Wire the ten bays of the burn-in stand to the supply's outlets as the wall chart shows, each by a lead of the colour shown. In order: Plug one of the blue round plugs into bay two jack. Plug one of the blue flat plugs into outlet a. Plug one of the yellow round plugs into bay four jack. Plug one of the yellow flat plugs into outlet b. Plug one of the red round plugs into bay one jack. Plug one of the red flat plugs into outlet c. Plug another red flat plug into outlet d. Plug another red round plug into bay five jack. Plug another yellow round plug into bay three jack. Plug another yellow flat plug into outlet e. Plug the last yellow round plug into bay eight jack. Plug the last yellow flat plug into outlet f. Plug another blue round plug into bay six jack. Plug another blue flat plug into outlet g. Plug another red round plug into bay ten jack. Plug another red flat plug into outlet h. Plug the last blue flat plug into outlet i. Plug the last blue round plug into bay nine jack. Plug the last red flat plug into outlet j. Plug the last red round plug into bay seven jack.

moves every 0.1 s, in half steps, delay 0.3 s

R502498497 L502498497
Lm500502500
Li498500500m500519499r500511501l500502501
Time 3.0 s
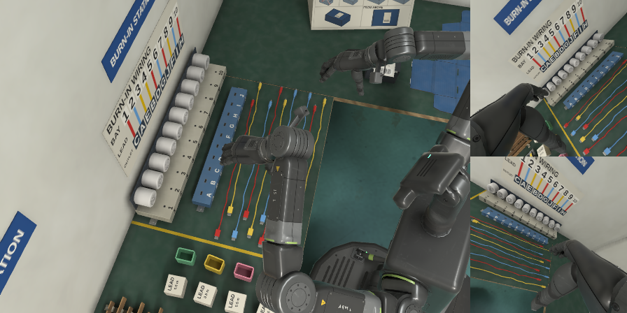C561 R571742441500600500412500547096t515488623i521606624m504606625r487607622l472604602e669710440 L503735375500600500588500453096t515512623i521394624m504394625r487393622l472396602e520720291

Li496500500m500544485r500542494l502524507
Li495500500m501554462r502563467l506554496
Lm502539457r503549448l507560468
Li498500500m502516470l505537455
Lm501504488l501510466
Lm500501494l500500486
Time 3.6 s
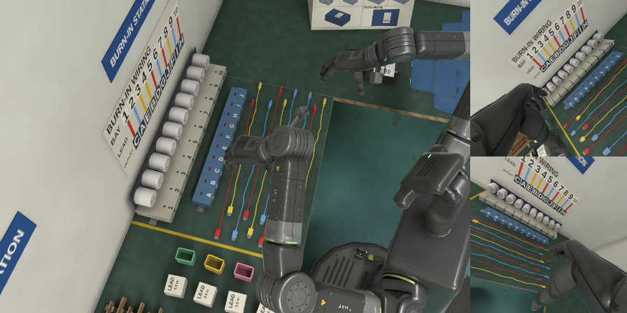C561 R571742441500600500412500547096t515488623i521606624m504606625r487607622l472604602e669710440 L503735375500600500588500453076t515512623i517395624m505448598r489451601l476439605e520720291

Lm500500496r500500498l500498495
Rm500498500 Lr500499496l500499497
Ri498500500m500481499r500489501l500498501
Ri496500500m500456485r500458494l502476507 Lr500500498
Ri495500500m502446462r502437467l506446496 Lr500500499
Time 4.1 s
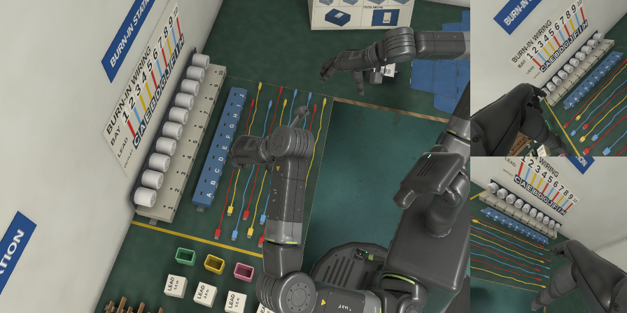C561 R571742441500600500412500547096t515488623i521606624m504606625r487607622l472604602e669710440 L503735375500600500588500453072t515512623i515394624m506456576r490460570l479462562e520719291

Rm502461457r503451448l507440468
Ri498500500m502484470r502479458l505463455
Rl501490466
Rm500499494
Rm500500496r500500498l500502495
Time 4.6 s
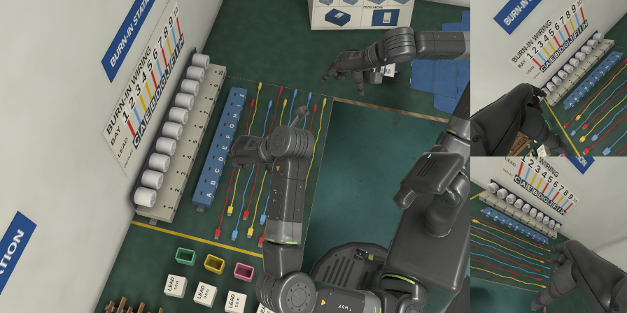C561 R571742441500600500412500547073t515488623i516604624m505548590r489542589l477548596e669710440 L503735375500600500588500453072t515512623i515394624m506456575r490460566l478461560e520720291

Rm500500497r500500498l500501497 B501497502
Rr500500498l501500498 B502488507
Rr500500498 B504475514
Rr500500498 B506463522
B509453527
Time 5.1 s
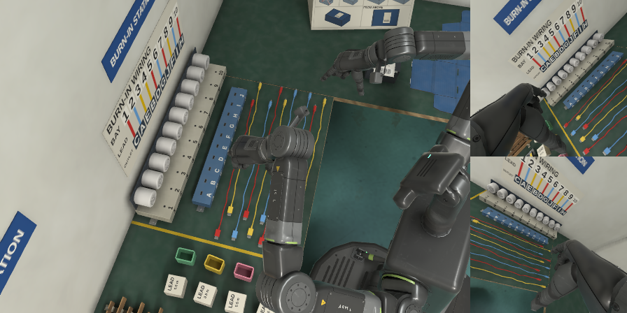C561 R571742441500600500411500547072t515488623i515606624m506544575r490540569l478539561e669710440 L503735375500600500588500453072t515512623i515394624m506456575r490460566l478461560e520720292

R503500507r500501499 L503498507 B511446531
B512441534
B512440536
B511442535
B510447531
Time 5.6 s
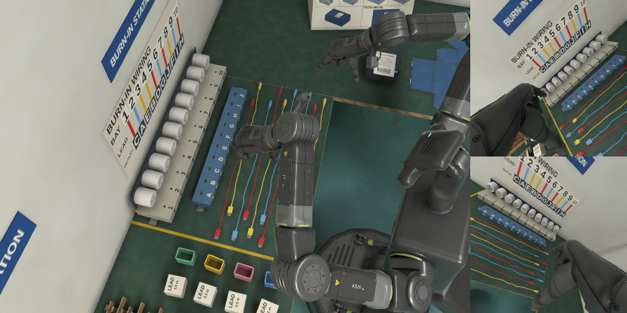C561 R568742456500600500408500539072t515488623i515606624m506544574r490540567l479539560e666710462 L506735384500600500592500460072t515512623i515394624m506456575r490460566l478461560e529719302

B509453527
B507461523
B505473516
B502486508
hold
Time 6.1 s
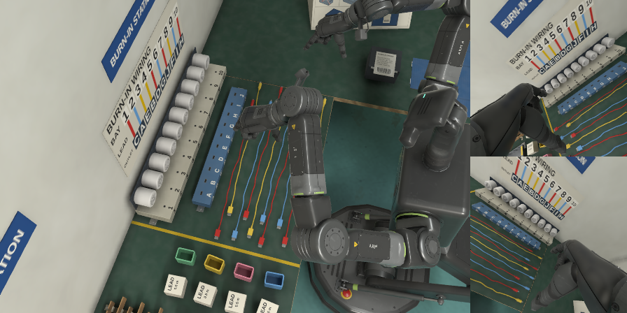C561 R561742476500600500404500528072t515488623i515606624m506544574r490540567l479539560e657710493 L507735398500600500596500471072t515512623i515394624m506456575r490460566l478461560e540720319

hold
hold
hold
hold
hold
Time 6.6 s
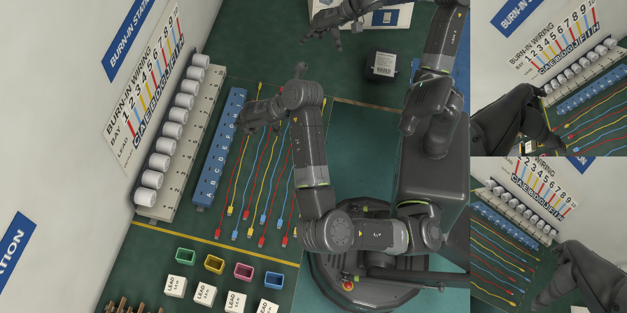C561 R559741480500600500403500525072t515488623i515606624m506544574r490540567l479539560e655710501 L508735400500600500597500474072t515512623i515394624m506456575r490460566l478461560e543720323

hold
hold
Rt500503501i500497501 L508510488494500501500t500497501i500503501
Rt500509502i500492502 L512528482488500504500t500491502i500508502
Rt500511501i500489501 L521556468477500506500t500489501i500511501
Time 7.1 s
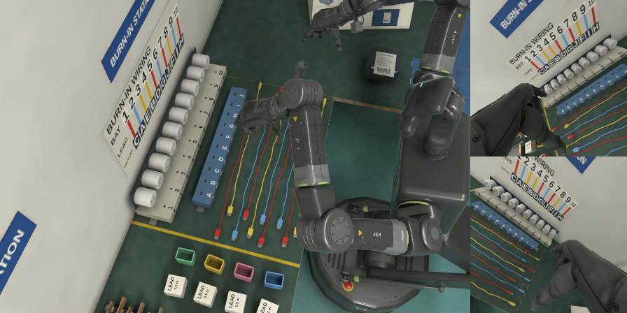C561 R559742481500600500403500525072t515488623i515606624m506544574r490540567l479539560e655710502 L508735401500600500597500474072t515512623i515394624m506456575r490460566l478461560e543720323

R501500498t500512500i500488499 L528576456467500510500t500488500i500512499
Rt500509497i500489493 L534588448462500511500t500491497i500511493e507496478
Rt500509492i500488486 L537592447461502513500t500491492i500512486e513486480
Rt500512484i500488484 L537594447462500511500t500488484i500512484e518478488
Rt500510485i501490489 L534598451462500511500t500490485i501510489e512484500
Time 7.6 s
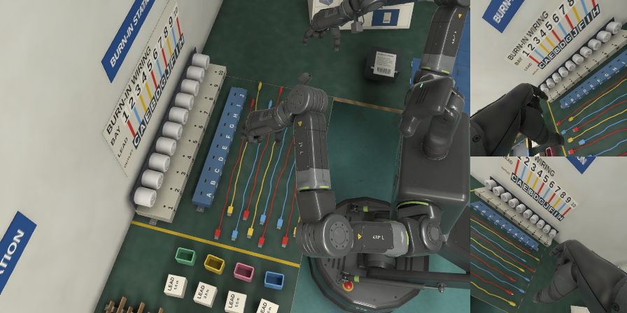C561 R559742481500600500403500525054t515500625i515593625m506544574r490540567l479539560e655710502 L511745396496599486597500474054t515500625i515407625m506456575r490460566l478461560e542721320

R501500498t501510490i502490496 L529602455465500510500t501490490i502510496e510482514
Rt501511496i501490499 L528608456466500509500t501489496i501510499e504486524
Rt501510499i501488500 L528608456468500508500t501490499i500505500e496496536
Rt501509500i500495500 L528610456468500508500t501491500i500505500e495496552
R502500497t501506500i501495500 L527608458468500508500t500501500i500502500m500500499e489504564
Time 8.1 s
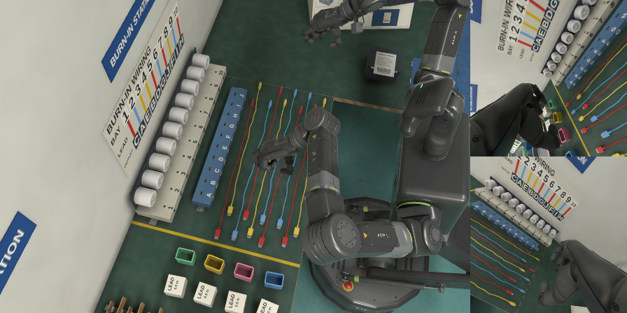C561 R559742481500600500403500525027t516517607i517573607m506544574r490540567l479539560e655711502 L519768383487589456596501474027t516483607i517427607m506456575r490460566l478461560e545718318

Rt501505500 L526602460470500509500t500496497i502510496m500500497r500500498l501500498e481518569
Rt500499499r500500499 L521580468477500506500t500501500i500502500m500501500r499500500l501500500e477530557
Rt500504497i501490496m500500498r500500497l500501498 L514556475483500503500t501498500m500500501r500500501
Rt500501500i500499500m501500500r500500499l500501500 L507526486492500502500t501498500i500501501m500500501r500500501
Rt500503501m500500501r500500501 L504510493t501490496i502510496m500500498r500500497l500500498
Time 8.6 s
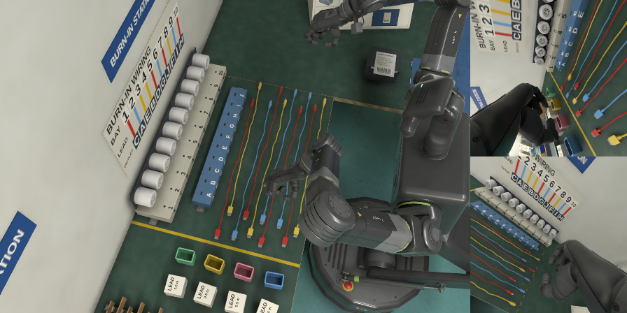C561 R559742481500600500403500525008t518530607i518562608m506544574r490540567l479539560e655711502 L525794372481573434596501473012t517473606i518436607m506456573r490460566l479461559e543718331

Rt500505499i500498499m499500500r500501500l500499500 Lt500499500i500501500m500500501r500500499l500500499
Rt500501501i500501501m499500500r500500501l500499500 Li499495502m500500501r500500501l500500501
Ll500500501
Rt500498501 Lt500502501r500500501
hold
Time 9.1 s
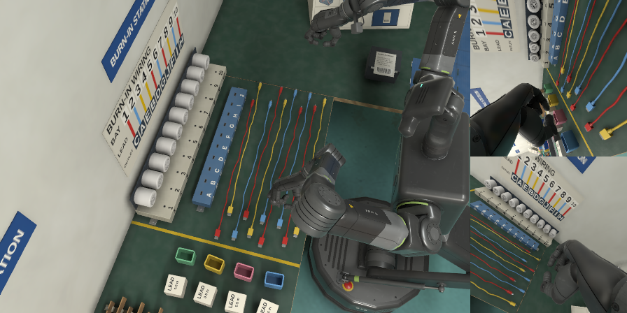C561 R559742481500600500403500525001t518535605i519558606m506543574r490541565l479539559e655711502 L526802369479567428596501473004t518467605i519441606m506457574r490460565l479461559e541722336

R502496494 L502496497
R502494494
hold
L501498496
hold
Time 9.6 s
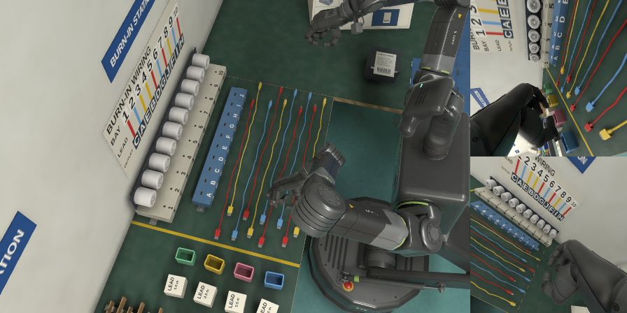C561 R559742481500600500403500525004t518533606i519560608m506544574r490540566l479539559e655710502 L527802369480567429596501473009t518470606i518436608m506457574r490460566l479461560e541722336

hold
R502498497
R504498501
R508500510
R512502518501498498500e513510506
R517504528499498497500e517512506
R523506534499498497500e522518510
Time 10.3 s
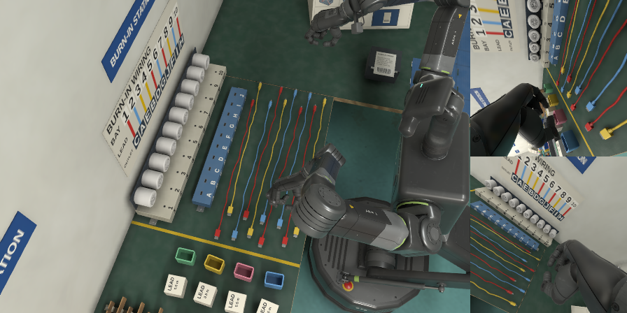C561 R559742481500600500403500525004t518533606i519560608m506544574r490540566l479539559e655711502 L526802368480567429596501473009t518470606i518436608m506457574r490460566l479461560e541722336

R526512541498496496500e523526515
R530518546499494494500e527532517
R534522551499492494500e528538519
R537528553497490493500e529544521
R539536554494486494500e528552523
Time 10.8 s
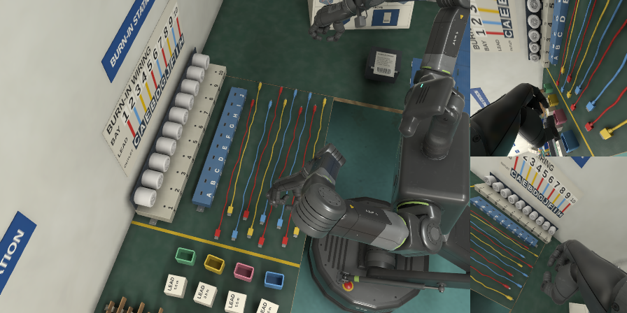C561 R564745490502600499403503523004t518533606i519560608m506544574r490540566l479539559e661716505 L527802368480567429596501473009t518470606i518436608m506457574r490460566l479461560e541721336

R537544553493482493500e525556524
R538554548493478493500e522562524
R535560542493472493500e517566525 L501498498
R530568534493468493500e510572528
R522574524492462495500e500576529
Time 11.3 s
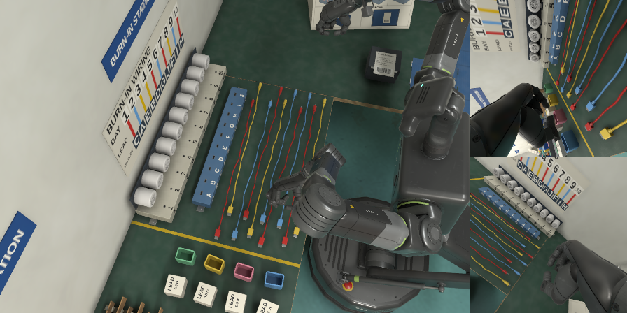C561 R573754503508600495401508512004t518533606i519560608m506544574r490540566l479539559e667729511 L527802368480567429596501473009t518470606i518436608m506457574r490460566l479461560e541722336

R516582513491456496500e491576528
R509584501489450498500e483578527
R499586490489444498500e471574526
R490584479491440499500e459574526
R483582467492436502500e448570525
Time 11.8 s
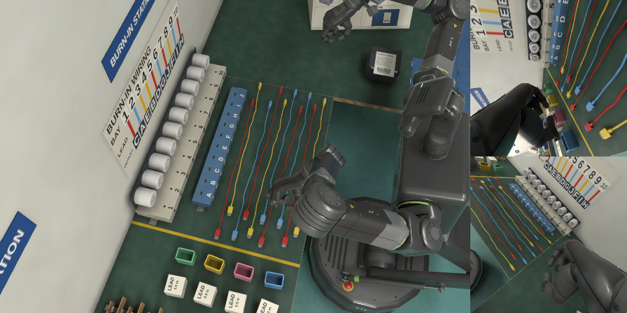C561 R579772510514599491403512480004t518533606i519560608m506544574r490540566l479539559e667748517 L527802369480567429596501473009t518470606i518436608m506457574r490460566l479461560e541721336

R477576459494430506500
R471570450495426508500e433558518
R468564443495424508500e425546516
R467556438495422511500e420534510
R466550435497418512500e412520507
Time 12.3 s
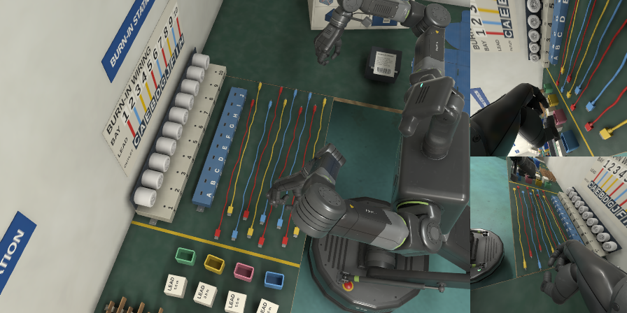C561 R575792504517598492427508432004t518533606i519560608m506544574r490540566l479539559e654764523 L527802369480567429596501473009t518470606i518436608m506457574r490460566l479461560e541721336

R467542433500416512500e408508502
R471534438501418510500e408498498
R473528442501420510500e409488493
R476522449502422508500e414478489
R481516456505424508500e414468485
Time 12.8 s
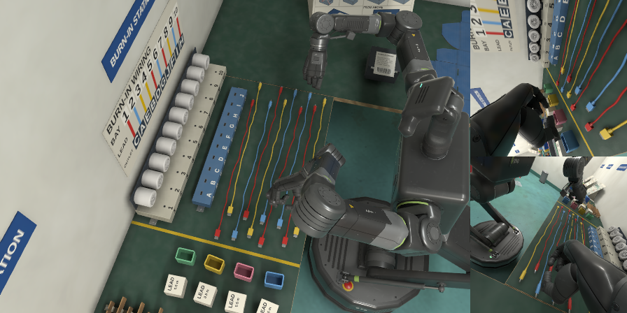C561 R567805489512599500485502401004t518533606i519560608m506544574r490540566l479539559e633769524 L526802369480567429596501473009t518470606i518436608m506457574r490460566l479461560e541721336

R482510465506428506500e425460482
R486506474505432503500e432454480
R489500481507436500500e437448476
R493496488508440498500e439446472
R495492497509446497500e449444472
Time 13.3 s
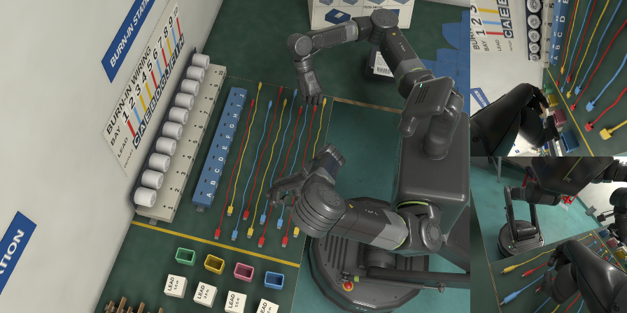C561 R561811479503600507547505412004t518533606i519560608m506544574r490540566l479539559e614761520 L526802368480567428596501473009t518470606i518436608m506457574r490460566l479461560e541721336

R495490504508452495500e456446472
R496486509509458494500e462446470
R498484511509462494500e468448472
R498480513509466494500e475448472 Le500498500
R500480514507472493500e480452472
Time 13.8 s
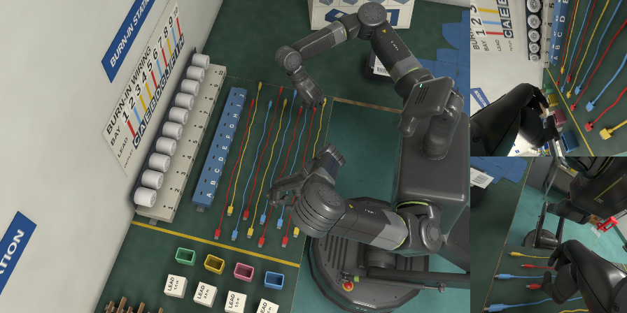C561 R559810478501599514580508441004t518533606i519560608m506544574r490540566l479539559e604750515 L526802369479567429596501473009t518470606i518436608m506457574r490460566l479461560e541721336

R502482516507478493500e481458474
R501480513507482493500e488464478
R502482511506484494500e490472482
R502486508505488496500e493480486
R501490506504492498500e495484490
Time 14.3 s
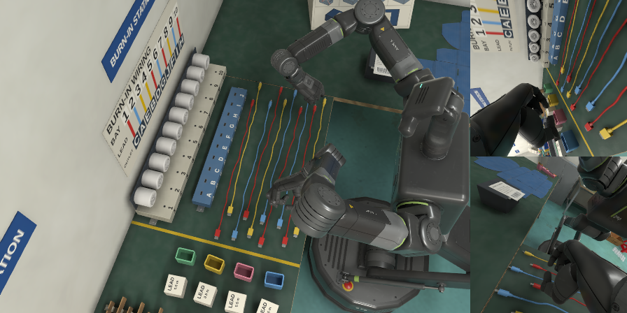C561 R558806482502598521594505466004t518533606i519560608m506544574r490540566l479539559e598736507 L527802369480567429596501473009t518470606i518436608m506457574r490460566l479461560e541721336

R501494503
R502494501
hold
hold
hold
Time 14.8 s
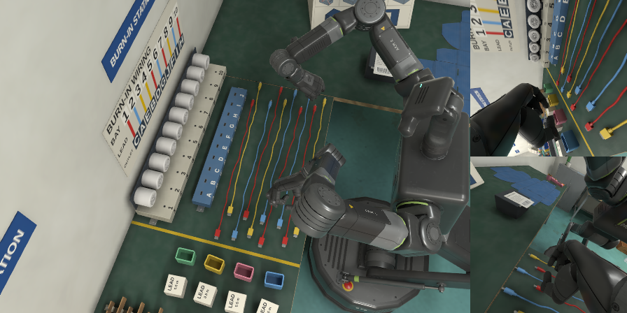C561 R558803485503597524596504474004t518533606i519560608m506544574r490540566l479539559e597733505 L526801368479567429596501473009t518470606i518436608m506457574r490460566l479461560e541721336

R505508503 L501508498
R510524511 L501524496
R515550524 L501550496
R519568534501498498500e505534518 L499570494
R521578538 L499582494
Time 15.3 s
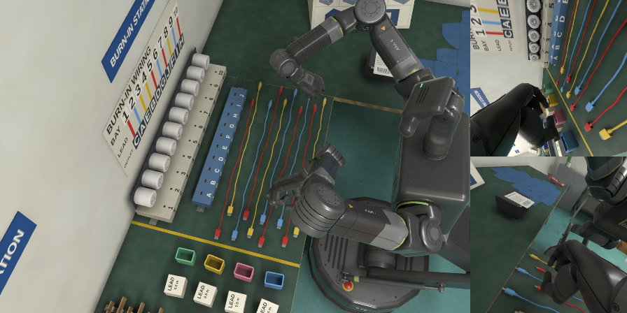C561 R559806486503597524596504473004t518533606i519560608m506544574r490540566l479539559e598734506 L527804368480567429596501473009t518470606i518436608m506457574r490460566l479461560e540723337

R520578532 L499582494
R516570520e503548517 L501572496e480550530
R509558508e500542512 L501560496
R503544502e494536506 L501544498502500501500e489538517
R501530498e495526504 L501532498e487540498
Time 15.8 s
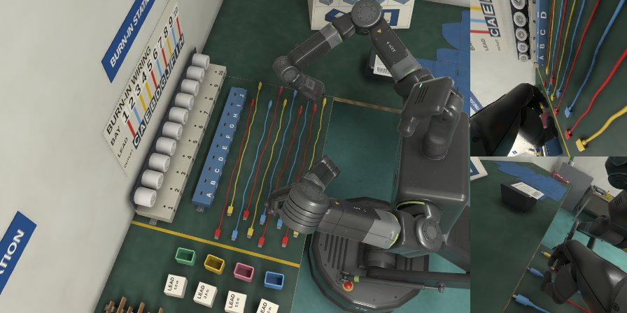C561 R563822493504597524597503474004t518533606i519560608m506544574r490540566l479539559e599742510 L526820368480567428596501473009t518470606i518436608m506457574r490460566l479461560e535733342

R501520498e498524503 L501520498e487536491
R499508497e501518506 L499512497e492526490
R499504497 Lt503501502e494518494
R499500497
Lt506502503
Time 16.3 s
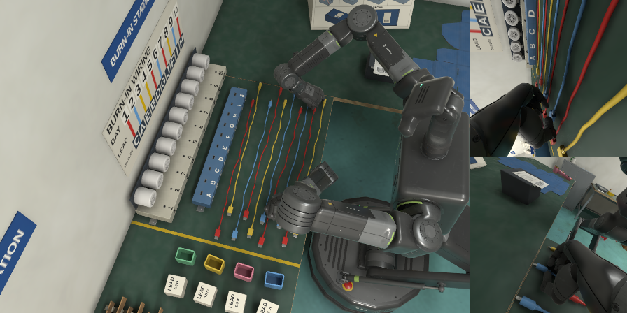C561 R564831494503597524597503474004t518533606i519560608m506544574r490540566l479539559e598750512 L526829368479567429596501473008t515469604i518436608m506457574r490460566l479461560e532742345

Ri499501500 Lt507502504
L501506496t508503504
Rt500505500i500495500 Lt505498503i501505500
Ri501496500 Lt504497502
Ri501495500 Li501505500
Rt500497500i500499500 Li500505500
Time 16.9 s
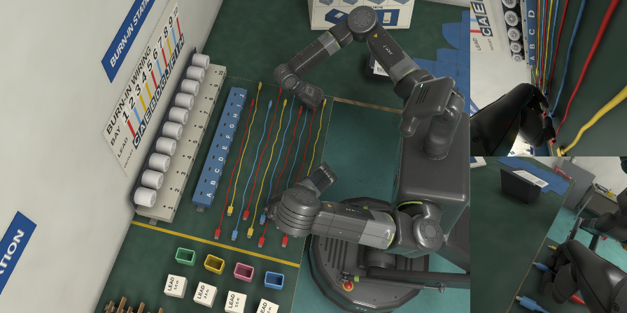C561 R564832494504597524597503474004t518533606i518560607m506544574r490540566l479539559e598751512 L526829368479567429596501473008t514469605i518436608m506457574r490460566l479461560e532744344

Rt501505496i501493496m500500499r500500498l500501499 Lt504498502i500505500
Rt502514490i503486490m501500497r500500497l501501498 Lt504498502i500505500
Rt502518489i503484489r500500497l501501497 Lt505497502i501505499
R501498498t502514492i503487493m500500497r500500497 Li500501499
Rm500500497r500500497l500500498 Lt505497502
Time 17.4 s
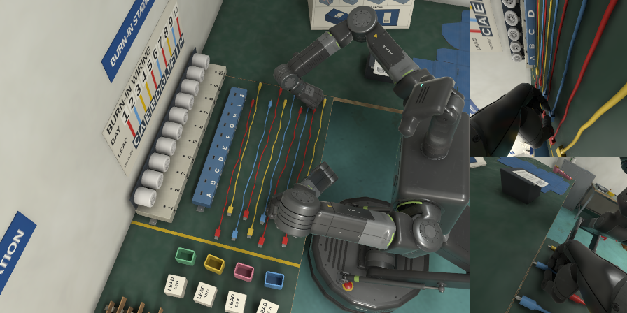C561 R564832494503597524597503474000t518538605i519554606m506543572r490540565l479539558e598751512 L526829368479567429596501473000t513465604i519445608m506457574r490460566l479461560e532744344

Rt502514493m500500497r500500497l500500498
Rt503515492i503487492m500500497r500500497l500500498 Lt504497502
hold
Rt503516490i503485490m500500497r500501497l500501498
Rm500500497l500501498 Lt505498502
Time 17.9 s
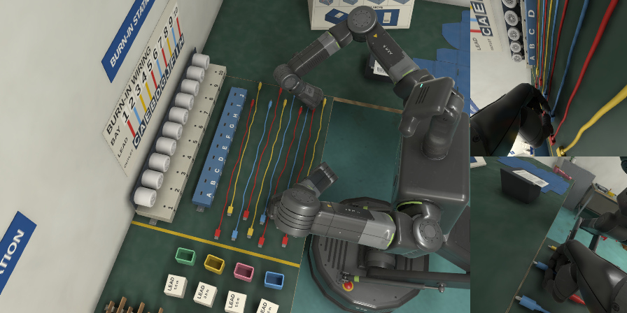C561 R564832494503597524597503474000t517539605i519553606m507543568r490540561l479540555e598751512 L526829368479567429596502473000t513463604i519445608m506457574r490460566l479461560e532744344

Rt503517490i503484490l500501498
Rt503517489i503484489m500501498r500501499l500501498
Rt503518488i503483488 Lt505498502
Rt503519488m500501499r499501499
Ri504482487r499501499
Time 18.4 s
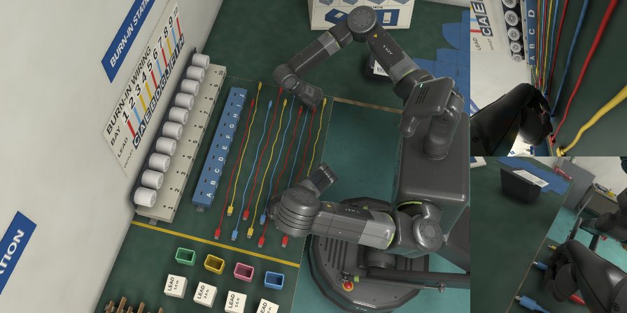C561 R564832494503597524597503474000t517539606i519553607m507544564r490541557l478541552e598751512 L526829368479567429596502473000t513460604i519445608m506457574r490460566l479461560e532744344

Rt504520487 Lt504498502
Rr500501499
hold
Rt504521486i505481486 Lt505500500i501504498
Rt504521485i505480485 Lt506491495i502512493m500500497r500500497l500500498
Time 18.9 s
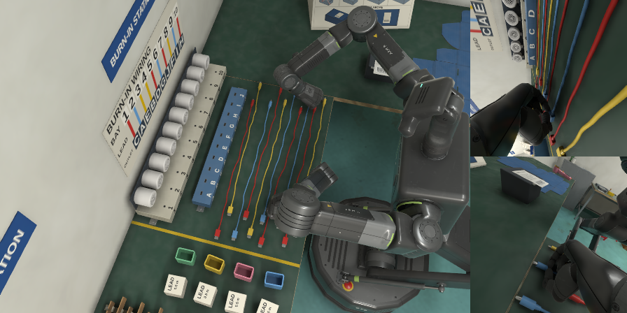C561 R564832494503597524597503474000t517540606i519553607m507545563r490542556l478542551e598751512 L526829368479567429596502473000t513458604i519445608m506457574r490460566l479461560e532744344

Lt507484490i504518487l501500497
Rt504522485 Lt507482489i504519485m500500497r500500497
Li503519485m500500497r500500497l501499497
Lt508482488i504519487m500500497r500500497
Lm500500497r500500497l500500498
Lt508482487i504519486m500500497r500500497l500500498
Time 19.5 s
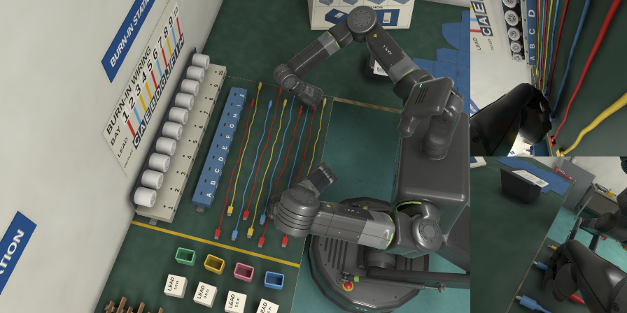C561 R563832494504597524597503474000t517540606i519553607m507545563r490543556l478542551e598751512 L525829368479567429596502473000t513456604i520448606m506457571r490460563l479461557e532744344

Lt508481487m500500497l500500498
L506506494m500500497r500499497l500499498
Lt508481486m500500497l500499498
Li504520485m500499498
L506504494r499499499l500499499
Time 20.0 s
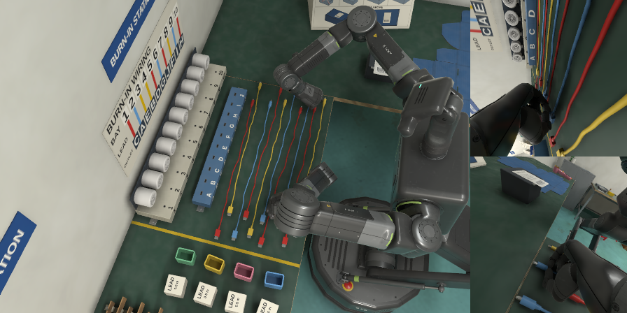C561 R563832494503597524597503474000t517540606i519553607m507545563r490543556l478542551e599751512 L525829368479567429596502474000t513456604i520448607m507457566r490460559l479460553e532744344

R501496498 L506502494m500499499
R501488498 L505492496r500498499
R501474496 L506478499t508481486
R499456490 L506456506t508482487i504518486
R498438482 L506436513t507487493i503512492m500500501r500500501l500500501
R490428482504504505500 L502428518504498501500t507489494i502511493m500500502r500501502
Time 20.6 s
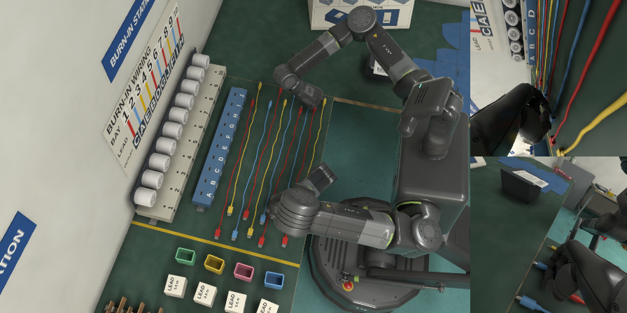C561 R563831494504597524597503474000t517540606i519553608m507545563r490543556l478542551e599751512 L526829368480567429596501474000t513456605i520450607m507455563r490458556l478458551e532743343

R480432487508506510500e501464491 L494432517513498502500t506490495i502509494m500501503l501501502e516452475
R467442493512510518500 L485442516523496501500t506492496i501507495m500501503r500501502l501501502
R455452499517514525500 L477452516529496502500t506493496i501506495m500500503r500501502l501501502
R449460505521516530500 L475458517534494503500t505494497i500505496r500500502l500501502
R447464508523518531500 L473460516537494502500t504495497i498503497m500499497r499499498l500499498
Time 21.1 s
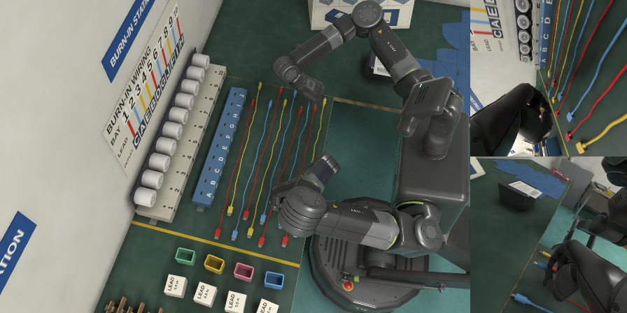C561 R561818492501596526596507472000t517540606i519553608m507545563r490543556l478542551e601745512 L526816372480570431597503474000t513456606i519450608m507456565r490458558l478459552e534735340

R446462510521518533500e496474488 L473460516537494502500m500500497l500499498
R447462508521516533500e494474487 L474460514536494504500t504496497m500500497
R447462508521516533500e494476487 L473460516536494504500t504498498i500502498m500500497r500499498l500499498
R447462508523516531500e488476482 L473460516536494504500t503501500i499499500m500499498r500499498
R446466506521518533500 L474464514537496502500t503501500i500499500m500500502r500500501l501500501
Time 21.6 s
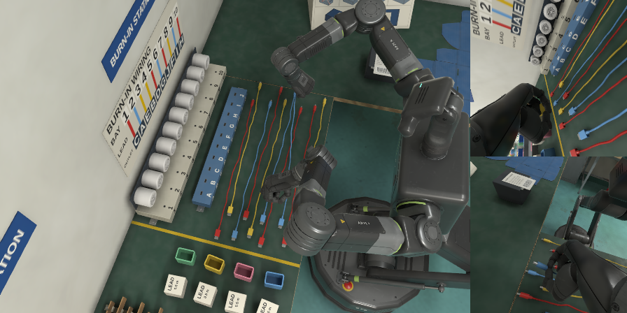C561 R547807494481588544585537463000t517540606i519553608m507545563r490543556l478542551e600737509 L519805377481587454598511481000t514456606i521449607m507456564r490458557l478459552e537730324

R446470503519518534500 L474462514537496502500i500501499m500501504r500501503l501501503
R446480496513516535500 L474462514537494502500t502499499m500501504r500501503
R443490489506516538500 L473462516536494504500i500501499m500500503r500501502l500501502
R442498483503516540500 L473464516536494504500m500500502
R441500481501516539500 L473464516536496504500r500500501e509508468
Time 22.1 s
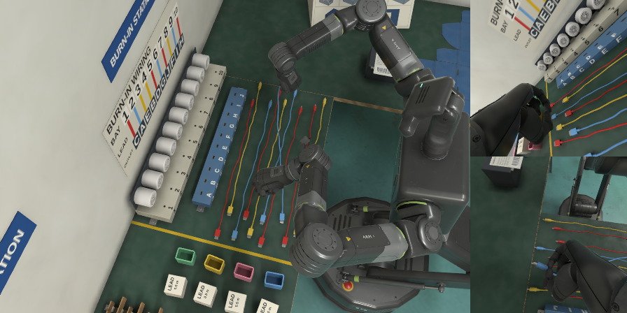C561 R533798496468572562565564460000t516540606i519553608m507545563r490543556l478542551e597733505 L512796382480596481598518490000t515458605i521448608m507456565r490458558l479459553e539730313

R441500481501514539500e483498486 L476462515536494504500
R439502480500516540500 L476462515537494502500
R441500481500516540500 L475466512537494502500t501500500
R442502479501516539500 L473472509535496501500
R442502476498514539500 L471482498536494504500
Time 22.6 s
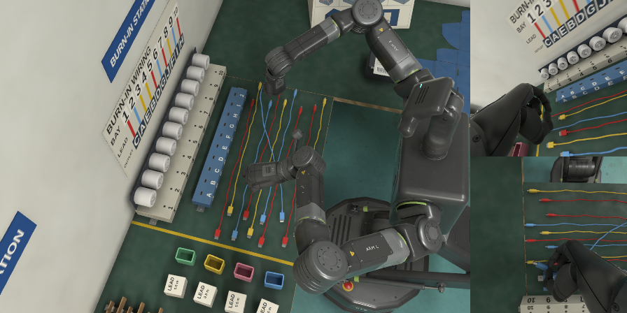C561 R519798493457559568539580455000t516540606i519553608m507545563r490543556l478542551e594734503 L506788387477597506597523500000t515458605i521448607m507456568r490459560l478460554e541732306

R442500472495512540500 L469494485536494504500
R445500467489510538500 L470506476536494504500
R447498461485508538500e482508488 L468510472537496502500
R449500457480508537500 L469514470537496502500
R449500457480508537500 L468514469537494502500
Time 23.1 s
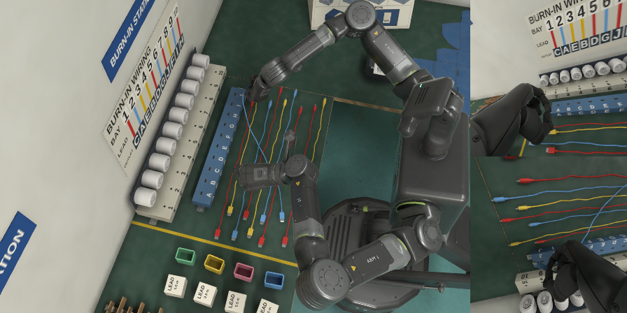C561 R502798487448543574501587450000t516540606i519553608m507545563r490543556l478542551e588736499 L498783389474590536596523513000t515458605i521448607m507456568r490458560l478460554e543741294

R449500457480506537500 L469514470536494504500
R449500457480506537500 L466512471536494504500e522538462
R450500456480506537500 L466512471536494504500
R451500454480506537500 L468512472537494502500
R453494451477502535500 L469516470537494502500
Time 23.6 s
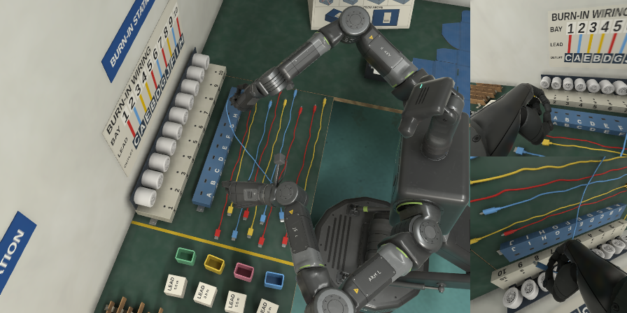C561 R490798478442538572475575439000t516540606i519553608m507545563r490543556l478542551e584738497 L490786383470576558595520523000t515458605i521448607m507456568r490458560l478460554e547751284

R460490448474500533500 L469514470536494504500
R466484442471496529500 L468514472536494504500
R471482438470494528500e488532497 L467514474536494504500
R471482438468492527500e486532493 L470516473537494502500
R472482436468492527500 L469514475536496504500
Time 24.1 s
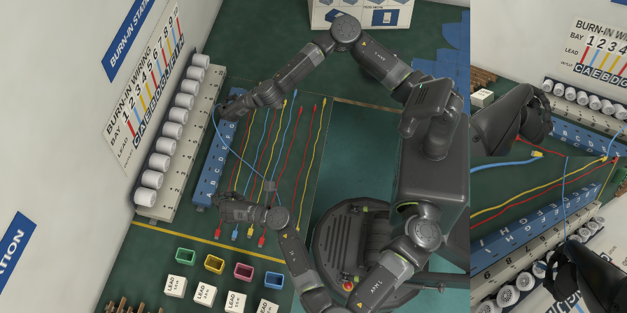C561 R478797466434533567453552429000t516540606i519553608m507545563r490543556l478542551e580745495 L482789377465555576594514532000t515458605i521448607m507456568r490458560l478460554e553760276

R472482436468492527500 L469512475536494504500e512556493
R471484438468494527500 L469514475534494503500e511568498
R475486448472494525500 L475514479531496501500e514572500
R483486460480496520500 L481508485523496501500e512562503
R493490478490496512500 L489504491513498502500e508544505
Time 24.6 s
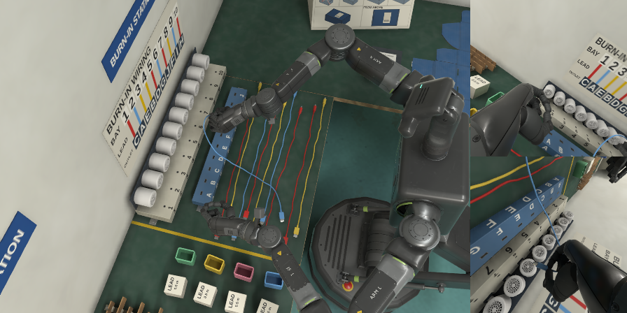C561 R469793448422534553449517416000t516540606i519553608m507545563r490543556l478542551e575757493 L473792370460527588592505540000t515458605i521448607m507456568r490458560l478460554e557775273

L498500496506498502500
hold
L503498502
hold
hold
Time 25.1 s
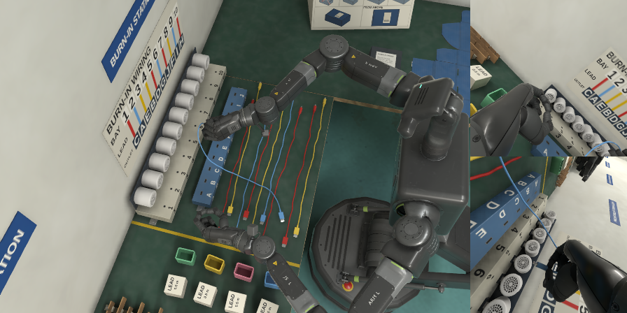C561 R465791441417531547451501413000t516540606i519553608m507545563r490543556l478542551e574763492 L468793367458514590591500542000t515458605i521448607m507456568r490458560l478460554e559783273

Lt502499499
L504496505
R502498504
L504496505t501499500
R502498504
hold
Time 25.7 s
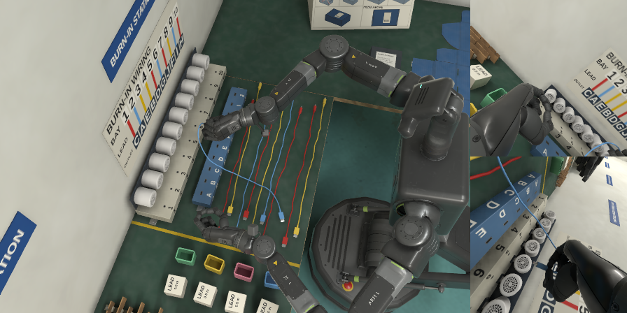C561 R465791441417531547451501413000t516540606i519553608m507545563r490543556l478542551e574763492 L469793367458514590591500542000t515458605i521448607m507456568r490458560l478460554e559784274

hold
hold
B501506500
B503517499
B506530499
R498498492500500500500 B509541499
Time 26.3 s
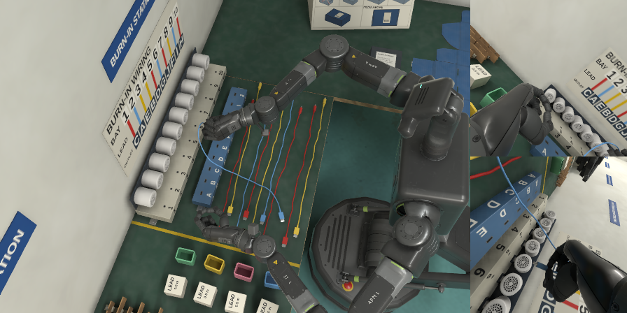C561 R465791441417531547451501413000t516540606i519553608m507545563r490543556l478542551e574763491 L469793367458514590591500542000t515458605i521448607m507456568r490458560l478460554e558784273

B511551499
B512558498
B512560498
B512559498
B511555498
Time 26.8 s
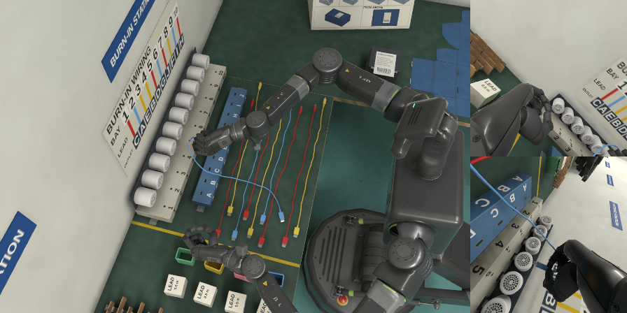C561 R455791422417531547451500413000t516540606i519553608m507545563r490543556l478542551e564764472 L458793348458514590591500542000t515458605i521448607m507456568r490458560l478460554e548784254

B510548498
B508538499
B506527499
B503514499
hold
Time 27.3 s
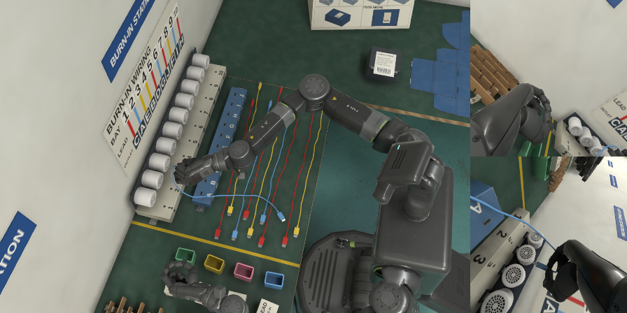C561 R443791398418531548450501413000t516540606i519553608m507545563r490543556l478542551e553764448 L446793324459514590591500541000t515458605i521448607m507456568r490458560l478460554e535784230

hold
hold
hold
hold
hold
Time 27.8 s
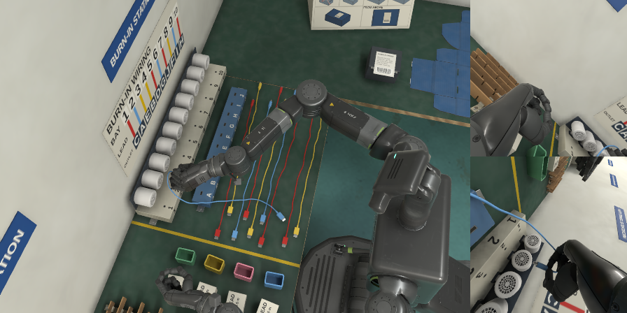C561 R442791397418531548450500414000t516540606i519553608m507545563r490543556l478542551e552764445 L445793323459514590591500541000t515458605i521448607m507456568r490458560l478460554e533784227

hold
hold
R491508503t505520485i505480485
R478522505t504516489i504483489
R460544507t503513492i503487492
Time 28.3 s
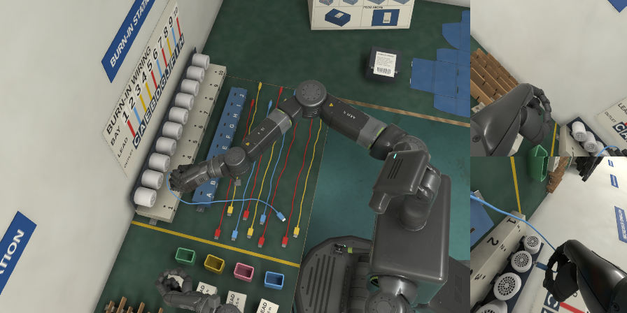C561 R442791396418531548450500414000t516540606i519553608m507545563r490543556l478542551e551764445 L444793322459514590591500541000t515458605i521448607m507456568r490458560l478460554e533784227

R450558508t502510494i502489494
R460564507499500502500t502509495i502491495 L502498501
R476558504t502508495
R493542503t502507496i501492496
R499526502i501493496
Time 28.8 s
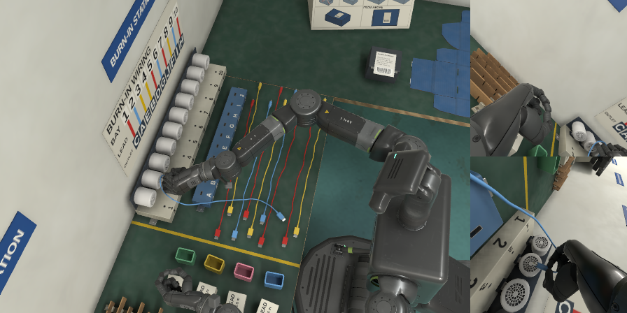C561 R433802397418531548450500414000t516539606i520553608m507545563r490543556l478542551e547771439 L444793322459514590591500541000t515458605i521448607m507456568r490458560l478460554e533784227

Rt502506496
Rt502506497
Ri500494497
hold
hold
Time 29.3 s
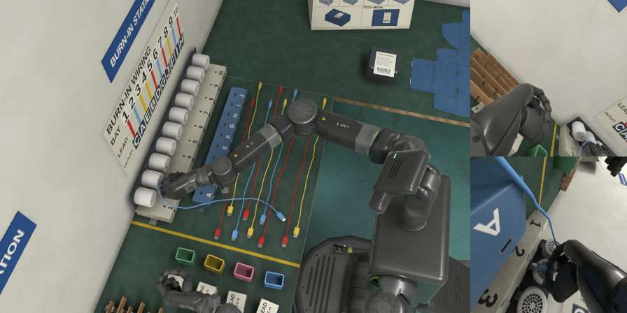C561 R431809397418531548450500414000t517538606i520553608m507545563r490543556l478542551e547777437 L444793322459514590591500541000t515458605i521448607m507456568r490458560l478460554e533784227

hold
R504502501
R507508500
R507512500i501495497
R503510502
R502508501 Lt501500500
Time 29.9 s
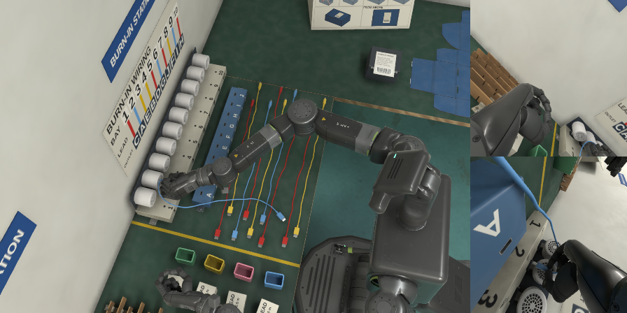C561 R432809397418531548450500414000t517538607i519553609m507545563r490543556l478542551e547778437 L444793322459514590591500541000t515458605i521448607m507456568r490458560l478460554e533784227

R502508501
R506504499
R510502499
R514502500
R513502502
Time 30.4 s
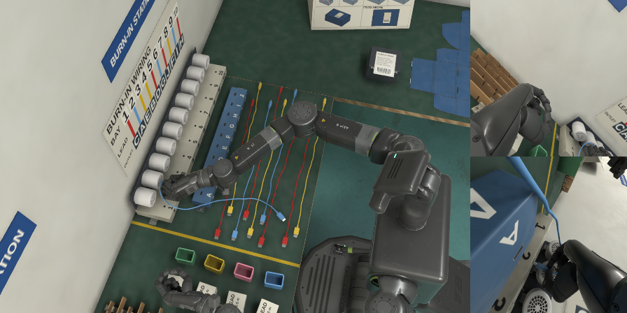C561 R432812397418531548450500414000t516538607i519553609m507545563r490543556l478542551e547780437 L444793322459514590591500541000t515458605i521448607m507456568r490458560l478460554e533784227

R514504500
R513504499 Lt501499500
R512504500
hold
hold
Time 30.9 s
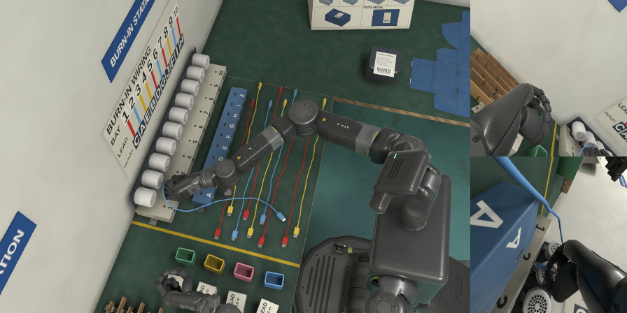C561 R434811396418530548450500414000t517539607i519554609m507545563r490543556l478542551e549780439 L444793322459514590591500541000t515458605i521448607m507456568r490458560l478460554e533784227

hold
R506506502t502511494i503488492m500500502r500500501l501500501
R508506503t503518488i504482486r500500502l501499502
R508510503t505523483i506477481m500500501r500500501l500500501
R507512504t504523483
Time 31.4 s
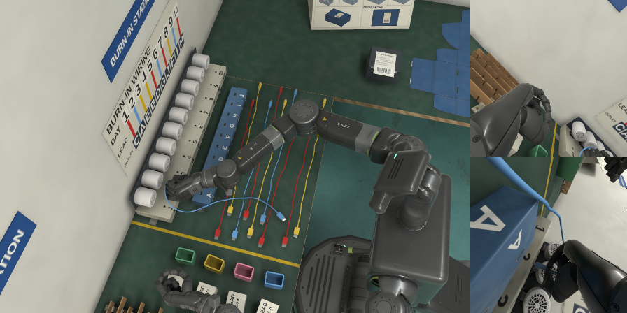C561 R435811396418530548450500414000t517539607i519555609m507545563r490543556l478542551e549780439 L444793322459514590591500541000t515458605i521448607m507456568r490458560l478460554e533784227

R505516503m500500499r500500499
R505520503l500500499
R507522504e499506497
R506526506
R506528506
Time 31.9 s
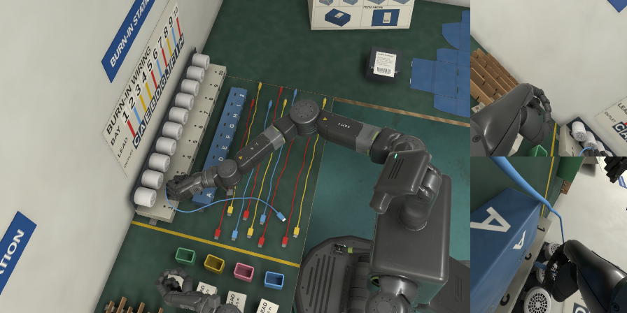C561 R435812397417530548450499414000t517540607i519554609m507545563r490543557l478542551e549781439 L444793321459514590591500541000t515458605i521448607m507456568r490458560l478460554e533784227

R507524504
R507526504
hold
hold
R507522504r500501499 L506496499495500497500
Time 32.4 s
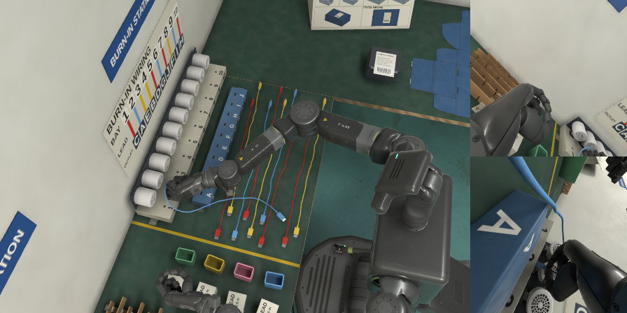C561 R435813397417529548450499414000t517540607i518555609m507545563r490543556l478542551e549781439 L444793321459514590591500541000t515458605i521448607m507456568r490458560l478460554e533784227

R505516503t503516488i504483486m500500502r500500501l501500501 L511494498490498493500t501503500i500498500m500500502r500501502l501500501
R505508503501500498500t501503497i501496495m500499507r500497504l501499503 L522490493479498489500t501509501i499492501m500500504r500502503l501501503e505466484
R503500502500500500500t501493499i500506498m500499506r500498508l501497506 L530488491472498484500t501513502i499487501m500500506r500501505e506458483
R504498501t500491500i499507499m500500508r500499507l501498507 L538486486467498481500t501511502i499489500r500500504l500501503
R506494499t500490502i499507500 L539486487466498478500t501506500i499494500r500500502
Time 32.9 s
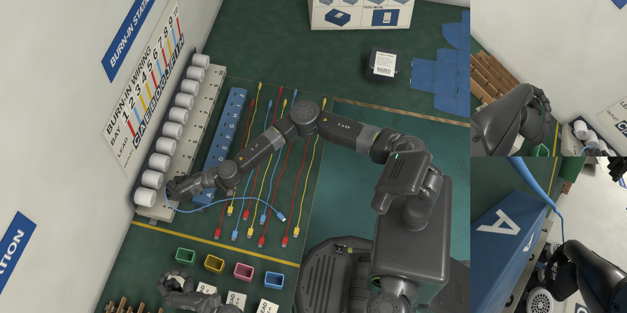C561 R435813397417530548450499414000t517540606i519555609m507544566r490542558l478541552e549781439 L446793321459521589591499542000t516462605i521445608m507456570r490460562l479460556e533780226

R509490497t500496501m500500503r500500502 L540486486465498477500t500501499i498499500r500500501l500500502
R513486494i500501500m500500501r500500502l500500501 L539488487464498479500t500500499
R521484490t500501500i500499500 L538490489464498479500t500499500
R528476487 L537492491465498477500i500501500
R530464486i500499500 L535492490465498477500
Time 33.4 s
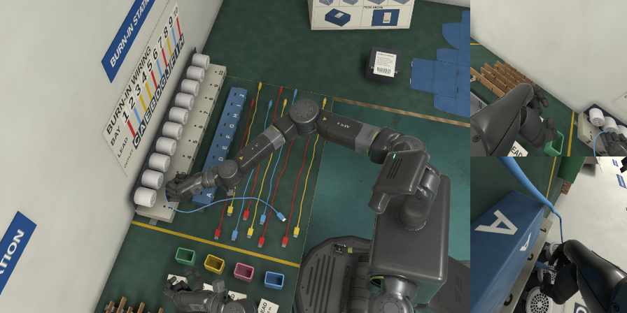C561 R436812397417530548450499414007t517531607i518563608m507544574r490541565l479539559e549781440 L454792317463548579589495545012t517472606i518434608m507456574r490460566l479461559e534772223

R529452485 L536490488464498479500
R526444486 L536490488465498480500
R527442489 L537490491466498478500
R528444494e506458513 L535492490466498478500
R532448499498500499500 L534492491464498479500
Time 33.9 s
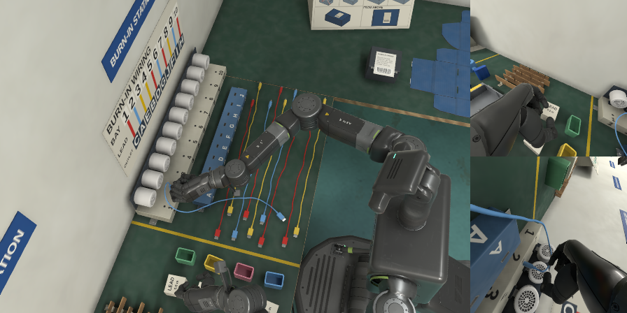C561 R442805393417530548450499413006t517532607i518562608m507544574r490541566l479539559e551777443 L463791313473575560587493548010t517471606i518435608m507456574r490460566l479461560e532765225

R540458512496500495500 L535494490464496479500e471468534
R547466523497498491500 L535496490464496479500e472462536
R551470531495498490500 L535498490465496480500
R555472533495498490500 L535504490465498477500
R555472533493498488500 L534506491465498477500
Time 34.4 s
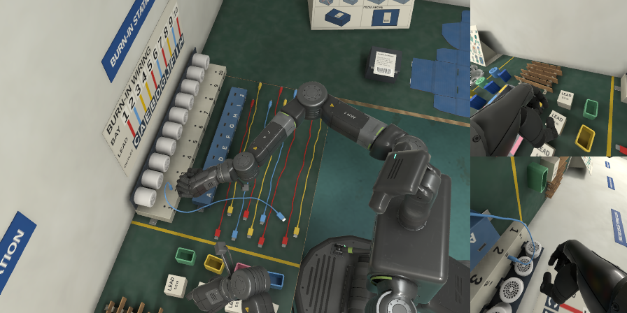C561 R450792394418533547450499413006t517532607i518562608m507544574r490541566l479539559e555766449 L473791309489594533584492553010t517471606i518435608m507456574r490460566l479461560e525757233

R552474534493498488500 L534508491466498478500e477470540
R552474534495498490500 L535510490465498480500e480462542
R552474534495498490500 L535510490465498480500e483458541
R555476533495498490500 L535512490464498479500e482462543
R554482535493498488500 L535512490465496477500e482460546
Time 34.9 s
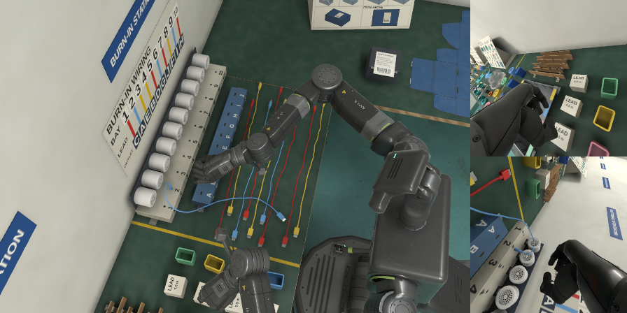C561 R463787402420542543452499412006t517532607i518562608m507544574r490541566l479539559e566759459 L482793305506600505582492557010t517471606i518435608m507456574r490460566l479461560e519750241

R554490535494498487500 L534512489466496478500
R554492535494498487500 L534510489465498480500
R555498533494496487500 L534514489465498480500e495442552
R556498534493496488500 L535512487465498480500e498434561
R556500534495498490500 L536512488466496478500e497446563
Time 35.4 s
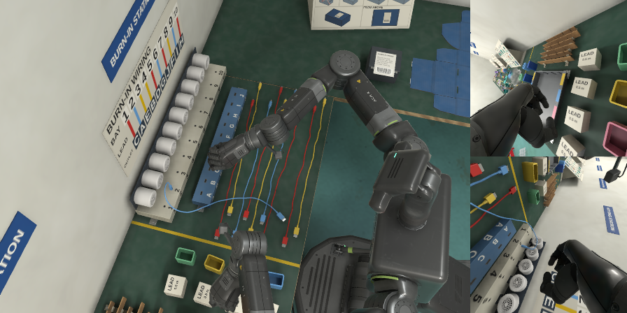C561 R475783409424551540453500412006t517532607i518562608m507544574r490541566l479539559e576754465 L490796302523595479579494561010t517471606i518435608m507456574r490460566l479461560e516743249

R556500534495498490500 L536514488465496477500e493462565
R555500533495498490500 L535514487466496478500e495466566
R550500533493498488500 L532514487468498479500e495476563
R541498525495498490500 L525508490475498486500e497482548
R528498516 L517506492482500491500e498490537
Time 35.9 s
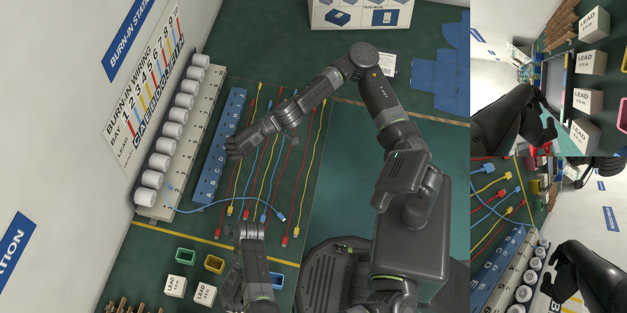C561 R488784418428559536456500410006t517532607i518562608m507544574r490541566l479539559e591752471 L499799298540579454577498564010t517471606i518435608m507456574r490460566l479461560e515731263

R514498504 L509504494492500495500
R506498499
hold
hold
hold
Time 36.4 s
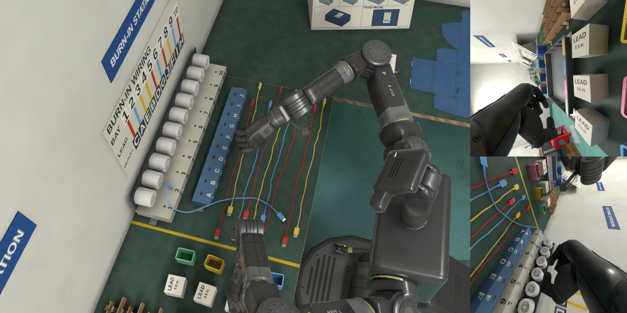C561 R496784422431564533457500410006t517532607i518562608m507544574r490541566l479539559e601752474 L503801296547567443576501564010t517471606i518435608m507456574r490460566l479461560e514727274

hold
hold
R501498496 L501500496
hold
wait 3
B500495500
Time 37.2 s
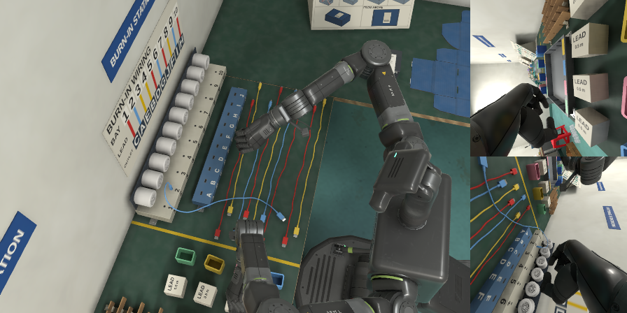C561 R495784422431564533457500410006t517532607i518562608m507544574r490541566l479539559e600752474 L503801295547567443576501564010t517471606i518435608m507456574r490460566l479461560e514727274

B500486500
B499475500
R505500508498500499500 B499465500
B498456500
B498448500
B498442500
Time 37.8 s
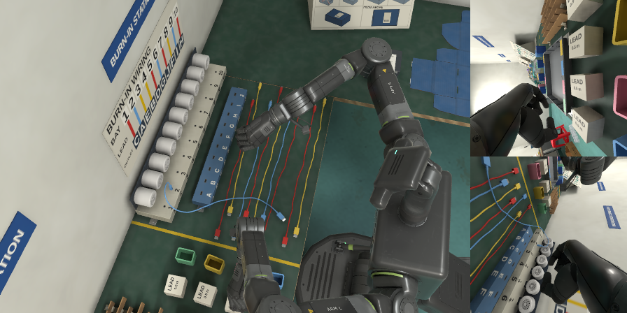C561 R496784426431564533457500410006t517532607i518562608m507544574r490541566l479539559e602752479 L504801299548567443576500565010t517471606i518435608m507456574r490460566l479461560e515727279

B498438500
B498435499
B498434499
B498434500
B498437500
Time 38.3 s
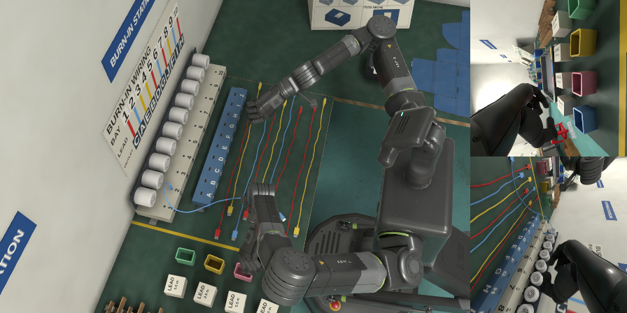C561 R506784456431565533457500410006t517532607i518562608m507544574r490541566l479539559e612752511 L514801329547567443576501564010t517471606i518435608m507456574r490460566l479461560e526727311

R501496496 B498441500
L502500497 B498448500
B499455500
B499463500
B499473500
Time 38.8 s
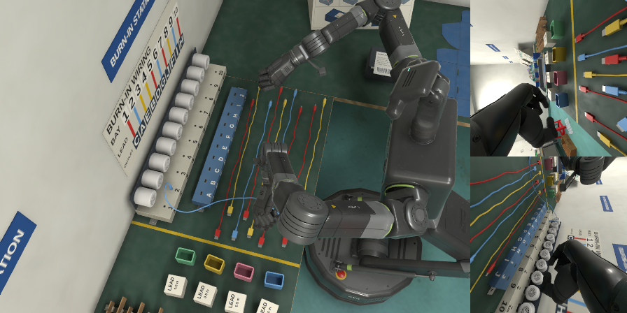C561 R516785488431565533456499410006t517532607i518562608m507544574r490541566l479539559e622752541 L524801361547567442577501564010t517471606i518435608m507456574r490460566l479461560e535727341

B499483500
hold
hold
hold
hold
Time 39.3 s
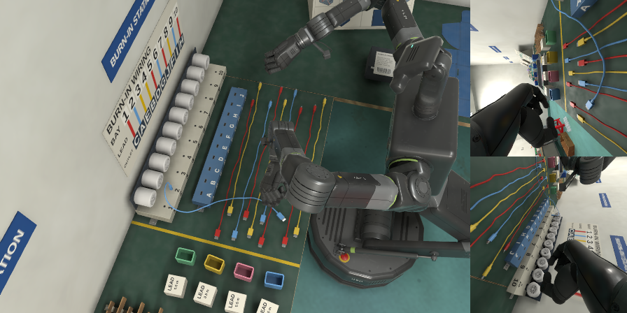C561 R521784502431565533457499410006t517532607i518562608m507544574r490541566l479539559e625752553 L529801375547567443577501564010t517471606i518435608m507456574r490460566l479461560e539727353

hold
hold
hold
hold
L502502497
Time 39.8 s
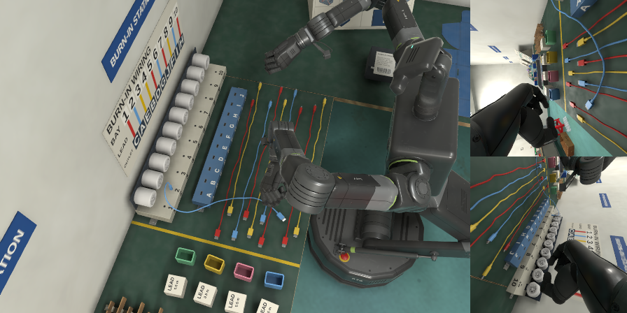C561 R521784501431565533457500410006t517532607i518562608m507544574r490541566l479539559e626752553 L528801374547567443577501564010t517471606i518435608m507456574r490460566l479461560e539727353

L502516497e499498509
L502536497e496500524
L503568495500498500500e486520529
L504592493500496500500e474550526
L504600493e470562524
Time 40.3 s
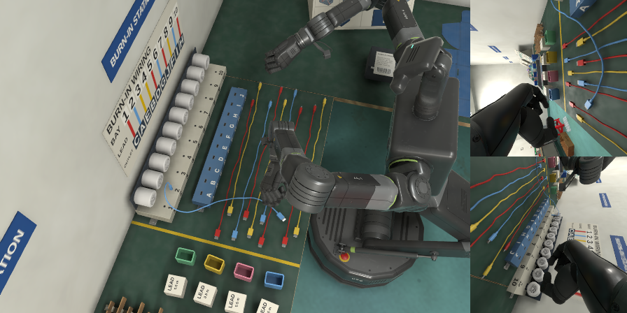C561 R521784501431565533456500410006t517532607i518562608m507544574r490541566l479539559e626752553 L528802374547567443577501564010t517471606i518435608m507456574r490460566l479461560e539727353

L503590495e473566511
L502568497
L504546498
L501528498
L501516498
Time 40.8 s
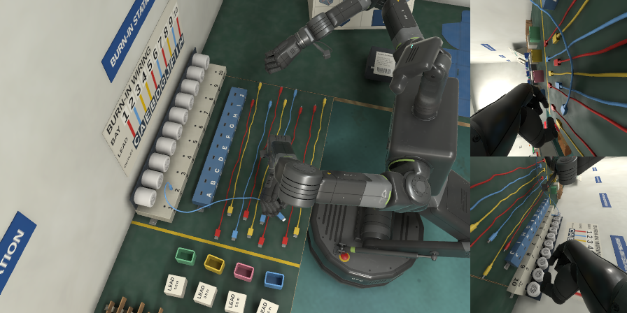C561 R520784501431565533457500410006t517532607i518562608m507544574r490541566l479539559e625752553 L529822373549566443575501566010t517471606i518435608m507456574r490460566l479461560e533738359

hold
hold
hold
R499496494 Lt501498500i500503500
R497496491501500503500 L501500498t500496500i500505500
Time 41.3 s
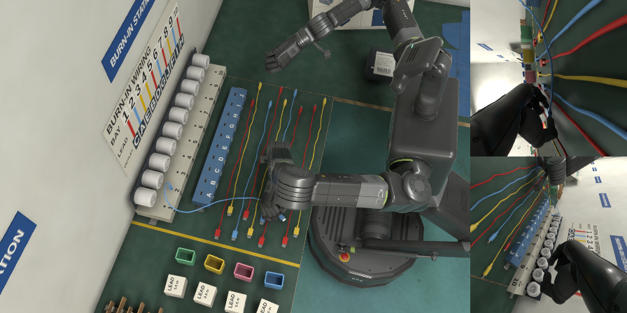C561 R521784501431565533457500410006t517532607i518562608m507544574r490541566l479539559e626752553 L529830373548567443575501566010t517471606i518435608m507456574r490460566l479461560e532743360

R492496483502498504500 Lt500496500i500505500
R492494476502498504500 Lt500497500i500505500
R488492471503498507500 Lt501499499i501504498
R487494472503498507500 Lt502490494i503512493m500500497r500499498l500500498
R487494472503498507500 L503502499t502481489i504518487r500500497l501500497
R488494475501498506500 Lt502481489i503518488m500500497r500500497
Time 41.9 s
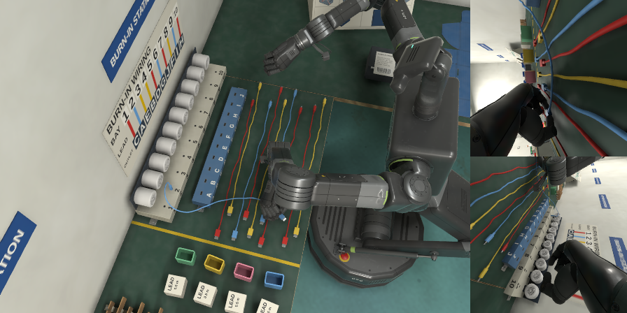C561 R519784499430563533457500410006t517532607i518562608m507544574r490541566l479539559e623752552 L529830373548567443575501566005t517468607i518439609m507456574r490460566l479461560e532743360

R487494472501498506500 Lt502479487i503520486m500500497r500500497l501499497
R487494472503496507500 Lt503479487m500500497r500500497
R487494472 L501498498m500500497r500500497l500500498
R487494472503498507500 L501494498m500500497r500500497l500500498
R486494474503498507500 L501486498
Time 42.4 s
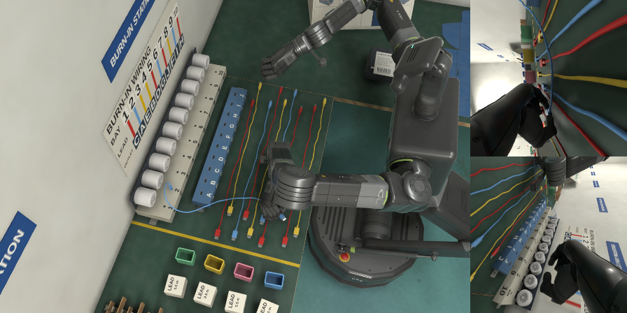C561 R516783492426559533459499409006t517532607i518562608m507544574r490541566l479539559e617752551 L529830373548567443575501566004t517467606i519440608m507456570r490460562l479461556e532743360

R489494473503498507500 L499474502t502483490i503517489m500500497r500499497l500499498
R489492473503498507500 L496452507t501488493i502514492m500500497l500499498
R489494473503498507500 L491434511502498501500t500492495i501510494m500500497r500499497l500499498
R489494473503498507500e476496489 L482426512504498505500m500499498
R489494473501498506500 L475426512507496512500r499499499l500499499
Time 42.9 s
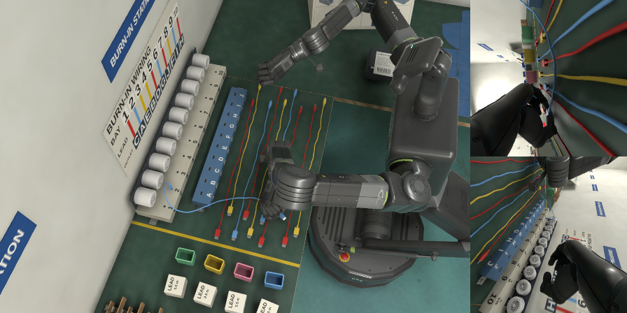C561 R512782486423555533461499408006t517532607i518562608m507544574r490541566l479539559e612752549 L529828374548567444575501566004t518467606i519440608m507456566r490460558l479460553e532742360

R487494472501498506500 L466430511513494520500
R486496474501498506500 L457434510519492529500
R486498474503496507500 L453438510521490533500e525458469
R489500473503496507500 L454440508520490535500e526460471
R489504473503498507500 L454440508522490536500
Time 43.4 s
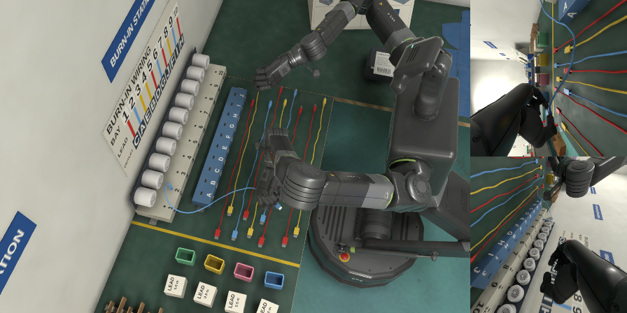C561 R508781480420550532462499407006t517532607i518562608m507544574r490541566l479539559e606752546 L524812377545573448574503568004t518467606i518440608m507455563r490458556l478458551e536732356

R488504475503498507500 L454440508522492536500
R488506475504498505500 L454442508523492534500
R488506475504498505500 L454442508523490534500
R489508473503498507500 L456442509520490535500
R489508473501498506500 L456446509520490535500
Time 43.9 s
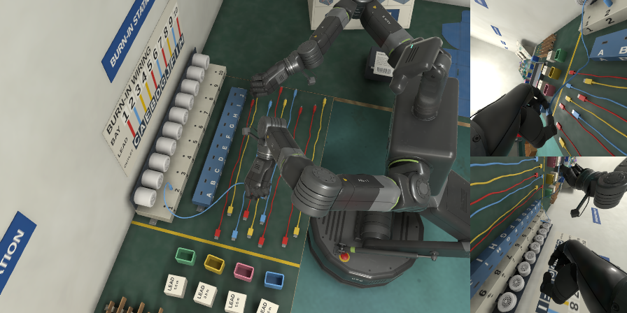C561 R504781473416545531464499407006t517532607i518562608m507544574r490541566l479539559e599755543 L510797380522592468565511575005t518467606i518440608m507455563r490458556l478458551e543722347

R488508475501498506500 L455458511522492536500e514486485
R489506476501498506500 L456476509523492534500
R489508476503498507500 L456496509522490536500
R488508475503498507500 L456512509522490536500
R488508475503498507500 L456522509522490536500
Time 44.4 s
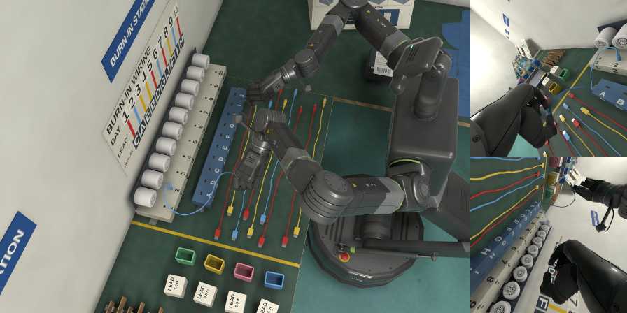C561 R501784467414541531466499406006t517532607i518562608m507544574r490541566l479539559e593758539 L497785383496599486555514582005t518467606i518440608m507455563r490458556l478458551e547719342

R488506475503496507500 L457522510523492534500e483532489
R489506476 L457522510523492534500e479542489
R488506475501498506500 L456522512522492536500e475552486
R488508475503498507500 L455524511522490536500t500491495i502511494r500499500e472564489
R488508475503498507500 L455524511523490534500t500488493i503513492e473570487
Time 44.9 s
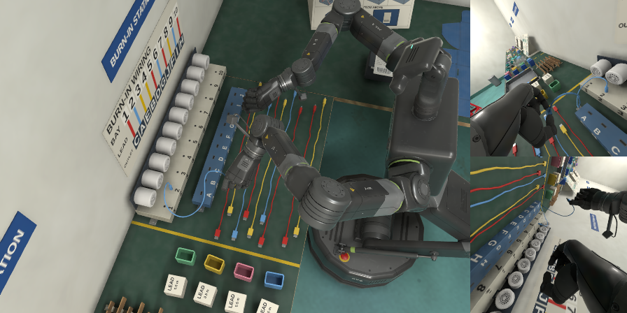C561 R498786462412536530468500405006t517532607i518562608m507544574r490541566l479539559e589761536 L486788386470596501545513588005t518467606i518440608m507455563r490458556l478458551e545723340

R489506476503498507500 L457522510521490533500t500486492i503515491e475570486
R491506477501498506500e488514490 L460522510520492532500t500490494i502511493e478566493
R492502483501498506500e487504487 L467516510516494527500t501492496i500509495e486550500
R495502490e490502489 L478510507511496519500t501491495i500511494e490536501
L491504503t501492495i500510494
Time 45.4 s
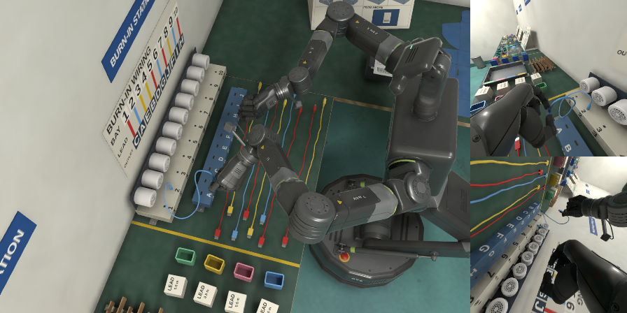C561 R494788455410531529469500405006t517532607i518562608m507544574r490541566l479539559e583765531 L473795390442580515534507594004t517467606i521440608m507455563r490457556l478458551e538741337

R501498498
L503498499502500501500
hold
hold
L502498501
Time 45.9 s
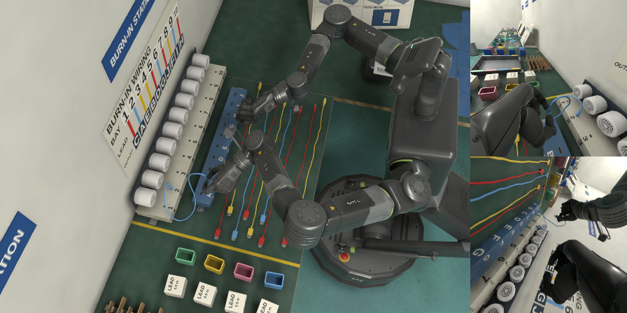C561 R493788453409529529470500405006t517532607i518562608m507544574r490541566l479539559e582766530 L468796391433572518531505595004t517467606i518440608m507455563r490457556l478458551e536745337

hold
R503498502 L501496503
hold
hold
R502498501
hold
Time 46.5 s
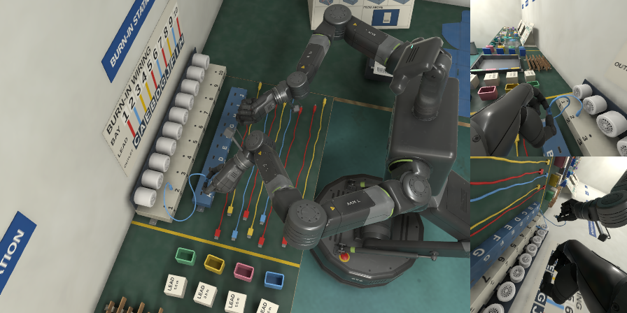C561 R493788453409529529470500405006t517532607i518562608m507544574r490541566l479539559e582766530 L468796391433572519531504595004t517467606i518440608m507455563r490457556l478458551e536745337

hold
L496510502
L487526506498500499500e490526512
L476552508498500496500e484546518
L467568510496500495500e481554526
L474570507e484556521
L484560506498500499500e489552517
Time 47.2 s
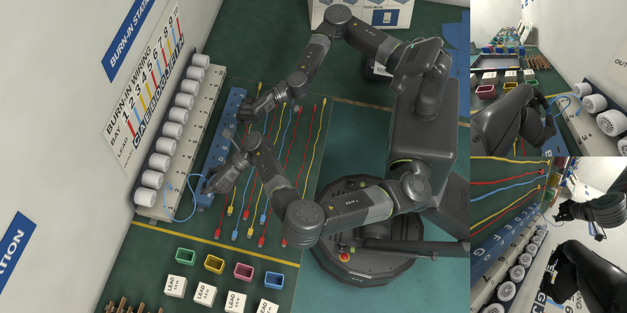C561 R493788453409529529470500405006t517532607i518562608m507544574r490541566l479539559e582766530 L466800392433572518531504595004t517467606i518440608m507455563r490457556l478458551e536747338

L496542502t502490494i503512493e495546504
L502526501t501492495i502510494e497532505
Le499518497
Lt501492496
hold
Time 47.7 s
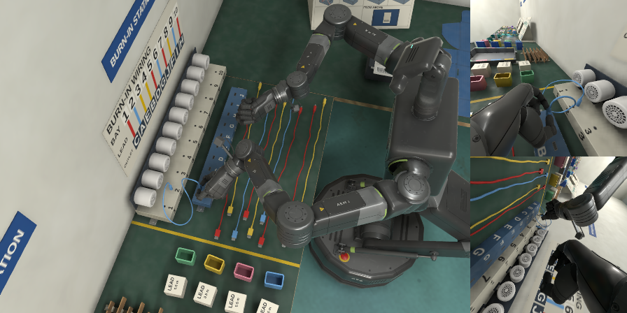C561 R493788453409529529470500405006t517532607i518562608m507544574r490541566l479539559e582765530 L461814393435574517531505595004t518467606i519440608m507455563r490457556l478458551e532759342

hold
hold
L503498499
hold
hold
L503498499
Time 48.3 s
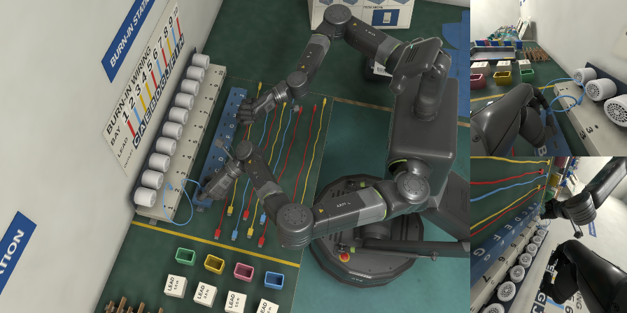C561 R493788453409529529470500405006t517532607i518562608m507544574r490541566l479539559e582766530 L461816393435574517531505595005t518467606i518440608m507455563r490457556l478458551e532762341

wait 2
L503502499
L503508499e500518500
L503512499e500524500
L501512498e500524500
L500508500e499516502
L502508501
L502506501
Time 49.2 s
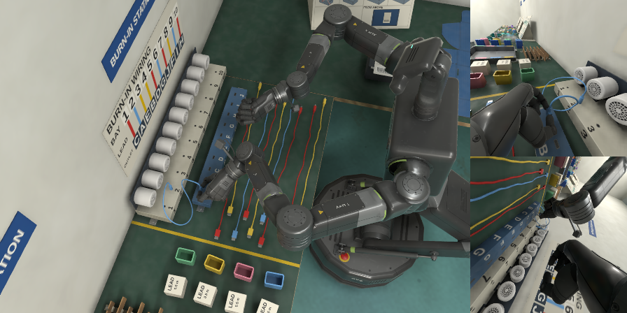C561 R493788453409529529470500405006t517532607i518562608m507544574r490541566l479539559e582766530 L461817392435574517531505595005t518467606i518440608m507455563r490457556l478458551e533764341

L502506501t500491495i502511494
L502508501t500488494i503513493
L502512501t500486492i503515491
L502512501t501484491i503517490
L503512499t501482489i501518488e501516503
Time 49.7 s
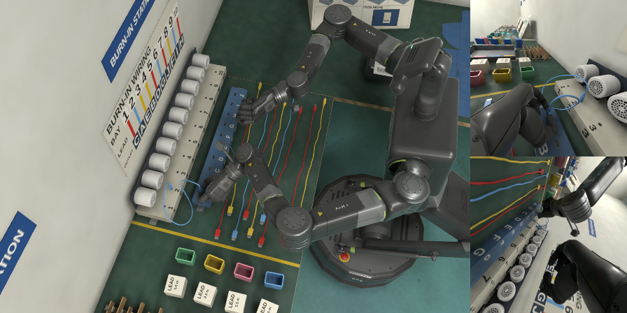C561 R493788453409529529470500405006t517532607i518562608m507544574r490541566l479539559e582766530 L461819392435574517531505595005t518467606i518440607m507455563r490457556l478458551e532766341

L502512501t501480487i503520486
hold
L502510501
hold
hold
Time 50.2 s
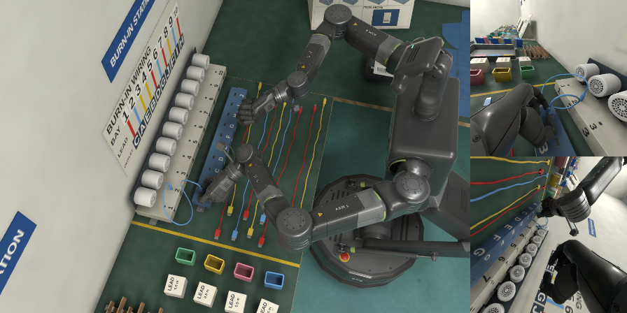C561 R493788453409529528470500405006t517532607i518562608m507544574r490541566l479539559e582766530 L461820393435574517531505595004t519467606i519440607m507455563r490457556l478458551e533768341

L500514500499500497500
L500516500499500494500
L502520501498500492500
L503522499498500489500
L503524499498500489500
L502518501497500491500
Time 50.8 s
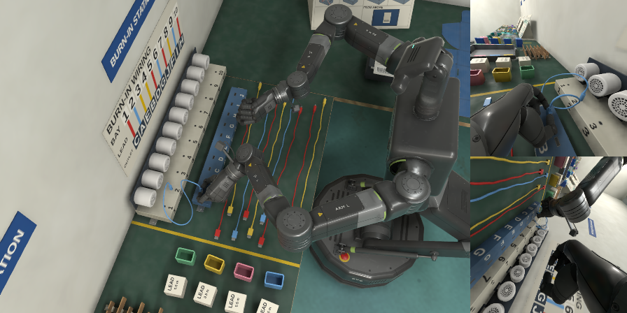C561 R493788454409529529470500405006t517532607i518562608m507544574r490541566l479539559e582766530 L461820393435574517531505595004t519466606i519440607m507455563r490457556l478458551e533768341

L502520501497500491500
L503522499498502492500
hold
Lt501480488
L503520499
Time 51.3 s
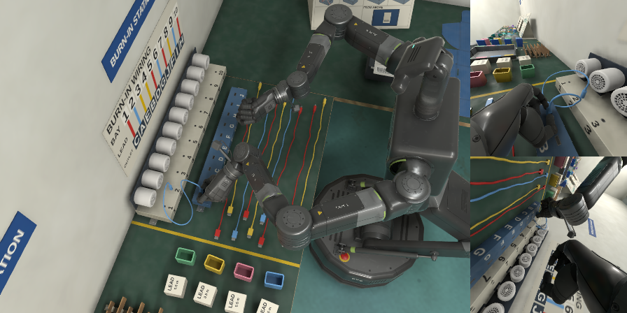C561 R493788454409529529470500405006t517532607i518562608m507544574r490541566l479539559e582766530 L461821393440579515531505595004t519466606i519440607m507455563r490457556l478458551e532768343

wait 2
R507498497502498497500t500501499i500499499 L503516499t500489495i502512494
R515496495504498491500t501505498i501495498m500500499r500500498l500500499 L503510499t500500501i500501500
R526496493505498482500t500501499i500498499m499500500r500499500l501500500 L503504499t500501500i500499500
R537494491506498473500t501505498i501495498m500500498r500500498l500500499 L503496499500500500500t499502500i499498500
R544492491508496469500t500498501i500502501m500500501r500500501l500500501 L503488499501500503500t500503500i500497500
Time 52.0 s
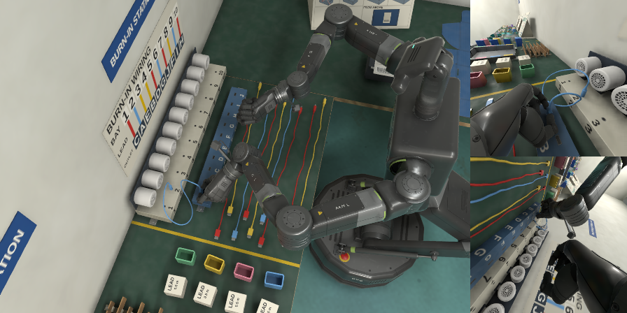C561 R494789453409530528471501404005t517533606i518562607m507544574r490541566l479539559e582765530 L461822393441580516531505595004t520466605i519440607m507455563r490457556l478458551e532768342

R547492490507496467500 L506486499t500502500
R547494490507496467500 L508484498i500499500
R544498491507496467500 L514478497t499500500m500501505r500502503l500501501
R544498491507496467500 L522464495t498500501m500502507r500502506l501502505
R544498491509496465500 L532448492i499499501m500502508r500501505l500502504e506472480
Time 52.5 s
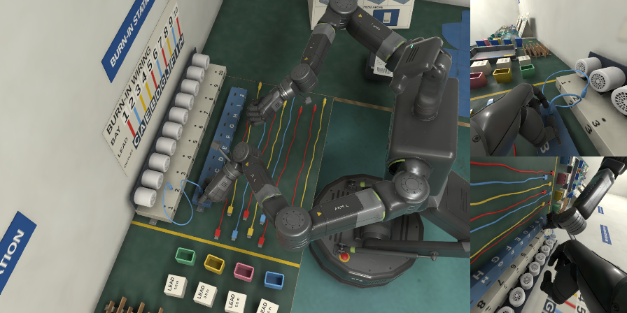C561 R504788451419551528476514404004t518533606i518561607m506544574r490540566l479539560e583749529 L462821392441579516531505595009t520470606i519436607m507455563r490457556l478458551e532768341

R545496489507496467500 L544432488m500500506r500500503l500500504e509464475
R545496489507496467500 L553424484497502498500m500499504r500500502l500501504e512460470
R545496489507498467500 L550434482490508493500r500500502l501501504
R543498490507496467500 L540452483482514491500t499501500m500500502r500500502
R539498495509494468500e493482481 L528468483475520486500r500500502
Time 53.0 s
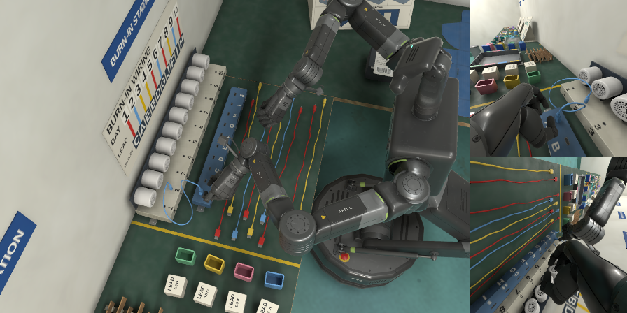C561 R515789449434569530485526405004t518533606i518561607m506544574r490540566l479539560e584738526 L470808390441579515532505595009t518470606i518436608m507457573r490459562l478460557e535761335

R534502499508490469500e496486488 L524478482472522484500r500500502
R526502508508486474500e495504497 L521482483470524483500
R520506518505480477500e497518505 L521482483470524483500r500500501
R514508526504476479500e495526511 L521484483470524483500
R510508528504474479500e498522511 L521484483470524483500
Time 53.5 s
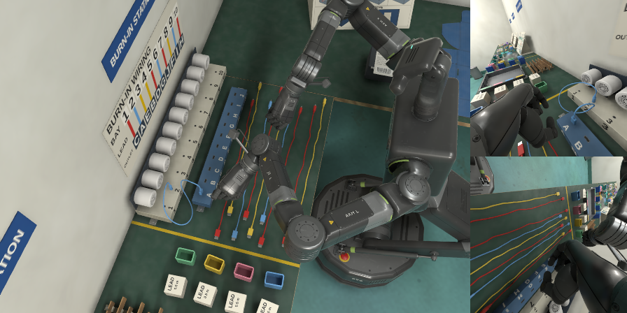C561 R524790448451582531499535406004t518533606i518561607m506544574r490540566l479539560e582735522 L478800385452588508548518586010t517471606i518436608m507457574r490459565l479461559e538755330

R510508525504474479500e493520503 L519484481471524486500
R510508525506474480500 L521484483469524485500
R510510525506474480500 L521484483470524483500
R509510527506472480500 L523486484470524483500
R507510526504474479500 L521486483472524484500
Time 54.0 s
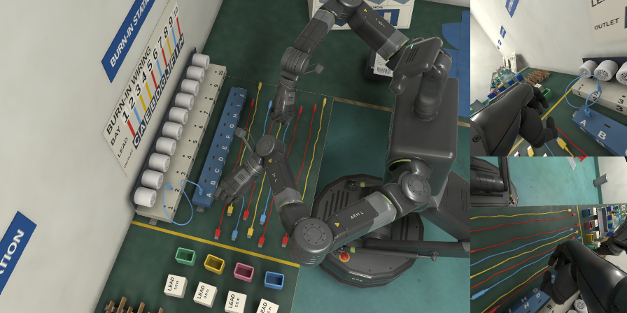C561 R527792453460588525525537411004t518533606i518561607m506544574r490540566l479539560e582740524 L483797380465593494567530568010t517471606i518436608m507457574r490459565l479461559e540750326

R507508526506474480500 L523486484470524483500
R510508525506474480500 L521490483470524483500
R510508525505474482500 L523498484470524483500e509482489
R510508525505474482500 L521504483472524484500
R509510527506474480500 L523506484470524483500
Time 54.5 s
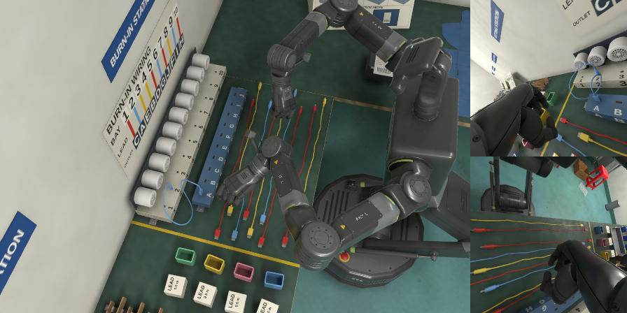C561 R529795459470593521551534421004t518533606i518561607m506544574r490540566l479539560e579744523 L488794375476594476583533545010t517471606i518436608m507457574r490459565l479461559e543746323

R510510525506474480500e485508483 L523508484470524483500
R507510526506474480500e484504480 L523508484469524485500
R510508525506472480500 L524510482471524486500
R510510525506472480500 L524510482472524484500
R510510525506474480500 L524510482470524483500
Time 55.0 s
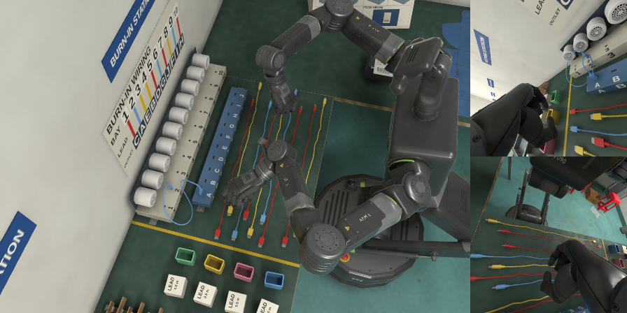C561 R531797465480596520570528434004t518533606i518561607m506544574r490540566l479539560e577747521 L493796371482590460593529521010t517471606i518436608m507457574r490459565l479461559e545744321

R508510524506474480500 L523508484470526483500
R508508524506474480500 L523510484470524483500
R510510525506474480500e486498477 L524510485472524484500
R510510525505474482500e488486475 L525510483470524483500
R508508524505476482500e490482475 L523508484472524484500
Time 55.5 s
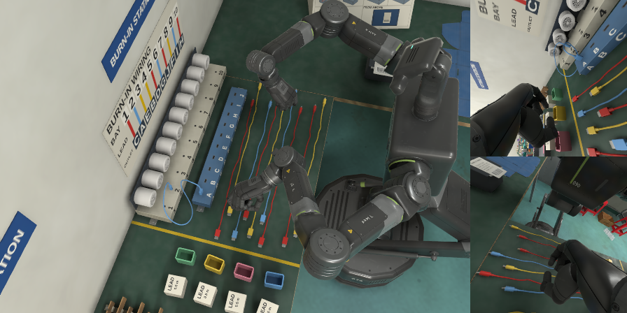C561 R533800471492597521587517453004t518533606i518561607m506544574r490540566l479539560e573749516 L498798366483580442598518495010t517471606i518436608m507457574r490459565l479461559e547744318

R507506519503480485500e491486477 L519506486479518489500
R506504513502486489500e492492483 L513504492486512493500
L509502497
L504498501497502498500
hold
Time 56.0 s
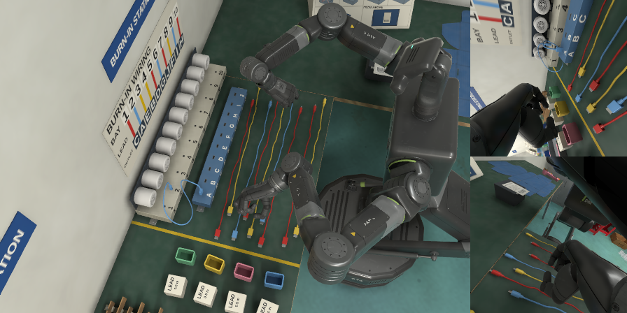C561 R534803476502597524596504472004t518533606i518561607m506544574r490540566l479539560e570747511 L503801361480568430597503475010t517471606i518436608m507457574r490459565l479461559e550743315

hold
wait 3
L502498504
hold
hold
hold
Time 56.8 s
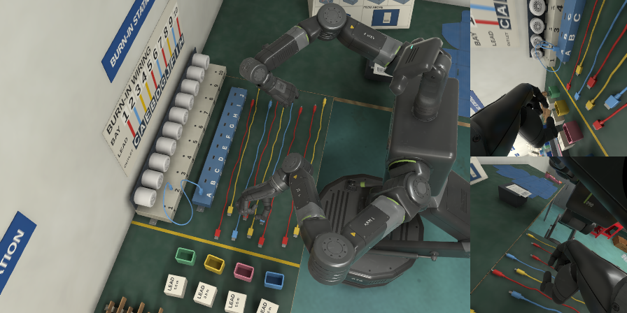C561 R535803477503597524596504474004t518533606i518561607m506544574r490540566l479539560e570746510 L503801361480567428596501474010t517471606i518436608m507457574r490459565l479461559e550744315

R505510508e501492498 L503508499
R506524516e503492502 L501524498
R512548529e505510515 L501550496e488516507
R515570539e505526522 L501568496e482524510
R518584543500498500500 L501580496e481534514
R514582538 L501580496e483546508
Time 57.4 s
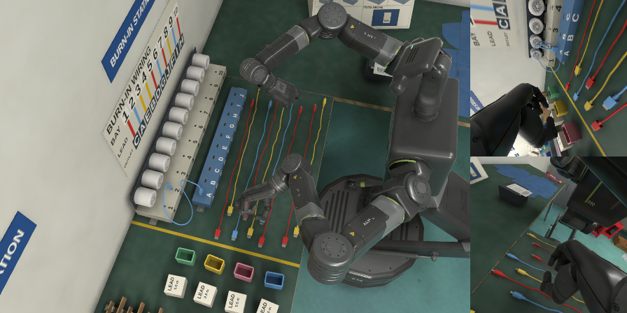C561 R535806478503597524596504474004t518533606i518561607m506544574r490540566l479539560e571746511 L503804361480567428596501474010t517471606i518436608m507457574r490459565l479461559e549745316

R511572524 L502572497502500501500e486552507
R506560513 L504560498e490546505
R504544505 L503544499
R502532501 L502532501
R502520501 L502518501
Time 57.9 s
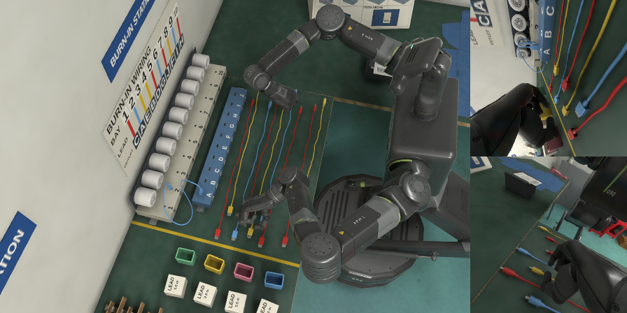C561 R538824486503597524597503474004t518533606i518561607m506544574r490540566l479539560e572753516 L502822360480567428596501474010t517471606i518436608m507457574r490459565l479461559e545753317

R502512501 L502510501
hold
L502500501
hold
Ri499500501
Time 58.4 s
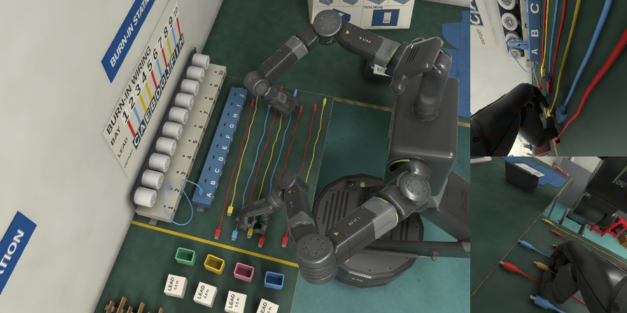C561 R538832487503597524597504474004t518533606i518561607m506544574r490540566l479539560e571757516 L502830360480567429596501474010t517471606i518436608m507457574r490459565l479461559e544758319

hold
hold
hold
hold
Rt500502500i500497500 Lt500497500i500503500
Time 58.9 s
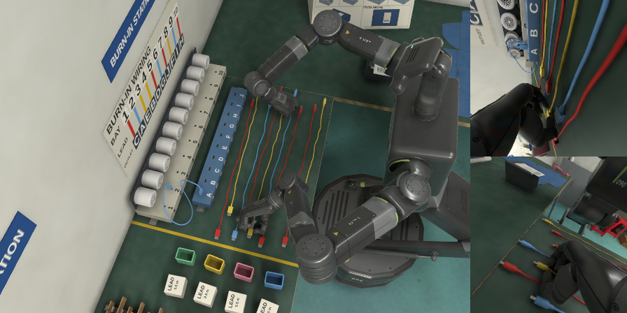C561 R538832487503597524597503474004t518533606i518561608m506544574r490540566l479539560e571757516 L502830360480567429596501474010t517471606i518436608m507457574r490459565l479461559e544758319

Rt500505500i501495500 Lt500495500i501505500
Li501505500
Ri501494499 Li501506500
Rt500497500i500497499 Lt501494496i501508495m500500498r500500499l500500499
Rt500505496i501491495m500500499r500500498l500500499 Lt502486491i503515490m500500497r500500497l500500498
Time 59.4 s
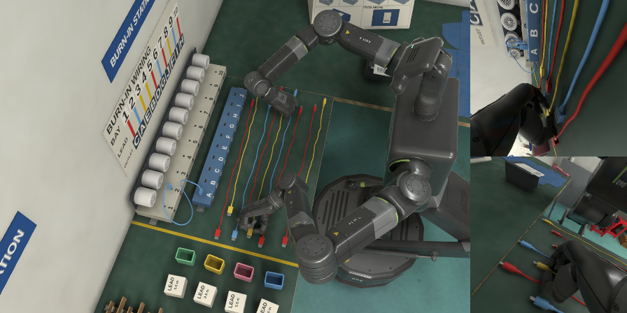C561 R538831486503597524597503474000t518537606i519558608m506544574r490540566l479539560e571757516 L503830360480567429596501474005t517467607i518439609m507457574r490459565l479461559e544758319

Rt502515490i503484489m500500497r500500497l501500497 Lt503478486i505520485m500500497l501500497
R502500501t503522486i505480485r500500497 Lm500500497r500500497
Rt503519488i504483488m500500497r500500497l501501497 Lt503476486i505522485m500500497r500500497l501499497
Rt502515492i503487492m500500497r500500497 L502500501m500500497
R502500501t502510495i502490495m500500497r500500497l500500498 Lm500500497r500500497l500499498
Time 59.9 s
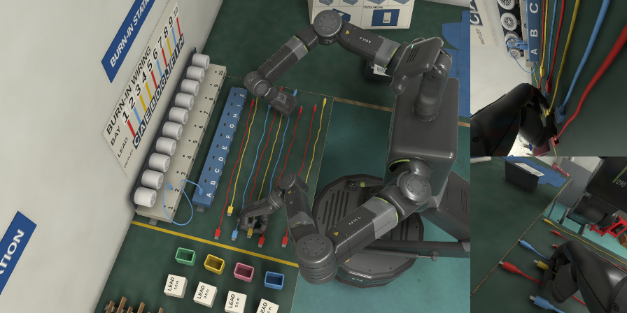C561 R538832486503597524597504474000t518538604i519553606m507544572r490540564l479539557e571757515 L503830360480567429596501474004t518467606i518440608m507457571r490460562l479461556e544758319

Rt502509496i502491496m500500497r500500497l500500498
Rt502512494i502489494m500500497l500500498 Lt503477485i505522484m500500497r500499497l500500498
Rt502514492i503487492m500500497r500501497l500501498
Rt503517490i504484490m500500497l500501498 Lm500500497l500499498
Rt503519488i504482488m500500497l500501498
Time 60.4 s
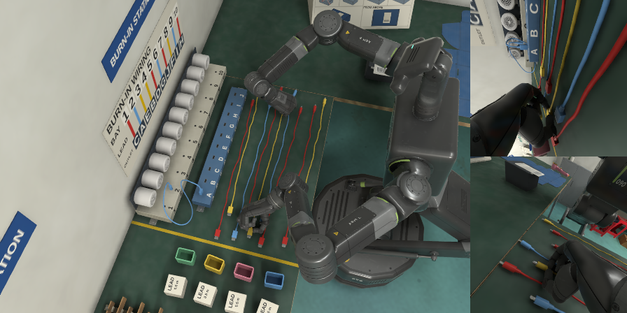C561 R538832487503597524597504474000t517538606i519553607m507544567r490540559l479540554e571758515 L503830360480567429596501474004t517467606i518440609m507457566r490459558l479460553e544758319

Rt504521486i505481486m500501498r499501498 Lm500499498r500499499
R502498501t504523484i505480484l500501499 L501498498
R502494501r500501499 L501492498
R501482498r500502499 L502482501
R501466496t504521486i505481486 L503466507
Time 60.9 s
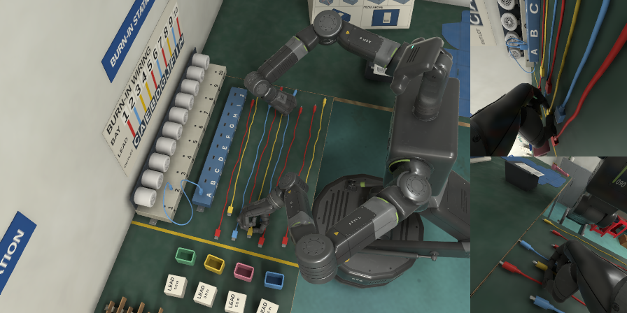C561 R538832486503597524597503474000t517539606i519552607m507544563r490542556l478541551e571758515 L503830360480567429596501474004t517467606i518440609m507456563r490458557l478459551e544758319

R499444490t503517489i504484489m500501499l500501499 L506446513
R497430486502502501500t502513492i503487492m500501498r500501499 L507430519502498501500e502468504
R488428490505506508500t502511494i502489494 L502426525509498501500e506464499
R479436499509510515500m499500500 L498432529516498501500e507470500
R472448510514516523500i502489493m500500501l500499500 L493442533525496502500
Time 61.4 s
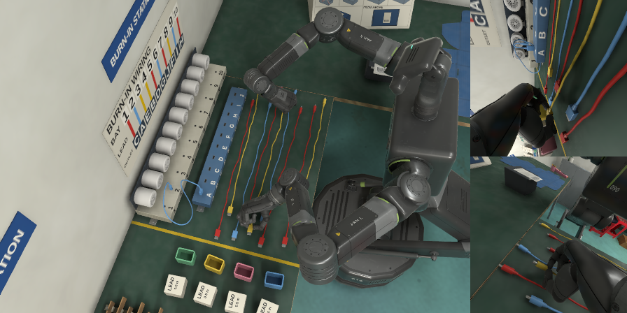C561 R537822485503597525596504474000t517539606i519552608m507546562r490544555l478543550e572753515 L503821361480567429597501474004t518467607i518440609m507456563r490458556l478459551e545754318

R469456518517520528500e513458502 L488450533532494502500
R467460521518522531500r500499501e513460502 L485456533537494502500
R466460523519522534500e515460503 L484456532538494503500
R464462522519522534500e510468499 L485456533538494503500
R464462522519522534500e513466499 L485458533538494503500
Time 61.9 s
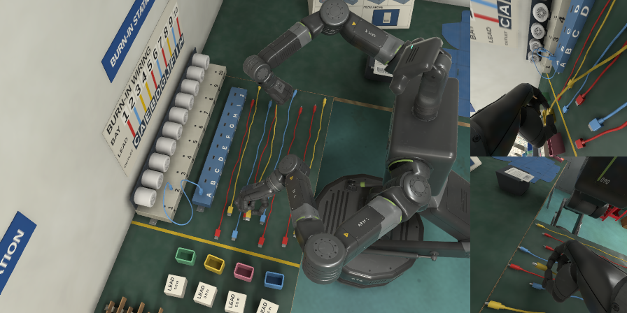C561 R530810487489593536590525463000t517538607i520552608m507546562r490544555l477542550e574743515 L501808369481581444597508479004t518467607i518440609m507456563r490458556l478459551e548749316

R465462520517520533500 L485458533538494503500
R465462520517520533500 L485458533538494503500
R463470516514522533500 L485458531538494503500
R460478514510522535500 L484458532538494503500
R458490509506520535500 L485460533538494503500
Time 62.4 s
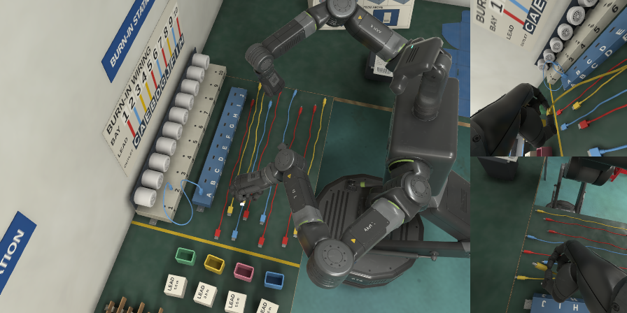C561 R521801492474582551573551455000t517538607i520552608m507546562r490543556l478542550e576736515 L497800378481593469598515487004t518467607i518440609m507456563r490458556l478459551e550749313

R458496506502520537500t502513492i502488492l501500501 L485460533537494502500
R457500503501520539500e504492501 L486460532536496504500
R456500502501520539500t503515491i503486490 L486460532537494505500
R457500500499520538500t503517489i504484488 L486460532538494503500
R457500500498520539500t503520487i504482486 L486464532538494503500e502500497
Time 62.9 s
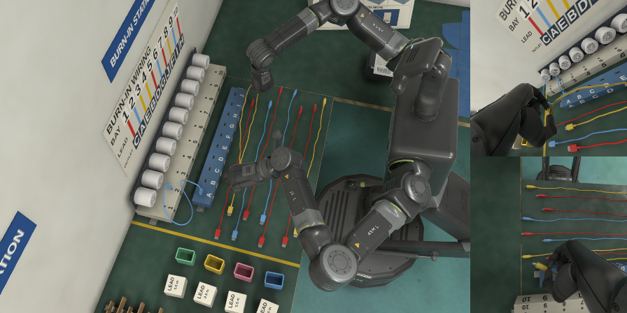C561 R509798495461568563542573447000t517538606i519552608m507546562r490543556l478542551e578733515 L492790387479598501598521498004t518467607i518440609m507456563r490458556l478459551e552749311

R456500502498518539500t504521485i505481484 L485474526538496503500
R456500502498518539500t504523483i505479482 L485486519538494503500
R457500496495516537500i505479483 L483498508538494503500
R458500492489514538500e497502498 L482506502538494503500
R460500488485512538500 L480512501538494503500
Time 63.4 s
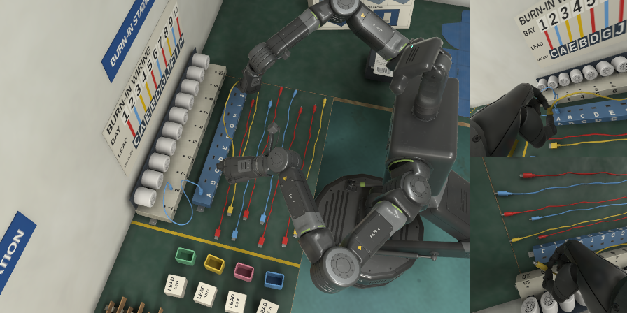C561 R497797495453554569508581442000t517539606i519552608m507546562r490543556l478542551e578733515 L488783395476592531597522510004t518467607i518440609m507456563r490458556l478459551e553751309

R461498487482510538500 L482514502538494503500
R464500486482510538500 L482514502537494502500
R461500487482510538500 L482514502537494502500
R460500484483508537500 L480514501538494503500
R462500482483508537500 L480516501537494505500
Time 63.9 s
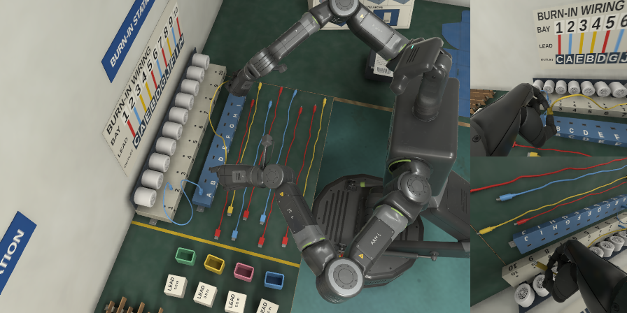C561 R487798493446547569480573434000t517539606i519552608m507546562r490543556l478542551e578733515 L483785396472579554596520521004t518467607i518440609m507456563r490458556l478459551e556756305

R465496480480506537500 L482514502537494505500
R469492478478504538500 L482514505538494503500
R474486474475500534500 L481514504538494503500
R476482468472496532500 L481514504538494503500e498528503
R479480467472494532500 L481516504538494503500
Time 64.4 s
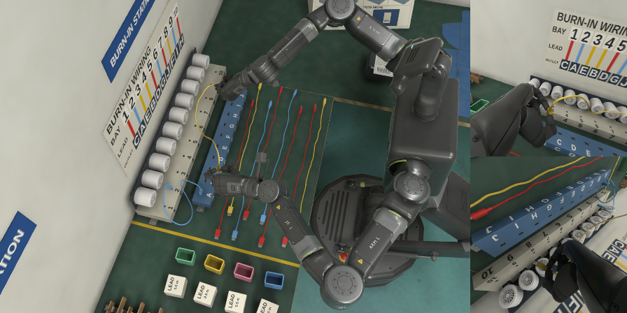C561 R477797488437540567455551427000t517539606i519552608m507546562r490543556l478542551e576738516 L477788397466558574594515531004t518467607i518440609m507456563r490458556l478459551e558764303

R480480465472492532500t504521485i505480484 L482516505538494503500
R480482465472492532500t504523483i505479482 L482516505537494502500e495558511
R479482467473494530500 L482514505537494502500e498568513
R484486473479494525500 L485510505529496502500e502562511
R491486485485496519500 L492506502519496503500e502544511
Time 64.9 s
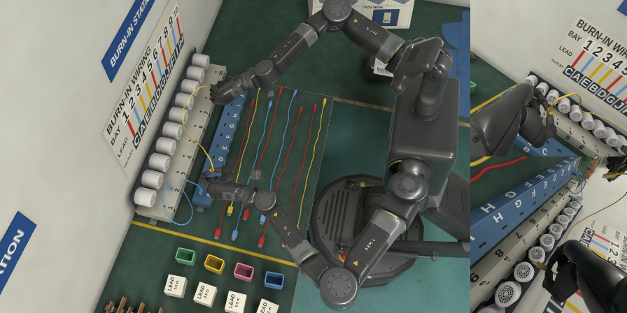C561 R470793479425536556448520417000t517539606i519552608m507546562r490543556l478542551e576747520 L472791399461531587592506539004t518467607i518440609m507456563r490458556l478459551e558772303

R497492493 L499500502511498502500
R501496498t504520487i504481486l500500499 L502498501
Rt503515491i503485490m500500499r499501498l500501499
Rt502511494i502489493
Rr500500499
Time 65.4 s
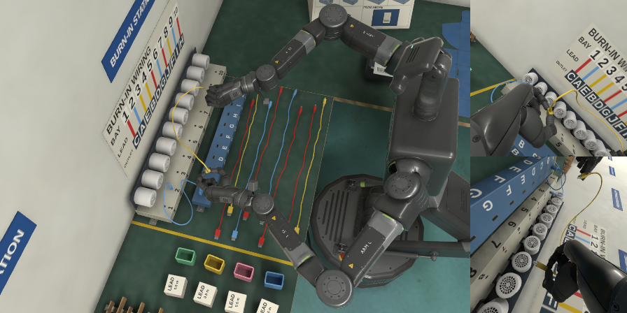C561 R467791474418531548449500414000t517539606i519552608m507546562r490543556l478542551e576758523 L469793399459514590591500542004t518467607i518440609m507456563r490458556l478459551e559784305

Rm500500501r500500501
B500501500
B500508500
B501520500
B501534500
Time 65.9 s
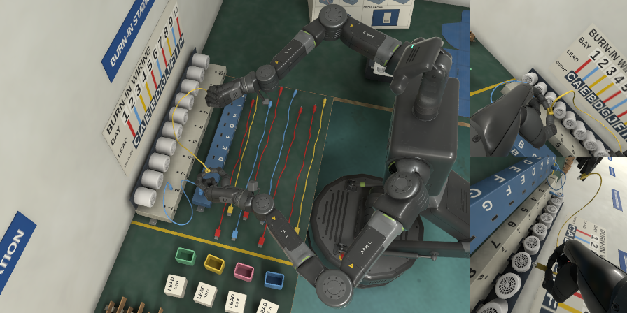C561 R467791474418531548449500414000t516539607i520552608m507546562r490544555l478543550e576759523 L469793399459514590591500542004t518467607i518440609m507456563r490458556l478459551e559784305

B502546500
B502554501
B502558501
B502559501
B502555500
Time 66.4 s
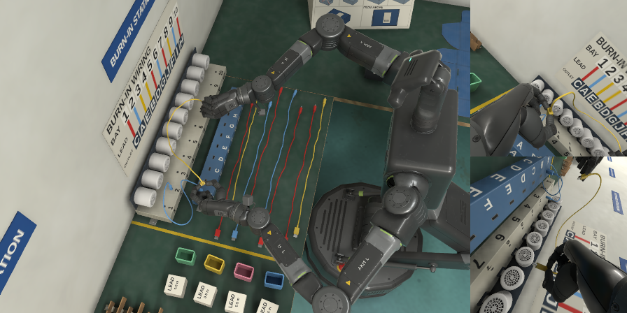C561 R462791460418531548449500414000t516539607i520552608m507546562r490544556l478543550e572759511 L464793385458514590591500542004t518467607i518440609m507456563r490458556l478459551e555784294

B502547500
B502538500
B501525500
hold
hold
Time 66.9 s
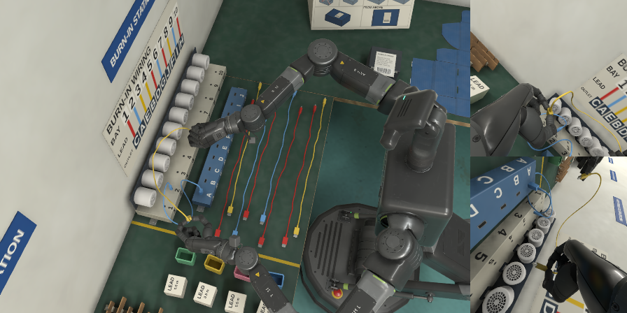C561 R453791431418531548449501414000t516539607i520552608m507546562r490544556l478543550e562759480 L455793356458513590591500542004t518467607i518440609m507456563r490458556l478459551e545784263

hold
hold
hold
hold
hold
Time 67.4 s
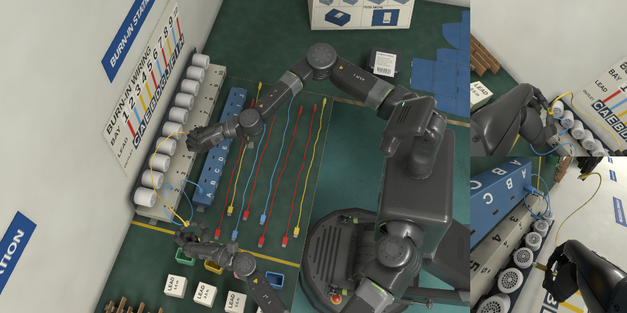C561 R453791430418531548449500414000t516539607i520552608m507546562r490544556l478543550e561759478 L455793355459514590591500542004t518467607i518440609m507456563r490458556l478459551e544784261

hold
hold
hold
R503498499
R501498498l501499501
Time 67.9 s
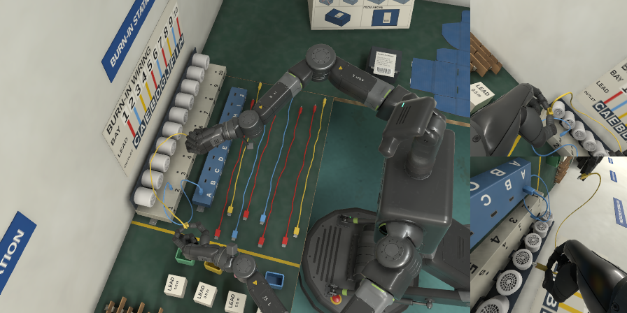C561 R452791429418531548449501414000t516539607i520552608m507546562r490544556l478543550e561759478 L455793354458514590591500542004t518467607i518440609m507456563r490458556l478459551e544784260

R493506500t502509496i501491495
R478518500t502507497i501493496
R457538500t502506497i500494496 Lt502477486i505523483m500499500r499499499l500499500
R441556499t502505497i499495497m500499501r500499501l500500501
R446564498
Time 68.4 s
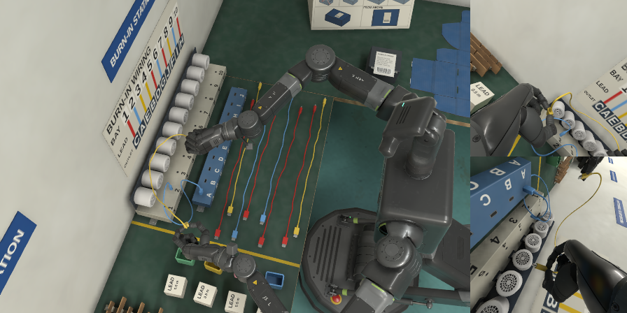C561 R450792429418531548449501414000t516538607i521552609m507546562r490544556l478542551e560760476 L455793354458514590591500542004t518467607i518440609m507456563r490458556l478459551e544784260

R465562499m500499501
R486546500499500502500t501506497i501494496
R499530502t501505497i501495497
R503514502t501504498i501496498m500500501l501499501
Rm500500502r500499502l501499502
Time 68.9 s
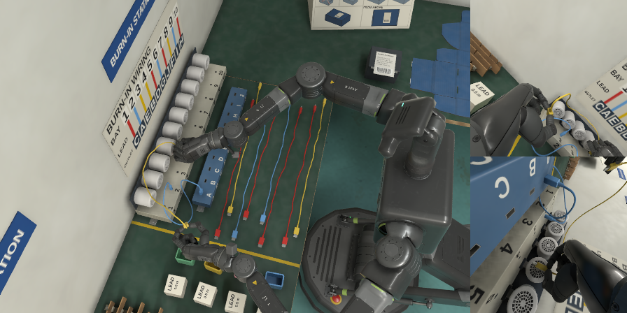C561 R440806428418531548449501414000t517538607i519553609m507545563r490543557l478542552e555769468 L455793354458514590591500542004t518467607i518440609m507455563r490457556l478458551e544784260

Rm500500503
Rr500499502
hold
hold
R504502501m500499501r500500501l500500501
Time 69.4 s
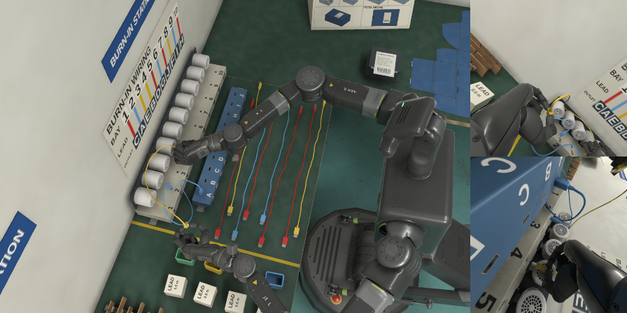C561 R440809428418531548449500414000t517538607i520553609m507544566r490542559l478541553e555773468 L455793354458514590591500542004t518467607i518440609m507455563r490457556l478458551e544783260

R505506503
R505508503
R503508502
R502508501
R503508499
R507504500
R512502500
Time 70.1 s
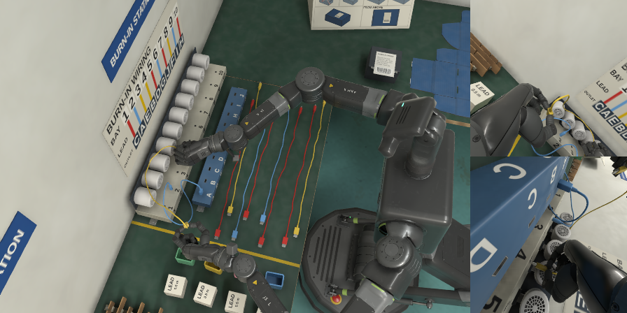C561 R440811428418531548449500414000t517538607i520553609m507543568r490542560l478541554e555775468 L455793354458514590591500542004t518467607i518440609m507455563r490457556l478458551e544784260

R513500502 L502498501
R514502500i500495497
R516502501t501505497m500501499r500500499l501500499
R516504501t501506497i500494496m500501498r500500498
Ri501494496m500501498l500500498
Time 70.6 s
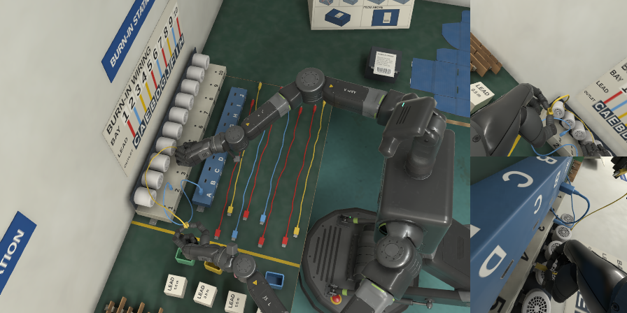C561 R441811428418531548449500414000t517538607i520553609m507543568r490542560l478541554e556776468 L455793354458514590591500542004t518467607i518440609m507455563r490457556l478458551e544784260

Rt501507497m500500497r500501498l500501498
Rr500501498
Rm500500498r500501498l500501499
hold
Rt502512493i503488492m500500501r499500500l501500500
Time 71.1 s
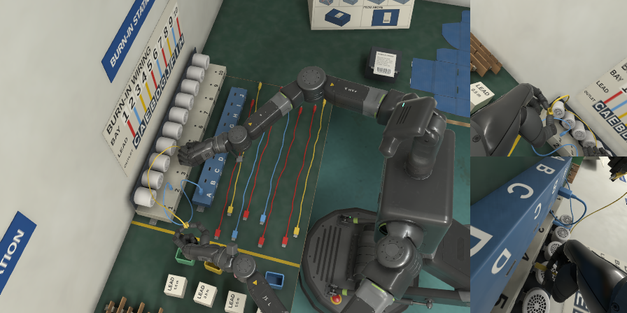C561 R443811428418531548449500414000t517538607i519553609m507545565r490542558l478541552e557776470 L455793354458514590591500542004t518467607i518440609m507455563r490457556l478458551e544784260

R507504500t503519487i504482486r500500501l501499501
R509506501t504522484i505479483
R508510503t504523483i505478482
R508512503m500500499r500500499l500501499e500502500
R507516504i506477481
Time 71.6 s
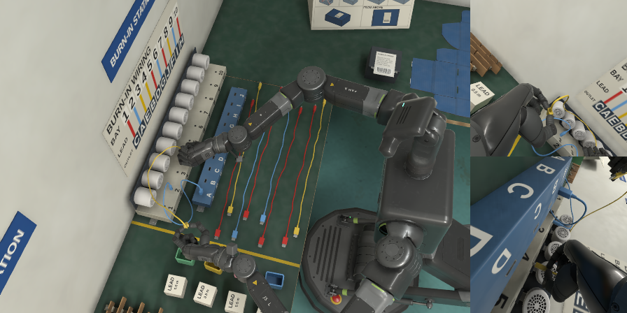C561 R443811428418531548449500414000t517539607i519553609m507544564r490543557l479541552e557776470 L455793354458514590591500542004t518467607i518440609m507455563r490457556l478458551e544784260

R505518503t504524482i506477480m500501499
R507522504
R507526504
R507528504
R506524506
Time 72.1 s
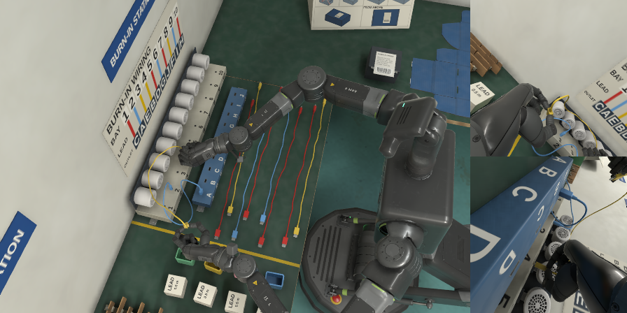C561 R444812428418530548449500414000t517539607i519554610m507545563r490543557l478542551e557776470 L455793354458514590591500542004t518467607i518440609m507455563r490457556l478458551e544784260

L502496501
hold
hold
R507520504499500497500t504521484i505478482 L503496509498496499500
R505514503t502511491i503489490m500500502r500498502l501498502 L506494516495492497500
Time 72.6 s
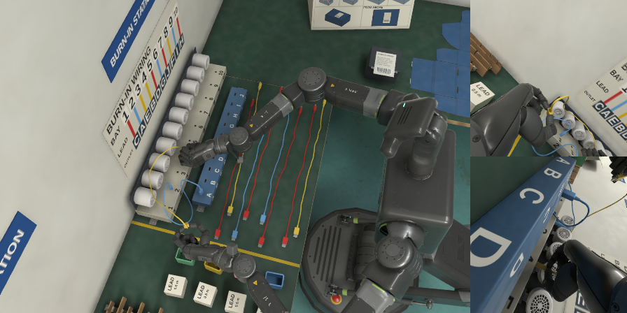C561 R444813428418530548449499414000t517540607i519554610m507545563r490543557l478542551e557778470 L455793354458514590591500542004t518467607i518440609m507455563r490457556l478458551e544784261

R504508501t501498498i500502497m499499506r500498507l501498506 L511490531493488493500e481506519
R504500501500498500500t500492500i499507498m499499506r500499505l501498507 L514486540490482489500e473514530
R504496498t500491502i499508499r500500503l500499505 L520486549487480487500e464520544
R504492498t500493501i499507500m500500502r500500502 L522484550485478486500
R508488495t501498499i500502500m500500502l500500502 L520484549485478486500
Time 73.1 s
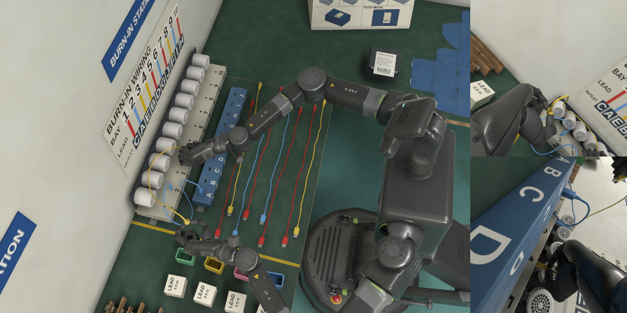C561 R444813429418530548449499414000t517538606i519557607m506544568r490541562l479540557e557778470 L456793359452519586587498549004t518467607i518440609m507455563r490457556l478458551e541785264

R514488493t500500499m500500502r500500502l500500501 L520486549487476487500
R523482491t500501500m500500502r500500502 L521488552487476487500
R530468486i500499500m500500502 L520488554485476486500
R536446481m500500502 L517488551485478486500e452492588
R541426481m500500502 L518490550484478487500e457488591
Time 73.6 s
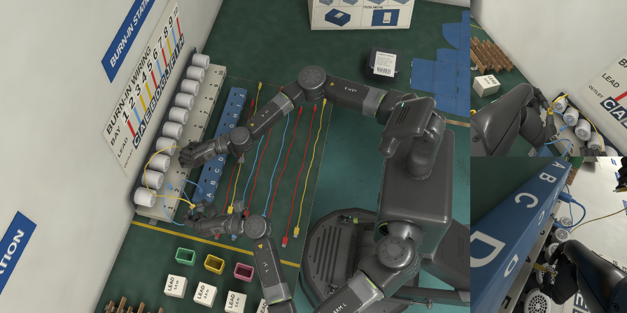C561 R446811427417530547450499413007t517532606i518563607m506544571r490540565l479539560e558776472 L460790370440534573576495565004t518467607i518440609m507455563r490457556l478458551e530787279

R545416496 L518496550486478488500e462488595
R551420517498502499500 L519504551487476487500
R558436547498504496500e541448551 L518508553487476487500
R562450569e556450560 L518510553485476486500
R564462585498504496500e567460565 L518510550485478486500
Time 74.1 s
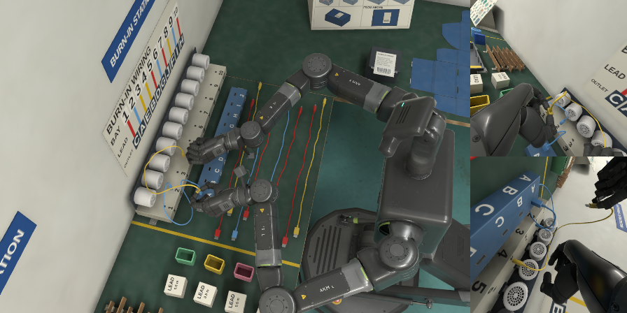C561 R454797424417530547450499413006t517532607i518562608m506544574r490540566l478539560e560768476 L463789380434548558563495577004t518467607i518440609m507455563r490457556l478458551e521785296

R565470590496504495500e576472566 L519512551485478486500
R564482589497504493500 L518512553487478487500e492464593
R566494589499502494500 L518512553487478487500e489412586
R566506589499502494500 L514510548487478487500e494392582
R562512584499504494500 L514508540487478487500e504406582
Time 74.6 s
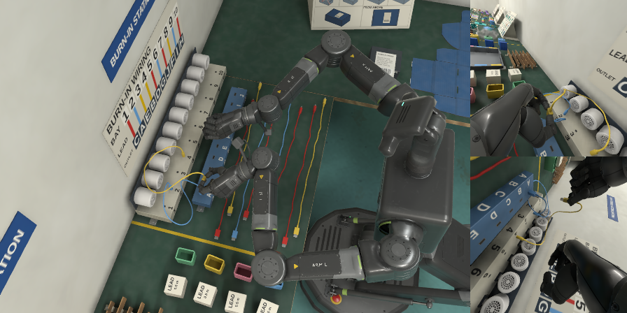C561 R469787442419534549448499415006t517532606i518562608m506544574r490540566l478539560e574757491 L467793392431561538547498588004t518467607i518440609m507455563r490457556l478458551e517784319

R548510565498504496500 L513508532490482489500e511444567
R533506541 L509504520493488493500e512468548
R517500518 L505502508e506486523
L502498501
L501500498501500498500
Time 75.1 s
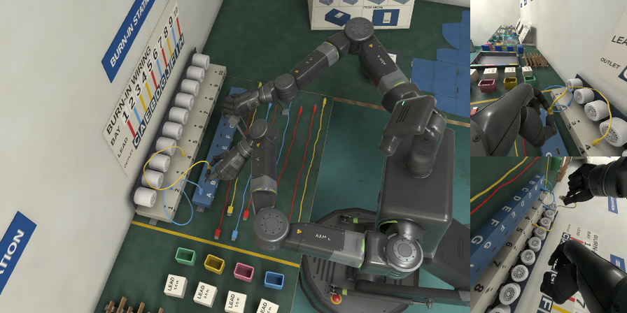C561 R484789463422537550446499416006t517532606i518562608m506544574r490540566l478539560e596756504 L470796403432571519530504595004t518467607i518440609m507455563r490457556l478458551e517763341

hold
hold
hold
L502498497
R501498496 L502498494
hold
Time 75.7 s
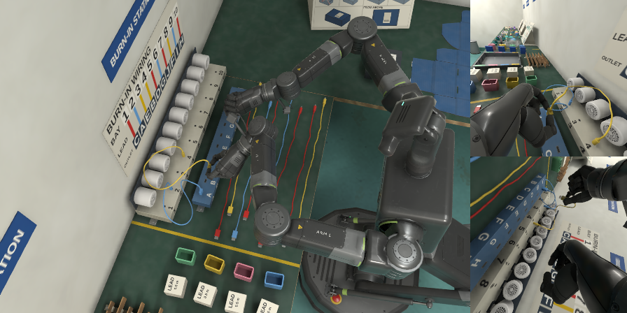C561 R484789464422537550446499416006t517532606i518562608m506544574r490540566l478539560e597756505 L470797403433572518530504595004t518467607i518440609m507455563r490457556l478458551e517763342

hold
L501498496
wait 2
L496512499
L487528501
L478552505
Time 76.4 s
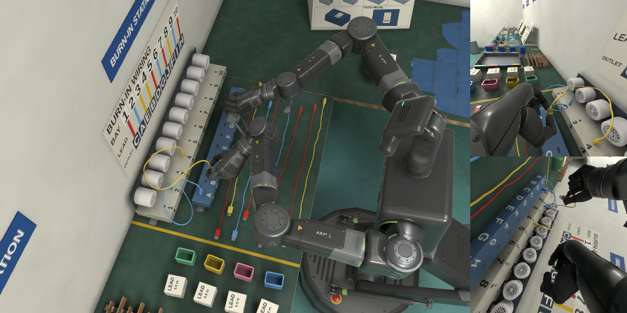C561 R484789463422537550446499416006t517532606i518562608m506544574r490540566l478539560e597757505 L470797403433572518530504595004t518467607i518440609m507455563r490457556l478458551e517763342

L472566506500502500500
L478570505
L487560501e505528510
L498540499500500500500
R502496497 L502524497
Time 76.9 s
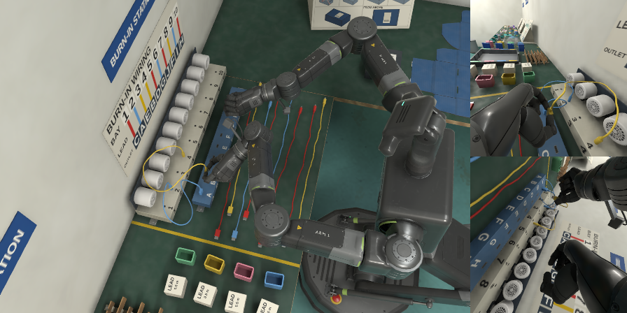C561 R484789463422537550446499416006t517532606i518562608m506544574r490540566l479539560e597757505 L466806404433572518530504595004t518467607i519440609m507455563r490457556l478458551e517768343

L502512497
hold
hold
hold
L503502499
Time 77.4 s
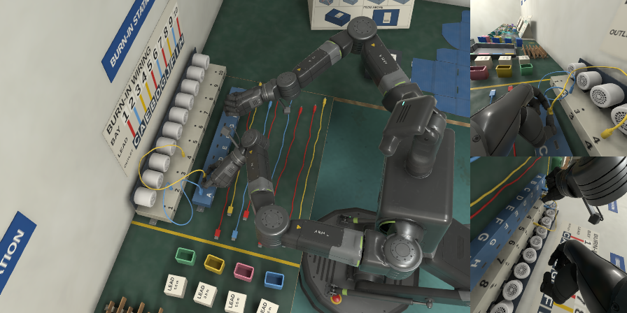C561 R484789463422537550446499416006t517532606i518562608m506544574r490540566l478539560e597756505 L465816404433572518530504595004t518467607i519440609m507455563r490457556l478458551e518773344

L503508499
L503510499
L501510498
L501508498
L501508498
L502506497
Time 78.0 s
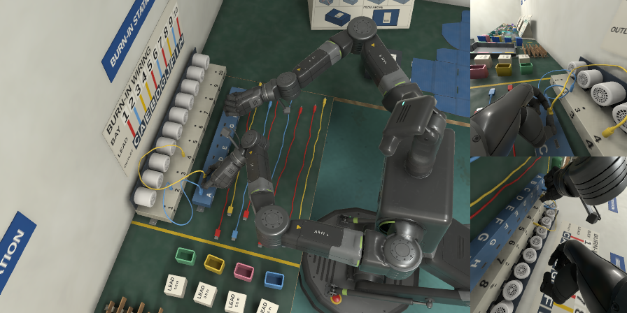C561 R484789463422537550446499416006t517532606i518562608m506544574r490540566l478539560e597756504 L465817404433572518530504595004t518467607i519440609m507455563r490457556l478458551e518774345

L502508497
L501508498
L501510498
L501512498
L501514498
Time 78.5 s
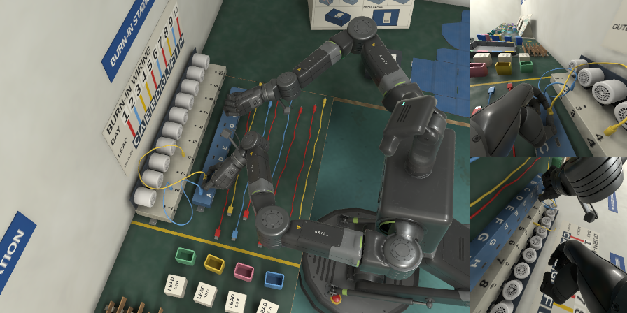C561 R484789463422537550446499416006t517532606i518562608m506544574r490540566l479539560e597756504 L465819404433572518530504595004t518467607i519440609m507455563r490457556l478458551e519775345

hold
L501512498
hold
hold
L500514500499500494500
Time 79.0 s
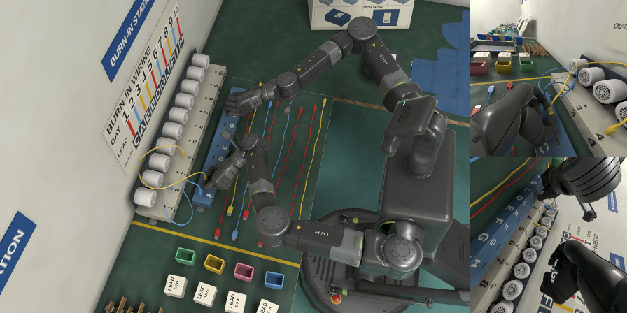C561 R484789463422537550446499416006t517532606i518562608m506544574r490540566l478539560e597756504 L465820404433572518530504595004t518467607i519440608m507455563r490457556l478458551e519776345

L500518500
L500520500498500492500
L501522498498502489500
L501518498498502489500
L503520499498500489500
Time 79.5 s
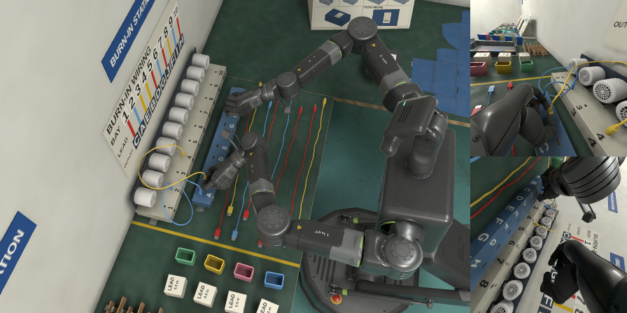C561 R485789463422537550446499416006t517532606i518562608m506544574r490540566l478539560e597756504 L465820404434573518530504595004t519467606i519440608m507455563r490457556l478458551e519776345

L503522499497500491500
L503522499498500492500t501477486i504522485
hold
L503522499499500494500
hold
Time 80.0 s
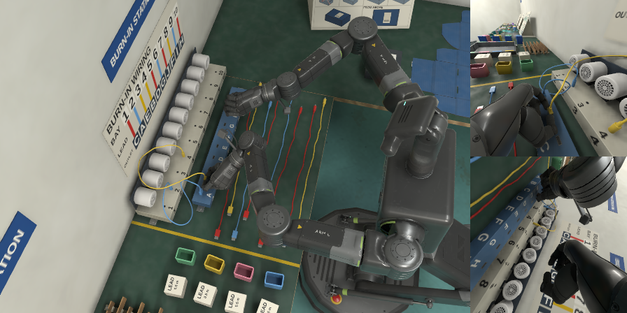C561 R485789463422537550446499416006t517532606i518562608m506544574r490540566l478539560e597757504 L465822404439577516530504595005t520467606i519440608m507455563r490457556l478458551e519776346

hold
R508498495501498496500t500501500i500498500 L501516498t501482490i503518489
R519496493500496488500t500503499i500497499 L501512498t500494497i501507497
R535494487501494479500t500501500i500499500 L501504498501500498500t500501500i500500501
R550494482504492472500t501504498i501497498m500500499r500500499l500500499 L503496499t500502500i500499500
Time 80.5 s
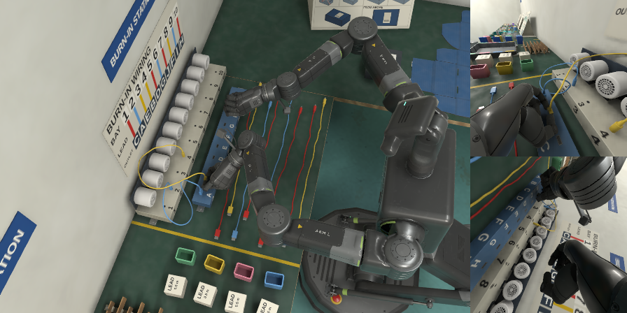C561 R485789463422537550446499416006t517532607i518562608m506544574r490540566l479539560e597756504 L465822404440578516530504595005t520467606i519440608m507455563r490457556l478458551e519776346

R559494479505492467500t500499500i500500501m500500501r500500501l501500500 L501492498t499503501i500498500
R562494478503492466500m500500501r500500501 L504490498t500503501i500498500
R562494478503490466500 L508484495t500501500i500498500e498488499
R562496478503490466500 L514476493e496482495
R562496478503490466500 L523462491i500499500m500500501r500500501
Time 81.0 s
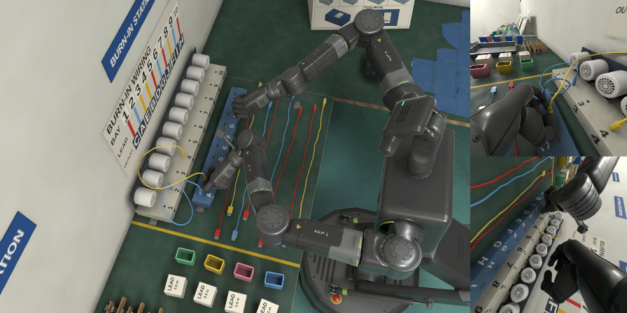C561 R495789460428551547452512413002t518535605i518560607m506544574r490540566l479539559e602745504 L465821404441579516530503595008t520469606i519438608m507455563r490457556l478458551e519776346

R560498477504492464500 L532450487499500502500t498500500i499499500m500501505r500501502l500500503
R560496477504490464500 L545434486m500501506r500502506l501502505
R557496478504490464500 L553424482497502498500m500500506r500501504l501504504e492440483
R559496479503490466500 L549432477490508493500m499500506r501503504l501502503e493418481
R558498481503490466500 L540448471482514491500m499501505r500502503l501501503e497416479
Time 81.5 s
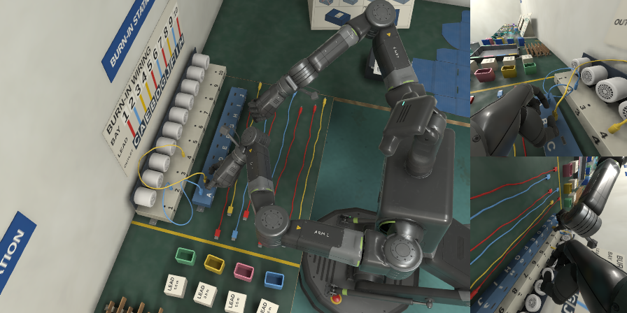C561 R509789456440567543463525410004t517533606i518560608m506544574r490540566l479539560e606738503 L469815403440579516530503595009t520470606i519436608m507455565r490457557l478458552e518772344

R553500484502488468500 L532470469475520486500r500501503l500499503e500440478
R542500491502484471500 L527478470470524483500l500500502e501452479
R529504502503478473500 L524484468469524482500r500499502e501460479
R523508513504474476500 L524484468470524483500e502462482
R517508518503472481500 L524484468470524483500e506448483
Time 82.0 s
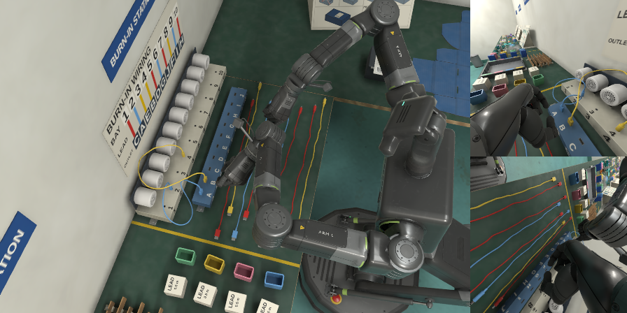C561 R524789451457581540482536408004t517533606i518560608m506544574r490540566l479539560e606734502 L481801397447584512541513590009t518470606i518436608m506457574r490461564l479461559e517754337

R517508518503472481500 L524484470470524483500e513434487
R517508518503472481500 L524484470470524483500e519424489
R517508518503472481500e493502500 L525484469470524483500e524426492
R515510517503472481500 L526484467470524483500e521440490
R515508517503472481500 L525484469470524483500e516456487
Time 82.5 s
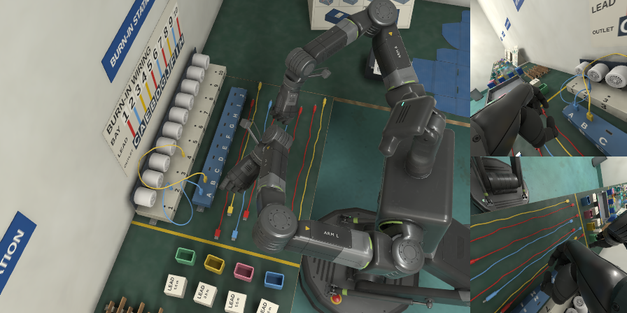C561 R529792454464587534507539408004t517533606i518560608m506544574r490540566l479539560e605736502 L486798390460591500559526576009t518470606i518436608m506457574r490460565l478461559e518744333

R515506517501472479500 L524486470470524483500e517460489
R515506517501470479500 L524486470470524483500e520456491
R515510517503470481500 L527492470470524483500
R515508517503470481500 L527498470470526483500
R515508517503472481500 L525504469470526483500
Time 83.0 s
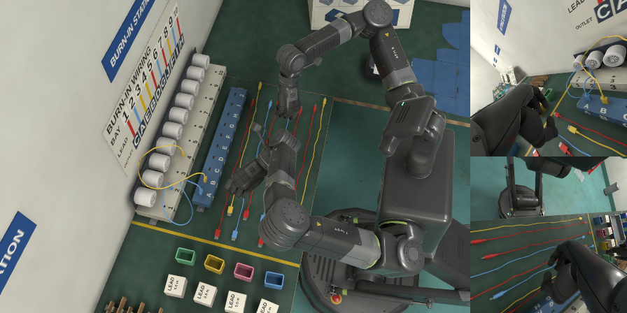C561 R533794459472592528538537415004t517533606i518560608m506544574r490540566l479539560e601737501 L493795382472594483578533553009t518470606i518436608m506457574r490460566l478461559e524727330

R515508517503472481500 L525508469470524483500
R515508517503472481500 L525508469470524483500
R517508518503472481500 L527510470470524483500
R518508516503470481500 L527510470470524483500
R516508515503470481500 L527510470470524483500
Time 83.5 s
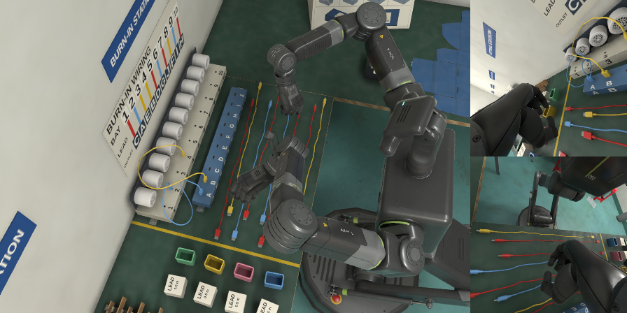C561 R537797463480595524561531427004t517533606i518560608m506544574r490540566l479539560e597738500 L499795375479592466591531529009t518470606i518436608m506457574r490460566l478461559e525724327

R513508516503470481500e477496487 L527510470470524483500
R515508517503472481500 L527510470470524483500e506492499
R516508515503472481500 L527510470472524484500e507490500
R516508515503472481500 L529510471472524484500
R516508515503470481500 L530512469470524483500
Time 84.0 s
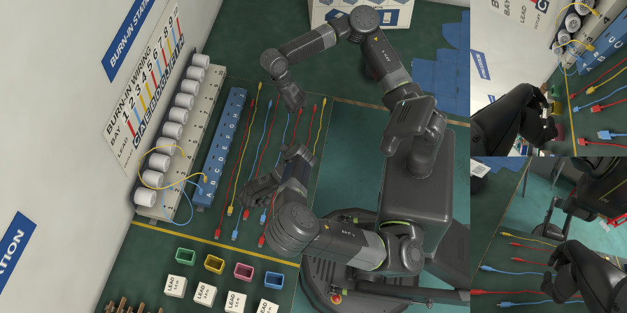C561 R541799468490597522581521446004t517533606i518560608m506544574r490540566l479539560e592739498 L505797367483583448598522502009t518470606i518436608m506457574r490460566l478461559e526723325

R515508514505472482500 L527510470472524484500
R511506512504478486500 L521508475479518489500
R507504507502486489500 L514504483486512493500
hold
R503498499 L503500495497502498500
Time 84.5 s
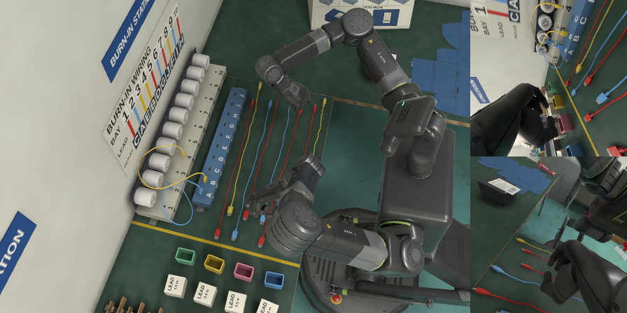C561 R545802473501597523595506470004t517533606i518560608m506544574r490540566l479539560e587740496 L512800359480570431597504477009t518470606i518436608m506457574r490460566l478461559e527721324

hold
hold
L501498498
B496500501
B483499502
B468497503
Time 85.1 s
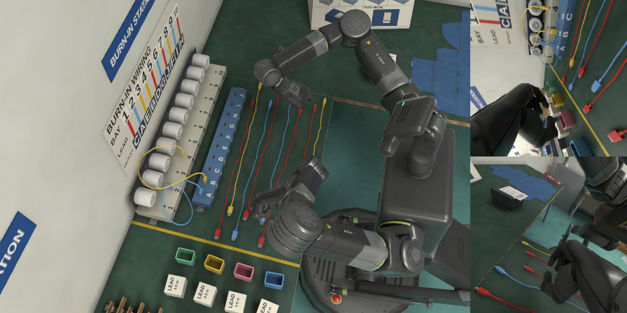C561 R546803474503597524596503473004t517533606i518560608m506544574r490540566l479539560e586740496 L513801358480567429596500473009t518470606i518436608m506457574r490460566l478461559e527721325

B458496503
B459497503
B471498502
B487499501
hold
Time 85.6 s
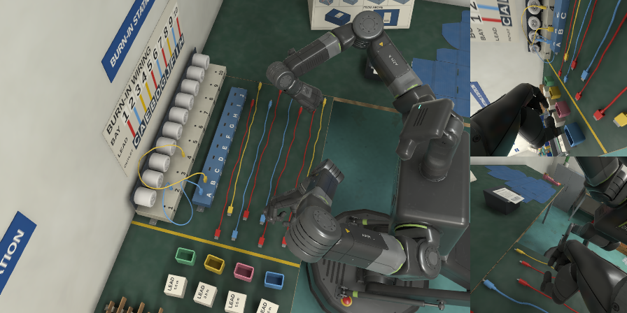C561 R558802470503597524597504474004t517533606i518560608m506544574r490540566l479539560e597740494 L527800354480567428597501474009t518470606i518436608m506457574r490460566l478461559e538721322

hold
hold
hold
hold
hold
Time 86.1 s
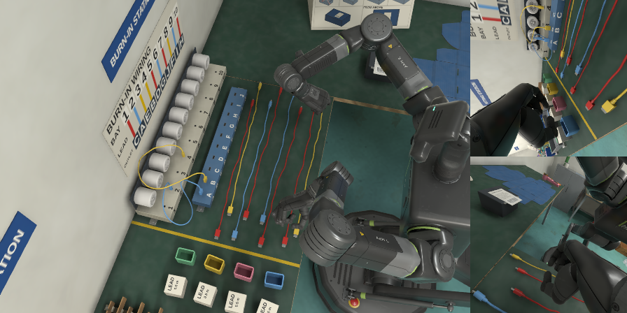C561 R562803469504597524597503474004t517533606i518560608m506544574r490540566l479539560e602740491 L530801353481567428597500474009t518470606i518436608m506457574r490460566l478461559e545721320

hold
hold
hold
hold
R505508503 L502510497
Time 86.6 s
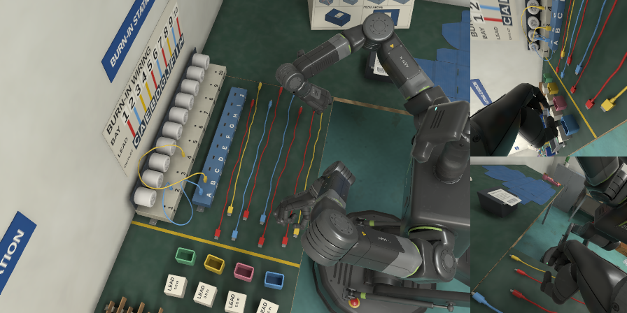C561 R563803469503597524597503474004t517533606i518560608m506544574r490540566l479539560e603740492 L531801353481567428597500474009t518470606i518436608m506457574r490460566l478461559e545721320

R507524512 L501526496
R511550524 L499552494
R513570532 L496570495
R515582536502502501500e506536513 L499584494
R513580532e503530509 L499584494501500503500
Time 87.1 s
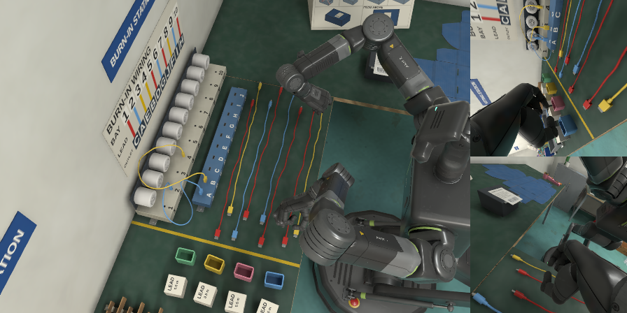C561 R564807472503597524597503474004t517533606i518560608m506544574r490540566l479539560e604743493 L531806353481567428597500474009t518470606i518436608m506457574r490460566l478461559e544724322

R509570520 L501574496
R506558509 L501560496
R503544502 L502544497e490530515
R503530499 L502532497e496520517
R502518497 L501520498e498510511
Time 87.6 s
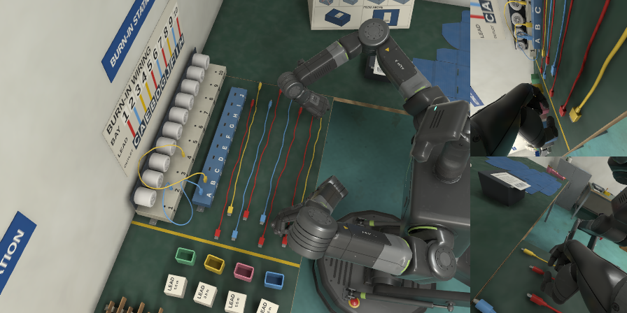C561 R566826478503597524596504474004t517533606i518560608m506544574r490540566l479539560e604751495 L530825352480567428597501474009t518470606i518436608m506457574r490460566l478461559e538738329

R501508498 L501510498e498510503
R499502497 L501504498
hold
hold
R501498498
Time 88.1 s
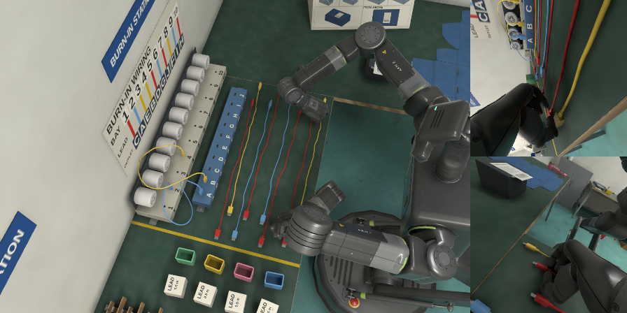C561 R566831479503597524596504474004t517533606i518560608m506544574r490540566l479539560e603753495 L531830352480567428597501474009t518470606i518436608m506457574r490460566l478461559e538741331

Lt499500501
Ri500500499
hold
Rt500503501i500496500 Lt500497500i500504500
Rt500505500 Lt500495500i500505500
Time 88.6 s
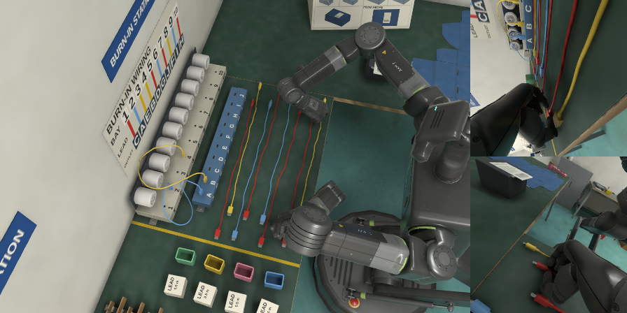C561 R566831479503597524596504474004t517533606i518560608m506544574r490540566l479539560e603753495 L530830352480567428597501474009t517470606i518436608m506457574r490460566l478461559e537742331

Rt500504500i500495500 L501500498i500506500
R501500498i501494500 Lt500499499i500501499
Rt500501500 Lt501493495i502509494m500500499r500500499l501500499
Rt500498500i500499499 Lt503484490i504517489m500500497r500500497l501500497
Rt501508495i502490494m500500498r500500498l500500499 Lt503482489i504518488
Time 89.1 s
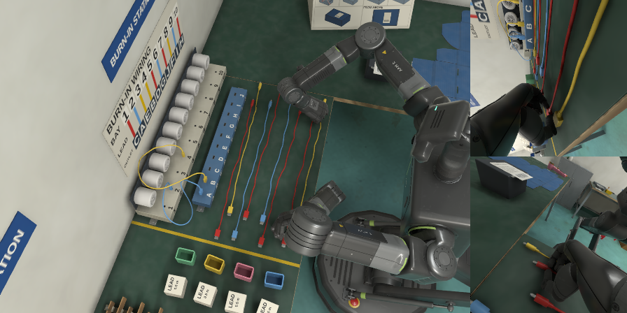C561 R566831478503597524596504474000t518537606i518557608m506544574r490540566l479539560e603753495 L530830352480567428597501474004t517467607i518439609m506457574r490460566l478461559e537742331

Rt503517489i504482488m500500497r500500497l500500497 L501498498t502481489i504520488m500500497r500500497l501500497
Rt503522485i505478484m500500497 Lt503479488i505521487m500500497r500500497
Rm500500497r500500497l501500497 Lt503478486i505522485m501500497l500500498
Rt503521485m500500497r500500497 L501500498m501500497r500500497l500500498
Rm500500497r500500497l500500498 Lm500500497l500500498
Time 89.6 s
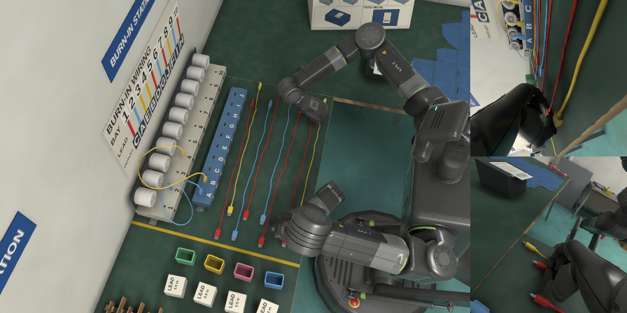C561 R566832479503597524596504474000t518538605i519553607m506544572r490540564l479539557e603753495 L530830352480567428597501474003t517467606i518440608m506457569r490460561l479461555e537742331

Rt503522485i505480485m500500497r500500497l500500498 Lm500500497r500499497l500499498
Rm500500497l500500498
Ri505479484m500500497r500501497l500501498 Lm500499498l500499499
hold
Rm500500497l500501498 Lr499499499l500499499
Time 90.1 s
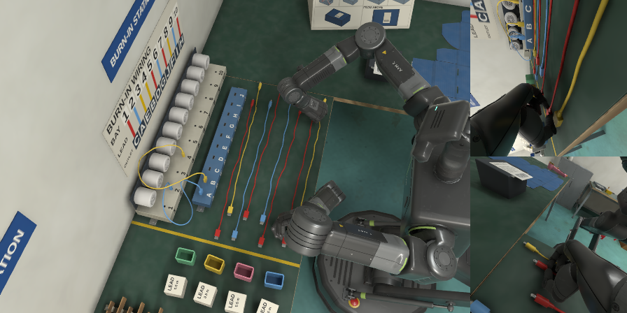C561 R566832479503597524596504474000t518539606i519553608m506544567r491540559l479539554e603753495 L530830352480567428597501474003t517466606i518440608m507457565r490460557l479460552e537742331

R499498497m500501498r499501498
R499494497 L501494498
R501484496 L501486498m500499499r500498499
R500470493t504522484m500500499r500502499l500501500 L502472501
R499450487 L503452507
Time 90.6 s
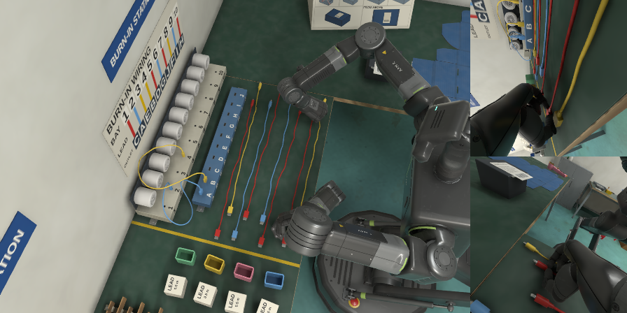C561 R566831479503597524596504474000t517539606i519553608m506545563r490542557l479540551e603753495 L530830352480567428597501474004t517466606i518440608m507456563r490459556l478459551e537742331

R496434481e503468495 L504436512
R491428470499506504500 L499428509504498501500
R483434460499514509500 L492430502511496502500
R473448449497522515500 L479440489519492503500t502477485i505523484l500499500
R466456439497528519500 L465448480526488505500e513466425
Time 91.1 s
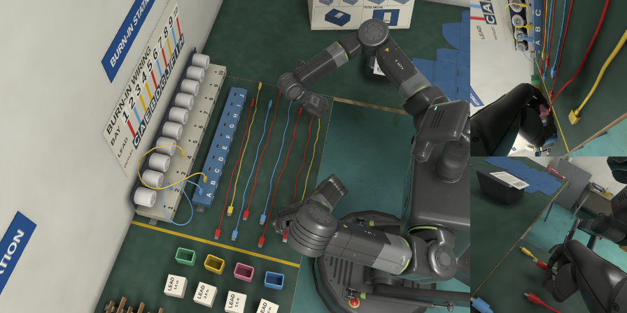C561 R565821476502597524596504474000t518539606i519553608m507545562r490543556l478541551e604750495 L531820354480567428597501474004t518466606i518440608m506455563r490457556l478459551e539736329

R461460436497532522500e492478490 L461452472527486506500e515472419
R462462434496534524500e493476488 L459454471527488506500e517478416
R462460434497534527500e495474490 L459452471529488507500e519482412
R465464437496534524500e497482491 L462454470529488507500e521488416
R462464437496534524500e495480490 L462454470529486507500
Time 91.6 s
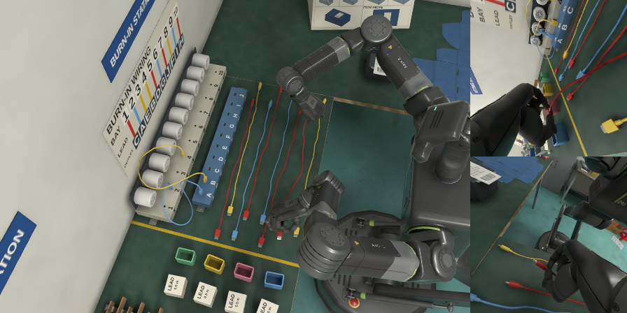C561 R556809462492597523585519451000t518539606i519553608m507545562r490543556l478541551e603742493 L523806350483579442598509484004t519466607i518440609m506455563r490457556l478458551e543725310

R462464437496534524500 L459454471529486507500
R462462434497534527500 L459454471529488507500
R463464435497532527500 L462456470529488507500
R463464435495534526500e492474483 L462456470529488507500
R463464435496534524500 L460454469529486507500
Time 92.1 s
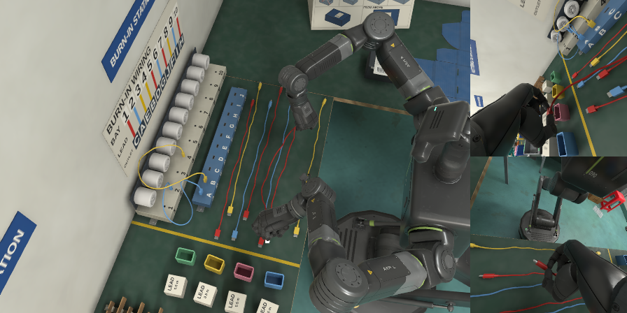C561 R546801446479595525562532429000t518539606i519553608m507545562r490543556l478541551e602737490 L513796344484591461599517498004t519466607i518440609m506455563r490457556l478458551e549724290

R462464434496534524500 L459454471527488506500
R462464434495532526500 L462454470527488506500
R462464434497532527500e486464470 L462460470529488507500e525514454
R463464435497534527500e485458461 L462466470529486507500
R462464437498534525500e485454457 L460480467529486507500
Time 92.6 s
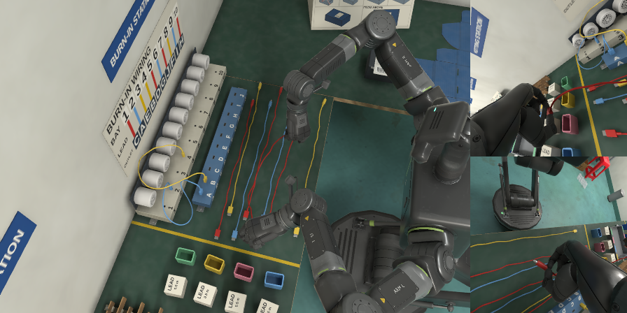C561 R536792431468590530532540414000t518539606i519553608m507545562r490543556l478541551e599731485 L503786338482597481597520513004t519466607i518440609m506455563r490457556l478458551e555727275

R462464437495534526500e483460456 L457494463529486507500
R459466438495532526500e482460450 L457506460529488507500
R455470437495530526500e482458443 L457510460529488507500
R443482441495526530500 L459510461529488507500
R426494445494520534500 L457510460529486507500
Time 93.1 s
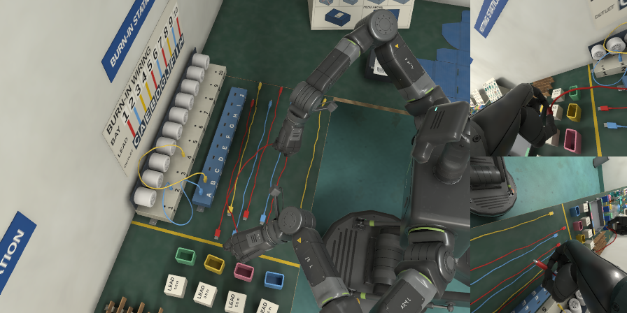C561 R527784417460584537502541409000t518539606i519553608m507545562r490543556l478541551e596723477 L494782331478598501594521528004t519466607i518440609m506455563r490457556l478458551e560731266

R410508451495514537500 L459510461529486507500
R404516454495510540500 L459510461529488507500
R400520456494508542500e448520440 L459510461529488507500
R399520453494506542500e440548453 L459510461529488507500
R396520454494508542500e433574464 L459510461529486507500
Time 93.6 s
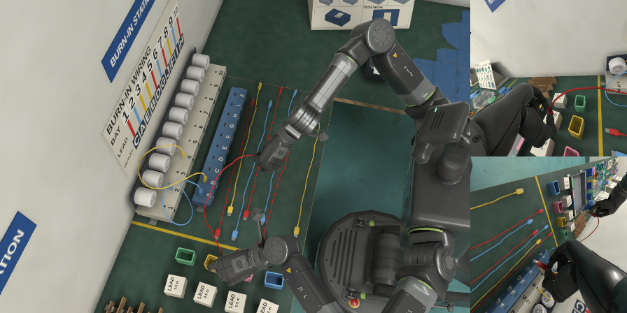C561 R509782403447574542475534409000t518539606i519553608m507545562r490543556l478541551e589716462 L483785322472594522589517542004t519466607i518440609m506455563r490457556l478458551e564741258

R395520456496508543500 L457512463527486506500
R395520456496510543500 L457510463527486506500
R396520454496508543500 L460510462529488507500
R397520452494508542500e446610441 L461510460529488507500
R404520457495508540500e453626443 L464510464526488508500
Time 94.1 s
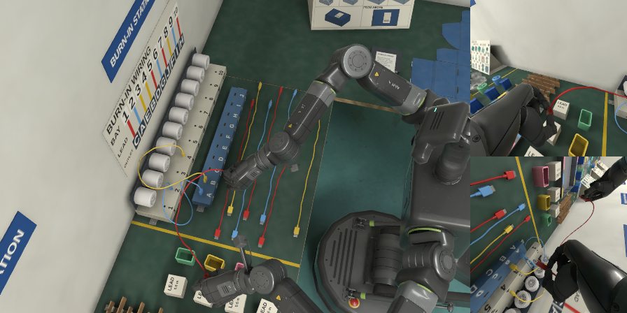C561 R483787391429554544459519411000t518539606i519553608m507545562r490543556l478541551e575727450 L471788313465585540583509555004t519466607i518440609m506455563r490457556l478458551e567748253

R427516469496506531500e467616455 L471506474520490506500
R450510484497504522500e480588465 L482502484514494504500
R478502497498502513500 L493498493
R493500503500502507500 L500498500502498501500
hold
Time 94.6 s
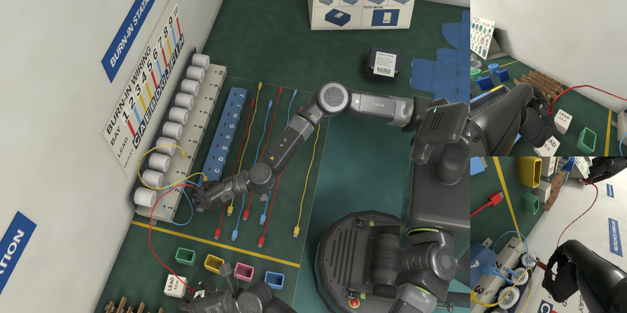C561 R459791380418533547450502413000t518539606i519553608m507545562r490543556l478541551e563755434 L461790305456572553577500563004t519466607i518440609m506455563r490457556l478458551e568753251

L503498502
hold
hold
R503498502
R504498505 L502496504
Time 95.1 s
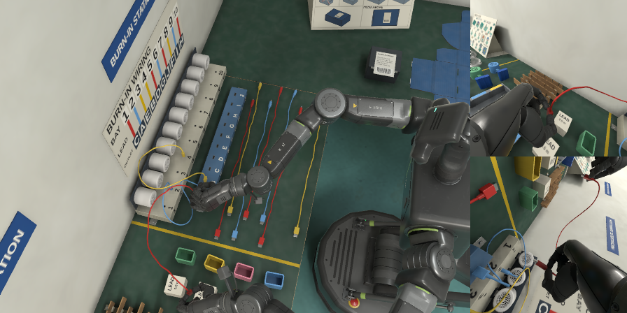C561 R458791380418531548450500414000t518539606i519553608m507545562r490543556l478541551e563757434 L461791305455572554577500564004t519466607i518440609m506455563r490457556l478458551e568753251

L504496505
hold
hold
hold
Lt501477485i505523483 B501501500
B509504500
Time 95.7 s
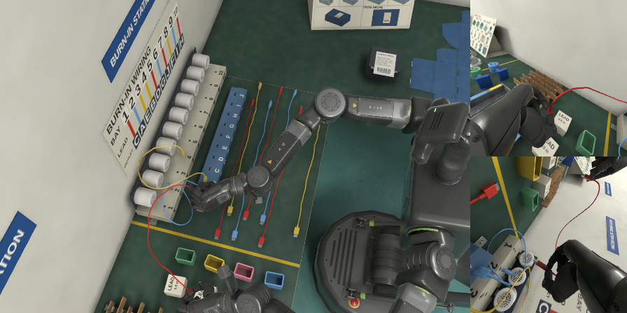C561 R458791380418531548450500414000t518539606i519553608m507545562r490543556l478541551e563757434 L461791305455572553577500564004t519466607i518440609m506455563r490457556l478458551e568753251

B523509500
B535514500
L490506501499500497500 B540517499
B536515499
R505494503 B524510500
hold
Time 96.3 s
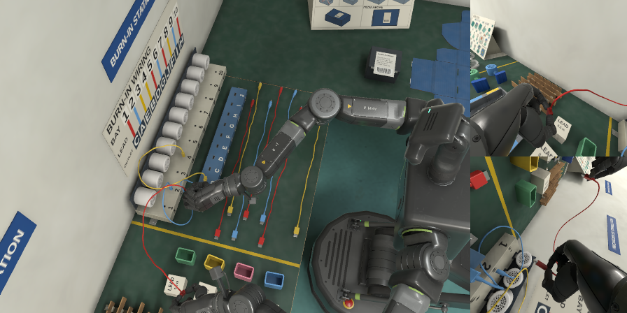C561 R451790379418530548450500414000t518539606i519553608m507545562r490543556l478541551e554757433 L454790304455571553577501564004t518466607i518440609m506455563r490457556l478458551e559753250

hold
hold
hold
hold
hold
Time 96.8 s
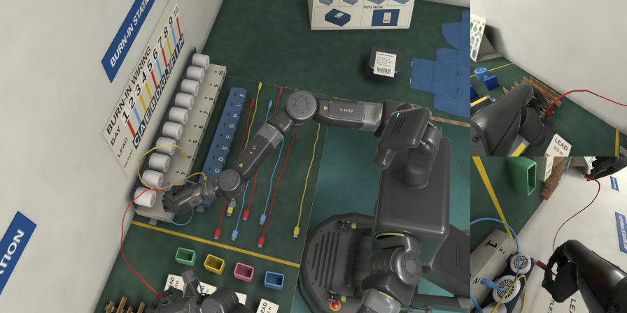C561 R440790378418530548450500414000t518539606i519553608m507545562r490543556l478541551e543757432 L443789302455572553577500564004t517466607i518440609m506455563r490457556l478458551e549753248

hold
hold
hold
hold
hold
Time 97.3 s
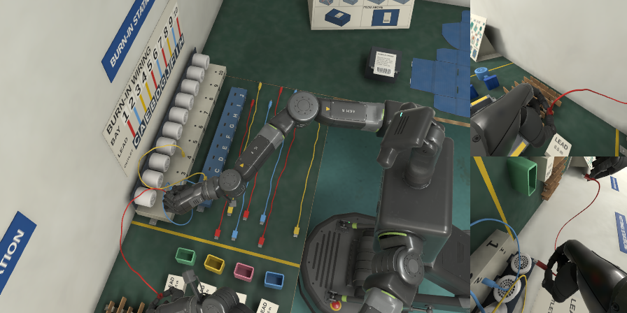C561 R439791378418531548450500414000t518539606i519553608m507545562r490543556l478541551e543757432 L441791302456572553577500564004t517466607i518440609m506455563r490457556l478458551e548753249

hold
L503496502
hold
R497502505t503519488i504482487
R485512509t502514491i503485490l500501499e497532491
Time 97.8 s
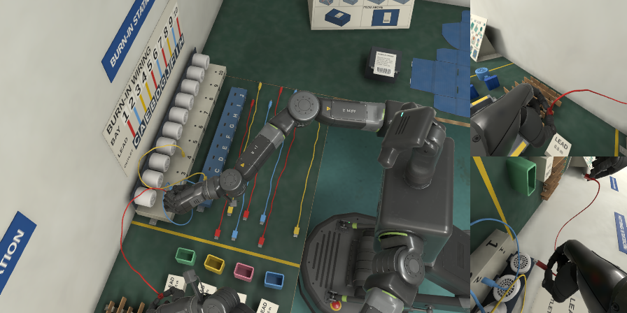C561 R439791378418531548450500414000t518539606i519553608m507545562r490543556l478541551e543757432 L441791302456572553577500564004t517466607i518440609m506455563r490457556l478458551e548753249

R467532514t502512493i503488492e496562481
R450548518t501510494i502490494e497584465
R451560520t501509495i502491495e501584455
R469560515t501508496i502492496e503572459
R487548508t501507496e505550470
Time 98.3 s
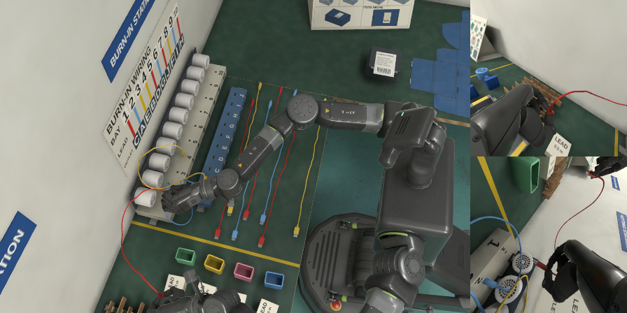C561 R435794379418531548450500414000t518539606i519553608m507545562r490543555l478542550e543762431 L442790302456572553577500564004t517466607i518440609m506455563r490457556l478458551e548753249

R498532503i501493496l500499501
R502516504t501507496
Rt501506497
R504500501t501505497i499495497l501500500
Rt501503498i499496498m500500502r500499501l501500501
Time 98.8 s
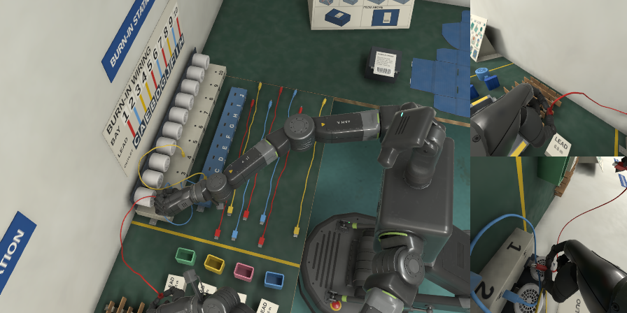C561 R428807382418531548449500414000t517538607i522552608m507545562r490543555l478542550e543777423 L442790302456572553577500564004t517466607i518440609m506455563r490457556l478458551e548753249

Ri500497498m500500503r500499503l501499502
Rm500499504r500499503l501499503
Rr500499503
Ri500497498m500500502
hold
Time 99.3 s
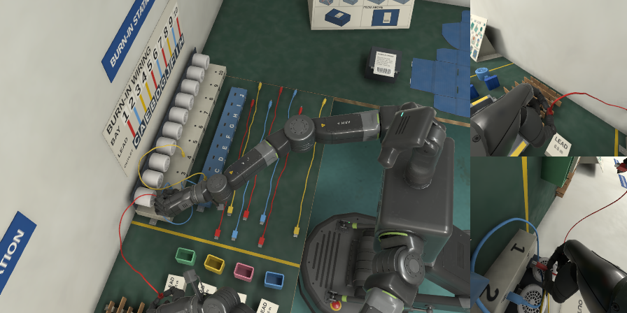C561 R428808382418531548450500414000t517537607i519553608m507545564r490543557l478541552e544778423 L442790302456572553577500564004t517466607i518440609m506455563r490457556l478458551e548753249

hold
hold
hold
hold
hold
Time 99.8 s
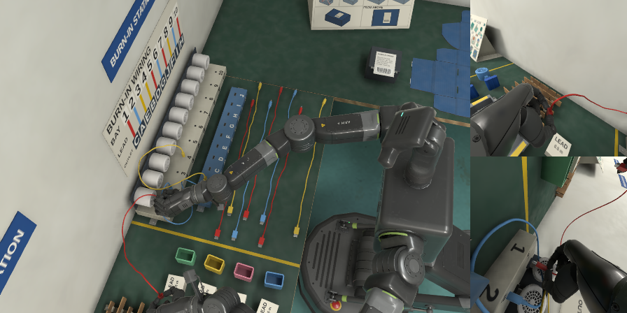C561 R428808382418531548450500414000t517537607i519553608m507544567r490542560l479541554e544778423 L442790302456572553577500564004t517466607i518440609m506455563r490457556l478458551e548753249

hold
hold
hold
hold
hold
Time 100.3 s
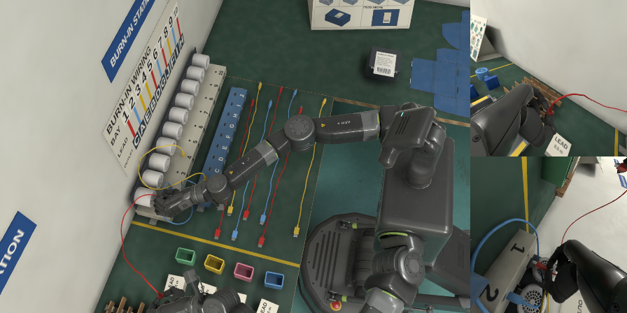C561 R428808382418531548450500414000t517537607i519553608m507544567r490542560l479541554e544778423 L442790302456572553577500564004t517466607i518440609m506455563r490457556l478458551e548753249

hold
hold
R501502498
R499508494
R501510496
R502510501
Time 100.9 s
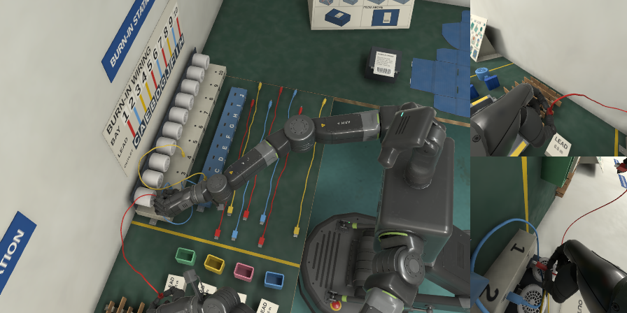C561 R428808382418531548450500414000t517537606i519553608m507544567r490542560l479541554e544778423 L442790302456572553577500564004t517466607i518440609m506455563r490457556l478458551e548753249

R503508502
R503506502
R507502500
R510502499
R513500499
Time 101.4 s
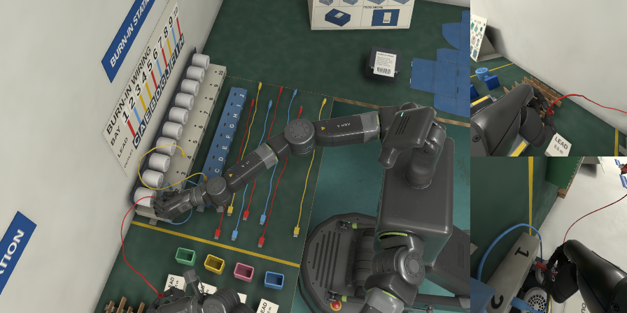C561 R427811381418531548450500414000t517537607i519553608m507544567r490542560l479541554e544780421 L442790302456572553577500564004t517466607i518440609m506455563r490457556l478458551e548753249

R513500499i501496498
R513502499t501504498
R510502499t501505498i501495497m500500499r500500499l500500499
R509502501i501494497m500500498r500500498
R506502502t501506497m500500497r500501498l500501498
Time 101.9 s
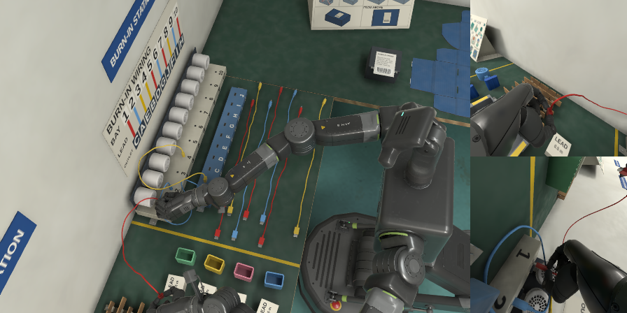C561 R429811381418531548450500414000t517538606i519553608m507544567r490542560l479541554e544780422 L442790302456572553577500564004t517466607i518440609m506455563r490457556l478458551e548753249

Rr500501498
Rm500501498l500501498
Rr499501498
R506502502t502511494i502489493m500500501r499500500l501500500
R508504503t503519488i504482487l501499501
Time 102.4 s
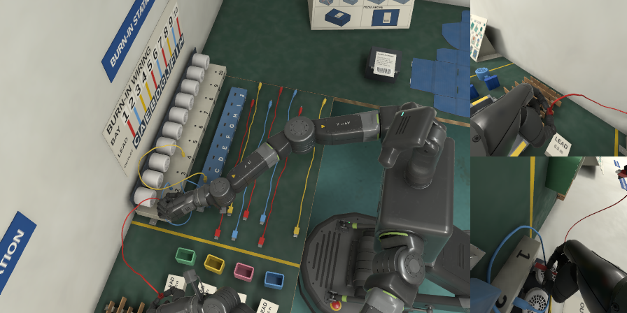C561 R430811380418531548450500414000t517538607i519553609m507545564r490543557l478542552e544780423 L442790302456572553577500564004t517466607i518440609m506455563r490457556l478458551e548753249

R509506504t504524483i505478482m500500501
R508508503m500500499
R507512504i506477481r500500499l500501499
R505516503
R506518506r500501499
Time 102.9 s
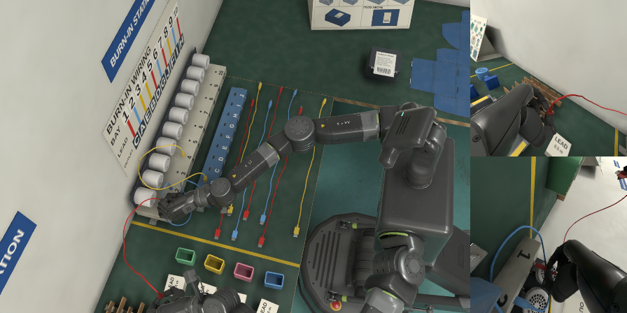C561 R430811381418530548450500414000t517539607i519554609m507545564r490543557l479541552e544781424 L442790302456572553577500564004t517466607i518440609m506455563r490457556l478458551e548753249

R506520506
R506524506
R504524505
R507522504
hold
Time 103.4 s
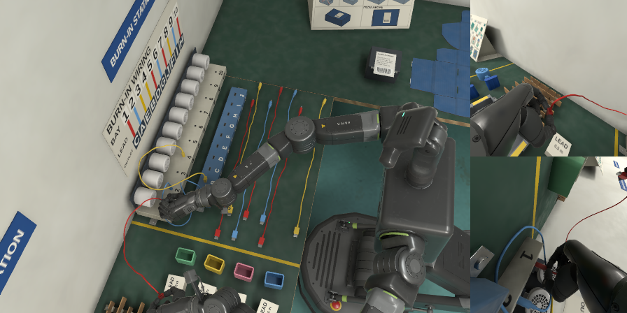C561 R431813381417530548450500414000t517539607i519554610m507545564r490543556l478542551e544782424 L442790302456572553577500564004t517466607i518440609m506455563r490457556l478458551e548753249

hold
R504518505t504523483m500501499 L504496512500498500500
R505514503t503517488i504482486m500500502r500499501l500499501 L508496524500496500500
R505506503500500500500t501503497i501496494m500497504r500499504l501498505 L514494545499494502500
R503498502t501494499i500506497m500500507r500498505 L517494561499492502500
R504496501t500492500i499508498m500500505l501499506 L524492573499490502500
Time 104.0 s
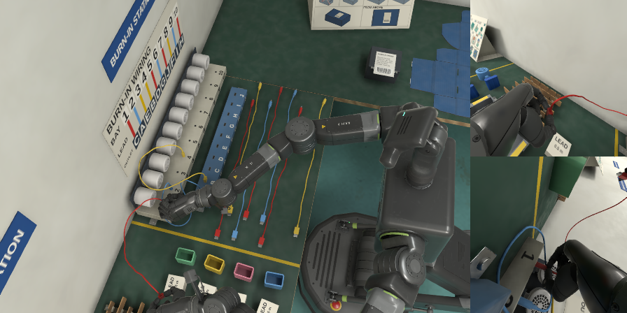C561 R431813381417530548450499414000t517540607i519554610m507545563r490543556l478542551e544782424 L442790303455572553576500565004t517466607i518440609m506455563r490457556l478458551e547752249

R506492499t500491501i499507500m500500503r500498504l500499504 L526490577500490500500e468478534
R511488498t500496501m500500502r500498504 L527490575500490500500
R516484494i500500501m500500502l500500502 L526490577500490500500
R524478489t500501500i500499500m500500502r500500502 L525494576498488499500
R531466485i500499500m499500502r500501501 L523494575497488501500
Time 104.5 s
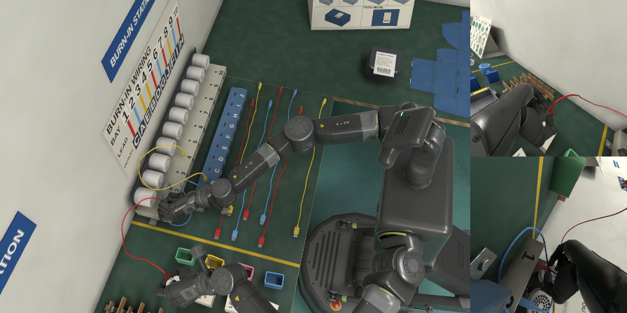C561 R431813381417530548450499414005t517533606i518562607m507544570r490541562l479539558e544782425 L446790317452572550572500569004t517466607i518440609m506455563r490457556l478458551e542750254

R538442482m499500502e498490513 L525496576499490502500e459478559
R541424484m500500502e496458528 L525494576499490502500e462476561
R546420503e497446546 L525492576500490500500e462476566
R547434531 L525496576498490499500e464484570
R548450565498502499500 L524492577500488500500
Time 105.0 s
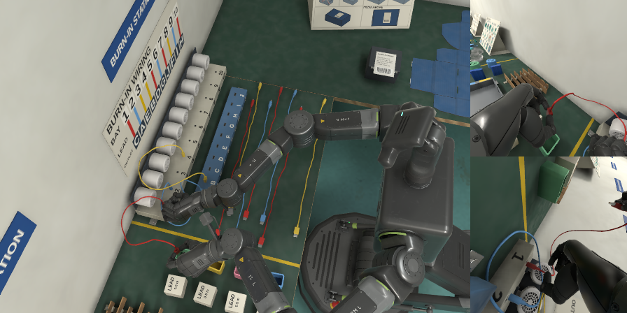C561 R436806378417530548450499413006t517532606i518562608m506543573r490540566l478539560e544780429 L451789335447572544565501576004t517466607i518440609m506455563r490457556l478458551e533745266

R547466588 L525494576500488500500
R549478604498502496500 L525498576500490500500e468492579
R548480605 L525502576499490502500e473492582
R550480607499502497500 L525506576499490502500e476494585
R550480607499504497500 L524508573500490500500e478502588
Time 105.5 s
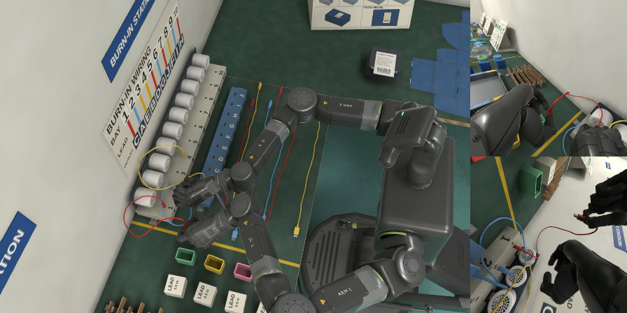C561 R448791389418530548450499414005t517533606i518562608m506543574r490540566l478539560e548770452 L456787354443572539557501582004t517466607i518440609m506455563r490457556l478458551e522740286

R550478607 L524510573500490500500e483502589
R550480607 L524510573500490500500
R550486607498502496500e569484581 L523510575499490502500
R550490607e575484575 L523508575499488502500
R549498604e578490567 L524510573500488500500
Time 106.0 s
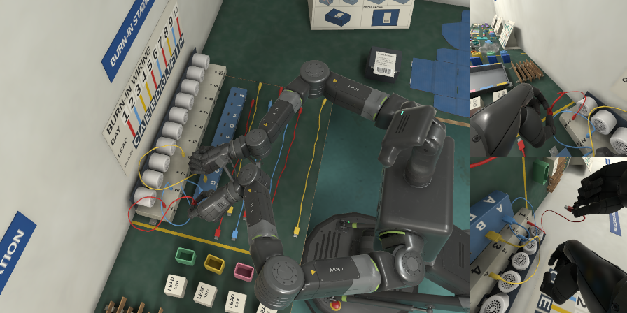C561 R459787412419532549448499414005t517533606i518562608m506543574r490540566l478539560e558767471 L461789371439572534550502586004t517466607i518440609m506455563r490457556l478458551e518739302

R550504602499502497500e581496562 L525510571500490500500
R551506605e584498557 L524512573500490500500
R549506604499504497500e586496551 L522512572500490500500e510532588
R549504604 L522510572499490502500e513538587
R549504601497502498500 L523510570499490502500e516544585
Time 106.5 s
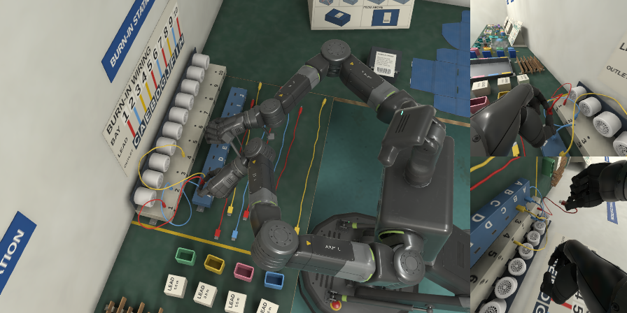C561 R472786440420535549447500415005t517533606i518562608m506543574r490540566l478539560e581765492 L467792390436572527541503591004t517466607i518440609m506455563r490457556l478458551e517743328

R549506601498502496500 L523510570499490502500e520552582
R546504594 L521508566502490501500e522560579
R536502573 L517508551502492501500e522548562
R523500549 L513504532e518530543
R512500522 L506500513500498500500e511514524
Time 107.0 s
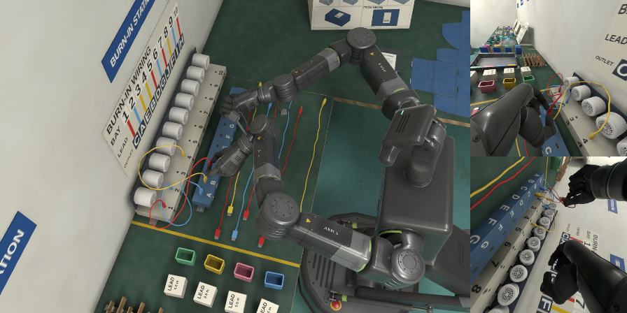C561 R483788464422537550446499416005t517533606i518562608m506543574r490540566l478539560e599764500 L471795407434572521534504594004t517466607i518440609m506455562r490457556l478458551e520751345

L503498502500500500500
hold
hold
hold
Li506524482
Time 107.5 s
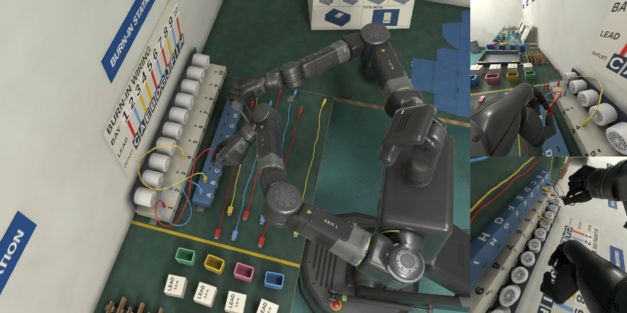C561 R488789475422537550446500416005t517532606i518562608m506543574r490540566l478539560e608762503 L474797415433572518530503595004t517466607i518440609m506455563r490457556l478458551e524758354

hold
R502498494 L499498494
hold
L499498494
hold
hold
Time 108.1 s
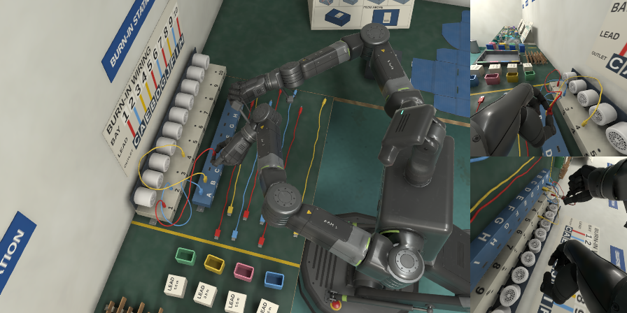C561 R488789475422537551445500416005t517532606i518562608m506543574r490540566l478539560e608763503 L473797414433572519530503595004t517466607i518440609m506455563r490457556l478458551e523758353

hold
L496510499e503518507
L489526502500498500500e504538512
L480550506e508560517
L474566507e512572522
L480568506499498502500e517568521
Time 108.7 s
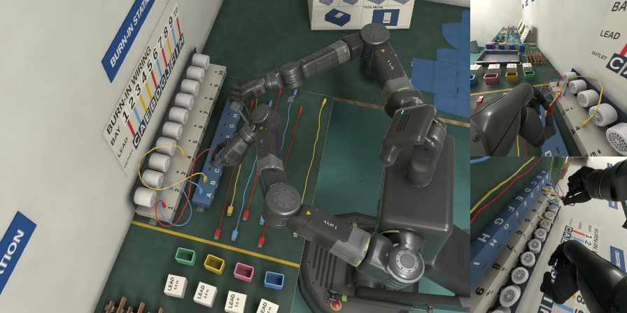C561 R488789475422537551445500416005t517532606i518562608m506543574r490540566l478539560e608762503 L472799414433572518530503595004t517466607i518440609m506455563r490457556l478458551e524761354

L490562501
L498544499
L499524497
L499510497t504477486
hold
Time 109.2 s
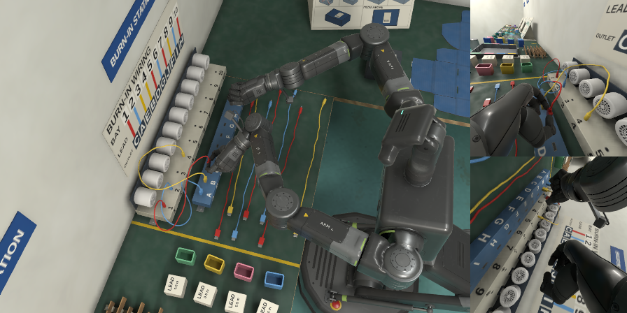C561 R488789475422537551445500416005t517532606i518562608m506543574r490540566l478539560e608762503 L468814416433572517528504596004t517466607i518440609m506455563r490457556l478458551e526774357

hold
hold
L504504498
L505510496
L503512495
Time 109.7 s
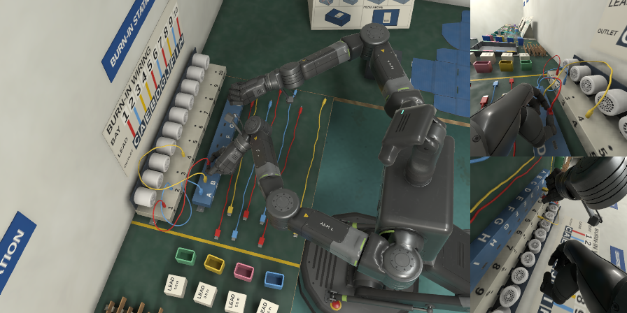C561 R488789475422537551445500416005t517532606i518562608m506543574r490540566l478539560e608762503 L468816416433572517528504596004t518467607i518441609m506455563r490457556l478458551e526775358

L501510496
L499508497e505518503
L501508498e505520503
L502506497e503516502
L502506497e503508502
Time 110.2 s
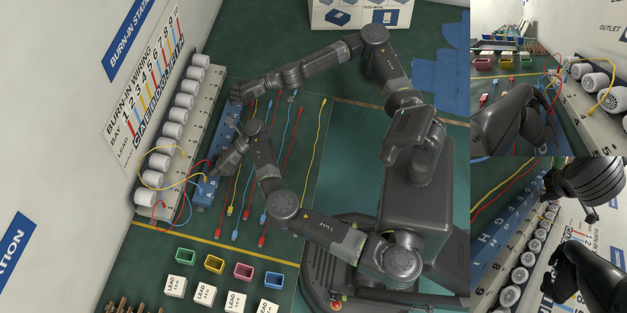C561 R488789475422537551445500416005t517532606i518562608m506543574r490540566l478539560e608762503 L468818416432572517528504596004t518467607i518441609m506455563r490457556l478458551e527778358

L501508498
L501510498
L501512498
R499498497 L500514500
L500514500
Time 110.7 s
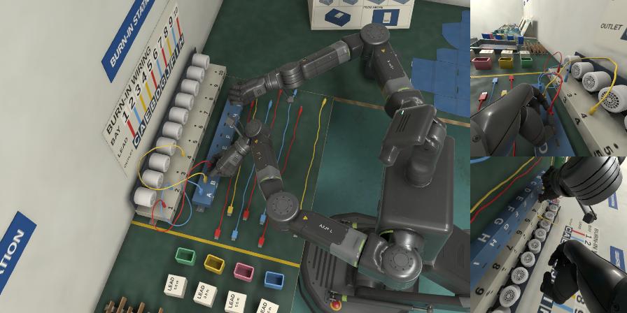C561 R488789475422537551445500416005t517532606i518562608m506543574r490540566l478539560e608763503 L468819416432572517528504596004t519467607i518441609m506455563r490457556l478458551e527780357

hold
L501514498
hold
hold
L501510498
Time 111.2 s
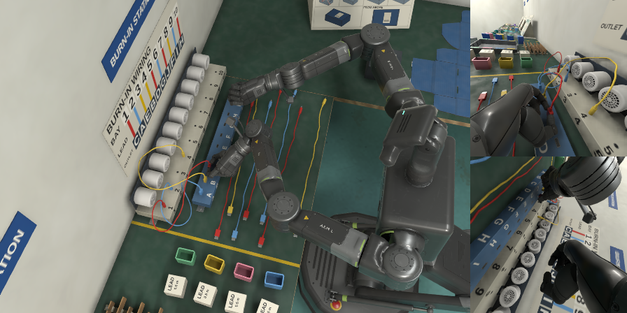C561 R488789475422537551445500416005t517532606i518562608m506543574r490540566l478539560e608763503 L468820416432571517528504596005t519467607i518441608m506455563r490457556l478458551e527780358

L501506498
L501500498
L501492498
L501486498
L501480498t500476485i505522483
L501480498
L502484497
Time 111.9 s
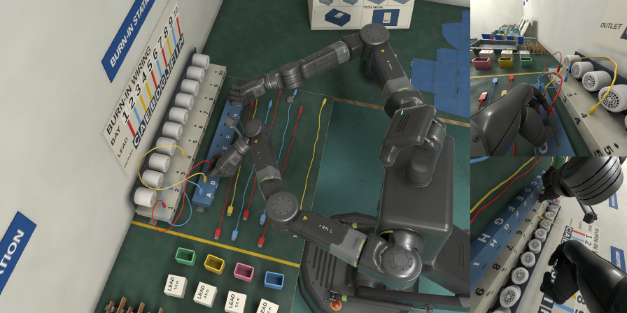C561 R488789475422537551445500416005t517532606i518562608m506543574r490540566l478539560e608763503 L468819416433572517528504596005t519467607i518441608m506455563r490457556l478458551e527780357

hold
hold
hold
L501502498505498496500
L501506496508498495500
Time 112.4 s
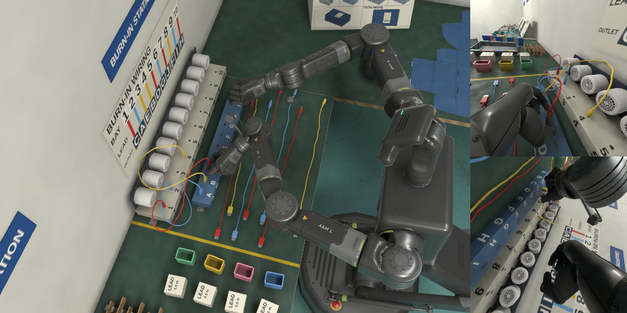C561 R488789475422537551445500416005t517532606i518562608m506543574r490540566l478539560e608763503 L468816416433572517528504596004t517467607i519441609m506455563r490457556l478458551e527778357

L501508496506498494500
L501510496
L501508498
L501508498
L501506498
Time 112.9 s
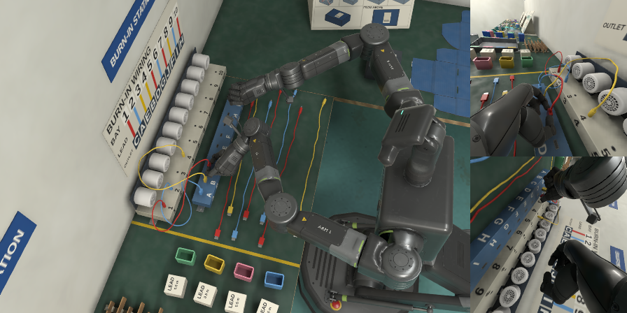C561 R488789475422537551445500416005t517532606i518562608m506543574r490540566l478539560e608763503 L468818415434573518527500596004t517467607i519441609m506455563r490457556l478458551e526779356

L502508497
L502510497
L501512498
L499512497
L501516498
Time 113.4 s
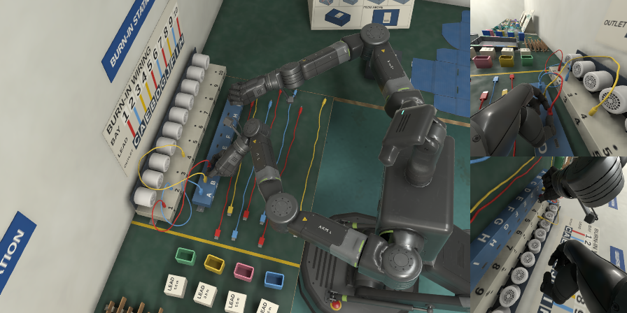C561 R488789475422537551445500416005t517532606i518562608m506543574r490540566l478539560e608763503 L468819416434573519527500596004t517467607i519441609m506455563r490457556l478458551e527780357

hold
hold
hold
hold
L499514497499500497500
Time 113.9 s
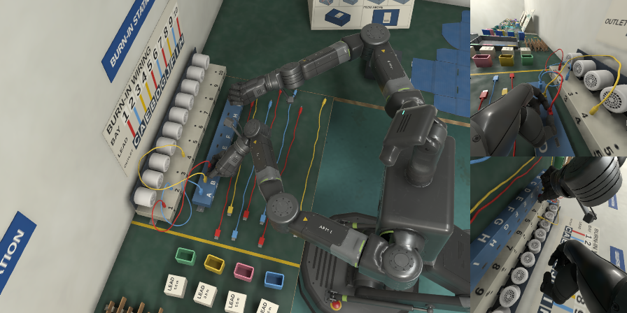C561 R488789475422537551445500416005t517532606i518562608m506543574r490540566l478539560e608763503 L468820416434573518527500596005t518467607i519441608m506455563r490457556l478458551e527780357

L499516497499500494500
L499520497498500492500
L499522497498500489500
L499518497497500491500
L501518498497500491500
L501520498498500492500
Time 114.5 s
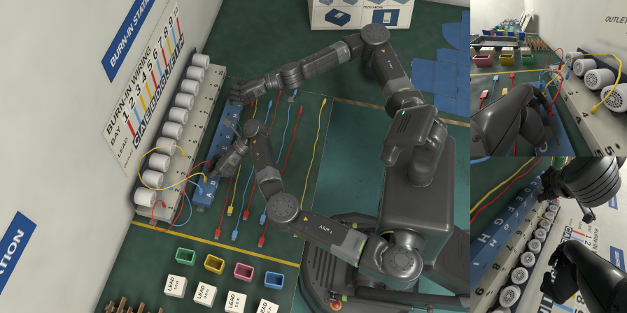C561 R488789475422537551445500416005t517532606i518562608m506543574r490540566l478539560e608763503 L468821416436575518527500596005t518467607i519441608m506455563r490457556l478458551e528781358

L501522498499500490500t503476485i504522485
hold
hold
hold
Rt500501499i500498499 L501516498t501487494i502512494
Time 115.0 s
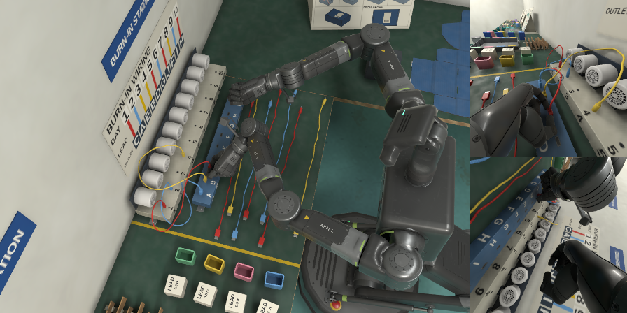C561 R488789475422537551445500416005t517532606i518562608m506543574r490540566l478539560e608763503 L468822415441579516527500596005t518467607i519441608m506455563r490457556l478458551e528780359

Rt501504498i501495498m500500498r500500499l501500498 L501512498t499500500i500501500
Rt500501499i500498499m499500500r501500500l501500499 L499504497500500500500t499501500i499499500
Rt501504499i501496499m500500498r500500498l500500498 L499496497t499502500i499498500
Rt500498501i500502501m500500501r500500501l500500501 L502488497t499503500i499498500
L505486496t500503500i500497500
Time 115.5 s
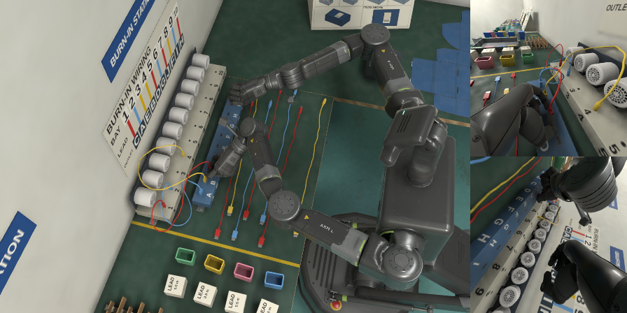C561 R488789475422537551445500416003t518534606i518560607m507543574r490540566l479539560e608763503 L468822416441579516527500596005t520467606i520441608m506455562r490457556l478458551e528780359

L509482494
L514478493t500499500i500497500m500501502r500501501l500501501e493486493
L523464491t499499500i499499500m500501505r500501502l501502504
R502498497 L531452489m500500506r500502506l500501503
R509498494501500496500 L542436487500502500500m500500506r500501504l501502505e484468480
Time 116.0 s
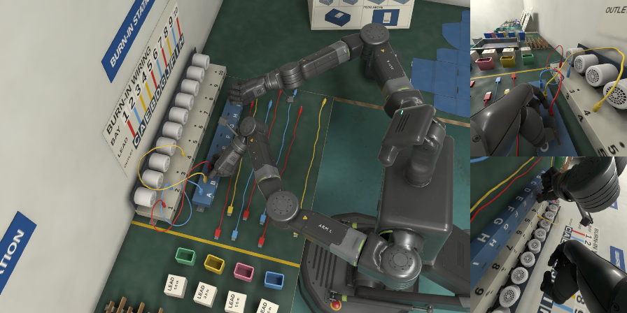C561 R488789475422537551445500416004t518533606i518561607m506543574r490540566l479539560e608763503 L469820415441579516527500596011t519471606i519437608m506455563r490457556l478458551e527779358

R519496489499498490500 L549428484498502499500m500500506r500503504l500500503e482430476
R538494479501496479500 L545432475492506497500m500501505r500502503l500500503e482406476
R553496470502492471500 L538448467486512493500r500501503l500500502e485408479
R566496462504490464500 L528468464479518489500e489432473
R569496459503488459500 L521480461475520484500r500499502e491448473
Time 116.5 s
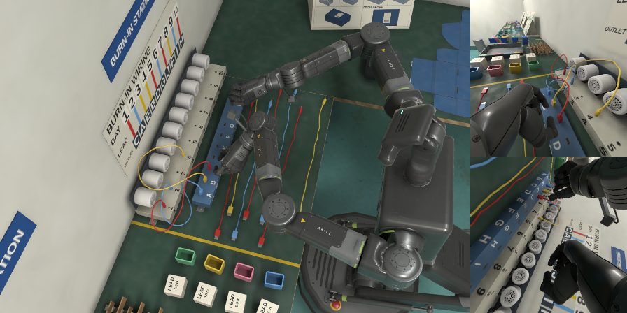C561 R489789474423539550446501416004t518533606i518561607m506543574r490540566l479539560e609761503 L477808413441579517528500596009t518470606i518436608m506456571r490460561l478460556e523771353

R571496458503488459500 L519486460472522484500l501500501e493458474
R571496458503488459500 L518486462472522484500e496458473
R572496459503490459500 L518486462474522485500e496462473
R571494458503490459500 L518484462474522485500r500500501l500501501e498462475
R571496458503490459500 L518486462474524485500e499460476
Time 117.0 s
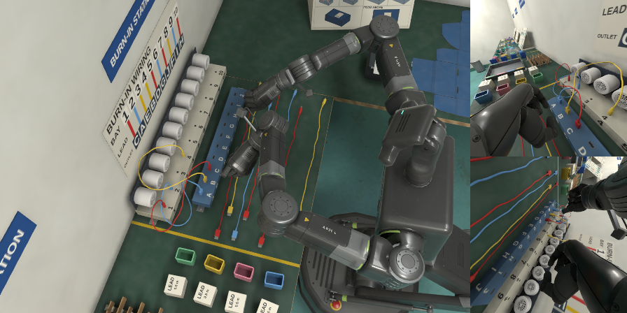C561 R504789466433559546456518412004t518533606i518561607m506543574r490540566l479539560e613754503 L484801405450586511542513590009t518470606i518436608m506457574r490460565l478460559e520754346

R567496460503490459500 L520486463474524485500e504452479
R561498468505486460500 L520486463474522485500e508450481
R551498476504482464500 L520484463473522487500e513444484
R539504492504474469500e488492497 L520484463473522487500e515444484
R527508503503470473500 L520486463474524485500e518442483
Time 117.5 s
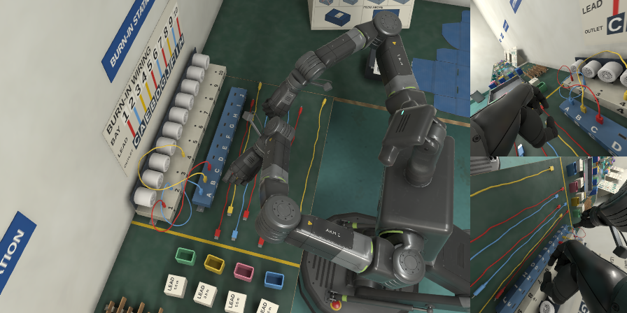C561 R522790456452577542473532409004t518533606i518561607m506543574r490540566l479539560e612749502 L489798396462593499561525575009t518470606i518436608m506457574r490460566l478461560e520744339

R520510513502468475500 L520486463472524484500e521442485
R518510512502466475500 L520488463474522485500e520450487
R517510514502466475500 L520492463474522485500e514464483
R517510514504466476500 L520496463474522485500e506480483
R517510514503466478500 L518502462474522485500e503486481
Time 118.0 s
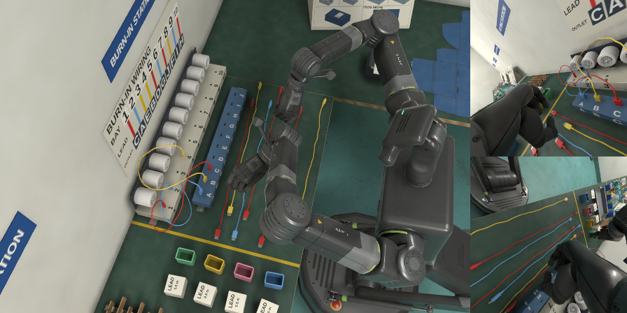C561 R532792455465587535505539408004t518533606i518561607m506543574r490540566l479539560e608746501 L494795386473595483579532553009t518470606i518436608m506457574r490460566l478461560e525728334

R518510512503466478500 L520506463473524487500
R518508512503466478500 L520508463473524487500
R518510512504466476500 L521508464474524485500
R517510514504466476500 L520508463474522485500
R518510512502466475500 L521508461474522485500
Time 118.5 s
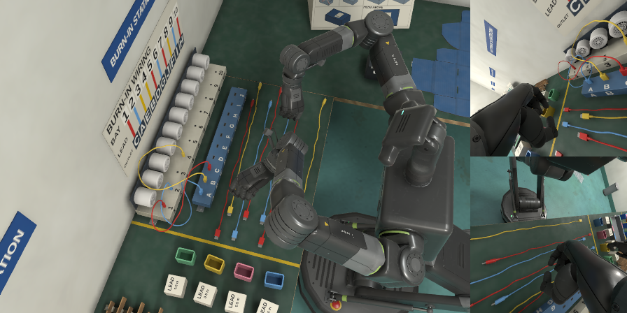C561 R536795458472592528536537414004t518533606i518561607m506543574r490540566l479539560e604746500 L498795377479592468589532532009t518470606i518436608m506457574r490460566l478461560e526724330

R518510512504468476500 L522510462473522487500
R518510512503468478500 L521508464474522485500
R518510512503466478500 L521508464474522485500
R518510512502466475500e472496489 L522508462474524485500
R518510512504466476500 L522510462473524487500
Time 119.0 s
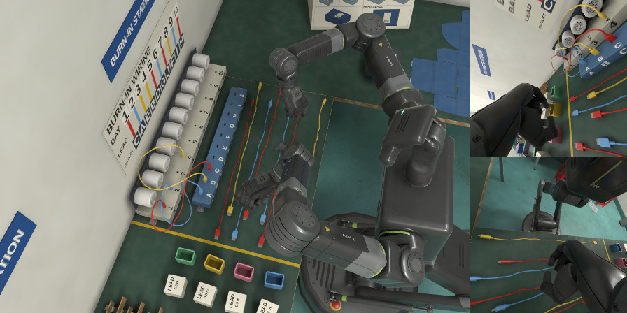C561 R541798462485596524567528431004t518533606i518561607m506543574r490540566l479539560e597747498 L504797367481584450597524504009t518470606i518436608m506457574r490460566l478461560e526722325

R517510511504466476500e473492487 L521510461474524485500
R517510511503466478500e475484486 L521510464474522485500
R517508511503468478500e475480484 L520508465475520486500
R513506509501474484500e481478485 L516506472480516490500e504496498
R511504505502482489500e486486488 L511504479487512494500e503494495
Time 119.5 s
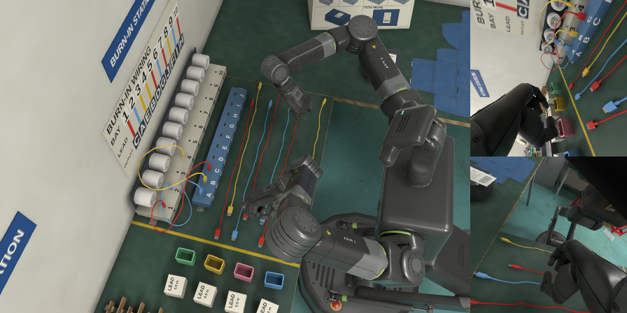C561 R546801465496597522587515452004t518533606i518561607m506543574r490540566l479539560e592747495 L508799359480575437598512483009t518470606i518436608m506457574r490460566l478461560e526721321

R504502501502492494500e494490494 L508502488
L503498495498502499500
R501498498
hold
hold
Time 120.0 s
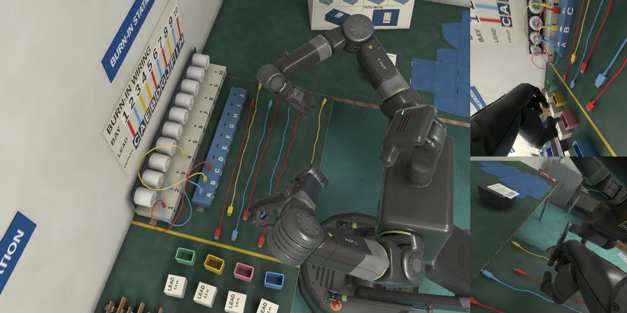C561 R549803467504597524595504470004t518533606i518561607m506543574r490540566l479539560e588743493 L511801353477567429595501470009t518470606i518436608m506457574r490460566l478461560e527720320

R503508502 L502510497
R507524512 L502526497
R511550524 L501552496
R513570535 L501570496
R515582539502498501500 L502584494
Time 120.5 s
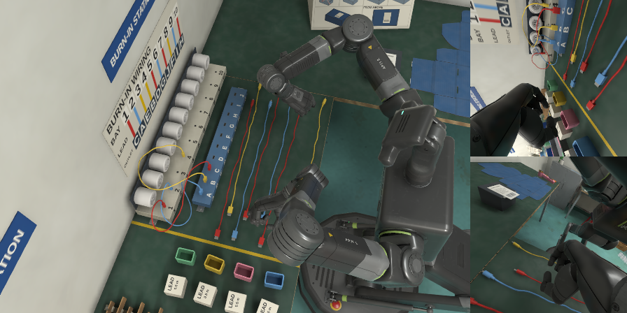C561 R549803467504597524595503470004t518533606i518561607m506543574r490540566l479539560e588743492 L511801353477567429595501470009t518470606i518436608m506457574r490460566l478461560e527720320

R514580533e508530510 L502582494e479558536
R511572519e499526504 L502574494
R505558508e494520501 L501560496e482556517
R502544501e493518500 L502546497e479556499
R501530498 L501534498e483548496
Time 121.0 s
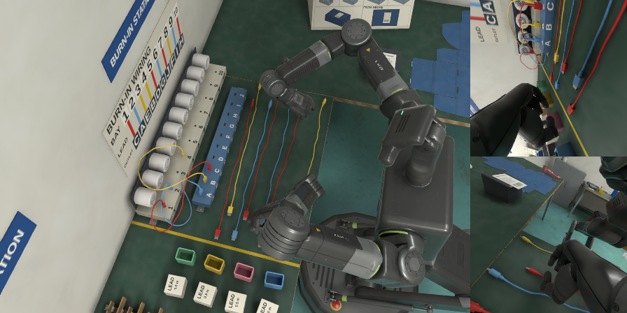C561 R552822476504597524595503470004t518533606i518561607m506543574r490540566l479539560e590751496 L511820352477567429595500470009t518470606i518436608m506457574r490460566l478461560e521734328

R501516498 L501518498
R504510498 L501512498
hold
hold
hold
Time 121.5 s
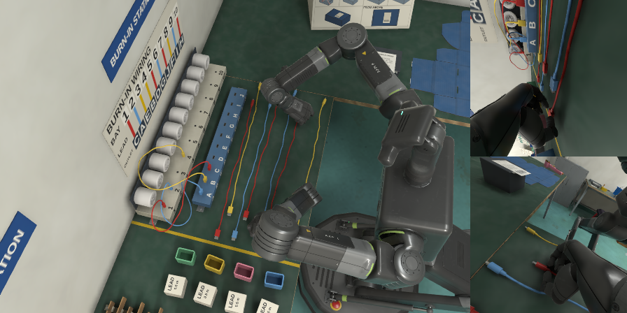C561 R552831477504597524595504471004t518533606i518561607m506543574r490540566l479539560e589755496 L511829352477567429595501470009t518470606i518436608m506457574r490460566l478461560e517743328

Rt500502500i500498500 Lt500497500i500503500
R499498497t500505500i500496500 Lt500495500i501505500
Ri500495500 Li501505500
Ri501495500 Lt500499500i500501500
R501498498i501495500 L502500497t501494496i501508495m500500499r500499498l501499498
Rt500500498i500497498 Lt502485491i503516490m500500497r500500497l501500497
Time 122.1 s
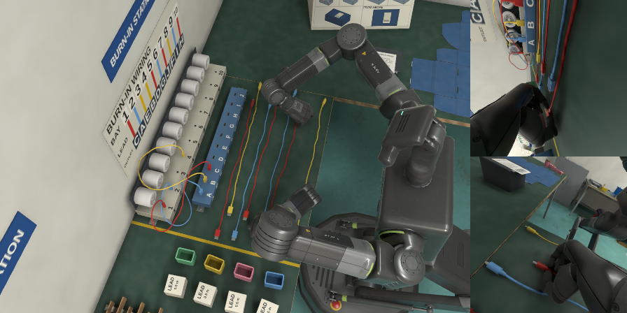C561 R552832477504597524595504470000t518536606i518558608m506543574r490540566l479539560e589755496 L511830352477567429595501470005t518467606i518439608m507457574r490460566l478461560e517743328

Rt501510493i502490493m500500498r500500498l500500498 Lt503479487i505520486r500500497l501500497
Rt503519487i504484488m500500497r500500497 Lm500500497r500500497l501500497
Rt503521486i504481486m500500497r500500497l501500497 Lt503478487i505522486m500500497r500500497
Ri504482487m500500497r500500497 L501500498m500500497r500500497l500500498
R501498498t502517490i503484490m500500497r500500497l501501497 Lm500500497r500500497l500500498
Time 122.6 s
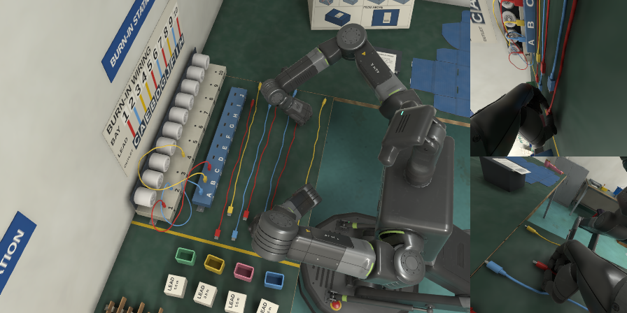C561 R552832477504597524595504470000t518538605i520553606m506543573r490540565l479539559e589755496 L511830352477567429595501470004t518467606i518440608m507456571r490460563l479461557e517743328

Rt502513493i503488493m500500497r500500497
Rt501510495i501491495m500500497r500500497l500500498 Lt503478486m500500497r500499497l500499498
R501498498i502490495m500500497r500500497l500500498
Rm500500497l500500498 Lm500500497l500499498
hold
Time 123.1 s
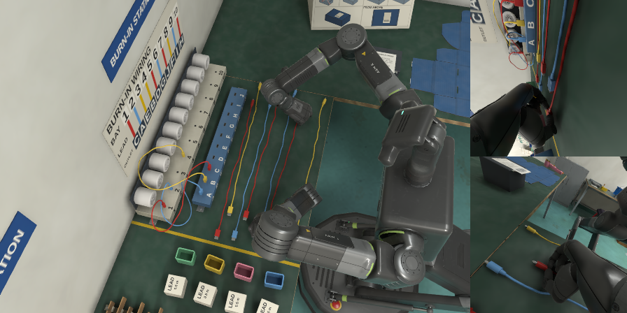C561 R552832477504597524595504470000t518538605i519552607m506543568r490540561l479540555e589755496 L511830352477567429595501470003t518466606i518440608m507456567r490460559l479461554e517743328

Rt502511494m500501498r500501498l500501498 Lm500499498r499499499l500499499
R501496498m500501498
R501494498r499501499 L499496497
R502486497m500501499r499502500l500501499 L501488498i505522484r500498499
R501474496 L502476501
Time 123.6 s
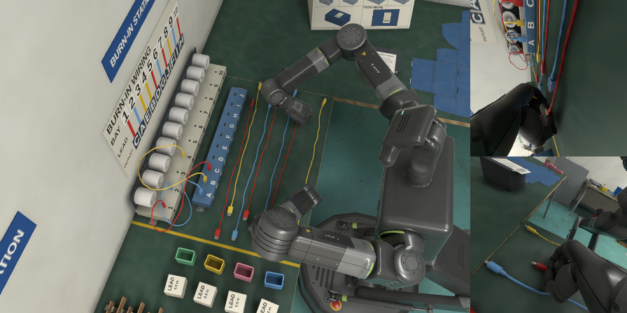C561 R552832477504597524595504470000t517538606i519552607m507544564r491540557l479541552e589755496 L511830352477567429595501470004t518466606i518440608m507456563r490459557l478459551e517743328

R499454490 L504456505
R497438483499502502500 L505438510502500501500
R492430476499506504500e505466496 L503430514506498502500
R487432472500510507500 L496430514512498500500
R477442469500518512500 L485436509523496501500
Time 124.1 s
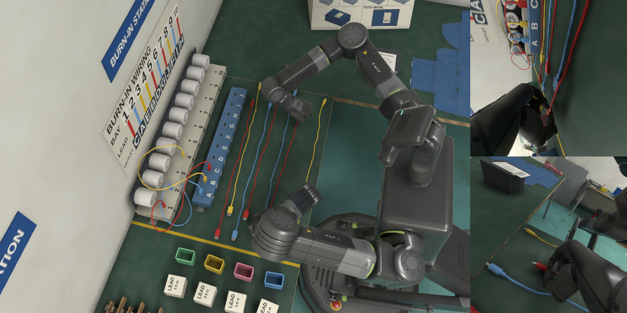C561 R551826476504597524595504470000t517538606i519552608m507545563r490542557l478542551e590752496 L512824353477567429595501470004t519467607i518440608m507455562r490457556l478459551e519738327

R471454467498526518500 L475446505532494502500
R467460466497532522500 L470452502539492502500
R469462468498534525500 L468454501541494503500e513478418
R469462468498534525500 L468454501541494503500
R470462466496534524500 L468456501541494503500
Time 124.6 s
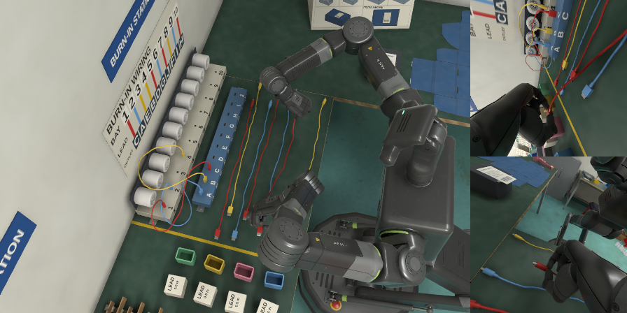C561 R547813470499597523591511460000t517538606i519552608m507545563r490542557l478542551e591747495 L509811356478576439596506472004t519467607i518440608m507455562r490457556l478459551e521730317

R468462465496534524500e512484500 L468456501541494503500
R468462465497534527500e513478499 L467454500541494503500
R468462465498532525500e508482498 L467454500541494503500
R470464466498532525500e512486500 L469458499541492503500
R467464466496532524500 L468458501541492503500
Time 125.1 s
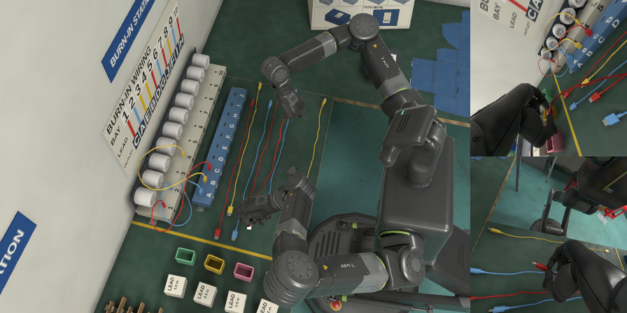C561 R538803461484596524569528433000t517538606i519552608m507545563r490542557l478542551e594743495 L500800358479593470597517483004t519466606i518441608m507455562r490457556l478459551e525728294

R467464466495534526500 L468458501541494503500
R467462466496534524500 L468456501542494501500
R468462465498534525500 L469458499541494503500
R468462465498532525500 L469462499541494503500e518522454
R468464465498532525500 L469468499541494503500e516526458
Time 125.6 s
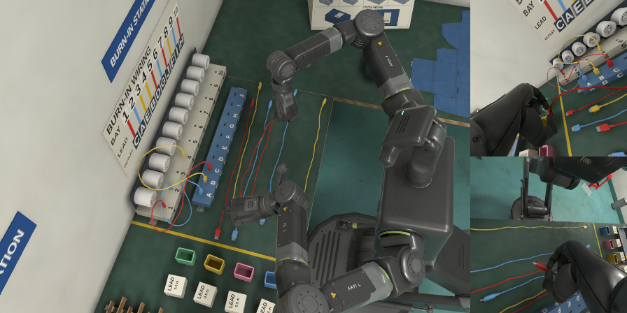C561 R530796454473592527544537418000t517538606i519552608m507545563r490542557l478542551e596740495 L493791360478597498597522494004t519466607i518440608m507455562r490457556l478459551e528731281

R468464465498532525500r500501499 L468482501541492503500e510530466
R468464465497532527500 L470496502541492503500t501478485
R468466465495532526500 L470508502541494503500
R463468469495532526500e493474486 L470514502541494503500
R451476476496528528500e487478484 L468516501541494503500
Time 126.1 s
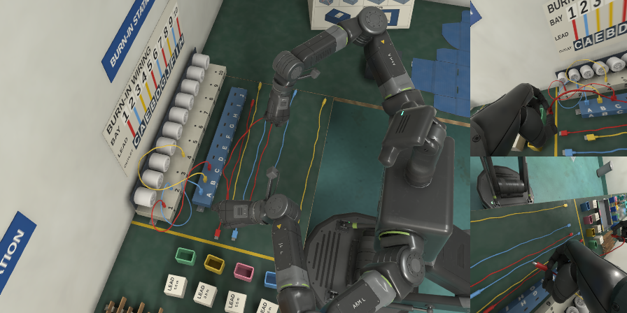C561 R521787446463586535512541410000t517538606i519552608m507545563r490543556l478542551e596736494 L485783361475592530597524507004t519466607i518440608m507455562r490457556l478459551e532737270

R438490486498522532500e486486488 L470516502541494503500
R424506496496514536500t503514492i503488492e478506493 L470516502541494503500
R412516503495510540500t503516491i503486491e473516494 L471516505541492503500
R407520506496508543500t504518489i504484489e470522495 L469516504542492501500
R406520505496508543500t504520487i504482487e467526495 L470516506542494501500
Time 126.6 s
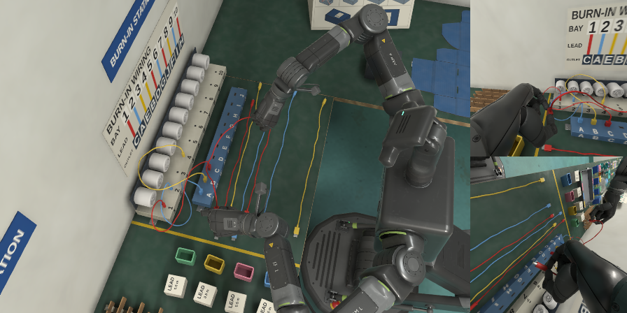C561 R510781440454578542480537409000t517538606i519552608m507545563r490543556l478542550e593731490 L477785363471576558596521521004t519466607i518440608m507455562r490457556l478459551e533748263

R407520506497508541500t504522484i505480484e459534493 L471516505541494503500
R405522507496508543500t504523483i505479483e457542493 L471516505541492503500
R405522507496508543500t505523484e452560493 L472516506541492503500e496566507
R405522507496508543500 L471516508541494503500e497580508
R406522505497508541500 L470518506541494503500e501588510
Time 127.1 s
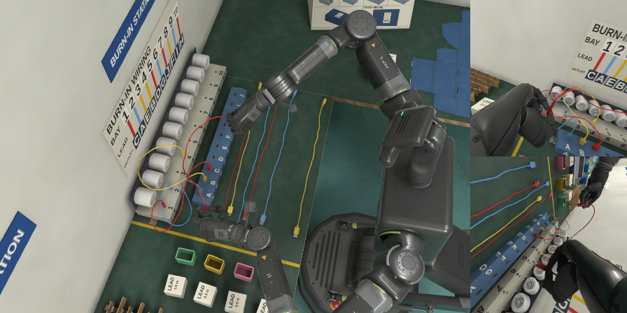C561 R484785441433559544461522411000t517539606i519552608m507545563r490543556l478542550e583737488 L468789365465549580594513533004t519467607i518440608m507455562r490457556l478459551e533762261

R410520506498506539500 L471516508538494503500e500580514
R429516506498506532500 L480512506532494502500e503572517
R455510507499504523500 L488506504522496503500e506558513
R480502506 L496500499e505536508
R493500503500502507500t504522485i504480485
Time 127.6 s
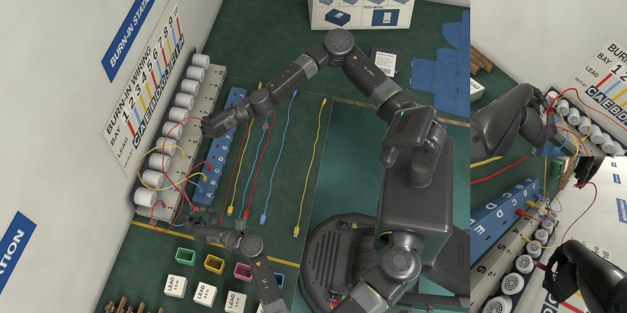C561 R460789441420537547451504413000t517539606i519552608m507545563r490543556l478542550e572757485 L460793367460520589591502540004t519467607i518440608m507455562r490457556l478459551e533781264

Rt504518488i504484488m500500499r500501499
Rt503514492i503487492m500501498r500501498l500501499
Rt502512493i502489493m500500499r500500499
Rl500500501 L502498501
Rm500500501r500500501
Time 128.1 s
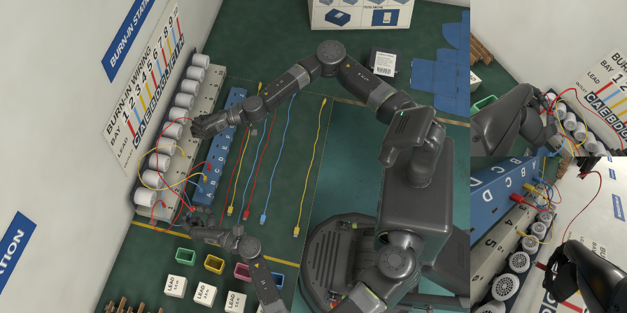C561 R456790442418531548449500414000t517539606i519552608m507545562r490543556l478542550e571762484 L459793367459514590591500542004t519467607i518440608m507455562r490457556l478459551e534785264

R502498504 L502498504
hold
Lt500478485
hold
hold
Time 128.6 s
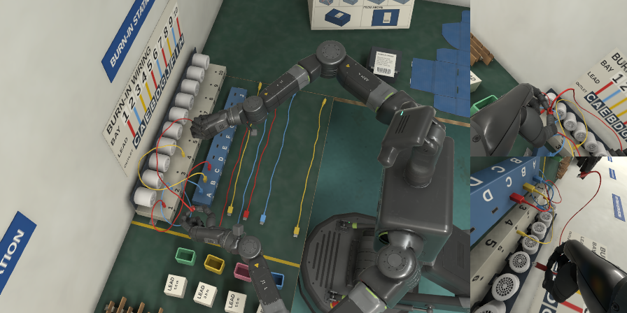C561 R456790442418530549449500414000t516538607i520552608m507546562r490544556l478542551e571762484 L459793367459514590591500542004t519467607i518440608m507455562r490457556l478459551e534785265

hold
hold
hold
hold
hold
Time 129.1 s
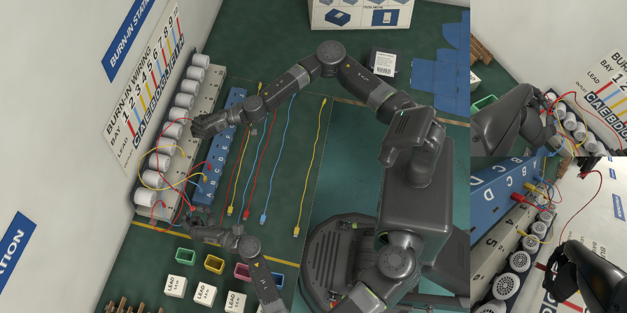C561 R456790443418530549449500414000t516538607i520552608m507546562r490544556l478542551e571762484 L459793367459514590591500542004t517466607i518440609m507455562r490457556l478459551e534785265

hold
hold
R492508502t502511494i501490494
R476522504500498500500t502509495i501492495
R457546508t502507496i500493496
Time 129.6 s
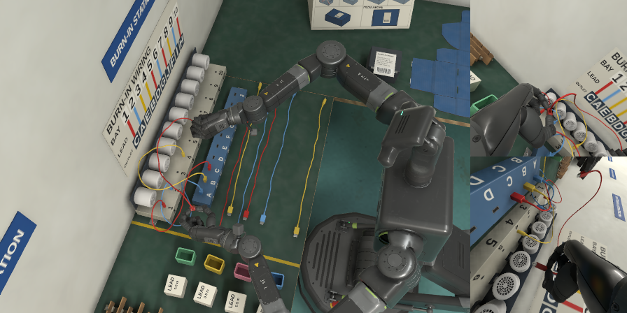C561 R456790443418530549449500414000t516538607i520552608m507546562r490544556l478542551e571762484 L459793367459514590591500542004t517466607i518440609m507455562r490457556l478459551e534785265

R446558510t502506497i500494497
R454566508499500497500t502505497i501495497m500499501r500499500
R473558504
R492542502t501506497
R500530500t501504498i501496498m500500501r500500501l501499501
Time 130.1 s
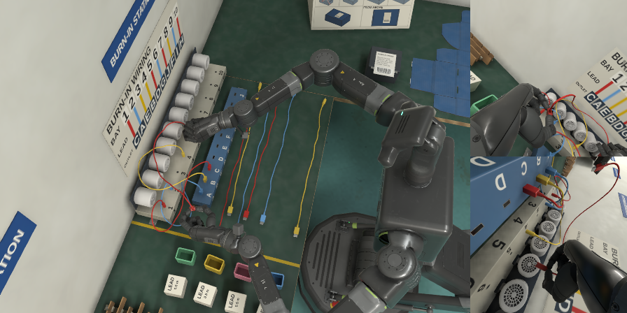C561 R446801444418531548450500414000t517538607i519553609m507545562r490543556l478542551e565770478 L459793367459514590591500542004t517466607i518440609m507455562r490457556l478459551e534785265

Rm500500502r500499502l501499502
R502504501m500500503r500499503l501499502
Rm500499503l501499502
hold
R503498499m500500502r500500501l500500501
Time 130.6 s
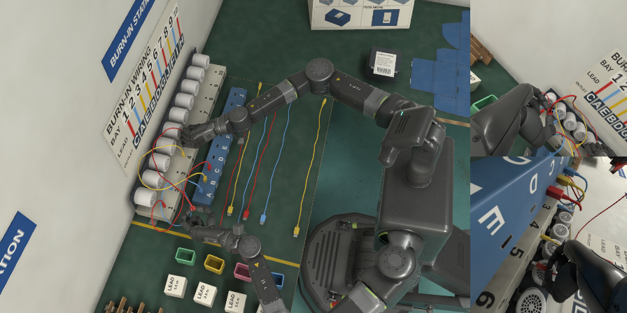C561 R444808444418532548450500414000t517538607i519553609m507545565r490542558l478541553e564775477 L459793367459514590591500542004t517466607i518440609m507455562r490457556l478459551e534785265

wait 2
R503502502
R503506502
R502510504
R502510501
R502508501
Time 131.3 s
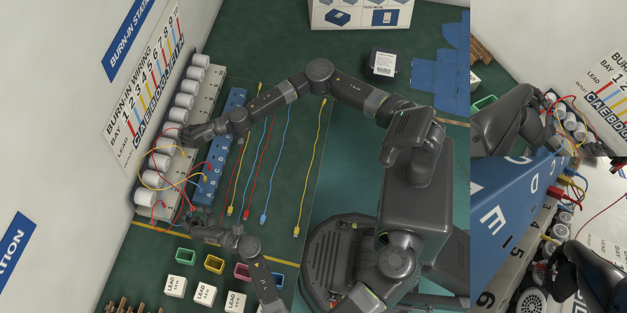C561 R444809445418532548450500414000t517538607i519553609m507544568r490542560l478541554e564776477 L459793367459514590591500542004t517466607i518440609m507455562r490457556l478459551e534785265

R503506499
R507504500
R510502499
R513502499
R514502497
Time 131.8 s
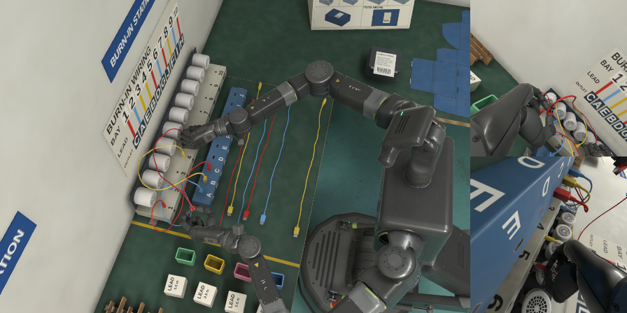C561 R445811444418532548450500414000t517538607i519553609m507544568r490542560l478541554e564778477 L459793367459514590591500542004t517466607i518440609m507455562r490457556l478459551e534785265

R514502497t501505498m500500499
R513502499i500495497r500500499l500500499
Rt501506497m500500498r500500498
R506502502i501494496m500500497l500501498
Rr500501498 Lt504478486
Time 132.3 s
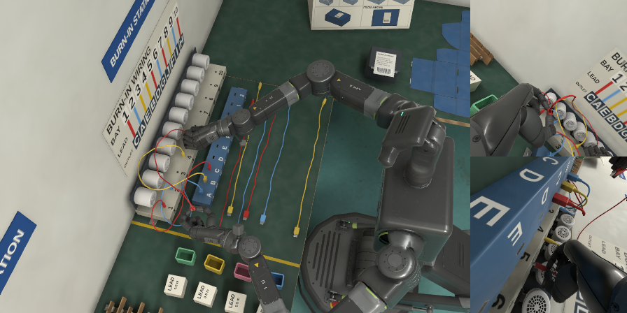C561 R447811444418531548450500414000t517538607i519553609m507544567r490542560l478541554e565778478 L459793367459514590591500542004t517466607i518440609m507455562r490457556l478459551e534785265

Rm500501498l500501498
Rr499501498
hold
hold
R506504502
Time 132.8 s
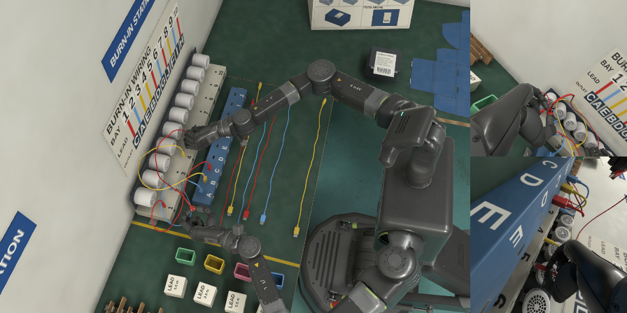C561 R447811444418531548450500414000t517538607i519553609m507545564r490543557l478542551e566778478 L459793367459514590591500542004t517467607i518440609m507455562r490457556l478459551e534785265

R508504503t502512493i502489492m500499501r500500501l501499501
R508508503t503519487i504482486
R505510503500500500500t504524482i505478481l501500501
R505516503m500500499l500501500
R507518504r500500499
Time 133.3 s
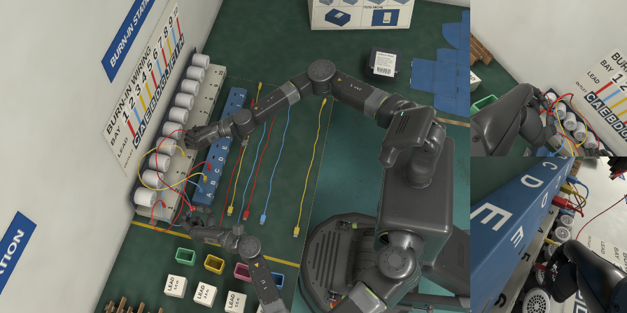C561 R448811444418531548450500414000t517538607i520553609m507544564r490543557l478541552e566778479 L459793367459514590591500542004t518467607i518440609m507455562r490457556l478459551e534785265

R507520504l500500499
R506524506
R506526506
R506528506
R506522506
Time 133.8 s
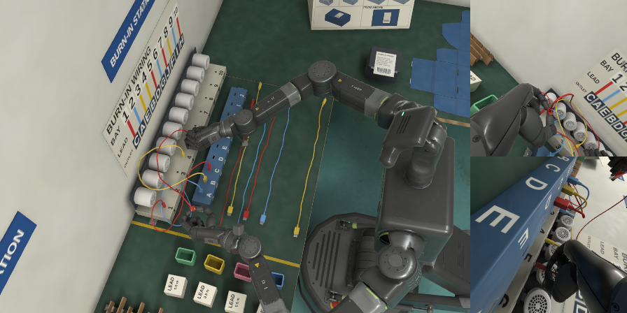C561 R448812444417530548450500413000t517539607i519553609m507544563r490543556l478542551e567780479 L459793367459513590591500542004t518467607i518440609m507455562r490457556l478459551e534785265

hold
hold
R507518504m500501499 L499496502498494496500
R505514503501500498500t503517488i504483487m500500502r500499502l500499501 L497492501494490494500e493498507
R503506502500500500500t501504496i501497495m500497504r500497504l500499503 L496486499490482489500e487498516
R504500501t501495500i500507498m499499509r500498508l501497506 L494484498485474486500e481498526
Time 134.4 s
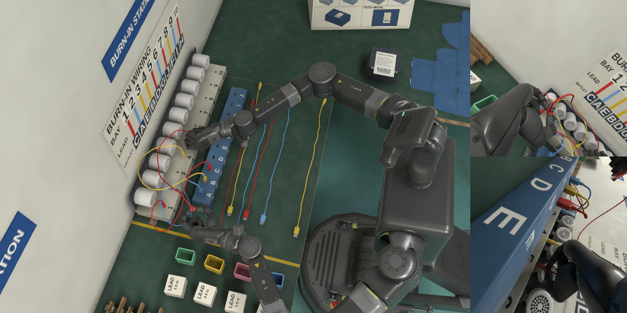C561 R448813444417530548450499413000t517539607i519554609m507545563r490543556l478542551e567781478 L459793367458514590591500542004t518467607i518440609m507455562r490457556l478459551e533785265

R503496499500498500500t501492501i499508499m499500508r500499507l501498507 L494480498482470484500e477508540
R507494497t501491502i499508500 L495482497480468480500e474512547
R510488495t500496500i499504500r500500502 L494482494480468480500e471504552
R518484490t500500499i500501500m500500502r500500501 L492482495481468481500
R525474488i500499500 L491488496481468481500
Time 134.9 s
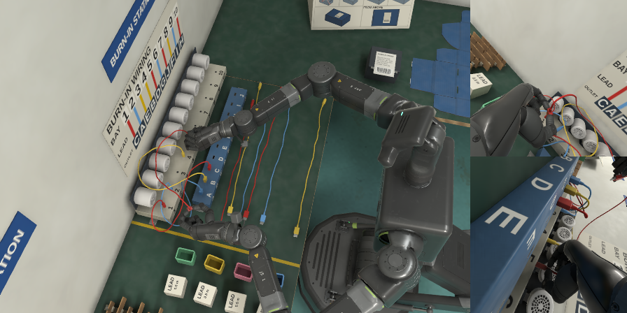C561 R448813444417531547450500413004t518533607i518560608m506543572r490540564l478538558e567781479 L456791366445528579581496558004t518467607i518440609m507455562r490457556l478459551e529786272

R533462483 L491496496481468481500
R538438479 L491504496481468481500
R544420473e512444522 L489512495480468482500
R552416465502492501500e516440523 L488516497480468482500e473484566
R559432453502484501500e522450524 L488516497481468481500
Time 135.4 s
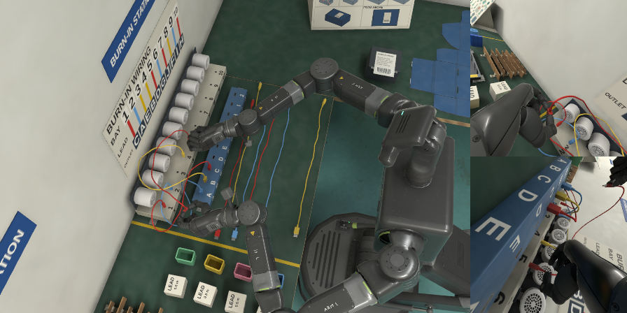C561 R453807441417530547451499413006t518532606i518562608m506543574r490540566l478539559e570776482 L453790364433549556562494578004t518467607i518440609m507455562r490457556l478459551e521783286

R567448441500476500500e526462522 L488514497481468481500
R570464436500472500500e526472519 L491516496481470481500
R558476444500474500500 L492510497485476486500
R540484461502482501500 L495508497491484492500
R520492480500490500500 L498504496496492495500
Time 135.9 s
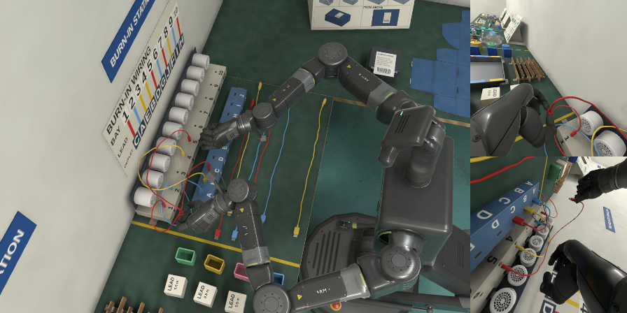C561 R465792432413529539459500409006t518532606i518562608m506543574r490540566l478539559e574766487 L450794362431565532541499591004t518467607i518440609m507455562r490457556l478459551e517781298

R508496491500496500500 L499500497498496499500
hold
hold
hold
hold
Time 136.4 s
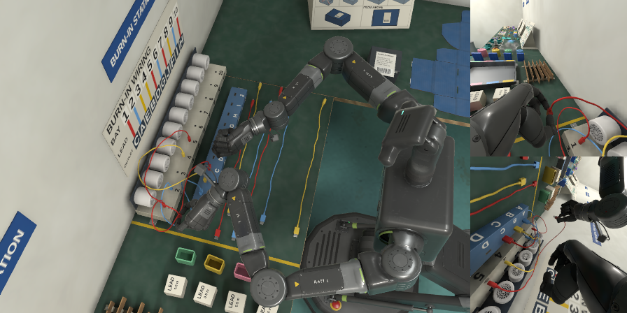C561 R473789423408529527472500404006t518532606i518562608m506543574r490540566l478539559e577763489 L449797361433572518529503596004t518467607i518440609m507455562r490457556l478459551e515779306

R501498496
L499498497
hold
hold
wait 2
B499494500
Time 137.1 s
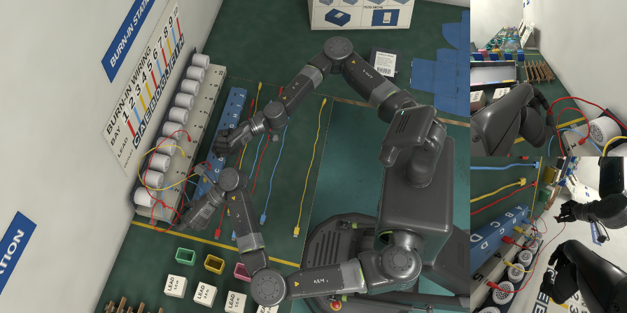C561 R473789423408529527472500404006t518532606i518562608m506543574r490540566l478539559e577763489 L449797361433572518529503596004t518467607i518440609m507455562r490457556l478459551e515779306

B497483500
B496470500
R506496509 B494459499
L506496509 B492449499
B491442499
B491437500
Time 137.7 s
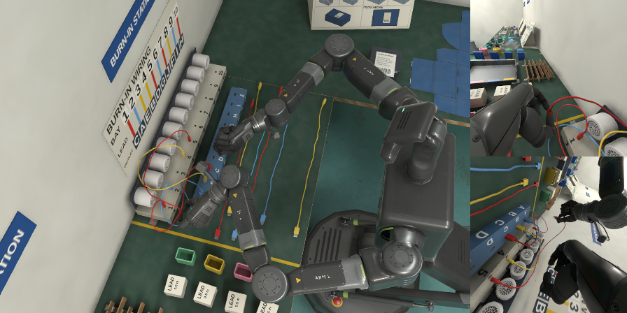C561 R476788430408529527471500404006t518532606i518562608m506543574r490540566l478539559e582763499 L452797368433572518529503596004t518467607i518440609m507455562r490457556l478459551e520779316

B490434500
B490434500
B491438499
B492444499
B492451499
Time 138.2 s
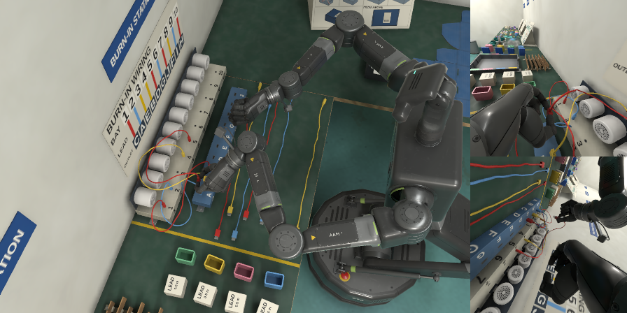C561 R489789460408529527471500404006t518532606i518562608m506543574r490540566l478539559e595763529 L465797398433572518529503596004t518467607i518440609m507455562r490457556l478459551e533779346

B494461500
B496472500
B498484500
L499500494
hold
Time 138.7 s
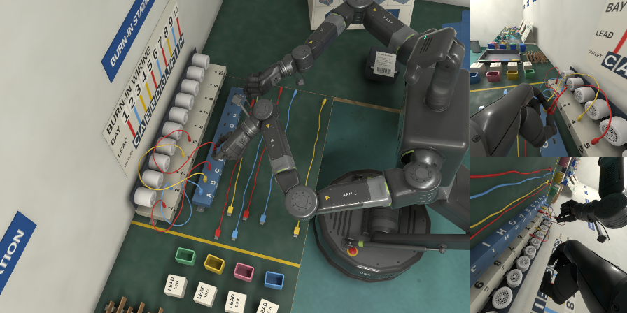C561 R500789483408529527471500404006t518532606i518562608m506543574r490540566l478539559e603763548 L475797421433572518529504596004t518467607i518440609m507455562r490457556l478459551e541779365

hold
hold
hold
hold
hold
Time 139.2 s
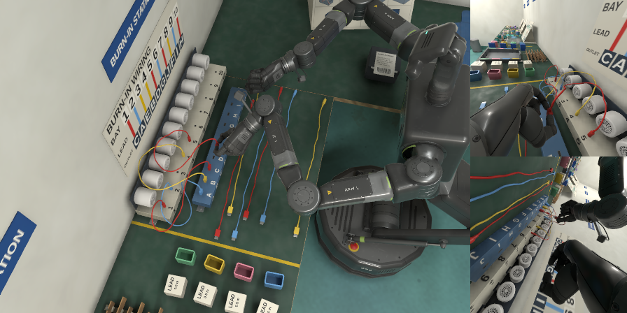C561 R501788486408529528471500404006t518532606i518562608m506543574r490540566l478539559e605763552 L476797424433572518529503596004t518467607i518440609m507455562r490457556l478459551e542779369

hold
L496510502
L490526505
L481552511497502501500
L475566512
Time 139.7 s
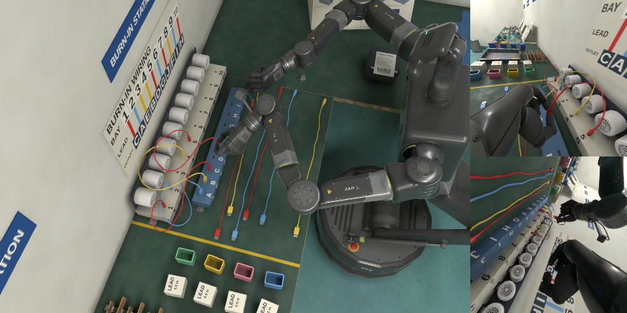C561 R501788486408529528471500404006t518532606i518562608m506543574r490540566l478539559e605763552 L476797424433572518529503596004t518467607i518440609m507455562r490457556l478459551e543779369

L481570511
L490560505e504522512
L498542503
L500524500500500500500
L503510499
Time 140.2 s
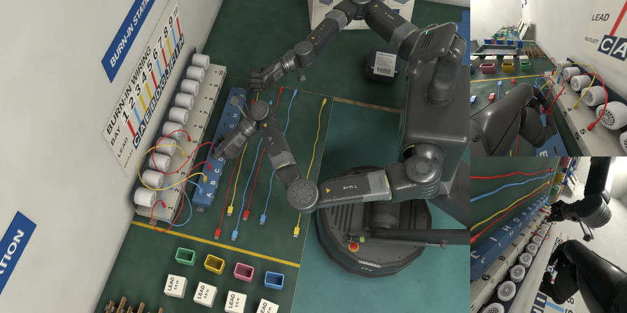C561 R501789486408529528471500404006t518532606i518562608m506543574r490540566l478539559e605763552 L471809426433572517530505595004t518467607i518440609m507455562r490457556l478459551e543785372

hold
hold
hold
hold
L501502498
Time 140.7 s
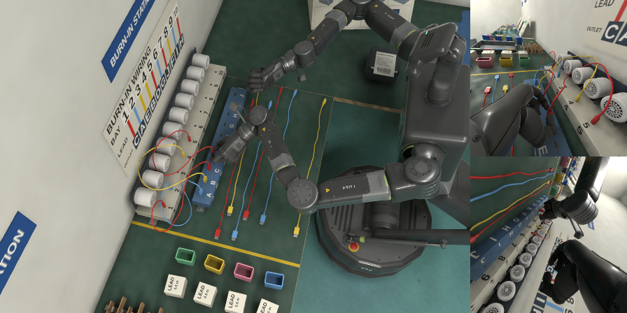C561 R501788486408529528471500404006t518532606i518562608m506543574r490540566l478539559e605763552 L471816427433572517530505595004t518467607i518440609m507455562r490457556l478459551e544787373

L501508498
L501510498
L501510498
L501508498
L503508499
L502506501
L500508500
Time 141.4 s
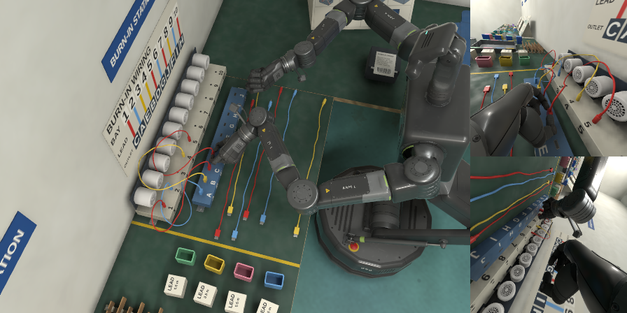C561 R501789486408529528471500404006t518532606i518562608m506543574r490540566l478539559e605763552 L471818427433572517530505595004t518467607i518440609m507455562r490457556l478459551e544788373

L500510500
L501512498
L501512498
L500514500
hold
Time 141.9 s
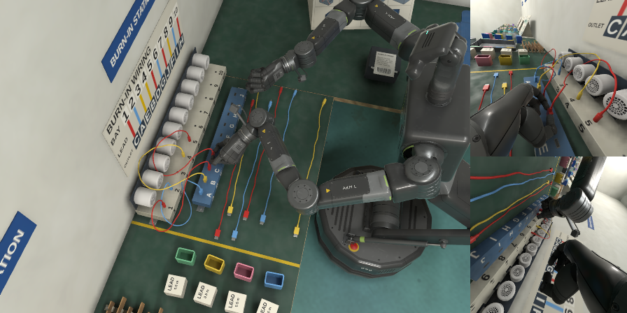C561 R501788486408529528471500404006t518532606i518562608m506543574r490540566l478539559e605763552 L471819427433572517530505595004t519467607i518440608m507455562r490457556l478459551e545789373

hold
hold
L500514500498500496500
L500518500497500493500
L500520500498500492500
L501522498499502490500
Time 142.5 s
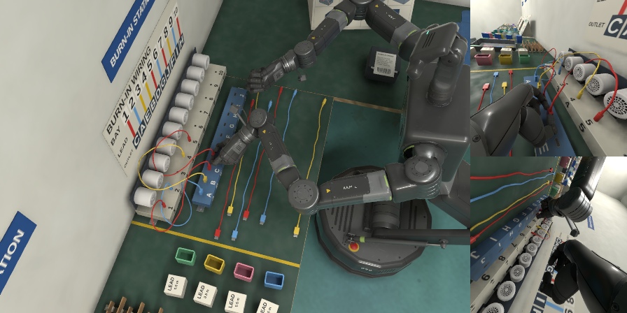C561 R501788486408529528471500404006t518532606i518562608m506543574r490540566l478539559e605763552 L471820427433572517530505595004t519467606i519440608m507455562r490457556l478459551e545789373

L500522500498502489500
L501518498497500491500
L501520498497500491500
L501522498498500492500
hold
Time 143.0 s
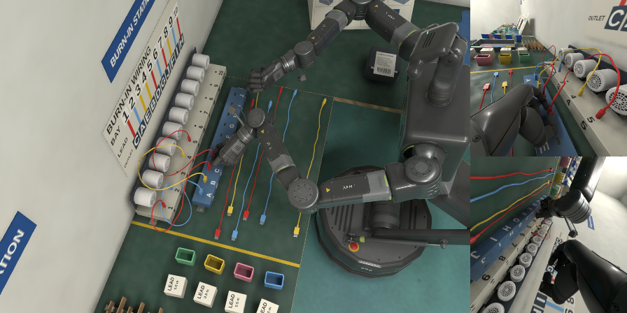C561 R501789486408529528471500404006t518532606i518562608m506543574r490540566l478539559e605763552 L471821427437575517530504595004t520467606i519441608m507455562r490457556l478459551e545789374

hold
R506498494501500496500t500501500i500498500 L501516498t500482490i503517490
R514496493502500489500t500503499i500497499m500500499 L501512498t500494497i501506497
R528494487503498481500t500501500i500499500m500501500 L501504498t500501500i500500501
R540494483505498474500t500504498i501496498m500500499r500500499 L501496498500500500500t500502500i500499500
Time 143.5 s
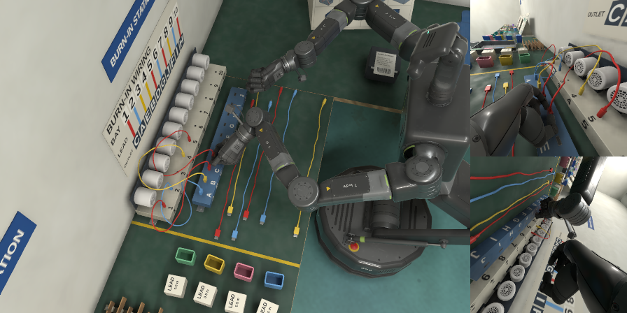C561 R501789486408529528471500404006t518532606i518562608m506543574r490540566l478539559e605763552 L471821427439578515530505595004t520467606i519440607m507455562r490457556l478459551e544789375

R548494481505500470500t500500501i500500501m500500501r500500501 L501492498t500503500i500498500
R551494481506500468500 L502490497501500503500t500503501i500497500
R551494481506500466500r500500501 L508484495t500502500
R548494481505498467500 L513478494
R549496480505498467500e504430476 L523464494t499500500i499498500m500500501r500501501l500500501e497482486
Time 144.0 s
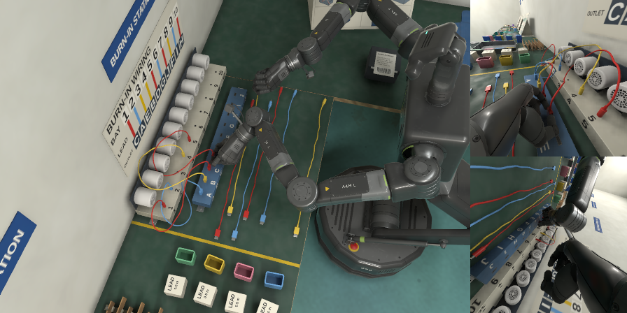C561 R509789483415544528473508404002t518535606i518560607m506543574r490540566l478539559e606748551 L471821427440578515530505595007t521469606i519439607m507455562r490457556l478459551e544789375

R548498481505498467500 L532452492t498499500i499499500m500501506r500502504e496478481
R548496481505500467500 L544432488r500501503l501502505e495472475
R546498480506500466500 L551424483497502498500t498500500m500500506r500501506l500501503
R546496480506500466500 L549432480490508493500m500500506r500501505l501502504
R546496480505498467500 L541450474483514489500r500500504l501502503e495462468
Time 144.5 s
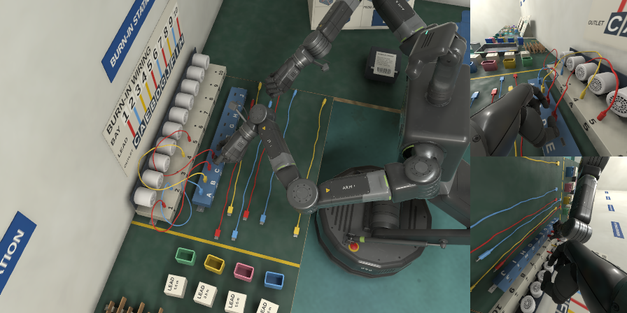C561 R520789479427562529477518404003t518534607i518561608m506543574r490540566l478539559e607734547 L475815426439578515530505595010t520471606i518436607m507456564r490458557l478459552e544786372

R544498483504498469500 L533470471477520485500m500500503r500500502l501501503e497454465
R541500488505494470500 L529476471472522484500r500500502e497450465
R533502497506488473500 L526482471470524483500e500454471
R524506506505482474500 L524484470469524482500l500500501e501458469
R516508515503478478500 L524484470469524482500e504460469
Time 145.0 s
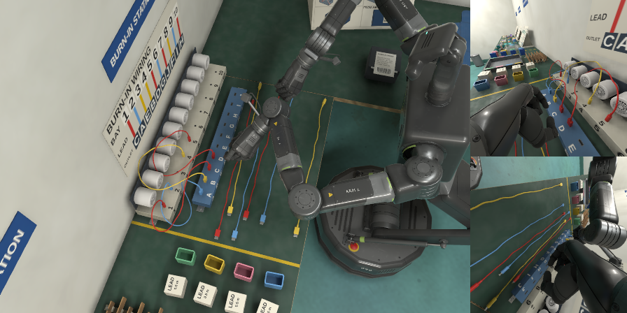C561 R533789475448579532486529405003t518534607i518561608m506543574r490540566l478539559e606727542 L486801420446584512541513590009t518471606i518436607m507456573r490459564l479462558e543775363

R513508520503476481500 L526484471470524483500e505464474
R512510522503474481500 L526484471470524483500e507460471
R512508522504474479500 L527482473470526483500e509448472
R512510522504476479500 L527484473470524483500m500500501e510434473
R510508521503476481500 L526484471470524483500e513430477
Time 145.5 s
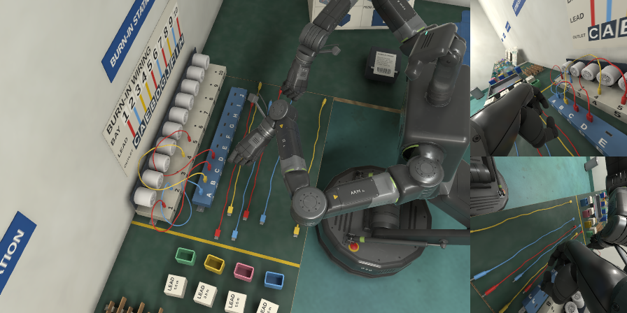C561 R538791477459587527508533406003t518534607i518561608m506543574r490540566l478539559e604732543 L493798413460592499560527575009t518471606i518436607m507456574r490459566l479462559e544765355

R511508519503474481500 L526486471470524483500e515432481
R513510520504474479500 L526488471470524483500e518430483
R513508520504474479500 L527490473470524483500e519436486
R511508519503476481500 L527496473470524483500e518448488
R510508521503476481500 L527504473472524481500
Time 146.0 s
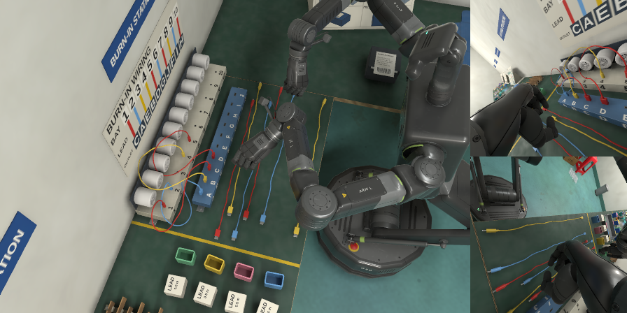C561 R541794482468592523531533411003t518534607i518561608m506543574r490540566l478539559e602736543 L498795406470594484577534555009t518471606i518436607m507456574r490459566l479462559e546753350

R510510521503476481500 L526506471472524481500
R511510519504474479500 L527508473470524483500
R511510519506474480500 L527510473470524483500
R511508519505474482500 L527510473470524483500
R510510521503476481500e480508482 L527510473470524483500
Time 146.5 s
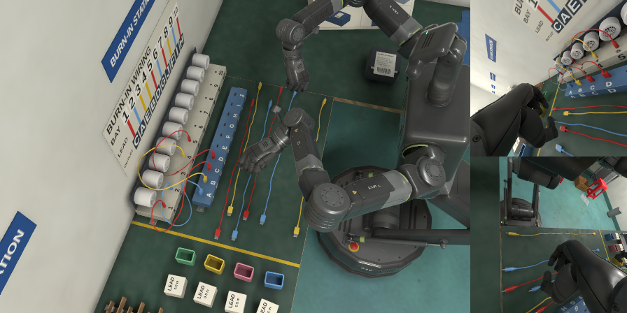C561 R544797487481596519556527422003t518534607i518561608m506543574r490540566l478539559e597740540 L506795398480591464591531526009t518471606i518436607m507456574r490459566l479462559e551742345

R511510519503474481500e478506479 L527508473469524485500e510492485
R511510519504474479500 L527510473470524483500e512488486
R511508519504474479500 L527508473470524483500
R513512520504476479500 L530512472470524483500
R511508519505476482500 L529508474470524483500
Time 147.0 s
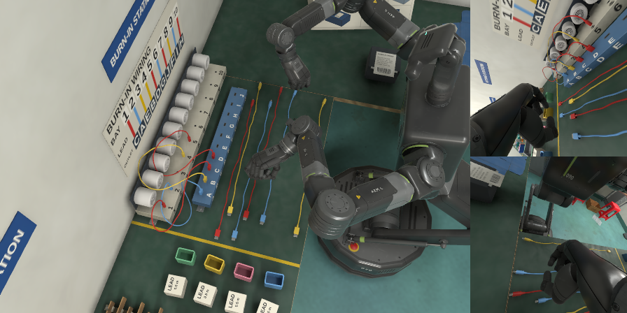C561 R546799492492598519574519435003t518534607i518561608m506543574r490540566l478539559e593742537 L512798391483583448597522503009t518471606i518436607m507456574r490459566l479462559e553741341

R511508519504476483500 L528510475472522484500
R509506515503480485500 L523506479477516487500
R507504512502488489500 L517504485484512492500
R504502505502494494500
L504500498
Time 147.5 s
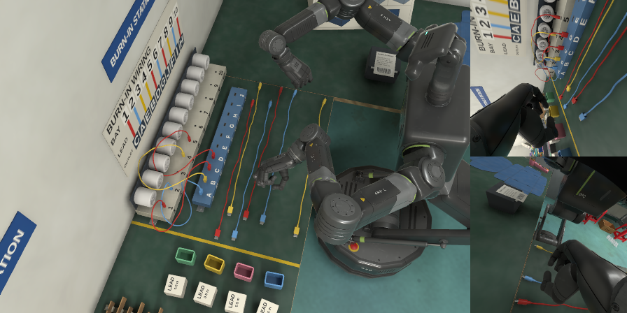C561 R549802497503597522588507453003t518534607i518561608m506543574r490540566l478539559e588745533 L518800384481571432598506479009t518471606i518436607m507456574r490459566l479462559e556739337

hold
hold
hold
hold
R503498502 L503498502
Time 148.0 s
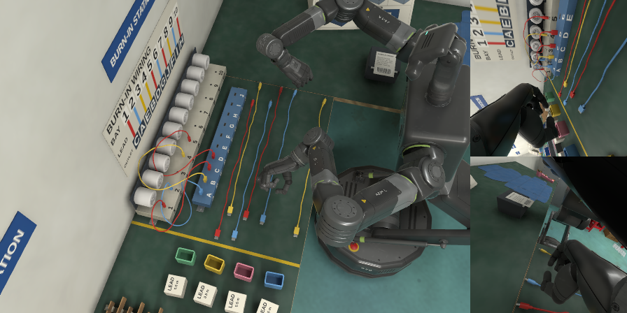C561 R550803498507597523591503458003t518534607i518561608m506543574r490540566l478539559e587746531 L520801382480567428597501474009t518471606i518436607m507456574r490459566l479462559e556739336

hold
hold
L502496501
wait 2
B496502500
B486508500
B471516500
B459522500
B453525501
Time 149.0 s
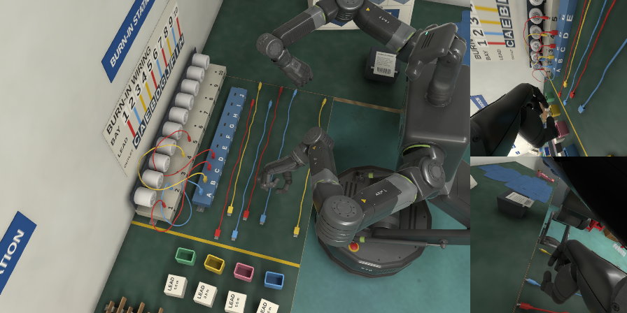C561 R550803498507597523591503458003t518534607i518561608m506543574r490540566l478539559e587746531 L520801382480567428597501474009t518471606i518436607m507456574r490459566l479462559e557739336

B455524501
B463520501
B476513500
hold
hold
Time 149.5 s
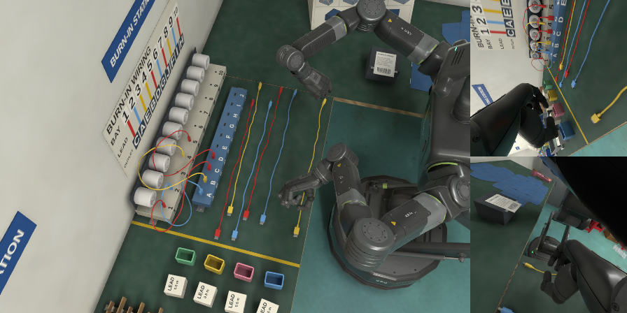C561 R567802482507597523591504459003t518534607i518561608m506543574r490540566l478539559e603746516 L537800365480567429597501474009t518471606i518436607m507456574r490459566l479462559e573739321

hold
hold
hold
hold
hold
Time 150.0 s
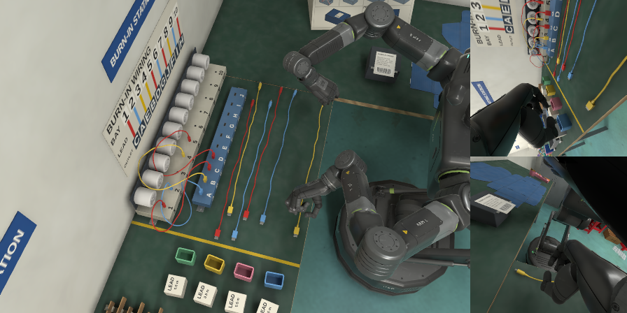C561 R570803479508597523591503458003t518534607i518561608m506543574r490540566l478539559e608746511 L540801362480567428597500474009t518471606i518436607m507456574r490459566l479461559e577739316

hold
R505510508 L502510501
R508524513 L501524498
R514550526 L501550496
R518570535 L498570496
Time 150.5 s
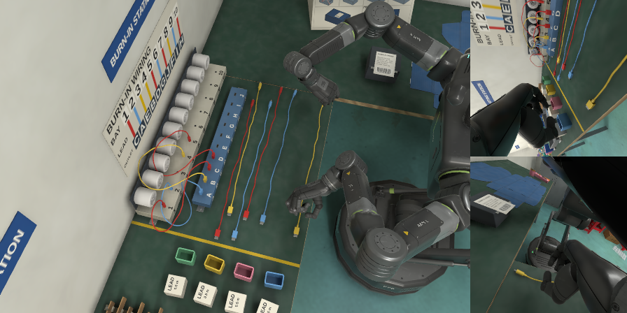C561 R571803478507597523591503459003t518534607i518561608m506543574r490540566l478539559e608746511 L541801361480567428597501474009t518471606i518436607m507456574r490459566l479462559e577739316

R520584539e512538525 L499584497e476540518
R517582533e510534518 L498584499e478540519
R512572522e503532509 L501574498e482536517
R508562513e499532504 L501562498e486534515
R505546503 L503546499
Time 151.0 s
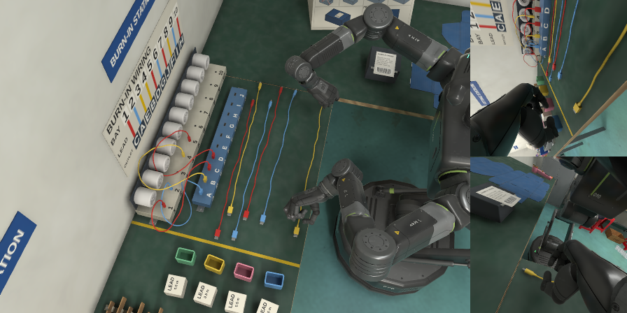C561 R574818485507597523591503459003t518534607i518561608m506543574r490540566l478539559e611754517 L540816361480567428597501474009t518471606i518436607m507456574r490459566l479461559e573747319

R503532499 L503534499
R501518498 L503518499
R502510501 L500508500
R502504501 L500502500
hold
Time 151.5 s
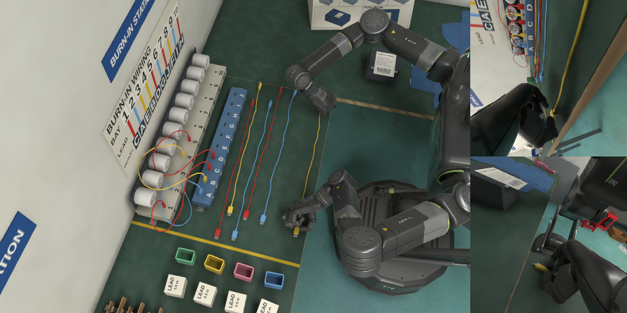C561 R575831487507597523591503459003t518534607i518561608m506543574r490540566l478539559e610760517 L540829360480567428597501474009t518471606i518436607m507456574r490459566l479461559e571754322

hold
hold
Rt500505500i501495500 Lt500495500i501505500
L503498499
Ri500495500 Li501505500
Rt500499500 Lt500498499i500503499
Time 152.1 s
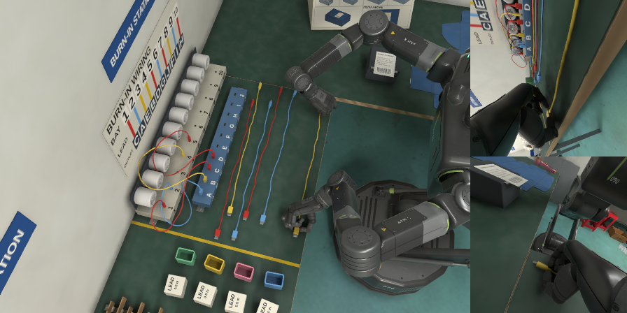C561 R575832487507597523591503459003t518534607i518560608m506543574r490540566l478539559e610760517 L540830360480567428597501474009t518470606i518436608m507456574r490459566l479461559e570754322

Rt501505495i501492495m500500498r500500498l501501499 L502500501t501490494i502511493m500500497r500500498l500499498
Rt502514490i503485490m500500497r500500497l501501498 Lt502481489i503518488r500500497l501500497
Rt503521485i505481485m500500497r500500497l501500497 Lt502484491i503516490m500500497r500500497l501499497
Rt502518489i503484490m500500497r500500497l501500497 Lt502484491m500500497r500500497l501499497
Rt502513493i502488494m500500497r500500497 Lt502482489i503518488m500500497r500500497
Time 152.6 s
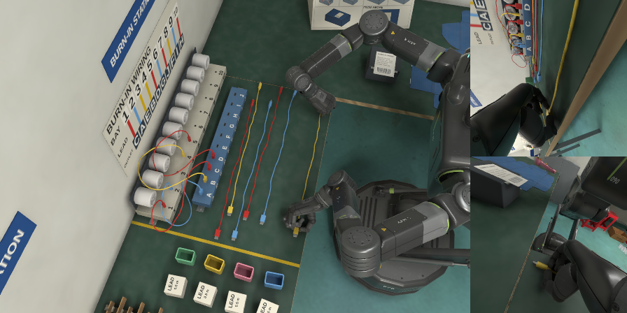C561 R575832487507597523591503459000t518537606i519555607m506543573r490540565l479539559e610760517 L540830360480567428597501474004t518467606i519440607m507456573r490459564l478461558e570754322

R503500499t501508496i501492496m500500497r500500497l500500498 Lt503480487i504520486m500500497r500500497l500500498
Rt501509495i501491495m500500497r500500497l500500498 Lm500500497r500500497l500500498
Rt502510495m500500497l500500498 L503500499t503482489i504518488m500500497l500500498
Rt502511494i502490494m500500497r500501497l500501498 Lt503480487i505520486m500500497r500499497l500499498
Rt502510495i499491495m500500497l500501498 Lm500500497
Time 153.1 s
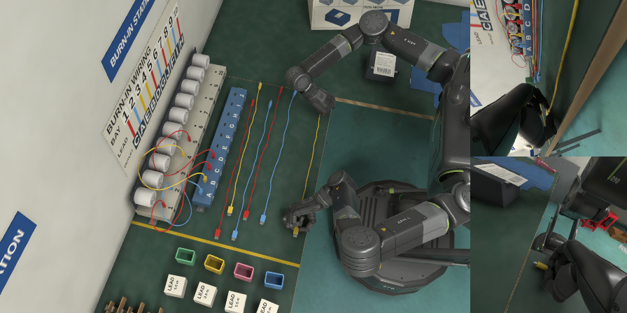C561 R575832487507597523591503459000t517539605i519553607m506543569r490540561l479539555e610760517 L540830360480567428597501474004t518467606i518440608m507456568r490459560l479460554e570754322

Rt502510495m500501498r500501498 Lm500499498l500499499
Rt502509496i502492496r500501499l500501499 Lm500499498r499499499l500499499
R500498500t502506497i501495497m500501501r500502500l500501500
Rt501503499i500497499m500500503r500501502l500500502 L502498501
R500490500m500500504r500500503l501499503 L502492501
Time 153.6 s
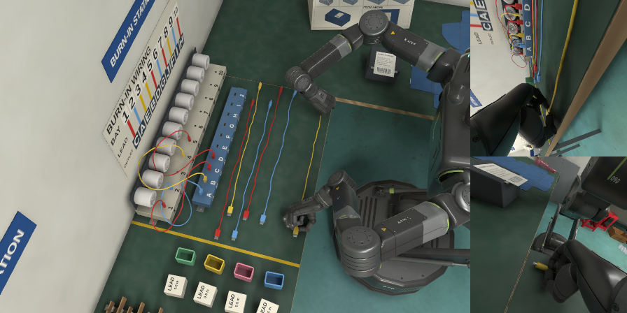C561 R575832487507597523591503459000t517539606i519553607m506544564r490541557l479541552e610760517 L540830360480567428597501474004t518466606i518440608m507456564r490459557l478459551e570754322

R501482498r500499503l501499503 L502482501
R501464496t501505498i500495498m500500502 L502466504t502481488i504519487r500499499
R498446489i501495497 L505448510t500486492i503515491m500499499l500499499e504470501
R495432482501502503500t501506497i501494497m500500499r500500499e497464493 L505434515503500499500t500490494i502511493m500499498r500499498e511462498
R489430476498506506500t501507496i501493496l500500499e498460492 L501428517507500500500t500493496i501509495m500500499r500499499e514460490
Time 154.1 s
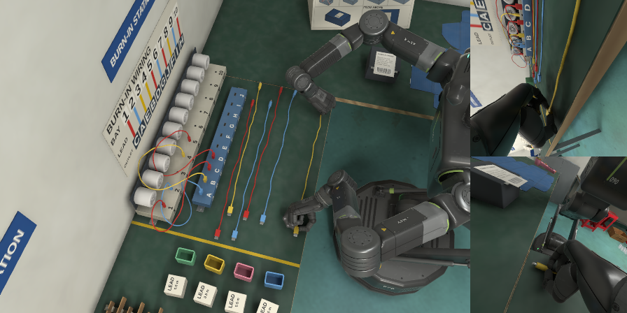C561 R575831487507597523591503459000t517538606i519553608m506544567r490542560l479540554e610760517 L540829361480567428597501474004t519466606i518440608m507455563r490458556l478458551e571754322

R483434472497514512500 L492430512517498499500
R476444468497520519500t502508496i502492496m500500499r499501498l500501499 L482438505527496499500m500500501r500500501l501501501
R472452465496526524500 L472446499534494499500
R472456463495530526500t502510495i502491495m500500498l500501499 L469450496539496499500
R470456461494530527500 L468452494542496498500
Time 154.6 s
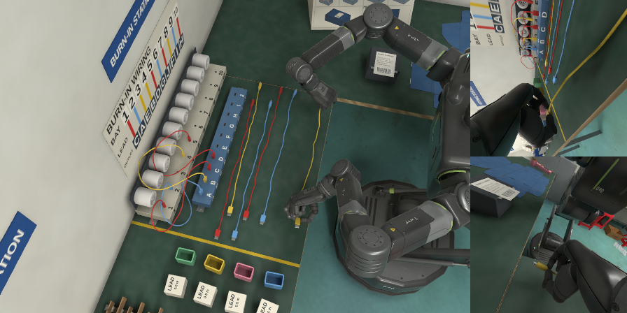C561 R572815481503598522588508453000t517538606i519553608m506544567r490541560l479540554e611751516 L540813364481572434597502475004t519466606i519440608m507455561r490457555l478457550e575745316

R470456461494530527500t502511494i500491494r500501498l500500498e511470502 L470452495542496498500
R469458463494530527500t502509496i501492495 L470452495540496497500
R469456463494530527500 L469450496542496498500
R471458464494530527500t502510495i502491494l501500500 L470452495542496498500
R472456463494530527500t502508495i500493495 L470452495542494498500e532508469
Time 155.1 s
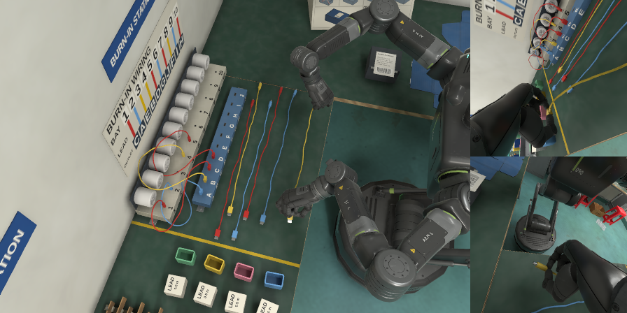C561 R564805473489597520573522435000t516538606i519553608m506544565r490542558l478541553e613746518 L533804364484589457598508480004t518467606i519440608m507454562r490457556l478458551e584746304

R472458463494530527500t501505497i500495497m500500501r500499501l501500501 L470454495540494497500e530504472
R472458463494528527500m500500502r500499502l500499502 L470454495540496497500
R469458463494528527500t502506497r500499503l500499502e507470493 L470454495542496498500
R469456463494530527500t502507497i501494496 L470454495542496498500
R470458461496530528500i502493496 L469460492542494498500
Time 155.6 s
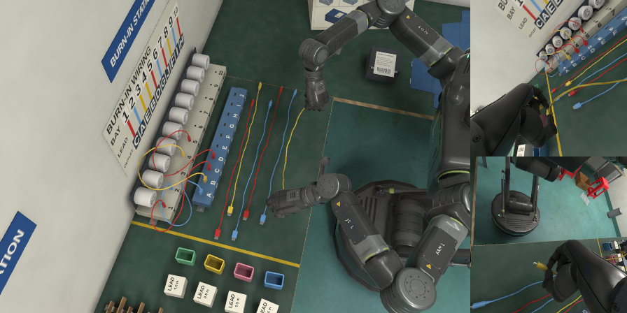C561 R555794463470593521545533417000t516538606i519553608m506544565r490542557l479541552e616739518 L524792364487599492599512488005t518467606i519440608m507454562r490457556l478458551e594748294

R472460463496530528500t502508496i502492495 L469474489542494498500
R467462462494528527500t502509495r500500499 L465486487542496498500
R461466460493526529500i500491495m500500499l500501499 L464502482542496498500
R452480459494524532500t502510494i499491494r500501498e491474470 L465510477539496499500
R438496460494520534500t502511494m500500498e482482465 L466514475539494499500t500491495i502511493
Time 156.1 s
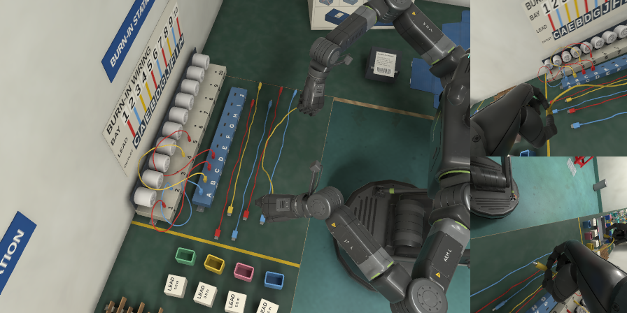C561 R547784453456586527515536408000t517538607i522553608m506544567r490542560l478540554e617731514 L516783363489596526599513496005t518467606i519440608m507454562r490457556l478458551e599752290

R428508460493518536500i500490493e476490460 L465514477542494498500t500492496i502510494
R421516460493516536500t502512494i501489493l501500500e467498452 L464516479542496498500
R419518459492516538500t502512493m500500501 L462518478542496498500
R417518458494516539500t502513493i501488492r500499501 L463516476542496498500
R419518456494516539500t503513492i502487491 L465516477542494498500
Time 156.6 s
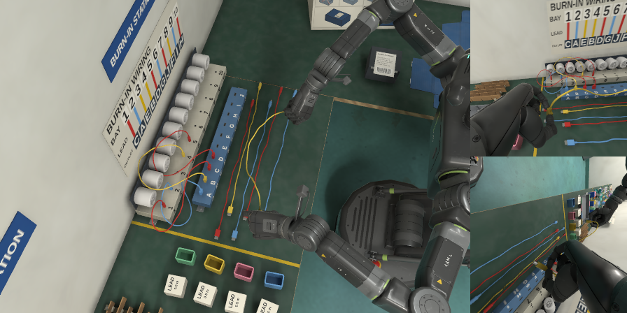C561 R531782443440573532488531406000t517539606i520553608m506544565r490543558l478541553e613727506 L507786358489582557599511504005t518467606i520440608m507454562r490457556l478458551e602757287

R417518455494516539500t503514492m500500501 L465516477542494498500
R416520457494516539500t503514491i502486490 L464518479540494497500
R416520460494516539500t503515491i503486490 L463516480540494497500
R417518458494516539500 L464516482539494499500
R417516458494514539500t503516490i503485489 L466516483539496499500
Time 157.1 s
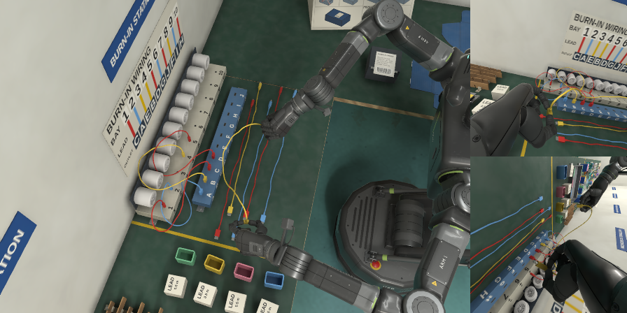C561 R510786432425555537467519407000t516539606i519553609m506544566r490542559l479541553e602733491 L497790353487558581599506511005t518467606i520440608m507454562r490457556l478458551e600763288

R430514464495514533500e464598438 L472512484536496500500
R450512474496510524500t504517489i504484488m500500499r500500499e476588453 L479508489527496499500e486544515
R472506489497506515500e487564472 L490502493517498499500
R488502500499504509500t504518488i504483487r500501499
Rt504519488i504482487l500500499
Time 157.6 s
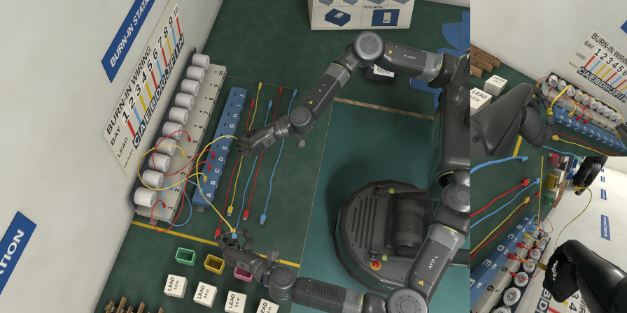C561 R492789423418536544454504411000t516539606i519553609m506544566r490542559l479541553e594750480 L489793349485533593599501515005t518467606i520440608m507454562r490457556l478458551e596771291

Rt503515491i503485490m500501498r500501498 L503496502
Rt503511494i503489493l500501498
Rm500501498 L502498501
hold
B503502500
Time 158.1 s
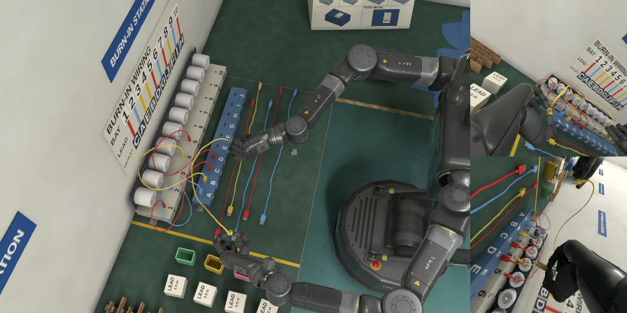C561 R488790421417531547451499413000t516539606i519553609m506544565r490543558l478541552e592758476 L487794348484525595599500516005t518467606i520440608m507454562r490457556l478458551e595774292

B511507500
B524514500
B537522500
B546528500
B551531500
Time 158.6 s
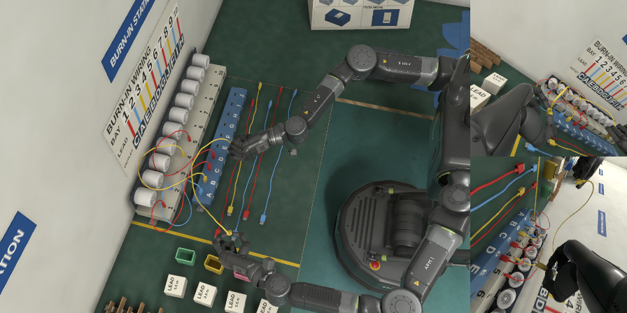C561 R487789421417530546451499413000t516539606i519553609m506545563r490543556l478542551e590758476 L486793348484526595599500516005t518467606i520440608m507454562r490457556l478458551e593775291

B551530500
B546527500
B537523500
Lt502492496 B526516500
hold
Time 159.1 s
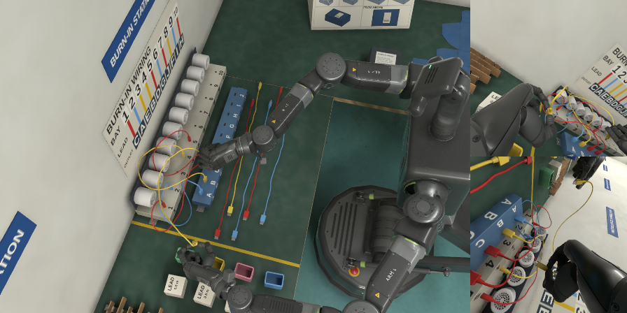C561 R460791413417531547451500413000t516539606i519553609m506545563r490543556l478542551e565758468 L459795340484525595599499516005t518467606i520440608m507454562r490457556l478458551e568775284

hold
hold
hold
hold
hold
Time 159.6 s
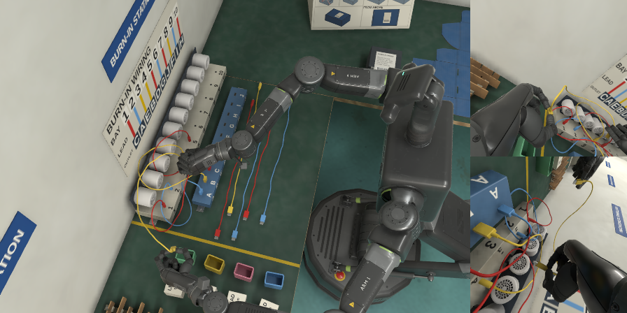C561 R448790410417530547451499413000t516539606i519553609m506545563r490543556l478542551e553758466 L448793337484526595599500516005t519467606i520440607m507454562r490457556l478458551e556774280

hold
hold
hold
hold
hold
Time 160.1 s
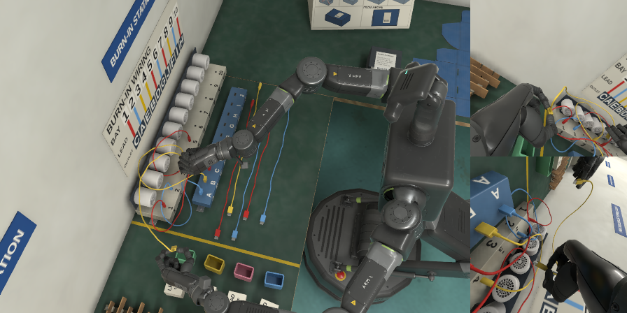C561 R448791410417531547451500413000t516539606i519553609m506545563r490543556l478542551e552758465 L447794337484526595599499516005t519467606i520440607m507454562r490457556l478458551e555775280

hold
hold
hold
hold
hold
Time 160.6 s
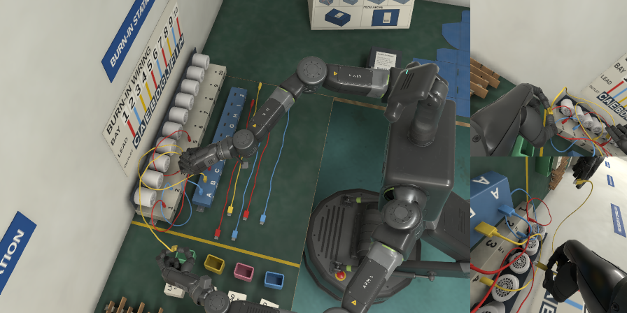C561 R448790410417531547451500413000t516539606i519553609m506545563r490543556l478542551e552758465 L447794337484526595599500516005t519467606i520440607m507454562r490457556l478458551e556775280

hold
R490508505e498518489
R476520508t502509495i502491494e496544481
R454542513t502507496i502492495e495572463
R441558517i501493496e497584446
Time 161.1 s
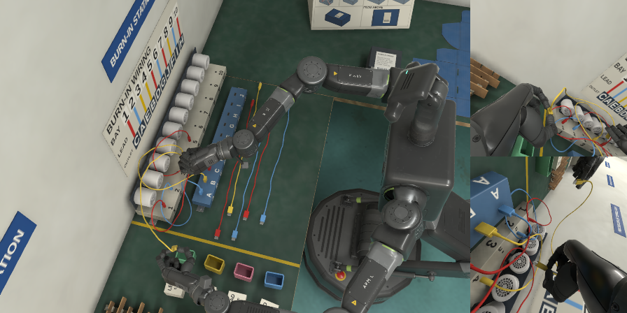C561 R447791410417531547451500413000t516539606i519553609m506545563r490543556l478542551e552759465 L448794337484526595599500516005t519467606i520440607m507454562r490457556l478458551e556774280

R450568518e501574441
R469562511e503554447
R490544505
R501530503t502506497i502494496
R503512502500500500500t502504498i501496497m500500501l500499501
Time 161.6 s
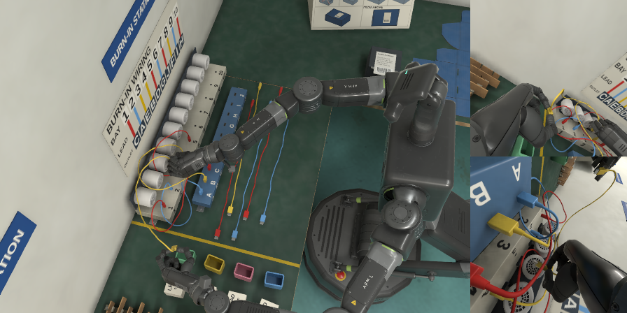C561 R436804413417531547451500413000t516539607i519553609m507545563r490543556l478542551e552775455 L447794337484526595599500516005t519467606i520440607m507454562r490457556l478458551e556774280

Rm500499502r500500502l501499502
Ri500496498m500499503r500499502
Rt501503499m500499503r500499503l501499502
Rl500499502
Rm500500502
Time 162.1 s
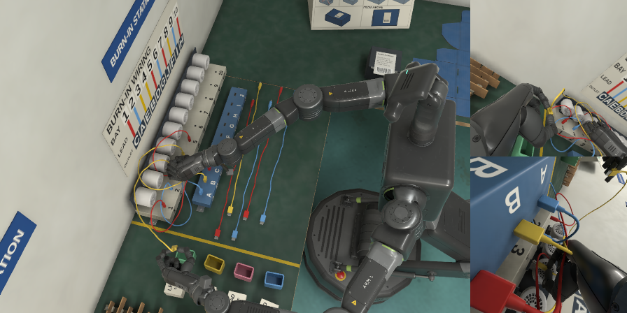C561 R435809413417531547451500413000t517538607i519553609m506545564r490543557l479541552e552777453 L447794337484526595599500516005t519467606i520440607m507454562r490457556l478458551e556774280

hold
R505496503
hold
hold
hold
R509500501
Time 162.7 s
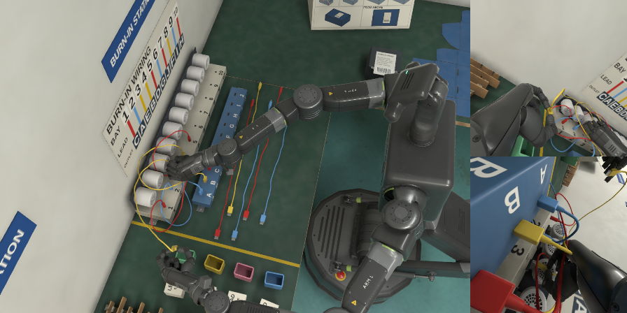C561 R435808413417531547451500413000t517538607i519553609m507544568r490542560l478540554e552777453 L447794337484526595599500516005t519467606i520440607m507454562r490457556l478458551e556775280

R513504502
R513508502
R508510503
R504510501
R504508501
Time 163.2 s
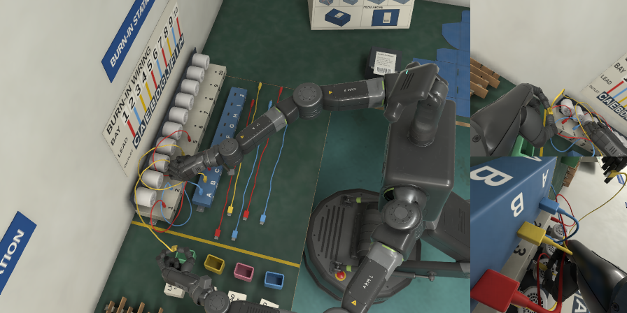C561 R437809413417531547451500413000t517538607i519553609m507544568r490542560l478540554e552778455 L447794337484526595599500516005t519467606i520440607m507454562r490457556l478458551e556775280

R506502499
R508500498
R511500498
R511500498t501505497i501496497
R510502499i501495497m500500499
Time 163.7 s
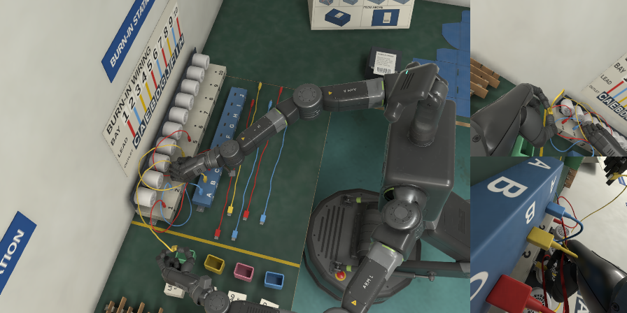C561 R437811413417531547451500413000t517538607i519553609m507544568r490542560l478540554e553779455 L447794337484526595599500516005t519467606i520440607m507454562r490457556l478458551e556774280

R510502499r500500499l500501499
Rt501506497i501494496m500500498r500501498
Rm500500497l500501498
R504502501r499501498
Rm500501498r499501498l500501498
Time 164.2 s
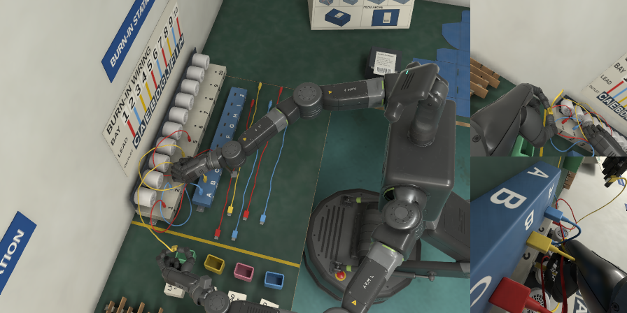C561 R439811412417531547451500413000t517538607i519554609m507544567r490542559l478541554e553780456 L447794337484526595599500516005t519467606i520440607m507454562r490457556l478458551e556775280

hold
R506502502t502512493i502488492m500500501r500499500l501500500
R509502501t503519487i504482486r500499501l501499501
R509506501t504524483i505477481
R508508503m500500499r500501499
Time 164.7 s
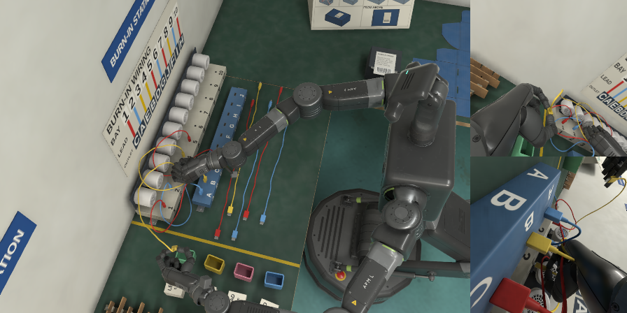C561 R439811412417531547451500413000t517538607i519554609m507545564r489543557l478542551e553780456 L447794337484526595599500516005t519467606i520440607m507454562r490457556l478458551e556775280

R505512503l500501499
R507514504t505524482m500501498
R507518504i506476480
R506520506
R506524506
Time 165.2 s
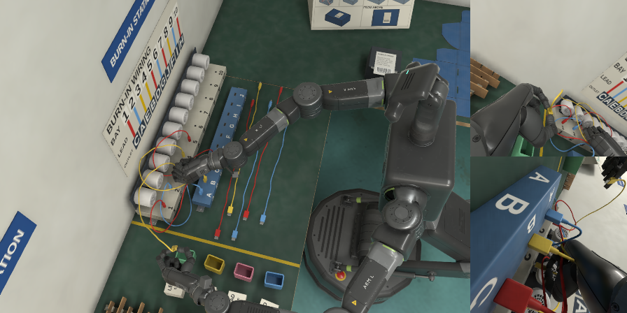C561 R439812412417530547451499413000t517539607i519554610m507545563r490543556l478542551e553780457 L448794337484526595599500516005t519467606i520440607m507454562r490457556l478458551e555775280

R506526506
R506522506
hold
hold
hold
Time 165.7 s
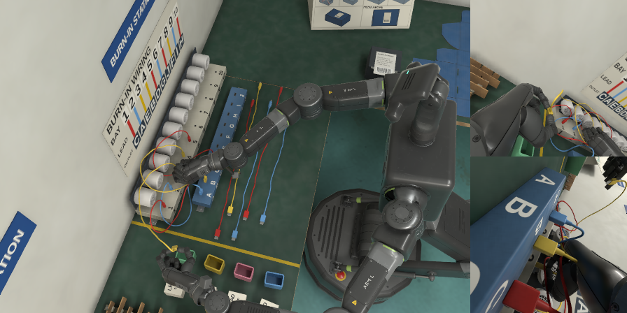C561 R440813412417530546451499413000t517540607i518554610m507545563r490543556l478542551e553782457 L448794337484526595599500516005t519467606i520440607m507454562r490457556l478458551e555775281

R504518505t504521484i505478482m500499501 L505498508499502494500
R505512503t502511492i503488490m500499505r500498503l500499501 L509498515500506488500
R505504503t501498498i500502496m500499508r500498507l501499504 L516498530500510478500
R503498502500500500500t501492501i500507498m500499509r500498508l501498505 L521498540499512468500e488490507
R506494499t501490502i500507499 L527498546498514463500e486490510
R506492499t500491501i499507500r500499503 L530500546499514461500i500509494
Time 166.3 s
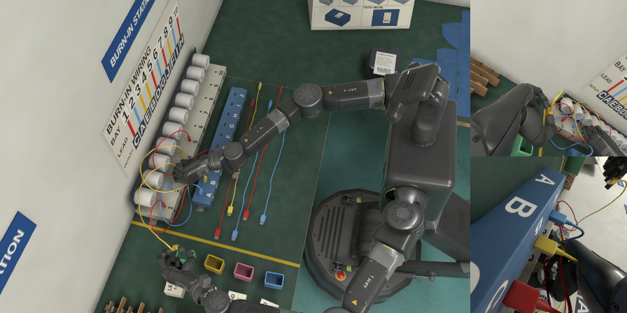C561 R439813413417531547451499413000t517540607i518555610m507544566r490542558l478541552e553781457 L449794339488526596599495514005t519467606i520440607m507454562r490457556l478458551e554773281

R512486496t500495499i499502500m500500502r500500502l500500502 L530500546499516461500
R520486494 L530502546499516461500t502492496
R525482490i500498500l500500502 L529502547497516460500
R527478489t500501500 L529504547496516462500
R525474488i500499500 L528502549498516463500
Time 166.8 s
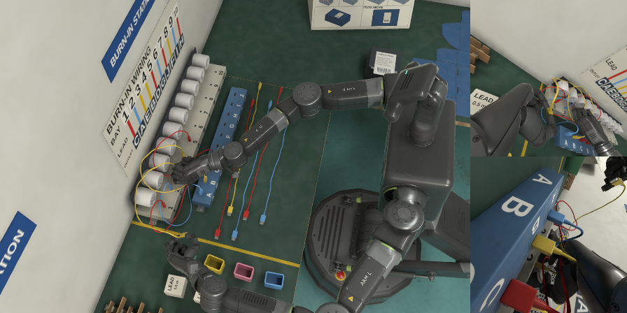C561 R440812412417531547451499413009t518530607i518563607m507543574r490540566l479540557e553781458 L455795348506527596594467504005t519467606i518440607m507454562r490457556l478458551e552771283

R519474493t500502500l500499501 L527504546498516463500t500492496i502509495
R513474494t500502500 L527504544497512465500
R513474494 L525502538496508469500
R513474494l501500500e498482503 L518500524490496482500
R512474496e498480503 L510496507483482494500
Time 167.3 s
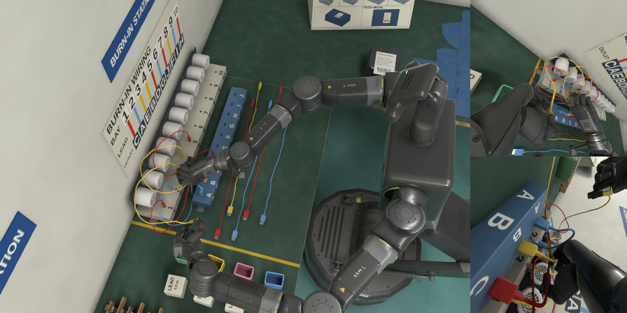C561 R445807410417530547451499413007t518530606i518562608m507543574r490540566l478539559e553779462 L462796359527523594579439493005t520467606i518440607m507454562r490457556l478458551e545768289

R511474498e499482502 L505494496479474503500
R512474496 L502492489476468508500
R512472496 L501494491475468510500
R512474496 L501494491475468510500
R512474496 L501494491477468509500e515468488
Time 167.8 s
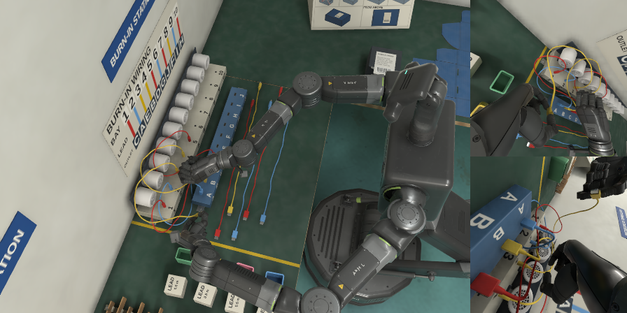C561 R447802408417530546451499413006t518532606i518562608m507543574r490540566l479539559e553775464 L465797364523528593569428504005t520467606i519440607m507454562r490457556l478458551e545764289

R512476496 L501494491476466508500e513468492
R511476498500498500500 L501494491475466510500
R509482504500496500500 L500496493475466510500t499491496i501510495
R507484507500494500500 L499494494475468510500t499492496i501509495
R507488512499492497500 L499494494476468508500
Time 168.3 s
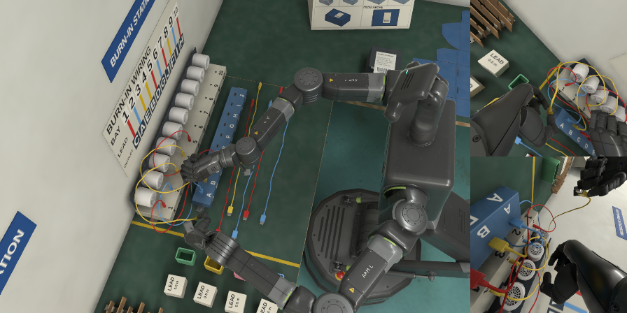C561 R450796407417531546451499413006t518532606i518562608m507543574r490540566l479539559e552771465 L463797361496548588569438537005t520467606i519440607m507454562r490457556l478458551e550757285

R507490512499490497500 L500494493475466510500
R507490512499490497500 L500496493475466510500
R507490512499492497500 L501494496475466510500t499491495i502510494
R507490512498492496500 L499494494476466508500t499491496i502509495
R507492512498492496500 L499496494477466509500t499489495i502511494
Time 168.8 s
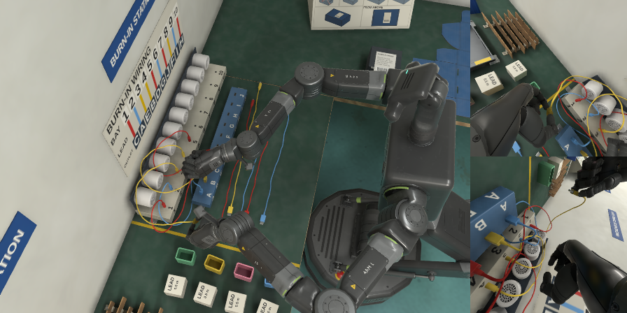C561 R451793408415532541457500410006t518532606i518562608m507543574r490540566l479539559e553769471 L462797358467564569557456569005t520467606i518440607m507454562r490457556l478458551e548752287

R505490510499490497500 L499496494475468510500t500487493i503513492e468482541
R505488510499490497500 L499496497475468510500t500489495i503511494
R506488513499492497500 L498496496475468510500t500487493i501513492
R507488512498492499500 L498498496476466508500t501485492i499515490
R507490512498492499500 L498498496476466508500t501487493i501513492e463488564
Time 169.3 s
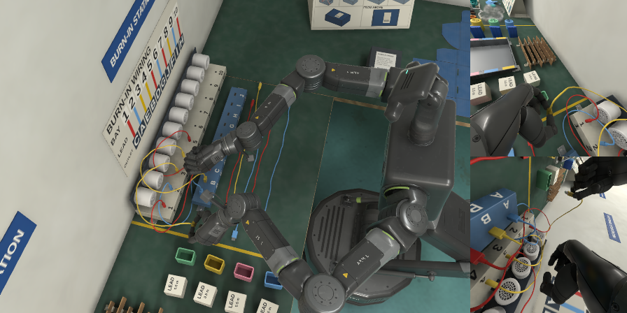C561 R452791410413534535463500407006t518532606i518562608m507543574r490540566l479539559e554767474 L460797355447572545539473588005t519467606i519440607m507454562r490457556l478458551e542749294

R505492510499490497500 L498498496476468508500t501489494i502511493
R505490510499492497500 L497498498477470509500t501492496i502509495
R505494510499494497500 L498500496481476507500
R506494506 L498498499487482506500
R503494502498498499500
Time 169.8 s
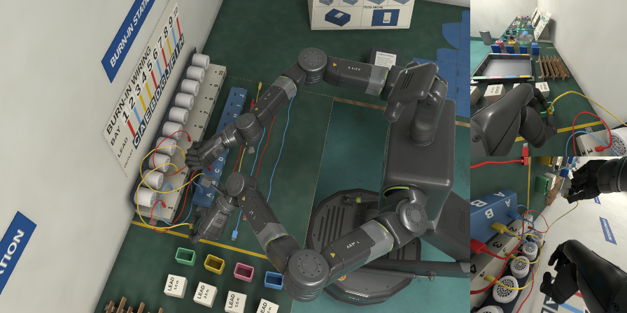C561 R453789412411536528470500405006t518532606i518562608m507543574r490540566l479539559e555763479 L458796353434574514514495599005t518467606i518440607m507454562r490457556l478458551e534745307

R504496501 L504496501496496502500
L503496499
hold
hold
hold
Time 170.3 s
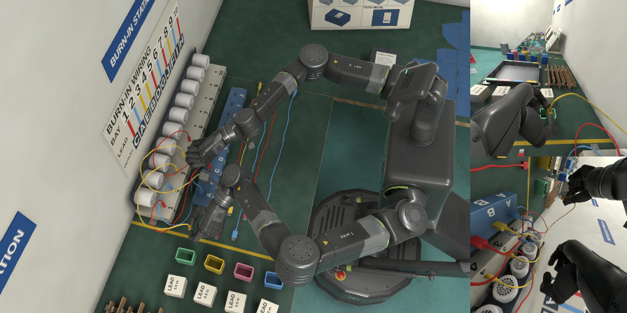C561 R453788413411538525473500404006t518532606i518562608m507543574r490540566l479539559e556761481 L458797351430572497501505600005t519467606i518440607m507454562r490457556l478458551e531746315

R502498501
R502498501
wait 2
R502498501 B499496496
B496486485
L504496505500500500500 B491472470
B486458455
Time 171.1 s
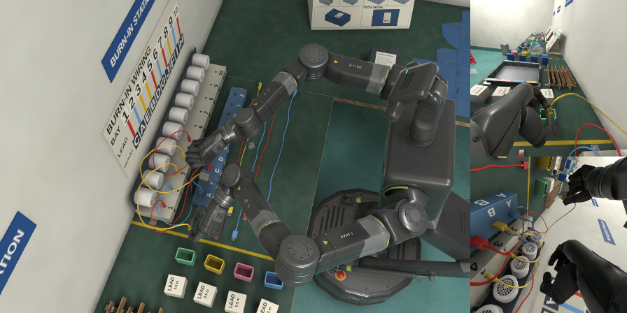C561 R453789413411538525473500404006t518532606i518562608m507543574r490540566l479539559e556762481 L458797351430572497501505600005t519467606i518440607m507454562r490457556l478458551e530746315

Lt500492495 B482448444
B480443438
B480444439
B482450445
B486459455
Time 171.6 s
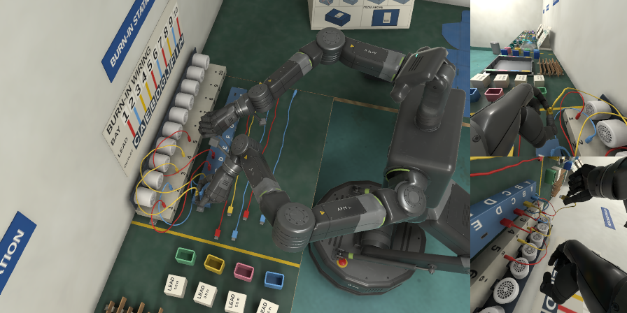C561 R469789456415538538459500409006t518532606i518562608m507543574r490540566l479539559e585762512 L465796393431572507515505599005t519467606i518440607m507454562r490457556l478458551e532746352

B491472469
B496487486
hold
hold
hold
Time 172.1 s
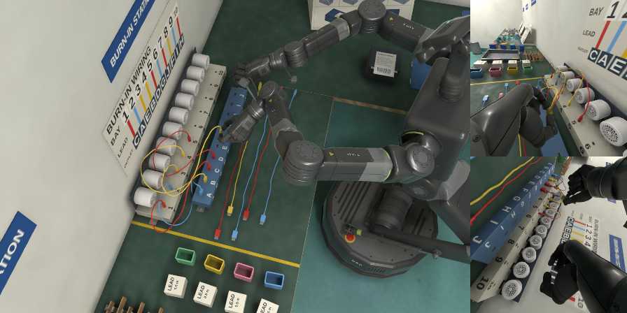C561 R495788500422537551445499416006t518532606i518562608m507543574r490540566l479539559e612762532 L481796439432572518531506595005t519467606i518440607m507454562r490457556l478458551e538746382

L507492504
hold
hold
hold
hold
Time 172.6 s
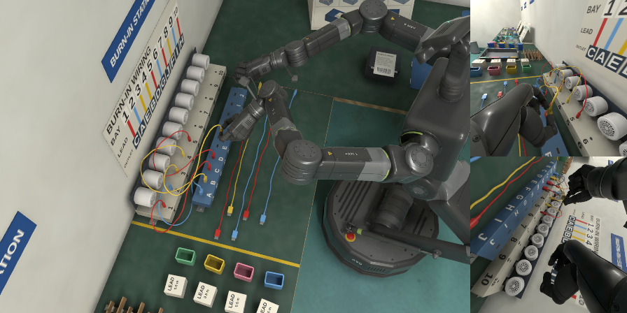C561 R493789498423538551445500416006t518532606i518562608m507543574r490540566l479539559e612762532 L479797438433572518531505595005t519467606i518440607m507454562r490457556l478458551e538746381

L497510501
L491526503
L481550504499500497500
L473568504t499492495
L477570502499500497500e491552513
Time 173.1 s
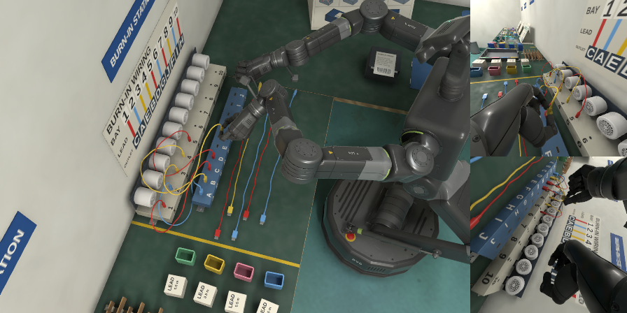C561 R494789499423538551445500416006t518532606i518562608m507543574r490540566l479539559e612762532 L479798438433572518531505595005t519467606i518440607m507454562r490457556l478458551e538747382

L488560500
R504496501 L498540499
L503524499
hold
hold
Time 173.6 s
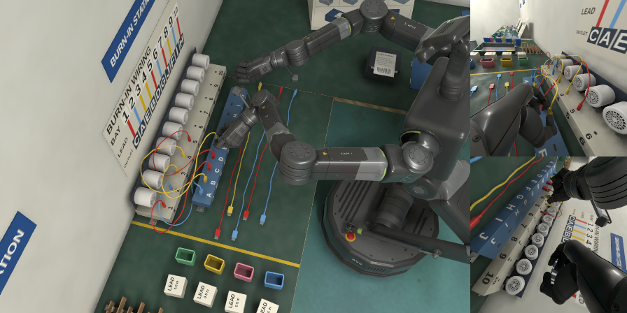C561 R493789499423538551445500416006t518532606i518562608m507543574r490540566l479539559e612762532 L474812439434573518531505595005t518467606i518440607m507454562r490457556l478458551e536756385

L502496501
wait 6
L503500502
L503506502
L503510502
L503510502e499518502
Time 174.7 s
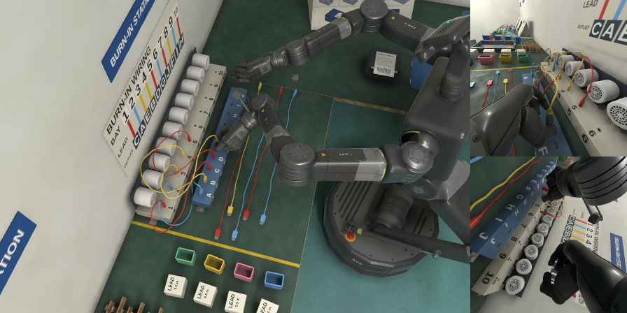C561 R494789499423538551445500416006t518532606i518562608m507543574r490540566l479539559e612762532 L474816439434573518531505595005t518467606i518440607m507454562r490457556l478458551e536758385

L503508502
L503508499
L503504499
L503506499
L503508499t500491495i502511494
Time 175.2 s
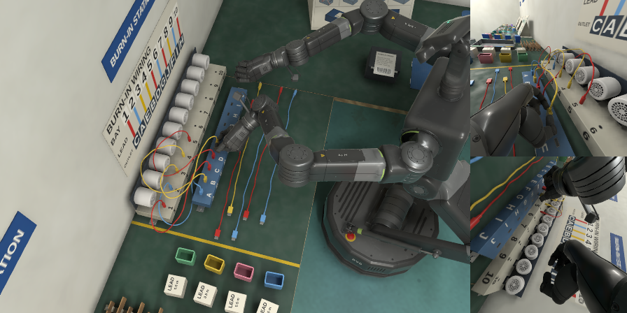C561 R494789499423538551445500416006t518532606i518562608m507543574r490540566l479539559e612762532 L474818439434573518531505595005t518467606i518440607m507454562r490457556l478458551e536760385

L502510501t500488494i502513493e500516500
L502510501t500486492i503515491
L502512501t500484491i503517490
Lt501482489i504518488
Lt501480488i504520486
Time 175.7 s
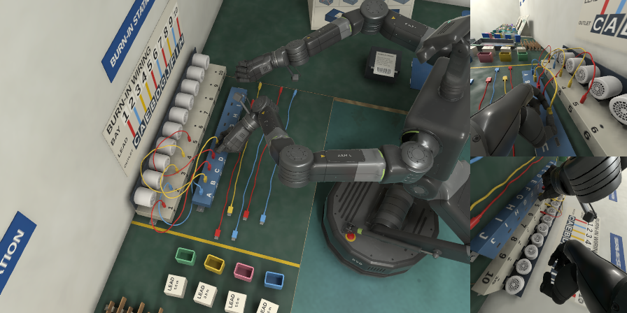C561 R494789499422537551445500416006t518532606i518562608m507543574r490540566l479539559e612762532 L474819439434573518531505595005t518467606i518440607m507454562r490457556l478458551e536762385

L502508501i503520487
hold
hold
L502512501499500497500
L502514501499500494500
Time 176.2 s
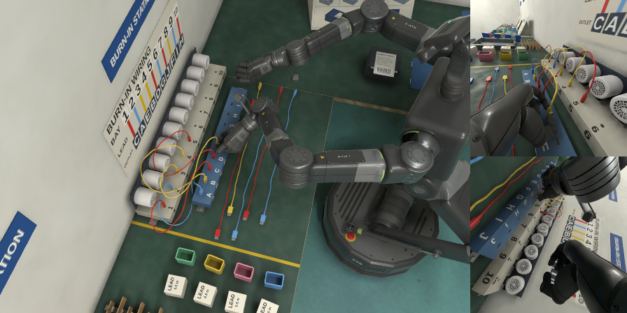C561 R494789499422538551445500416006t518532606i518562608m507543574r490540566l479539559e612762532 L474820439434573518531505595005t519467606i519440607m507454562r490457556l478458551e536763385

L502518501498500492500
L502520501497500491500
L502522501498502489500
L502518501497502491500
L503518502497500491500
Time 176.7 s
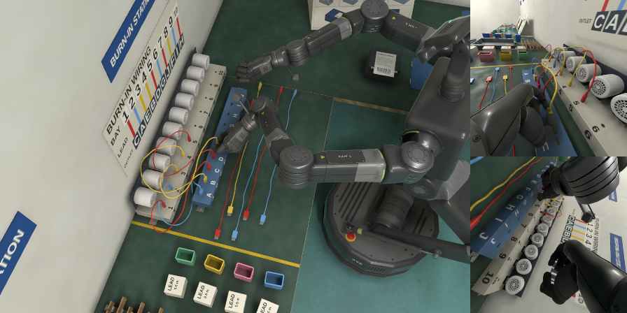C561 R494789499422537551445500416006t518532606i518562608m507543574r490540566l479539559e612762532 L474820439435574517531504595005t519467606i519440607m507454562r490457556l478458551e536763386

L503520502498500492500
hold
hold
R510498499501500496500 L502516501t500484492i503516491
R524498499499498490500t500503499i500497499m500500499r500500499 L503510502t500494498i501506498
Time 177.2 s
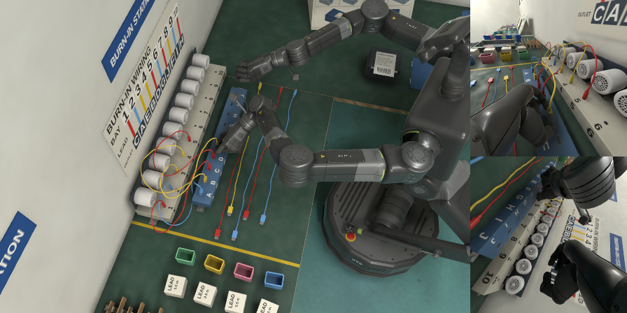C561 R494789499422537551445500416006t518532606i518562608m507543574r490540566l479539559e612762532 L474822439440578516531504595005t520466605i518440607m507454562r490457556l478458551e536763386

R546494499499496483500t500501500i500499500m499500500r500500499 L503504502500500500500t500501500i500500501
R565496499499496476500t500504498i500496498m500500499l500500499 L503496502t500502500i500499500
R576492497500496471500t500500501i500500501m500501500r500500501l500500501 L502490501t500503501i500498500
R582494496499496468500t500499501i500501501l500500501 L504488501t500502500i500498500
R582494496499494466500m500500501 L508482498
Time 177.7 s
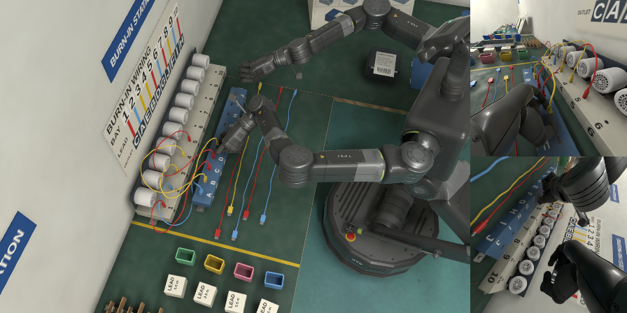C561 R500789498425543549447504415003t518534606i518560607m506543574r490540566l479539559e615755536 L474822439441579516531504595005t520467605i518439607m507454562r490457556l478458551e536763386

R580496498499494466500 L515476495
R579496496497496467500r500500499 L523462494
R579496496499496468500e527468513 L533450493t499501501m500501504r500502504l500501503
R579496496499496468500e525470509 L545432489t498501501i499499500m500501506r500501504e504464476
R579496496500494467500e522476510 L555424486497502498500m500500506r500502507l501502506e507456471
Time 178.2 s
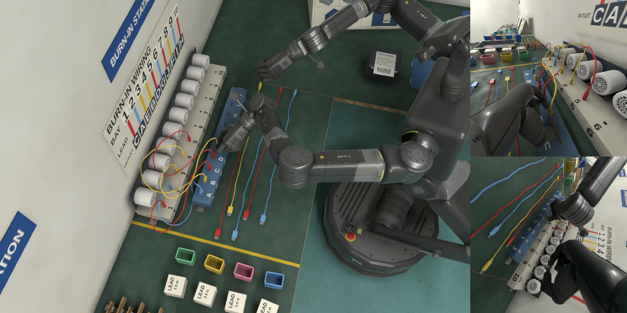C561 R517789498435560547452516413004t518533607i518561608m507543574r490540567l479539560e622744540 L475819439441579516531504595009t520469605i518437607m507454562r490457556l478458551e536762385

R579498496499494466500e520484510 L552432486489508495500m500500506l500501503
R577496495497494467500 L543450490481516492500t499500500m499501505r500501505l500500503
R575500499497494467500 L533470493475520491500m499501504r500500502l500500502
R568498502498492470500 L528478494472524489500m500500502r500500502
R556500510500486474500 L527482496470526488500m500500502l501500501
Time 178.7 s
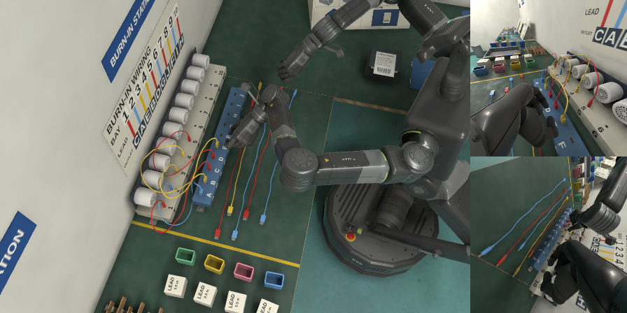C561 R538789496453577544463528411004t518533607i518561608m507543575r490540566l479539560e630737544 L487803436443580515535507594010t518470606i518436607m507456570r490460563l478460556e537753378

R543504518501482477500 L528484494470526488500l501500501
R534508525500478478500 L527484496470526488500
R530508527499476480500 L527486496470526488500l500501501
R529508529499474480500e506512509 L525484495470526488500
R527508527499474483500e501512506 L527486496470526488500
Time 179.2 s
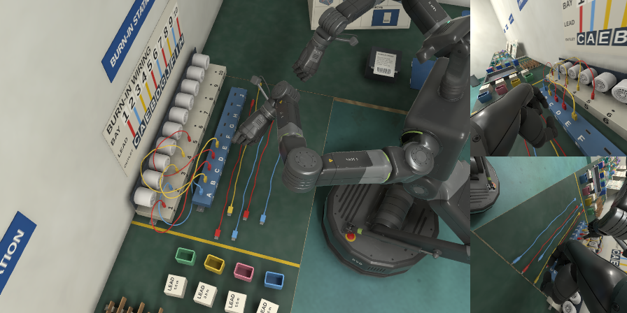C561 R551790498465585540478534409004t518533607i518561608m507543575r490540566l479539560e633738546 L493799434452587507552522582009t518470606i518436608m506456574r490460566l479460558e538749376

R527508527500474481500 L527484496470526488500
R529510526500474481500 L529486495470526488500e504478501
R527506527500474481500 L527484496470526488500e508474495
R527508527499476483500 L527486496472526489500e508474495
R527508527499476483500 L528490494470526488500e506482502
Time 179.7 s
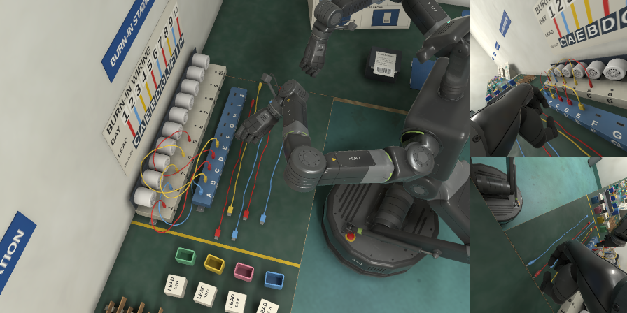C561 R559793505472590532506535407004t518533607i518561608m507543575r490540566l479539560e634742549 L500796432463592492573535559009t518470606i518436608m506457574r490460566l479461559e540743374

R527508527500474481500 L528490497469528489500
R527508527500474481500 L528498497469528489500
R527508525500474481500 L527502496472526489500
R527508525500476481500 L528508494470526488500
R527508525500474481500 L529508495470526488500
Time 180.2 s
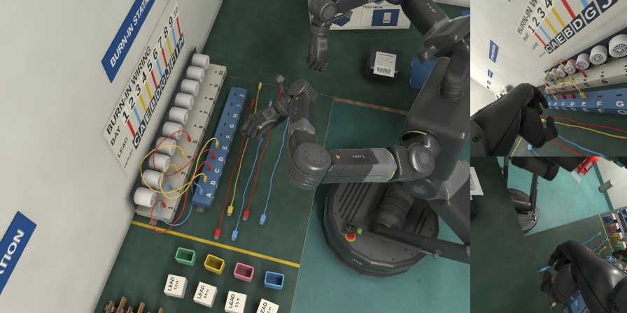C561 R565795511480594527531532411004t518533607i518561608m507543575r490540566l479539560e634745549 L506794431468592476587538531009t518470606i518436608m506457574r490460566l479461559e541739374

R527508527500474481500 L529508495470526488500
R527510527500474481500 L528508497470526488500
R527510527500476481500e492504495 L528508497470526488500
R526508526499476483500 L529508495470526488500
R527506525499474483500 L529508495470526488500
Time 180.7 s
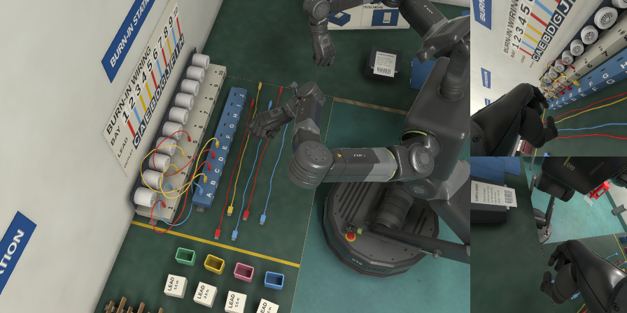C561 R572798518489597523555525420004t518533607i518561608m507543575r490540566l479539560e632748549 L513796429471587460595533501009t518470606i518436608m506457574r490460566l479461559e542737374

R527508525500474481500e490498493 L528510494472526489500e503488509
R527510525500474481500e490484489 L529510495470526488500
R527508525500474481500e492478487 L529510495470526488500
R527508525499474483500e492478487 L530508494470526488500
R525508524501476484500e493482488 L528508494473524490500
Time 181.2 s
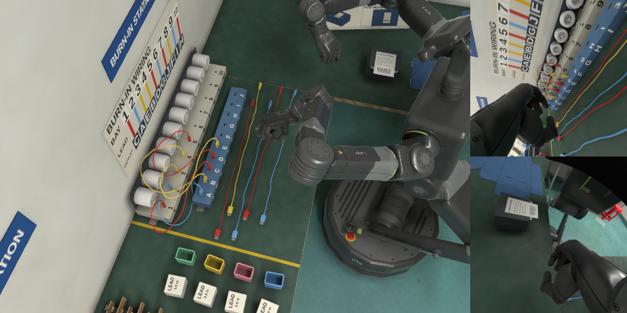C561 R578800524499598522574515434004t518533607i518561608m507543575r490540566l479539560e630747547 L519798427468578446594520473009t518470606i518436608m506457574r490460566l479461559e543734376

R520506520502482487500e490486489 L522506495479518491500
R515502514501488491500e495488492 L516504498486512493500
R508500505501494496500
hold
L503496499500500500500
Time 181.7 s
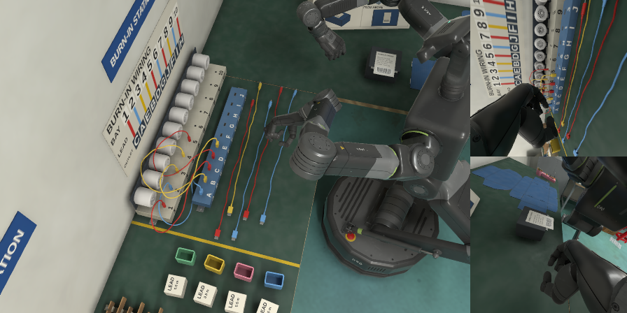C561 R583802529508597522585505448004t518533607i518561608m507543575r490540566l479539560e629743545 L525800426464568437589504454009t518470606i518436608m506457574r490460566l479461559e543732378

R503498499500500500500
hold
B503502503
B512507512
B524515524
B536524537
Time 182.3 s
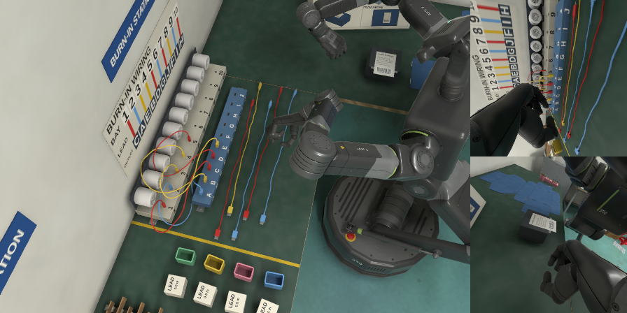C561 R584803530509597523587503451004t518533607i518561608m507543575r490540566l479539560e629742545 L526801426464567435588501452009t518470606i518436608m506457574r490460566l479461559e543732378

B545530546
B551534552
B552535553
B549533550
L508494498 B543529545
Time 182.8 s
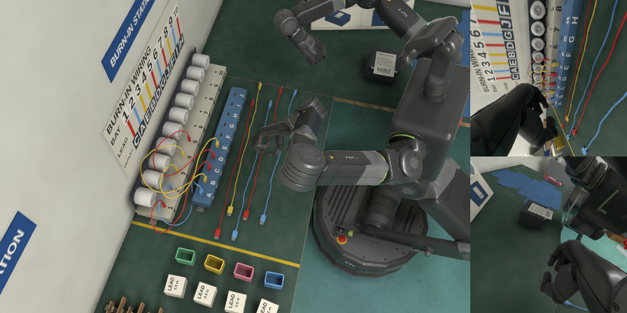C561 R554803520506597523592503461004t518533607i518561608m507543575r490540566l479539560e590742538 L507801410471567432593501462009t518470606i518436608m506457574r490460566l479461559e528732361

B534523536
B523515524
B510506510
hold
hold
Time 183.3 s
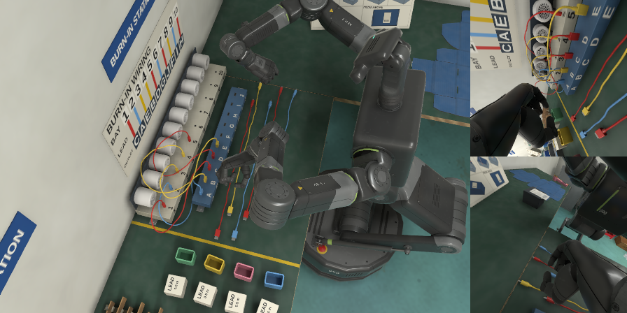C561 R515803501503597524597503475004t518533607i518561608m507543575r490540566l479539560e555742528 L486801385482567428597501476009t518470606i518436608m506457574r490460566l479461559e516732344

hold
R495502497
hold
hold
hold
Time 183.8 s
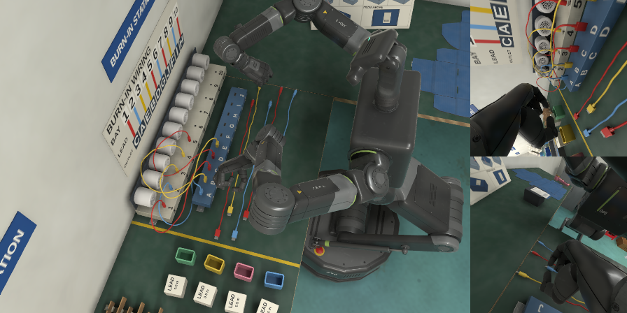C561 R512802500502597524597504477004t518533607i518561608m507543575r490540566l479539560e550742526 L485800383483567428598501478009t518470606i518436608m506457574r490460566l479461559e515732341

hold
hold
hold
R504510505e498496496 L502510497
R507526512e499494497 L503526495
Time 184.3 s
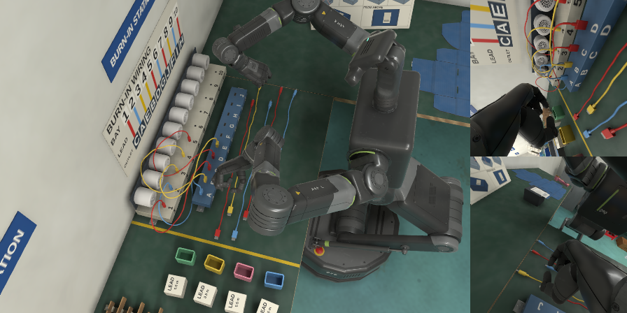C561 R512803499502597524597503477004t518533607i518561608m507543575r490540566l479539560e550742526 L485801383483567428598501478009t518470606i518436608m506457574r490460566l479461559e515732341

R509550523500498500500e501508506 L507550490
R511572531e502530516 L508572488
R511584534500498500500e501544520 L507584486500498500500
R511582531500498500500e500540514 L505582489
R509572520 L505574492
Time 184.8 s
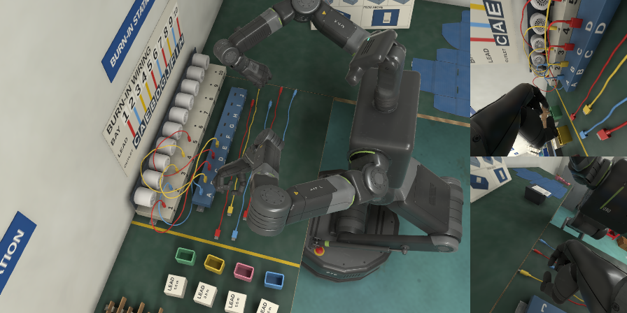C561 R513809502502597524597503478004t518533607i518561608m507543575r490540566l479539560e551744527 L485807381483567428598501478009t518470606i518436608m506457574r490460566l479461559e512737342

R506558509 L503560495
R503544502 L504544498
R503532499 L503532499
R503520499 L502518501
R503510499 L503510499
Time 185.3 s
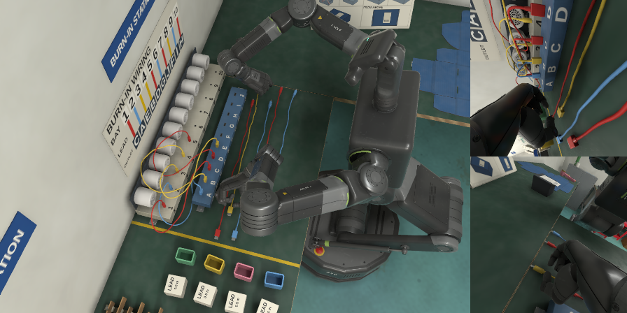C561 R514826507502597524598503479004t518533607i518561608m507543575r490540566l479539560e550751529 L486825379484567427598501479009t518470606i518436608m506457574r490460566l479461559e508746345

R502502501
L503500499
hold
hold
hold
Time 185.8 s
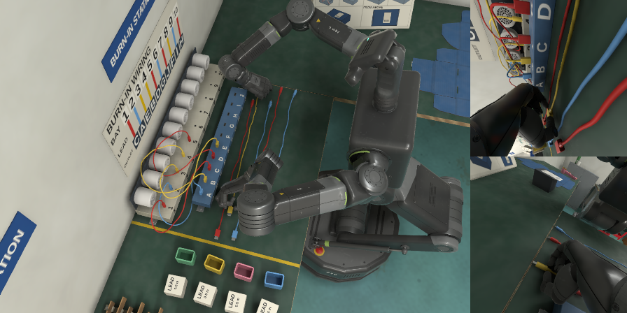C561 R514832507502597524598503479004t518533607i518561608m507543575r490540566l479539560e550754529 L486830379484567428598501479009t518470606i518436608m506457574r490460566l479461559e507749346

hold
hold
R501500498 L501500498
hold
hold
Ri499500500 Li500501501
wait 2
Rt500505500i501495500 L501500498t500495500i501505500
hold
Li501505500
Ri500495500 Lt500501500i500501499
Rt500500498i500497498l500500499 Lt501494496i502509495m500500499r500500499l500499499
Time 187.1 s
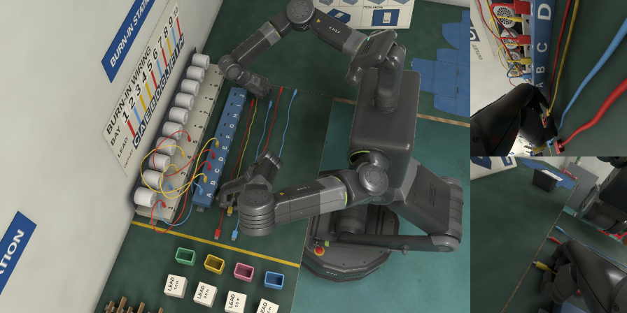C561 R514832507502597524598503479000t518535607i519558608m507543574r490540566l479539560e549755529 L486830379484567428598501479006t518468606i518437608m506457574r490460566l479461559e507750346

Rt501509493i502489493m500500497r500500498l500500498 Lt502485491i504517490m500500497r500500497l501500497
Rt502518487i504484487r500500497l501500497 Lt503479487i505522485l501499497
Rt502516490i503485490m500500497r500500497 Li505522486m500500497r500500497
Rt502511494i501489494m500500497r500500497l501501497 Lm500500497r500500497l501500498
Rt501507497i501493497m500500497r500500497 Lm500500497l500500498
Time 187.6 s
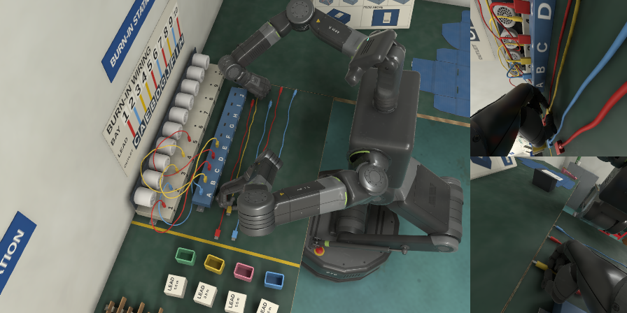C561 R514832507502597524598503479000t518538605i520553606m507543572r490540564l479539558e549755529 L486830379484567428598501479003t518466605i518439607m506456572r490460564l479461557e507750346

R501498498t501505498i501495498m500500497r500500497l500500498 Lt502479487m500500497r500500497l500500498
Rm500500497r500500497l500500498
Rt501507497i501494497m500500497r500501498 Li505523485m500500497r500499497l500499498
hold
Rt501508496i501492496m500501498r500501499l500501499 Lm500500497r500499498l500499498
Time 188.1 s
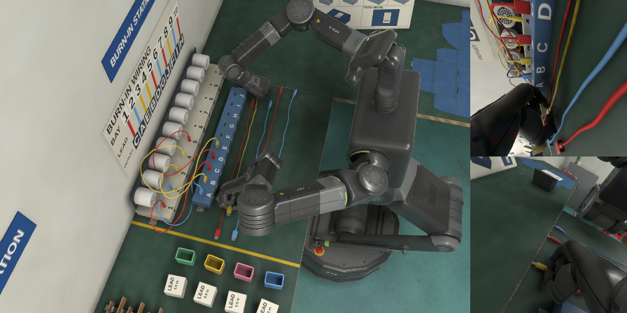C561 R514832507502597524598503479000t517538605i520553607m507544568r490540560l479540554e549755529 L486830379484567428598501479003t518465606i518438608m506456567r490460560l479460554e507749346

hold
Rt502510495i502491495m500501498r500501498l500501499
R502494501 L504498498t502479486m500499499r499499499l500499499
R501486498 L504490498
R501474496i502490495m500500499r499501499l500501499 L504476501e504484501
R501458491 L505456508i505523484r500499499e507470504
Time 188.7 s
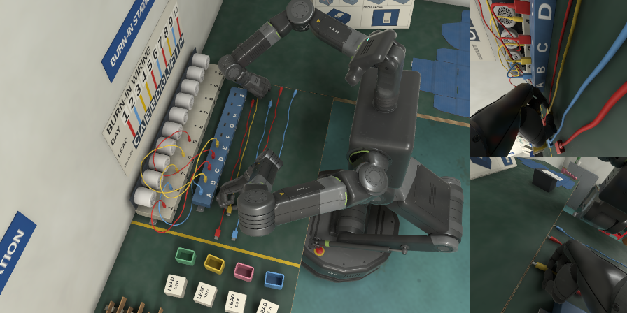C561 R514832507502597524598503479000t517538606i519552607m507545564r490541558l478541553e549755529 L486830379484567428598501479003t518465606i518439608m506456564r490459557l478459552e507749346

R499440487 L503436517
R496430488502502504500t502512494i502490494 L504428524504500501500
R491430492507506512500 L501428527512498500500
R488440504512510518500 L500440529519498500500
R483450515517516525500 L496450531527498499500
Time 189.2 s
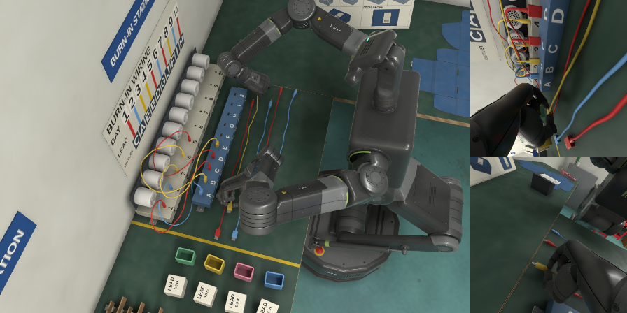C561 R514825506502597525598503479000t517537606i519552608m507545563r490543556l478542551e550751529 L486823380484567428598501479003t518465606i518439608m506455563r490458556l478458551e508745346

R480458523520518528500 L494458532532496499500e518484469
R479460525523520531500 L492460531533496500500e519486472
R480460523523518531500 L494460532533496500500
R480460523523518531500e521460501 L494460532534498499500
R479460525521518530500 L494460532534496499500
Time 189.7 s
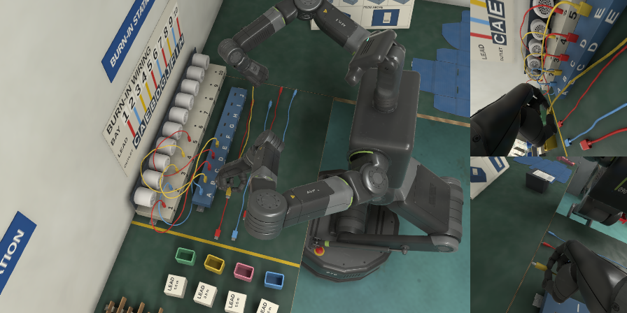C561 R509810508488592537592524470000t517538607i519552608m507545563r490543556l478542551e555740530 L485808389486580442598504482003t519465606i518439608m506455563r490457556l478458551e514737339

R479460525520520532500 L494460532534496499500
R480468520517520533500 L494462532533496500500
R476476515514520533500 L494462532533498500500
R473486509509518534500 L494462532533498500500
R472494503505518537500 L495462530534496499500
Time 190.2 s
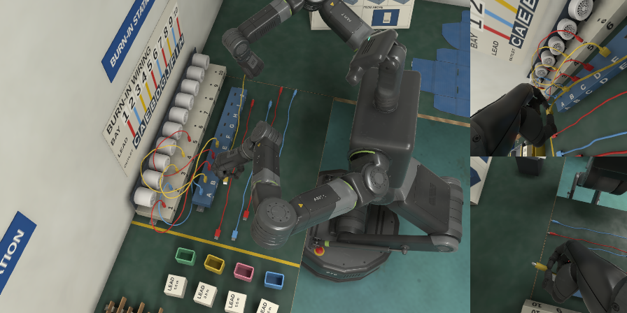C561 R503801514474580554578550463000t517538607i519552608m507545563r490543556l478542551e558734531 L484801397487592464599508486003t519466607i518439608m506455563r490457556l478458551e517737334

R472498499501518539500e513490506 L495462530534496499500
R472500499501518539500 L494462532534496499500e511502483
R471500500501518539500t502513493i502489493 L494462532534498499500
R469500499501518539500r500501499l500500499 L494460532533496500500
R469500499501518539500t502512493 L496464528533496500500
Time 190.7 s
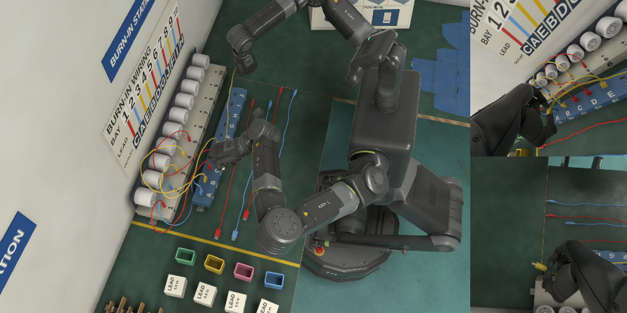C561 R495798516461565565550574456000t517538607i519552608m507545563r490543556l478542551e562730533 L481791406489599494599511492003t519466607i518439608m506455563r490457556l478458551e520738328

R471500498498518539500 L495470526533496500500
R473500494497516538500t502513492 L492482519534498499500
R473500490492514538500t502512493 L491494511534498499500
R474500485488512537500e506504509 L492504502534498499500
R476500482483510537500e508504510 L492510497533496500500
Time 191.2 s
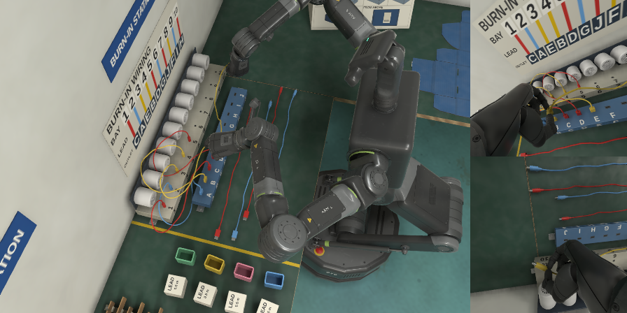C561 R488798516454553571521585451000t517538607i519552608m507545563r490543555l478542551e563730534 L480784414489598518599512497003t519466607i518439608m506455563r490457556l478458551e522739325

R477498480482508538500t502513492 L492512497535496501500
R477500480480508537500t502512493 L492514497534496499500
R476500482480508537500t502513492 L491512496534498499500
R475500479482510536500t502512493 L491512496534498499500
R477498480482510536500t503514492i503487492 L492514497533496500500
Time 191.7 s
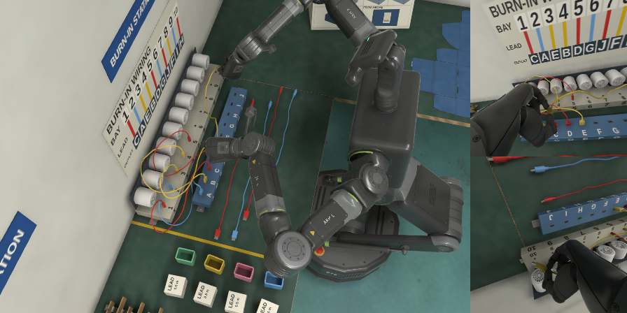C561 R480798512445544571485579440000t517538607i519552608m507545563r490543555l478542551e565732537 L477785416488587547599511504003t519466607i518439608m506455563r490457556l478458551e526750316

R479496477480508537500t502512493i502489493 L491514499533496500500
R483494475477504535500t502513492 L491514499533496500500
R489490469474500533500t502513493 L489514498534496499500e518524483
R493484467472496532500t502512493 L491514499534496499500
R497482465472496532500t502513492i502488492 L491514499533496500500
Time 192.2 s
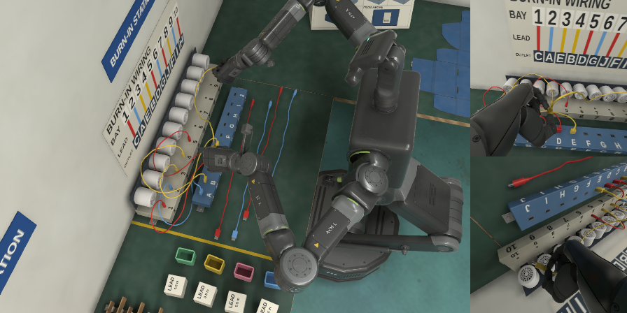C561 R474797508439539569461562432000t517538607i519552608m507545563r490543555l478542551e565736539 L474788416488573568599509509003t519466607i518439608m506455563r490457556l478458551e531757311

R497484465471494529500 L491514499533496500500
R495484463471494529500t502513493i502489493 L491514499533496500500
R495484463471494529500t503514492i503487492 L491514499534498499500
R497484465471494529500t502513492i502488492 L491514499534498499500
R496486469474496526500t503516491i503486491e504548512 L493512500529498500500
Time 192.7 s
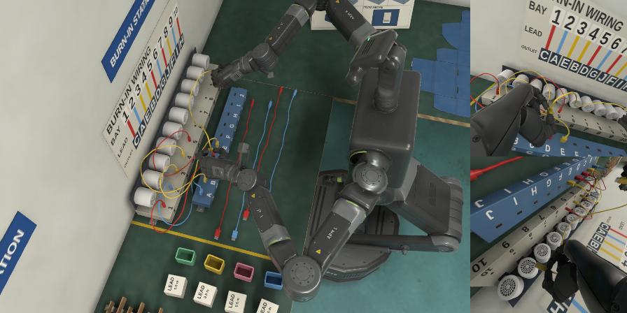C561 R471794498427536558450530419000t517538607i519552608m507545563r490543555l478542551e568748546 L471791416485548586599504514003t519466607i518439608m506455563r490457556l478458551e535765307

R498488477480496520500t502513492i502488492e501536506 L496508499522496500500
R499492487490498512500t502513493 L499504502514498500500
Rt502512493i502489493
hold
R503498499499500502500
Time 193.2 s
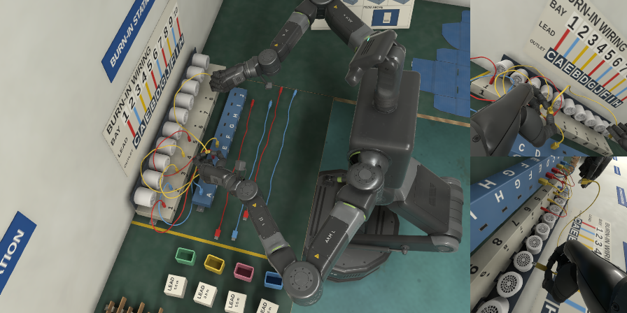C561 R470791490418532548450501414000t517538607i520552608m507545563r490543555l478542551e569758548 L469794416484527595599500517003t519466607i518439608m506455563r490457556l478458551e536772306

hold
hold
R503498502
R501500503t502511494i502490494
R491508503t502509495i502492495
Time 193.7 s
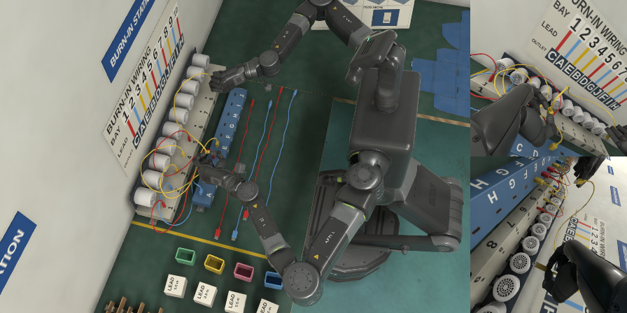C561 R470791489418531548450500414000t517538607i519552608m507545563r490543555l478542551e569759548 L469794416484526595599500517003t519466607i518439608m506455563r490457556l478458551e536772306

R475522505t502507496i502493496
R456542509t502506497i501494497 Lt501478484
R445556512i500495497
R453564510t501505497i499496497m500500501r500499501l501499501
R472558506i500495497
R491542503t501506497 L503496499
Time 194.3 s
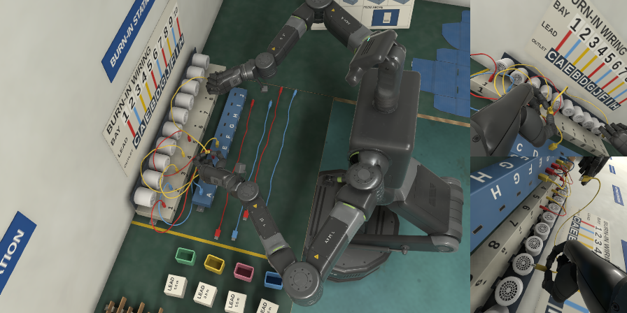C561 R464796491418531548450500414000t517538607i520552609m507545563r490543555l478542550e565764545 L469794416484526595599500517003t519466607i518439608m506455563r490457556l478458551e536772306

R499526502t501504498i501496498m500500501r500500501l501500501
R502512501m500499502r500500502l501500502
Rm500499503r500499503
Rl500499502
Rm500500502
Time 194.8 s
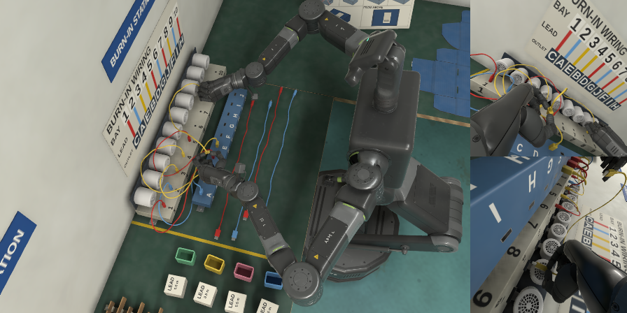C561 R458808492418531548450500414000t517537607i519552609m507545564r490542557l478541552e563772543 L469794416484526595599500517003t519466607i518439608m506455563r490457556l478458551e536772306

Rr500500501
hold
hold
R502496501
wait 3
R503502502e497494498
R502508504e497498498
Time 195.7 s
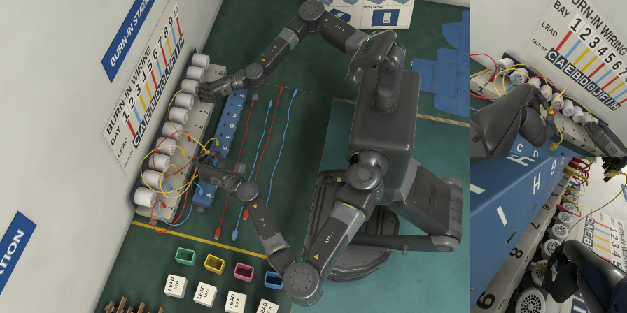C561 R458808492418531548450500414000t517537607i520552609m507544567r490541560l478540554e563772543 L469794416484526595599500517003t519466607i518439608m506455563r490457556l478458551e536772306

R501510503e497504498
R502512501e499510497
R503510499e499510497
R504508501e499508497
R506504502e500506500
R509502501e503504502
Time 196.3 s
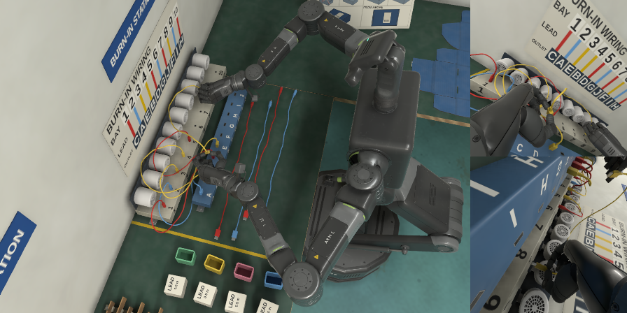C561 R458810492418531548450500414000t517537607i520552609m507544567r490541560l478540554e563772543 L469794416484526595599500517003t519466607i518439608m506455563r490457556l478458551e536773306

R512502500
R513502502t501505498
R513502502i500495497m500500499r500500499
R513504502t501506497m500500498r500501498l501501499
Rl501501498
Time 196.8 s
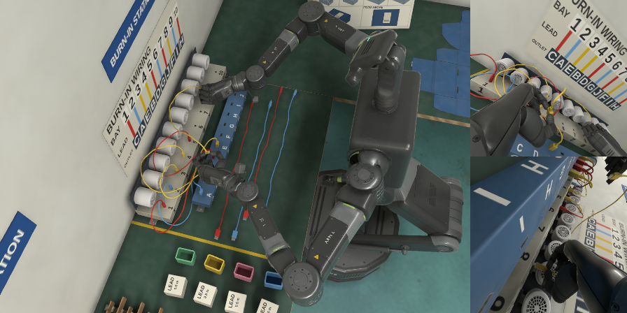C561 R459811492418531548450500414000t517537607i520553609m507544567r490541560l478540554e564773544 L469794416484526595599500517003t519466607i518439608m506455563r490457556l478458551e536772306

Ri501494496m500501498r500501498
R504502501m500501498r500501498l500501498
Rm500501498
Rr500500498
R504504501t502512494i502489493m500500501r500499500l500499501
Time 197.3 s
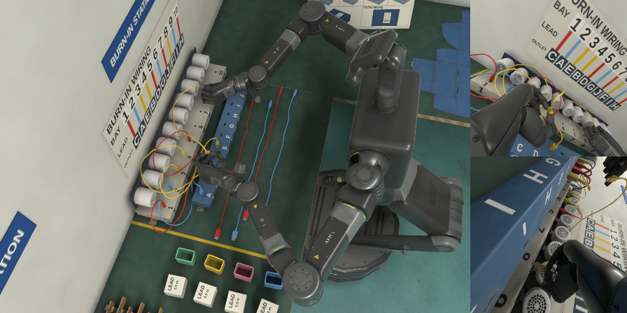C561 R460811492418530548450500414000t517538607i519553609m507544565r490542558l479541553e564773544 L469794416484526595599500517003t519466607i518439608m506455563r490457556l478458551e536772306

R507504500t503519488i504482487r500499501
R507506500t504524483i505478482
R508510503t504524482i505477480m500500499r499501499l500501499
R505512503
R505516503m500500498
R505518503
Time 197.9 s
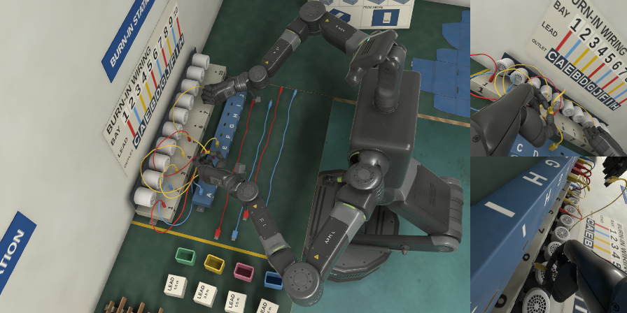C561 R461811492418530548450500414000t517538607i519553609m507545565r490542557l478541552e564773544 L469794416484525595599500517003t519466607i518439608m506455563r490457556l478458551e536772306

R507522504
R507524504
R508528505
R507522504
R507522504
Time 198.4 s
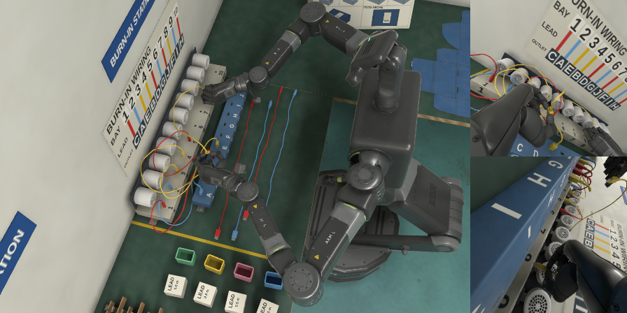C561 R461812492417530548450499414000t517539607i519553609m507545563r489543556l478542551e565775544 L469794416484525595599500517003t519466607i518439608m506455563r490457556l478458551e536772306

hold
hold
R507518504t504521484i505479482m500500501 L495496508497494498500e492506505
R505514503t503511492i503490490m500499505r500499504l500499501 L490492515495488497500e482506512
R503506502501500498500t501499498i500503497m499499509r501496505l501499504 L481490526490478493500e464508529
R504498501t501493501i499508499m499499509r500499505l501498505 L475484534487472491500
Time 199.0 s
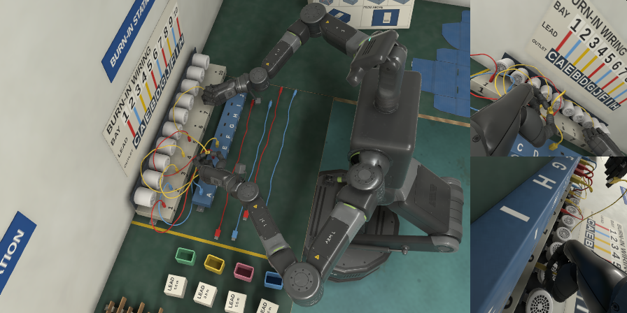C561 R461813492417529548450499414000t517539607i519553609m507545563r489543556l478542551e565776544 L469794416484526595599500517003t519466607i518439608m506455563r490457556l478458551e536773307

R506496499t501491502i499508500r500500503 L471484541483466489500
R506492499t500493501r500500502 L469484540483464489500
R509488497t500498499i500502500m500500502r500500502l500500502 L468484541483462489500
R515486491i500499500m500500501r500500502 L468484541483462489500
R526476486t500501500i500499500r500500502l500500502 L468486541483462489500
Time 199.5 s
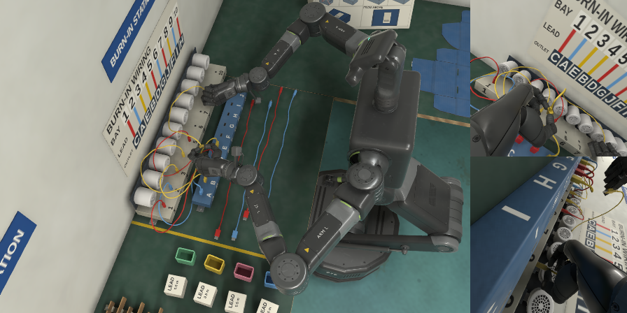C561 R461813492418530548450500414003t518534607i518561608m506543573r490541562l478540556e565775544 L463792422469535589594496535003t519465606i518439608m506455563r490457556l478458551e527774314

R533464483r500500502 L468488541485464490500e441480602
R536440481 L467496543485464490500
R535424482l501500501e506452509 L465504542483462489500
R518420498500502500500e506444506 L465510542484462487500
R495434518499504497500l501499501 L467512540484464487500
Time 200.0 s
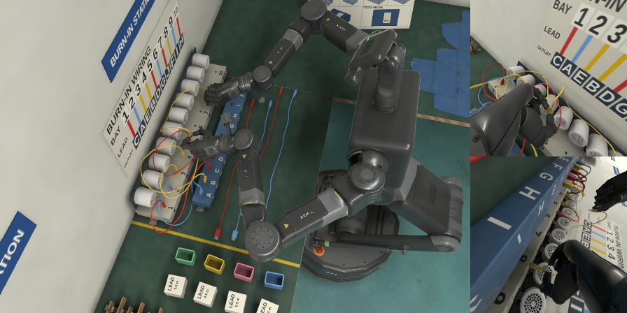C561 R466808489417530548450500413006t518532607i518562608m506543574r490540565l478540559e566771546 L453790432447551568576494564003t519465606i518439608m506455563r490457556l478458551e508770341

R464452544496506495500 L465514542483464489500
R443466565495506492500 L465516542483462489500
R434476576495508492500 L464516541485464490500
R435476574497506493500 L466514538485466490500
R450482555498504496500e489470488 L474508529488474492500
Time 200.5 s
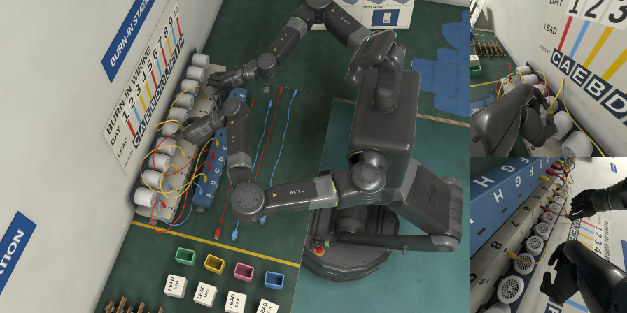C561 R467793491419532549448500415006t518532607i518562608m506543574r490541566l479539560e568761547 L445793440436563544555497583003t519466606i518439608m506455563r490457556l478458551e502769364

R467484536499504497500e490474489 L485504519493482496500
R486490515e493488493 L494500506497490498500
R495496504
hold
R501498498500500500500 L501498498
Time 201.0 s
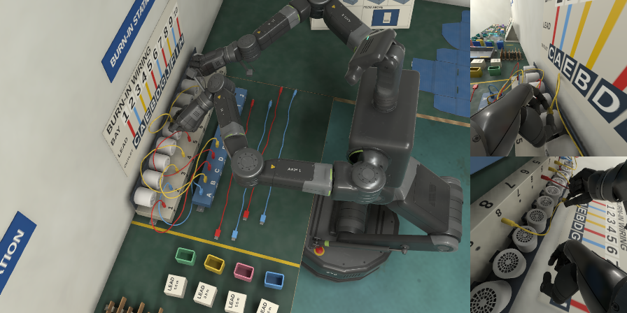C561 R453789507423537552444500417006t518532607i518562608m506543574r490541566l479539560e566754545 L437796448433572521533504594003t519466606i518439608m506455563r490457556l478458551e503768388

hold
hold
B497499500
B487495501
B473490502
B460485502
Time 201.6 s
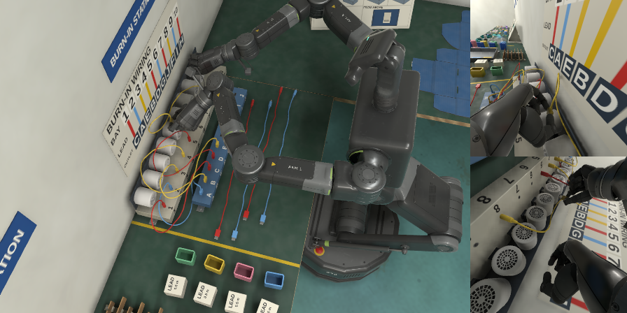C561 R452789508424537553443500418006t518532607i518562608m506543574r490541566l479539560e566754545 L437797448433572519531504595003t519466607i518439608m506455563r490457556l478458551e503768390

B450481502
B444479503
R500500500 B442478503
R497502498 B444479503
B451481503
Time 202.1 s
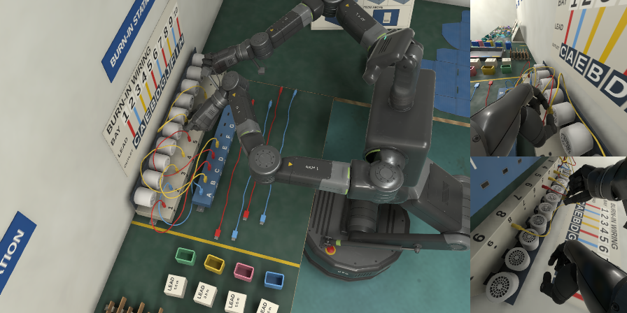C561 R468788508423537552444500417006t518532607i518562608m506543574r490541566l479539560e582754547 L453796448433572519531504595003t519466606i518439608m506455563r490457556l478458551e519768390

B461485502
B473490501
B487495501
hold
hold
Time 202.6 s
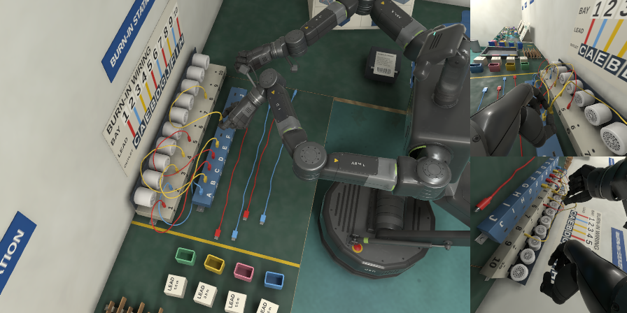C561 R497788509423537551445500417006t518532607i518562608m506543574r490541566l479539560e610754548 L483796449433572518530504595003t519466606i518439608m506455563r490457556l478458551e550768392

hold
hold
hold
hold
hold
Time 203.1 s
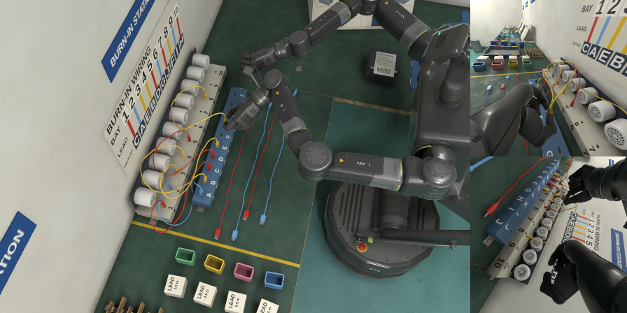C561 R497789509423538551445501417006t518532607i518562608m506543574r490541566l479539560e611754548 L483798449433572518529504595003t519466606i518439608m506455563r490457556l478458551e551768392

hold
hold
hold
L496510499
L487526501500502500500
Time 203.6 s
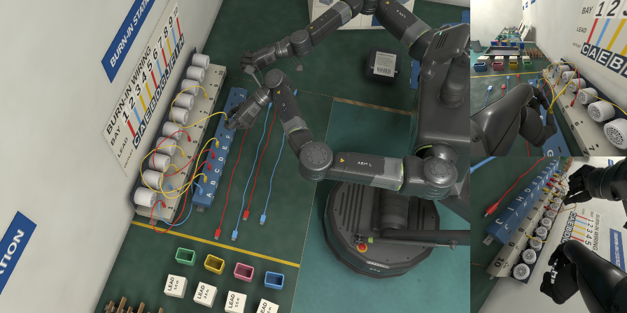C561 R498789509423537551445500417006t518532607i518562608m506543574r490541566l479539560e611754548 L484797449433572518530504595003t519466606i518439608m506455563r490457556l478458551e551768392

L475552505
L471564508500504500500
L477568506
L487558501500502500500
L497542501
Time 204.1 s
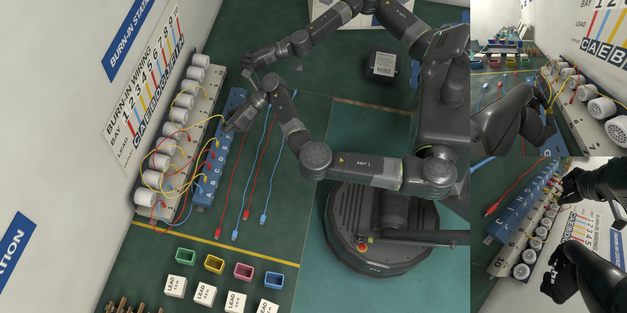C561 R498789509423537551445500417006t518532607i518562608m506543574r490541566l479539560e611754548 L480804450433572518530504595003t519466606i518439608m506455563r490457556l478458551e552770393

L501526498e503510507
hold
hold
hold
L502498497
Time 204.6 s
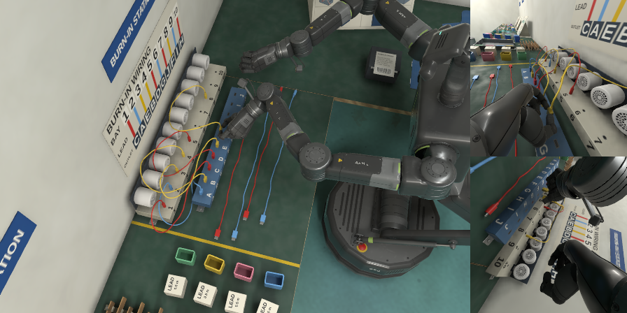C561 R498789509423537551445500417006t518532607i518562608m506543574r490541566l479539560e611754548 L478815451434573519532504595003t519466606i518439608m506455563r490457556l478458551e553777396

hold
L501502496
L499508497
L501512496
L502512497
L502508497
L501508498
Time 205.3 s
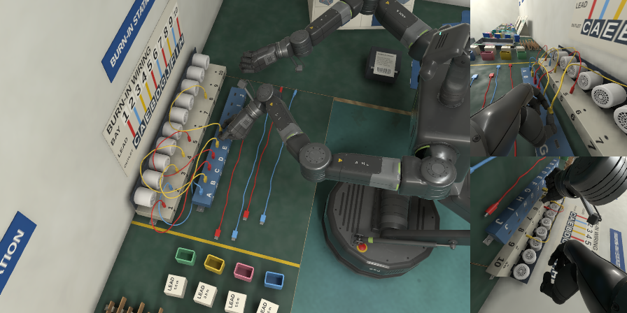C561 R498789509423537551445500417006t518532607i518562608m506543574r490541566l479539560e611754548 L478817450434573519532504595003t519466606i518439608m506455563r490457556l478458551e553777396

L501508498
L501508498
L501510498
L501510498
L501512498
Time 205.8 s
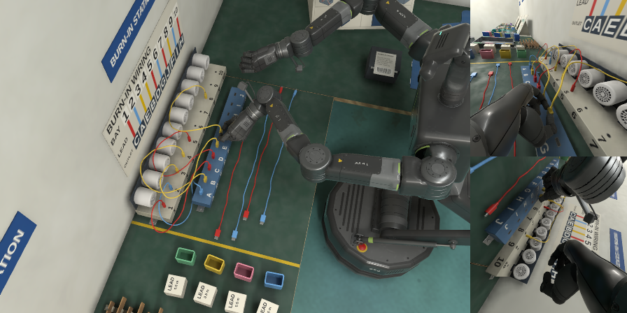C561 R498788509423537551445500417006t518532607i518562608m506543574r490541566l479539560e611754548 L478819450433572519532504595003t519466606i518439608m506455563r490457556l478458551e553779397

L501514498t500478484i505523485
L501516498
hold
hold
hold
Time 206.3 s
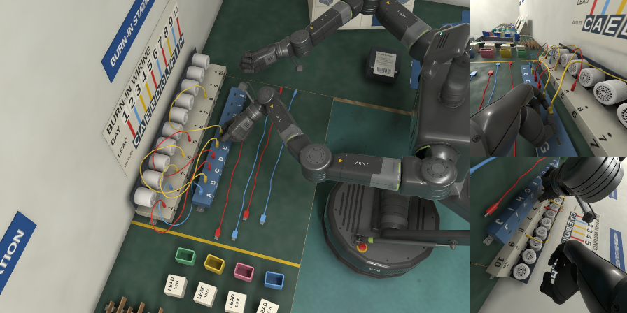C561 R498789509423537551445500417006t518532607i518562608m506543574r490541566l479539560e611754548 L478820450433572519531505595003t519466606i518439608m506455563r490457556l478458551e554780397

hold
hold
hold
hold
L500512500499500497500
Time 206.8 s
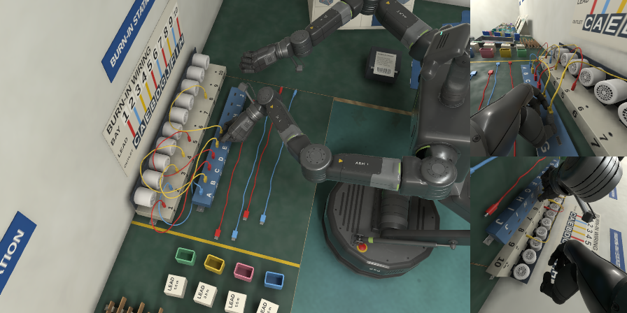C561 R498789509423537551445500417006t518532607i518562608m506543574r490541566l479539560e611754548 L478820450433572519531505595003t519466606i518439608m506455563r490457556l478458551e554780397

L500514500499500494500
L500518500498500492500
L500520500498502489500
L500522500498502489500
L501518498498500489500
L501520498498500492500
L501520498498500492500
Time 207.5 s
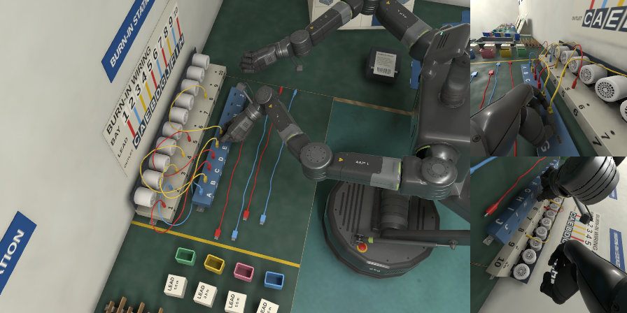C561 R498789509423537551445500417006t518532607i518562608m506543574r490541566l479539560e611754548 L478821451437575518532504595004t519466606i518439608m506455563r490457556l478458551e554780398

Lt502478487
hold
hold
Rt500501499i500498499 L501516498t500488494i502513493
Rt501505498i501495498m500500498r500500498l500501498 L501512498t499500500i500501500
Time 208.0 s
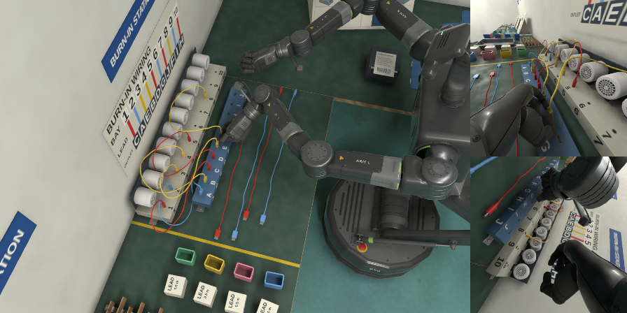C561 R498789509423537551445500417006t518532607i518562608m506543574r490541566l479539560e611754548 L478821451440578517532504595004t519466605i518439608m506455563r490457556l478458551e554779400

Rt500501499i500498499m500501500r500499500l500500499 L501504498500500500500t499501500i500499500
Rt500504498i500496498m500500499r500500498l500500498 L501496498t499502500i500498500
Rt500498501i500502501m500500501r500500501l500500501 L502486497501500503500t500503500i500497500
Rm500500501 L503484495i500497500
L509482494
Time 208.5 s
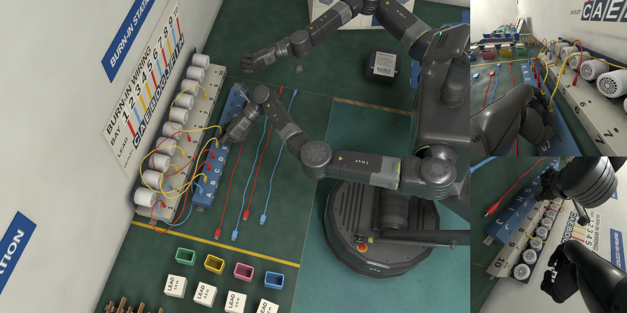C561 R498789509423538551445500417001t518535605i518559606m506544573r490540565l479539558e611754548 L478822451440579516532504595006t519467605i518438608m506455563r490457556l478458551e554780399

L514476493
L523464491m500501503r500501502l500501501e493480481
L531452489t499501501m500500506r500503503l501503503e489474476
R509498494501498496500 L542436487m500500506r500502506l500501504e489470469
R519498486502496489500 L550430482498502499500i500501500m500500506r500501504l500501503e489470466
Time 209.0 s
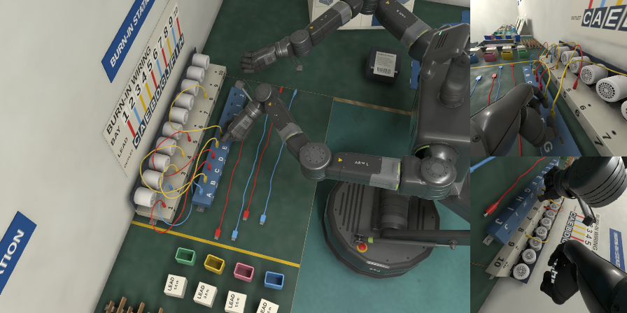C561 R498788509423537551445500417004t518533606i519561608m506544574r490540566l479539559e611754548 L479818450440578517532504595009t519469605i518435608m506455563r490458556l478458551e554778397

R535494475503494478500 L547436476493506496500t499500500m500501505r500500503l501501505
R552496465504492469500 L540450469487510491500m500500504r500500502
R562494459503490462500 L528468464480516487500r500500502l501500504
R566496457505488460500 L522480459475518486500m500500501r500500502l500500502
R566496457503488459500 L518486457474520485500r500500502
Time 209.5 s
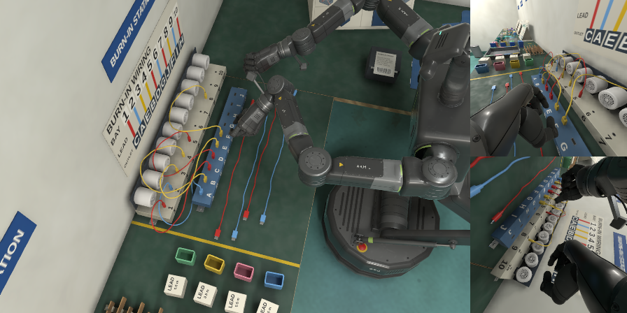C561 R504788506426546549449508415004t518533606i519561608m506544574r490540566l479539559e613745547 L490803445442580516535508593009t518470606i518436608m506457573r490460563l479461558e551770387

R563498458503490459500 L520486458474520485500r500500502
R563496458504490457500 L519486460474522485500e498472463
R563496458506488458500 L519486460474522485500e500462464
R564496456503488459500 L519486460474522485500e502454463
R563498458503488459500 L519484460474520485500e505448467
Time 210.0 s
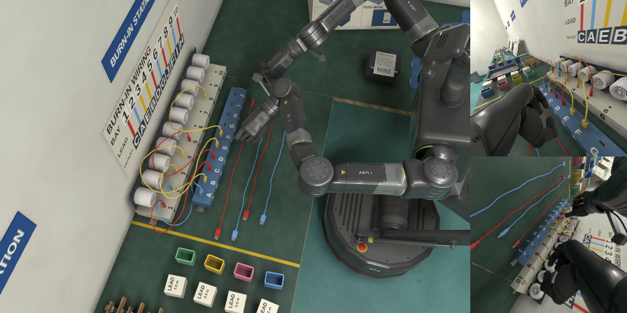C561 R520789496440567545463527411004t518533606i519561608m506544574r490540566l479539559e615730542 L496799435454589506552521583009t518470606i518436608m506457574r490460566l479461560e550765377

R556500465503486462500 L519486460474520485500e506446468
R546502477504480464500 L521486461474520485500e509446472
R533506493504474469500 L521488461474520485500e511446472
R524506504503470473500 L520486463474520485500e514446471
R520512510502468475500 L521488461475520484500e515450474
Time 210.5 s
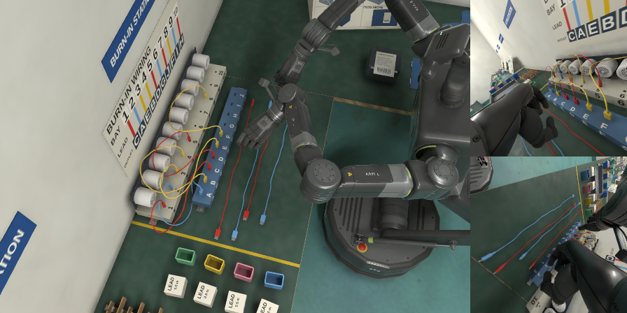C561 R534789487457580542482538409004t518533606i519561608m506544574r490540566l479539559e614726539 L500797426464593495567530568009t518470606i518436608m506457574r490460566l479461560e551755370

R517510514502466475500 L521486461475520484500e514462471
R515510514502464475500 L519490460474522485500e512474470
R515510514504464476500 L521498461474522485500
R516510513503466478500 L521504461474520485500
R516510513503466478500 L521506461474520485500
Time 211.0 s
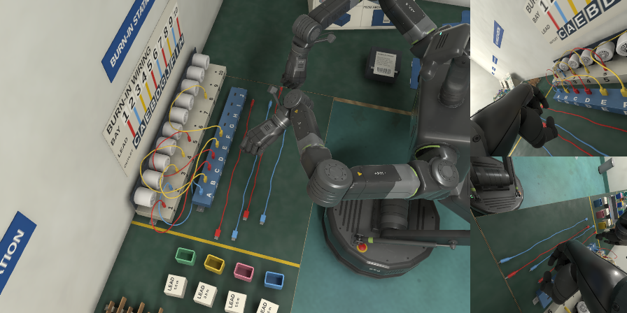C561 R540792489467588533519540411004t518533606i519561608m506544574r490540566l479539559e609732539 L506794415475594478583533546009t518470606i518436608m506457574r490460566l479461560e554741361

R516510513503466478500e476512482 L521506461474520485500
R516510513504466476500 L521508461474522485500
R517510514504466476500 L521508461474520485500
R516512513504466476500 L522508462474520485500
R515510514503466478500 L522508462474520485500
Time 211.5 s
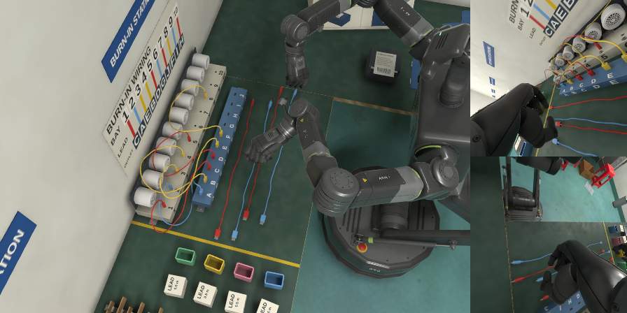C561 R543795492476593526551536422004t518533606i519561608m506544574r490540566l479539559e604736536 L510796405481590461593529523009t518470606i518436608m506457574r490460566l479461560e557739354

R516510513504466476500 L522508462474522485500
R516510513504466476500 L522508462474522485500
R517512511504466476500e474512471 L522508462474520485500e513490477
R516512513503466478500e477510473 L521510461474520485500e513492477
R516510513503466478500 L522508462474520485500
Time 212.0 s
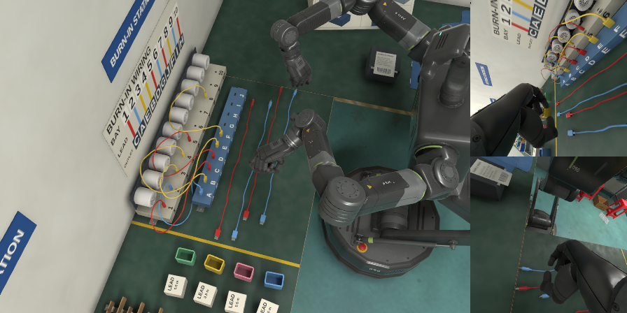C561 R547799495487596523578524442004t518533606i519561608m506544574r490540566l479539559e598741531 L516798395483582445598520500009t518470606i518436608m506457574r490460566l479461560e560738347

R516512513504466476500 L523510460474520485500
R514510512503466478500e479508470 L521508464475520486500e512508474
R512508510502474482500e484498473 L517506470480516490500
R509502508502482489500e491490480 L513504480487510494500
R507500504502492494500
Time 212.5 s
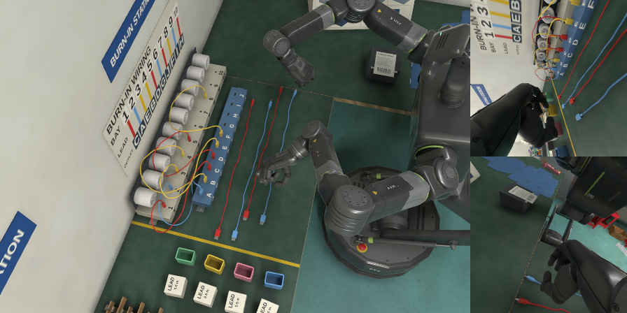C561 R551802498500597523594508467004t518533606i519561608m506544574r490540566l479539559e593743525 L520800385482570431598506480009t518470606i518436608m506457574r490460566l479461560e563737341

R503500502 L504500498497502498500
L502496501
hold
hold
hold
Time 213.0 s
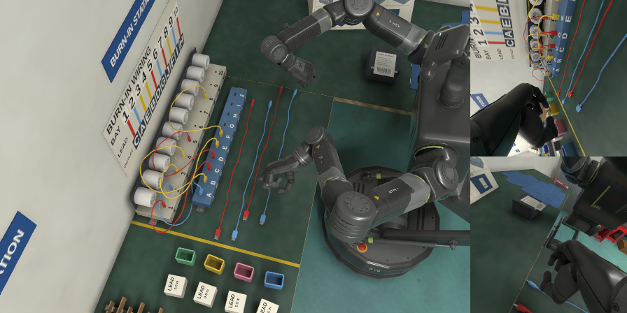C561 R552803499503597524597503475004t518533606i519561608m506544574r490540566l479539559e592742523 L522801383481567428597501475009t518470606i518436608m506457574r490460566l479461560e564738339

B501501500
B505507500
B513517500
B523530499
B531540499
B535546499
B536547499
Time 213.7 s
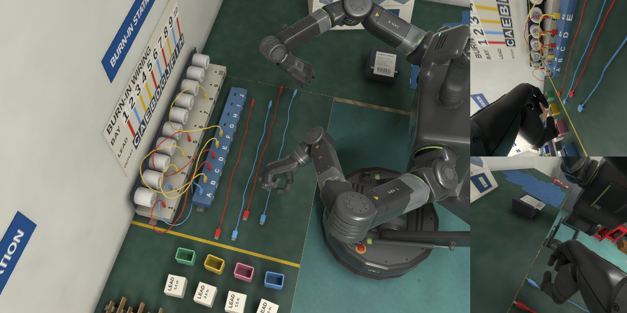C561 R550802498503597524597504475004t518533606i519561608m506544574r490540566l479539559e589742520 L520800381480566428597501475009t518470606i518436608m506457574r490460566l479461560e561738336

B534543499
B529537499
B520526499
B510514499
hold
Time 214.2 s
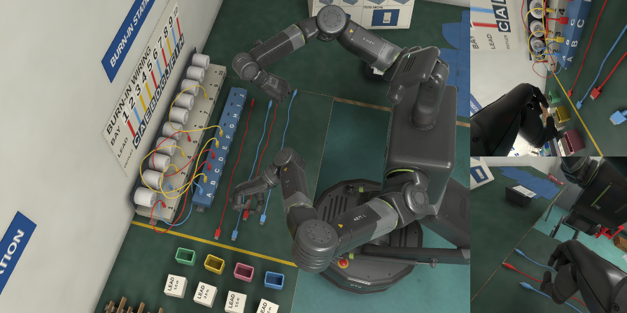C561 R524803479503597525597503474004t518533606i519561608m506544574r490540566l479539559e564742501 L494802362481567428597501475009t518470606i518436608m506457574r490460566l479461560e535738317

hold
hold
hold
hold
hold
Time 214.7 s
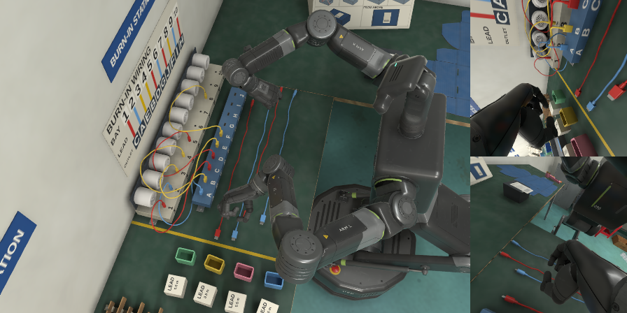C561 R521802476503597524597504474004t518533606i519561608m506544574r490540566l479539559e561742499 L490800360480567428597501474009t518470606i518436608m506457574r490460566l479461560e531738315

hold
hold
R505510508 L504508501
R507526514 L503524499
R511552527 L504550498
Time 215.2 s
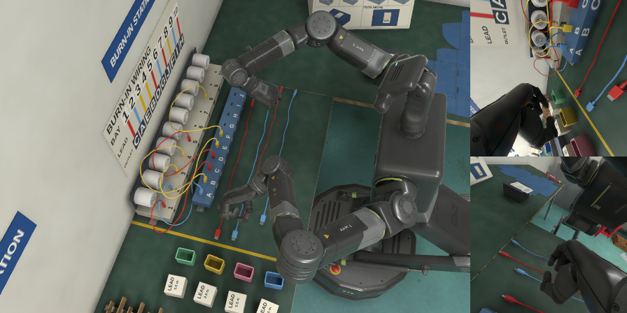C561 R520803475503597524597503474004t518533606i519561608m506544574r490540566l479539559e560742498 L489801359480567428597501474009t518470606i518436608m506457574r490460566l479461560e531738315

R515570536500498500500e509534527 L505568496
R517582540e506534523 L506580494
R518582535 L505580496
R512572522 L504570498e482534520
R507562512 L504560498
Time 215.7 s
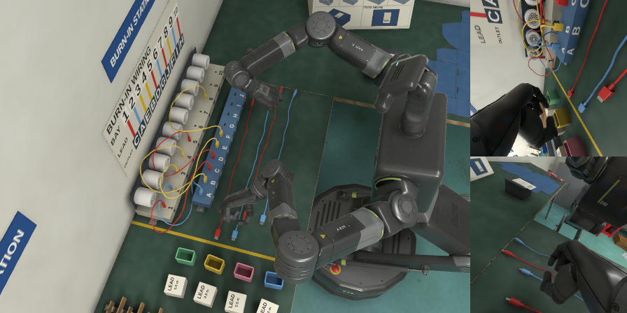C561 R522811480503597524597503475004t518533606i519561608m506544574r490540566l479539559e561747502 L490810358481567428597501475009t518470606i518436608m506457574r490460566l479461560e529742316

R502544504 L503544499
R503532502 L503532499
R503520499 L502518501
R503510499 L502510501
hold
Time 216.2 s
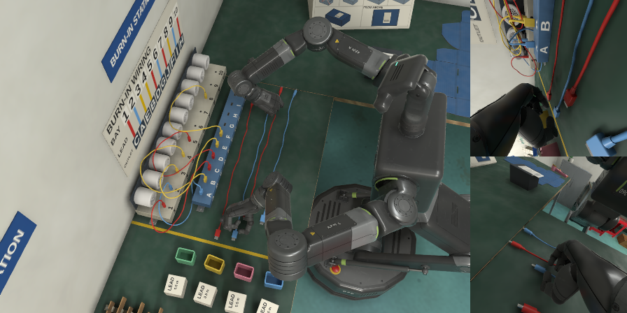C561 R523829485503597524597503475004t518533606i519561608m506544574r490540566l479539559e561755505 L490827358481567428597501475009t518470606i518436608m506457574r490460566l479461560e525751319

R502500501i499500500
hold
hold
hold
Rt499505500i500495500 Lt500495500i500505500
L501498498
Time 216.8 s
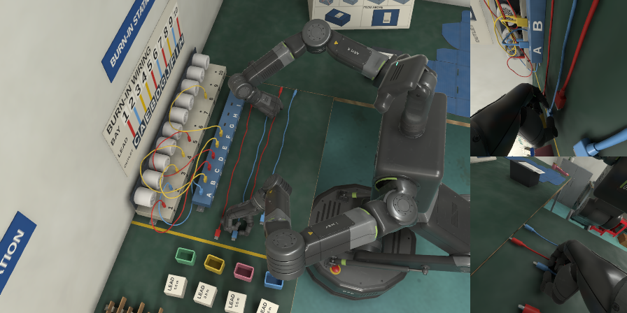C561 R524832485503597524597503475004t518533606i518561608m506544574r490540566l479539559e561757505 L490829358480567428597501474009t518470606i518436608m506457574r490460566l479461560e524753320

Rt500504500i501495500 Li501505500
Ri501495500 Lt500499499i501504498
Ri501495500 L502500501t501490494i502512492m500500498r500499498l500499498
Rt501501498i501495497 Lt503481489i504519487m500500497r500500497l501500497
Rt501512492i502487491m500500498r500500498l500500498 Lt503479487i505520486m500500497r500500497l501499497
Rt503520486i504480485m500500497r500500497 Lt503477487i505522486m500500497r500500497l501499497
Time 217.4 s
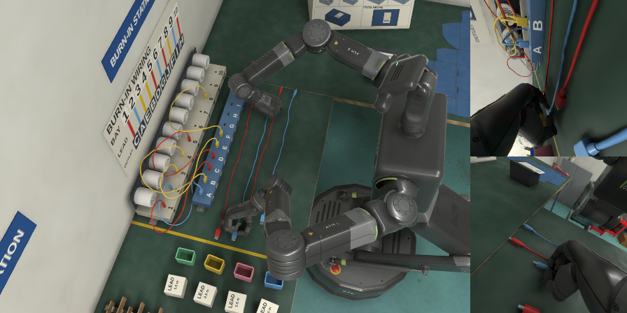C561 R524831485503597524597503475000t517538606i519557608m506543574r490540566l479539559e561757505 L490829358480567428597501474004t517467606i518440608m506457574r490460566l479461560e525753320

R502500501t503522485i504479485m500500497r500500497l501500497 Lm500500497r500500497
Ri503481486m500500497r500500497 Lt503477486i505522485m500500497r500500497l500500498
Rt504519488i504482488m500500497r500500497l501501498 Lm500500497r500500497l500500498
Rt503515491i503486491m500500497r500500497l501501498
Rt503511494i502489494m500500497r500500497l500500498 Lm500500497r500499498l500499498
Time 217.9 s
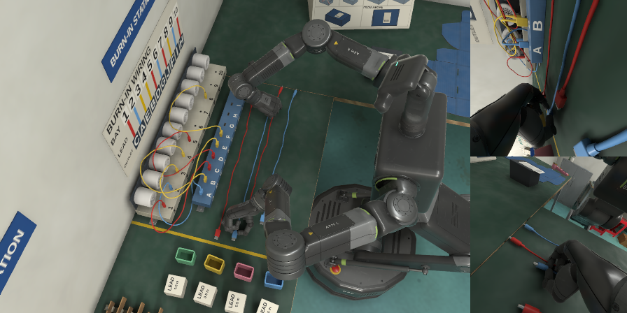C561 R524832485503597524597503475000t517539605i519553606m506544571r490540563l479539557e561757505 L490829358480567428597501474004t517467607i518440609m506457569r490460561l479460555e524753320

Rt503512493m500500497l500500498
Rt503515492i503487492m500500497r500501497l500500498
Rt503517490i503485490m500500497l500501498 Lm500499498r500499499l500499499
Rt504519488i504483488m500501498l500501498
R501496498t505521486i505481486m500501498r500501499 L501498498
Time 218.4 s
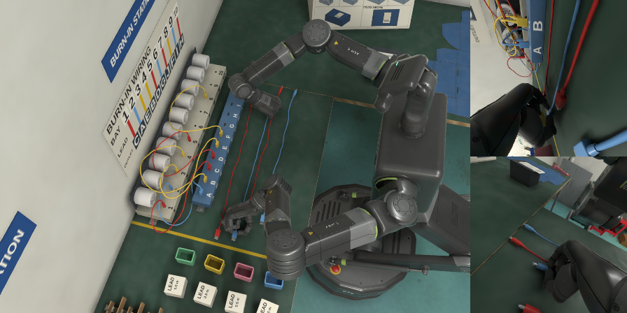C561 R524832485503597524597503475000t516539605i519553607m506544566r490540559l479540553e561757505 L490829358480567428597501474003t517467607i518440609m506457564r490459558l478459552e524753320

R501488498t505522485i505480485m500501499l500501499 L503490499t504477485m500499500r499499499l500500499
R501476496t504520486i504481486r499501499 L503478502
R500458493t504517490i504484489r499501499e504476498 L503460507
R499438487t503513493i503488492m500501499e503462492 L505440515
R494428487502502504500t503509495i502491495m500500499r500501499 L506430520504498501500
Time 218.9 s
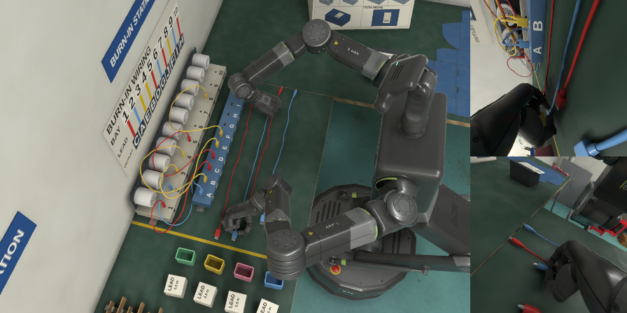C561 R523831485503597524597503475000t516539606i519552607m506545563r490542557l478542551e561756505 L490829358481567428597501474004t518467607i518440609m506455563r490458556l478458551e525752320

R489430491506506509500t502506497i501494497m500500501r500501500 L504428524511498502500e511460498
R483442501512512518500t502505498i501495498m500499503r500500502l501499502 L498438525518496502500
R476452511517516525500 L493446529527496503500
R474458519521518530500t502507496i501494496m500499503r500499502 L491456528532494502500
R472460520521518530500 L490458527537494502500
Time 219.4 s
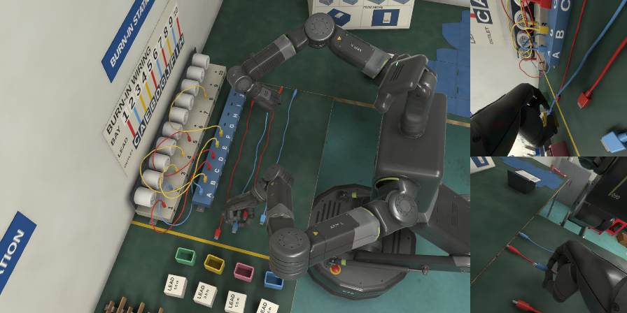C561 R522818482501597526596506474000t516538606i519553608m506545562r490543556l478542551e562749504 L491816361481569430597502475004t519467607i518441608m506455563r490458556l478458551e527746319

R471460519521520530500t502508495i502492495m500500501e509466497 L490460527537494502500
R471462519523520531500t502509495e509464494 L490458529536494504500
R471462519523520531500i501491495m500501499e507466490 L490458529536494504500
R472464520523518531500t502510495r500501499e507468490 L491460528536494504500
R470466516520518532500e507474493 L490462527537496502500
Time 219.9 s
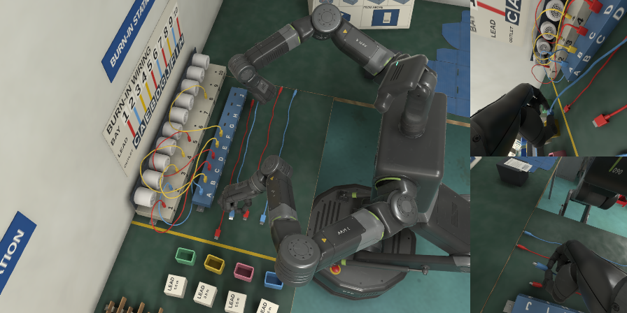C561 R515807487484589542587533463000t517538606i520553608m506544566r490542558l479541553e565740505 L488806369482584450598510481004t519467607i518441608m506455563r490458556l478458551e530743313

R468470513517518533500t503511494i498491494m500500499l500501499 L490460527537496502500
R467480507511520534500 L490460527536494504500
R466492501506518535500 L491462528536494504500
R463498498502518537500t503510495i502491494m500500499r500500499 L491462528536494504500
R462500497501518539500 L491462528537496502500
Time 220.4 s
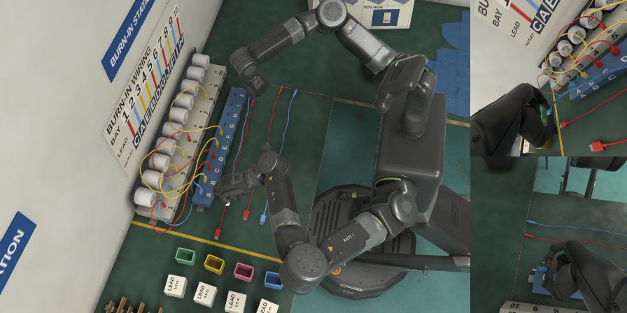C561 R506798491471574560568561458000t516539606i522552608m506545565r490543558l479541552e567732503 L485797377481595476598517490004t519467607i518441608m506455563r490458556l478458551e534743308

R463500495501518539500t503511494i502490493e502492497 L491462528537496502500
R461500494501516539500i501489493 L490462527538494503500e508504488
R461500494501516539500t503512493i501489492 L491466525536494504500e507502490
R463500495501518539500t503513493i501488492 L492468523536494504500e507504490
R464502493498516539500t503513492i502487491 L490480515536494504500
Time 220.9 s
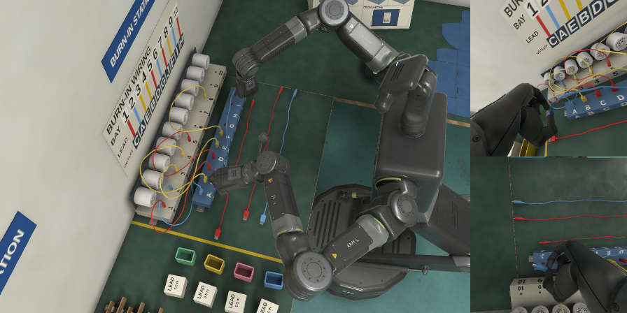C561 R495798491459560569536580451000t516539606i520552608m506545564r490543557l478542552e568730503 L482788385479597508598521501004t519467607i518441608m506455563r490458556l478458551e536745304

R462502489494514539500t503514492 L487492506537494502500
R463498483489512538500i502486490 L484502495536496504500
R465498477486510536500t503512493i502488492 L485510490536496504500
R466498475485508538500t504514492i503487491l500500499 L486512488537494505500
R466500475482508538500t503513493i502488492m500500499r500501499 L486512488537494502500
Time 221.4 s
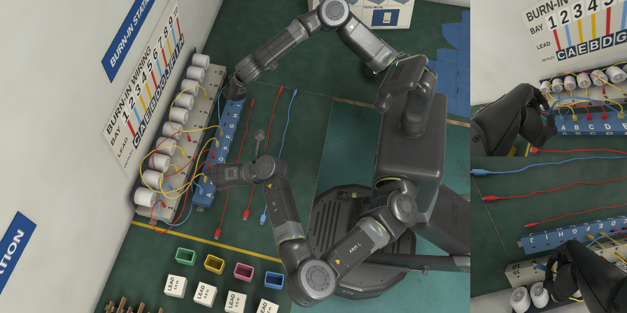C561 R485798489452547574502585447000t516539606i519552609m506545564r490543557l478542552e568730502 L479783390475590535597522513004t519467607i518441608m506455563r490458556l478458551e539749299

R468500476482508538500t504515491i503486490 L486512488537494502500t501477484r500499500
R467500474480508537500t505517489i504484488 L483512489536494504500
R467498474482508538500t505518488i504483487 L485514490536494504500
R467498474480506537500m500500501 L485514490536496504500
R472496470480504535500t504519488 L485514490537496502500
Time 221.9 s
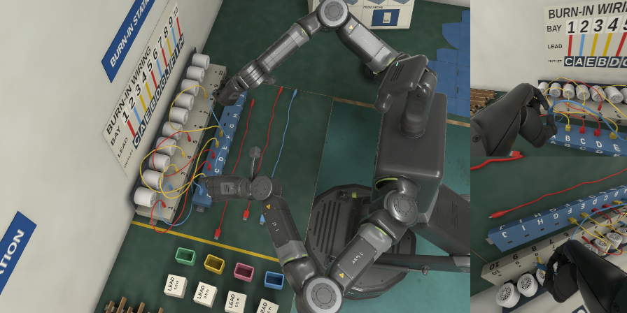C561 R476798483444541572472572437000t516539606i519552609m506545563r490543556l478542551e567732503 L474785388470575559595519524004t519467607i518441608m506455563r490457556l478458551e544758292

R479490467476500532500i504482486 L485512490537494502500e514524485
R483484460472496532500e501524517 L487512491536494504500e511522490
R486484460470494531500t505517489i504484488m500500499 L487514491536494504500
R485480457470492531500t504517490 L486514493536494504500
R485484457471492529500t504513493i503488492m500501499r500500499 L485516490537494502500
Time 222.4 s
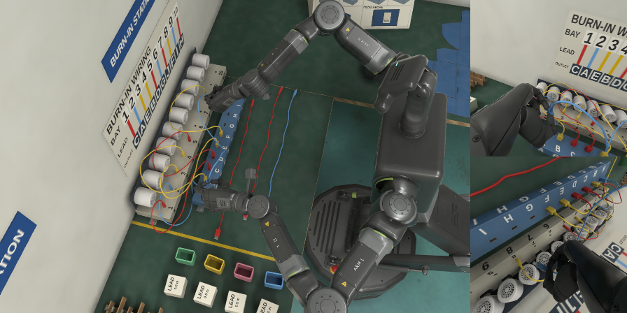C561 R468797476437536568453552429000t516539606i519552609m506545563r490543556l478542551e566737504 L470788386466555576594514532004t519467607i518441609m506455563r490457556l478458551e547764289

R485482457471492529500t504515491i503486490 L484514492537494502500
R485484457471494529500t504517489i504484488 L486514493536494504500e506556502
R489486462474494526500t505519487i505482486 L489512498531496504500e508568505
R493488474480496520500t505521485i505480484 L493510496524496504500e511568505
R497490486490496512500t505523483i505479482 L495502497515498503500e509548504
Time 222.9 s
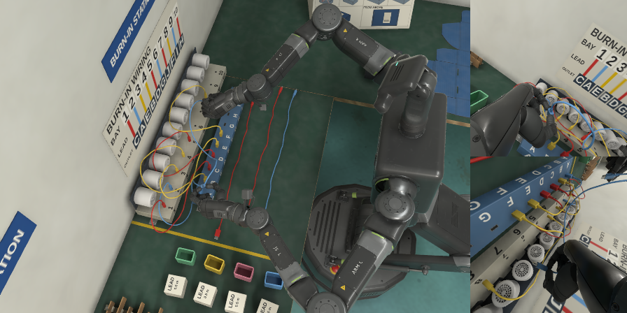C561 R463792463423534554448516416000t516539606i519552609m506546562r490543555l478542551e566749510 L465792384460527588592505540004t519467607i518441609m506455563r490457556l478458551e549774287

R501496496496498507500t505520487i505482486 L499502497
Rt504516490i503485489m500500499r499501499l500501499 L500496500
Rt503511494i502489493
R503498499
Rm500500501l501499501
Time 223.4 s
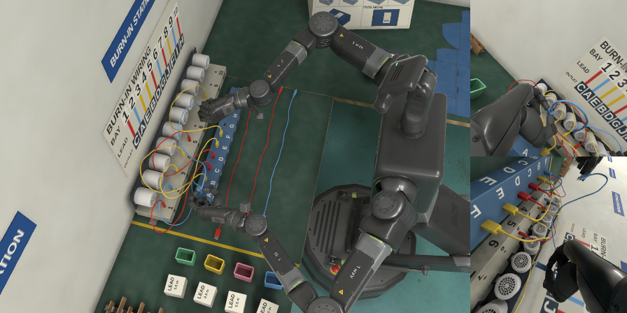C561 R461790458418531548450500414000t516539606i519552608m506546562r490543555l478542551e566756511 L463793383458514590591501542004t519467607i518441609m506455563r490457556l478458551e551783288

Rr500499501
hold
L503496502
hold
R502498501
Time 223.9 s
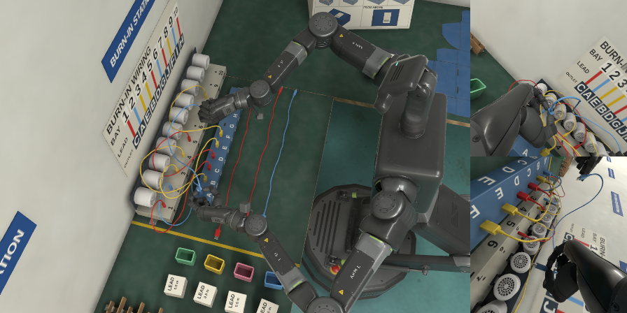C561 R461791458418531548450500414000t516539607i520552609m506546562r490543555l478542551e566756511 L463793383458513590591501542004t519467607i518441609m506455563r490457556l478458551e551783288

hold
hold
hold
R491508503t503511494i501490493
R473522504t503509495i501492494
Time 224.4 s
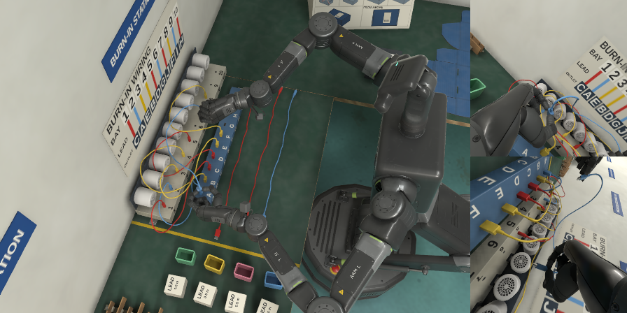C561 R461791458418531548450500414000t516539607i520552609m506546562r490543556l478542551e566756511 L463793383458513590591501542004t519467607i518441609m506455563r490457556l478458551e551783288

R451544509t502507496i500493495
R437558512t503506497i501494496
R447564511t502506497
R468558505e483544475
R489544502 L503496502500500500500
R499528502t502505498i501495497
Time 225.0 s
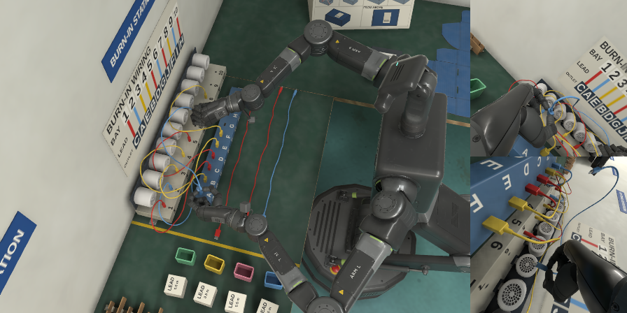C561 R453798459418531548449500414000t516539607i519553609m507546562r490543556l478542551e562763507 L463793383458514590591501542004t519467607i518441609m506455563r490457556l478458551e551783288

R503514502t501504498m500499502r500500501l500500501
Ri500496497m500499503r500499502l501499502
Rt501504498m500499503r500499503l501499503
Ri500496498m500499503
Rr500499502
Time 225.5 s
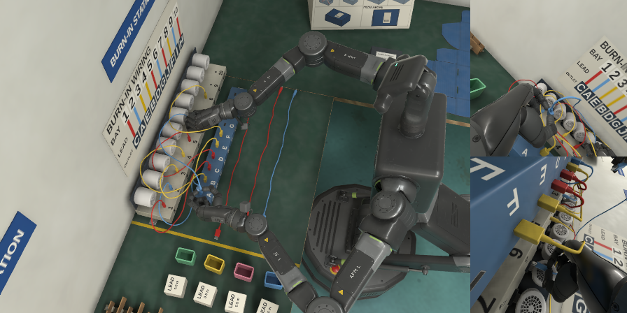C561 R448809460418531548450500414000t517538607i520553609m507545564r490543556l478542551e560770503 L463793383458514590591500542004t519467607i518441609m506455563r490457556l478458551e551783288

Rl500500501
hold
R503498502
R508500505
R512504508
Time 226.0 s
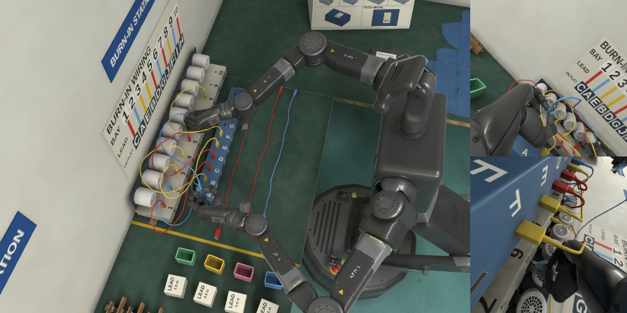C561 R448809460418531548450500414000t516538607i519553609m507544567r490541560l478541554e560770503 L463793383458514590591500542004t519467607i518441609m506455563r490457556l478458551e551783288

R510506507
R507508504
R503508502
R503508502 Lt501477483
R504504501
R508502498
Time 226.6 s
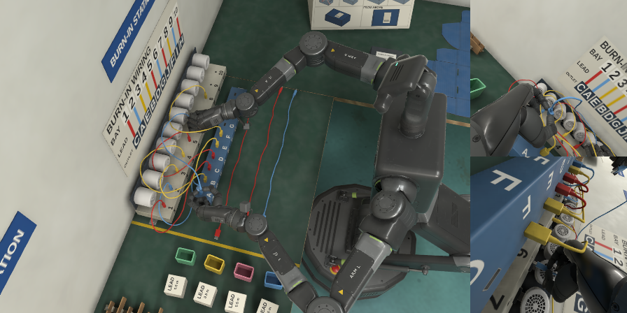C561 R450810461418531548450500414000t516538607i519553609m507544567r490541560l478541554e561772505 L463793383458514590591500542004t519467607i518441609m506455563r490457556l478458551e551783288

R511502498
R513502499i501495497
R514502497t502505498r500501499l501500499
R511504498t502506497i501494496m500501499r500501498
R508504498m500501498l500501498
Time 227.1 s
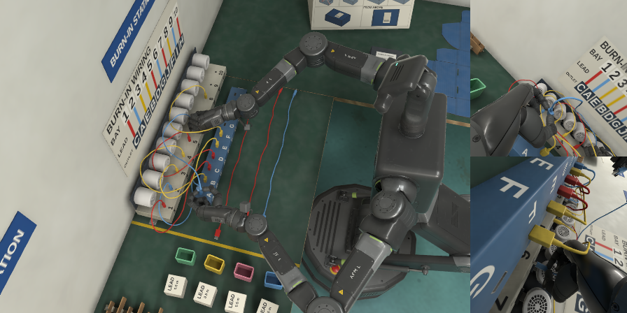C561 R450811461418531548450500414000t516538607i519553609m507544567r490541560l478541554e561773505 L463793383458514590591500542004t518467607i518440609m506455563r490457556l478458551e551783288

Ri501493496m500500497r500501498
Rm500500497r500501498l500501498
Rr500501498
Rm500501499
Rt503512493i503488492m500500501r500500501l501499501
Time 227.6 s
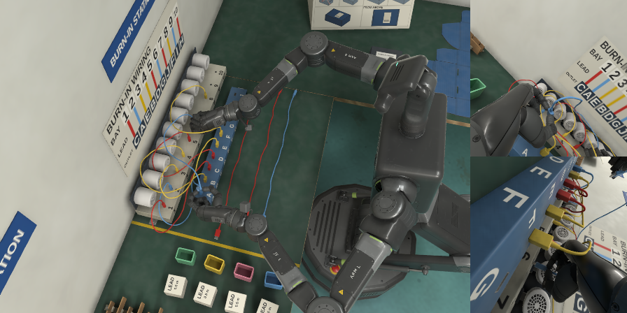C561 R452811460418531548450500414000t517538607i519553609m507544565r490542558l478541553e562773506 L463793383458514590591500542004t518466607i518440609m506455563r490457556l478458551e551783288

R507504500t504520487i505481486m500500502
R510506499t505524482i506477481m500500501
R507510500m500500499r500500499l500501499
R506514502
R506518502
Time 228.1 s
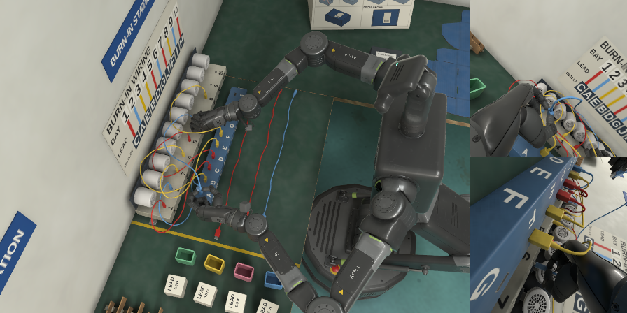C561 R452811460418530548450500414000t517539607i519554610m507545565r490543558l479541552e562773506 L463793383458514590591500542004t518466607i518440609m506455563r490457556l478458551e551783288

R508520503
R507522504
R507526504
R507528504
R507524504
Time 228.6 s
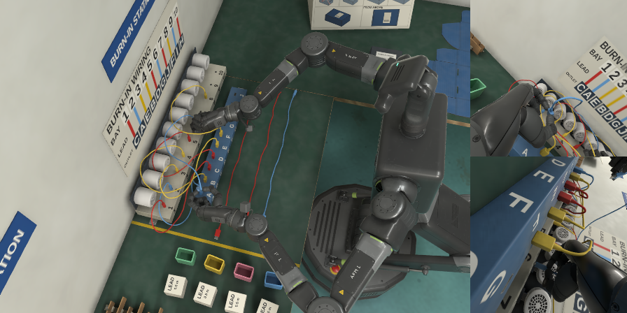C561 R452812460417530548450499414000t517539607i519554610m507544563r490543557l478542551e562774506 L464793383458514590591500542004t518466607i518440609m506455563r490457556l478458551e551783288

hold
hold
Rm500501499r500501499 L499498504
R505520503t504520485i505479483m500500501r499500500 L495498511502496497500
R505514503t502509493i502490491m500499505r500498503l500499501 L487500520502494494500e485518519
R503508502501500498500t501496500i500503497m500499509r500497508l500499504 L475504534505488489500e472534536
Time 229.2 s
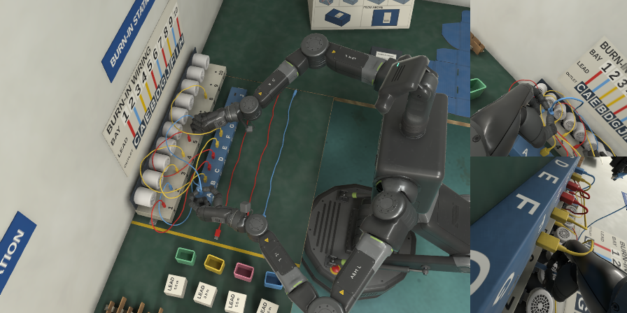C561 R452813460417530548450499414000t517540607i518554610m507545563r490543556l478542551e562775506 L464793383458514590591500542004t518466607i518440609m506455563r490457556l478458551e551784288

R504502501500500500500t500493500i499507498m500499508r500499505l501498507 L465508546505484484500e460552558
R506502499t499491501i496507498m499500506r500500503 L458510556508480481500e452558574
R506494499t499494501i497507500r500500502 L457506558508478481500e453560584
R508488498t500498500i499502500l500500502 L460506558508478481500e456558593
R514486493m500500501r500500502 L465506561506478480500e459556602
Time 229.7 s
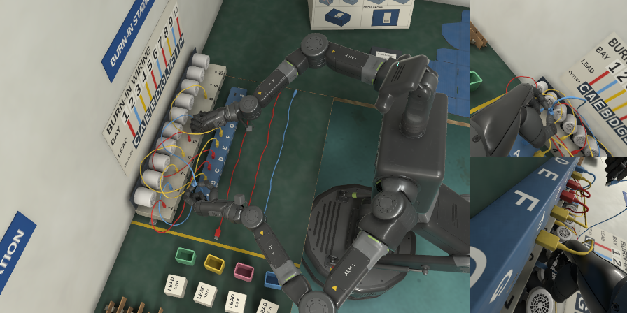C561 R452813461418530548449499414000t518537606i520557607m507543571r490540562l478540555e562775506 L459794389453514587587493548004t518466607i518440609m506455563r490457556l478458551e546790295

R524480489t500501500r500500502l500499501 L476502570501480479500t500477483e459538607
R530468484i500499500 L488500581495482478500e455516609
R536444481 L496496586493482478500e452498610
R541424481e507444514 L501494589491482477500t504476484i506524483e455486614
R547420497498502499500e516436523 L507494588490482479500e462480616
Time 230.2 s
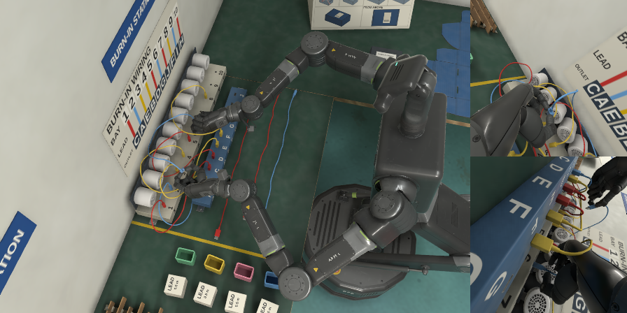C561 R455811459417530548450499414006t518532607i518563607m506543574r490540565l479539560e563772508 L448797405440520578574475563004t517466607i518440609m506455563r490457556l478458551e533803322

R550426518496504495500 L513492587487484480500e470476616
R555446550492508490500 L526494584486486481500e478474610
R559462574492510487500 L537494582482486484500e485472607
R562472591490512486500 L545494577479486484500e492468604
R564476592490512486500 L549494575478486486500e499468604
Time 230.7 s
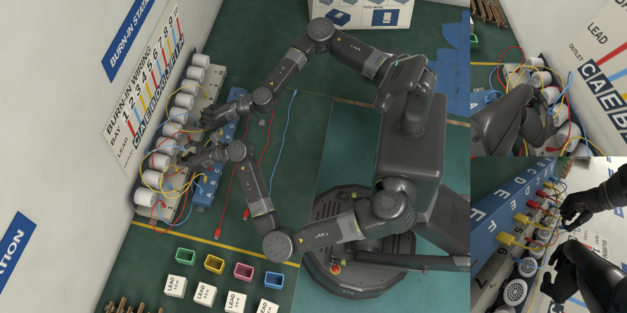C561 R466794459419532548448498414006t518532607i518562608m506543574r490540566l479539560e569759515 L448797425435537567559469575004t517466607i518440610m506455563r490457556l478458551e524798349

R563478594490512486500 L551494572478486486500e506466604
R562482591491512485500 L555494569477488487500e511464600
R561490593489512483500 L562494559478488490500e511454586
R562500591488512485500 L569494552476488494500e512446577
R562508591490512486500 L574494544474486495500e513440571
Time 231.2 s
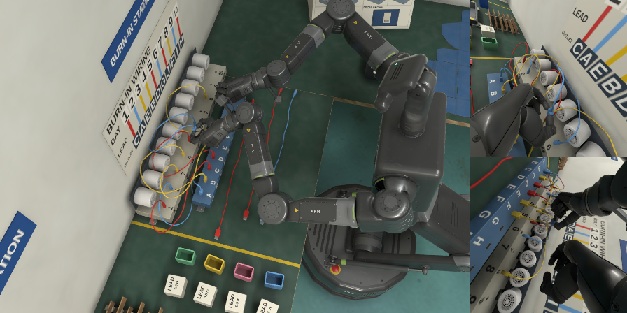C561 R479789478427543552441498419006t518532607i518562608m506543574r490540566l479539560e583752527 L458797442434554553547475584004t517466607i518440610m506455563r490457556l478458551e523792369

R561512590490512486500 L577498543474488495500e518436571
R560512591491512485500 L577498543474488495500e522410569
R555510584490510486500 L571496537476488496500e529394569
R546510566493508488500 L557494525481490497500e530410560
R531506544495506492500 L538496515488494497500e527446544
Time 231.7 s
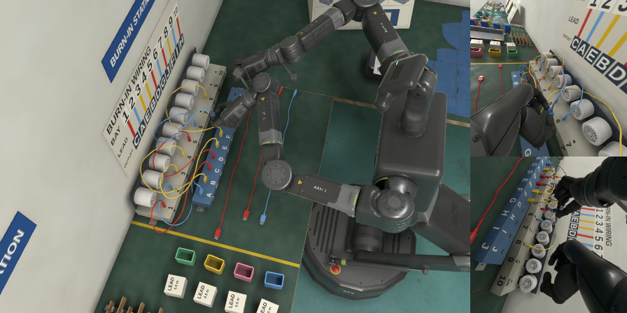C561 R495790502438557554433498425006t518532607i518562608m506543574r490540566l479539560e604750536 L475797455433567533537491593004t517466607i518440610m506455563r490457556l478458551e526779388

R516502520 L518498505e515476524
L506498499498498499500e508490513
hold
hold
L503496499
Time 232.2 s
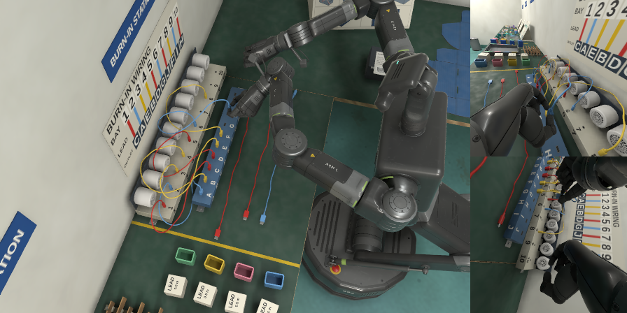C561 R504793516446564554429500430006t518532607i518562608m506543574r490540566l479539560e617751540 L486796461433572519530503595004t518466607i518440610m506455563r490457556l478458551e532762399

hold
hold
R501498496 L501498496
hold
hold
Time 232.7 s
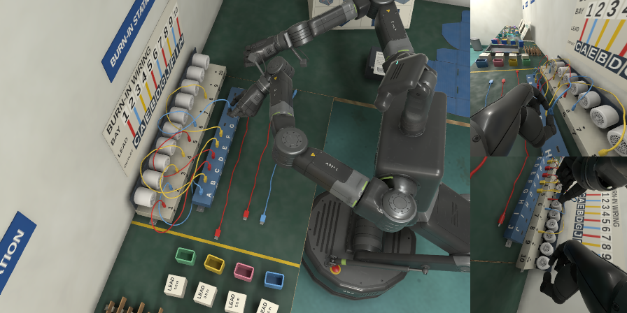C561 R504793516446564554429500430006t518532607i518562608m506543574r490540566l479539560e617751540 L486796461433572518529503596004t518466607i518440610m506455563r490457556l478458551e532762400

L502498497
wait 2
L497510498
L488526500
L480552501501502503500
L476566504e509554508
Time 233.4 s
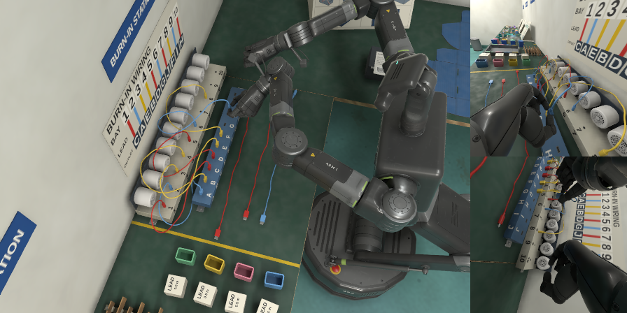C561 R504793516446564554429500430006t518532607i518562608m506543574r490540566l479539560e617751540 L486797461433572518529503596004t518466607i518440610m506455563r490457556l478458551e532762400

L482568502501502503500e511564509
L488558500e512558508
L497542498e508540505
L499526497
hold
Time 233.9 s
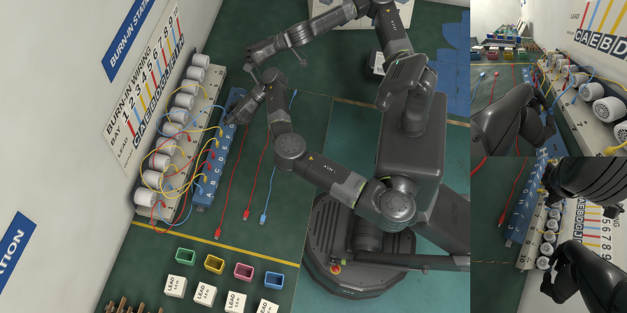C561 R504793516446564554429500430006t518532607i518562608m506543574r490540566l479539560e617751540 L482810462432571519530504595004t518466607i518440610m506455563r490457556l478458551e533771401

L502502497
hold
hold
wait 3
L499496497t502475483
hold
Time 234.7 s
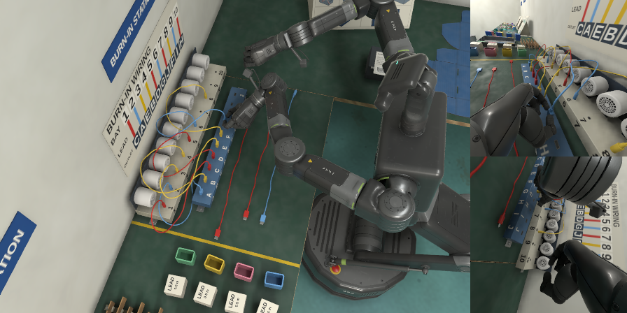C561 R504793516446564554429500430006t518532607i518562608m506543574r490540566l479539560e617751540 L481815462432571519530504595004t518466607i518440610m506455563r490457556l478458551e534777401

hold
hold
hold
L501502498505494503500
L503506499509488504500
L504508501508490503500
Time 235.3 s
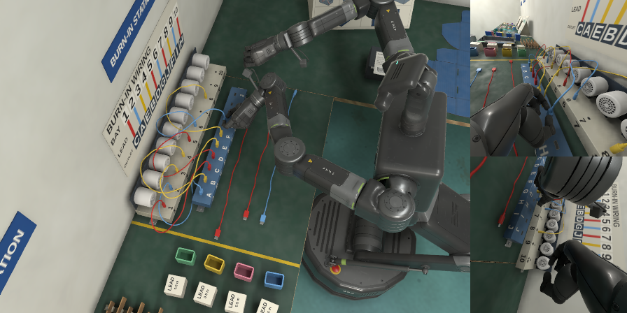C561 R504793516446564554429500430006t518532607i518562608m506543574r490540566l479539560e617751540 L481815462432571519530504595004t516466607i518440610m506455563r490457556l478458551e534777401

R501496498 L503508499
L501508498
L501508496
L502506497
L501506496
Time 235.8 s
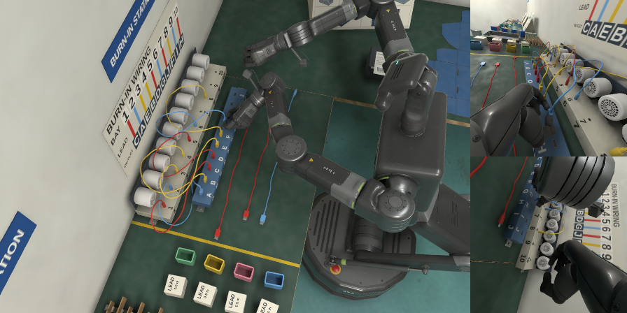C561 R504793516446564554429500430006t518532607i518562608m506543574r490540566l479539560e617751540 L481817462430569518525500597004t516466607i518440610m506455563r490457556l478458551e536778403

L502506497
L501508498
L501510498
L501512498
L500512500501500498500
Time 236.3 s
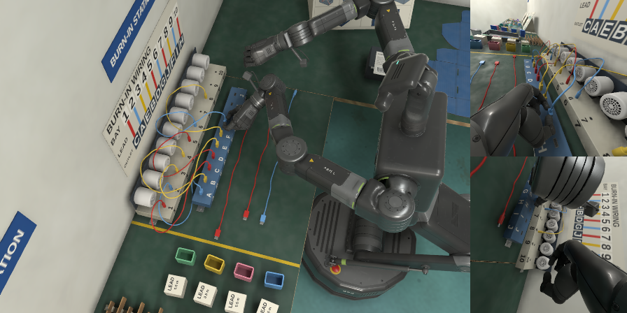C561 R504793516446564554429500430006t518532607i518562608m506543574r490540566l479539560e617751540 L481818462429568518525500597004t516466606i518440610m506455563r490457556l478458551e536779403

hold
L498510499
hold
hold
L500510500499500497500
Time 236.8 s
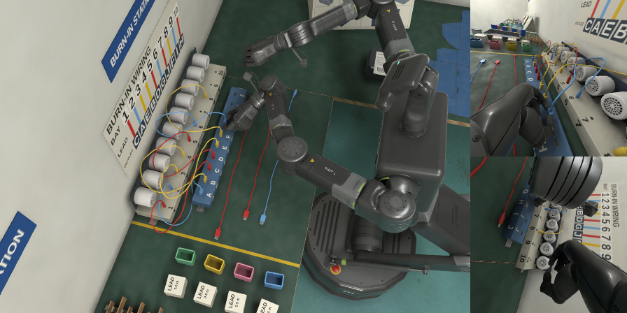C561 R504793516446564554429500430006t518532607i518562608m506543574r490540566l479539560e616751540 L481819462429568518525500597004t517466606i518440609m506455563r490457556l478458551e536780403

L498514499499500494500
L498516499498500492500
L498518499498500492500
L498518499498502489500
L501514498498502489500
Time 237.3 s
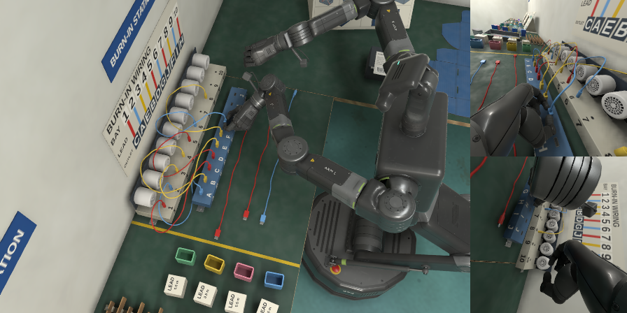C561 R504793516446564554429500430006t518532607i518562608m506543574r490540566l479539560e616751540 L481819462430569517524500597004t517466606i518440609m506455563r490457556l478458551e537780403

L501516498
L501518498498500492500
Lt504476484
hold
hold
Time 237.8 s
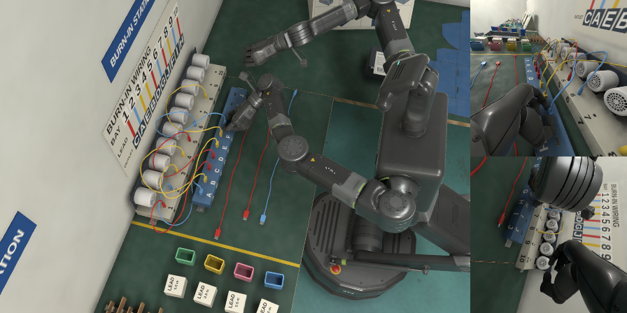C561 R504793516446564554429500430006t518532607i518562608m506543574r490540566l479539560e616751540 L481821462435574517525500597004t517466606i518440609m506455563r490457556l478458551e537779404

hold
R502498497499496497500t500501500i500498500 L500510500t501481490i504519488
R503498495502492494500t500503498i500497499m500500499 L501506498500500500500t500493497i501507497
R507496493502486489500t500501500i500499500m500501500 L501500498t500501500i500499500
R509496489504480486500t501504498i501496498m500500499r500500499l500501499 L501496496t500502500
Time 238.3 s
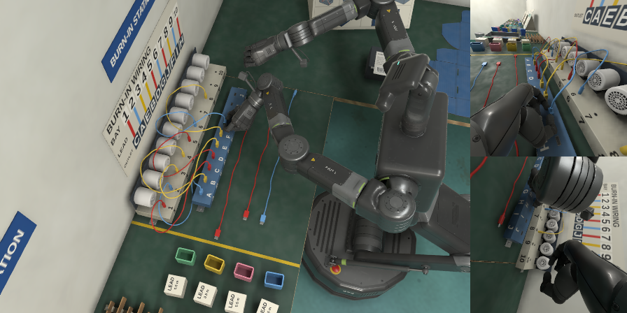C561 R505793516446564554429500430006t518532607i518562608m506543574r490540566l479539560e616751540 L481821462436575516525500597004t519466606i518440609m506455563r490457556l478458551e537779404

R513494487504476483500t500499501i500500501m500500501r500500501l501500500 L502492497t500502500i500498500
R516494487505476482500r500500501 L505488496t500503501i500497500
R516492487505476482500 L512482493t500504500i500496500
R513494487505476482500 L518472490t499502500i499497500m500501504r500501502l500501501
R512494489505476482500 L530456491t499500500i499499499m500502507r500502506l501502505
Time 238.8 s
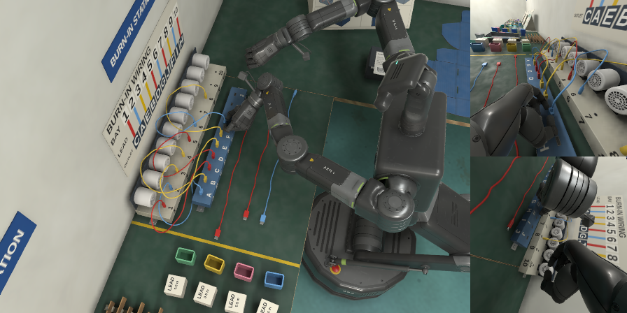C561 R507793514446569547442510419003t518534606i518560608m506543574r490540566l479539560e617748539 L482820462436575516525500597008t519469606i518438609m506455563r490457556l478458551e537779404

R513496487503474481500 L537440491i500500499m500502508r500501504l501501504e485456490
R513496487503474481500 L541430488497502501500m500500506r500503504l501502504e485420490
R513496487504476483500 L528444490496504499500m500500504r500502504l501502503e490424493
R508496491502486489500 L514470493e498458499
R506500494502494494500 Ll500500502
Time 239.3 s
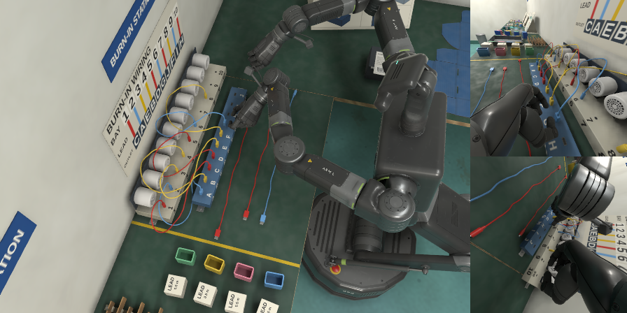C561 R510792511448576538463520409004t518533607i518561608m506543575r490540567l479539560e615747538 L488809460435575517526501597010t518471606i518435608m506457572r490459561l479460555e533771401

Lr500499502
R501498498
Ll500499501
R502496497500498500500 L502496497
R503496495501496498500 L502494497
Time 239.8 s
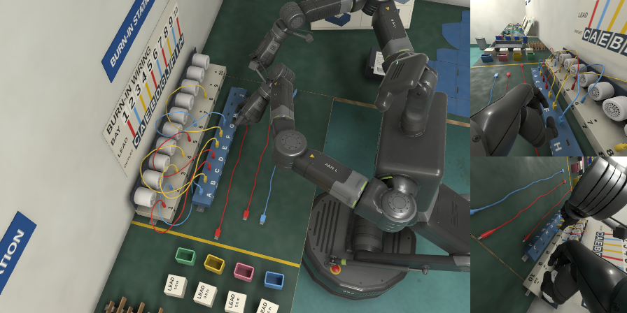C561 R511792510450578536470524407004t518533607i518561608m506543575r490540567l479539560e613746538 L490806460436575516527502596009t518470606i518435608m506457574r490460566l478461559e532766400

R503498495501494496500
R503498495
hold
hold
hold
R502498497501496498500 L501496491497504498500
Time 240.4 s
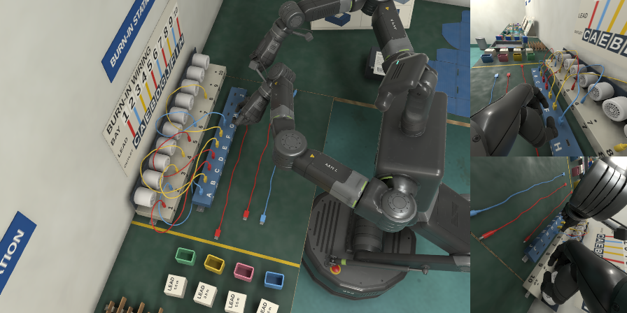C561 R511792510450579535474524407004t518533607i518561608m506543575r490540567l479539560e613746538 L490806460436575516527502596009t518470606i518435608m506457574r490460566l478461559e532765400

R504496493502492494500 L499494480492508495500e490482489
R508496491502486489500 L498492463482514491500e481470474
R510494488504480486500 L498490451475518486500e478464464
R513496487505476482500 L498490444472522484500e475470458
R513494487505474482500 L498490444470524483500e477468454
R513496487505474482500 L497492443470524483500
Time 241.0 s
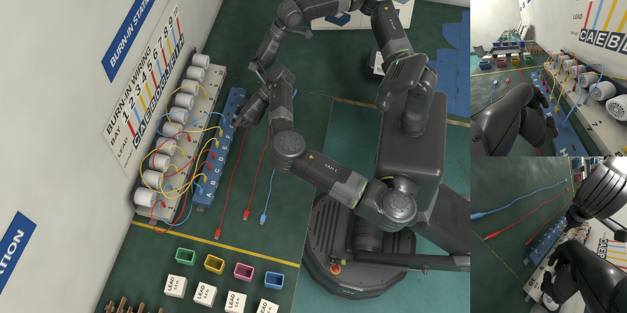C561 R513792509452582532483527405004t518533607i518561608m506543575r490540567l479539560e611745537 L490805454442580513535510593009t518470606i518435608m506457574r490460566l478461559e529761395

R513494487505474482500 L498490444470524483500
R513494487505476482500 L498490444470524483500
R513494487505476482500 L497490446470524483500e490462460
R513496487505476482500 L497492446470524483500e497446465
R512496486505476482500 L499490447470522483500e505432467
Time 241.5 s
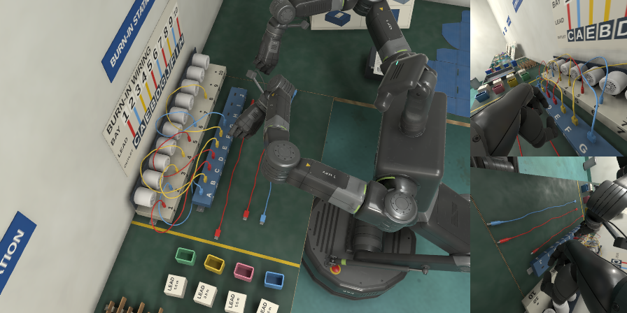C561 R516791506459588525509531405004t518533607i518561608m506543575r490540567l479539560e604743535 L490803440455589503555525579009t518470606i518435608m506457574r490460566l478461559e524754383

R513498487506474480500 L500492445470522483500e503446466
R512496486506474480500 L501492443470524483500e499462461
R512496486505476482500e465488480 L504494443470524483500e497474457
R512498486505476482500e464488479 L505494441470524483500
R513500487505476482500 L509494442470522483500
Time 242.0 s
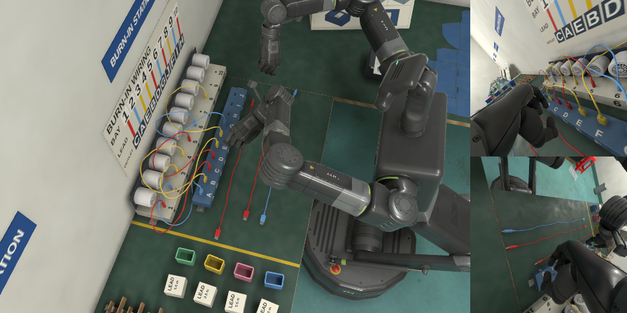C561 R519791503468592521534532411004t518533607i518561608m506543575r490540567l479539560e596741531 L490802427468594487574533559009t518470606i518435608m506457574r490460566l478461559e523741373

R513508487503474481500 L512498441470522483500
R512512486505474482500 L512498441470524483500
R512514486505476482500 L512498441470524483500
R513514484505476482500 L512496441470524483500e514460468
R514514485505476482500 L512498441470524483500e517456473
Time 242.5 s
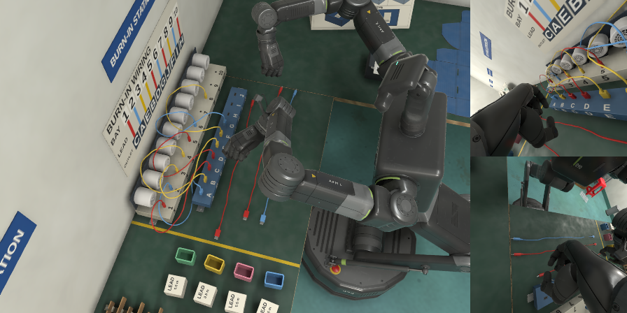C561 R522792500478596519554528421004t518533607i518561608m506543575r490540567l479539560e590740527 L492802414476593471587534537009t518470606i518435608m506457574r490460566l478461559e523737365

R513514487505474482500 L514496442470524483500e515462469
R512512486505474482500 L515498440470522483500
R510512485505474482500 L513498439470522483500
R513514484506476480500 L512500441470524483500
R513514484506476480500 L512498441470524483500
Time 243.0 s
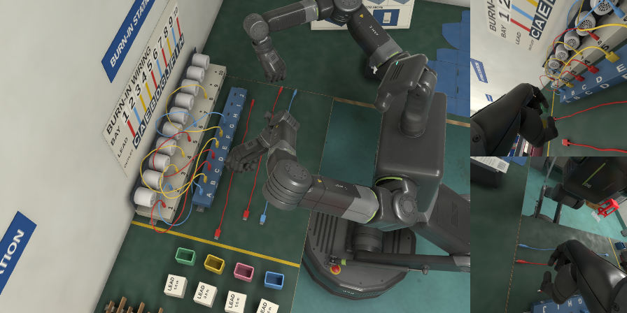C561 R525796498488598519573521435004t518533607i518561608m506543575r490540567l479539560e583740523 L495801399481586453596526510009t518470606i518435608m506457574r490460566l478461559e525729355

R512514486505476482500 L514498442470524483500
R513514487504474483500e469504475 L515498440470522483500
R513514487504476483500 L514500445472522484500
R510508488504480486500 L510500456479518489500
R508506491504488491500 L508498469485512490500
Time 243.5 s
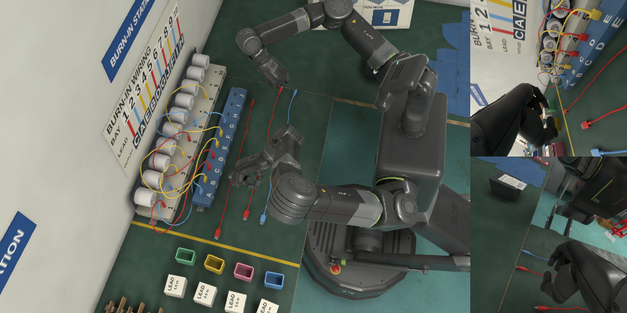C561 R528801494501598522589509455004t518533607i518561608m506543575r490540567l479539560e575742517 L498801383481574435598510483009t518470606i518435608m506457574r490460566l478461559e528725343

R505502496501494496500 L505498484492506495500
hold
R502498501500500500500
hold
hold
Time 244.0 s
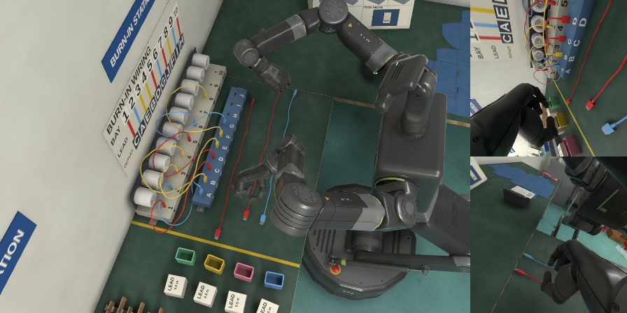C561 R530803493505597524593504464004t518533607i518561608m506543575r490540567l479539560e572743514 L500801376480567428596501473009t518470606i518435608m506457574r490460566l478461559e529724338

hold
hold
hold
L502498501
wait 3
R505510503 L501510498
R507524512 L502526497
R512552525 L501552496
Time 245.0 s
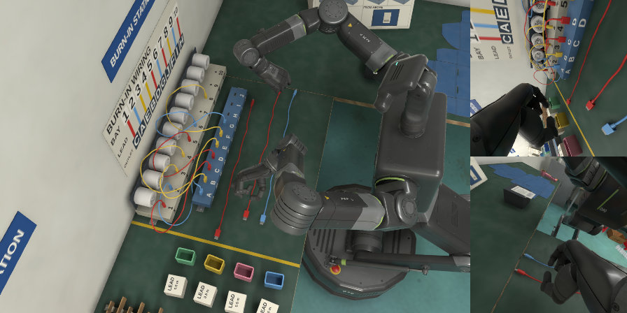C561 R530803493505597524593504464004t518533607i518561608m506543575r490540567l479539560e572743514 L500801377480567428596501473009t518470606i518435608m506457574r490460566l478461559e529724339

R516570534e510528518 L501570496
R519582536 L500582493502498501500
R515580531500498500500 L502582494
R511574519 L501574496
R506562509 L501562498
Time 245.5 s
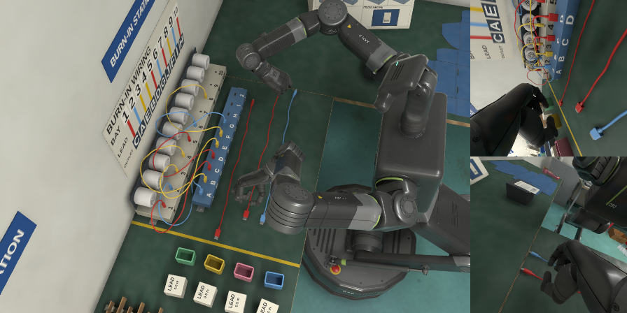C561 R532814498506597524593504464004t518533607i518561608m506543575r490540567l479539560e573747517 L499812376480567428596501474009t518470606i518435608m506457574r490460566l478461559e526729341

R503544502 L501544498
R503530499e493512496 L504532498
R503518499 L501520498
R501510498 L501510498
L501504498
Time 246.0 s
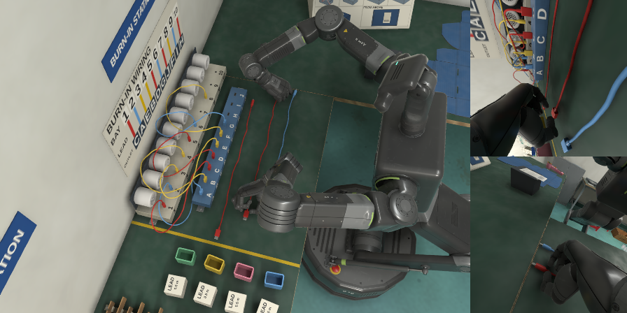C561 R534830502506597524594503465004t518533607i518561608m506543575r490540567l479539560e573756519 L499828375480567429597501474009t518470606i518435608m506457574r490460566l478461559e520742346

hold
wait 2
Rt500505500i500495500 Lt500495500i501506500
hold
Ri501495500 Li500506500
Ri501495500 Lt500499498i500504497
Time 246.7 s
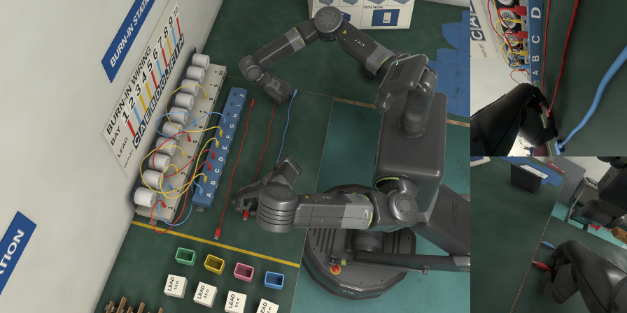C561 R534832502506597524594503465004t518533607i518560608m506543575r490540567l479539560e572756518 L499830375480567429597501474009t518470606i518436608m506457574r490460566l478461559e520744346

Rt500497499i500499499 Lt501490493i502512492m500500498r500500498l501500498
Rt501506495i501492495m500500498r500500498l500501498 Lt502485491i503515490m500500497r500500497
Rt502516489i503485489m500500497r500500497l500500497 Lt501489495i502511494m500500497r500500497l501499497
Rt503518488i504484489m500500497r500500497 Lt501491496i501509495m500500497r500500497
Rt502514492i503487492m500500497r500500497l501500497 L502500501t501489495i500512494m500500497r500500497l500500498
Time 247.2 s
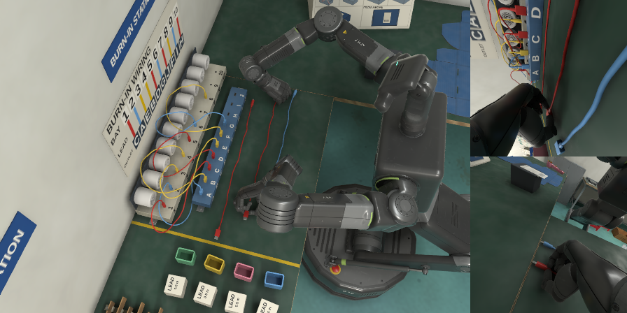C561 R534832502506597524594503465000t518536607i519555608m506543574r490540567l479539560e572756518 L499830375480567429597501474004t518468606i518440608m506457573r490460565l479461559e520744346

R501500498t501510495i502491495m500500497r500500497 L500500500t501491496i502510495m500500497r500500497l500500498
Rt501509496i502491496m500500497r500500497l501501498 Lm500500497r500500497l500500498
Rt501510495m500500497r500500497l500500498 L501500498m500500497r500499497l500499498
Rm500500497l500500498 Lt501489494i502512493m500500497r500499497l500499498
Rm500500497r500501497l500500498 Lt502486492i503514491m500499498l500499498
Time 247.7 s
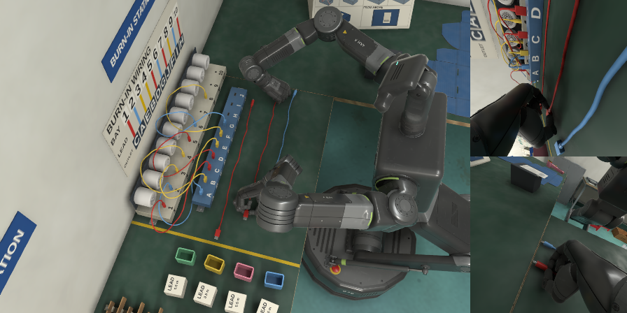C561 R534832502506597524594503465000t518538605i519552606m506543570r490540562l479539556e572756518 L499830375480567429597501474004t518467606i518440608m506457568r490460561l479460555e520744346

Lt502484491i503516490m500499498r500499498
Rt502513493i503488493m500501497l500501499 Lt502482489i504518488m500499499l500499499
R503496499t501511494i502490494r499501498l500501499 Lt503480488i504520486m500499499r500499499
R503494499 L503498499t503479487r499499499
R501486498m500501499r500501499l500501499 L503488499e504486505
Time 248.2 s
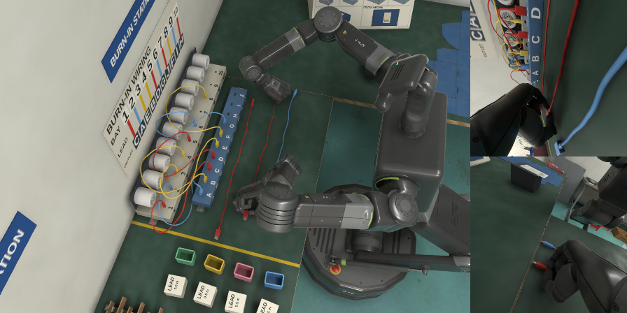C561 R534832502506597524594503465000t518538606i519552607m506543565r490541558l479540553e572757518 L499830375480567429597501474004t518467606i518440608m506456564r490459557l478459552e520744346

R501474496r500502499 L503476502e506478502
R498456492 L503458507t502483490i503517488m500500499r500499499
R497440486 L506440513t501487493i502514492m500499498l500500499
R491430485502504504500 L504430519504500501500t500492495i501510494r500499499
R484430492506508509500 L501428524512498500500t501492495m500499500
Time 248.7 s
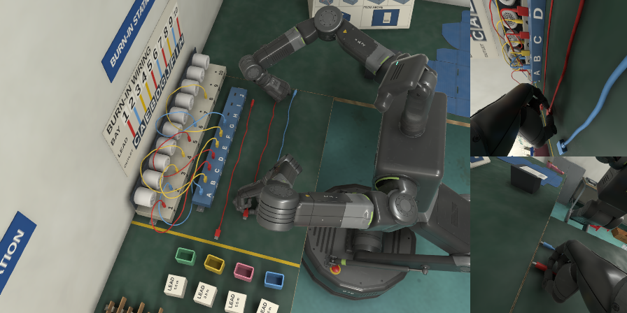C561 R533830502506597524594503465000t517538606i520552607m506545563r490542556l478541551e573755518 L499828376480567429597501474004t518467606i519440608m506455563r489457556l478458551e521742346

R479440503511512517500 L496438528521496501500m500501501
R472452513517516525500e512464500 L489446531529496502500t501490495i503512494r500500501e517472470
R468458520519520529500e515464503 L485454533534494503500
R467460521521522530500e512468500 L484456532537494502500
R466458523521522530500e512472500 L484456535538494503500
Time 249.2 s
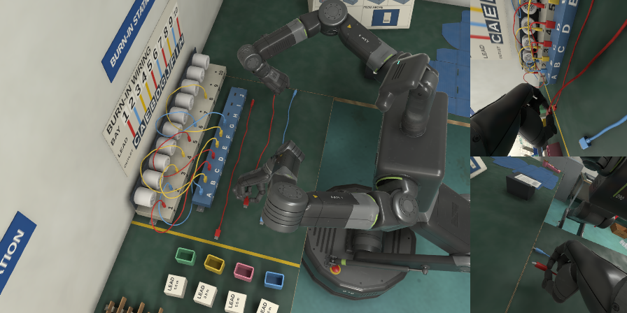C561 R530814500500596529591512460000t517538606i520552607m506545562r490543556l478541551e575746518 L499812382481574435597504476004t518467606i518440608m506455562r490457555l478458550e525732341

R467460521521522530500e512472500 L485456533538494503500
R467462521521522530500 L486460532538494503500
R467462521520520532500 L484458532538494503500
R465466520520520532500 L484460532538494503500
R465472518515520531500 L485458533538496503500
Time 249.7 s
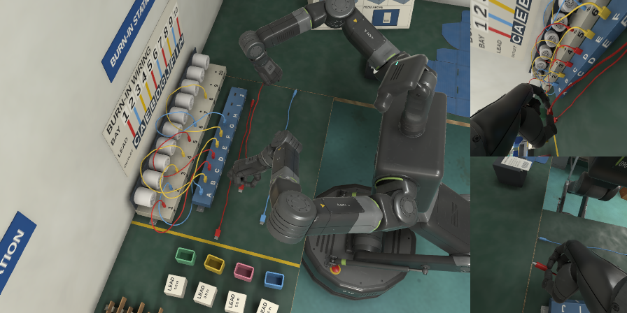C561 R521805506485588544577539450000t517538606i520552607m506545562r490543556l478541551e578740519 L496804390481588457598512482004t518467606i522441608m506455562r490457556l478458550e527730335

R461480513511522534500 L485460533538494503500
R458490509506520538500 L485460533538494503500
R458498506504520538500e508498505 L485460533537494502500
R456500505502520537500t502512493i502489493e507500504 L486460532538496503500
R456500505502520537500t502515492i502487492e503500502 L486460532538496503500
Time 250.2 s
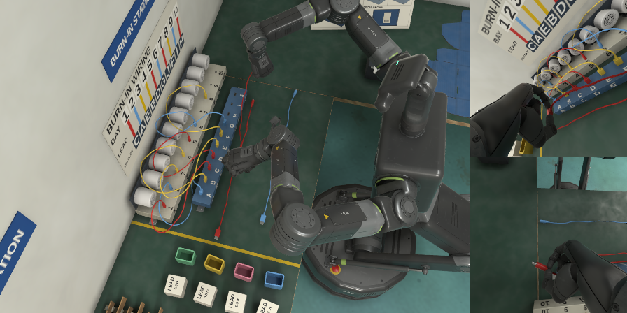C561 R511798511472575560554564445000t517538606i520552607m506545562r490543556l478541551e580736519 L491794400480597486598519492003t518466606i522441608m506455562r490457556l478458550e529731328

R455500504502518537500t503517490i503485490e502502501 L486462532538494503500e502506487
R456500505504518538500t503519488i504483488 L484470528538494503500
R456498505503518540500t503521486i504481486 L485478523538494503500
R457500500499518538500t504523484i505479484 L483494515539494502500
R457500496494516539500 L481504507538494503500t502490495l501500501
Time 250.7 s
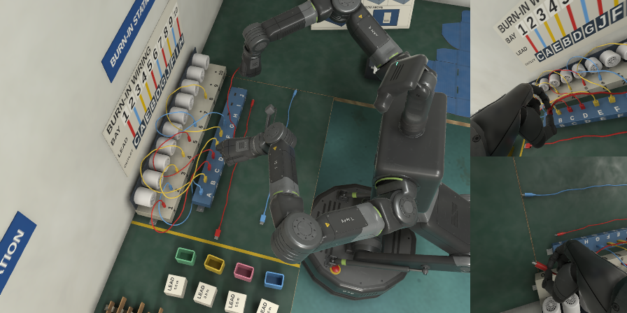C561 R499798513461562568518578440000t517538606i519552608m506545562r490543556l478541551e581736520 L487784410477596519597522505003t518466606i522441608m506455562r490457556l478458550e529733323

R459500490489512538500t504522485i505480485 L480512501538496503500
R460500488487510539500i505480484 L481514500538496503500e498540470
R459498485487508539500e505510508 L480512501538494503500
R459498485487508539500t504522484 L482514502538494503500
R459498485484508540500t504523483i505479482 L482514502538494503500
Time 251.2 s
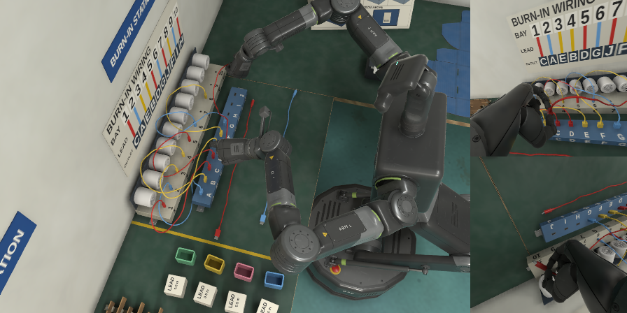C561 R488798513454551572487577437000t517539606i519552608m506545562r490543556l478541551e581738521 L482784414474586544596522515004t518466606i522441608m506455562r490457556l478458551e528741318

R462502485484508540500 L482518502539494502500t502488494i499513492
R462498485484506540500 L479516503538494503500t503489495i499512493
R465494480483504537500 L479516503538494503500
R470488473479500536500 L481514504538494503500i502511494
R476484468475496534500 L481514504538494503500
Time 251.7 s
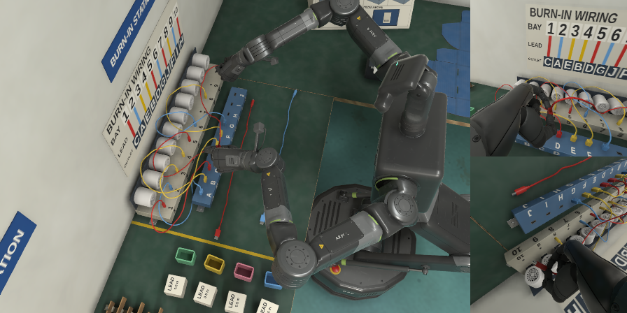C561 R477798509443543570457557430000t517539606i519552608m506545562r490543556l478541551e582743523 L476787416469565570595516528004t519467607i518441608m506455562r490457556l478458551e528754312

R478482464474492533500t504521485i505480485 L481514504538494503500e501568498
R481480464474490533500t503521486i504481485 L481516504538494503500e503580499
R481480459475490531500t503519488i504482487 L481518504538494503500t500487494i502512493e505586503
R482482462473490530500t503520487 L481518507537494502500e507588507
R481482466477492528500t504522485i505480485 L484512506532496502500t500485492i503514491e510576511
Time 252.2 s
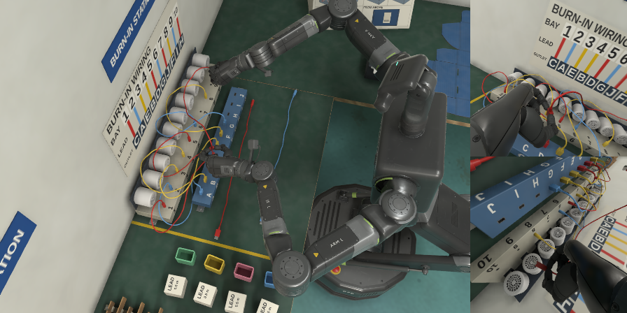C561 R469795502430538561446528421000t517539606i519552608m506545562r490543556l478541551e583752526 L471790417463539584593509536004t520467607i518441608m506455562r490457556l478458551e529770310

R489486476484494521500t503520487i504482486 L491508503525498502500i503513492e511560509
R494490487491496513500t504522485i505480484 L494504501515498503500t500488494i502511494r500500499
Rt503518488i504483487l500501499 Li501511493
Rt502514491i503487491m500500499r500501499 Lt501489494
Rt502512493i502488493
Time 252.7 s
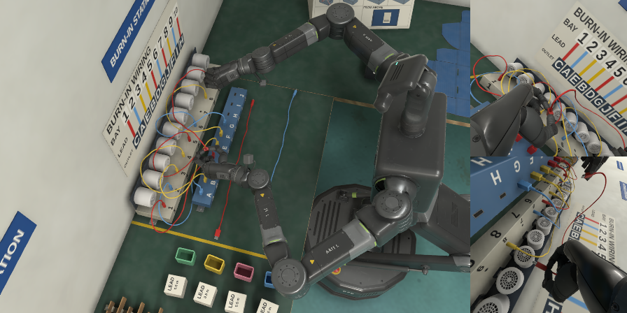C561 R465791494420532550448503415000t517539607i519552608m506545562r490543556l478541551e583763528 L467793419460517590591501540004t520467607i520441609m506455562r490457556l478458551e530784312

hold
Ri502488492m500500501
hold
hold
Rr500499501l500499501 B500499500
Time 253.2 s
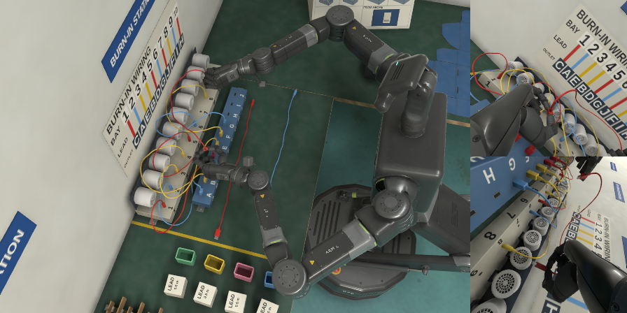C561 R464790493418531549449500414000t517538607i520552609m506545561r490544555l478542550e584765528 L466793419459514590591500541004t519467607i519441608m506455562r490457556l478458551e531786312

B498490500
B495475501
B492459502
B490448502
B489445501
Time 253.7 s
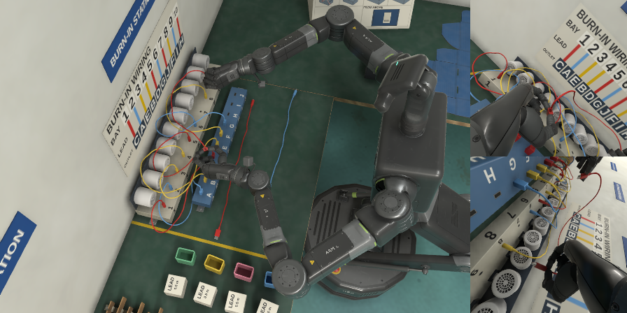C561 R464791494418531549449501414000t517538607i520552609m506545563r490543556l478542551e584765529 L466793419459514590591500541004t519467607i520441608m506455562r490457556l478458551e531786313

B490450501
B493461501
B496476501
R497498491500500500500
hold
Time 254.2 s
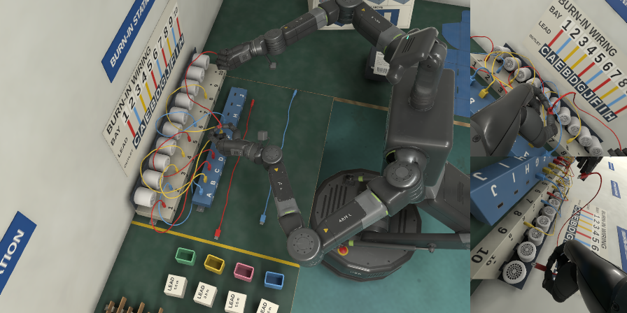C561 R476791517418531548449500414000t517538607i520552609m506545563r490543556l478541551e595765551 L479793443459515590591501541004t519467607i520441608m506455562r490457556l478458551e543786335

R502496494
hold
L506496506
hold
hold
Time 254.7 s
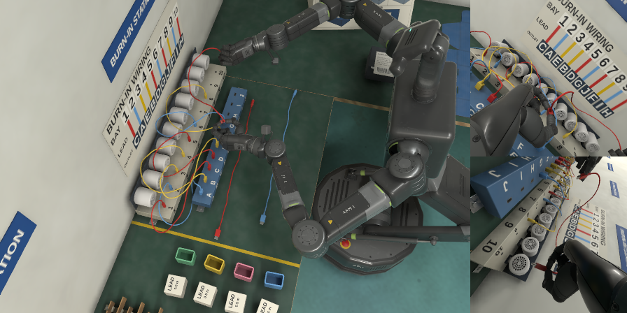C561 R477791520418531548450500414000t517538607i520552609m506545563r490543556l478541551e597765556 L480794446459514590591500542004t519467607i520441608m506455562r490457556l478458551e546786340

hold
hold
hold
hold
R491508503t502511494i501489493
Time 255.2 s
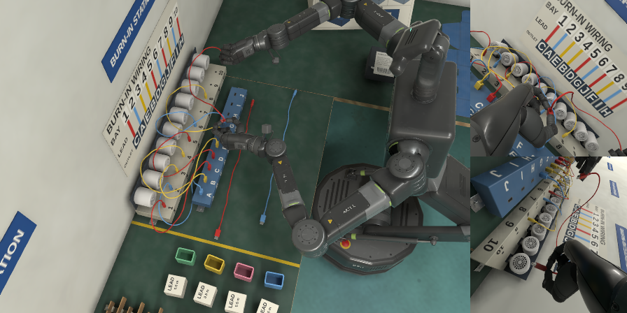C561 R478791521418531548450500414000t517538607i520552609m506545563r490543556l478541551e597765556 L480793447459514590591500542004t519467607i520441608m506455562r490457556l478458551e546786340

R477522506t502509495i501491494
R455542511t502507496i501492495
R445556512t501506496i500493496
R455562511t501506497i499494497l501500500
R474558507502500501500i499494496
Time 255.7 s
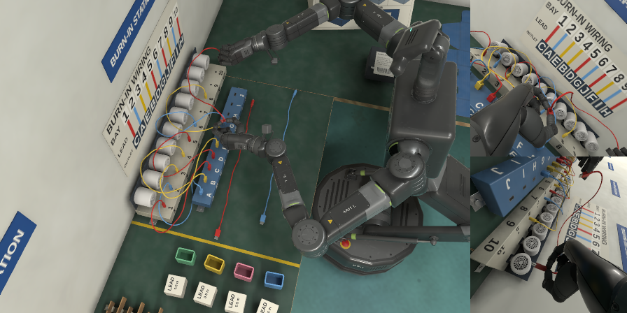C561 R475793522418531548449500414000t517538607i520552609m506545563r490543556l478541551e594768554 L480793446459514590591500542004t519467607i520441608m506455562r490457556l478458551e546786340

R491544503
R500526500t501505498i501495497m500499501r500500501l500500501
R503512499i500496497m500499503r500499502l500499502
Rm500499503r500499502
Rm500500503r500499502l501499502
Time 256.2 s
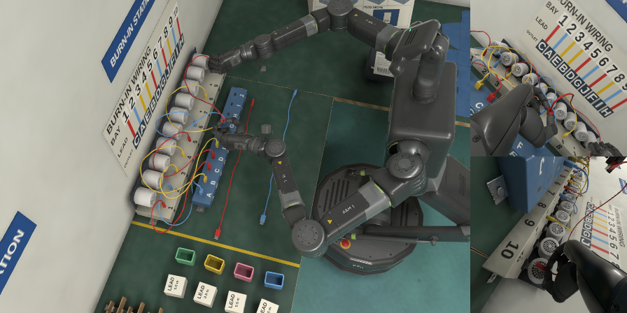C561 R466807524418531548449500414000t517538607i520552609m506545563r490543556l478542551e589777549 L480793446459514590591500542004t519467607i520441608m506455562r490457556l478458551e546786340

Rt501504498r500499502
Rm500500502
hold
hold
R502496501
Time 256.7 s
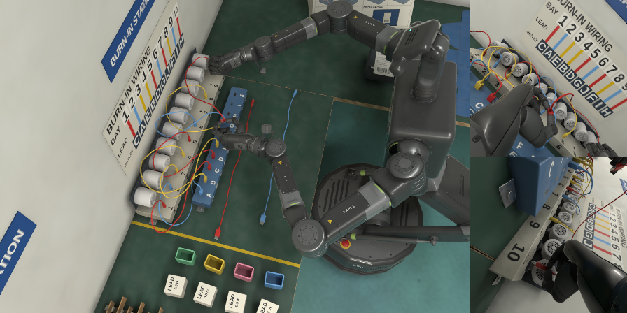C561 R466808524418531548449500414000t517538607i519553609m507544566r490541559l479540554e589778549 L480793446459514590591500542004t519467607i520441608m506455562r490457556l478458551e546786340

Lt499489494
hold
hold
hold
hold
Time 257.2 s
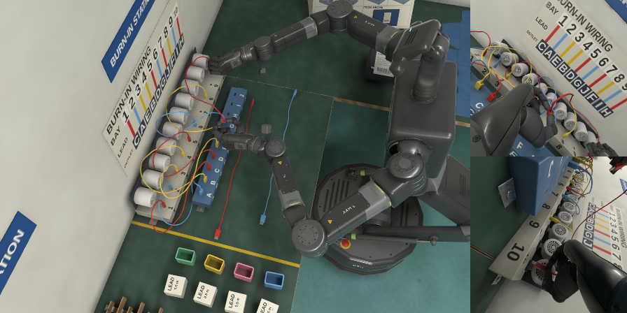C561 R466808524418531548450500414000t517538607i519553609m507544567r490541560l479540554e589777549 L480793446459514590591500542004t518467606i520441608m506455562r490457556l478458551e546786340

hold
R509502501
R512506503
R512510503
R506508502
R503510499
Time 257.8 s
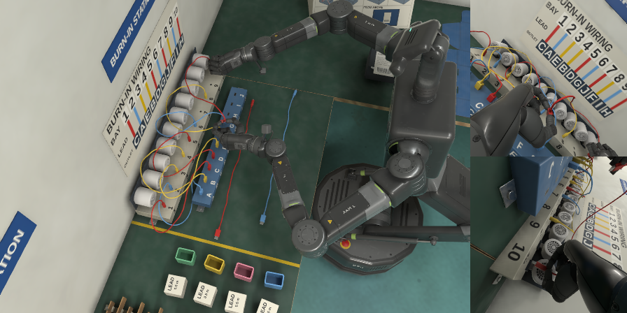C561 R467809524418531548449500414000t517538607i519553609m507544567r490541560l479540554e590778550 L480793446459514590591500542004t518467606i520441608m506455562r490457556l478458551e546786340

R501508498
R505504496
R509504497
R512504496
R512504496t501505497i501495497
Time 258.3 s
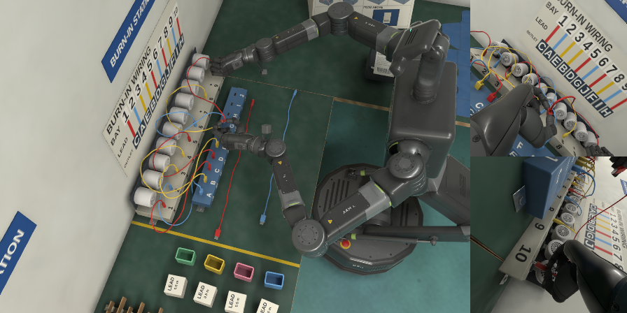C561 R468811524418530548449500414000t517538607i519553609m507544567r490541560l479540554e591780550 L480793446459514590591500542004t518467606i520441608m506455562r490457556l478458551e546786340

Rt501506497i501494497m500500499r499501499
Ri501493496m500500498r499501498l500501499
Rt502507497m500500497l500501498
Rr500501498
Rm500501498r500501498
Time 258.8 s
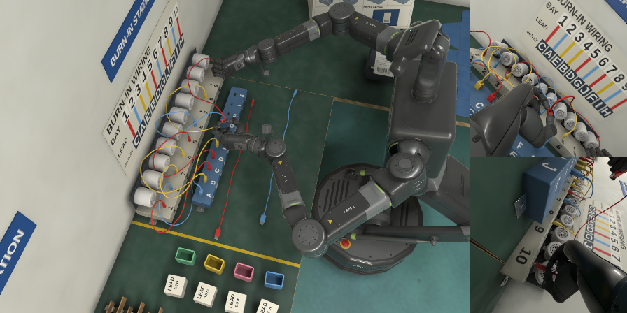C561 R470811523418530548450500414000t517538607i519553609m507544567r490542559l479540554e592781550 L480793446459514590591500542004t518467606i520441608m506455562r490457556l478458551e546786340

R504504501t502512493i502488492m500501500r500500499
R506504499t504520487i505481486m500500501r500500501l500500501
R507506500t505524482i506477481m500500501r500500501l501500500
R505510503i505477480m500500499r500501499l500500499 Lt502489495
R505512503
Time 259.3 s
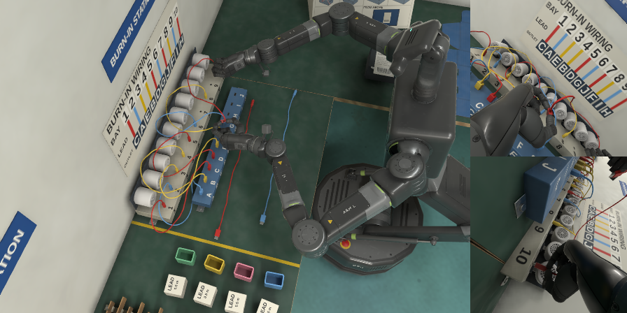C561 R470811523418530548450500414000t517538607i519553609m507545564r490542557l478541552e592781550 L480793446459514590591500542004t518467606i520441608m506455562r490457556l478458551e546786340

R504516505m500500498
R504518505l500501500
R506522506
R506526506
R506528506
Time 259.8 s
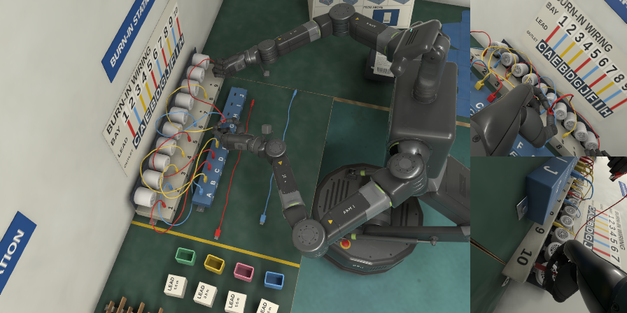C561 R470812523417530548450499413000t517538607i519553609m507545563r490543556l478541551e593782551 L481793446459514590591500542004t519467606i520441608m506455562r490457556l478458551e546786340

R505526508
hold
hold
R506518506 L503496507498496499500
R505514503t503518487i504483486m500500503r500499501l501499501 L505492510495492497500e492506516
R503508502501500498500t502505495i501497494m500498507r500498506l501498505 L509488520491486492500e486510532
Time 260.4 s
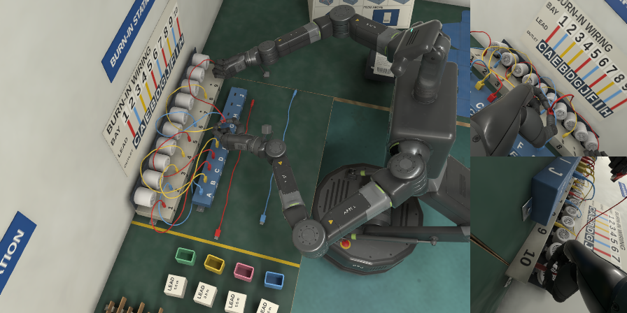C561 R470813523417529548450499413000t517538607i519554609m507545563r490543556l478542551e593784550 L481793446459514590591500542004t519467606i520441608m506455562r490457556l478458551e546786340

R504500501t501495500i499507498m500500507r500498508 L512486525489480488500e482514546
R503496499500500500500t501493501i499508499m500500504 L515484531487478487500t501487494i501512493e477516561
R505494496t501491502i499508501m500500502r500499504l500500502 L516486530485476486500e475518572
R507488497t500496500i499503501m499500502r500500502l500500502 L515484529484474485500t501488494e476518580
R512486493t500500499r500500501 L515482529484474485500t501486493i503513492
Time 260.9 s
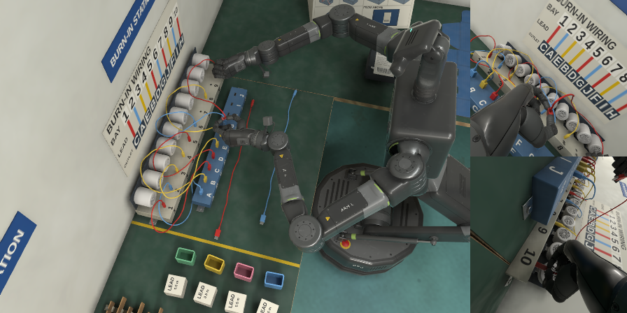C561 R470813524417530548450500413000t517537606i519557607m507544569r490541563l478540556e593783551 L481792450451522584586498551004t519467606i519441608m506455562r490457556l478458551e542789349

R522480488i500499500m500500502l500500502 L514484530485474486500t501484491i503515490
R530472484m500500502 L514486530484476487500t501482490i502518489
R535450480m500500502 L514492530484474487500t501486493i499514491l500500499
R538430479m500500502l501499501 L512496529485474486500t502489495i500512493
R545422482498502496500 L514504530485474486500t502489494
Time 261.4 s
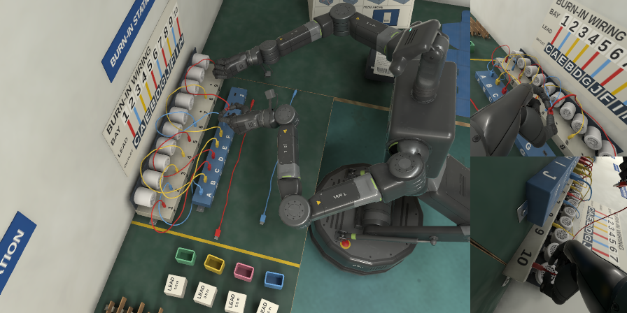C561 R472811522417530548450500414006t518532606i518563608m506544572r490541566l478540558e594782552 L484790456440537570575495566004t519467606i522441609m506455562r490457556l478458551e537790364

R551430491494506491500 L512508529485476486500i502511493
R560450503488512485500e528442523 L512512529484476485500l500500501
R567472515485518479500 L511512531484474485500e504478582
R570484524483520475500 L513514532485476486500e502452578
R572488525481522474500 L513512532485476486500e497406570
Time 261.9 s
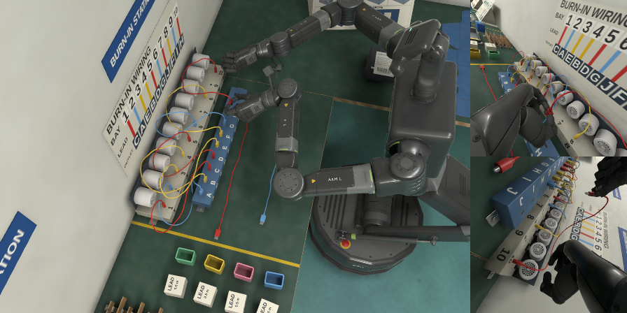C561 R482797519419532549448499414005t518533606i518562608m506543574r490541566l479539560e599772557 L486791463432553551558497581004t519467607i518441609m506455562r490457555l478458550e535787385

R572490525480522472500 L511512527485476486500e501394568
R567492522480520475500 L509508523486476488500t501486493i503513492l501500500e513412568
R551492517486516481500 L508508517489482488500t501484491i504515490e517450559
R536492511492512487500 L504504512493488493500t501482489i503517488e515470543
R517498504495506492500 L503502502496494495500t501482490i503517489
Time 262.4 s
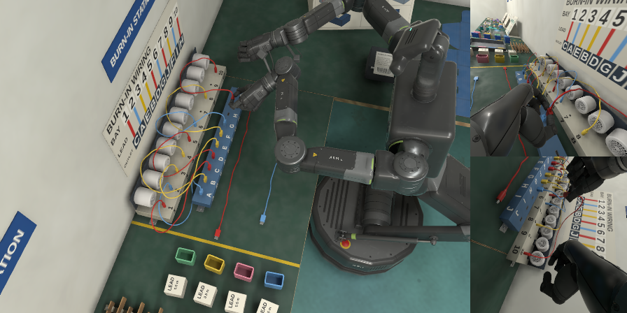C561 R499793525436554554435499424005t518533606i518562608m506543574r490541566l479539560e608762563 L489795470431566529540502592004t519467607i518441608m506455562r490457555l477458551e535772403

Lt501487493i503513492
R501498498 Lt500489495i502511494
L501498498
hold
hold
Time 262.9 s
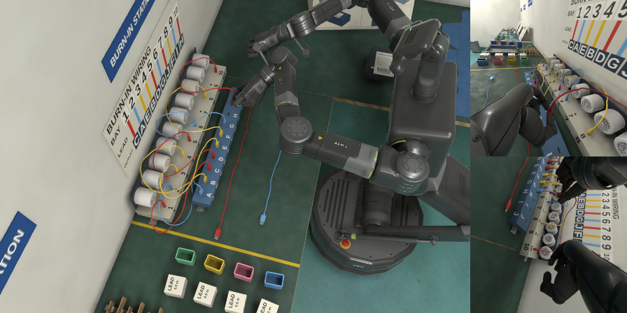C561 R507793528446565554429500430005t518533606i518562608m506543574r490541566l479539560e613760564 L490796472432572518531506595004t519467606i520441608m506455562r490457555l478458551e537764411

hold
L496512499
L487528501
L479552503502500501500
L473566504
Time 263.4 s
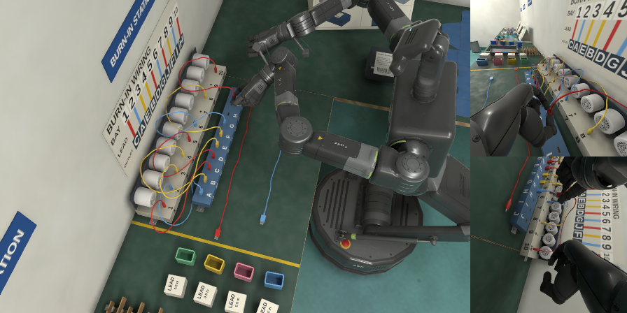C561 R507793528446564554429500430005t518533606i518562608m506543574r490541566l479539560e613760564 L490796472433572518531505595004t518467607i519441609m506455562r490457555l478458551e537765411

L479570503
L487560501502500501500t502488493i502513492e510546511
L496542499t502485492i502515491e508538505
L501526498t502489494i500511493
L502510497
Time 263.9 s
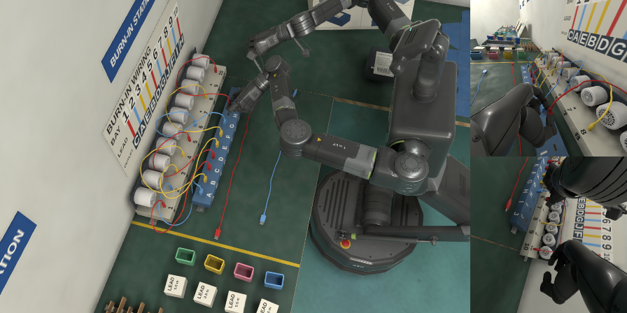C561 R507793528446564554429500430005t518533606i518562608m506543574r490541566l479539560e613760564 L485809474432571518531505595004t518467607i519441609m506455562r490457555l478458551e539772413

hold
hold
L501498498
hold
L499500497
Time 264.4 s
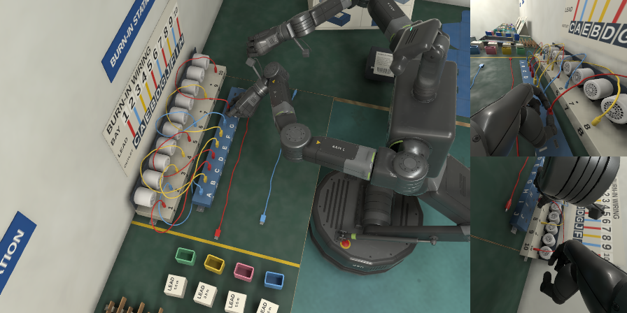C561 R507793528446564554429500430005t518533606i518562608m506543574r490541566l479539560e613760564 L484816474432571519531505595004t518467606i520441609m506455562r490457555l478458551e539777413

L499506494
L499510494
L501510496
L501508498
L503508499
L503508499
L502506497
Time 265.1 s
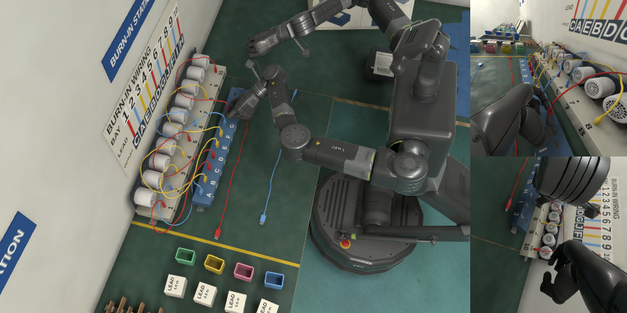C561 R507793528446564554429500430005t518533606i518562608m506543574r490541566l479539560e613760564 L483818473432571519531505595004t518467606i520441609m506455562r490457555l478458551e540778413

L502506497e503516502
L501508498t501486493i501513492e503520502
L501510498t501484492i501515491e505520503
L501512498t502482490i502517489
L501512498t502480488i502519487
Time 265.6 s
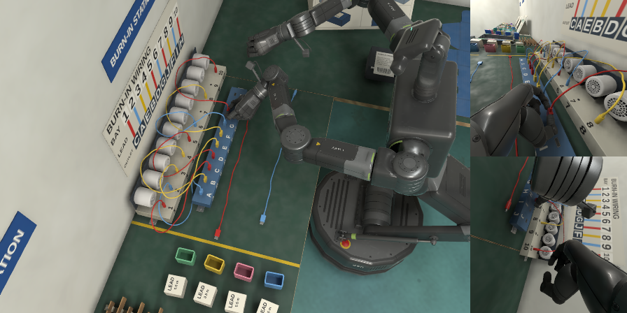C561 R507793528446564555429500430005t518533606i518562608m506543574r490541566l479539560e613760564 L484819474432571519531505595004t519467606i520441608m506455562r490457555l478458551e540780413

Lt502478487i503521486
Lt501476485i505522485
hold
hold
L501512498499500497500
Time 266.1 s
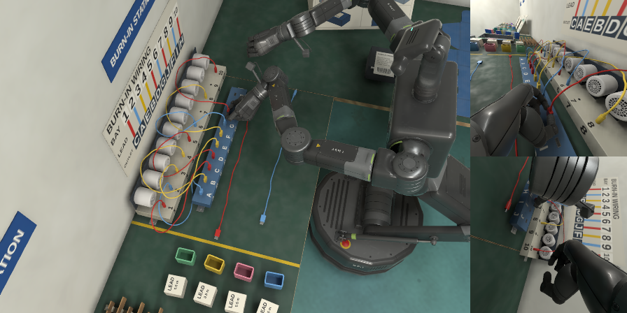C561 R507793528446564554429500430005t518533606i518562608m506543574r490541566l479539560e613760564 L484820473432571519531505595004t520467606i518441608m506455562r490457555l478458551e540782414

L501514498499500494500
L501518498498500492500
L501520498498500489500
L501520498498500489500
L500516500497500491500
L501518498497500491500
L501518498498500492500
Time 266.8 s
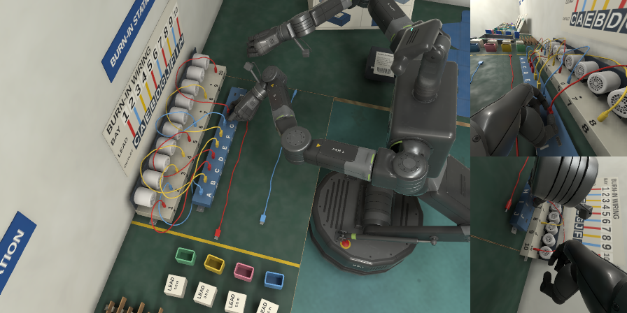C561 R507793528446564555429500430005t518533606i518562608m506543574r490541566l479539560e613760564 L484821473435574518531504595004t521467606i518441608m506455562r490457555l478458551e541782414

hold
L501518498
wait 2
R502496497501496498500t500501500i500498499 L501514498t499487494i502512494
R506496494502492494500t500504498i501495497m500500498r500500499l500500498 L501510498t499500500i500501500
R512494493502484489500t500501499i500498499m500501500r500499500l500500499 L501502498t500501500i500499500
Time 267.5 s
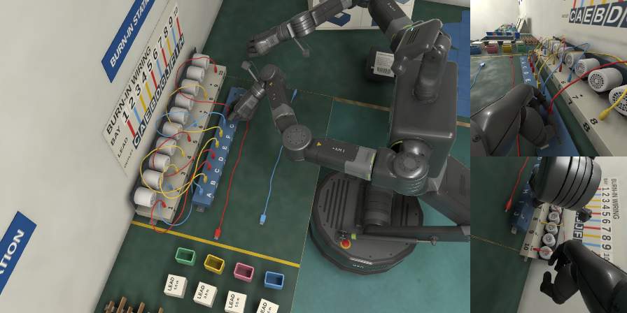C561 R508793528446564555429500430005t518533606i518562608m506543574r490541566l479539560e612760564 L484822473438577517531504595004t521467606i518441608m506455562r490457555l478458551e541782415

R515494491503480485500t500499501i500500501m500500501r500500501l500500501 L499494497500500500500t500502500i500499500
R519492489505476482500t500498501r500500501l500500501 L502488497t500503501i500498500
R521494485506474480500 L503486495t500504501i500497500
R520494487503474481500 L509482494t500502500
R520496487503474481500 L514474493t500500499
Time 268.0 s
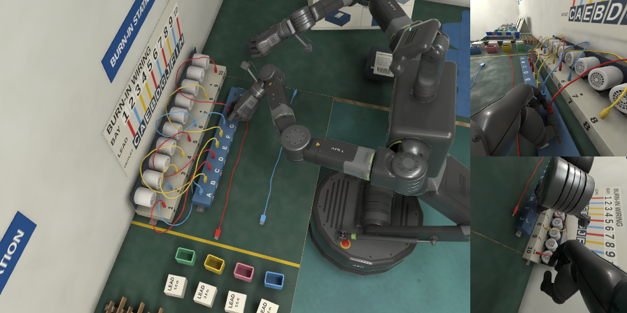C561 R510793526446568549439508421004t518533606i518560608m506543574r490540566l479539560e614757565 L484822474439577516531504595007t521469606i518439608m506455562r490457555l478458551e541782415

R519496489503476481500 L524460492t499499500i500498500m500501502r500501502l500501501
R519496486505474482500 L535446490t498499500i500499500m500501507r500501504l500501503e489472488
R519494486503474481500 L546430485t497500500m500502507r500502507l500501504e482432484
R519494486503474481500 L551424476496502499500m500501507r500501505l501503504e481392481
R519494486503474481500 L543434464487508494500m500500505r500500502l501502505e485388471
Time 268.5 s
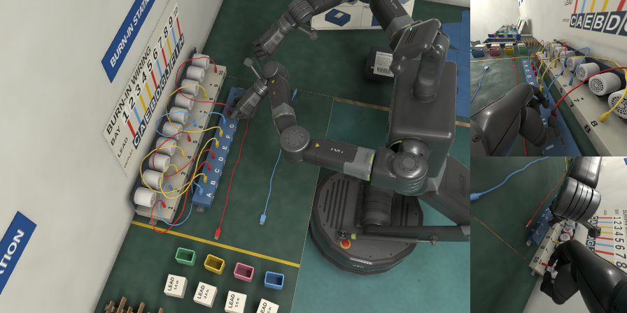C561 R514792524448575541457518411004t518533606i518560608m506543574r490540566l478539560e614755565 L487816473439577517531504595010t521471606i518436608m506456563r490457557l478458551e540780413

R519496486505474482500 L529454452479514489500t499500500m500499504r500500502l500500503e489412462
R518496488506474480500 L517472444473520483500r500500502l500499503e489440455
R518496488506474480500 L512482441472522481500r500500502l501500502e490454450
R518494488503476481500 L510484440469524482500r500500502l501500501e492462450
R519494486503476481500 L510484440470524483500l501501501e497452453
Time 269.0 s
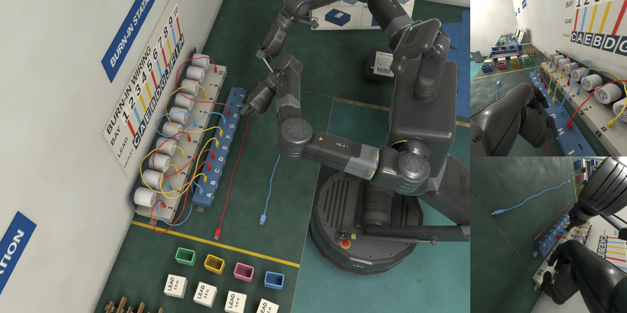C561 R519792520452582532484527405004t518533606i518560608m506543574r490540566l478539560e611753563 L497801464444582513540513591010t518470606i518435608m506456574r490459563l478460558e535757404

R519496486503476481500 L512482441470524483500r500501501e504436457
R519498486506474480500 L512484441470522483500r500501501e510430463
R518498488505474482500 L509482442470522483500e512436460
R518500488505474482500 L509484442469524482500e514436464
R518506488505476482500 L512484441469524482500e522432466
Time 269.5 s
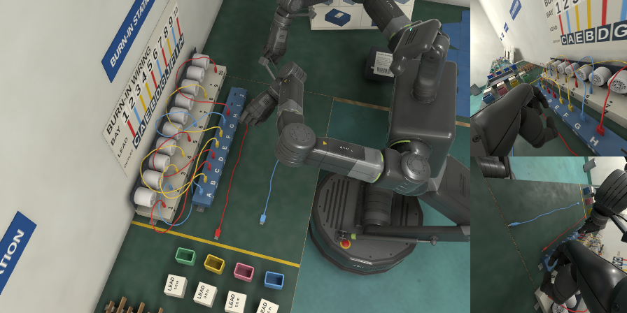C561 R524791517460588525509531405004t518533606i518560608m506543574r490540566l478539560e605752560 L500798449458591501560527575010t518470606i518435608m506456574r490459566l479461560e535744392

R519508486506476480500 L512484441469524482500e525434466
R519510486504474479500 L512486441470524483500
R516508487503474481500 L509488442470522483500
R514508485505474482500 L511492443470522483500
R517508485505476482500 L511498443470524483500
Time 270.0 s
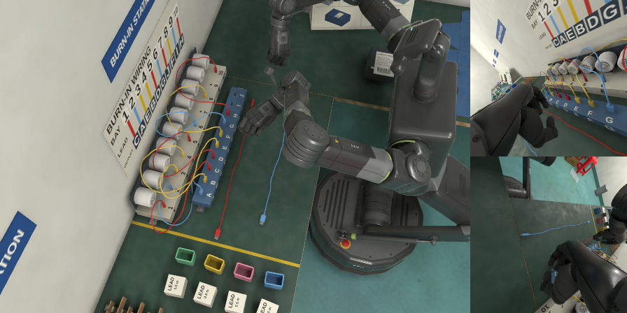C561 R528793514470593521534531411004t518533606i518560608m506543574r490540566l478539560e599751556 L503795435470594484578534553010t518470606i518435608m506456574r490460566l479461560e540729383

R519508486506476480500 L514504442470524483500
R519508486505474482500e474494478 L512506441470524483500
R519510486505474482500 L514508442470524483500
R519510486503474481500 L513510444469524485500e511488464
R519510486504476479500 L513512444469524485500e511490464
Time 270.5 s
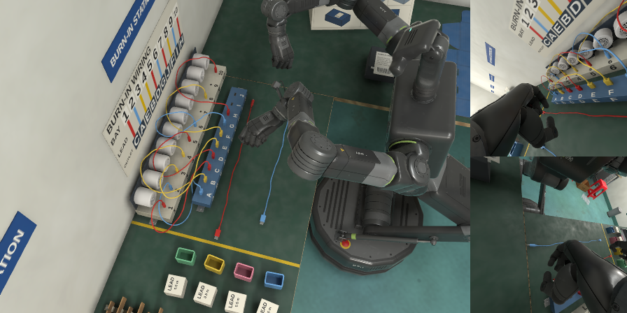C561 R532796511481596519557527422004t518533606i518560608m506543574r490540566l478539560e593751552 L506795420479592466591532528010t518470606i518435608m506456574r490460566l479461560e542726372

R516510487506474480500 L513510444470522483500e507502459
R517510485505474482500 L514508442470522483500
R519510486505474482500e474496474 L514510442470524483500
R519510486505476482500e477486473 L514512442470524483500
R518508488505474482500e476476468 L516510443470524483500
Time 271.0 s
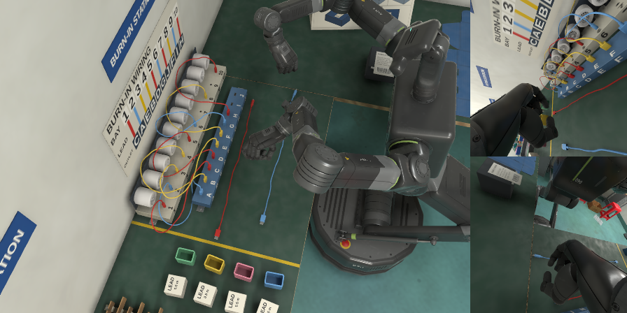C561 R537799508492598519576518438004t518533606i518560608m506543574r490540566l478539560e586751546 L509797406482583448597522502010t518470606i518435608m506456574r490460566l479461560e544725362

R518510488503476481500e476480468 L514510445472524484500
R516506487503476481500e477480469 L513508447472522484500e511510457
R514508490504482486500e481488474 L511508457477516487500e505522460
R510504492503486492500e489490481 L507506471484512492500e502522468
R507500497501494496500e495494490 L504500486e501512484
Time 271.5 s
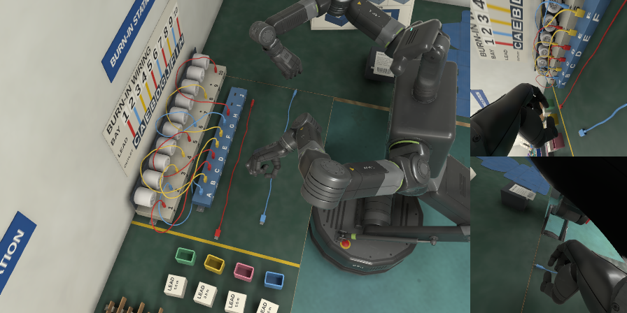C561 R541802505504597522590507456004t518533606i518560608m506543574r490540566l478539560e581747539 L512800392481571432598506479010t518470606i518435608m506456574r490460566l479461560e548724352

hold
hold
R502500501
hold
hold
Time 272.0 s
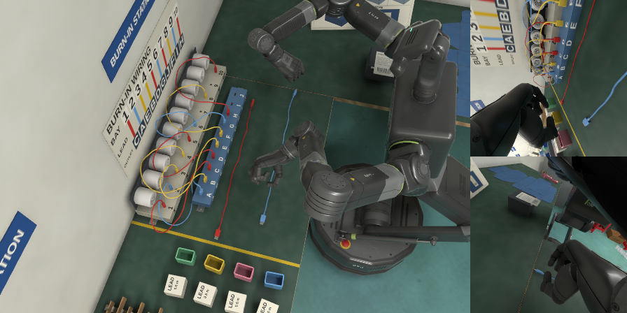C561 R543802504506597523592503461004t518533606i518560608m506543574r490540566l478539560e580745537 L513801388480567429596501473010t518470606i518435608m506456574r490460566l479461560e549727348

B500501500
B497509500
B493523499
B489535499
B488537499
B491528500
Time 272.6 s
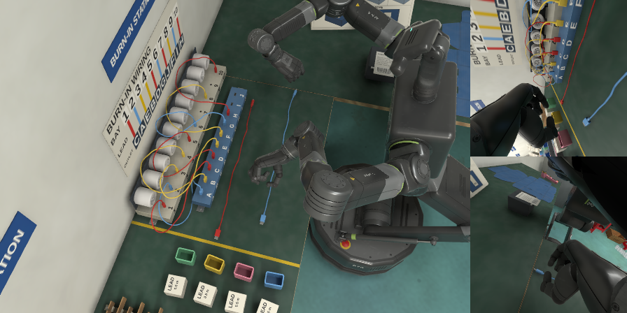C561 R542803503506597523592503461004t518533606i518560608m506543574r490540566l478539560e580746533 L513800387480566428596501473010t518470606i518435608m506456574r490460566l479461560e549727344

B496513500
hold
hold
hold
hold
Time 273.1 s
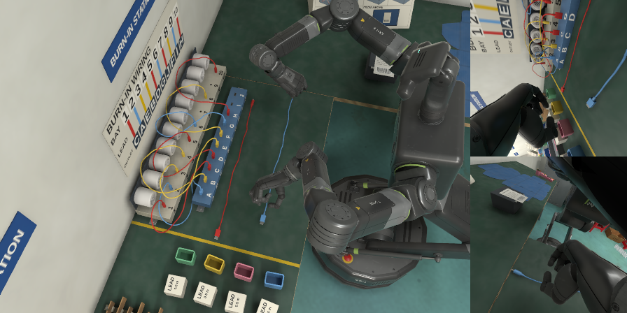C561 R543802487506597524592504461004t518533606i518560608m506543574r490540566l478539560e581746521 L513801370480567429596501473010t518470606i518435608m506456574r490460566l479461560e549727333

hold
hold
hold
R502500504
hold
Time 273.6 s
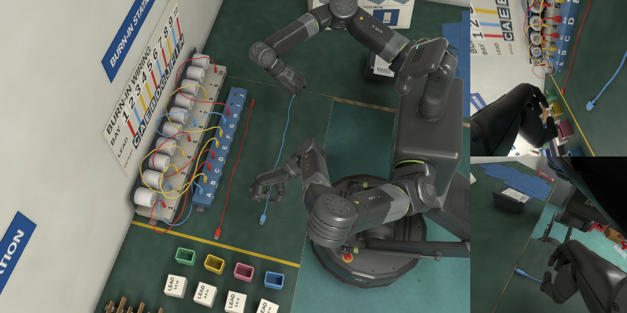C561 R543802488506597524592503461004t518533606i518560608m506543574r490540566l478539560e581746521 L513801372480567429596501473010t518470606i518435608m506456574r490460566l479461560e549727332

L503498499
R503500499 L503502499
R506512506e499492497 L501512498
R509530515e503494502 L501528498
R515554529e507512514 L502554497
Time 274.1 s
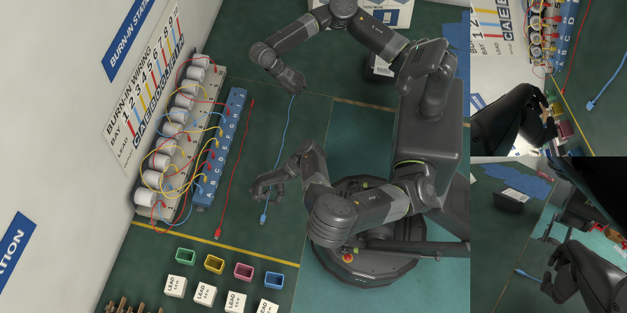C561 R543802489506597523592503461004t518533606i518560608m506543574r490540566l478539560e581746521 L513801372479567429596501473010t518470606i518435608m506456574r490460566l479461560e549727332

R519572536e511530524 L502572497e469558511
R521584538e510540525 L502584494500498500500e464574508
R516580530e507538519 L501580496
R511572519500498500500e501538510 L503572495
R506558509e496530502 L503558499e485552509
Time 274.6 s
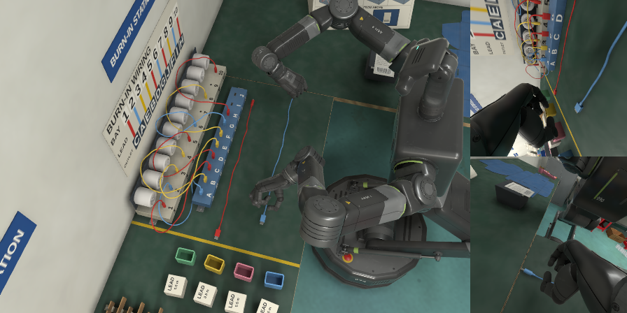C561 R546816495507597524592503461004t518533606i518560608m506543574r490540566l478539560e583749525 L513814372480567428596501474010t518470606i518435608m506456574r490460566l479461560e543737334

R505544503 L503544499e487550501
R503528499 L501530498e493540500
R503518499 L503518499e496522499
R500508500 L502508501
hold
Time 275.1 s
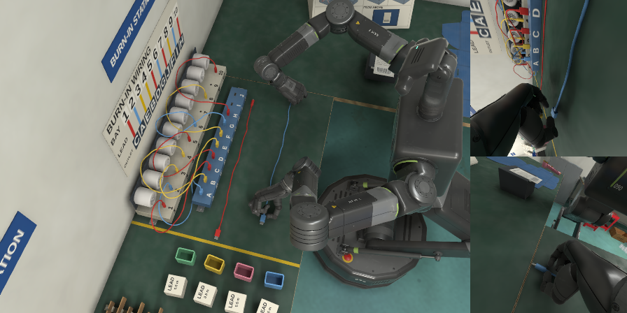C561 R548830498507597524592503462004t518533606i518560608m506543574r490540566l478539560e582755526 L513828371480567428597501474010t518470606i518435608m506456574r490460566l479461560e539747336

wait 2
Rt500504500i500496500 Lt500496500i500504500
Rt500505500i501495500 L501498498t500495500i500505500
R503500499i501495500 Li501505500
Ri501495500 Lt500501500i500502499
Rt500498499i500498499 Lt501493496i502510495m500500499r500500498l500499498
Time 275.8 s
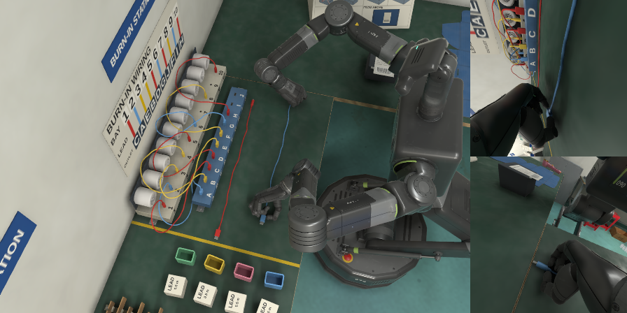C561 R547832498506597524592503462001t518535606i518558608m506543574r490540566l478539560e582757526 L513830371480567428597501474007t518469606i518438608m507456574r490460566l479461560e539750336

Rt501508494i501491494m500500498r500500498l501500498 Lt502484490i503517489m500500497r500500497l500500497
Rt502517488i503484488m500500497r500500497 Lt502478487i504520486r500500497
Rt503521486i504482486m500500497r500500497l501500497 Lm500500497r500500497l501500497
Rt503521487i504482487m500500497r500500497 L502500501t503477486i504522485m500500497r500500497
Rm500500497r500500497l501500497 Li504522485m500500497r500500497l501499497
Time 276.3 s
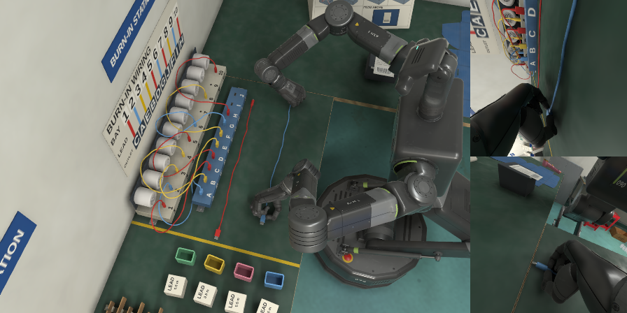C561 R548832498506597524592503462000t518536606i519554607m506543574r490540566l479539559e582757526 L513830371480567428597501474004t518467606i519440608m507456572r490460564l479461558e539750336

Ri504481487m500500497r500500497 Lm500500497r500500497
Rt503521486i504480486m500500497r500500497l500500498 L501500498
Rm500500497r500500497l500500498 Lm500500497r500499497l500500498
hold
Rt504522485i505479484m500500497r500501498l500501498 Lm500500497l500499498
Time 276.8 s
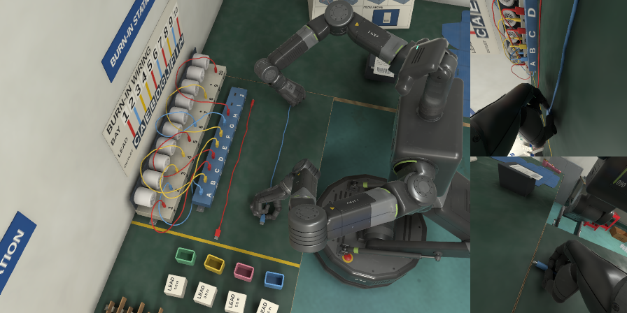C561 R548832498506597524592503462000t517539605i519552607m507543568r490540560l479539555e582757526 L513830371480567428597501474004t518466606i518440608m507456567r490460559l479460554e539750336

hold
Lm500499498r499499499l500499499
Rt504523484m500501499r499501499l500501499 L503498499
R500492500 L503494499
R501482498 L502482501r500498500l500499500
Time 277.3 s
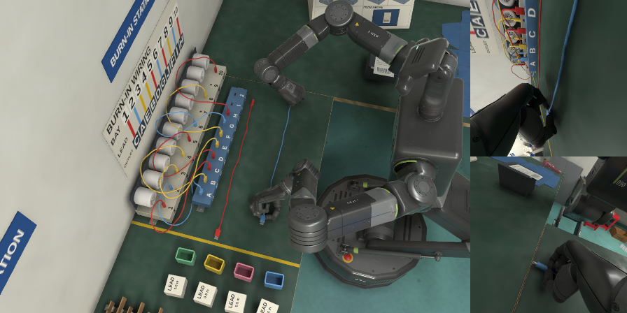C561 R548832498506597524592503462000t517538606i519552608m507543564r490541557l479540552e582757526 L513830371480567428597501474004t518466606i518440608m507456563r490459557l479459552e539750336

R501468496i505479483m500501499r500502499l500501500 L502468504
R499448490 L505446510
R494434487501502503500e500466493 L505434518502500501500
R489428488505504508500e501458491 L502428523507498500500
R482434495508508513500e506458494 L497434527514498500500
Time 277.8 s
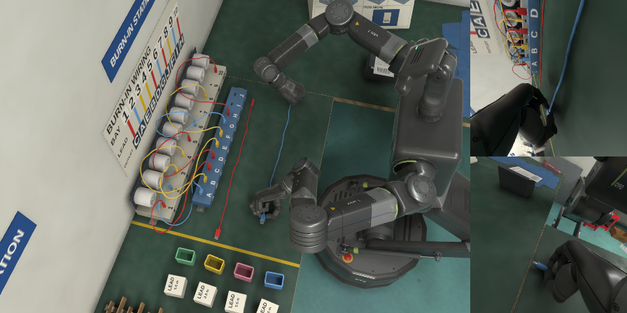C561 R547828497506597524592503462000t517538606i519552608m507545563r490542556l478542551e582755526 L513826372480567428597501474003t519466606i518440608m507455562r490457556l478458551e540748335

R474446507513514520500 L491442532525496502500
R467456517517520525500 L485450533533494505500
R466460523519522529500 L483454534537494505500e517488473
R464460522521522530500 L483456534538494503500e517486473
R467460521521520530500 L483458534537494502500
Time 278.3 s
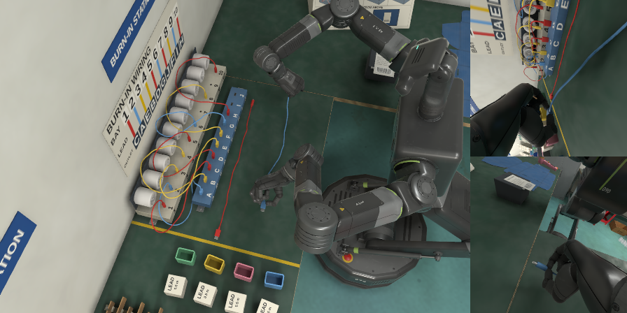C561 R542813497498596530589515456000t517538606i519552608m507545563r490543556l478542551e584745526 L513811378481575437597505476004t519466607i518440608m507455562r490457556l478458551e543741331

R465458520520520532500 L483456534538494503500
R464462522518520531500 L484460532538494503500
R461464523518522531500 L483458534538494503500
R461468520516522530500 L481458533538494503500
R461474515514520533500e506478494 L483458534538496503500
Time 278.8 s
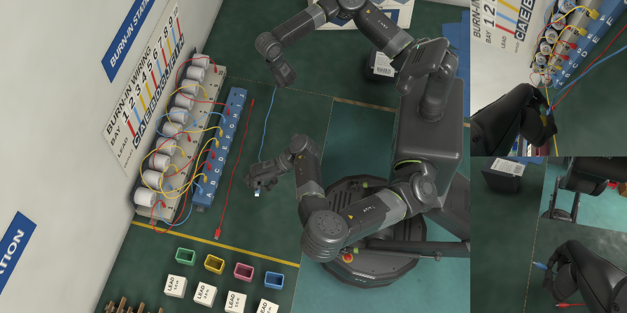C561 R534804502483588545574541447000t517538606i519552608m507545563r490543556l478542551e587739526 L508803387481589459598513483004t519466607i518440608m507455562r490457556l478458551e546739326

R460484510509520534500e507484497 L484460532538494503500
R456494505505520537500e504490501 L485460533538494503500e509502487
R455500504502520537500 L484460532538494503500
R452498504502518537500 L484458532538494503500
R455500504502518537500 L484464532538494503500
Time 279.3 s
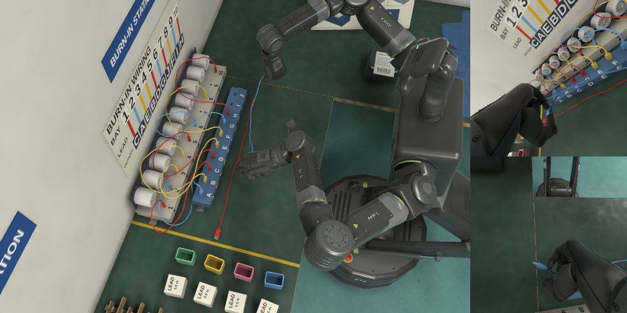C561 R522797507470574560546566441000t517538606i519552608m507545563r490543556l478542551e589734525 L503793397480598492598520495004t519466607i518440609m507455562r490457556l478458551e549741321

R453500503501518539500 L484466532538496503500
R453502503501520539500 L481474526538494503500
R453500503499518538500e499498497 L482484517538494503500
R456500498498516537500 L480498509538494503500
R457498493492514538500 L481508504538496503500e511530476
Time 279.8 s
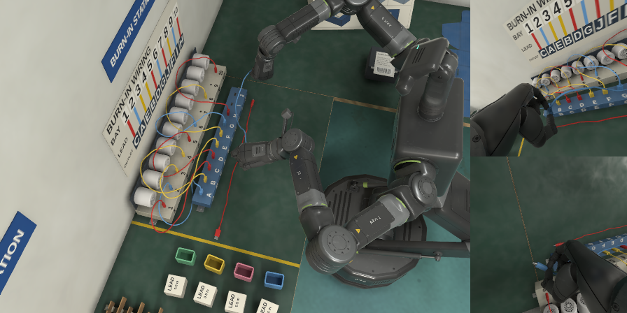C561 R509797508459562567513577437000t517538606i519552608m507545563r490543556l478542551e589734525 L498784406477595522597522506004t519466607i518440609m507455562r490457556l478458551e550743319

R457498489489512538500 L479514503538494503500
R457498489487508539500 L479516503538494503500
R457498486485508538500 L478514505538494503500
R458500484484508540500 L477514502538494503500
R458500484484508540500 L478514505538494503500
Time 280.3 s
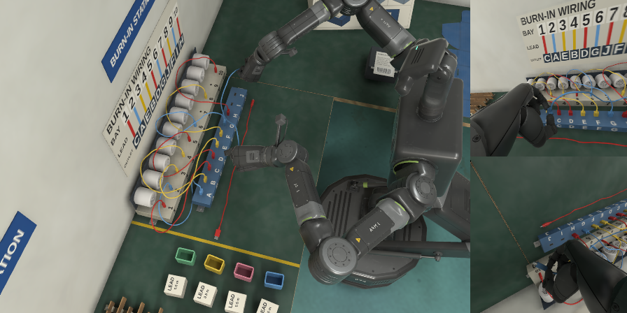C561 R497797507451551570481572434000t517538606i519552608m507545563r490543556l478542551e588735526 L493784409472582549596521518003t519466607i518440609m507455562r490457556l478458551e552751313

R459500485485506538500 L479516503538494503500
R460496484483506537500 L478514505538494503500t500478485i505522484
R465492477480502537500 L477514502538494503500
R472486470477498535500 L478514505538494503500
R477482466475494534500 L480516506538494503500
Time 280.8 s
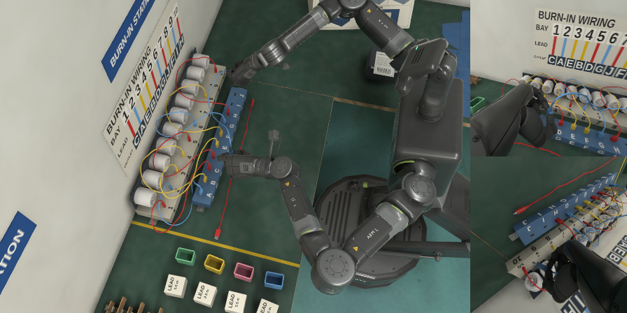C561 R487797504441544568458555428000t517538606i519552608m507545563r490543556l478542551e588739527 L487787411468564570595517528004t519466607i518440609m507455562r490457556l478458551e553759310

R477480466474492533500 L478516507538494503500
R477480466474492533500 L480516509538494503500
R478480464476490532500 L480516506538494503500e502572511
R480482468479492529500 L482514505536494504500e506576513
R486486474483494522500 L486512503528496501500e506564513
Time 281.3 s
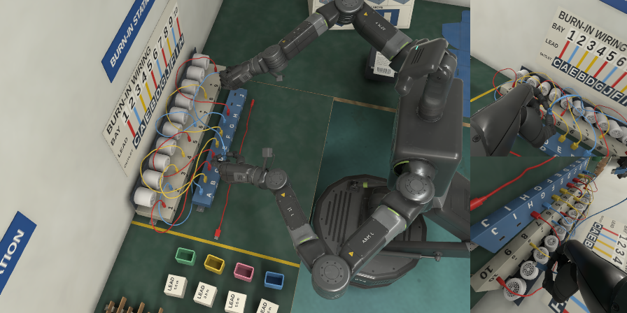C561 R479794496429538559447526419000t517538606i519552608m507545563r490543556l478542551e588749530 L481790412463539584593509537004t517466607i518440609m507455562r490457556l478458551e553770310

R491490485487496516500 L492506502518496502500e502542511
R495494492 L497502501509498501500
hold
R503496499501500503500
hold
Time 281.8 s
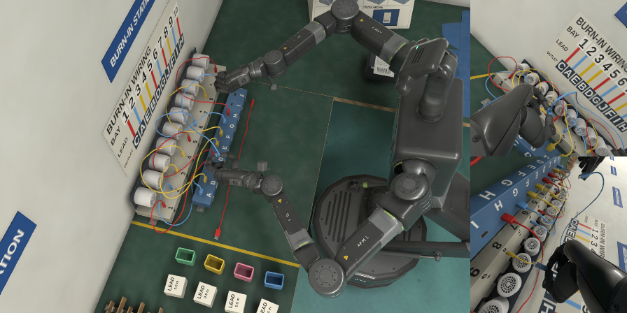C561 R474790488418531548449500414000t517538606i519552608m507545563r490543556l478542551e587762532 L476793413459515590591500542004t516466607i518440609m507455562r490457556l478458551e555785313

hold
hold
hold
L502496501
L502494504
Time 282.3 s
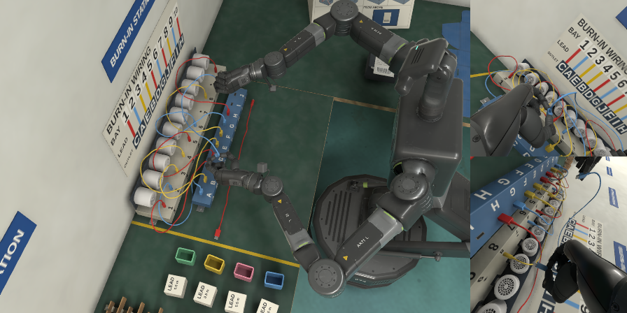C561 R474790488418530548449500414000t517538606i519552608m507545563r490543556l478542551e587763532 L476793414458514590591500542004t516466607i518440609m507455562r490457556l478458551e555785313

hold
Lt504478486
hold
hold
hold
hold
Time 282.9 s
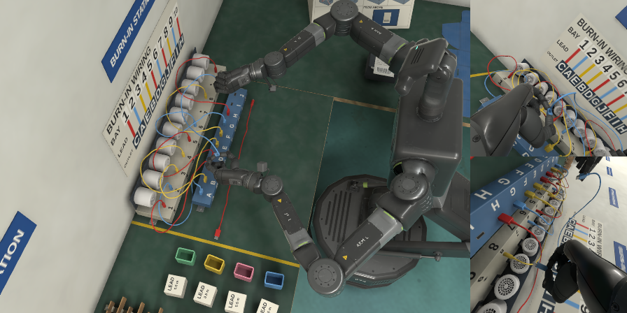C561 R474790488418530548449500414000t517538606i519552608m507545563r490543556l478542551e587763532 L476793414458514590591500542004t516466607i518440609m507455562r490457556l478458551e554785313

B502493500
B505479500
B509466500
B511460500
B510466500
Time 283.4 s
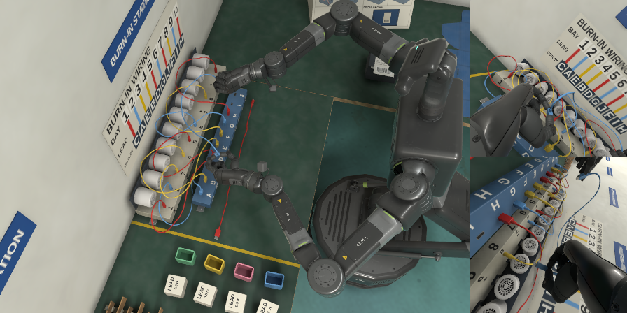C561 R474790489418530548450500414000t517538606i519552608m507545563r490543556l478542551e587763536 L476793415458514590591500542004t517466607i518440609m507455562r490457556l478458551e554785316

R501496496 B505479500
hold
hold
hold
hold
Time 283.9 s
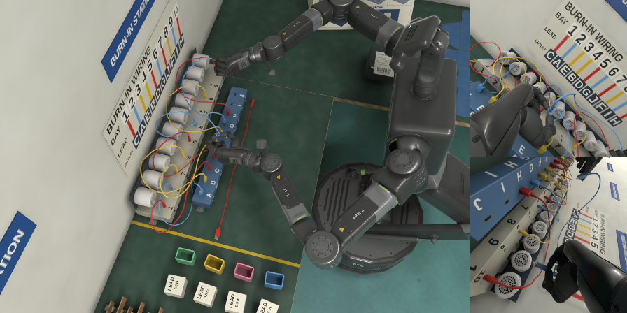C561 R474791508418531548449499414000t517538606i519552608m507545563r490543556l478542551e588763550 L476793434459515590591500542004t517466607i518440609m507455562r490457556l478458551e555785330

hold
hold
hold
hold
hold
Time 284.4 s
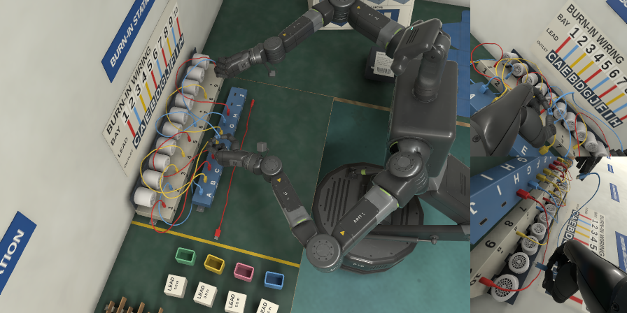C561 R474790506418530548449500414000t517538606i519552608m507545563r490543556l478542551e588763549 L476793431459514590591500542004t517466607i518440609m507455562r490457556l478458551e554785330

hold
hold
hold
hold
hold
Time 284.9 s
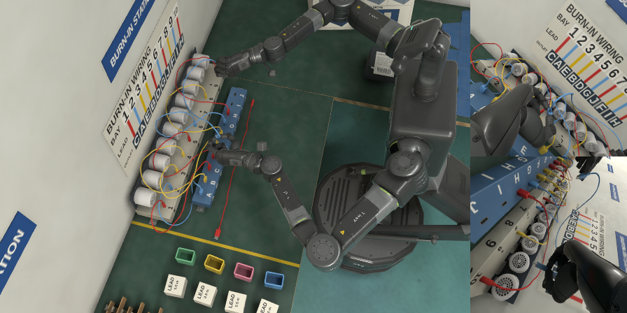C561 R474790506418530548449500414000t517538606i519552608m507545563r490543556l478542551e588763549 L476793431458514590591500542004t517466607i518440609m507455562r490457556l478458551e554785330

hold
hold
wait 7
Lt505478486i505522483
hold
hold
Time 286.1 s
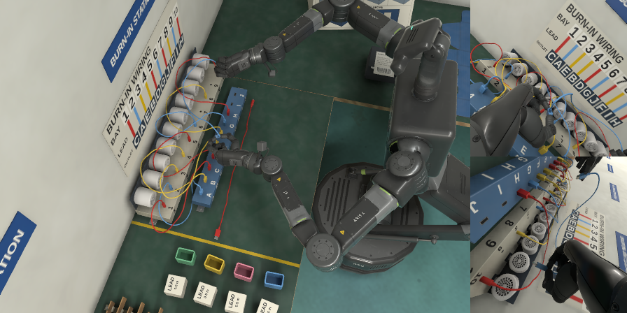C561 R474790505418530548449500414000t517538606i519552608m507545563r490543556l478542551e588763549 L476793431459514590591500542004t517466607i518440609m507455562r490457556l478458551e554785330

hold
hold
hold
hold
R491508503t505522485i505480484
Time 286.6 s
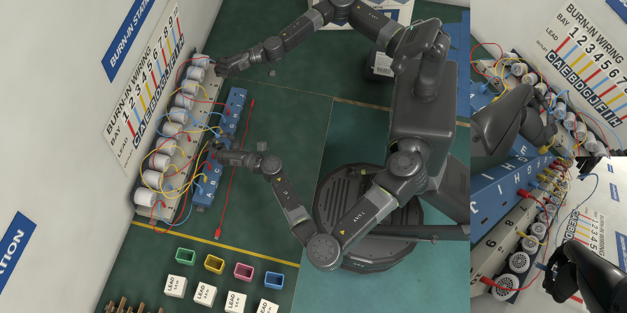C561 R474790505418530548449500414000t517539606i519552608m507545563r490543556l478542551e588763549 L476793431459514590591500542004t520466607i518441608m507455562r490457556l478458551e554785330

R476522508t504518489i504483488l500500499
R455546511t503514492i503487491
R442560512t502512494i502489493
R452568512499500497500t502510495i502490494
R471560508t502509496i501491495
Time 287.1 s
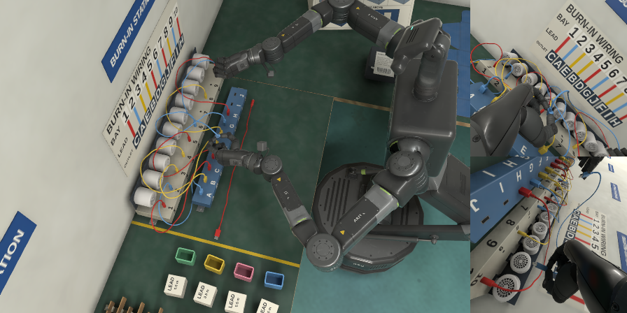C561 R471793506418530548449500414000t516538606i519552608m507545563r490543556l478542551e585766547 L477793431458514590591500542004t520466607i518441608m507455562r490457556l478458551e554785330

R491544503500500500500t502508496i501492495
R499528502t502507497i500494496l501500501
R502512501t502505497i497496497m500500502r500500501
R502502501m500499502r500499502l501499502
Rm500499502 Lt501478485
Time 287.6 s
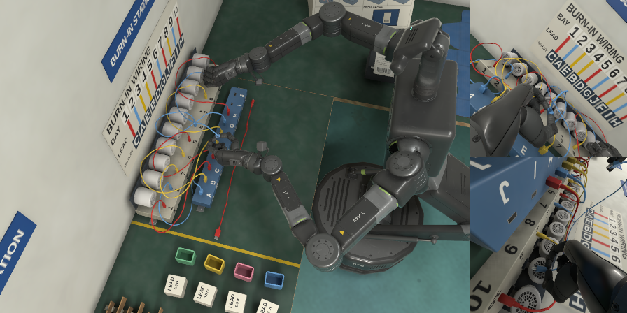C561 R462807508418531548449500414000t516538607i523551608m507545563r490543556l478542550e581774542 L476793431459514590591500542004t520466607i518441608m507455562r490457556l478458551e554785330

hold
Rt502506497i500494496
Rt502507497m500501499r500500499
R503500499r500501499l500501499
R501506498m500501498r500501498
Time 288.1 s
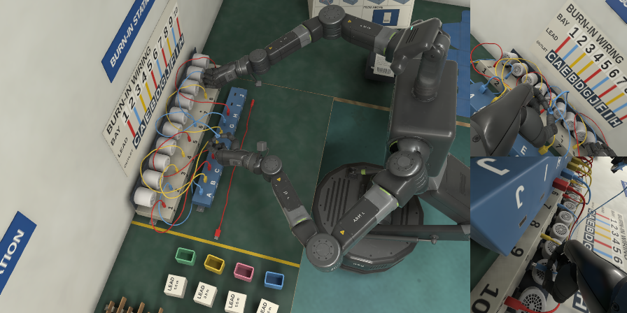C561 R462808508418531548449500414000t516537607i520552609m507544565r490542558l478541552e581776541 L476793431458514590591500542004t519467607i518441608m507455562r490457556l478458551e555785330

R502510497
R501512498
R503508499
R502508501
R504506501
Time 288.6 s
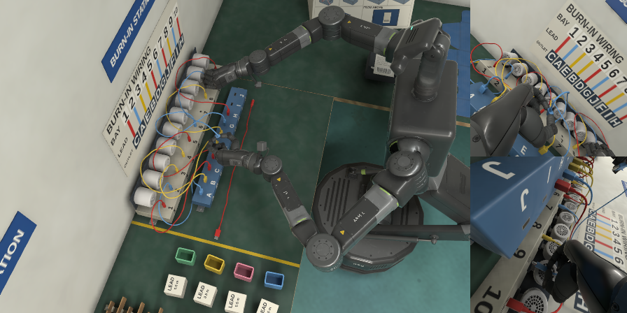C561 R462810508418531548449500414000t516538607i519552608m507545563r490543556l478542551e581777541 L476793431458514590591500542004t519467607i518441608m507455562r490457556l478458551e555785330

R509506501
R513504502
R515506503
R516506501
R516508501
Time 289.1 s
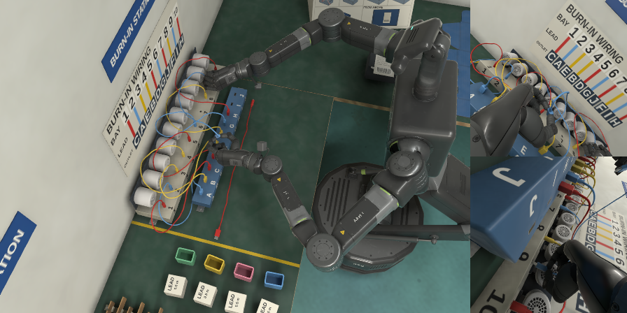C561 R462811508418531548449500414000t516538607i519553609m507545563r490543556l478542551e582779541 L477793431458514590591500542004t519467607i518441608m507455562r490457556l478458551e555785330

R513508502
hold
hold
hold
hold
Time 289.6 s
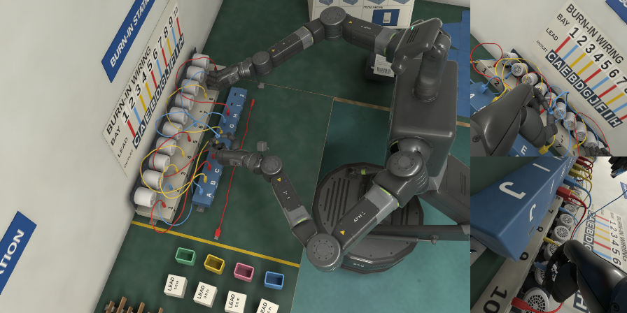C561 R464811508418530548449500414000t517538607i519553609m507545563r490543556l478542551e583779543 L477793431458514590591500542004t519467607i518441608m507455562r490457556l478458551e554785330

hold
R504506501
R504502501
R502498501
R499492502
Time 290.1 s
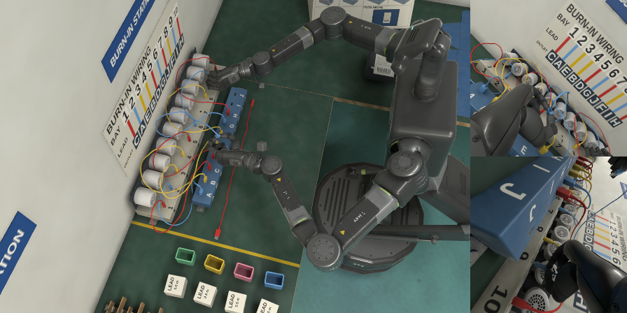C561 R465811508418530548449500414000t517538607i519553609m507545563r490543556l478542551e583779543 L476793431458514590591500542004t519467607i518441608m507455562r490457556l478458551e554785330

R492488502t501505497i501494496
R487486501m500500501
R488492500
R493492500
hold
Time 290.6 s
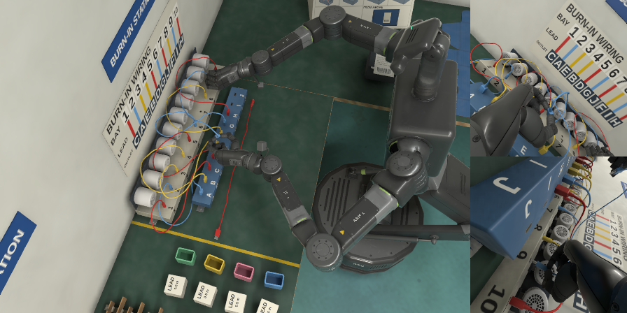C561 R463810508418531548449500414000t517538607i519553609m507545563r490543556l478542551e582777542 L476793431459514590591500542004t519467607i518441608m507455562r490457556l478458551e554785330

R499496502t501506497
hold
Ri501493496
Rm500500499 Lt500477485
hold
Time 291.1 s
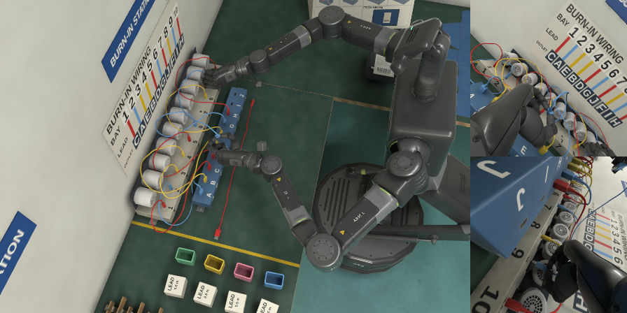C561 R461809508418531548449500414000t517538607i519553609m507545563r490543556l478542551e581777541 L476793431458514590591500542004t519467607i518441608m507455562r490457556l478458551e555785330

hold
R503498502
hold
hold
hold
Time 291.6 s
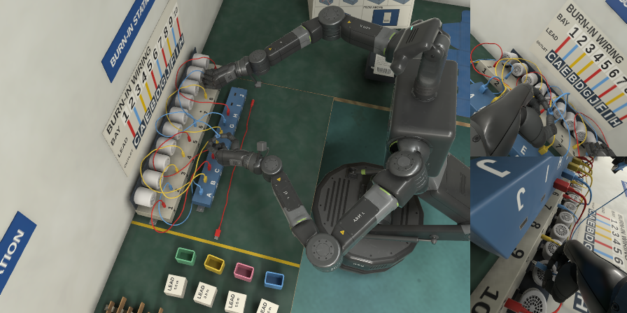C561 R461809508418531548449500414000t517538607i519553609m507545563r490543556l478542551e581777541 L476793431458514590591500542004t518467607i518440609m507455562r490457556l478458551e555785330

R509500504
R514502504
R513506506
R507506504
R503510502
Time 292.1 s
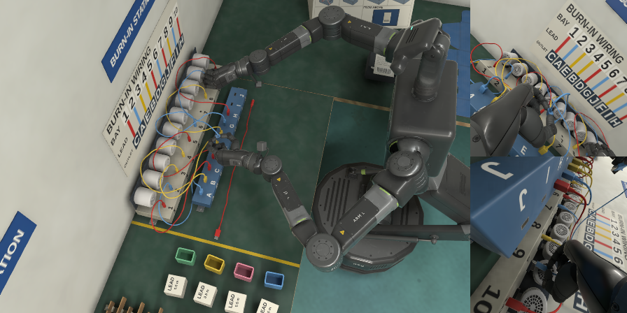C561 R462809508418531548449500414000t517538607i519553609m507545563r490543556l478542551e581777541 L476793431458514590591500542004t518467607i518440609m507455562r490457556l478458551e555785330

R503508499
R506506499
R509504497
R510504495
R510504495
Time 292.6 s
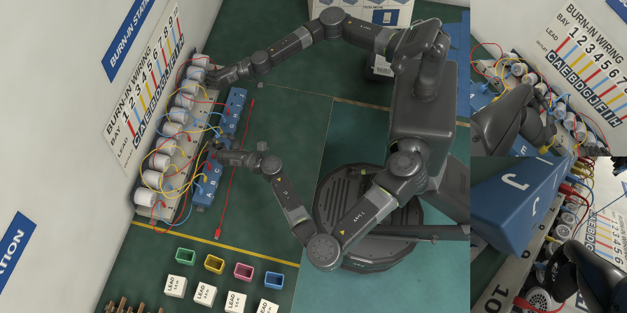C561 R463811509418531548449500414000t517538607i519553609m507545563r490543556l478542551e582779542 L476793431458514590591500542004t518467607i518440609m507455562r490457556l478458551e554785330

R509504497
hold
hold
hold
R506506499t502512493i502488492m500499502r500499501l501500501
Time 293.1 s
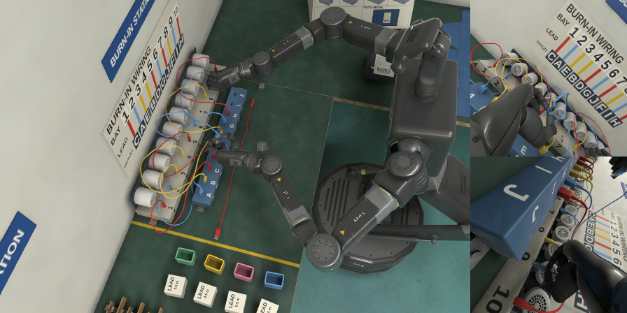C561 R465811508418531548449500414000t517538607i519553609m507545563r490543556l478542551e583779543 L476793431458514590591500542004t518467607i518440609m507455562r490457556l478458551e554785330

Rt503519487i504482486l501499501
R507510500t504524483i505477481m500500501
R506514502i505477481r500501499
R506516502m500501499l500501499
R506518502t505524482i506477480
R506522502m500500499
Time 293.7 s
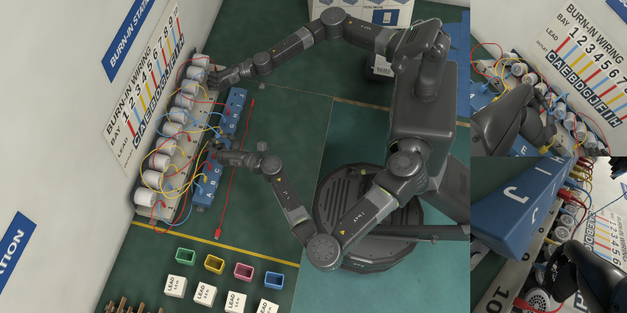C561 R465811508418530548449500414000t517538607i519553609m507545564r490542557l479541552e583780543 L476793431458514590591500542004t518467607i518440609m507455562r490457556l478458551e554785330

R507526504
R507528504
R505526503
hold
hold
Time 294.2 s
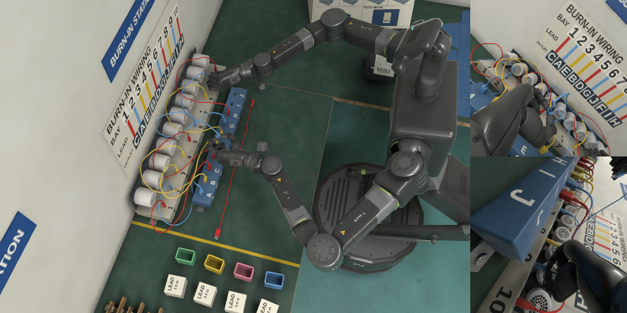C561 R465813508418530548449500414000t517539607i519553609m507545563r490543556l478542551e584781543 L477793431458514590591500542004t518467607i518440609m507455562r490457556l478458551e554785330

hold
R505522503t504521484i505479482m500500501 L503496509498496499500
R505516503t503511492i503489490m500500502r500498504l501499503 L507494519495494497500e490506515
R503508502500500500500t501498499i500503497m500500506r500496505l501498507 L511490534493488493500e479512532
R504502501t501494500i499508499m500499506r500498505l500498505 L515488543490482489500e471518548
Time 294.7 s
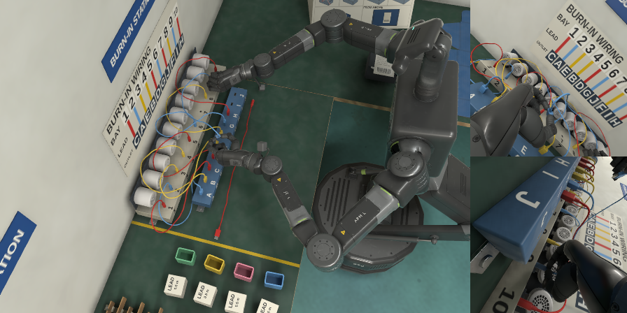C561 R465813508418530548449499414000t517539607i519553609m507545563r490543556l478542551e584782543 L477793431458514590591500542004t518467607i518440609m507455562r490457556l478458551e554786330

R504498498t501492501i499508500 L521486552487478487500e462522566
R504494498500498500500i499508501m499500502r500500502l500500502 L522484555485478486500e461524577
R507488497t500498500i500502500m499500502r500500502 L522484555485478486500e461526589
R513486494m500500502r500500502e501488506 L522486555487476487500e460516594
R522484488m500500502r500500502l500500501e503486509 L521488552487476487500
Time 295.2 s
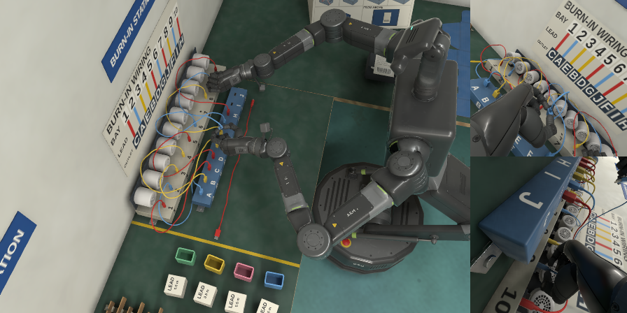C561 R465813508418530548449499414006t518532607i518562608m507544570r490540562l478540557e584782543 L479791441448526581583496555004t518467607i518440609m507455562r490457556l478458551e547790342

R529472485i500499500m500500502r500500502 L520488554486476488500
R534452481m500500502l500499501 L518488553486478488500
R539430480m500500502 L519492555485478486500
R544418491498502496500 L518498553485476486500
R550422504494506491500 L520504554485476486500e489482605
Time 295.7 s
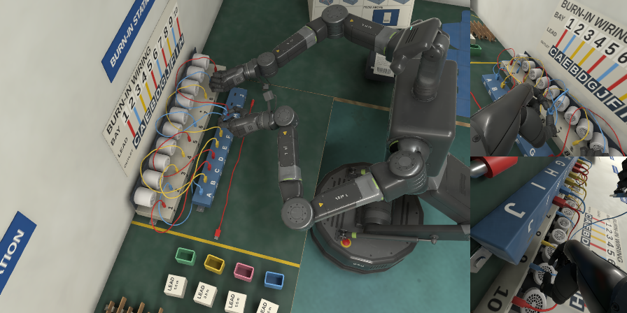C561 R470808505417530547450499413006t518532607i518562608m506544573r490540565l478539559e586778546 L483789453437541566571495571004t518467607i518440609m507455562r490457556l478458551e538791366

R556436532488510485500 L520508554487476487500e497482600
R562452552484512477500 L517508554487478487500e502482599
R566466567480516472500 L517512554487478487500e509486599
R567476573478516471500 L519514555487478487500e510476598
R567490573478516471500 L520514554487478487500e506434590
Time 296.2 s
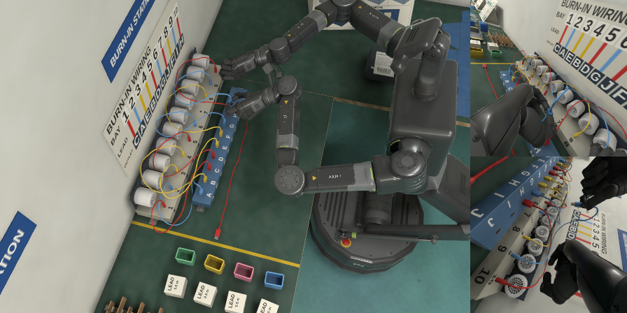C561 R483792509423540549445498416006t518532607i518562608m506544574r490540566l478539560e593763554 L487791466432555548555496583004t518467607i518440609m507455562r490457556l478458551e536787390

R566504574478516471500 L517510551487478487500e508410586
R564514570479516470500 L514506548487476487500e520412587
R560518565480516472500 L517510544487478487500e531440587
R548516551484512477500 L513508535490484489500e532462571
R533510534488508485500 L509504523493490493500e525480550
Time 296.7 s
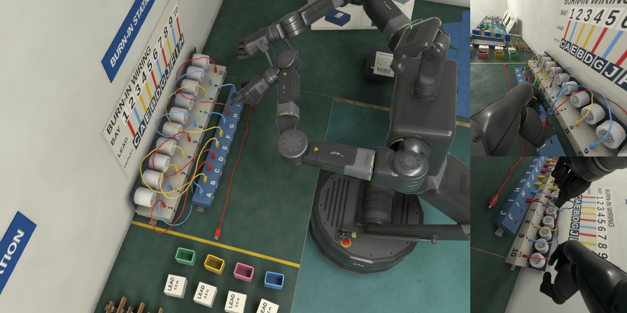C561 R498791526440563549435497424006t518532607i518562608m506544574r490540566l478539560e606755562 L491795478431566530540500592004t518467607i518440609m507455562r490457556l478458551e537776408

R516502515495504492500 L503500509e514490526
hold
hold
hold
hold
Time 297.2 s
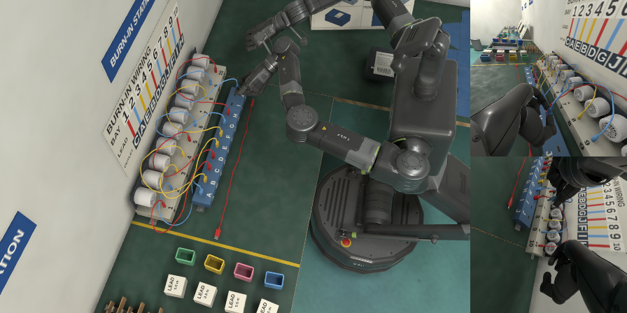C561 R507795535453575546430499429006t518532607i518562608m506544574r490540566l478539560e615753566 L493797484433572518530504595004t518467607i518440609m507455562r490457556l478458551e543767423

hold
hold
R501498496 L502498494
hold
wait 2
L496510499
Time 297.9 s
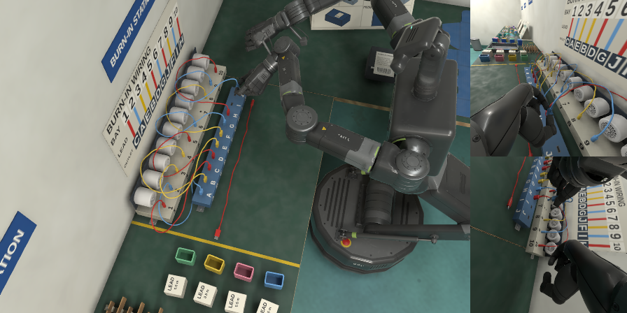C561 R507795535453575546429500429006t518532607i518562608m506544574r490540566l478539560e615753566 L493797484433572518530504595004t518467607i518440609m507455562r490457556l478458551e543767423

L489526502502500501500
L478552505
L472566506501500503500
L479568503
L490558501
L498540499
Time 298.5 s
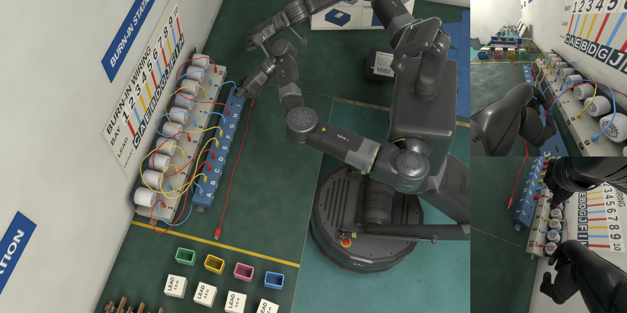C561 R507795535453575546429500429006t518532607i518562608m506544574r490540566l478539560e615753566 L490804485433571519530504595004t518467607i518440609m507455562r490457556l478458551e544772425

L499524497
L501510496502500501500
hold
hold
hold
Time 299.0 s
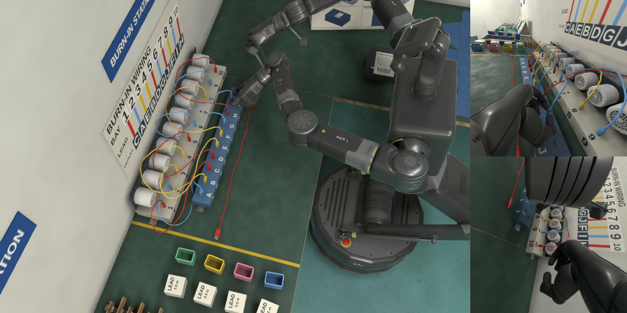C561 R507795535453575546430500429006t518532607i518562608m506544574r490540566l478539560e615753566 L487815485432571518530504595004t518467607i518440609m507455562r490457556l478458551e546778426

L501502498
L501508498e504498505
L501512498t502477484i505522485
L501510498
L502508497
L502508497
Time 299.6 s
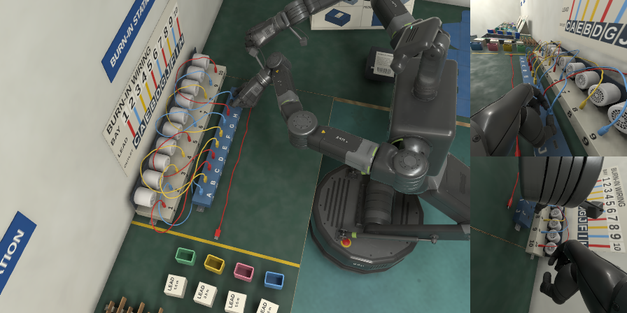C561 R507795535453575546429500429006t518532607i518562608m506544574r490540566l478539560e615753566 L487816485432571519530504595004t518467607i518440609m507455562r490457556l478458551e546778426

L502506497
L502508497
L501508498
L501510498
L501512498
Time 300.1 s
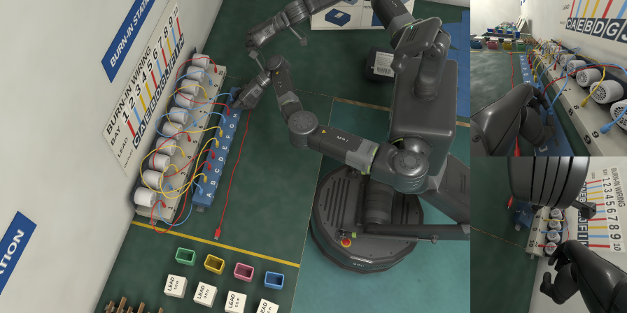C561 R507795535453575546429500429006t518532607i518562608m506544574r490540566l478539560e615753566 L487819485431570519530504595004t518466607i518440609m507455562r490457556l478458551e546779426

L503514499
L500512500
hold
L500510500
hold
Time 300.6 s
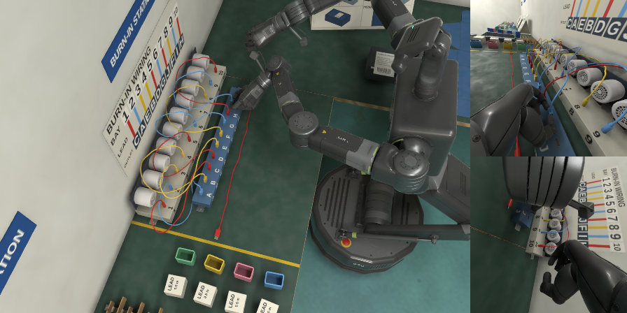C561 R507795535453575546429500429006t518532607i518562608m506544574r490540566l478539560e614753565 L487819485431570519530504595004t518466607i518440609m507455562r490457556l478458551e547779426

hold
L500514500499500497500
L500516500499500494500
L500518500498502492500
L500518500498502489500
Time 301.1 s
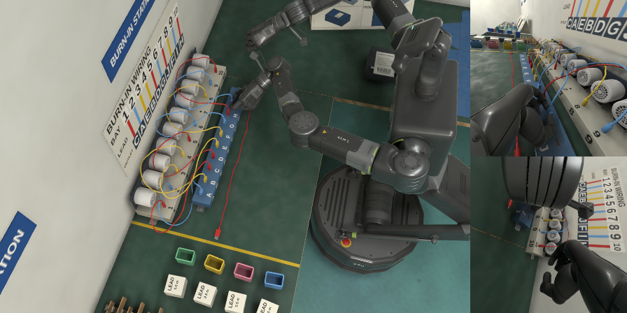C561 R507795535453575546429500429006t518532607i518562608m506544574r490540566l478539560e614753565 L487820485431570519530504595004t519466607i518440609m507455562r490457556l478458551e547779426

L501514498498500489500
L503516499498500489500
L503518499498500492500
L503520499498502492500
Lt502478486i505522484
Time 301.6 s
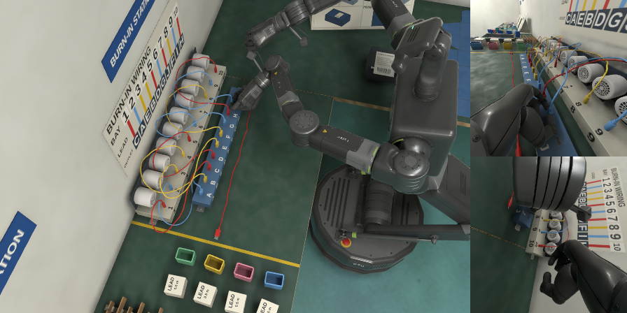C561 R507795535453575546429500429006t518532607i518562608m506544574r490540566l478539560e614753565 L487821485435574517530504595004t519466606i518440609m507455562r490457556l478458551e547779427

hold
hold
R501496496 L501512498t500483490i503518489
R503496495 L501508498t500494497i501507497
R505494492500498500500 L501502498500500500500t499500500i499500500
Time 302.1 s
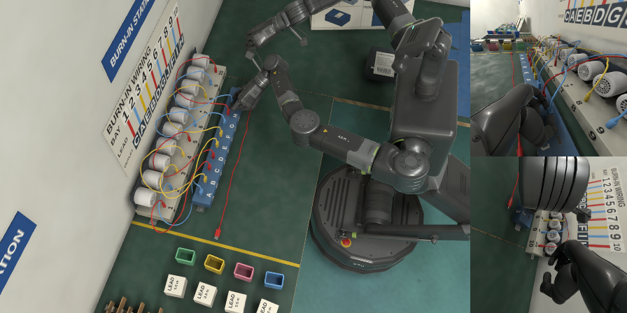C561 R507795535453575546429500429006t518532607i518562608m506544574r490540566l478539560e614753565 L487821485438577517531504595004t520466606i518440608m507455562r490457556l478458551e547779428

R508492491502496501500 L501496498t499502500i499499500
R510490488502494501500 L502492497i500498501
R513490487503494502500 L505488496t500503500i500498500
R513492487501496503500 L510482495t500503500i500497500
R512492489501496503500 L518474495t500502500m500500502r500501501l500501501
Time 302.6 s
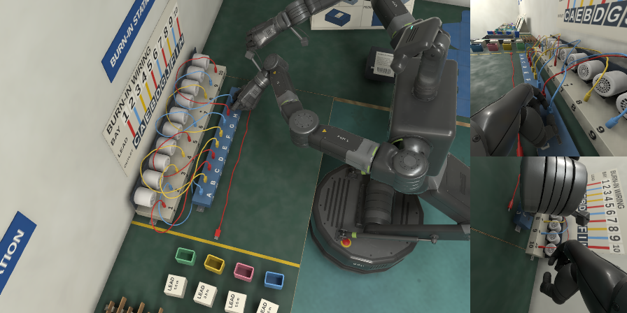C561 R508794534452575546431500428006t518532607i518562608m506544574r490540566l478539560e615753566 L487822485438577517531504595006t520468606i518439608m507455562r490457556l478458551e547779427

R510494488502494501500 L527460491t499500501m500501506r500500503l500500503
R510492488502494501500 L535446487t498499501m500502507r500501504l500501504
R510492488502494501500 L542430480498500499500i500500499m500501507r500501503e481464478
R510492488501496503500 L545422475497504498500t499500500m500500506r500503504l501503504e478424476
R510494488501496503500 L533436457487510494500r500502504l501502503e475408462
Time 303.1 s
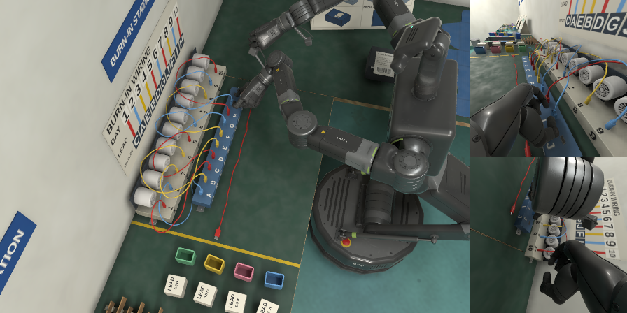C561 R510793531449573544434500425006t518532607i518562608m506544574r490540566l478539560e617753567 L492814484438577517531504595009t519470606i518436608m507457568r490457559l478459554e545776424

R510492488502496501500 L516452439479514489500r500501505l501501503e475418450
R510494488502494501500 L500472426473518483500r500500502e476442439
R509492487503494502500 L493478424472522481500r500500502l500500501e477456433
R510494488501494503500 L489480421470524483500l500500501e481456430
R510492488502494501500 L491480422470524483500e488446435
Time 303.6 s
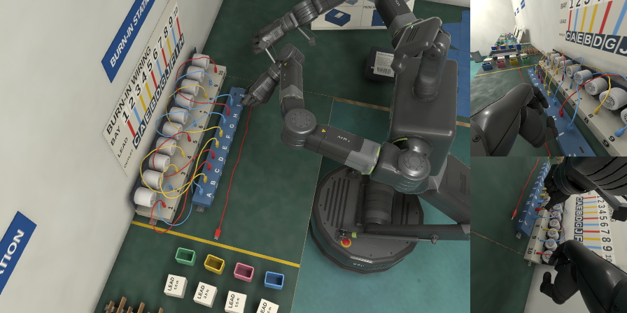C561 R512791529446572543437499422006t518532607i518562608m506544574r490540566l478539560e619753567 L499801475443581514538511592009t518470606i518436608m507457574r490460565l479461558e540762416

R512492489502496501500 L491480422470522483500e497428438
R512492489502496501500 L492482421469522482500e501436441
R511492490501496503500 L491480422469522482500e501452436
R510494488501494503500 L491482422470524483500e505454441
R510494488503494502500 L490482424470524483500e513440444
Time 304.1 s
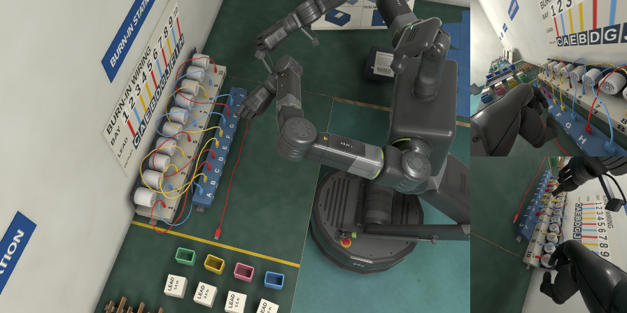C561 R514790526443571542441499420006t518532607i518562608m506544574r490540566l478539560e621753568 L497797456457590503558525578009t518470606i518436608m507457574r490460566l479461560e536749399

R510492488502494501500 L491480422470524483500e523428446
R510492488502494501500 L491482422470522483500e521444449
R510496488502494501500 L491488422470522483500
R509490489 L484488425470522483500
R510492488501496503500 L479496426470524483500
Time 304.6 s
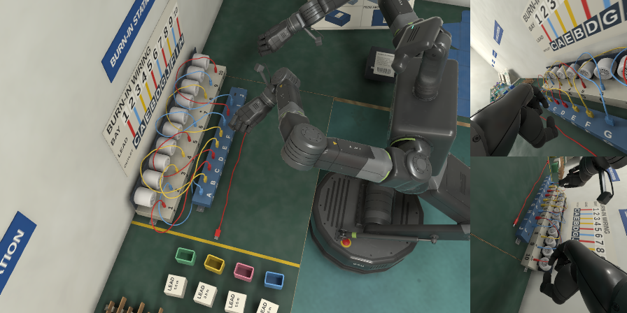C561 R517789524440569539445499417006t518532607i518562608m506544574r490540566l478539560e623753568 L495793435471594485577533554009t518470606i518436608m507457574r490460566l479461560e539731382

R510492488501496503500 L473502428470524483500
R510492488501494503500 L469506430470524483500
R510492488502494501500 L469506430470524483500
R512492489502494501500 L469506430470524483500
R512492489502494501500 L469508430470522483500
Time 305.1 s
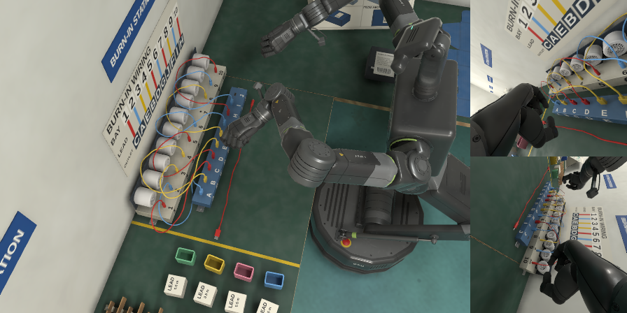C561 R519787522437568538448499415006t518532607i518562608m506544574r490540566l478539560e624753569 L490792419479592468589532532009t518470606i518436608m507457574r490460566l479461560e541729371

R512492489 L469508430469522485500e505516456
R509492489502496504500 L469508430469524485500e506522451
R509494489502496504500 L471508431472524484500e504534446
R510494488502494501500 L472508429472524484500e506536447
R510492488502494501500 L471508431472524484500e508532451
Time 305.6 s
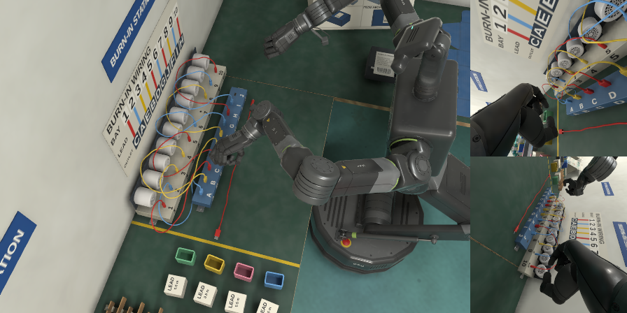C561 R521786519435567536452500412006t518532607i518562608m506544574r490540566l478539560e626753569 L483794401484584449597523507009t518470606i518436608m507457574r490460566l479461560e543731359

R511492490502494501500 L471508431469524485500e511528454
R511492490 L473508435472522484500e509524465
R508494491502496501500 L479506448477518487500e509516472
R506494494 L487502465486512493500e506514480
R504498498 L495502482492506497500
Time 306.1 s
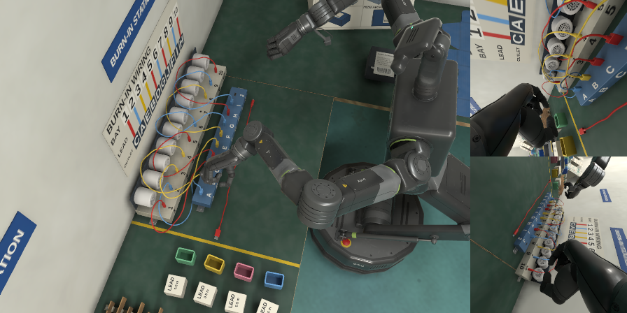C561 R523785517432565533456500410006t518532607i518562608m506544574r490540566l478539560e627753569 L475797382483571432598506481009t518470606i518436608m507457574r490460566l479461560e546739345

L500500493
hold
hold
hold
B497503500
B487511500
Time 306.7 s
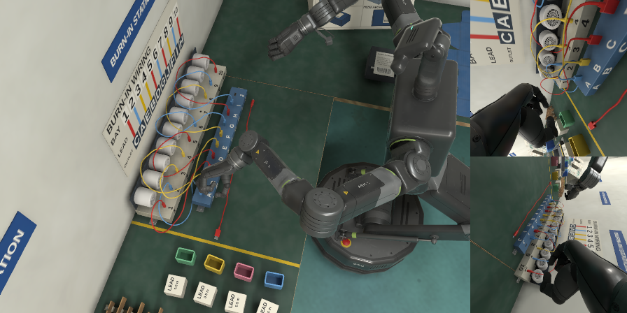C561 R524784516431565533457500410006t518532607i518562608m506544574r490540566l478539560e628753569 L473797378481567428597501476009t518470606i518436608m507457574r490460566l479461560e547741343

B475522499
B465530499
B462533500
B465530500
B474523500
B487511499
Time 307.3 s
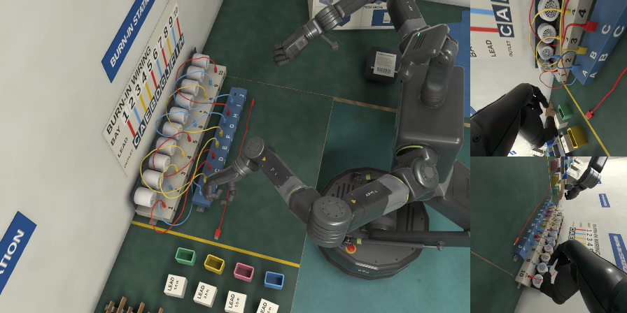C561 R532784504431565533457501410006t518532607i518562608m506544574r490540566l478539560e637753555 L481797366481567428597501476009t518470606i518436608m507457574r490460566l479461560e556741328

hold
hold
hold
hold
hold
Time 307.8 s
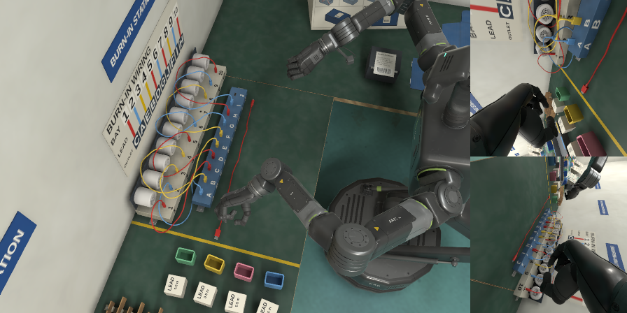C561 R538784495431565533457501410006t518532607i518562608m506544574r490540566l478539560e642753548 L487797356481567428597501475009t518470606i518436608m507457574r490460566l479461560e560741322

hold
hold
hold
hold
hold
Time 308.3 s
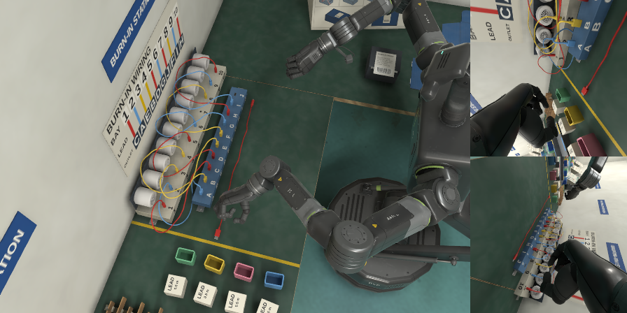C561 R539784494431564533457501410006t518532607i518562608m506544574r490540566l478539560e642753548 L487797356481567428597501475009t518470606i518436608m507457574r490460566l479461560e561741321

L496510499
L487528501
L473558504
L461578508
L458592509e470562531
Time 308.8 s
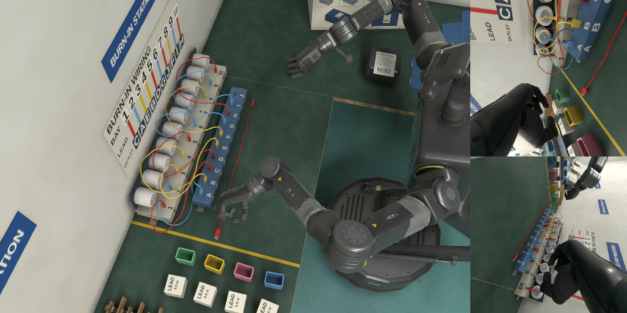C561 R538784495431565533457501410006t518532607i518562608m506544574r490540566l478539560e642753548 L486798357481567428597501475009t518470606i518436608m507457574r490460566l479461560e560741321

L461590508
L475582505
L487568501
L497552501
L500536500
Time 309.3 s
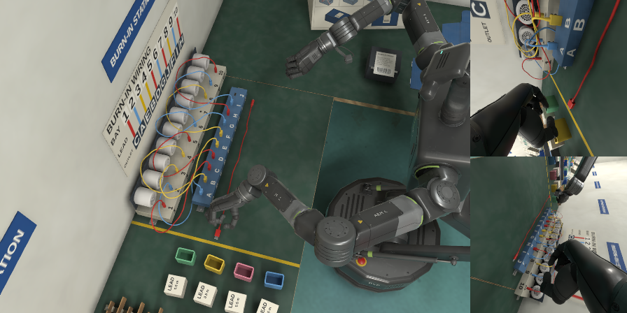C561 R538784495431565533457501410006t518532607i518562608m506544574r490540566l478539560e642753548 L477818358482567428597500476009t518470606i518436608m507457574r490460566l479461560e553755330

L502522501
L501512498
hold
hold
L503498499
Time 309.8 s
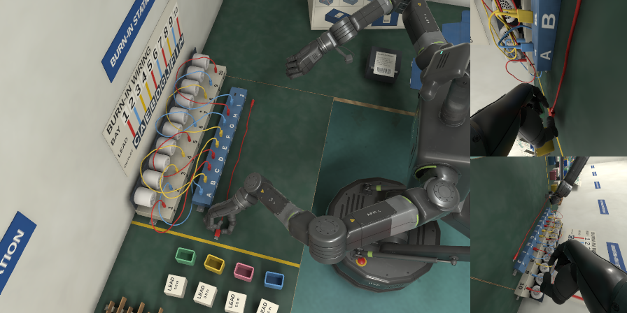C561 R538784495431565533457501410006t518532607i518562608m506544574r490540566l478539560e642753548 L476829359481567428597501476009t518470606i518436608m507457574r490460566l479461560e552760331

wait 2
Lt499495500i500505500
hold
Lt500496500i500505500
Lt501499498i501503498
L501500498t501490494i502511494m500500498r500500497l500499498
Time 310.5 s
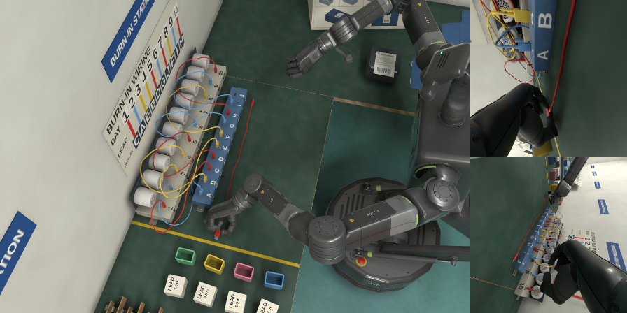C561 R538784495431565533457500410006t518532607i518562608m506544574r490540566l478539560e642753548 L476830359481567428597501475005t517467607i518439608m507457574r490460566l479461560e552760331

Lt502481488i504518488m500500497l501500497
Lt502479488i504520487m500500497r500500497l501499497
Lt503478487i505521487m500500497r500500497l501499497
Li505521486m500500497r500500497
Lt503478486m500500497r500500497l500500498
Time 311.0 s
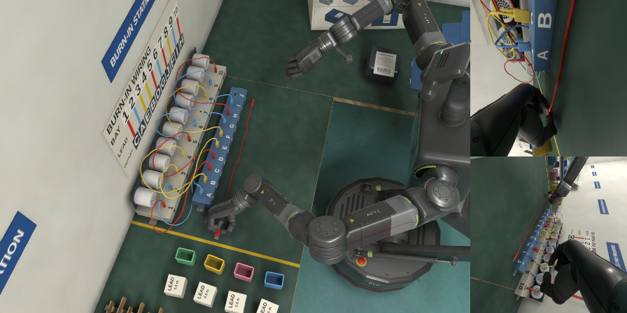C561 R538784495431565533457500410006t518532607i518562608m506544574r490540566l478539560e642753548 L476830359481567428597501475004t518467606i518440607m507457571r490460563l479461557e552761331

Lm500500497r500500497l500500498
hold
Li505521485m500500497r500499498l500499498
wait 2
Lm500499498r500499498l500499499
L501494498
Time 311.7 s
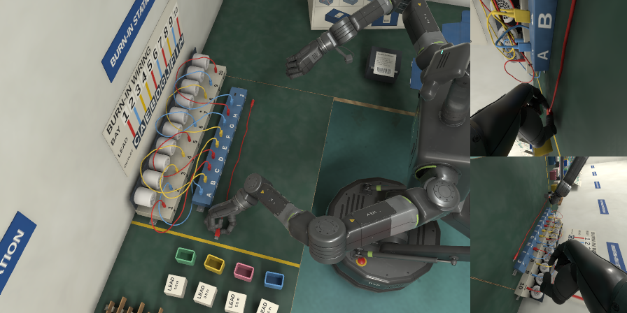C561 R538784495431565533457500410006t518532607i518562608m506544574r490540566l478539560e642753548 L476830359481567428597501475003t518466606i518440608m507456564r490459558l479459552e552761331

L502486501
L502470504r499498499e502480501
L503450509
L511432517
L522426521500496500500
L539426525500492500500
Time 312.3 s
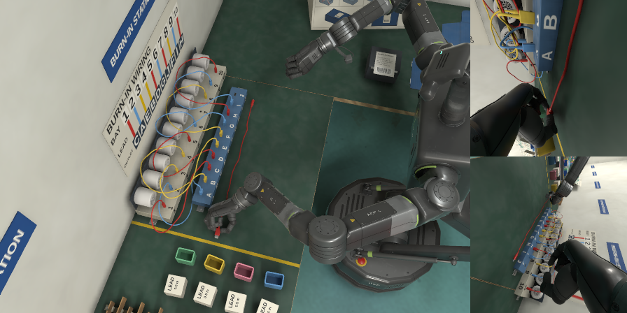C561 R538784495431565533457501410006t518532607i518562608m506544574r490540566l478539560e642753548 L476825359481567428597501475004t519467607i518440608m507455563r490457556l478458551e552757331

L560428529500484500500e503460509
L576432533500480500500e503458514
L587434535500476500500e501460520
L590436535499476497500e499468523
L592434534499474497500e500466526
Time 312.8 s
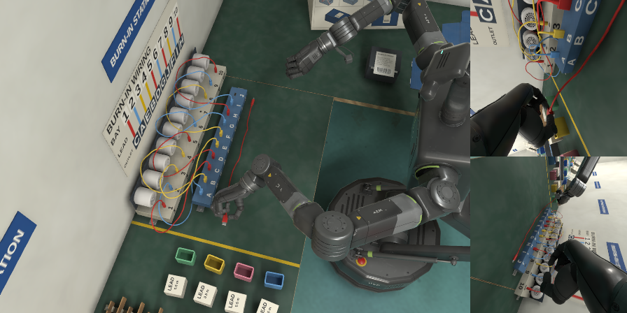C561 R538784495431565533457501410006t518532607i518562608m506544574r490540566l478539560e642753548 L487808366487567427599501484004t519467607i518440608m507455563r490457556l478458551e554748332

L592436534499476497500e500454536
L592436534498474499500e509432544
L588438529498476499500e518418550
L581444519498478499500e525418542
L563456498501482498500e531428522
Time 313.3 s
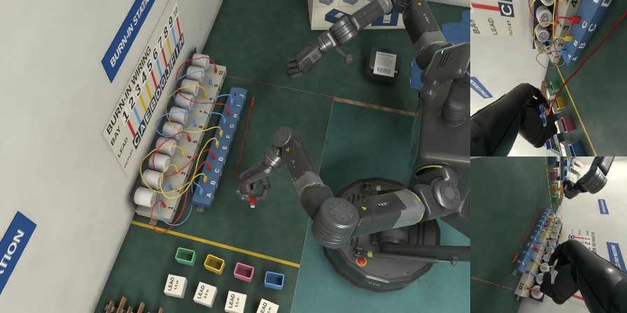C561 R538784495431565533457501410006t518532607i518562608m506544574r490540566l478539560e642753548 L507794374500567426600501501004t519467607i518440608m507455563r490457556l478458551e554741336

L543472471501488498500e530450491
L525490447
L514496435
L512498431
L510498433
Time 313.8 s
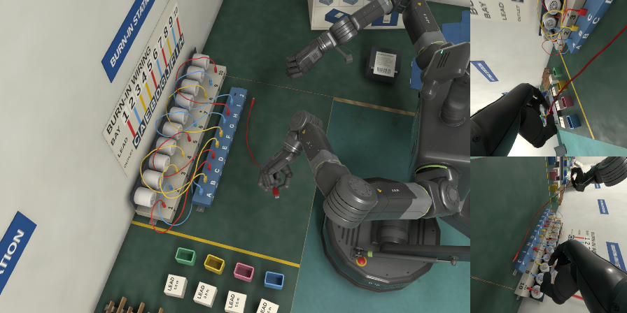C561 R538784495431565533457500410006t518532607i518562608m506544574r490540566l478539560e642753548 L523784372511567427599500515004t519467607i518440608m507455563r490457556l478458551e561723340

L511498443
L508498458t501478485i505521485
L505498474
Le505496496
hold
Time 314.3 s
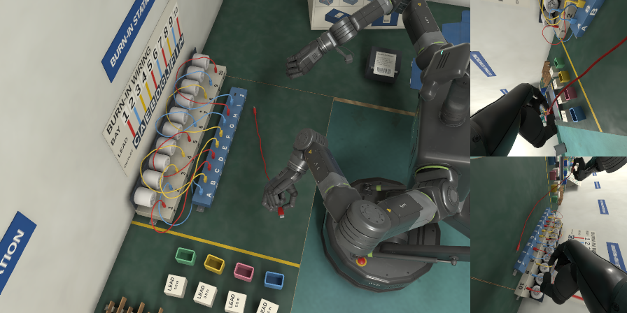C561 R538784495431565533457500410006t518532607i518562608m506544574r490540566l478539560e642753548 L525784359511567427599500515004t519467607i518440608m507455563r490457556l478458551e565725327

hold
hold
R501498498502496497500
R502498497504490493500t500503499i500497499l501500499
R503500495508480488500t500501500i500498500l501500500
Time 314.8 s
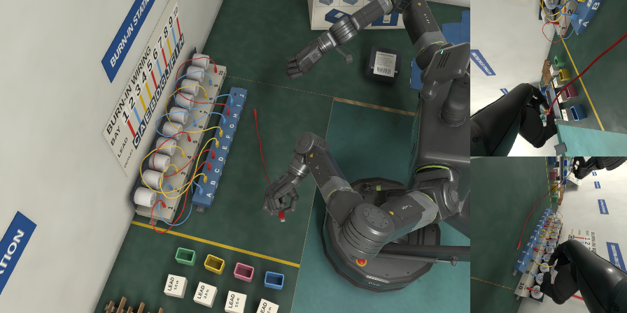C561 R538784495431565533457500410006t518532607i518562608m506544574r490540566l478539560e642753548 L525784357511567427599500515004t519466607i518440608m507455563r490457556l478458551e567725325

R503500492513472484500t500504498i500496498m500500499r500500499l500500499
R503500492515466481500t500500501i500500501m500500501r500500501l500500501
R502498489515466481500t500499500i500501500m500500501r500500501
R502498489513464480500
R502500489513466480500t500499500
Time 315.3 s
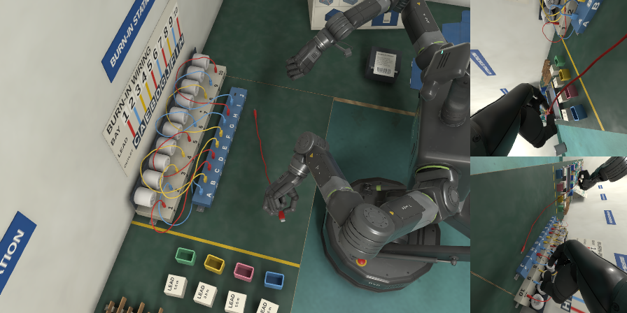C561 R539785494433569527474511404002t518535606i518559607m506544574r490540565l479539559e639751547 L525784357511567427599500515004t519466607i518440608m507455563r490457556l478458551e567725325

R503500492514466478500
R503500492516466479500l500500499
R501500491515466481500e455486480
R502500489515466481500e453482477
R502500489514466478500e454480475
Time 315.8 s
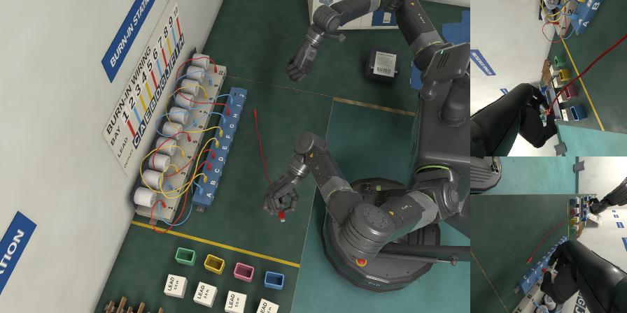C561 R539786491439578517505525403004t518533606i518561607m506544575r490540566l479539560e630749544 L525784357511567427599500515004t519466607i518440608m507455563r490457556l478458551e567725325

R502498489514466478500 Lt500478485
R501502491516466479500
R501502491515466481500
R501504491515466481500
R502506489515466481500
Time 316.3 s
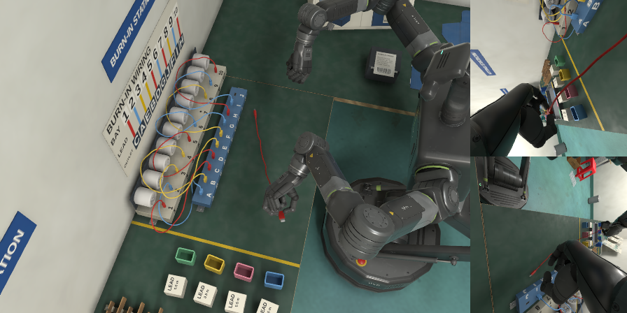C561 R540787489449586510537532413004t518533606i518561607m506544575r490540566l479539559e619745538 L525784357511567427599500515004t518466607i518440608m507455563r490457556l478458551e567725325

R502512489516466479500
R502516489516466479500
R499518490516468479500
R499516490515466481500e455494456
R502516489516466479500
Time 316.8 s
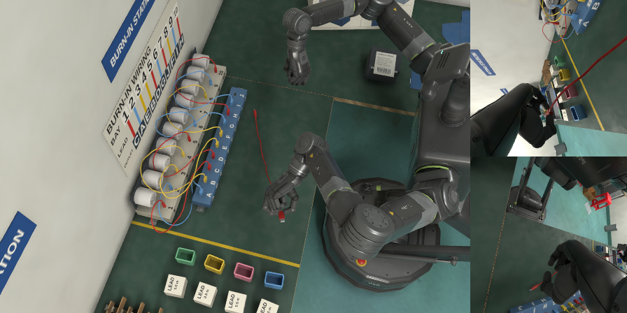C561 R540789487460591508563534430004t518533606i518561607m506544575r490540566l479539559e610744531 L525784357511567427599500515004t517466607i518440608m507455563r490457556l478458551e567725325

R502516489515466481500
R502518489514466478500
R502520489513466480500
R502520489516466479500e460502448
R500518488515466481500e465488444
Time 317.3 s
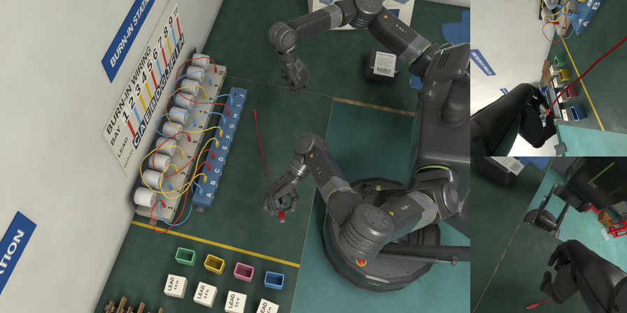C561 R540794484473596510585528456004t518533606i518561607m506544575r490540566l479539559e599744521 L525784356511567427599500515004t517466607i518440608m507455563r490457556l478458551e567725325

R500516488515466481500e468474436
R503516488515468481500e470484440
R502516489515468481500e469502444
R502518489515468481500e470512447
R502514494512474486500e480504458
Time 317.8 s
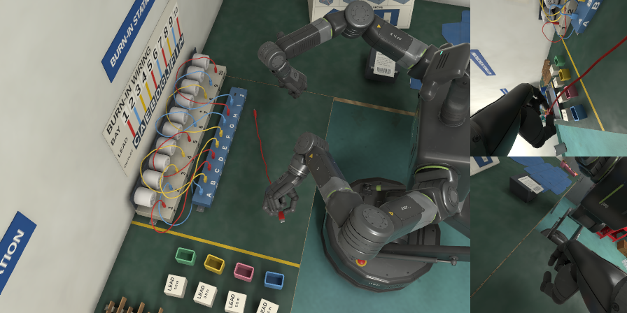C561 R541799481488598517598515488004t518533606i518561607m506544575r490540566l479539559e589741505 L525784356511567427599500515004t517466607i518440608m507455563r490457556l478458551e567725325

R503510495508482491500e487496468
Re495494482
R503498499501496498500
hold
hold
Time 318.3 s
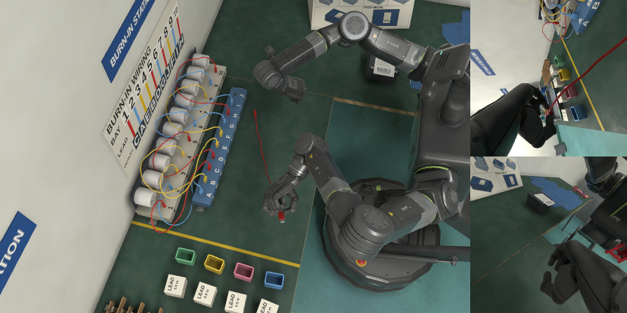C561 R541803480494597524600504507004t518533606i518561607m506544575r490540566l479539559e585742497 L525784356511567427599500515004t517466607i518440608m507455563r490457556l478458551e567725325

hold
hold
hold
R503498502
hold
R503500502
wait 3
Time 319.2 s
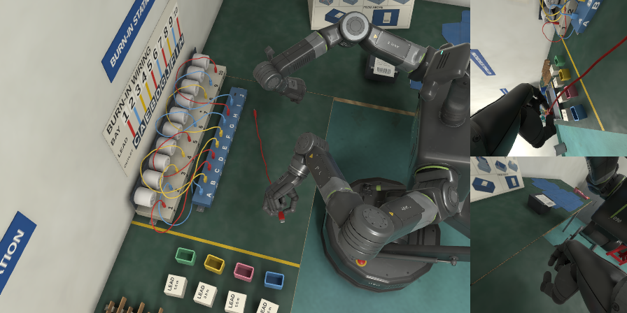C561 R541803480495597524600504508004t518533606i518561607m506544575r490540566l479539559e585741496 L525784356511567427599500515004t517466607i518440608m507455563r490457556l478458551e567725325

hold
L506496502 B501501500
L509496504 B503502500
L513498506 B504504500
L513500509 B505505500
L520498510 B506506500
L524496511 B508507500
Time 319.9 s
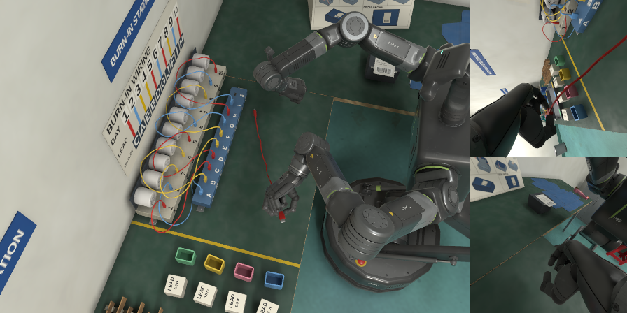C561 R540803480494597524600504508004t518533606i518561607m506544575r490540566l479539559e584742496 L525784356511567427599500515004t517466607i518440608m507455563r490457556l478458551e566724324

L526498512 B509508500
L525498514 B509509500
L528498516 B510509501
L532496516 B511510501
L532498516 B512511500
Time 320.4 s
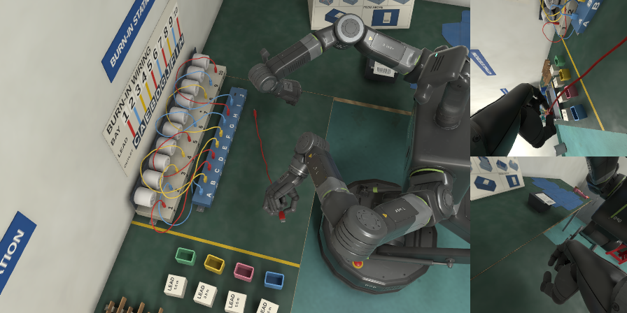C561 R536803477495597524600504508004t518533606i518561607m506544575r490540566l479539559e579742493 L525784356511567427599500515004t517466607i518440608m507455563r490457556l478458551e561724323

L534498517 B512511500
L534498517 B513511500
L536498518 B513512501
L536498518e500484522 B513512500
L534498517e502480525 B512511500
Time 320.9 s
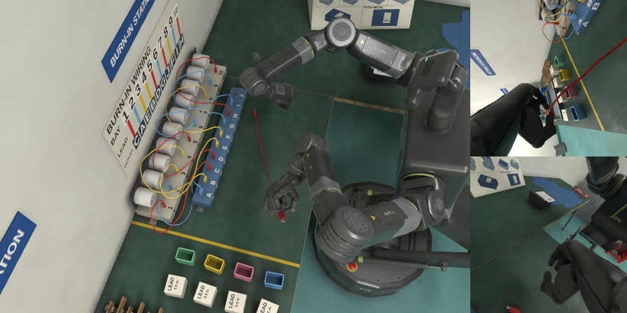C561 R528803473495597524600503508004t518533606i518561607m506544575r490540566l479539559e572742490 L525784356511567427599500515004t517466607i518440608m507455563r490457556l478458551e553722323

L534496517e504480524 B512511500
L536496518e500486522 B512511500
L532498516e500488522 B512511500
L529498514e500488522 B511510501
L526498515t502478486i505522484 B510509501
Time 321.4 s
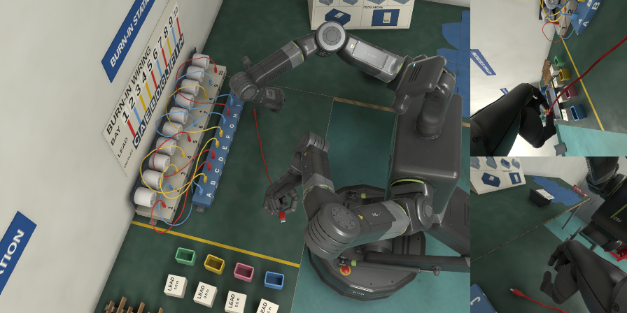C561 R521803469495597524600504508004t518533606i518561607m506544575r490540566l479539559e564742486 L526784357511567427599500515004t517466607i518440608m507455563r490457556l478458551e545719324

L526496512 B509508500
L523496513 B508507500
L520498510 B506506500
L516498508 B505505500
L514498507 B504504500
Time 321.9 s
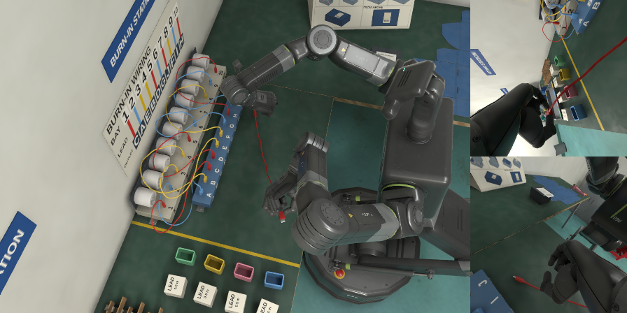C561 R515803466495597524600504508004t518533606i518561607m506544575r490540566l479539559e559742483 L526784357511567427599500515004t517466607i518440608m507455563r490457556l478458551e540716325

L511498505 B503503500
hold
hold
L503496502
hold
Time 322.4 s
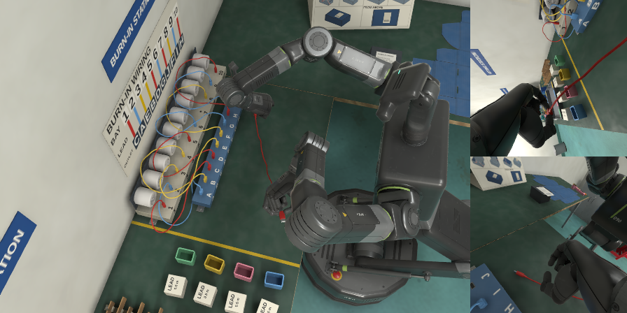C561 R511803465495597524600503509004t518533606i518561607m506544575r490540566l479539559e555742481 L526784357511567427599500515004t517466607i518440608m507455563r490457556l478458551e537716326

hold
hold
R501510506
R500524514
R499550528
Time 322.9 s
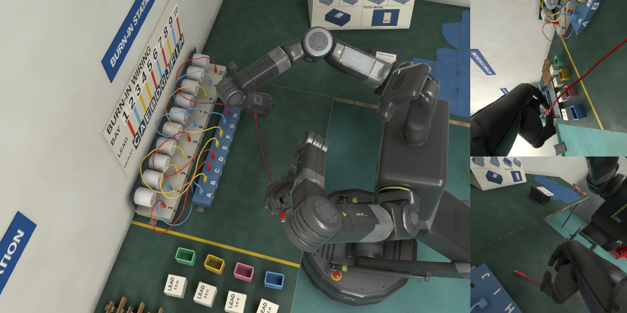C561 R511803465494597524600504508004t518533606i518561607m506544575r490540566l479539559e555742481 L526784357511567427599500515004t517466607i518440608m507455563r490457556l478458551e537716327

R498570537
R497584538500498500500e493544510
R496582536e494544506
R498574525e493540500
R501560513
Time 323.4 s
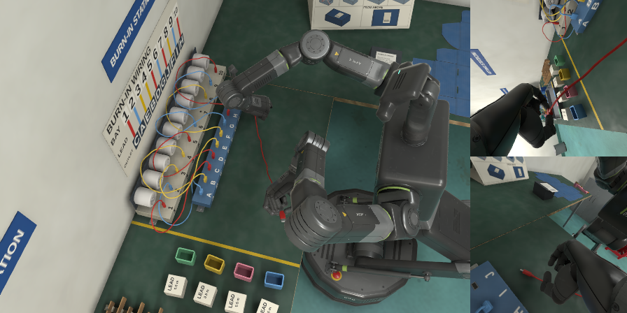C561 R511814470495597524600503508004t518533606i518561607m506544575r490540566l479539559e555747483 L526784357511567427599500515004t517466607i518440608m507455563r490457556l478458551e537716327

R502546504
R502532501
R501518498
R501510498
hold
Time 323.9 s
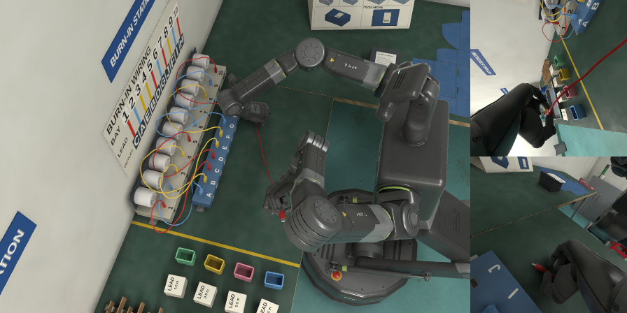C561 R510829474495597524600503509004t518533606i518561607m506544575r490540566l479539559e553756484 L526784357511567427599500515004t517466607i518440608m507455563r490457556l478458551e537716327

hold
Ri500500501
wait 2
Rt500505500i500495500 L501498506503498502500e504494505
R502500501 L501496510507496504500e509486508
Ri501495500 L498494518512494508500e516476513
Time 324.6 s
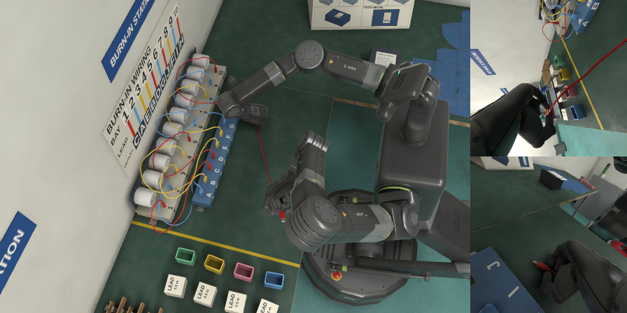C561 R510832474494597524600503509004t518533606i518561608m506544575r490540566l479539559e553758484 L526784357511567427599500515004t517466607i518440608m507455563r490457556l478458551e537716327

Ri501495500 L496494524515492510500e521470516
R503500499t500497500i500499500 L494494527518490512500e523468520
Rt501506495i501493495m500500498r500500498l500500499 L493494529520488513500e517478514
Rt502515490i503486490m500500497r500500497l501500497 L494494527520488513500e509488508
Rt503521485i504482486m500500497 L494496527521488511500t504479487i505522483
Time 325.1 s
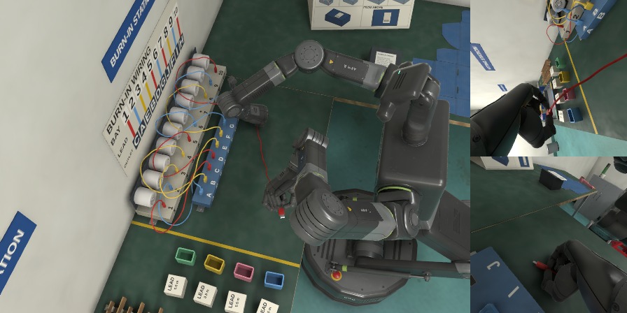C561 R510832474495597524600503509000t518536607i519555608m506544575r490540566l479539559e553758484 L525784361511575434598504521004t516466607i518440608m507455563r490457556l478458551e540710330

Rt502517490i503485491m500500497r500500497l501501497 L494494527520490513500
Rt501512494i502488494m500500497r500500497 L496494528520490513500
R502496501t501508496i501492496m500500497l500500498 L496494528518490512500
R502492501t501510495i501491495m500500497r500500497l500500498 L496494528520488513500
R504480498m500500497l500500498 L494496527520488513500
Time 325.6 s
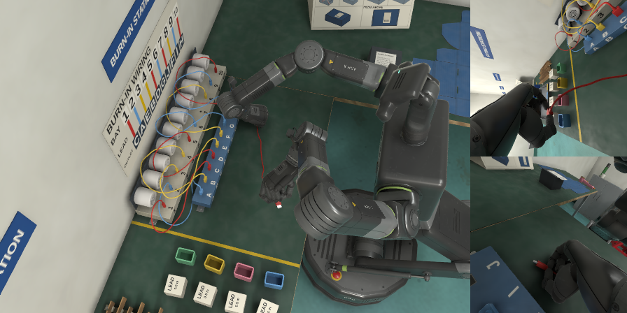C561 R510832474494597524600503509000t518538605i519552606m506544570r491540562l479539556e553758484 L523784368508585447595510530004t518466607i518440608m507455563r490457556l478458551e542708331

R503466495i498492495m500500497r499500497l500501498 L497496527520488513500
R503444488t502508496i498493496m500500497r499501498l500501498 L496496528520488510500
R503432485501502503500t502505498i499495498m500501498l500501499e504462498 L497496527518490512500
R499428490505506508500t502503499i501496499m500500501r500502500l500501501e507454497 L494496527520490513500
R493436500509510515500e509456501 L495496526520490513500
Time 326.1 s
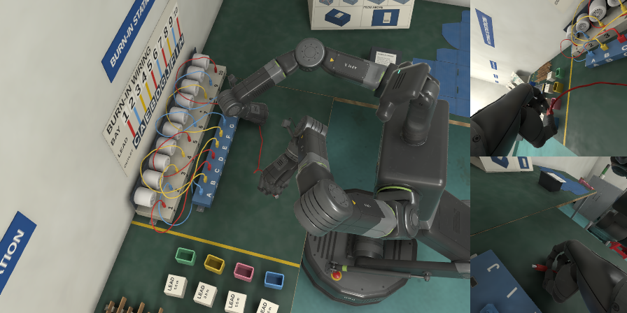C561 R510826473494597524599504509000t516538605i519552607m506544565r490540558l479540552e554755484 L521783376503593464589514543004t519467607i518440608m507455563r490457556l478458551e542708333

R486448515514516523500t501506497i500495497m500500502r500501502l500500502e512462508 L494496527520488513500
R482460524516518527500i500494497e514468512 L496496528518488512500
R480464530518520531500t502507496i501493496e514468512 L496496528520488513500
R480464530517522533500t502508496r500500499l501500500 L496494528520490513500
R480464530519522534500t502509496l501500499 L497496527520490513500
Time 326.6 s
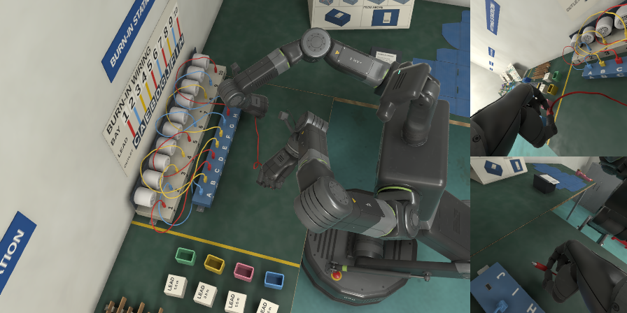C561 R508813474485594531599515502000t517537606i519552608m506544566r490542559l478541554e556746485 L519783383496597478584515552004t519467607i518440608m507455563r490457556l478458551e542708334

R480464527517520533500t502509495i502492495m500500499 L497496527521490511500t501478486i505521484
R479464529518520531500 L495498526521488511500
R477464528517520533500t502510494i500491494m500500498r500501499l500500499 L495498526518488512500
R478468526517522533500 L496498528518488512500
R477472524514522533500t502511494i498491494r500501498l500501498e510478499 L496496528520490513500
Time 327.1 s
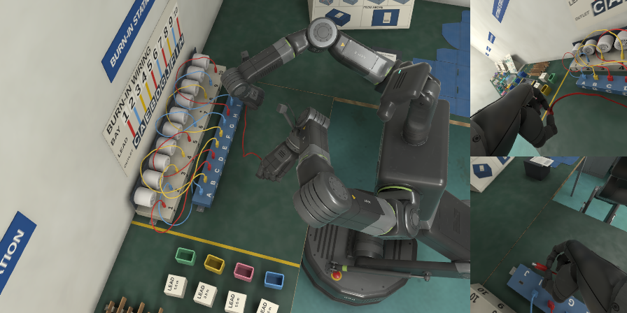C561 R501804482468582548591541489000t517538606i523552608m506544566r490542559l479541553e559739488 L517782390487599494577514562004t519467607i518440608m507455563r490457556l478458551e541707337

R479482517510522535500e511482502 L496496528520490513500e502498516
R478490512505520537500i502489493m500501499e508486505 L495498526520490513500
R478498507502518537500 L490500520520492513500e490510501
R477500509499518538500 L483502511521498511500e484518485
R477500506499518538500e507506519 L477504502521504511500
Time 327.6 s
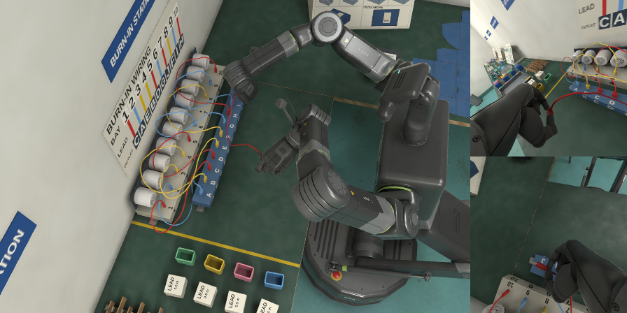C561 R495798488458565564572566480000t517538606i519552608m507544564r490543557l478542551e562734489 L515782398477597508570511571004t519467607i518440608m507455563r490457556l478458551e541707340

R475500505499520538500e508516524 L473506497520508513500
R478502505499520538500e504516519 L470508495520508513500
R477500506501520539500 L469506496520508513500
R477500506499518538500 L470508495520508513500
R476498504498518539500 L470506495522510514500e482536455
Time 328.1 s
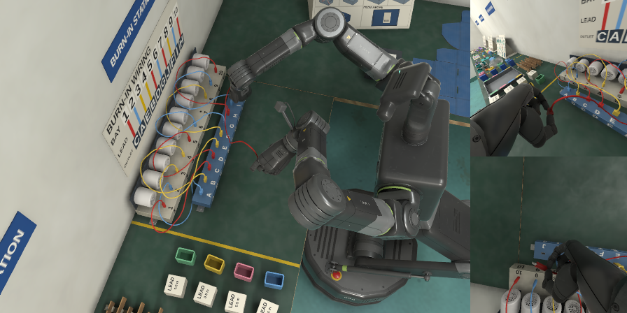C561 R489798490451551571544585470000t517538606i520552608m506545563r490543557l478542551e564733493 L510783400467591525569506572004t519467607i518440608m507455563r490457556l478458551e539710337

R478498500494516539500 L470508495522510514500e474552452
R479500496490514537500 L469508496520508513500e470564451
R478500493486512536500 L469508496520508513500e474566452
R478500493483512537500 L469508496520508513500e478568450
R479496491480512537500 L469508496522510514500e483570449
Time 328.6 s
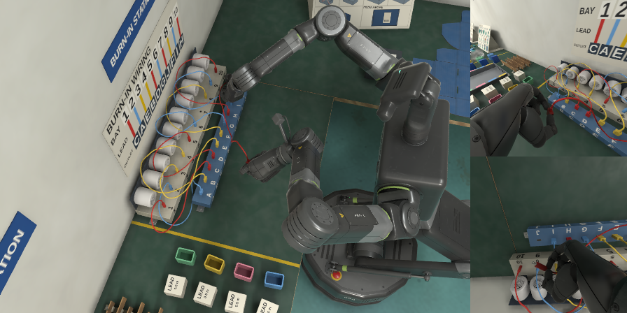C561 R482798491449536578507592462000t517538606i520552608m506545563r490543557l478542551e566734496 L500786400460580544575501567004t519467607i518440608m507455563r490457556l478458551e534721324

R480498490480510537500 L469508496522510514500e486574448
R480498490482510536500 L469508496522508514500e489574455
R479498491483512537500 L469508496520508513500e492572457
R479500491483512537500 L469510496520508513500e500572457
R480500490480510537500 L467510495522510514500e504574457
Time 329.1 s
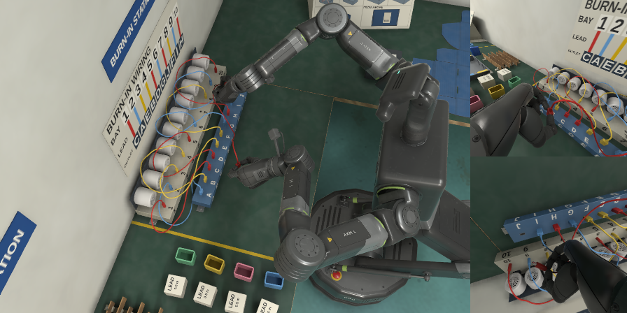C561 R476798489446532578475583450000t517538606i520552608m506545563r490543557l478542551e568736500 L492787400455566560579499561004t519467607i518440608m507455563r490457556l478458551e530738312

R482492488479508536500t502513493i501488492m500500499r499500499 L468506498522508514500e505570463
R487492484475506534500 L468510498523508513500e507570467
R489488481474502533500t503514492i502487491 L468508498522508514500e510568471
R491484477472498532500 L468508498522510514500e514564471
R494484477470498531500 L469510499520510513500e514564475
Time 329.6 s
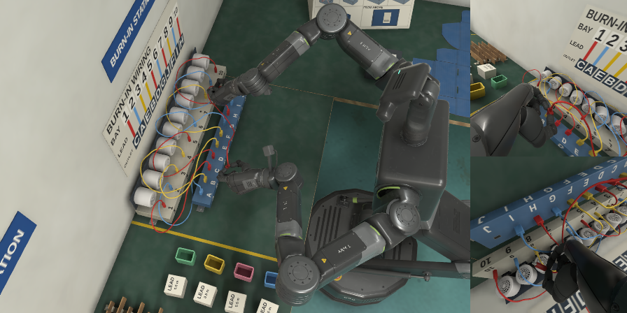C561 R471798487445529578451564441000t517538606i520552608m506545563r490543556l478542551e569739503 L485789400454552572583498555004t519467607i518440608m507455563r490457556l478458551e530751304

R494482477470498531500t503515491i503486490 L468508498520510513500e515558477
R492484476470498531500 L468510498522508514500e514560483
R492482476470496531500t504517489i504484488 L466508497522508514500e515558484
R492484476471496529500t504518488i504483487 L469510499521508511500e515564491
R494484477473498527500t504519487i504482486 L471508498520508513500e518572495
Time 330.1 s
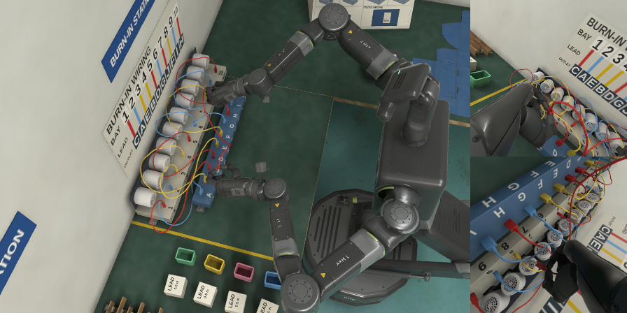C561 R469794481436532570438534429000t517538606i519552608m507545562r490543556l478542551e572745509 L476791400455533583588498548004t519467607i518440608m507455563r490457556l478458551e533766297

R496488481477498524500t504521486i505480485 L477506499517506511500e516566498
R498490489485498516500t504522485i505480484 L485504497512504508500t500478486e513552502
R499494497492500509500 L493500500e506528502
R501494498
Ri505479483
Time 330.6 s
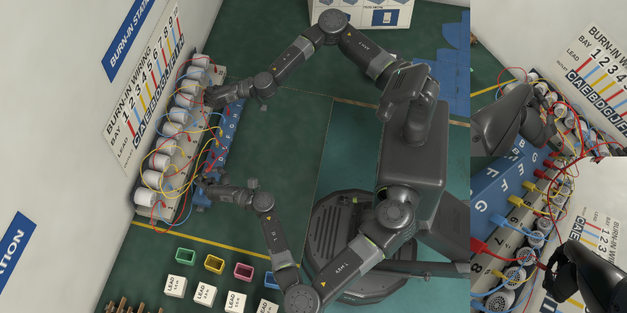C561 R466791475428532562435503424000t517538606i519552608m507545562r490543556l478542551e574755513 L469793400458516589591500542004t519467607i518440608m507455563r490457556l478458551e537782295

hold
hold
hold
hold
L503496502
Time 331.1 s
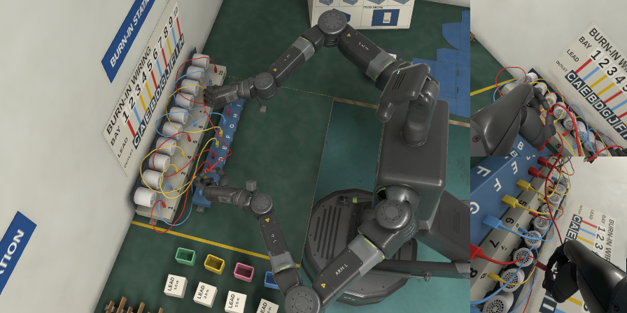C561 R466791475428531561435500424000t517538606i519552608m507545562r490543556l478542551e574757514 L468793399458514590591500542004t516466607i518440608m507455563r490457556l478458551e538785295

hold
L503496502
hold
hold
R491510503t504519488i504482487
R476522508t503515491i503486490
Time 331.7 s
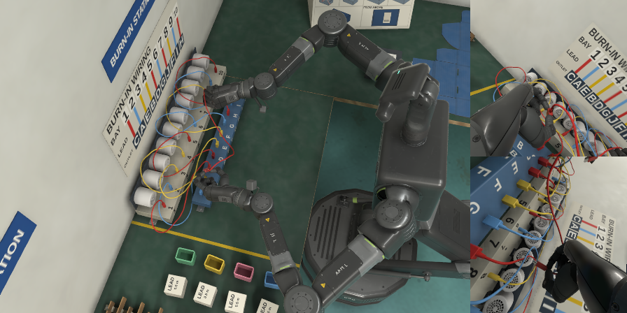C561 R466791475428531561435500424000t517538606i519552608m507545562r490543556l478542551e574757514 L468793400458514590591500542004t516466607i518440608m507455563r490457556l478458551e538785295

R455542514t503513493i503488492
R444554516502500501500t502511494i502490493
R454564513t502510495i502491494r500501500
R471560508t502509496i502492495
R490542505t502508496
R499526502i501493496
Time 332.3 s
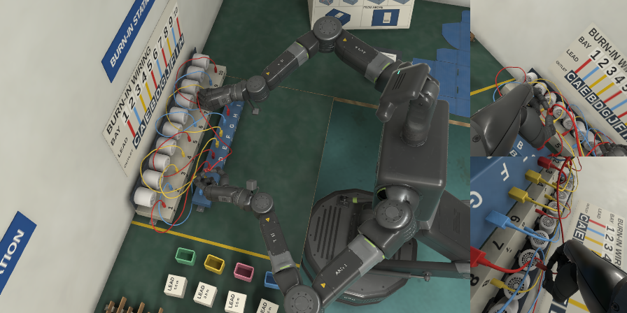C561 R458798477428531562435500424000t516538607i519552609m507545562r490543556l478542551e570762510 L468793400458514590591500542004t516466607i518440608m507455563r490457556l478458551e538785295

R503512502t502507496
R502504501500498500500t501507496i498494496
hold
hold
hold
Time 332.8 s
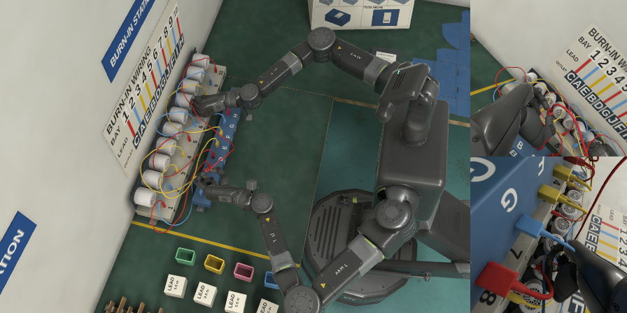C561 R454808478427531562435500424000t517538607i522552609m507545562r490543556l478542551e568770508 L468793400458514590591500542004t516466607i518440608m507455563r490457556l478458551e538785295

hold
R503498499
hold
Lt504478486
hold
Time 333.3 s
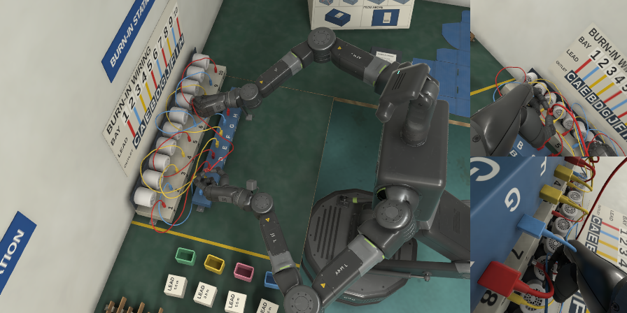C561 R454808478427531561436500423000t516538607i519552609m507545562r490543556l478542551e568770508 L468793400458514590591500542004t516466607i518440608m507455563r490457556l478458551e538785295

hold
hold
hold
Rt502506497
R506500499
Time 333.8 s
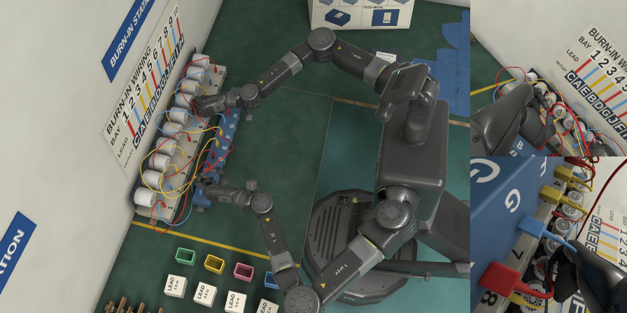C561 R454808478427531561436500423000t516538607i519552609m507545562r490543556l478542551e568770508 L468793400458514590591500542004t517466607i518440608m507455563r490457556l478458551e538785295

R514502497
R517506497
R511508498e500502500
R504508498
R501508498
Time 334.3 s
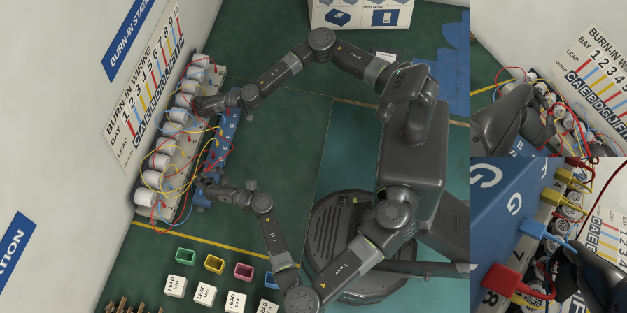C561 R455809477427531561436500423000t517538607i519552609m507545562r490543556l478542551e569771509 L468793400458514590591500542004t517466607i518440608m507455563r490457556l478458551e538785295

R503508499
R505506496
R508506495
R505506496
hold
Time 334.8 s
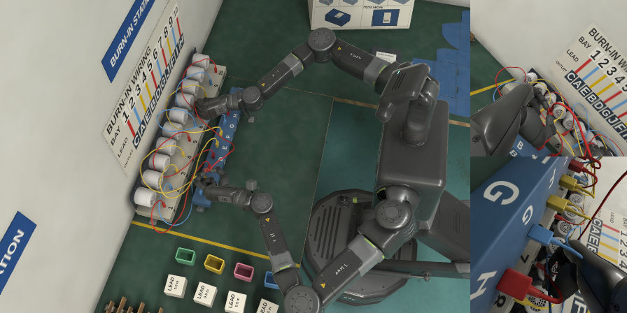C561 R456811477427531561436500423000t516538607i519552609m507545562r490543556l478542551e568771508 L468793400458514590591500542004t517466607i518440608m507455563r490457556l478458551e538785295

hold
hold
hold
R504502501
R504498501
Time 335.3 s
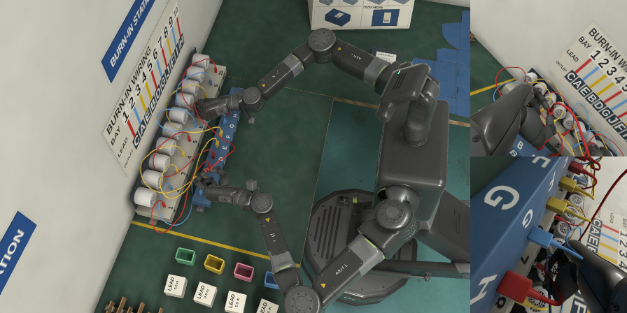C561 R456811476427531561436500423000t516538607i519552609m507545562r490543556l478542551e568772508 L468793400458514590591500542004t517466607i518440608m507455563r490457556l478458551e538785295

R504492501
R502486501
R501482503
R499482504
hold
R501494503
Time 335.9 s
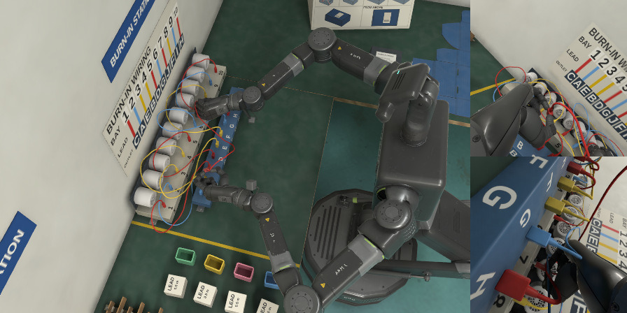C561 R456810476427531561436500423000t517538607i519552609m507545562r490543556l478542551e568771509 L468793400458514590591500542004t517466607i518440608m507455563r490457556l478458551e538785295

hold
hold
hold
R500504500
R500510500
R500512500
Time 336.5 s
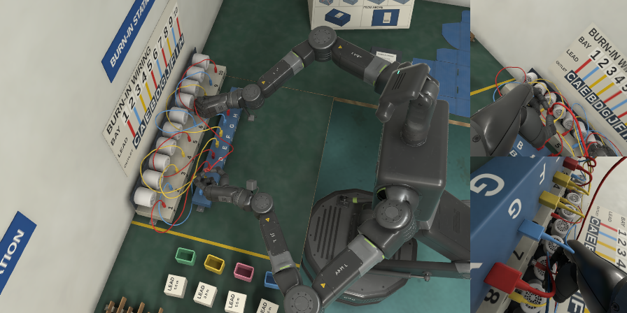C561 R456808477427531561436500423000t517538607i519552609m507545562r490543556l478542551e569770509 L468793400458514590591500542004t517466607i518440608m507455563r490457556l478458551e538785295

R500510500
R502508501
R503508499
R504506501
R507506497
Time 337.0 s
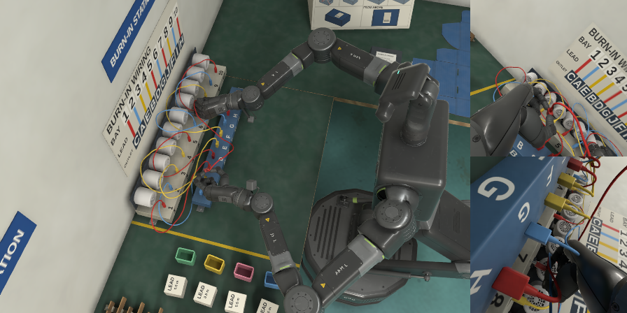C561 R455810477427531561436500423000t517538607i519552609m507545562r490543556l478542551e568771508 L468793400458514590591500542004t517466607i518440608m507455563r490457556l478458551e538785295

R507506497
R508506495
hold
hold
hold
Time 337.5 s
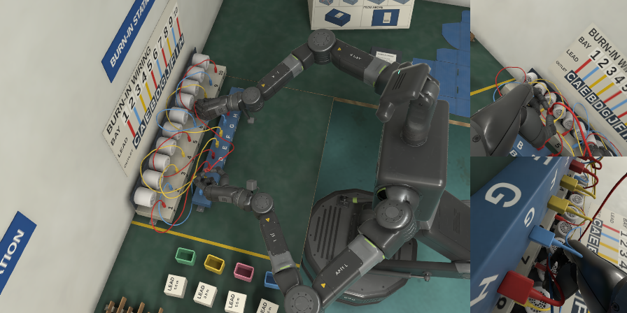C561 R456811477427530561436500423000t516537607i519553609m507545562r490543556l478542551e568772508 L468793400458514590591500542004t517466607i518440608m507455563r490457556l478458551e538785295

hold
R506506499t503512493i503489492m500499502r500499501l500499501
R508508498t504520487i504482486
R508510498t505525482i506478481
R508514498m500501500
R507518500m500501499r500501499l501501499
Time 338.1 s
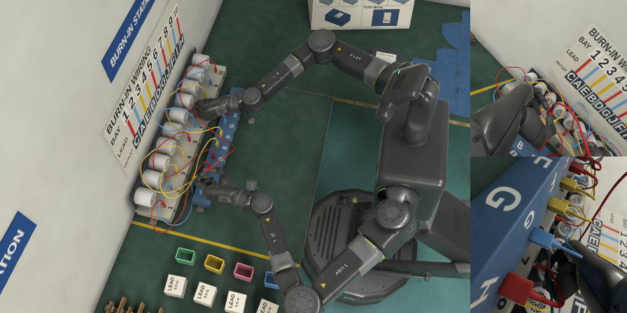C561 R456811476427530561436500423000t516538607i519553609m507544564r490542557l478541552e568772508 L468793400458514590591500542004t517466607i518440608m507455563r490457556l478458551e538785295

R507520500
R508522503
R508526503
R508530503
R508528503
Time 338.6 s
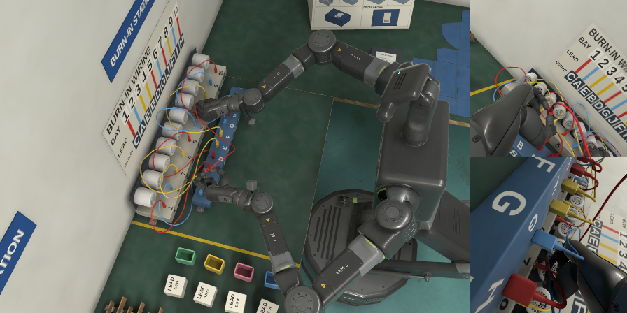C561 R456812476427530561436499423000t516538607i519553609m507545563r490543556l478542551e569774508 L468793400458514590591500542004t517466607i518440608m507455563r490457556l478458551e538785295

R508526503
hold
hold
R506522502499500497500t505522484i505479483 L502496508498496499500
R506516502t503512492i503490491m500500502r500498504l500499501e498500499 L502494516496492495500e489508517
R504508501500500500500t502498499i500503497m500499506r500496505l500499504e498496499 L504490527493484493500e479514536
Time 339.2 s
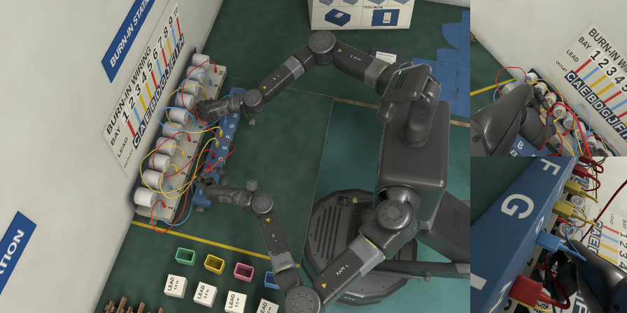C561 R457813476427530561436499423000t516539607i519553609m507545563r490543556l478542551e569775508 L468793399458514590591500542004t517466607i518440608m507455563r490457556l478458551e538785295

R504500501t501494499i499508498m500499506r500499505l501498505e500496500 L504488534489478488500e471520552
R504496498t501492500i499508499r500500503l500499504 L508486539487474487500e465522568
R504494498t501492501i499507501m500500502r500500502 L508486539488474485500e465526580
R509488494i500502501m500500502r500500502l500500502 L510486540488474485500e465526587
R517486489m500500502r500500502 L508486539488474485500e466514592
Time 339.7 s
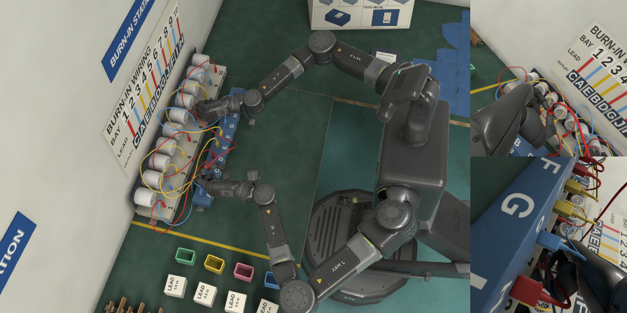C561 R457813476427530561435499424000t517537606i519557607m507544568r490540561l478540555e569774508 L468792403451520585586498550004t517467607i518440608m507455563r490457556l478458551e534788301

R524474482i500499500m500500504r500500502l500500502 L507486540485474486500
R530460476r500500502 L505486539487472487500
R536436474t500501500 L505490539488472485500
R541416474498504499500t500502500r500500501l501499501 L505490539488472485500
R549414487495510497500e513442513 L505496539487474484500
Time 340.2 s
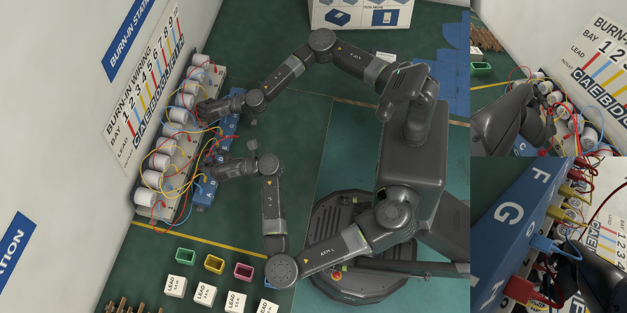C561 R459811474427530561436499423009t518530607i518562608m507544572r490540564l478540558e569772509 L469790412438535570573494568004t518467607i518440608m507455563r490457556l478458551e526792322

R560430503491518492500t500502500e520444518 L505504539487474487500
R570448524487526487500 L505510539487474487500
R574458534485530483500 L504510541488472485500e499478593
R565470543483524482500 L504510541488474485500e501458587
R549480549483512482500 L504510541488474485500e496414576
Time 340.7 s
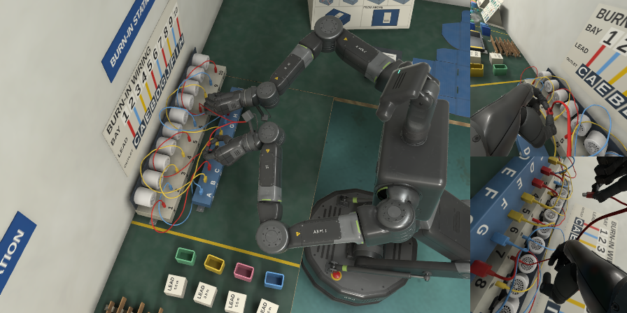C561 R470794471431533564431498427007t518531607i518562608m507544574r490540566l479539559e573761513 L469790421429550550555494583004t518467607i518440608m507455563r490457556l478458551e521788345

R525496557483494482500 L504512538487474484500e500400577
R502508563483478482500 L501508534487472484500e510408583
R488514566484470485500i500499500 L503512535488474485500e524440587
R483516563485468486500 L503510535490476486500e533460588
R487512549488472490500 L504506527490480489500e533478574
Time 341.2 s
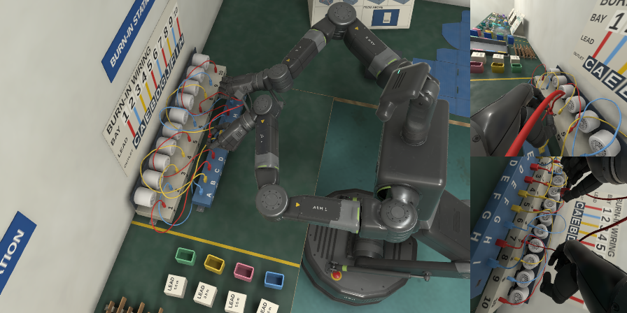C561 R483789482446551567422501437006t518532607i518562608m507544574r490540566l479539559e583754520 L470793431427563528534498594004t518467607i518440608m507455563r490457556l478458551e520774365

R491504532490480493500 L503504517494486491500e527492554
R496500514 L501502506
hold
hold
hold
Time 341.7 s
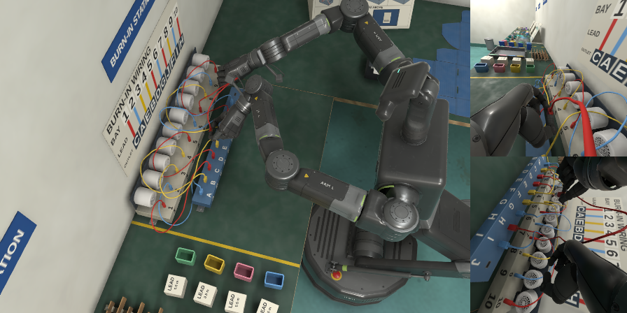C561 R480793495439564547439500421005t518532607i518561608m507544574r490540566l479539559e592753526 L470797438431572509516503599004t518467607i518440608m507455563r490457556l478458551e527765384

hold
hold
hold
L502498494
R502498494
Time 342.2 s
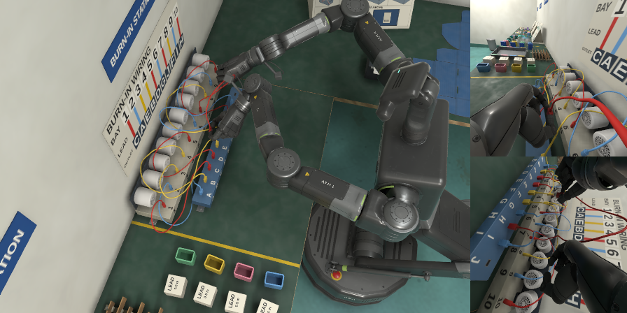C561 R480793495439564546440500420005t518532607i518561608m507544574r490540566l479539559e593752526 L470797438431572508515503599004t518467607i518440608m507455563r490457556l478458551e527765385

hold
hold
R501496498
hold
B500497498
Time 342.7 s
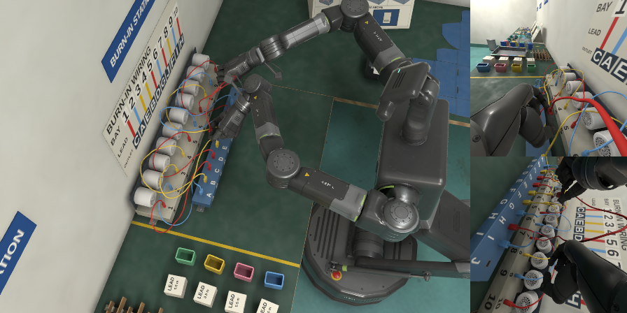C561 R480793495439564546440500420005t518532607i518561608m507544574r490540566l479539559e592752526 L470797438431572508515503599004t518467607i518440608m507455563r490457556l478458551e527765384

B498487493
B496474485
B494460478
B493451473
B491446471
B491447470
B492452473
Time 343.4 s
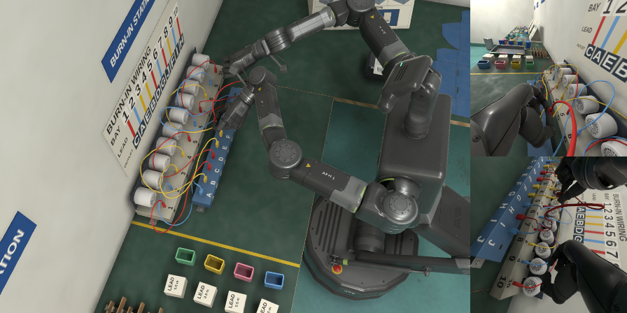C561 R489793512441564549436500423005t518533607i518561608m507544574r490540566l479539559e606752541 L477797455432572512520503598004t518467607i518440608m507455563r490457556l478458551e533765404

B494462478
B496474485
B498488493
hold
hold
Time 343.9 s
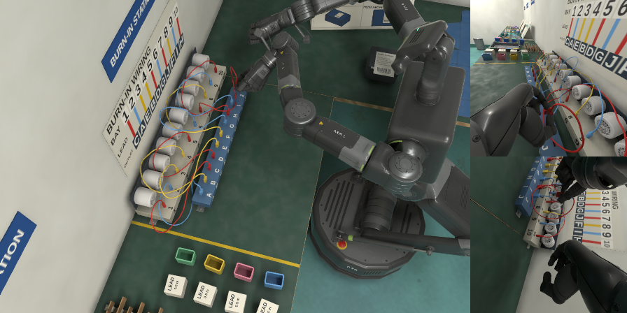C561 R512793548446564554429499429005t518532607i518561608m507544574r490540566l479539559e628752563 L495797492433572518529504596004t518467607i518440608m507455563r490457556l478458551e543765432

hold
hold
hold
hold
hold
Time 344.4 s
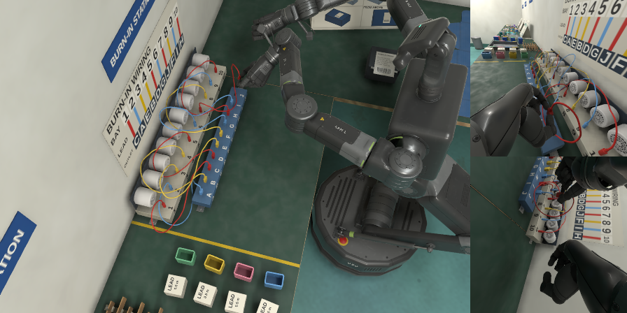C561 R512793549446564555429500430005t518532607i518561608m507544574r490540566l479539559e629752563 L495797493433572518530503595004t518467607i518440608m507455563r490457556l478458551e543765432

hold
hold
hold
L498518503
L493542510
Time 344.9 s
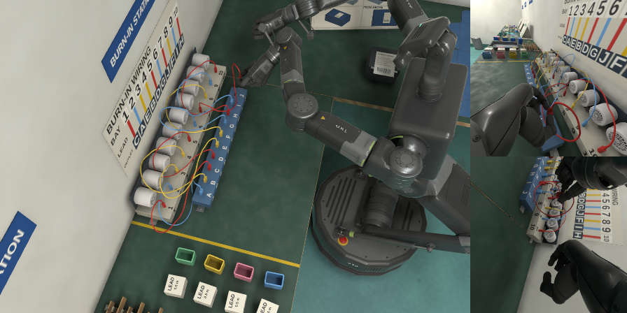C561 R513793549446564554429500430005t518532607i518561608m507544574r490540566l479539559e629752563 L495797494433572518530503595004t518467607i518440608m507455563r490457556l478458551e544765433

L490570515501502503500
L489578517
L492570512501502503500
L497550505
L498536499
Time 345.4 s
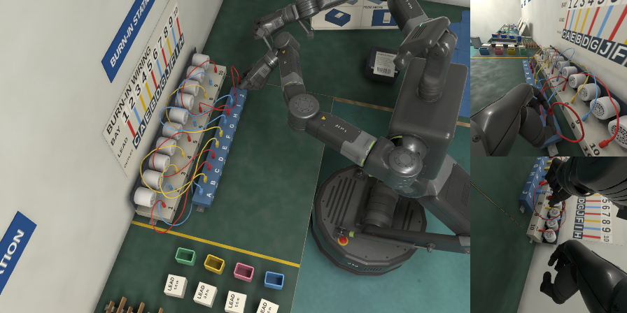C561 R513793550446564554429500430005t518532607i518561608m507544574r490540566l479539559e629752563 L494806497433571519530504595004t518467607i518440608m507455563r490457556l478458551e546769435

L498526496
L494516494
L491506492
L485500490
L482498488
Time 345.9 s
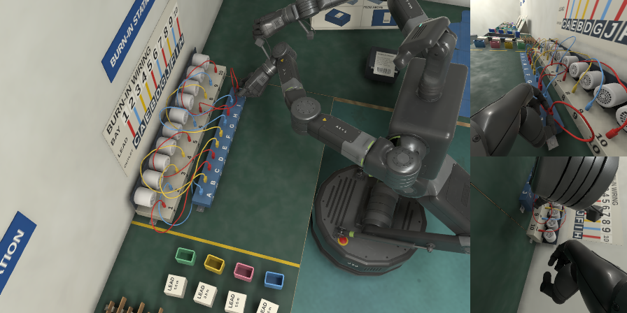C561 R513793549446564554429500430005t518532607i518561608m507544574r490540566l479539559e629752563 L492818498432571519531504595004t518467607i518440608m507455563r490457556l478458551e549777438

L480496487
L483496486
L489494491
L497492493t503476484i505522484
L504492498
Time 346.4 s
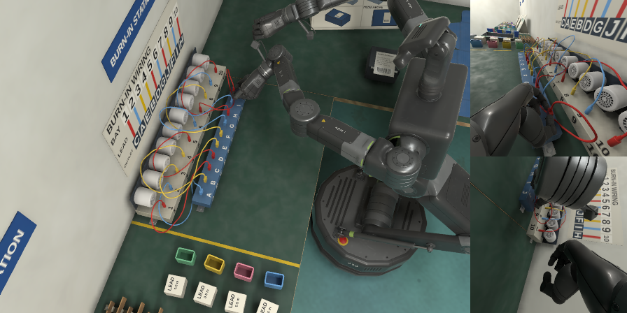C561 R513793549446564554429500430005t518532607i518561608m507544574r490540566l479539559e629752563 L488818496432571519531504595004t518467607i518440608m507455563r490457556l478458551e548777436

L509492501
L509492501
hold
hold
hold
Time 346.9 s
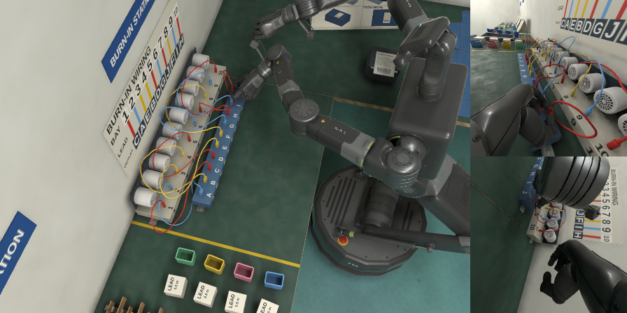C561 R513793549446564554429500430005t518532607i518561608m507544574r490540566l479539559e629752563 L488817496432571519531504595004t518467607i518440608m507455563r490457556l478458551e548777436

L506496499
L509494501
L512490503
L511490502
L509492501
hold
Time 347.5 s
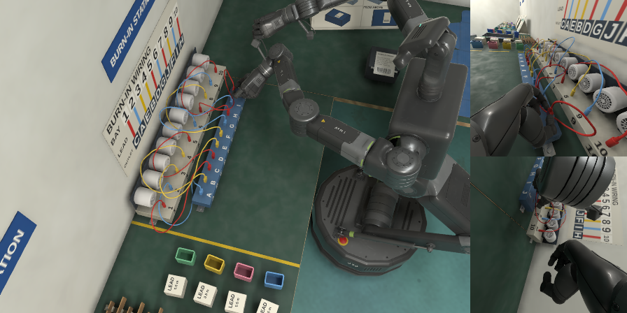C561 R513793549446564554429500430005t518532607i518561608m507544574r490540566l479539559e629752563 L490816497432571519531504595004t518467607i518440608m507455563r490457556l478458551e548777437

L502498497
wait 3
L501502496
L499506494
L499510494
L499510497
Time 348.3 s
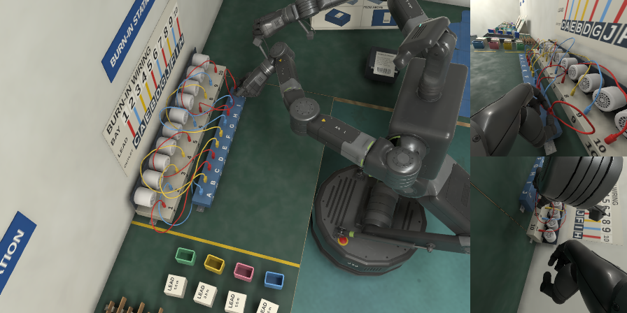C561 R513793549446564554429500430005t518532607i518561608m507544574r490540566l479539559e629752563 L491816497432571519531504595004t518467607i518440608m507455563r490457556l478458551e548776437

L501508498
L502508497
L502506497
L502506497
L501506498
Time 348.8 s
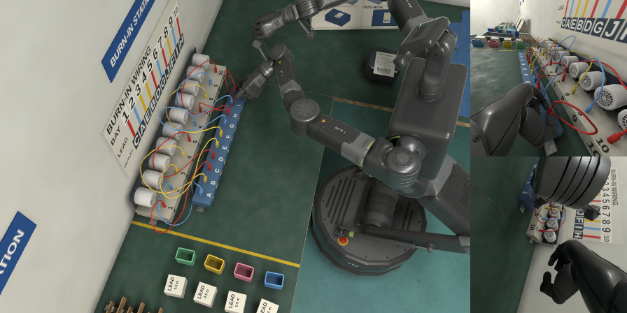C561 R513793549446564554429500430005t518532607i518561608m507544574r490540566l479539559e629752563 L490818497432571519531504595004t518467607i518440608m507455563r490457556l478458551e548778437

L501508498
L501510498
L501512498
L501512498
hold
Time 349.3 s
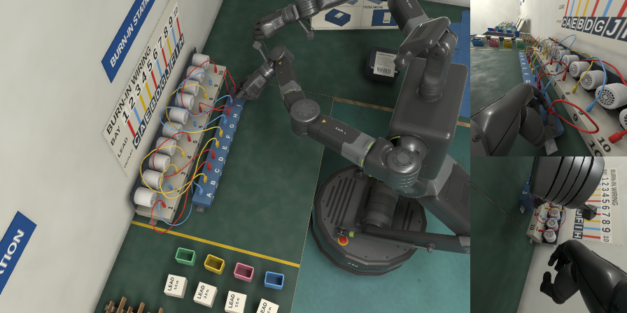C561 R513793549446564554429500430005t518532607i518561608m507544574r490540566l479539559e629752563 L490819497432571519530504595004t519466607i518440608m507455563r490457556l478458551e549779437

hold
L501512498499500497500
L501516498499500494500
L499518497498500492500
L498520499498500489500
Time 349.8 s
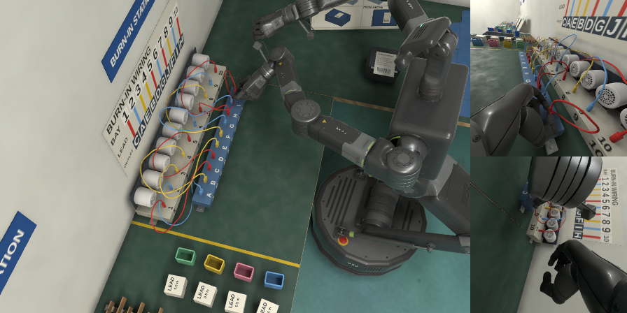C561 R513793549446564554429500430005t518532607i518561608m507544574r490540566l479539559e629752563 L490820497432571519531504595004t519466606i518440608m507455563r490457556l478458551e549779437

L498522499498500489500
L500522500498500489500
L501518498498500492500
L501518498498500492500
hold
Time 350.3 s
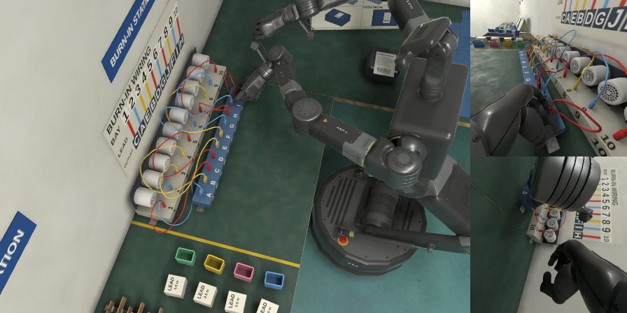C561 R513793549446564554429500430005t518532607i518561608m507544574r490540566l479539559e629752563 L490821497436575518531504595004t520466606i518440607m507455563r490457556l478458551e550779438

hold
hold
L501514498t500487494i502512494
L501510498t499500500i500501500
L502504497500500500500t500501500i500499500
L501494496t500502500i500499500
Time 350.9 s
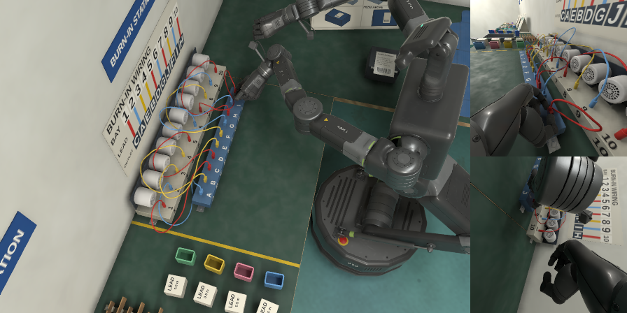C561 R513793549446564554429500430005t518532607i518561608m507544574r490540566l479539559e629752563 L490822497438577517531504595004t520466606i518440607m507455563r490457556l478458551e551779439

L501486496t500503501i500498500
L503484495t500503501i500498500
L509484494t500502500
L516476494t499500499i500499500m500501504r500502504l501502502
L524462492t498500500m500502507l500501503
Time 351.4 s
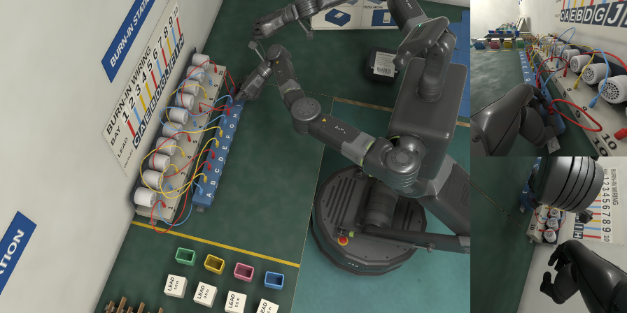C561 R513793550446564554429500430005t518532607i518561608m507544574r490540566l479539559e629752563 L490821497438577517531504595008t520469607i518438608m507455563r490457556l478458551e550779439

L534448489t498500500m500502507r500502507l501502505
L546430485500502500500i499499500m500500506l500501504e476460477
L559418483500506500500t499500500m499499505r500500504l500500503e473418475
L564420479500514500500r500500502l500500502e471396467
L564432475500524500500r500500502e473402456
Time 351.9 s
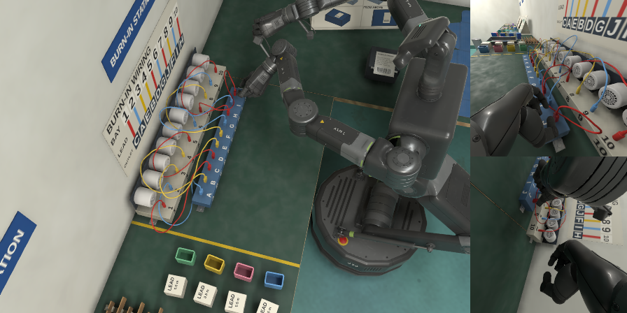C561 R513793550446564554429500430005t518532607i518561608m507544574r490540566l479539559e629752563 L497811495438577517531504595008t518470606i518436608m507458571r490460563l479460556e545774434

L564444475498534499500e475426450
L566448476498540499500r500500501l501500501
L565452478499542497500
L564452479501542498500
L564450479501542498500
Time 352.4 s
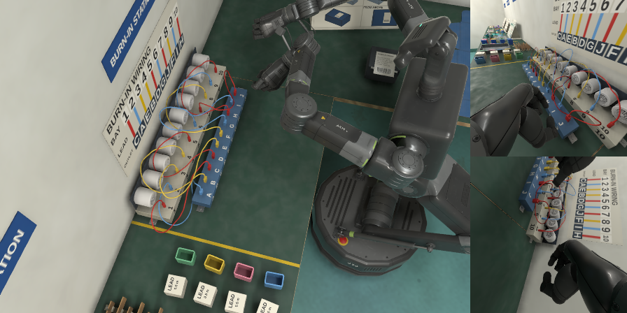C561 R513793549446564554429500430005t518532607i518561608m507544574r490540566l479539559e629752563 L513795491443576530551504586009t518470606i518435608m506457574r490459565l478460559e538754423

L561454480498538499500l500501501
L547462483498530499500e495468468
L534474489500520500500e497478479
L516486494500510500500
hold
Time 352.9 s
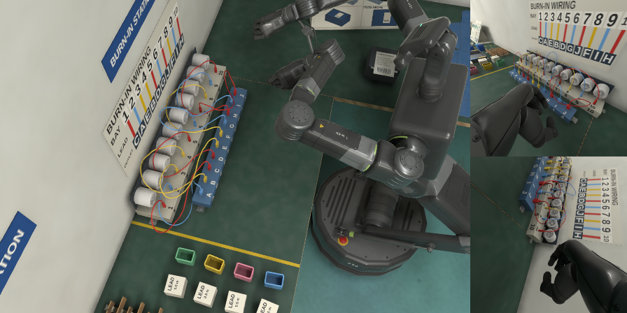C561 R513793549446564554429500430005t518532607i518561608m507544574r490540566l479539559e629752563 L528784487456577547576504565009t518470606i518435608m506457574r490459566l479461560e535746412

hold
hold
hold
hold
hold
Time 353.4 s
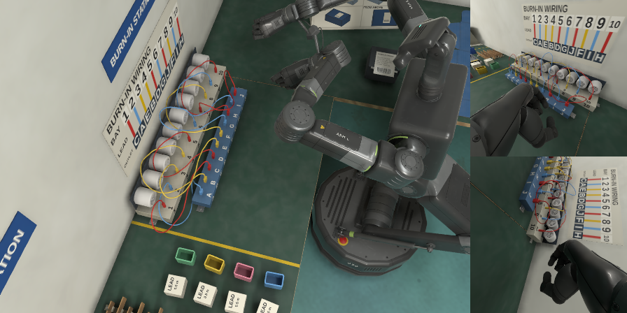C561 R513793549446564554429500430005t518532607i518561608m507544574r490540566l479539559e629752563 L530783487458577549579504561009t518470606i518435608m506457574r490459566l479461560e535745411

hold
hold
hold
hold
hold
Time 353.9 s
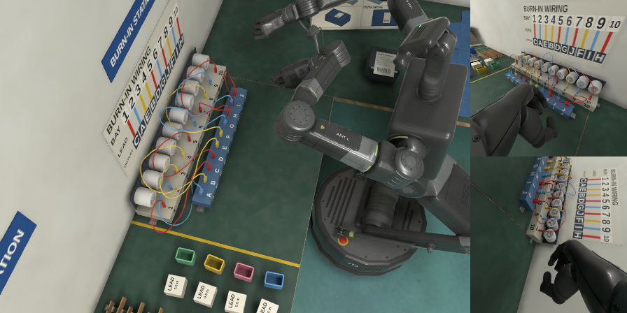C561 R513793549446564554429500430005t518532607i518561608m507544574r490540566l479539559e629752563 L530783487458577549579504561009t518470606i518435608m506457574r490459566l479461560e535745411

done
